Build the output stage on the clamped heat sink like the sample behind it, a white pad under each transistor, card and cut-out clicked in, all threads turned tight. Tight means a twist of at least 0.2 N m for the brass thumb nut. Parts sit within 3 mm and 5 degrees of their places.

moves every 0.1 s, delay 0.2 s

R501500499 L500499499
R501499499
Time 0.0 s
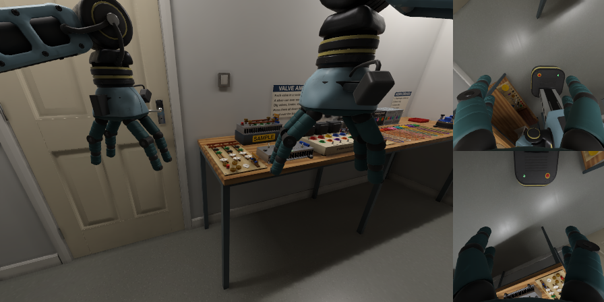C522 R536531310500600500402500519112t519434631i519566631m481566631r481434631e575504250 L453537330499600500598501482112t519566631i519434631m481434631r481566631e411511273 E511522

R500496499e500497501 L501496499e501497501
R500492499e500492501 L501492499e501492501
R500487498e500487501 L501487498e500487501
R501484498e500484500 L500483498e500484500
R501479498e500480501 L500479499e500480501
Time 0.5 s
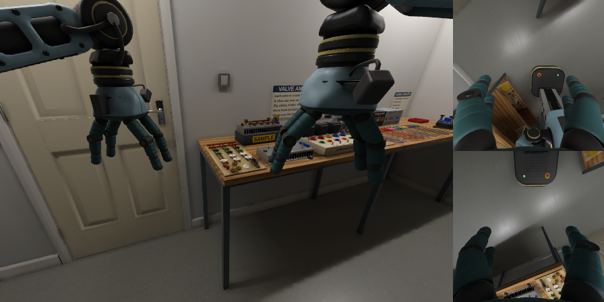C522 R536531310500600500402500519112t519434631i519566631m481566631r481434631e575504250 L453537330499600500598501482112t519566631i519434631m481434631r481566631e411511273 E511522

R501476499e500477501 L500475499e501476501
R500472499e499475502 L501472499e502474501
R500469499e497475502 L501468499e503473501
R500469499e497475502 L501469499e503473501
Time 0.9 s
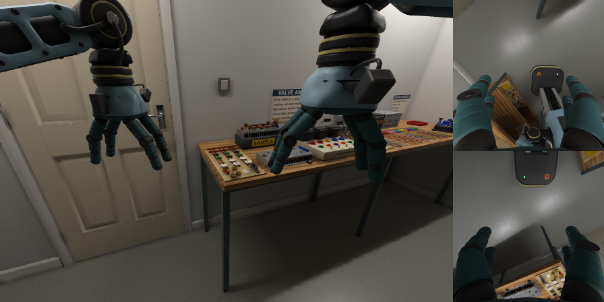C522 R536531310500600500402500519112t519434631i519566631m481566631r481434631e575504250 L453537330499600500598500482112t519566631i519434631m481434631r481566631e412511273 E511522

R501472499e499475501 L501472499e502474501
R501473499e499475501 L501474498e501475501
R501475499e500475500 L500475498e500475501
R500475498e500475500 L500475498e500475501
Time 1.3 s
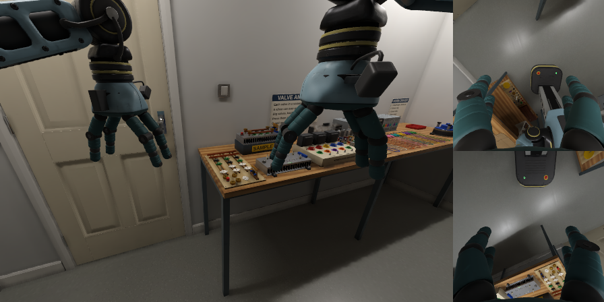C522 R536529310500600500402500519112t519434631i519566631m481566631r481434631e574504250 L453535330499600500598500482112t519566631i519434631m481434631r481566631e412510273 E511522

R500475498e500475501 L500474499e501475501
R500475498e500475501 L501475499e501475501
R501474499e500475501 L501474499e501475501
R501474499e500475501 L501473498e501474501
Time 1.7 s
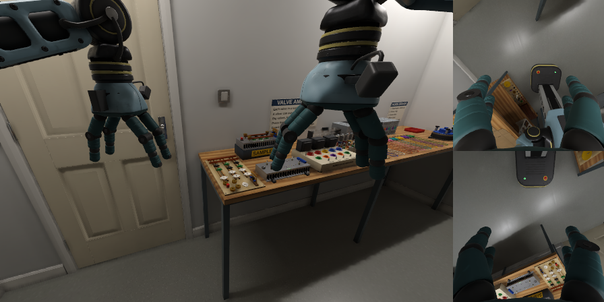C522 R536529310500600500402500519112t519434631i519566631m481566631r481434631e574504250 L453535330499600500598500482112t519566631i519434631m481434631r481566631e412511273 E511522

R501474499e500475501 L500473498e501474501
R500475499e500475501 L500475498e500475501
R500474499e500475501 L500474499e501475501
R500474499e500475501 L501474499e501474501
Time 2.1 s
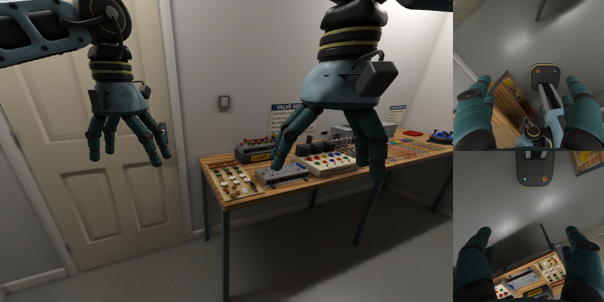C522 R536529310500600500402500519112t519434631i519566631m481566631r481434631e574504250 L453535330499600500598501482112t519566631i519434631m481434631r481566631e412511273 E511522

R501473498e500474501 L501473499e502474501
R501474498e500475500 L501474498e501474501
R501475498e500475500 L501475498e500475501
R501474499e500475501 L501474498e501475501
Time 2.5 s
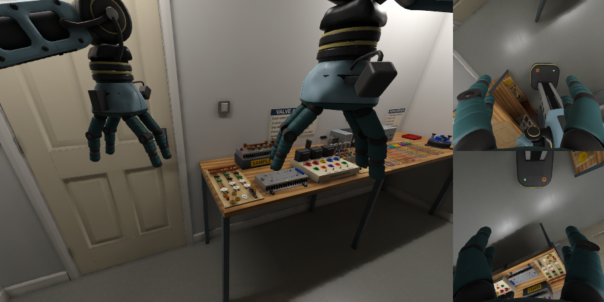C522 R536529310500600500402500519112t519434631i519566631m481566631r481434631e574504250 L453535330499600500598500482112t519566631i519434631m481434631r481566631e412510272 E511522

R501475499e500475501 L500474499e501475501
R500474499e499475501 L500473499e501475501
R500475498e500475501 L500475499e501475501
R500474498e500475501 L501475498e501475501
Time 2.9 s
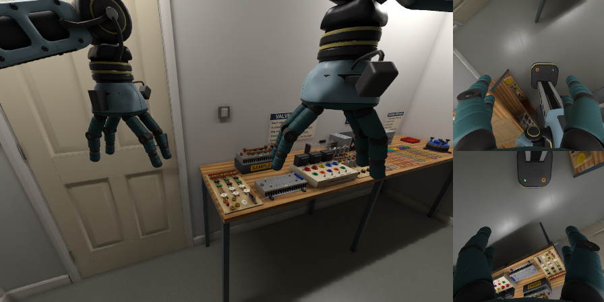C522 R536529310500600500402500519112t519434631i519566631m481566631r481434631e574504250 L453535330499600500598500482112t519566631i519434631m481434631r481566631e412511273 E511522

R501475498e500475501 L501474498e501475501
R501475499e500475501 L501474498e501475501
R501475499e500475501 L501475499e501475501
R501474499e500475501 L500474499e501475501
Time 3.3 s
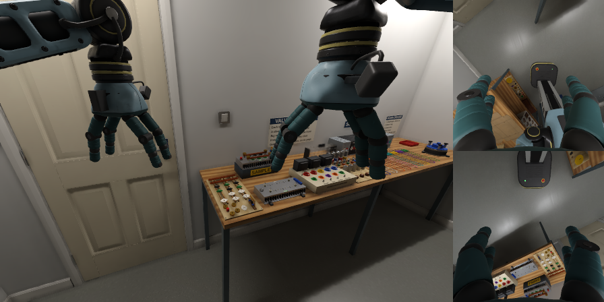C522 R536529310500600500402500519112t519434631i519566631m481566631r481434631e574504250 L453535330499600500598500482112t519566631i519434631m481434631r481566631e412511273 E511522

R501474498e500475501 L500474499e501475501
R500475498e500475501 L500474498e501475501
R500475498e500475501 L501475498e501475501
R501475498e500475501 L501474498e501475501
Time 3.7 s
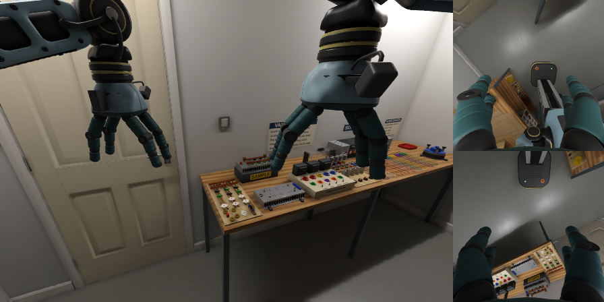C522 R536529310500600500402500519112t519434631i519566631m481566631r481434631e574504250 L453535330499600500598500482112t519566631i519434631m481434631r481566631e412511272 E511522

R501474498e500475501 L501474499e501475501
R501476499e501475501 L501476499e500475501
R501479499e502475500 L501479498e498475500
R501483499e502479500 L500483498e498479500
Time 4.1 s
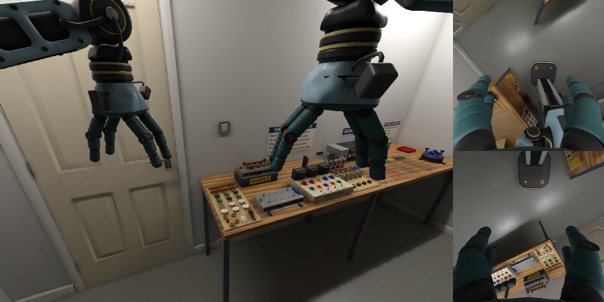C522 R536530310500600500402500519112t519434631i519566631m481566631r481434631e575504250 L453536330499600500598500482112t519566631i519434631m481434631r481566631e412511273 E511522

R501487498e501485500 L500487498e499486500
R500492498e500492501 L500492499e501492501
hold
L501498499
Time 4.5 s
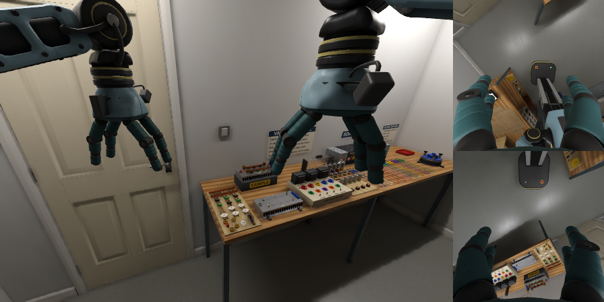C522 R536531310500600500402500519112t519434631i519566631m481566631r481434631e575504250 L453537330499600500598501482112t519566631i519434631m481434631r481566631e411511272 E511522

hold
R501499498
hold
hold
hold
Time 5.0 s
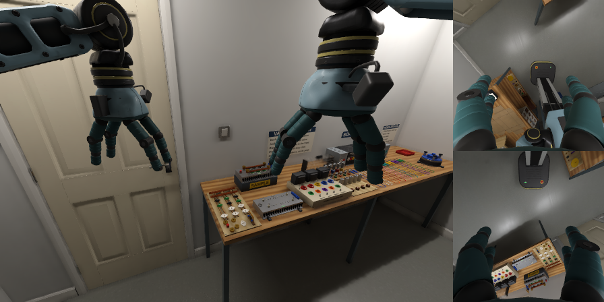C522 R536531310500600500402500519112t519434631i519566631m481566631r481434631e575504250 L453537330499600500598500482112t519566631i519434631m481434631r481566631e411511272 E511522

B503498501
B507495503
B512491505
B516488507
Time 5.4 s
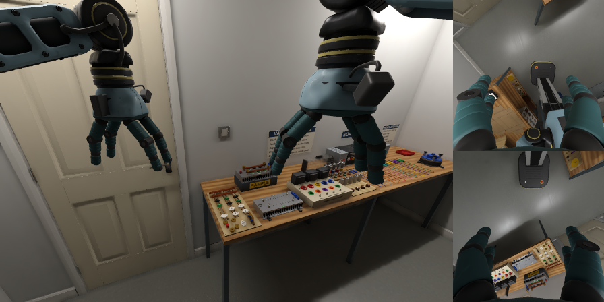C522 R536531310500600500402500519112t519434631i519566631m481566631r481434631e576504251 L453537330500600500598500482112t519566631i519434631m481434631r481566631e412511273 E511522

B520485508
B524482510
B528479511
B531477513
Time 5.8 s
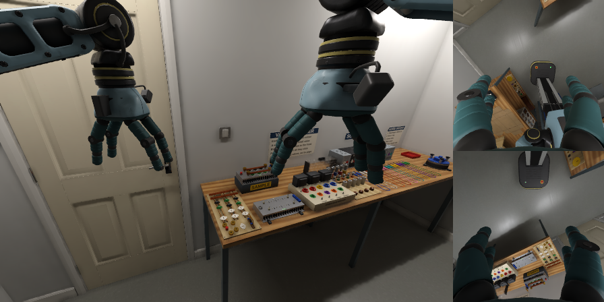C522 R536531310500600500402500519112t519434631i519566631m481566631r481434631e577504252 L453537330499600500598500482112t519566631i519434631m481434631r481566631e413511274 E511522

B535474514
B538472516
B542469517
B545467519
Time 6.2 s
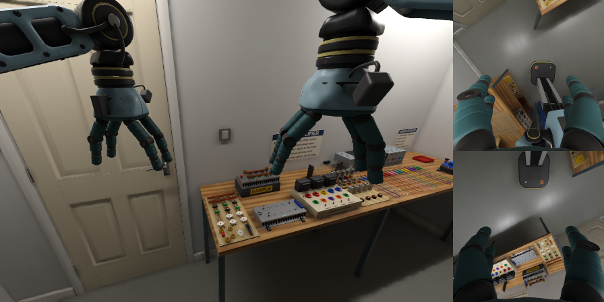C522 R536531310500600500402500519112t519434631i519566631m481566631r481434631e578504253 L453537330500600500598500482112t519566631i519434631m481434631r481566631e414511274 E511522

B548465520
B550463521
B552462521
B554460522
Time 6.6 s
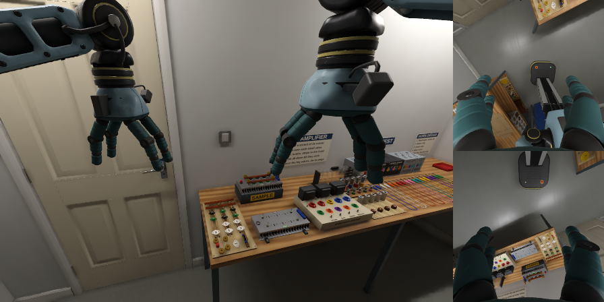C522 R536531310500600500402500519112t519434631i519566631m481566631r481434631e578504253 L453537330499600500598500482112t519566631i519434631m481434631r481566631e414511274 E511522

B556459523
B558458524
B559457525
B560456525
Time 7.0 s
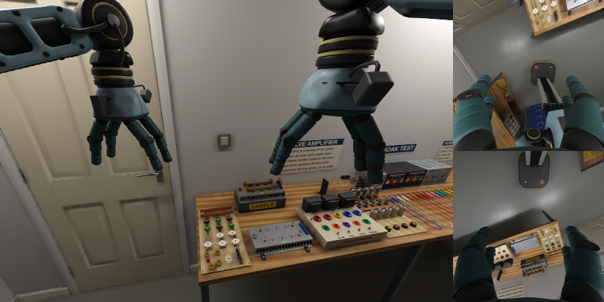C522 R536531310500600500402500519112t519434631i519566631m481566631r481434631e578504254 L453537330499600500598500482112t519566631i519434631m481434631r481566631e414511275 E511522

B561456525
B561456525
B561456525
B560456525
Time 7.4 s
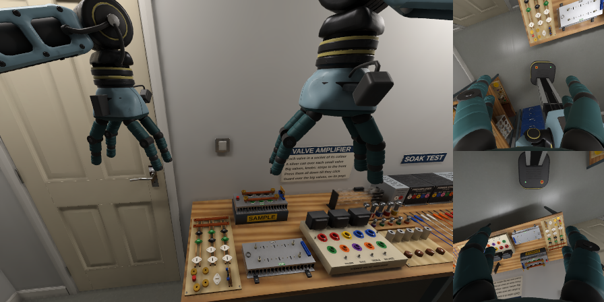C522 R536531310500600500402500519112t519434631i519566631m481566631r481434631e578504253 L453537330499600500598501482112t519566631i519434631m481434631r481566631e414511274 E511522

B560457524
B559457524
B557458524
B556459523
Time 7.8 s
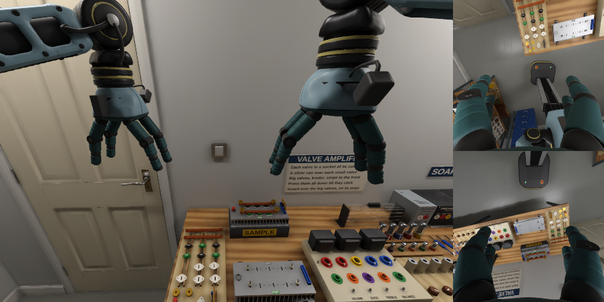C522 R536531310500600500402500519112t519434631i519566631m481566631r481434631e578504253 L453537330499600500598501482112t519566631i519434631m481434631r481566631e414511274 E511522

B554461522
B552462522
B549464521
B547465519
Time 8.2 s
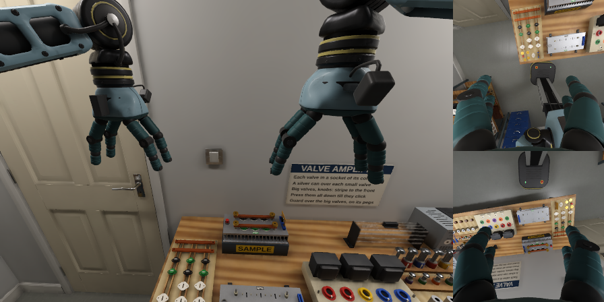C522 R536531309500600500402500519112t519434631i519566631m481566631r481434631e577504252 L453537330499600500598501482112t519566631i519434631m481434631r481566631e413511274 E511522

B544467518
B541470517
B538472516
B535475514
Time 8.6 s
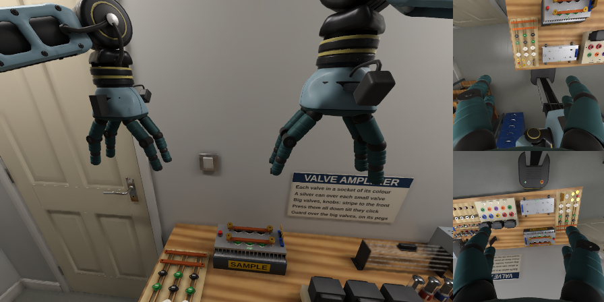C522 R536531309500600500402500519112t519434631i519566631m481566631r481434631e577504252 L453537330499600500598501482112t519566631i519434631m481434631r481566631e412511273 E511522

B531477513
B527480511
B523483510
B519486508
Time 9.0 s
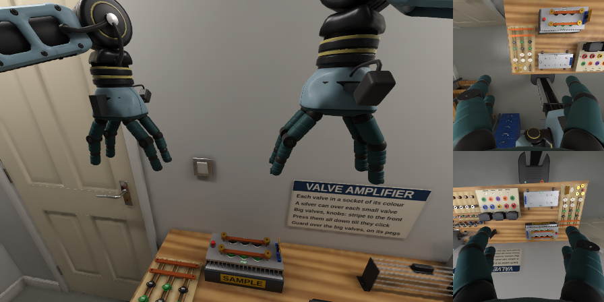C522 R536531309500600500402500519112t519434631i519566631m481566631r481434631e576504250 L453537329499600500598501482112t519566631i519434631m481434631r481566631e412511272 E511522

B515489506
B510492504
B506495503
hold
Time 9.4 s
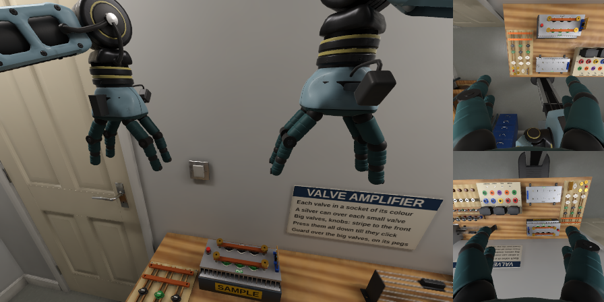C522 R536531309500600500402500519112t519434631i519566631m481566631r481434631e575504249 L453537329499600500598501482112t519566631i519434631m481434631r481566631e411511272 E511522

hold
hold
hold
hold
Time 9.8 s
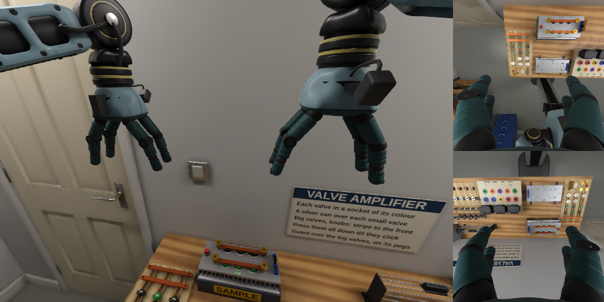C522 R536531309500600500402500519112t519434631i519566631m481566631r481434631e575504249 L453537330499600500598501482112t519566631i519434631m481434631r481566631e411511272 E511522

hold
hold
hold
hold
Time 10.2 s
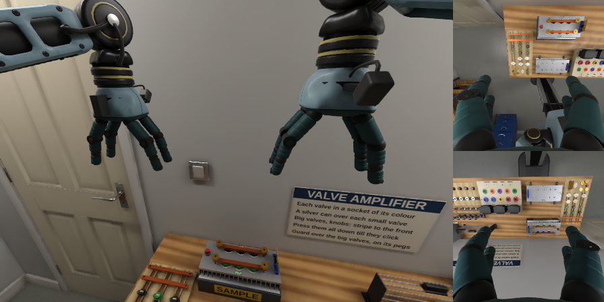C522 R536531310500600500402500519112t519434631i519566631m481566631r481434631e575504250 L453537330499600500598500482112t519566631i519434631m481434631r481566631e411511272 E511522

E501503
E508521
E520552
R501500499 E533586
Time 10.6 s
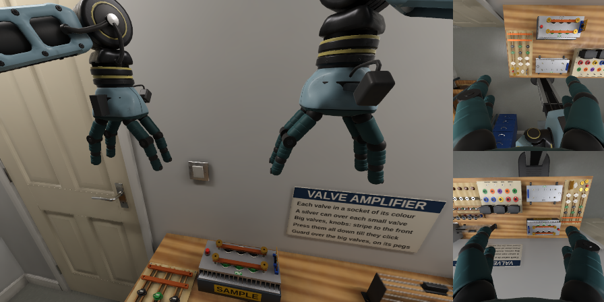C522 R536531309500600500402500519112t519434631i519566631m481566631r481434631e575504250 L453537330499600500598500482112t519566631i519434631m481434631r481566631e412511273 E511522

E542610
E545618
E540606
E529577
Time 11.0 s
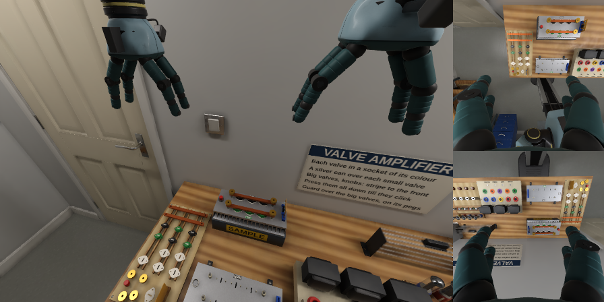C543 R547523306500600500405500532112t519434631i519566631m481566631r481434631e578496241 L467529337499600500595501469112t519566631i519434631m481434631r481566631e418503286 E519543

hold
hold
hold
hold
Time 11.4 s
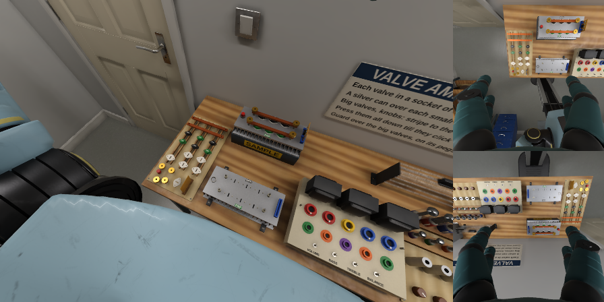C561 R556517304500600500410500543112t519434631i519566631m481566631r481434631e579490236 L481523345499600500590500457112t519566631i519434631m481434631r481566631e426497300 E526561

hold
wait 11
L499510497501496500500t500488500i500512500m500512500r500488500e492506503
L497522496502491499500e483513506
L494536495504485499500t500489500i500511500m500511500r500489500e473523511
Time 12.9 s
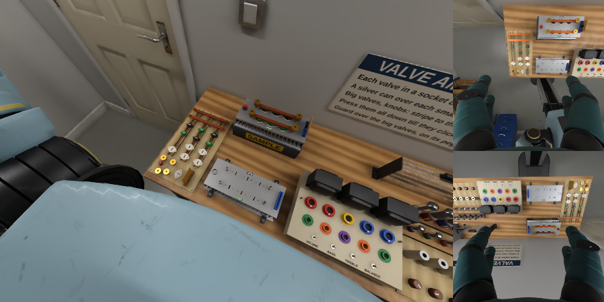C562 R556517304500600500410500544112t519434631i519566631m481566631r481434631e579489236 L481523345499600500590501457112t519566631i519434631m481434631r481566631e426497300 E526562

L493544494505482498500t500489499i500510499m500510499r500489499e469532514
L492550493505480498500t500489498i500511500m500511500r500489500e468538516
L491552492505479498500t500489492i500511495m500511495r500489495e470541515
L491553491506479499500t500484484i500512488m500512488r500488487e474541513
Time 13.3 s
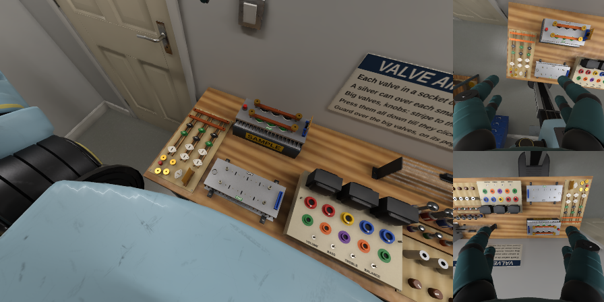C562 R556517304500600500410500544112t519434631i519566631m481566631r481434631e579489236 L479536344500600505597501474083t519549631i519449631m481449631r481550631e415507305 E526562

L491553490506479499500t500485483i500517482m500517482r500483482e477536507
L491553490506479500500t500488488i500514485m500514485r500486485
L491553489505478500500t500493493i500510489m500510489r500490489
L491554489505478501500t500498497i500507493m500507493r500496495e487527503
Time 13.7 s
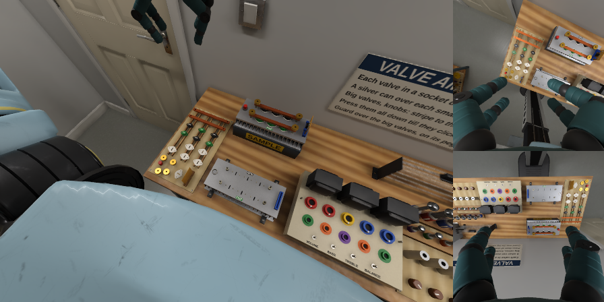C562 R556517304500600500410500544112t519434631i519566631m481566631r481434631e579489235 L476555341500599512600500500047t519530614i519467619m481467619r481533618e406520307 E526562

L491554489506479501500t500498498i500502497m500502497r500498497
L492554489506479502500i500502498m500502498r500497498
L492553489506479502500t500493497i500509496m500509496r500490496
L492553488505479502500t500499500i500501499m500501499r500498499e499520506
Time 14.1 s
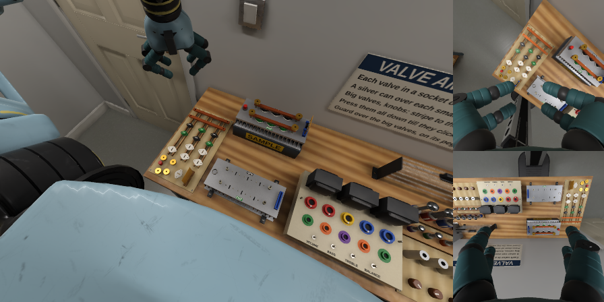C562 R556517304500600500410500544112t519434631i519566631m481566631r481434631e579489236 L473575339494598519597500526035t519525610i519475610m481475610r481526611e402529308 E526562

L491553488505479502500t500501500e502523508
L491553488505478503500e505523511
L491553489505478503500
L492553489505479504500r500501500e513517515
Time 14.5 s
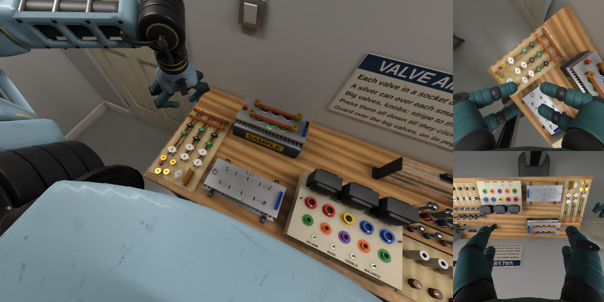C562 R556517304500600500410500544112t519434631i519566631m481566631r481434631e579489236 L469594335486596523586500550030t519523609i519477609m481477609r481523609e402537311 E526562

L493553489505479504500e514517516
L494552488505479504500
L494552489504479504500e521519518
L494551489504479505500e524520519
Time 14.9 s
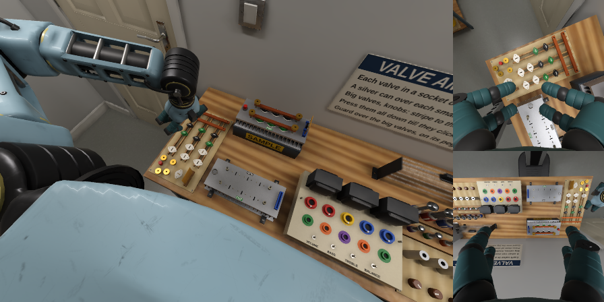C562 R556517304500600500410500544112t519434631i519566631m481566631r481434631e579489236 L466614332475594523570501571032t519524609i519476609m481476609r481524609e407543316 E526562

L494552490503479505500
L495553491503483504500
L496555492502489502500e518530509
L497555493501494501500
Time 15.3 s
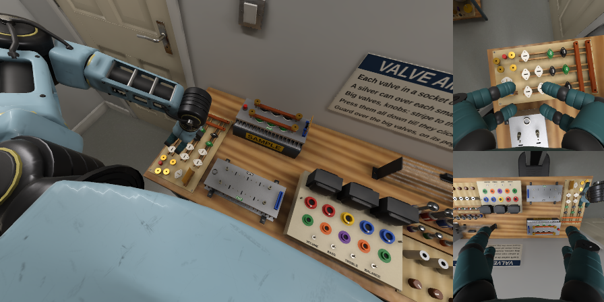C562 R556517304500600500410500544112t519434631i519566631m481566631r481434631e579489236 L464633328464591520549501587032t519524609i519476609m481476609r481524609e416550323 E526562

L497553494
L498546496
L499539497
L500530498
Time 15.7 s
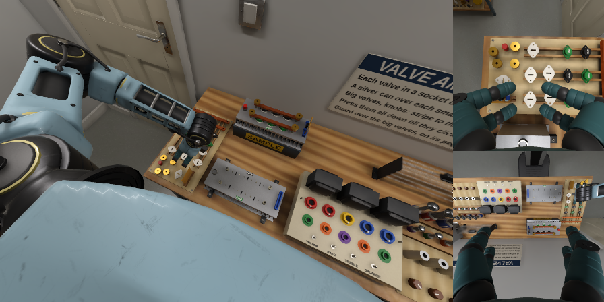C562 R556517304500600500410500544112t519434631i519566631m481566631r481434631e579489235 L462652327460590518542501591032t519524609i519476609m481476609r481524609e422561325 E526562

L500522498
L500513498
L498511500m500497505
Lm500496507
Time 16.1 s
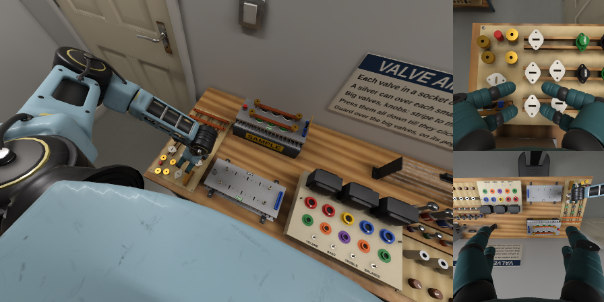C562 R556517304500600500410500544112t519434631i519566631m481566631r481434631e578489236 L463661326461591517543502590032t519524609i519476609m481479604r481524609e424564326 E526562

Lm500495507
Lm500494508
Lm500493509
Lm500492510
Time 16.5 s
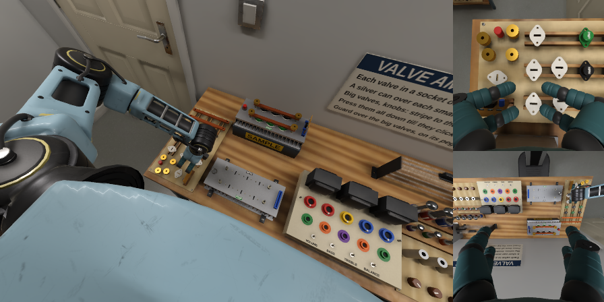C562 R557517304500600500410500544112t519434631i519566631m481566631r481434631e578490237 L463662327462591514543504590032t519524609i519476609m481479604r481524609e424564326 E526562

Lm500492511
Lm500491512
Lm500491511
Lm500491511
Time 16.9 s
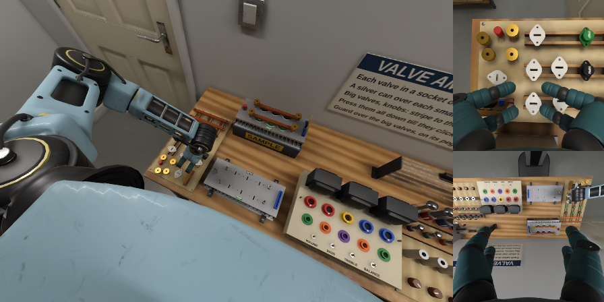C562 R557517304500600500410500544112t519434631i519566631m481566631r481434631e578490237 L463661327462592514543504590032t519524609i519476609m481478605r481524609e423564326 E526562

L498501500500500500500m500491511
L498501500m500491511
hold
hold
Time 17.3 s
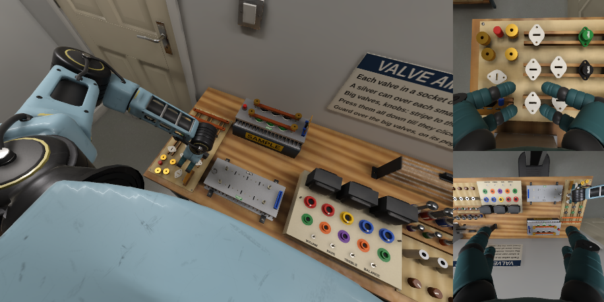C562 R557517304500600500410500544112t519434631i519566631m481566631r481434631e578489236 L463661327463592511542506590032t519524609i519476609m481475611r481524609e423563325 E526562

Lm500496504
L498502498m500497503
Lm500497502
L499501500m500499500
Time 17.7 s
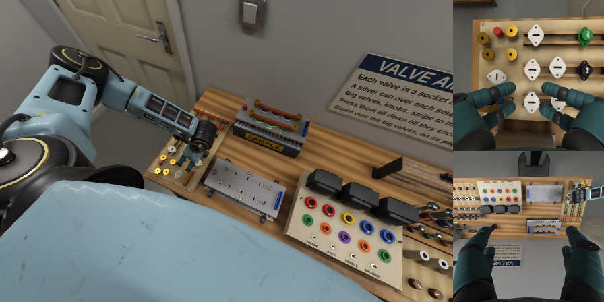C562 R556517304500600500410500544112t519434631i519566631m481566631r481434631e578489236 L463660326463592511542506590032t519524609i519476609m481472614r481524609e423563325 E526562

Lm500504495
Lm500505494
hold
Lm500502497
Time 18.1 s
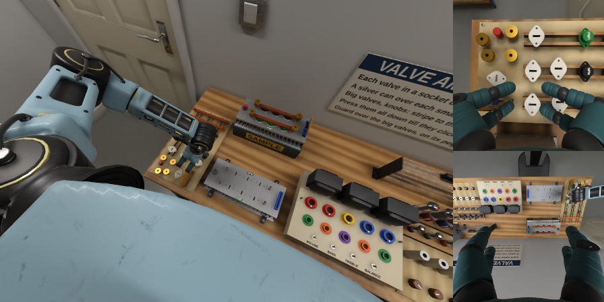C562 R556516304500600500410500544112t519434631i519566631m481566631r481434631e579489235 L463661326462592513543504590032t519524609i519476609m481472613r481524609e424564325 E526562

L500499499
hold
L503501500501500498500
L508503501502501496500
L508506500502501496500
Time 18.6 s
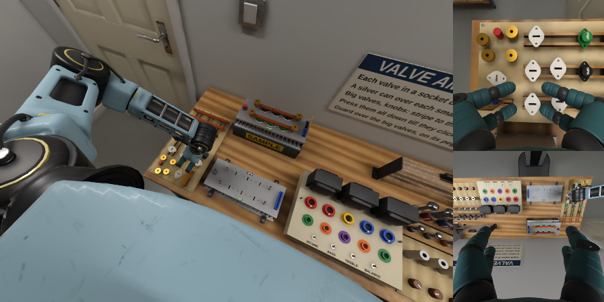C562 R556517304500600500410500544112t519434631i519566631m481566631r481434631e579489236 L463661326463592514543504590032t519524609i519476609m481476609r481524609e424564325 E526562

L505508500502501497500
L502507499
hold
hold
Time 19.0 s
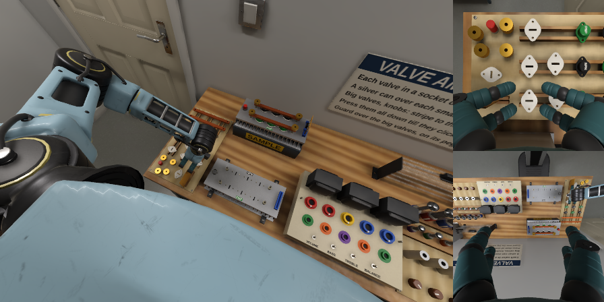C562 R556517304500600500410500544112t519434631i519566631m481566631r481434631e579489236 L465663327467593516544500590032t519524609i519476609m481476609r481524609e424565325 E526562

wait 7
L500499498
hold
hold
hold
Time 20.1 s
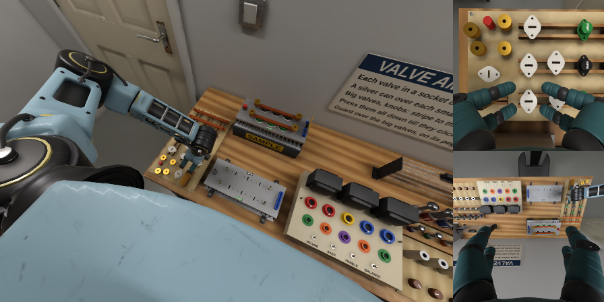C562 R556517304500600500410500544112t519434631i519566631m481566631r481434631e579489236 L466664327467593516544500590032t519524609i519476609m481476609r481524609e424565325 E526562

L500504499
L500508500
L500511500
L500511499
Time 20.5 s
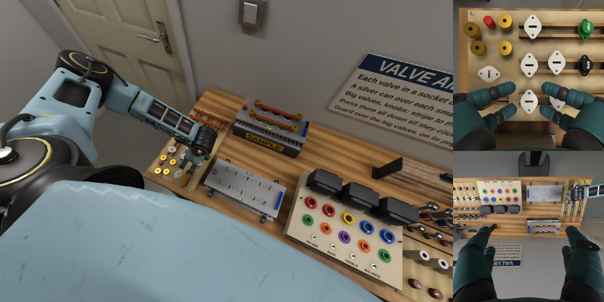C562 R556517304500600500410500544112t519434631i519566631m481566631r481434631e579489236 L465665327467593516544500590032t519524609i519476609m481476609r481524609e425566325 E526562

L500509499
L500506499
hold
hold
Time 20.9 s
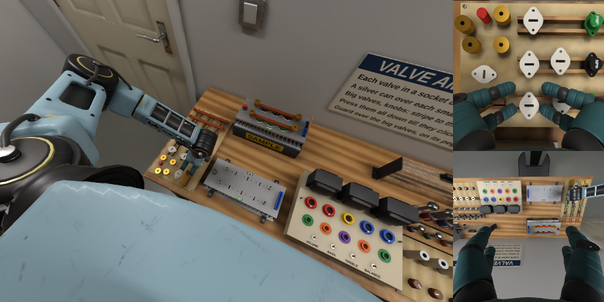C562 R556517304500600500410500544112t519434631i519566631m481566631r481434631e579489235 L465669327467593516544500590032t519524609i519476609m481476609r481524609e426568325 E526562

hold
Lt500495500i500505500m500505500r500495500
hold
Lt500495500i500505500m500505500r500495500
Lt500496500i500505500m500505500r500495500
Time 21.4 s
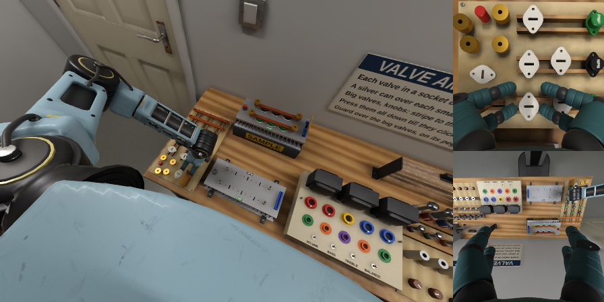C562 R556517304500600500410500544112t519434631i519566631m481566631r481434631e579489235 L465669327467593516544500590026t519521609i519479609m481479609r481521609e426568325 E526562

Lt500499500i500502499m500502499r500498499
Lt500499499i500503498m500504498r500497498
Lt500497498i500505497m500506497r500495497
hold
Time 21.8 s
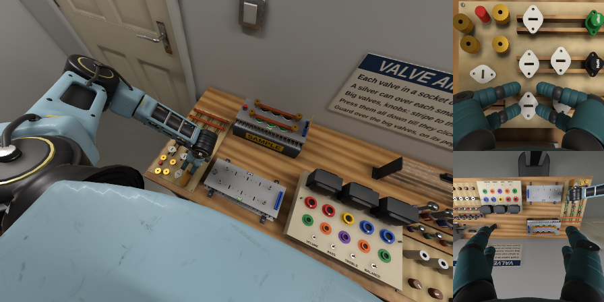C562 R556517304500600500410500544112t519434631i519566631m481566631r481434631e579489236 L465669327467593516544500590019t519518609i519483608m481482609r481518608e426568325 E526562

L500496499i500503499r500495498
L501489498
L506478496t500501502i500497503m500501501r500498501
L515468493m500502500
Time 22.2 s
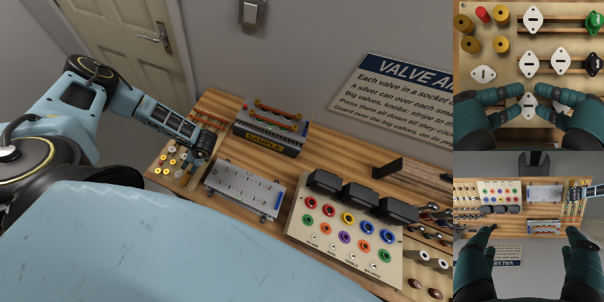C562 R556517304500600500410500544112t519434631i519566631m481566631r481434631e579489235 L465668327467593516544500590012t519515607i519487606m481483609r481518609e425567325 E526562

L529466487m500502500r500498500e515490508
L543469482r500498499e532496511
L554477477m500503499e547502512
L560485475r500497498
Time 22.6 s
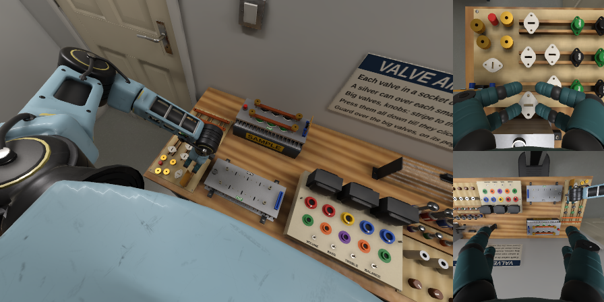C562 R556517304500600500410500544112t519434631i519566631m481566631r481434631e579489236 L474657323467593517544499590016t519516609i519484609m481482610r481517610e430564327 E526562

L562492473
L562496473
L562499473
L561500473m500504498r500496498
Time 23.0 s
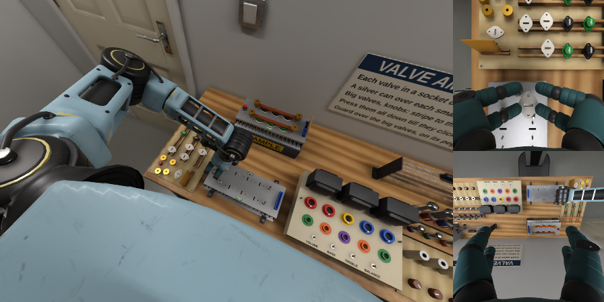C562 R556517304500600500410500544112t519434631i519566631m481566631r481434631e578489235 L495653314466593517544500590016t519516609i519484609m481482610r481517610e449568329 E526562

L558502474
L554503477
L546506480m500505497r500496497
L536509484500500499500
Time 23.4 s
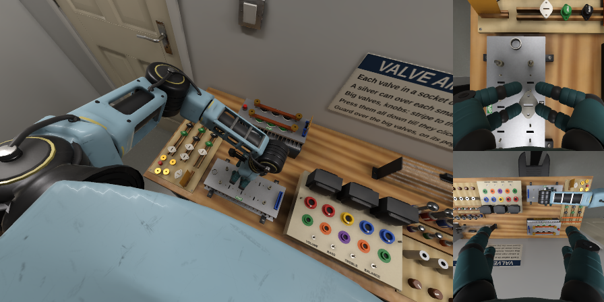C562 R556517304500600500410500544112t519434631i519566631m481566631r481434631e578489236 L516653306466593516544500590016t519516609i519484609m481482610r481517610e470573324 E526562

L524511489r500495497
L513512495
L505510498
L501506499m500506496
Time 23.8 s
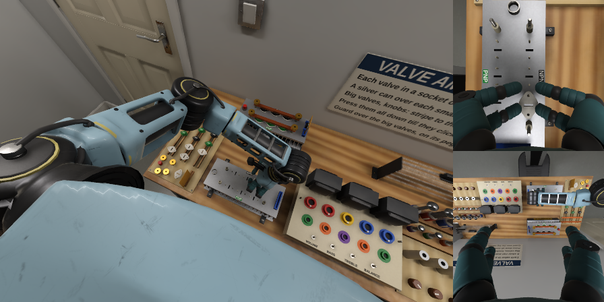C562 R556517304500600500410500544112t519434631i519566631m481566631r481434631e578489236 L527657301466593516543500590016t519516609i519484609m481483610r481517610e479577318 E526562

Lr500494496
R499500499
hold
hold
Lm500507495r500493496
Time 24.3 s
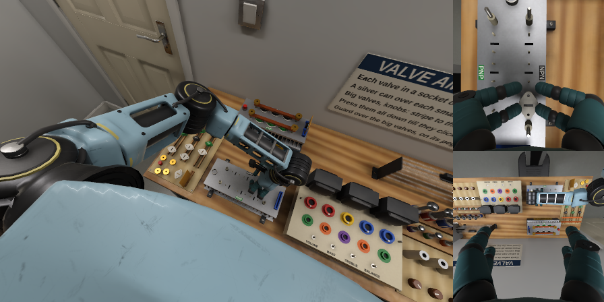C562 R556517304500600500410500544112t519434631i519566631m481566631r481434631e578489236 L527659301467593516544500590016t519516609i519484609m481483610r481517610e480578317 E526562

hold
hold
hold
Lm500508495r500492495
L499500500
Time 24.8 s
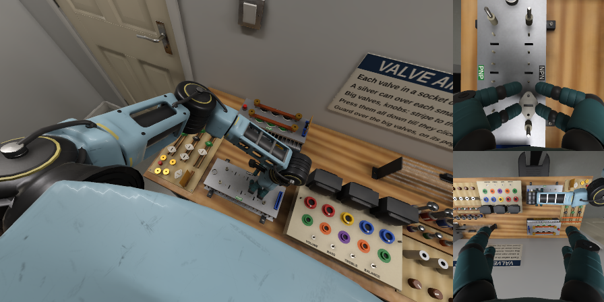C562 R556517304500600500410500544112t519434631i519566631m481566631r481434631e578489236 L527659301467593516544500590016t519516609i519484609m481483610r481517610e480578317 E526562

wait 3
L498500500m500509494
L498501500r500491494
L498503500
L499505499
L499506499
L499506499t500506500i500494500m500504495r500496495
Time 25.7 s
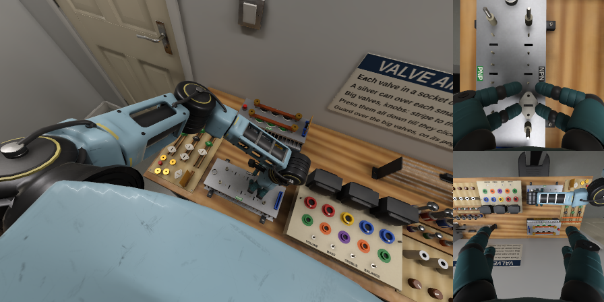C562 R556517304500600500410500544112t519434631i519566631m481566631r481434631e578489236 L527659301467593516544500590016t519516609i519484609m481483610r481517610e480578317 E526562

Lt500508500i500492500m500501495r500499495
L499502500m500499495r500501495
Lm500498497r500502497
Lm500497499r500503499
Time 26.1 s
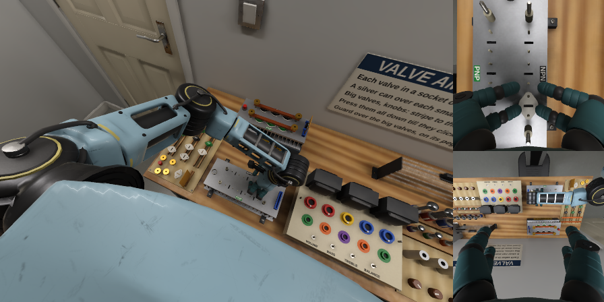C562 R556517304500600500410500544112t519434631i519566631m481566631r481434631e578489236 L527661301467593516544500590027t519522609i519478609m481482607r481518607e480579317 E526562

Lm500495503r500505503
Lm500495504
Lr500504503
Lr500502502
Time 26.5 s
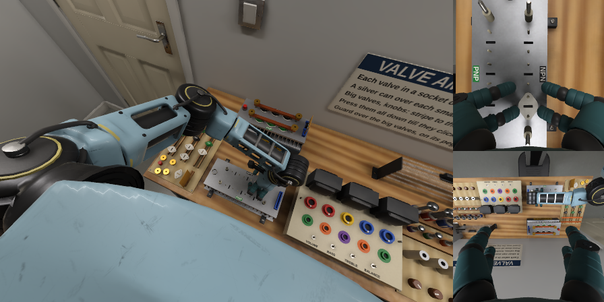C562 R556517304500600500410500544112t519434631i519566631m481566631r481434631e578489236 L527662301467593516544500590032t519524609i519476609m481479606r481521607e480579317 E526562

hold
hold
L496492500
L490485503
L476484509
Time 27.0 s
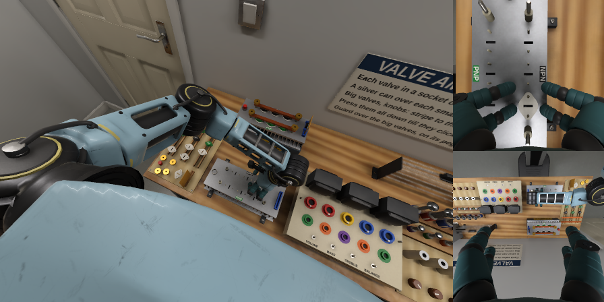C562 R556517304500600500410500544112t519434631i519566631m481566631r481434631e578489236 L527661301467593516544500590032t519524609i519476609m481476609r481524609e480579317 E526562

L461488516500500501500
L449493521
L443496523501500502500e454485520
L441498523
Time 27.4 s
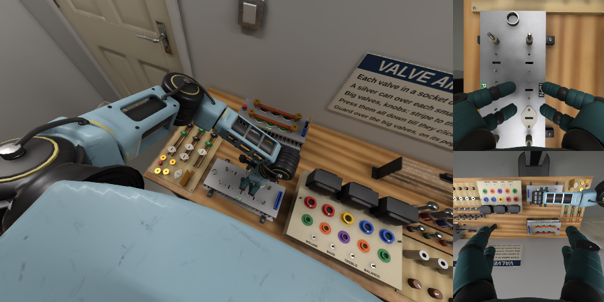C562 R556517304500600500410500544112t519434631i519566631m481566631r481434631e578489236 L515656306467593517544499590032t519524609i519476609m481476609r481524609e469575324 E526562

L441499523501499502500
L441499524500499502500
L441499524
L441500524500500502500
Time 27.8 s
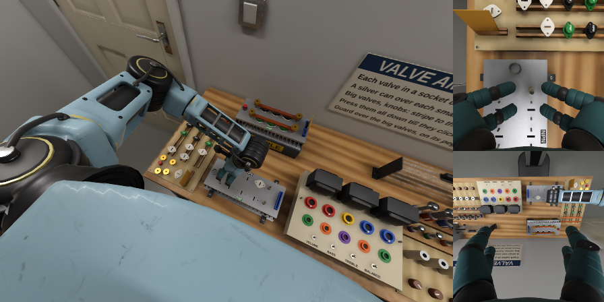C562 R556517304500600500410500544112t519434631i519566631m481566631r481434631e578489235 L495656315466592517543499590032t519524609i519476609m481476609r481524609e450569328 E526562

L441500524501500503500
L441500523e453483493
L443501523e454485489
L447504521501500502500e456490486
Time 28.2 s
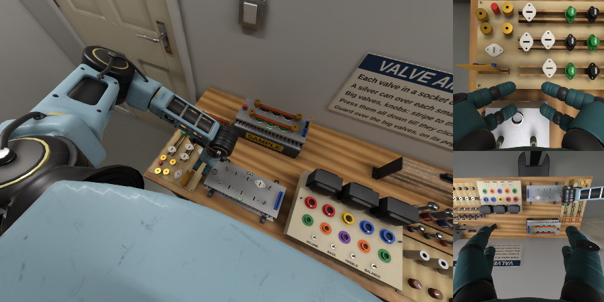C562 R556517304500600500410500544112t519434631i519566631m481566631r481434631e579489235 L474656324464592517543500590032t519524609i519476609m481476609r481524609e431564327 E526562

L452507519e459499482
L459510516
L467513512
L479515507501500501500
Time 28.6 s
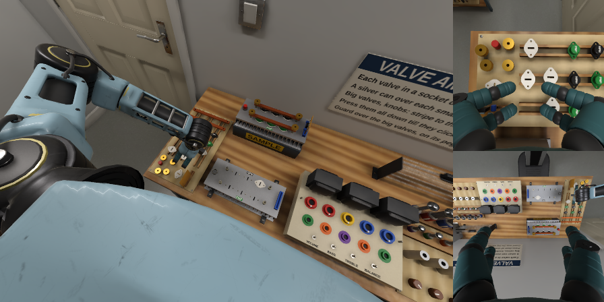C562 R556517304500600500410500544112t519434631i519566631m481566631r481434631e579489236 L457658331463591518543500590032t519524609i519476609m481476609r481524609e416562322 E526562

L488515503
L496510501
L499504500
hold
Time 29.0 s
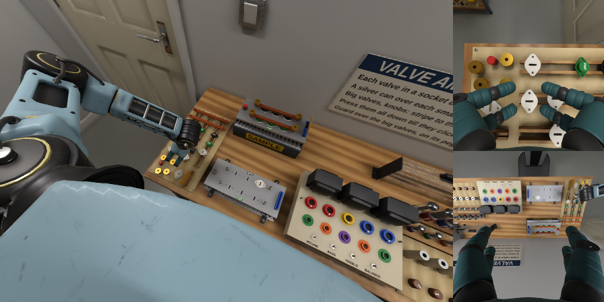C562 R557517304500600500410500544112t519434631i519566631m481566631r481434631e579489236 L451663334462591518543500590032t519524609i519476609m481476609r481524609e414563320 E526562

hold
hold
hold
hold
hold
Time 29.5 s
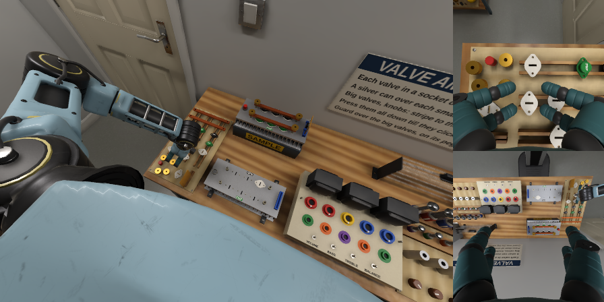C562 R556517304500600500410500544112t519434631i519566631m481566631r481434631e579489235 L451664334462591518543500590032t519524609i519476609m481476609r481524609e414563320 E526562

hold
L502499498
hold
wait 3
L501504500
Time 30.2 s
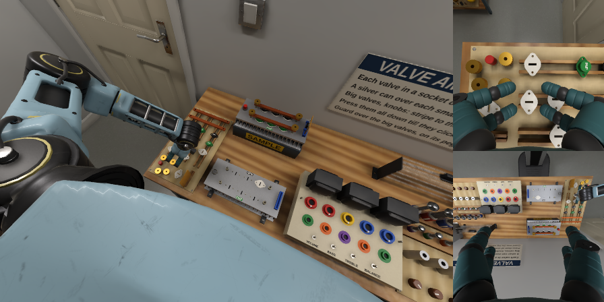C562 R556517304500600500410500544112t519434631i519566631m481566631r481434631e579489236 L451664334462591518543500590032t519524609i519476609m481476609r481524609e415563320 E526562

L501508500
L501510499
L500510499
L500508499
L500506499
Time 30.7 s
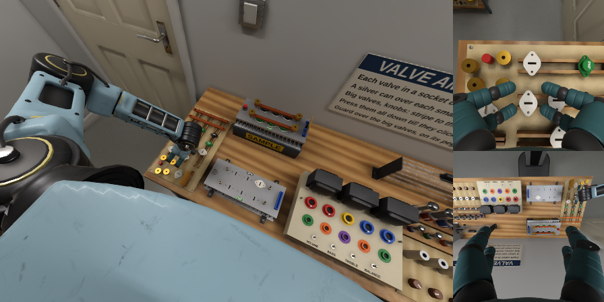C562 R556517304500600500410500544112t519434631i519566631m481566631r481434631e579489236 L451666334462591518543500590032t519524609i519476609m481476609r481524609e416565321 E526562

hold
hold
hold
Lt500495500i500505500m500505500r500495500
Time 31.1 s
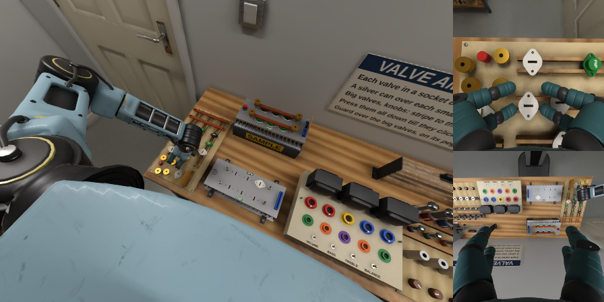C562 R556517304500600500410500544112t519434631i519566631m481566631r481434631e579489236 L451669334462591518543500590032t519524609i519476609m481476609r481524609e417566321 E526562

hold
Lt500495500i500505500m500505500r500495500
Lt500496500i500505500m500505500r500495500
Lt500499499i500502499m500502499r500498499
Lt500499499i500503498m500503498r500497498
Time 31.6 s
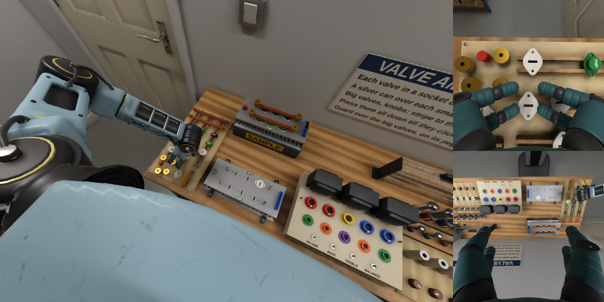C562 R556517304500600500410500544112t519434631i519566631m481566631r481434631e579489236 L451669334462591518543500590022t519519609i519481609m481481609r481519609e417566321 E526562

Lt500497498i500505497m500505497r500495497
Lm500505498r500495498
hold
hold
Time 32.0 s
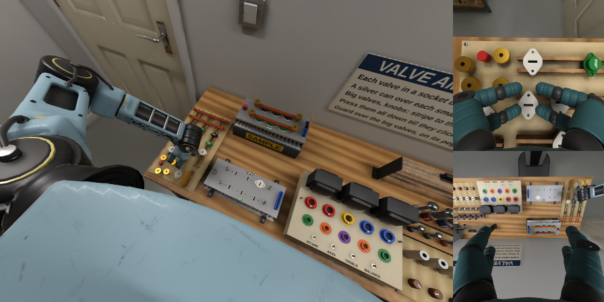C562 R556517304500600500410500544112t519434631i519566631m481566631r481434631e579489236 L451669334462591518543500590013t519515607i519486607m481482608r481518608e417566321 E526562

L500496499t500502502i500497503m500502501r500498501
L501490499
L505481498
L512471495
L523467489r500497499
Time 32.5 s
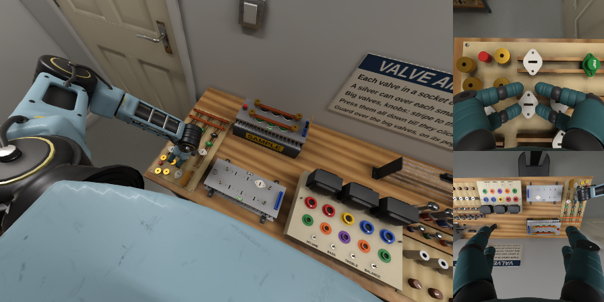C562 R556517304500600500410500544112t519434631i519566631m481566631r481434631e579489235 L451667334462591518543500590015t519516609i519485609m481483610r481518610e416564321 E526562

L537468483m500503499e520494512
L549475479
L555483477m500503498r500497498
L557491475
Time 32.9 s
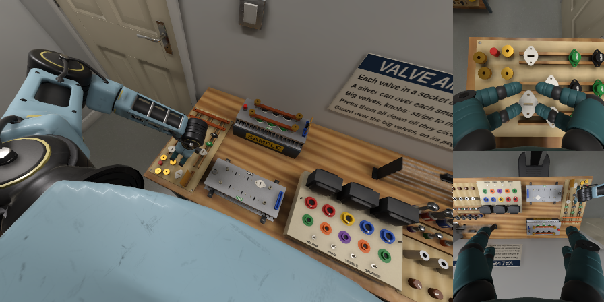C562 R557517304500600500410500544112t519434631i519566631m481566631r481434631e579489236 L461656330462591519543499590016t519517609i519484609m481482610r481517610e421562324 E526562

L558495474m500504498r500496498
L558498474m500504497r500496497
L558499474
L558499475
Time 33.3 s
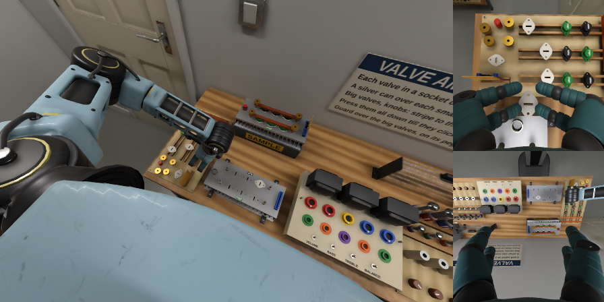C562 R556517304500600500410500544112t519434631i519566631m481566631r481434631e578489235 L481652322462590519543500590016t519517609i519484609m481482610r481517610e439567328 E526562

L557499475m500505497e557512494
L553500477r500495497
L547502479
L539505483
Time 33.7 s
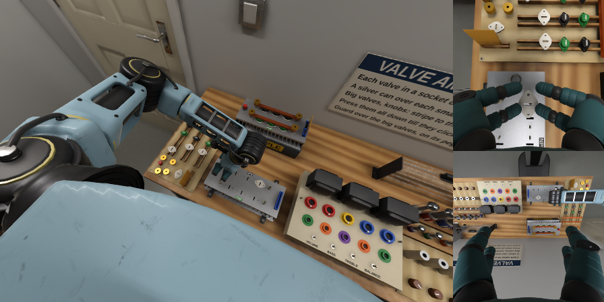C562 R556517304500600500410500544112t519434631i519566631m481566631r481434631e578489235 L501652313461590519543500590016t519517609i519484609m481482610r481517610e459572327 E526562

L529510487m500506496
L518513491r500495496
L509513495r500494496
L503510498m500506496
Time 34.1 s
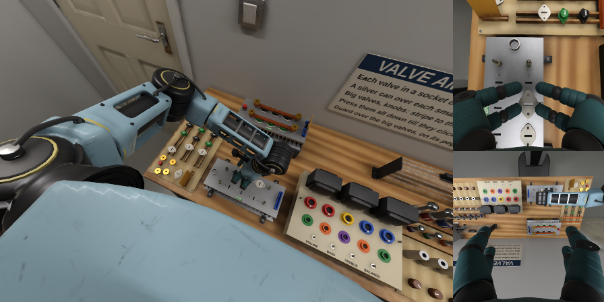C562 R556517304500600500410500544112t519434631i519566631m481566631r481434631e578489236 L514655307461590518543500590016t519517609i519484609m481483610r481517610e470576322 E526562

hold
Lm500507496
Lr500493496
hold
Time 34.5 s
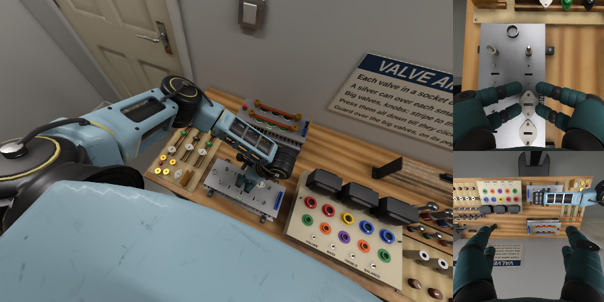C562 R556517304500600500410500544112t519434631i519566631m481566631r481434631e578489235 L516658307462591519543500590016t519517609i519484609m481483610r481518610e472577321 E526562

hold
hold
Lm500508495r500492495
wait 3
Lr500491495
L499500499m500509495
hold
L498500499m500509494r500491494
Lr500490494
hold
Lm500510494
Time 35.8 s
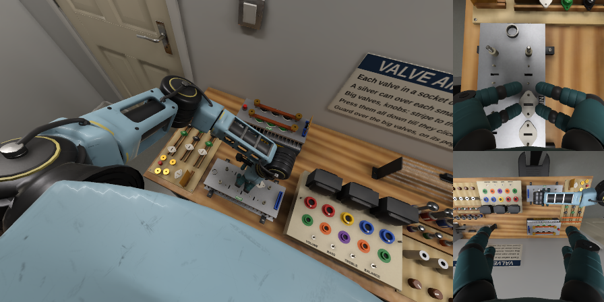C562 R556517304500600500410500544112t519434631i519566631m481566631r481434631e578489235 L516658307462591519543500590016t519517609i519484609m481483610r481517610e471577321 E526562

L500500499
L501501499
L502502498r500489493
L501503498
L500504498m500511493
L500506499
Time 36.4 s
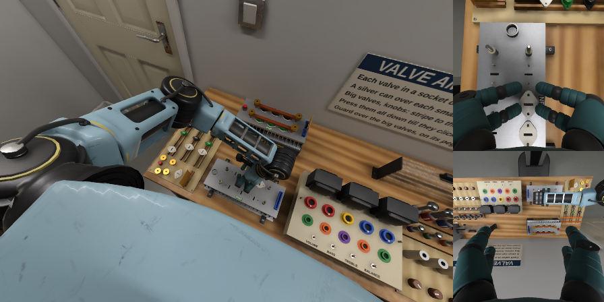C562 R556517304500600500410500544112t519434631i519566631m481566631r481434631e578489235 L516659307462591519543500590016t519517609i519484609m481483610r481517610e472578321 E526562

L499506499t500506500i500493500m500505494r500495494
L499504499t500508500i500492500m500502494r500498494
L499502499i500493500m500501495r500499495
Lm500500496r500500496
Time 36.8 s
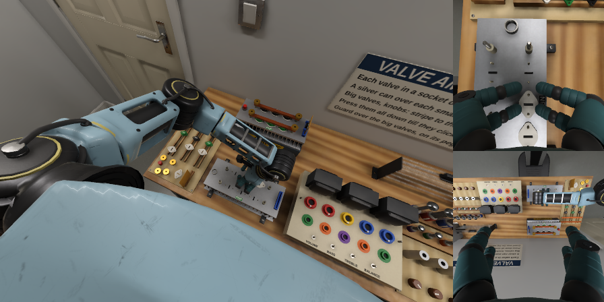C562 R556517304500600500410500544112t519434631i519566631m481566631r481434631e578489236 L516661307462591519543500590022t519520609i519481609m481482609r481518609e472579320 E526562

Lm500499498r500501498
Lm500498500r500502500
Lm500495503r500505503
Lm500495504r500505504
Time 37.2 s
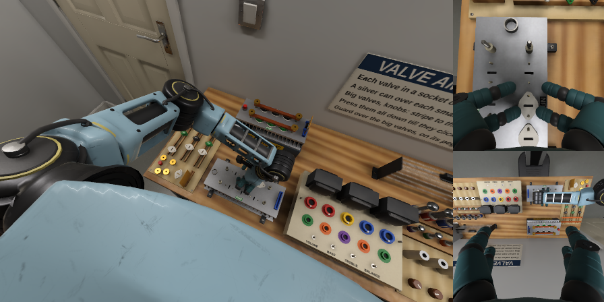C562 R556517304500600500410500544112t519434631i519566631m481566631r481434631e578489235 L516661306462591519543500590032t519524609i519476609m481482605r481518605e472579320 E526562

hold
Lm500497502r500503502
hold
hold
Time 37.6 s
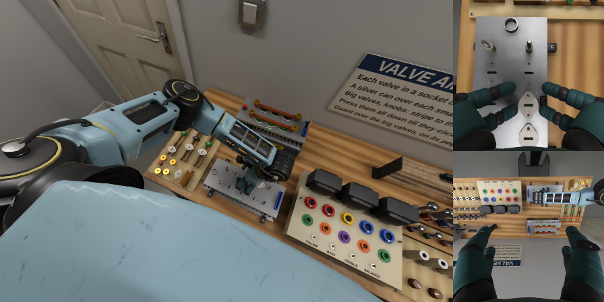C562 R556517304500600500410500544112t519434631i519566631m481566631r481434631e578489235 L516661306462591519543500590032t519524609i519476609m481476609r481524609e472579320 E526562

L497490501
L493481504
L479478512
L464483521
L452489529
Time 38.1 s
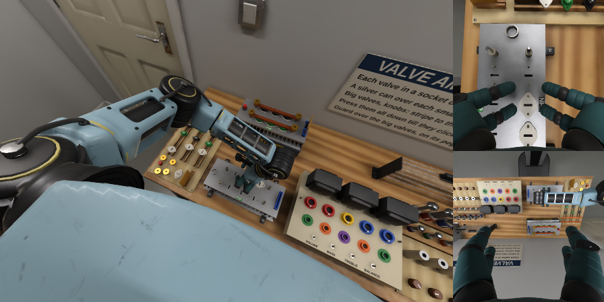C562 R556517304500600500410500544112t519434631i519566631m481566631r481434631e578489236 L514656308462591519543499590032t519524609i519476609m481476609r481524609e469576323 E526562

L447493533
L445496534
L444498534
L444499534500501501500
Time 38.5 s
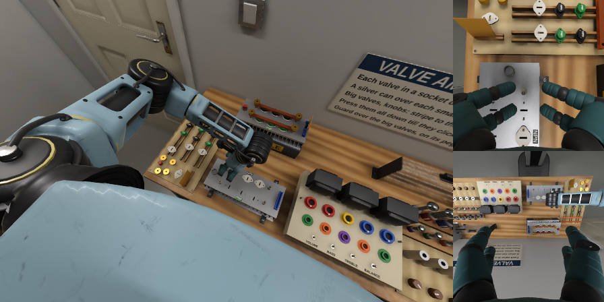C562 R556517304500600500410500544112t519434631i519566631m481566631r481434631e579489235 L496653319463591519543499590032t519524609i519476609m481476609r481524609e451570328 E526562

L445499533
L445500533e453483494
L446502533
L449506531
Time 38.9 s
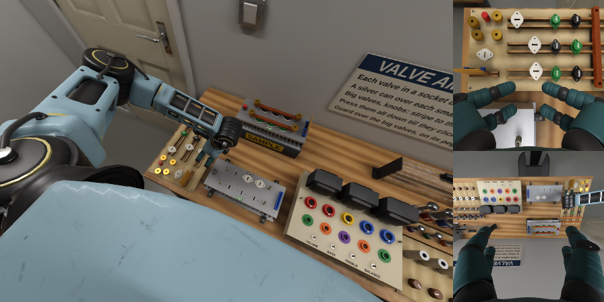C562 R556517304500600500410500544112t519434631i519566631m481566631r481434631e579489235 L477653332462591518544500590032t519524609i519476609m481476609r481524609e432564327 E526562

L454510528
L462515523
L471519517
L483520510
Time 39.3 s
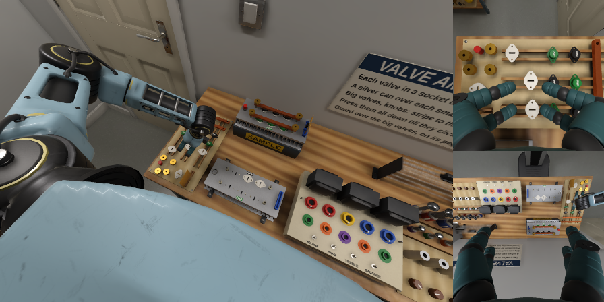C562 R556516304500600500410500544112t519434631i519566631m481566631r481434631e579489236 L460657342462591518544500590032t519524609i519476609m481476609r481524609e420561323 E526562

L491518504
L497511501
hold
hold
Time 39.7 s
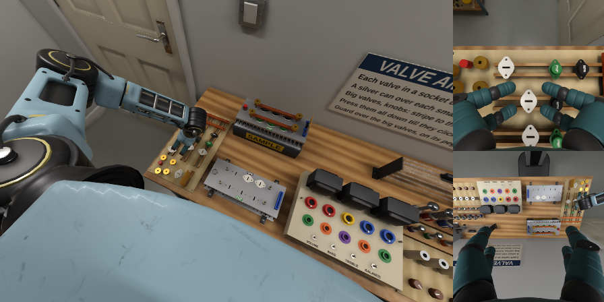C562 R556517304500600500410500544112t519434631i519566631m481566631r481434631e579489235 L455663345462591518544500590032t519524609i519476609m481476609r481524609e419564322 E526562

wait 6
L501499499
hold
hold
L501503499
L501507499
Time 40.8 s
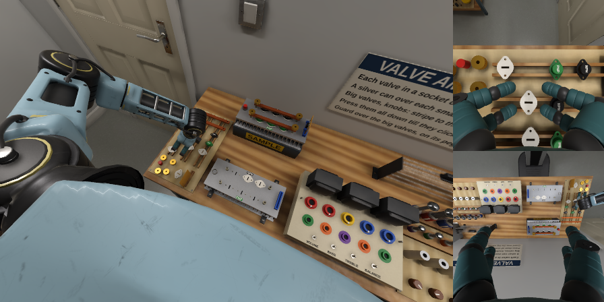C562 R556516304500600500410500544112t519434631i519566631m481566631r481434631e579489236 L455663345462591519544500590032t519524609i519476609m481476609r481524609e419564323 E526562

L501510499
L501510498
L500508498
L500506499
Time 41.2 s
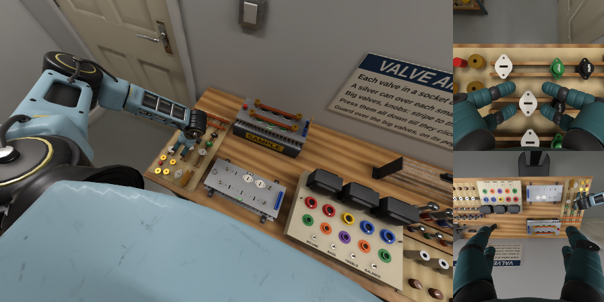C562 R556516304500600500410500544112t519434631i519566631m481566631r481434631e579489236 L455666345462591518544500590032t519524609i519476609m481476609r481524609e421565323 E526562

hold
hold
hold
Lt500495500i500505500m500505500r500495500
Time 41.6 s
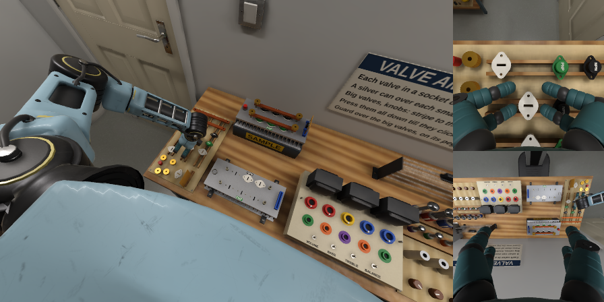C562 R556516304500600500410500544112t519434631i519566631m481566631r481434631e579489235 L455668345462591519544500590032t519524609i519476609m481476609r481524609e421566323 E526562

hold
Lt500495500i500505500m500505500r500495500
Lt500495500i500505500m500505500r500495500
Lt500499499i500503498m500502499r500498499
Lt500498498i500504497m500504498r500496498
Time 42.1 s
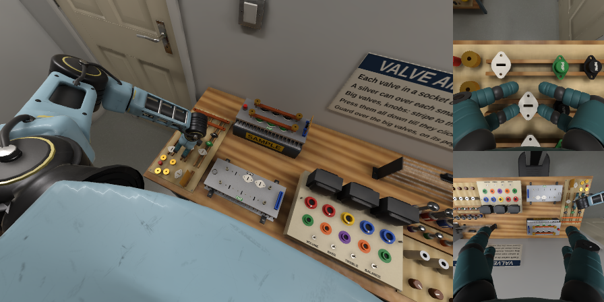C562 R556516304500600500410500544112t519434631i519566631m481566631r481434631e579489235 L455668345462591519544500590022t519519609i519481609m481481609r481520609e421566323 E526562

L500499499t500497498i500505497m500505497r500495497
L501493499m500505498r500495498
L502484498e497491501
L507472494t500499500e495486501
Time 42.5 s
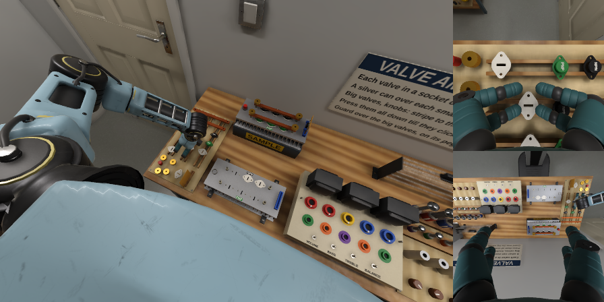C562 R556517304500600500410500544112t519434631i519566631m481566631r481434631e579489236 L455668345462591518544500590013t519515607i519486607m481482608r481518608e421566323 E526562

L514464489t500501502i500497503m500502501r500498501e495485501
L527462481t500502502e506489505
L539466474
L547475468
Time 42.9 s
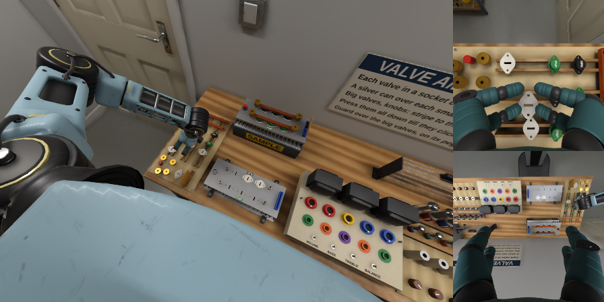C562 R556517304500600500410500544112t519434631i519566631m481566631r481434631e579489235 L460657342462591519544500590014t519515608i519485608m481482610r481518610e420562323 E526562

L552484464r500497499
L554492462m500503498
L555496462
L554498463r500497498e555512506
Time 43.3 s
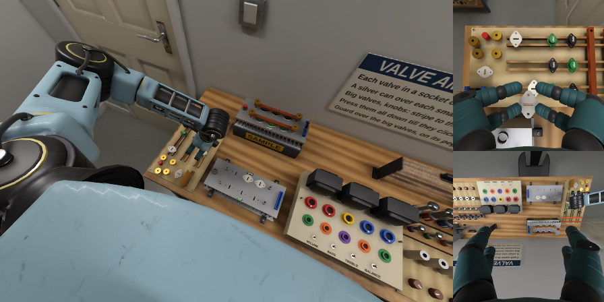C562 R556517304500600500410500544112t519434631i519566631m481566631r481434631e578489236 L477650331462590519544500590016t519516609i519484609m481482610r481517610e432563328 E526562

L552500463e555514501
L548503466m500504498e551514497
L542507470m500504497r500496497
L531513478500499499500
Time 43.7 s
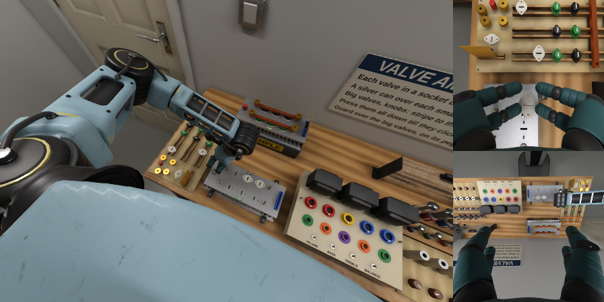C562 R556517304500600500410500544112t519434631i519566631m481566631r481434631e578489235 L496650318461590519544500590016t519516609i519484609m481483610r481517610e451568329 E526562

L520518485
L509519492m500505497
L503515496r500495497
L500509499
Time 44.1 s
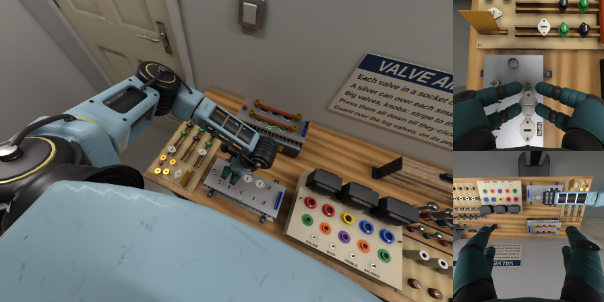C562 R556517304500600500410500544112t519434631i519566631m481566631r481434631e578489236 L504656312461590519543500590016t519516609i519484609m481483610r481517610e461574326 E526562

Lr500495496
Lm500505496
Lm500506496r500494496
hold
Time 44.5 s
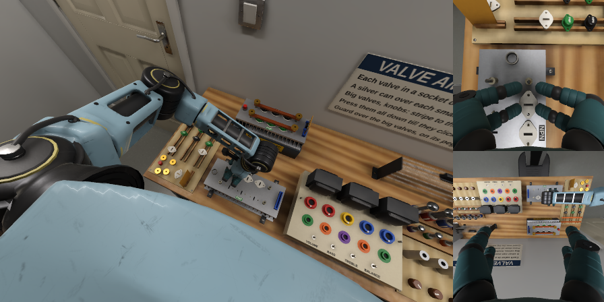C562 R556517304500600500410500544112t519434631i519566631m481566631r481434631e578489235 L505658312462591519543500590016t519516609i519484609m481483610r481517609e461575325 E526562

hold
hold
Lm500507496r500493496
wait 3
L500501499m500508496r500492496
hold
L500503499
L500504499m500508495r500492495
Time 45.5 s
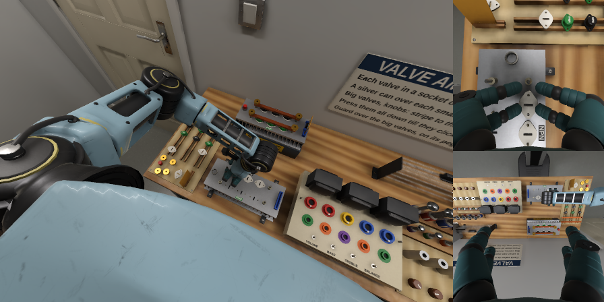C562 R556517304500600500410500544112t519434631i519566631m481566631r481434631e578489235 L505659312462591519543500590016t519516609i519484609m481483610r481517610e461575325 E526562

L500506499
L499506499t500506501i500493500m500502496r500498496
L499505499t500508501i500491500m500499496r500501496
Lt500507500i500493500m500498496r500502496
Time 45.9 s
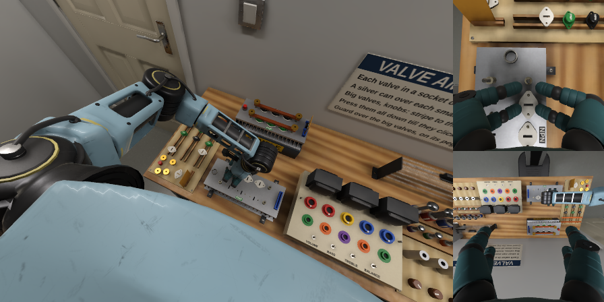C562 R556517304500600500410500544112t519434631i519566631m481566631r481434631e578489236 L505661312462591519543500590019t519518609i519483609m481482609r481517609e462576325 E526562

Lm500497498r500503498
Lm500495501r500505501
Lm500495503r500505503
hold
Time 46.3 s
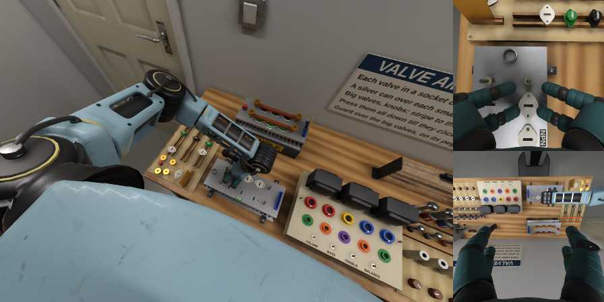C562 R556517304500600500410500544112t519434631i519566631m481566631r481434631e578489235 L505661312462591519543500590032t519525609i519476609m481480606r481520606e462576325 E526562

hold
Lr500501501
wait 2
L496491501
L490484504
L475483510
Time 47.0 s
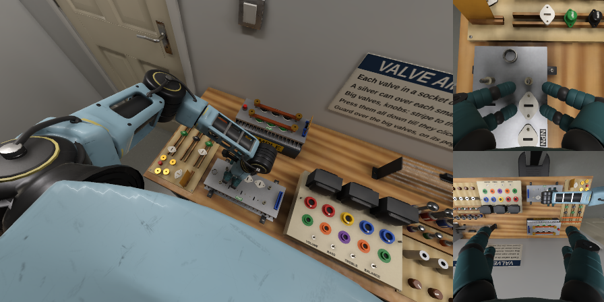C562 R556517304500600500410500544112t519434631i519566631m481566631r481434631e578489235 L505661312462591519543500590032t519525609i519476609m481476609r481524609e461576325 E526562

L460489517
L447494522
L441497525
L439498525
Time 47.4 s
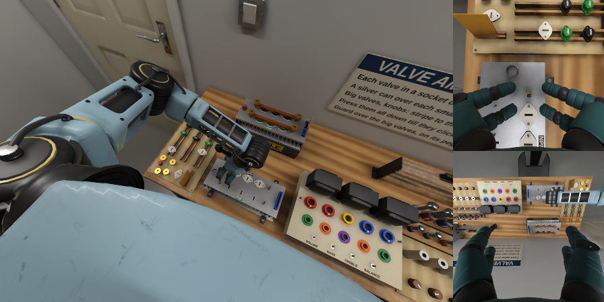C562 R556517304500600500410500544112t519434631i519566631m481566631r481434631e578489235 L495656316462591519543499590032t519525609i519476609m481476609r481524609e448571328 E526562

L440499525
L440499525e448482490
L440499526
L440500525
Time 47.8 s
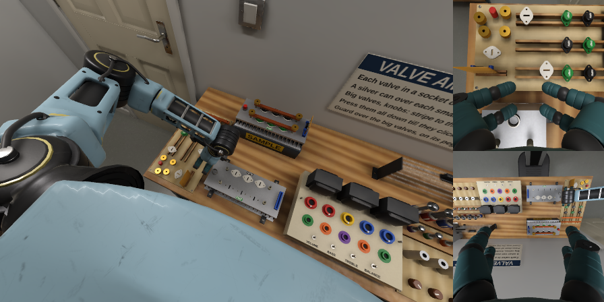C562 R556517304500600500410500544112t519434631i519566631m481566631r481434631e579489235 L474656325463591518543500590033t519525609i519476609m481476609r481524609e428565326 E526562

L441501525
L444503523
L449506521
L457510518
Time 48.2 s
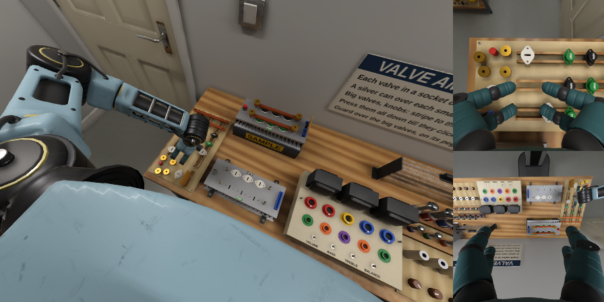C562 R556517304500600500410500544112t519434631i519566631m481566631r481434631e579489235 L453656335462591518543500590033t519525609i519476609m481476609r481524609e411560319 E526562

L466513514
L478515509
L488515504
L495510501
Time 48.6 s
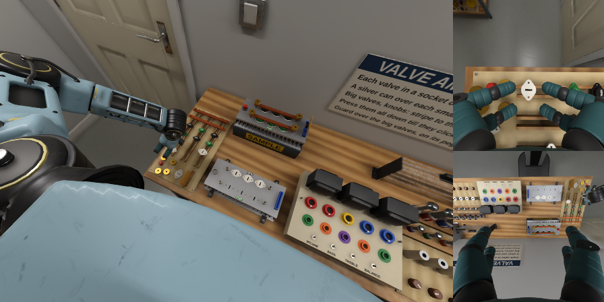C562 R557517304500600500410500544112t519434631i519566631m481566631r481434631e579489236 L438660342462591518543500590033t519525609i519476609m481476609r481524609e405559314 E526562

L499504500
hold
hold
hold
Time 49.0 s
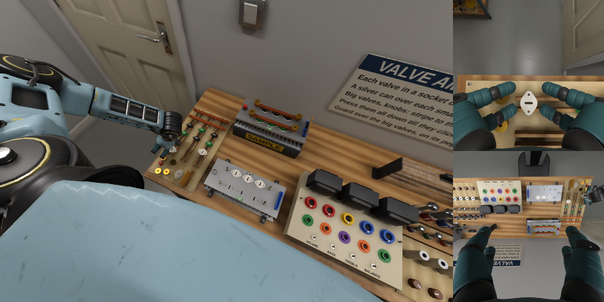C562 R557517304500600500410500544112t519434631i519566631m481566631r481434631e579489235 L436664343462591518543500590033t519525609i519476609m481476609r481524609e405560314 E526562

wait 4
L501499498
hold
hold
L501499499
hold
hold
L501504499
L501508499
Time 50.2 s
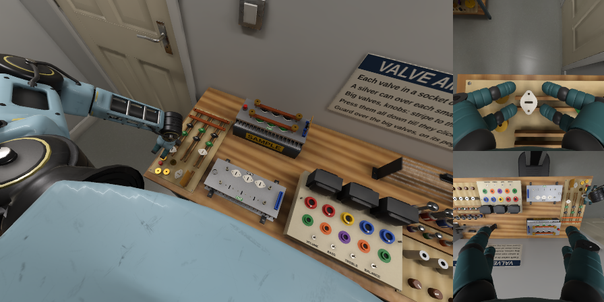C562 R557517304500600500410500544112t519434631i519566631m481566631r481434631e579489235 L436664342462591518543500590033t519525609i519476609m481476609r481524609e405560314 E526562

L500510499
L500510499
L501508499
L500506499
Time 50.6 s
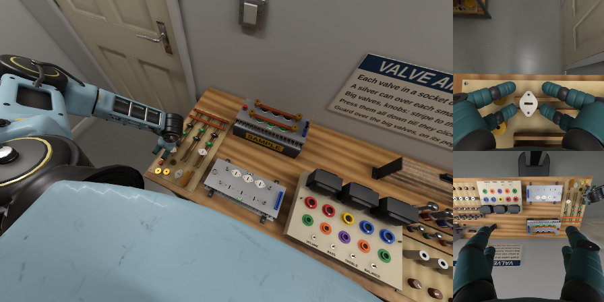C562 R557517304500600500410500544112t519434631i519566631m481566631r481434631e579489235 L436667343462591518543500590033t519525609i519476609m481476609r481524609e407562315 E526562

hold
hold
hold
Lt500495500i500505500m500505500r500495500
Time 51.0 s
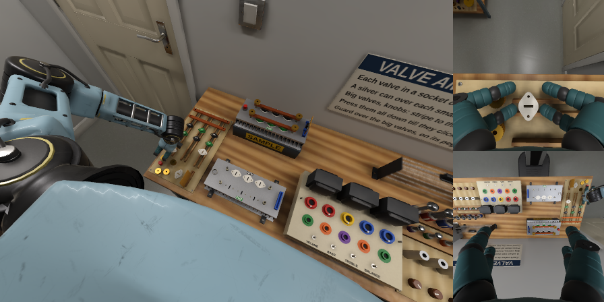C562 R557517304500600500410500544112t519434631i519566631m481566631r481434631e579489235 L436669343462591518543500590033t519525609i519476609m481476609r481524609e408563316 E526562

L501499499
Lt500495500i500505500m500505500r500495500
Lt500497500
Lt500499499i500503498m500502499r500498499
Lt500499499i500503498m500503498r500497498
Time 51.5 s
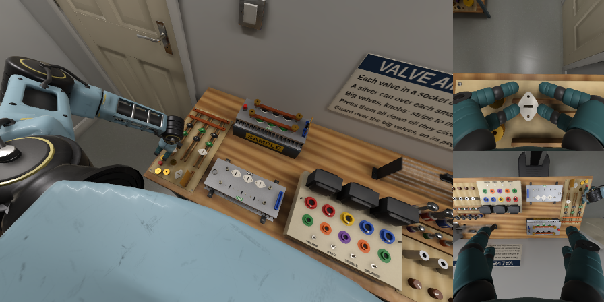C562 R557517304500600500410500544112t519434631i519566631m481566631r481434631e579489235 L436669343462591518543500590022t519519609i519481609m481481609r481519609e408563316 E526562

Lt500499499i500503498m500503498r500497498
Lt500497499i500504498m500504498r500496498
Lm500504499r500496499
Li500503499m500505498r500495498
hold
Li500501500
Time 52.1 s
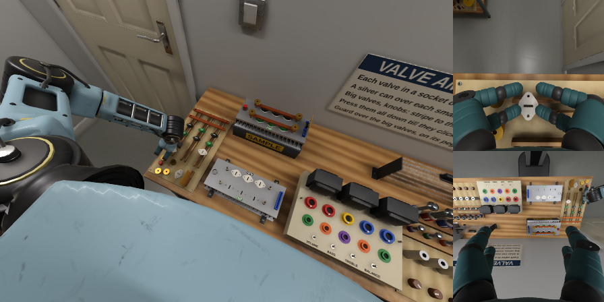C562 R557517304500600500410500544112t519434631i519566631m481566631r481434631e579489236 L436669343462591518543500590013t519516607i519487606m481482608r481518608e408563316 E526562

L500496498
L501489498
L505479496
L513469491
L525465483
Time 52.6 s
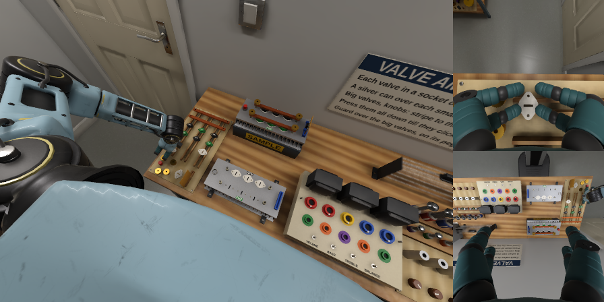C562 R557517304500600500410500544112t519434631i519566631m481566631r481434631e579489235 L437667342462591518543500590012t519516607i519487606m481482608r481518608e406561315 E526562

L538468474
L548476468
L553485465
L556492463
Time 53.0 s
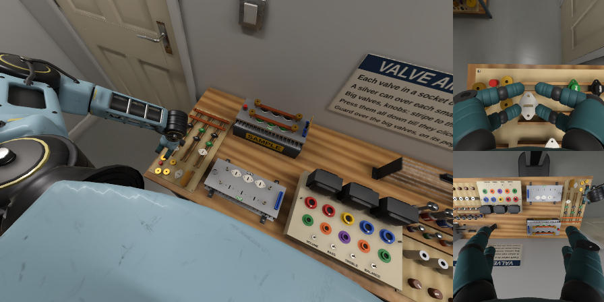C562 R557517304500600500410500544112t519434631i519566631m481566631r481434631e579489236 L446655336462591519543499590012t519516607i519487606m481482608r481518608e408560316 E526562

L556496463
L556498462e554517521
L556499463e558518517
L556500462e560519512
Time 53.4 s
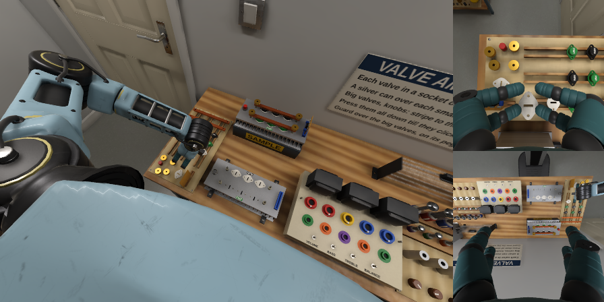C562 R556517304500600500410500544112t519434631i519566631m481566631r481434631e579489235 L465653324462590519543499590012t519516607i519487606m481482608r481518608e423565324 E526562

L556500463
L556499462
L556499463
L555500463
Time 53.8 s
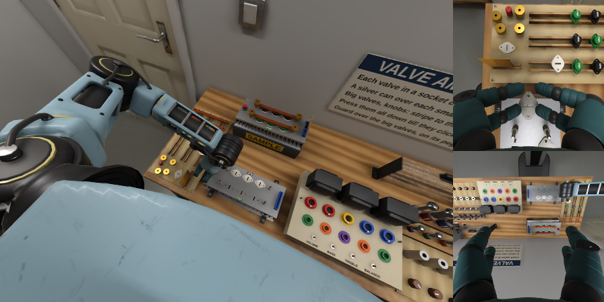C562 R556517304500600500410500544112t519434631i519566631m481566631r481434631e579489235 L485653311461590519543499590012t519516607i519487606m481482608r481518608e445573327 E526562

L555501463
L552502465
L547503468
L539506473
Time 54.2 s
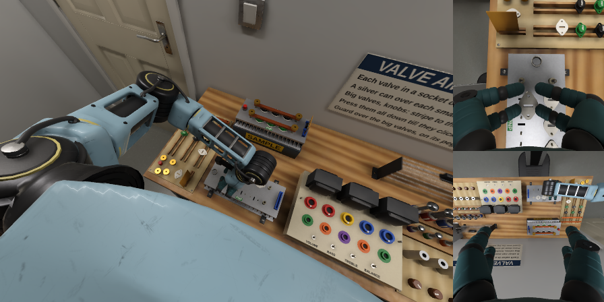C562 R556517304500600500410500544112t519434631i519566631m481566631r481434631e578489235 L505653298461590519543500590012t519516607i519487606m481482608r481518608e465579322 E526562

L531509479
L522511485
L512512492
L505509496
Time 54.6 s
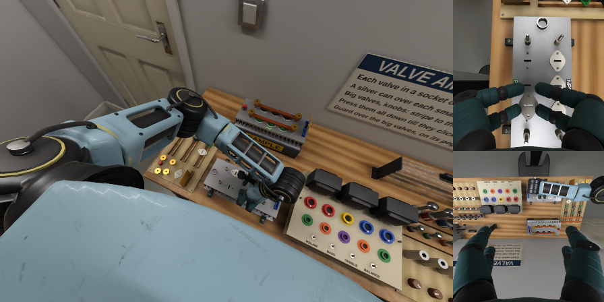C562 R556517304500600500410500544112t519434631i519566631m481566631r481434631e578489236 L518655289461590519543500590012t519516607i519487606m481482608r481518608e478583315 E526562

L501506499
L499502499
hold
hold
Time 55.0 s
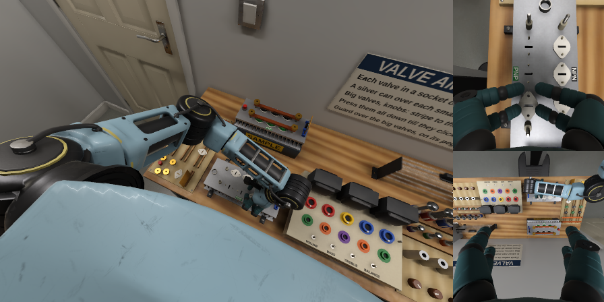C562 R556517304500600500410500544112t519434631i519566631m481566631r481434631e578489236 L521658288462590519543500590012t519516607i519487606m481482608r481518608e479584314 E526562

hold
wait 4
L498500500
hold
hold
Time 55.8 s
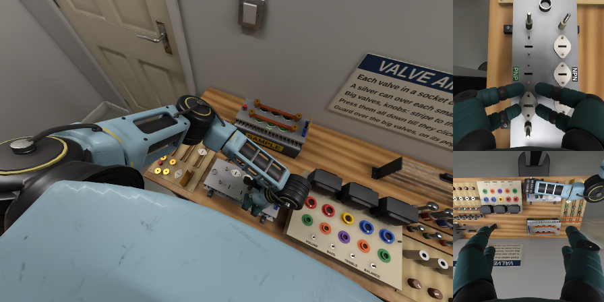C562 R556517304500600500410500544112t519434631i519566631m481566631r481434631e578489236 L521658288462591519543499590012t519516607i519487606m481482608r481518608e479584314 E526562

hold
L499501499
L499503499
L499505499
L499506499
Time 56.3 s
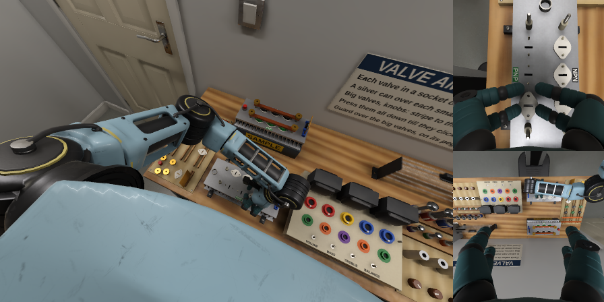C562 R556517304500600500410500544112t519434631i519566631m481566631r481434631e578489236 L520659288462591519543500590012t519516607i519487606m481482608r481518608e479585314 E526562

L499506499500499500500
L499506500
L499505500t500502500i500497501m500502499r500498499
Lt500506501i500492502m500497500r500503500
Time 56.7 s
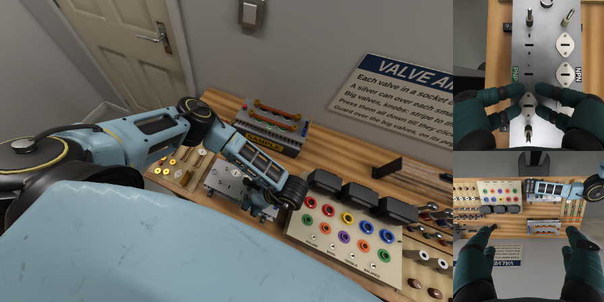C562 R556517304500600500410500544112t519434631i519566631m481566631r481434631e578489236 L520661288462590518543500590012t519516607i519487606m481482608r481518608e479585313 E526562

Lt500508502i500489503m500494501r500506501
Li500491502m500493501r500507501
Lm500493501r500507501
Lr500506501
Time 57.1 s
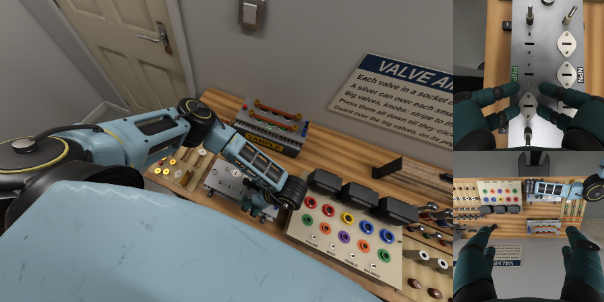C562 R556517304500600500410500544112t519434631i519566631m481566631r481434631e578489236 L521662288462591518543500590029t519523609i519478609m481479608r481521608e479586313 E526562

Lm500496501
Lr500504502
Lm500497502
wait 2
L497491502r500503502
L493482506500501501500
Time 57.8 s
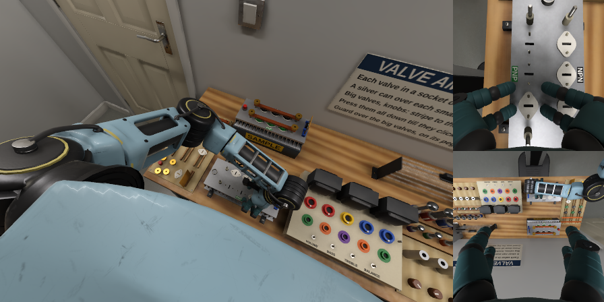C562 R556517304500600500410500544112t519434631i519566631m481566631r481434631e578489236 L521661288462591518543500590032t519524609i519476609m481475609r481525609e479586313 E526562

L482478517501502502500m500499500r500501500
L470482529501504503500m500501499r500499499
L461488538502504503500r500498499
L456493543502505504500
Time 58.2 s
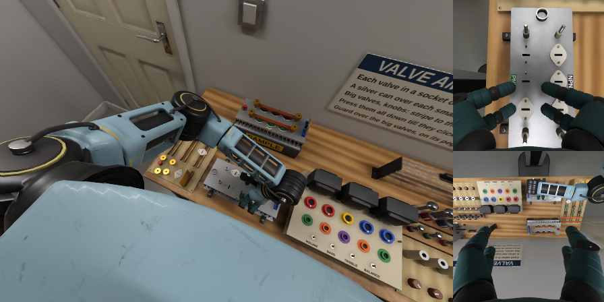C562 R556517304500600500410500544112t519434631i519566631m481566631r481434631e578489236 L515655293461590520545500589032t519524609i519476609m481475610r481526610e473582318 E526562

L455496545502505504500m500501500
L455497546502505504500
L455498546502505504500
L455498545503505504500
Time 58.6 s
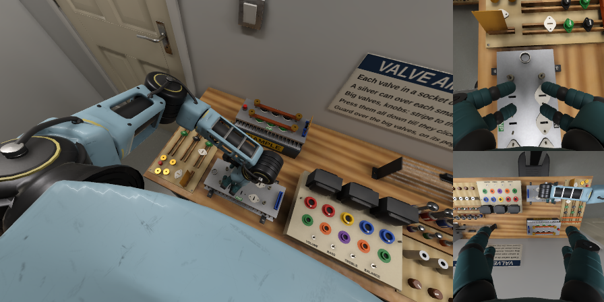C562 R556517304500600500410500544112t519434631i519566631m481566631r481434631e579489235 L500653309459588524550500586032t519524609i519476609m481476609r481524609e459575325 E526562

L455499545503505504500
L455501544503505504500e464482504
L457505542503505504500e468484502
L462509539503505504500
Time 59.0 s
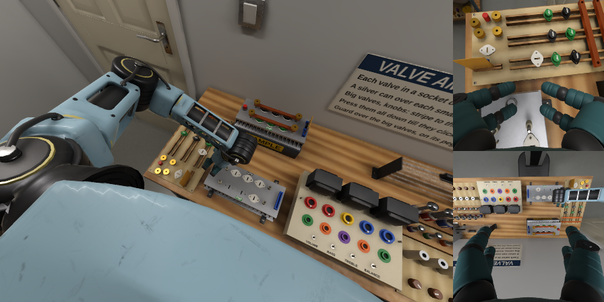C562 R556517304500600500410500544112t519434631i519566631m481566631r481434631e579489235 L484653326457585529555500583032t519524609i519476609m481476609r481524609e444569328 E526562

L469515531
L477519523502503502500
L485520513
L492517507
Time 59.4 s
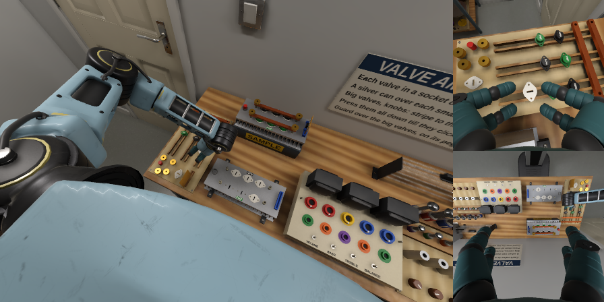C562 R556517304500600500410500544112t519434631i519566631m481566631r481434631e579489235 L472658338455583533559500581032t519524609i519476609m481476609r481524609e436567328 E526562

L497511502
hold
hold
hold
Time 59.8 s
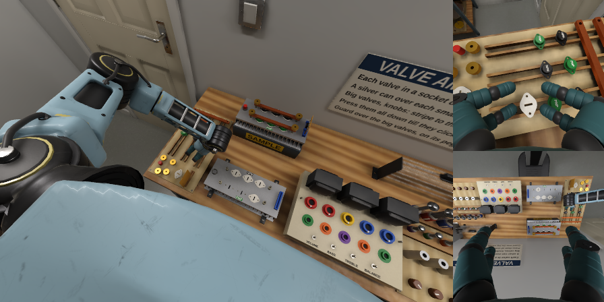C562 R556517304500600500410500544112t519434631i519566631m481566631r481434631e579489235 L470663340455583534560500580032t519524609i519476609m481476609r481524609e436569327 E526562

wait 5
L501499499
hold
hold
hold
L500504498
L500508498
L500510498
L501509499
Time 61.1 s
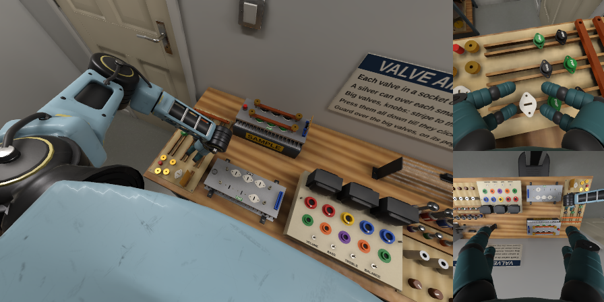C562 R556517304500600500410500544112t519434631i519566631m481566631r481434631e579489235 L470664340455583534560500580032t519524609i519476609m481476609r481524609e437569327 E526562

L501508499
L500506499
hold
hold
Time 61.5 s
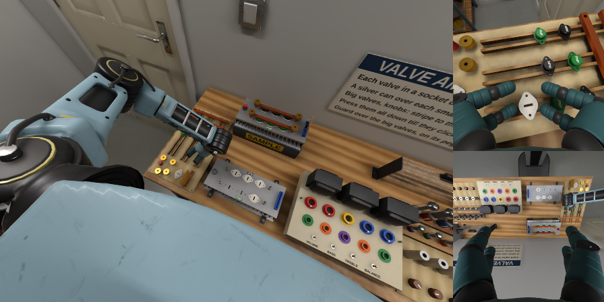C562 R556517304500600500410500544112t519434631i519566631m481566631r481434631e579489235 L471667340455583534560500580032t519524609i519476609m481476609r481524609e438571327 E526562

hold
Lt500495500i500505500m500505501r500495500
hold
Lt500495500i500505500m500505500r500495500
Lt500496500i500505500m500504500r500495500
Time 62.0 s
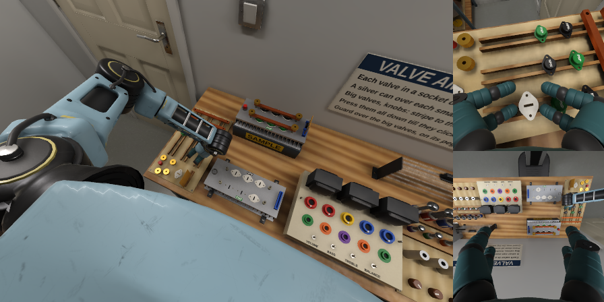C562 R556517304500600500410500544112t519434631i519566631m481566631r481434631e579489236 L470667340455583534560500580027t519521609i519478609m481479609r481522609e438571327 E526562

Lt500498499i500502499m500502499r500497499
Lt500498498i500503498m500504498r500496497
L500496499t500497498i500504498m500505498r500495497
L500489498i500504498m500506498r500495498
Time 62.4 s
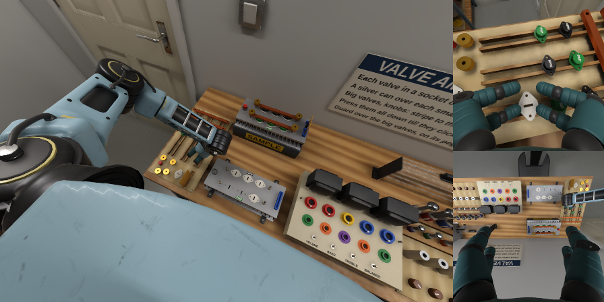C562 R556517304500600500410500544112t519434631i519566631m481566631r481434631e579489236 L470667340455583534560500580018t519517609i519483609m481482609r481518609e438571327 E526562

L503478495t500498499
L507467489t500501502i500498502m500502500r500498500
L515462478t500502502
L523464465i500498502r500497500
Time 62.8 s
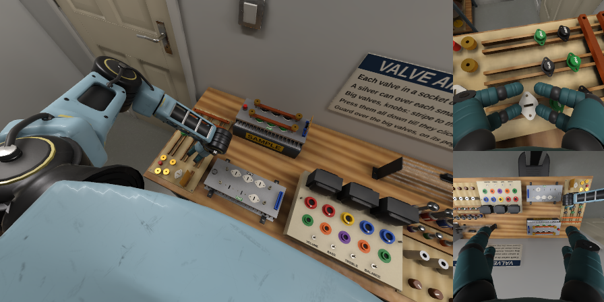C562 R556517304500600500410500544112t519434631i519566631m481566631r481434631e579489235 L471663339456583534560499580012t519514607i519486607m481483609r481518609e436568327 E526562

L531471455e527499504
L535481449r500497499
L537489446m500503499
L538495445499500501500r500497498
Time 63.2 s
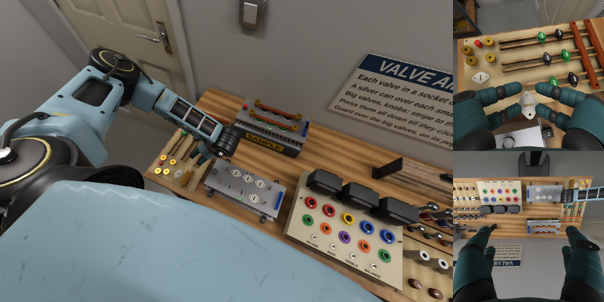C562 R556517304500600500410500544112t519434631i519566631m481566631r481434631e579489235 L479651327456583535560499580016t519516609i519484609m481482610r481518610e443567329 E526562

L536499447m500503498r500496498
L532504452m500504498e548515489
L525510461e543509489
L517517473m500504497r500496497
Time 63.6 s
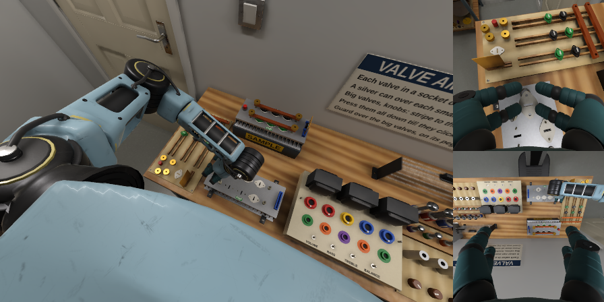C562 R556517304500600500410500544112t519434631i519566631m481566631r481434631e578489235 L492650309455582534560500580016t519516609i519484609m481482610r481517610e459574326 E526562

L510519483
L504517492m500505497r500495497
L501512497r500495497
hold
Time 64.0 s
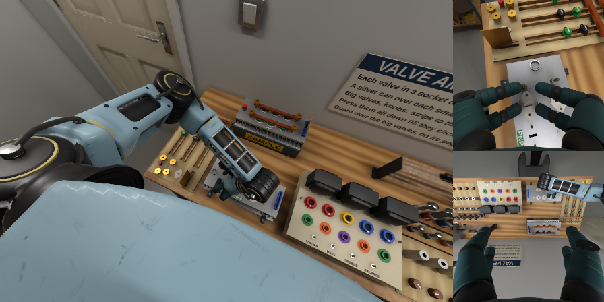C562 R556517304500600500410500544112t519434631i519566631m481566631r481434631e578489236 L498655300455582534560500580016t519516609i519484609m481482610r481517610e468578322 E526562

hold
Lm500506496r500494496
hold
hold
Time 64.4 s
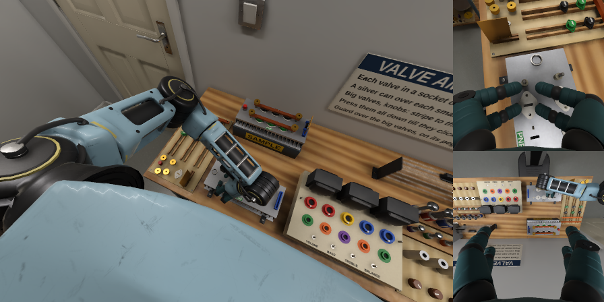C562 R556517304500600500410500544112t519434631i519566631m481566631r481434631e578489236 L498657299455583534560500580016t519516609i519484609m481482610r481517610e469578322 E526562

Lm500507496
hold
Lr500493496
Lr500493495
Lm500508495
hold
L500500499r500492495
L501501498500499500500
L502503498500498500500
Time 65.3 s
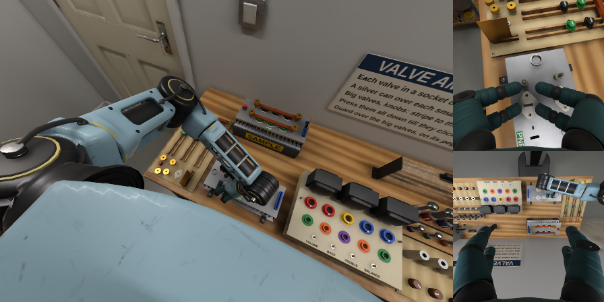C562 R556517304500600500410500544112t519434631i519566631m481566631r481434631e578489236 L499657299455583534560500580016t519516609i519484609m481482610r481517610e469578322 E526562

L501504498m500509494
L500505499r500491494
L499506499
L499505499t500508500i500492500m500501495r500500495
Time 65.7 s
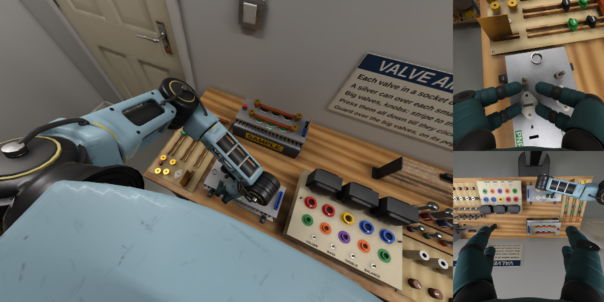C562 R556517304500600500410500544112t519434631i519566631m481566631r481434631e578489236 L499659299454583533559500581016t519516609i519484609m481482610r481517610e469579321 E526562

Lm500500495r500501495
L500501499m500498496r500502496
Lm500495501r500504501
Lm500494503r500505503
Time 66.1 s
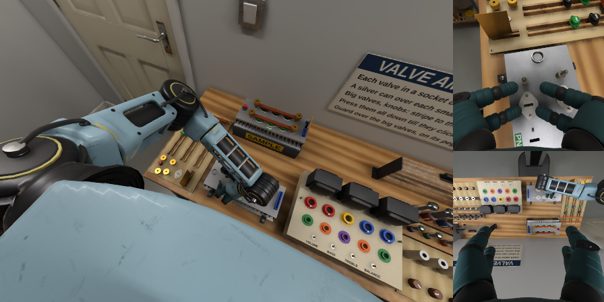C562 R556517304500600500410500544112t519434631i519566631m481566631r481434631e578489236 L499660299454583533559500581030t519523609i519477609m481482605r481518605e469580321 E526562

Lm500495503r500505503
Lm500497502r500503502
hold
Lm500499501r500501501
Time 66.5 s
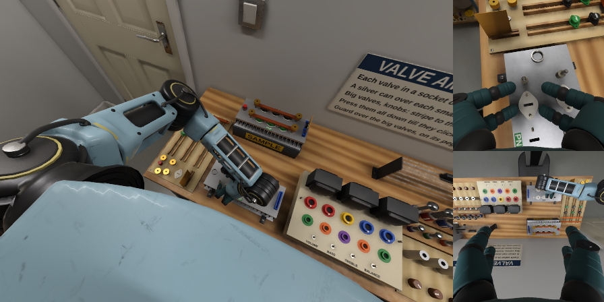C562 R556517304500600500410500544112t519434631i519566631m481566631r481434631e578489236 L499660299454583533559500581032t519524609i519476609m481476609r481524609e469580321 E526562

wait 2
L498490500
L494480501
L480475505500499499500
L464477510499497499500t500503503i500496503m500497503r500503503
L450483515499496498500
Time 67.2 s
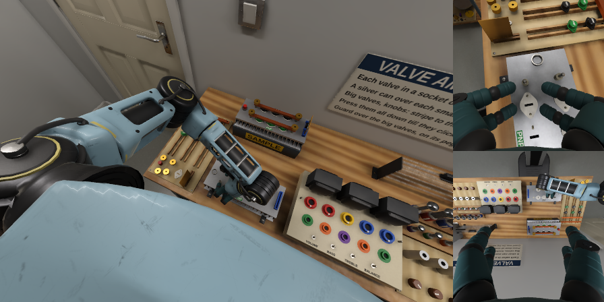C562 R556517304500600500410500544112t519434631i519566631m481566631r481434631e578489236 L497655300455583533559500581032t519524609i519476609m481476609r481524609e466577323 E526562

L442488517499496498500t500503502m500497502r500503502
L438494518499496499500i500499501
L438498518499495499500
L439502518499495499500
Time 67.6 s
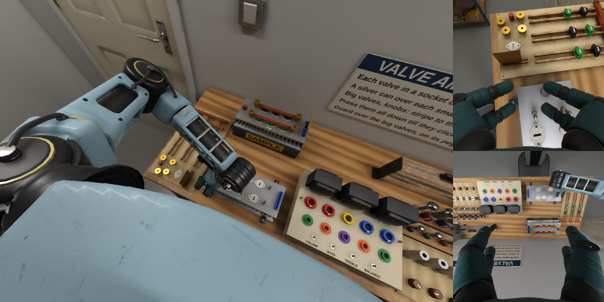C562 R556517304500600500410500544112t519434631i519566631m481566631r481434631e579489235 L478650305456585530555499583039t519527612i519473612m481473612r481527612e446570328 E526562

L441506517499496499500
L446514515499496499500e436495478
L452521513499497499500e445503474
L463526509500497499500
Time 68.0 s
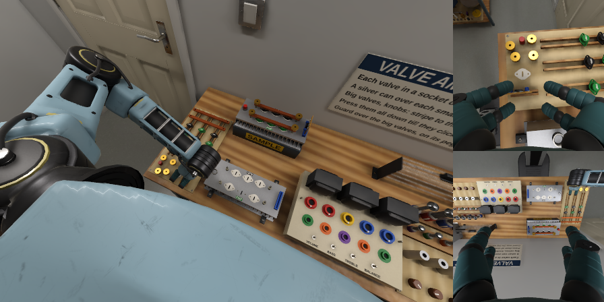C562 R556517304500600500410500544112t519434631i519566631m481566631r481434631e579489236 L457652312457586526551500586039t519528612i519473612m481473612r481527612e423564324 E526562

L475528506
L487526503
L494521501
L498513499500500500500
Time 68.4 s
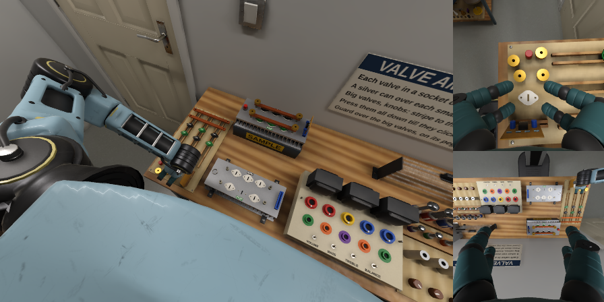C562 R557517304500600500410500544112t519434631i519566631m481566631r481434631e579489236 L447662315457587524548500588039t519528612i519473612m481473612r481527612e414567319 E526562

L500505499
hold
hold
hold
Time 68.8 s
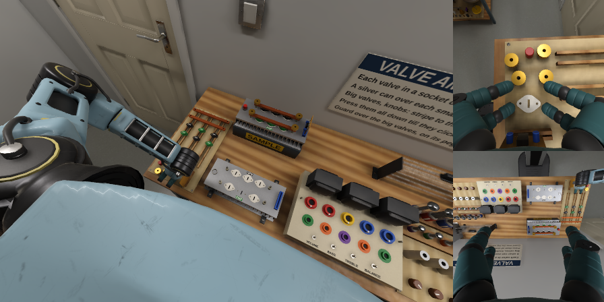C562 R556517304500600500410500544112t519434631i519566631m481566631r481434631e579489236 L446666315457587524548500588039t519528612i519473612m481473612r481527612e415568319 E526562

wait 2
L501504499
L501508499
L501510499
L500510499
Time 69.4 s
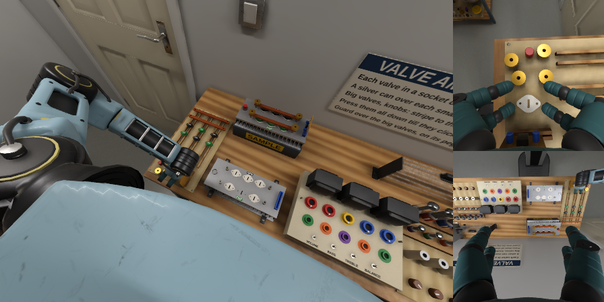C562 R557517304500600500410500544112t519434631i519566631m481566631r481434631e579489236 L446666315457587524548500588039t519528612i519473612m481473612r481527612e415569319 E526562

L500508499
L500506499
hold
Lt500497498i500503498m500503498r500497498
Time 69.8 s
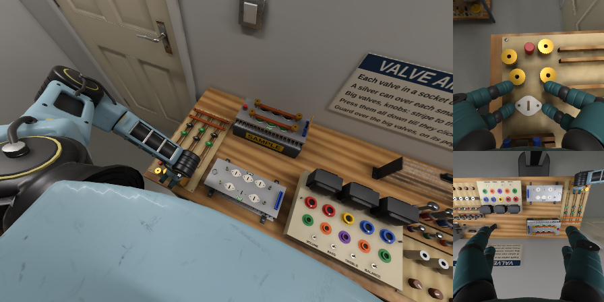C562 R557517304500600500410500544112t519434631i519566631m481566631r481434631e579489236 L446670315457587524548500588039t519528612i519473612m481473611r481527611e417570319 E526562

hold
Lt500497498m500503499r500497499
Lt500497498i500503498m500504499r500496499
L500501499t500497499i500503499m500503500r500497500
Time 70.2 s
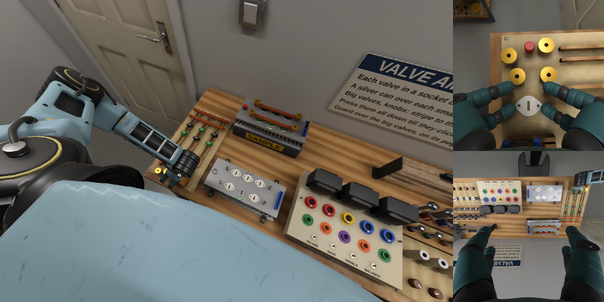C562 R557517304500600500410500544112t519434631i519566631m481566631r481434631e579489236 L446670315457587524548500588034t519525610i519475610m481475609r481525609e417570320 E526562

Lt500499499i500501499m500502499r500498499
Lt500498499i500503498m500505498r500495498
Lt500497498i500504497m500506497r500494497
L500497499i500504498m500506498r500494498
L500490499
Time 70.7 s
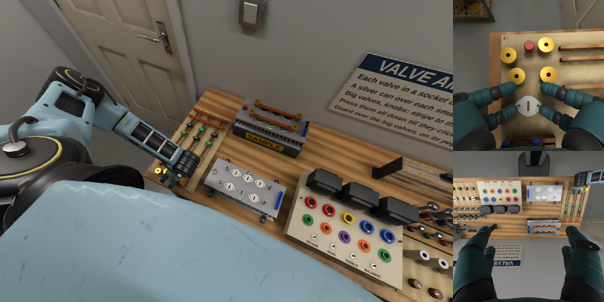C562 R557517304500600500410500544112t519434631i519566631m481566631r481434631e579489236 L447670315457587524548500588028t519522608i519478608m481477609r481523609e417571320 E526562

L501478499500501500500t500502502i500498502m500502500r500498500
L502465498500502500500t500502502m500502500r500498500e483487493
L509461496500506500500e485488494
L519465494501513501500
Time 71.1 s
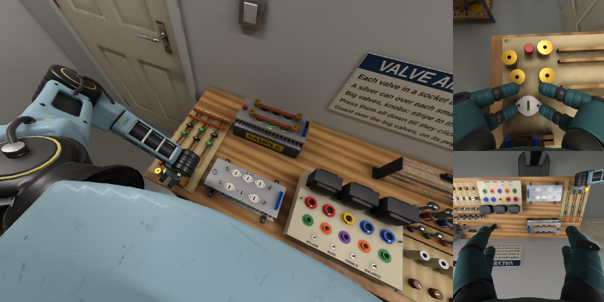C562 R557517304500600500410500544112t519434631i519566631m481566631r481434631e579489236 L447666315457587524549500587025t519521608i519480608m481477609r481523609e413568318 E526562

L529475493501518501500m500503499r500497499
L534484492500521501500
L536490491500522500500
L535493490500523500500r500496499
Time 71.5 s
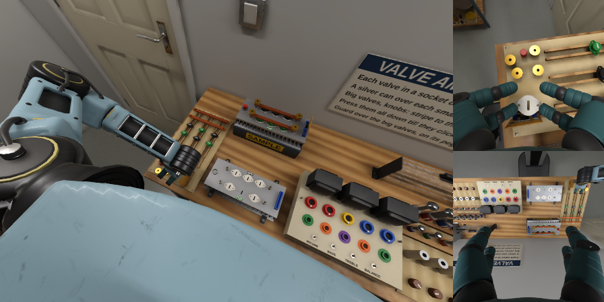C562 R557517304500600500410500544112t519434631i519566631m481566631r481434631e579489236 L454655314461587531562500579027t519522609i519478609m481477610r481523610e416567320 E526562

L535495489500523500500m500504499
L535497489500523500500
L535498490500522500500m500504498r500496498e533506510
L535499490500522499500e533504509
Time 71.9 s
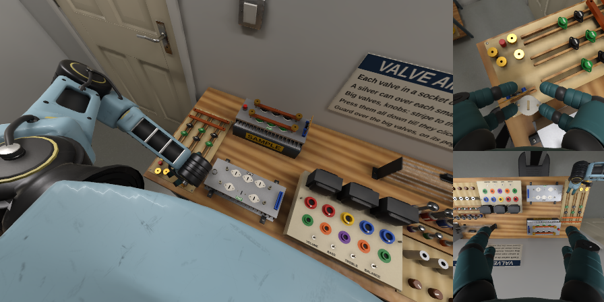C562 R556517304500600500410500544112t519434631i519566631m481566631r481434631e579489236 L466652311471587540581500558027t519522609i519478609m481477610r481523610e425570324 E526562

L536499490500522499500m500505497e536501509
L536499489500523499500r500495497e536500507
L536499489500523500500e535499506
L535500488500522500500e533501503
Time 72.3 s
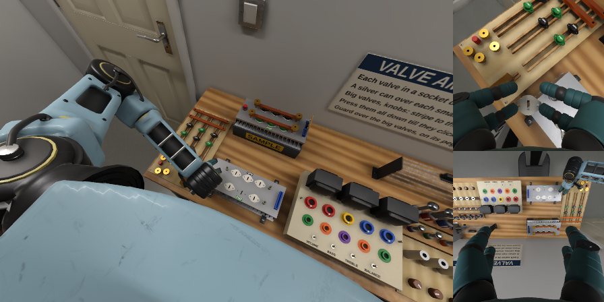C562 R556517304500600500410500544112t519434631i519566631m481566631r481434631e578489236 L479652308483587547594500534027t519522609i519478609m481477610r481523610e438571327 E526562

L535500488500522500500r500494497
L535500488500522499500m500506497
L535500488500522499500r500494496
L536501487500523499500
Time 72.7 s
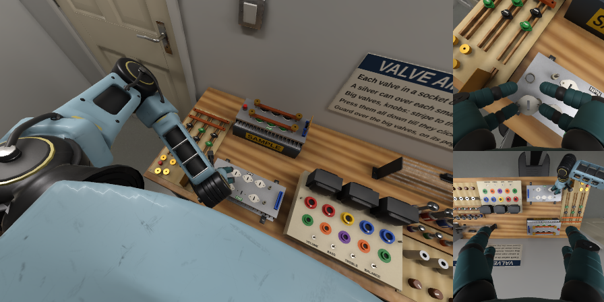C562 R556517304500600500410500544112t519434631i519566631m481566631r481434631e578489236 L492652304496587550600500507027t519522609i519478609m481477610r481523610e450572328 E526562

L536502487500523500500m500506496
L535503487500522500500m500507496r500493496
L533506487499521500500
L530509488499520499500
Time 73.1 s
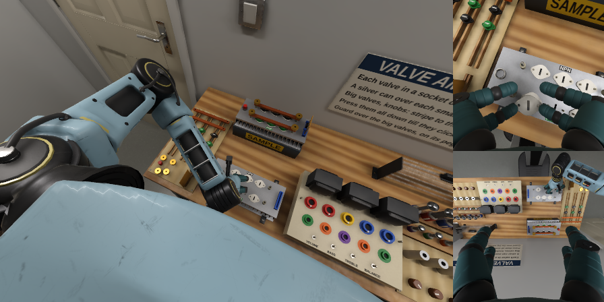C562 R556517304500600500410500544112t519434631i519566631m481566631r481434631e578489236 L505653300510587549598500479027t519522609i519478609m481477610r481523609e460572327 E526562

L523510491500515499500
L514511494500509499500m500508496r500492496
L506508496
L502505498m500508495
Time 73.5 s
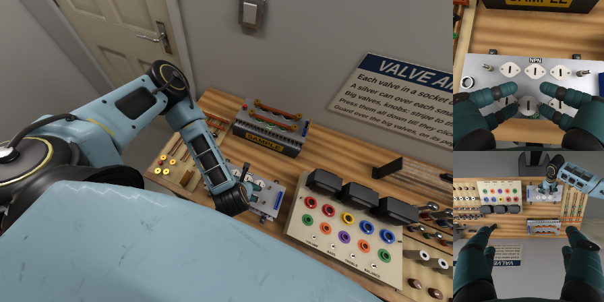C562 R556517304500600500410500544112t519434631i519566631m481566631r481434631e578489236 L516656296520587545591500458027t519522609i519478609m481477610r481523609e466572325 E526562

L500501499500501500500
hold
Lm500509495r500491495
hold
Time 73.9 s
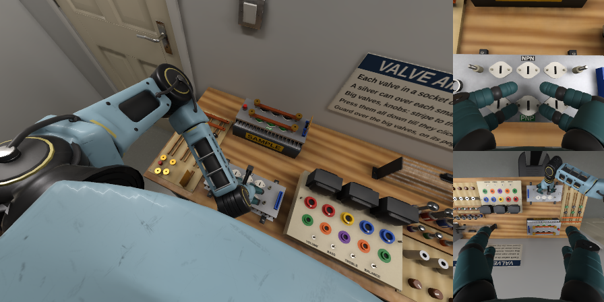C562 R556517304500600500410500544112t519434631i519566631m481566631r481434631e578489236 L517658296522587545590500456027t519522609i519478609m481477610r481523609e466573325 E526562

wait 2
L499501499r500490495
L498502499500499500500m500510494
L498504499
L499505499
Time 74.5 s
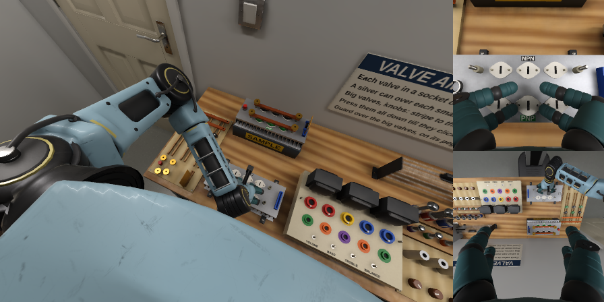C562 R556517304500600500410500544112t519434631i519566631m481566631r481434631e578489236 L516658296521587545590500456027t519522609i519478609m481477610r481523609e466573325 E526562

L499506499
L499506499t500505502i500495502m500506497r500494497
Lt500507505i500492505m500503501r500497501
Lt500506504i500493504m500502501r500498502
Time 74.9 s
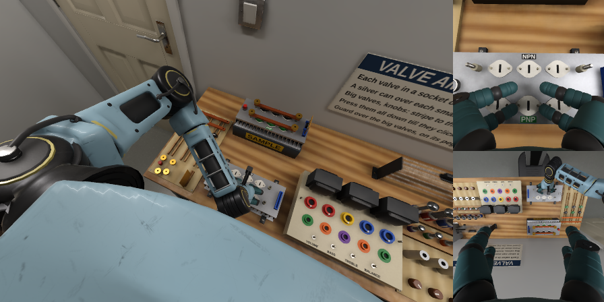C562 R556517304500600500410500544112t519434631i519566631m481566631r481434631e578489236 L516660296521587545590500457029t519523610i519477609m481477610r481523610e466574325 E526562

Lm500501502r500499502
Lm500500502r500501502
Lt500501500m500498502r500502502
Lm500497502r500503502
Lm500496502r500505503
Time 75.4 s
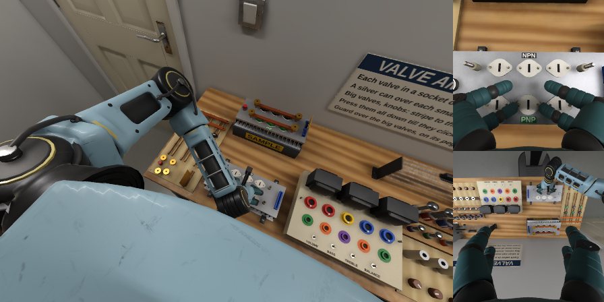C562 R557517304500600500410500544112t519434631i519566631m481566631r481434631e578489236 L516660296521587545590500457042t519529614i519471613m481477612r481523612e466574325 E526562

Lm500494502r500506503
Lm500494502r500507503
Lm500493502r500508503
Lr500508503
Lm500493503r500508503
Lr500508503
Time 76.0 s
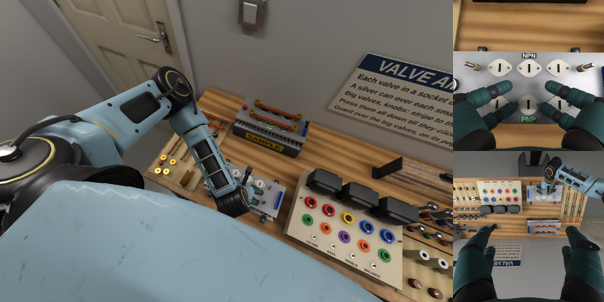C562 R557517304500600500410500544112t519434631i519566631m481566631r481434631e578489236 L516660296521587544590500457042t519529614i519471613m481474612r481526612e466574325 E526562

Lm500493503r500508503
Lm500492503r500509503
hold
Lm500491503r500510503
hold
Lm500490503r500511503
hold
Lm500489503
Lr500511504
Lm500488504r500512504
hold
Lm500487504r500513504
hold
hold
Lm500486504r500514504
hold
Lm500485504
hold
Lr500515504
Lm500484504
hold
Lm500483504r500516504
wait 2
L500503501m500482504r500517504
hold
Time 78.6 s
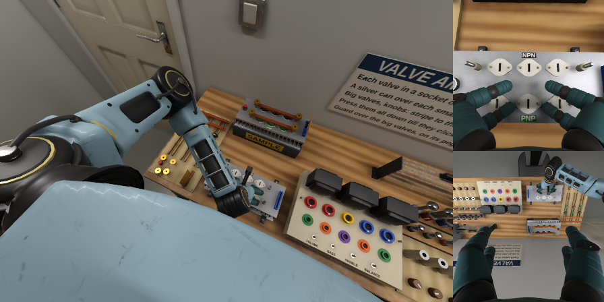C562 R557517304500600500410500544112t519434631i519566631m481566631r481434631e579489236 L516660296521587544590500457042t519529614i519471613m481472613r481528613e466574325 E526562

hold
hold
Lm500481504r500518504
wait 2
L500501501r500519504
L500500501t500503502i500497503m500476505r500523505
Lm500476505r500523505
Lm500476504r500523505
Lr500522504
L501503504
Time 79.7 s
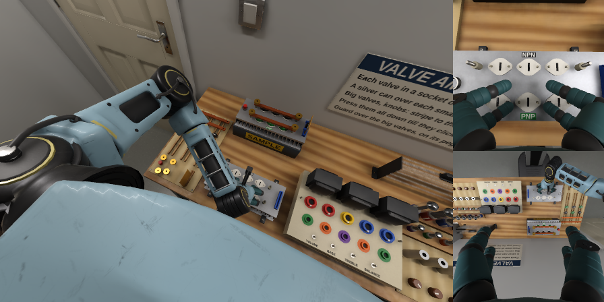C562 R557517304500600500410500544112t519434631i519566631m481566631r481434631e579490237 L516659295521587544590500457047t519532615i519468616m481469615r481531615e466574326 E526562

hold
Lm500477503r500522503
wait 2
L501499504
L501494504e501494502
L501488504e502490503
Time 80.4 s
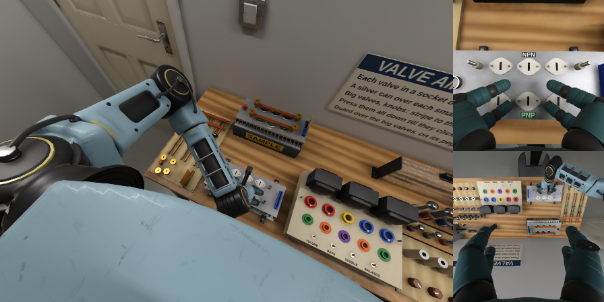C562 R557517304500600500410500544112t519434631i519566631m481566631r481434631e579490237 L516659295521587544590500457048t519532616i519468616m481468616r481532616e466574326 E526562

L502485503501500499500m500486501
L501487500m500504496r500505498
Lm500508495r500494496
Lm500507495r500492495
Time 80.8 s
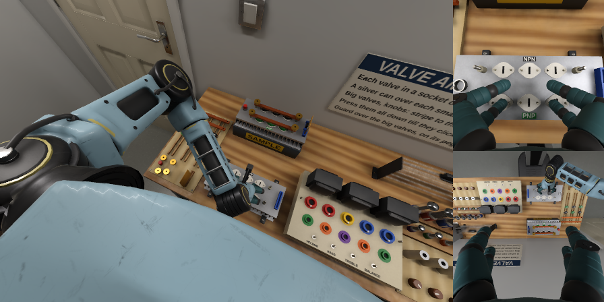C562 R557517304500600500410500544112t519434631i519566631m481566631r481434631e578489235 L516655296521587544590500457048t519532616i519468616m481459621r481542621e466570326 E526562

Lr500494496
Lm500502499r500497498
hold
hold
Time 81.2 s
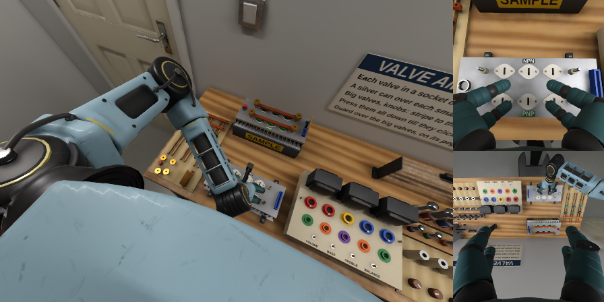C562 R556517304500600500410500544112t519434631i519566631m481566631r481434631e578489236 L516653296522587545590500457048t519532616i519468616m481468616r481533616e466570326 E526562

hold
L499500499
hold
hold
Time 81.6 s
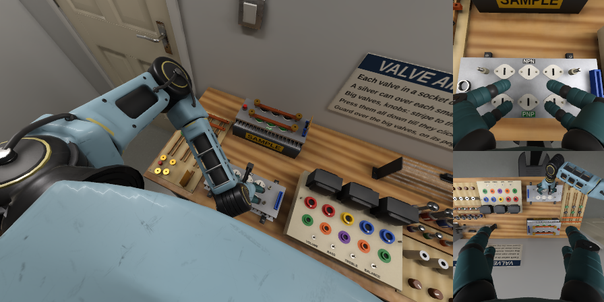C562 R556517304500600500410500544112t519434631i519566631m481566631r481434631e578489236 L516653296522587545590500457048t519532616i519468616m481468616r481532616e466570326 E526562

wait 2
L500498499
L500497499
L500496499
L499497500
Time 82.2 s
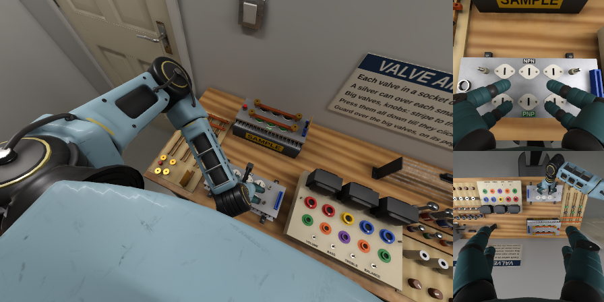C562 R556517304500600500410500544112t519434631i519566631m481566631r481434631e578489236 L516653296522587545590500457048t519532616i519468616m481468616r481532616e466570326 E526562

hold
hold
hold
Lm500499500
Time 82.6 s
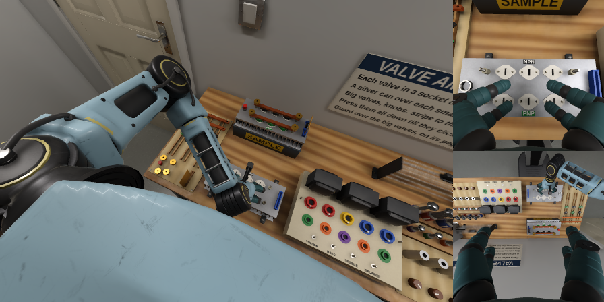C562 R556517304500600500410500544112t519434631i519566631m481566631r481434631e578489236 L516652296522587545590500457048t519532616i519468616m481468616r481532616e465569326 E526562

Lt500505505i500495505m500495505r500504505
Lt500516512i500485512m500484512r500515512
Lt500526514i500474514m500474514r500526514
Lt500524510i500473510m500473510r500527510
Li500480504m500480504r500520504
Lt500508501m500490501
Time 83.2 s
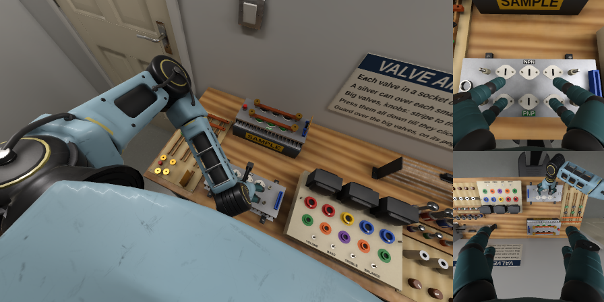C562 R556517304500600500410500544112t519434631i519566631m481566631r481434631e578489236 L516652296522587545590500457089t519554629i519449629m481449629r481551629e465569326 E526562

hold
hold
L497492502500497500500t500495499i500507500m500507500r500493500
L494486507500493500500t500488499i500512500m500513500r500487500
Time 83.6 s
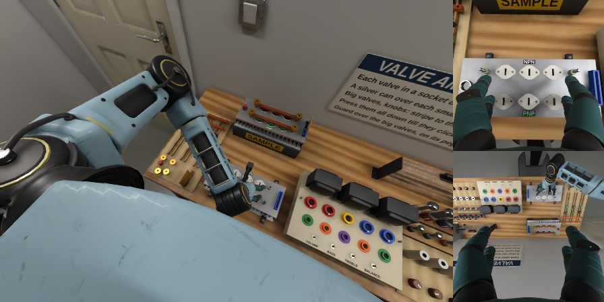C562 R556517304500600500410500544112t519434631i519566631m481566631r481434631e578489236 L516652296522587545590500457112t519565631i519434631m481434631r481566631e465569326 E526562

L489486515499487500500i500512500m500512500r500487500
L485491522499482500500t500488500i500511500m500512500r500488500
L482495526499479501500t500487500i500511500m500512500r500488500
L481497527499477501500t500487500i500511500m500512500r500488500
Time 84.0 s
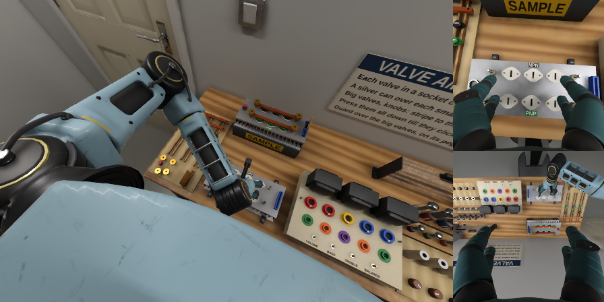C562 R556517304500600500410500544112t519434631i519566631m481566631r481434631e578489236 L513649299517587546594500466092t519554631i519446631m481446631r481554631e461567328 E526562

L481498527499477500500t500488500i500511500m500512500r500488500
L481499527499477500500t500488500i500511500m500512500r500488500
L481499527500477500500t500488500i500511500m500512500r500488500
L481499526500477500500t500488500i500512500m500512500r500488500
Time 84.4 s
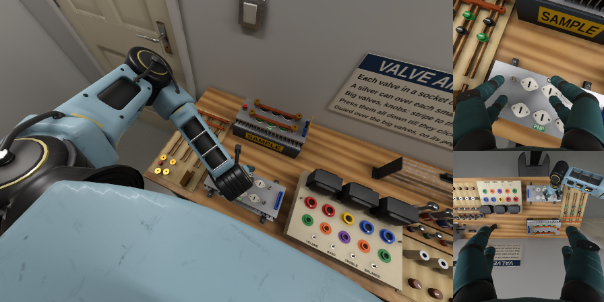C562 R556517304500600500410500544112t519434631i519566631m481566631r481434631e578489236 L507648309504588547600499493064t519538631i519458631m481460631r481540631e453566329 E526562

L481499526500478500500t500495500i500512500m500512500r500489500
L481500526499478500500t500495500i500510500m500505500r500495500
L481500526499478500500i500506500m500505500r500495500
L481500526499477500500i500503499m500504499r500497499
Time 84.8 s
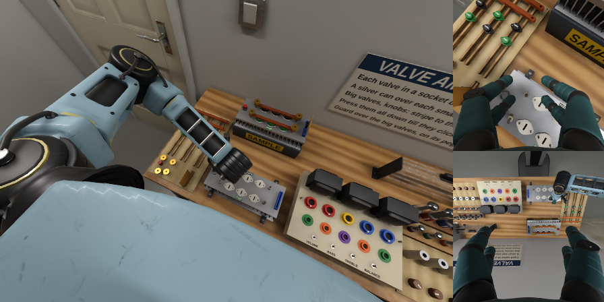C562 R556517304500600500410500544112t519434631i519566631m481566631r481434631e578489236 L500647319491589546598499521039t519527631i519471631m481473631r481527631e445566329 E526562

L481499526499477500500t500495499i500508498m500510498r500491498
L481499526499477500500t500499500i500501500m500501500r500499500
L481500525500478500500
L481502525500478500500e490496499
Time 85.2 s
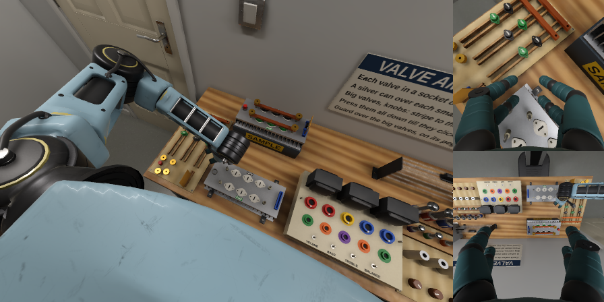C562 R556517304500600500410500544112t519434631i519566631m481566631r481434631e579489235 L493648329479589539588500548028t519522631i519478630m481480630r481521630e439565329 E526562

L482503525500478499500i500499500
L482504525500477499500
L482508525499477499500
L482511524499478499500
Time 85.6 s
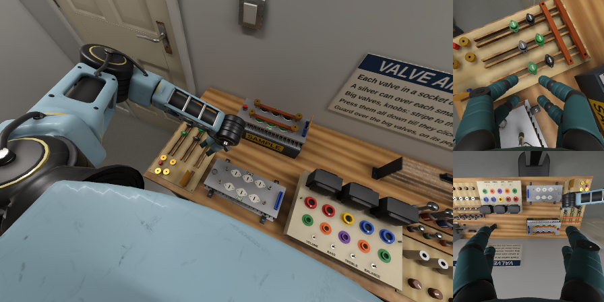C562 R556517304500600500410500544112t519434631i519566631m481566631r481434631e579489235 L486649338469590531571500570030t519523631i519477631m481477631r481523631e435564328 E526562

L483516522500480499500
L486521518500483500500
L491522512500488500500
L495519506
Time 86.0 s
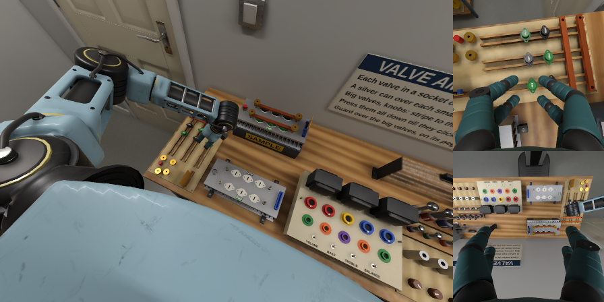C562 R556517304500600500410500544112t519434631i519566631m481566631r481434631e579489235 L480654346463591521550500586030t519523631i519477631m481477631r481523631e434567327 E526562

L498512502501498499500
hold
hold
hold
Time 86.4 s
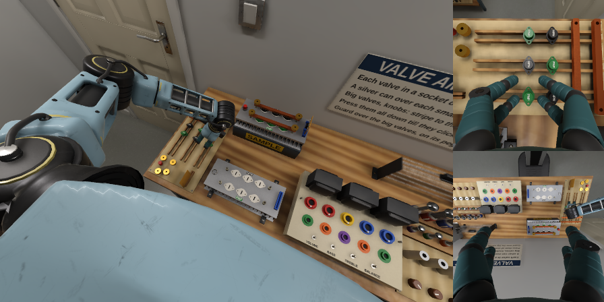C562 R556517304500600500410500544112t519434631i519566631m481566631r481434631e579489235 L478660349462591518543500590030t519523631i519477631m481477631r481523631e435569327 E526562

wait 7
L500499498
L501498498
hold
hold
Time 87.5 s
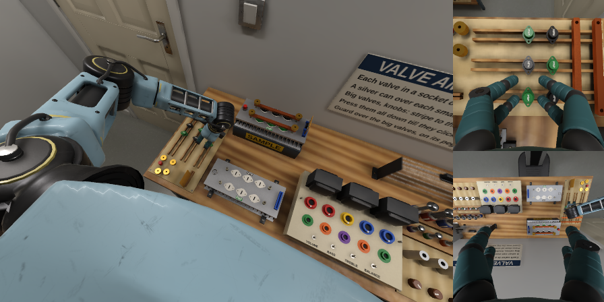C562 R556517304500600500410500544112t519434631i519566631m481566631r481434631e579489235 L478660349462591518543500590030t519523631i519477631m481477631r481523631e435569327 E526562

hold
L500503499
L500507499
L500509499
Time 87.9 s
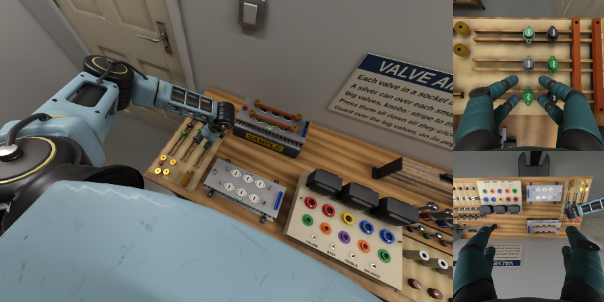C562 R556517304500600500410500544112t519434631i519566631m481566631r481434631e579489235 L478660349462591518543500590030t519523631i519477631m481477631r481523631e435569327 E526562

L500509499
L500507498
L500505498
L500503499
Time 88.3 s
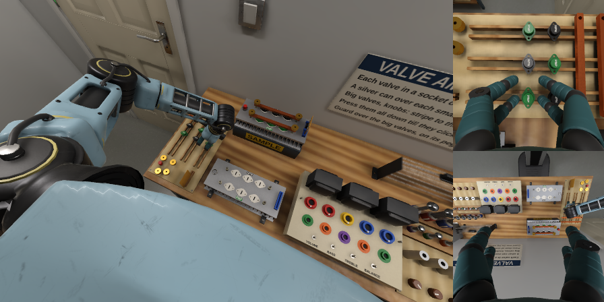C562 R556517304500600500410500544112t519434631i519566631m481566631r481434631e579489235 L478663349462591518543500590030t519523631i519477631m481477631r481523631e436571327 E526562

L500501499
hold
Lt500495500i500505500m500505500r500495500
hold
Lt500495500m500505500r500495500
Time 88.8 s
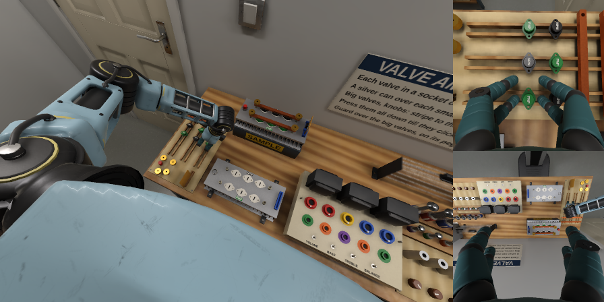C562 R556517304500600500410500544112t519434631i519566631m481566631r481434631e579489235 L478664348462591518543500590030t519523631i519477631m481477631r481523631e436571326 E526562

Lt500496500i500505500m500505500r500495500
Lt500498499i500503499m500503499r500497499
Lt500496499i500507498m500508498r500493498
Lt500496498i500507497m500508497r500492497
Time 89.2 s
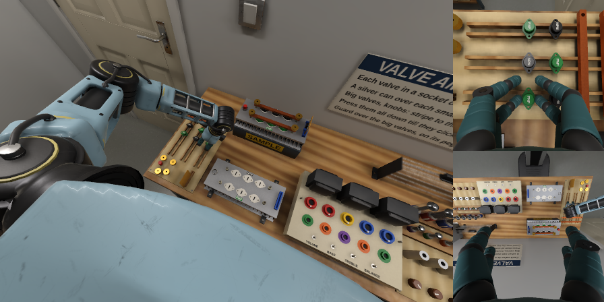C562 R556517304500600500410500544112t519434631i519566631m481566631r481434631e579489235 L478664348462591518543500590018t519516631i519483631m481483631r481518631e436571326 E526562

Lt500496499i500507498m500509497r500491497
L500498499t500497499i500505499m500509497r500491497
L500492499t500497499i500505498m500511496r500489496
L502484498t500497499i500504499m500512496r500488496
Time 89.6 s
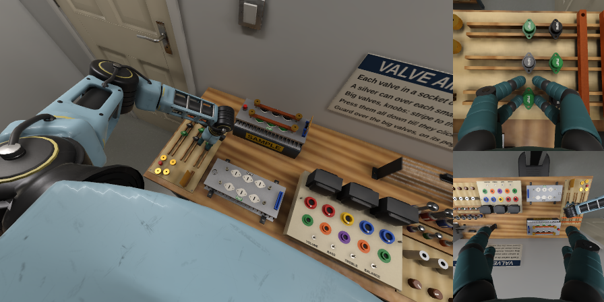C562 R556517304500600500410500544112t519434631i519566631m481566631r481434631e579489235 L478664348462591518543500590006t519512629i519490628m481484631r481516631e436571326 E526562

L510475494i500504498m500512495
L521470487i500502499
L535471478t500506503i500491504m500500501r500499501
L545477470m500500501
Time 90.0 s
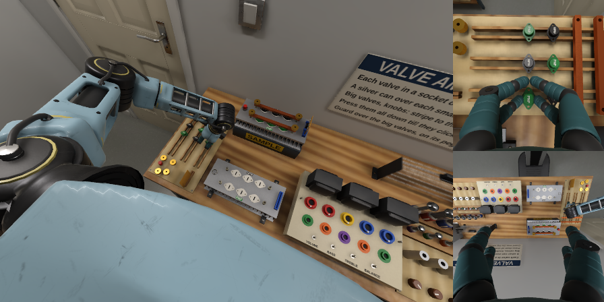C562 R556517304500600500410500544112t519434631i519566631m481566631r481434631e579489235 L480658347462591519543499590000t519509628i519494627m481485631r481516631e436568327 E526562

L550484463r500498500e542504503
L550490458m500502500r500497500e546505501
L547495454
L544498450m500503499r500497499
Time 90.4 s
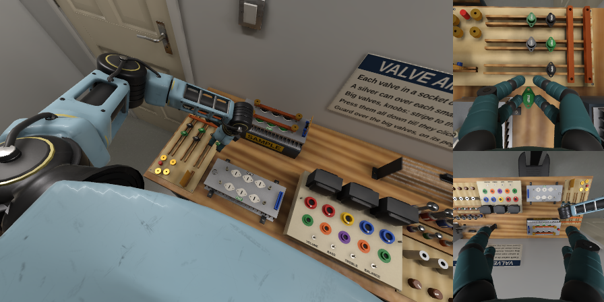C562 R556517304500600500410500544112t519434631i519566631m481566631r481434631e579489235 L495651337462591519543499590013t519515631i519486631m481483632r481517632e449569328 E526562

L539499446499500500500r500496499
L535500443m500504499
L530500442
L526500441m500505498r500496498
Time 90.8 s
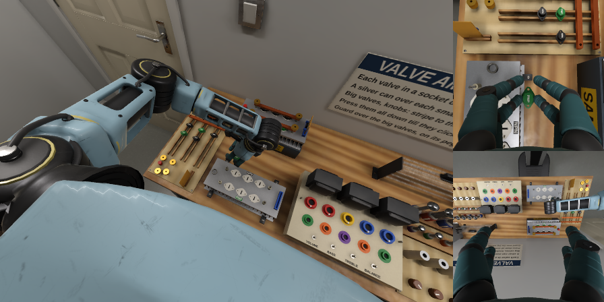C562 R556517304500600500410500544112t519434631i519566631m481566631r481434631e578489235 L510649319462590519543500590014t519515631i519485631m481483632r481516632e464573325 E526562

L520501444
L515502448
L510503457m500505498r500495498
L506505465
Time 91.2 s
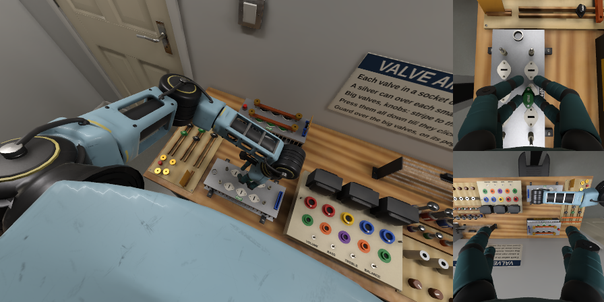C562 R556517304500600500410500544112t519434631i519566631m481566631r481434631e578489236 L519650299462590519543500590014t519515631i519485631m481484631r481516631e475578319 E526562

L503506477m500505498
L501507486r500494498
L500505494m500506498
hold
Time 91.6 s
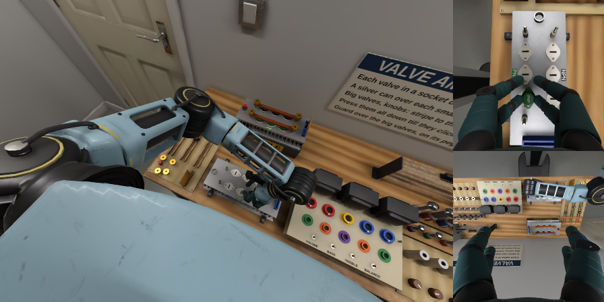C562 R556517304500600500410500544112t519434631i519566631m481566631r481434631e578489236 L522652288462590519543500590014t519515631i519485631m481484631r481516631e480581315 E526562

hold
hold
Lm500507498r500493498
L499500499
hold
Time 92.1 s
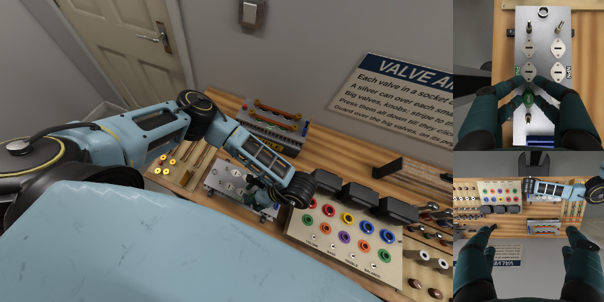C562 R556517304500600500410500544112t519434631i519566631m481566631r481434631e578489236 L522653287462591518543500590014t519515631i519485631m481484631r481516631e480582315 E526562

hold
hold
Lm500508498
L499500500r500492498
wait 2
Lr500492497
L499501499m500508497
L500502499
L500504499r500492497
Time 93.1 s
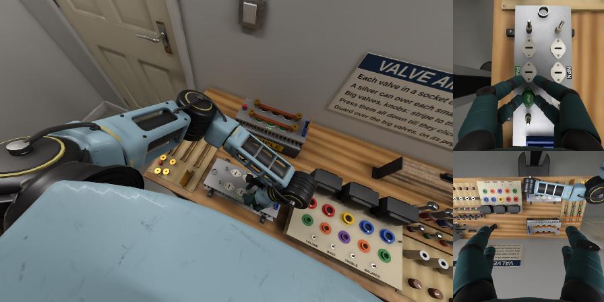C562 R556517304500600500410500544112t519434631i519566631m481566631r481434631e578489236 L522653287462591518543500590014t519515631i519485631m481484632r481516631e480582315 E526562

L500505499m500509497r500491497
L500506499
L499507499t500506500i500494500m500503497r500497497
Lt500508500i500491500m500499498r500501498
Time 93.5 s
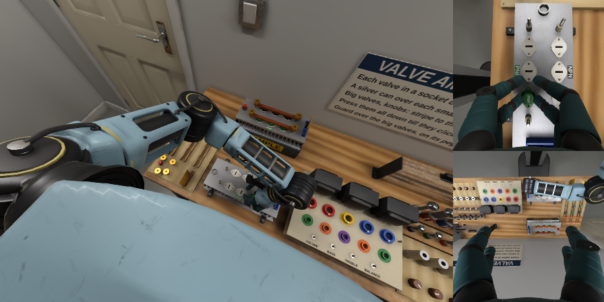C562 R556517304500600500410500544112t519434631i519566631m481566631r481434631e578489236 L522654287462591518543500590014t519515631i519485631m481484631r481516631e480582314 E526562

Lt500507500m500497498r500502498
Lm500496499r500503499
Lm500496500r500504500
L498501500m500497501r500503501
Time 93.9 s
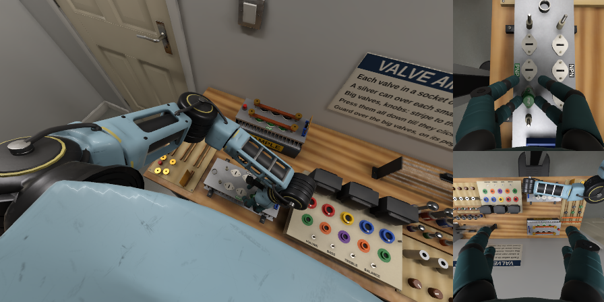C562 R557517304500600500410500544112t519434631i519566631m481566631r481434631e578489236 L522656287462591518543500590030t519523631i519477631m481481629r481519629e480583314 E526562

Lm500497501r500503501
Lr500502502
Lm500498501r500502501
Lr500501501
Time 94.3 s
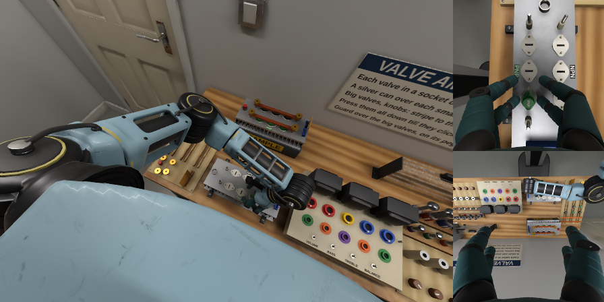C562 R556517304500600500410500544112t519434631i519566631m481566631r481434631e578489236 L522656287462591518543500590031t519523631i519476631m481477630r481523631e480583314 E526562

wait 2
L501498499502500505500
L502497498504500510500e522496488
L504495497506501513500e530492483
L504495497507501514500e530493480
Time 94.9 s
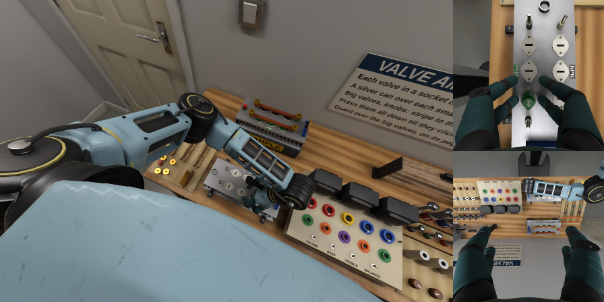C562 R556517304500600500410500544112t519434631i519566631m481566631r481434631e578489236 L522656287459589519543500590031t519523631i519476631m481476631r481524631e483583312 E526562

L504495497506501512500
L502497498504500509500
L500498498502500505500
L499499499
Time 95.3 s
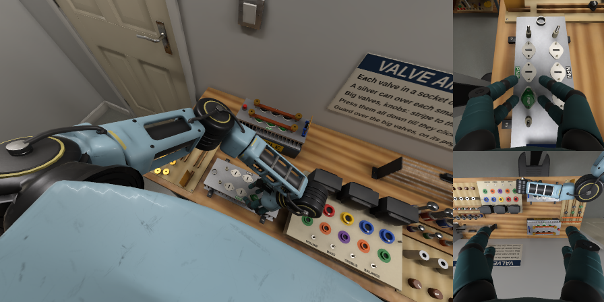C562 R556517304500600500410500544112t519434631i519566631m481566631r481434631e578489236 L523654287446580526544501590031t519523631i519476631m481476631r481524631e492581306 E526562

hold
hold
Lt500494500i500505500m500504500r500495500
hold
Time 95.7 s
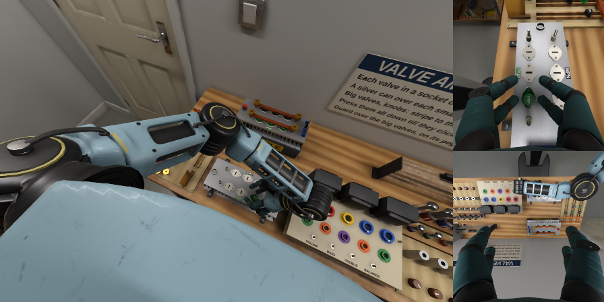C562 R556517304500600500410500544112t519434631i519566631m481566631r481434631e578489236 L524654286443578527544501590031t519523631i519476631m481476631r481524631e493581305 E526562

Lt500494500i500505500m500504500r500495500
Lt500496500i500505500m500504501r500495500
Li500504500m500504501r500496500
Li500503500m500504500
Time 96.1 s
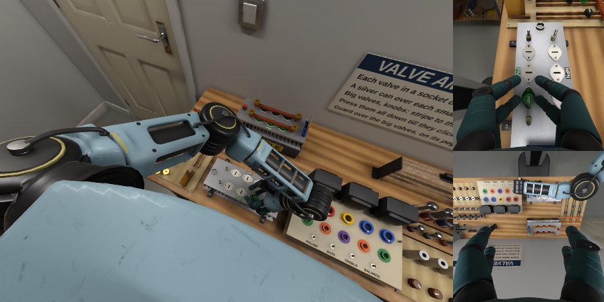C562 R556517304500600500410500544112t519434631i519566631m481566631r481434631e578489236 L524654286443578527544501590018t519516631i519482631m481481631r481518631e493581305 E526562

L499499499t500496498i500504498m500504498r500495498
L499495500500500499500t500499500i500501500m500504499r500498500
L498491500499500496500t500501500e498489510
L496492501496500490500m500504500r500498500e491484520
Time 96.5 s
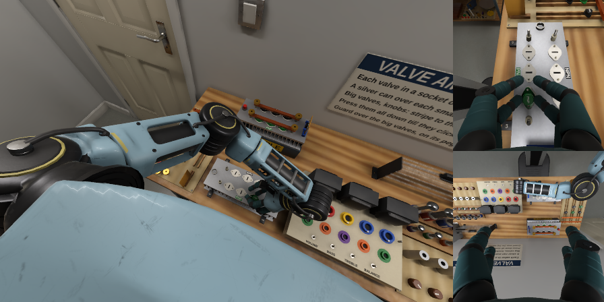C562 R556517304500600500410500544112t519434631i519566631m481566631r481434631e578489236 L524653286443578527544501590012t519513630i519486630m481483631r481516631e493581305 E526562

L495496502493499485500t500501500r500497499
L494500503491499481500m500504499r500496499
L493501503490499480500m500504499
L494503501492500482500
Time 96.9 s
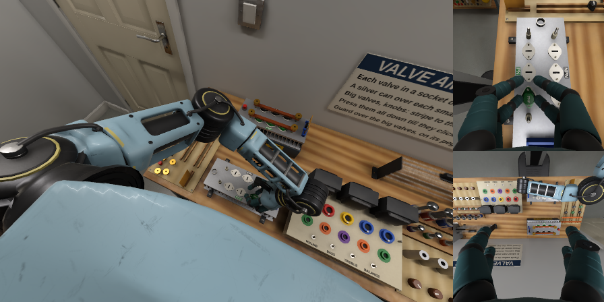C562 R556517304500600500410500544112t519434631i519566631m481566631r481434631e578489236 L523652287456587521544500590014t519515631i519485631m481484632r481517632e487576314 E526562

L496503501494500487500r500495499
L498503500496500492500m500505499
Lr500495498
Lm500505498r500495498
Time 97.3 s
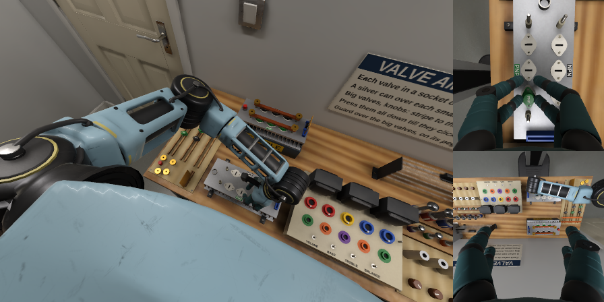C562 R556517304500600500410500544112t519434631i519566631m481566631r481434631e579489235 L522653287473595513544500590014t519515631i519485631m481484632r481517632e477575320 E526562

Lr500494498
Lm500506498
Lr500494498
L499499499m500506498
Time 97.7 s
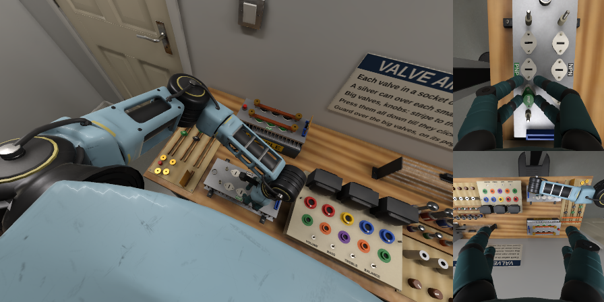C562 R556517304500600500410500544112t519434631i519566631m481566631r481434631e578489236 L522653287474596513544500590014t519515631i519485631m481484631r481516632e476575320 E526562

Lr500493498
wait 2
L499501500501504500500r500493497
L499503500501508500500m500507497
L499504499500507500500
L499505499r500493497
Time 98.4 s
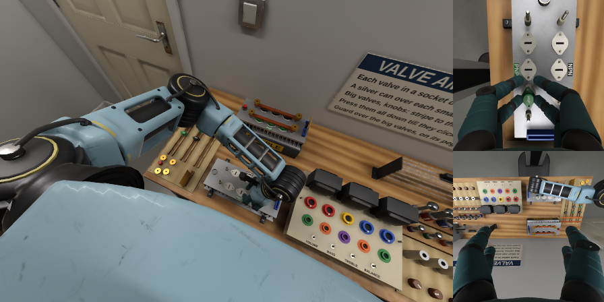C562 R556517304500600500410500544112t519434631i519566631m481566631r481434631e578489236 L522654287474596514547500588014t519515631i519485631m481484631r481516631e477575320 E526562

L499506499500501500500
L499506500t500506500i500493500m500501498r500499498
L500504500t500508500i500492500m500497498r500502498
Lt500507500i500493500m500496499r500503499
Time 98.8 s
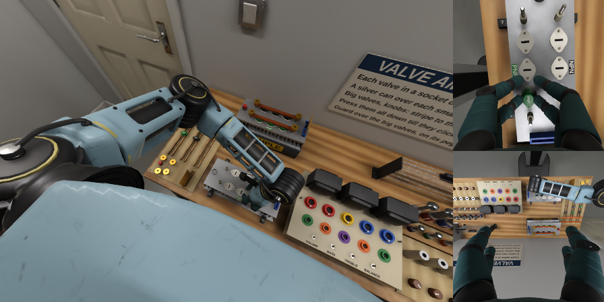C562 R556517304500600500410500544112t519434631i519566631m481566631r481434631e578489236 L522656287475596515550500586017t519516631i519484631m481484631r481516631e477576320 E526562

Lm500496500r500504500
L499500499m500496501r500505501
Lm500496501
Lm500497501r500503501
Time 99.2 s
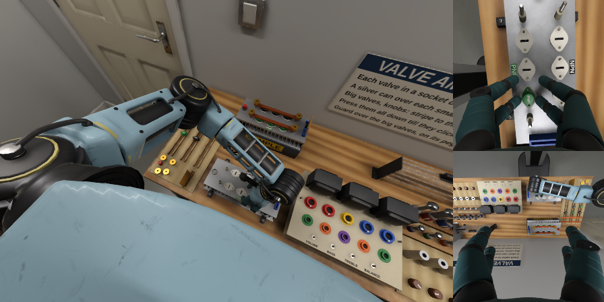C562 R556517304500600500410500544112t519434631i519566631m481566631r481434631e578489236 L522656287475596515550500586030t519523631i519477631m481480630r481520630e477576319 E526562

hold
hold
L498490502
L495481506
L488478520501499501500
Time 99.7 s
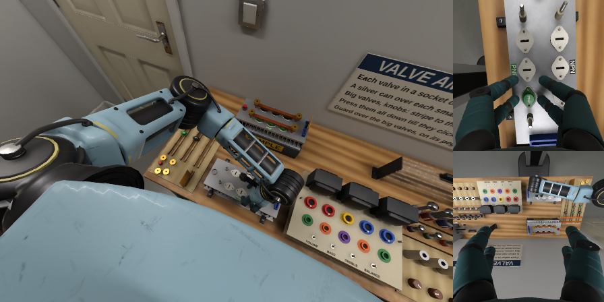C562 R556517304500600500410500544112t519434631i519566631m481566631r481434631e578489236 L522656288475596515550500586030t519523631i519477631m481477631r481523631e477576320 E526562

L480483535501499502500
L474489548501499503500
L470493553501499503500
L469496555502498503500
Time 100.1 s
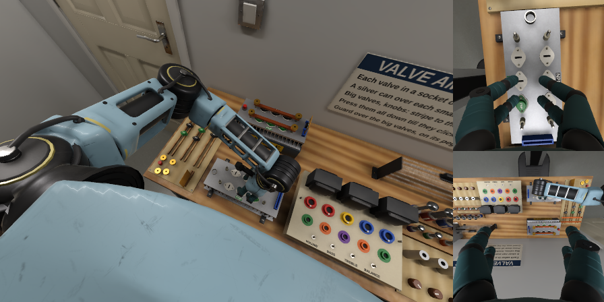C562 R556517304500600500410500544112t519434631i519566631m481566631r481434631e578489236 L516649298473595515549500587030t519523631i519477631m481477631r481523631e469570325 E526562

L469497555502498503500
L469498555502498503500
L470499555502499503500
L470499556502499503500
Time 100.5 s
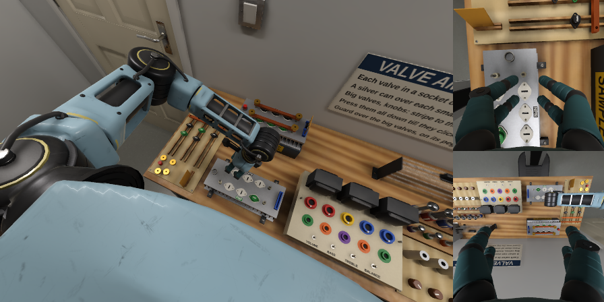C562 R556517304500600500410500544112t519434631i519566631m481566631r481434631e578489235 L505648318469594516547501588030t519523631i519477631m481477631r481523631e455565329 E526562

L470499556503499503500
L469500555503498503500e479491501
L470503554502498503500e485491501
L472507551502498503500e490496500
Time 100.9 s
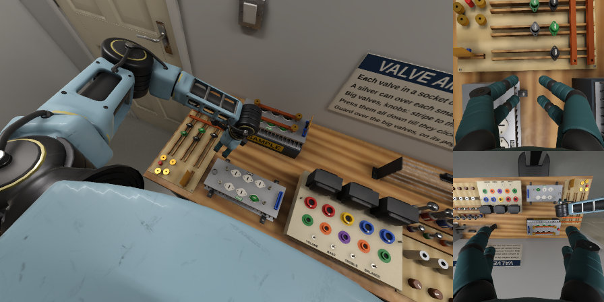C562 R556517304500600500410500544112t519434631i519566631m481566631r481434631e579489235 L495648338466592517546500589030t519523631i519477631m481477631r481523631e446562330 E526562

L475512546502499502500
L480517536502499502500
L485521526
L491522515
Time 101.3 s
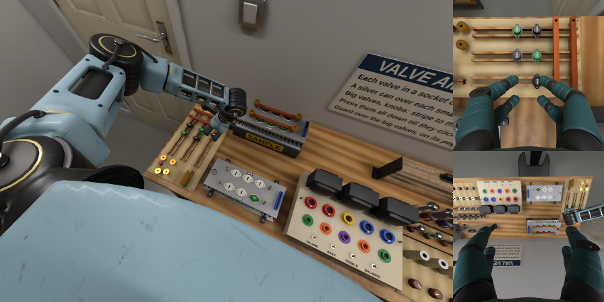C562 R556517304500600500410500544112t519434631i519566631m481566631r481434631e579489235 L485652355463591518544501590030t519523631i519477631m481477631r481523631e443561330 E526562

L496519507
L499512502
hold
hold
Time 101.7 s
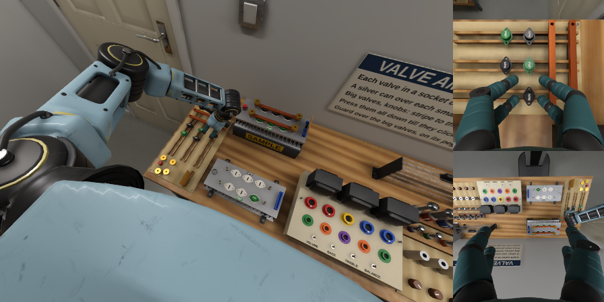C562 R556517303500600500410500544112t519434631i519566631m481566631r481434631e579489235 L483659360462591518544501590030t519523631i519477631m481477631r481523631e444565329 E526562

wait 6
L500499498
hold
hold
hold
L500503498
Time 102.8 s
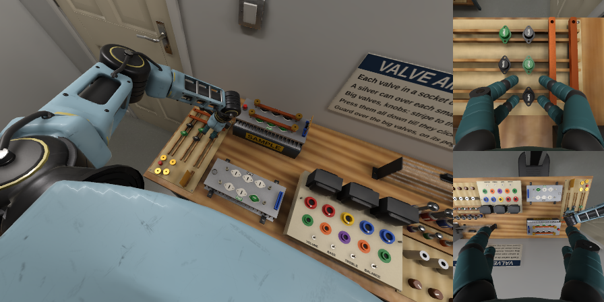C562 R556517303500600500410500544112t519434631i519566631m481566631r481434631e579489235 L483659360462591518544500590030t519523631i519477631m481477631r481523631e445565329 E526562

L500507498
L500509498
L500509499
L500507499
L500505499
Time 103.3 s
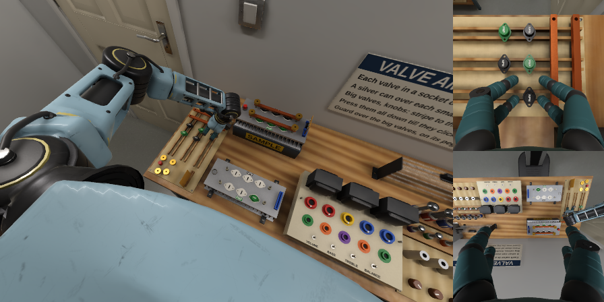C562 R556517303500600500410500544112t519434631i519566631m481566631r481434631e579489235 L483662359462591518544500590030t519523631i519477631m481477631r481523631e446567329 E526562

L500503499
hold
hold
Lt500495500i500505500m500504500r500496500
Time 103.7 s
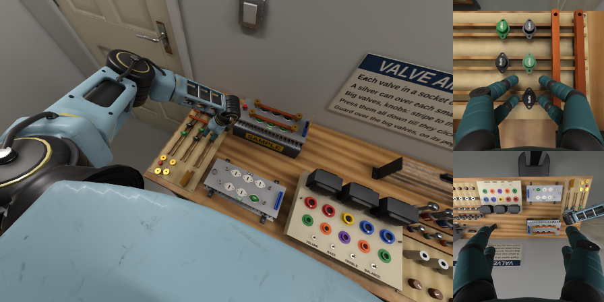C562 R556517303500600500410500544112t519434631i519566631m481566631r481434631e579489235 L483664359462591518544500590030t519523631i519477631m481477631r481523631e446568329 E526562

hold
Lt500495500i500505500m500505500r500496500
Lt500495500i500505500m500504500r500496500
Lm500504500r500496500
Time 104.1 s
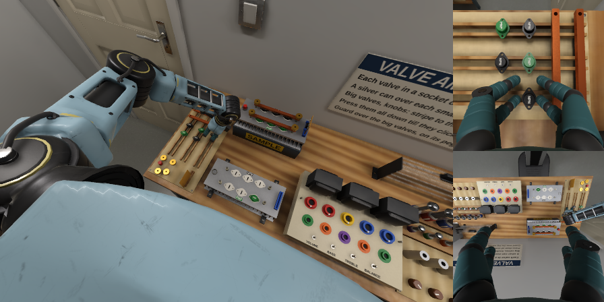C562 R556517303500600500410500544112t519434631i519566631m481566631r481434631e579489235 L483664360462591518544500590021t519519631i519481631m481481631r481520631e446568329 E526562

Lt500498499i500504499m500503499r500497499
Lt500496498i500507497m500508497r500493497
hold
L500498499t500496499i500506498m500508498r500492498
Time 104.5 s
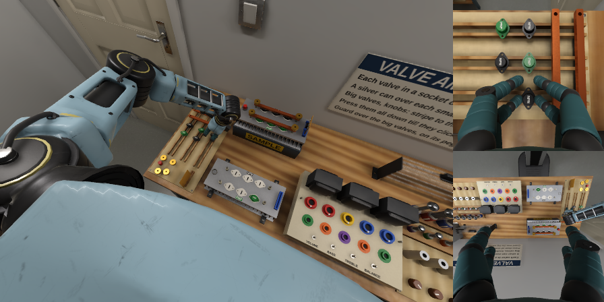C562 R556517303500600500410500544112t519434631i519566631m481566631r481434631e579489235 L483664360462591518544500590012t519514630i519486630m481483631r481517630e446568329 E526562

L500492499i500505498m500509497r500491497
L501485497t500497499i500505498m500510497r500490497
L506475491t500497499i500505498m500511496r500489496
L512469483t500505502i500492503m500501501r500499501
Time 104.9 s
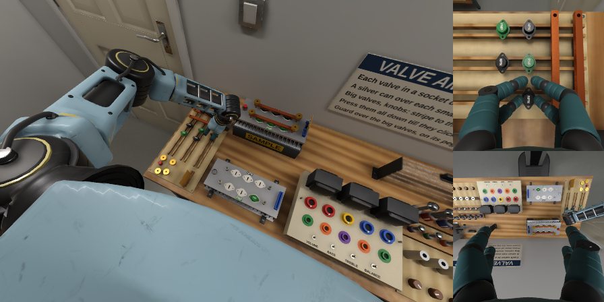C562 R556517303500600500410500544112t519434631i519566631m481566631r481434631e578489235 L483662359462591518544500590001t519510629i519493628m481484630r481516630e445567329 E526562

L522470471i500491504
L531476460
L537484452500499501500r500497500
L539490449m500503500
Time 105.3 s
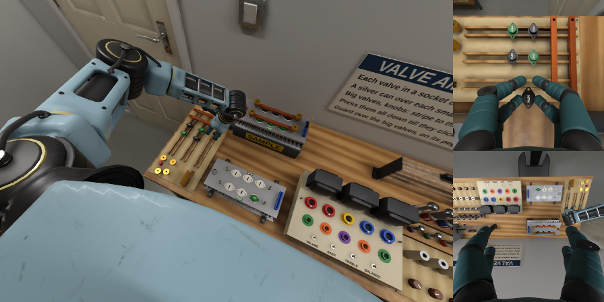C562 R556517303500600500410500544112t519434631i519566631m481566631r481434631e579489235 L490652351463591519544500590012t519515631i519487630m481483632r481517632e446562330 E526562

L539495448m500503499
L539498448r500496499e538507495
L538499448m500504499
L538499448m500504499
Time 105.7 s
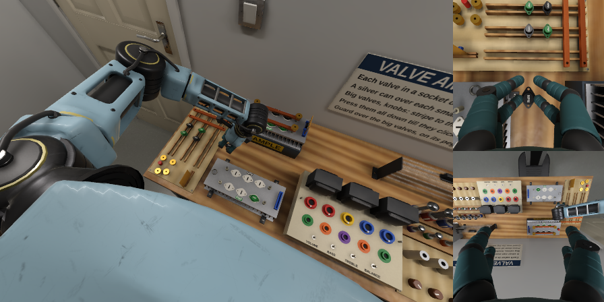C562 R556517304500600500410500544112t519434631i519566631m481566631r481434631e578489235 L504650333462590519543500590013t519515631i519486631m481483632r481517632e457564329 E526562

L538500449r500496499
L538500450m500504498
L534501454m500505498r500495498
L530502459
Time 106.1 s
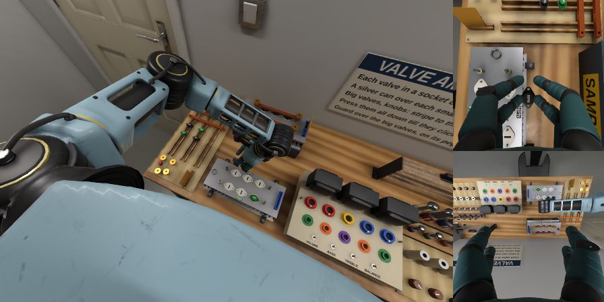C562 R556517304500600500410500544112t519434631i519566631m481566631r481434631e578489235 L517649315461590519543500590013t519515631i519486631m481484632r481516632e472568325 E526562

L524503466
L519504473r500495498
L513506482m500505498r500494498
L507507490
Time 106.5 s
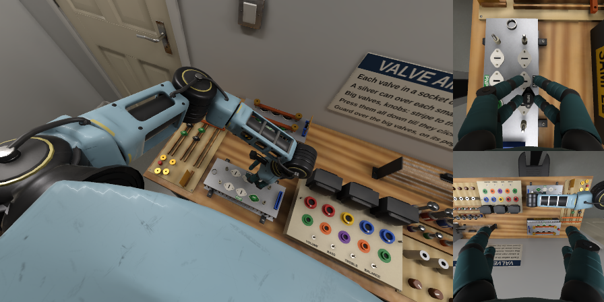C562 R556517304500600500410500544112t519434631i519566631m481566631r481434631e578489236 L527650303461590519543500590013t519515631i519486631m481484631r481516631e482572318 E526562

Lm500506498
hold
Lr500494498
L499500499
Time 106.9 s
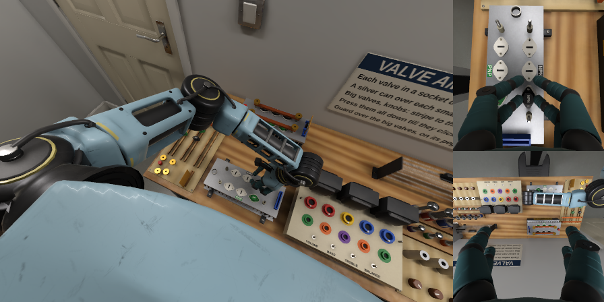C562 R556517304500600500410500544112t519434631i519566631m481566631r481434631e578489236 L529652300462590519543500590013t519515631i519486631m481484631r481516631e485573316 E526562

Lm500507498r500493498
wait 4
L498500500m500508497r500493497
Lr500492497
hold
hold
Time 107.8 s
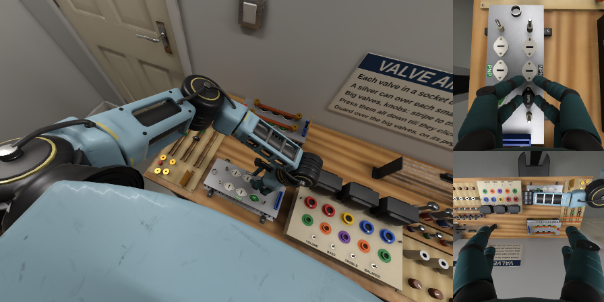C562 R556517304500600500410500544112t519434631i519566631m481566631r481434631e578489236 L529653300462590519543500590013t519515631i519486631m481484631r481516631e484573317 E526562

L499499501
L500499502500501500500
L500500501m500508497
hold
Lm500509497r500491497
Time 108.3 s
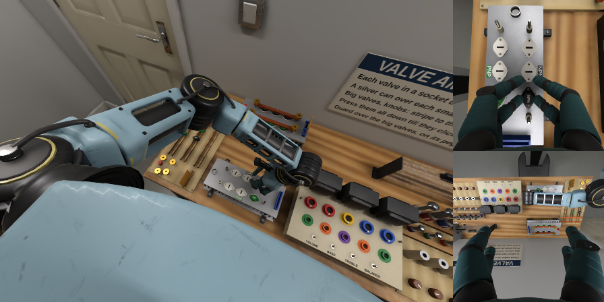C562 R556517304500600500410500544112t519434631i519566631m481566631r481434631e578489236 L529653301462590519544500590013t519515631i519486631m481484631r481516631e484573317 E526562

hold
hold
L499500500
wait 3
L499500499m500510497
L499501498r500490497
L499503498
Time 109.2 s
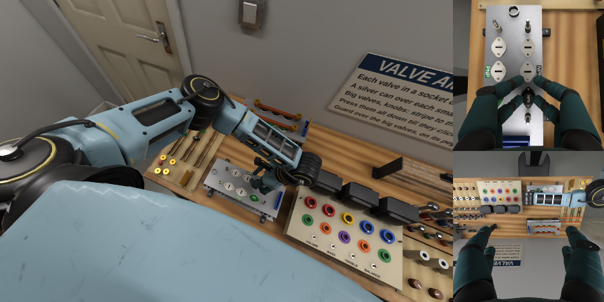C562 R556517304500600500410500544112t519434631i519566631m481566631r481434631e578489236 L529653301462590519544500590013t519515631i519486631m481484631r481516631e484573317 E526562

L499505499
L499506499
L499506499t500506500i500493500m500504497r500496497
L499504499t500508500i500491500m500500498r500500497
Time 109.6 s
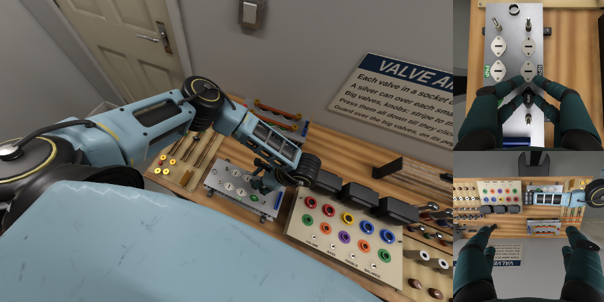C562 R556517304500600500410500544112t519434631i519566631m481566631r481434631e578489236 L529655301462590519544500590013t519515631i519486631m481484631r481516631e485574316 E526562

Lt500507500m500499498r500501497
Lm500498498r500502498
Lm500497499r500503500
Lm500496500r500504501
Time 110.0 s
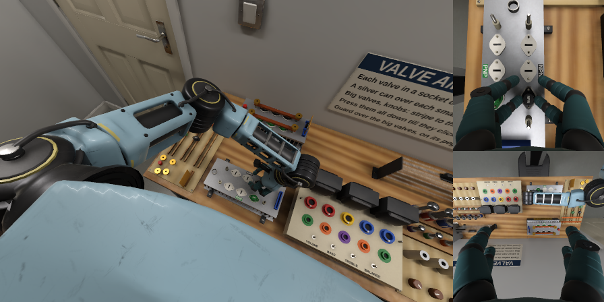C562 R556517304500600500410500544112t519434631i519566631m481566631r481434631e578489236 L529656300462590519544500590030t519523631i519477631m481483630r481517629e485575316 E526562

Lm500495502r500505502
hold
hold
hold
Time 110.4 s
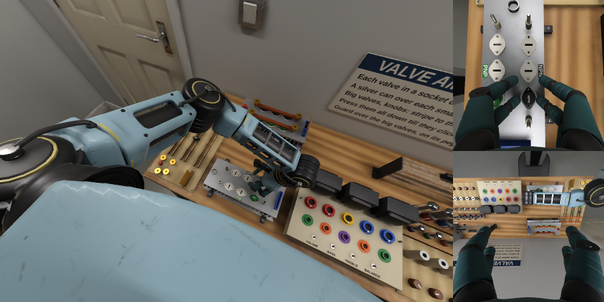C562 R556517304500600500410500544112t519434631i519566631m481566631r481434631e578489236 L529656300462590519544500590031t519523631i519477631m481478631r481522631e485575316 E526562

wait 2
L495494501
L488489503
L472490509
L456494515
L445498520
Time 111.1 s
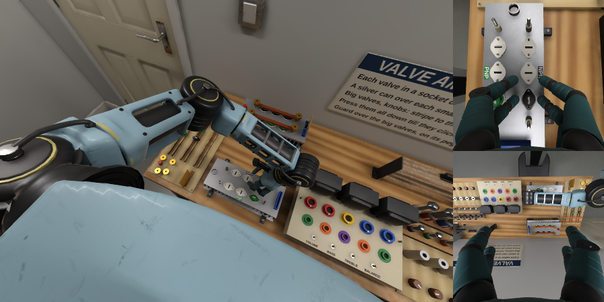C562 R556517304500600500410500544112t519434631i519566631m481566631r481434631e578489236 L526654301462591519544500590031t519523631i519477631m481477631r481523631e481573319 E526562

L441499524
L440500528
L441500532
L444499535500499501500
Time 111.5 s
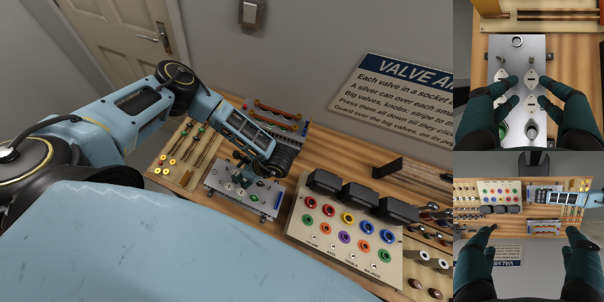C562 R556517304500600500410500544112t519434631i519566631m481566631r481434631e578489235 L508653309463591519544500590031t519523631i519477631m481477631r481523631e463569327 E526562

L447499538
L450499541e451483502
L452500545e455483499
L455500548e459485496
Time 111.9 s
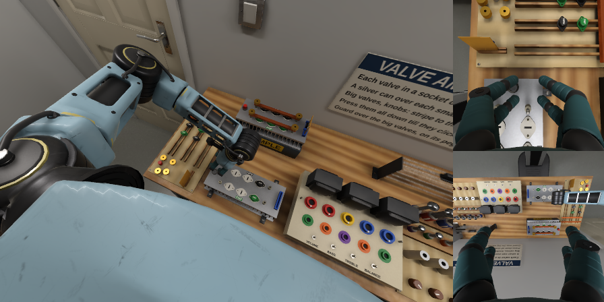C562 R556517304500600500410500544112t519434631i519566631m481566631r481434631e578489235 L488653322462591518544500590031t519523631i519477631m481477631r481523631e444563330 E526562

L459501549e466488495
L464502549
L469505546
L475507540
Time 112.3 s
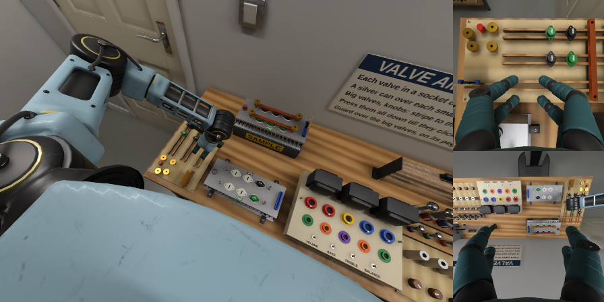C562 R556517304500600500410500544112t519434631i519566631m481566631r481434631e579489235 L473654339462591518543500590031t519523631i519477631m481477631r481523631e431559328 E526562

L481510533501500500500
L488512522
L493512513
L497509505
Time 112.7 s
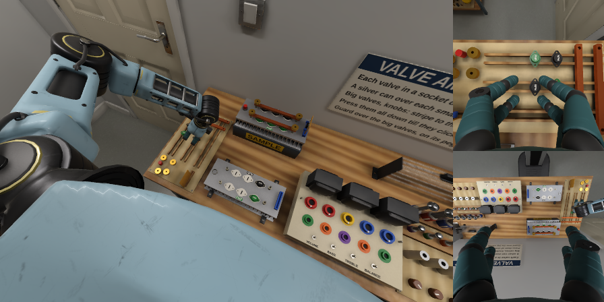C562 R556517304500600500410500544112t519434631i519566631m481566631r481434631e579489235 L464657353462591518543501590031t519523631i519477631m481477631r481523631e428559327 E526562

hold
hold
hold
hold
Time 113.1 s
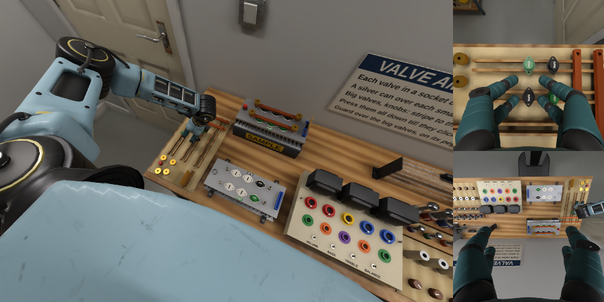C562 R556517304500600500410500544112t519434631i519566631m481566631r481434631e579489235 L463660356462591518543500590031t519523631i519477631m481477631r481523631e428560327 E526562

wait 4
L501499499
hold
L501499498
L501499498
hold
hold
L500503499
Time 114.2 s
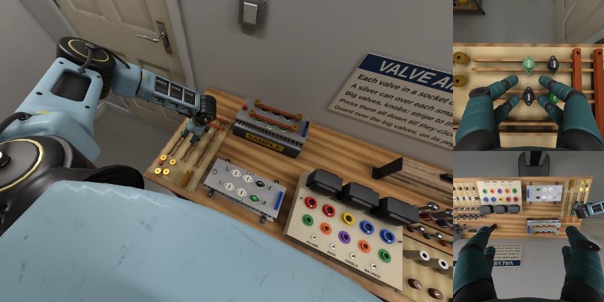C562 R556517304500600500410500544112t519434631i519566631m481566631r481434631e579489235 L463660355462591518543500590031t519523631i519477631m481477631r481523631e428560327 E526562

L500507499
L500509499
L500508499
L501506499
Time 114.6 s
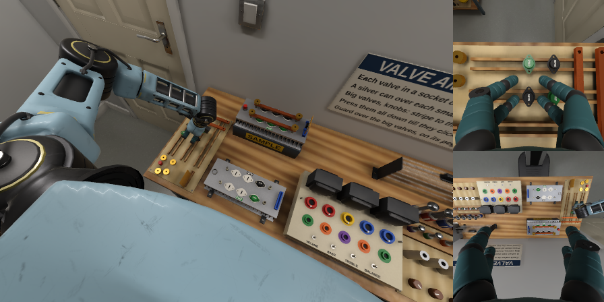C562 R556517304500600500410500544112t519434631i519566631m481566631r481434631e579489235 L463662355462591518543500590031t519523631i519477631m481477631r481523631e429562327 E526562

L500505499
L500503499
hold
hold
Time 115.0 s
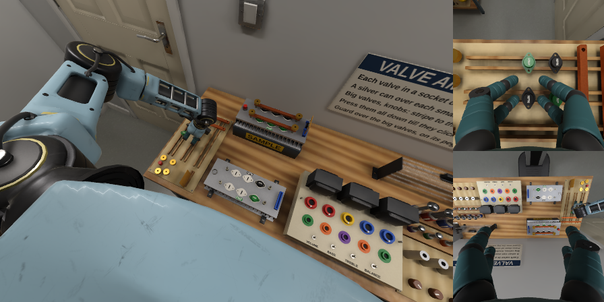C562 R556517304500600500410500544112t519434631i519566631m481566631r481434631e579489235 L463664355462591518543500590031t519523631i519477631m481477631r481523631e430563327 E526562

Lt500495500i500505500m500505500r500496500
hold
Li500505500m500505500r500496500
Lt500495500i500505500m500505500r500496500
Li500504500r500496500
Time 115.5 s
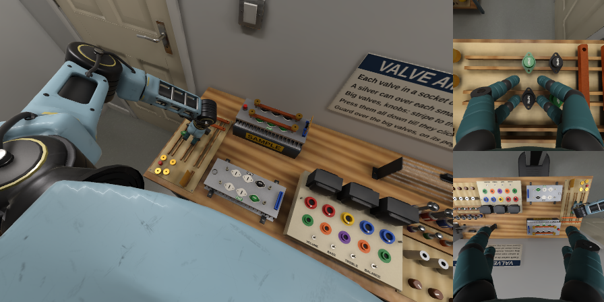C562 R556517304500600500410500544112t519434631i519566631m481566631r481434631e579489235 L463664355462591518543500590023t519519631i519480631m481481631r481520631e430563327 E526562

Lt500499499i500503499m500503499r500497499
Lt500497498i500507497m500507497r500493497
hold
Lt500496499i500506498m500508497r500492498
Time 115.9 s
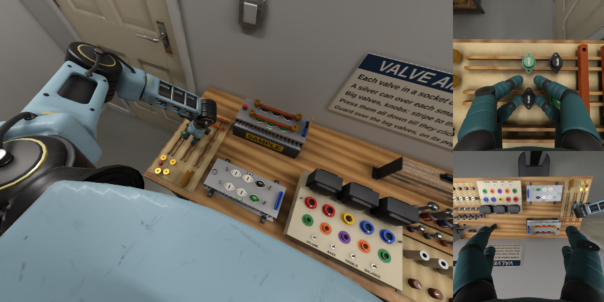C562 R556517304500600500410500544112t519434631i519566631m481566631r481434631e579489235 L463664356462591518543500590015t519516630i519485631m481483631r481518631e430563327 E526562

Li500505499m500509497r500491498
Lt500497500i500504499m500511497r500490497
Lt500497499i500504498m500512496r500489496
L500498498i500504499r500488496
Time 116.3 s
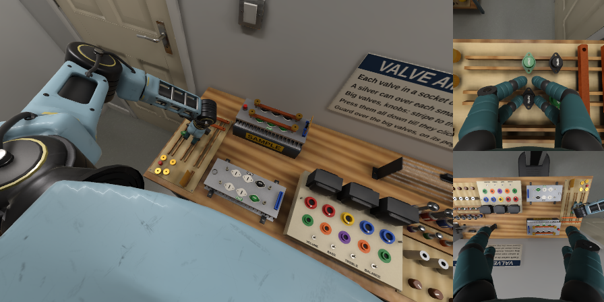C562 R556517304500600500410500544112t519434631i519566631m481566631r481434631e579489235 L463664355462591518543500590004t519512629i519492628m481485630r481516631e430563327 E526562

L500492498t500505503i500492504m500500501r500498501
L501484498t500506503
L506474494
L514466488i500496501e498483502
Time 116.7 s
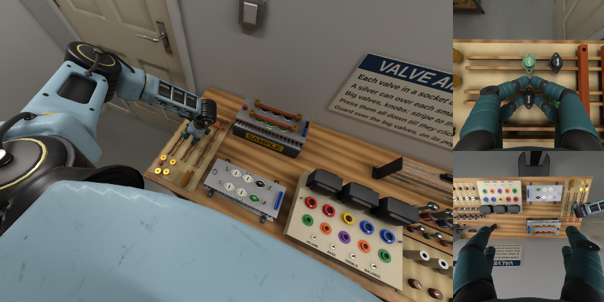C562 R556517304500600500410500544112t519434631i519566631m481566631r481434631e579489235 L463663355462591518543500590005t519512630i519491629m481484631r481517631e429562327 E526562

L525465477m500503499r500497499
L536470467
L543479460
L547487457m500504499r500496499
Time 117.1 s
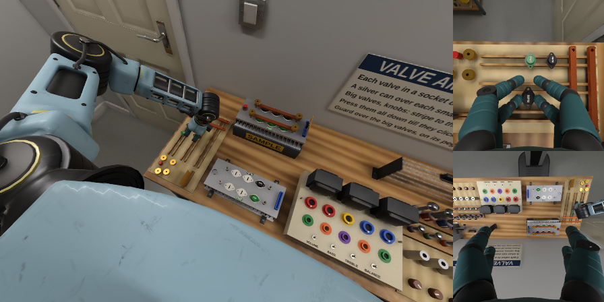C562 R556517304500600500410500544112t519434631i519566631m481566631r481434631e579489235 L469652350462591519544499590014t519515631i519485631m481483632r481516632e430557328 E526562

L548493456
L548497455m500504498
L548499455m500505498r500496498e549509502
L548500455
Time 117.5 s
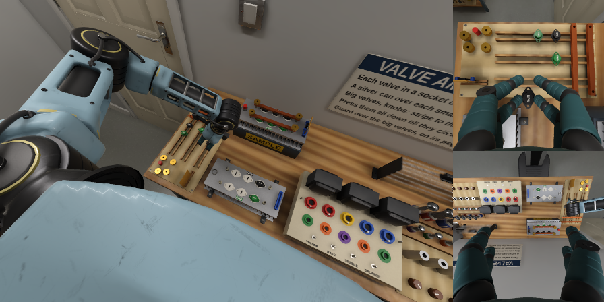C562 R556517304500600500410500544112t519434631i519566631m481566631r481434631e579489235 L485647336462590519544500590014t519515631i519485631m481483632r481516632e442559330 E526562

L548500455r500495498
L546501456m500505498
L542503460
L537505465m500506498
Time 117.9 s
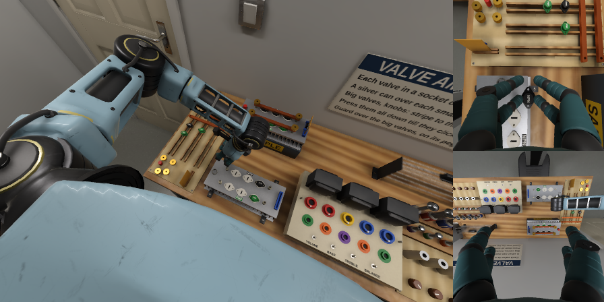C562 R556517304500600500410500544112t519434631i519566631m481566631r481434631e578489235 L502647320461590519543500590014t519515631i519485631m481484631r481516631e461563329 E526562

L530508472r500494498
L523510478
L514511486
L507510493
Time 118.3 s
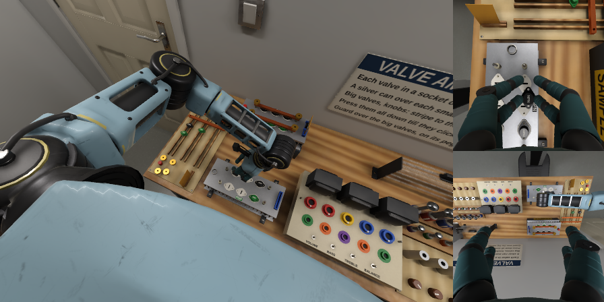C562 R556517304500600500410500544112t519434631i519566631m481566631r481434631e578489236 L515650309461590519543500590014t519515631i519485631m481484631r481516631e473568324 E526562

L501507497m500507498
Lr500493498
hold
hold
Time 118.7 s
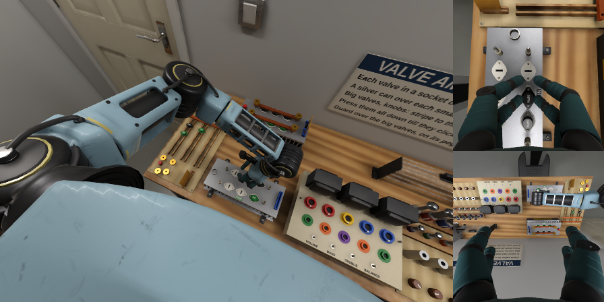C562 R556517304500600500410500544112t519434631i519566631m481566631r481434631e578489236 L518653306462590519543500590014t519515631i519485631m481484631r481516631e475570323 E526562

Lm500507498
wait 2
Lm500508498r500492497
hold
L499500500
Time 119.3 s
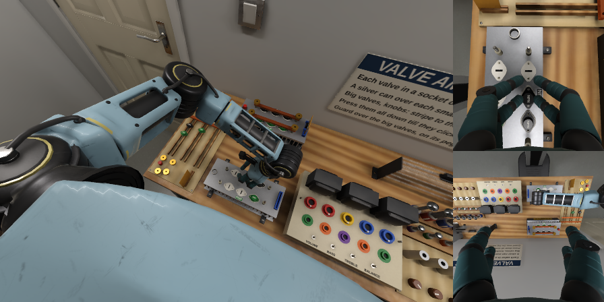C562 R556517304500600500410500544112t519434631i519566631m481566631r481434631e578489235 L518653306462591519543500590014t519515631i519485631m481484631r481516631e475570323 E526562

hold
hold
L499501499r500492497
L499502499m500509497
L499504499
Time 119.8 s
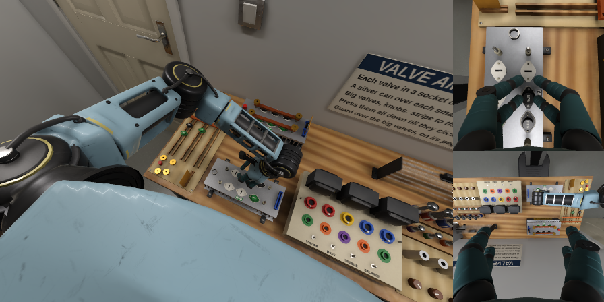C562 R556517304500600500410500544112t519434631i519566631m481566631r481434631e578489235 L518653306462591519543500590014t519515631i519485631m481484632r481516631e475570323 E526562

L499505499
L499506499r500491498
L499506499t500506500i500494500m500503497r500497498
Lt500508500i500491500m500499497r500501498
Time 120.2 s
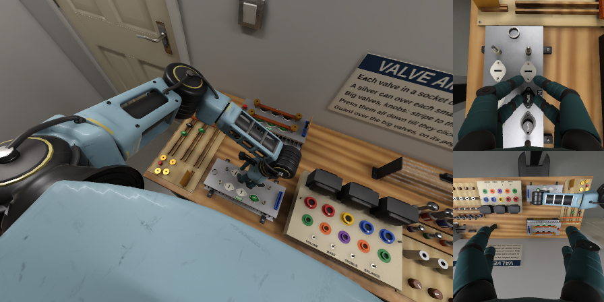C562 R556517304500600500410500544112t519434631i519566631m481566631r481434631e578489235 L517655306462590519543500590014t519515631i519485631m481484632r481516631e475571322 E526562

Lm500498497r500503498
Lm500497499r500503499
Lm500497500r500504500
Lm500495502r500505501
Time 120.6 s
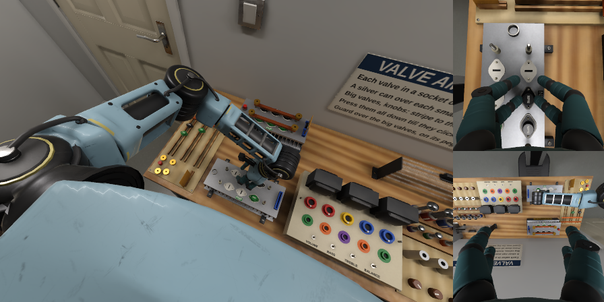C562 R556517304500600500410500544112t519434631i519566631m481566631r481434631e578489235 L517656306462591519543500590029t519523631i519477631m481482629r481518630e475572322 E526562

hold
Lr500503501
hold
hold
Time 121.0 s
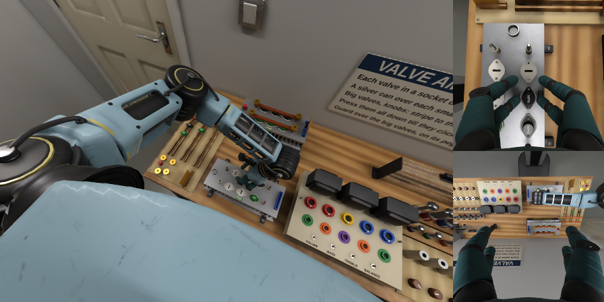C562 R556517304500600500410500544112t519434631i519566631m481566631r481434631e578489235 L517656306462591519543500590031t519523631i519476631m481478631r481523631e475572322 E526562

L498491501m500499500
L495482505
L486479516
L476483529
L467488540
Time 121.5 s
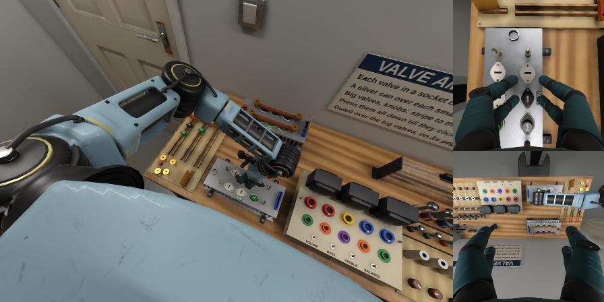C562 R556517304500600500410500544112t519434631i519566631m481566631r481434631e578489236 L516651308462591519543500590031t519523631i519476631m481477631r481523631e473569324 E526562

L462492545
L460496547
L460498547
L460499547
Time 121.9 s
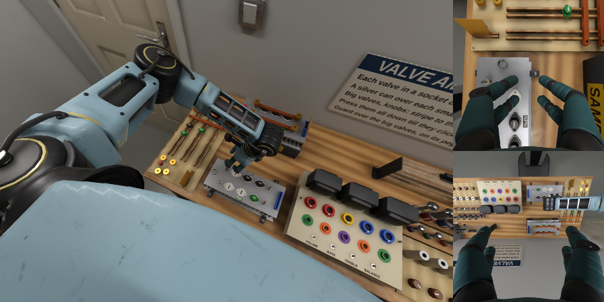C562 R556517304500600500410500544112t519434631i519566631m481566631r481434631e579489235 L504648323462591518543500590031t519523631i519476631m481477631r481523631e458563329 E526562

L460499547
L461499547
L461499547e470491499
L461501547e474492498
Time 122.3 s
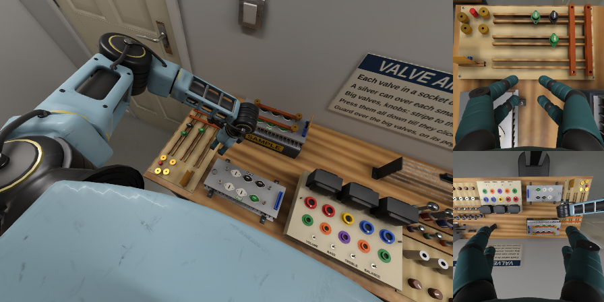C562 R556517304500600500410500544112t519434631i519566631m481566631r481434631e579489235 L490648340462591518543500590031t519523631i519476631m481477631r481523631e444560330 E526562

L461504547e477495497
L464508543e483500497
L468513537e491504498
L476518528
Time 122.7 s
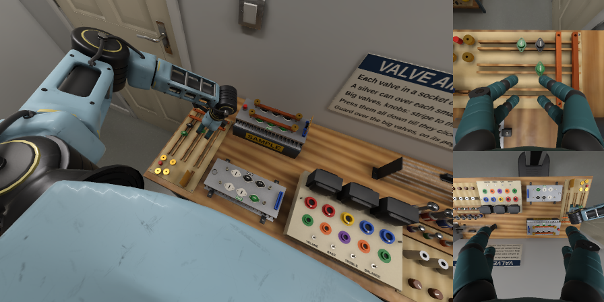C562 R556517304500600500410500544112t519434631i519566631m481566631r481434631e579489235 L476650357462591518543501590031t519523631i519476631m481477631r481523631e436558329 E526562

L482521520501500500500
L490521512
L495518505
L499511501
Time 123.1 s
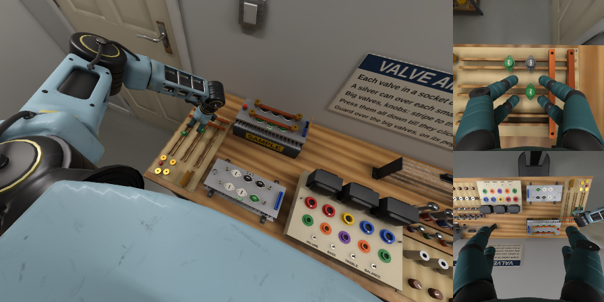C562 R556517304500600500410500544112t519434631i519566631m481566631r481434631e579489235 L469657366462591518543501590031t519523631i519476631m481477631r481523631e435561329 E526562

hold
hold
hold
hold
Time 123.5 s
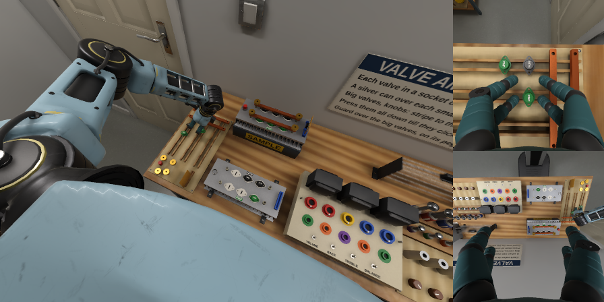C562 R556517303500600500410500544112t519434631i519566631m481566631r481434631e579489235 L468660367462591518543500590031t519523631i519476631m481477631r481523631e436562329 E526562

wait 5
L501499498
hold
hold
hold
L500503499
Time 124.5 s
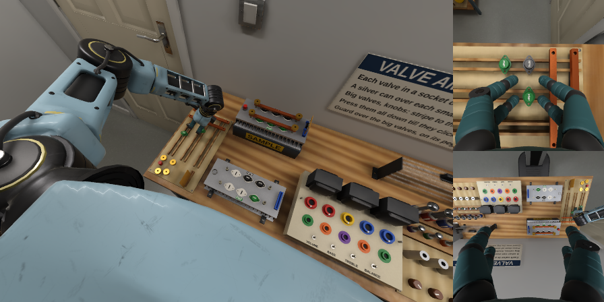C562 R556517304500600500410500544112t519434631i519566631m481566631r481434631e579489235 L469660367462591518543500590031t519523631i519476631m481477631r481523631e436562329 E526562

L500506499
L501508499
L501508499
L500507499
L500505499
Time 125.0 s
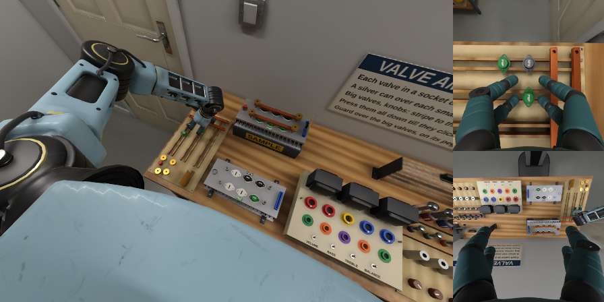C562 R556517304500600500410500544112t519434631i519566631m481566631r481434631e579489235 L469662367462591518543500590031t519523631i519476631m481477631r481523631e437564329 E526562

hold
hold
hold
Lt500495500i500505500m500505500r500495500
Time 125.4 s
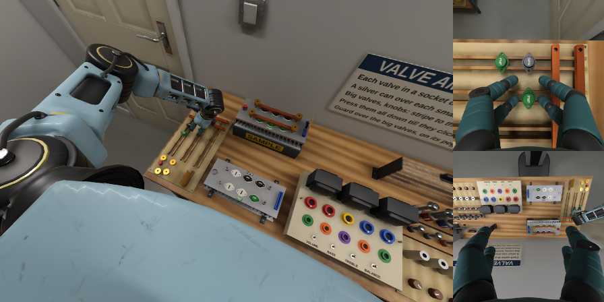C562 R556517303500600500410500544112t519434631i519566631m481566631r481434631e579489235 L469664367462591518543500590031t519523631i519476631m481477631r481523631e438565329 E526562

hold
Lt500494500i500505500
Lt500495500i500505500m500505500r500495500
Lt500498499i500503499m500502499r500498499
Lt500495498i500508498m500508498r500492498
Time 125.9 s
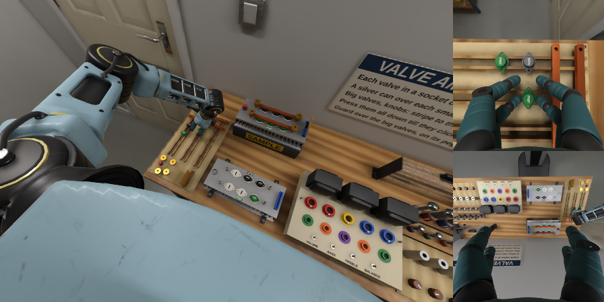C562 R556517304500600500410500544112t519434631i519566631m481566631r481434631e579489235 L469664367462591518543500590020t519517631i519481631m481481631r481519631e438565329 E526562

Lt500495498i500508497m500508497r500492497
Lt500495498i500508497m500509497r500491497
Lt500496499i500506498m500510497r500490497
Lt500497499i500505498m500511496r500489496
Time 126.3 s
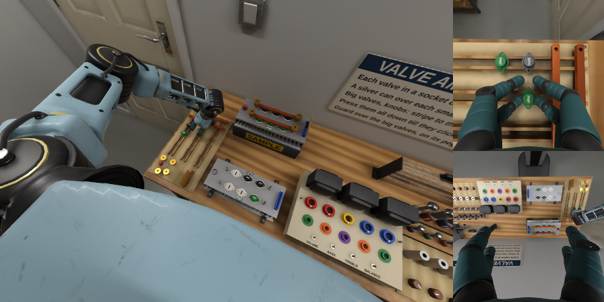C562 R556517304500600500410500544112t519434631i519566631m481566631r481434631e579489235 L469664367462591518543500590007t519512629i519489629m481484630r481516630e438565329 E526562

L500496499t500497499i500504498m500512496r500488496
L500489499t500506503i500492504m500501501r500499501
L505480495i500491504
L513471489
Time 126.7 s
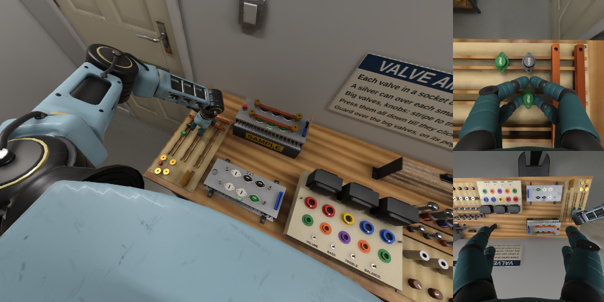C562 R556517303500600500410500544112t519434631i519566631m481566631r481434631e579489235 L469663367462591518543500590000t519509628i519494627m481484630r481516630e437564329 E526562

L524469480
L535472471m500503500
L542480462r500497499
L545487456m500503499
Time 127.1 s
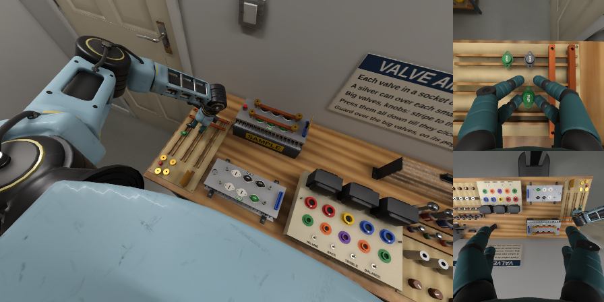C562 R556517303500600500410500544112t519434631i519566631m481566631r481434631e579489235 L474654362462591519543499590013t519515631i519485631m481483632r481517632e437560329 E526562

L544493451m500504499r500496499e533501503
L542497449m500504498e533505501
L539499446e534508499
L535499444499500500500r500496499e534510497
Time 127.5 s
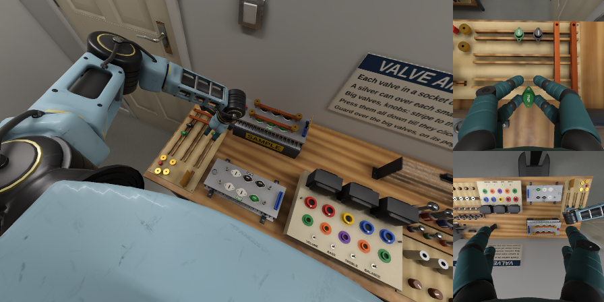C562 R556517304500600500410500544112t519434631i519566631m481566631r481434631e578489235 L490650347462590519543499590014t519515631i519485631m481484632r481516632e447560330 E526562

L531499442
L528500441m500504498r500495498
L524500440
L520500439m500505498
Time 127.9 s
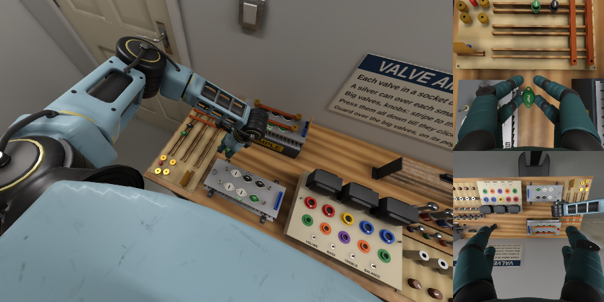C562 R556517303500600500410500544112t519434631i519566631m481566631r481434631e579489235 L502650328462590519543500590014t519515631i519485631m481484631r481516632e459564329 E526562

L515501441r500495498
L512501445
L508503453
L505504461m500506499r500494499
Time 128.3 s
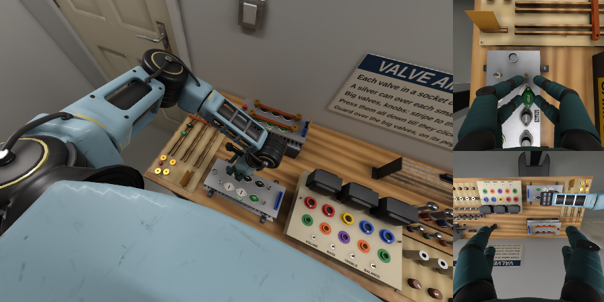C562 R556517304500600500410500544112t519434631i519566631m481566631r481434631e578489235 L509650307462590519544500590014t519515631i519485631m481484631r481516631e469568326 E526562

L503505472
L502507482
L500506491r500494498
L499504496m500507498
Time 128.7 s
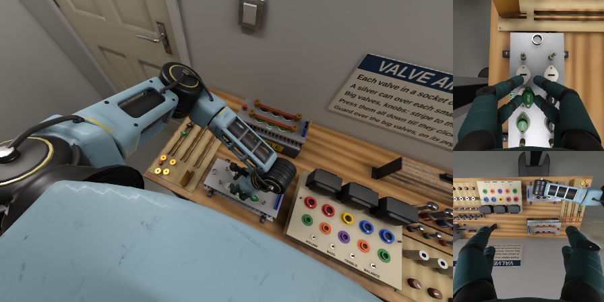C562 R556517304500600500410500544112t519434631i519566631m481566631r481434631e578489236 L511652294462591519543500590014t519515631i519485631m481484632r481516632e474572323 E526562

hold
hold
Lr500493497
Lm500507497
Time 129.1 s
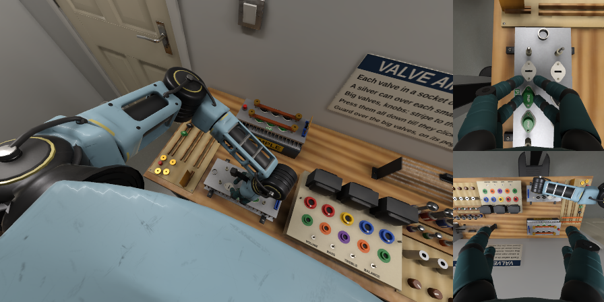C562 R556517304500600500410500544112t519434631i519566631m481566631r481434631e578489235 L511653292462591519543500590014t519515631i519485631m481484632r481516632e474573322 E526562

hold
hold
Lm500508497
hold
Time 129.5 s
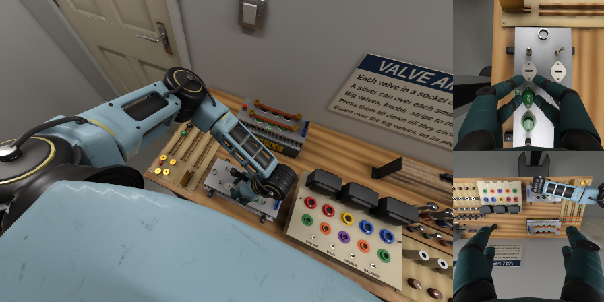C562 R556517304500600500410500544112t519434631i519566631m481566631r481434631e578489236 L511653292462591518543500590014t519515631i519485631m481484631r481516631e474573322 E526562

L499500500
hold
Lr500492497
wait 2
L499502499m500508497
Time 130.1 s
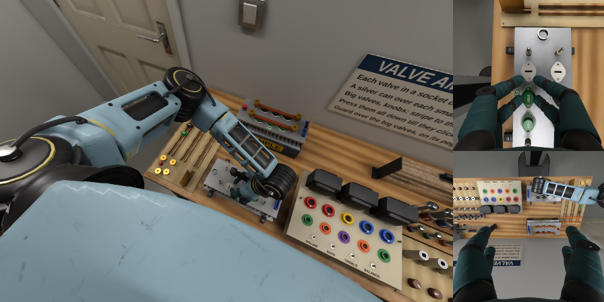C562 R556517304500600500410500544112t519434631i519566631m481566631r481434631e578489236 L511653293462591518543500590014t519515631i519485631m481484631r481516631e474573322 E526562

L500503499
L500505499m500509497r500492497
L500505499
L499506499
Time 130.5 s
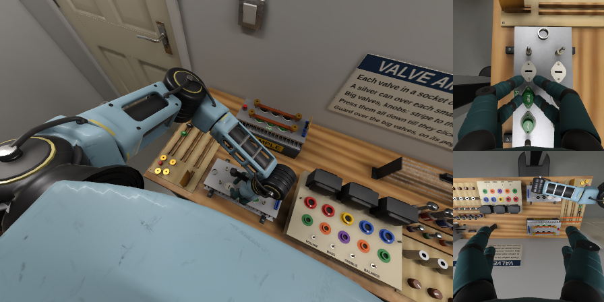C562 R556517304500600500410500544112t519434631i519566631m481566631r481434631e578489236 L511654293462591518543500590014t519515631i519485631m481484631r481516631e475573322 E526562

L499506500t500506500i500494500m500503498r500497498
Lt500509500i500492500m500499498r500501498
Lm500497498r500503498
Lm500497499r500504499
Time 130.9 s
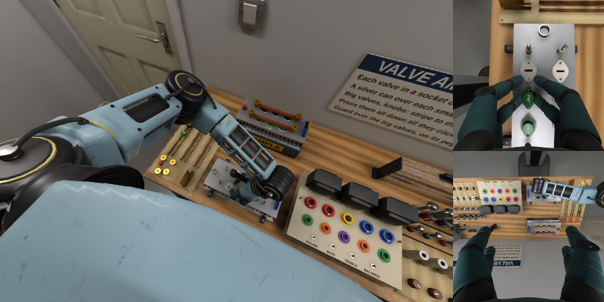C562 R556517304500600500410500544112t519434631i519566631m481566631r481434631e578489236 L511656293462591518543500590023t519520632i519481631m481483631r481517630e475574321 E526562

L500500499i500498500m500496500r500504500
Lm500495501r500505501
hold
Lm500497501r500503501
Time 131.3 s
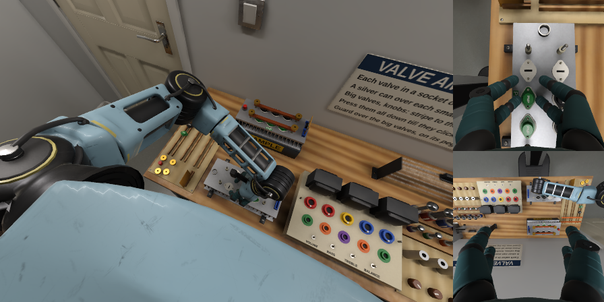C562 R556517304500600500410500544112t519434631i519566631m481566631r481434631e578489236 L511657293462591518543500590031t519524632i519477631m481479630r481521630e475575321 E526562

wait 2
L498489501
L495479504
L485474516
L473477528
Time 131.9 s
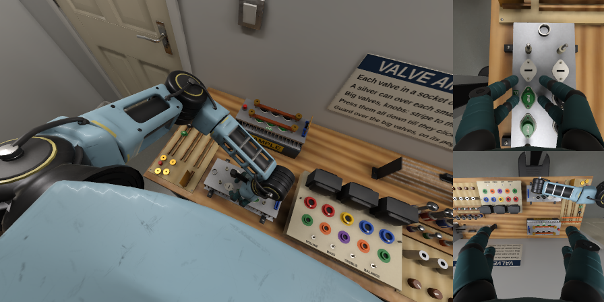C562 R556517304500600500410500544112t519434631i519566631m481566631r481434631e578489236 L511655293462591519544500590031t519524632i519477631m481477631r481523631e474573322 E526562

L463483539
L457489545
L455494548
L455497548e449480507
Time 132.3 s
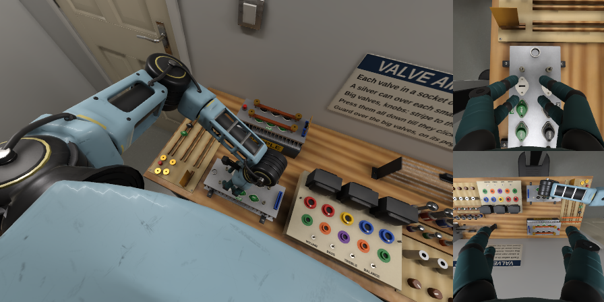C562 R556517304500600500410500544112t519434631i519566631m481566631r481434631e578489236 L502647303462591518543500590031t519524631i519477631m481477631r481523631e459565329 E526562

L456498548e452479503
L456499548e454481499
L456499548e454486495
L456500548e456489492
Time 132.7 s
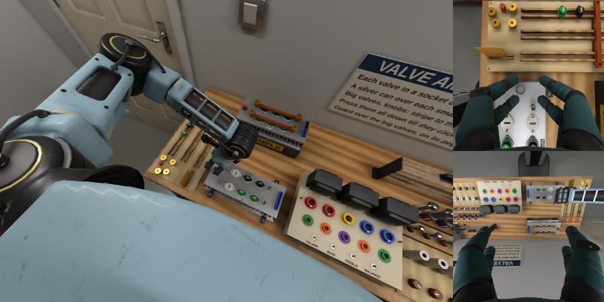C562 R556517304500600500410500544112t519434631i519566631m481566631r481434631e579489235 L486646321462591518543500590031t519524631i519477631m481477631r481523631e441558330 E526562

L455499548
L455499548
L456501547
L457505546e472505487
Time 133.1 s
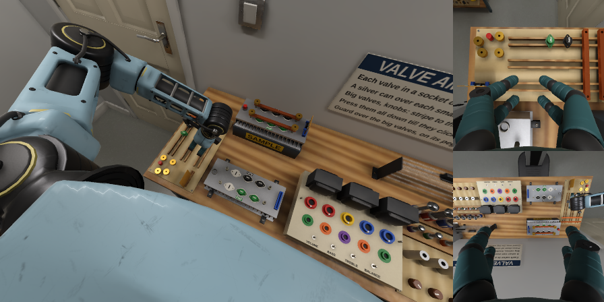C562 R556517304500600500410500544112t519434631i519566631m481566631r481434631e579489235 L470646338462591518543500590031t519524631i519477631m481477631r481523631e425554327 E526562

L460510544e478506489
L464516539
L472522530
L481526521
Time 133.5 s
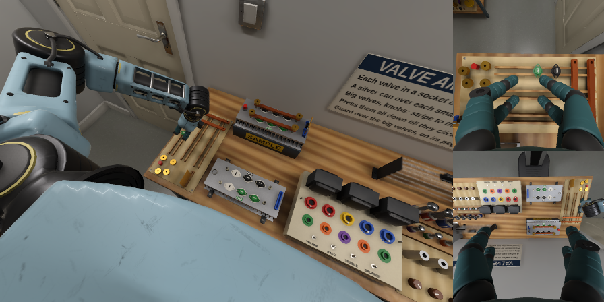C562 R556517304500600500410500544112t519434631i519566631m481566631r481434631e579489235 L455648355462591517543501590031t519524632i519477631m481477631r481523631e417555323 E526562

L490525511
L496521505
L499512501501500500500
hold
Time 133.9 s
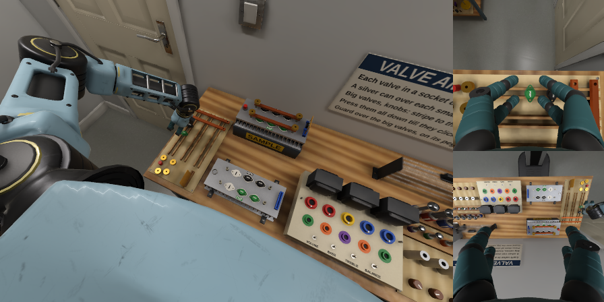C562 R557517304500600500410500544112t519434631i519566631m481566631r481434631e579489235 L449657362462591517543501590031t519524631i519477631m481477631r481523631e419559323 E526562

hold
L501500498
hold
hold
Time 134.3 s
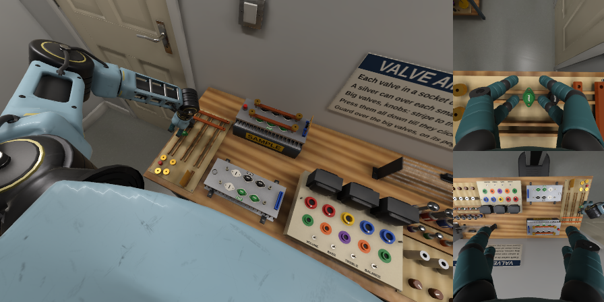C562 R556517304500600500410500544112t519434631i519566631m481566631r481434631e579489235 L448659363462591518543500590031t519524631i519477631m481477631r481523631e419559323 E526562

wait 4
L501498498
hold
hold
hold
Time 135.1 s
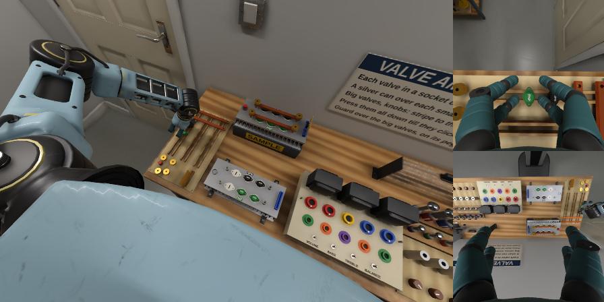C562 R556517304500600500410500544112t519434631i519566631m481566631r481434631e579489235 L449659362462591518543500590031t519524631i519477631m481477631r481523631e419559323 E526562

L501503499
L501506499
L501509499
L501508499
L501506499
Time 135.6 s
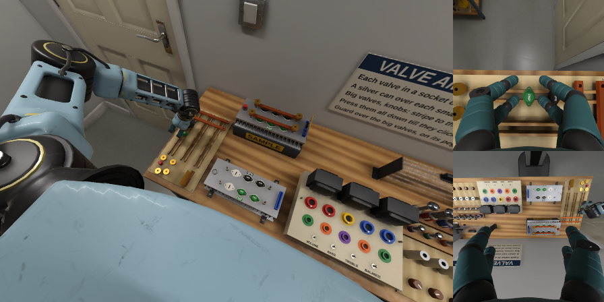C562 R556517304500600500410500544112t519434631i519566631m481566631r481434631e579489235 L449661362462591518543500590031t519524631i519477631m481477631r481523631e420561324 E526562

L500504499
L500502499
hold
hold
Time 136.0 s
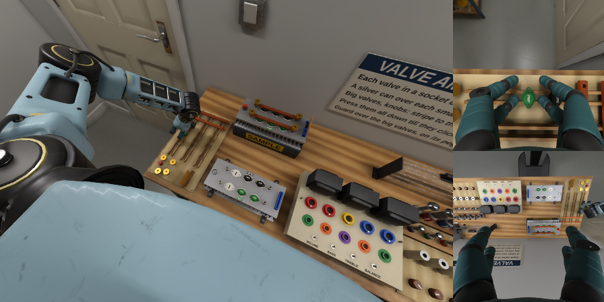C562 R556517304500600500410500544112t519434631i519566631m481566631r481434631e579489235 L449663362462591518543500590031t519524631i519477631m481477631r481523631e421562324 E526562

Lt500494500i500505500m500504501r500496501
hold
Lt500494500i500505500m500505500r500496500
Lt500495500i500505500m500506500r500494500
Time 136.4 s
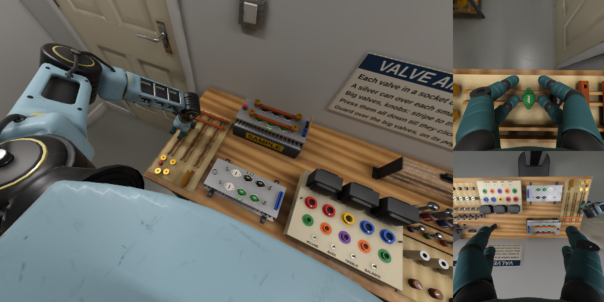C562 R556517304500600500410500544112t519434631i519566631m481566631r481434631e579489235 L449664362462591518543500590024t519520632i519480631m481479631r481521631e421562324 E526562

Lt500497499i500504499m500505499r500495499
Lt500494498i500509497m500509497r500490497
Lt500499500i500501500m500502500r500497500
L500493498m500502500
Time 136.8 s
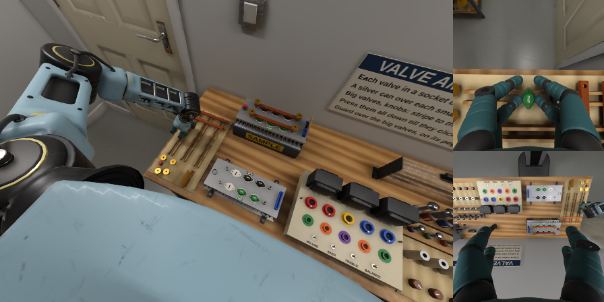C562 R556517304500600500410500544112t519434631i519566631m481566631r481434631e579489235 L449664362462591518543500590013t519514631i519486630m481484631r481517631e421562324 E526562

L501485497t500502501
L505473493r500497500
L511466486m500503499
L521466474r500496499e494485499
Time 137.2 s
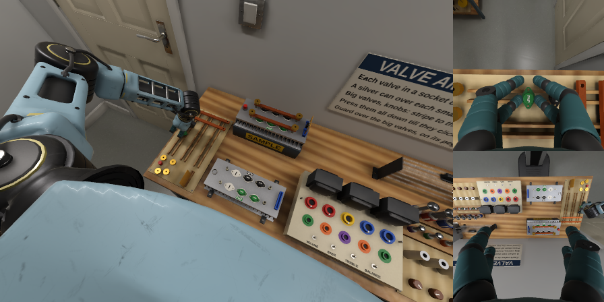C562 R556517304500600500410500544112t519434631i519566631m481566631r481434631e579489235 L449659362462591518543500590013t519515631i519485631m481483632r481517632e419560323 E526562

L529471463m500504499e501489502
L535479455r500496498e511495506
L539486451e518499509
L540493449m500505499r500496498
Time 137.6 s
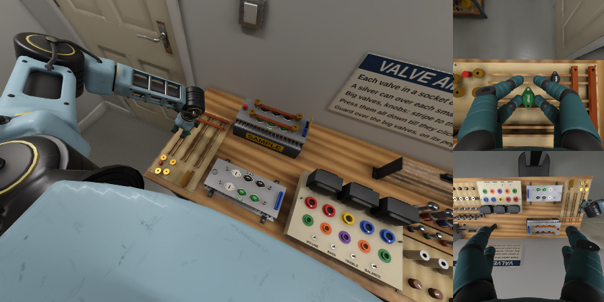C562 R557517304500600500410500544112t519434631i519566631m481566631r481434631e579489235 L458649351462591519543500590014t519515631i519485631m481483632r481516632e418556324 E526562

L540497448r500495498
L540499448
L540500448m500506498
L540500448
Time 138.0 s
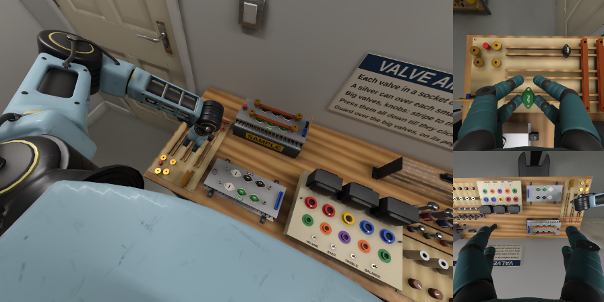C562 R556517304500600500410500544112t519434631i519566631m481566631r481434631e579489235 L472647333462590519543500590014t519515631i519485631m481483632r481516631e428558327 E526562

L540500448
L539499449m500506498e548515503
L538500451r500494498e549514500
L535501454m500507498
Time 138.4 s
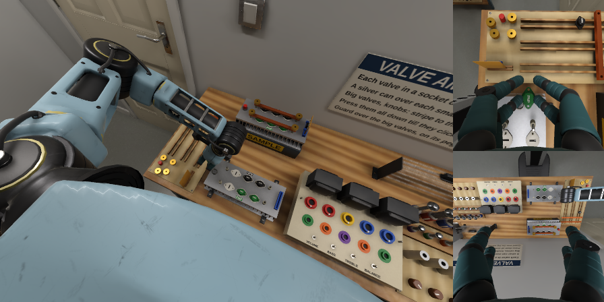C562 R556517304500600500410500544112t519434631i519566631m481566631r481434631e578489236 L486647315462590519543500590014t519515631i519485631m481484632r481516631e443564330 E526562

L531503460
L524508468
L517512477m500507497r500493498
L510513486
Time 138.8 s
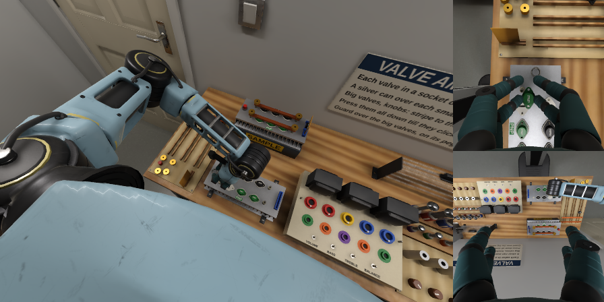C562 R556517304500600500410500544112t519434631i519566631m481566631r481434631e578489236 L497648301461590519543500590014t519515631i519485631m481484632r481516631e459569328 E526562

L504512493
L501508498
Lr500492498
Lm500507498
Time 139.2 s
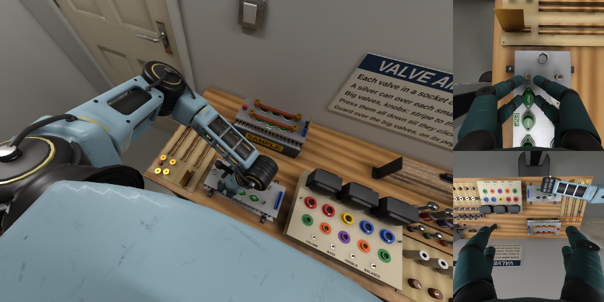C562 R556517304500600500410500544112t519434631i519566631m481566631r481434631e578489236 L500653298462590518543500590014t519515631i519485631m481484631r481516631e463573326 E526562

hold
Lm500508498
Lr500492497
hold
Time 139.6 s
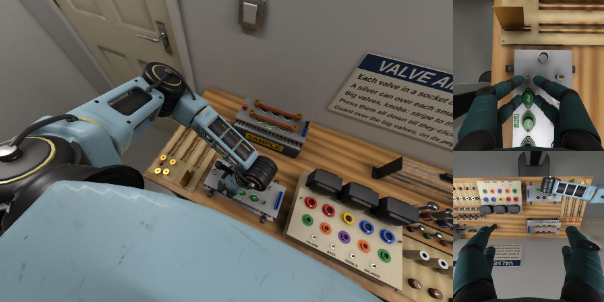C562 R556517304500600500410500544112t519434631i519566631m481566631r481434631e578489236 L500653298462591518543500590014t519515631i519485631m481484631r481516632e463573326 E526562

Lm500508497r500491497
hold
Lm500509497
hold
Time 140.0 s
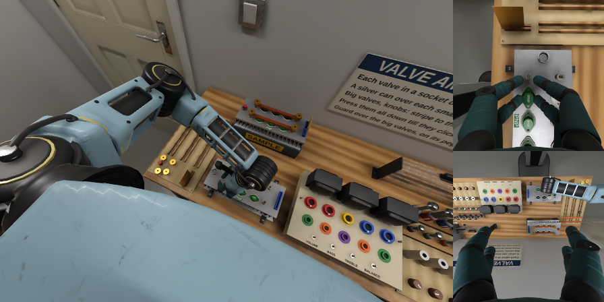C562 R556517304500600500410500544112t519434631i519566631m481566631r481434631e578489236 L500653298462591518543500590014t519515631i519485631m481484631r481516631e463573326 E526562

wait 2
L499500499
L499500500m500509496
Lm500510496r500491497
hold
Lr500490496
hold
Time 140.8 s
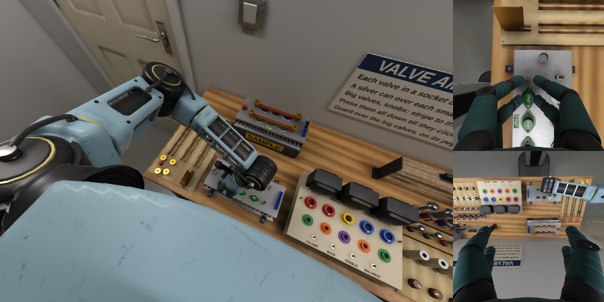C562 R556517304500600500410500544112t519434631i519566631m481566631r481434631e578489236 L500653298462591518543500590014t519515631i519485631m481484631r481516631e462573326 E526562

hold
L499501498500501500500
L499502498
L499504498
L499505499
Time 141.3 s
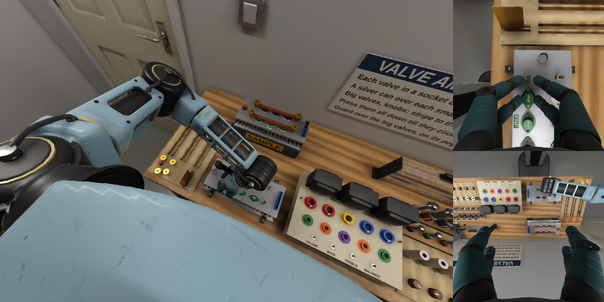C562 R556517304500600500410500544112t519434631i519566631m481566631r481434631e578489236 L500653298462591519544500590014t519515631i519485631m481484631r481516631e462573326 E526562

L500506499m500510496
L500506499t500506500i500494500m500505497r500496497
Lt500509500i500492500m500500497r500500497
Lm500499498r500500497
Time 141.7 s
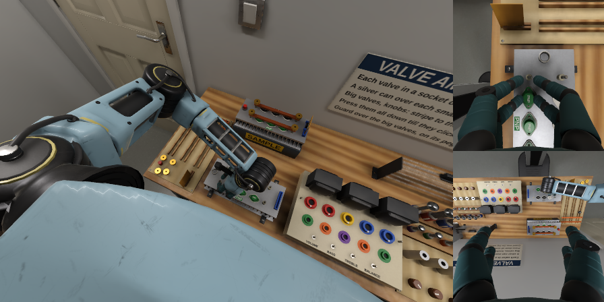C562 R556517304500600500410500544112t519434631i519566631m481566631r481434631e578489236 L500655298462591519544500590014t519515631i519485631m481485631r481516631e463574325 E526562

Lm500498499r500501498
Li500498500m500497500r500502500
Lm500496501r500503501
Lm500495502r500505502
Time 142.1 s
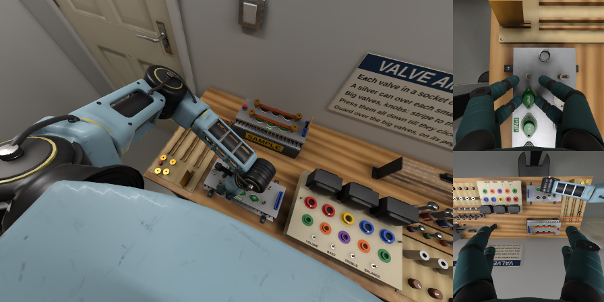C562 R556517304500600500410500544112t519434631i519566631m481566631r481434631e578489236 L500656298462591519544500590030t519523631i519477631m481482629r481518629e463574325 E526562

hold
Lm500497501
Lr500502501
hold
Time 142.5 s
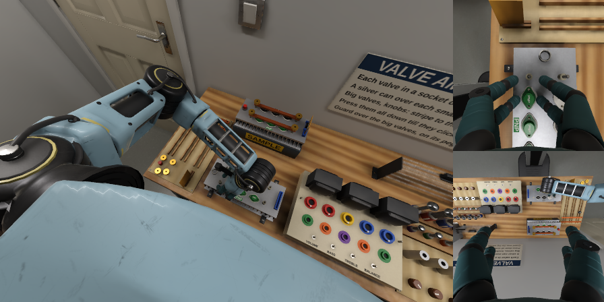C562 R556517304500600500410500544112t519434631i519566631m481566631r481434631e578489236 L500656298462591519544500590031t519524631i519477631m481477631r481523631e463574325 E526562

hold
L499490501
L497480504
L489475516
L481477530
L473482543
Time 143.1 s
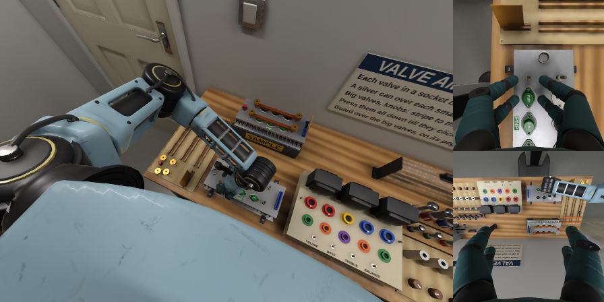C562 R556517304500600500410500544112t519434631i519566631m481566631r481434631e578489236 L499652299462591519544500590031t519524631i519477631m481477631r481523631e460571327 E526562

L469488550
L467493553
L466497553
L466498553
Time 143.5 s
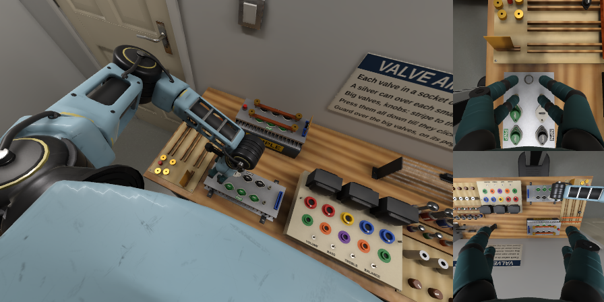C562 R556517304500600500410500544112t519434631i519566631m481566631r481434631e579489235 L490646314462591518544500590031t519524631i519477631m481477631r481523631e445563330 E526562

L467499553
L467499553e471486495
L467499553
L467499553501499500500
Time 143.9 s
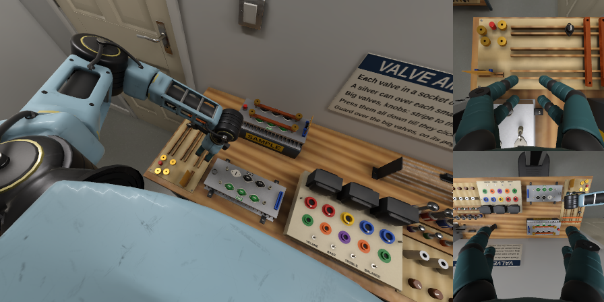C562 R556517304500600500410500544112t519434631i519566631m481566631r481434631e579489235 L478646333462591518544501590031t519524631i519477631m481477631r481523631e431558328 E526562

L467500553
L467502553
L468505552
L471511547
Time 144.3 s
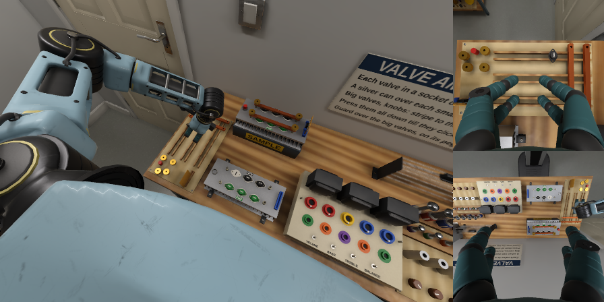C562 R556517304500600500410500544112t519434631i519566631m481566631r481434631e579489235 L467646352462591517543501590031t519524631i519477631m481477631r481523631e424556326 E526562

L475517541
L481523531
L487526520
L494524511
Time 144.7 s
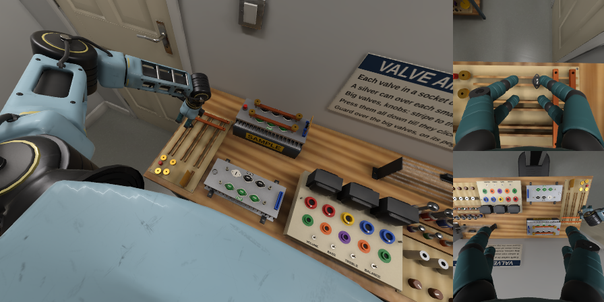C562 R556517304500600500410500544112t519434631i519566631m481566631r481434631e579489235 L456650369462591517543501590031t519524631i519477631m481477631r481523631e424558326 E526562

L498520504
L500512500
L501506498501500500500
L501501498
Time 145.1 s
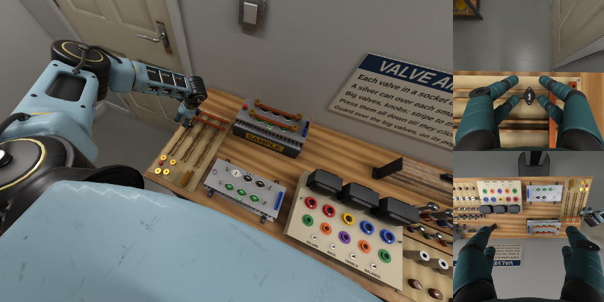C562 R556517303500600500410500544112t519434631i519566631m481566631r481434631e579489235 L454659374462591518543501590031t519524631i519477631m481477631r481523631e427562326 E526562

hold
hold
hold
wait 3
L501498499
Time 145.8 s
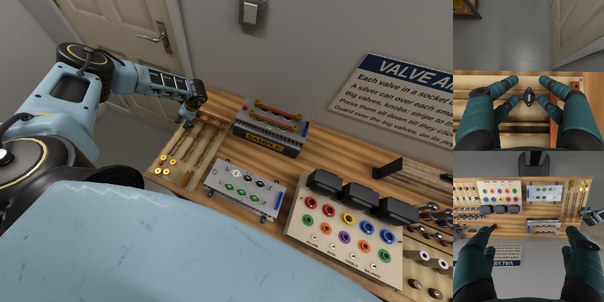C562 R556517304500600500410500544112t519434631i519566631m481566631r481434631e579489235 L454660374462591518543500590031t519524631i519477631m481477631r481523631e427562326 E526562

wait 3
L501503499
L501507499500501500500
L501509499
L501508499
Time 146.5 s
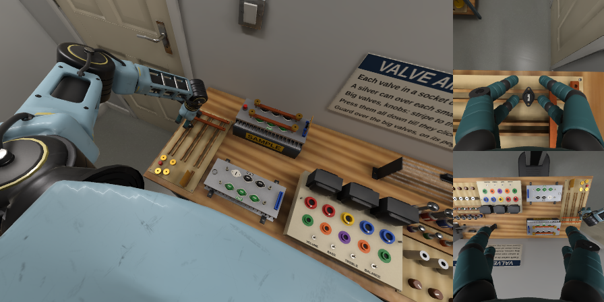C562 R556517304500600500410500544112t519434631i519566631m481566631r481434631e579489235 L454661374462591518543500590031t519524631i519477631m481477631r481523631e428563326 E526562

L500506498
L500504498
L500502499
L500501499
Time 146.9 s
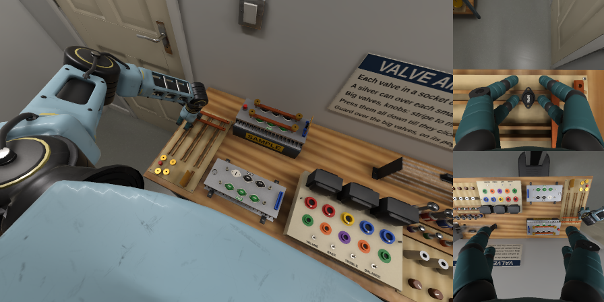C562 R556517304500600500410500544112t519434631i519566631m481566631r481434631e579489235 L454663374462591518544500590031t519524631i519477631m481477631r481523631e429564326 E526562

hold
Lt500494500i500505500m500505500r500495500
hold
Lt500494500i500505500m500505500r500495500
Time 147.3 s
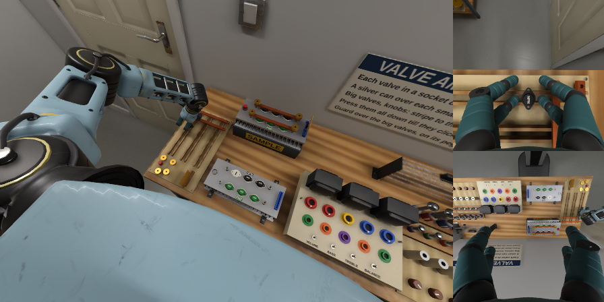C562 R556517304500600500410500544112t519434631i519566631m481566631r481434631e579489235 L454664374462591518544500590029t519522631i519478631m481478631r481523631e429565326 E526562

Lt500496500i500505500m500505500r500495500
Lt500497499i500503499m500503499r500496499
Lt500494498i500508497m500508497r500491497
L500498499
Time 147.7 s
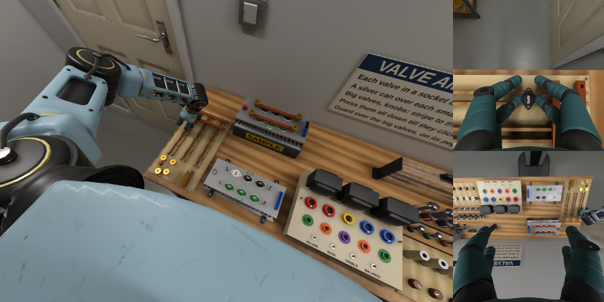C562 R556517304500600500410500544112t519434631i519566631m481566631r481434631e579489235 L454664374462591518544500590016t519516631i519483631m481483631r481517631e429565326 E526562

L501492499t500496498i500507498m500509497r500491497
L502485498t500497499i500505499m500510497r500490497
L509475495t500497499i500505499m500511497r500489496e497486502
L518470490t500497499i500504498m500512496r500488495
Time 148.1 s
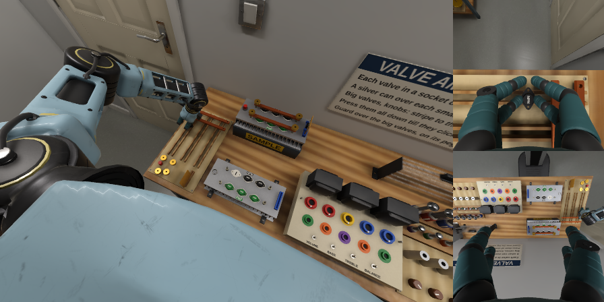C562 R556517304500600500410500544112t519434631i519566631m481566631r481434631e579489235 L454662374462591518544500590003t519510629i519491628m481484630r481516631e428564326 E526562

L532470482t500506502i500493503m500501500r500499500
L544476475m500501501r500499501
L550483468
L551489464t500502501
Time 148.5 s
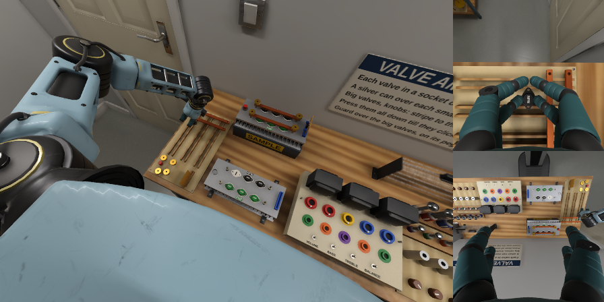C562 R556517304500600500410500544112t519434631i519566631m481566631r481434631e579489235 L464652369462591519544500590008t519513630i519489630m481483631r481517631e429559328 E526562

L550494460m500503500r500497500
L547497457m500503499r500497499e532504505
L544499454m500504499r500496499e533504504
L541499452
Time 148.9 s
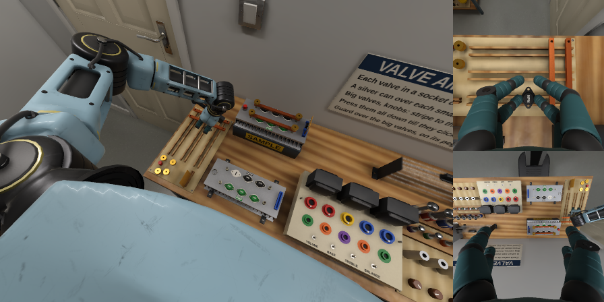C562 R556517304500600500410500544112t519434631i519566631m481566631r481434631e579489235 L481650355462591519544500590013t519515631i519486631m481483632r481517632e439560330 E526562

L538500448m500504498r500496498
L535499447
L531500445r500495498
L527501445m500505498
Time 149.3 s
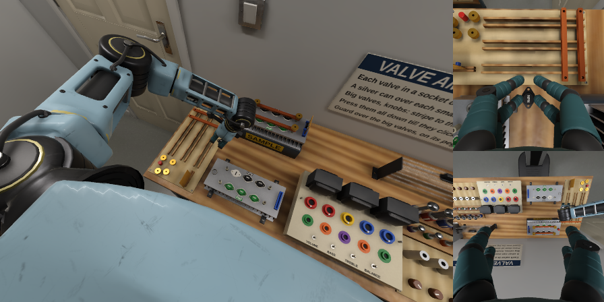C562 R556517304500600500410500544112t519434631i519566631m481566631r481434631e578489235 L495649338462590519544499590013t519515631i519486631m481484632r481516632e450562330 E526562

L522501449r500495498
L517502454
L513503461
L509505468m500506498r500494498
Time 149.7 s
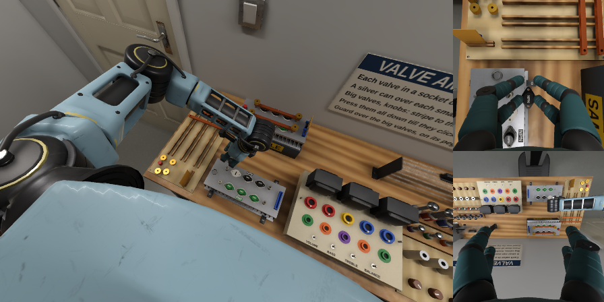C562 R556517304500600500410500544112t519434631i519566631m481566631r481434631e578489235 L504650320462590519544499590013t519515631i519486631m481484631r481516631e459566329 E526562

L505506479
L502507488
hold
L500502498
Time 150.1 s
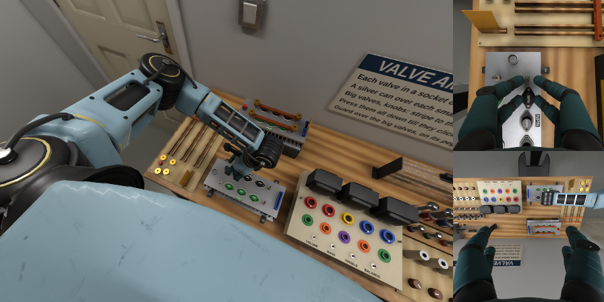C562 R556517304500600500410500544112t519434631i519566631m481566631r481434631e578489236 L506652311462590519544500590013t519515631i519486631m481484631r481516631e464569327 E526562

L500500499m500507498r500493498
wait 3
Lm500507498
Lr500492498
hold
Lm500508497
Lr500492497
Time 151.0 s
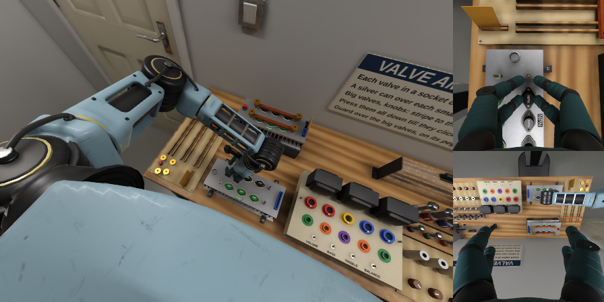C562 R556517304500600500410500544112t519434631i519566631m481566631r481434631e578489235 L507653311462591519544500590013t519515631i519486631m481484631r481516631e464569327 E526562

hold
hold
L499500499
Lm500509497
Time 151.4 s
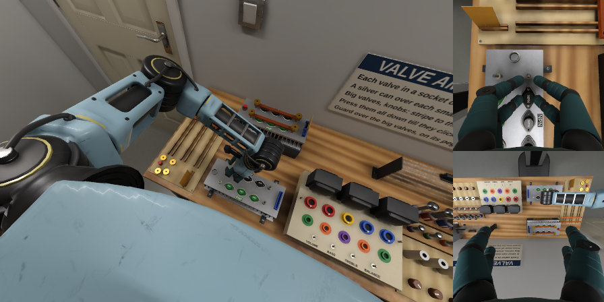C562 R556517304500600500410500544112t519434631i519566631m481566631r481434631e578489235 L507653311462591519544500590013t519515631i519486631m481484631r481516631e464569327 E526562

L499500500
L499500500r500491496
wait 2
Lr500491497
Lm500510497
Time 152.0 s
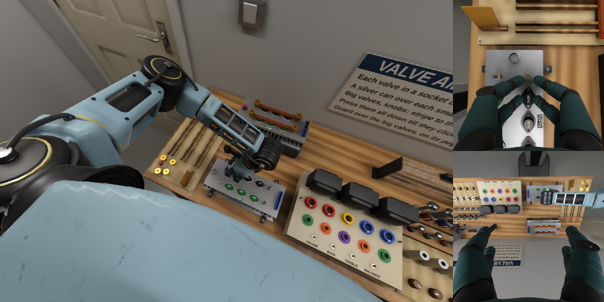C562 R556517304500600500410500544112t519434631i519566631m481566631r481434631e578489235 L506653311462591519544500590013t519515631i519486631m481484631r481516631e464569327 E526562

L499501499
L499503500
L499505500r500490497
L500506499
L500506499
L500505499t500508500i500491500m500501498r500499498
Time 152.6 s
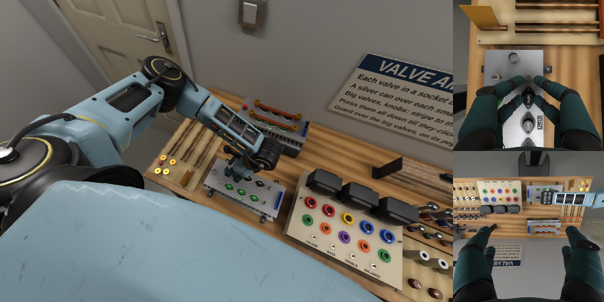C562 R556517304500600500410500544112t519434631i519566631m481566631r481434631e578489235 L506654311462591519544500590013t519515631i519486631m481484631r481516631e464570326 E526562

Lm500499498r500501498
L499501499m500498498r500502498
Lm500498498r500502498
Lm500497499r500503499
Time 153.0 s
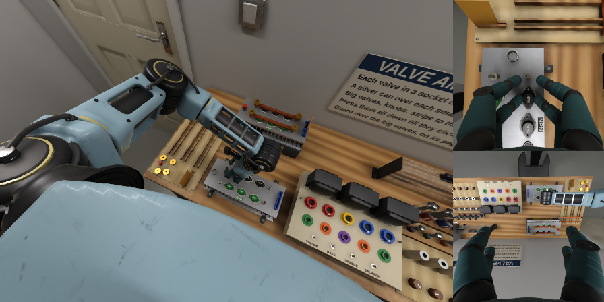C562 R556517304500600500410500544112t519434631i519566631m481566631r481434631e578489235 L506656311462591519544500590027t519522631i519479631m481483630r481517630e464571326 E526562

Lm500495501r500505501
Lm500495502r500505502
hold
hold
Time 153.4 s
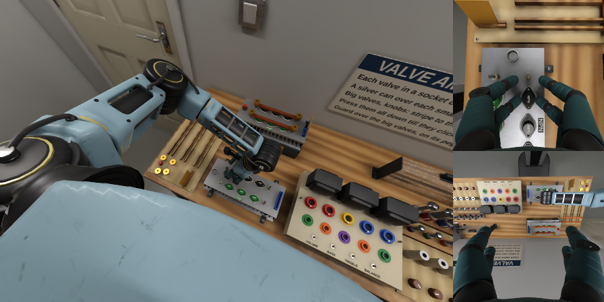C562 R556517304500600500410500544112t519434631i519566631m481566631r481434631e578489235 L506656311462591519544500590030t519523631i519477631m481479630r481521630e464571326 E526562

L496493502499502499500t500498500i500503500m500502500r500498500
L490488505499504498500t500495498i500508498m500508498r500493498
L479488511497509495500t500499500i500502500m500502500r500498500
L468493516496514492500t500496499i500506499m500506499r500494499e455480510
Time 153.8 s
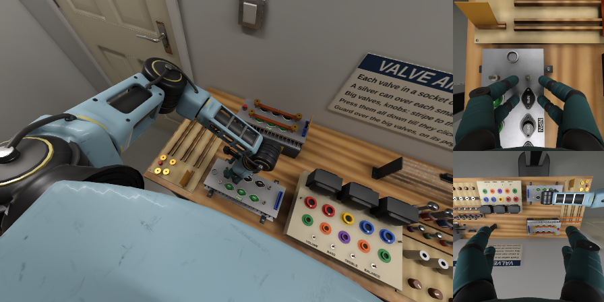C562 R556517304500600500410500544112t519434631i519566631m481566631r481434631e578489235 L505654312463591519546500589025t519521631i519479631m481479631r481521630e462569327 E526562

L461496518494518491500t500500501i500501500m500501500r500500501
L458497518493519491500t500501501i500498501m500498501r500502501
L458497516492519491500
L458497514492519492500i500497501
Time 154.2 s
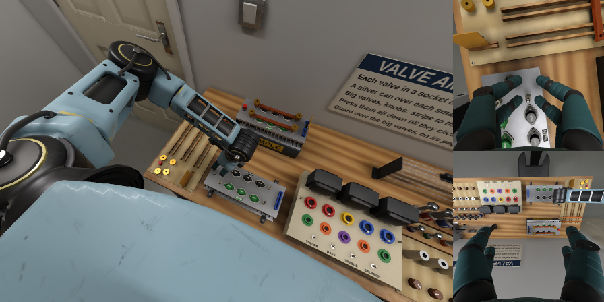C562 R556517304500600500410500544112t519434631i519566631m481566631r481434631e579489235 L493652318477595518562500578021t519520631i519482630m481482630r481519630e443562330 E526562

L458497511492519492500
L458497509492519493500e435492474
L458497507491519493500e436495467
L457497506491519494500e441497462
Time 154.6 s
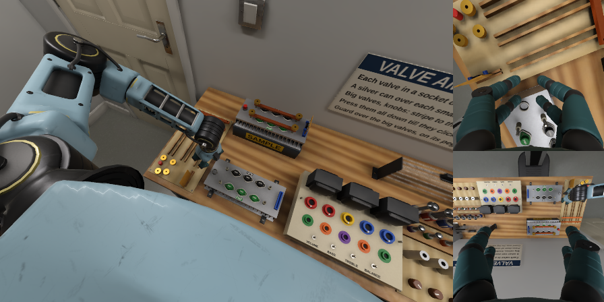C562 R556517304500600500410500544112t519434631i519566631m481566631r481434631e579489235 L479652323490599512579500562025t519521631i519480631m481480631r481521631e419557324 E526562

L456497504491519494500
L456497503490519495500
L456498500490519496500
L456499498489519496500
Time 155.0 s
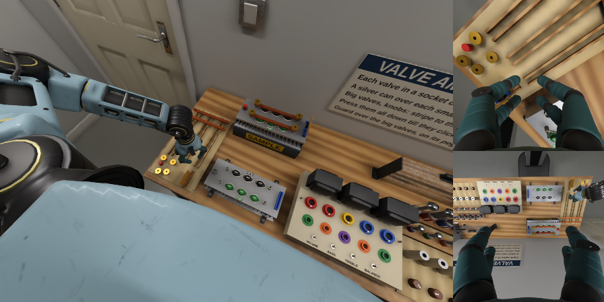C562 R557517304500600500410500544112t519434631i519566631m481566631r481434631e579489236 L464651325500600501591500542025t519521631i519480631m481480631r481521631e400556310 E526562

L456500496489519497500
L455502495489519498500
L455505492489520499500
L457509491489519499500
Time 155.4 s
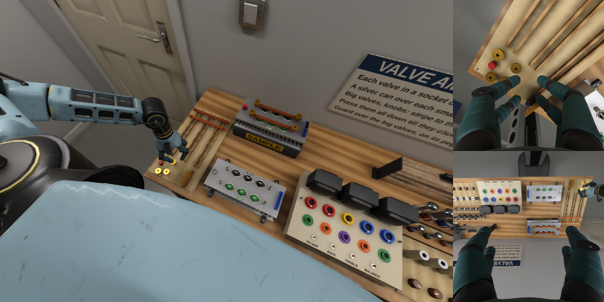C562 R557517304500600500410500544112t519434631i519566631m481566631r481434631e579489236 L448651324503599487598500520025t519521631i519480631m481480631r481521631e391554299 E526562

L463514490490517499500
L470519491492513500500
L480520493495509501500
L489517496498505501500
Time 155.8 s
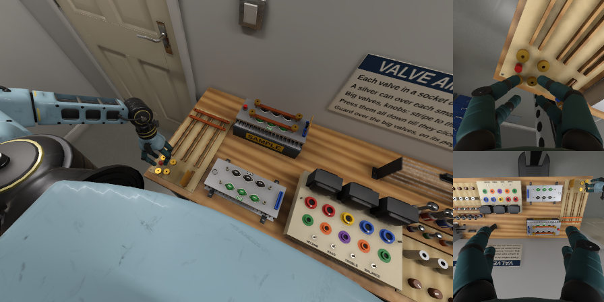C562 R557517304500600500410500544112t519434631i519566631m481566631r481434631e579489236 L434656321501597474600499499025t519521631i519480631m481480631r481521631e389554296 E526562

L496511498
hold
hold
L501499499500500500500
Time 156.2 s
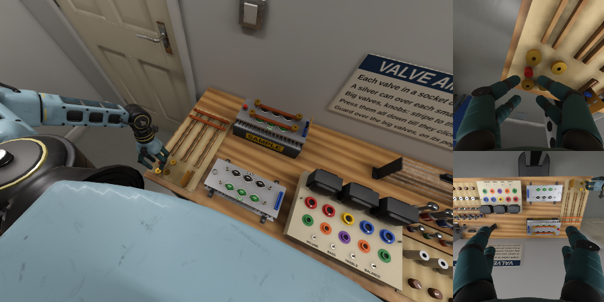C562 R557517304500600500410500544112t519434631i519566631m481566631r481434631e579489235 L431661320499596472600500495025t519521631i519480631m481480631r481521631e391555298 E526562

hold
hold
hold
hold
hold
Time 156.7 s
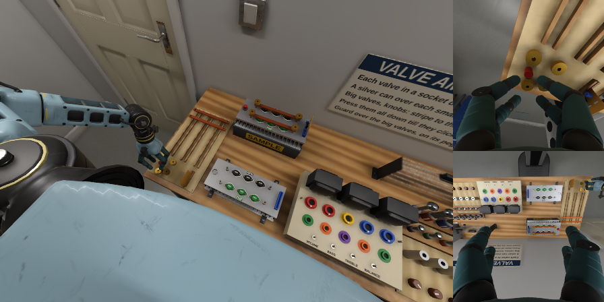C562 R557517304500600500410500544112t519434631i519566631m481566631r481434631e579489236 L431661320499596472600500495025t519521631i519480631m481480631r481521631e391555298 E526562

L501499498
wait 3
L500503498
L500507497
L500509497
L500509497
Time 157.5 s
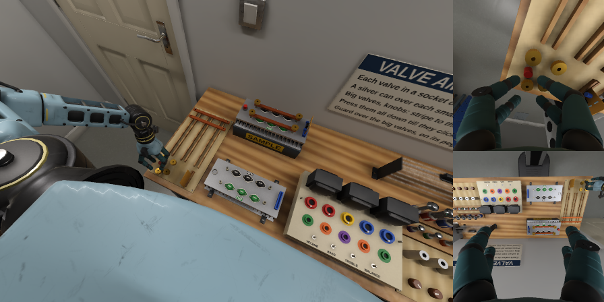C562 R557517304500600500410500544112t519434631i519566631m481566631r481434631e579489236 L431662319499596472600500495025t519521631i519480631m481480631r481521631e391555298 E526562

L500508498
L500506499
hold
hold
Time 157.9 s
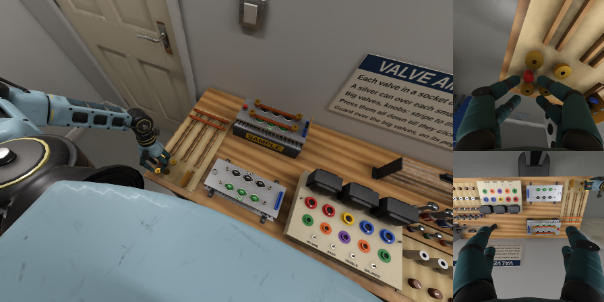C562 R557517304500600500410500544112t519434631i519566631m481566631r481434631e579489236 L431665319499596472600500495025t519521631i519480631m481480631r481521631e392556300 E526562

hold
Lt500495500i500505500m500505500r500495500
hold
Lt500494500i500505500m500505500r500495500
Lt500495500i500505500m500505500r500495500
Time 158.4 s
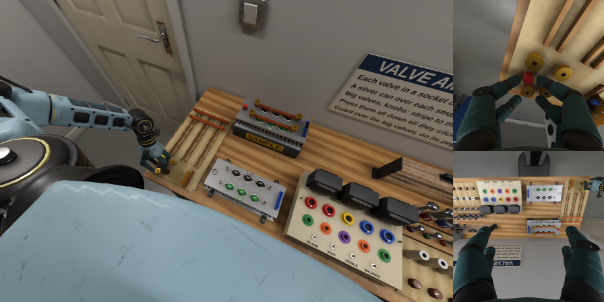C562 R557517304500600500410500544112t519434631i519566631m481566631r481434631e579489236 L431665319499596472600500495019t519517631i519483631m481483631r481518631e393556301 E526562

Lt500495500i500505500m500505500r500495500
Lt500499500i500501500m500505500r500495500
Lm500505500r500495500
Li500500499m500505500r500495500
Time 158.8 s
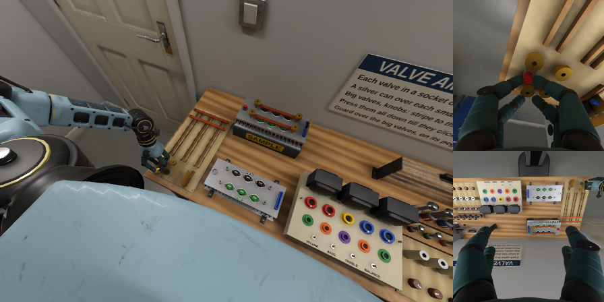C562 R557517304500600500410500544112t519434631i519566631m481566631r481434631e579489236 L431665319499596472600500495013t519514632i519485632m481488631r481512631e392556301 E526562

Lm500505500r500495500
Lm500505500r500495500
Lt500496499i500505499m500503499r500498499
Lt500493497i500510497m500507496r500493496
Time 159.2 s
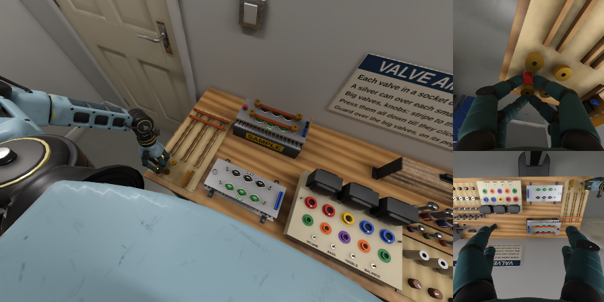C562 R557517304500600500410500544112t519434631i519566631m481566631r481434631e579489236 L431665319499596472600500495014t519514632i519484631m481493632r481507631e393556301 E526562

L501498498t500495498i500508498m500506497r500495497
L501493498t500495498i500508497m500506497r500494497
L503485498500499500500i500509497
L510475497500497500500t500495498
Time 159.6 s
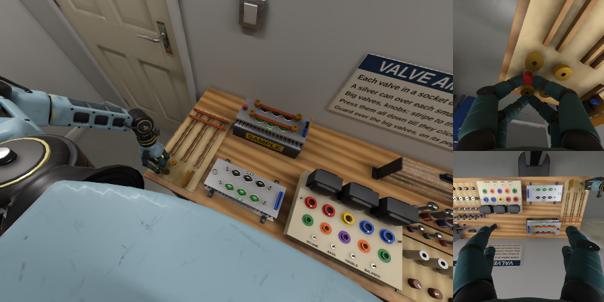C562 R557517304500600500410500544112t519434631i519566631m481566631r481434631e579489236 L431665319499596472600500495011t519513631i519485631m481494631r481507630e392556300 E526562

L519468495500493500500m500506497r500494497
L534469492500488500500t500493498i500511496m500508496r500492497
L547473491500483500500i500512496m500509496r500491496
L555481489500480500500t500492497i500514495m500511495r500489495
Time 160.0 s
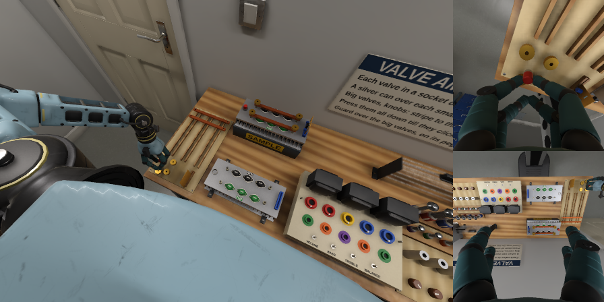C562 R557517304500600500410500544112t519434631i519566631m481566631r481434631e579489236 L437655318501596473600500502011t519512631i519486631m481494630r481506630e390554296 E526562

L558487488499478500500t500491496i500515494m500512494r500488494
L559493488499478500500t500490495i500516493m500513493r500487493
L560497488499478499500t500490496
L560499488500478499500r500487494
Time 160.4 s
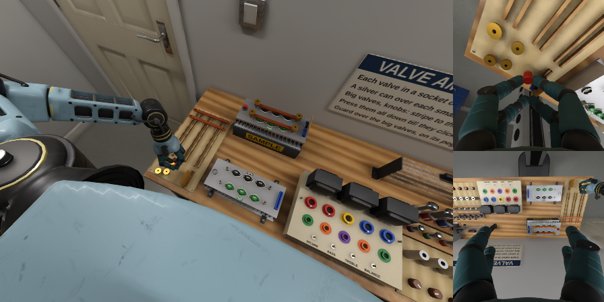C562 R557517304500600500410500544112t519434631i519566631m481566631r481434631e579489236 L457650314507596473596501528010t519512631i519486631m481495630r481506630e394555303 E526562

L559499488500478499500
L555500489500480499500
L549501490500482499500
L541503492500484499500
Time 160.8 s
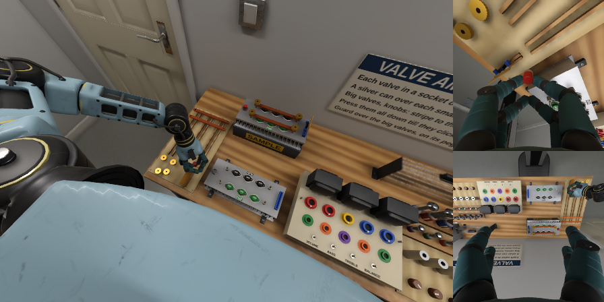C562 R557517304500600500410500544112t519434631i519566631m481566631r481434631e579489236 L478650311514596476586500551010t519512631i519486631m481495630r481506630e404559314 E526562

L533505493500487500500
L522506495500491500500
L512507497
hold
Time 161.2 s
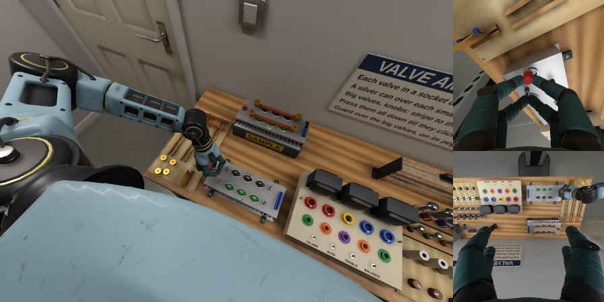C562 R556517304500600500410500544112t519434631i519566631m481566631r481434631e579489235 L490651308517596478576501565010t519512631i519486631m481495630r481506630e413563320 E526562

L502502499
hold
hold
hold
hold
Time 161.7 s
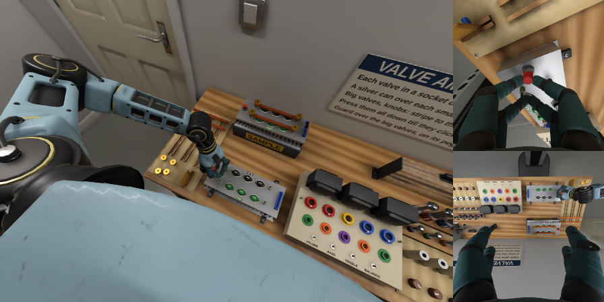C562 R556517304500600500410500544112t519434631i519566631m481566631r481434631e579489235 L492653308518596479575500566010t519512631i519486631m481495630r481506630e414563320 E526562

hold
L501501498
L502504497
L501505496
L501506497
L500505498
L500504499t500493498i500513495m500510496r500490496
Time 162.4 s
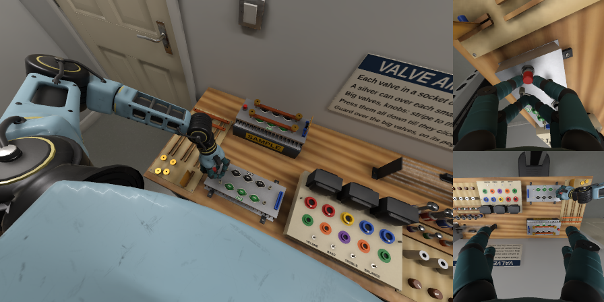C562 R556517304500600500410500544112t519434631i519566631m481566631r481434631e579489236 L492654308518596479575500566010t519512631i519486631m481495630r481506630e415564320 E526562

L500502499t500498500i500504499m500503499r500497499
Lt500501500i500499500m500499500r500501500
Lt500503500i500497500m500497500r500503500
Lt500505500i500495500m500495500r500505500
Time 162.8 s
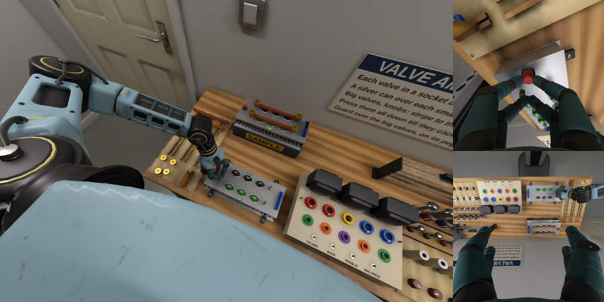C562 R556517304500600500410500544112t519434631i519566631m481566631r481434631e579489236 L492656308518596479575500566011t519513631i519486631m481494631r481507631e416565321 E526562

Lt500509500i500491500m500488500r500511500
L500500499t500505500i500495500m500489500r500511500
Li500499500m500490500
Lt500499500
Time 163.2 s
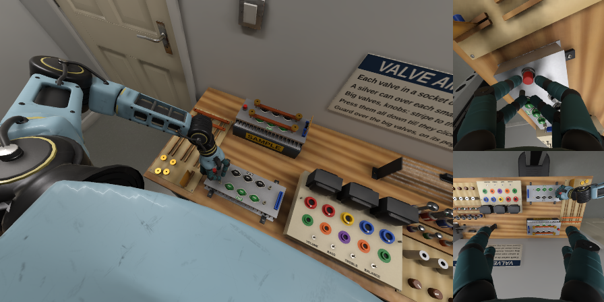C562 R557517304500600500410500544112t519434631i519566631m481566631r481434631e579489235 L492656308518596479575500566025t519520631i519479631m481487631r481514631e416565320 E526562

Lm500498500
hold
hold
L501494498504500503500
L501490498507500506500t500494500i500506500m500504500r500496500
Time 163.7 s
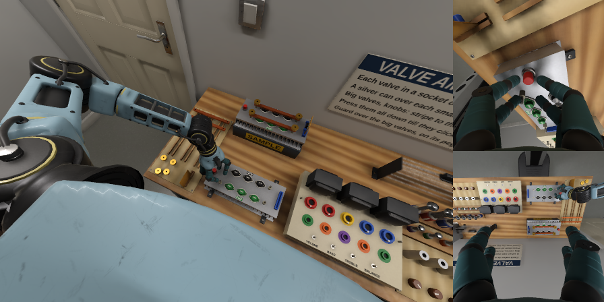C562 R556517304500600500410500544112t519434631i519566631m481566631r481434631e579489236 L492656308518596479575500566024t519520631i519480631m481480631r481520631e416565321 E526562

L501488497510500508500
L501490497510500509500t500494500i500506500m500504500r500496500
L501494497510500509500t500494500i500506500m500504500r500496500
L501496498509500508500t500494500i500506500m500504500r500496500
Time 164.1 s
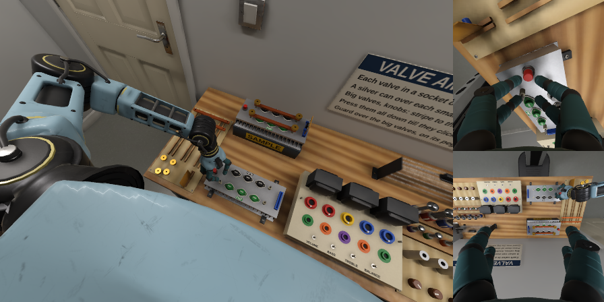C562 R556517304500600500410500544112t519434631i519566631m481566631r481434631e579489236 L492653308512598487575500566015t519515631i519484631m481483631r481517631e418564322 E526562

L501499498508500507500t500494499i500506499m500504500r500496500
L501500498506500505500t500494499i500506499m500504500r500496500
Lt500495500i500505500m500504500r500496500e510500504
L500501498i500504500m500504500r500496500
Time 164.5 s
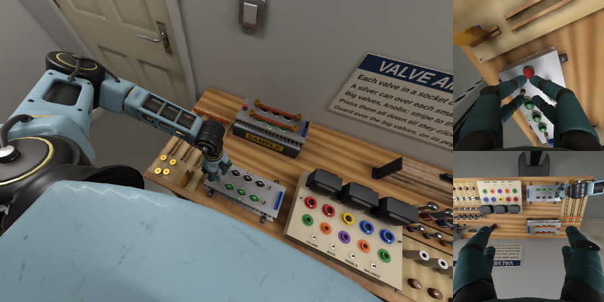C562 R556517304500600500410500544112t519434631i519566631m481566631r481434631e579489236 L492652308502600498575500566001t519508631i519491631m481487631r481513631e424565324 E526562

L500501499t500498500i500504500m500504500r500496500
L500502499m500504500r500496500
L500502499m500504500r500496500
L500503499t500496498i500506497m500502499r500498499
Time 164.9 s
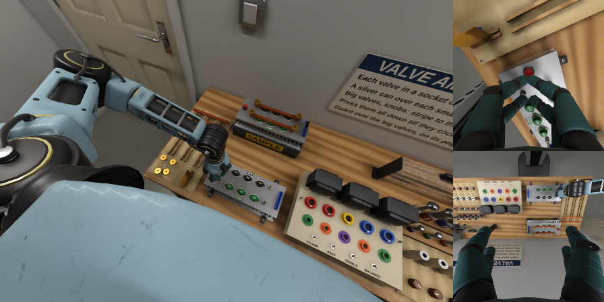C562 R556517304500600500410500544112t519434631i519566631m481566631r481434631e579489236 L492652308501600500575500566000t519506632i519492632m481492631r481508631e425565325 E526562

L500503499t500495498i500508497m500504498r500496498
L500504499
L499506499t500493497i500510495m500506497r500494497
L499508499i500511495m500507497r500493497
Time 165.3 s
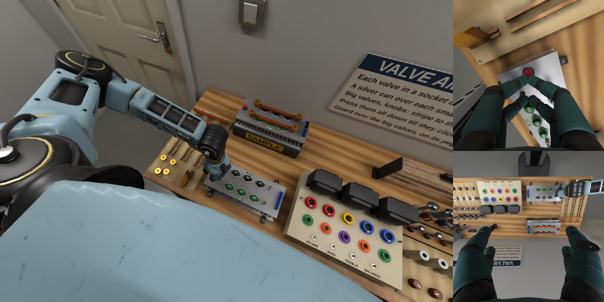C562 R556517304500600500410500544112t519434631i519566631m481566631r481434631e579489236 L492653308501600500575500566000t519505631i519493632m481493631r481507631e425565325 E526562

L499509499t500493497
L499510499i500512495
L499510499499500500500
hold
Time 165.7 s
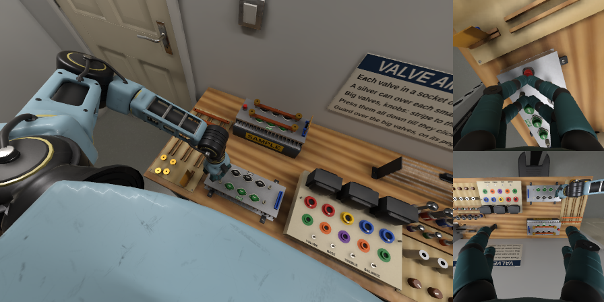C562 R557517304500600500410500544112t519434631i519566631m481566631r481434631e579490237 L492653308500600501575499566000t519504631i519492632m481494630r481506630e425566326 E526562

hold
L499505499
L499502499
L499499499
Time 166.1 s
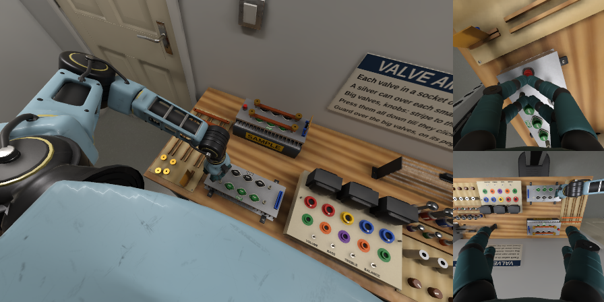C562 R557517304500600500410500544112t519434631i519566631m481566631r481434631e579490237 L492654308500600501575500566000t519504630i519492632m481494630r481506630e426566326 E526562

L499497499r500494497
L499496499t500499499i500506497m500502499r500499499
L500496498t500509500i500495499m500493500r500507500
L500497498t500515500i500488500m500487501r500513501
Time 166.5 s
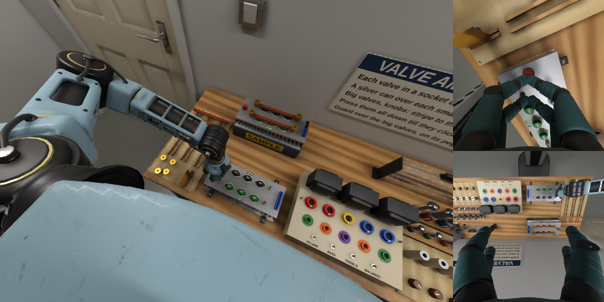C562 R556517304500600500410500544112t519434631i519566631m481566631r481434631e579489235 L492653308500600500575500566000t519505631i519493632m481494630r481506630e425565325 E526562

Li500487500m500487501r500512501
Lt500508500
L500501499r500504500
L500502499
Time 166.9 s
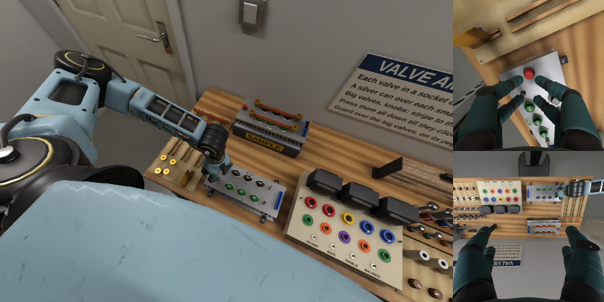C562 R556517304500600500410500544112t519434631i519566631m481566631r481434631e579489236 L492652308500600500575500566022t519519631i519482631m481481631r481518631e425565325 E526562

L500504499
L500506499
L500508499
L500509499
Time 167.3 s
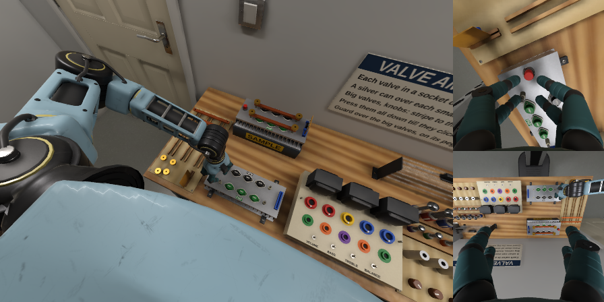C562 R556517304500600500410500544112t519434631i519566631m481566631r481434631e579489236 L492654308500600500575500566024t519520631i519480631m481480631r481520631e425566325 E526562

L500508499
L500506499
hold
hold
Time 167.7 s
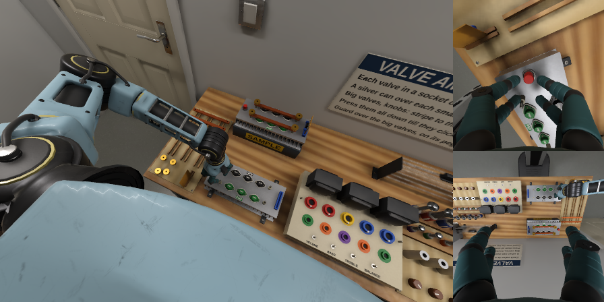C562 R556517304500600500410500544112t519434631i519566631m481566631r481434631e579489236 L492657308500600500575500566025t519520631i519480631m481480631r481520631e426567325 E526562

Lt500495500i500505500m500506500r500495500
hold
Lt500495500i500505500m500501500r500495500
Lt500495500i500505500r500495500
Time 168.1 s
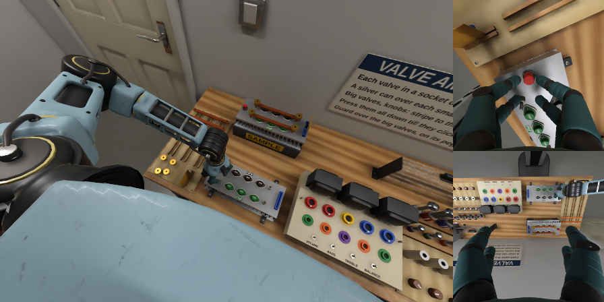C562 R556517304500600500410500544112t519434631i519566631m481566631r481434631e579489236 L492657308500600500575500566018t519517631i519483631m481482632r481517631e426567325 E526562

Lt500499500i500505500r500495500
Lt500501500i500503500r500495500
Li500500499r500495500
Lr500495500
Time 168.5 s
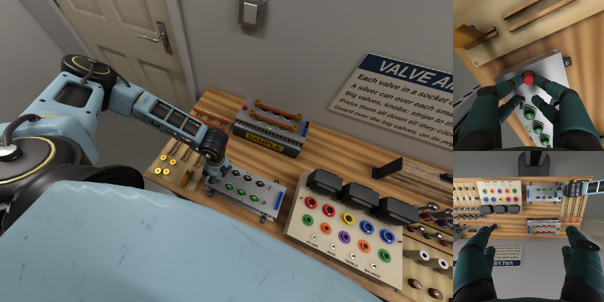C562 R556517304500600500410500544112t519434631i519566631m481566631r481434631e579489236 L492657308500600500575500566014t519515631i519486632m481481632r481511631e426567325 E526562

Lr500495500
Lt500498499i500503499m500503499r500498499
Lt500495498i500508497m500509497r500495497
hold
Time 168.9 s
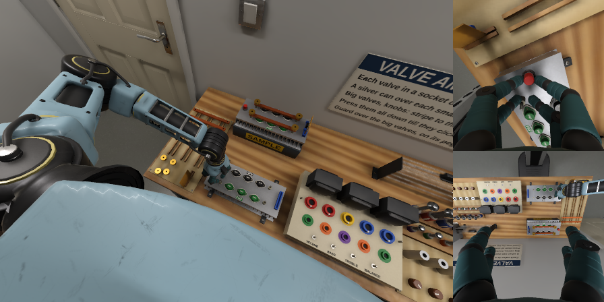C562 R556517304500600500410500544112t519434631i519566631m481566631r481434631e579489236 L492657308500600500575500566014t519515631i519486631m481481631r481506631e426567325 E526562

Lt500495498i500509497m500509497r500495497
Lt500494498i500509497r500496498
L501499499t500492497i500511496m500507498r500495498
Lt500491497i500512495r500495498
Li500514495m500507498r500495498
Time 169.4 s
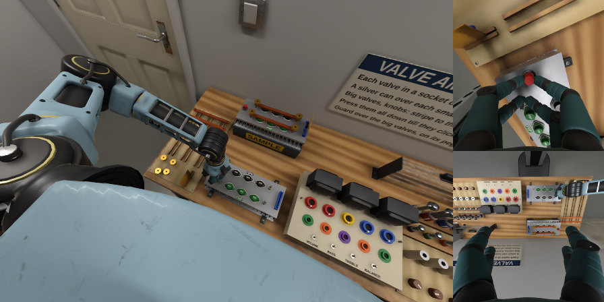C562 R557517304500600500410500544112t519434631i519566631m481566631r481434631e579489236 L492657308500600499575500566011t518514631i519487631m481487629r481500627e426567325 E526562

Lt500490496i500514494m500508497r500495497
Lr500495497
hold
Li500515494
hold
hold
L501498499
hold
Li500515493m500507498
L501498499
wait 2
L501499499
L501500499t500493497i500512495m500505498r500497498
Lt500498499i500504498m500502499r500499499
Lt500501500i500499500m500499500r500501500
Lt500503500i500497500m500497500r500503500
Lt500505500i500495500m500495500r500505500
Lt500505500i500494499m500492501r500515502
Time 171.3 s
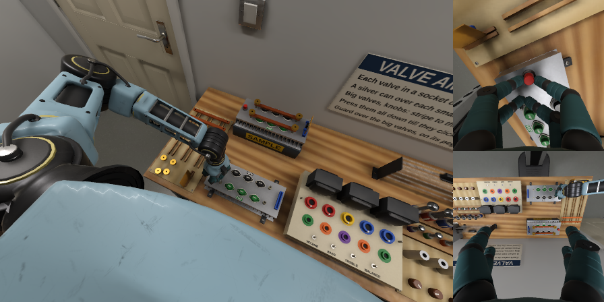C562 R557517304500600500410500544112t519434631i519566631m481566631r481434631e579489236 L492657308500600500575500566015t518516631i519485631m481486629r481501627e426567325 E526562

Lt500502500i500495500m500491502r500515503
Lt500501500i500498500m500491502r500513503
Lr500508502
Lm500502500
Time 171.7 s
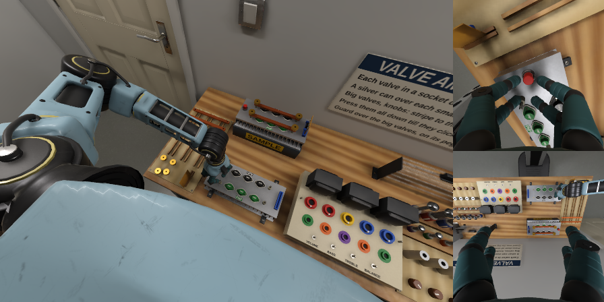C562 R556517304500600500410500544112t519434631i519566631m481566631r481434631e579489236 L492657308500600500575500566024t518520631i519480631m481477631r481515630e426567325 E526562

hold
hold
hold
hold
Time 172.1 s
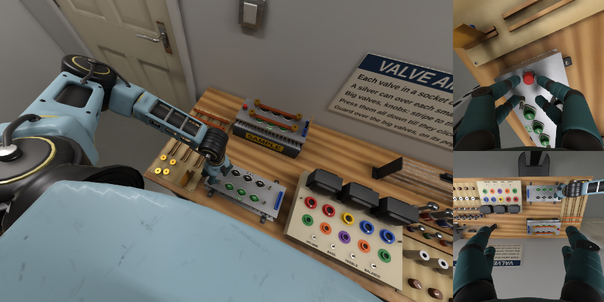C562 R556517304500600500410500544112t519434631i519566631m481566631r481434631e579489236 L492657308500600500575500566024t518520631i519480631m481479631r481519631e426567325 E526562

L499500499
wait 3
L500489499
L499480501500499500500
L496478515500497500500e490484500
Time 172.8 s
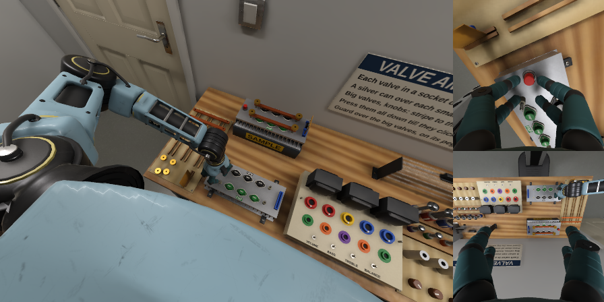C562 R556517304500600500410500544112t519434631i519566631m481566631r481434631e579489236 L492657308500600500575500566024t518520631i519480631m481479631r481519631e425567325 E526562

L492482531500495500500i500499500r500501500
L488489545500493500500
L485494552500491500500
L484497555501491500500
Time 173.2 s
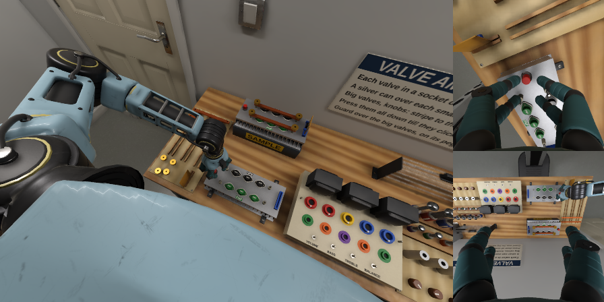C562 R556517304500600500410500544112t519434631i519566631m481566631r481434631e579489236 L490650315500600499572500569024t518520631i519480631m481479631r481520631e420562324 E526562

L484498556501491500500
L485498556501491500500
L484499556501490501500
L485499556501490501500
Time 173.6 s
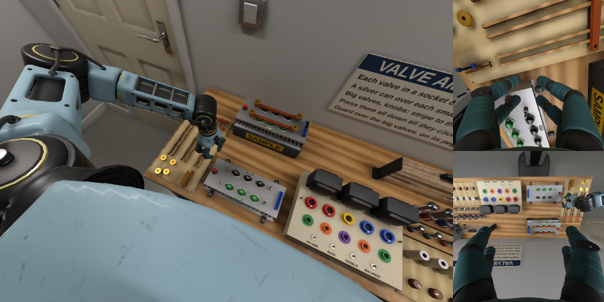C562 R556517304500600500410500544112t519434631i519566631m481566631r481434631e579489235 L485649334501600499564500577025t518520631i519479631m481479631r481520631e417559322 E526562

L485500556501491500500
L485501556501491500500
L485504554501491500500
L486509550501491500500e521505509
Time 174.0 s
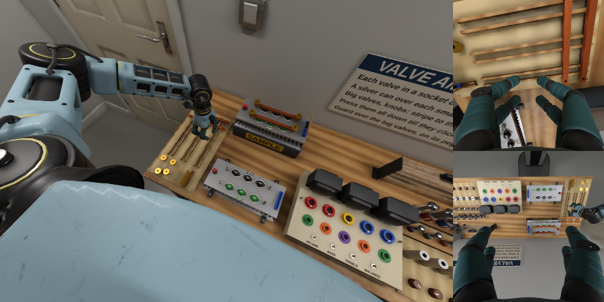C562 R556517304500600500410500544112t519434631i519566631m481566631r481434631e579489235 L479649355500600499555501584025t518520631i519479631m481479631r481520631e419560323 E526562

L488515544501492500500
L491520534501494501500
L494523523501496501500
L497522513
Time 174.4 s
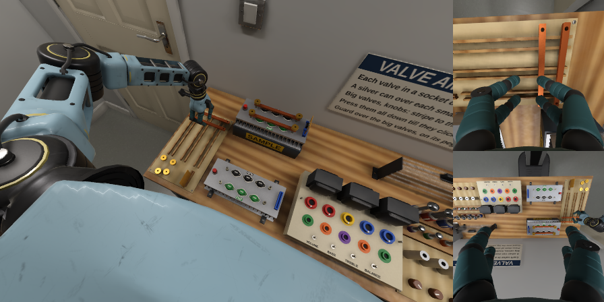C562 R556517304500600500410500544112t519434631i519566631m481566631r481434631e579489235 L474653372501600499546501589025t518520631i519479631m481479631r481520631e426562326 E526562

L498519505502499500500
L499511501
L500505499
hold
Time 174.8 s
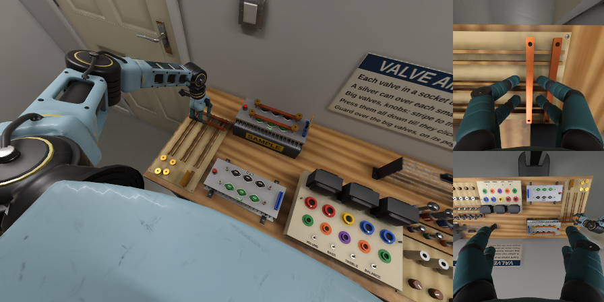C562 R556517303500600500410500544112t519434631i519566631m481566631r481434631e579489235 L473661378500600499543500590025t518520631i519479631m481479631r481520631e431567326 E526562

hold
hold
hold
hold
L501503498
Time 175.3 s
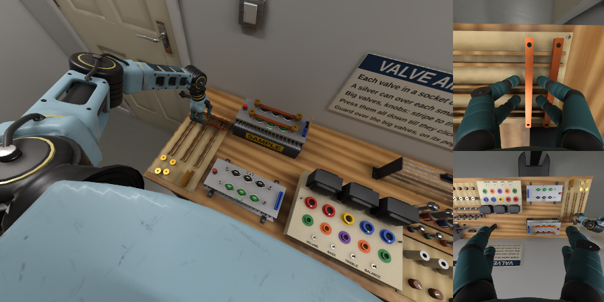C562 R556517304500600500410500544112t519434631i519566631m481566631r481434631e579489235 L473661378500600500543500590025t518520631i519479631m481479631r481520631e431567326 E526562

L501507498
L501510499
L501509499
L501507499
L500505498500501500500
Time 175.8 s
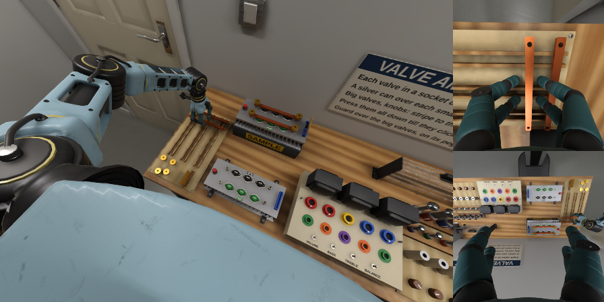C562 R556517304500600500410500544112t519434631i519566631m481566631r481434631e579489235 L473664378500600500543500590025t518520631i519479631m481479631r481520631e433569326 E526562

hold
hold
hold
Lt500496500i500505500m500505500r500496500
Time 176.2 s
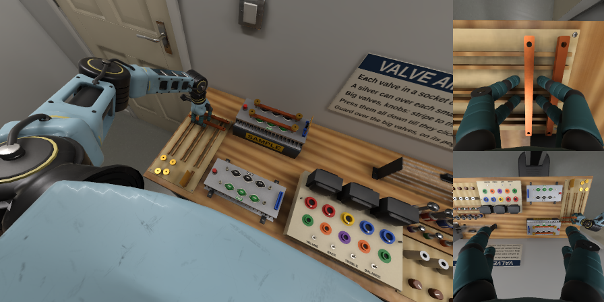C562 R556517303500600500410500544112t519434631i519566631m481566631r481434631e579489235 L473666378500600500544500590025t518520631i519479631m481479631r481520631e433570326 E526562

hold
Lt500496500r500496500
Lt500496500i500505500m500505500r500496500
Lt500496500i500505500r500496500
Lt500496500i500505500m500505500r500496500
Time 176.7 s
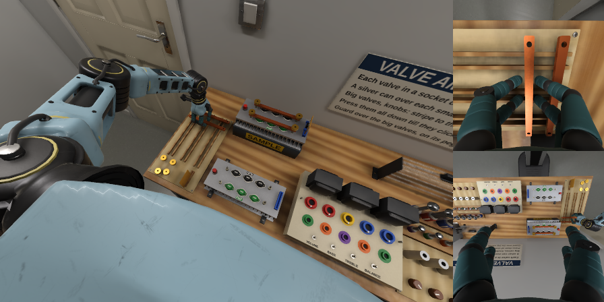C562 R556517303500600500410500544112t519434631i519566631m481566631r481434631e579489235 L473666378500600500544500590016t518516631i519484631m481484631r481516631e433570326 E526562

Lt500496500i500505500m500505500r500496500
Lt501500500i500502500m500501500r500499500
Lt500493497i500513494m500512495r500488495
Lt500485493i500524487m500523488r500477488
L501498499t500480489i500530481m500529482r500470482
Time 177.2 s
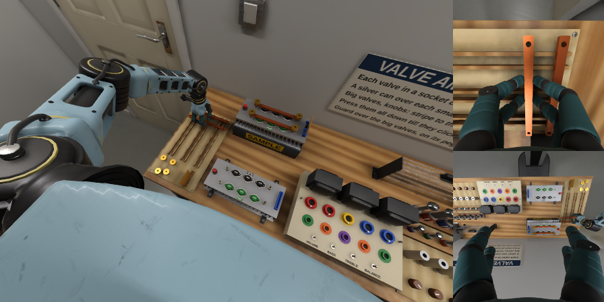C562 R556517303500600500410500544112t519434631i519566631m481566631r481434631e579489235 L473666378500600500544500590009t519513631i519488631m481488631r481513631e433570326 E526562

L501492498i500529483
L502484497r500472483
L505474491t500482491i500529483
L509467483
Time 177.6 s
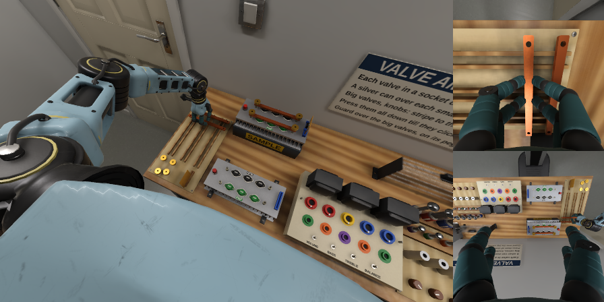C562 R556517303500600500410500544112t519434631i519566631m481566631r481434631e579489235 L473664377500600500544500590007t519511630i519489631m481489630r481512630e432568326 E526562

L517466470
L524470459
L530478450
L533486447
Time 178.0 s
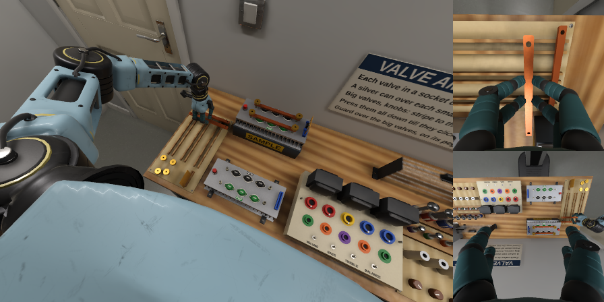C562 R556517303500600500410500544112t519434631i519566631m481566631r481434631e579489235 L478653369500600501544499590007t519511630i519489631m481489630r481512630e426562326 E526562

L534493445499500500500
L534496444e510499504
L533498444e515501505
L533499444e519502506
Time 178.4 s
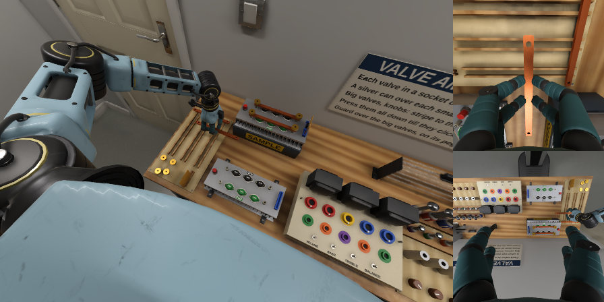C562 R556517304500600500410500544112t519434631i519566631m481566631r481434631e579489235 L490650350500600501544499590007t519511630i519489631m481489630r481512630e425560326 E526562

L533500444
L533499444
L532499446
L532499447
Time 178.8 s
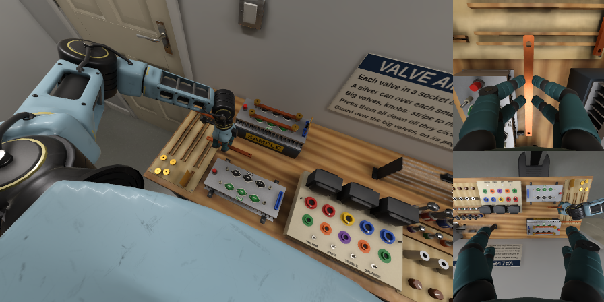C562 R556517304500600500410500544112t519434631i519566631m481566631r481434631e579489235 L501650331500600501544499590007t519511630i519489631m481489630r481512630e432562328 E526562

L529499452
L525499457
L520499464
L516499471
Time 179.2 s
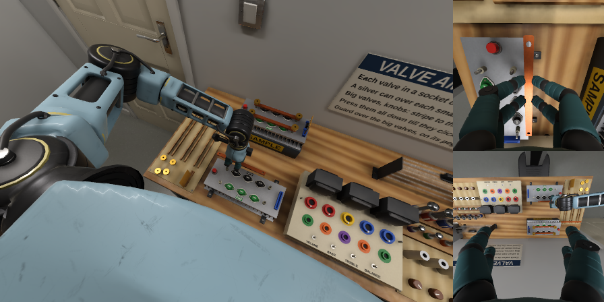C562 R556517304500600500410500544112t519434631i519566631m481566631r481434631e578489235 L511650314500600501544499590007t519511630i519489631m481489630r481512630e443565329 E526562

L511500480
L507501488
L503501494
hold
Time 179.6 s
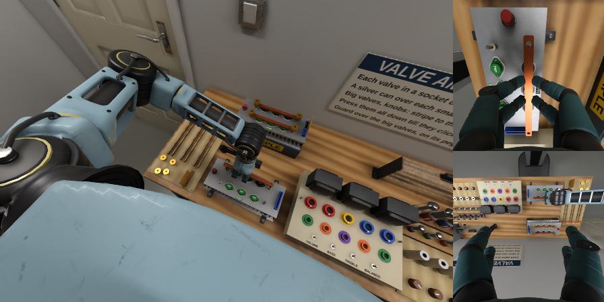C562 R556517304500600500410500544112t519434631i519566631m481566631r481434631e578489236 L516650306500600500544500590007t519511630i519489631m481489630r481512630e449568329 E526562

hold
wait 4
L500501500
L500503501500501500500
L500504501
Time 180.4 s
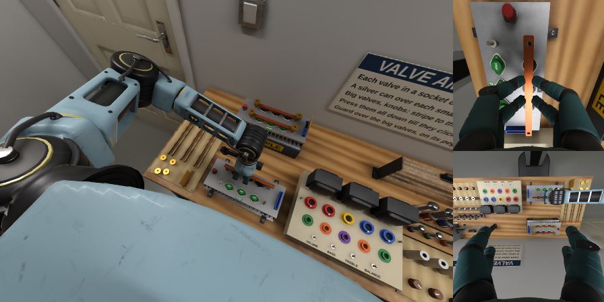C562 R556517304500600500410500544112t519434631i519566631m481566631r481434631e578489235 L516651306500600500544500590007t519511630i519489631m481489630r481512630e449568329 E526562

L499505500
L499506499
L499507498
L500507499
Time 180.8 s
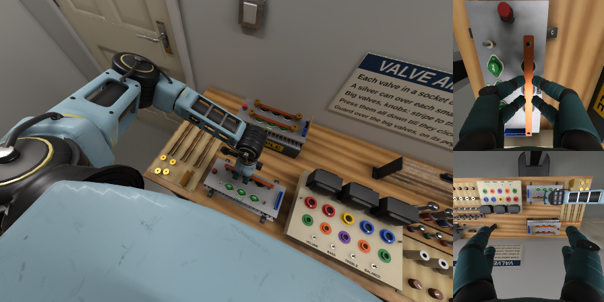C562 R556517304500600500410500544112t519434631i519566631m481566631r481434631e578489235 L516653306500600500545500589007t519511630i519489631m481489630r481512630e449569328 E526562

L500507499
L500505499e503500500
L500504499t500487494i500523488m500522488r500478489
Lt500495498i500508497m500508497r500492497
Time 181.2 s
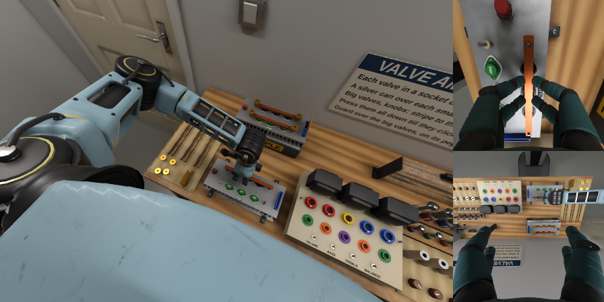C562 R556517304500600500410500544112t519434631i519566631m481566631r481434631e578489235 L516656306500600500545500589007t519511630i519489631m481489630r481512630e450570328 E526562

Lt500501500i500499500m500499500r500501500
Lt500503500i500497500m500497500r500503500
Lt500504500i500495500m500495500r500505500
Lt500507500i500492500m500492500r500507500
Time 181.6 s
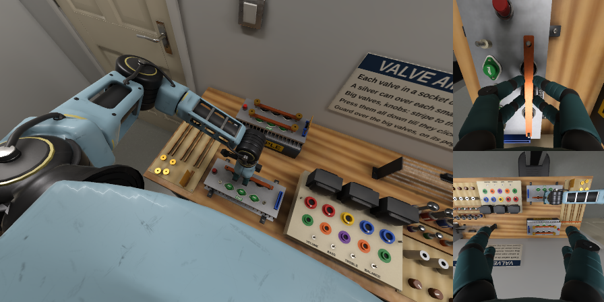C562 R556517304500600500410500544112t519434631i519566631m481566631r481434631e578489236 L517656306500600500545500589011t519514630i519487631m481487631r481514631e450570328 E526562

Lr500505500
Lt500503501i500496500
Lt500501501
hold
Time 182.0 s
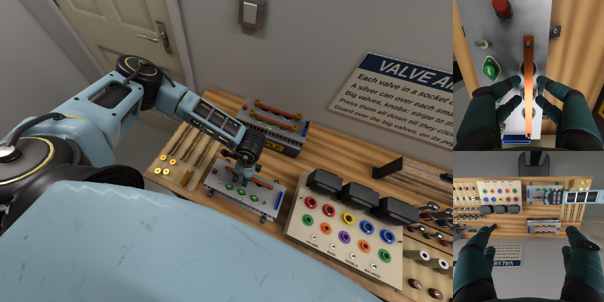C562 R556517304500600500410500544112t519434631i519566631m481566631r481434631e578489236 L517656306500600500545500589025t519520631i519479631m481480631r481520631e450570328 E526562

hold
L499491500
L497483504
L490482518
L483488534
L477495547
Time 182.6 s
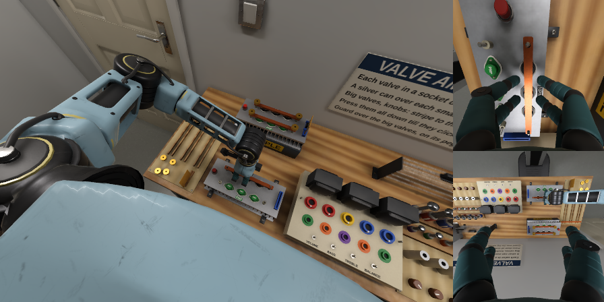C562 R556517304500600500410500544112t519434631i519566631m481566631r481434631e578489236 L516653307500600500545500589025t519521631i519479631m481479631r481520631e448567329 E526562

L474498553500499500500
L472499555
L472499555
L472500555e482491498
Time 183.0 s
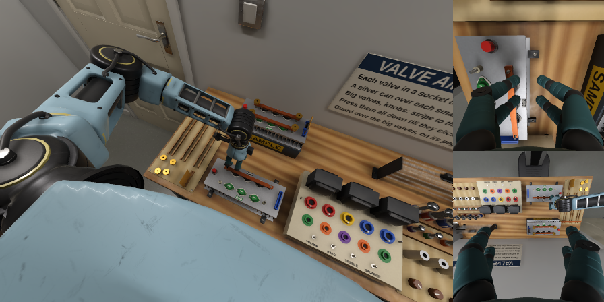C562 R556517304500600500410500544112t519434631i519566631m481566631r481434631e579489235 L508651324500600500544500590025t519521631i519479631m481479631r481520631e437564329 E526562

L473500555
L473499556
L473499556
L473499555
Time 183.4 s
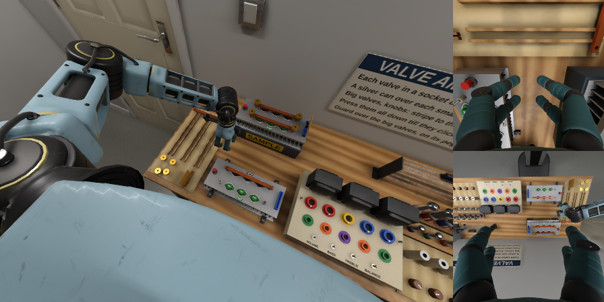C562 R556517304500600500410500544112t519434631i519566631m481566631r481434631e579489235 L499651344500600499544500590025t519521631i519479631m481479631r481520631e431561328 E526562

L473499555
L473501554
L474502554
L476507549501499500500
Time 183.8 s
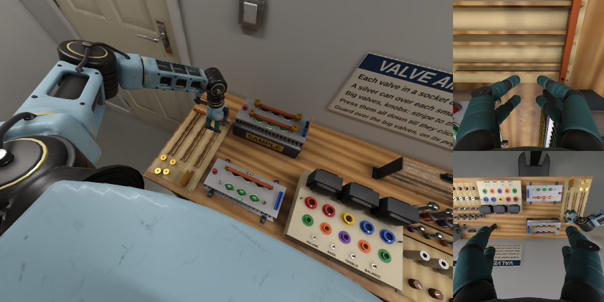C562 R556517304500600500410500544112t519434631i519566631m481566631r481434631e579489235 L489651364500600499544501590025t519521631i519479631m481479631r481520631e431562327 E526562

L478511544
L483516535
L488519526
L493519515
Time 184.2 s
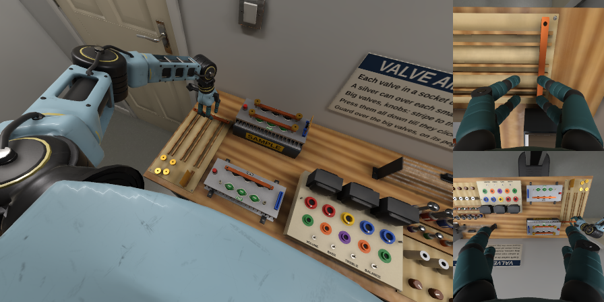C562 R556517303500600500410500544112t519434631i519566631m481566631r481434631e579489235 L480654382501600499543501590025t519521631i519479631m481479631r481520631e438566328 E526562

L496517507502500501500
L499511501
hold
hold
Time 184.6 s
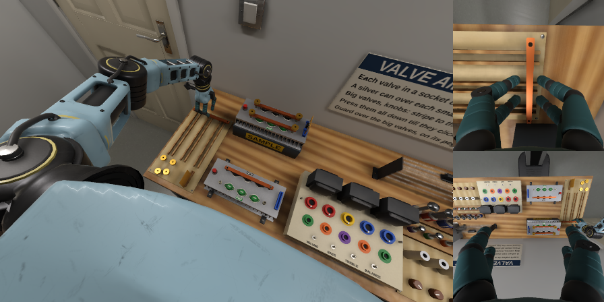C562 R556517303500600500410500544112t519434631i519566631m481566631r481434631e578489235 L477660388501600499543500590025t519521631i519479631m481479631r481520631e444571327 E526562

hold
hold
hold
hold
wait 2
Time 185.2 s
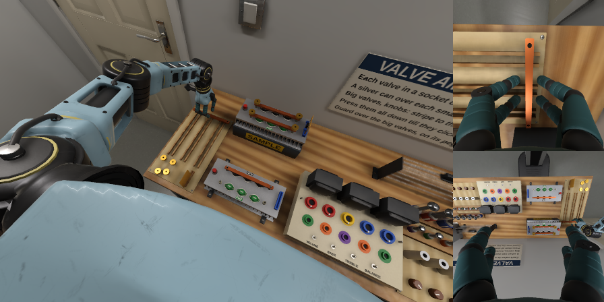C562 R556517303500600500410500544112t519434631i519566631m481566631r481434631e579489235 L478661388500600500543500590025t519521631i519479631m481479631r481520631e444571327 E526562

L501498498
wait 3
L501503498
L501507498
L501509498
L500509498
L500507498
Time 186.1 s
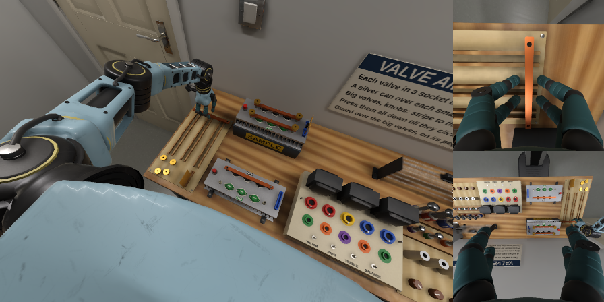C562 R556516303500600500410500544112t519434631i519566631m481566631r481434631e579489235 L478663388500600500543500590025t519521631i519479631m481479631r481520631e446573327 E526562

L500505498
L500502498
hold
hold
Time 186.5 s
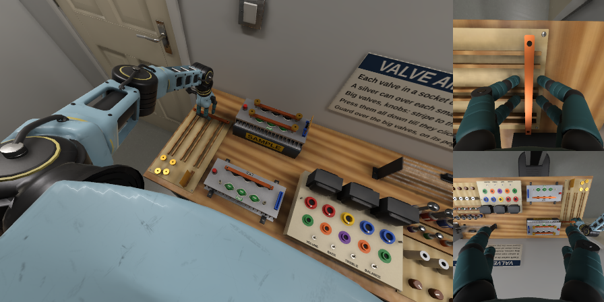C562 R556517303500600500410500544112t519434631i519566631m481566631r481434631e578489235 L478666388500600500543500590025t519521631i519479631m481479631r481520631e448574326 E526562

Lt500495500i500505500m500504500r500496500
hold
Lt500495500i500505500m500504500
Lt500495500i500505500m500504500r500496500
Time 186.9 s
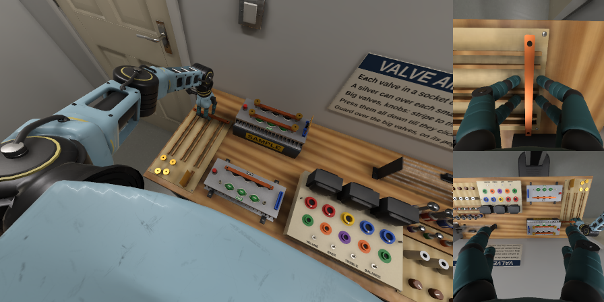C562 R556517303500600500410500544112t519434631i519566631m481566631r481434631e579489235 L478666388500600500543500590019t519517631i519482631m481481631r481518631e448574326 E526562

Lt500495500i500505500m500504500r500496500
Lt500497500i500505500m500504500
Lt500501500i500500499m500504500r500496501
Li500500499m500504500r500496500
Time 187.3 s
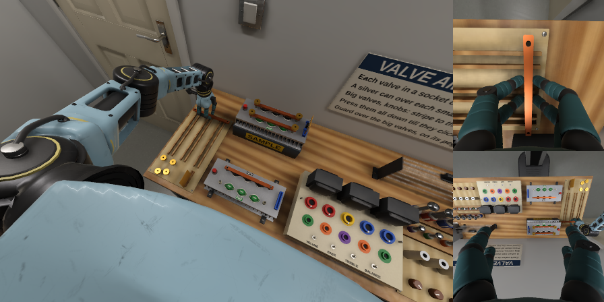C562 R556517303500600500410500544112t519434631i519566631m481566631r481434631e579489235 L478666388500600500543500590010t519513632i519486632m481486631r481514631e448574326 E526562

Lt500495498i500507498m500505498r500496498
Lt500486494i500519492m500517492r500484492
Lt500480490i500529485m500527485r500474485
Lt500479489i500531482m500529482r500471483
L500497498
L500491498t500480490m500528483
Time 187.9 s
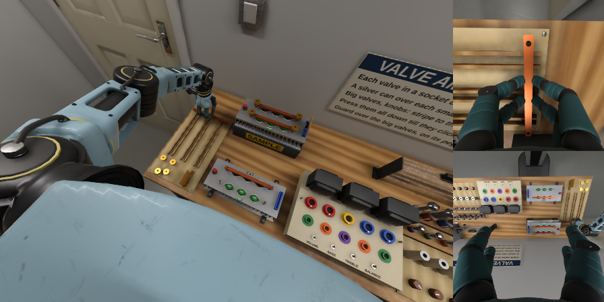C562 R556517303500600500410500544112t519434631i519566631m481566631r481434631e579489235 L478666388500600500543500590007t519511630i519488631m481488630r481512630e448574326 E526562

L500482496
L500470489
L500462478
L500460463
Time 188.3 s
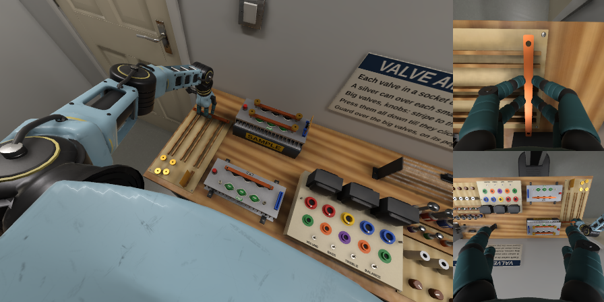C562 R556517303500600500410500544112t519434631i519566631m481566631r481434631e578489235 L478663387500600500543500590007t519511630i519488631m481489630r481512630e443571327 E526562

L500465448
L503475438e457477490
L505484433e467484490
L509492431
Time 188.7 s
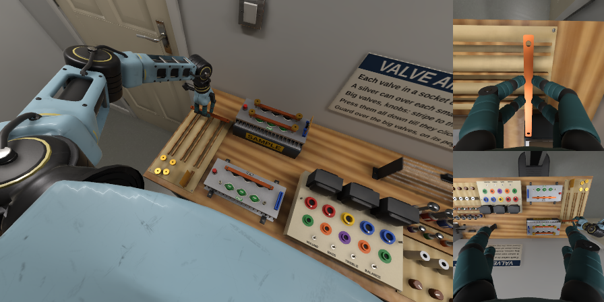C562 R556516303500600500410500544112t519434631i519566631m481566631r481434631e579489235 L478650374500600501543499590007t519511630i519488631m481489630r481512630e425561326 E526562

L512496431498501500500
L515498432
L518499433
L520499434
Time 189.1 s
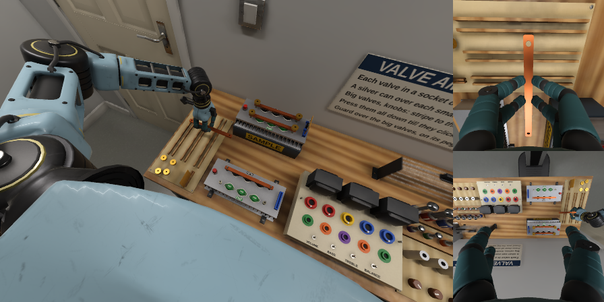C562 R556517304500600500410500544112t519434631i519566631m481566631r481434631e579489235 L481648351500600501544499590007t519511630i519488631m481489630r481512630e417558323 E526562

L523499434
L527499435e519507508
L530500437e527509511
L532500439e535511512
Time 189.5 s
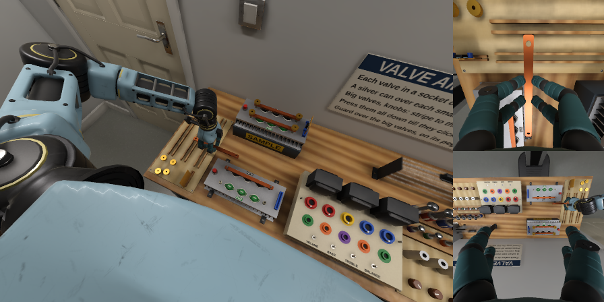C562 R556517304500600500410500544112t519434631i519566631m481566631r481434631e579489235 L488648328500600501544499590007t519511630i519488631m481489630r481512630e420561324 E526562

L533500442
L533500447i500531481r500473484
L531501453
L527503462
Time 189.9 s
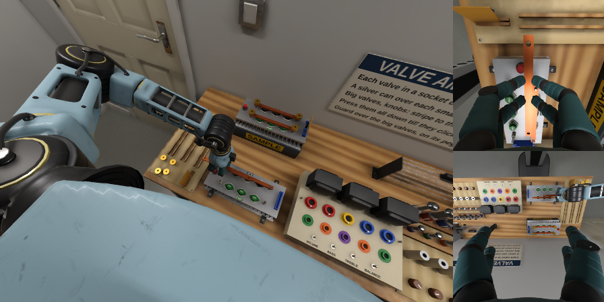C562 R556517304500600500410500544112t519434631i519566631m481566631r481434631e579489235 L499648307500600501544500590007t519511630i519488631m481489630r481512630e433565328 E526562

L522504470
L515505480
L509506488
hold
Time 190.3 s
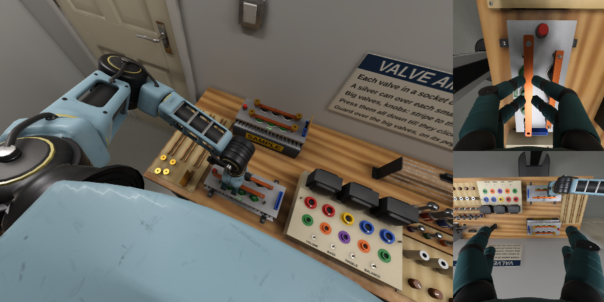C562 R556517304500600500410500544112t519434631i519566631m481566631r481434631e578489236 L508649294500600501544500590007t519511630i519489631m481489630r481512630e445571328 E526562

L501502498
hold
hold
hold
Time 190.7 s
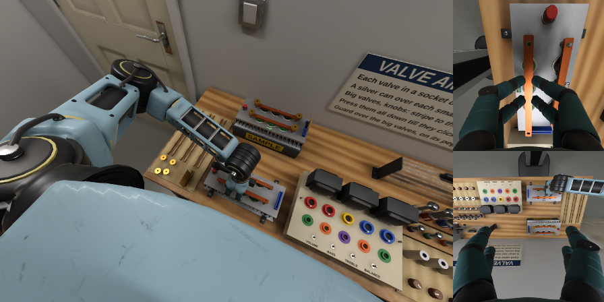C562 R556517304500600500410500544112t519434631i519566631m481566631r481434631e578489235 L510651293500600500544500590007t519511630i519489631m481489630r481512630e447572328 E526562

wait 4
L499500500
hold
hold
Li500531480m500528484r500473485
hold
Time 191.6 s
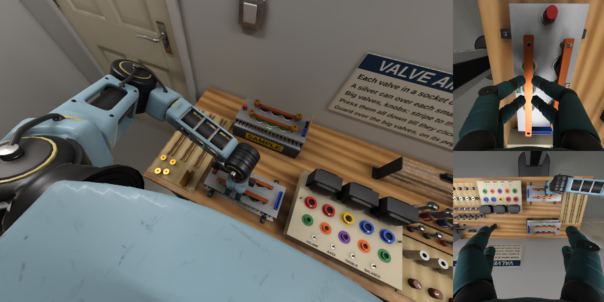C562 R556517304500600500410500544112t519434631i519566631m481566631r481434631e578489236 L510651293500600500544500590007t519511630i519489630m481489630r481512630e446572328 E526562

hold
L500500499
L501501499
L501503499
L500504499
L500506499
L499507499
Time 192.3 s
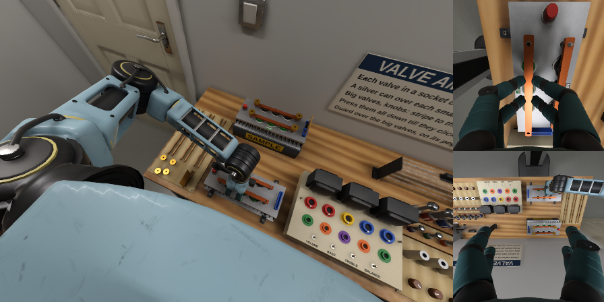C562 R556517304500600500410500544112t519434631i519566631m481566631r481434631e578489236 L510652293500600500544500590006t519511630i519489630m481489630r481512630e447572327 E526562

L500507499
L500507499
L500506499
L499505499t500485494i500525486m500521489r500479490e502499500
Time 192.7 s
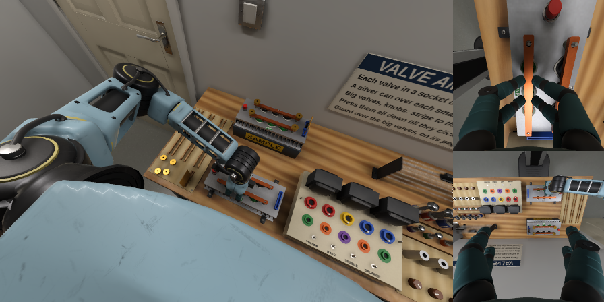C562 R556517304500600500410500544112t519434631i519566631m481566631r481434631e578489236 L510655293500600500544500590006t519511630i519489630m481489630r481512630e447574327 E526562

Lt500495498i500509496m500508497r500493497
Lt500501500i500499500m500499500r500501500
Lt500503500i500497500m500497500r500503500
Lt500504500i500495500m500495500r500504500
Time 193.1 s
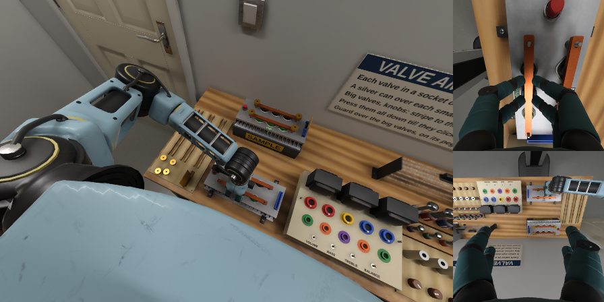C562 R556517304500600500410500544112t519434631i519566631m481566631r481434631e579489236 L510656293500600500544500590009t519513631i519487631m481488631r481513631e448574327 E526562

L500500499t500507500i500492500m500492500r500507500
hold
Li500496500m500496500
hold
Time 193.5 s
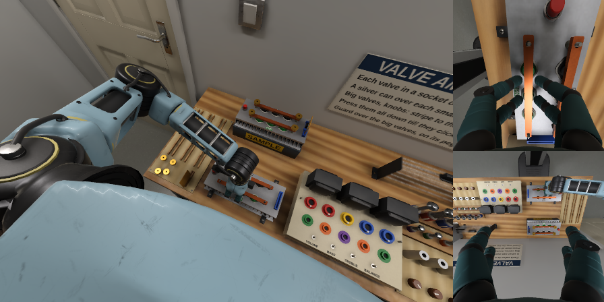C562 R556517304500600500410500544112t519434631i519566631m481566631r481434631e579489235 L510657293500600500544500590023t519519631i519480631m481481631r481519631e448574327 E526562

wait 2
L497490500
L492481502500499500500
L477479507500496500500
L461483512500493500500t500504500i500496500m500496500r500504500
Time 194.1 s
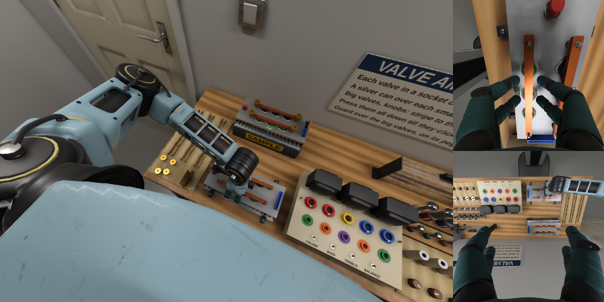C562 R556517304500600500410500544112t519434631i519566631m481566631r481434631e578489235 L509655293500600500544500590025t519521631i519479631m481479631r481521631e446572327 E526562

L447489516500490500500
L441493518500490500500
L439497518500489501500e433480479
L439499518500489501500e435480471
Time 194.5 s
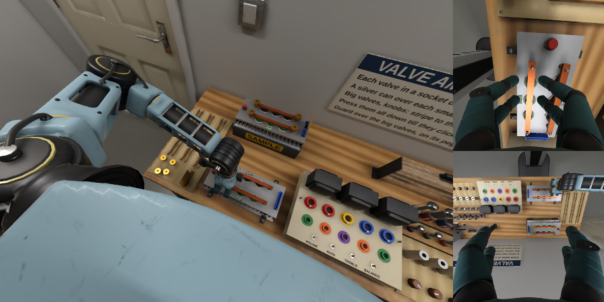C562 R556517304500600500410500544112t519434631i519566631m481566631r481434631e579489235 L496649297501600500536500593032t519524631i519476631m481476631r481524631e426567325 E526562

L440499518500489501500e438479464
L439500518500490501500
L439502518500490501500
L440505517500490501500
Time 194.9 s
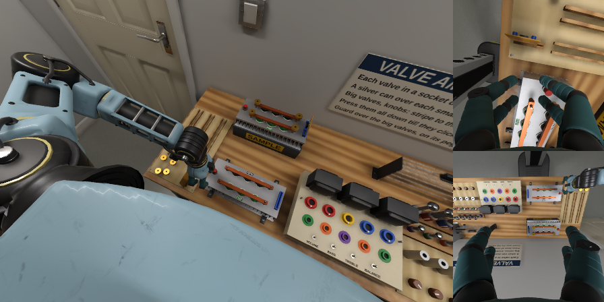C562 R557517304500600500410500544112t519434631i519566631m481566631r481434631e579489236 L474648304501600500523500597033t519524631i519475631m481475631r481525631e403559313 E526562

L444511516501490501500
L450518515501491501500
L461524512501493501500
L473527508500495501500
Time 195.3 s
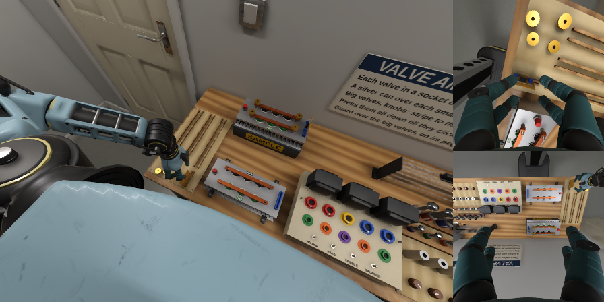C562 R557517304500600500410500544112t519434631i519566631m481566631r481434631e579489236 L454651311501600500511500599033t519524631i519475631m481475631r481525631e390554296 E526562

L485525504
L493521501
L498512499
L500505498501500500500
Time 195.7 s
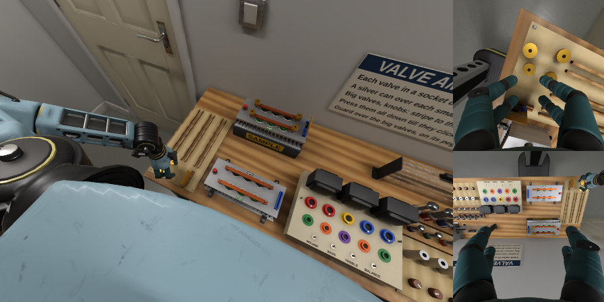C562 R557517304500600500410500544112t519434631i519566631m481566631r481434631e579489236 L444660314500600499505501600033t519525631i519475631m481475631r481525631e390555296 E526562

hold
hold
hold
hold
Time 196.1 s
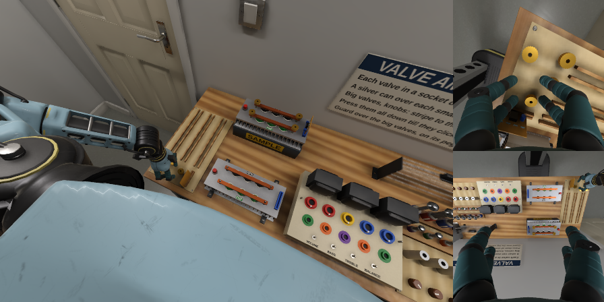C562 R557517304500600500410500544112t519434631i519566631m481566631r481434631e579489236 L444663314500600500505500600033t519525631i519475631m481475631r481525631e390555297 E526562

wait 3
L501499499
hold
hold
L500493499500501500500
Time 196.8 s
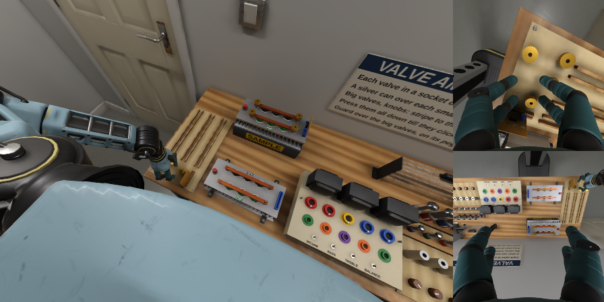C562 R557517304500600500410500544112t519434631i519566631m481566631r481434631e579489236 L444663314500600500505500600033t519524631i519475631m481475631r481525631e390555297 E526562

L497489499500503500500
L491489498500508500500
L485495498500513500500
L481500498500516500500
L481503498500516500500
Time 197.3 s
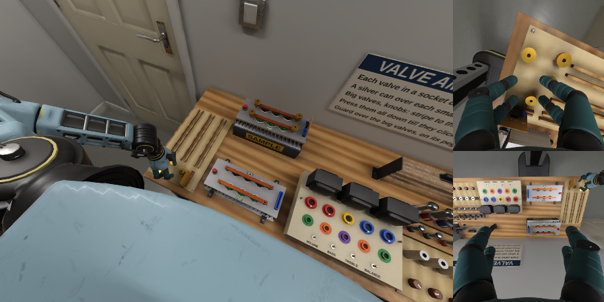C562 R557517304500600500410500544112t519434631i519566631m481566631r481434631e579489236 L442660314500600500511500599033t519524631i519475631m481475631r481525631e388554293 E526562

L485506498500513500500
L491508499500508500500
L496506499
hold
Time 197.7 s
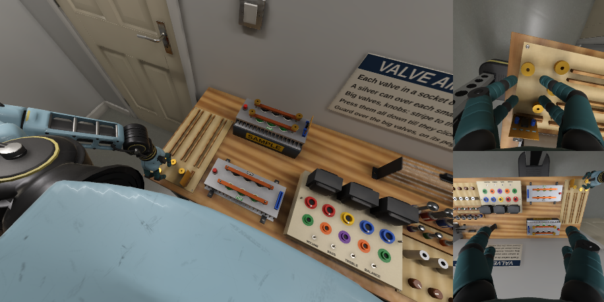C562 R557517304500600500410500544112t519434631i519566631m481566631r481434631e579489236 L436661314501600500529500596033t519524631i519475631m481475631r481525631e387552291 E526562

hold
hold
hold
hold
hold
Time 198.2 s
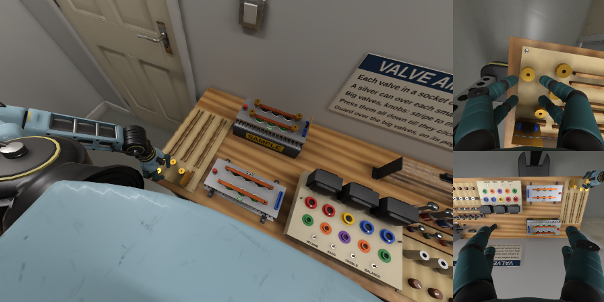C562 R557517304500600500410500544112t519434631i519566631m481566631r481434631e579489236 L435662314500600500530500595033t519524631i519475631m481475631r481525631e387553291 E526562

L500503499501495500500
L499506500501490500500
L499510500500490500500
L499512500
L500510499
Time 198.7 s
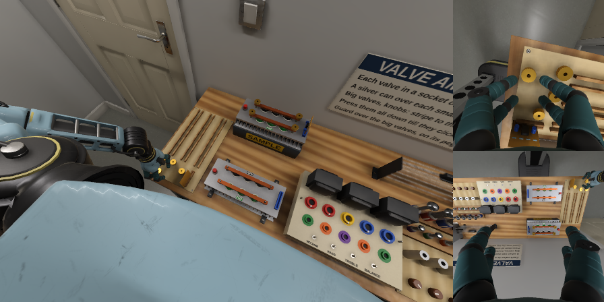C562 R557517304500600500410500544112t519434631i519566631m481566631r481434631e579489236 L435665314501600500522500598033t519525631i519475631m481475631r481525631e388553292 E526562

L500507499
hold
L501501498
hold
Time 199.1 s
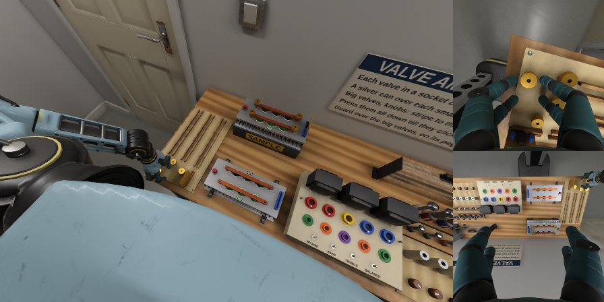C562 R557517304500600500410500544112t519434631i519566631m481566631r481434631e579489236 L435668314501600500521500598033t519524631i519475631m481475631r481525631e389555294 E526562

Lt500495500i500505500m500505500r500495500
Lt500499500i500502500m500501500r500499500
Lt500496499i500507498m500507498r500493498
Lt500496500i500504500m500504500r500496500
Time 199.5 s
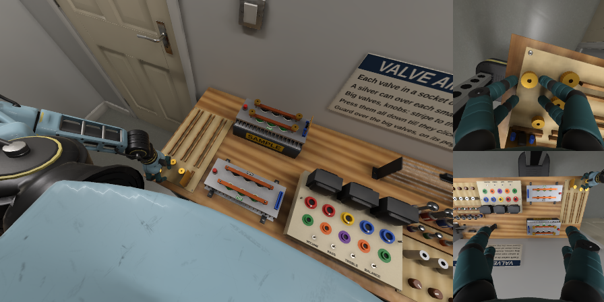C562 R557517304500600500410500544112t519434631i519566631m481566631r481434631e579489236 L435668314501600500521500598028t519522631i519478631m481478631r481522631e389555295 E526562

hold
Lt500502501i500498501m500502501r500498501
Lm500503501r500497501
Lt500502500m500504500r500496500
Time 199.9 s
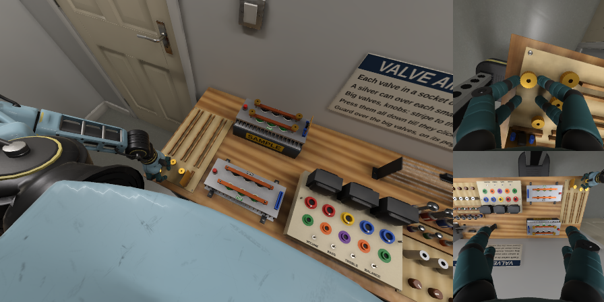C562 R557517304500600500410500544112t519434631i519566631m481566631r481434631e579489236 L435668314501600500521500598024t519520631i519480631m481482631r481519631e389555295 E526562

Lt500496499i500504499m500502499r500498499
Lt500492498i500510497m500507497r500493497
Lt500495500i500505500m500501500r500499500
Lt500499500i500503500m500502500r500498500
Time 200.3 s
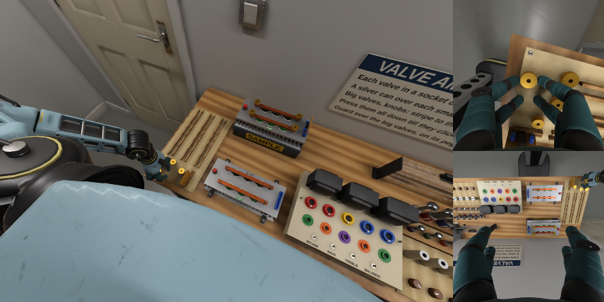C562 R557517304500600500410500544112t519434631i519566631m481566631r481434631e579489236 L435668314501600500521500598022t519519631i519481631m481486630r481515630e389555295 E526562

Lt500496498i500508497m500505498r500495498
Lt500492497i500514495m500511496r500489496
L501498499t500491497i500514495m500510496r500489496
L501492499t500491497i500514495m500508497
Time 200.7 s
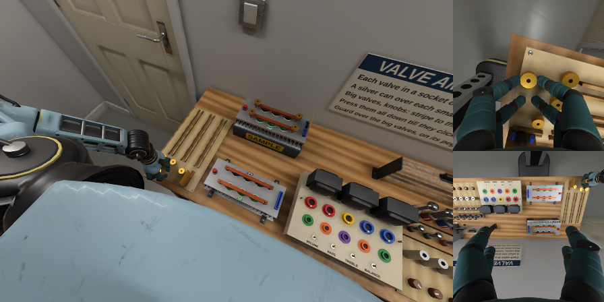C562 R557517304500600500410500544112t519434631i519566631m481566631r481434631e579489236 L435668314501600500521500598021t519519631i519482631m481491628r481509628e389555295 E526562

L502483499
L510471498500498500500t500491497
L519463496500496501500
L534463494500493501500
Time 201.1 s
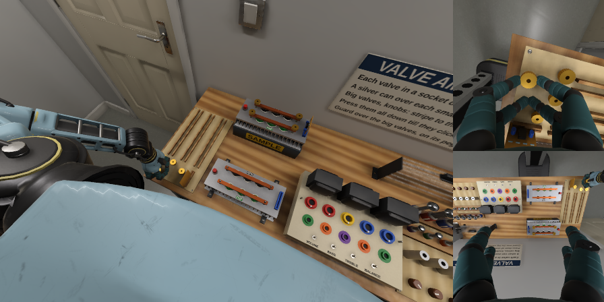C562 R557517304500600500410500544112t519434631i519566631m481566631r481434631e579489236 L436663314501600500520500598020t519518630i519482631m481494628r481506628e387553291 E526562

L548468492500490500500
L558477491500488500500
L563486490500486500500
L564493490500486500500
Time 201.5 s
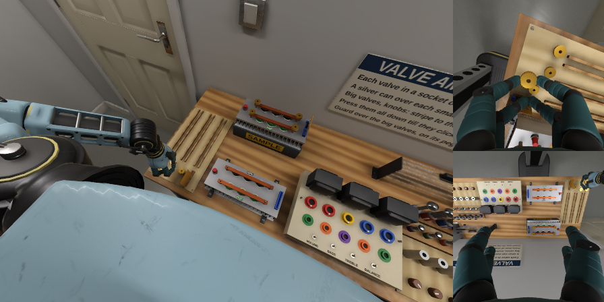C562 R557517304500600500410500544112t519434631i519566631m481566631r481434631e579489236 L451651312500600500509500600020t519518630i519482631m481494628r481506628e389554296 E526562

L564497489500486499500e549520552
L564498488500486499500
L564498488500486499500
L564499489500486499500
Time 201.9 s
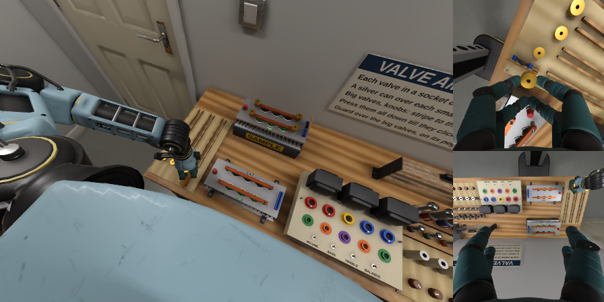C562 R557517304500600500410500544112t519434631i519566631m481566631r481434631e579489236 L473650308500600500492500600020t519518630i519482631m481494628r481506628e405561314 E526562

L564499489500486500500
L564499489500486500500e564519522
L564499488500486499500e565517515
L564499489500486499500e563515509
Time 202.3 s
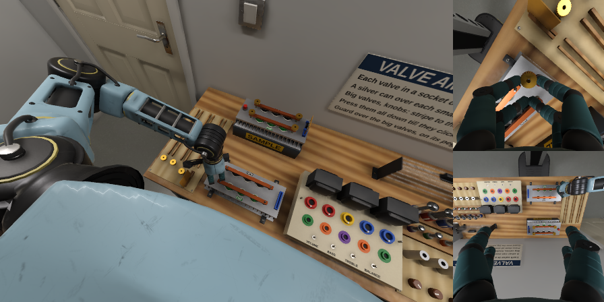C562 R556517304500600500410500544112t519434631i519566631m481566631r481434631e579489236 L496649305499600500475499597020t519518630i519482631m481494628r481506628e427569325 E526562

L563499489500486499500e561515503
L562499489500486499500e559514498
L561499489500486499500
L558499490500487499500
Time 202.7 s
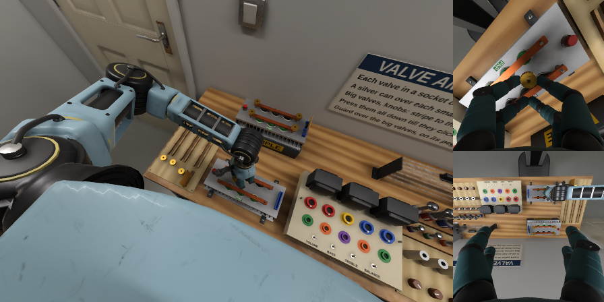C562 R556517304500600500410500544112t519434631i519566631m481566631r481434631e578489236 L518649301499600500458500591020t519518630i519482631m481494628r481506628e450574327 E526562

L553499491500489499500
L543500492500491499500
L534500494500492499500
L523501496
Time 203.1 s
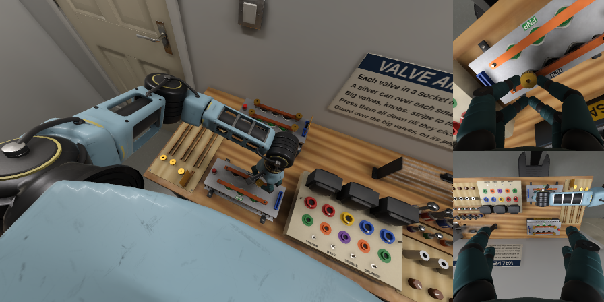C562 R556517304500600500410500544112t519434631i519566631m481566631r481434631e578489236 L537649298499600500446500584020t519518630i519482631m481494628r481506628e467578323 E526562

L514502498501497499500
L506502499
hold
hold
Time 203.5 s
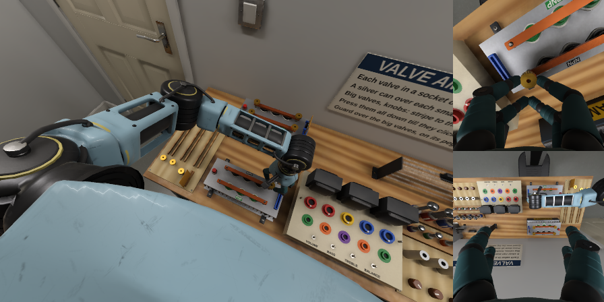C562 R556517304500600500410500544112t519434631i519566631m481566631r481434631e578489236 L544650297499600500442500581020t519518630i519482631m481494628r481506628e473579320 E526562

hold
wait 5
L498500500
hold
hold
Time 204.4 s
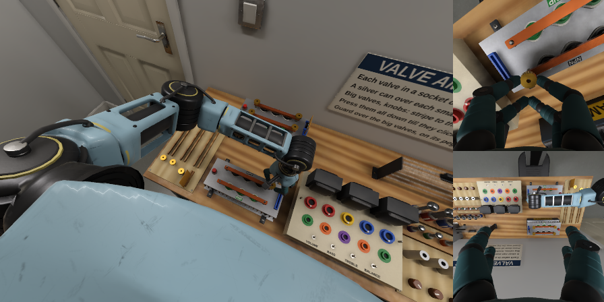C562 R556517304500600500410500544112t519434631i519566631m481566631r481434631e578489236 L544650297500600500441500581020t519518630i519482631m481494628r481506628e473579320 E526562

hold
L499501500
L499503501
L499504501
L499504500
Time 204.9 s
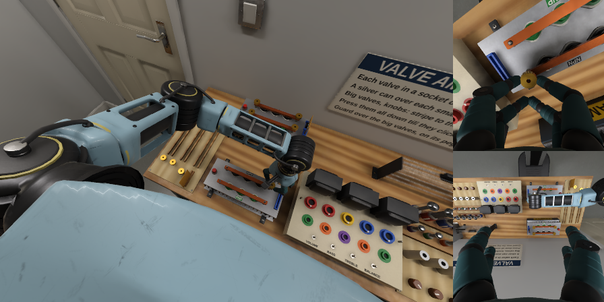C562 R556517304500600500410500544112t519434631i519566631m481566631r481434631e578489236 L544651298500600500442500581020t519518630i519482631m481494628r481506628e473579320 E526562

L499504499
L499503499500501500500
L499502499500508500500t500492498i500516494
L500501497500518500500
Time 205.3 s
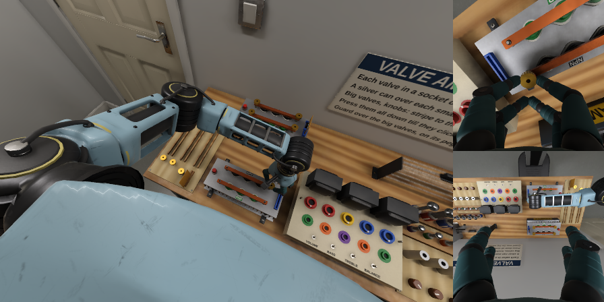C562 R556517304500600500410500544112t519434631i519566631m481566631r481434631e578489236 L544652298500600500442500581020t519518630i519482631m481494628r481506628e473580320 E526562

L501500495500532500500
L501500493500544500500
L500501491500555499500
L499501490500562499500
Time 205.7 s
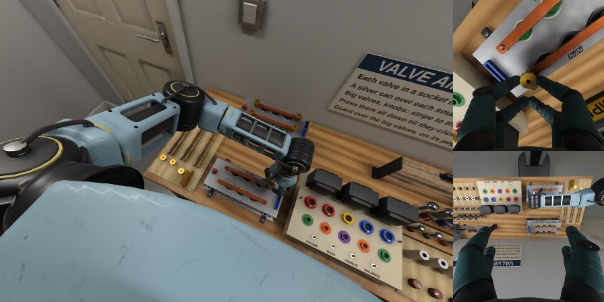C562 R556517304500600500410500544112t519434631i519566631m481566631r481434631e578489236 L545652296500600500471500596020t519518630i519482631m481494628r481506628e474578320 E526562

L497501489500565499500
L495500490500566500500e506486503
L493500491500567500500
L491501492500567500500
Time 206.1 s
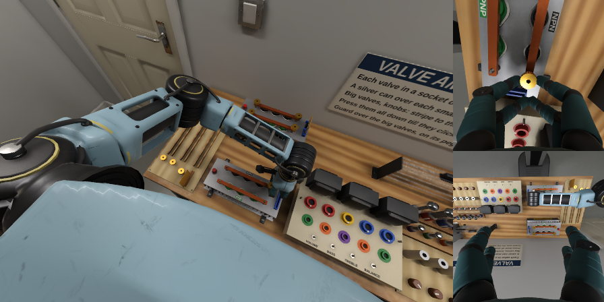C562 R556517304500600500410500544112t519434631i519566631m481566631r481434631e578489236 L544652293500600500546500589020t519518631i519482631m481494628r481506628e477574321 E526562

L490501494500567499500
L489501496500567499500
L488500498500567500500
L488501500500567500500
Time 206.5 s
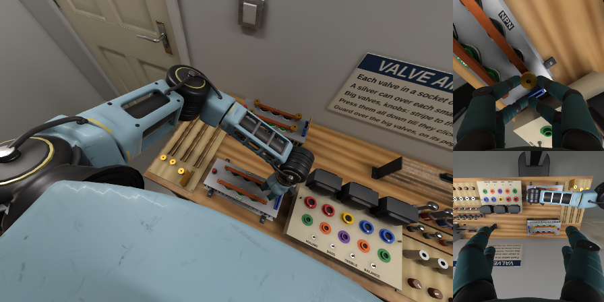C562 R556517304500600500410500544112t519434631i519566631m481566631r481434631e578489236 L541652291500600500596500527020t519518631i519482631m481494628r481506628e477570322 E526562

L489501503500567500500
L489500504500567500500
L490500506500567500500
L492500508500567500500
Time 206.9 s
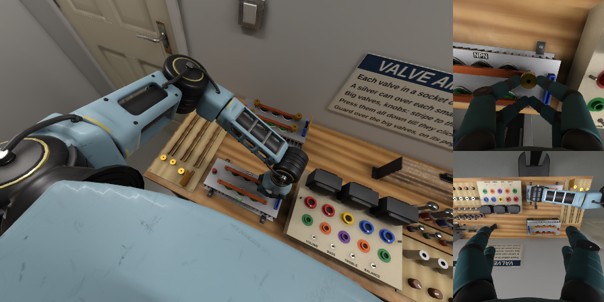C562 R556517304500600500410500544112t519434631i519566631m481566631r481434631e578489236 L538653291500600500585500448020t519518631i519482630m481494628r481506628e476566324 E526562

L494501509500567500500
L496501510500567500500e502486502
L498501510500567500500
L500500510500567500500
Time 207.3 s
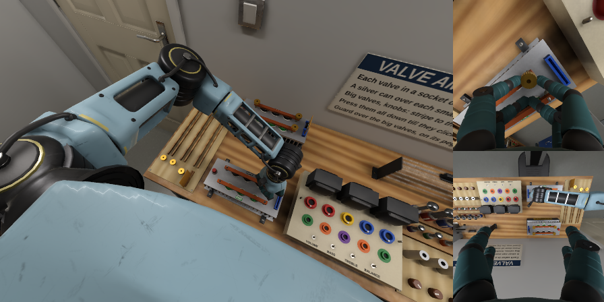C562 R556517304500600500410500544112t519434631i519566631m481566631r481434631e578489236 L536653294500600500519500402020t519518631i519482630m481494628r481506628e476561325 E526562

L503500510500567500500
L505501509501567500500
L506501508501567500500
L507500506501566500500
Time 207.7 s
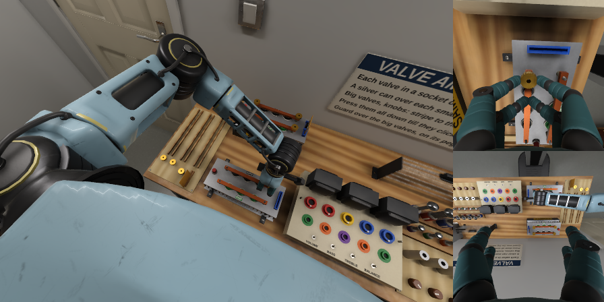C562 R556517304500600500410500544112t519434631i519566631m481566631r481434631e578489236 L536653298500600500441500419020t519518631i519482630m481494628r481506628e477558325 E526562

L508500504500562500500
L508501502500555500500
L506501501500544499500
L504500500500533499500
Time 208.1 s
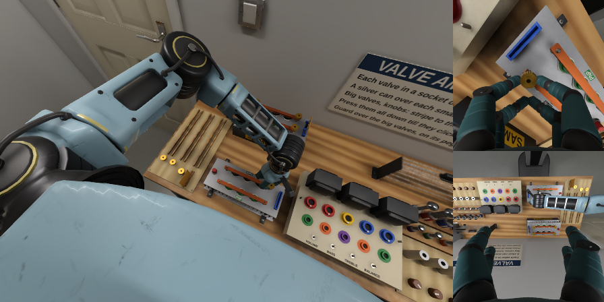C562 R556517304500600500410500544112t519434631i519566631m481566631r481434631e578489236 L539653300499600500402499482020t519518631i519482630m481494628r481506628e479557324 E526562

L502500499501520500500
hold
L500501499500503500500
L499500500
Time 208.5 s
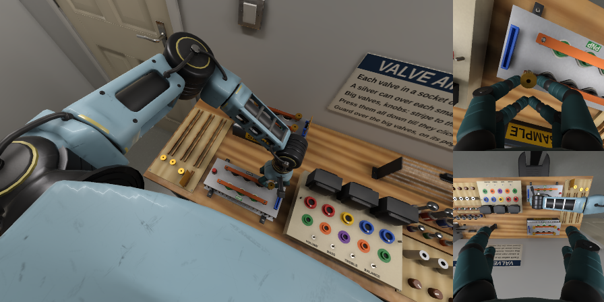C562 R556517304500600500410500544112t519434631i519566631m481566631r481434631e578489236 L541653300499600500401499513020t519518631i519482631m481494628r481506628e480557323 E526562

hold
hold
hold
Lt500496499i500508498m500503499r500497499
Lt500499500i500499500m500500499r500499500
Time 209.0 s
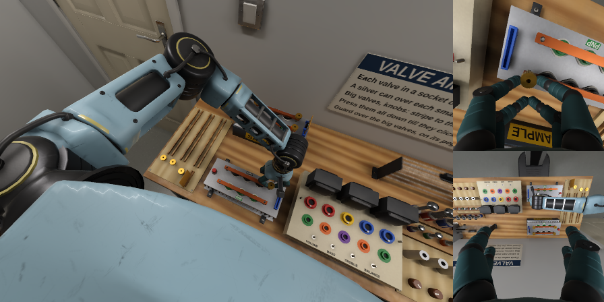C562 R556517304500600500410500544112t519434631i519566631m481566631r481434631e578489236 L541653300500600500401500513021t519518631i519481631m481494628r481507628e480557324 E526562

Lt500502500i500498500m500498500r500502500
L499501499t500504500i500496500m500496500r500504500
Lt500506500i500495500m500489502r500511501
Lt500504500i500495500m500488502r500513502
Lt500501500i500499500m500489502r500511502
Lm500493502r500507502
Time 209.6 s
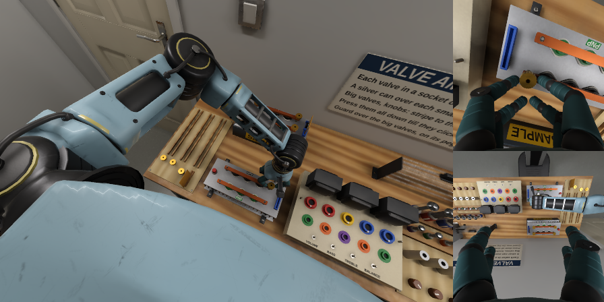C562 R556517304500600500410500544112t519434631i519566631m481566631r481434631e578489235 L541653300500600500401500513031t519523631i519477631m481487629r481513629e480557323 E526562

L498499499501493500500m500495501r500504501
L496499500500482500500m500497501r500503501
L494499499500466500500
L492499498500450500500
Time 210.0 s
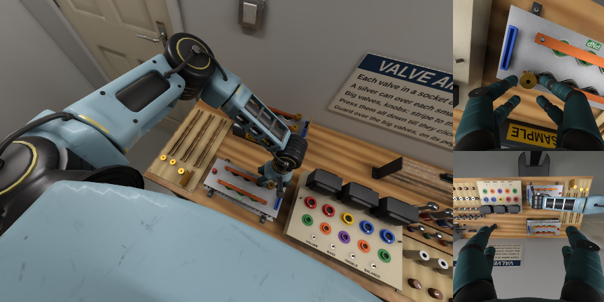C562 R556517304500600500410500544112t519434631i519566631m481566631r481434631e578489235 L540653300500600500400500509031t519523631i519476631m481478631r481522631e480557324 E526562

L490499496500439500500
L490499494500433500500e493502503
L491499492500432500500e495502502
L492499491500432500500e497503501
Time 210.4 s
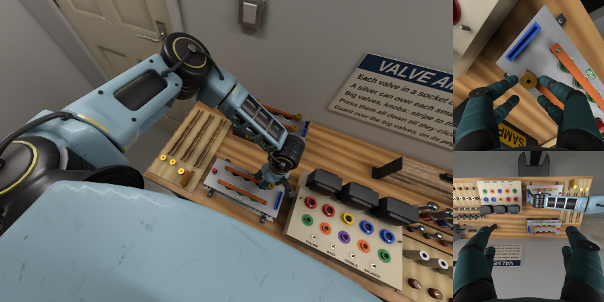C562 R556517304500600500410500544112t519434631i519566631m481566631r481434631e578489235 L538653299500600500414500450031t519523631i519476631m481477631r481523631e477558325 E526562

L494500490500432500500
L497500489500432500500
L499500488499431500500
L501499488499431500500
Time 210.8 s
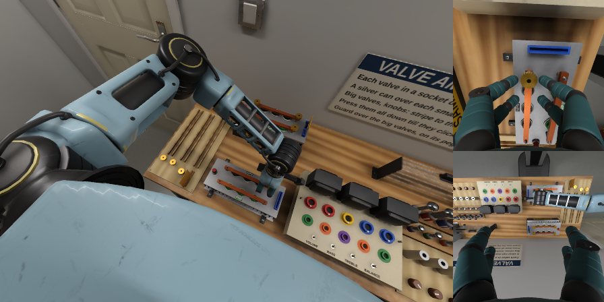C562 R556517304500600500410500544112t519434631i519566631m481566631r481434631e578489236 L535653296500600500479500402031t519523631i519476631m481477631r481523631e476559325 E526562

L504499490500432501500
L506500491500432501500
L507500492500432500500
L508500493500432500500
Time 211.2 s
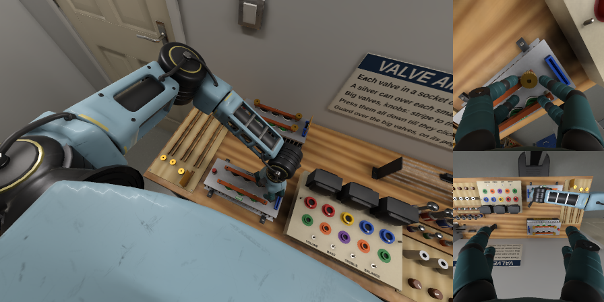C562 R556517304500600500410500544112t519434631i519566631m481566631r481434631e578489235 L536652292500600500559500419031t519523631i519476631m481477631r481523631e476564324 E526562

L509500495500432500500
L510499498500432500500e504511495
L510500501500432500500e504510495
L510500502500432500500
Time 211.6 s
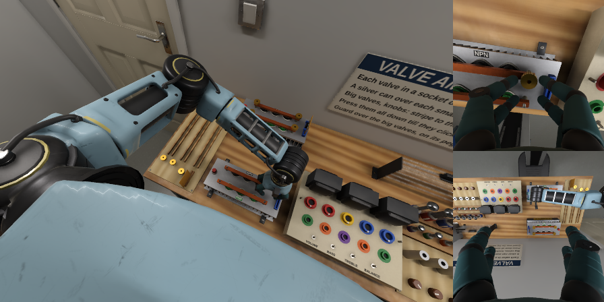C562 R556517304500600500410500544112t519434631i519566631m481566631r481434631e578489236 L540653290500600500600500490031t519523631i519476631m481477631r481523631e477568323 E526562

L509500504500432500500
L507499506500432500500
L505499508500432500500
L503500509500432500500
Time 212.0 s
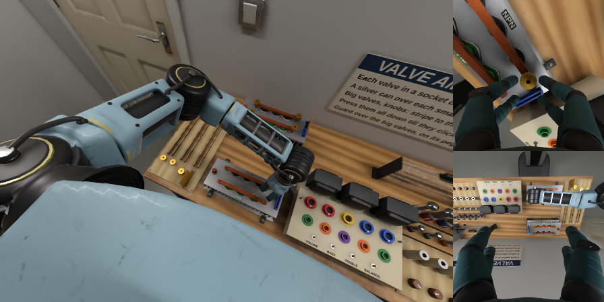C562 R556517304500600500410500544112t519434631i519566631m481566631r481434631e578489236 L543653292500600500574500567031t519523631i519476631m481477631r481523631e477572321 E526562

L501500510500432500500
L499500510500432500500
L498500510500438500500t500495500i500505500m500505500r500495500
L497500508500448501500
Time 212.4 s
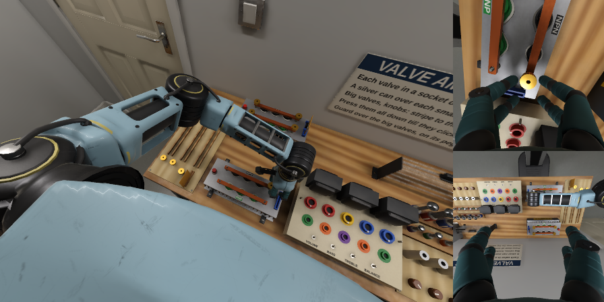C562 R556517304500600500410500544112t519434631i519566631m481566631r481434631e578489236 L545652295500600500499500600031t519523631i519476631m481477631r481523631e475577320 E526562

L497500504500464500500t500495500i500505500m500505500r500495500
L498499502500481500500t500495500i500499500m500505500r500495500
Lt500498500i500505499m500504499r500496499
Lt500491496i500517494m500514494r500486494
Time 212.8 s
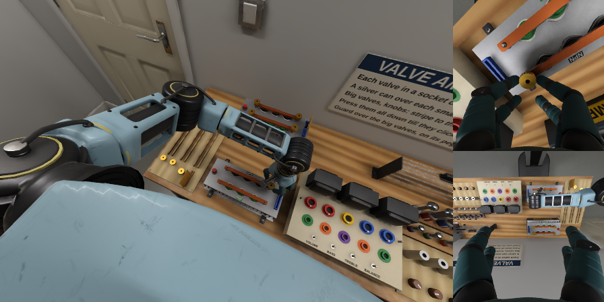C562 R556517304500600500410500544112t519434631i519566631m481566631r481434631e578489236 L544653298500600500444500583023t519519631i519479631m481482631r481518631e473579320 E526562

L500500498500507500500t500485493i500527488m500523489r500477489
L501500496500519500500t500482492i500530486m500523488r500477488
L501499494500535500500t500482492i500530485e507490502
L501499491500551500500i500530486m500515492
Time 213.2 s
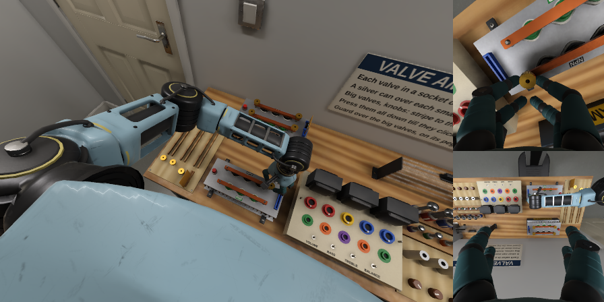C562 R556517304500600500410500544112t519434631i519566631m481566631r481434631e578489235 L544653298500600500445500584019t519516630i519481631m481494626r481506626e473579320 E526562

L501499489501562499500r500485492
L499499488500567499500
L496499488500569500500
L494499489500569500500
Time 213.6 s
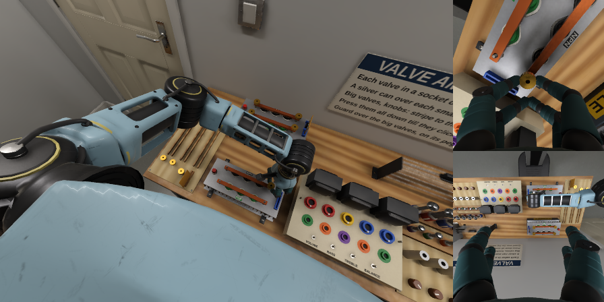C562 R556517304500600500410500544112t519434631i519566631m481566631r481434631e578489235 L545653295500600500504500600019t519516630i519481631m481495626r481506626e476575320 E526562

L492499490501569500500
L490499492500569500500
L488499494500569500500
L487499497500569500500
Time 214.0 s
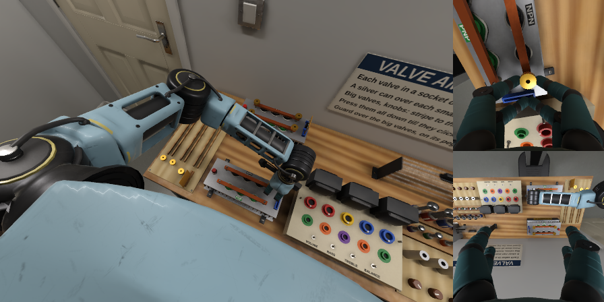C562 R556517303500600500410500544112t519434631i519566631m481566631r481434631e578489235 L543653291500600500578500563019t519517630i519482631m481495627r481505627e477571321 E526562

L487499499500569499500
L488499502500569499500
L488499504500569500500e499484505
L490499506501569500500
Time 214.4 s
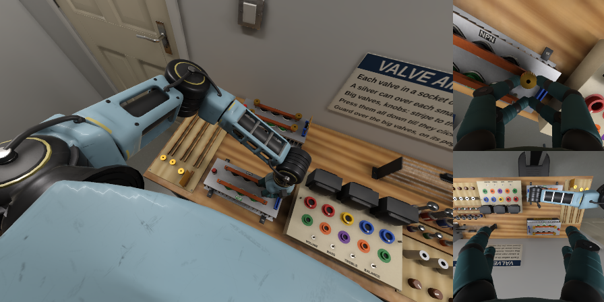C562 R556517304500600500410500544112t519434631i519566631m481566631r481434631e578489236 L539653290500600500599500483019t519517630i519482631m481495627r481505627e476567323 E526562

L491499508501569500500
L493499510500569500500
L495499511500569500500
L498499511500569499500
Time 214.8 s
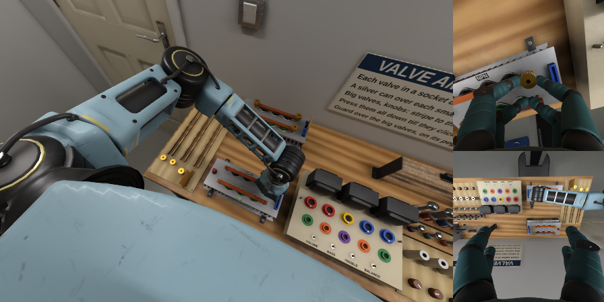C562 R556517304500600500410500544112t519434631i519566631m481566631r481434631e578489236 L536653292500600500552500415019t519517630i519482631m481495627r481505627e476562325 E526562

L500499511500569499500
L503499511500569499500
L505499510500569500500
L507499508501569500500
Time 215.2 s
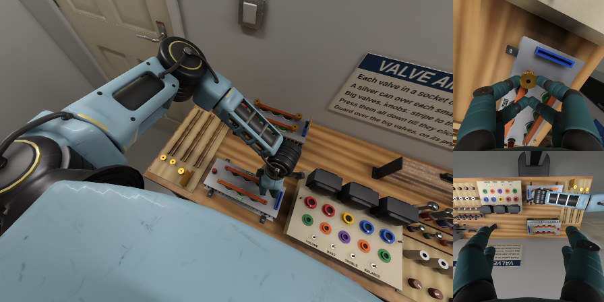C562 R556517304500600500410500544112t519434631i519566631m481566631r481434631e578489236 L536653296500600500470500405019t519517630i519482631m481495627r481505627e476559325 E526562

L509499506501569499500
L510499504500569499500
L510499502500563500500
L508499500500553500500
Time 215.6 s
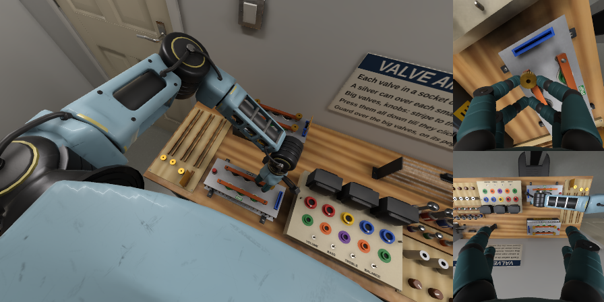C562 R556517304500600500410500544112t519434631i519566631m481566631r481434631e578489236 L538653299500600500409500459019t519517630i519482631m481495627r481505627e479557324 E526562

L505499499500536500500
L503499499500519499500
Lt500490497i500515494m500508496r500492496
Lt500499500i500499500m500499500r500499500
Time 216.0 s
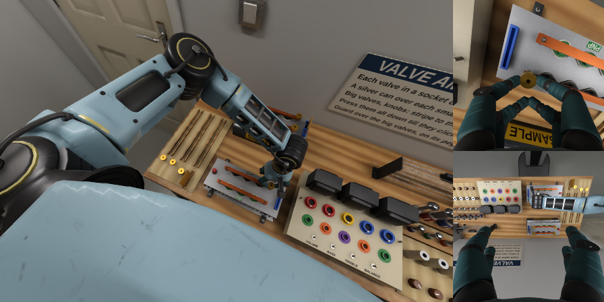C562 R556517304500600500410500544112t519434631i519566631m481566631r481434631e578489236 L541653300500600500402500518019t519517630i519482631m481495627r481505627e481557323 E526562

L499499500500500500500t500502500i500498500m500498500r500502500
Lt500504500i500496500m500496500r500504500
Lt500505500i500495500m500491502r500510502
Lt500505500m500488503r500512503
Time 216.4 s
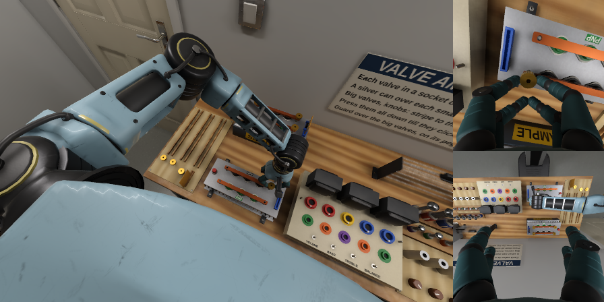C562 R556517304500600500410500544112t519434631i519566631m481566631r481434631e578489236 L541653300500600500402500521024t519519631i519479631m481492627r481507627e481557323 E526562

Lt500502500i500499500m500489503r500512503
Lm500492502
Lm500495501r500505501
Lm500496501r500503501
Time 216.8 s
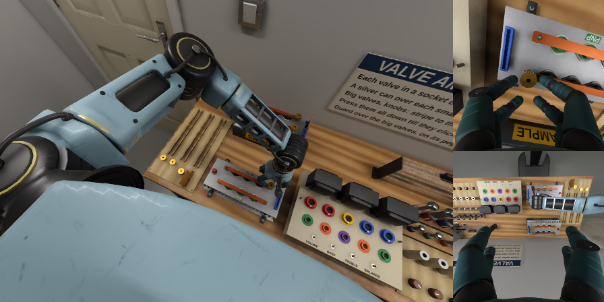C562 R556517304500600500410500544112t519434631i519566631m481566631r481434631e578489236 L541653300500600500402500521032t519524631i519476631m481481630r481519630e480557323 E526562

L500500499
hold
Lr500501500
hold
L498499499500494500500
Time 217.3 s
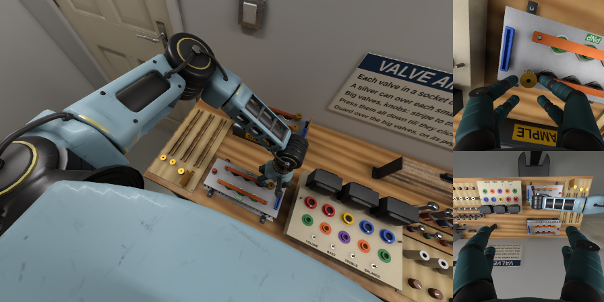C562 R556517304500600500410500544112t519434631i519566631m481566631r481434631e578489236 L541653300500600500402500521031t519524631i519476631m481477631r481523631e481557323 E526562

L496499499500482500500e501497500
L493499499500465500500e497496502
L491499498500448500500e494500503
L489499497500437500500e491503504
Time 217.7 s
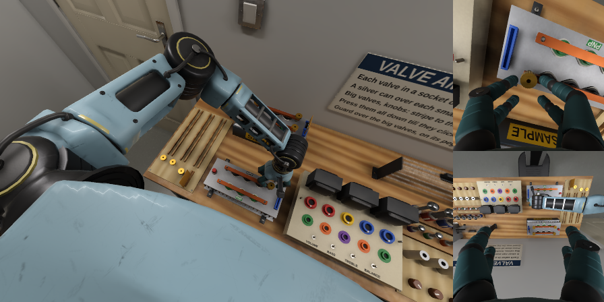C562 R556517304500600500410500544112t519434631i519566631m481566631r481434631e578489235 L540653300500600500400500501031t519524631i519476631m481477631r481523631e480556323 E526562

L489499494500432501500e493504503
L490500492500430501500e495503502
L493500490500430500500e494506502
L495499489500430500500e496506501
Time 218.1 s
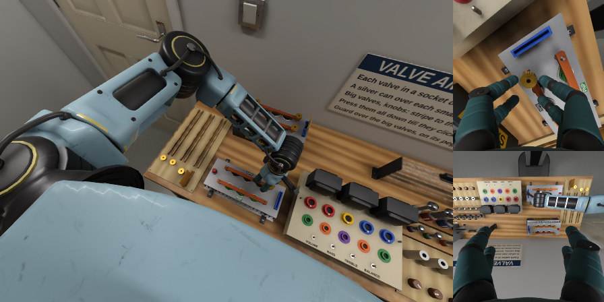C562 R556517304500600500410500544112t519434631i519566631m481566631r481434631e578489235 L537653298500600500429500429031t519524631i519476631m481477631r481523631e478557325 E526562

L497499489500430500500
L498500489500430500500
L501500488500430500500
L503500489500430500500
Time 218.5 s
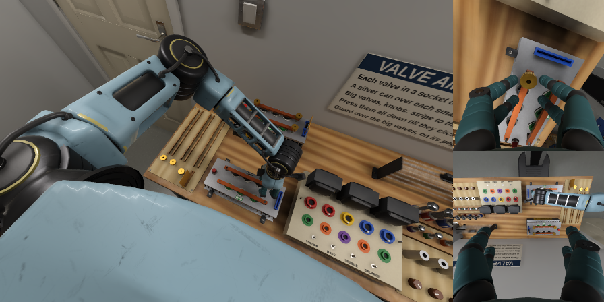C562 R556517304500600500410500544112t519434631i519566631m481566631r481434631e578489236 L536653295500600500508500400031t519524631i519476631m481477631r481523631e477560325 E526562

L506500490500430500500
L507499492500430500500
L508500493500431500500
L510499496500431500500
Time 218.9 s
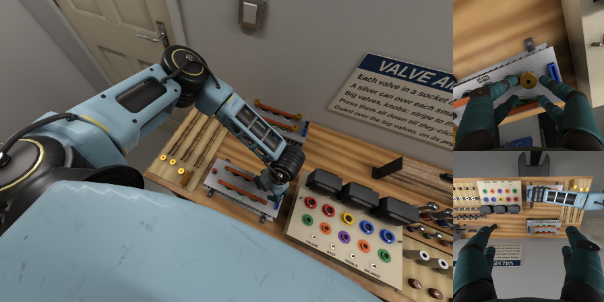C562 R556517304500600500410500544112t519434631i519566631m481566631r481434631e578489236 L537653291500600500581500441031t519524631i519476631m481477631r481523631e477564324 E526562

L510500498500430500500
L510500500500430500500
L510500502500430500500e503510495
L509500504500430500500
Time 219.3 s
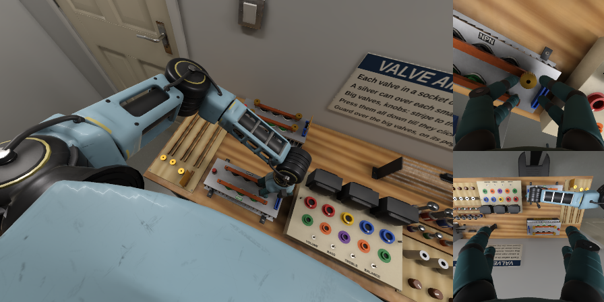C562 R556517304500600500410500544112t519434631i519566631m481566631r481434631e578489236 L541653291500600500597500522031t519524631i519476631m481477631r481523631e477569322 E526562

L507499507500430500500
L505499509500431500500
L503500510500431500500
L501500510500430500500
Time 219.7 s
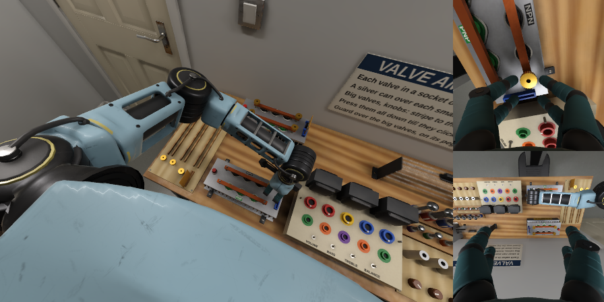C562 R556517304500600500410500544112t519434631i519566631m481566631r481434631e578489236 L544653293500600500547500588031t519524631i519476631m481477631r481524631e477573321 E526562

L499500510500430500500
L497500509500436500500t499491500i500505500m500505500r500495500
L496500508500448500500
L497499504500464500500t500496500i500505500m500505500
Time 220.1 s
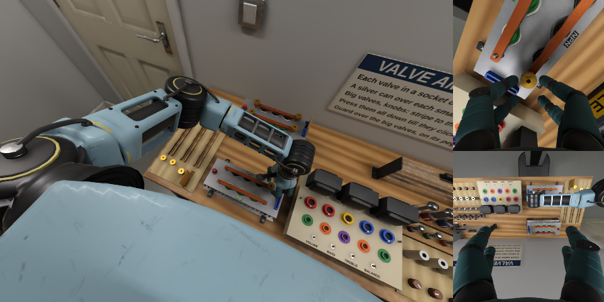C562 R556517304500600500410500544112t519434631i519566631m481566631r481434631e578489235 L545653297500600500465500594028t519522631i519477631m481477631r481523631e474577320 E526562

L498499502500481500500t500501500i500501500m500505500r500495500
Lm500505500r500495500
L499500499t500495499i500507498m500505499r500496499
L500500498500506500500t500487496i500518493m500514494r500486494
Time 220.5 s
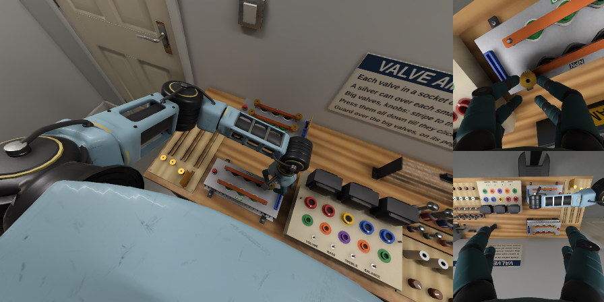C562 R556517304500600500410500544112t519434631i519566631m481566631r481434631e578489235 L544653298500600500437500578024t518520631i519479632m481484631r481517631e473579320 E526562

L501500496500519500500t500481492i500527487m500522488r500478488
L502499494500536500500t500480491i500529486m500522488r500478488
L502499491501552500500t500480491i500530486
L501499489501563499500m500515492r500485492
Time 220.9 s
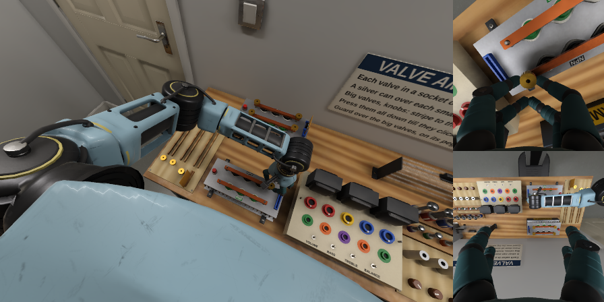C562 R556517304500600500410500544112t519434631i519566631m481566631r481434631e578489235 L544653297500600500454500589019t518517631i519482631m481495626r481506626e474578320 E526562

L499499487500568499500t500481492e509487502
L497499488500569500500e508487502
L495499489500570500500e506486503
L492499490500570500500
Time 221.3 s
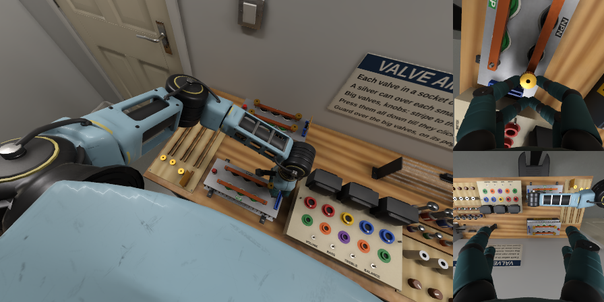C562 R556517303500600500410500544112t519434631i519566631m481566631r481434631e578489235 L545653293500600500531500595019t518517631i519482631m481495626r481506626e477574320 E526562

L490499491500570500500
L489499494500570500500
L488499496500570500500
L488499499500569499500
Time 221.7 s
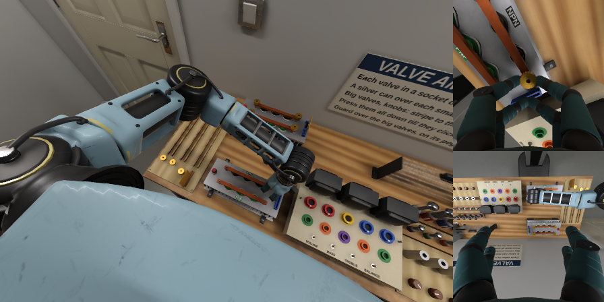C562 R556517304500600500410500544112t519434631i519566631m481566631r481434631e578489235 L542653290500600500593500538019t518517631i519482631m481495627r481506626e478570322 E526562

L488500501500569499500
L489499504500570499500
L489499506501570500500
L491499508501570500500
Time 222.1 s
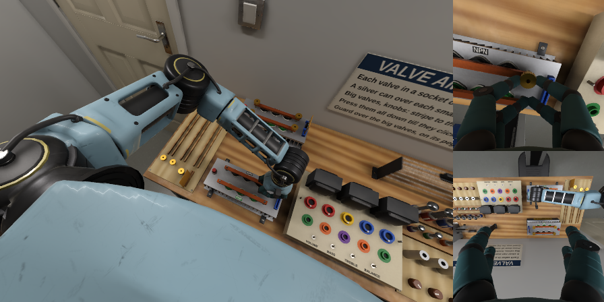C562 R556517304500600500410500544112t519434631i519566631m481566631r481434631e578489236 L538653291500600500589500455019t518517631i519482631m481495627r481506626e477566324 E526562

L493499509500570500500e500485503
L496499510500570500500
L498499511500570499500
L501500511500570499500
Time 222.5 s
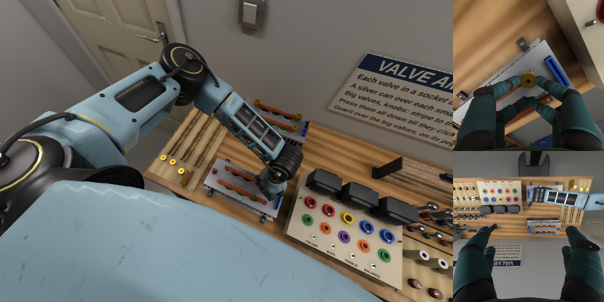C562 R556517304500600500410500544112t519434631i519566631m481566631r481434631e578489236 L536653294500600500524500403019t518517631i519482631m481495627r481506626e477561325 E526562

L503499511500570499500
L505499509500570500500
L507499508501570500500
L509499506501570499500
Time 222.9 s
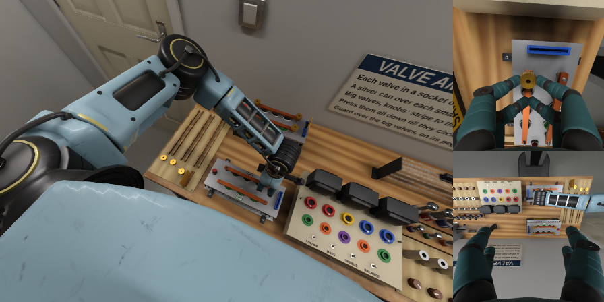C562 R556517304500600500410500544112t519434631i519566631m481566631r481434631e579489236 L536653298500600500442500419019t518517631i519482631m481495627r481506626e477558325 E526562

L511499504500570499500
L510499502500563500500
L509499500500552500500
L506499499500536500500
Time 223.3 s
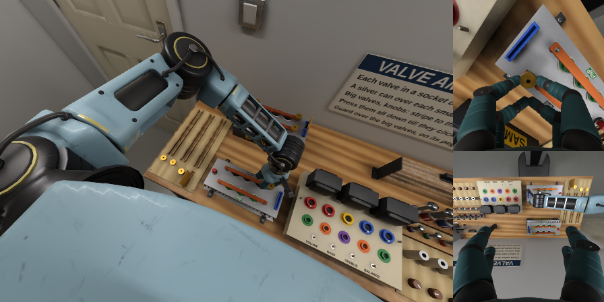C562 R556517304500600500410500544112t519434631i519566631m481566631r481434631e579489235 L540653300500600500401500489019t518517631i519482631m481495627r481506626e480557324 E526562

L503499498500520499500
Lt500490496i500515494m500508496r500492496
L500499499t500499500i500499500m500499500r500499500
Lt500502500i500498500m500498500r500502500
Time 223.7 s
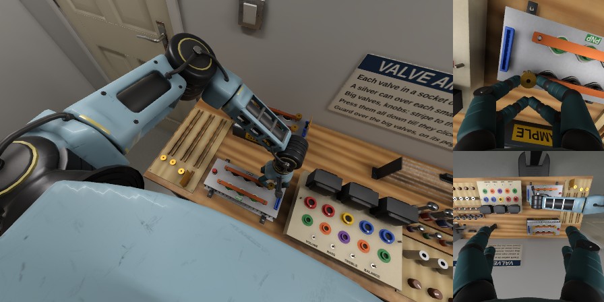C562 R556517304500600500410500544112t519434631i519566631m481566631r481434631e578489235 L541653300500600500402500522019t518517631i519482631m481495627r481506627e481557323 E526562

Lt500504500i500496500m500496500r500504500
Lt500505500i500494500m500490502r500510502
Lt500505500i500496500m500488503r500512503
L499500499t500502500i500498500m500489503r500511503
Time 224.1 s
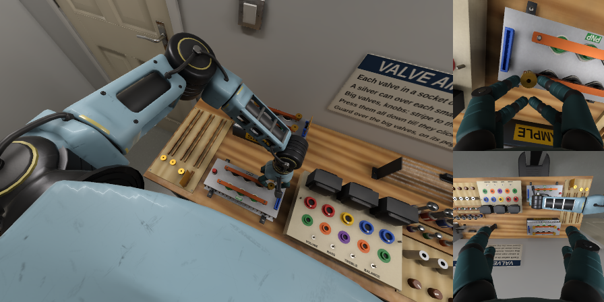C562 R556517304500600500410500544112t519434631i519566631m481566631r481434631e578489235 L541653300500600500402500522028t518522631i519478631m481490627r481510627e481557323 E526562

Lm500492502r500508502
Lm500495501r500505501
Lr500504501
Lm500498501
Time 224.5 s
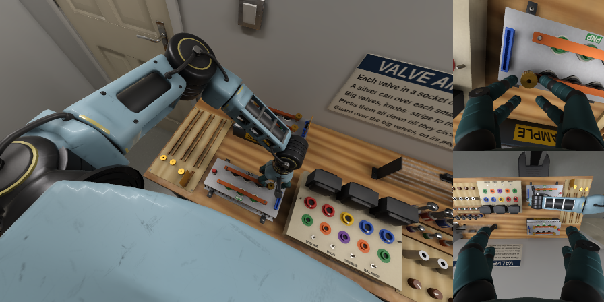C562 R556517304500600500410500544112t519434631i519566631m481566631r481434631e578489235 L541653300500600500402500522032t518524631i519476631m481479630r481521630e481557323 E526562

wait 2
L497499500500488500500
L495499500500474501500
L492499499500456501500
L490500498500443500500e495498503
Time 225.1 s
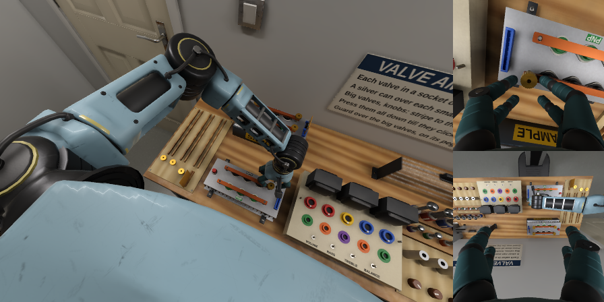C562 R556517304500600500410500544112t519434631i519566631m481566631r481434631e578489235 L541653300500600500401500514032t518524631i519476631m481477631r481523631e480557323 E526562

L490500496500435500500e494500503
L490499494500432500500
L491499492500432500500
L492500490500432500500
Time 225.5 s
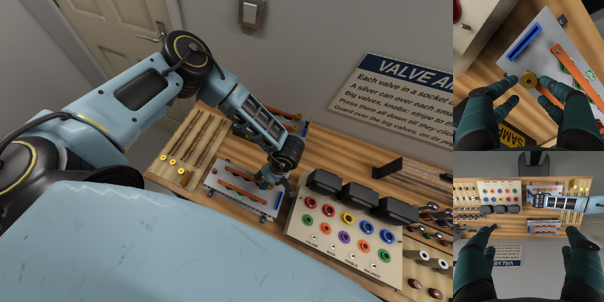C562 R556517304500600500410500544112t519434631i519566631m481566631r481434631e578489235 L538653299500600500415500448032t518524631i519476631m481477631r481524631e478557324 E526562

L495500489500432500500
L497499489500431500500
L499499489500431500500
L501500489499432500500
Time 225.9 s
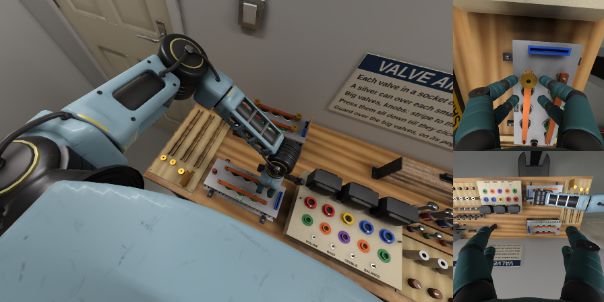C562 R556517304500600500410500544112t519434631i519566631m481566631r481434631e578489235 L536653296500600500482500402032t518524631i519476631m481477631r481524631e476559325 E526562

L504500489499432500500e502511497
L506500490500432500500e504511496
L508499492500432501500e504510496
L508500494500432501500e504512495
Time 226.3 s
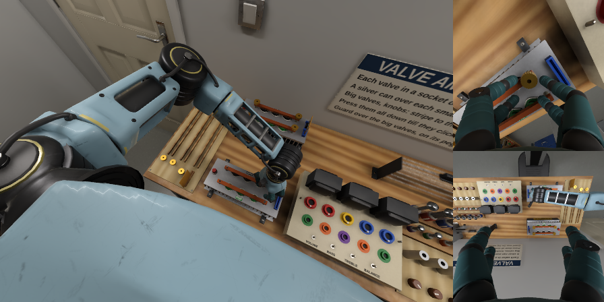C562 R556517304500600500410500544112t519434631i519566631m481566631r481434631e578489235 L536653292500600500561500421032t518524631i519476631m481477631r481524631e477563324 E526562

L509499496500431500500
L510500498500431500500
L510499500500432500500
L510500503500432500500
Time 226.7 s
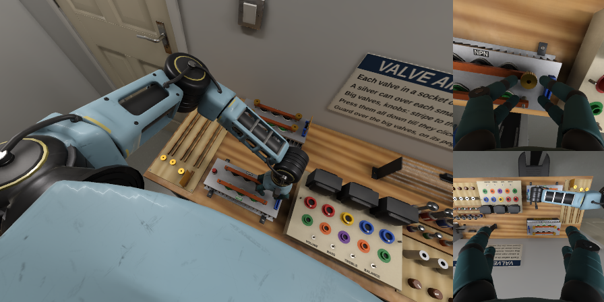C562 R556517304500600500410500544112t519434631i519566631m481566631r481434631e578489235 L540653291500600500600500493032t518524631i519476631m481477631r481524631e478568322 E526562

L508500505500432500500
L507500507500432500500
L505500508500432500500
L503500509500432500500
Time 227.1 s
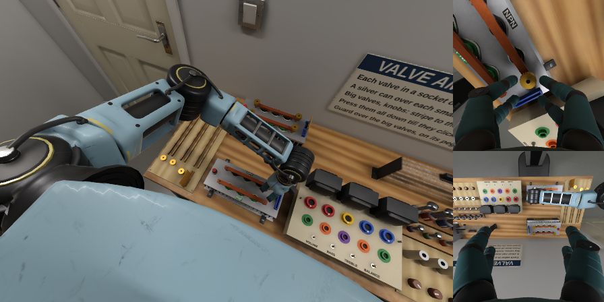C562 R556517304500600500410500544112t519434631i519566631m481566631r481434631e578489235 L543653292500600500572500569032t518524631i519476631m481477631r481524631e477572321 E526562

L501499510500432500500e495508499
L499499510500433501500t500495500i500505500m500505500r500495500
L498500509500443501500
L497500506500455500500t500495500i500505500m500506500
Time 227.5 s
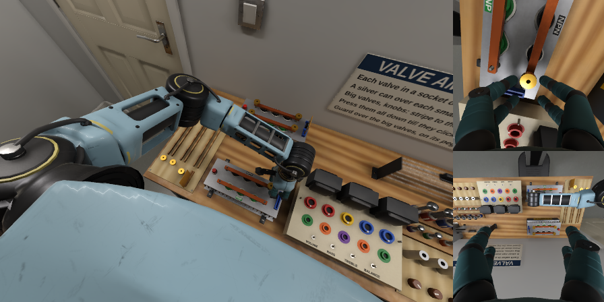C562 R556517304500600500410500544112t519434631i519566631m481566631r481434631e578489235 L545653295500600500497500600032t518524631i519476631m481477631r481523631e475576320 E526562

L498500503501473500500t500495500i500505500m500506500r500495500
Lt500495500i500501500r500496500
L499500500t500497499i500506498m500505498r500496499
L499500499500502500500t500490496i500517494m500514494r500487495
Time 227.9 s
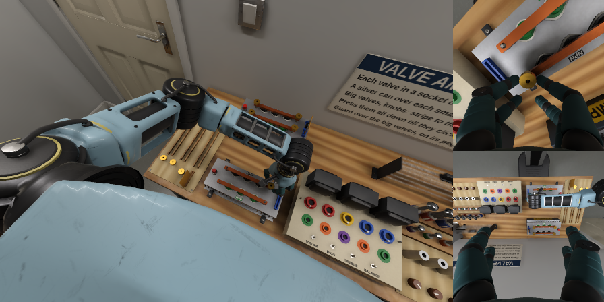C562 R556517304500600500410500544112t519434631i519566631m481566631r481434631e578489235 L544653297500600500448500586023t518518631i519480632m481484631r481518631e474578320 E526562

L500500497500512500500t500484492i500527487m500523488r500478489
L501499495500526500500t500482492i500530486m500522488r500477488
L501499492500543499500t500481492i500531485m500517491
L501499490500557499500m500516491
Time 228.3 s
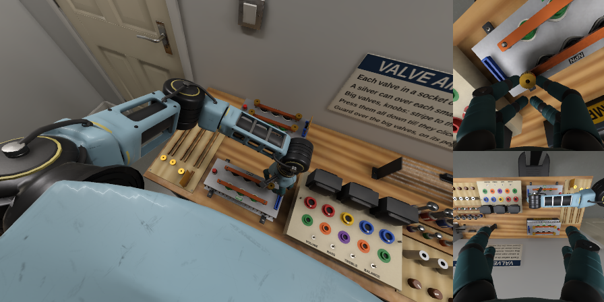C562 R556517304500600500410500544112t519434631i519566631m481566631r481434631e578489235 L544653297500600500455500589019t518516630i519481631m481496627r481507627e475577320 E526562

L499499489500565500500r500484491
L497499488500568500500
L494499489500568500500
L492499490500568500500
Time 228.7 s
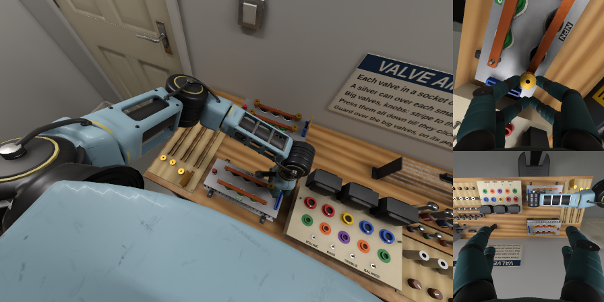C562 R556517303500600500410500544112t519434631i519566631m481566631r481434631e578489235 L545653294500600500521500598019t518516630i519481631m481496627r481506627e477574320 E526562

L490499492500568500500
L489499494500568500500e502484505
L488499496500568499500
L488499498500568500500
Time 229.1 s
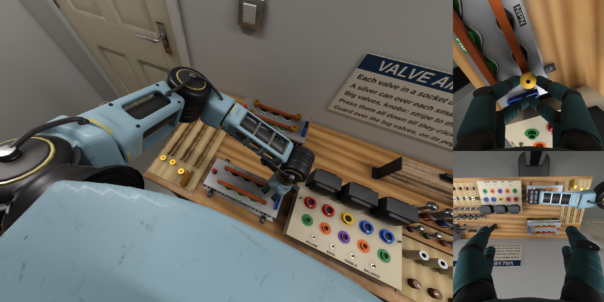C562 R556517303500600500410500544112t519434631i519566631m481566631r481434631e578489235 L542653291500600500587500549019t518517631i519482631m481496627r481506627e477570322 E526562

L487499501500569500500
L488499503500569500500
L489499506500568500500
L491499507500568499500
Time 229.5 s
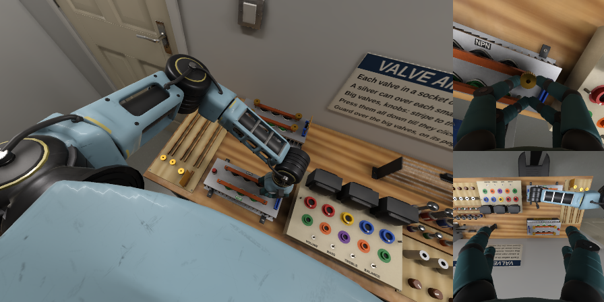C562 R556517304500600500410500544112t519434631i519566631m481566631r481434631e578489236 L539653290500600500595500468019t518517631i519482631m481496627r481506627e477565323 E526562

L492499509500568499500
L494499510500568499500
L497499511501568500500
L499499511501568500500
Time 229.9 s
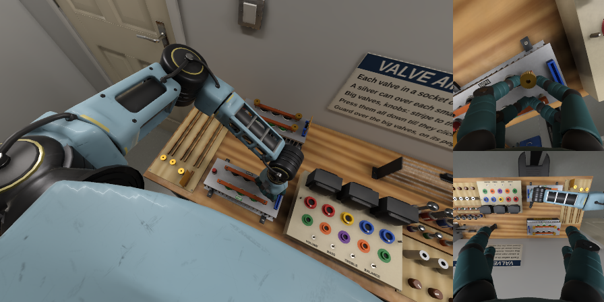C562 R556517304500600500410500544112t519434631i519566631m481566631r481434631e578489236 L536653293500600499539499408019t519517631i519482631m481496627r481506627e476561325 E526562

L502499511501568500500
L504499510500568499500
L506499509500568499500
L508499507500569499500e508494497
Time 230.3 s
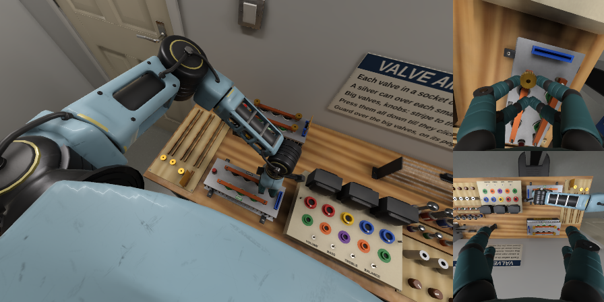C562 R556517304500600500410500544112t519434631i519566631m481566631r481434631e578489236 L536653297499600500458500409019t519517631i519482631m481496627r481506627e477558325 E526562

L509499505500569499500e510494496
L510499503500567500500
L509499501501557500500
L507499500501544499500
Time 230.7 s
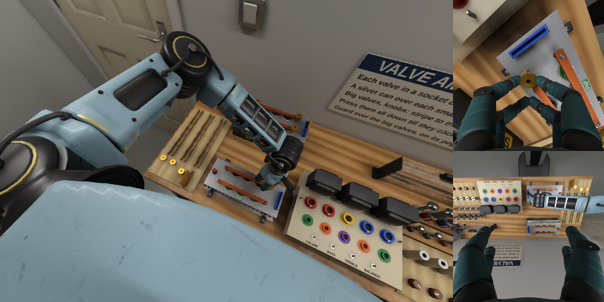C562 R556517304500600500410500544112t519434631i519566631m481566631r481434631e578489236 L539653299500600500404500471019t519517631i519482631m481496627r481506627e480556324 E526562

L504499499500527499500
Lt500485494i500522490m500512493r500488493
Lt500495498i500508497m500504498r500496498
Lt500501500i500499500m500499500r500501500
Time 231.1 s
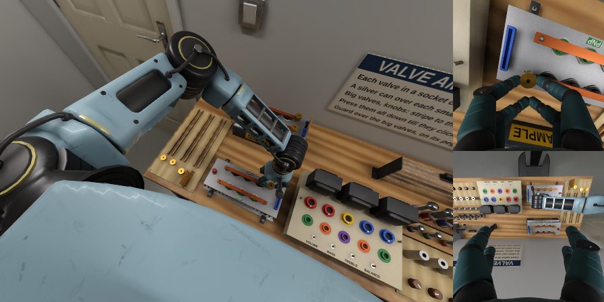C562 R556517304500600500410500544112t519434631i519566631m481566631r481434631e578489236 L541653300500600500402500521019t519517631i519482631m481496627r481506627e481556323 E526562

Lt500503500i500497500m500497500r500503500
Lt500505500i500495500m500495500r500504500
Lt500506500i500494500m500487502r500510502
Lt500504500i500497500m500486503r500511503
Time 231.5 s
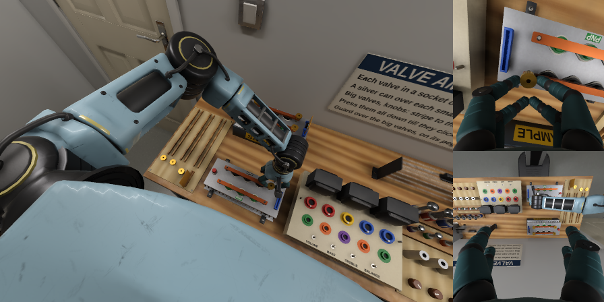C562 R556517304500600500410500544112t519434631i519566631m481566631r481434631e578489235 L541653300500600500402500522025t519520631i519479631m481493627r481509627e481556323 E526562

Lt500501500m500488503r500510503
Li500501500r500507502
Lm500496501
Lr500503501
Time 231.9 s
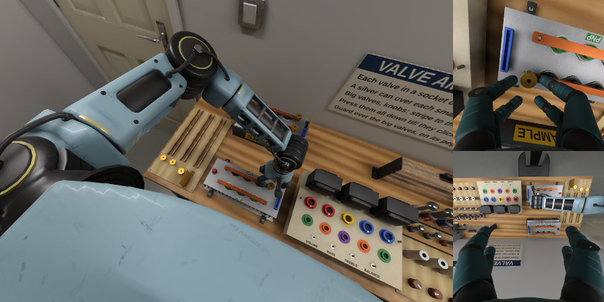C562 R556517304500600500410500544112t519434631i519566631m481566631r481434631e578489235 L541653300500600500402500522033t519524631i519475631m481480630r481520630e481556323 E526562

Lm500498501
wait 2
L497500500500488500500
L495500500500475500500
L492499499500457500500
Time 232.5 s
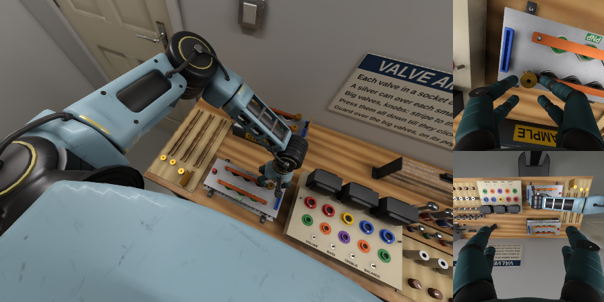C562 R556517304500600500410500544112t519434631i519566631m481566631r481434631e578489235 L541653300500600500402500521032t519524631i519476631m481476631r481523631e481556323 E526562

L490499498500445500500
L489499496500437501500
L490500495500434501500
L491500492500433501500
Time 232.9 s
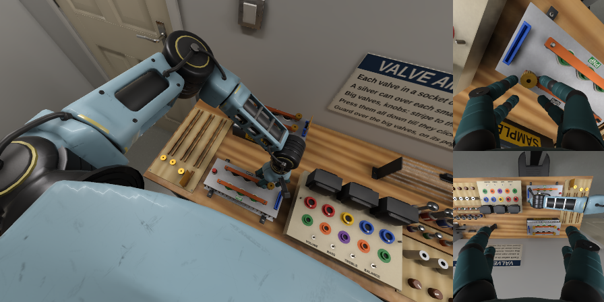C562 R556517304500600500410500544112t519434631i519566631m481566631r481434631e578489235 L539653299500600500405500469032t519524631i519476631m481476631r481523631e479557324 E526562

L493500491500434500500
L495499490500434500500
L497499489500434500500e498506500
L499500489500433500500e500506499
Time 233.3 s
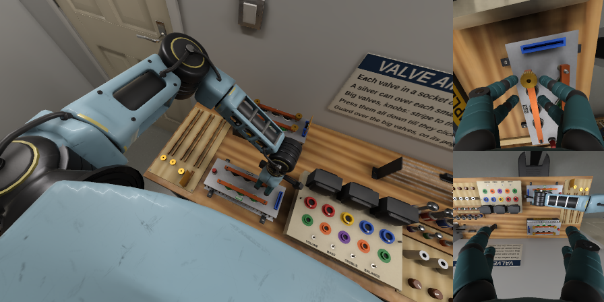C562 R556517304500600500410500544112t519434631i519566631m481566631r481434631e578489235 L536653297500600500458500409032t519524631i519476631m481476631r481523631e477559325 E526562

L501500488500433500500
L503500489500433500500
L505499490500433500500
L506500492500434500500
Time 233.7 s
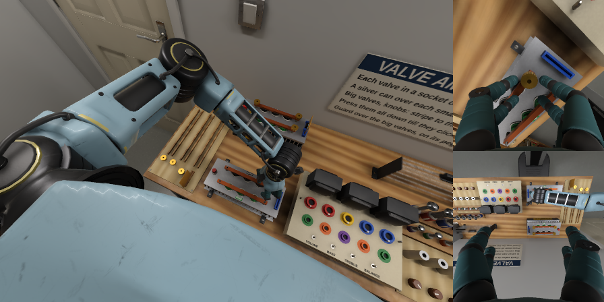C562 R556517304500600500410500544112t519434631i519566631m481566631r481434631e578489235 L536653293500600500538500407032t519524631i519476631m481476631r481523631e477561324 E526562

L508500494500434500500
L509500495500434500500
L509499497500433500500
L509499499500433500500e503510496
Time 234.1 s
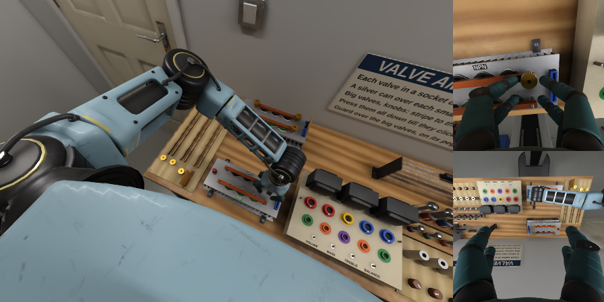C562 R556517304500600500410500544112t519434631i519566631m481566631r481434631e578489236 L538653291500600500593500464032t519524631i519476631m481476631r481523631e477566323 E526562

L509500502500434500500
L509500504500434500500
L508500505500434500500
L506499507500433500500
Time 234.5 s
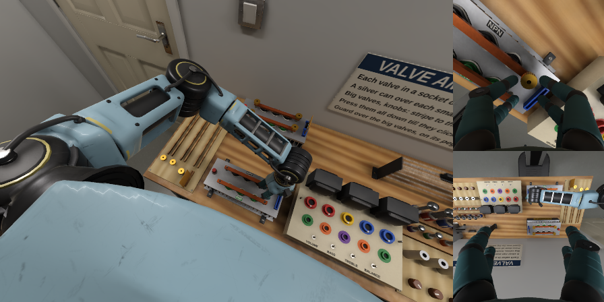C562 R556517304500600500410500544112t519434631i519566631m481566631r481434631e578489236 L542653291500600500590500543032t519524631i519476631m481476631r481523631e478570322 E526562

L504500508500433500500
L502500510500433500500
L501500509500436500500t500495500i500505500m500505500r500495500
L499500509500445500500t500490500
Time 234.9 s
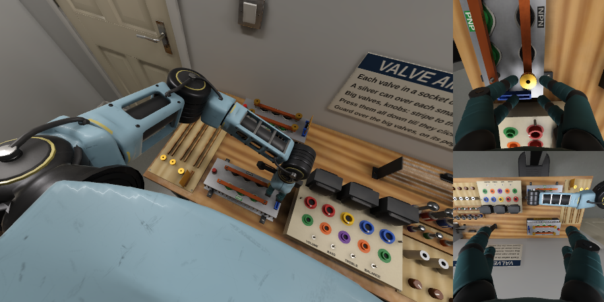C562 R556517304500600500410500544112t519434631i519566631m481566631r481434631e578489236 L544653294500600500529500596032t519524631i519476631m481476631r481523631e477574321 E526562

L498500506500457500500t500496500i500505500m500505500r500495500
L498499504500474500500t500495500i500501500m500505500r500495500
L499499501500488500500t500499500i500502500m500501500r500499500
Lt500492497i500513496m500511496r500489496
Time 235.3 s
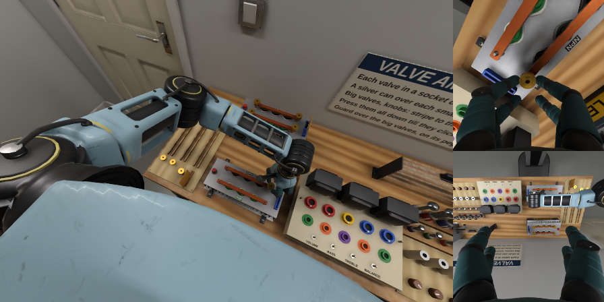C562 R556517304500600500410500544112t519434631i519566631m481566631r481434631e578489236 L544653297500600500466500594023t519518631i519479632m481481631r481519631e475577320 E526562

L500500499500502500500t500485494i500524490m500520491r500480491
L500500497500512500500t500481491i500531485m500526486r500474486
L500499495500526500500m500518490r500482490e505492501
L500499492500543500500t500481492m500515492r500485492
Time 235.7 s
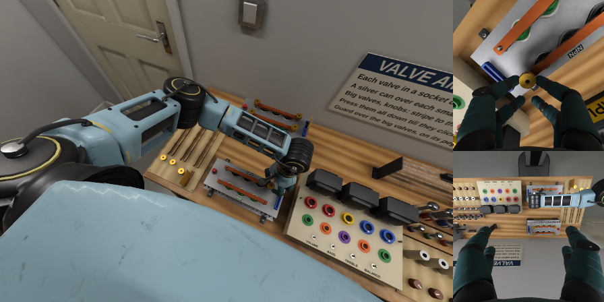C562 R556517304500600500410500544112t519434631i519566631m481566631r481434631e578489236 L544653297500600500462500593020t519516631i519480631m481494627r481506627e475577320 E526562

L500499489500557500500i500530485
L498499488500565499500
L495499488500568499500
L493499489500568499500
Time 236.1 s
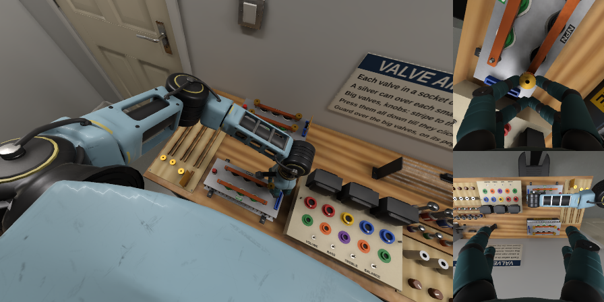C562 R556517303500600500410500544112t519434631i519566631m481566631r481434631e578489235 L545653294500600500516500599019t519516630i519481631m481494626r481505627e477574320 E526562

L491499491501568500500
L489499493501568500500
L488499495500568500500
L487499498500568500500
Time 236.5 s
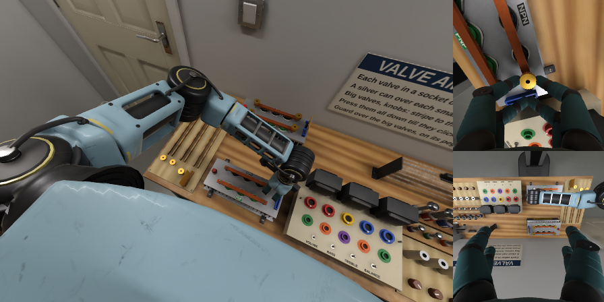C562 R556517303500600500410500544112t519434631i519566631m481566631r481434631e578489235 L543653291500600500584500554019t519516631i519481631m481494627r481505627e478570321 E526562

L487499500500566500500e499485505
L489499502500557500500
L491499502500545500500
L494499502500527500500
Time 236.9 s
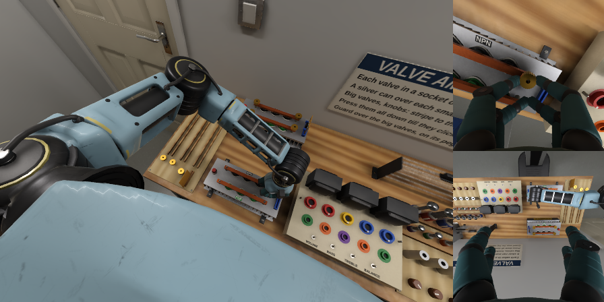C562 R556517304500600500410500544112t519434631i519566631m481566631r481434631e578489236 L539653290500600500597500475019t519517631i519482631m481494627r481505627e477565323 E526562

hold
hold
hold
hold
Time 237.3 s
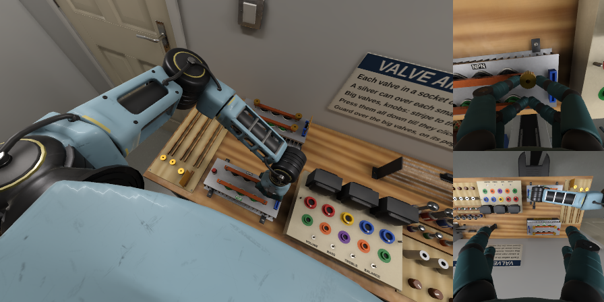C562 R556517304500600500410500544112t519434631i519566631m481566631r481434631e578489236 L537653291500600499584500446019t519517631i519482631m481494627r481505627e477564324 E526562

Lt500469482i500543471m500529478r500471478
Lt500459468i500553447m500540457r500460456
L498499501501504500500t500458467i500554445m500541455r500459454
L496499502501512500500i500553444m500540454
L495499503500525500500t499459468
L494499505500537499500
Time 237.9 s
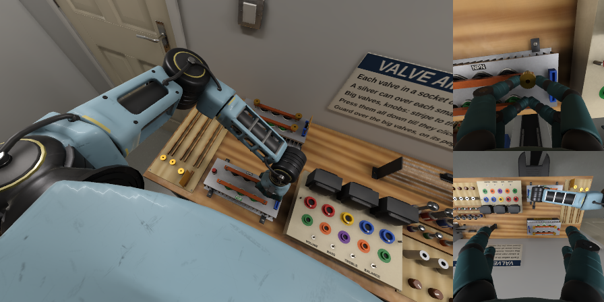C562 R556517304500600500410500544112t519434631i519566631m481566631r481434631e578489236 L537653291500600500582500443017t519515630i519482631m481496626r481504626e477564324 E526562

L494499507500546499500
L494499508500551499500
L495499509500553500500
L497499510500553499500
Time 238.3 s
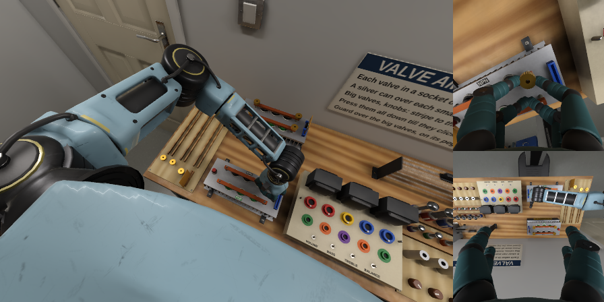C562 R556517304500600500410500544112t519434631i519566631m481566631r481434631e578489236 L536653292500600500548500412017t518515630i519482631m481496626r481504626e477561324 E526562

L498499510500553499500
L500499510500553499500
L502499510501554500500
L503499509501554500500
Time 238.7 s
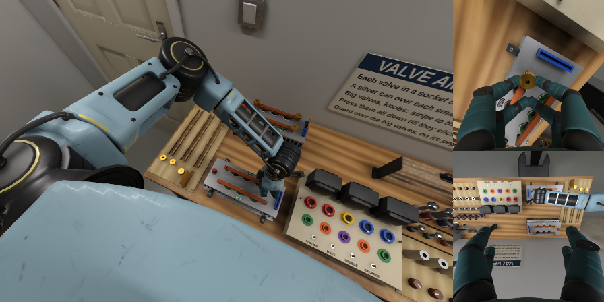C562 R556517304500600500410500544112t519434631i519566631m481566631r481434631e578489236 L535653296500600500484500401017t518515630i519482631m481496626r481504626e477559325 E526562

L505499508500553500500
L506499507500552499500e506493498
L506499506500547499500e505495498
L506499504500539499500
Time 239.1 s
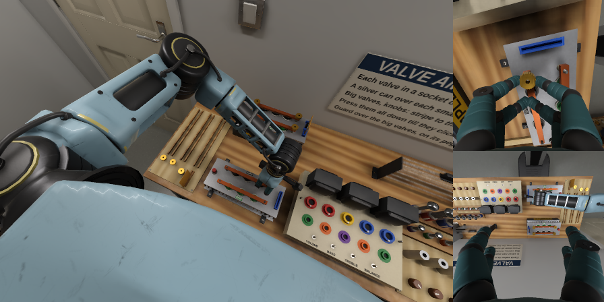C562 R556517304500600500410500544112t519434631i519566631m481566631r481434631e578489236 L537653298499600500427500432017t518515630i519482631m481496626r481504626e478557325 E526562

L504499503500527500500
hold
hold
hold
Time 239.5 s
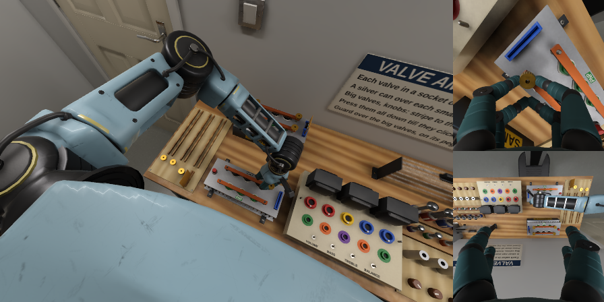C562 R556517304500600500410500544112t519434631i519566631m481566631r481434631e578489236 L538654299500600500405500470017t519515630i519482631m481496626r481504626e480557324 E526562

hold
L502498501500509500500
L504498501500517500500
L505499501500523500500t499460469i500554443
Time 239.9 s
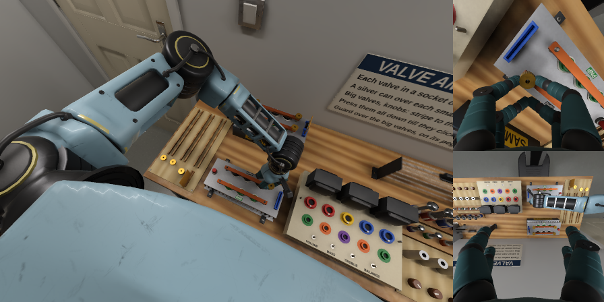C562 R556517304500600500410500544112t519434631i519566631m481566631r481434631e578489236 L538654300500600500404500472017t519515630i519482631m481496626r481504626e480556324 E526562

L504499501500523500500
L503499500500517500500
hold
hold
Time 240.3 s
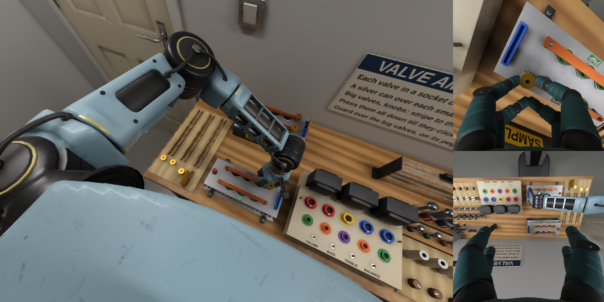C562 R556517304500600500410500544112t519434631i519566631m481566631r481434631e579489236 L540654300500600500400500497017t519515630i519482631m481496626r481504626e481557323 E526562

hold
Lt499467479i500548461m500535468r500465468
Lt500487495i500520492m500514492r500486492
L501499500t500501500i500499500m500499500r500501500
Lt500503500i500497500m500497500r500503500
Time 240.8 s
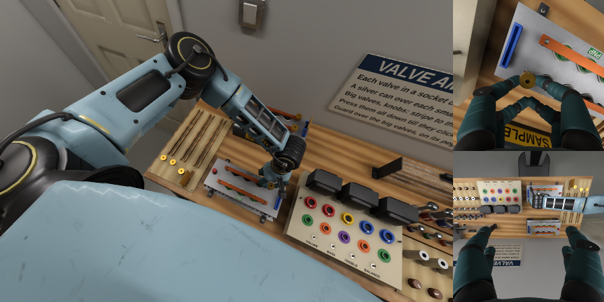C562 R556517304500600500410500544112t519434631i519566631m481566631r481434631e578489236 L540654300500600500400500501018t519516630i519482631m481495626r481504626e481557323 E526562

Lt500504500i500495500m500496500r500504500
Lt499505500i500494500m500489502r500511502
Lt499506500i500497500m500487503r500513503
Lt499503500m500488503r500512503
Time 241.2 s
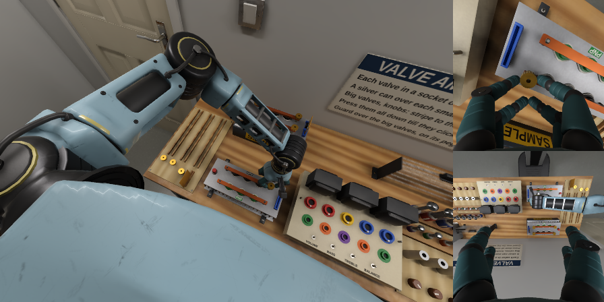C562 R556517304500600500410500544112t519434631i519566631m481566631r481434631e578489236 L540654300499600500400499502027t520521630i519478631m481491627r481509627e481557323 E526562

Li500501500m500492502r500508502
Lt500499501
L499499499r500503501
Lm500498501
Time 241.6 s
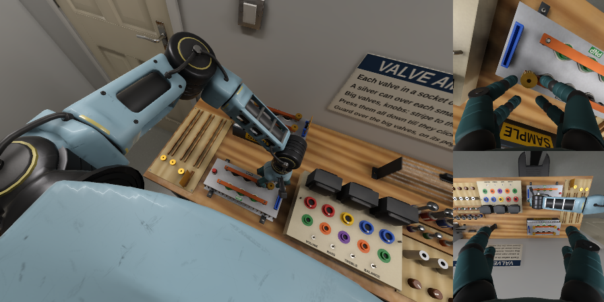C562 R556517304500600500410500544112t519434631i519566631m481566631r481434631e578489235 L540654300499600500400499502033t519525630i519476631m481478630r481521630e481557323 E526562

hold
hold
hold
hold
hold
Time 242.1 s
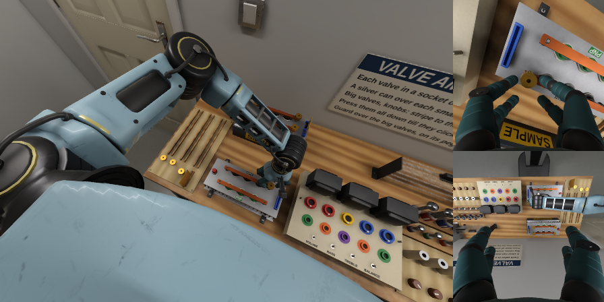C562 R556517304500600500410500544112t519434631i519566631m481566631r481434631e578489235 L540654300499600500400499502031t519524631i519476631m481476631r481523631e481557323 E526562

L499489499
L497480500500499499500
L487478503500491499500
L474484506500482500500t500501500i500499500m500499500r500502500
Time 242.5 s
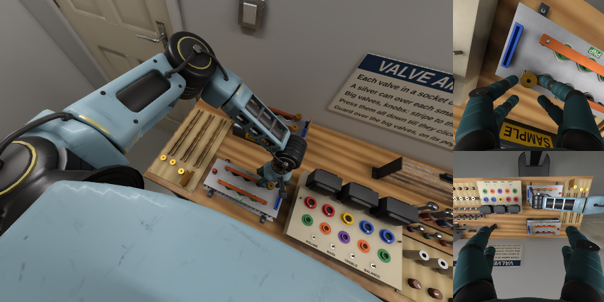C562 R556517304500600500410500544112t519434631i519566631m481566631r481434631e578489235 L540652300500600500400500501031t519524631i519476631m481476631r481523631e480555324 E526562

L462490510500473500500
L453494511500467501500r500501500
L447497512500461501500
L443498512500458501500e451491510
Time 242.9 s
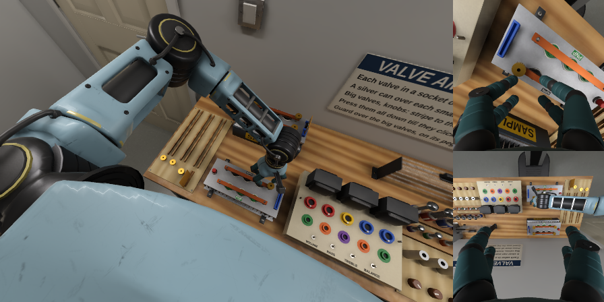C562 R556517304500600500410500544112t519434631i519566631m481566631r481434631e578489235 L531646303501600500402501478033t519525631i519476631m481475631r481525631e469550328 E526562

L441499512500456501500
L441499511500456501500e436503504
L441500511499455501500e428515497
L442500511500455501500e425519490
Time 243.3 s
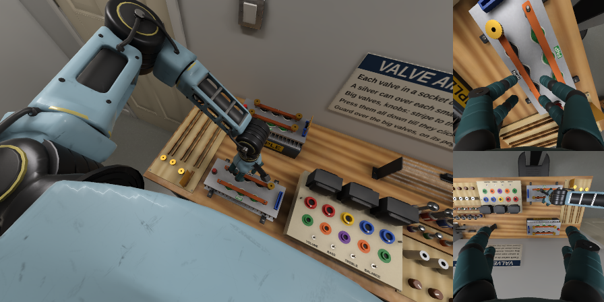C562 R556517304500600500410500544112t519434631i519566631m481566631r481434631e578489235 L511645307500600500426500433033t519525631i519476631m481475631r481525631e450547331 E526562

L443500510500455501500e425518482
L444500509500456501500e429514475
L445501509500456501500
L447500509500456501500e438506464
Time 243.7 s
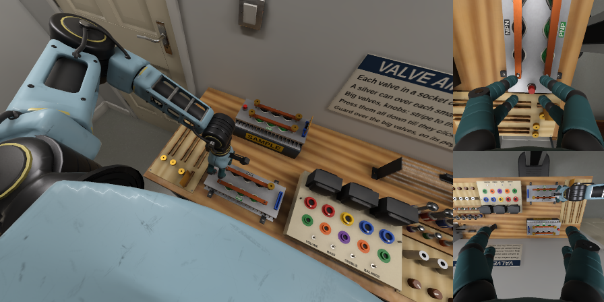C562 R556517304500600500410500544112t519434631i519566631m481566631r481434631e579490235 L491646311500600500472500404033t519525631i519476631m481475631r481525631e423554326 E526562

L448500509500456501500e445504460
L448500510500456501500
L449500510501456501500
L450499510501456501500
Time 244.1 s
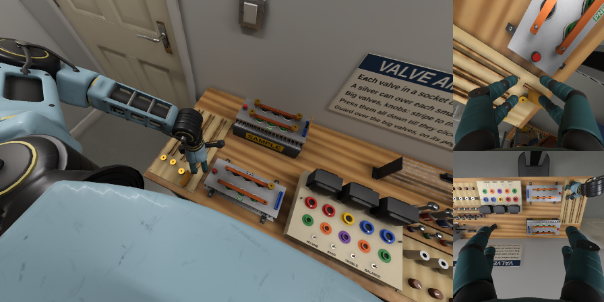C562 R556517304500600500410500544112t519434631i519566631m481566631r481434631e579489236 L472645315501600499526499404033t519525631i519476631m481475631r481525631e402555312 E526562

L452500510500456501500
L453501511500456501500
L454505512500457501500
L456510512500458501500
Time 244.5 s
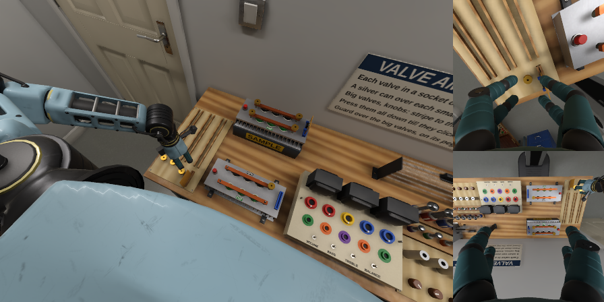C562 R557517304500600500410500544112t519434631i519566631m481566631r481434631e579489236 L454646319501600500573499431033t519525631i519476631m481475631r481525631e389554296 E526562

L460517511500462501500
L466524510500467501500
L475528507501476501500
L484530505501484501500
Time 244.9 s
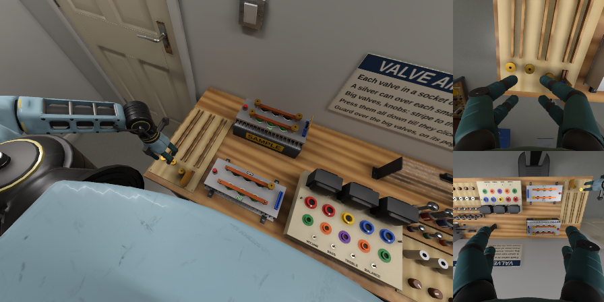C562 R557517304500600500410500544112t519434631i519566631m481566631r481434631e579489236 L439650324501600499597499475033t519525631i519476631m481475631r481525631e386552289 E526562

L492526502
L497521500500496500500
L499512499
hold
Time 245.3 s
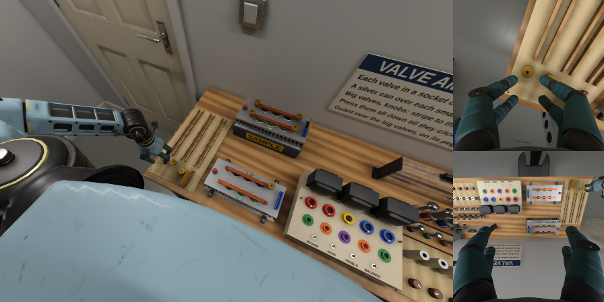C562 R557517304500600500410500544112t519434631i519566631m481566631r481434631e579489236 L433660326500600500600500494033t519525631i519476631m481475631r481525631e388554293 E526562

L500501499
hold
hold
hold
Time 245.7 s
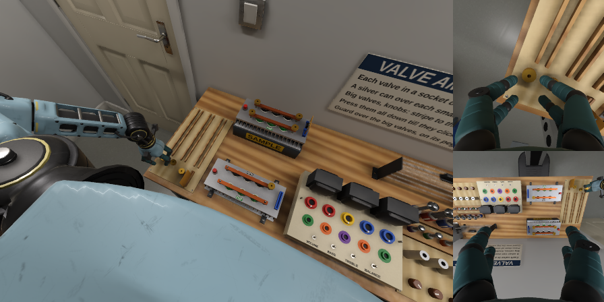C562 R557517304500600500410500544112t519434631i519566631m481566631r481434631e579489236 L433663325500600499600500495033t519525631i519476631m481475631r481525631e389554294 E526562

hold
hold
hold
L502498498
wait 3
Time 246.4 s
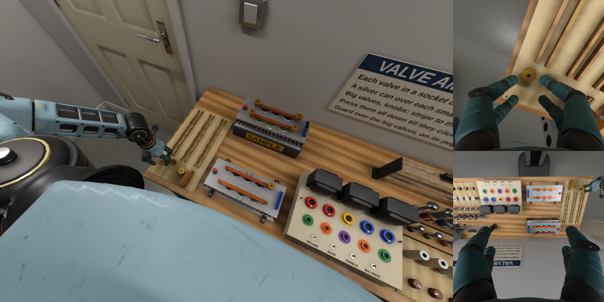C562 R557517304500600500410500544112t519434631i519566631m481566631r481434631e579489236 L434663325500600499600500495033t519525631i519476631m481475631r481525631e389554294 E526562

L500504499
L500508499501501500500
L500511498
L501510498
L500508498
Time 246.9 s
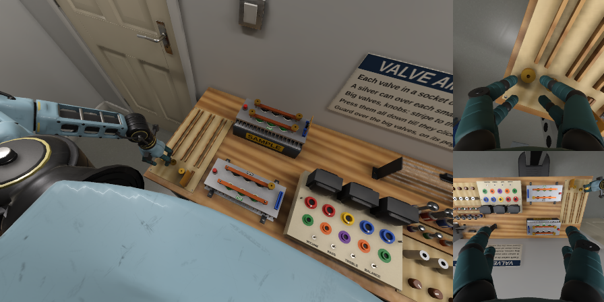C562 R557517304500600500410500544112t519434631i519566631m481566631r481434631e579489236 L434664325500600500600500495033t519525631i519476631m481475631r481525631e389555296 E526562

L501505499
L500503499
hold
hold
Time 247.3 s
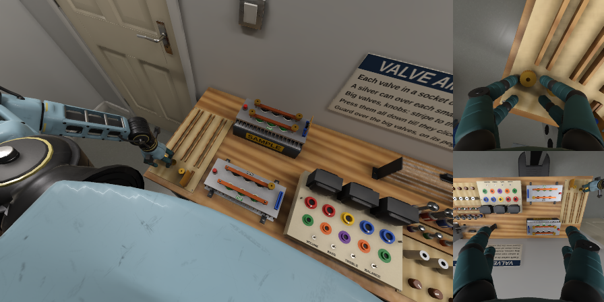C562 R557517304500600500410500544112t519434631i519566631m481566631r481434631e579489236 L434667325500600500600500494033t519525631i519476631m481475631r481525631e390555297 E526562

Lt500494500i500505500m500506500r500494500
Lm500510500r500490500
Lt500494500i500505500m500505500r500495500
Lt500494500i500505500m500506500r500495500
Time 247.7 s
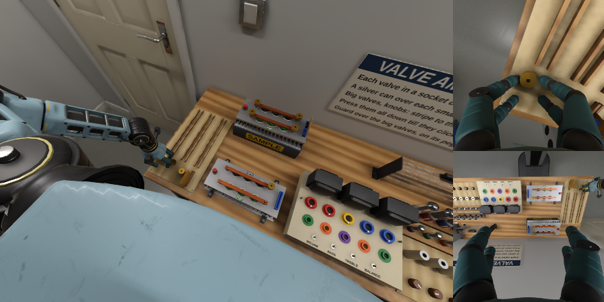C562 R557517304500600500410500544112t519434631i519566631m481566631r481434631e579489236 L433668325500600500600500494026t519520631i519479631m481480631r481520631e391555297 E526562

Lt500498499i500502499m500502499r500498499
Lt500495498i500508498m500507498r500493498
Lt500492496i500514495m500511495r500489495
Lt500491496i500516494m500513495r500487495
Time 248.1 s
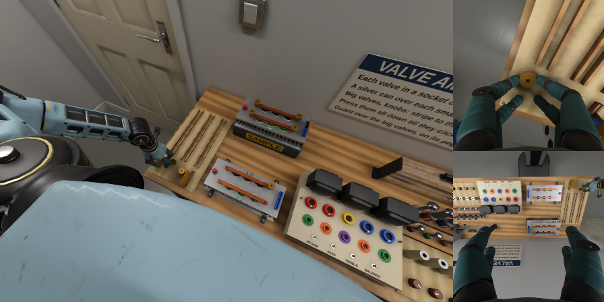C562 R557517304500600500410500544112t519434631i519566631m481566631r481434631e579489236 L433668325500600500600500494022t519518631i519480631m481485631r481515630e390555297 E526562

L501498499m500509496
L501492499t500491497i500516494
L503484498500498500500
L508474497500493500500
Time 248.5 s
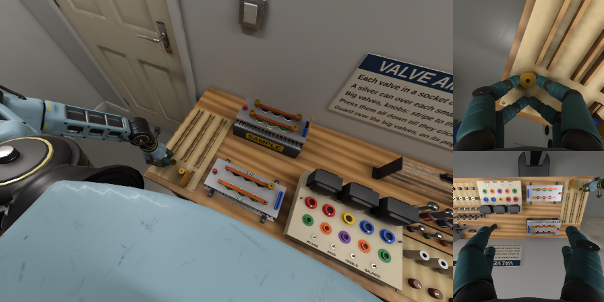C562 R557517304500600500410500544112t519434631i519566631m481566631r481434631e579489236 L434667325500600500600500494020t519517630i519481631m481494627r481506627e390555297 E526562

L515468495500488500500
L521469495500483500500
L525475494500480500500
L527482494499478500500
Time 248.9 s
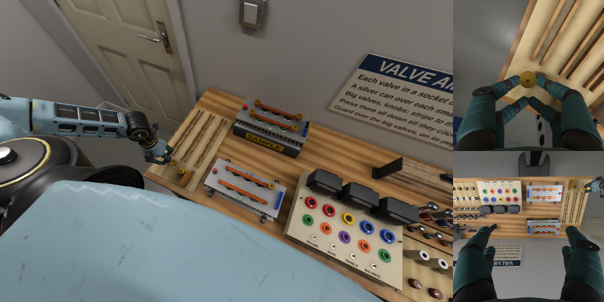C562 R557517304500600500410500544112t519434631i519566631m481566631r481434631e579489236 L438657324500600500600500507020t519517630i519481631m481494627r481506627e388553293 E526562

L528486495499477500500
L528490494499477500500
L528492495500477500500
L528494495500478500500
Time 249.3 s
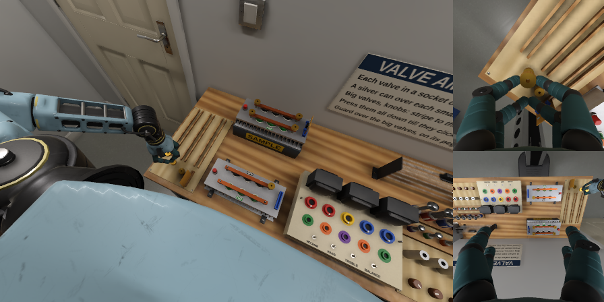C562 R557517304500600500410500544112t519434631i519566631m481566631r481434631e579489236 L447652323500600500594500534020t519517630i519481631m481494627r481506627e390554296 E526562

L527495495500478500500
L527496495500478500500
L527497495500477500500
L527498495500477500500
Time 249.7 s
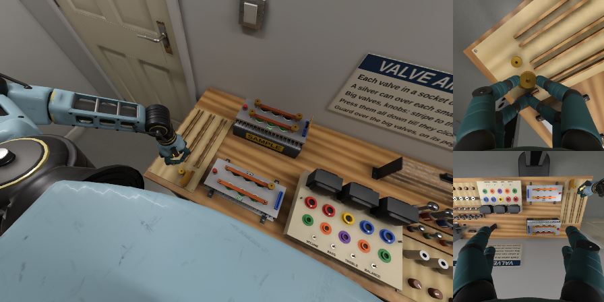C562 R557517304500600500410500544112t519434631i519566631m481566631r481434631e579489236 L457650322500600500581500558020t519517630i519481631m481494627r481506627e394555303 E526562

L527498496500477499500
L526498497500478499500
L526498497500478500500
L526499496500478500500
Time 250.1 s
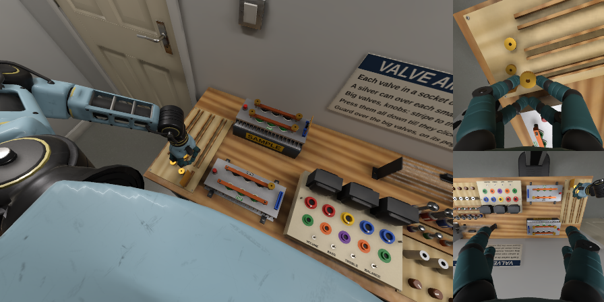C562 R557517304500600500410500544112t519434631i519566631m481566631r481434631e579489236 L466650320500600500562500579020t519517630i519481631m481494627r481506627e400557310 E526562

L526499496500477500500
L525500496500477500500
L525499497500477500500
L525499497500477500500e522505515
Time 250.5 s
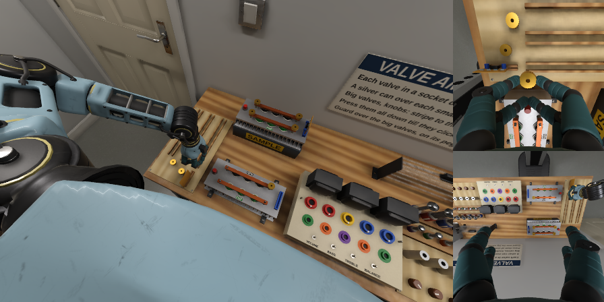C562 R557517304500600500410500544112t519434631i519566631m481566631r481434631e579489236 L475650320500600500538500593020t519517630i519481631m481494627r481506627e407560316 E526562

L524499497500477500500
L524499497501478499500
L524499497501478499500
L524499497500478500500
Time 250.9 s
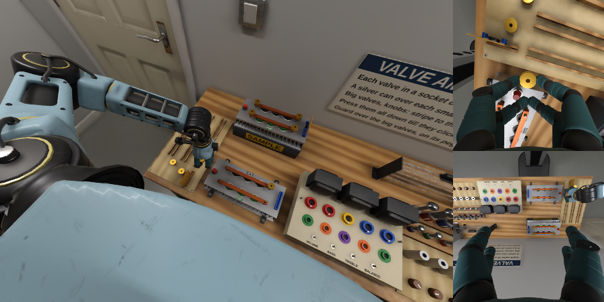C562 R556517304500600500410500544112t519434631i519566631m481566631r481434631e579489236 L484650319500600500510500599020t519517630i519481631m481494627r481506627e414562320 E526562

L524499497500477500500
L523500497500477500500
L523500497500477500500
L522499497500478500500
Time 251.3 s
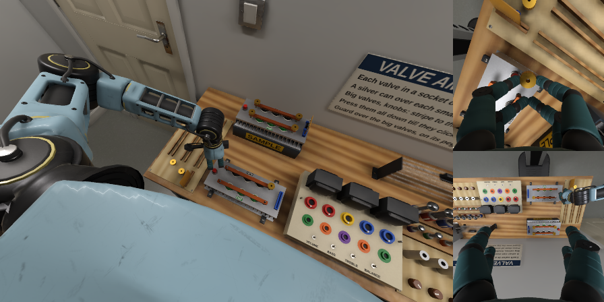C562 R556517304500600500410500544112t519434631i519566631m481566631r481434631e579489235 L492650318500600500482500598020t519517630i519481631m481494627r481506627e421566323 E526562

L522499497500478499500
L522499497500478499500e520506505
L521499497500478500500e520505505
L516501498500483500500
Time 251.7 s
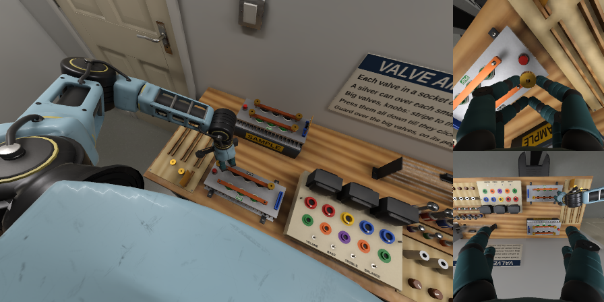C562 R556517304500600500410500544112t519434631i519566631m481566631r481434631e579489235 L500650318500600500456500590020t519517630i519481631m481494627r481506627e428569325 E526562

L511502498500488500500
L506502498
hold
hold
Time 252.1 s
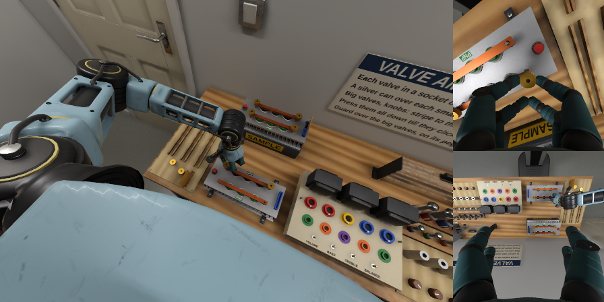C562 R556517304500600500410500544112t519434631i519566631m481566631r481434631e578489235 L505650317500600500441500581020t519517630i519481631m481494627r481506627e433570326 E526562

hold
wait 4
Lt500492498i500517494
L499499499
hold
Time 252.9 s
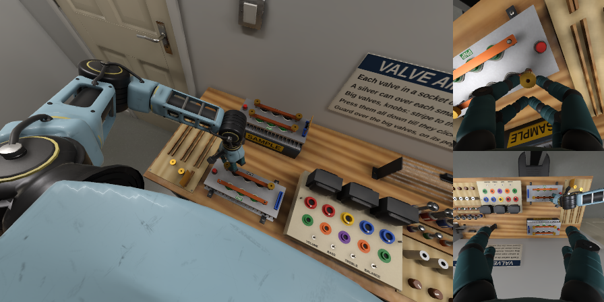C562 R556517304500600500410500544112t519434631i519566631m481566631r481434631e579489235 L505650317500600500441500581020t519517630i519481631m481494627r481506627e433570326 E526562

hold
hold
L500501499
L501503498
L501504498
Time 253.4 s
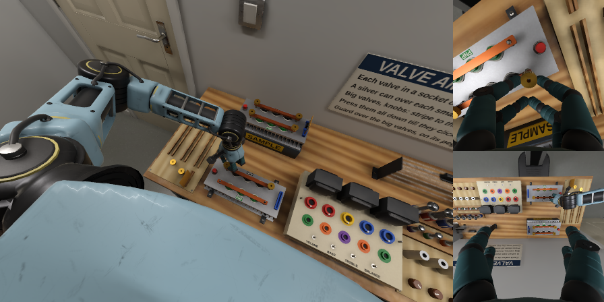C562 R556517304500600500410500544112t519434631i519566631m481566631r481434631e579489235 L505650317500600500441500581020t519518631i519482631m481494627r481506627e433570326 E526562

L500504498
L500504499
L500503499500501500500
L500501498500509500500
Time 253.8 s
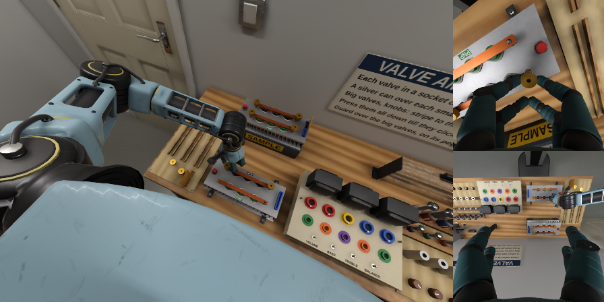C562 R556517304500600500410500544112t519434631i519566631m481566631r481434631e579489235 L505652317500600500441500581020t519518631i519482631m481494627r481506627e433571326 E526562

L501501496500519500500
L502501494500533500500
L502501492501545500500e508493504
L501500490501557500500e508490505
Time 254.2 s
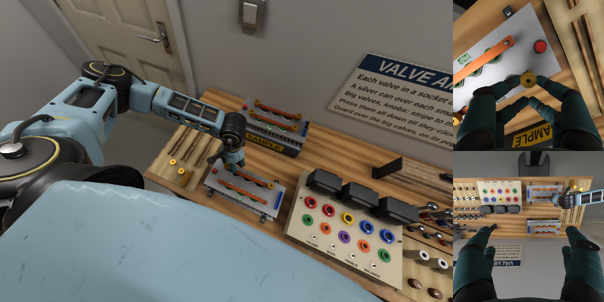C562 R556517304500600500410500544112t519434631i519566631m481566631r481434631e579489236 L505652316500600500453500588020t519518631i519482631m481494627r481506627e434571326 E526562

L499500488500565500500e507489505
L497501488500569500500e505490504
L495501489500570500500e504489504
L493501490500570499500e502489503
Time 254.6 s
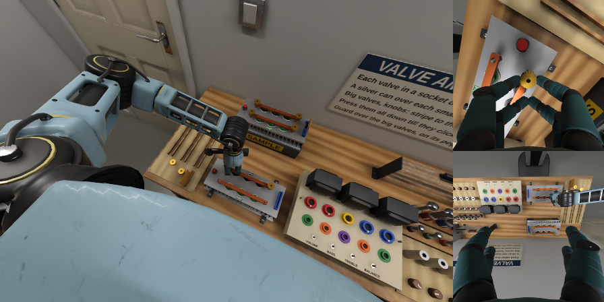C562 R556517304500600500410500544112t519434631i519566631m481566631r481434631e578489236 L505652313500600500521500598020t519518631i519482631m481494627r481506627e437567328 E526562

L491500492500570500500e501488503
L490500494500570500500e501486503
L489501496500570500500e500485503
L488501499500569500500
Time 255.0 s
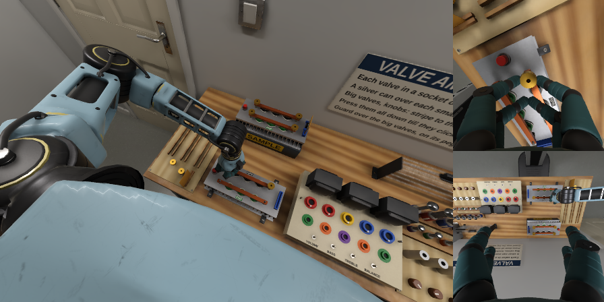C562 R556517304500600500410500544112t519434631i519566631m481566631r481434631e579489236 L503652310500600500588500548020t519518631i519482631m481494627r481506627e438563329 E526562

L488500501500569500500
L489500504500570500500
L490501506500570500500e495491500
L492501508500570500500e496492500
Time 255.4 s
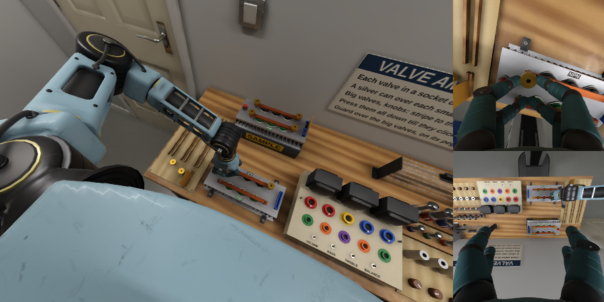C562 R557517304500600500410500544112t519434631i519566631m481566631r481434631e579489236 L499652310500600500594500466020t519518631i519482631m481494627r481506627e437558330 E526562

L494500509500570500500e493497499
L496500510500570500500e495498499
L499500511500570500500e495501499
L501501511501570500500
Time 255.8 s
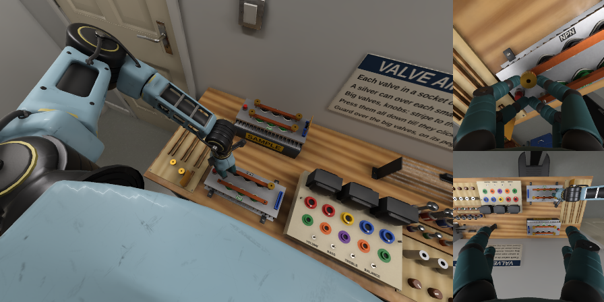C562 R557517304500600500410500544112t519434631i519566631m481566631r481434631e579489236 L496653312500600500535500406020t519518631i519482631m481494627r481506627e434556330 E526562

L504501510501570500500e504499501
L506500509501570500500e505501501
L508500508500569500500
L509501506500564500500
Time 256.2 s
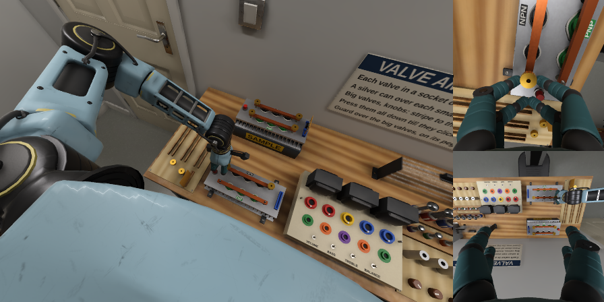C562 R556517304500600500410500544112t519434631i519566631m481566631r481434631e579489236 L497653316500600500452500412020t519518631i519482631m481494627r481506627e435555330 E526562

L509500504500557500500
L508500502501546500500
L506500500501535500500
L504500499501521500500
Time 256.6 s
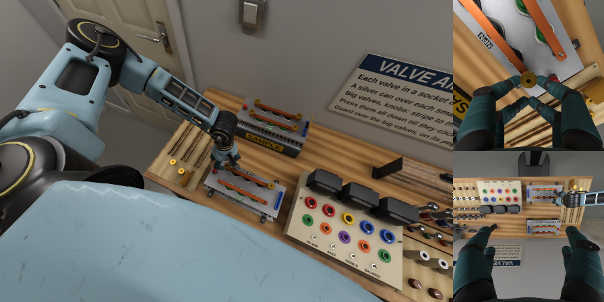C562 R556517304500600500410500544112t519434631i519566631m481566631r481434631e579489236 L499652319500600499405500470020t519518631i519482631m481494627r481506627e438554330 E526562

hold
hold
hold
L500501499t500493498i500512495m500503499r500497499
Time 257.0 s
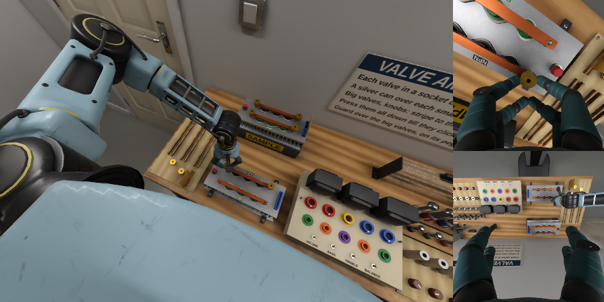C562 R556517304500600500410500544112t519434631i519566631m481566631r481434631e579489235 L501652319500600500400500495020t519518631i519482631m481494627r481506627e440553331 E526562

Lt500498500i500504499m500501500r500499500
Lt500501500i500499500m500499500r500501500
Lt500503500i500497500m500497500r500503500
Lt500505500i500495500m500495500r500505500
Lt500506500i500494500m500489502r500511502
Lt500503500i500497500m500488503r500512503
Lm500490503r500510503
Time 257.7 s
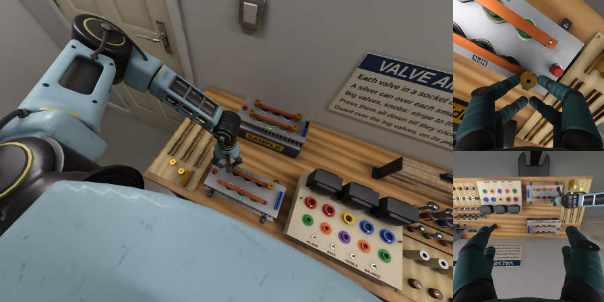C562 R556517304500600500410500544112t519434631i519566631m481566631r481434631e578489235 L501653319500600500400500494028t519522631i519478631m481490628r481510628e440553331 E526562

L499499499500498500500t500499500m500493502r500507502
L498499499500488500500
L496499498500475500500
L493499497500458500500
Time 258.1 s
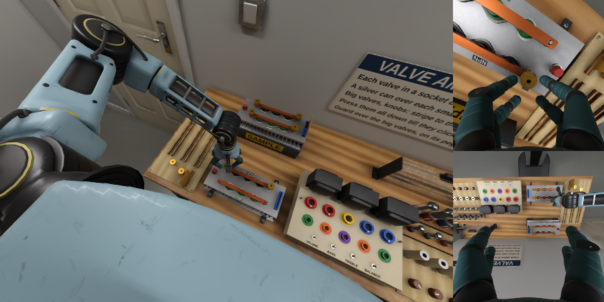C562 R556517304500600500410500544112t519434631i519566631m481566631r481434631e578489235 L500653319500600500400500493032t519524631i519476631m481478631r481522631e439553331 E526562

L491499495500445500500m500499500r500501500
L491499493500436500500
L492500492500433500500e487510496
L494500490500433500500e489510496
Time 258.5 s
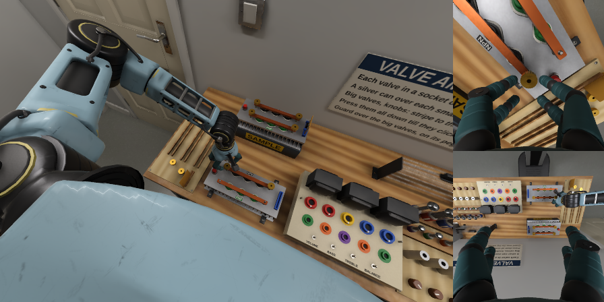C562 R556517304500600500410500544112t519434631i519566631m481566631r481434631e579489235 L498653318499600500418500443032t519524631i519476631m481477631r481523631e435556329 E526562

L496500490500433500500e491511496
L498500488500433500500e493510497
L501499488500433500500
L503499489500433500500
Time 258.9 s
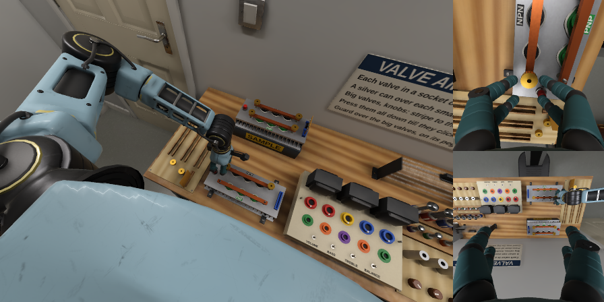C562 R556517304500600500410500544112t519434631i519566631m481566631r481434631e579489235 L496653315500600500486500401032t519524631i519476631m481477631r481523631e431560328 E526562

L504500490500433500500
L506500491500433500500
L508500492500433500500
L510499494500433500500e505513498
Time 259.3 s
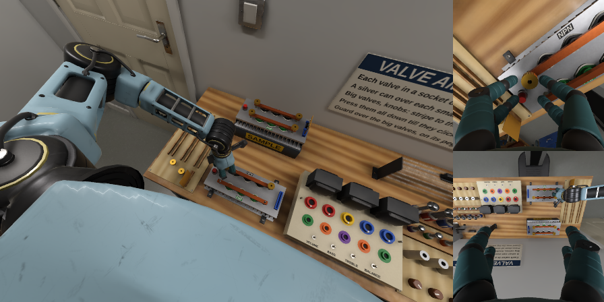C562 R556517304500600500410500544112t519434631i519566631m481566631r481434631e579489236 L497653311500600500563500422032t519524631i519476631m481477631r481523631e430565327 E526562

L510500495500433500500
L511500498500433500500
L510500500500433500500
L510499502500433500500
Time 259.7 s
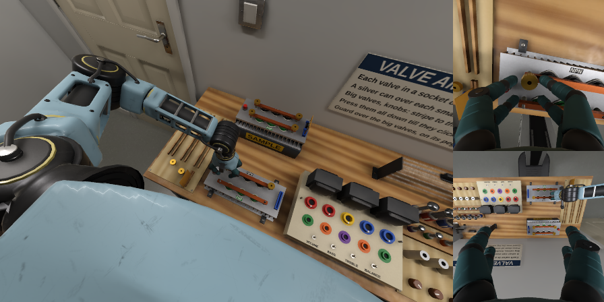C562 R556517304500600500410500544112t519434631i519566631m481566631r481434631e578489236 L500652310500600500600500494032t519524631i519476631m481477631r481523631e431570326 E526562

L509499504500433500500e504510497
L508499506500433500500
L506500508500433500500
L504500509500433500500
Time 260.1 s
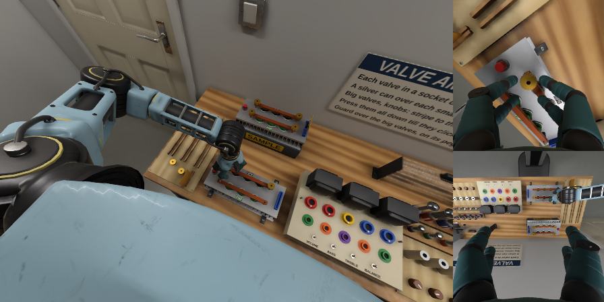C562 R556517304500600500410500544112t519434631i519566631m481566631r481434631e579489236 L504652311500600500572500569032t519524631i519476631m481477631r481523631e432574325 E526562

L502500509500433501500
L500500510500433500500
L498500509500434500500t500495500i500506500m500505500r500495500
L497500508500444500500i500510500e495505496
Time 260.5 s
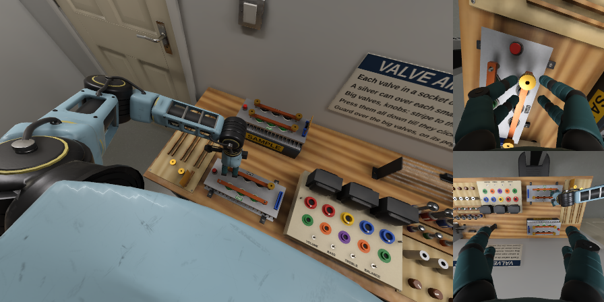C562 R556517304500600500410500544112t519434631i519566631m481566631r481434631e579489235 L505653314500600500498500600032t519524631i519476631m481477631r481523631e432579322 E526562

L496499505500456500500t500495500i500505500m500505500r500495500
L498499503501474500500t500494500i500499500m500505500r500495500
Lt500497500i500502499m500502500r500498500
L500500500500497500500t500493497i500514495m500510496r500490496
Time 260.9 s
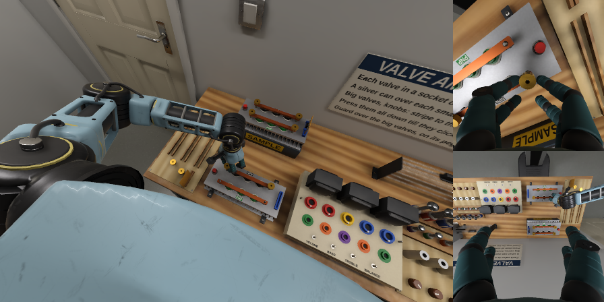C562 R556517304500600500410500544112t519434631i519566631m481566631r481434631e579489236 L504653317500600500438500578023t519519631i519479632m481481631r481519631e430580321 E526562

L500500499500502500500t500487494i500526490m500519491r500481491
L501499497500512500500t500483492i500532485m500525487r500475487
L502499495500526500500m500518490r500482490
L503499492500543500500t500482492i500532485m500515492r500485492
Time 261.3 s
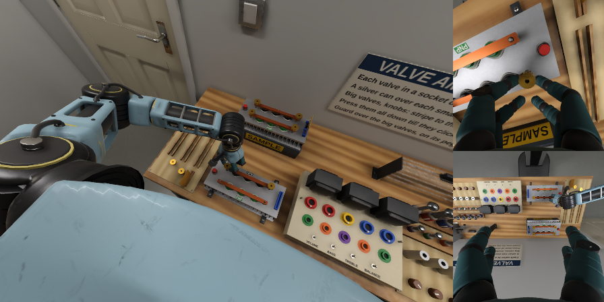C562 R556517304500600500410500544112t519434631i519566631m481566631r481434631e579489236 L504653317500600500434500576020t519516630i519480631m481494626r481506626e430580321 E526562

L503499490500557500500
L501499489500565500500
L499499488500567500500e506488507
L496499488500568500500
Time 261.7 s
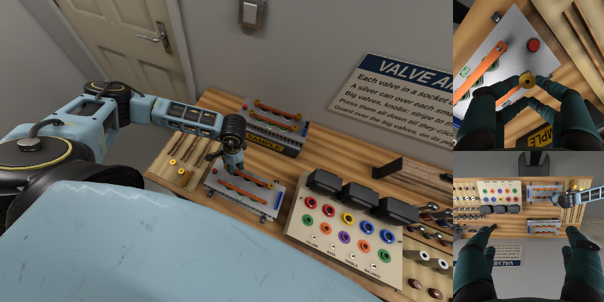C562 R556517304500600500410500544112t519434631i519566631m481566631r481434631e578489235 L505653315500600500483500599019t519516630i519481631m481495626r481505626e431579322 E526562

L494499489501568500500
L492499490501569500500
L490499492500568500500
L489499494500568500500e498485505
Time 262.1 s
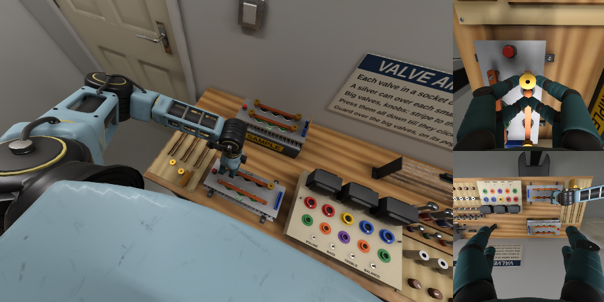C562 R556517304500600500410500544112t519434631i519566631m481566631r481434631e578489235 L504653311500600500561500579019t519516630i519481631m481495626r481505626e432575324 E526562

L488499497500568500500
L488499499500568500500
L488499502500568500500
L488499504500568500500
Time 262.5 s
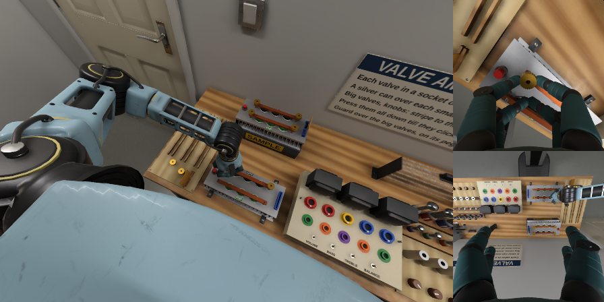C562 R556517304500600500410500544112t519434631i519566631m481566631r481434631e578489236 L501653309500600500600500507019t519517631i519482631m481495626r481505626e431570326 E526562

L489499506501568500500e498484504
L491499508501568500500e499484504
L493499510500568500500e500484504
L495499511500568500500e502484504
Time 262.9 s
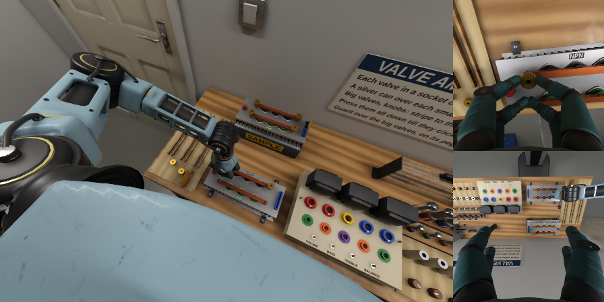C562 R556517304500600500410500544112t519434631i519566631m481566631r481434631e578489236 L497653311500600500572500430019t519517631i519482631m481495626r481505626e430565327 E526562

L498499511500568499500e505485504
L500499511501568499500e507486504
L502499511501568500500
L505499510501569500500
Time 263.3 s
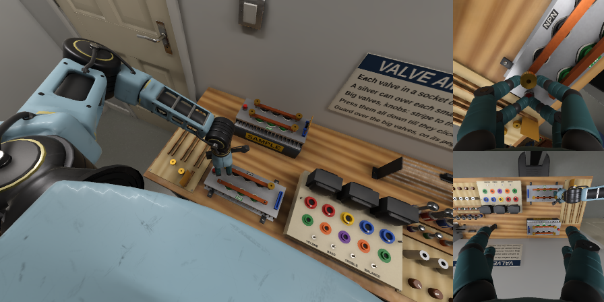C562 R556517304500600500410500544112t519434631i519566631m481566631r481434631e579489236 L496653314500600499496499400019t519517631i519482631m481495626r481505626e432559329 E526562

L507499509500569500500
L509499507500568500500
L509499505500566500500
L509499503500557500500e516491503
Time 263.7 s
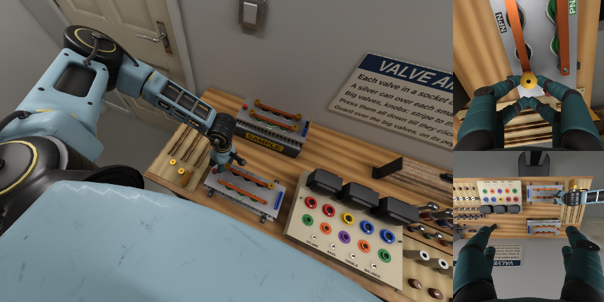C562 R556517304500600500410500544112t519434631i519566631m481566631r481434631e578489236 L498653318500600500422500437019t519517631i519482631m481495626r481505626e436556330 E526562

Re500500501 L507499501500545500500e513492503
L504499500501527499500e509495501
Re499503502 Lt499485494i500523490m500511494r500489494
L500499500500503500500t500495498i500508497m500504498r500496498
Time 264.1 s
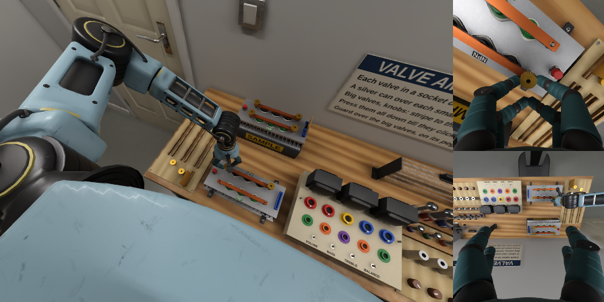C562 R556517304500600500410500544112t519434631i519566631m481566631r481434631e579489235 L501654319500600500400500498019t519517631i519482631m481495626r481505626e440553331 E526562

Lt500501500i500499500m500499500r500501500
Lt500503500i500497500m500497500r500503500
Lt500505500i500496500m500495500r500505500
Lt500506500i500495499m500489502r500511502
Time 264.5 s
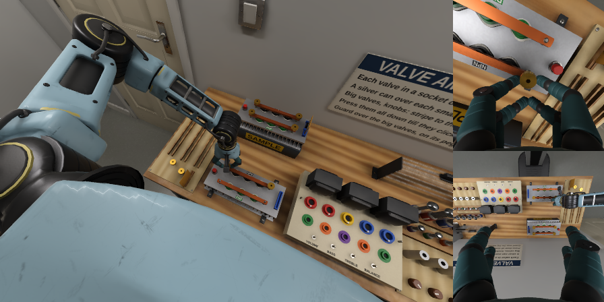C562 R556517304500600500410500544112t519434631i519566631m481566631r481434631e579489236 L501653319500600500400500504023t519519631i519480631m481493627r481507627e440553331 E526562

L500500498t500503500i500497499m500488503r500512503
Lm500489503r500511503
Lt499500500m500493502r500507502
Lm500496502r500505502
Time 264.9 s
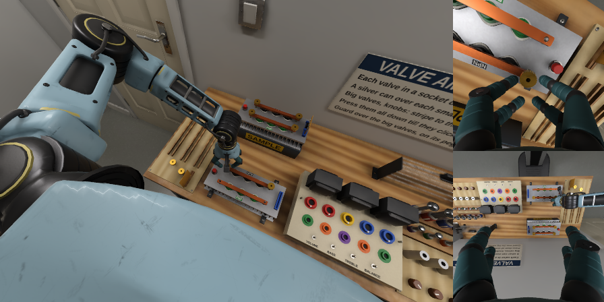C562 R556517304500600500410500544112t519434631i519566631m481566631r481434631e579489235 L501653319500600500400500504032t519524631i519476631m481483629r481517629e440553331 E526562

Li500501500m500497501
hold
L500499499
hold
L500499499500498500500
L498499499500488500500
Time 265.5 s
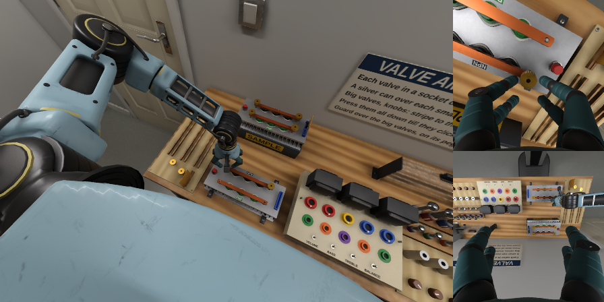C562 R556517304500600500410500544112t519434631i519566631m481566631r481434631e579489235 L501653319500600500400500504031t518524631i519477631m481477631r481523631e440553331 E526562

L495499498500474500500
L492499497500456500500
L491499495500442500500e486507497
L491499493500434500500e487507497
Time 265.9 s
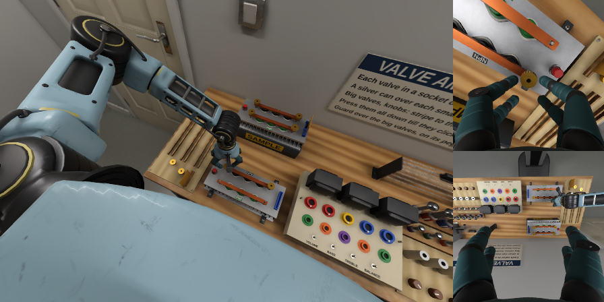C562 R556517304500600500410500544112t519434631i519566631m481566631r481434631e578489235 L499653319500600500403500476031t518524631i519477631m481476631r481523631e438554330 E526562

L492500491500431500500
L494499490500430500500
L496499489500430500500
L497499489500430501500
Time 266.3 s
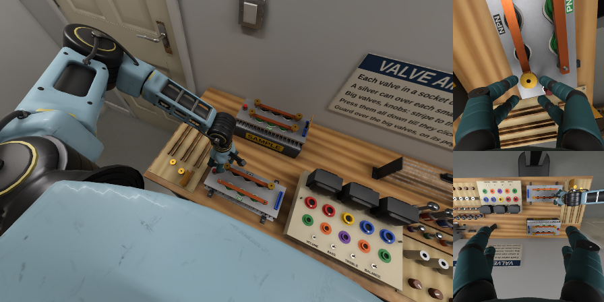C562 R556516304500600500410500544112t519434631i519566631m481566631r481434631e579489236 L497652316500600500452500412031t518524631i519477631m481476631r481523631e433557329 E526562

L499500488500430501500
L502500488500430500500e498512497
L505500488500430500500
L507499490500430500500
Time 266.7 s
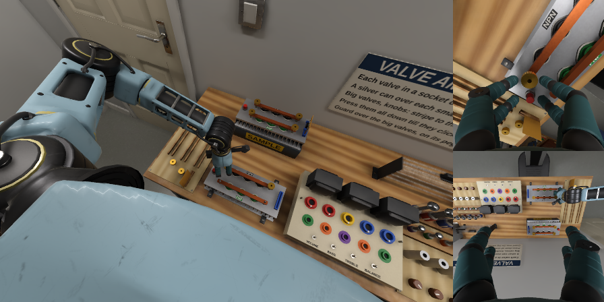C562 R556517304500600500410500544112t519434631i519566631m481566631r481434631e579489236 L496652313500600500535500406031t518524631i519477631m481476631r481523631e430562327 E526562

L509499492500430500500
L510500494500430500500
L510500496500430500500
L511500498500430500500e505514497
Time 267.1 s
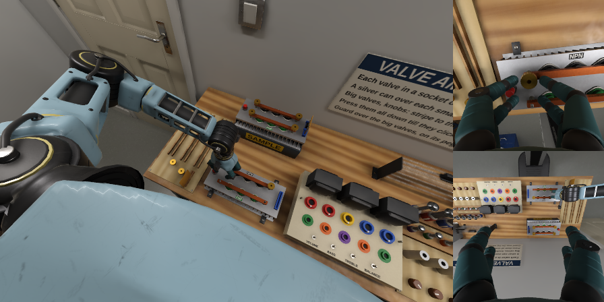C562 R556517304500600500410500544112t519434631i519566631m481566631r481434631e579489236 L499652310500600500594500465031t518524631i519477631m481476631r481523631e431568326 E526562

L511499501500430500500e506512497
L510499503500430500500e505512497
L509499505500430500500e503512496
L507500507500430500500e502513495
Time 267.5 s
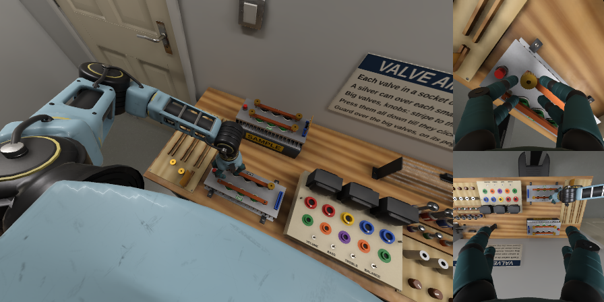C562 R556517304500600500410500544112t519434631i519566631m481566631r481434631e579489236 L503653310500600500587500549031t518524631i519477631m481476631r481523631e432572325 E526562

L506500508500430500500e501512495
L503500509500430500500e499511495
L501500510500430500500
L499499510500430500500
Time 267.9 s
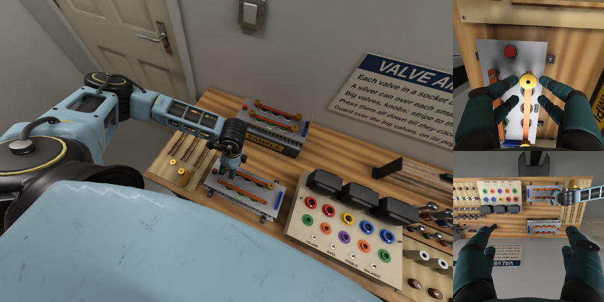C562 R556517304500600500410500544112t519434631i519566631m481566631r481434631e579489235 L505653313500600500520500598031t518524631i519477631m481476631r481523631e432577323 E526562

L497499509500432501500t500495500i500505500m500504500r500495500
L496500508500442501500t500491500i500509500
L495500505500454500500t500496500i500504500m500504500r500495500
L497500503501472500500t500498500i500499500m500504500r500495500
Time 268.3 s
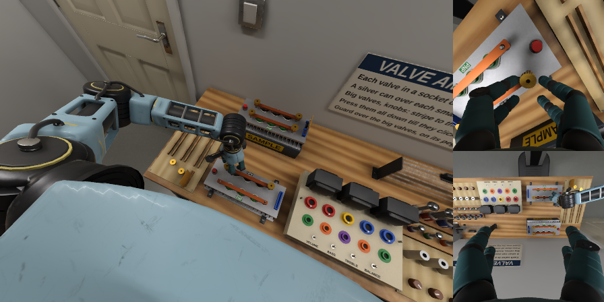C562 R556517304500600500410500544112t519434631i519566631m481566631r481434631e579489236 L505652317500600500442500581024t518520631i519480631m481479631r481520631e430580321 E526562

Lt500501500m500504500r500495500
Li500499500m500504500
L500499498500502500500t500496499i500506499m500504499r500495499
L501499497500513500500t500488496i500518494m500514494r500485493
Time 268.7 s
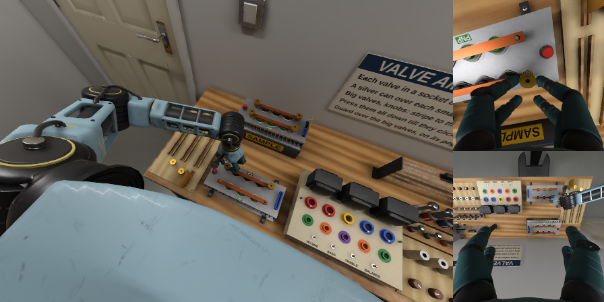C562 R556517304500600500410500544112t519434631i519566631m481566631r481434631e579489236 L504653318500600500424500564025t518519631i519478631m481483631r481515631e429581320 E526562

L503499495500527500500t500482492i500527488m500523488r500476487e504495504
L504499493500545500500t500481492i500529486m500522488r500478487e507492506
L504499490500558500500i500529486m500517491r500484491e508491507
L503499488500566500500e507490507
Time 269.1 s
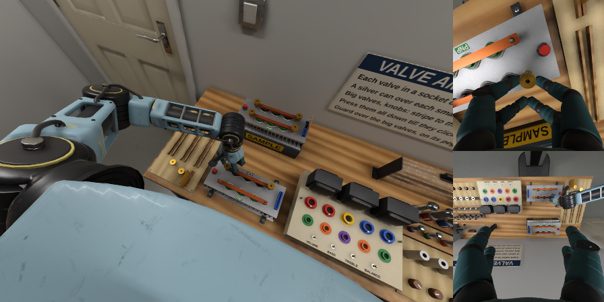C562 R556517304500600500410500544112t519434631i519566631m481566631r481434631e579489235 L505653317500600500445500583019t518516630i519481631m481493627r481504626e430580321 E526562

L501499487500569500500e506490507
L498499487500570500500e504489506
L495499488500570500500e502488506
L493499489500570500500
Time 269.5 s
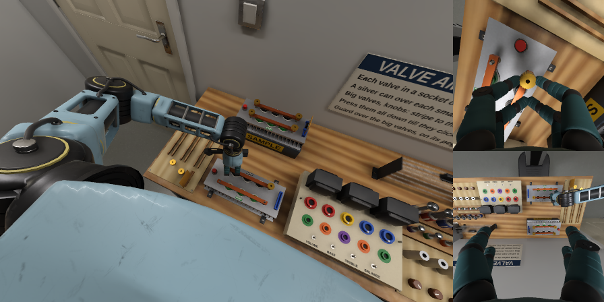C562 R556517304500600500410500544112t519434631i519566631m481566631r481434631e578489235 L505653313500600500524500597019t518516630i519481631m481494627r481504627e432577323 E526562

L491499491500570500500
L490499493500570500500
L488499495500570500500
L488499498500570500500e497483505
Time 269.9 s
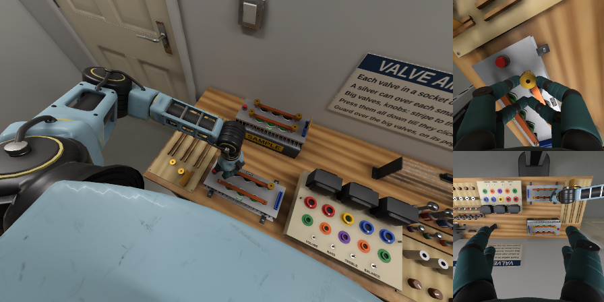C562 R556517304500600500410500544112t519434631i519566631m481566631r481434631e578489235 L503653310500600500589500545019t518517630i519482631m481494627r481504627e432573325 E526562

L487499500500570500500
L488499503500569500500
L489499505501569500500
L491499507501570500500
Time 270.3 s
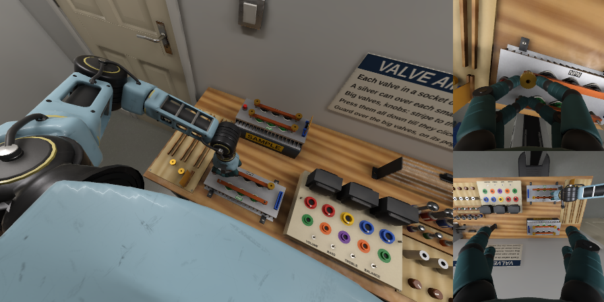C562 R556517304500600500410500544112t519434631i519566631m481566631r481434631e578489236 L499653310500600499592500461019t518517631i519482631m481494627r481504627e431567327 E526562

L492499509501570500500e500483504
L495499511500570500500
L497499511500570500500
L500499511500570500500
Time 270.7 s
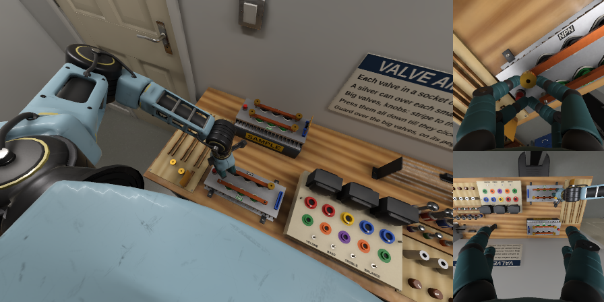C562 R556517304500600500410500544112t519434631i519566631m481566631r481434631e579489236 L496653312500600500531500405019t518517631i519482631m481494627r481504627e431562328 E526562

L502499511500570500500
L505499510500570500500e513487505
L507499509501570499500e514486505
L509499507501570499500
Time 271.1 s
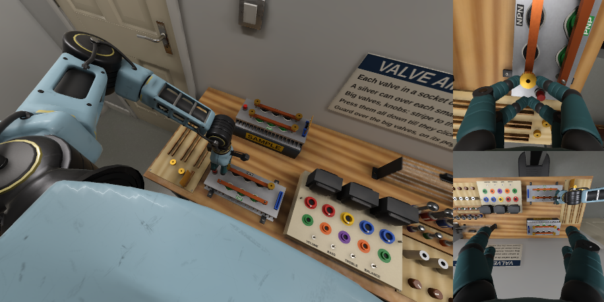C562 R556517304500600500410500544112t519434631i519566631m481566631r481434631e579489236 L497653316499600499448499415019t518517630i519482631m481494627r481504627e433558329 E526562

L510499505500568499500
L510499503500558500500
L508499501500545500500
L505499500501527500500
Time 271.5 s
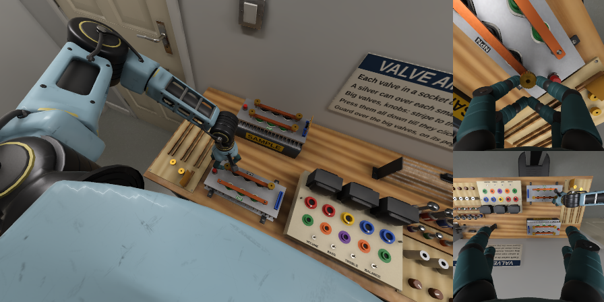C562 R556517304500600500410500544112t519434631i519566631m481566631r481434631e579489236 L500653319500600500402500480019t518517631i519482631m481494627r481504627e439553330 E526562

L503499499501513500500t500486495i500522491m500512494r500488494
Lt500495498i500508497m500504498r500496498
Lt500501500i500499500m500499500r500501500
Lt500503500i500497500m500497500r500503500
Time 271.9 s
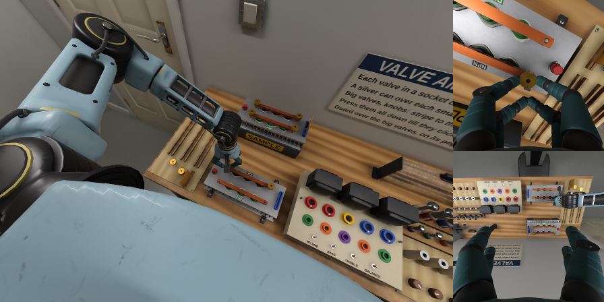C562 R556517304500600500410500544112t519434631i519566631m481566631r481434631e579489236 L501653319500600500400500505020t518518631i519482631m481493627r481505627e441553331 E526562

Lt500504500i500495500m500495500r500505500
Lt500505500i500494500m500490502r500512502
Lt500505500i500497500m500488503r500513503
Lt500501500m500490503r500512503
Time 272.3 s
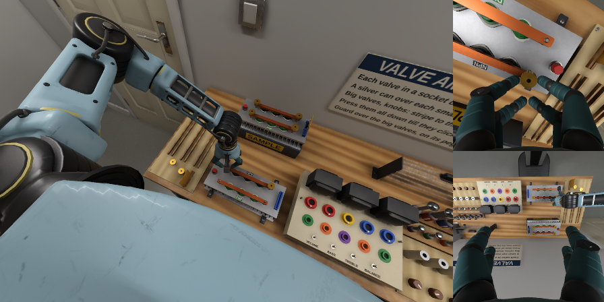C562 R556517304500600500410500544112t519434631i519566631m481566631r481434631e578489235 L501653319500600500400500504029t518522631i519477631m481488628r481511628e441553331 E526562

Li500501500m500493502
Lr500505501
hold
hold
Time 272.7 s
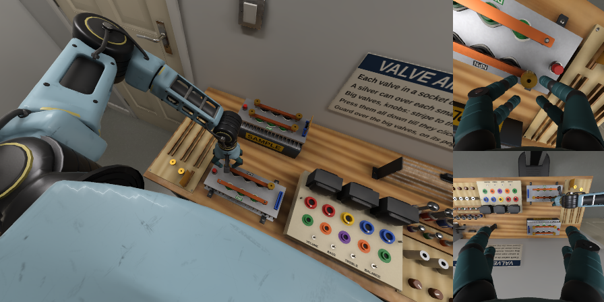C562 R556517304500600500410500544112t519434631i519566631m481566631r481434631e579489235 L501653319500600500400500504031t518524631i519476631m481478631r481522631e441553331 E526562

L498500499500488500500m500499500
L495500499500474500500
L492499497500456500500
L490499496500443500500e486507497
L490500494500435500500e487507497
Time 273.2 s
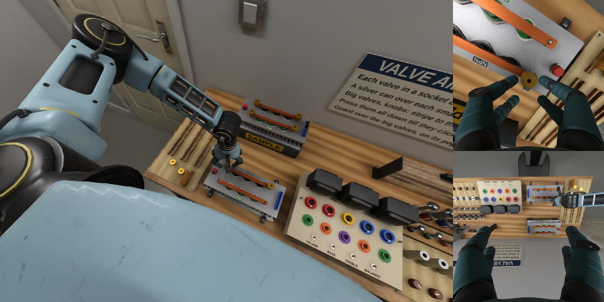C562 R556517304500600500410500544112t519434631i519566631m481566631r481434631e578489235 L500653319500600500401500485031t518523631i519476631m481477631r481523631e438554330 E526562

L491500492500432500500
L493500490500432500500
L495499489500432500500
L497500489500432500500
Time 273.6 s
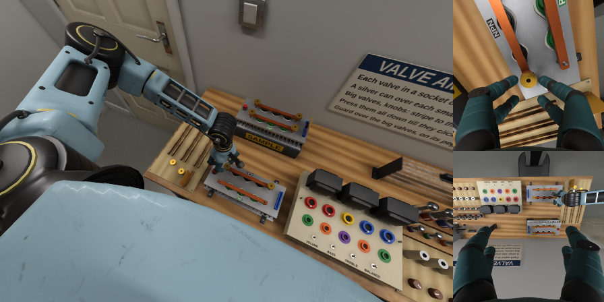C562 R556517304500600500410500544112t519434631i519566631m481566631r481434631e579489235 L497653317500600500441500420031t518523631i519476631m481477631r481523631e433557329 E526562

L499500488500432500500
L502500488500431500500e497512497
L504499489500431500500
L507499490500432500500
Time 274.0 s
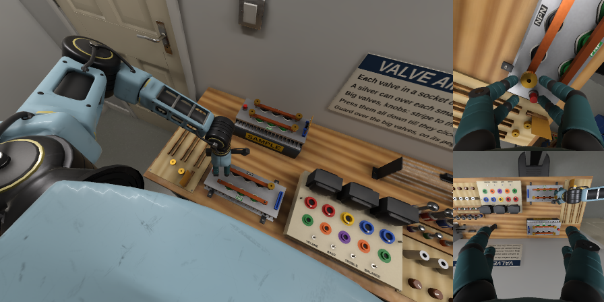C562 R556517304500600500410500544112t519434631i519566631m481566631r481434631e579489235 L496653313500600500520500402031t518523631i519476631m481477631r481523631e430562328 E526562

L508500491500432500500
L509500493500432500500
L510500495500431500500e504515497
L511499498500432500500e505512498
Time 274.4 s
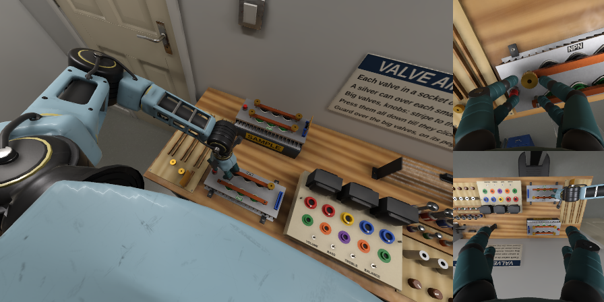C562 R556517304500600500410500544112t519434631i519566631m481566631r481434631e579489235 L498653310500600500586500450031t518523631i519476631m481477631r481523631e431568326 E526562

L511499500500432500500
L510500502500432500500
L509500504500431500500
L508500506500431500500
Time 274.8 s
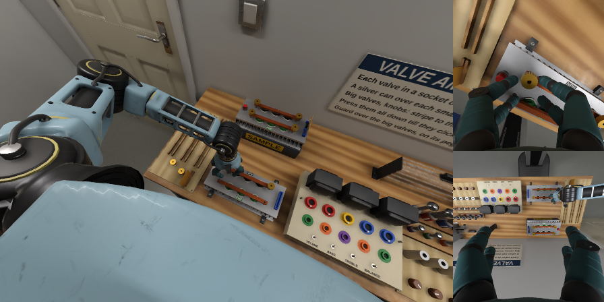C562 R556517304500600500410500544112t519434631i519566631m481566631r481434631e579489236 L502653310500600500595500531031t518523631i519476631m481477631r481523631e432572325 E526562

L506500508500432500500e502511496
L504500509500432500500e501509496
L503499509500432500500
L500499509500432500500
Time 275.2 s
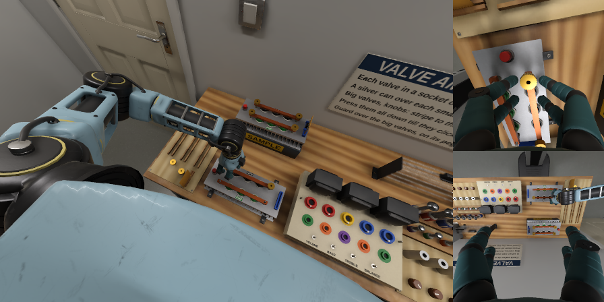C562 R556517304500600500410500544112t519434631i519566631m481566631r481434631e579489236 L505653312500600500540500592031t518523631i519476631m481477631r481523631e432576324 E526562

L498500509500434501500t500496500i500504500m500504500r500496500
L496500508500443501500
L497500506500455500500t500496500i500504500m500504500
L498499503501473500500t500496500i500499500m500504500r500496500
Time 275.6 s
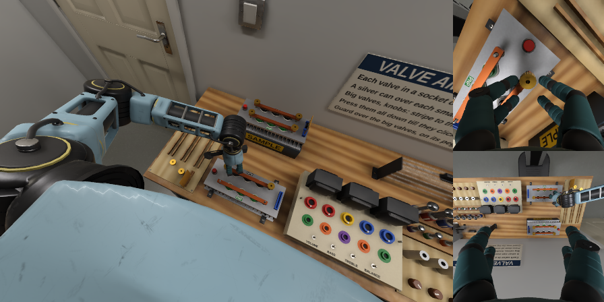C562 R556517304500600500410500544112t519434631i519566631m481566631r481434631e579489235 L505653316500600500460500592027t518521631i519478631m481478631r481522631e431580321 E526562

Lt500496500i500499500m500504500r500496500
Lt500501500m500504500r500496500
L500500498500502500500t500499500i500502500m500501500r500499500
L501500497500512500500t500492497i500513496m500510496r500490496
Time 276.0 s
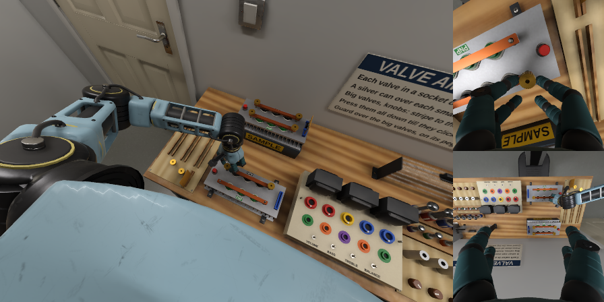C562 R556517304500600500410500544112t519434631i519566631m481566631r481434631e579489236 L504653317500600500433500574024t518518631i519478631m481483631r481517631e430581320 E526562

L502499495500526500500t500484494i500524491m500520491r500480491e504494505
L503499493500543500500t500481492i500529487m500525487r500475488e506492506
L503499490500557500500m500517491r500483491e507491507
L502499488500565500500t500481492i500529487m500516492r500485492e506491506
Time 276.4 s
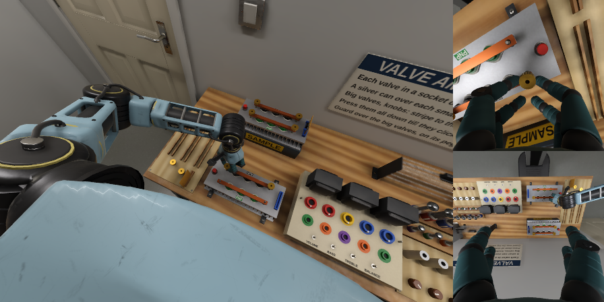C562 R556517304500600500410500544112t519434631i519566631m481566631r481434631e579489235 L505653316500600500449500586020t518516630i519480631m481494627r481506627e431579322 E526562

L500499487500568500500e505490506
L497499488500568500500e503489506
L494499488500568500500e502488506
L492499490500568500500
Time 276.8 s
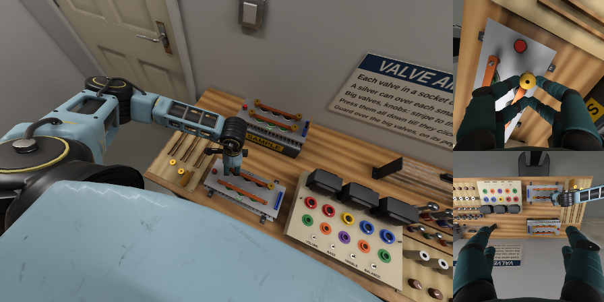C562 R556517304500600500410500544112t519434631i519566631m481566631r481434631e578489235 L505653313500600500525500597019t518516630i519481631m481495627r481506627e432576323 E526562

L490499491500569500500
L489499494500569500500
L488500496500568500500
L488500498500568500500e497485504
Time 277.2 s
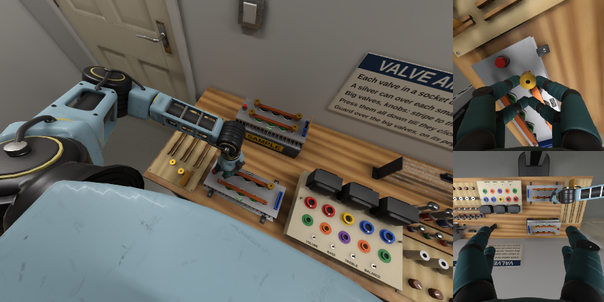C562 R556517303500600500410500544112t519434631i519566631m481566631r481434631e578489235 L503653310500600500589500546019t518517631i519482631m481495627r481506627e432572325 E526562

L487499501500568500500e497483504
L488499503500568500500e498483504
L489499505501568500500e498485503
L491499507501568500500e499486503
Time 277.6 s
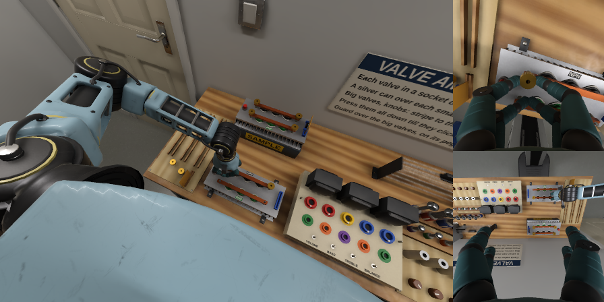C562 R556517304500600500410500544112t519434631i519566631m481566631r481434631e578489236 L499653310500600499593499464019t518517631i519482631m481495627r481506627e431567327 E526562

L492499509501568500500e501486503
L495500511500568500500e503485504
L497500511500568500500
L500499511500568500500
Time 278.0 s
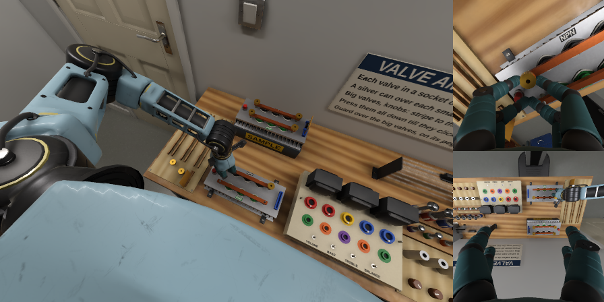C562 R556517304500600500410500544112t519434631i519566631m481566631r481434631e578489236 L496653312500600500536500407019t518517631i519482631m481495627r481506627e431561328 E526562

L502499511501568500500
L504499510501568500500
L506499509501568500500e514486505
L509499507500568500500
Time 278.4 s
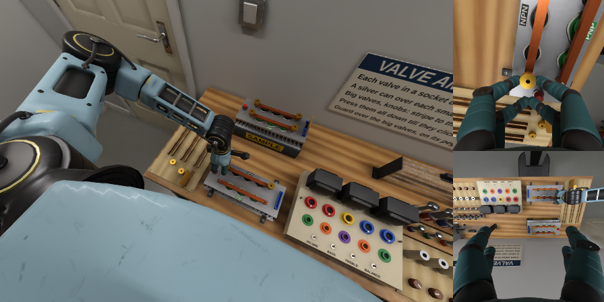C562 R556517304500600500410500544112t519434631i519566631m481566631r481434631e578489236 L497653316500600500454500411019t519516631i519481631m481495627r481506627e433557329 E526562

L510499505500567500500
L509499503500558500500
L507499502500545499500
L505499500500527499500
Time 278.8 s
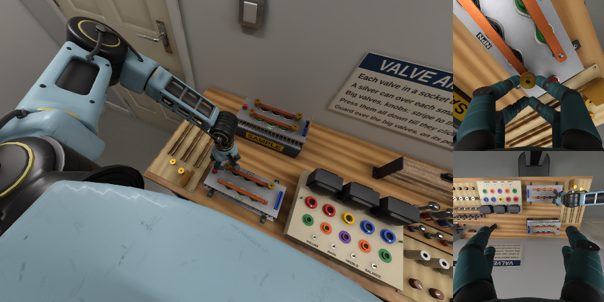C562 R556516304500600500410500544112t519434631i519566631m481566631r481434631e578489236 L499652318500600500404499473019t519516631i519481631m481495627r481506627e439553331 E526562

Lt500485494i500522491m500512493r500488494
Lt500495498i500508497m500504498r500496498
Lt500501500i500499500m500499500r500501500
Lt500503500i500497500m500497500r500503500
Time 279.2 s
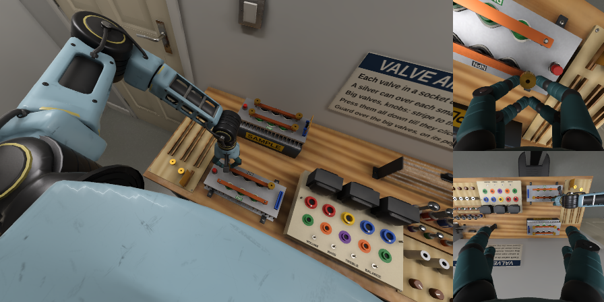C562 R556516304500600500410500544112t519434631i519566631m481566631r481434631e578489236 L501652319500600500400500505019t519517631i519481631m481495627r481506627e440552331 E526562

Lt500505500i500495500m500495500r500505500
Lt500506500i500493500m500488502r500511502
Li500497500m500487503r500512503
Lt500501500i500501500m500489503r500511503
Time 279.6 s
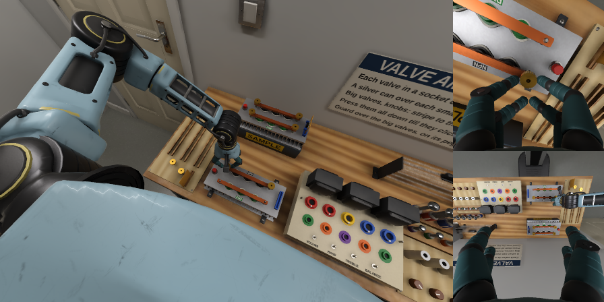C562 R556516304500600500410500544112t519434631i519566631m481566631r481434631e578489236 L501652319500600500400500505030t519522631i519476631m481489628r481512628e440552331 E526562

Li500502500m500493502
Lm500496501r500504501
hold
Lm500498500
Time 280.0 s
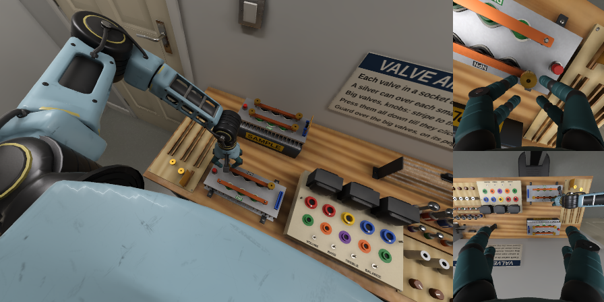C562 R556516304500600500410500544112t519434631i519566631m481566631r481434631e578489236 L501652319500600500400500505031t519524631i519476631m481477631r481523631e440552331 E526562

hold
Lr500501500
L499500499501498500500
L498500499500488500500
L496500499500475501500
L493499498500459501500
L491499496500446500500
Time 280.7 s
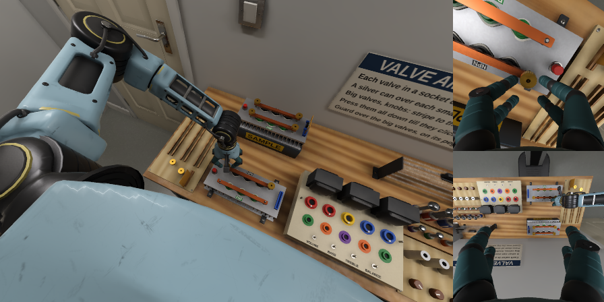C562 R556516304500600500410500544112t519434631i519566631m481566631r481434631e578489236 L501653319500600500400500497031t519524631i519476631m481476631r481523631e439553331 E526562

L491500494500438500500e486507497
L492500493500435500500e489507497
L493500491500434500500
L495499490500434500500
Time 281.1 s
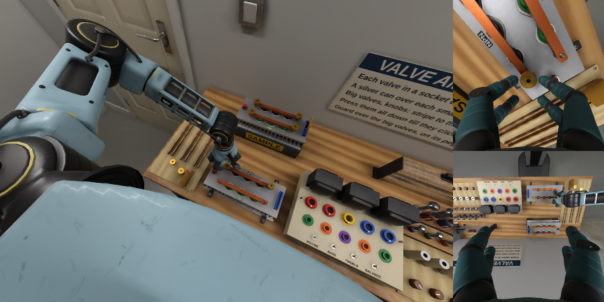C562 R556516304500600500410500544112t519434631i519566631m481566631r481434631e579489235 L498653318500600500423500437031t519524631i519476631m481476631r481524631e435556330 E526562

L497499489500434500500
L498499488500434500500
L501500489500434500500
L503500489500434500500
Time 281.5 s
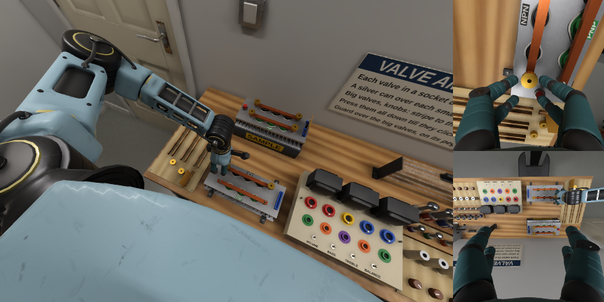C562 R556517304500600500410500544112t519434631i519566631m481566631r481434631e579489236 L496653314500600500493500400031t519524631i519476631m481476631r481524631e431560328 E526562

L505500490500434500500e501513497
L506500491500434500500e503511498
L508499493500434500500
L509500494500436500500t500495500i500505500m500505500r500496500
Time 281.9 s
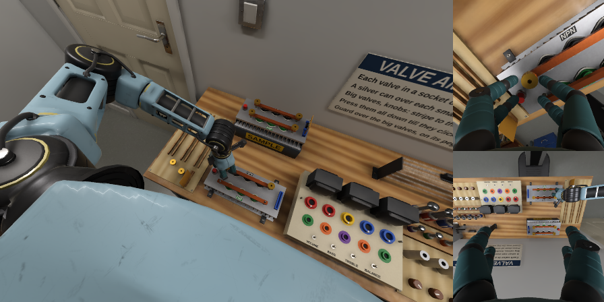C562 R556517304500600500410500544112t519434631i519566631m481566631r481434631e579489236 L497653311500600500567500426031t519524631i519476631m481476631r481524631e431565327 E526562

L509499496500445500500
L507500497500457500500t500495500i500505500r500496500
L504500498500474500500t500501500i500505500m500504500r500496500
L501500499i500501500m500504500r500496500
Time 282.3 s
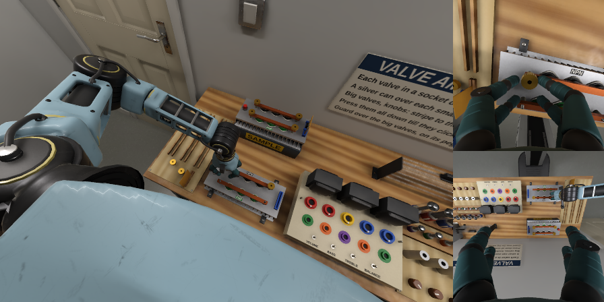C562 R556517304500600500410500544112t519434631i519566631m481566631r481434631e578489236 L500653309500600500600500491024t519520631i519480631m481480631r481521631e432569326 E526562

Lm500504501r500496501
L500499499500502500500t500496499i500506498m500504499r500496499
L498499499500512500500t500488496i500517493m500514494r500486494
L496499499500524500500t500481493i500527487m500523488r500478488
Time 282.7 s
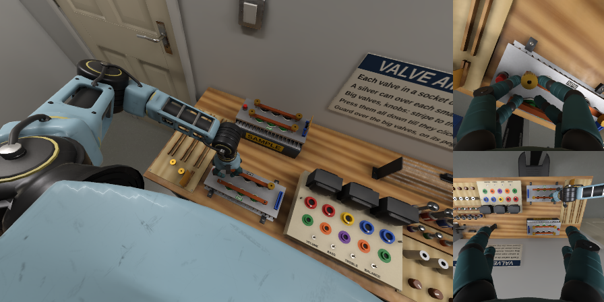C562 R556517304500600500410500544112t519434631i519566631m481566631r481434631e579489236 L501653309500600500600500507024t519522631i519481631m481484631r481516631e432570326 E526562

L494499500500540500500t500481492i500529486m500522488r500478488
L492499502500553500500t500480492i500529485e499488503
L491499503500560500500r500485492e499485504
L492499505500563500500e499484504
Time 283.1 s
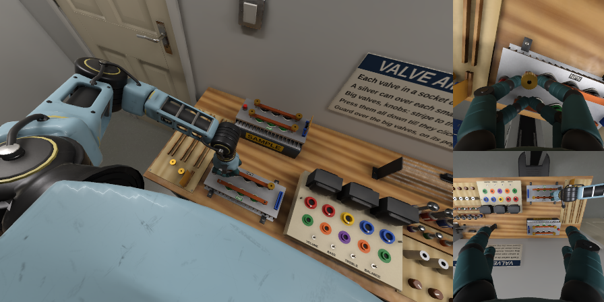C562 R556517304500600500410500544112t519434631i519566631m481566631r481434631e578489235 L499653310500600500596500474019t519519630i519483631m481495626r481506626e431568326 E526562

L493499506500563500500e500484504
L494499508500563499500
L496499508501563499500
L498499509501563500500
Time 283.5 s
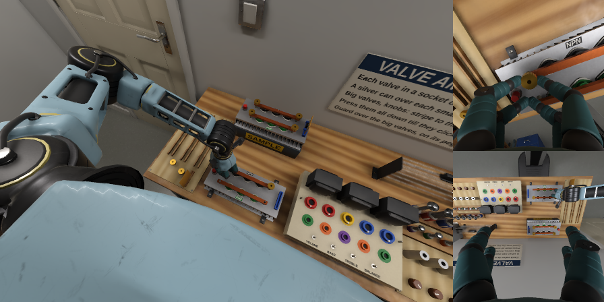C562 R556517304500600500410500544112t519434631i519566631m481566631r481434631e578489235 L497653312500600499551500414019t519519630i519484631m481495626r481506626e431563327 E526562

L500499509501564500500
L502499509500564500500
L503499508500564500500e510488504
L505499508500562500500e513486505
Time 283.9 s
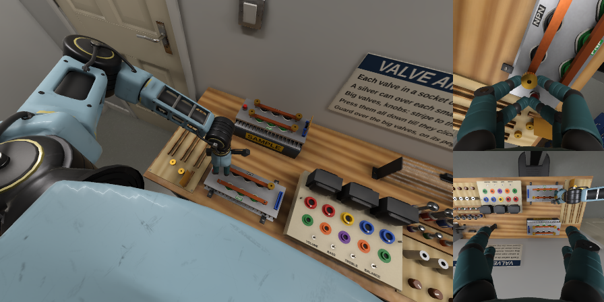C562 R556517304500600500410500544112t519434631i519566631m481566631r481434631e578489235 L496653315500600500476500403019t519518630i519483631m481495626r481506626e432559329 E526562

L505499506500553500500
L504499504500541500500
L502499502500525500500
Lt500486495i500523490m500511494r500489494
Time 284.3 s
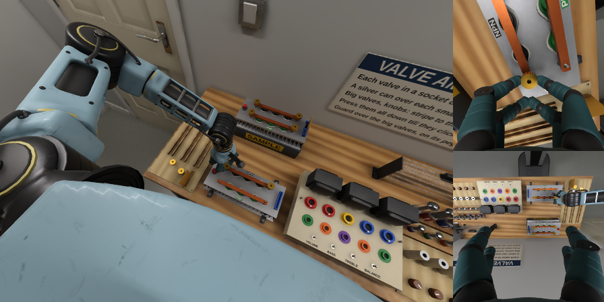C562 R556516304500600500410500544112t519434631i519566631m481566631r481434631e578489236 L498653318500600500418500442019t519518630i519483631m481495626r481506626e436554330 E526562

Lt500495498i500508497m500504498r500496498
Lt500501500i500499500m500499500r500501500
Lt500503500i500497500m500497500r500503500
Lt500505500i500496499m500496500r500505500
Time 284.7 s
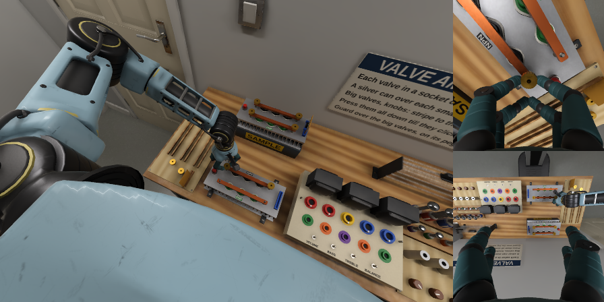C562 R556516304500600500410500544112t519434631i519566631m481566631r481434631e578489236 L499653318500600500410499456021t519519630i519482631m481494627r481506627e437554330 E526562

hold
Lt500501500i500498500
Lm500491502r500508502
Lt499500500m500489503r500510503
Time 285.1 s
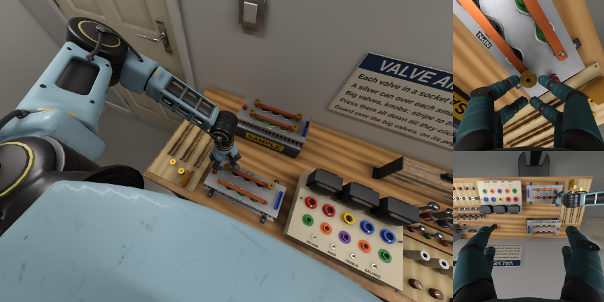C562 R556516304500600500410500544112t519434631i519566631m481566631r481434631e578489236 L499653318500600500410499456029t519523630i519478630m481490627r481511627e437554330 E526562

Li500499500m500489503r500510503
Li500499500
Lt500501501m500495502r500504502
hold
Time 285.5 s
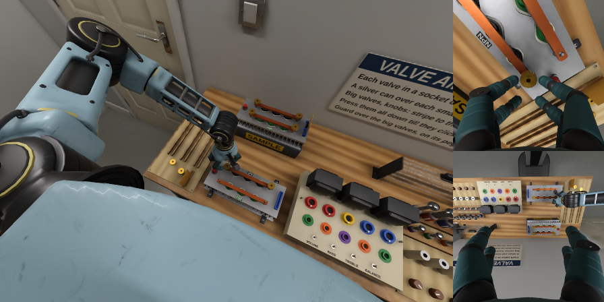C562 R556516304500600500410500544112t519434631i519566631m481566631r481434631e578489236 L499653318500600500410499456030t518523630i519477631m481479630r481521630e437554330 E526562

hold
Lr500501500
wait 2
L499499498501488500500
L497499496500475500500
L495499494500457500500
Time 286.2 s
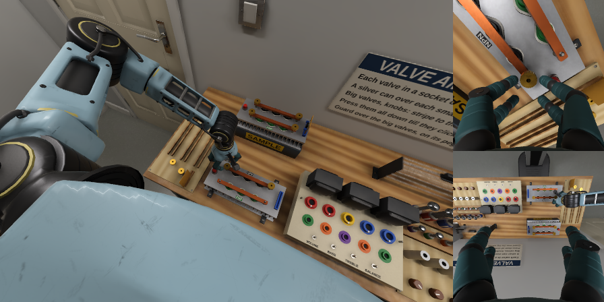C562 R556516304500600500410500544112t519434631i519566631m481566631r481434631e578489236 L498653318500600500412500453032t519524631i519476631m481476631r481524631e437554330 E526562

L494500492500445500500
L494500490500438500500
L496500489500435500500
L498499489500434500500e494509497
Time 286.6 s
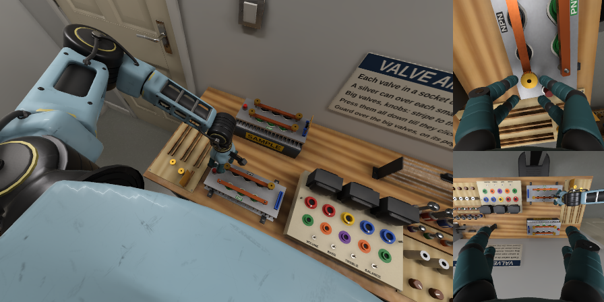C562 R556516304500600500410500544112t519434631i519566631m481566631r481434631e578489236 L497653316500600500455500411032t519524631i519476631m481476631r481524631e433557329 E526562

L500499488500434500500
L502499489500434500500
L504500489500434500500
L506500490500434500500
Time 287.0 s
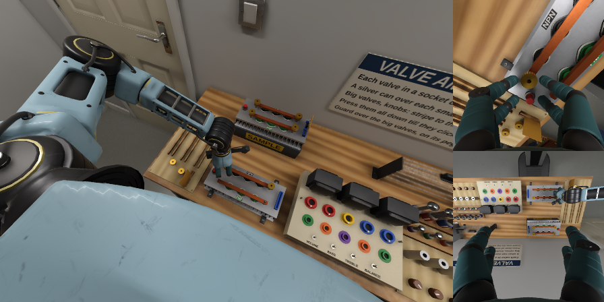C562 R556517304500600500410500544112t519434631i519566631m481566631r481434631e578489236 L496653312500600500533500406032t519524631i519476631m481476631r481524631e431562328 E526562

L507500492500434500500
L509500494500434500500
L510500496500434500500e505514497
L510499497500434500500e506513497
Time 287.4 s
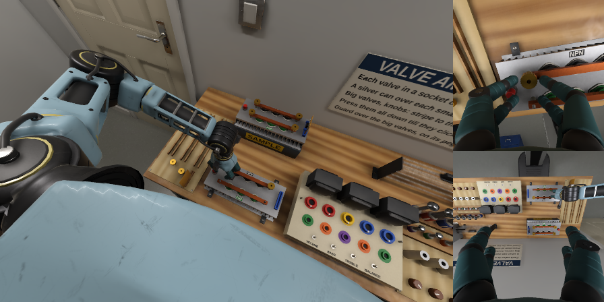C562 R556517304500600500410500544112t519434631i519566631m481566631r481434631e579489236 L499653310500600500591500459032t519524631i519476631m481476631r481524631e431567326 E526562

L510499499500436500500t500494500i500504500m500506500r500496500e505510498
L508500500500445500500
L506500501500457500500t500494500i500504500m500506500r500496500
L504499501500474500500t500499500i500504500m500505500r500496500
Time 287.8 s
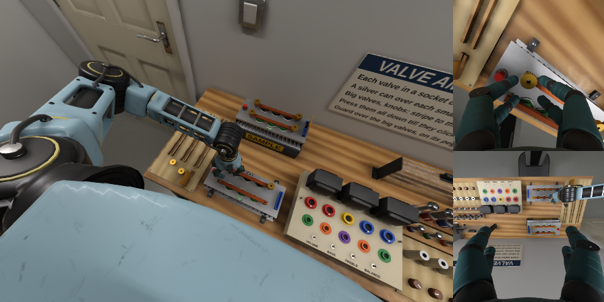C562 R556517304500600500410500544112t519434631i519566631m481566631r481434631e579489236 L502653310500600500594500535025t519520631i519479631m481480631r481521631e432572325 E526562

Li500504500r500496500
L500500500500496500500i500499500r500496500
L500500499t500495498i500505498m500505498r500496499
Lt500487496i500516494m500516494r500486495
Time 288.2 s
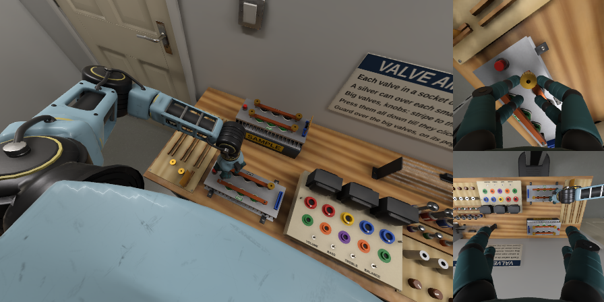C562 R556517304500600500410500544112t519434631i519566631m481566631r481434631e579489235 L503653310500600500583500555024t518520632i519480631m481485631r481517631e433573325 E526562

Lt500481492i500526488m500524487r500478489
Lt500480491i500529486m500523487r500478488
Lt500480491i500530486m500517490
hold
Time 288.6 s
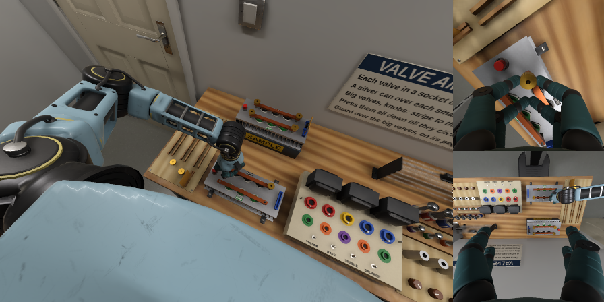C562 R556517304500600500410500544112t519434631i519566631m481566631r481434631e578489235 L503653310500600500583500556019t518517631i519482631m481496627r481507627e433573325 E526562

Lt500481492r500484491
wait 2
Lt500470484i500543471m500529477r500470478
Lt500459470i500553447m500540455r500458456
L499499498500505500500t500458468i500553444m500541453r500458454
L497499498500513500500
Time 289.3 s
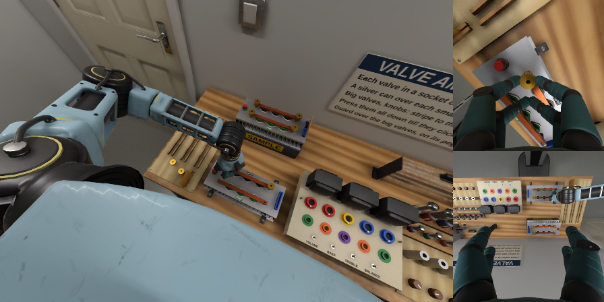C562 R556517304500600500410500544112t519434631i519566631m481566631r481434631e578489235 L503653310500600500583500555018t518517630i519482631m481497626r481506627e433573325 E526562

L496499497500525500500m500540452r500458453
L493499496501537500500
L492499497501546500500
L491499498500550500500
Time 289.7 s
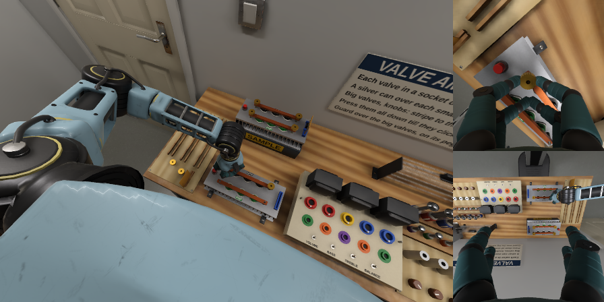C562 R556517304500600500410500544112t519434631i519566631m481566631r481434631e578489235 L503653310500600499592500538017t518516630i519482631m481498626r481506627e432572325 E526562

L490499499500552500500e497488503
L490499501500552499500e497486503
L491499502500552499500
L491499504500552500500
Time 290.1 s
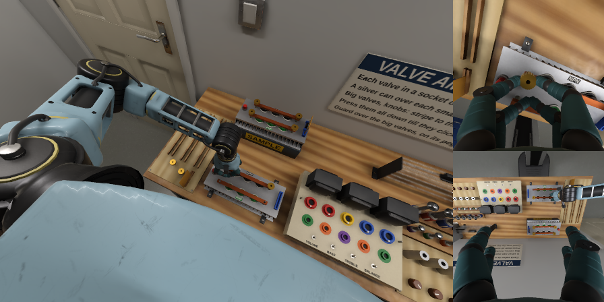C562 R556517304500600500410500544112t519434631i519566631m481566631r481434631e578489235 L500653309500600500598500478017t518516630i519483630m481498626r481506627e431568326 E526562

L492499505501553500500
L493499506500553500500
L494499507500552500500
L496499508500552500500e502486504
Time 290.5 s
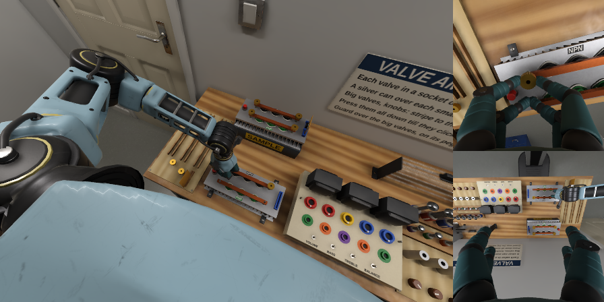C562 R556517304500600500410500544112t519434631i519566631m481566631r481434631e578489236 L497654311500600500565500424017t518516630i519483630m481498626r481506627e431564327 E526562

L497499508500552499500
L498499508500552499500
L500499508500547500500
L500498506501538500500
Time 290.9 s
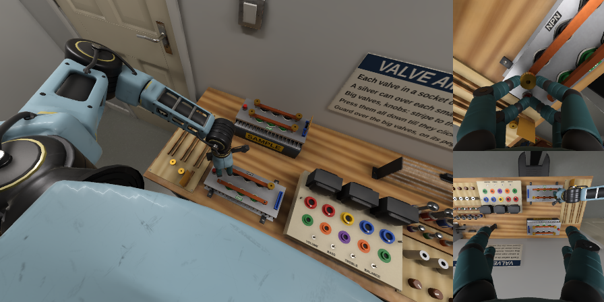C562 R556517304500600500410500544112t519434631i519566631m481566631r481434631e578489236 L496653314500600500506500400017t519516630i519483630m481498626r481506627e431560328 E526562

L501498504501526500500
L500499503500514500500t499459469i500553443
hold
hold
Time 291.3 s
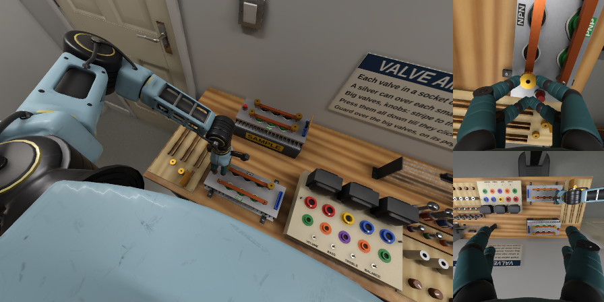C562 R556517304500600500410500544112t519434631i519566631m481566631r481434631e578489236 L496653315500600500464500407017t519516630i519483630m481498626r481506627e433558329 E526562

hold
hold
L500499501500508499500
L501499502500515499500
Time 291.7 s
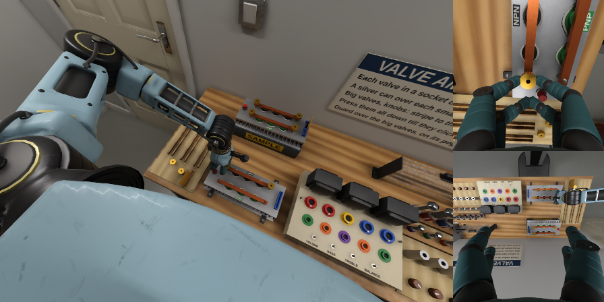C562 R556517304500600500410500544112t519434631i519566631m481566631r481434631e578489236 L496653316499600500462499407017t519516630i519483630m481498626r481506627e433558329 E526562

L501499502500514500500
hold
hold
hold
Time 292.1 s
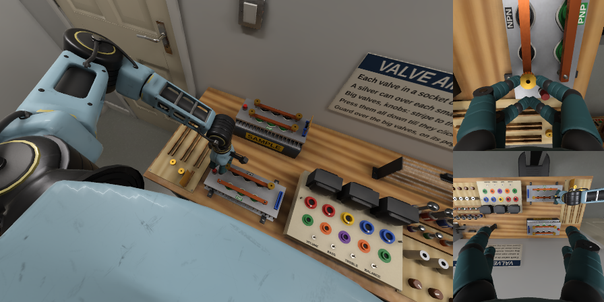C562 R556517304500600500410500544112t519434631i519566631m481566631r481434631e578489236 L497653316500600500450499413017t519516630i519483630m481498626r481506627e433558329 E526562

Lt499467480i500547461m500535467r500464468
Lt500487495i500520491m500514491r500485491
Lt500501500i500499500m500499500r500501500
L500499500t500503500i500497500m500497500r500503500
Lt500504500i500495500m500496500r500504500
Lt499506500i500494500m500487502r500510502
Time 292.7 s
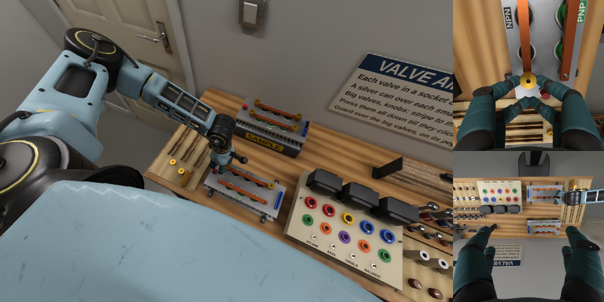C562 R556517304500600500410500544112t519434631i519566631m481566631r481434631e579489236 L497653316500600500450499414022t520518630i519481631m481495627r481508627e434558329 E526562

Lt499506500i500496500m500485503r500511503
L500499499t499502501i500499501m500487504r500510503
Lm500492503r500507502
Li500501500m500495501
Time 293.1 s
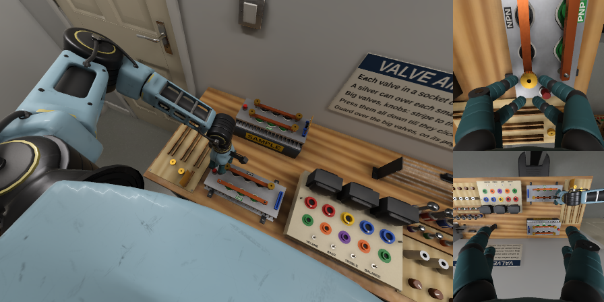C562 R556517304500600500410500544112t519434631i519566631m481566631r481434631e578489235 L497653316500600500449499414033t519525630i519476631m481483629r481518629e433557329 E526562

Lt500499500
Lm500498500r500502500
hold
hold
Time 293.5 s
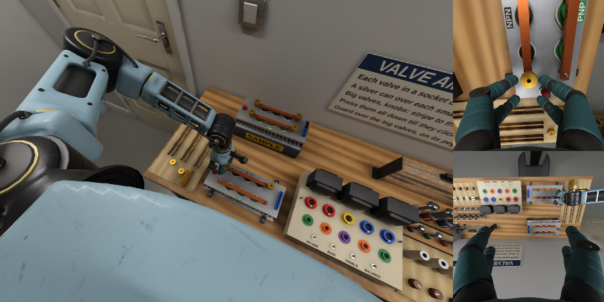C562 R556517304500600500410500544112t519434631i519566631m481566631r481434631e578489235 L497653316500600500449499414031t519524631i519477631m481477631r481523631e433557329 E526562

L498491499501499500500
L495483499501496500500
L484483500500487500500
L473489500500477500500t500501500i500498500m500498500r500501500e469492491
L462495500500467500500
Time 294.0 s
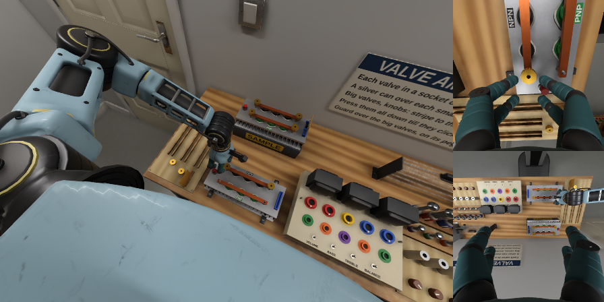C562 R556517304500600500410500544112t519434631i519566631m481566631r481434631e578489235 L495649317500600500454500411031t519524631i519477631m481477631r481524631e430555328 E526562

L455498501500460500500i500499500
L449499500499455500500e444505468
L446499501500451500500
L445499501500449501500
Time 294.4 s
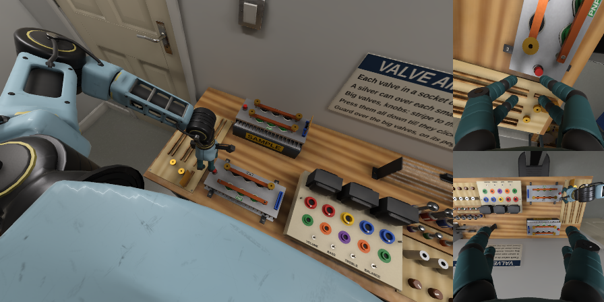C562 R556517304500600500410500544112t519434631i519566631m481566631r481434631e579489235 L480648317501600500498500400033t519525631i519475631m481475631r481525631e413555321 E526562

L446500502500448501500
L449503502500449501500
L452506503500451501500
L456512503500455501500
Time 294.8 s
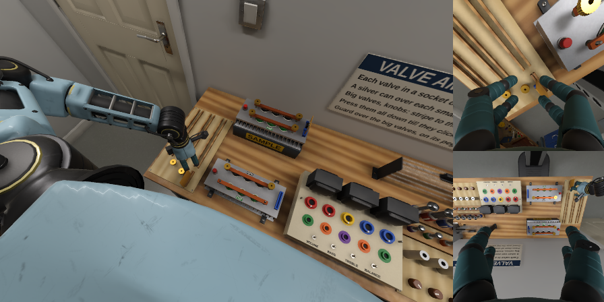C562 R557517304500600500410500544112t519434631i519566631m481566631r481434631e579489236 L461648318501600500558499419033t519525631i519475631m481475631r481525631e396555305 E526562

L461517503500460501500
L470523502500469501500
L478527502500477501500
L487526501500486501500
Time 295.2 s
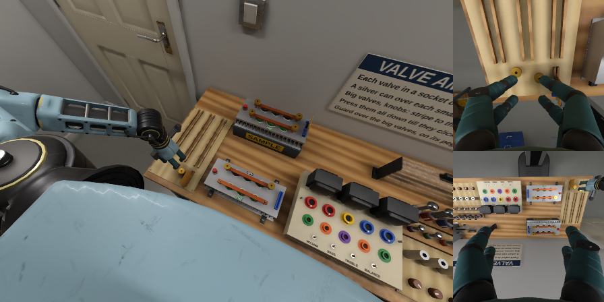C562 R557517304500600500410500544112t519434631i519566631m481566631r481434631e579489236 L447654320500600499590499457033t519525631i519475631m481475631r481525631e389554296 E526562

L494522500500493500500
L498513499
L500506499501499500500
hold
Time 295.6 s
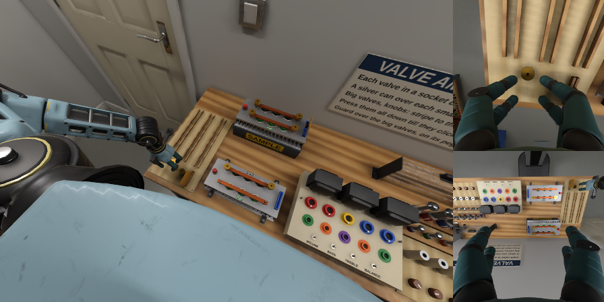C562 R557517304500600500410500544112t519434631i519566631m481566631r481434631e579489236 L443662320500600499595499469033t519525631i519475631m481475631r481525631e391555298 E526562

hold
hold
hold
hold
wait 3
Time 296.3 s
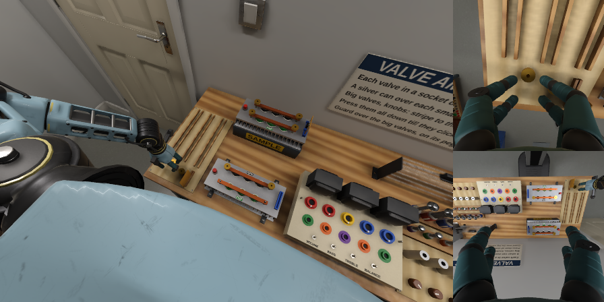C562 R557517304500600500410500544112t519434631i519566631m481566631r481434631e579489236 L443663320500600500595500470033t519525631i519475631m481475631r481525631e391556299 E526562

L501499498
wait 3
L500503499500501500500
L499508499
L499510499
L499510499
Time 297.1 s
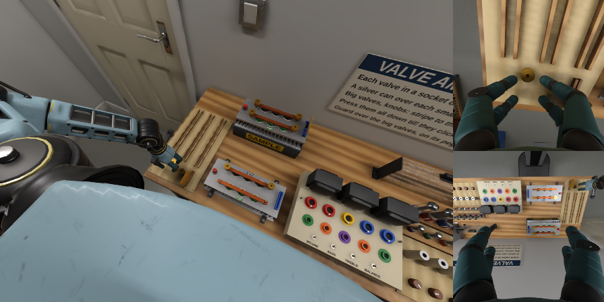C562 R557517304500600500410500544112t519434631i519566631m481566631r481434631e579489236 L443664320500600500595500469033t519525631i519475631m481475631r481525631e392556299 E526562

L500508499
L500506499
hold
hold
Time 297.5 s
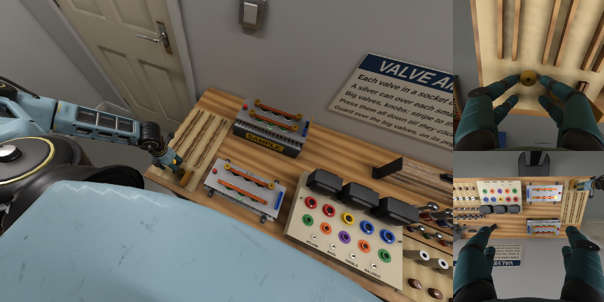C562 R557517304500600500410500544112t519434631i519566631m481566631r481434631e579489236 L443667320500600500595500469033t519525631i519475631m481475631r481525631e393557301 E526562

hold
Lt500495500i500506500m500506500r500495500
Li500510500m500511500r500490500
Lt500495500i500505500m500507500r500494500
Lt500495500i500505500m500505500r500496500
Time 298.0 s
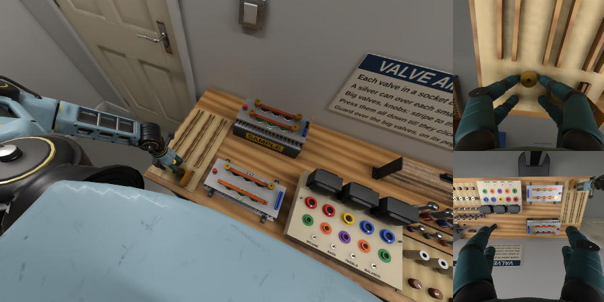C562 R557517304500600500410500544112t519434631i519566631m481566631r481434631e579489236 L443668320500600500595500469025t519521631i519480631m481479631r481521631e393557302 E526562

Lt500498499i500503499m500502499
Lt500495498i500509497m500507498r500493498
Lt500492496i500515494m500512495r500488495
Lt500491497i500516494m500512495r500488495
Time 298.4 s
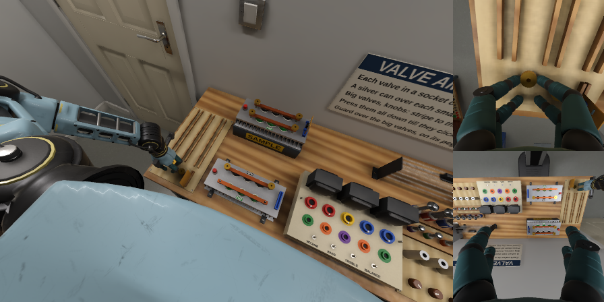C562 R557517304500600500410500544112t519434631i519566631m481566631r481434631e579489236 L443668320500600500595500469022t519519631i519481631m481485630r481516631e393557301 E526562

L501498499t500490497i500516494r500491496
L501492499
L502484498500499500500m500503499r500497499
L507471496500497500500
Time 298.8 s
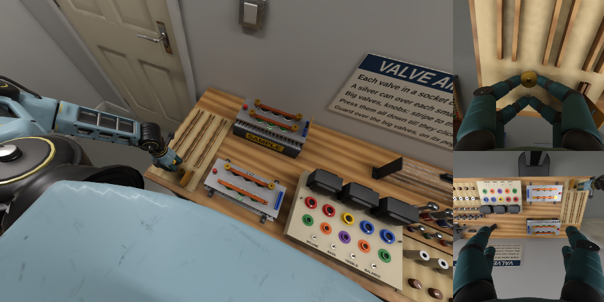C562 R557517304500600500410500544112t519434631i519566631m481566631r481434631e579489236 L443667320500600500595500469020t519519630i519482631m481494627r481507627e393557301 E526562

L514462492500493500500
L526460487500487500500
L536464482500482500500
L544473480500479500500
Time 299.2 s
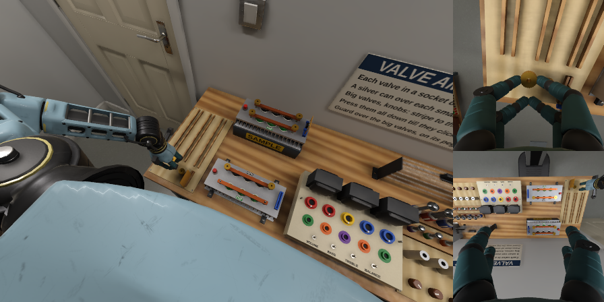C562 R557517304500600500410500544112t519434631i519566631m481566631r481434631e579489236 L447655318500600500597500476020t519519631i519482631m481494627r481507627e390554297 E526562

L546481479500478500500
L546489479500477500500
L546493479499477500500
L546496479499477500500
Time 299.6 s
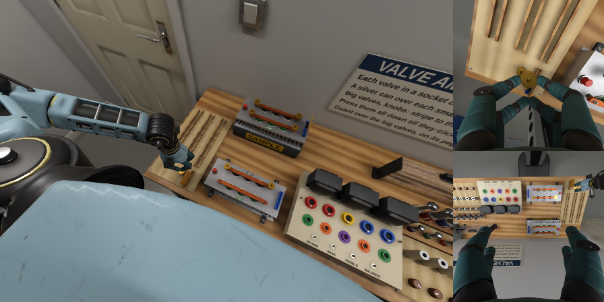C562 R557517304500600500410500544112t519434631i519566631m481566631r481434631e579489236 L463648311500600500600500503020t519519631i519482631m481494627r481507627e395556305 E526562

L546498479500477500500
L546499479500477500500
L546499479500477499500
L545499479500477499500
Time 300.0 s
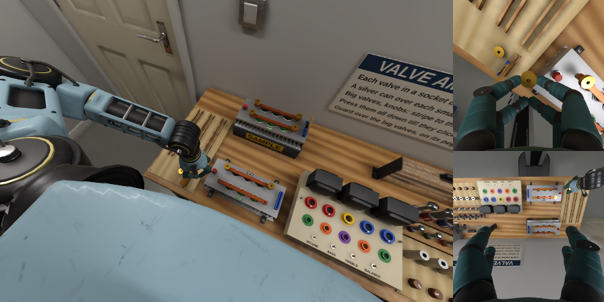C562 R557517304500600500410500544112t519434631i519566631m481566631r481434631e579489236 L479647305499600500595501531020t519519631i519482631m481494627r481507627e410563317 E526562

L545500480500477499500
L545500481500477500500
L545499481500477500500
L545499481500477499500e548518506
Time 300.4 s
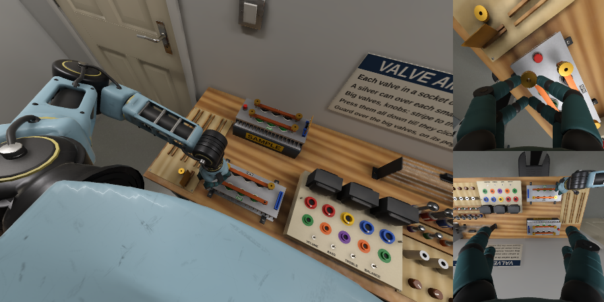C562 R556517304500600500410500544112t519434631i519566631m481566631r481434631e579489236 L495647298500600500583500556020t519519631i519482631m481494627r481507627e427570324 E526562

L544499481500477499500
L544499481500477499500
L543499482500477500500
L543500482500477499500
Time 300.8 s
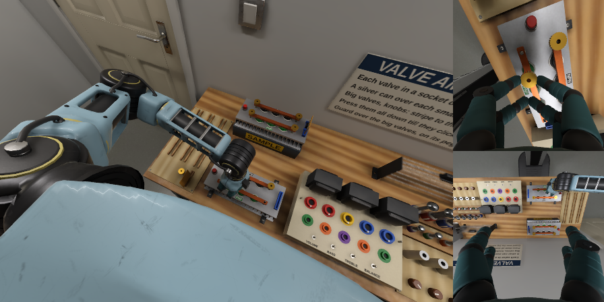C562 R556517304500600500410500544112t519434631i519566631m481566631r481434631e578489236 L510647291500600500564500577020t519519631i519482631m481494627r481507627e444577325 E526562

L543500482500477499500
L542501482500478499500
L541501483500478499500
L536503485500480500500
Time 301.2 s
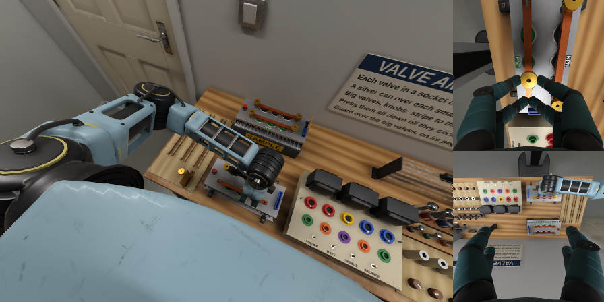C562 R556517304500600500410500544112t519434631i519566631m481566631r481434631e578489236 L526647285500600500540500592020t519519631i519482631m481494627r481507627e459583321 E526562

L530504487500483499500
L520506491501489499500
L511507495501494499500
L504505498
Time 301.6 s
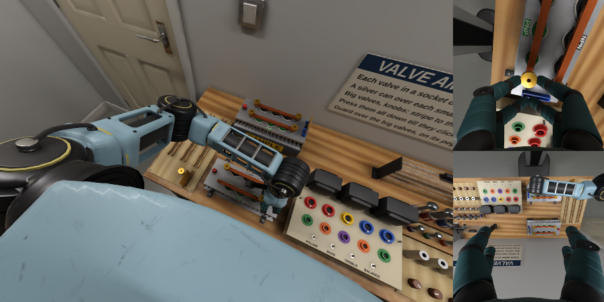C562 R556517304500600500410500544112t519434631i519566631m481566631r481434631e578489236 L537649281500600500519500598020t519518631i519482631m481494627r481507627e470587316 E526562

hold
hold
hold
hold
hold
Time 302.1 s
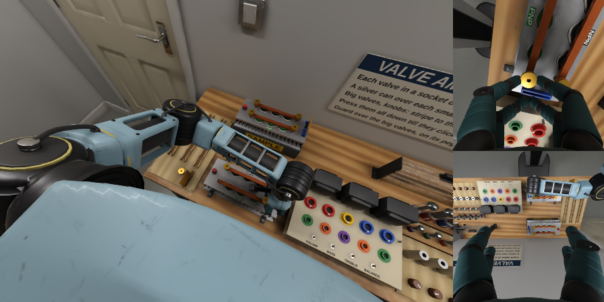C562 R556517304500600500410500544112t519434631i519566631m481566631r481434631e578489236 L539650280500600500517500599020t519518631i519482631m481494627r481507627e471588315 E526562

hold
hold
hold
L498500500
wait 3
L500501499
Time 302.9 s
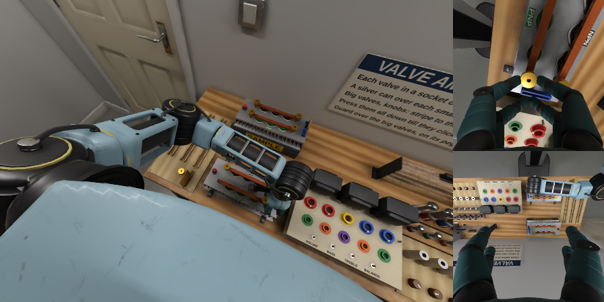C562 R556517304500600500410500544112t519434631i519566631m481566631r481434631e578489236 L538650281500600500517500599020t519518631i519482631m481494627r481507627e471588315 E526562

L500503499
L500504499
L499504499
L499504499
L499503499500501500500
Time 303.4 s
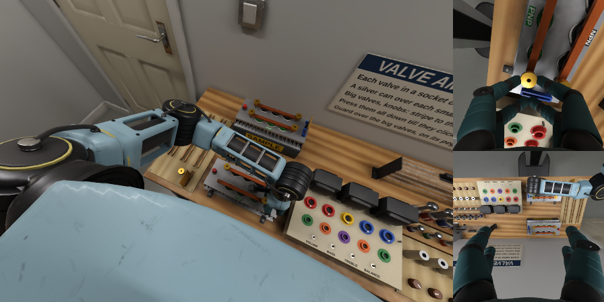C562 R556517304500600500410500544112t519434631i519566631m481566631r481434631e578489236 L538652280500600500517500598020t519518631i519482631m481494627r481507627e471588315 E526562

L499502498500509500500
L498501496500519500500
L496501494500534500500
L495501493500546500500
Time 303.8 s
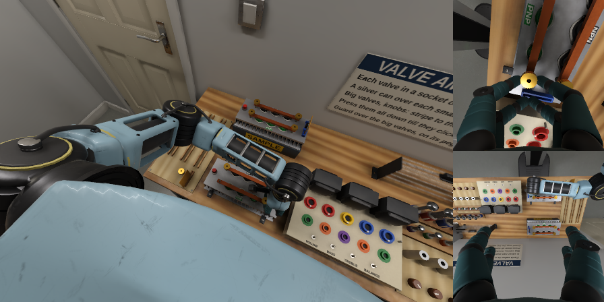C562 R556517304500600500410500544112t519434631i519566631m481566631r481434631e578489236 L538652280500600500527500596020t519519631i519482631m481494627r481507627e471588315 E526562

L493500492500558500500
L491500492500565500500
L489501494500569500500
L488501496500571500500
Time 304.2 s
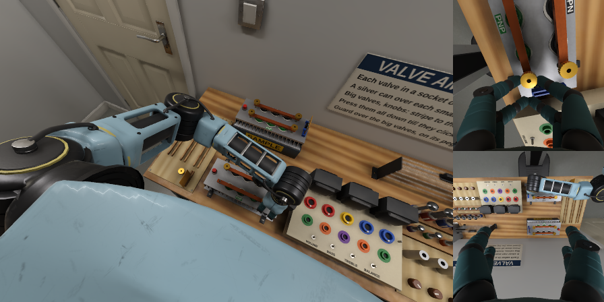C562 R556517304500600500410500544112t519434631i519566631m481566631r481434631e578489236 L537652278500600500579500561020t519519631i519483631m481494627r481507627e473583318 E526562

L487500498499571500500
L488500501499571500500e501477511
L488500503499570500500e502476510
L489501505500570500500
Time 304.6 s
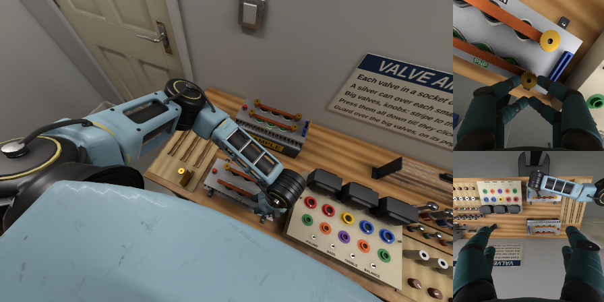C562 R556517304500600500410500544112t519434631i519566631m481566631r481434631e578489236 L533652277500600500598500479020t519519631i519483631m481494627r481507627e474576321 E526562

L491501507500571500500
L493500509500571500500
L495500510500571500500
L498500510500570500500
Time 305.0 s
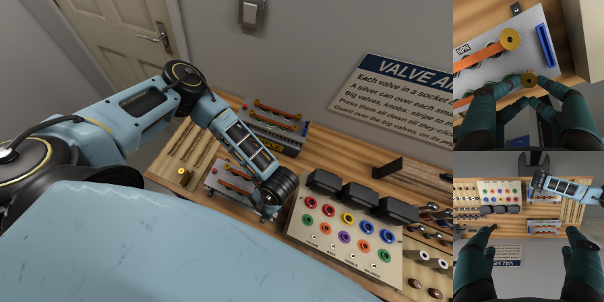C562 R556517304500600500410500544112t519434631i519566631m481566631r481434631e578489236 L529652279500600500547500412020t519519631i519482631m481494627r481507627e475568324 E526562

L500501511500571500500
L503500510500570500500
L504500509500565500500
L505500507500558500500
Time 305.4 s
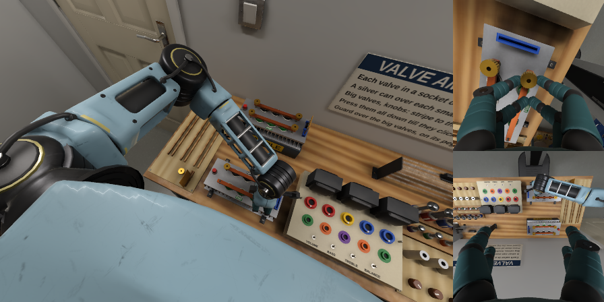C562 R556517304500600500410500544112t519434631i519566631m481566631r481434631e578489236 L529652283500600500463500407020t519518631i519482631m481494627r481507627e476561325 E526562

L505500504500547500500
L504500502500536500500
L502500501500521500500
hold
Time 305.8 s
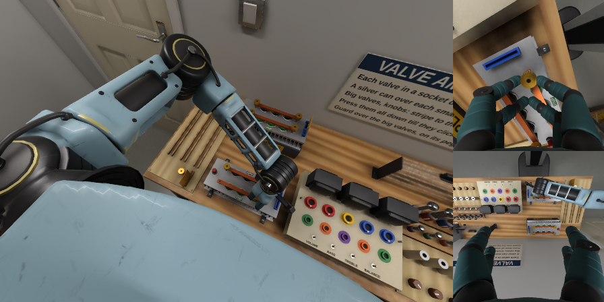C562 R556517304500600500410500544112t519434631i519566631m481566631r481434631e578489235 L531652285500600500416500445020t519518631i519482631m481494627r481507627e479557324 E526562

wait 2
Lt500493498i500512496
Lt500498500i500504499m500501500r500499500
Lt500501500i500499500m500499500r500501500
Lt500503500i500497500m500497500r500503500
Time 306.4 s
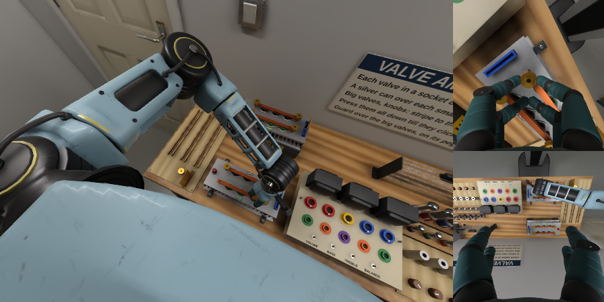C562 R556517304500600500410500544112t519434631i519566631m481566631r481434631e578489236 L531652286500600500412500452022t519519631i519481631m481493627r481508627e479557324 E526562

L500501499t500505500i500495500m500495500r500505500
hold
Lt500501500i500498500m500492501r500507501
Lm500490503r500509503
L499499499500499500500m500490503r500509503
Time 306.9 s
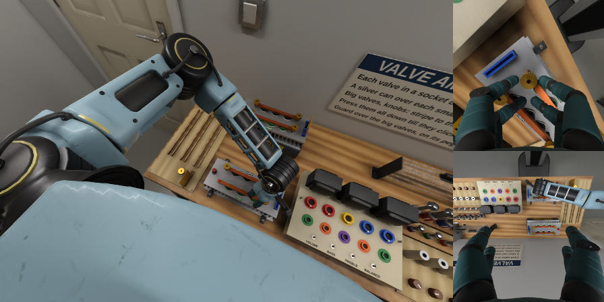C562 R556517304500600500410500544112t519434631i519566631m481566631r481434631e578489236 L531653286500600500412500452031t519524631i519477631m481488628r481513628e479557324 E526562

L497499498500489500500t500501500m500493502r500507502
L495499497500475500500t500501500m500495501r500505501
L494500495500457500500
L493500493500443500500
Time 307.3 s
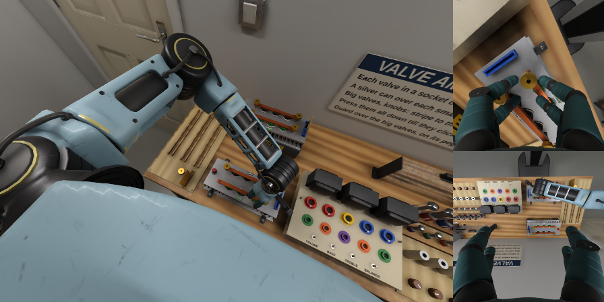C562 R556517304500600500410500544112t519434631i519566631m481566631r481434631e578489236 L531653285500600500419500442031t519524631i519477631m481478630r481522630e478558324 E526562

L494500490500436500500
L495499489500433500500
L498499489500432501500e496516498
L500499489500432501500e498515497
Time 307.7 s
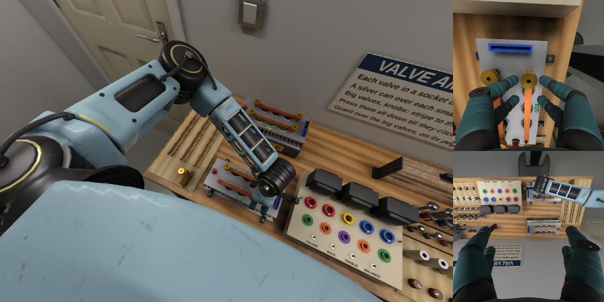C562 R556517304500600500410500544112t519434631i519566631m481566631r481434631e578489236 L529653282500600500479500402031t519524631i519477631m481477631r481523631e476563325 E526562

L502500489500432500500
L504500489500432500500
L506500491500432500500
L508500493500432500500
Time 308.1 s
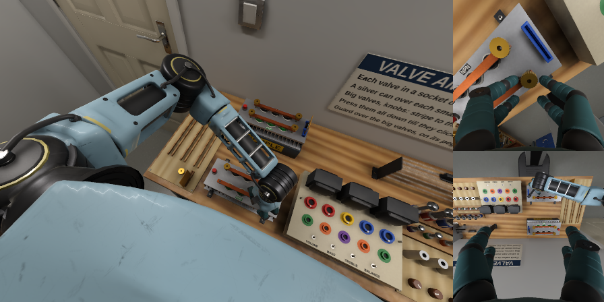C562 R556517304500600500410500544112t519434631i519566631m481566631r481434631e578489236 L530653279500600500558500419031t519524631i519477631m481477631r481523631e475569324 E526562

L509500495500432500500
L510500497500432500500
L510500499500432501500
L510500501500433501500
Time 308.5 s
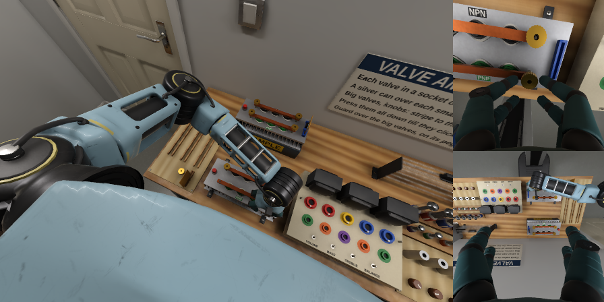C562 R556517304500600500410500544112t519434631i519566631m481566631r481434631e578489236 L533653277500600499599500489031t519524631i519477631m481477631r481523631e474576321 E526562

L509500503501433500500
L508500505501432500500
L506500507500432500500
L505500508500434500500t500495500i500505500m500504500r500496500
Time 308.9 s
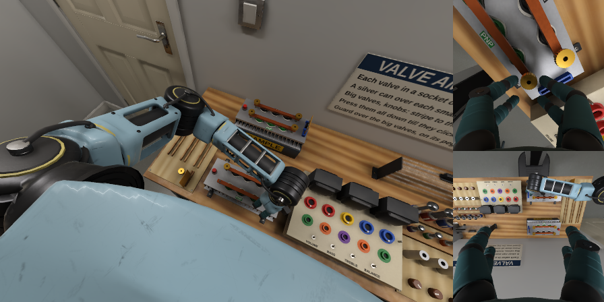C562 R556517304500600500410500544112t519434631i519566631m481566631r481434631e578489236 L537653278500600500575500566031t519524631i519477631m481477631r481523631e473583318 E526562

L502500508500444500500
L501500507501456500500t500495500i500505500
L500500504500473500500t500495500i500501500m500504500r500496500
Lt500495500r500496501
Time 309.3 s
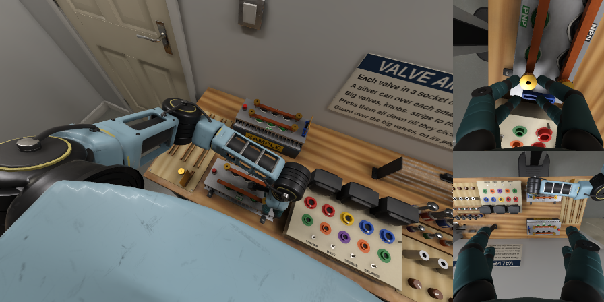C562 R556517304500600500410500544112t519434631i519566631m481566631r481434631e578489236 L538653281500600500513500599024t519519631i519480631m481480631r481520631e470589315 E526562

Lt500501500i500501500m500504501
L500499498500502500500t500499499i500503499m500500501r500499500
L499499496501512500500t500491497i500514495m500510496r500490496
L499499495501526500500t500484494i500524490m500520490r500480490
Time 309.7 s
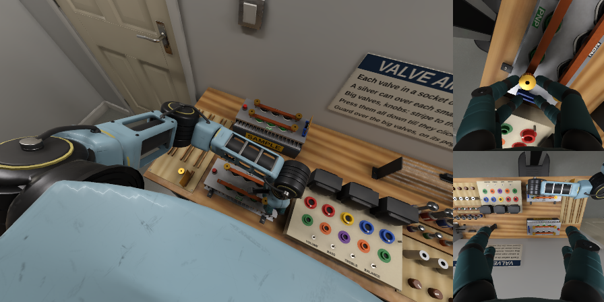C562 R556517304500600500410500544112t519434631i519566631m481566631r481434631e578489236 L538653282500600500503500600024t519518631i519479632m481483631r481516631e470589315 E526562

L497500492500543500500t500480491i500530486m500525486r500475486
L496499491500556500500m500517490r500483490
L494499490500564499500t500480491m500515492r500485492
L493499490500567499500
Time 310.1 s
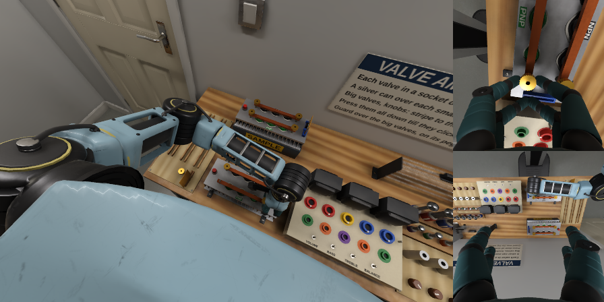C562 R556517304500600500410500544112t519434631i519566631m481566631r481434631e578489235 L537653280500600500546500589019t519516630i519482631m481494626r481505626e472586316 E526562

L491499491500568500500e507479510
L489499493500568500500
L488499495500568500500
L488499497500568500500
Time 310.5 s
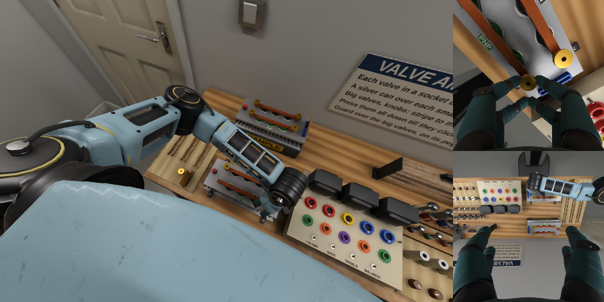C562 R556517303500600500410500544112t519434631i519566631m481566631r481434631e578489235 L535652277501600500596499526018t519516630i519482631m481494626r481505627e474579319 E526562

L487499500500568501500
L488499502500568501500
L488499504500568500500
L490499506500567500500
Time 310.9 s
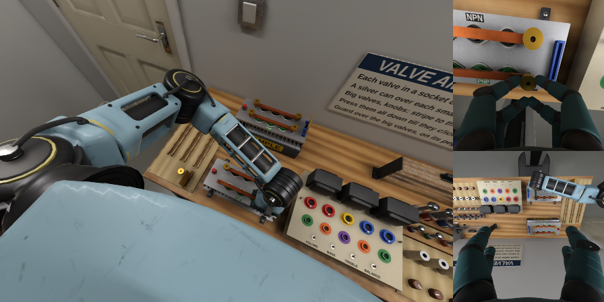C562 R556517303500600500410500544112t519434631i519566631m481566631r481434631e578489235 L531653278500600500584500446018t520517630i519482631m481494626r481505627e474572322 E526562

L491499508500567500500
L493499509500568500500
L495499510500568500500
L497499511500568500500
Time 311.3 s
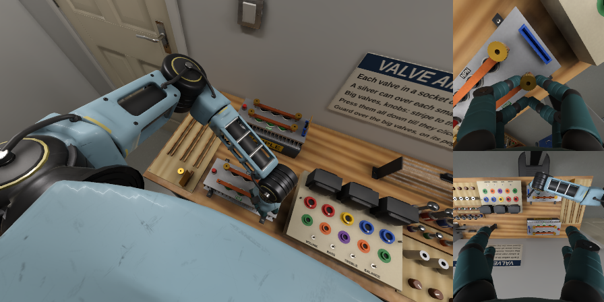C562 R556517303500600500410500544112t519434631i519566631m481566631r481434631e578489235 L529653281500600500517500401018t520516630i519482631m481494626r481505627e475565324 E526562

L500499511500567500500
L502499510500566500500
L502499509500557500500
L502499507501544500500
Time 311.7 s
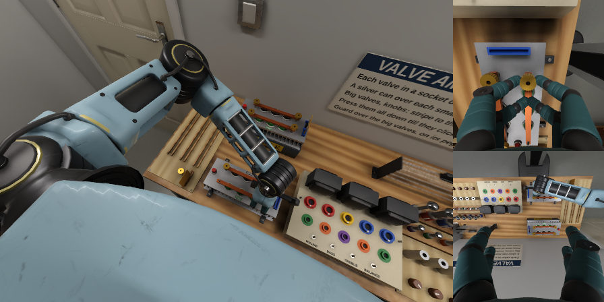C562 R556517304500600500410500544112t519434631i519566631m481566631r481434631e578489236 L530653284500600500439500421018t520516630i519482631m481494626r481505627e477559325 E526562

L501499505501526500500i501529486
Lt499485494i501522490m500511494r500489494
L498499503500504500500t500495498i500508497m500504498r500496498
Lt500501500i500499500m500499500r500501500
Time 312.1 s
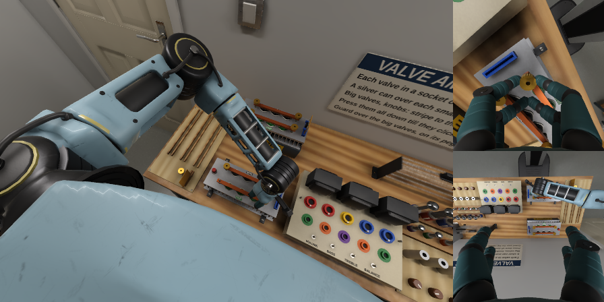C562 R556517304500600500410500544112t519434631i519566631m481566631r481434631e578489236 L531653285500600500413500451019t520516630i519482631m481494626r481505627e479557324 E526562

Lt500503500i500497500m500497500r500503500
L498499502500499500500t500505500i500496500m500495500r500505500
Lt499506500i500495500m500489502r500511502
Li500497500m500488503r500513503
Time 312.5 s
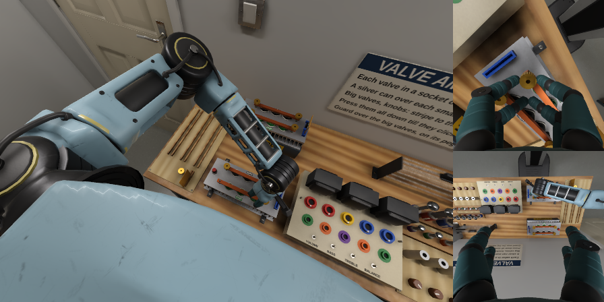C562 R556517304500600500410500544112t519434631i519566631m481566631r481434631e578489236 L531653286500600500412500452026t520520631i519478631m481491627r481508627e479557324 E526562

Lt499502500i500499500m500489503r500511503
Lm500493502r500507502
L500500499i500501500m500496502r500504502
hold
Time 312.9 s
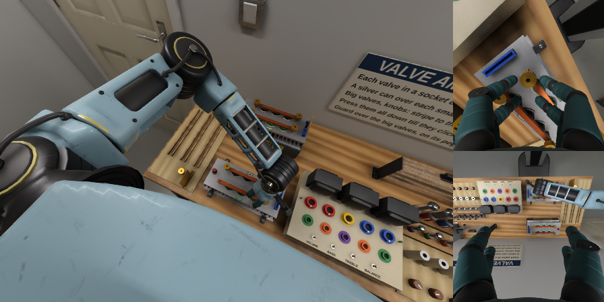C562 R556517304500600500410500544112t519434631i519566631m481566631r481434631e578489236 L531652286500600500412500452033t519524631i519475631m481479630r481521630e479557324 E526562

Lm500498501r500502501
Lr500501500
hold
L499500499500498500500
L497499498500487500500
L496499497500473500500
L494499494500455500500
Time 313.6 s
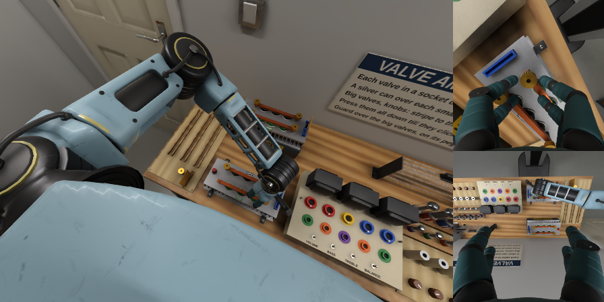C562 R556517304500600500410500544112t519434631i519566631m481566631r481434631e578489236 L531653286500600500413500450032t519524631i519476631m481476631r481524631e479557324 E526562

L494500492500442500500e494510501
L494500490500433500500e495511500
L496499488500430500500e495514499
L498499488500429500500
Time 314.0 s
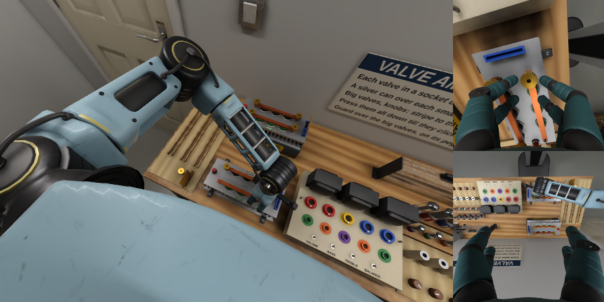C562 R556517304500600500410500544112t519434631i519566631m481566631r481434631e578489236 L529653284500600500453500412032t519524631i519476631m481476631r481524631e477561325 E526562

L501499488500429500500
L503500489500429501500
L505500490500429501500
L507500492500429500500
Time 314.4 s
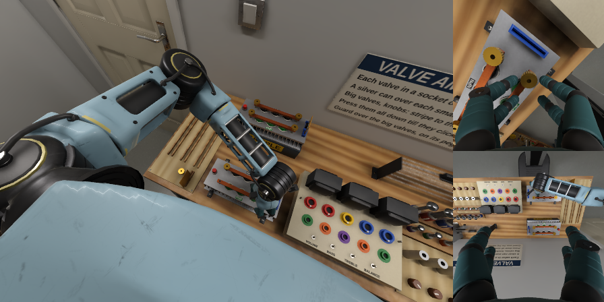C562 R556517304500600500410500544112t519434631i519566631m481566631r481434631e578489236 L529653280500600500537500407032t519524631i519476631m481476631r481524631e475567324 E526562

L508500493500429500500
L510500495500429500500
L510500497500429501500
L510500500500429500500
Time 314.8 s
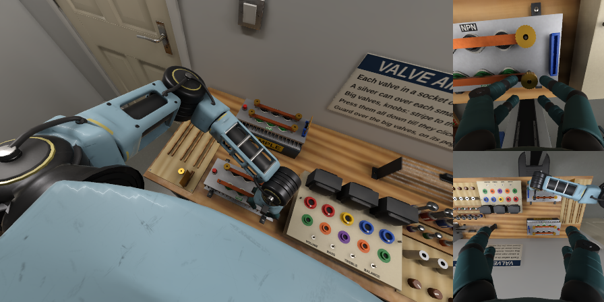C562 R556517304500600500410500544112t519434631i519566631m481566631r481434631e578489236 L532653277500600499595500469032t519524631i519476631m481476631r481524631e474575321 E526562

L510500503501430500500
L509500505501430500500
L508500507500430500500
L505500508500429500500
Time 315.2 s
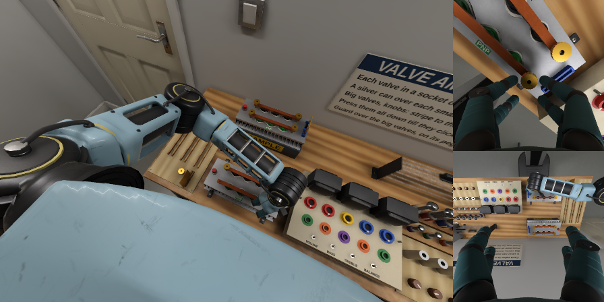C562 R556517304500600500410500544112t519434631i519566631m481566631r481434631e578489236 L536653278500600500585500552032t519524631i519476631m481476631r481524631e473583318 E526562

L503500509500431500500t500495500i500505500m500505500r500495500e493515494
L501500509500441500500t500490500
L500499507500454500500t500496500i500505500m500505500r500495500
L500499504500472500500t500498500i500505500m500505500r500495500
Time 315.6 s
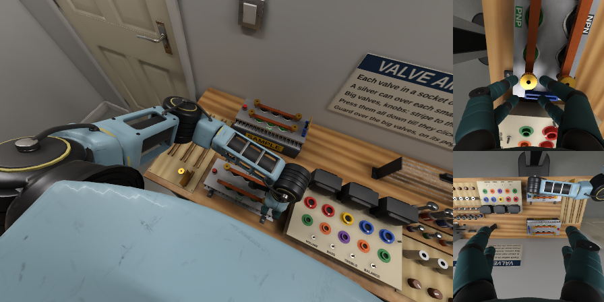C562 R556517304500600500410500544112t519434631i519566631m481566631r481434631e578489236 L538653281500600500516500599027t519522631i519478631m481478631r481522631e470588316 E526562

Li500502500m500503500r500497500
Lt500492497i500512495m500510496r500490496
L500500499501502500500t500485494i500522490m500519491r500481491
L499500497500513500500t500489496i500518493m500513494r500487494
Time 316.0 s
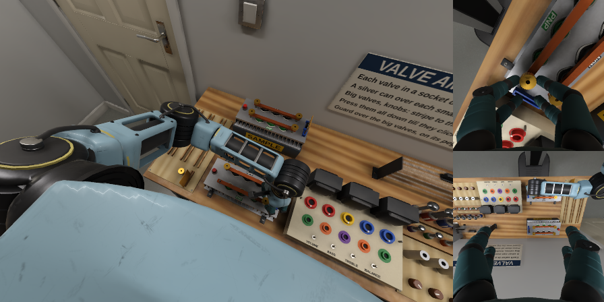C562 R556516304500600500410500544112t519434631i519566631m481566631r481434631e578489236 L538652282500600500483500599023t519519631i519480632m481484631r481516631e469590315 E526562

L499499495500527500500t500492498i500513496m500503499r500497499
L498499492500545500500
L497499490500559500500i500513495
L495499489500567500500t500491497i500515494m500503499r500498499
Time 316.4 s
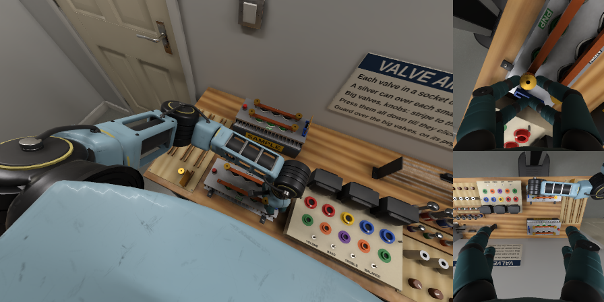C562 R556517304500600500410500544112t519434631i519566631m481566631r481434631e578489236 L538652281500600500503500600020t519517630i519481631m481493627r481507627e471588316 E526562

L493499490500570500500t500489496i500518493m500506498r500495498
L491499491500571499500t500486495i500520492m500508496r500492496
L489499493500571499500t500485494i500523491m500510495r500490495
L488499496500571500500t500483492i500525488m500512493r500488493
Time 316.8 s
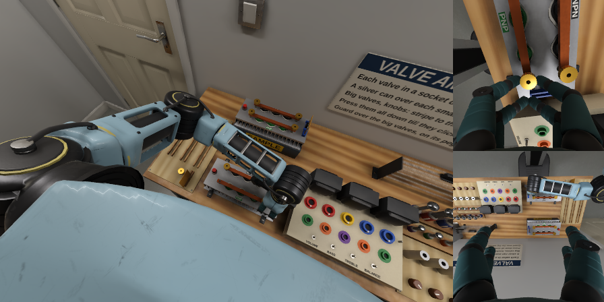C562 R556517304500600500410500544112t519434631i519566631m481566631r481434631e578489236 L537652278500600500575500566020t519518631i519481631m481494627r481507627e473582318 E526562

L487499498500571500500t500481492i500527487m500514492r500486492
L488499501500571500500
L488499503500571500500
L489499505500571500500
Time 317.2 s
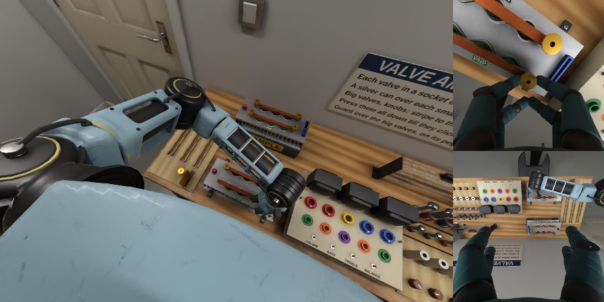C562 R556517304500600500410500544112t519434631i519566631m481566631r481434631e578489236 L533653277500600500599500485019t519517630i519482631m481495627r481506626e474575321 E526562

L490499507500571500500
L492499509500571500500e504477505
L495499510500571500500e505476504
L497499511500571500500
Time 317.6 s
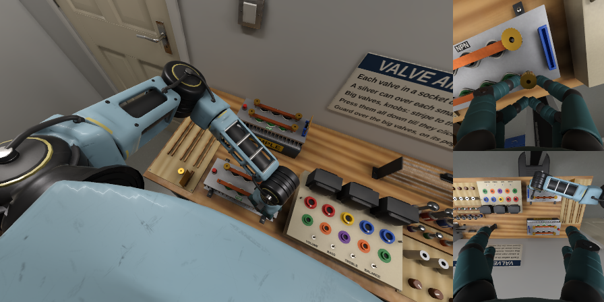C562 R556517304500600500410500544112t519434631i519566631m481566631r481434631e578489236 L530653279500600500552500414019t519517630i519482631m481495627r481506626e475567324 E526562

L500499511500571499500
L502499511500571499500
L504499510500569499500
L505499507501559500500
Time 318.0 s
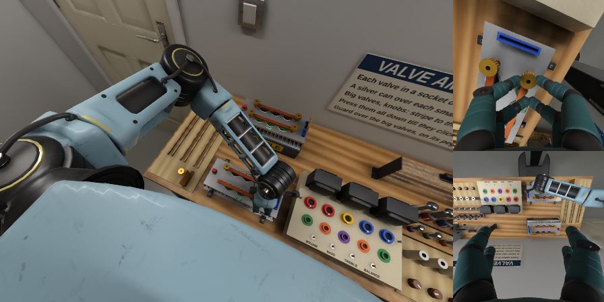C562 R556517304500600500410500544112t519434631i519566631m481566631r481434631e578489235 L529653283500600500468500405019t519517630i519482631m481495627r481506626e477560325 E526562

L505499505501546500500
L503499503500528500500
Lt499486495i500521491m500510495r500489495
Lt500495498i500507497m500504498r500496498
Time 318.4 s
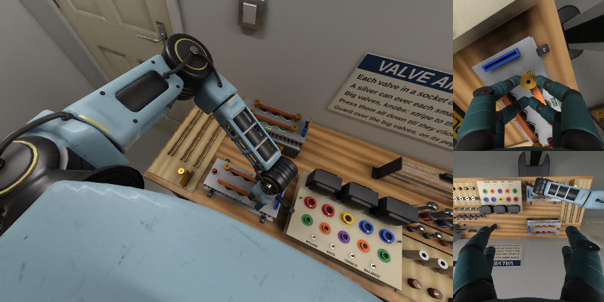C562 R556517304500600500410500544112t519434631i519566631m481566631r481434631e578489236 L531653285499600500415500447019t519517630i519482631m481495627r481506626e479557324 E526562

Lt500501500i500499500m500499500r500501500
Lt500503500i500497500m500497500r500503500
Lt500505500i500496500m500495500r500505500
Lt500506500i500495500m500489502r500511502
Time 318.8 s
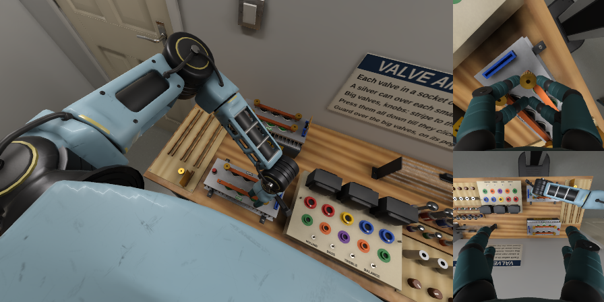C562 R556517304500600500410500544112t519434631i519566631m481566631r481434631e578489236 L531653286499600500412499453023t519519631i519480631m481493627r481507627e480557324 E526562

Lt500504500i500498500m500487503r500512503
Lt500501500m500489503r500511503
Lm500493502
Lm500496501
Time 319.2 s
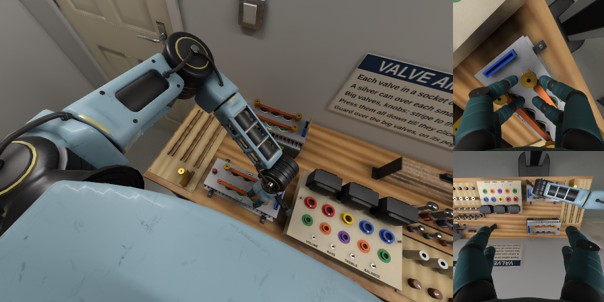C562 R556517304500600500410500544112t519434631i519566631m481566631r481434631e578489235 L531653286499600500412499453032t519524631i519476631m481482629r481518629e480557324 E526562

Lm500497501r500502501
Lr500502501
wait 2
L497500498500488500500
L496500497500473500500
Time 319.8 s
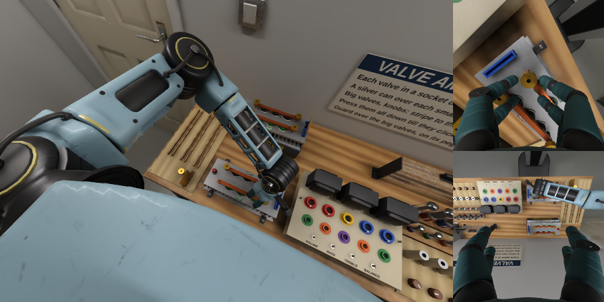C562 R556517304500600500410500544112t519434631i519566631m481566631r481434631e578489235 L531653286499600500412499453032t519524631i519476631m481477631r481523631e480557324 E526562

L494499494500455500500
L493499492500441500500
L494499490501433500500
L495500489500430500500
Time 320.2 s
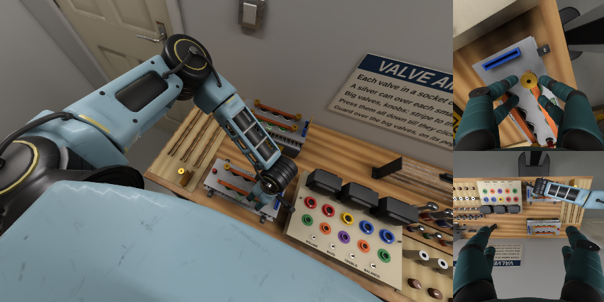C562 R556517304500600500410500544112t519434631i519566631m481566631r481434631e578489235 L530653285500600500435499424032t519524631i519476631m481477631r481524631e477559324 E526562

L498500488500430500500
L500500488500429500500
L503500489500429501500
L505500490500429501500e499518495
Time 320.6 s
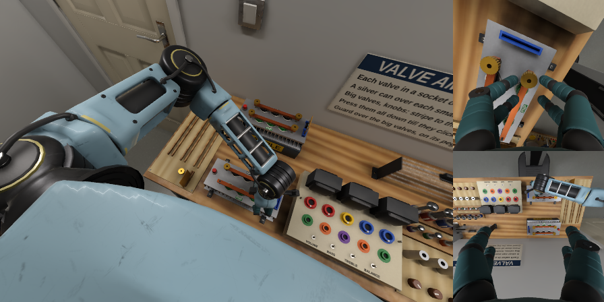C562 R556517304500600500410500544112t519434631i519566631m481566631r481434631e578489236 L529653281500600500514500401032t519524631i519476631m481477631r481524631e475566324 E526562

L507500492500430500500
L508500493500430500500
L510500495500429500500
L510500497500429500500
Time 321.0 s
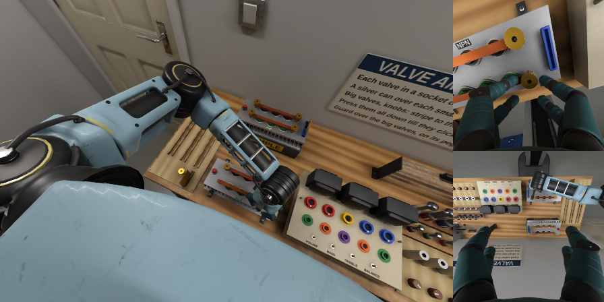C562 R556517304500600500410500544112t519434631i519566631m481566631r481434631e578489236 L531653278500600500585500447032t519524631i519476631m481477631r481524631e475573322 E526562

L510500500500429500500
L510500502500430500500
L509500505500430501500
L507500506500432501500t499495500i500505500m500505500r500495500
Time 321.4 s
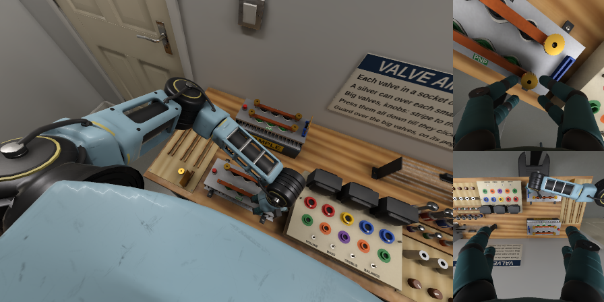C562 R556517304500600500410500544112t519434631i519566631m481566631r481434631e578489236 L535653277500600499595500531032t519524631i519476631m481477631r481524631e473580319 E526562

L505500506500441500500t499491500
L503500505501454500500t500496500i500505500m500505500r500495500
L501500503501472500500t500501500i500505500m500505500r500495500
Lt500499500i500501500m500502500r500498500
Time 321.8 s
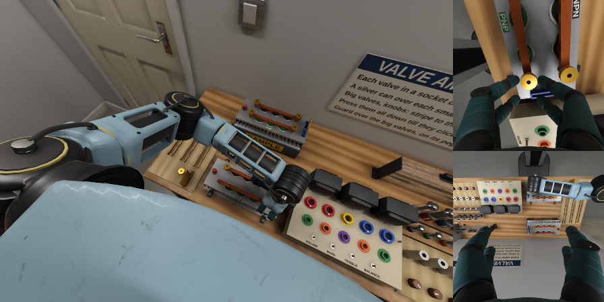C562 R556517304500600500410500544112t519434631i519566631m481566631r481434631e578489236 L538653279500600499545500589023t518519631i519480631m481480631r481520631e472586316 E526562

Lt500492497i500511496m500510496r500490496
L499499499500502500500t500484494i500521491m500519491r500481491
L499499498500512500500t500480492i500529486m500525487r500475487
L497499495500526500500i500528486m500518490r500482490
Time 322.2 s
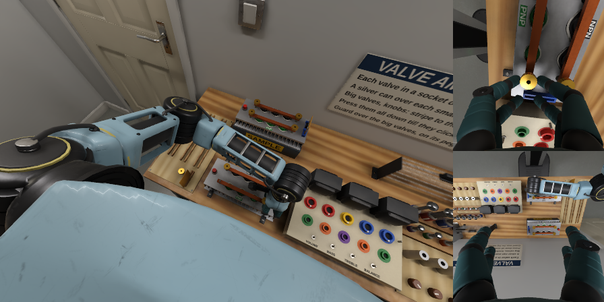C562 R556517304500600500410500544112t519434631i519566631m481566631r481434631e578489236 L538653280500600500529500596021t518518631i519481631m481487629r481513629e471587316 E526562

L495499493500544500500i500529485m500514492r500485492
L493499492500559500500i500529486
L491499492500567500500t500481492
L489499493500570499500
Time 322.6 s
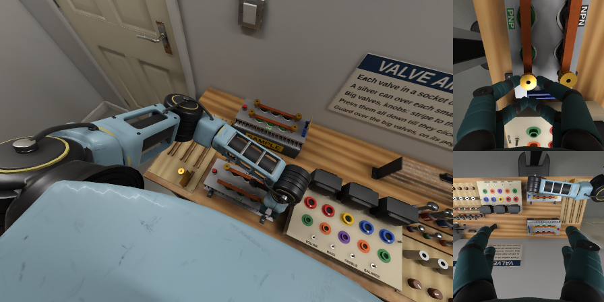C562 R556517304500600500410500544112t519434631i519566631m481566631r481434631e578489235 L537653279500600500561500579019t518517630i519482631m481495626r481505626e473583317 E526562

L488499496500570500500
L487499498500570500500e504477510
L487499501500570500500
L488499503500570500500
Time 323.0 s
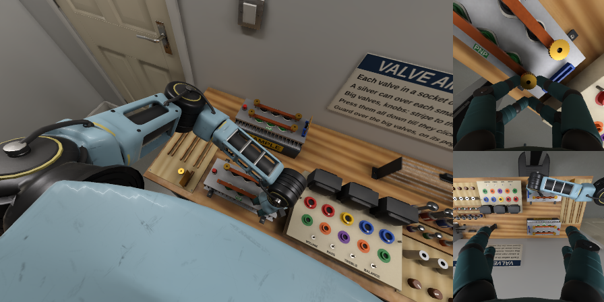C562 R556517304500600500410500544112t519434631i519566631m481566631r481434631e578489235 L534653277500600500600500505019t519517630i519482631m481495626r481505626e474577320 E526562

L489499506500570500500
L490499507500570500500
L493499509500570500500
L495499510500570500500
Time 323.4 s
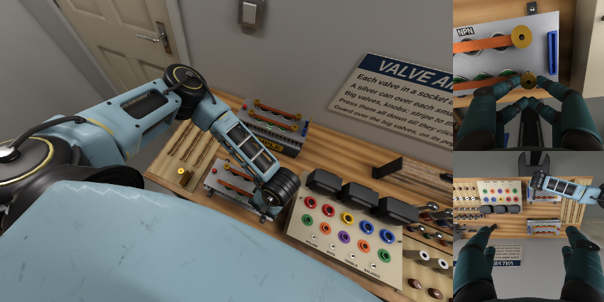C562 R556517304500600500410500544112t519434631i519566631m481566631r481434631e578489236 L530653278500600500569500428019t519517630i519482631m481495626r481505626e475569323 E526562

L497499511500570500500
L499499511500570499500
L502499511500570499500
L504499510500569499500
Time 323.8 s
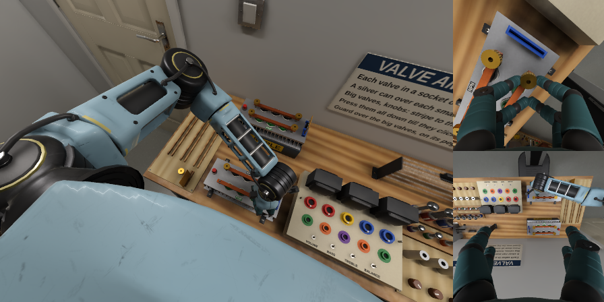C562 R556517304500600500410500544112t519434631i519566631m481566631r481434631e578489236 L529653282500600500490500401019t519517630i519482631m481495626r481505626e476562324 E526562

L505499508500559500500
L504499505501546500500
L503499503500527500500
L501499501500513500500t500486495i500522491m500511495r500489495
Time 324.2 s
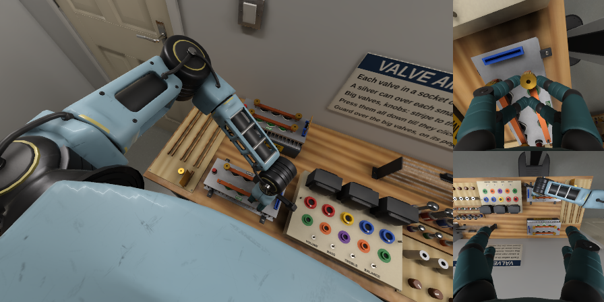C562 R556517304500600500410500544112t519434631i519566631m481566631r481434631e578489236 L530653285500600500422499437019t519517630i519482631m481495626r481505626e479557324 E526562

Lt500495498i500508497m500504498r500496498
Lt500501500i500499500m500499500r500501500
Lt500503500i500497500m500497500r500503500
L499499500t500505500i500496500m500495500r500505500
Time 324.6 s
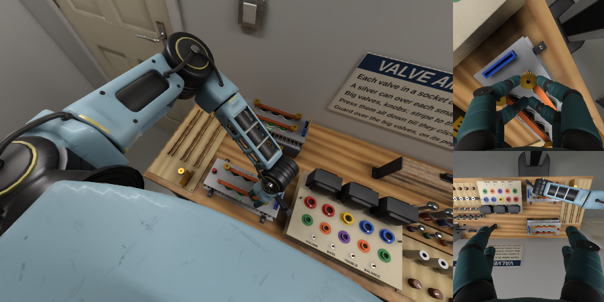C562 R556517304500600500410500544112t519434631i519566631m481566631r481434631e578489236 L531653286499600500412499452021t519518630i519481631m481494627r481506627e480557324 E526562

Lt500506500i500495499m500489502r500511502
Lt500503500i500497499m500488503r500512503
Li500499500m500489503r500511503
Lr500507502
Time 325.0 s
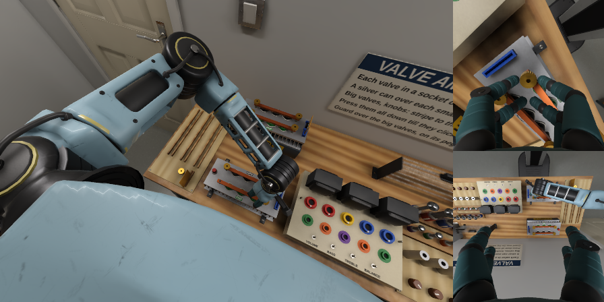C562 R556517304500600500410500544112t519434631i519566631m481566631r481434631e578489236 L531653286499600500412499452031t519524630i519476631m481486628r481513628e479557324 E526562

Lt500500501m500496502r500505502
Lm500497501
hold
hold
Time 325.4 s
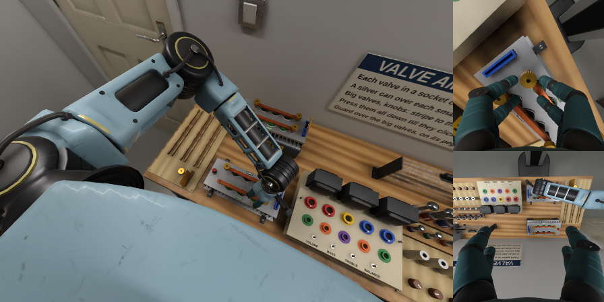C562 R556517304500600500410500544112t519434631i519566631m481566631r481434631e578489236 L531653286499600500412499452032t519524631i519476631m481477631r481523631e479557324 E526562

L498500498500487500500
L496500497500473500500
L494500494500455500500
L493499492500442500500
L494499490500434500500
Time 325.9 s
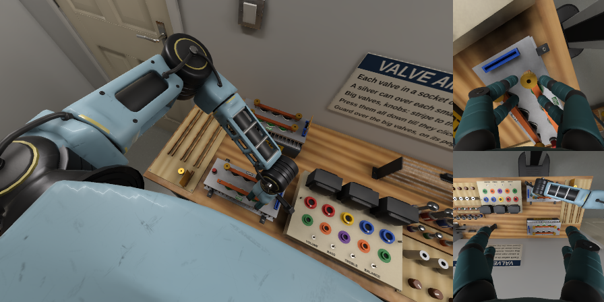C562 R556517304500600500410500544112t519434631i519566631m481566631r481434631e578489236 L530653285499600500429499429032t519524631i519476631m481476631r481523631e478558324 E526562

L496500489500431500500e495512500
L498500489500431500500e497515498
L501500489500431501500
L503500489500431501500
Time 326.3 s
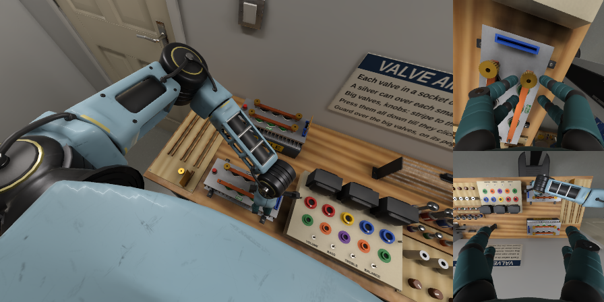C562 R556517304500600500410500544112t519434631i519566631m481566631r481434631e578489236 L529653282500600500503500400032t519524631i519476631m481476631r481523631e476563324 E526562

L505500490500430500500
L507500491501430500500
L508500493501430500500
L509500495500431500500
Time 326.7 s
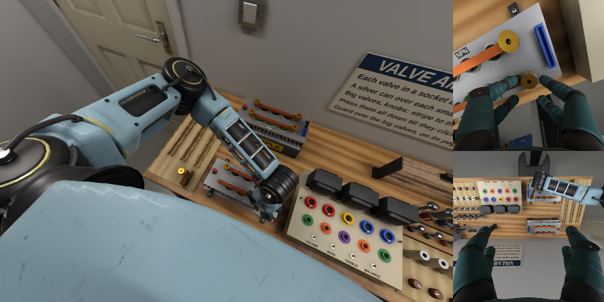C562 R556517304500600500410500544112t519434631i519566631m481566631r481434631e578489236 L531653278500600500578500437032t519524631i519476631m481476631r481523631e475570323 E526562

L510500497500431500500
L510500500500431500500
L510499502500430500500
L509499505500430500500
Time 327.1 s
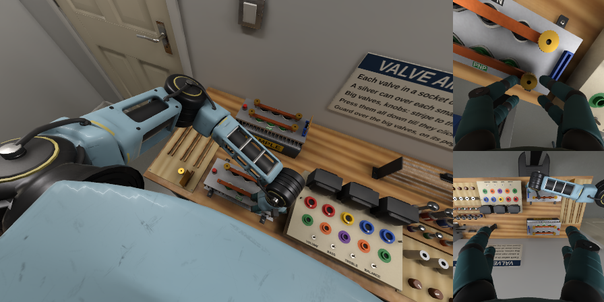C562 R556517304500600500410500544112t519434631i519566631m481566631r481434631e578489236 L534653277500600500599500517032t519524631i519476631m481476631r481523631e474578320 E526562

L508500506500430500500
L506500508500431500500
L504500509500433501500t500494500i500505500m500504500r500494500
L501500509500442501500
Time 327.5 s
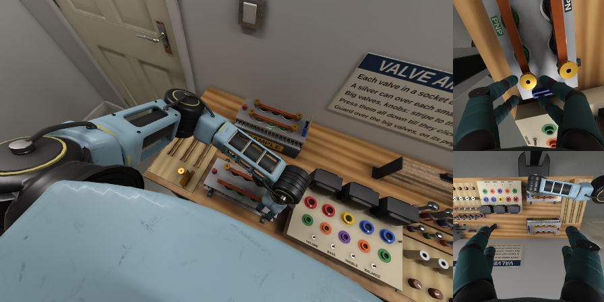C562 R556517304500600500410500544112t519434631i519566631m481566631r481434631e578489236 L538653279500600500551500586032t519524631i519476631m481476631r481524631e472585317 E526562

L500500507501455500500t500494500i500505500m500504500r500494500
L499500503501473500500t500495500i500501500m500504501r500495500
L500500501t500499500i500499500m500504501
Lm500505500
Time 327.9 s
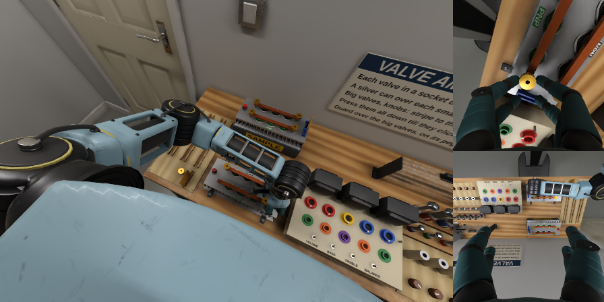C562 R556517304500600500410500544112t519434631i519566631m481566631r481434631e578489236 L538653282500600500494500600023t519518632i519479631m481481631r481517631e470589315 E526562

L500500499500502500500t500494498i500508498m500506498r500494498
L499499497500512499500t500486495i500520493m500515493r500483493e503494503
L499499494500526499500t500480491i500529487m500523487r500475486
L498499491500544500500t500480490i500530486m500521488r500478487
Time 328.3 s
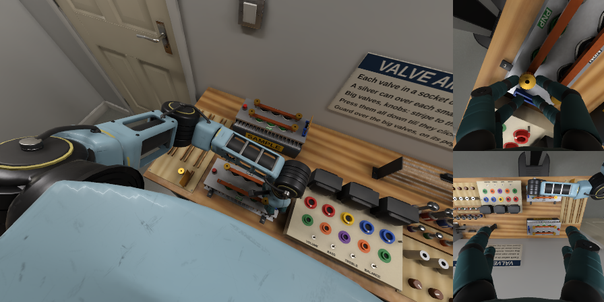C562 R556517304500600500410500544112t519434631i519566631m481566631r481434631e578489236 L538653282500600500496500600021t519517631i519480631m481489629r481510629e470589315 E526562

L496499489500558500500t500479491i500530486m500517491r500483490
L494499489500566500500
L492499490500569500500
L490499492500570500500
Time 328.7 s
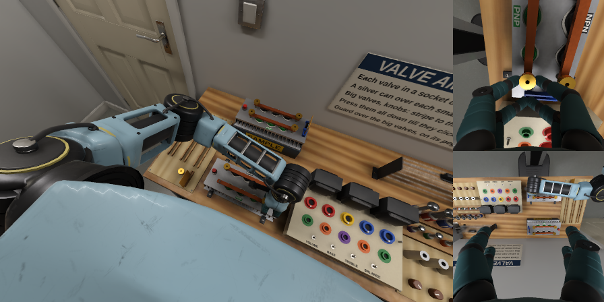C562 R556517304500600500410500544112t519434631i519566631m481566631r481434631e578489235 L537653279500600500555500583019t519516631i519481631m481493627r481504627e472584317 E526562

L488499494500570500500
L487499496500570500500
L487499499500569500500
L487499502500569500500
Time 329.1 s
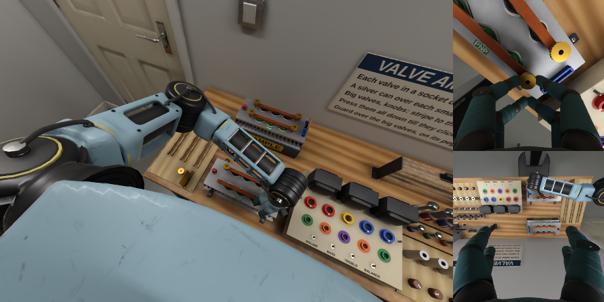C562 R556517304500600500410500544112t519434631i519566631m481566631r481434631e578489236 L534653277500600500599500512019t519516631i519481631m481494627r481504627e474577320 E526562

L487499504500569500500
L489499507500570500500
L490499508500570500500e502476507
L493499510500570500500e504477505
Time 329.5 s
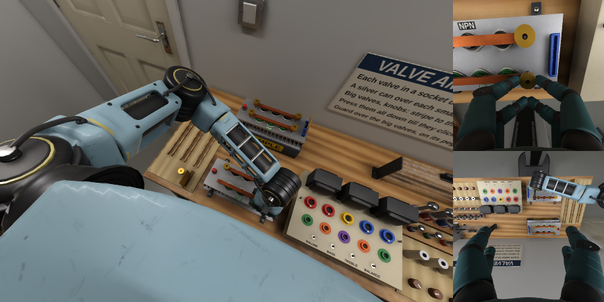C562 R556517304500600500410500544112t519434631i519566631m481566631r481434631e578489236 L530653278500600500574500433019t519516631i519482631m481494627r481504627e475570323 E526562

L495499511500569500500e504478504
L498499512500569500500e504480503
L500499512500569499500e504482502
L503499511500570499500e507482500
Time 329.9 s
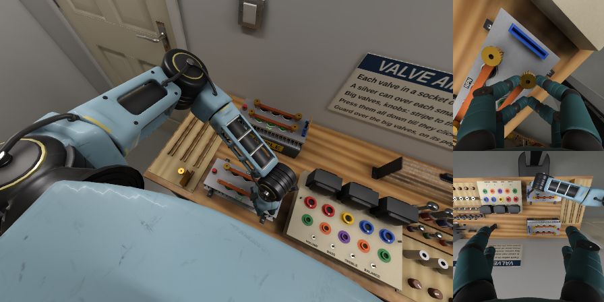C562 R556517304500600500410500544112t519434631i519566631m481566631r481434631e578489236 L529653281500600499498499400019t519516631i519481631m481494627r481504627e476563324 E526562

L505499511501568499500
L506499508501558499500
L505499506501545499500
L503499504500527500500
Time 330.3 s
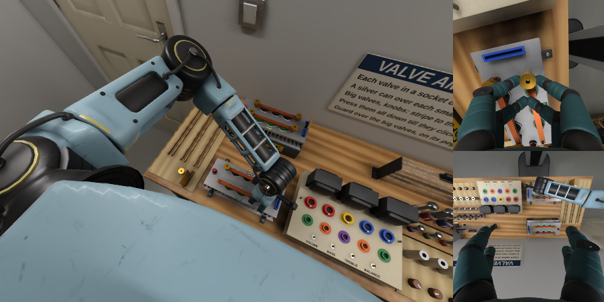C562 R556517304500600500410500544112t519434631i519566631m481566631r481434631e578489236 L530653285500600500425500433019t519516631i519481631m481494627r481504627e479557324 E526562

L502499502500513500500t499484493i500522490m500512493r500487493
Lt500494498i500508498m500504498r500496498
Lt500501500i500499500m500499500r500501500
Lt500503500i500497500m500497500r500503500
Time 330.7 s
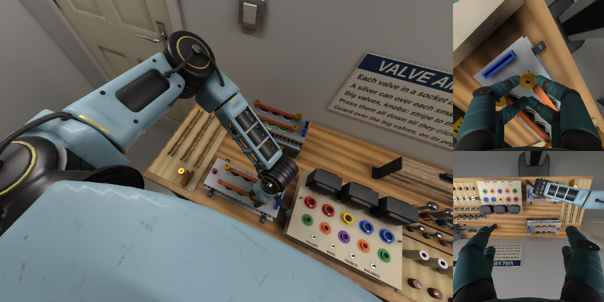C562 R556517304500600500410500544112t519434631i519566631m481566631r481434631e578489236 L531653286499600500411499454020t519517631i519481631m481493627r481504627e480556324 E526562

Lt500504500i500495500m500495500r500505500
Lt500506499i500493499m500490502r500513502
Li500497500m500489503r500514503
Lt499502500i500500499m500490503r500512503
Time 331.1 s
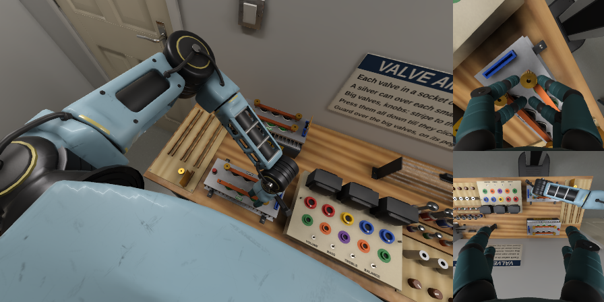C562 R556517304500600500410500544112t519434631i519566631m481566631r481434631e578489236 L531653286500600500411500453030t519522631i519476631m481488628r481511628e480556324 E526562

Li500502500m500493502
Lr500504501
hold
hold
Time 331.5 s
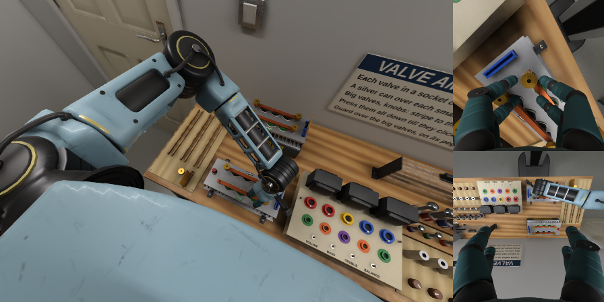C562 R556517304500600500410500544112t519434631i519566631m481566631r481434631e578489236 L531653286500600500412500453032t518524631i519476631m481478631r481522631e480556324 E526562

L497499498500488500500m500499500r500501500
L495499497500474500500
L494499494500456500500
L493500492500443500500
L494500490500435500500
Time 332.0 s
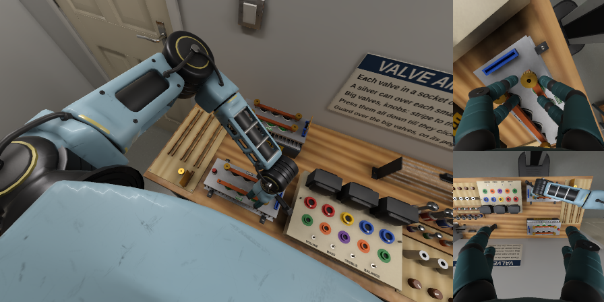C562 R556517304500600500410500544112t519434631i519566631m481566631r481434631e578489236 L530653285500600500422500437031t518524631i519477631m481477631r481523631e479557324 E526562

L495500489500433500500
L497499488500432500500
L500499489500432500500
L502500489500432500500
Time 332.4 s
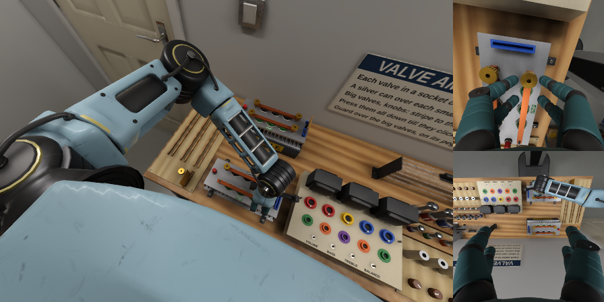C562 R556517304500600500410500544112t519434631i519566631m481566631r481434631e578489236 L529653282500600500489500401031t518524631i519477631m481477631r481523631e476563324 E526562

L504500490500432501500
L506500491500432500500
L508500492500432500500
L509500494500433500500e500518493
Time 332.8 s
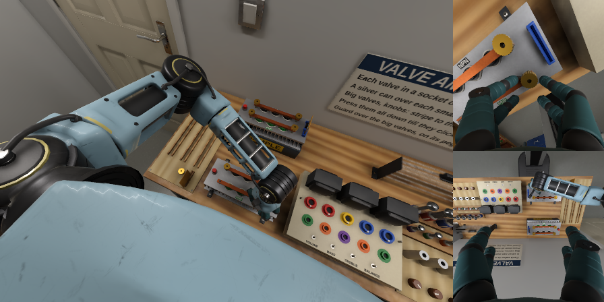C562 R556517304500600500410500544112t519434631i519566631m481566631r481434631e578489236 L530653279500600500566500425031t518524631i519477631m481477631r481523631e475570323 E526562

L509500496500433500500
L510500499500433500500
L510500501500432500500
L509500503500432500500
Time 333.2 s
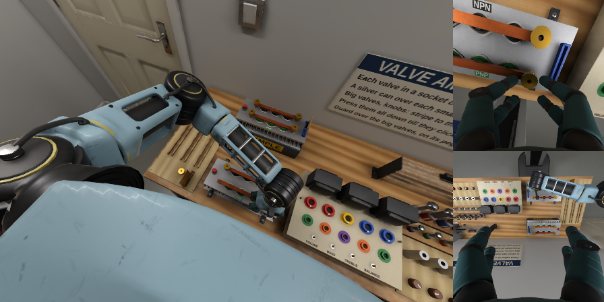C562 R556517304500600500410500544112t519434631i519566631m481566631r481434631e578489236 L533653277500600500600500498031t518524631i519477631m481477631r481523631e475577320 E526562

L508500505500434500500t500494500i500504500m500504500r500496500
L506500505500443500500
L503500505500456500500t500494500i500504500m500504500r500496500
L501500503501474500500t500499499i500504500m500504500r500496500
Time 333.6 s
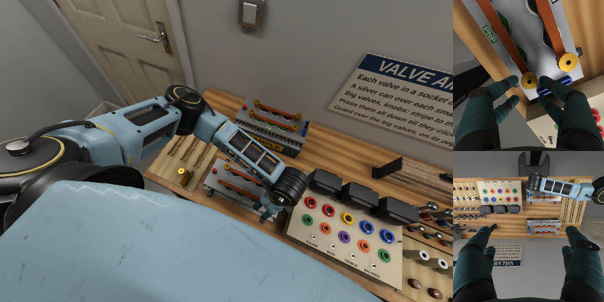C562 R556517304500600500410500544112t519434631i519566631m481566631r481434631e578489236 L537653278500600500569500572027t518521631i519478631m481478631r481522631e473583318 E526562

L500499501500488500500i500504500m500504500r500496500
Li500499500m500504500r500496500
L499500499500501500500t500494498i500506498m500505498r500495498
L498500498500513500500t500487496i500517494m500515494r500486494
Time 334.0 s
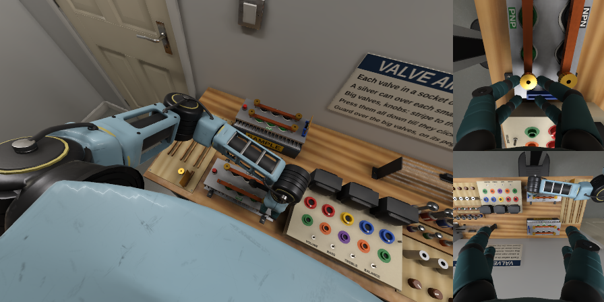C562 R556517304500600500410500544112t519434631i519566631m481566631r481434631e578489236 L538653279500600500544500590023t518520631i519481631m481483631r481517631e472585317 E526562

L497500496501527500500t500481492i500527487m500523488r500477488
L494499493500545500500t500481492i500528486m500521489r500479489
L492499492500558500500t500481492i500528486r500485492
L490499493500566500500m500514492
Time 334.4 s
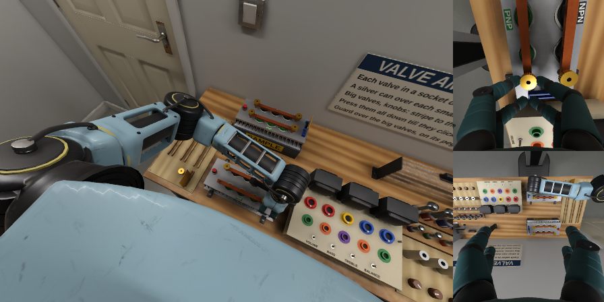C562 R556517304500600500410500544112t519434631i519566631m481566631r481434631e578489236 L537653279500600500561500579019t518517630i519482631m481495626r481506626e473583318 E526562

L488499495500569499500
L487499497500570499500
L487499500500570500500e504476509
L488499502500570500500
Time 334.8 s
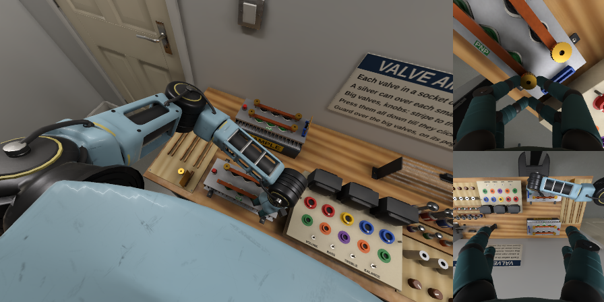C562 R556517304500600500410500544112t519434631i519566631m481566631r481434631e578489235 L534653277500600500599500512019t518518630i519483630m481495626r481505626e474577320 E526562

L489499504500570500500
L490499506500570500500
L491499508500570500500
L494499509500571500500
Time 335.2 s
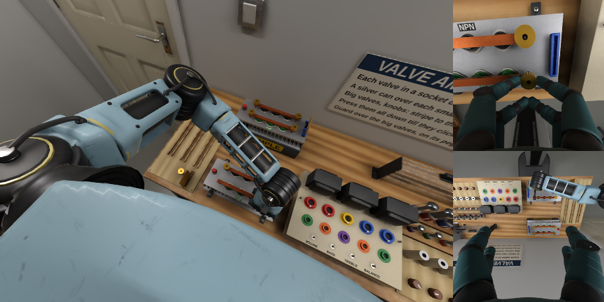C562 R556517303500600500410500544112t519434631i519566631m481566631r481434631e578489235 L530653278500600500573500432019t518518630i519483630m481495626r481505626e475569323 E526562

L496499510500571500500
L499499511500570499500
L501499510500568499500
L502499509500559499500
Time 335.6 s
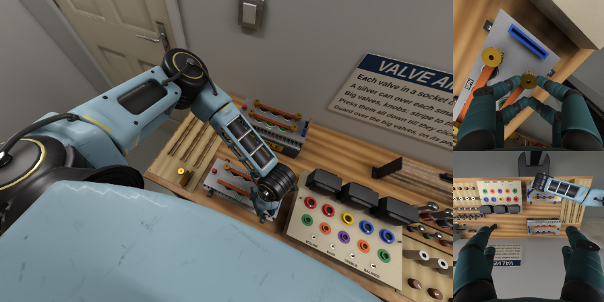C562 R556517303500600500410500544112t519434631i519566631m481566631r481434631e578489235 L529653282500600500495500400019t518517630i519482630m481495626r481505626e477562324 E526562

L502499506500546500500
L501499504501528500500
Lt500486495i500522491m500511495r500489495
Lt500495498i500508497m500504498r500496498
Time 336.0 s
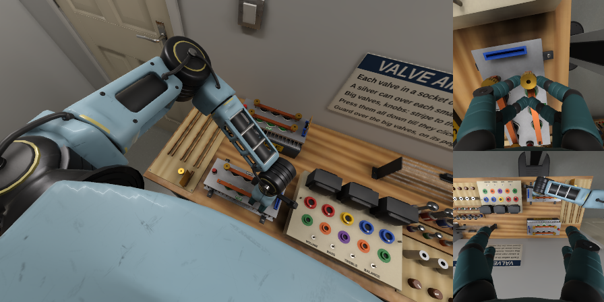C562 R556517304500600500410500544112t519434631i519566631m481566631r481434631e578489236 L530654285500600500434500425019t518517630i519482631m481495626r481505626e478558324 E526562

Lt500501500i500499500m500499500r500501500
Lt500503500i500497500m500497500r500503500
Lt500505500i500496500m500496500r500504500
hold
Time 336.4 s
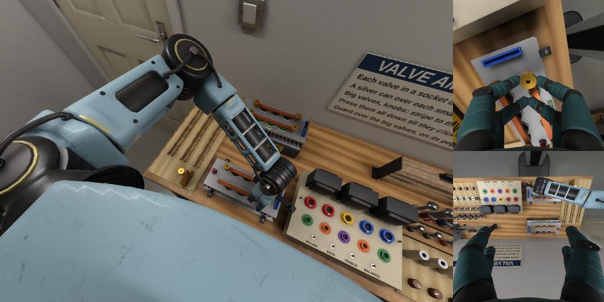C562 R556517304500600500410500544112t519434631i519566631m481566631r481434631e578489236 L530653285500600500429500430023t519519630i519480631m481493627r481507627e479558324 E526562

Lt500501500i500499500m500493501r500507501
Lt500500501i500499500m500490503r500510503
Lt500501501m500490503r500510503
Lm500492503r500508503
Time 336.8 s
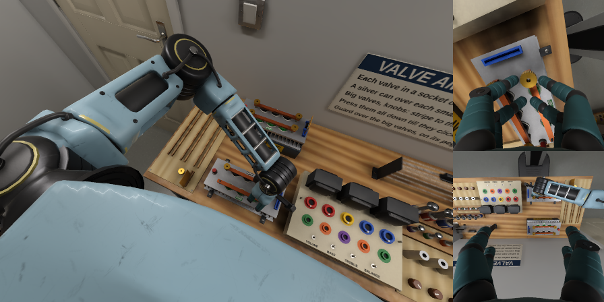C562 R556517304500600500410500544112t519434631i519566631m481566631r481434631e578489235 L530653285500600500429500430029t519522630i519477631m481488627r481512627e479558324 E526562

Lm500494502r500506502
hold
hold
hold
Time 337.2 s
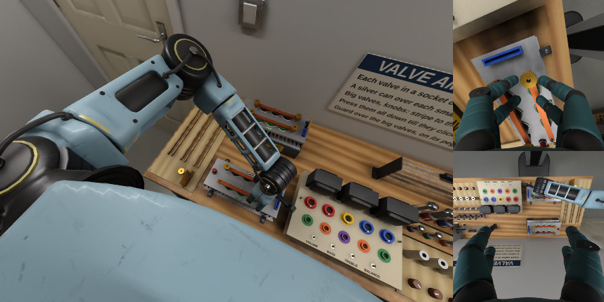C562 R556517304500600500410500544112t519434631i519566631m481566631r481434631e578489236 L530653285500600500429500429030t519523631i519477631m481478631r481522631e479558324 E526562

Lr500501500
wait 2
L498499497500488500500
L497499496500475500500
L496499493500458500500
L496500491500445500500
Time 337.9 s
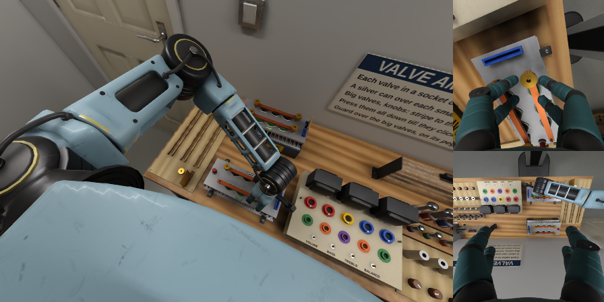C562 R556517304500600500410500544112t519434631i519566631m481566631r481434631e578489236 L530653285500600500435500424031t519523631i519477631m481477631r481524631e478559324 E526562

L496500489500438500500
L498500488500435500500e496514499
L500500489500434500500
L503500489500434500500
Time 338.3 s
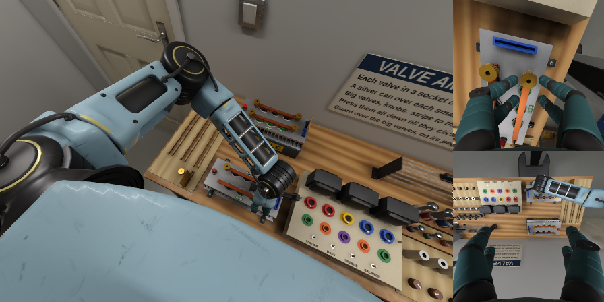C562 R556517304500600500410500544112t519434631i519566631m481566631r481434631e578489236 L529653282500600500495500400031t519523631i519477631m481477631r481524631e476563324 E526562

L505500490500434500500
L506499492500434500500
L507499493500434500500
L508500495500435500500
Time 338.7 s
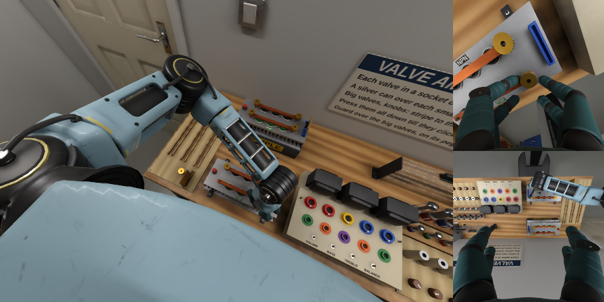C562 R556517304500600500410500544112t519434631i519566631m481566631r481434631e578489236 L530653278500600500569500428031t519523631i519477631m481477631r481524631e476570323 E526562

L510500497500435500500
L510500499500434500500
L510500501500434500500
L508500503500436500500t500495500i500505500m500505500r500495500
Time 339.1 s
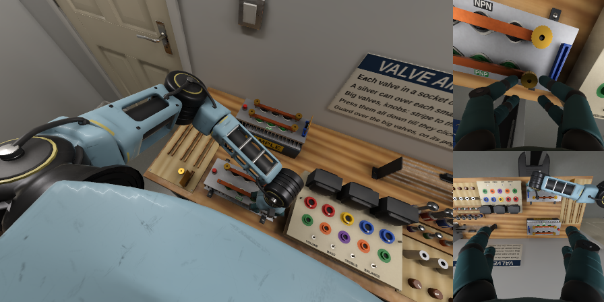C562 R556517304500600500410500544112t519434631i519566631m481566631r481434631e578489236 L534653277500600500600500500031t519523631i519477631m481477631r481524631e475577320 E526562

L506500503500445500500
L504500503500457500500t500495500i500505500m500505500r500495500
L502500502500474500500t500501500i500505500m500505500r500495500
Lt500501500i500502500m500504500r500495500
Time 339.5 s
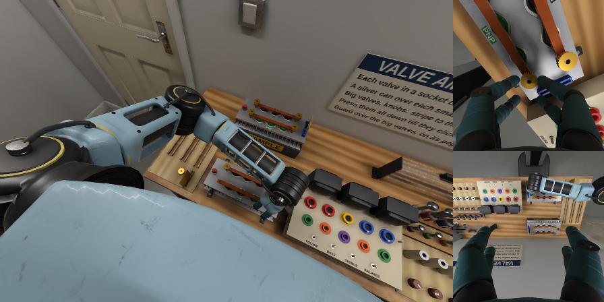C562 R556517304500600500410500544112t519434631i519566631m481566631r481434631e578489236 L537653278500600500574500567024t519520631i519480631m481481631r481520631e473583318 E526562

Lt500492497i500510497m500509497r500491497
L499500499501501500500t500483494i500520492m500518492r500482492
L499500498501508500500t500478491i500528486m500525487r500476487
L498499497500515500500t500480492m500518490r500482490
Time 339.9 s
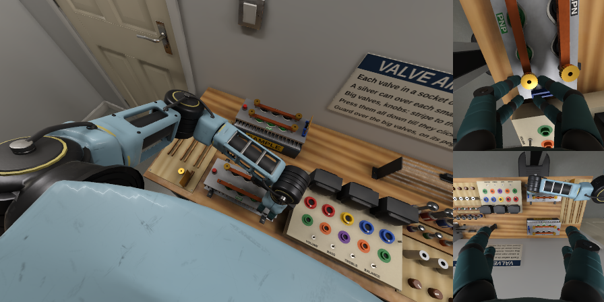C562 R556517304500600500410500544112t519434631i519566631m481566631r481434631e578489236 L537653279500600500562500578021t518520631i519482631m481488630r481512630e473583318 E526562

L498499497500514500500t500480491i500529485m500516491r500485491
hold
Lt500480492
hold
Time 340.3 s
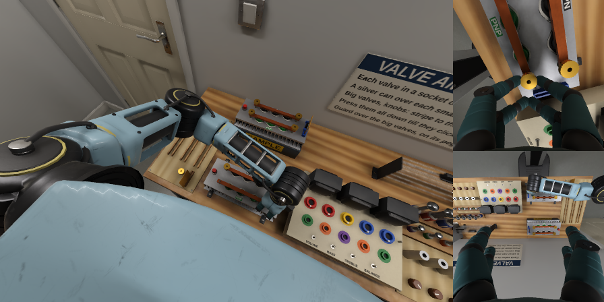C562 R556517304500600500410500544112t519434631i519566631m481566631r481434631e578489235 L537653278500600500573500569019t519518630i519483631m481495627r481506627e473582318 E526562

hold
Lt500470483i500542470m500529478r500471478
Lt500459470i500552446m500540456r500460457
L498499498500505500500t500458468i500553443m500540454r500459454
L497499497500513500500m500540454
L495499496500525500500t500459469e503490504
L493499495500537500500
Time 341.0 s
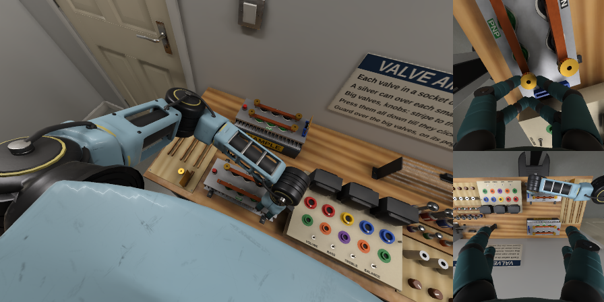C562 R556517304500600500410500544112t519434631i519566631m481566631r481434631e578489235 L537653278500600500575500566017t519517630i519483631m481496626r481505626e473582318 E526562

L492499496500546499500
L491499496500551499500
L490499498500552499500
L490499499501553500500
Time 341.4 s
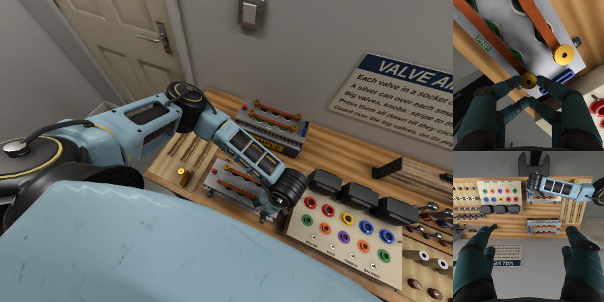C562 R556517303500600500410500544112t519434631i519566631m481566631r481434631e578489235 L535654277500600499597500526017t520517630i519483631m481496626r481505626e474578320 E526562

L490499501501553500500
L490499502500553500500
L491499503500552500500
L492499504500552499500
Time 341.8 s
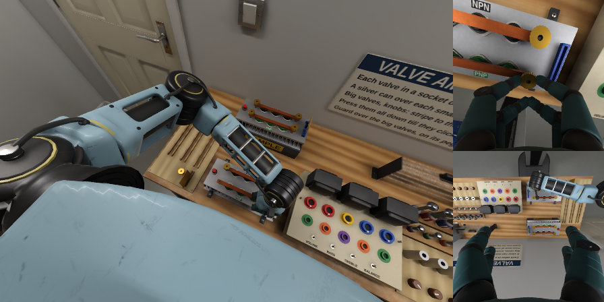C562 R556517303500600500410500544112t519434631i519566631m481566631r481434631e578489235 L532654277500600500593500462017t520517630i519483631m481496626r481505626e475572322 E526562

L493499505500552499500
L494499506500553499500
L495499507500553500500
L496499508500553500500
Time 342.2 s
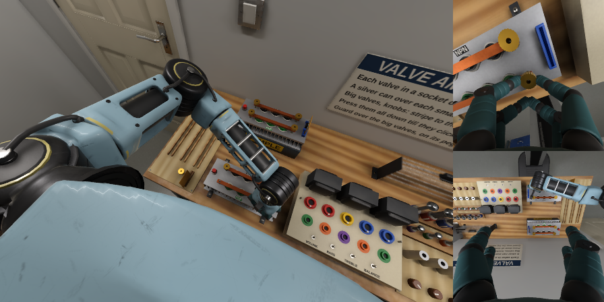C562 R556517303500600500410500544112t519434631i519566631m481566631r481434631e578489235 L529654279500600500551500414017t520517630i519483631m481496626r481505626e476567323 E526562

L498499508500552500500t498459470i501553442
L499499508500551500500
L500499507500546500500
L500499505500538500500
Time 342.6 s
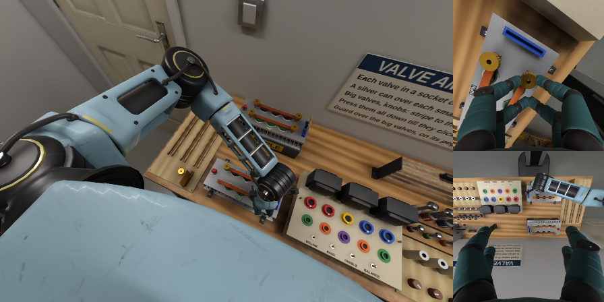C562 R556517303500600500410500544112t519434631i519566631m481566631r481434631e578489235 L529654282500600500489500401017t519517630i519483631m481496626r481505626e477562324 E526562

L500499504499527499500
L499499502
hold
L498498500500502500500
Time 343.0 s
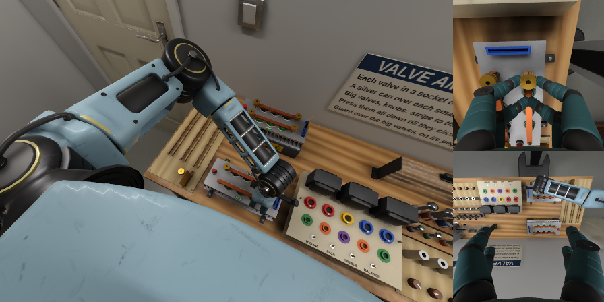C562 R556517304500600500410500544112t519434631i519566631m481566631r481434631e578489236 L529654284500600500449500414017t518517630i519483631m481496626r481505626e478560324 E526562

hold
hold
Lt500476489i501537477m500526481r500474481
Lt501500500i500501500m500500499r500500499
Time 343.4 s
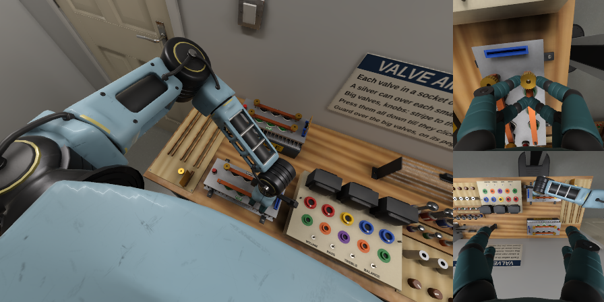C562 R556517304500600500410500544112t519434631i519566631m481566631r481434631e578489236 L529654284500600500447500415017t518517630i519483631m481496626r481505626e478559324 E526562

Lt500502500i500498500m500498500r500502500
Lt499504500i500496500m500496500r500504500
Lt499505500i500496500m500490502r500509502
L500500499t500506501i500496500m500487503r500512503
Lt500502501i500498500m500488503r500512503
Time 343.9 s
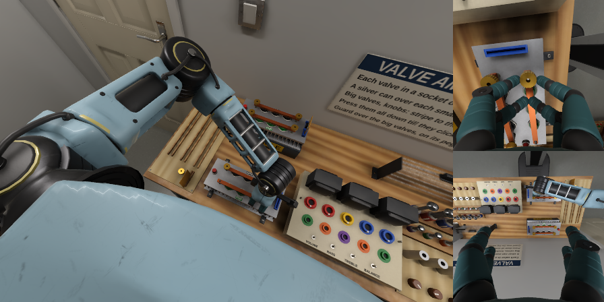C562 R556517304500600500410500544112t519434631i519566631m481566631r481434631e578489235 L529653284500600500446500416025t518520630i519479631m481492627r481509627e478559324 E526562

Lm500491502r500509502
hold
Lm500497501r500503501
Lm500498501r500502501
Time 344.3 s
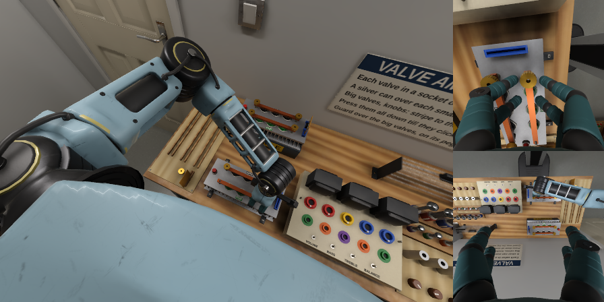C562 R556517304500600500410500544112t519434631i519566631m481566631r481434631e578489236 L529653284500600500446500416031t518524631i519476631m481479630r481521630e478559324 E526562

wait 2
L498491500
L494483501500499500500
L479483507500498500500e481484510
L463489514500496500500t501502500i500499500m500498500r500501500e469483513
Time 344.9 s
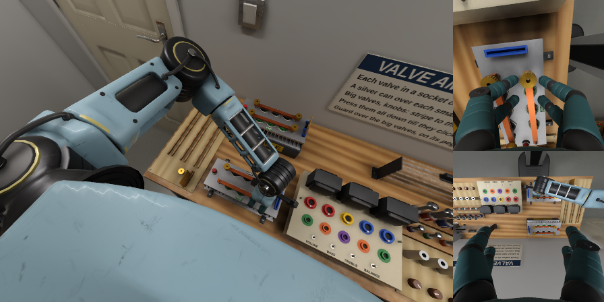C562 R556517304500600500410500544112t519434631i519566631m481566631r481434631e578489236 L529652284500600500446500416031t518523631i519476631m481477631r481524631e477558325 E526562

L450495519500496500500
L445498521500495500500t500501500m500499500
L442499522500495501500
L442499522500495501500e434500505
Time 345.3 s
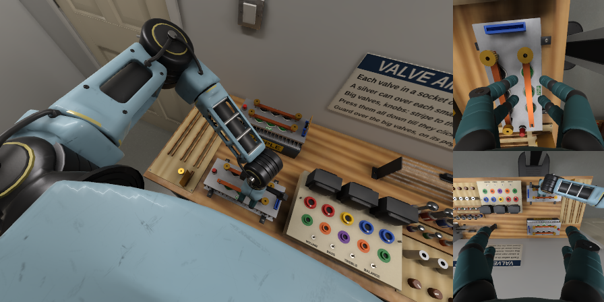C562 R556517304500600500410500544112t519434631i519566631m481566631r481434631e578489236 L516648289501600500450500413033t519525631i519476631m481475631r481524631e463552330 E526562

L442500522500495501500e421511498
L442500522500494501500e411519488
L442500522501494501500e410518477
L441501522501494501500e412514466
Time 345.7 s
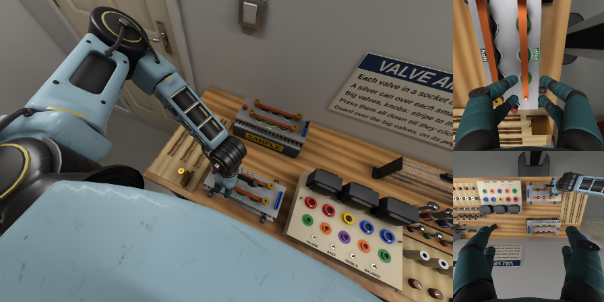C562 R556517304500600500410500544112t519434631i519566631m481566631r481434631e578489235 L497647297501600499456500410033t518525631i519476631m481475631r481524631e436553330 E526562

L441501522501495501500e419510456
L441502522501495501500e429503451
L442504522501495501500e441498449
L444507521501495501500e453494452
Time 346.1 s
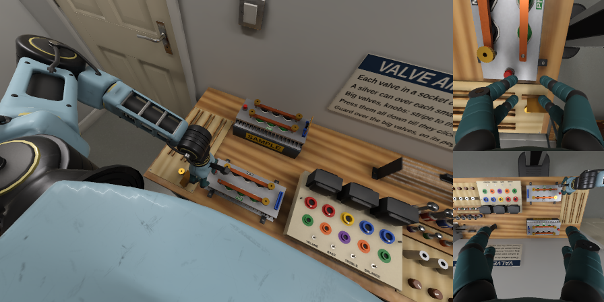C562 R556517304500600500410500544112t519434631i519566631m481566631r481434631e579489235 L477648305501600499462500408033t518525631i519476631m481475631r481524631e407557316 E526562

L449514519500495501500
L457520516500496501500
L468525512501497501500
L479527508
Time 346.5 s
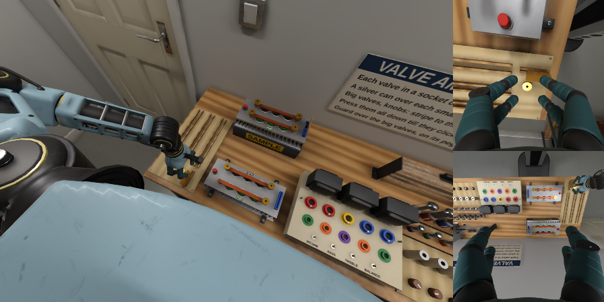C562 R557517304500600500410500544112t519434631i519566631m481566631r481434631e579489236 L457651313501600499468500405033t518525631i519476631m481475631r481524631e393555301 E526562

L488525504501499501500
L495520501
L498512500
hold
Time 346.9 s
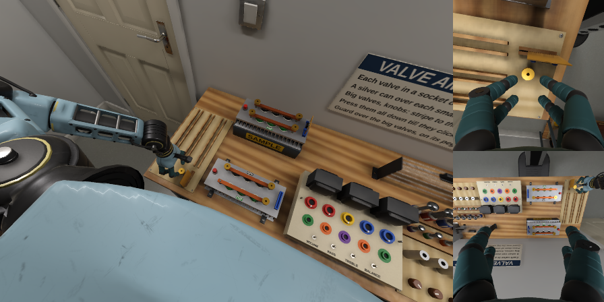C562 R557517304500600500410500544112t519434631i519566631m481566631r481434631e579489236 L450661316500600500470500405033t518525631i519476631m481475631r481524631e393557302 E526562

hold
hold
hold
L501499499
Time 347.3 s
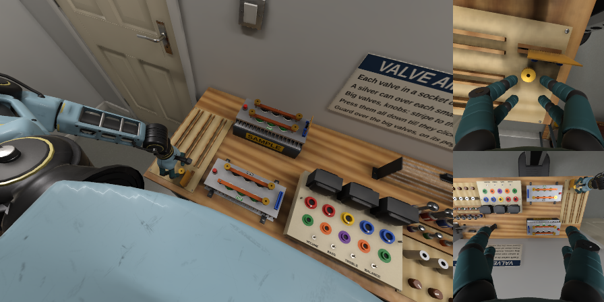C562 R557517304500600500410500544112t519434631i519566631m481566631r481434631e579489236 L450663316500600500470500405033t518525631i519476631m481475631r481524631e394557303 E526562

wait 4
L501499498
hold
hold
hold
L501503499500503500500
L502507500500506500500
L502510500
L501510500500503500500
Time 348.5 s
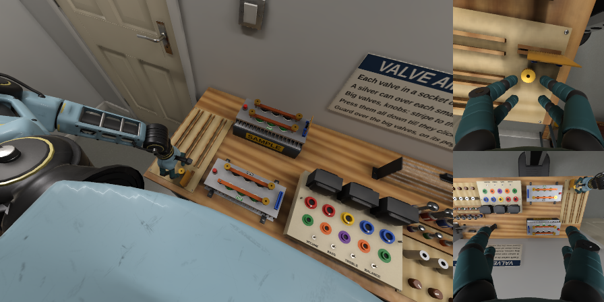C562 R557517304500600500410500544112t519434631i519566631m481566631r481434631e579489236 L450664316500600500468500405033t518525631i519476631m481475631r481524631e395558304 E526562

L500508499
L500505498t500494500i500506500m500506500r500494500
L500502498t500490500m500510500r500490500
Lt500495500i500506500m500505500r500495500
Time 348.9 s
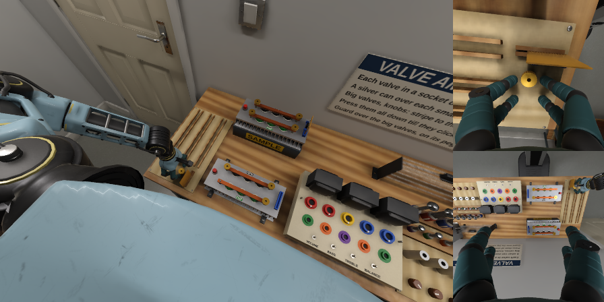C562 R557517304500600500410500544112t519434631i519566631m481566631r481434631e579489236 L450667316500600500464500407033t518525631i519476631m481475631r481524631e396559305 E526562

Lt500497500i500506500m500505500r500495500
Lt500497499i500506498m500503499r500497499
Lt500493497i500511496m500509497r500492497
L501500499t500489496i500515494m500513495r500487495
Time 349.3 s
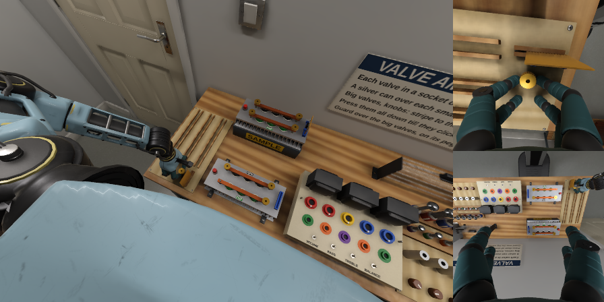C562 R557517304500600500410500544112t519434631i519566631m481566631r481434631e579489236 L450667316500600500464500407022t518519632i519480632m481483631r481517631e396559306 E526562

Li500515494m500511495
L501498499t500489497i500516494m500508497
L500492499m500504498
L500483499
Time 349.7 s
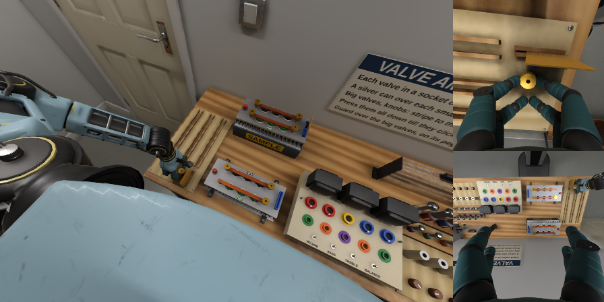C562 R557517304500600500410500544112t519434631i519566631m481566631r481434631e579489236 L450668316500600500464500407020t518518631i519481631m481493627r481507627e397559306 E526562

L501472498500498500500
L502464497500495500500
L506467495500486500500
L510475491500477500500
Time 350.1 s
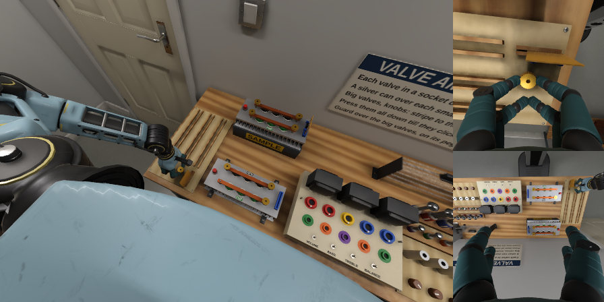C562 R557517304500600500410500544112t519434631i519566631m481566631r481434631e579489236 L450661316500600500466500406020t518517631i519481631m481494627r481507627e393556301 E526562

L514484489500467500500
L517489487500461500500
L519492486500457500500
L520493485500455500500
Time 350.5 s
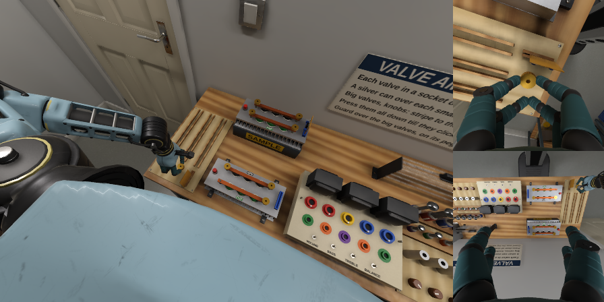C562 R557517304500600500410500544112t519434631i519566631m481566631r481434631e579489236 L454652314500600500495500400020t518517631i519481631m481494627r481507627e392555300 E526562

L522494485499454500500
L523496485499454500500
L524497486500454500500
L525498486500453500500
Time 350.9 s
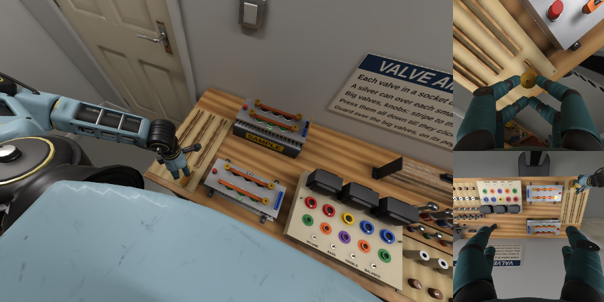C562 R557517304500600500410500544112t519434631i519566631m481566631r481434631e579489236 L461650309500600500548500412020t518517631i519481631m481494627r481507627e396557305 E526562

L526498487500453500500
L527498488500453500500
L527498489500453500500e524512519
L527499490500453499500e525511518
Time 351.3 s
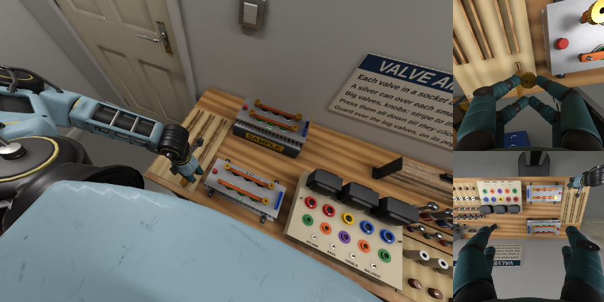C562 R557517304500600500410500544112t519434631i519566631m481566631r481434631e579489236 L470650304500600500588500452020t518517631i519481631m481494627r481507627e402562311 E526562

L527500491500453499500e524512516
L527500493500453500500
L527499494500453500500
L527499494500454500500
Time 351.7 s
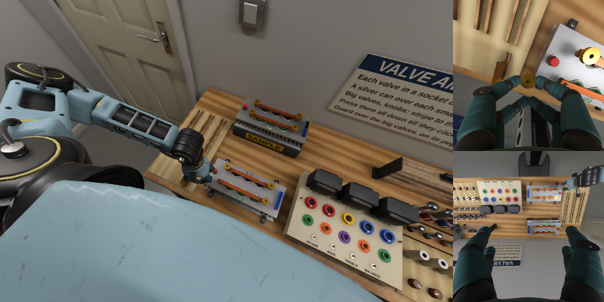C562 R557517304500600500410500544112t519434631i519566631m481566631r481434631e579489236 L479650302500600500600500508020t518517631i519481631m481494627r481507627e411566317 E526562

L526499495500454500500
L525499496500454500500
L524499498500454500500
L523500498500455500500
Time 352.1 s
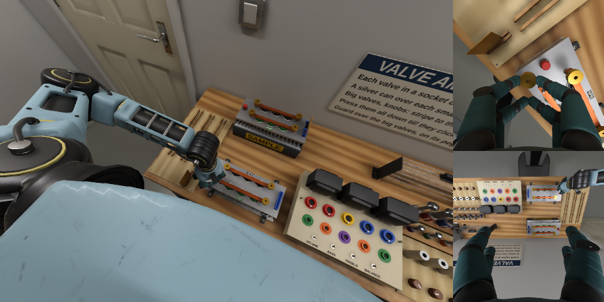C562 R556517304500600500410500544112t519434631i519566631m481566631r481434631e579489236 L488649300500600500580500560020t518517631i519481631m481494627r481507627e419573320 E526562

L520500498500459500500
L517500498500464500500e515510502
L513501499501473499500
L508502499501482499500
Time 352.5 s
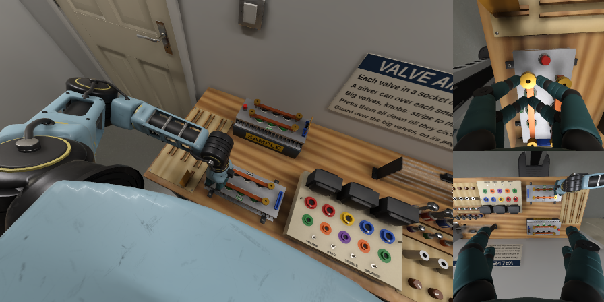C562 R556517304500600500410500544112t519434631i519566631m481566631r481434631e579489236 L496650300500600500538500593020t518517631i519481631m481494627r481507627e425578320 E526562

L504502499500491500500
L501500499500496500500
hold
hold
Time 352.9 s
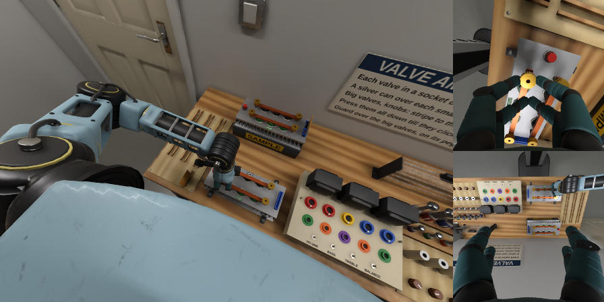C562 R556517304500600500410500544112t519434631i519566631m481566631r481434631e578489236 L499650300500600500517500599020t518517631i519481631m481494627r481507627e427579321 E526562

L500500499
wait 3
L499500499
L499501499
L499502499
L500503499
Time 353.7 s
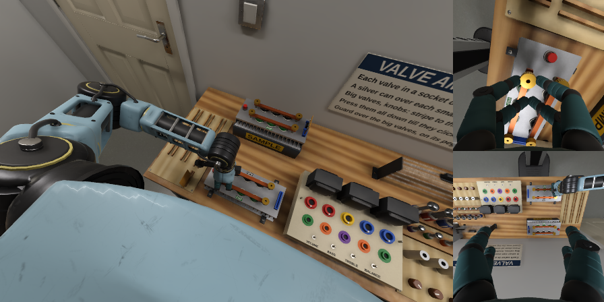C562 R556517304500600500410500544112t519434631i519566631m481566631r481434631e579489236 L499650300500600500516500599020t518517631i519481631m481494627r481507627e427579320 E526562

L500503499
L500503499500501500500
L499502498500509500500
L499500496500520500500
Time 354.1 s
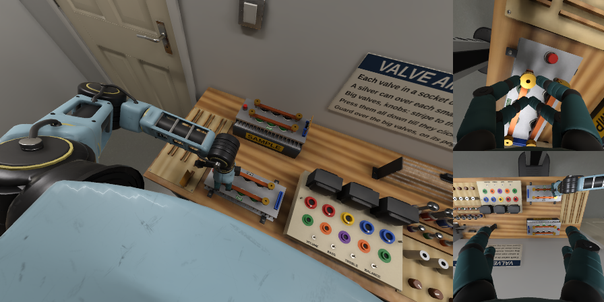C562 R556517304500600500410500544112t519434631i519566631m481566631r481434631e579489236 L499651300500600500517500599020t518517631i519481631m481494627r481507627e427580320 E526562

L498500494500534500500
L497500492500546500500
L495500492500557500500e504488507
L493500492500565500500e504485508
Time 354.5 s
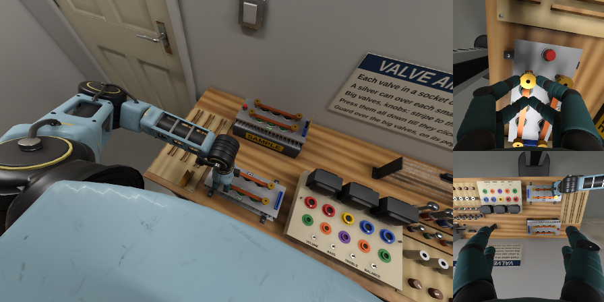C562 R556517304500600500410500544112t519434631i519566631m481566631r481434631e578489236 L498652299500600500543500590020t518517631i519481631m481494627r481507627e428578321 E526562

L492500493500569500500e502484508
L490500495500570500500e500483507
L490500497500571500500
L490500499500571500500
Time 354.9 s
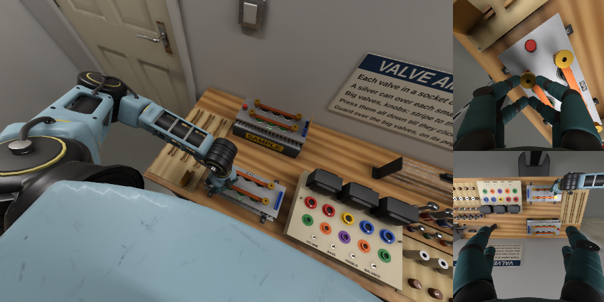C562 R556517304500600500410500544112t519434631i519566631m481566631r481434631e579489236 L496652296500600500594500533020t518517631i519481631m481494627r481507627e429573324 E526562

L490500502500571500500
L491500504500571500500
L492500506500571500500e502480506
L494500507500571500500e504478507
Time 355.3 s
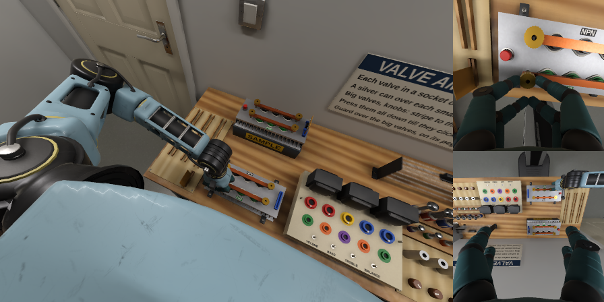C562 R557517304500600500410500544112t519434631i519566631m481566631r481434631e579489236 L493652296500600500586500449020t518517631i519481631m481494627r481507627e428567326 E526562

L496500509500571500500
L498500509500571500500e504485504
L501500510500571500500e503490503
L503500509500570500500e503494502
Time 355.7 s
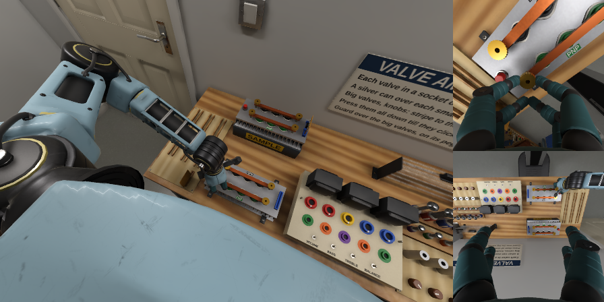C562 R557517304500600500410500544112t519434631i519566631m481566631r481434631e579489236 L490652299500600500516500401020t518517631i519481631m481494627r481507627e429560328 E526562

L505500508500565500500e505496502
L506500506501559500500e508495503
L506500504501547500500e507496503
L505500502501535500500e502504500
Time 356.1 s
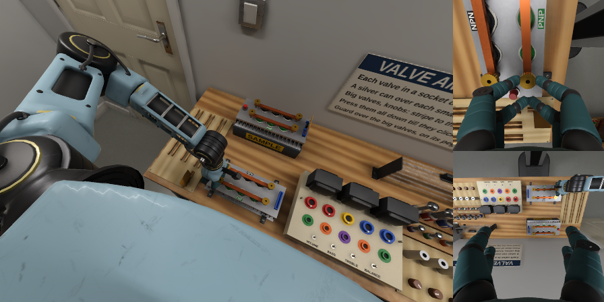C562 R556517304500600500410500544112t519434631i519566631m481566631r481434631e579489236 L491652303500600499438500422020t518517631i519481631m481494627r481507627e431558328 E526562

L503500501500521500500
hold
hold
hold
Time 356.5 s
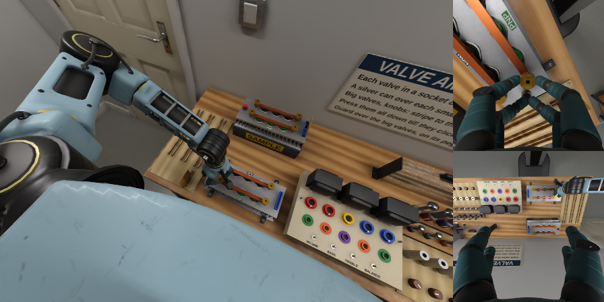C562 R556517304500600500410500544112t519434631i519566631m481566631r481434631e579489236 L492652304500600500412500453020t518517631i519481631m481494627r481507627e431559328 E526562

hold
Lt500495498i500508497m500502499r500498499
Lt500499500i500499500m500499500r500499500
Lt500502500i500498500m500498500r500502500
Lt500504500i500496500m500496500r500504500
Lt500507500i500494500m500490502r500511502
Li500496500m500488503r500512503
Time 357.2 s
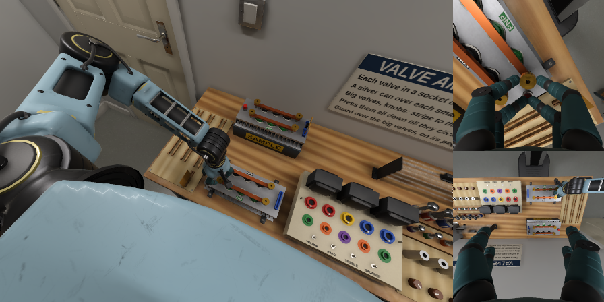C562 R556517304500600500410500544112t519434631i519566631m481566631r481434631e579489236 L492652304500600500412500453025t518520631i519479631m481491627r481508627e431559328 E526562

Lt500502500i500499500m500489503r500511503
Li500501500m500493502r500508502
L499499498500493500500m500495501
L498499497500482500500
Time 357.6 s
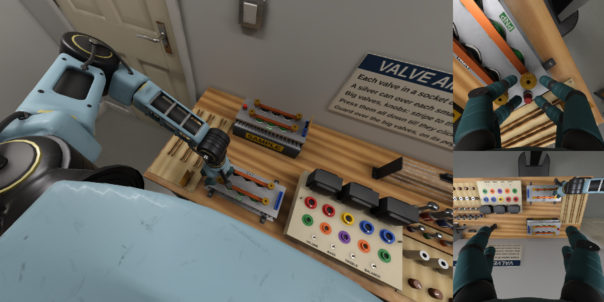C562 R556517304500600500410500544112t519434631i519566631m481566631r481434631e579489236 L492652304500600500412500453033t518524631i519475631m481479630r481520631e431559328 E526562

L496500496500465500500r500502500
L494500494500449500500
L494500492500437500500
L494500490500432501500
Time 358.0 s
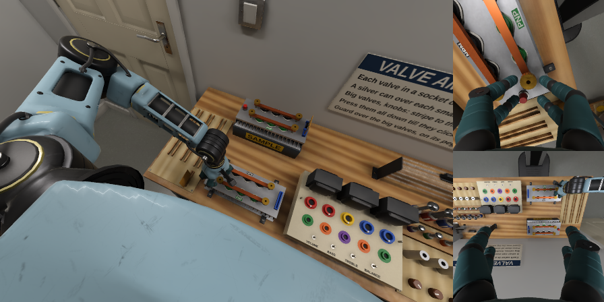C562 R556517304500600500410500544112t519434631i519566631m481566631r481434631e579489236 L491652303500600500434500425032t518524631i519476631m481477631r481523631e428561327 E526562

L497500489500431501500
L500500489500431500500
L502500489500431500500e497515494
L504500489500430500500e500514495
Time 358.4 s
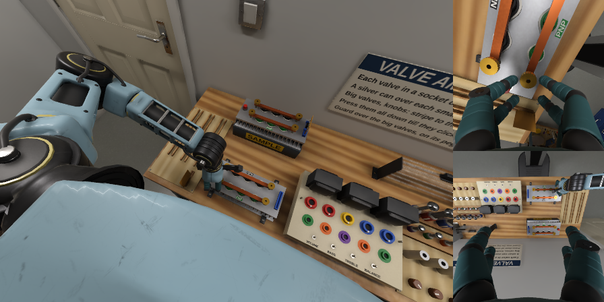C562 R556517304500600500410500544112t519434631i519566631m481566631r481434631e579489236 L490652300500600499512499401032t518524631i519476631m481477631r481524631e424567324 E526562

L506499490500430500500
L508499491500430501500
L510499493500431500500
L511500495500431500500
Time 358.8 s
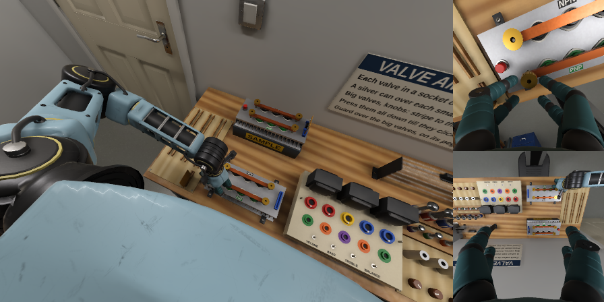C562 R556517304500600500410500544112t519434631i519566631m481566631r481434631e579489236 L492652297500600499583500444032t518524631i519476631m481477631r481524631e424573322 E526562

L511500498500431500500
L511500501500430501500
L510500503501430501500e505514495
L509500504501431500500
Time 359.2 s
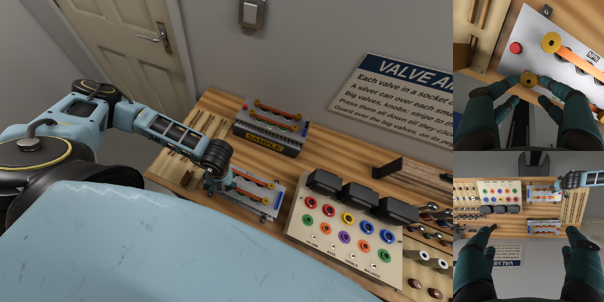C562 R556517304500600500410500544112t519434631i519566631m481566631r481434631e579489236 L496652296500600499597500526032t518524631i519476631m481477631r481524631e425579320 E526562

L508500507501431500500
L506500508500431500500
L504499508500437500500t500494500i500506500m500504500r500495500
L502499507500447500500
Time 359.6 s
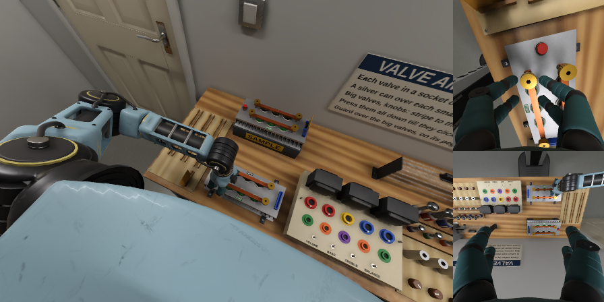C562 R556517304500600500410500544112t519434631i519566631m481566631r481434631e579489236 L499652298500600500544500590032t518524631i519476631m481477631r481524631e426584317 E526562

L501499505500464500500t500494500i500506500m500504500
L500500502500481500500i500506500m500504500r500495500
Lt500499499i500501499m500504500r500495500
L500500499501498500500m500504500
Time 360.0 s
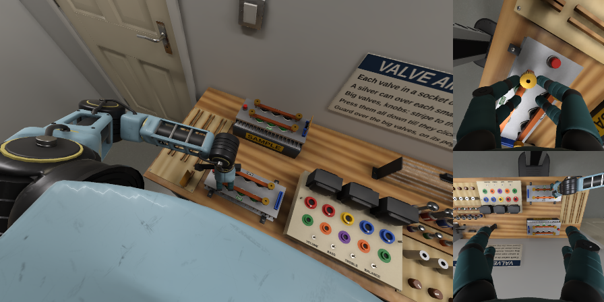C562 R556517304500600500410500544112t519434631i519566631m481566631r481434631e579489236 L499652301500600499495501600022t518519632i519480632m481481631r481519631e425587315 E526562

L500500498501506500500t500491497i500512496m500508497r500492497
L500500496500519500500t500484494i500523491m500518492r500483492
L499499493500536500500t500479491i500531485m500524487r500476487e503492507
L498499490500552500500m500518490r500482490e504489509
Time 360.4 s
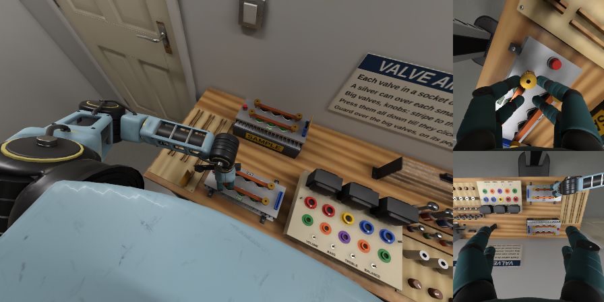C562 R556517304500600500410500544112t519434631i519566631m481566631r481434631e579489236 L499652300500600500501500600020t518518631i519481631m481490628r481509628e425587315 E526562

L496499489500562500500e503487510
L494499490500567500500e501487509
L492499491500569500500e499486509
L490499493500570500500e498485508
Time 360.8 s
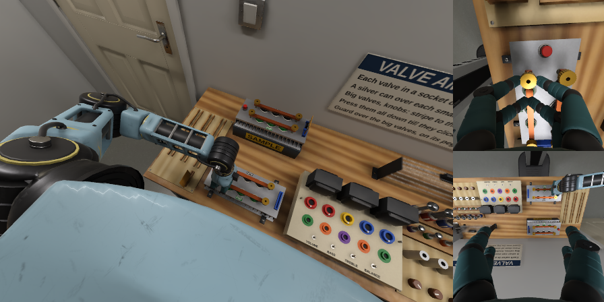C562 R556517304500600500410500544112t519434631i519566631m481566631r481434631e579489235 L498652297500600500565500576019t518517631i519482631m481494626r481505626e426583318 E526562

L489499495500570500500e497483508
L488499497500569500500
L489499500500569500500
L489499502500569500500
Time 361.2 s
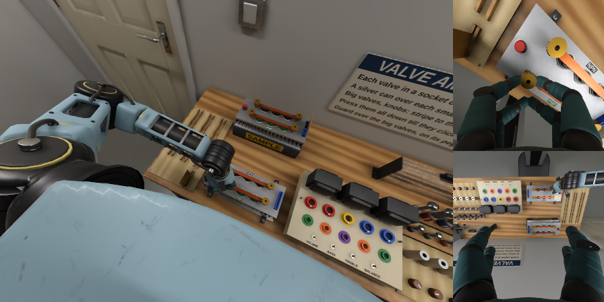C562 R556517304500600500410500544112t519434631i519566631m481566631r481434631e578489236 L494652296500600500600500500019t518517631i519482631m481494626r481505626e425577321 E526562

L490499505500569500500
L491499507500570500500e499480507
L493499508500570500500
L495499509500570500500
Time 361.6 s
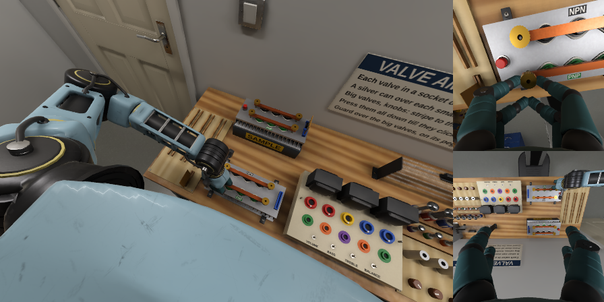C562 R556517304500600500410500544112t519434631i519566631m481566631r481434631e579489236 L491652297500600500566500425019t518517631i519482631m481494626r481505626e424571323 E526562

L498499510500569500500
L500499510500569500500
L503499510500569499500
L505499509500570499500e513483508
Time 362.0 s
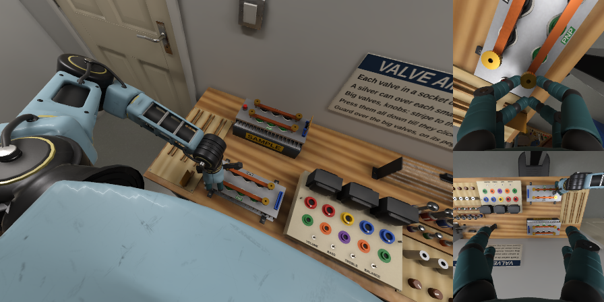C562 R556517304500600500410500544112t519434631i519566631m481566631r481434631e579489236 L490653301500600500487500401019t518517631i519482631m481494626r481505626e425565325 E526562

L506499508500564499500
L506499506501553500500
L505499503501536500500
L503499501501519500500
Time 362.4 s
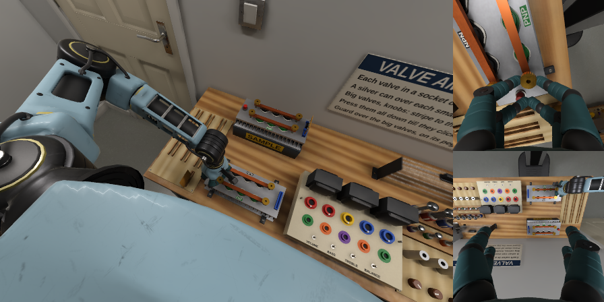C562 R556517304500600500410500544112t519434631i519566631m481566631r481434631e579489236 L492653304500600500420500439019t518517631i519482631m481494626r481505626e429560328 E526562

L501499500500507500500t500490496i500516494m500507496r500493496
Lt501500500i500501500m500499500r500499500
Lt500502500i500498500m500498500r500502500
Lt500504500i500496500m500496500r500504500
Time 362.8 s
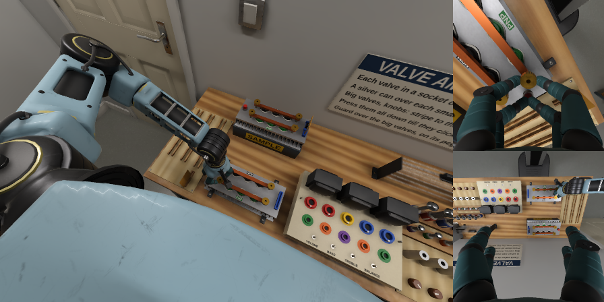C562 R556517304500600500410500544112t519434631i519566631m481566631r481434631e579489236 L492653305500600500411500454021t519518631i519482631m481493627r481506627e431559328 E526562

Lt499505500i500494500m500491502r500510502
Lt500505500m500489503r500512503
Lt500502500i500498500m500489503r500512503
Lm500492502r500509502
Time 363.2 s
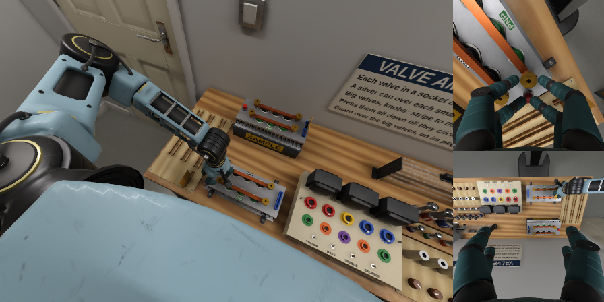C562 R556517304500600500410500544112t519434631i519566631m481566631r481434631e579489236 L492653305500600500411500454031t518524631i519476631m481486628r481514628e430559328 E526562

Lt500499500m500495502r500506502
Lm500497501
Lm500498501
hold
hold
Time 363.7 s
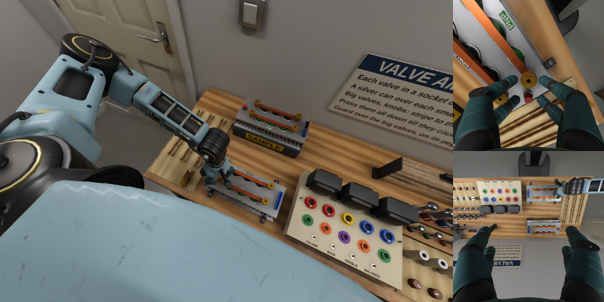C562 R556517304500600500410500544112t519434631i519566631m481566631r481434631e579489235 L492653305500600500411500453032t518524631i519476631m481477631r481523631e430559328 E526562

L498500498500488500500m500499500
L496500496500473500500
L495499494500455500500
L494499492500442500500
L495499490500434500500
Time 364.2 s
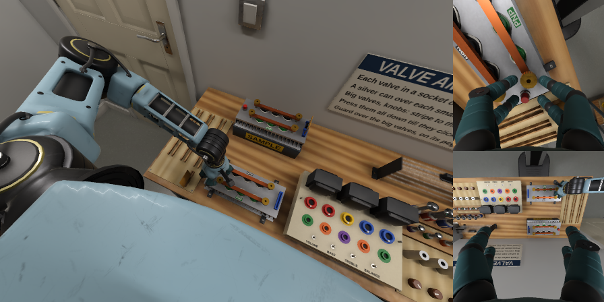C562 R556517304500600500410500544112t519434631i519566631m481566631r481434631e579489235 L491653304500600500428500431032t518524631i519476631m481476631r481523631e428561327 E526562

L496500489500431500500e491512494
L498500488500430500500e494514494
L501499488500430500500e496515494
L503499488500430501500e498517494
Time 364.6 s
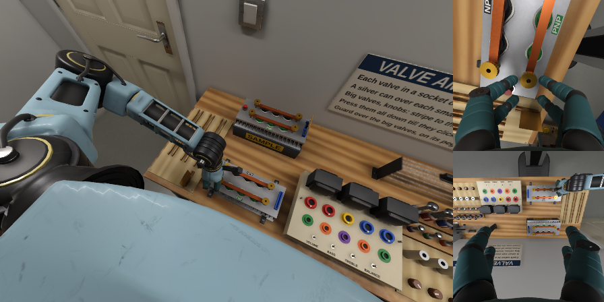C562 R556517304500600500410500544112t519434631i519566631m481566631r481434631e579489236 L490652300500600500502500400032t518524631i519476631m481476631r481523631e425566325 E526562

L505499489500431501500e501517494
L508500490500431500500e502517495
L509500492500430500500
L510500495500430500500
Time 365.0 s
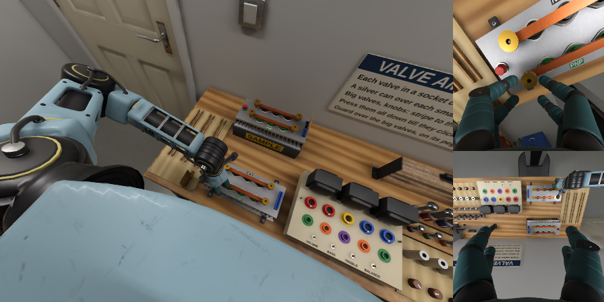C562 R556517304500600500410500544112t519434631i519566631m481566631r481434631e579489236 L491652297500600500577500436032t518524631i519476631m481476631r481523631e424572323 E526562

L511500497500430500500
L511500499500431500500
L511500502501431500500
L510500504500430500500e504513494
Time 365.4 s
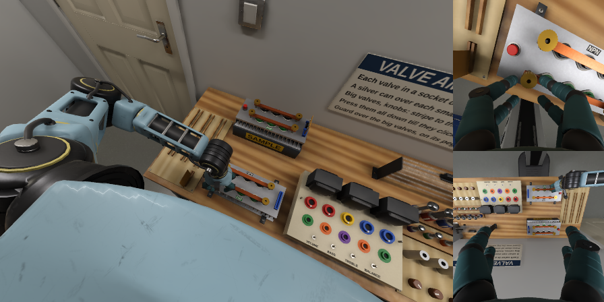C562 R556517304500600500410500544112t519434631i519566631m481566631r481434631e579489236 L495652296500600499599500516032t518524631i519476631m481476631r481523631e425578320 E526562

L509500505500430500500
L506500507500430500500
L505499508500432500500t500495500i500506500m500505500r500495500
L502499508500442501500
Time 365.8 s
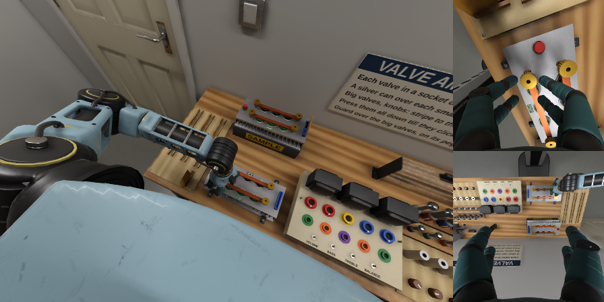C562 R556517304500600500410500544112t519434631i519566631m481566631r481434631e579489236 L498652298500600500552500585032t518524631i519476631m481476631r481523631e426583318 E526562

L501500506500455500500t500495500i500506500m500505500r500495500
L500500503500473500500t500495500i500506500m500505500r500495500
Lt501500500i500500499m500505500r500495500
Lt500493498i500511496m500509497r500490497
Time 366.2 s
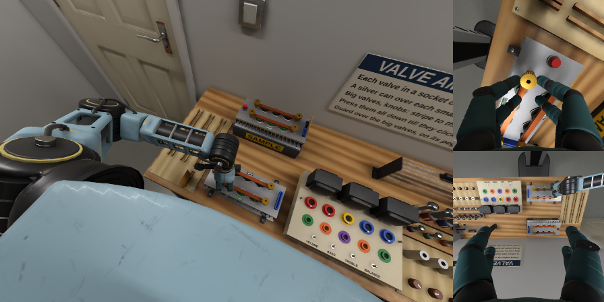C562 R556517304500600500410500544112t519434631i519566631m481566631r481434631e579489236 L499652301500600500495500600022t518519631i519481632m481482631r481518631e425587315 E526562

L500500499501502500500t500486494i500522490m500518491r500481491
L500500497501512500500t500480491i500530485m500524486r500476486
L500499495500526500500i500529486m500518490r500482490
L499499492500544500500t500481492i500530485m500516492
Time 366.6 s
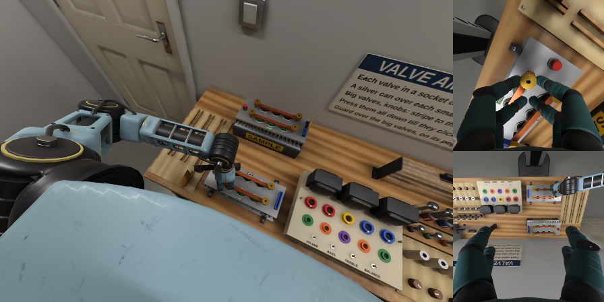C562 R556517304500600500410500544112t519434631i519566631m481566631r481434631e579489236 L499652301500600500497500600019t519517630i519482631m481494626r481505627e425587315 E526562

L497499490500558500500m500515492r500485492e504488509
L495499489500566500500e503486510
L493499490500569500500e502485510
L491499492500569500500e500485509
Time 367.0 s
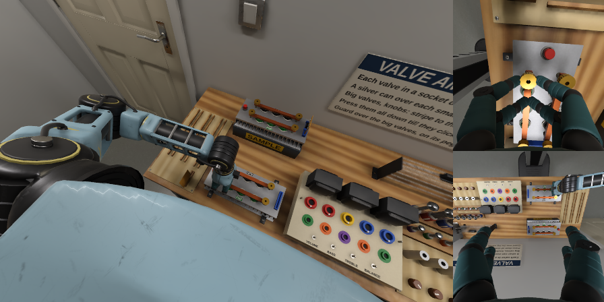C562 R556517304500600500410500544112t519434631i519566631m481566631r481434631e579489235 L498653298500600500556500583019t519517630i519482631m481494626r481505627e426583317 E526562

L490499493500569500500
L489499496500569500500
L488499498500570500500
L488499501500570500500
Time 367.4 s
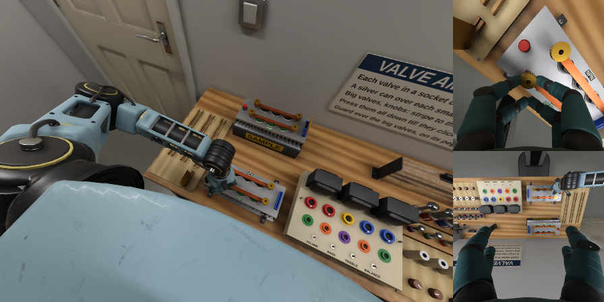C562 R556517304500600500410500544112t519434631i519566631m481566631r481434631e578489235 L495652296500600500599500512019t519517630i519482631m481494626r481505627e425578320 E526562

L489499503500570500500
L490499505500569500500e498481507
L492499507500569500500e500481507
L494499509500569500500e501481507
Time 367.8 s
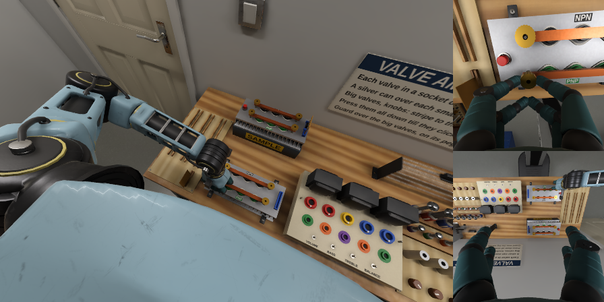C562 R556517304500600500410500544112t519434631i519566631m481566631r481434631e578489236 L491652297500600500574500433019t519517630i519482631m481494626r481505627e424572322 E526562

L496499510500570499500e503482506
L498499510500570499500e505481507
L501499510500570500500
L503499510501569500500
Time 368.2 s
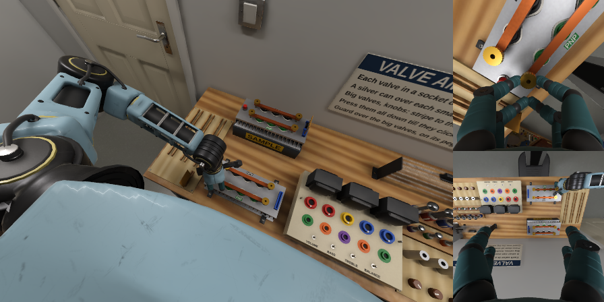C562 R556517304500600500410500544112t519434631i519566631m481566631r481434631e579489236 L490653300500600500498500400019t519517630i519482631m481494626r481505627e425566325 E526562

L505499509501568500500
L505499506500558500500
L505499504500546500500
L503499502500527500500
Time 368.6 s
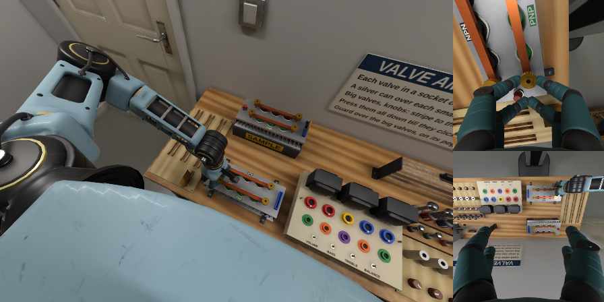C562 R556517304500600500410500544112t519434631i519566631m481566631r481434631e579489236 L491653304500600500426500433019t519517630i519482631m481494626r481505627e429561327 E526562

L501499501500513500500t500486494i501523490m500512494r500488493
L500499500t500495498i500508497m500504498r500496498
Lt500501500i500499500m500499500r500501500
Lt500503500i500497500m500497500r500503500
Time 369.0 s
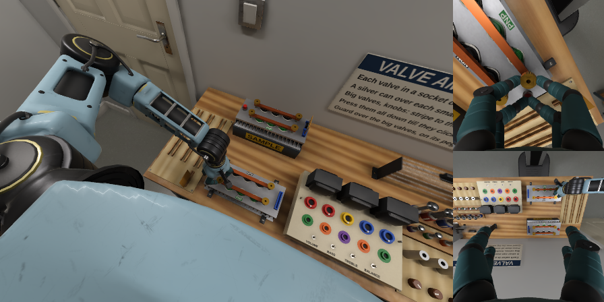C562 R556517304500600500410500544112t519434631i519566631m481566631r481434631e579489236 L492653305500600500411500453020t519518630i519482631m481494627r481505627e430560328 E526562

Lt500505500i500495500m500495500r500505500
Lt500506500i500495500m500489502r500512502
Lt500503500i500497500m500488503r500513503
Li500499500m500489503r500511503
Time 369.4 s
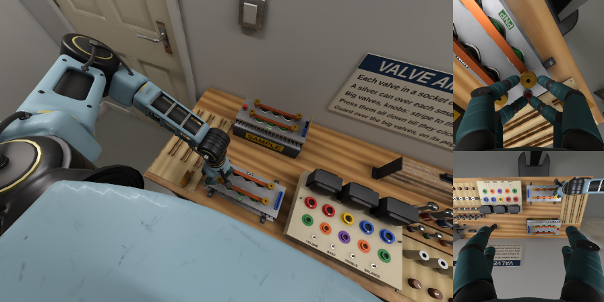C562 R556517304500600500410500544112t519434631i519566631m481566631r481434631e579489235 L492653305500600500412500453030t519523631i519477631m481488627r481511628e430559328 E526562

Lr500507502
hold
Lm500498501
Lm500498501r500502501
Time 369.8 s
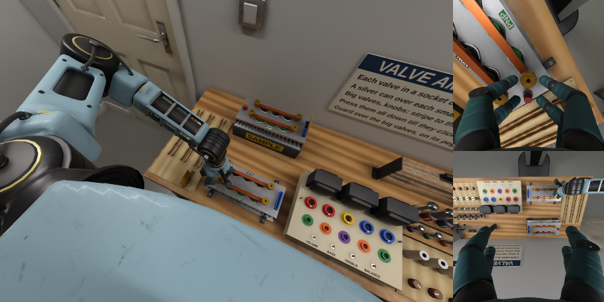C562 R556517304500600500410500544112t519434631i519566631m481566631r481434631e579489235 L492653305500600500412500453032t519524631i519476631m481477631r481523631e430560328 E526562

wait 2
L499499498500488500500
L497499496500475500500
L495500494500457500500
L494500492500445500500
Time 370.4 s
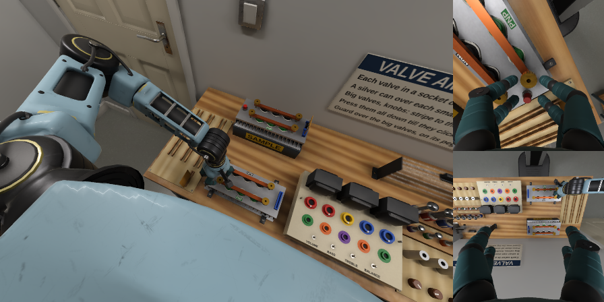C562 R556517304500600500410500544112t519434631i519566631m481566631r481434631e579489235 L492653304499600500418499442032t519524631i519476631m481476631r481524631e429560328 E526562

L495500490500438500500e489512494
L496499489500436500500e491512494
L498499489500435500500e493513494
L500499489500434500500e495515493
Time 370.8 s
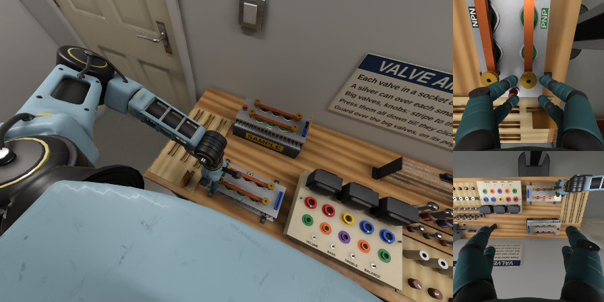C562 R556517304500600500410500544112t519434631i519566631m481566631r481434631e579489236 L490652301500600500475499403032t519524631i519476631m481476631r481524631e426564325 E526562

L503500489500434500500e497516494
L504500489500434500500e500516494
L506500490500435500500
L508499492500435501500
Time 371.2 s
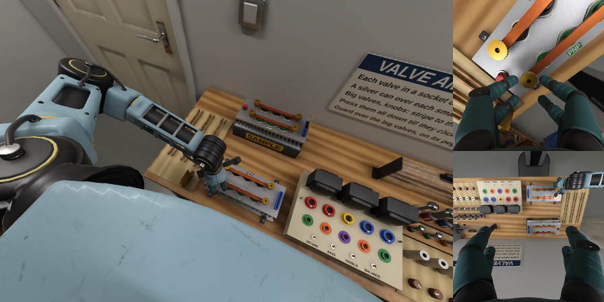C562 R556517304500600500410500544112t519434631i519566631m481566631r481434631e579489236 L491652298500600499553499415032t519524631i519476631m481476631r481524631e424570323 E526562

L509500494500435501500
L510500496500434500500
L510500498501434500500
L510500500501434500500
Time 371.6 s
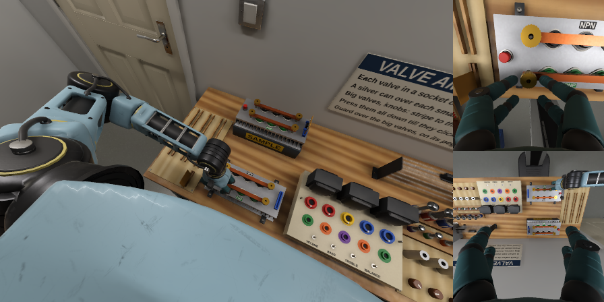C562 R556517304500600500410500544112t519434631i519566631m481566631r481434631e579489236 L494652296500600499598500480032t519524631i519476631m481476631r481524631e425576321 E526562

L510500502500435500500e504513495
L509500503500435500500
L508499505500435500500
L507499506500436500500t500495501i500505500m500505500r500494500
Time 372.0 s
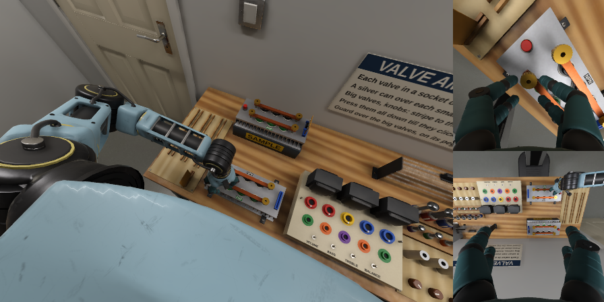C562 R557517304500600500410500544112t519434631i519566631m481566631r481434631e579489236 L497652297500600500582500557032t519524631i519476631m481476631r481524631e426581319 E526562

L505499506500445500500t500490501
L503500505500457500500t500496500i500505500m500505500r500494500
L501500503500474500500i500505500m500505500r500494500
Lt500497499i500501500m500501500r500498500
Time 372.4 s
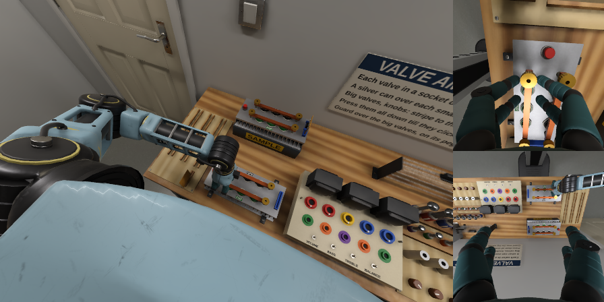C562 R556517304500600500410500544112t519434631i519566631m481566631r481434631e578489236 L499652299500600500527500596023t519519632i519479631m481481631r481519631e425585316 E526562

Lt500489497i500511496m500510496r500489496
L500500499501502500500t500482494i500522491m500520491r500480490
L499500497500512500500t500479491i500529486m500525487r500474486
L498499494500525500500m500518490r500482490
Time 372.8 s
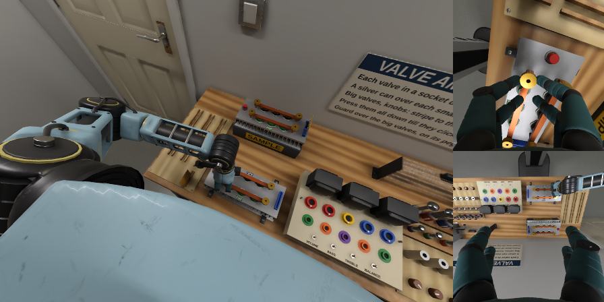C562 R556517304500600500410500544112t519434631i519566631m481566631r481434631e579489236 L499652300500600500517500598020t519517631i519481631m481491628r481508628e425586316 E526562

L497499492500541500500t500479491i500530485m500516492
L495499491500554500500e503487509
L493499491500562500500
L491499492500565500500
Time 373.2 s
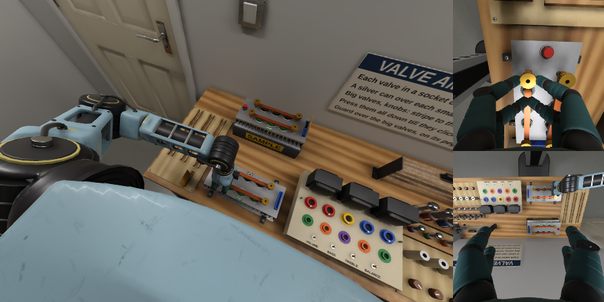C562 R556517304500600500410500544112t519434631i519566631m481566631r481434631e578489235 L498652298500600500557500582019t519517631i519482631m481494627r481505627e425584317 E526562

L490500494500566500500
L489500496500566500500
L488499498500566500500
L489499500500565500500e497483507
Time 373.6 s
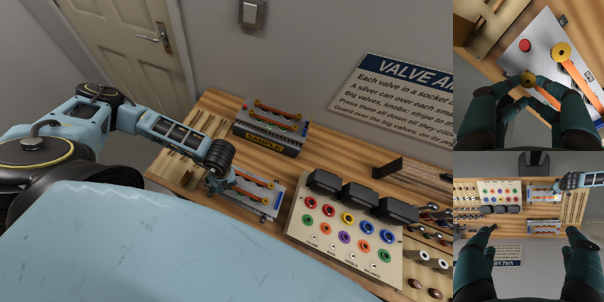C562 R556517304500600500410500544112t519434631i519566631m481566631r481434631e578489236 L495653296500600500599500516019t519517631i519482631m481494627r481505627e425579320 E526562

L489499503500565500500e498481507
L490499505500565500500e498481507
L491500507500565500500e498482506
L493500508500565499500e499482506
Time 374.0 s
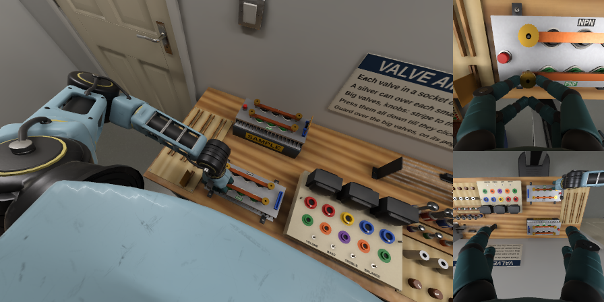C562 R556517304500600500410500544112t519434631i519566631m481566631r481434631e579489236 L492653297500600500580500440019t519517631i519482631m481494627r481505627e424573322 E526562

L495499509500565499500
L497499510500566500500
L500499510501566500500
L502499510501566500500
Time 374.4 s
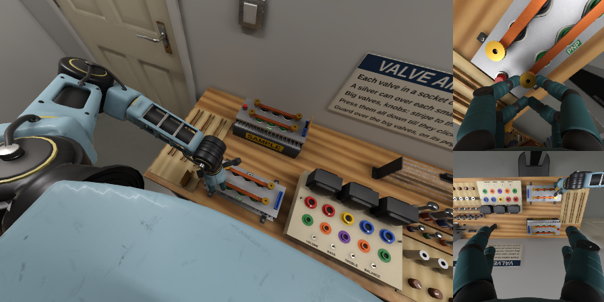C562 R557517304500600500410500544112t519434631i519566631m481566631r481434631e579489236 L490653300500600499512499401019t519517631i519482631m481494627r481505627e424567325 E526562

L504499509500565500500
L506499508500563500500
L506499506500555500500e514486507
L506499504500543499500
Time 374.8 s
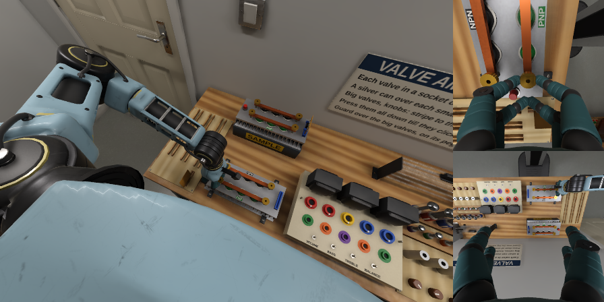C562 R556517304500600500410500544112t519434631i519566631m481566631r481434631e579489236 L491653303500600500437500422019t519517631i519482631m481494627r481505627e428562327 E526562

L504499502500526500500
Lt499485494i500523490m500512494r500488494
Lt500495498i500508497m500504498r500496498
Lt500501500i500499500m500499500r500501500
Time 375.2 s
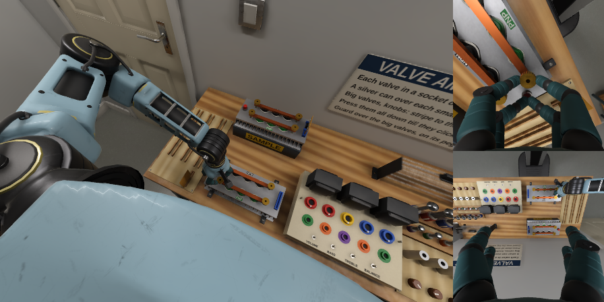C562 R556517304500600500410500544112t519434631i519566631m481566631r481434631e579489236 L492653305500600500412500453019t519517631i519482631m481494627r481505627e431559328 E526562

Lt500503500i500497500m500497500r500503500
Lt500504500i500495500m500495500r500505500
Lt500506500i500493500m500489502r500512502
Li500497500m500488503r500513503
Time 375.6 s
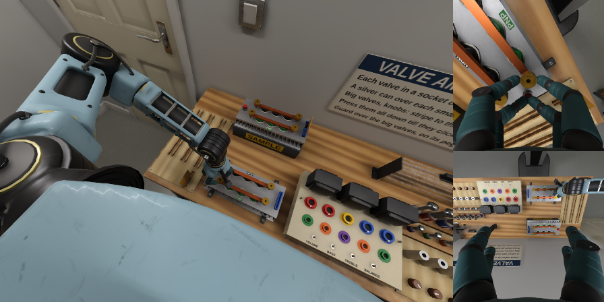C562 R556517304500600500410500544112t519434631i519566631m481566631r481434631e579489236 L492653305500600500412500453026t519521631i519479631m481491627r481508627e431559328 E526562

Lt500502500m500489503r500511503
Li500501500r500507502
Lt500499500m500496501r500504501
Li500501500
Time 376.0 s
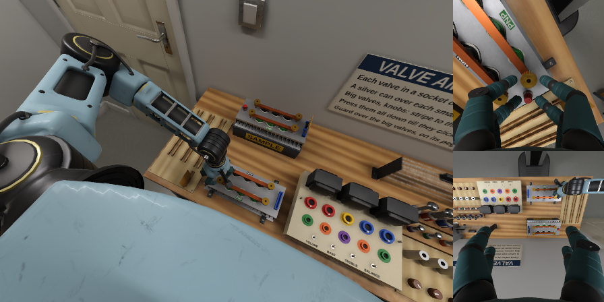C562 R556517304500600500410500544112t519434631i519566631m481566631r481434631e579489235 L492653305500600500412500453033t519525631i519475631m481479630r481521630e431559328 E526562

hold
Lm500499500r500501500
hold
L500500499500498500500
L499500498500488500500
L497500496500475500500
L495499494500458500500
L494499492500444500500
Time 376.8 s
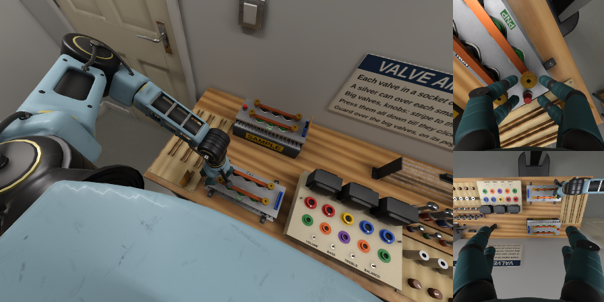C562 R556517304500600500410500544112t519434631i519566631m481566631r481434631e579489235 L492653304500600500416499446032t519524631i519476631m481477631r481523631e430560328 E526562

L494500490500436500500
L496500489501433500500
L498500489501432500500e493514494
L501500488500432500500
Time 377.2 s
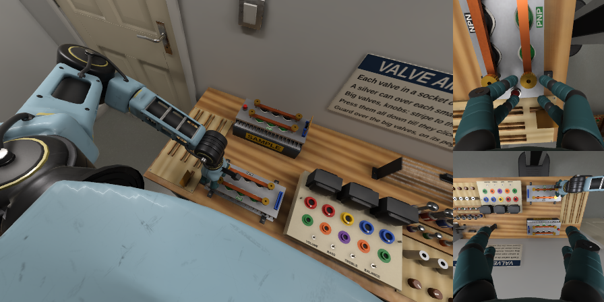C562 R556517304500600500410500544112t519434631i519566631m481566631r481434631e579489235 L490653302500600499468499405032t519524631i519476631m481477631r481523631e425565325 E526562

L503500489500433500500
L505500489500433500500
L507499491500433500500
L508500492500432500500
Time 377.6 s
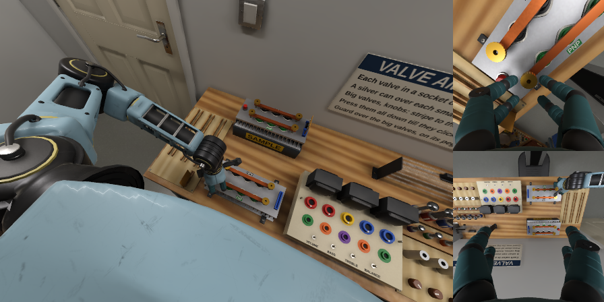C562 R556517304500600500410500544112t519434631i519566631m481566631r481434631e579489236 L490653298500600500549500413032t519524631i519476631m481477631r481523631e424571323 E526562

L509500494500432500500e504515495
L510500496500432500500
L511499499500433500500
L511499501500433500500
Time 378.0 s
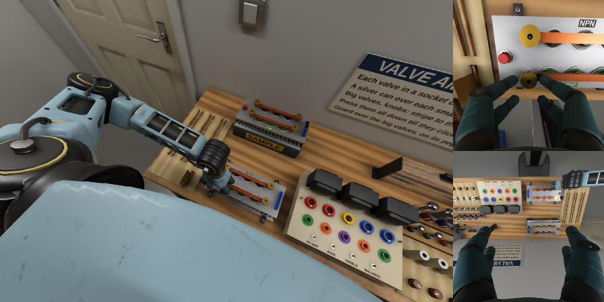C562 R556517304500600500410500544112t519434631i519566631m481566631r481434631e579489236 L493653296500600500597500477032t519524631i519476631m481477631r481523631e425577321 E526562

L510500503500433500500
L509500504500432500500
L507500506500432501500e502512494
L506499507500434500500t500495500i500505500m500504500r500496500
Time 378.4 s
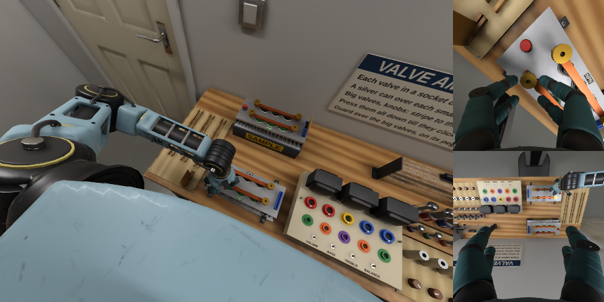C562 R556517304500600500410500544112t519434631i519566631m481566631r481434631e579489236 L497653297500600500583500556032t519524631i519476631m481477631r481523631e425583318 E526562

L504500507500444500500
L502500506501456500500t500495500i500505500m500504500r500496500
L501500503500474500500t500494500i500505500m500504500r500496500
L500500501500488500500t500500499i500501499m500504500r500496500
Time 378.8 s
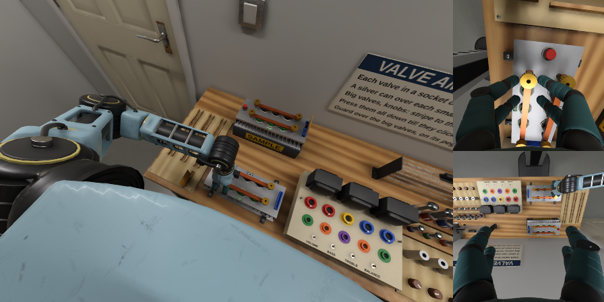C562 R556517304500600500410500544112t519434631i519566631m481566631r481434631e579489236 L499653299500600500521500598024t519520631i519480631m481480631r481520631e425586316 E526562

Lt500500499m500504500r500496500
L500499498501501500500t500494498i500508497m500505498r500496498
L500499497501512500500t500486496i500519494m500514494r500486494
L499499495500526500500t500480493i500528488m500523489r500477489
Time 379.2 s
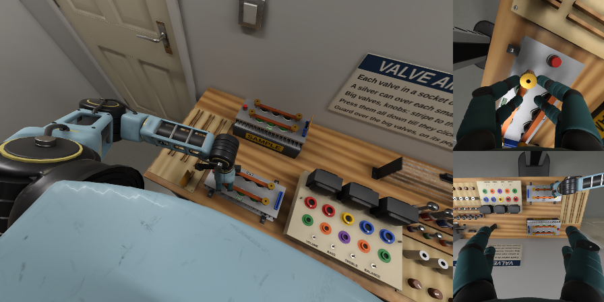C562 R556517304500600500410500544112t519434631i519566631m481566631r481434631e579489236 L499653300500600500504500600024t519520631i519480631m481484631r481516631e425586315 E526562

L498499492500543500500t500479491i500529486m500521489r500479489
L496499490500556500500i500530485m500515492r500485492
L494499490500564500500e502486510
L492499491500567500500
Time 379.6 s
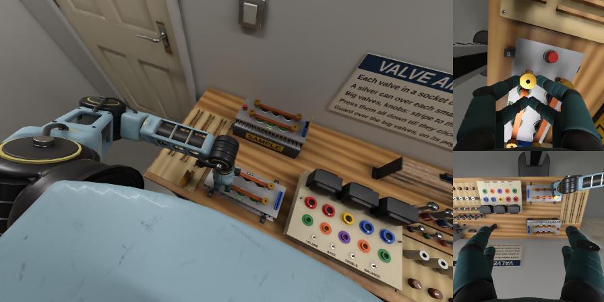C562 R556517304500600500410500544112t519434631i519566631m481566631r481434631e579489235 L499653299500600500539500592019t519517631i519482631m481495626r481506626e425585317 E526562

L490499493500568500500
L489499495500568500500
L489499497500567500500
L488499499500567500500
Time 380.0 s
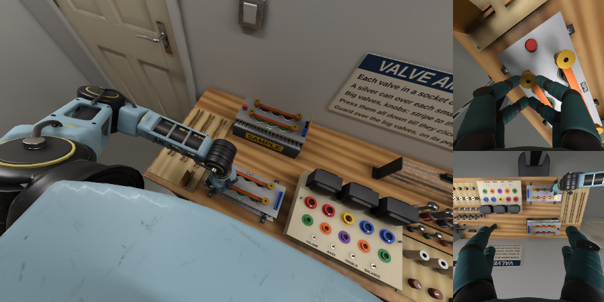C562 R556517304500600500410500544112t519434631i519566631m481566631r481434631e578489236 L496653296500600500594500534019t519517631i519482631m481495626r481505626e425579320 E526562

L489500502500567500500e498481508
L489500504500568500500
L491499506501568500500
L493499508500568500500
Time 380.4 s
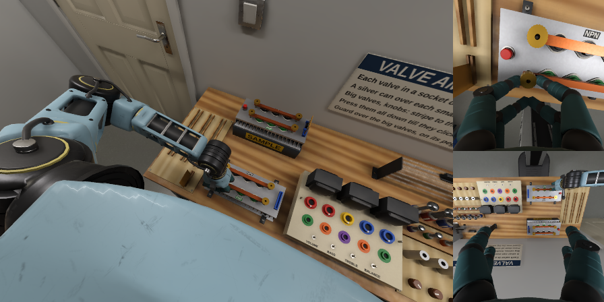C562 R556517304500600500410500544112t519434631i519566631m481566631r481434631e578489236 L492653296500600499589500454019t519517631i519482631m481495626r481505626e424573322 E526562

L495499509500567500500
L497499510500567500500
L499499510500567500500e506483507
L501499510500568500500e509482508
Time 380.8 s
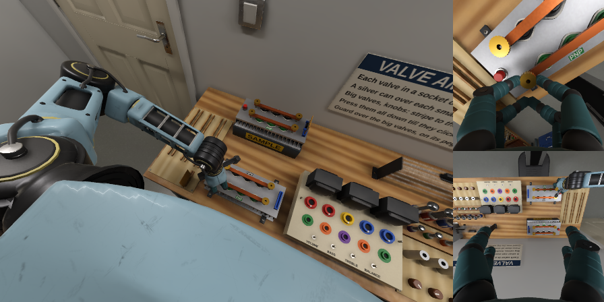C562 R556517304500600500410500544112t519434631i519566631m481566631r481434631e579489236 L490653299500600500525500403019t519517631i519482631m481495626r481505626e424568324 E526562

L504499510500568499500e512482508
L506499509500566499500e514484508
L506499507500557500500
L506499504501544500500
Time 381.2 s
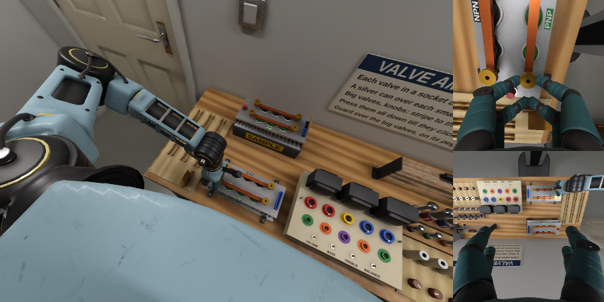C562 R557517304500600500410500544112t519434631i519566631m481566631r481434631e579489236 L490653303500600500446500416019t519517631i519482631m481495626r481505626e428562327 E526562

L504499502501527500500
Lt499485494i500523490m500511494r500489494
Lt500495498i500508497m500504498r500496498
Lt500501500i500499500m500499500r500501500
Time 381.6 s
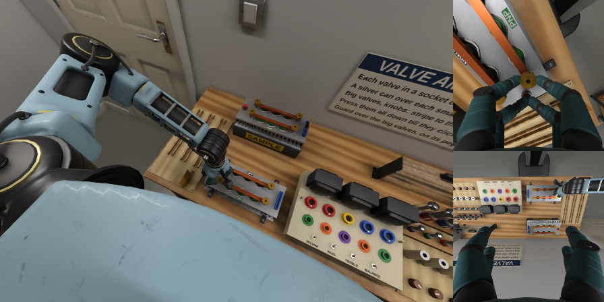C562 R556516304500600500410500544112t519434631i519566631m481566631r481434631e578489236 L492653305500600500412500453019t519517631i519482631m481495626r481506626e431559328 E526562

Lt500503500i500497500m500497500r500503500
Lt500504500i500495500m500495500r500505500
Lt500505500i500494500m500489503r500511503
Li500497500m500488503r500512503
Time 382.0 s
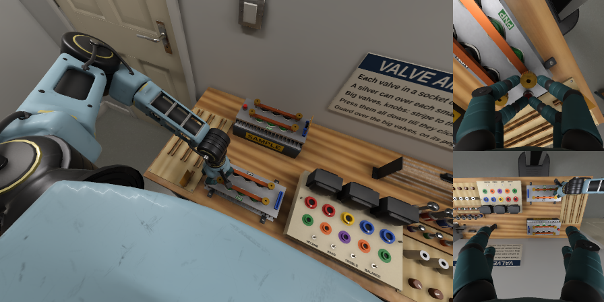C562 R556517304500600500410500544112t519434631i519566631m481566631r481434631e579489236 L492653305500600500411500454026t519521631i519479631m481492627r481509627e431559328 E526562

Lt500501500m500489503r500511503
Li500501500m500493502r500507502
Lm500495501
Lm500497501r500503501
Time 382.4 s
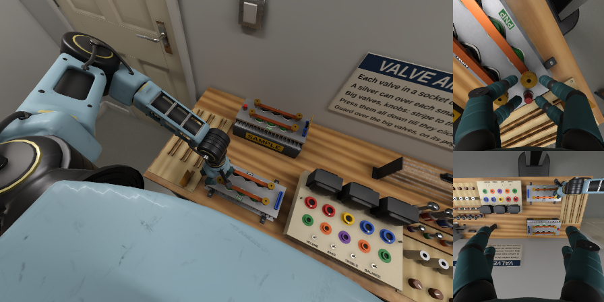C562 R556517304500600500410500544112t519434631i519566631m481566631r481434631e578489236 L492653305500600500411500453032t519524631i519476631m481479630r481521630e431559328 E526562

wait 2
L498500498500487500500
L496500496500473500500
L495499494500455500500
L494499491500442500500
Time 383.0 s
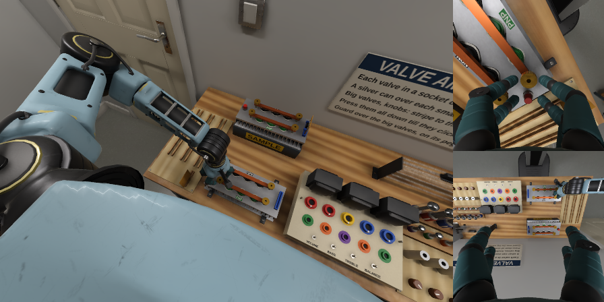C562 R556517304500600500410500544112t519434631i519566631m481566631r481434631e578489236 L492653305500600500416500446031t519524631i519476631m481477631r481523631e430560328 E526562

L494499489500433500500
L496500488500430500500e490514493
L498500488500430500500
L501500488500430500500
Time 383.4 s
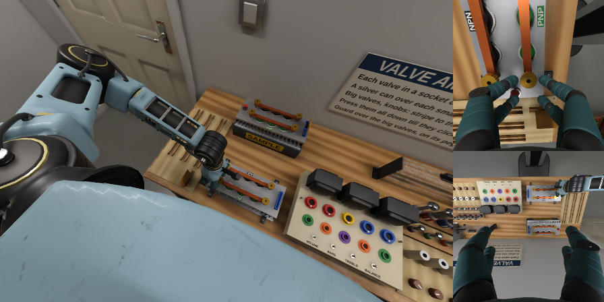C562 R556516304500600500410500544112t519434631i519566631m481566631r481434631e579489236 L490653302500600500471500404031t519524631i519476631m481477631r481523631e425565325 E526562

L504500489500430500500
L506500489500429500500
L508500491500429500500
L509499492500429500500e504516495
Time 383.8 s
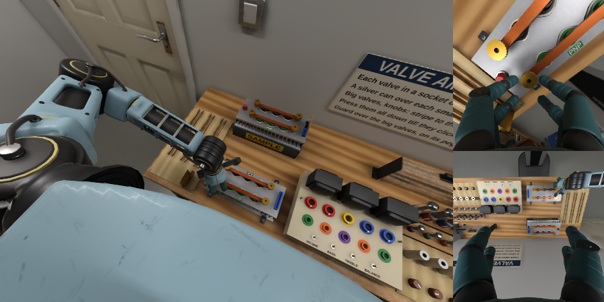C562 R557517304500600500410500544112t519434631i519566631m481566631r481434631e579489236 L491653298500600500554500416031t519524631i519476631m481477631r481524631e424571323 E526562

L510499495500430500500
L511500497500430500500
L511500500500430500500
L510500502500429501500
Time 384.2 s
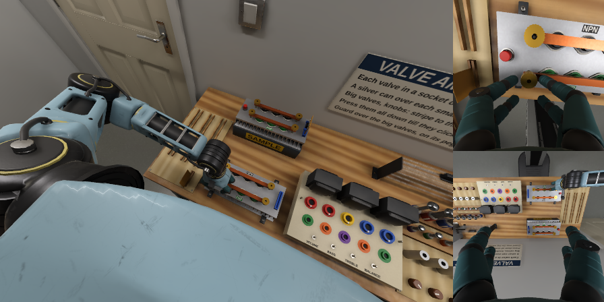C562 R556517304500600500410500544112t519434631i519566631m481566631r481434631e579489236 L494653296500600499599500486031t519524631i519476631m481477631r481524631e425577321 E526562

L510500504500430500500
L508500505501432500500t499495500i500505500m500505500r500495500e502513493
L506500506501441500500e501509495
L504499505500454500500t500495500i500505500m500505500r500495500
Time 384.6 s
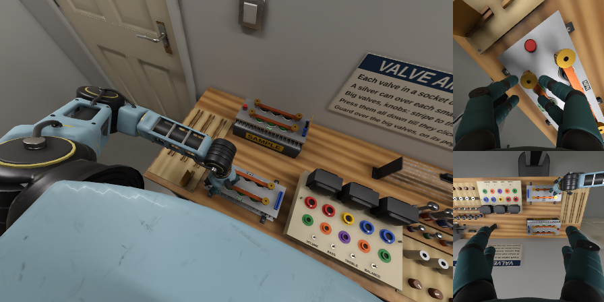C562 R556517304500600500410500544112t519434631i519566631m481566631r481434631e579489236 L497653297500600500575500567031t519523631i519477631m481477631r481523631e425583318 E526562

L502499503500472500500i500505500m500505500r500495500
Lt501500500i500501500m500505500r500495500
Lt500493497i500511496m500509496r500491496
L500500498500502500500t500485494i500522490m500518491r500482491
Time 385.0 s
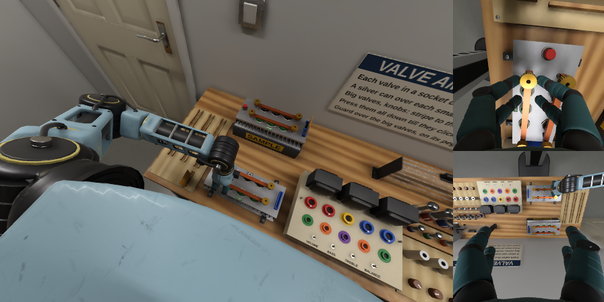C562 R556517304500600500410500544112t519434631i519566631m481566631r481434631e579489236 L499653299500600500532500595023t519519631i519481632m481483631r481517631e425585317 E526562

L499500497500513500500t500480491i500529485m500524487r500476487
L498499495500526500500t500481492i500528486m500518490r500482490
L496499493500544500500t500481492i500528486m500515492r500486492
L494499491500558500500
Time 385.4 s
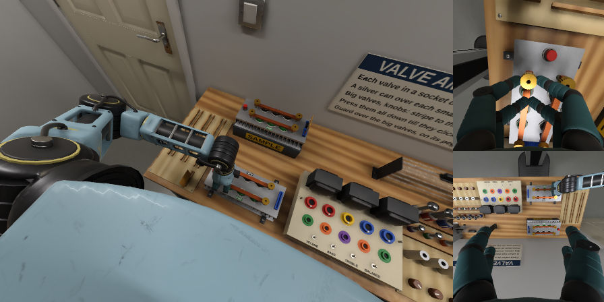C562 R556517304500600500410500544112t519434631i519566631m481566631r481434631e579489236 L499653299500600500538500592019t519518630i519482631m481495626r481505626e426584317 E526562

L492499492500567500500
L490499493500570500500e499483509
L489499496500570500500e498482509
L488499498500570500500e497481508
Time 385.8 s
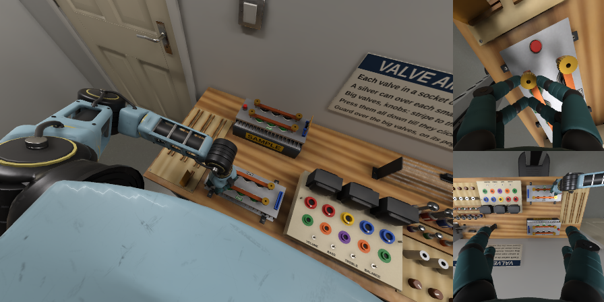C562 R556517304500600500410500544112t519434631i519566631m481566631r481434631e578489235 L496653296500600500589500546019t519517630i519482631m481495626r481506626e425580319 E526562

L489499500500570500500e497482507
L489499503500570500500e497483506
L490499505500570500500e497483506
L492499507500570500500e499483506
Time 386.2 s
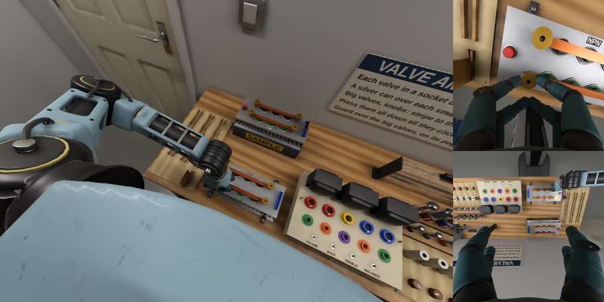C562 R556517304500600500410500544112t519434631i519566631m481566631r481434631e578489235 L493653296500600500592500462019t519517630i519482631m481495626r481506626e424574322 E526562

L494499509500570500500e501481507
L496499510500570499500e503481507
L498499510500571499500
L500499510500569500500
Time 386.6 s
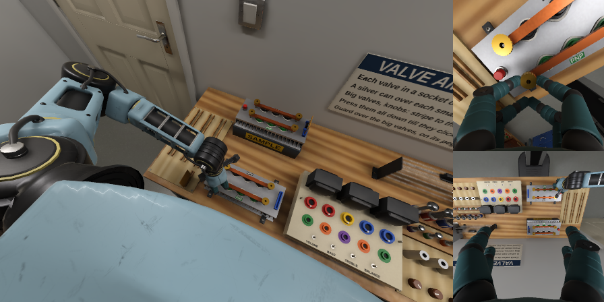C562 R556517304500600500410500544112t519434631i519566631m481566631r481434631e579489235 L490653299500600500531500405019t519518630i519482631m481495626r481506626e424568324 E526562

L502499508501559500500
L503499506501546500500
L502499503500528500500i501528486r500486493
Lt499486495i501522491m500511495r500489495
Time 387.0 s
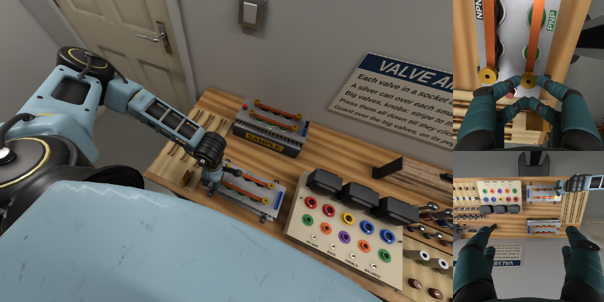C562 R556517304500600500410500544112t519434631i519566631m481566631r481434631e578489236 L490653302500600500454500411019t519517630i519482631m481495626r481506626e427563326 E526562

L500499500t500495498i500508497m500504498r500496498
Lt500501500i500499500m500499500r500501500
Lt500503500i500497500m500497500r500503500
Lt500504500i500496500m500496500r500504500
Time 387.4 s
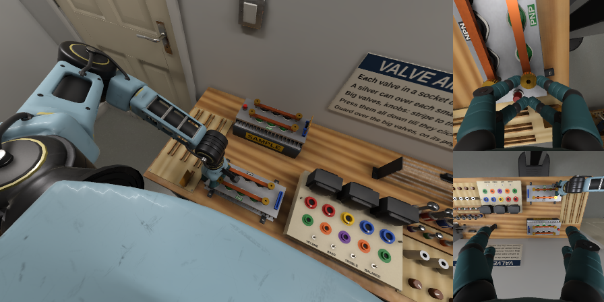C562 R556517304500600500410500544112t519434631i519566631m481566631r481434631e578489236 L491653303500600500439500420021t519518630i519482631m481494627r481506627e428562327 E526562

hold
Lm500493501r500506501
Lm500490503r500509503
Li500499500m500490503r500510503
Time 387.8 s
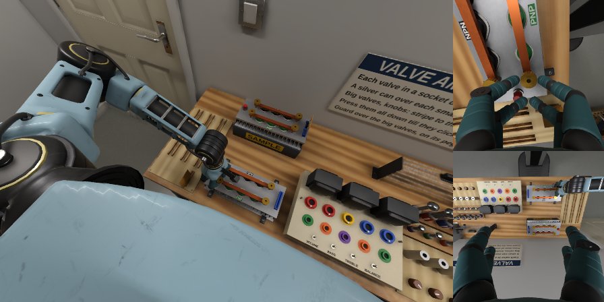C562 R556517304500600500410500544112t519434631i519566631m481566631r481434631e579489236 L491653303500600500440500420028t519522630i519478631m481490627r481510627e428562327 E526562

Lt500501501m500492503r500509503
Lm500494502r500506502
Lr500504501
hold
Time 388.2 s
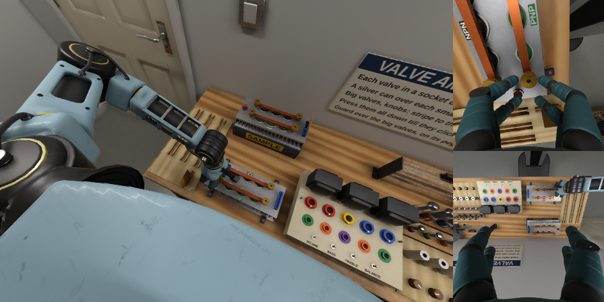C562 R556517304500600500410500544112t519434631i519566631m481566631r481434631e579489236 L491653303500600500440500420030t519523631i519477631m481480630r481520630e428562327 E526562

hold
L499500497500488500500m500499500
L498499495500475500500
L497499493500458500500
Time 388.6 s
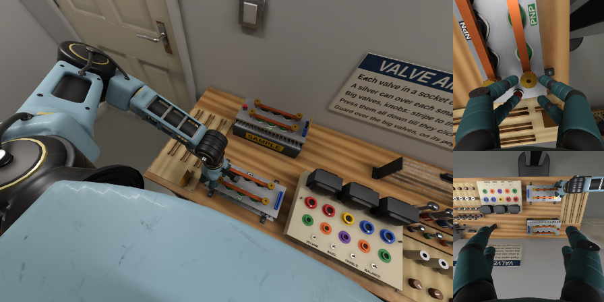C562 R556517304500600500410500544112t519434631i519566631m481566631r481434631e578489236 L491653303500600500442499418031t519524631i519477631m481477631r481523631e427562327 E526562

L497499491501446500500
L498500489500438500500e494512494
L500500488500435500500
L503500489500434500500
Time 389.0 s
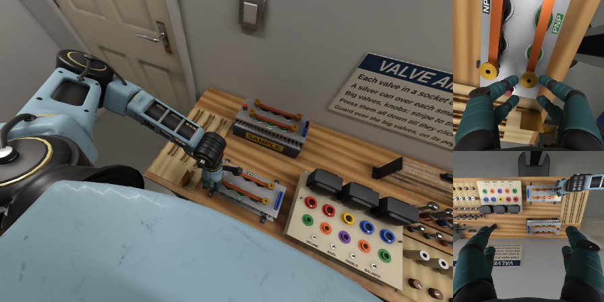C562 R556517304500600500410500544112t519434631i519566631m481566631r481434631e579489236 L490653300500600500498500400031t519524631i519477631m481477631r481523631e425566325 E526562

L505499490500434500500
L506499491500434500500
L507500492500435500500
L509500493500435501500e505516496
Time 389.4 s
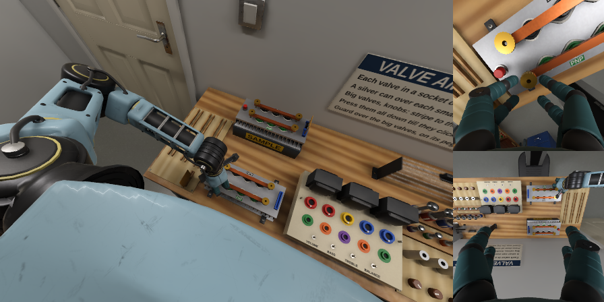C562 R557517304500600500410500544112t519434631i519566631m481566631r481434631e579489236 L491653297500600499571500430031t519524631i519477631m481477631r481523631e424572322 E526562

L510500495500435501500e506515496
L511499498501434500500e505514496
L510500500501434500500
L510500502500434500500
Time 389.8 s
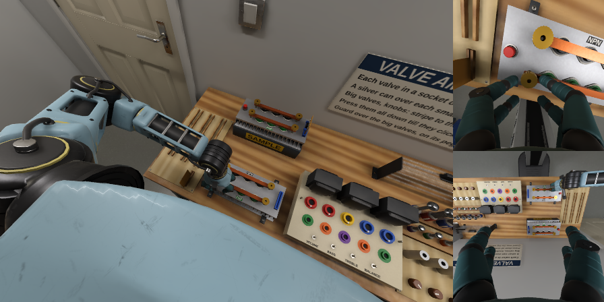C562 R556517304500600500410500544112t519434631i519566631m481566631r481434631e579489236 L494653296500600500600500503031t519524631i519477631m481477631r481523631e425578321 E526562

L509500504500436500500t499494499i500505500m500505500r500496500
L507500504500445500500
L504500504500458500500t500495500m500505500r500496500
L502499502500475500500t500501500i500505500m500505500r500496500
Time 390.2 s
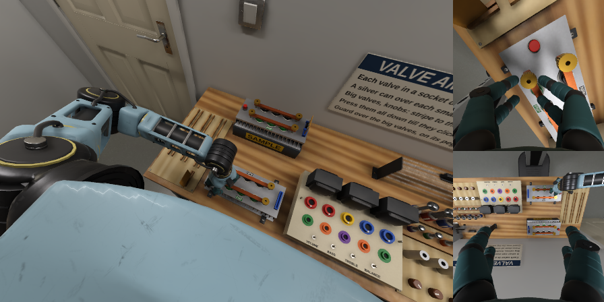C562 R556517304500600500410500544112t519434631i519566631m481566631r481434631e579489236 L498653297500600500569500572024t518520631i519480631m481480631r481521631e426583318 E526562

Li500500501m500505500r500496500
Li500499500r500496500
L500500499t500495499i500507498m500505499r500496499
L500500498500506500500t500487496i500518493m500514494r500486494
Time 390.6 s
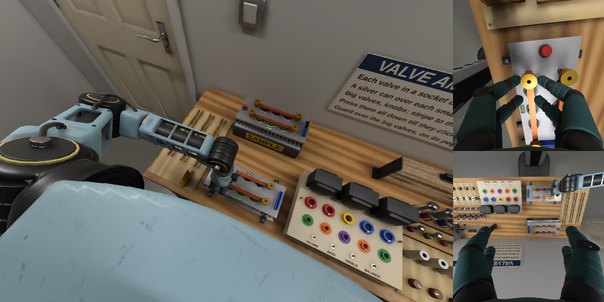C562 R556517304500600500410500544112t519434631i519566631m481566631r481434631e579489236 L498653298500600500552500586025t518521631i519480632m481485631r481516631e425584317 E526562

L500500497500510500500t500481493i500528487m500523488r500477489
L500499497500509500500t500481492i500529485m500521487r500478488
L500499498t500480492i500530485m500516490r500484491
L500499498500502500500t500481492m500516491
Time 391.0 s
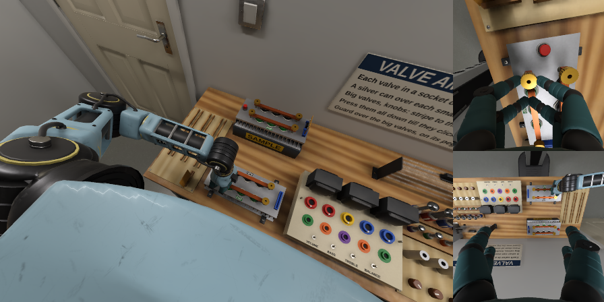C562 R556517304500600500410500544112t519434631i519566631m481566631r481434631e579489236 L498653298500600500559500581019t519518630i519483631m481495627r481506627e426584317 E526562

hold
hold
Lt500476489i500535479m500522486r500478486
Lt500464478i500549459m500536467r500464468
L500499499501502500500t500459469i500553444m500541454r500459455
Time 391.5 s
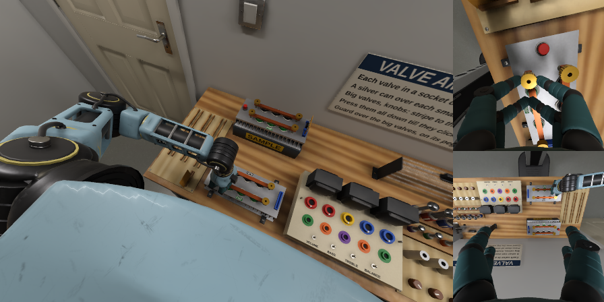C562 R556517304500600500410500544112t519434631i519566631m481566631r481434631e579489235 L498653297500600499560500580019t519518630i519483631m481496627r481506627e426584317 E526562

L499499498501509500500t500459469i500553443m500540453r500459454
L498499496501519500500i500553442m500540453
L496499495500532500500
L494499494500543500500e500488507
L492499495500550500500
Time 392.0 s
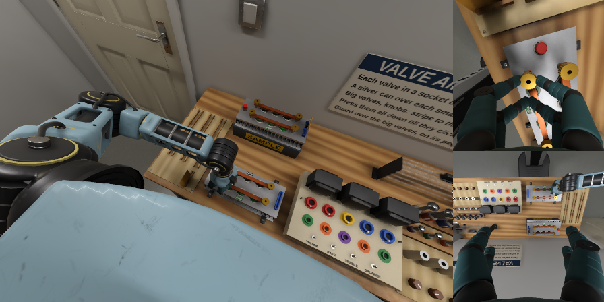C562 R556517304500600500410500544112t519434631i519566631m481566631r481434631e578489235 L498653297500600500571500570017t519517629i519483631m481497626r481505626e426583318 E526562

L491499496500553500500
L491499497500554500500
L490499498500554499500
L490499500500554499500
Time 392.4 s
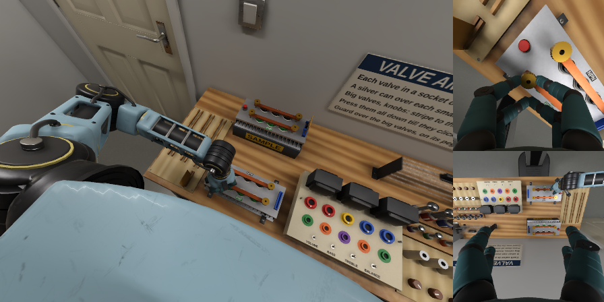C562 R556517304500600500410500544112t519434631i519566631m481566631r481434631e578489235 L495653296500600500599500517017t519517629i519483631m481497626r481505626e425578320 E526562

L491499501500554499500
L492499503501554500500e499484507
L492499504501554500500
L493499505500554500500
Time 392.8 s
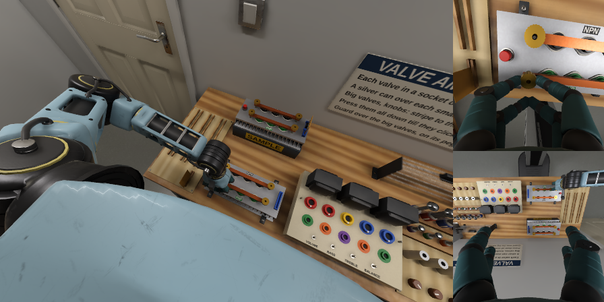C562 R556517304500600500410500544112t519434631i519566631m481566631r481434631e578489235 L492653296500600499588500452017t519517629i519483631m481497626r481505626e424574322 E526562

L494499506500554500500
L496499507500553500500
L497499508500551499500
L498499507500544500500
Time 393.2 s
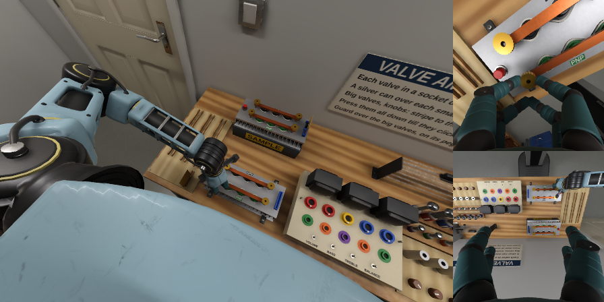C562 R556517304500600500410500544112t519434631i519566631m481566631r481434631e578489235 L490653298500600500539500408017t520517629i519483631m481497626r481505626e424569324 E526562

L499499505500534500500
L500499503500520500500
hold
hold
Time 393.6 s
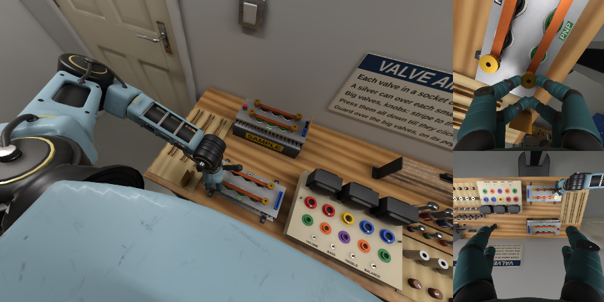C562 R556517304500600500410500544112t519434631i519566631m481566631r481434631e578489236 L490653301500600500490500400017t520516629i519483631m481497626r481505626e425566325 E526562

L499499500500501500500
hold
hold
L500499501500509500500e502496502
L500499502500517500500
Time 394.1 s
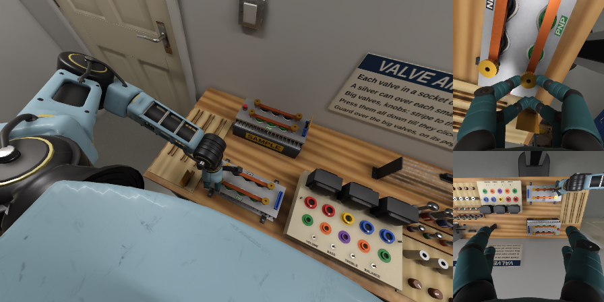C562 R556517304500600500410500544112t519434631i519566631m481566631r481434631e578489236 L490653301500600500486500401017t520517629i519483631m481497626r481505626e425566325 E526562

L501499503499523500500t497460470i501553441
L501499503499523500500
L500499502500516500500i501553441
Lt500460470i501553441
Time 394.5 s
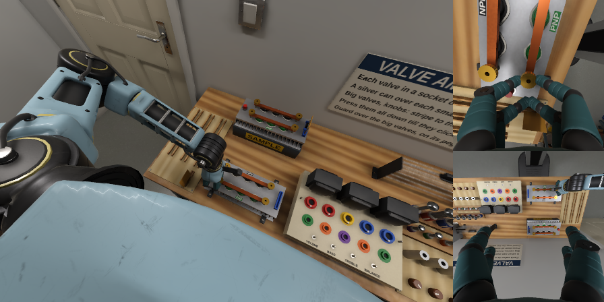C562 R556517304500600500410500544112t519434631i519566631m481566631r481434631e578489236 L490653302499600500467500406017t519517629i519483631m481497626r481505626e426564326 E526562

Lt501460471i501553441
hold
hold
L501499501499510500500t498460471i501553441
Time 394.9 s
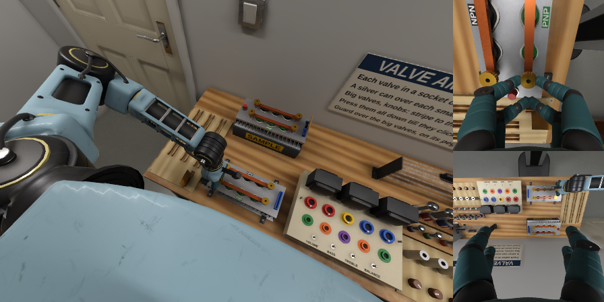C562 R556517304500600500410500544112t519434631i519566631m481566631r481434631e579489236 L490653302499600500458500409017t520517629i519483631m481497626r481505626e426564326 E526562

L502499502499517500500i501553441
L501499501500515500500i501553441
L500499501500509499500i501553441
L500499500i501553442
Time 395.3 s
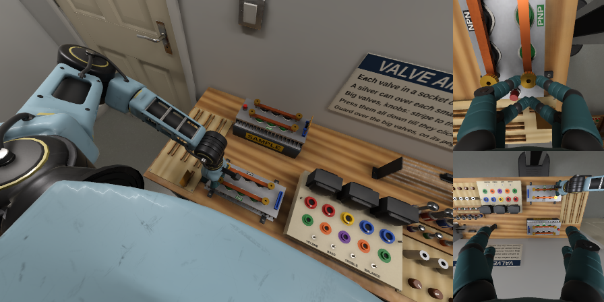C562 R556517304500600500410500544112t519434631i519566631m481566631r481434631e579489236 L490653303499600500447500415018t519517629i519483631m481497626r481505626e427563326 E526562

Li501553441
Li502553441
Lt499467480i502548460m500535467r500465468
Lt500488495i501520491m500514491r500485491
Lt500501500i500499500m500499500r500501500
Lt500503500i500497500m500497500r500503500
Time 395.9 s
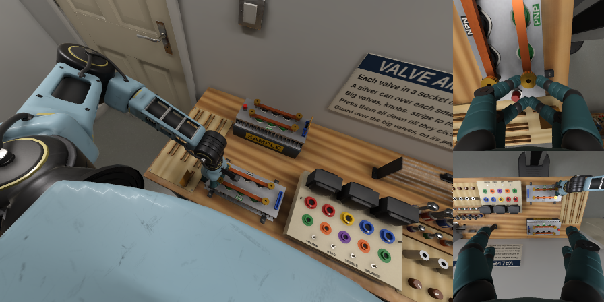C562 R556517304500600500410500544112t519434631i519566631m481566631r481434631e579489236 L490653303500600500445500417019t519517630i519483631m481496627r481506627e427563326 E526562

Lt499504500i500495500m500496500r500505500
Lt499506500i500495499m500488502r500511502
Lt499506501i500496500m500486503r500512503
Lt500501501i500498500m500488503r500511503
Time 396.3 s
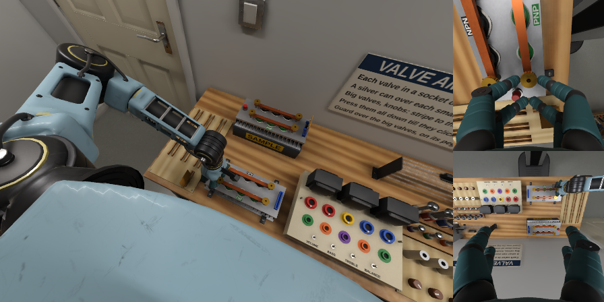C562 R556517304500600500410500544112t519434631i519566631m481566631r481434631e579489236 L490653303500600500444500417029t519523630i519478631m481490627r481511627e427563326 E526562

Lm500492502r500507502
hold
Lm500497501r500503501
hold
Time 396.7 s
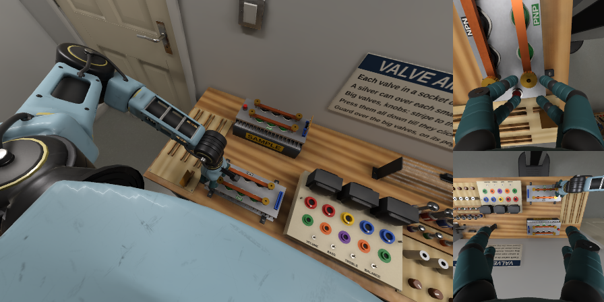C562 R556517304500600500410500544112t519434631i519566631m481566631r481434631e579489236 L490653303500600500444500417031t519524631i519476631m481478631r481522631e427563326 E526562

hold
L499491499500498501500t500496500i500504500m500504500r500496500
L497483499500495501500
L492483500499486501500t500496500i500504500m500505500r500495500e488491497
L485489500499477501500t500496500i500504500m500504500r500496500e482493494
L480495500498467501500t500499500i500502500m500501500r500499500
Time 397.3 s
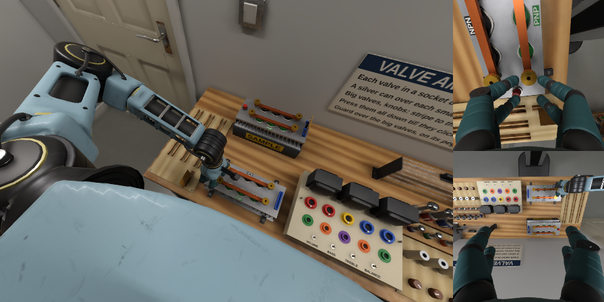C562 R556517304500600500410500544112t519434631i519566631m481566631r481434631e579489235 L490650303500600500447500415025t519520631i519479631m481480631r481520631e424561326 E526562

L475498501498460501500t500489496i500517494m500517494r500483494
L472499501497455500500t500498500i500502500m500501500r500498500
L469499502497451500500t500486494i500521490m500521490r500479490
L468499502497449500500t500504502i500495502m500494502r500506502
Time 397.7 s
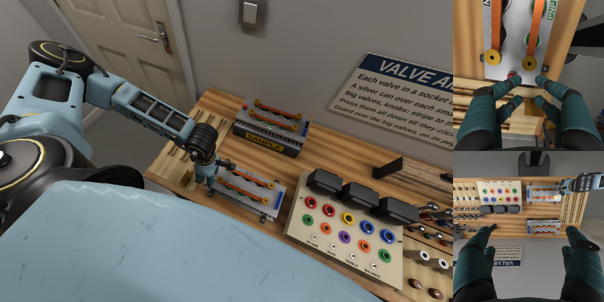C562 R556517304500600500410500544112t519434631i519566631m481566631r481434631e579489236 L482647304500600497486497401009t519513629i519488629m481489629r481511629e414560321 E526562

L467500502497448500500i500493503
L468502501497450499500
L470503501498452499500m500495502r500505502
L473505501498457499500
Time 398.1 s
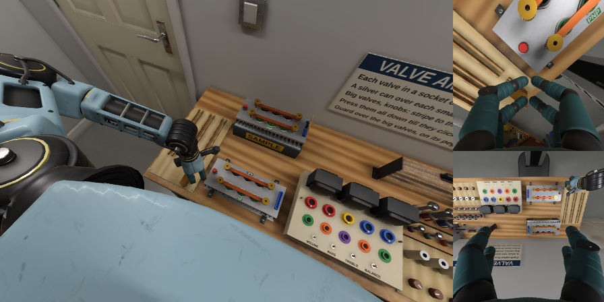C562 R557517304500600500410500544112t519434631i519566631m481566631r481434631e579489236 L471647305504600494546493412011t519515630i519487630m481487630r481513630e399558309 E526562

L477508500498462499500
L483511500499472499500
L489513499500481499500
L494509499500490500500
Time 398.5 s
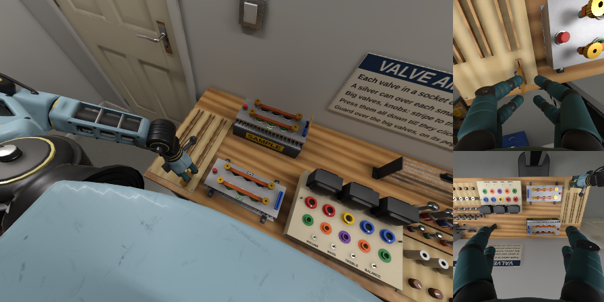C562 R557517304500600500410500544112t519434631i519566631m481566631r481434631e579489236 L462650306509599494584489447016t519516631i519484631m481484631r481516631e392556300 E526562

hold
hold
hold
hold
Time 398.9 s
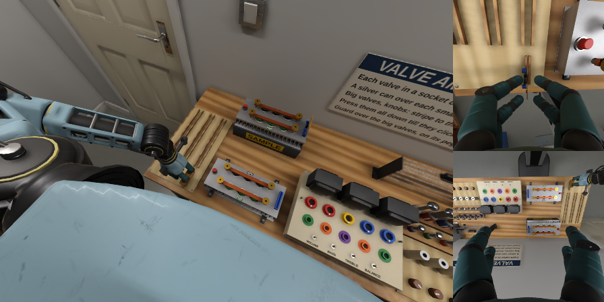C562 R557517304500600500410500544112t519434631i519566631m481566631r481434631e579489236 L460653305510599495590489458016t519516631i519484631m481484631r481516631e391556299 E526562

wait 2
L501504499500501500500
L501509499500502499500
L500512498
L500512498
L500509498
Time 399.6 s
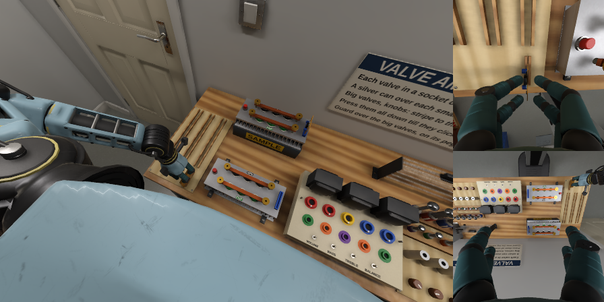C562 R557517304500600500410500544112t519434631i519566631m481566631r481434631e579489236 L460655306510599495589489457016t519516631i519484631m481484631r481516631e392557300 E526562

L500506499
hold
hold
hold
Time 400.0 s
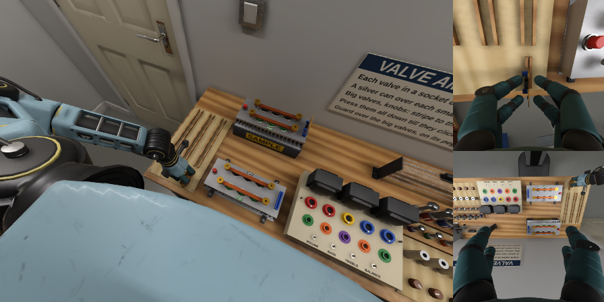C562 R557517304500600500410500544112t519434631i519566631m481566631r481434631e579489236 L460658305510599494589488456016t519516631i519484631m481484631r481516631e393558302 E526562

Lt500495500i500505500m500505500r500495500
hold
Lt500495500m500505500r500495500
Lt500495500i500505500m500505500r500495500
Lt500495500i500505500m500505500r500495500
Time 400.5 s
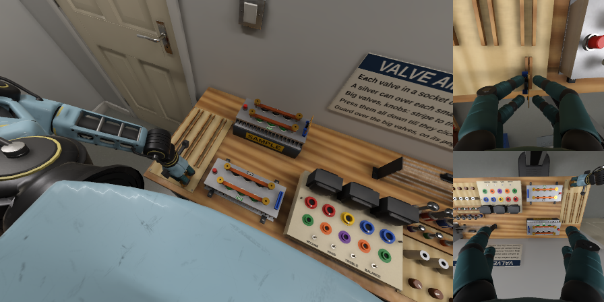C562 R557517304500600500410500544112t519434631i519566631m481566631r481434631e579489236 L460658305510599494589488456008t519512631i519488631m481488631r481512631e393558302 E526562

Lt500495500i500505500m500505500r500495500
Lt500496500i500505500m500505500r500495500
Lt500493497i500511495m500511495r500489495
Lt500479486i500531478m500531478r500469478
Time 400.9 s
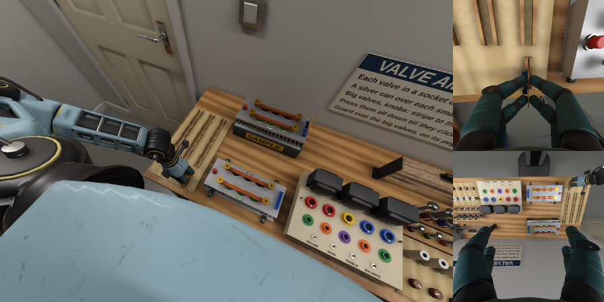C562 R557517304500600500410500544112t519434631i519566631m481566631r481434631e579489236 L460658305510599494589488456000t519507632i519492632m481492632r481508632e393558302 E526562

Lt500468474i500543457m500543457r500457457
L501496499t500467472i500545452m500545452r500455452
L501489499t500468474i500544453r500456453
L503478500
L507467502
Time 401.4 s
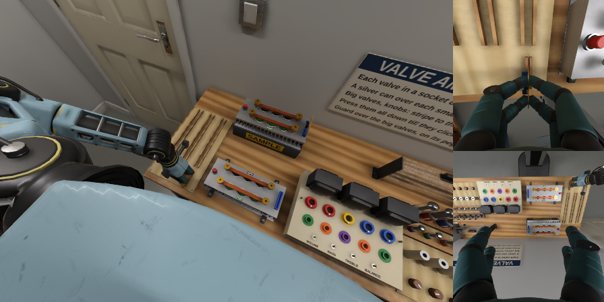C562 R557517304500600500410500544112t519434631i519566631m481566631r481434631e579489236 L460658305510599494589488456000t519505629i519495630m481495630r481505630e393557301 E526562

L516460507500500501500
L529458513
L542463519500500501500e524500533
L552471522500500501500e539501546
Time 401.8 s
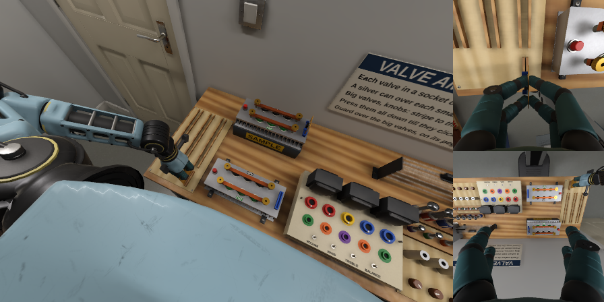C562 R557516304500600500410500544112t519434631i519566631m481566631r481434631e579489236 L463646307510599495589489456000t519505629i519495630m481495630r481505630e392555300 E526562

L557480520501500502500e549501551
L561487516e556504548
L563492510501500502500e561503544
L564495505502500501500e566504537
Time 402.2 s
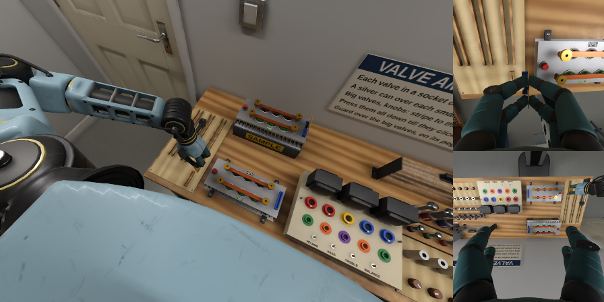C562 R557517304500600500410500544112t519434631i519566631m481566631r481434631e579489236 L481637315508600495589491456000t519505629i519495630m481495630r481505630e408556317 E526562

L564497498502499501500e567507529
L564498491502499501500e567507522
L563499483501500501500
L561500476501500501500
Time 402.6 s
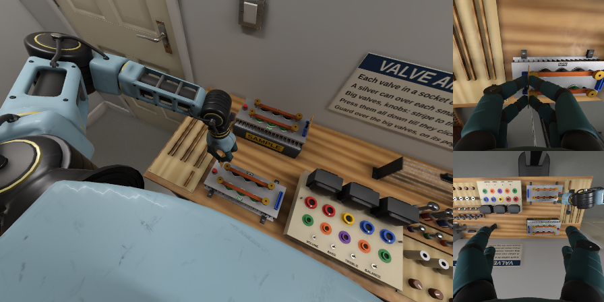C562 R556517304500600500410500544112t519434631i519566631m481566631r481434631e579489235 L503635317505600497590494457000t519505629i519495630m481495630r481505630e431558328 E526562

L557500469501500501500
L553500463502500501500
L549501458502500501500
L545503454501500501500
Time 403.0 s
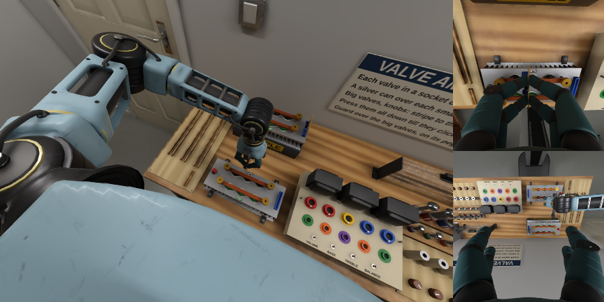C562 R556517304500600500410500544112t519434631i519566631m481566631r481434631e578489235 L524635308502600498590497457000t519505629i519495630m481495630r481505630e455561330 E526562

L540505455
L533508457501500500500
L525511463501500500500
L518514470
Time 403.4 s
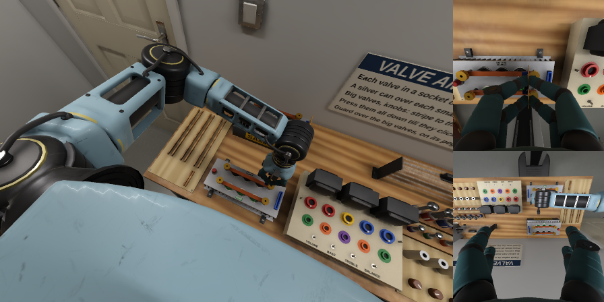C562 R556517304500600500410500544112t519434631i519566631m481566631r481434631e578489236 L540637293500600499590499457000t519505629i519495630m481495630r481505630e474565325 E526562

L512514479500500500500
L506513488
L501510495t499469475i500544452m500544452
L499506499
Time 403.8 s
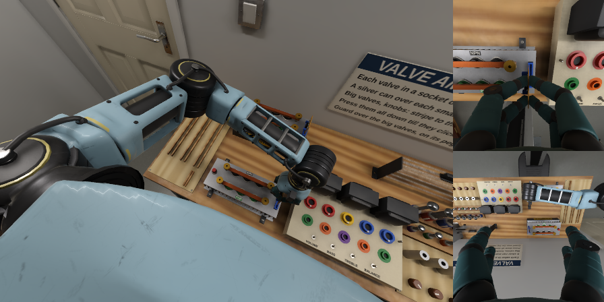C562 R556517304500600500410500544112t519434631i519566631m481566631r481434631e578489236 L547641283500600500590500457000t519505629i519495630m481495630r481505630e483568320 E526562

hold
hold
hold
hold
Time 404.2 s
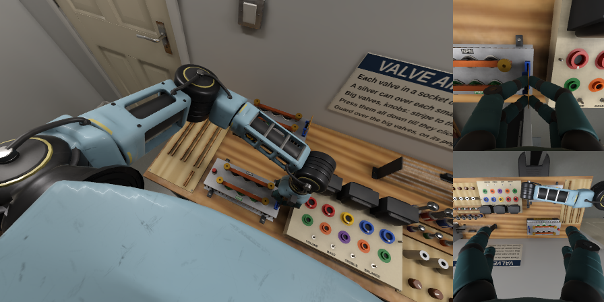C562 R556517304500600500410500544112t519434631i519566631m481566631r481434631e578489236 L547644283500600500590500457000t518505629i519495630m481495630r481505630e483569319 E526562

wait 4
L498500500
hold
hold
hold
L499501502496500502500
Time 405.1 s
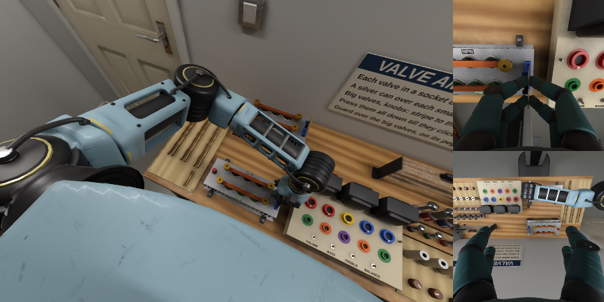C562 R556517304500600500410500544112t519434631i519566631m481566631r481434631e578489236 L547644283500600500590500457000t518505629i519495630m481495630r481505630e482569319 E526562

L499502504493500504500
L499504504493500504500
L499505502t500469476r500456452
hold
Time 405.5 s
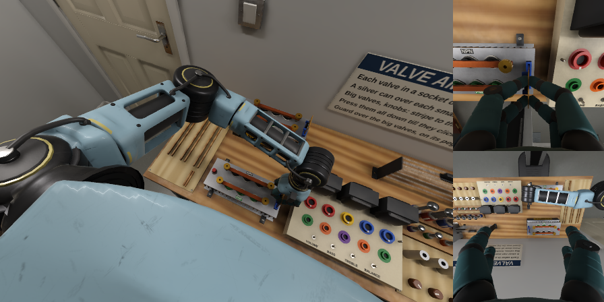C562 R556517304500600500410500544112t519434631i519566631m481566631r481434631e578489236 L547644284496600494590501457000t518505629i519495630m481495630r481505630e482570319 E526562

L499502499
L500501500
L500500501
L499500501501500499500
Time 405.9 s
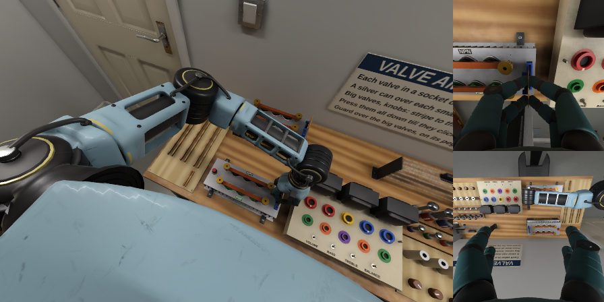C562 R556517304500600500410500544112t519434631i519566631m481566631r481434631e578489236 L547646284496600493590501456000t519505629i519495630m481495630r481505630e482571319 E526562

L499501500502500499500
L498502498504500498500
L498503497506500497500
L498505497
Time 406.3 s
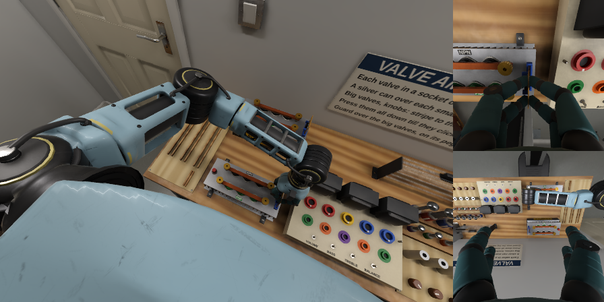C562 R556517304500600500410500544112t519434631i519566631m481566631r481434631e578489236 L547646284497600494590500456000t519505629i519495630m481495630r481505630e482571319 E526562

L498506498504500499500
hold
hold
hold
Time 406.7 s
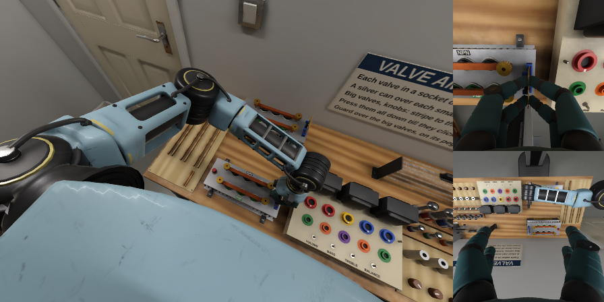C562 R556517304500600500410500544112t519434631i519566631m481566631r481434631e578489236 L546648284499600499590501456000t519505629i519495630m481495630r481505630e483571319 E526562

hold
L499502499t500466471i500546443m500546442r500454443
L499504499t500465469i500546440m500546439r500454440
L499506499
L498508500
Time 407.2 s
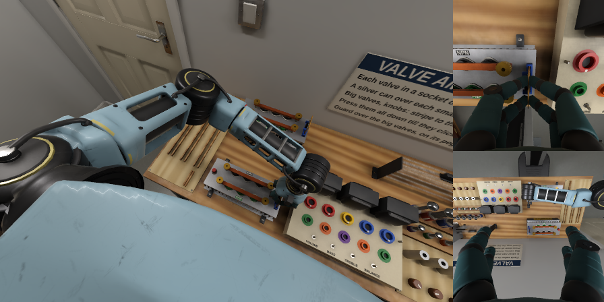C562 R556517304500600500410500544112t519434631i519566631m481566631r481434631e578489236 L547648284499600500590501456000t519505629i519495630m481495630r481505630e483571319 E526562

L498510500
L499511500500500500500
Lt500464467i500546441m500546441r500454441
hold
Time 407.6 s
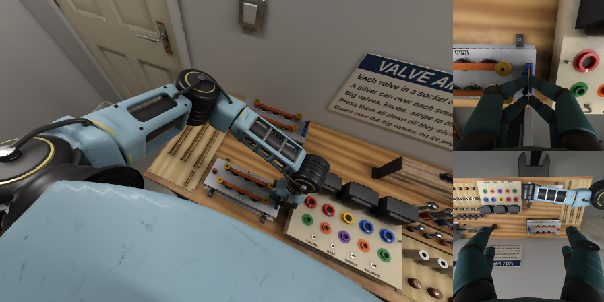C562 R557517304500600500410500544112t519434631i519566631m481566631r481434631e579489236 L547649284499600500590501456000t519505629i519495630m481495630r481505630e483571319 E526562

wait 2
L498507500
L498503500
L499501500
L499498500
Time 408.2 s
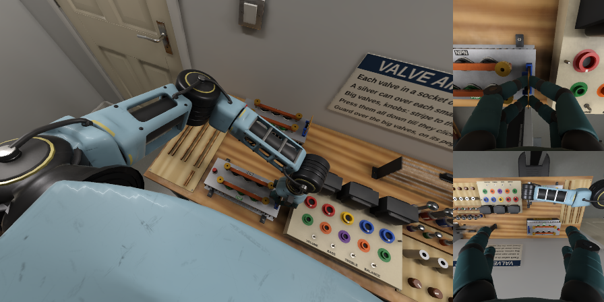C562 R557517304500600500410500544112t519434631i519566631m481566631r481434631e579490237 L547649284499600500590501456000t519505629i519495630m481495630r481505630e483571319 E526562

hold
L499498500
hold
hold
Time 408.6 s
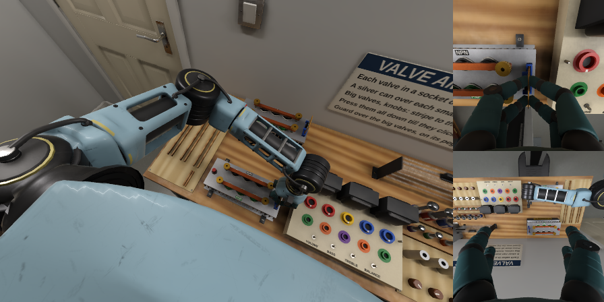C562 R556517304500600500410500544112t519434631i519566631m481566631r481434631e578489236 L546648283499600500590501456000t519505629i519495630m481495630r481505630e483571319 E526562

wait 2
L499499500t500470477i500541459m500542459r500458459
Lt500489494i500518490m500518490r500482490
Lt500501500i500499500m500499500r500501500
Lt500503500i500497500m500497500r500503500
L499500500t500504500i500495500m500495500r500504500
Lt500508501i500492500m500491500r500508500
Lt500508501i500492500r500508500
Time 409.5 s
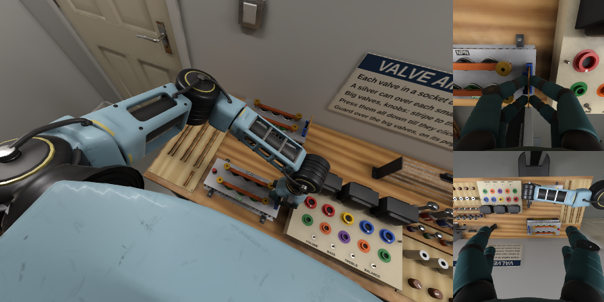C562 R556517304500600500410500544112t519434631i519566631m481566631r481434631e578489236 L546648284499600500590501456001t519509629i519491630m481492630r481509631e483571319 E526562

Lt500505501r500505500
Li500498501
Li500499501
hold
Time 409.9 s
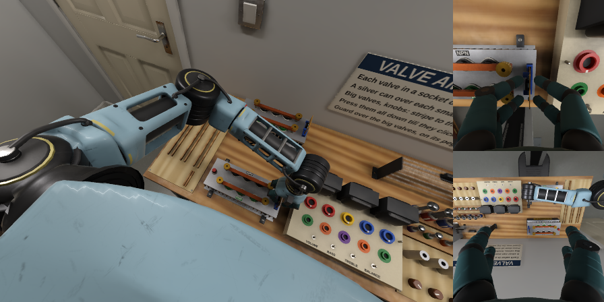C562 R556517304500600500410500544112t519434631i519566631m481566631r481434631e578489236 L546648284499600500590501456016t519516631i519484631m481484631r481516631e483571319 E526562

hold
L499492500
L499482501
L498470506
L496462512
L492458522
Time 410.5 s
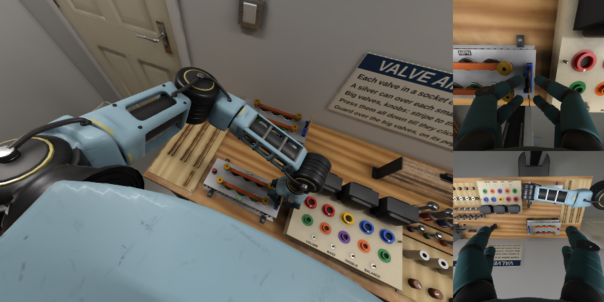C562 R556517304500600500410500544112t519434631i519566631m481566631r481434631e578489236 L546645284499600500590501456016t519516631i519484631m481484631r481516631e482569320 E526562

L487459531t500507501i500494500m500493501r500507501
L478464533500500500500t500515501i500485500m500485501r500516501
L470470530t500514500m500486500
L465476518500500500500r500510500
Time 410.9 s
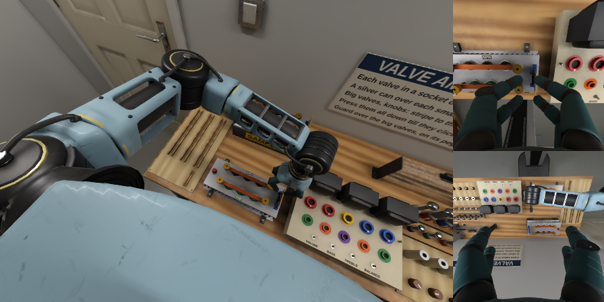C562 R556517304500600500410500544112t519434631i519566631m481566631r481434631e578489236 L543630292499600500590500456023t519520631i519481631m481481631r481519631e474561326 E526562

L466480506
L471484496500500500500
L477488492
L486493493
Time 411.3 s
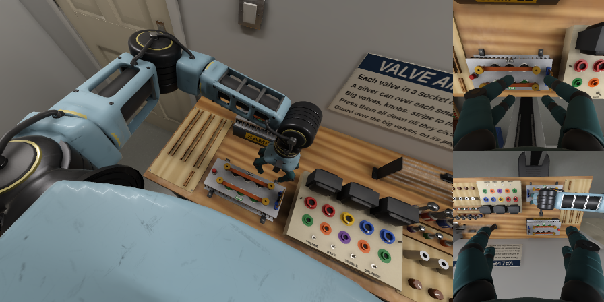C562 R556517303500600500410500544112t519434631i519566631m481566631r481434631e578489235 L532622298501600500590499456046t519531631i519469631m481469631r481531631e462556330 E526562

hold
hold
hold
hold
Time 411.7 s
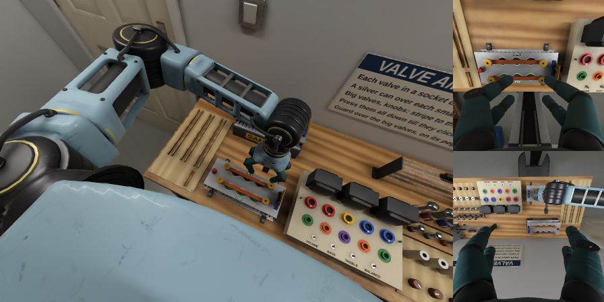C562 R556517304500600500410500544112t519434631i519566631m481566631r481434631e578489236 L528619297500600500590500456047t519532631i519469631m481469631r481531631e460555330 E526562

hold
hold
hold
hold
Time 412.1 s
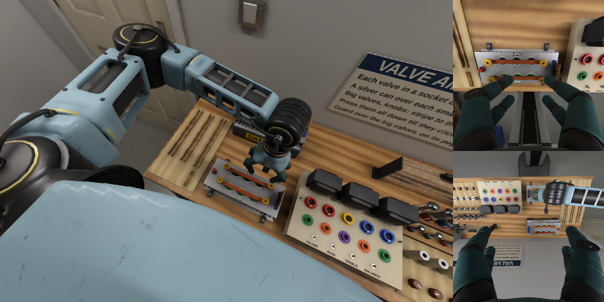C562 R556517304500600500410500544112t519434631i519566631m481566631r481434631e578489235 L528619297500600500590500456047t519532631i519469631m481469631r481531631e460555330 E526562

hold
hold
hold
hold
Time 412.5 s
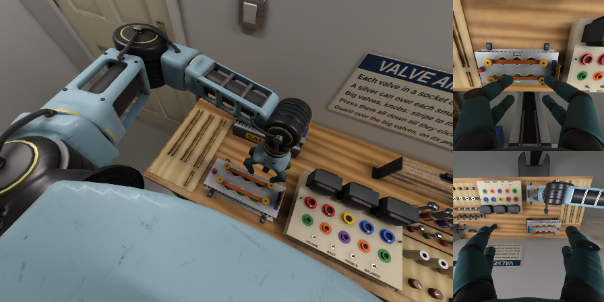C562 R556517304500600500410500544112t519434631i519566631m481566631r481434631e578489236 L528619297500600500590500456047t519532631i519469631m481469631r481531631e460555330 E526562

done
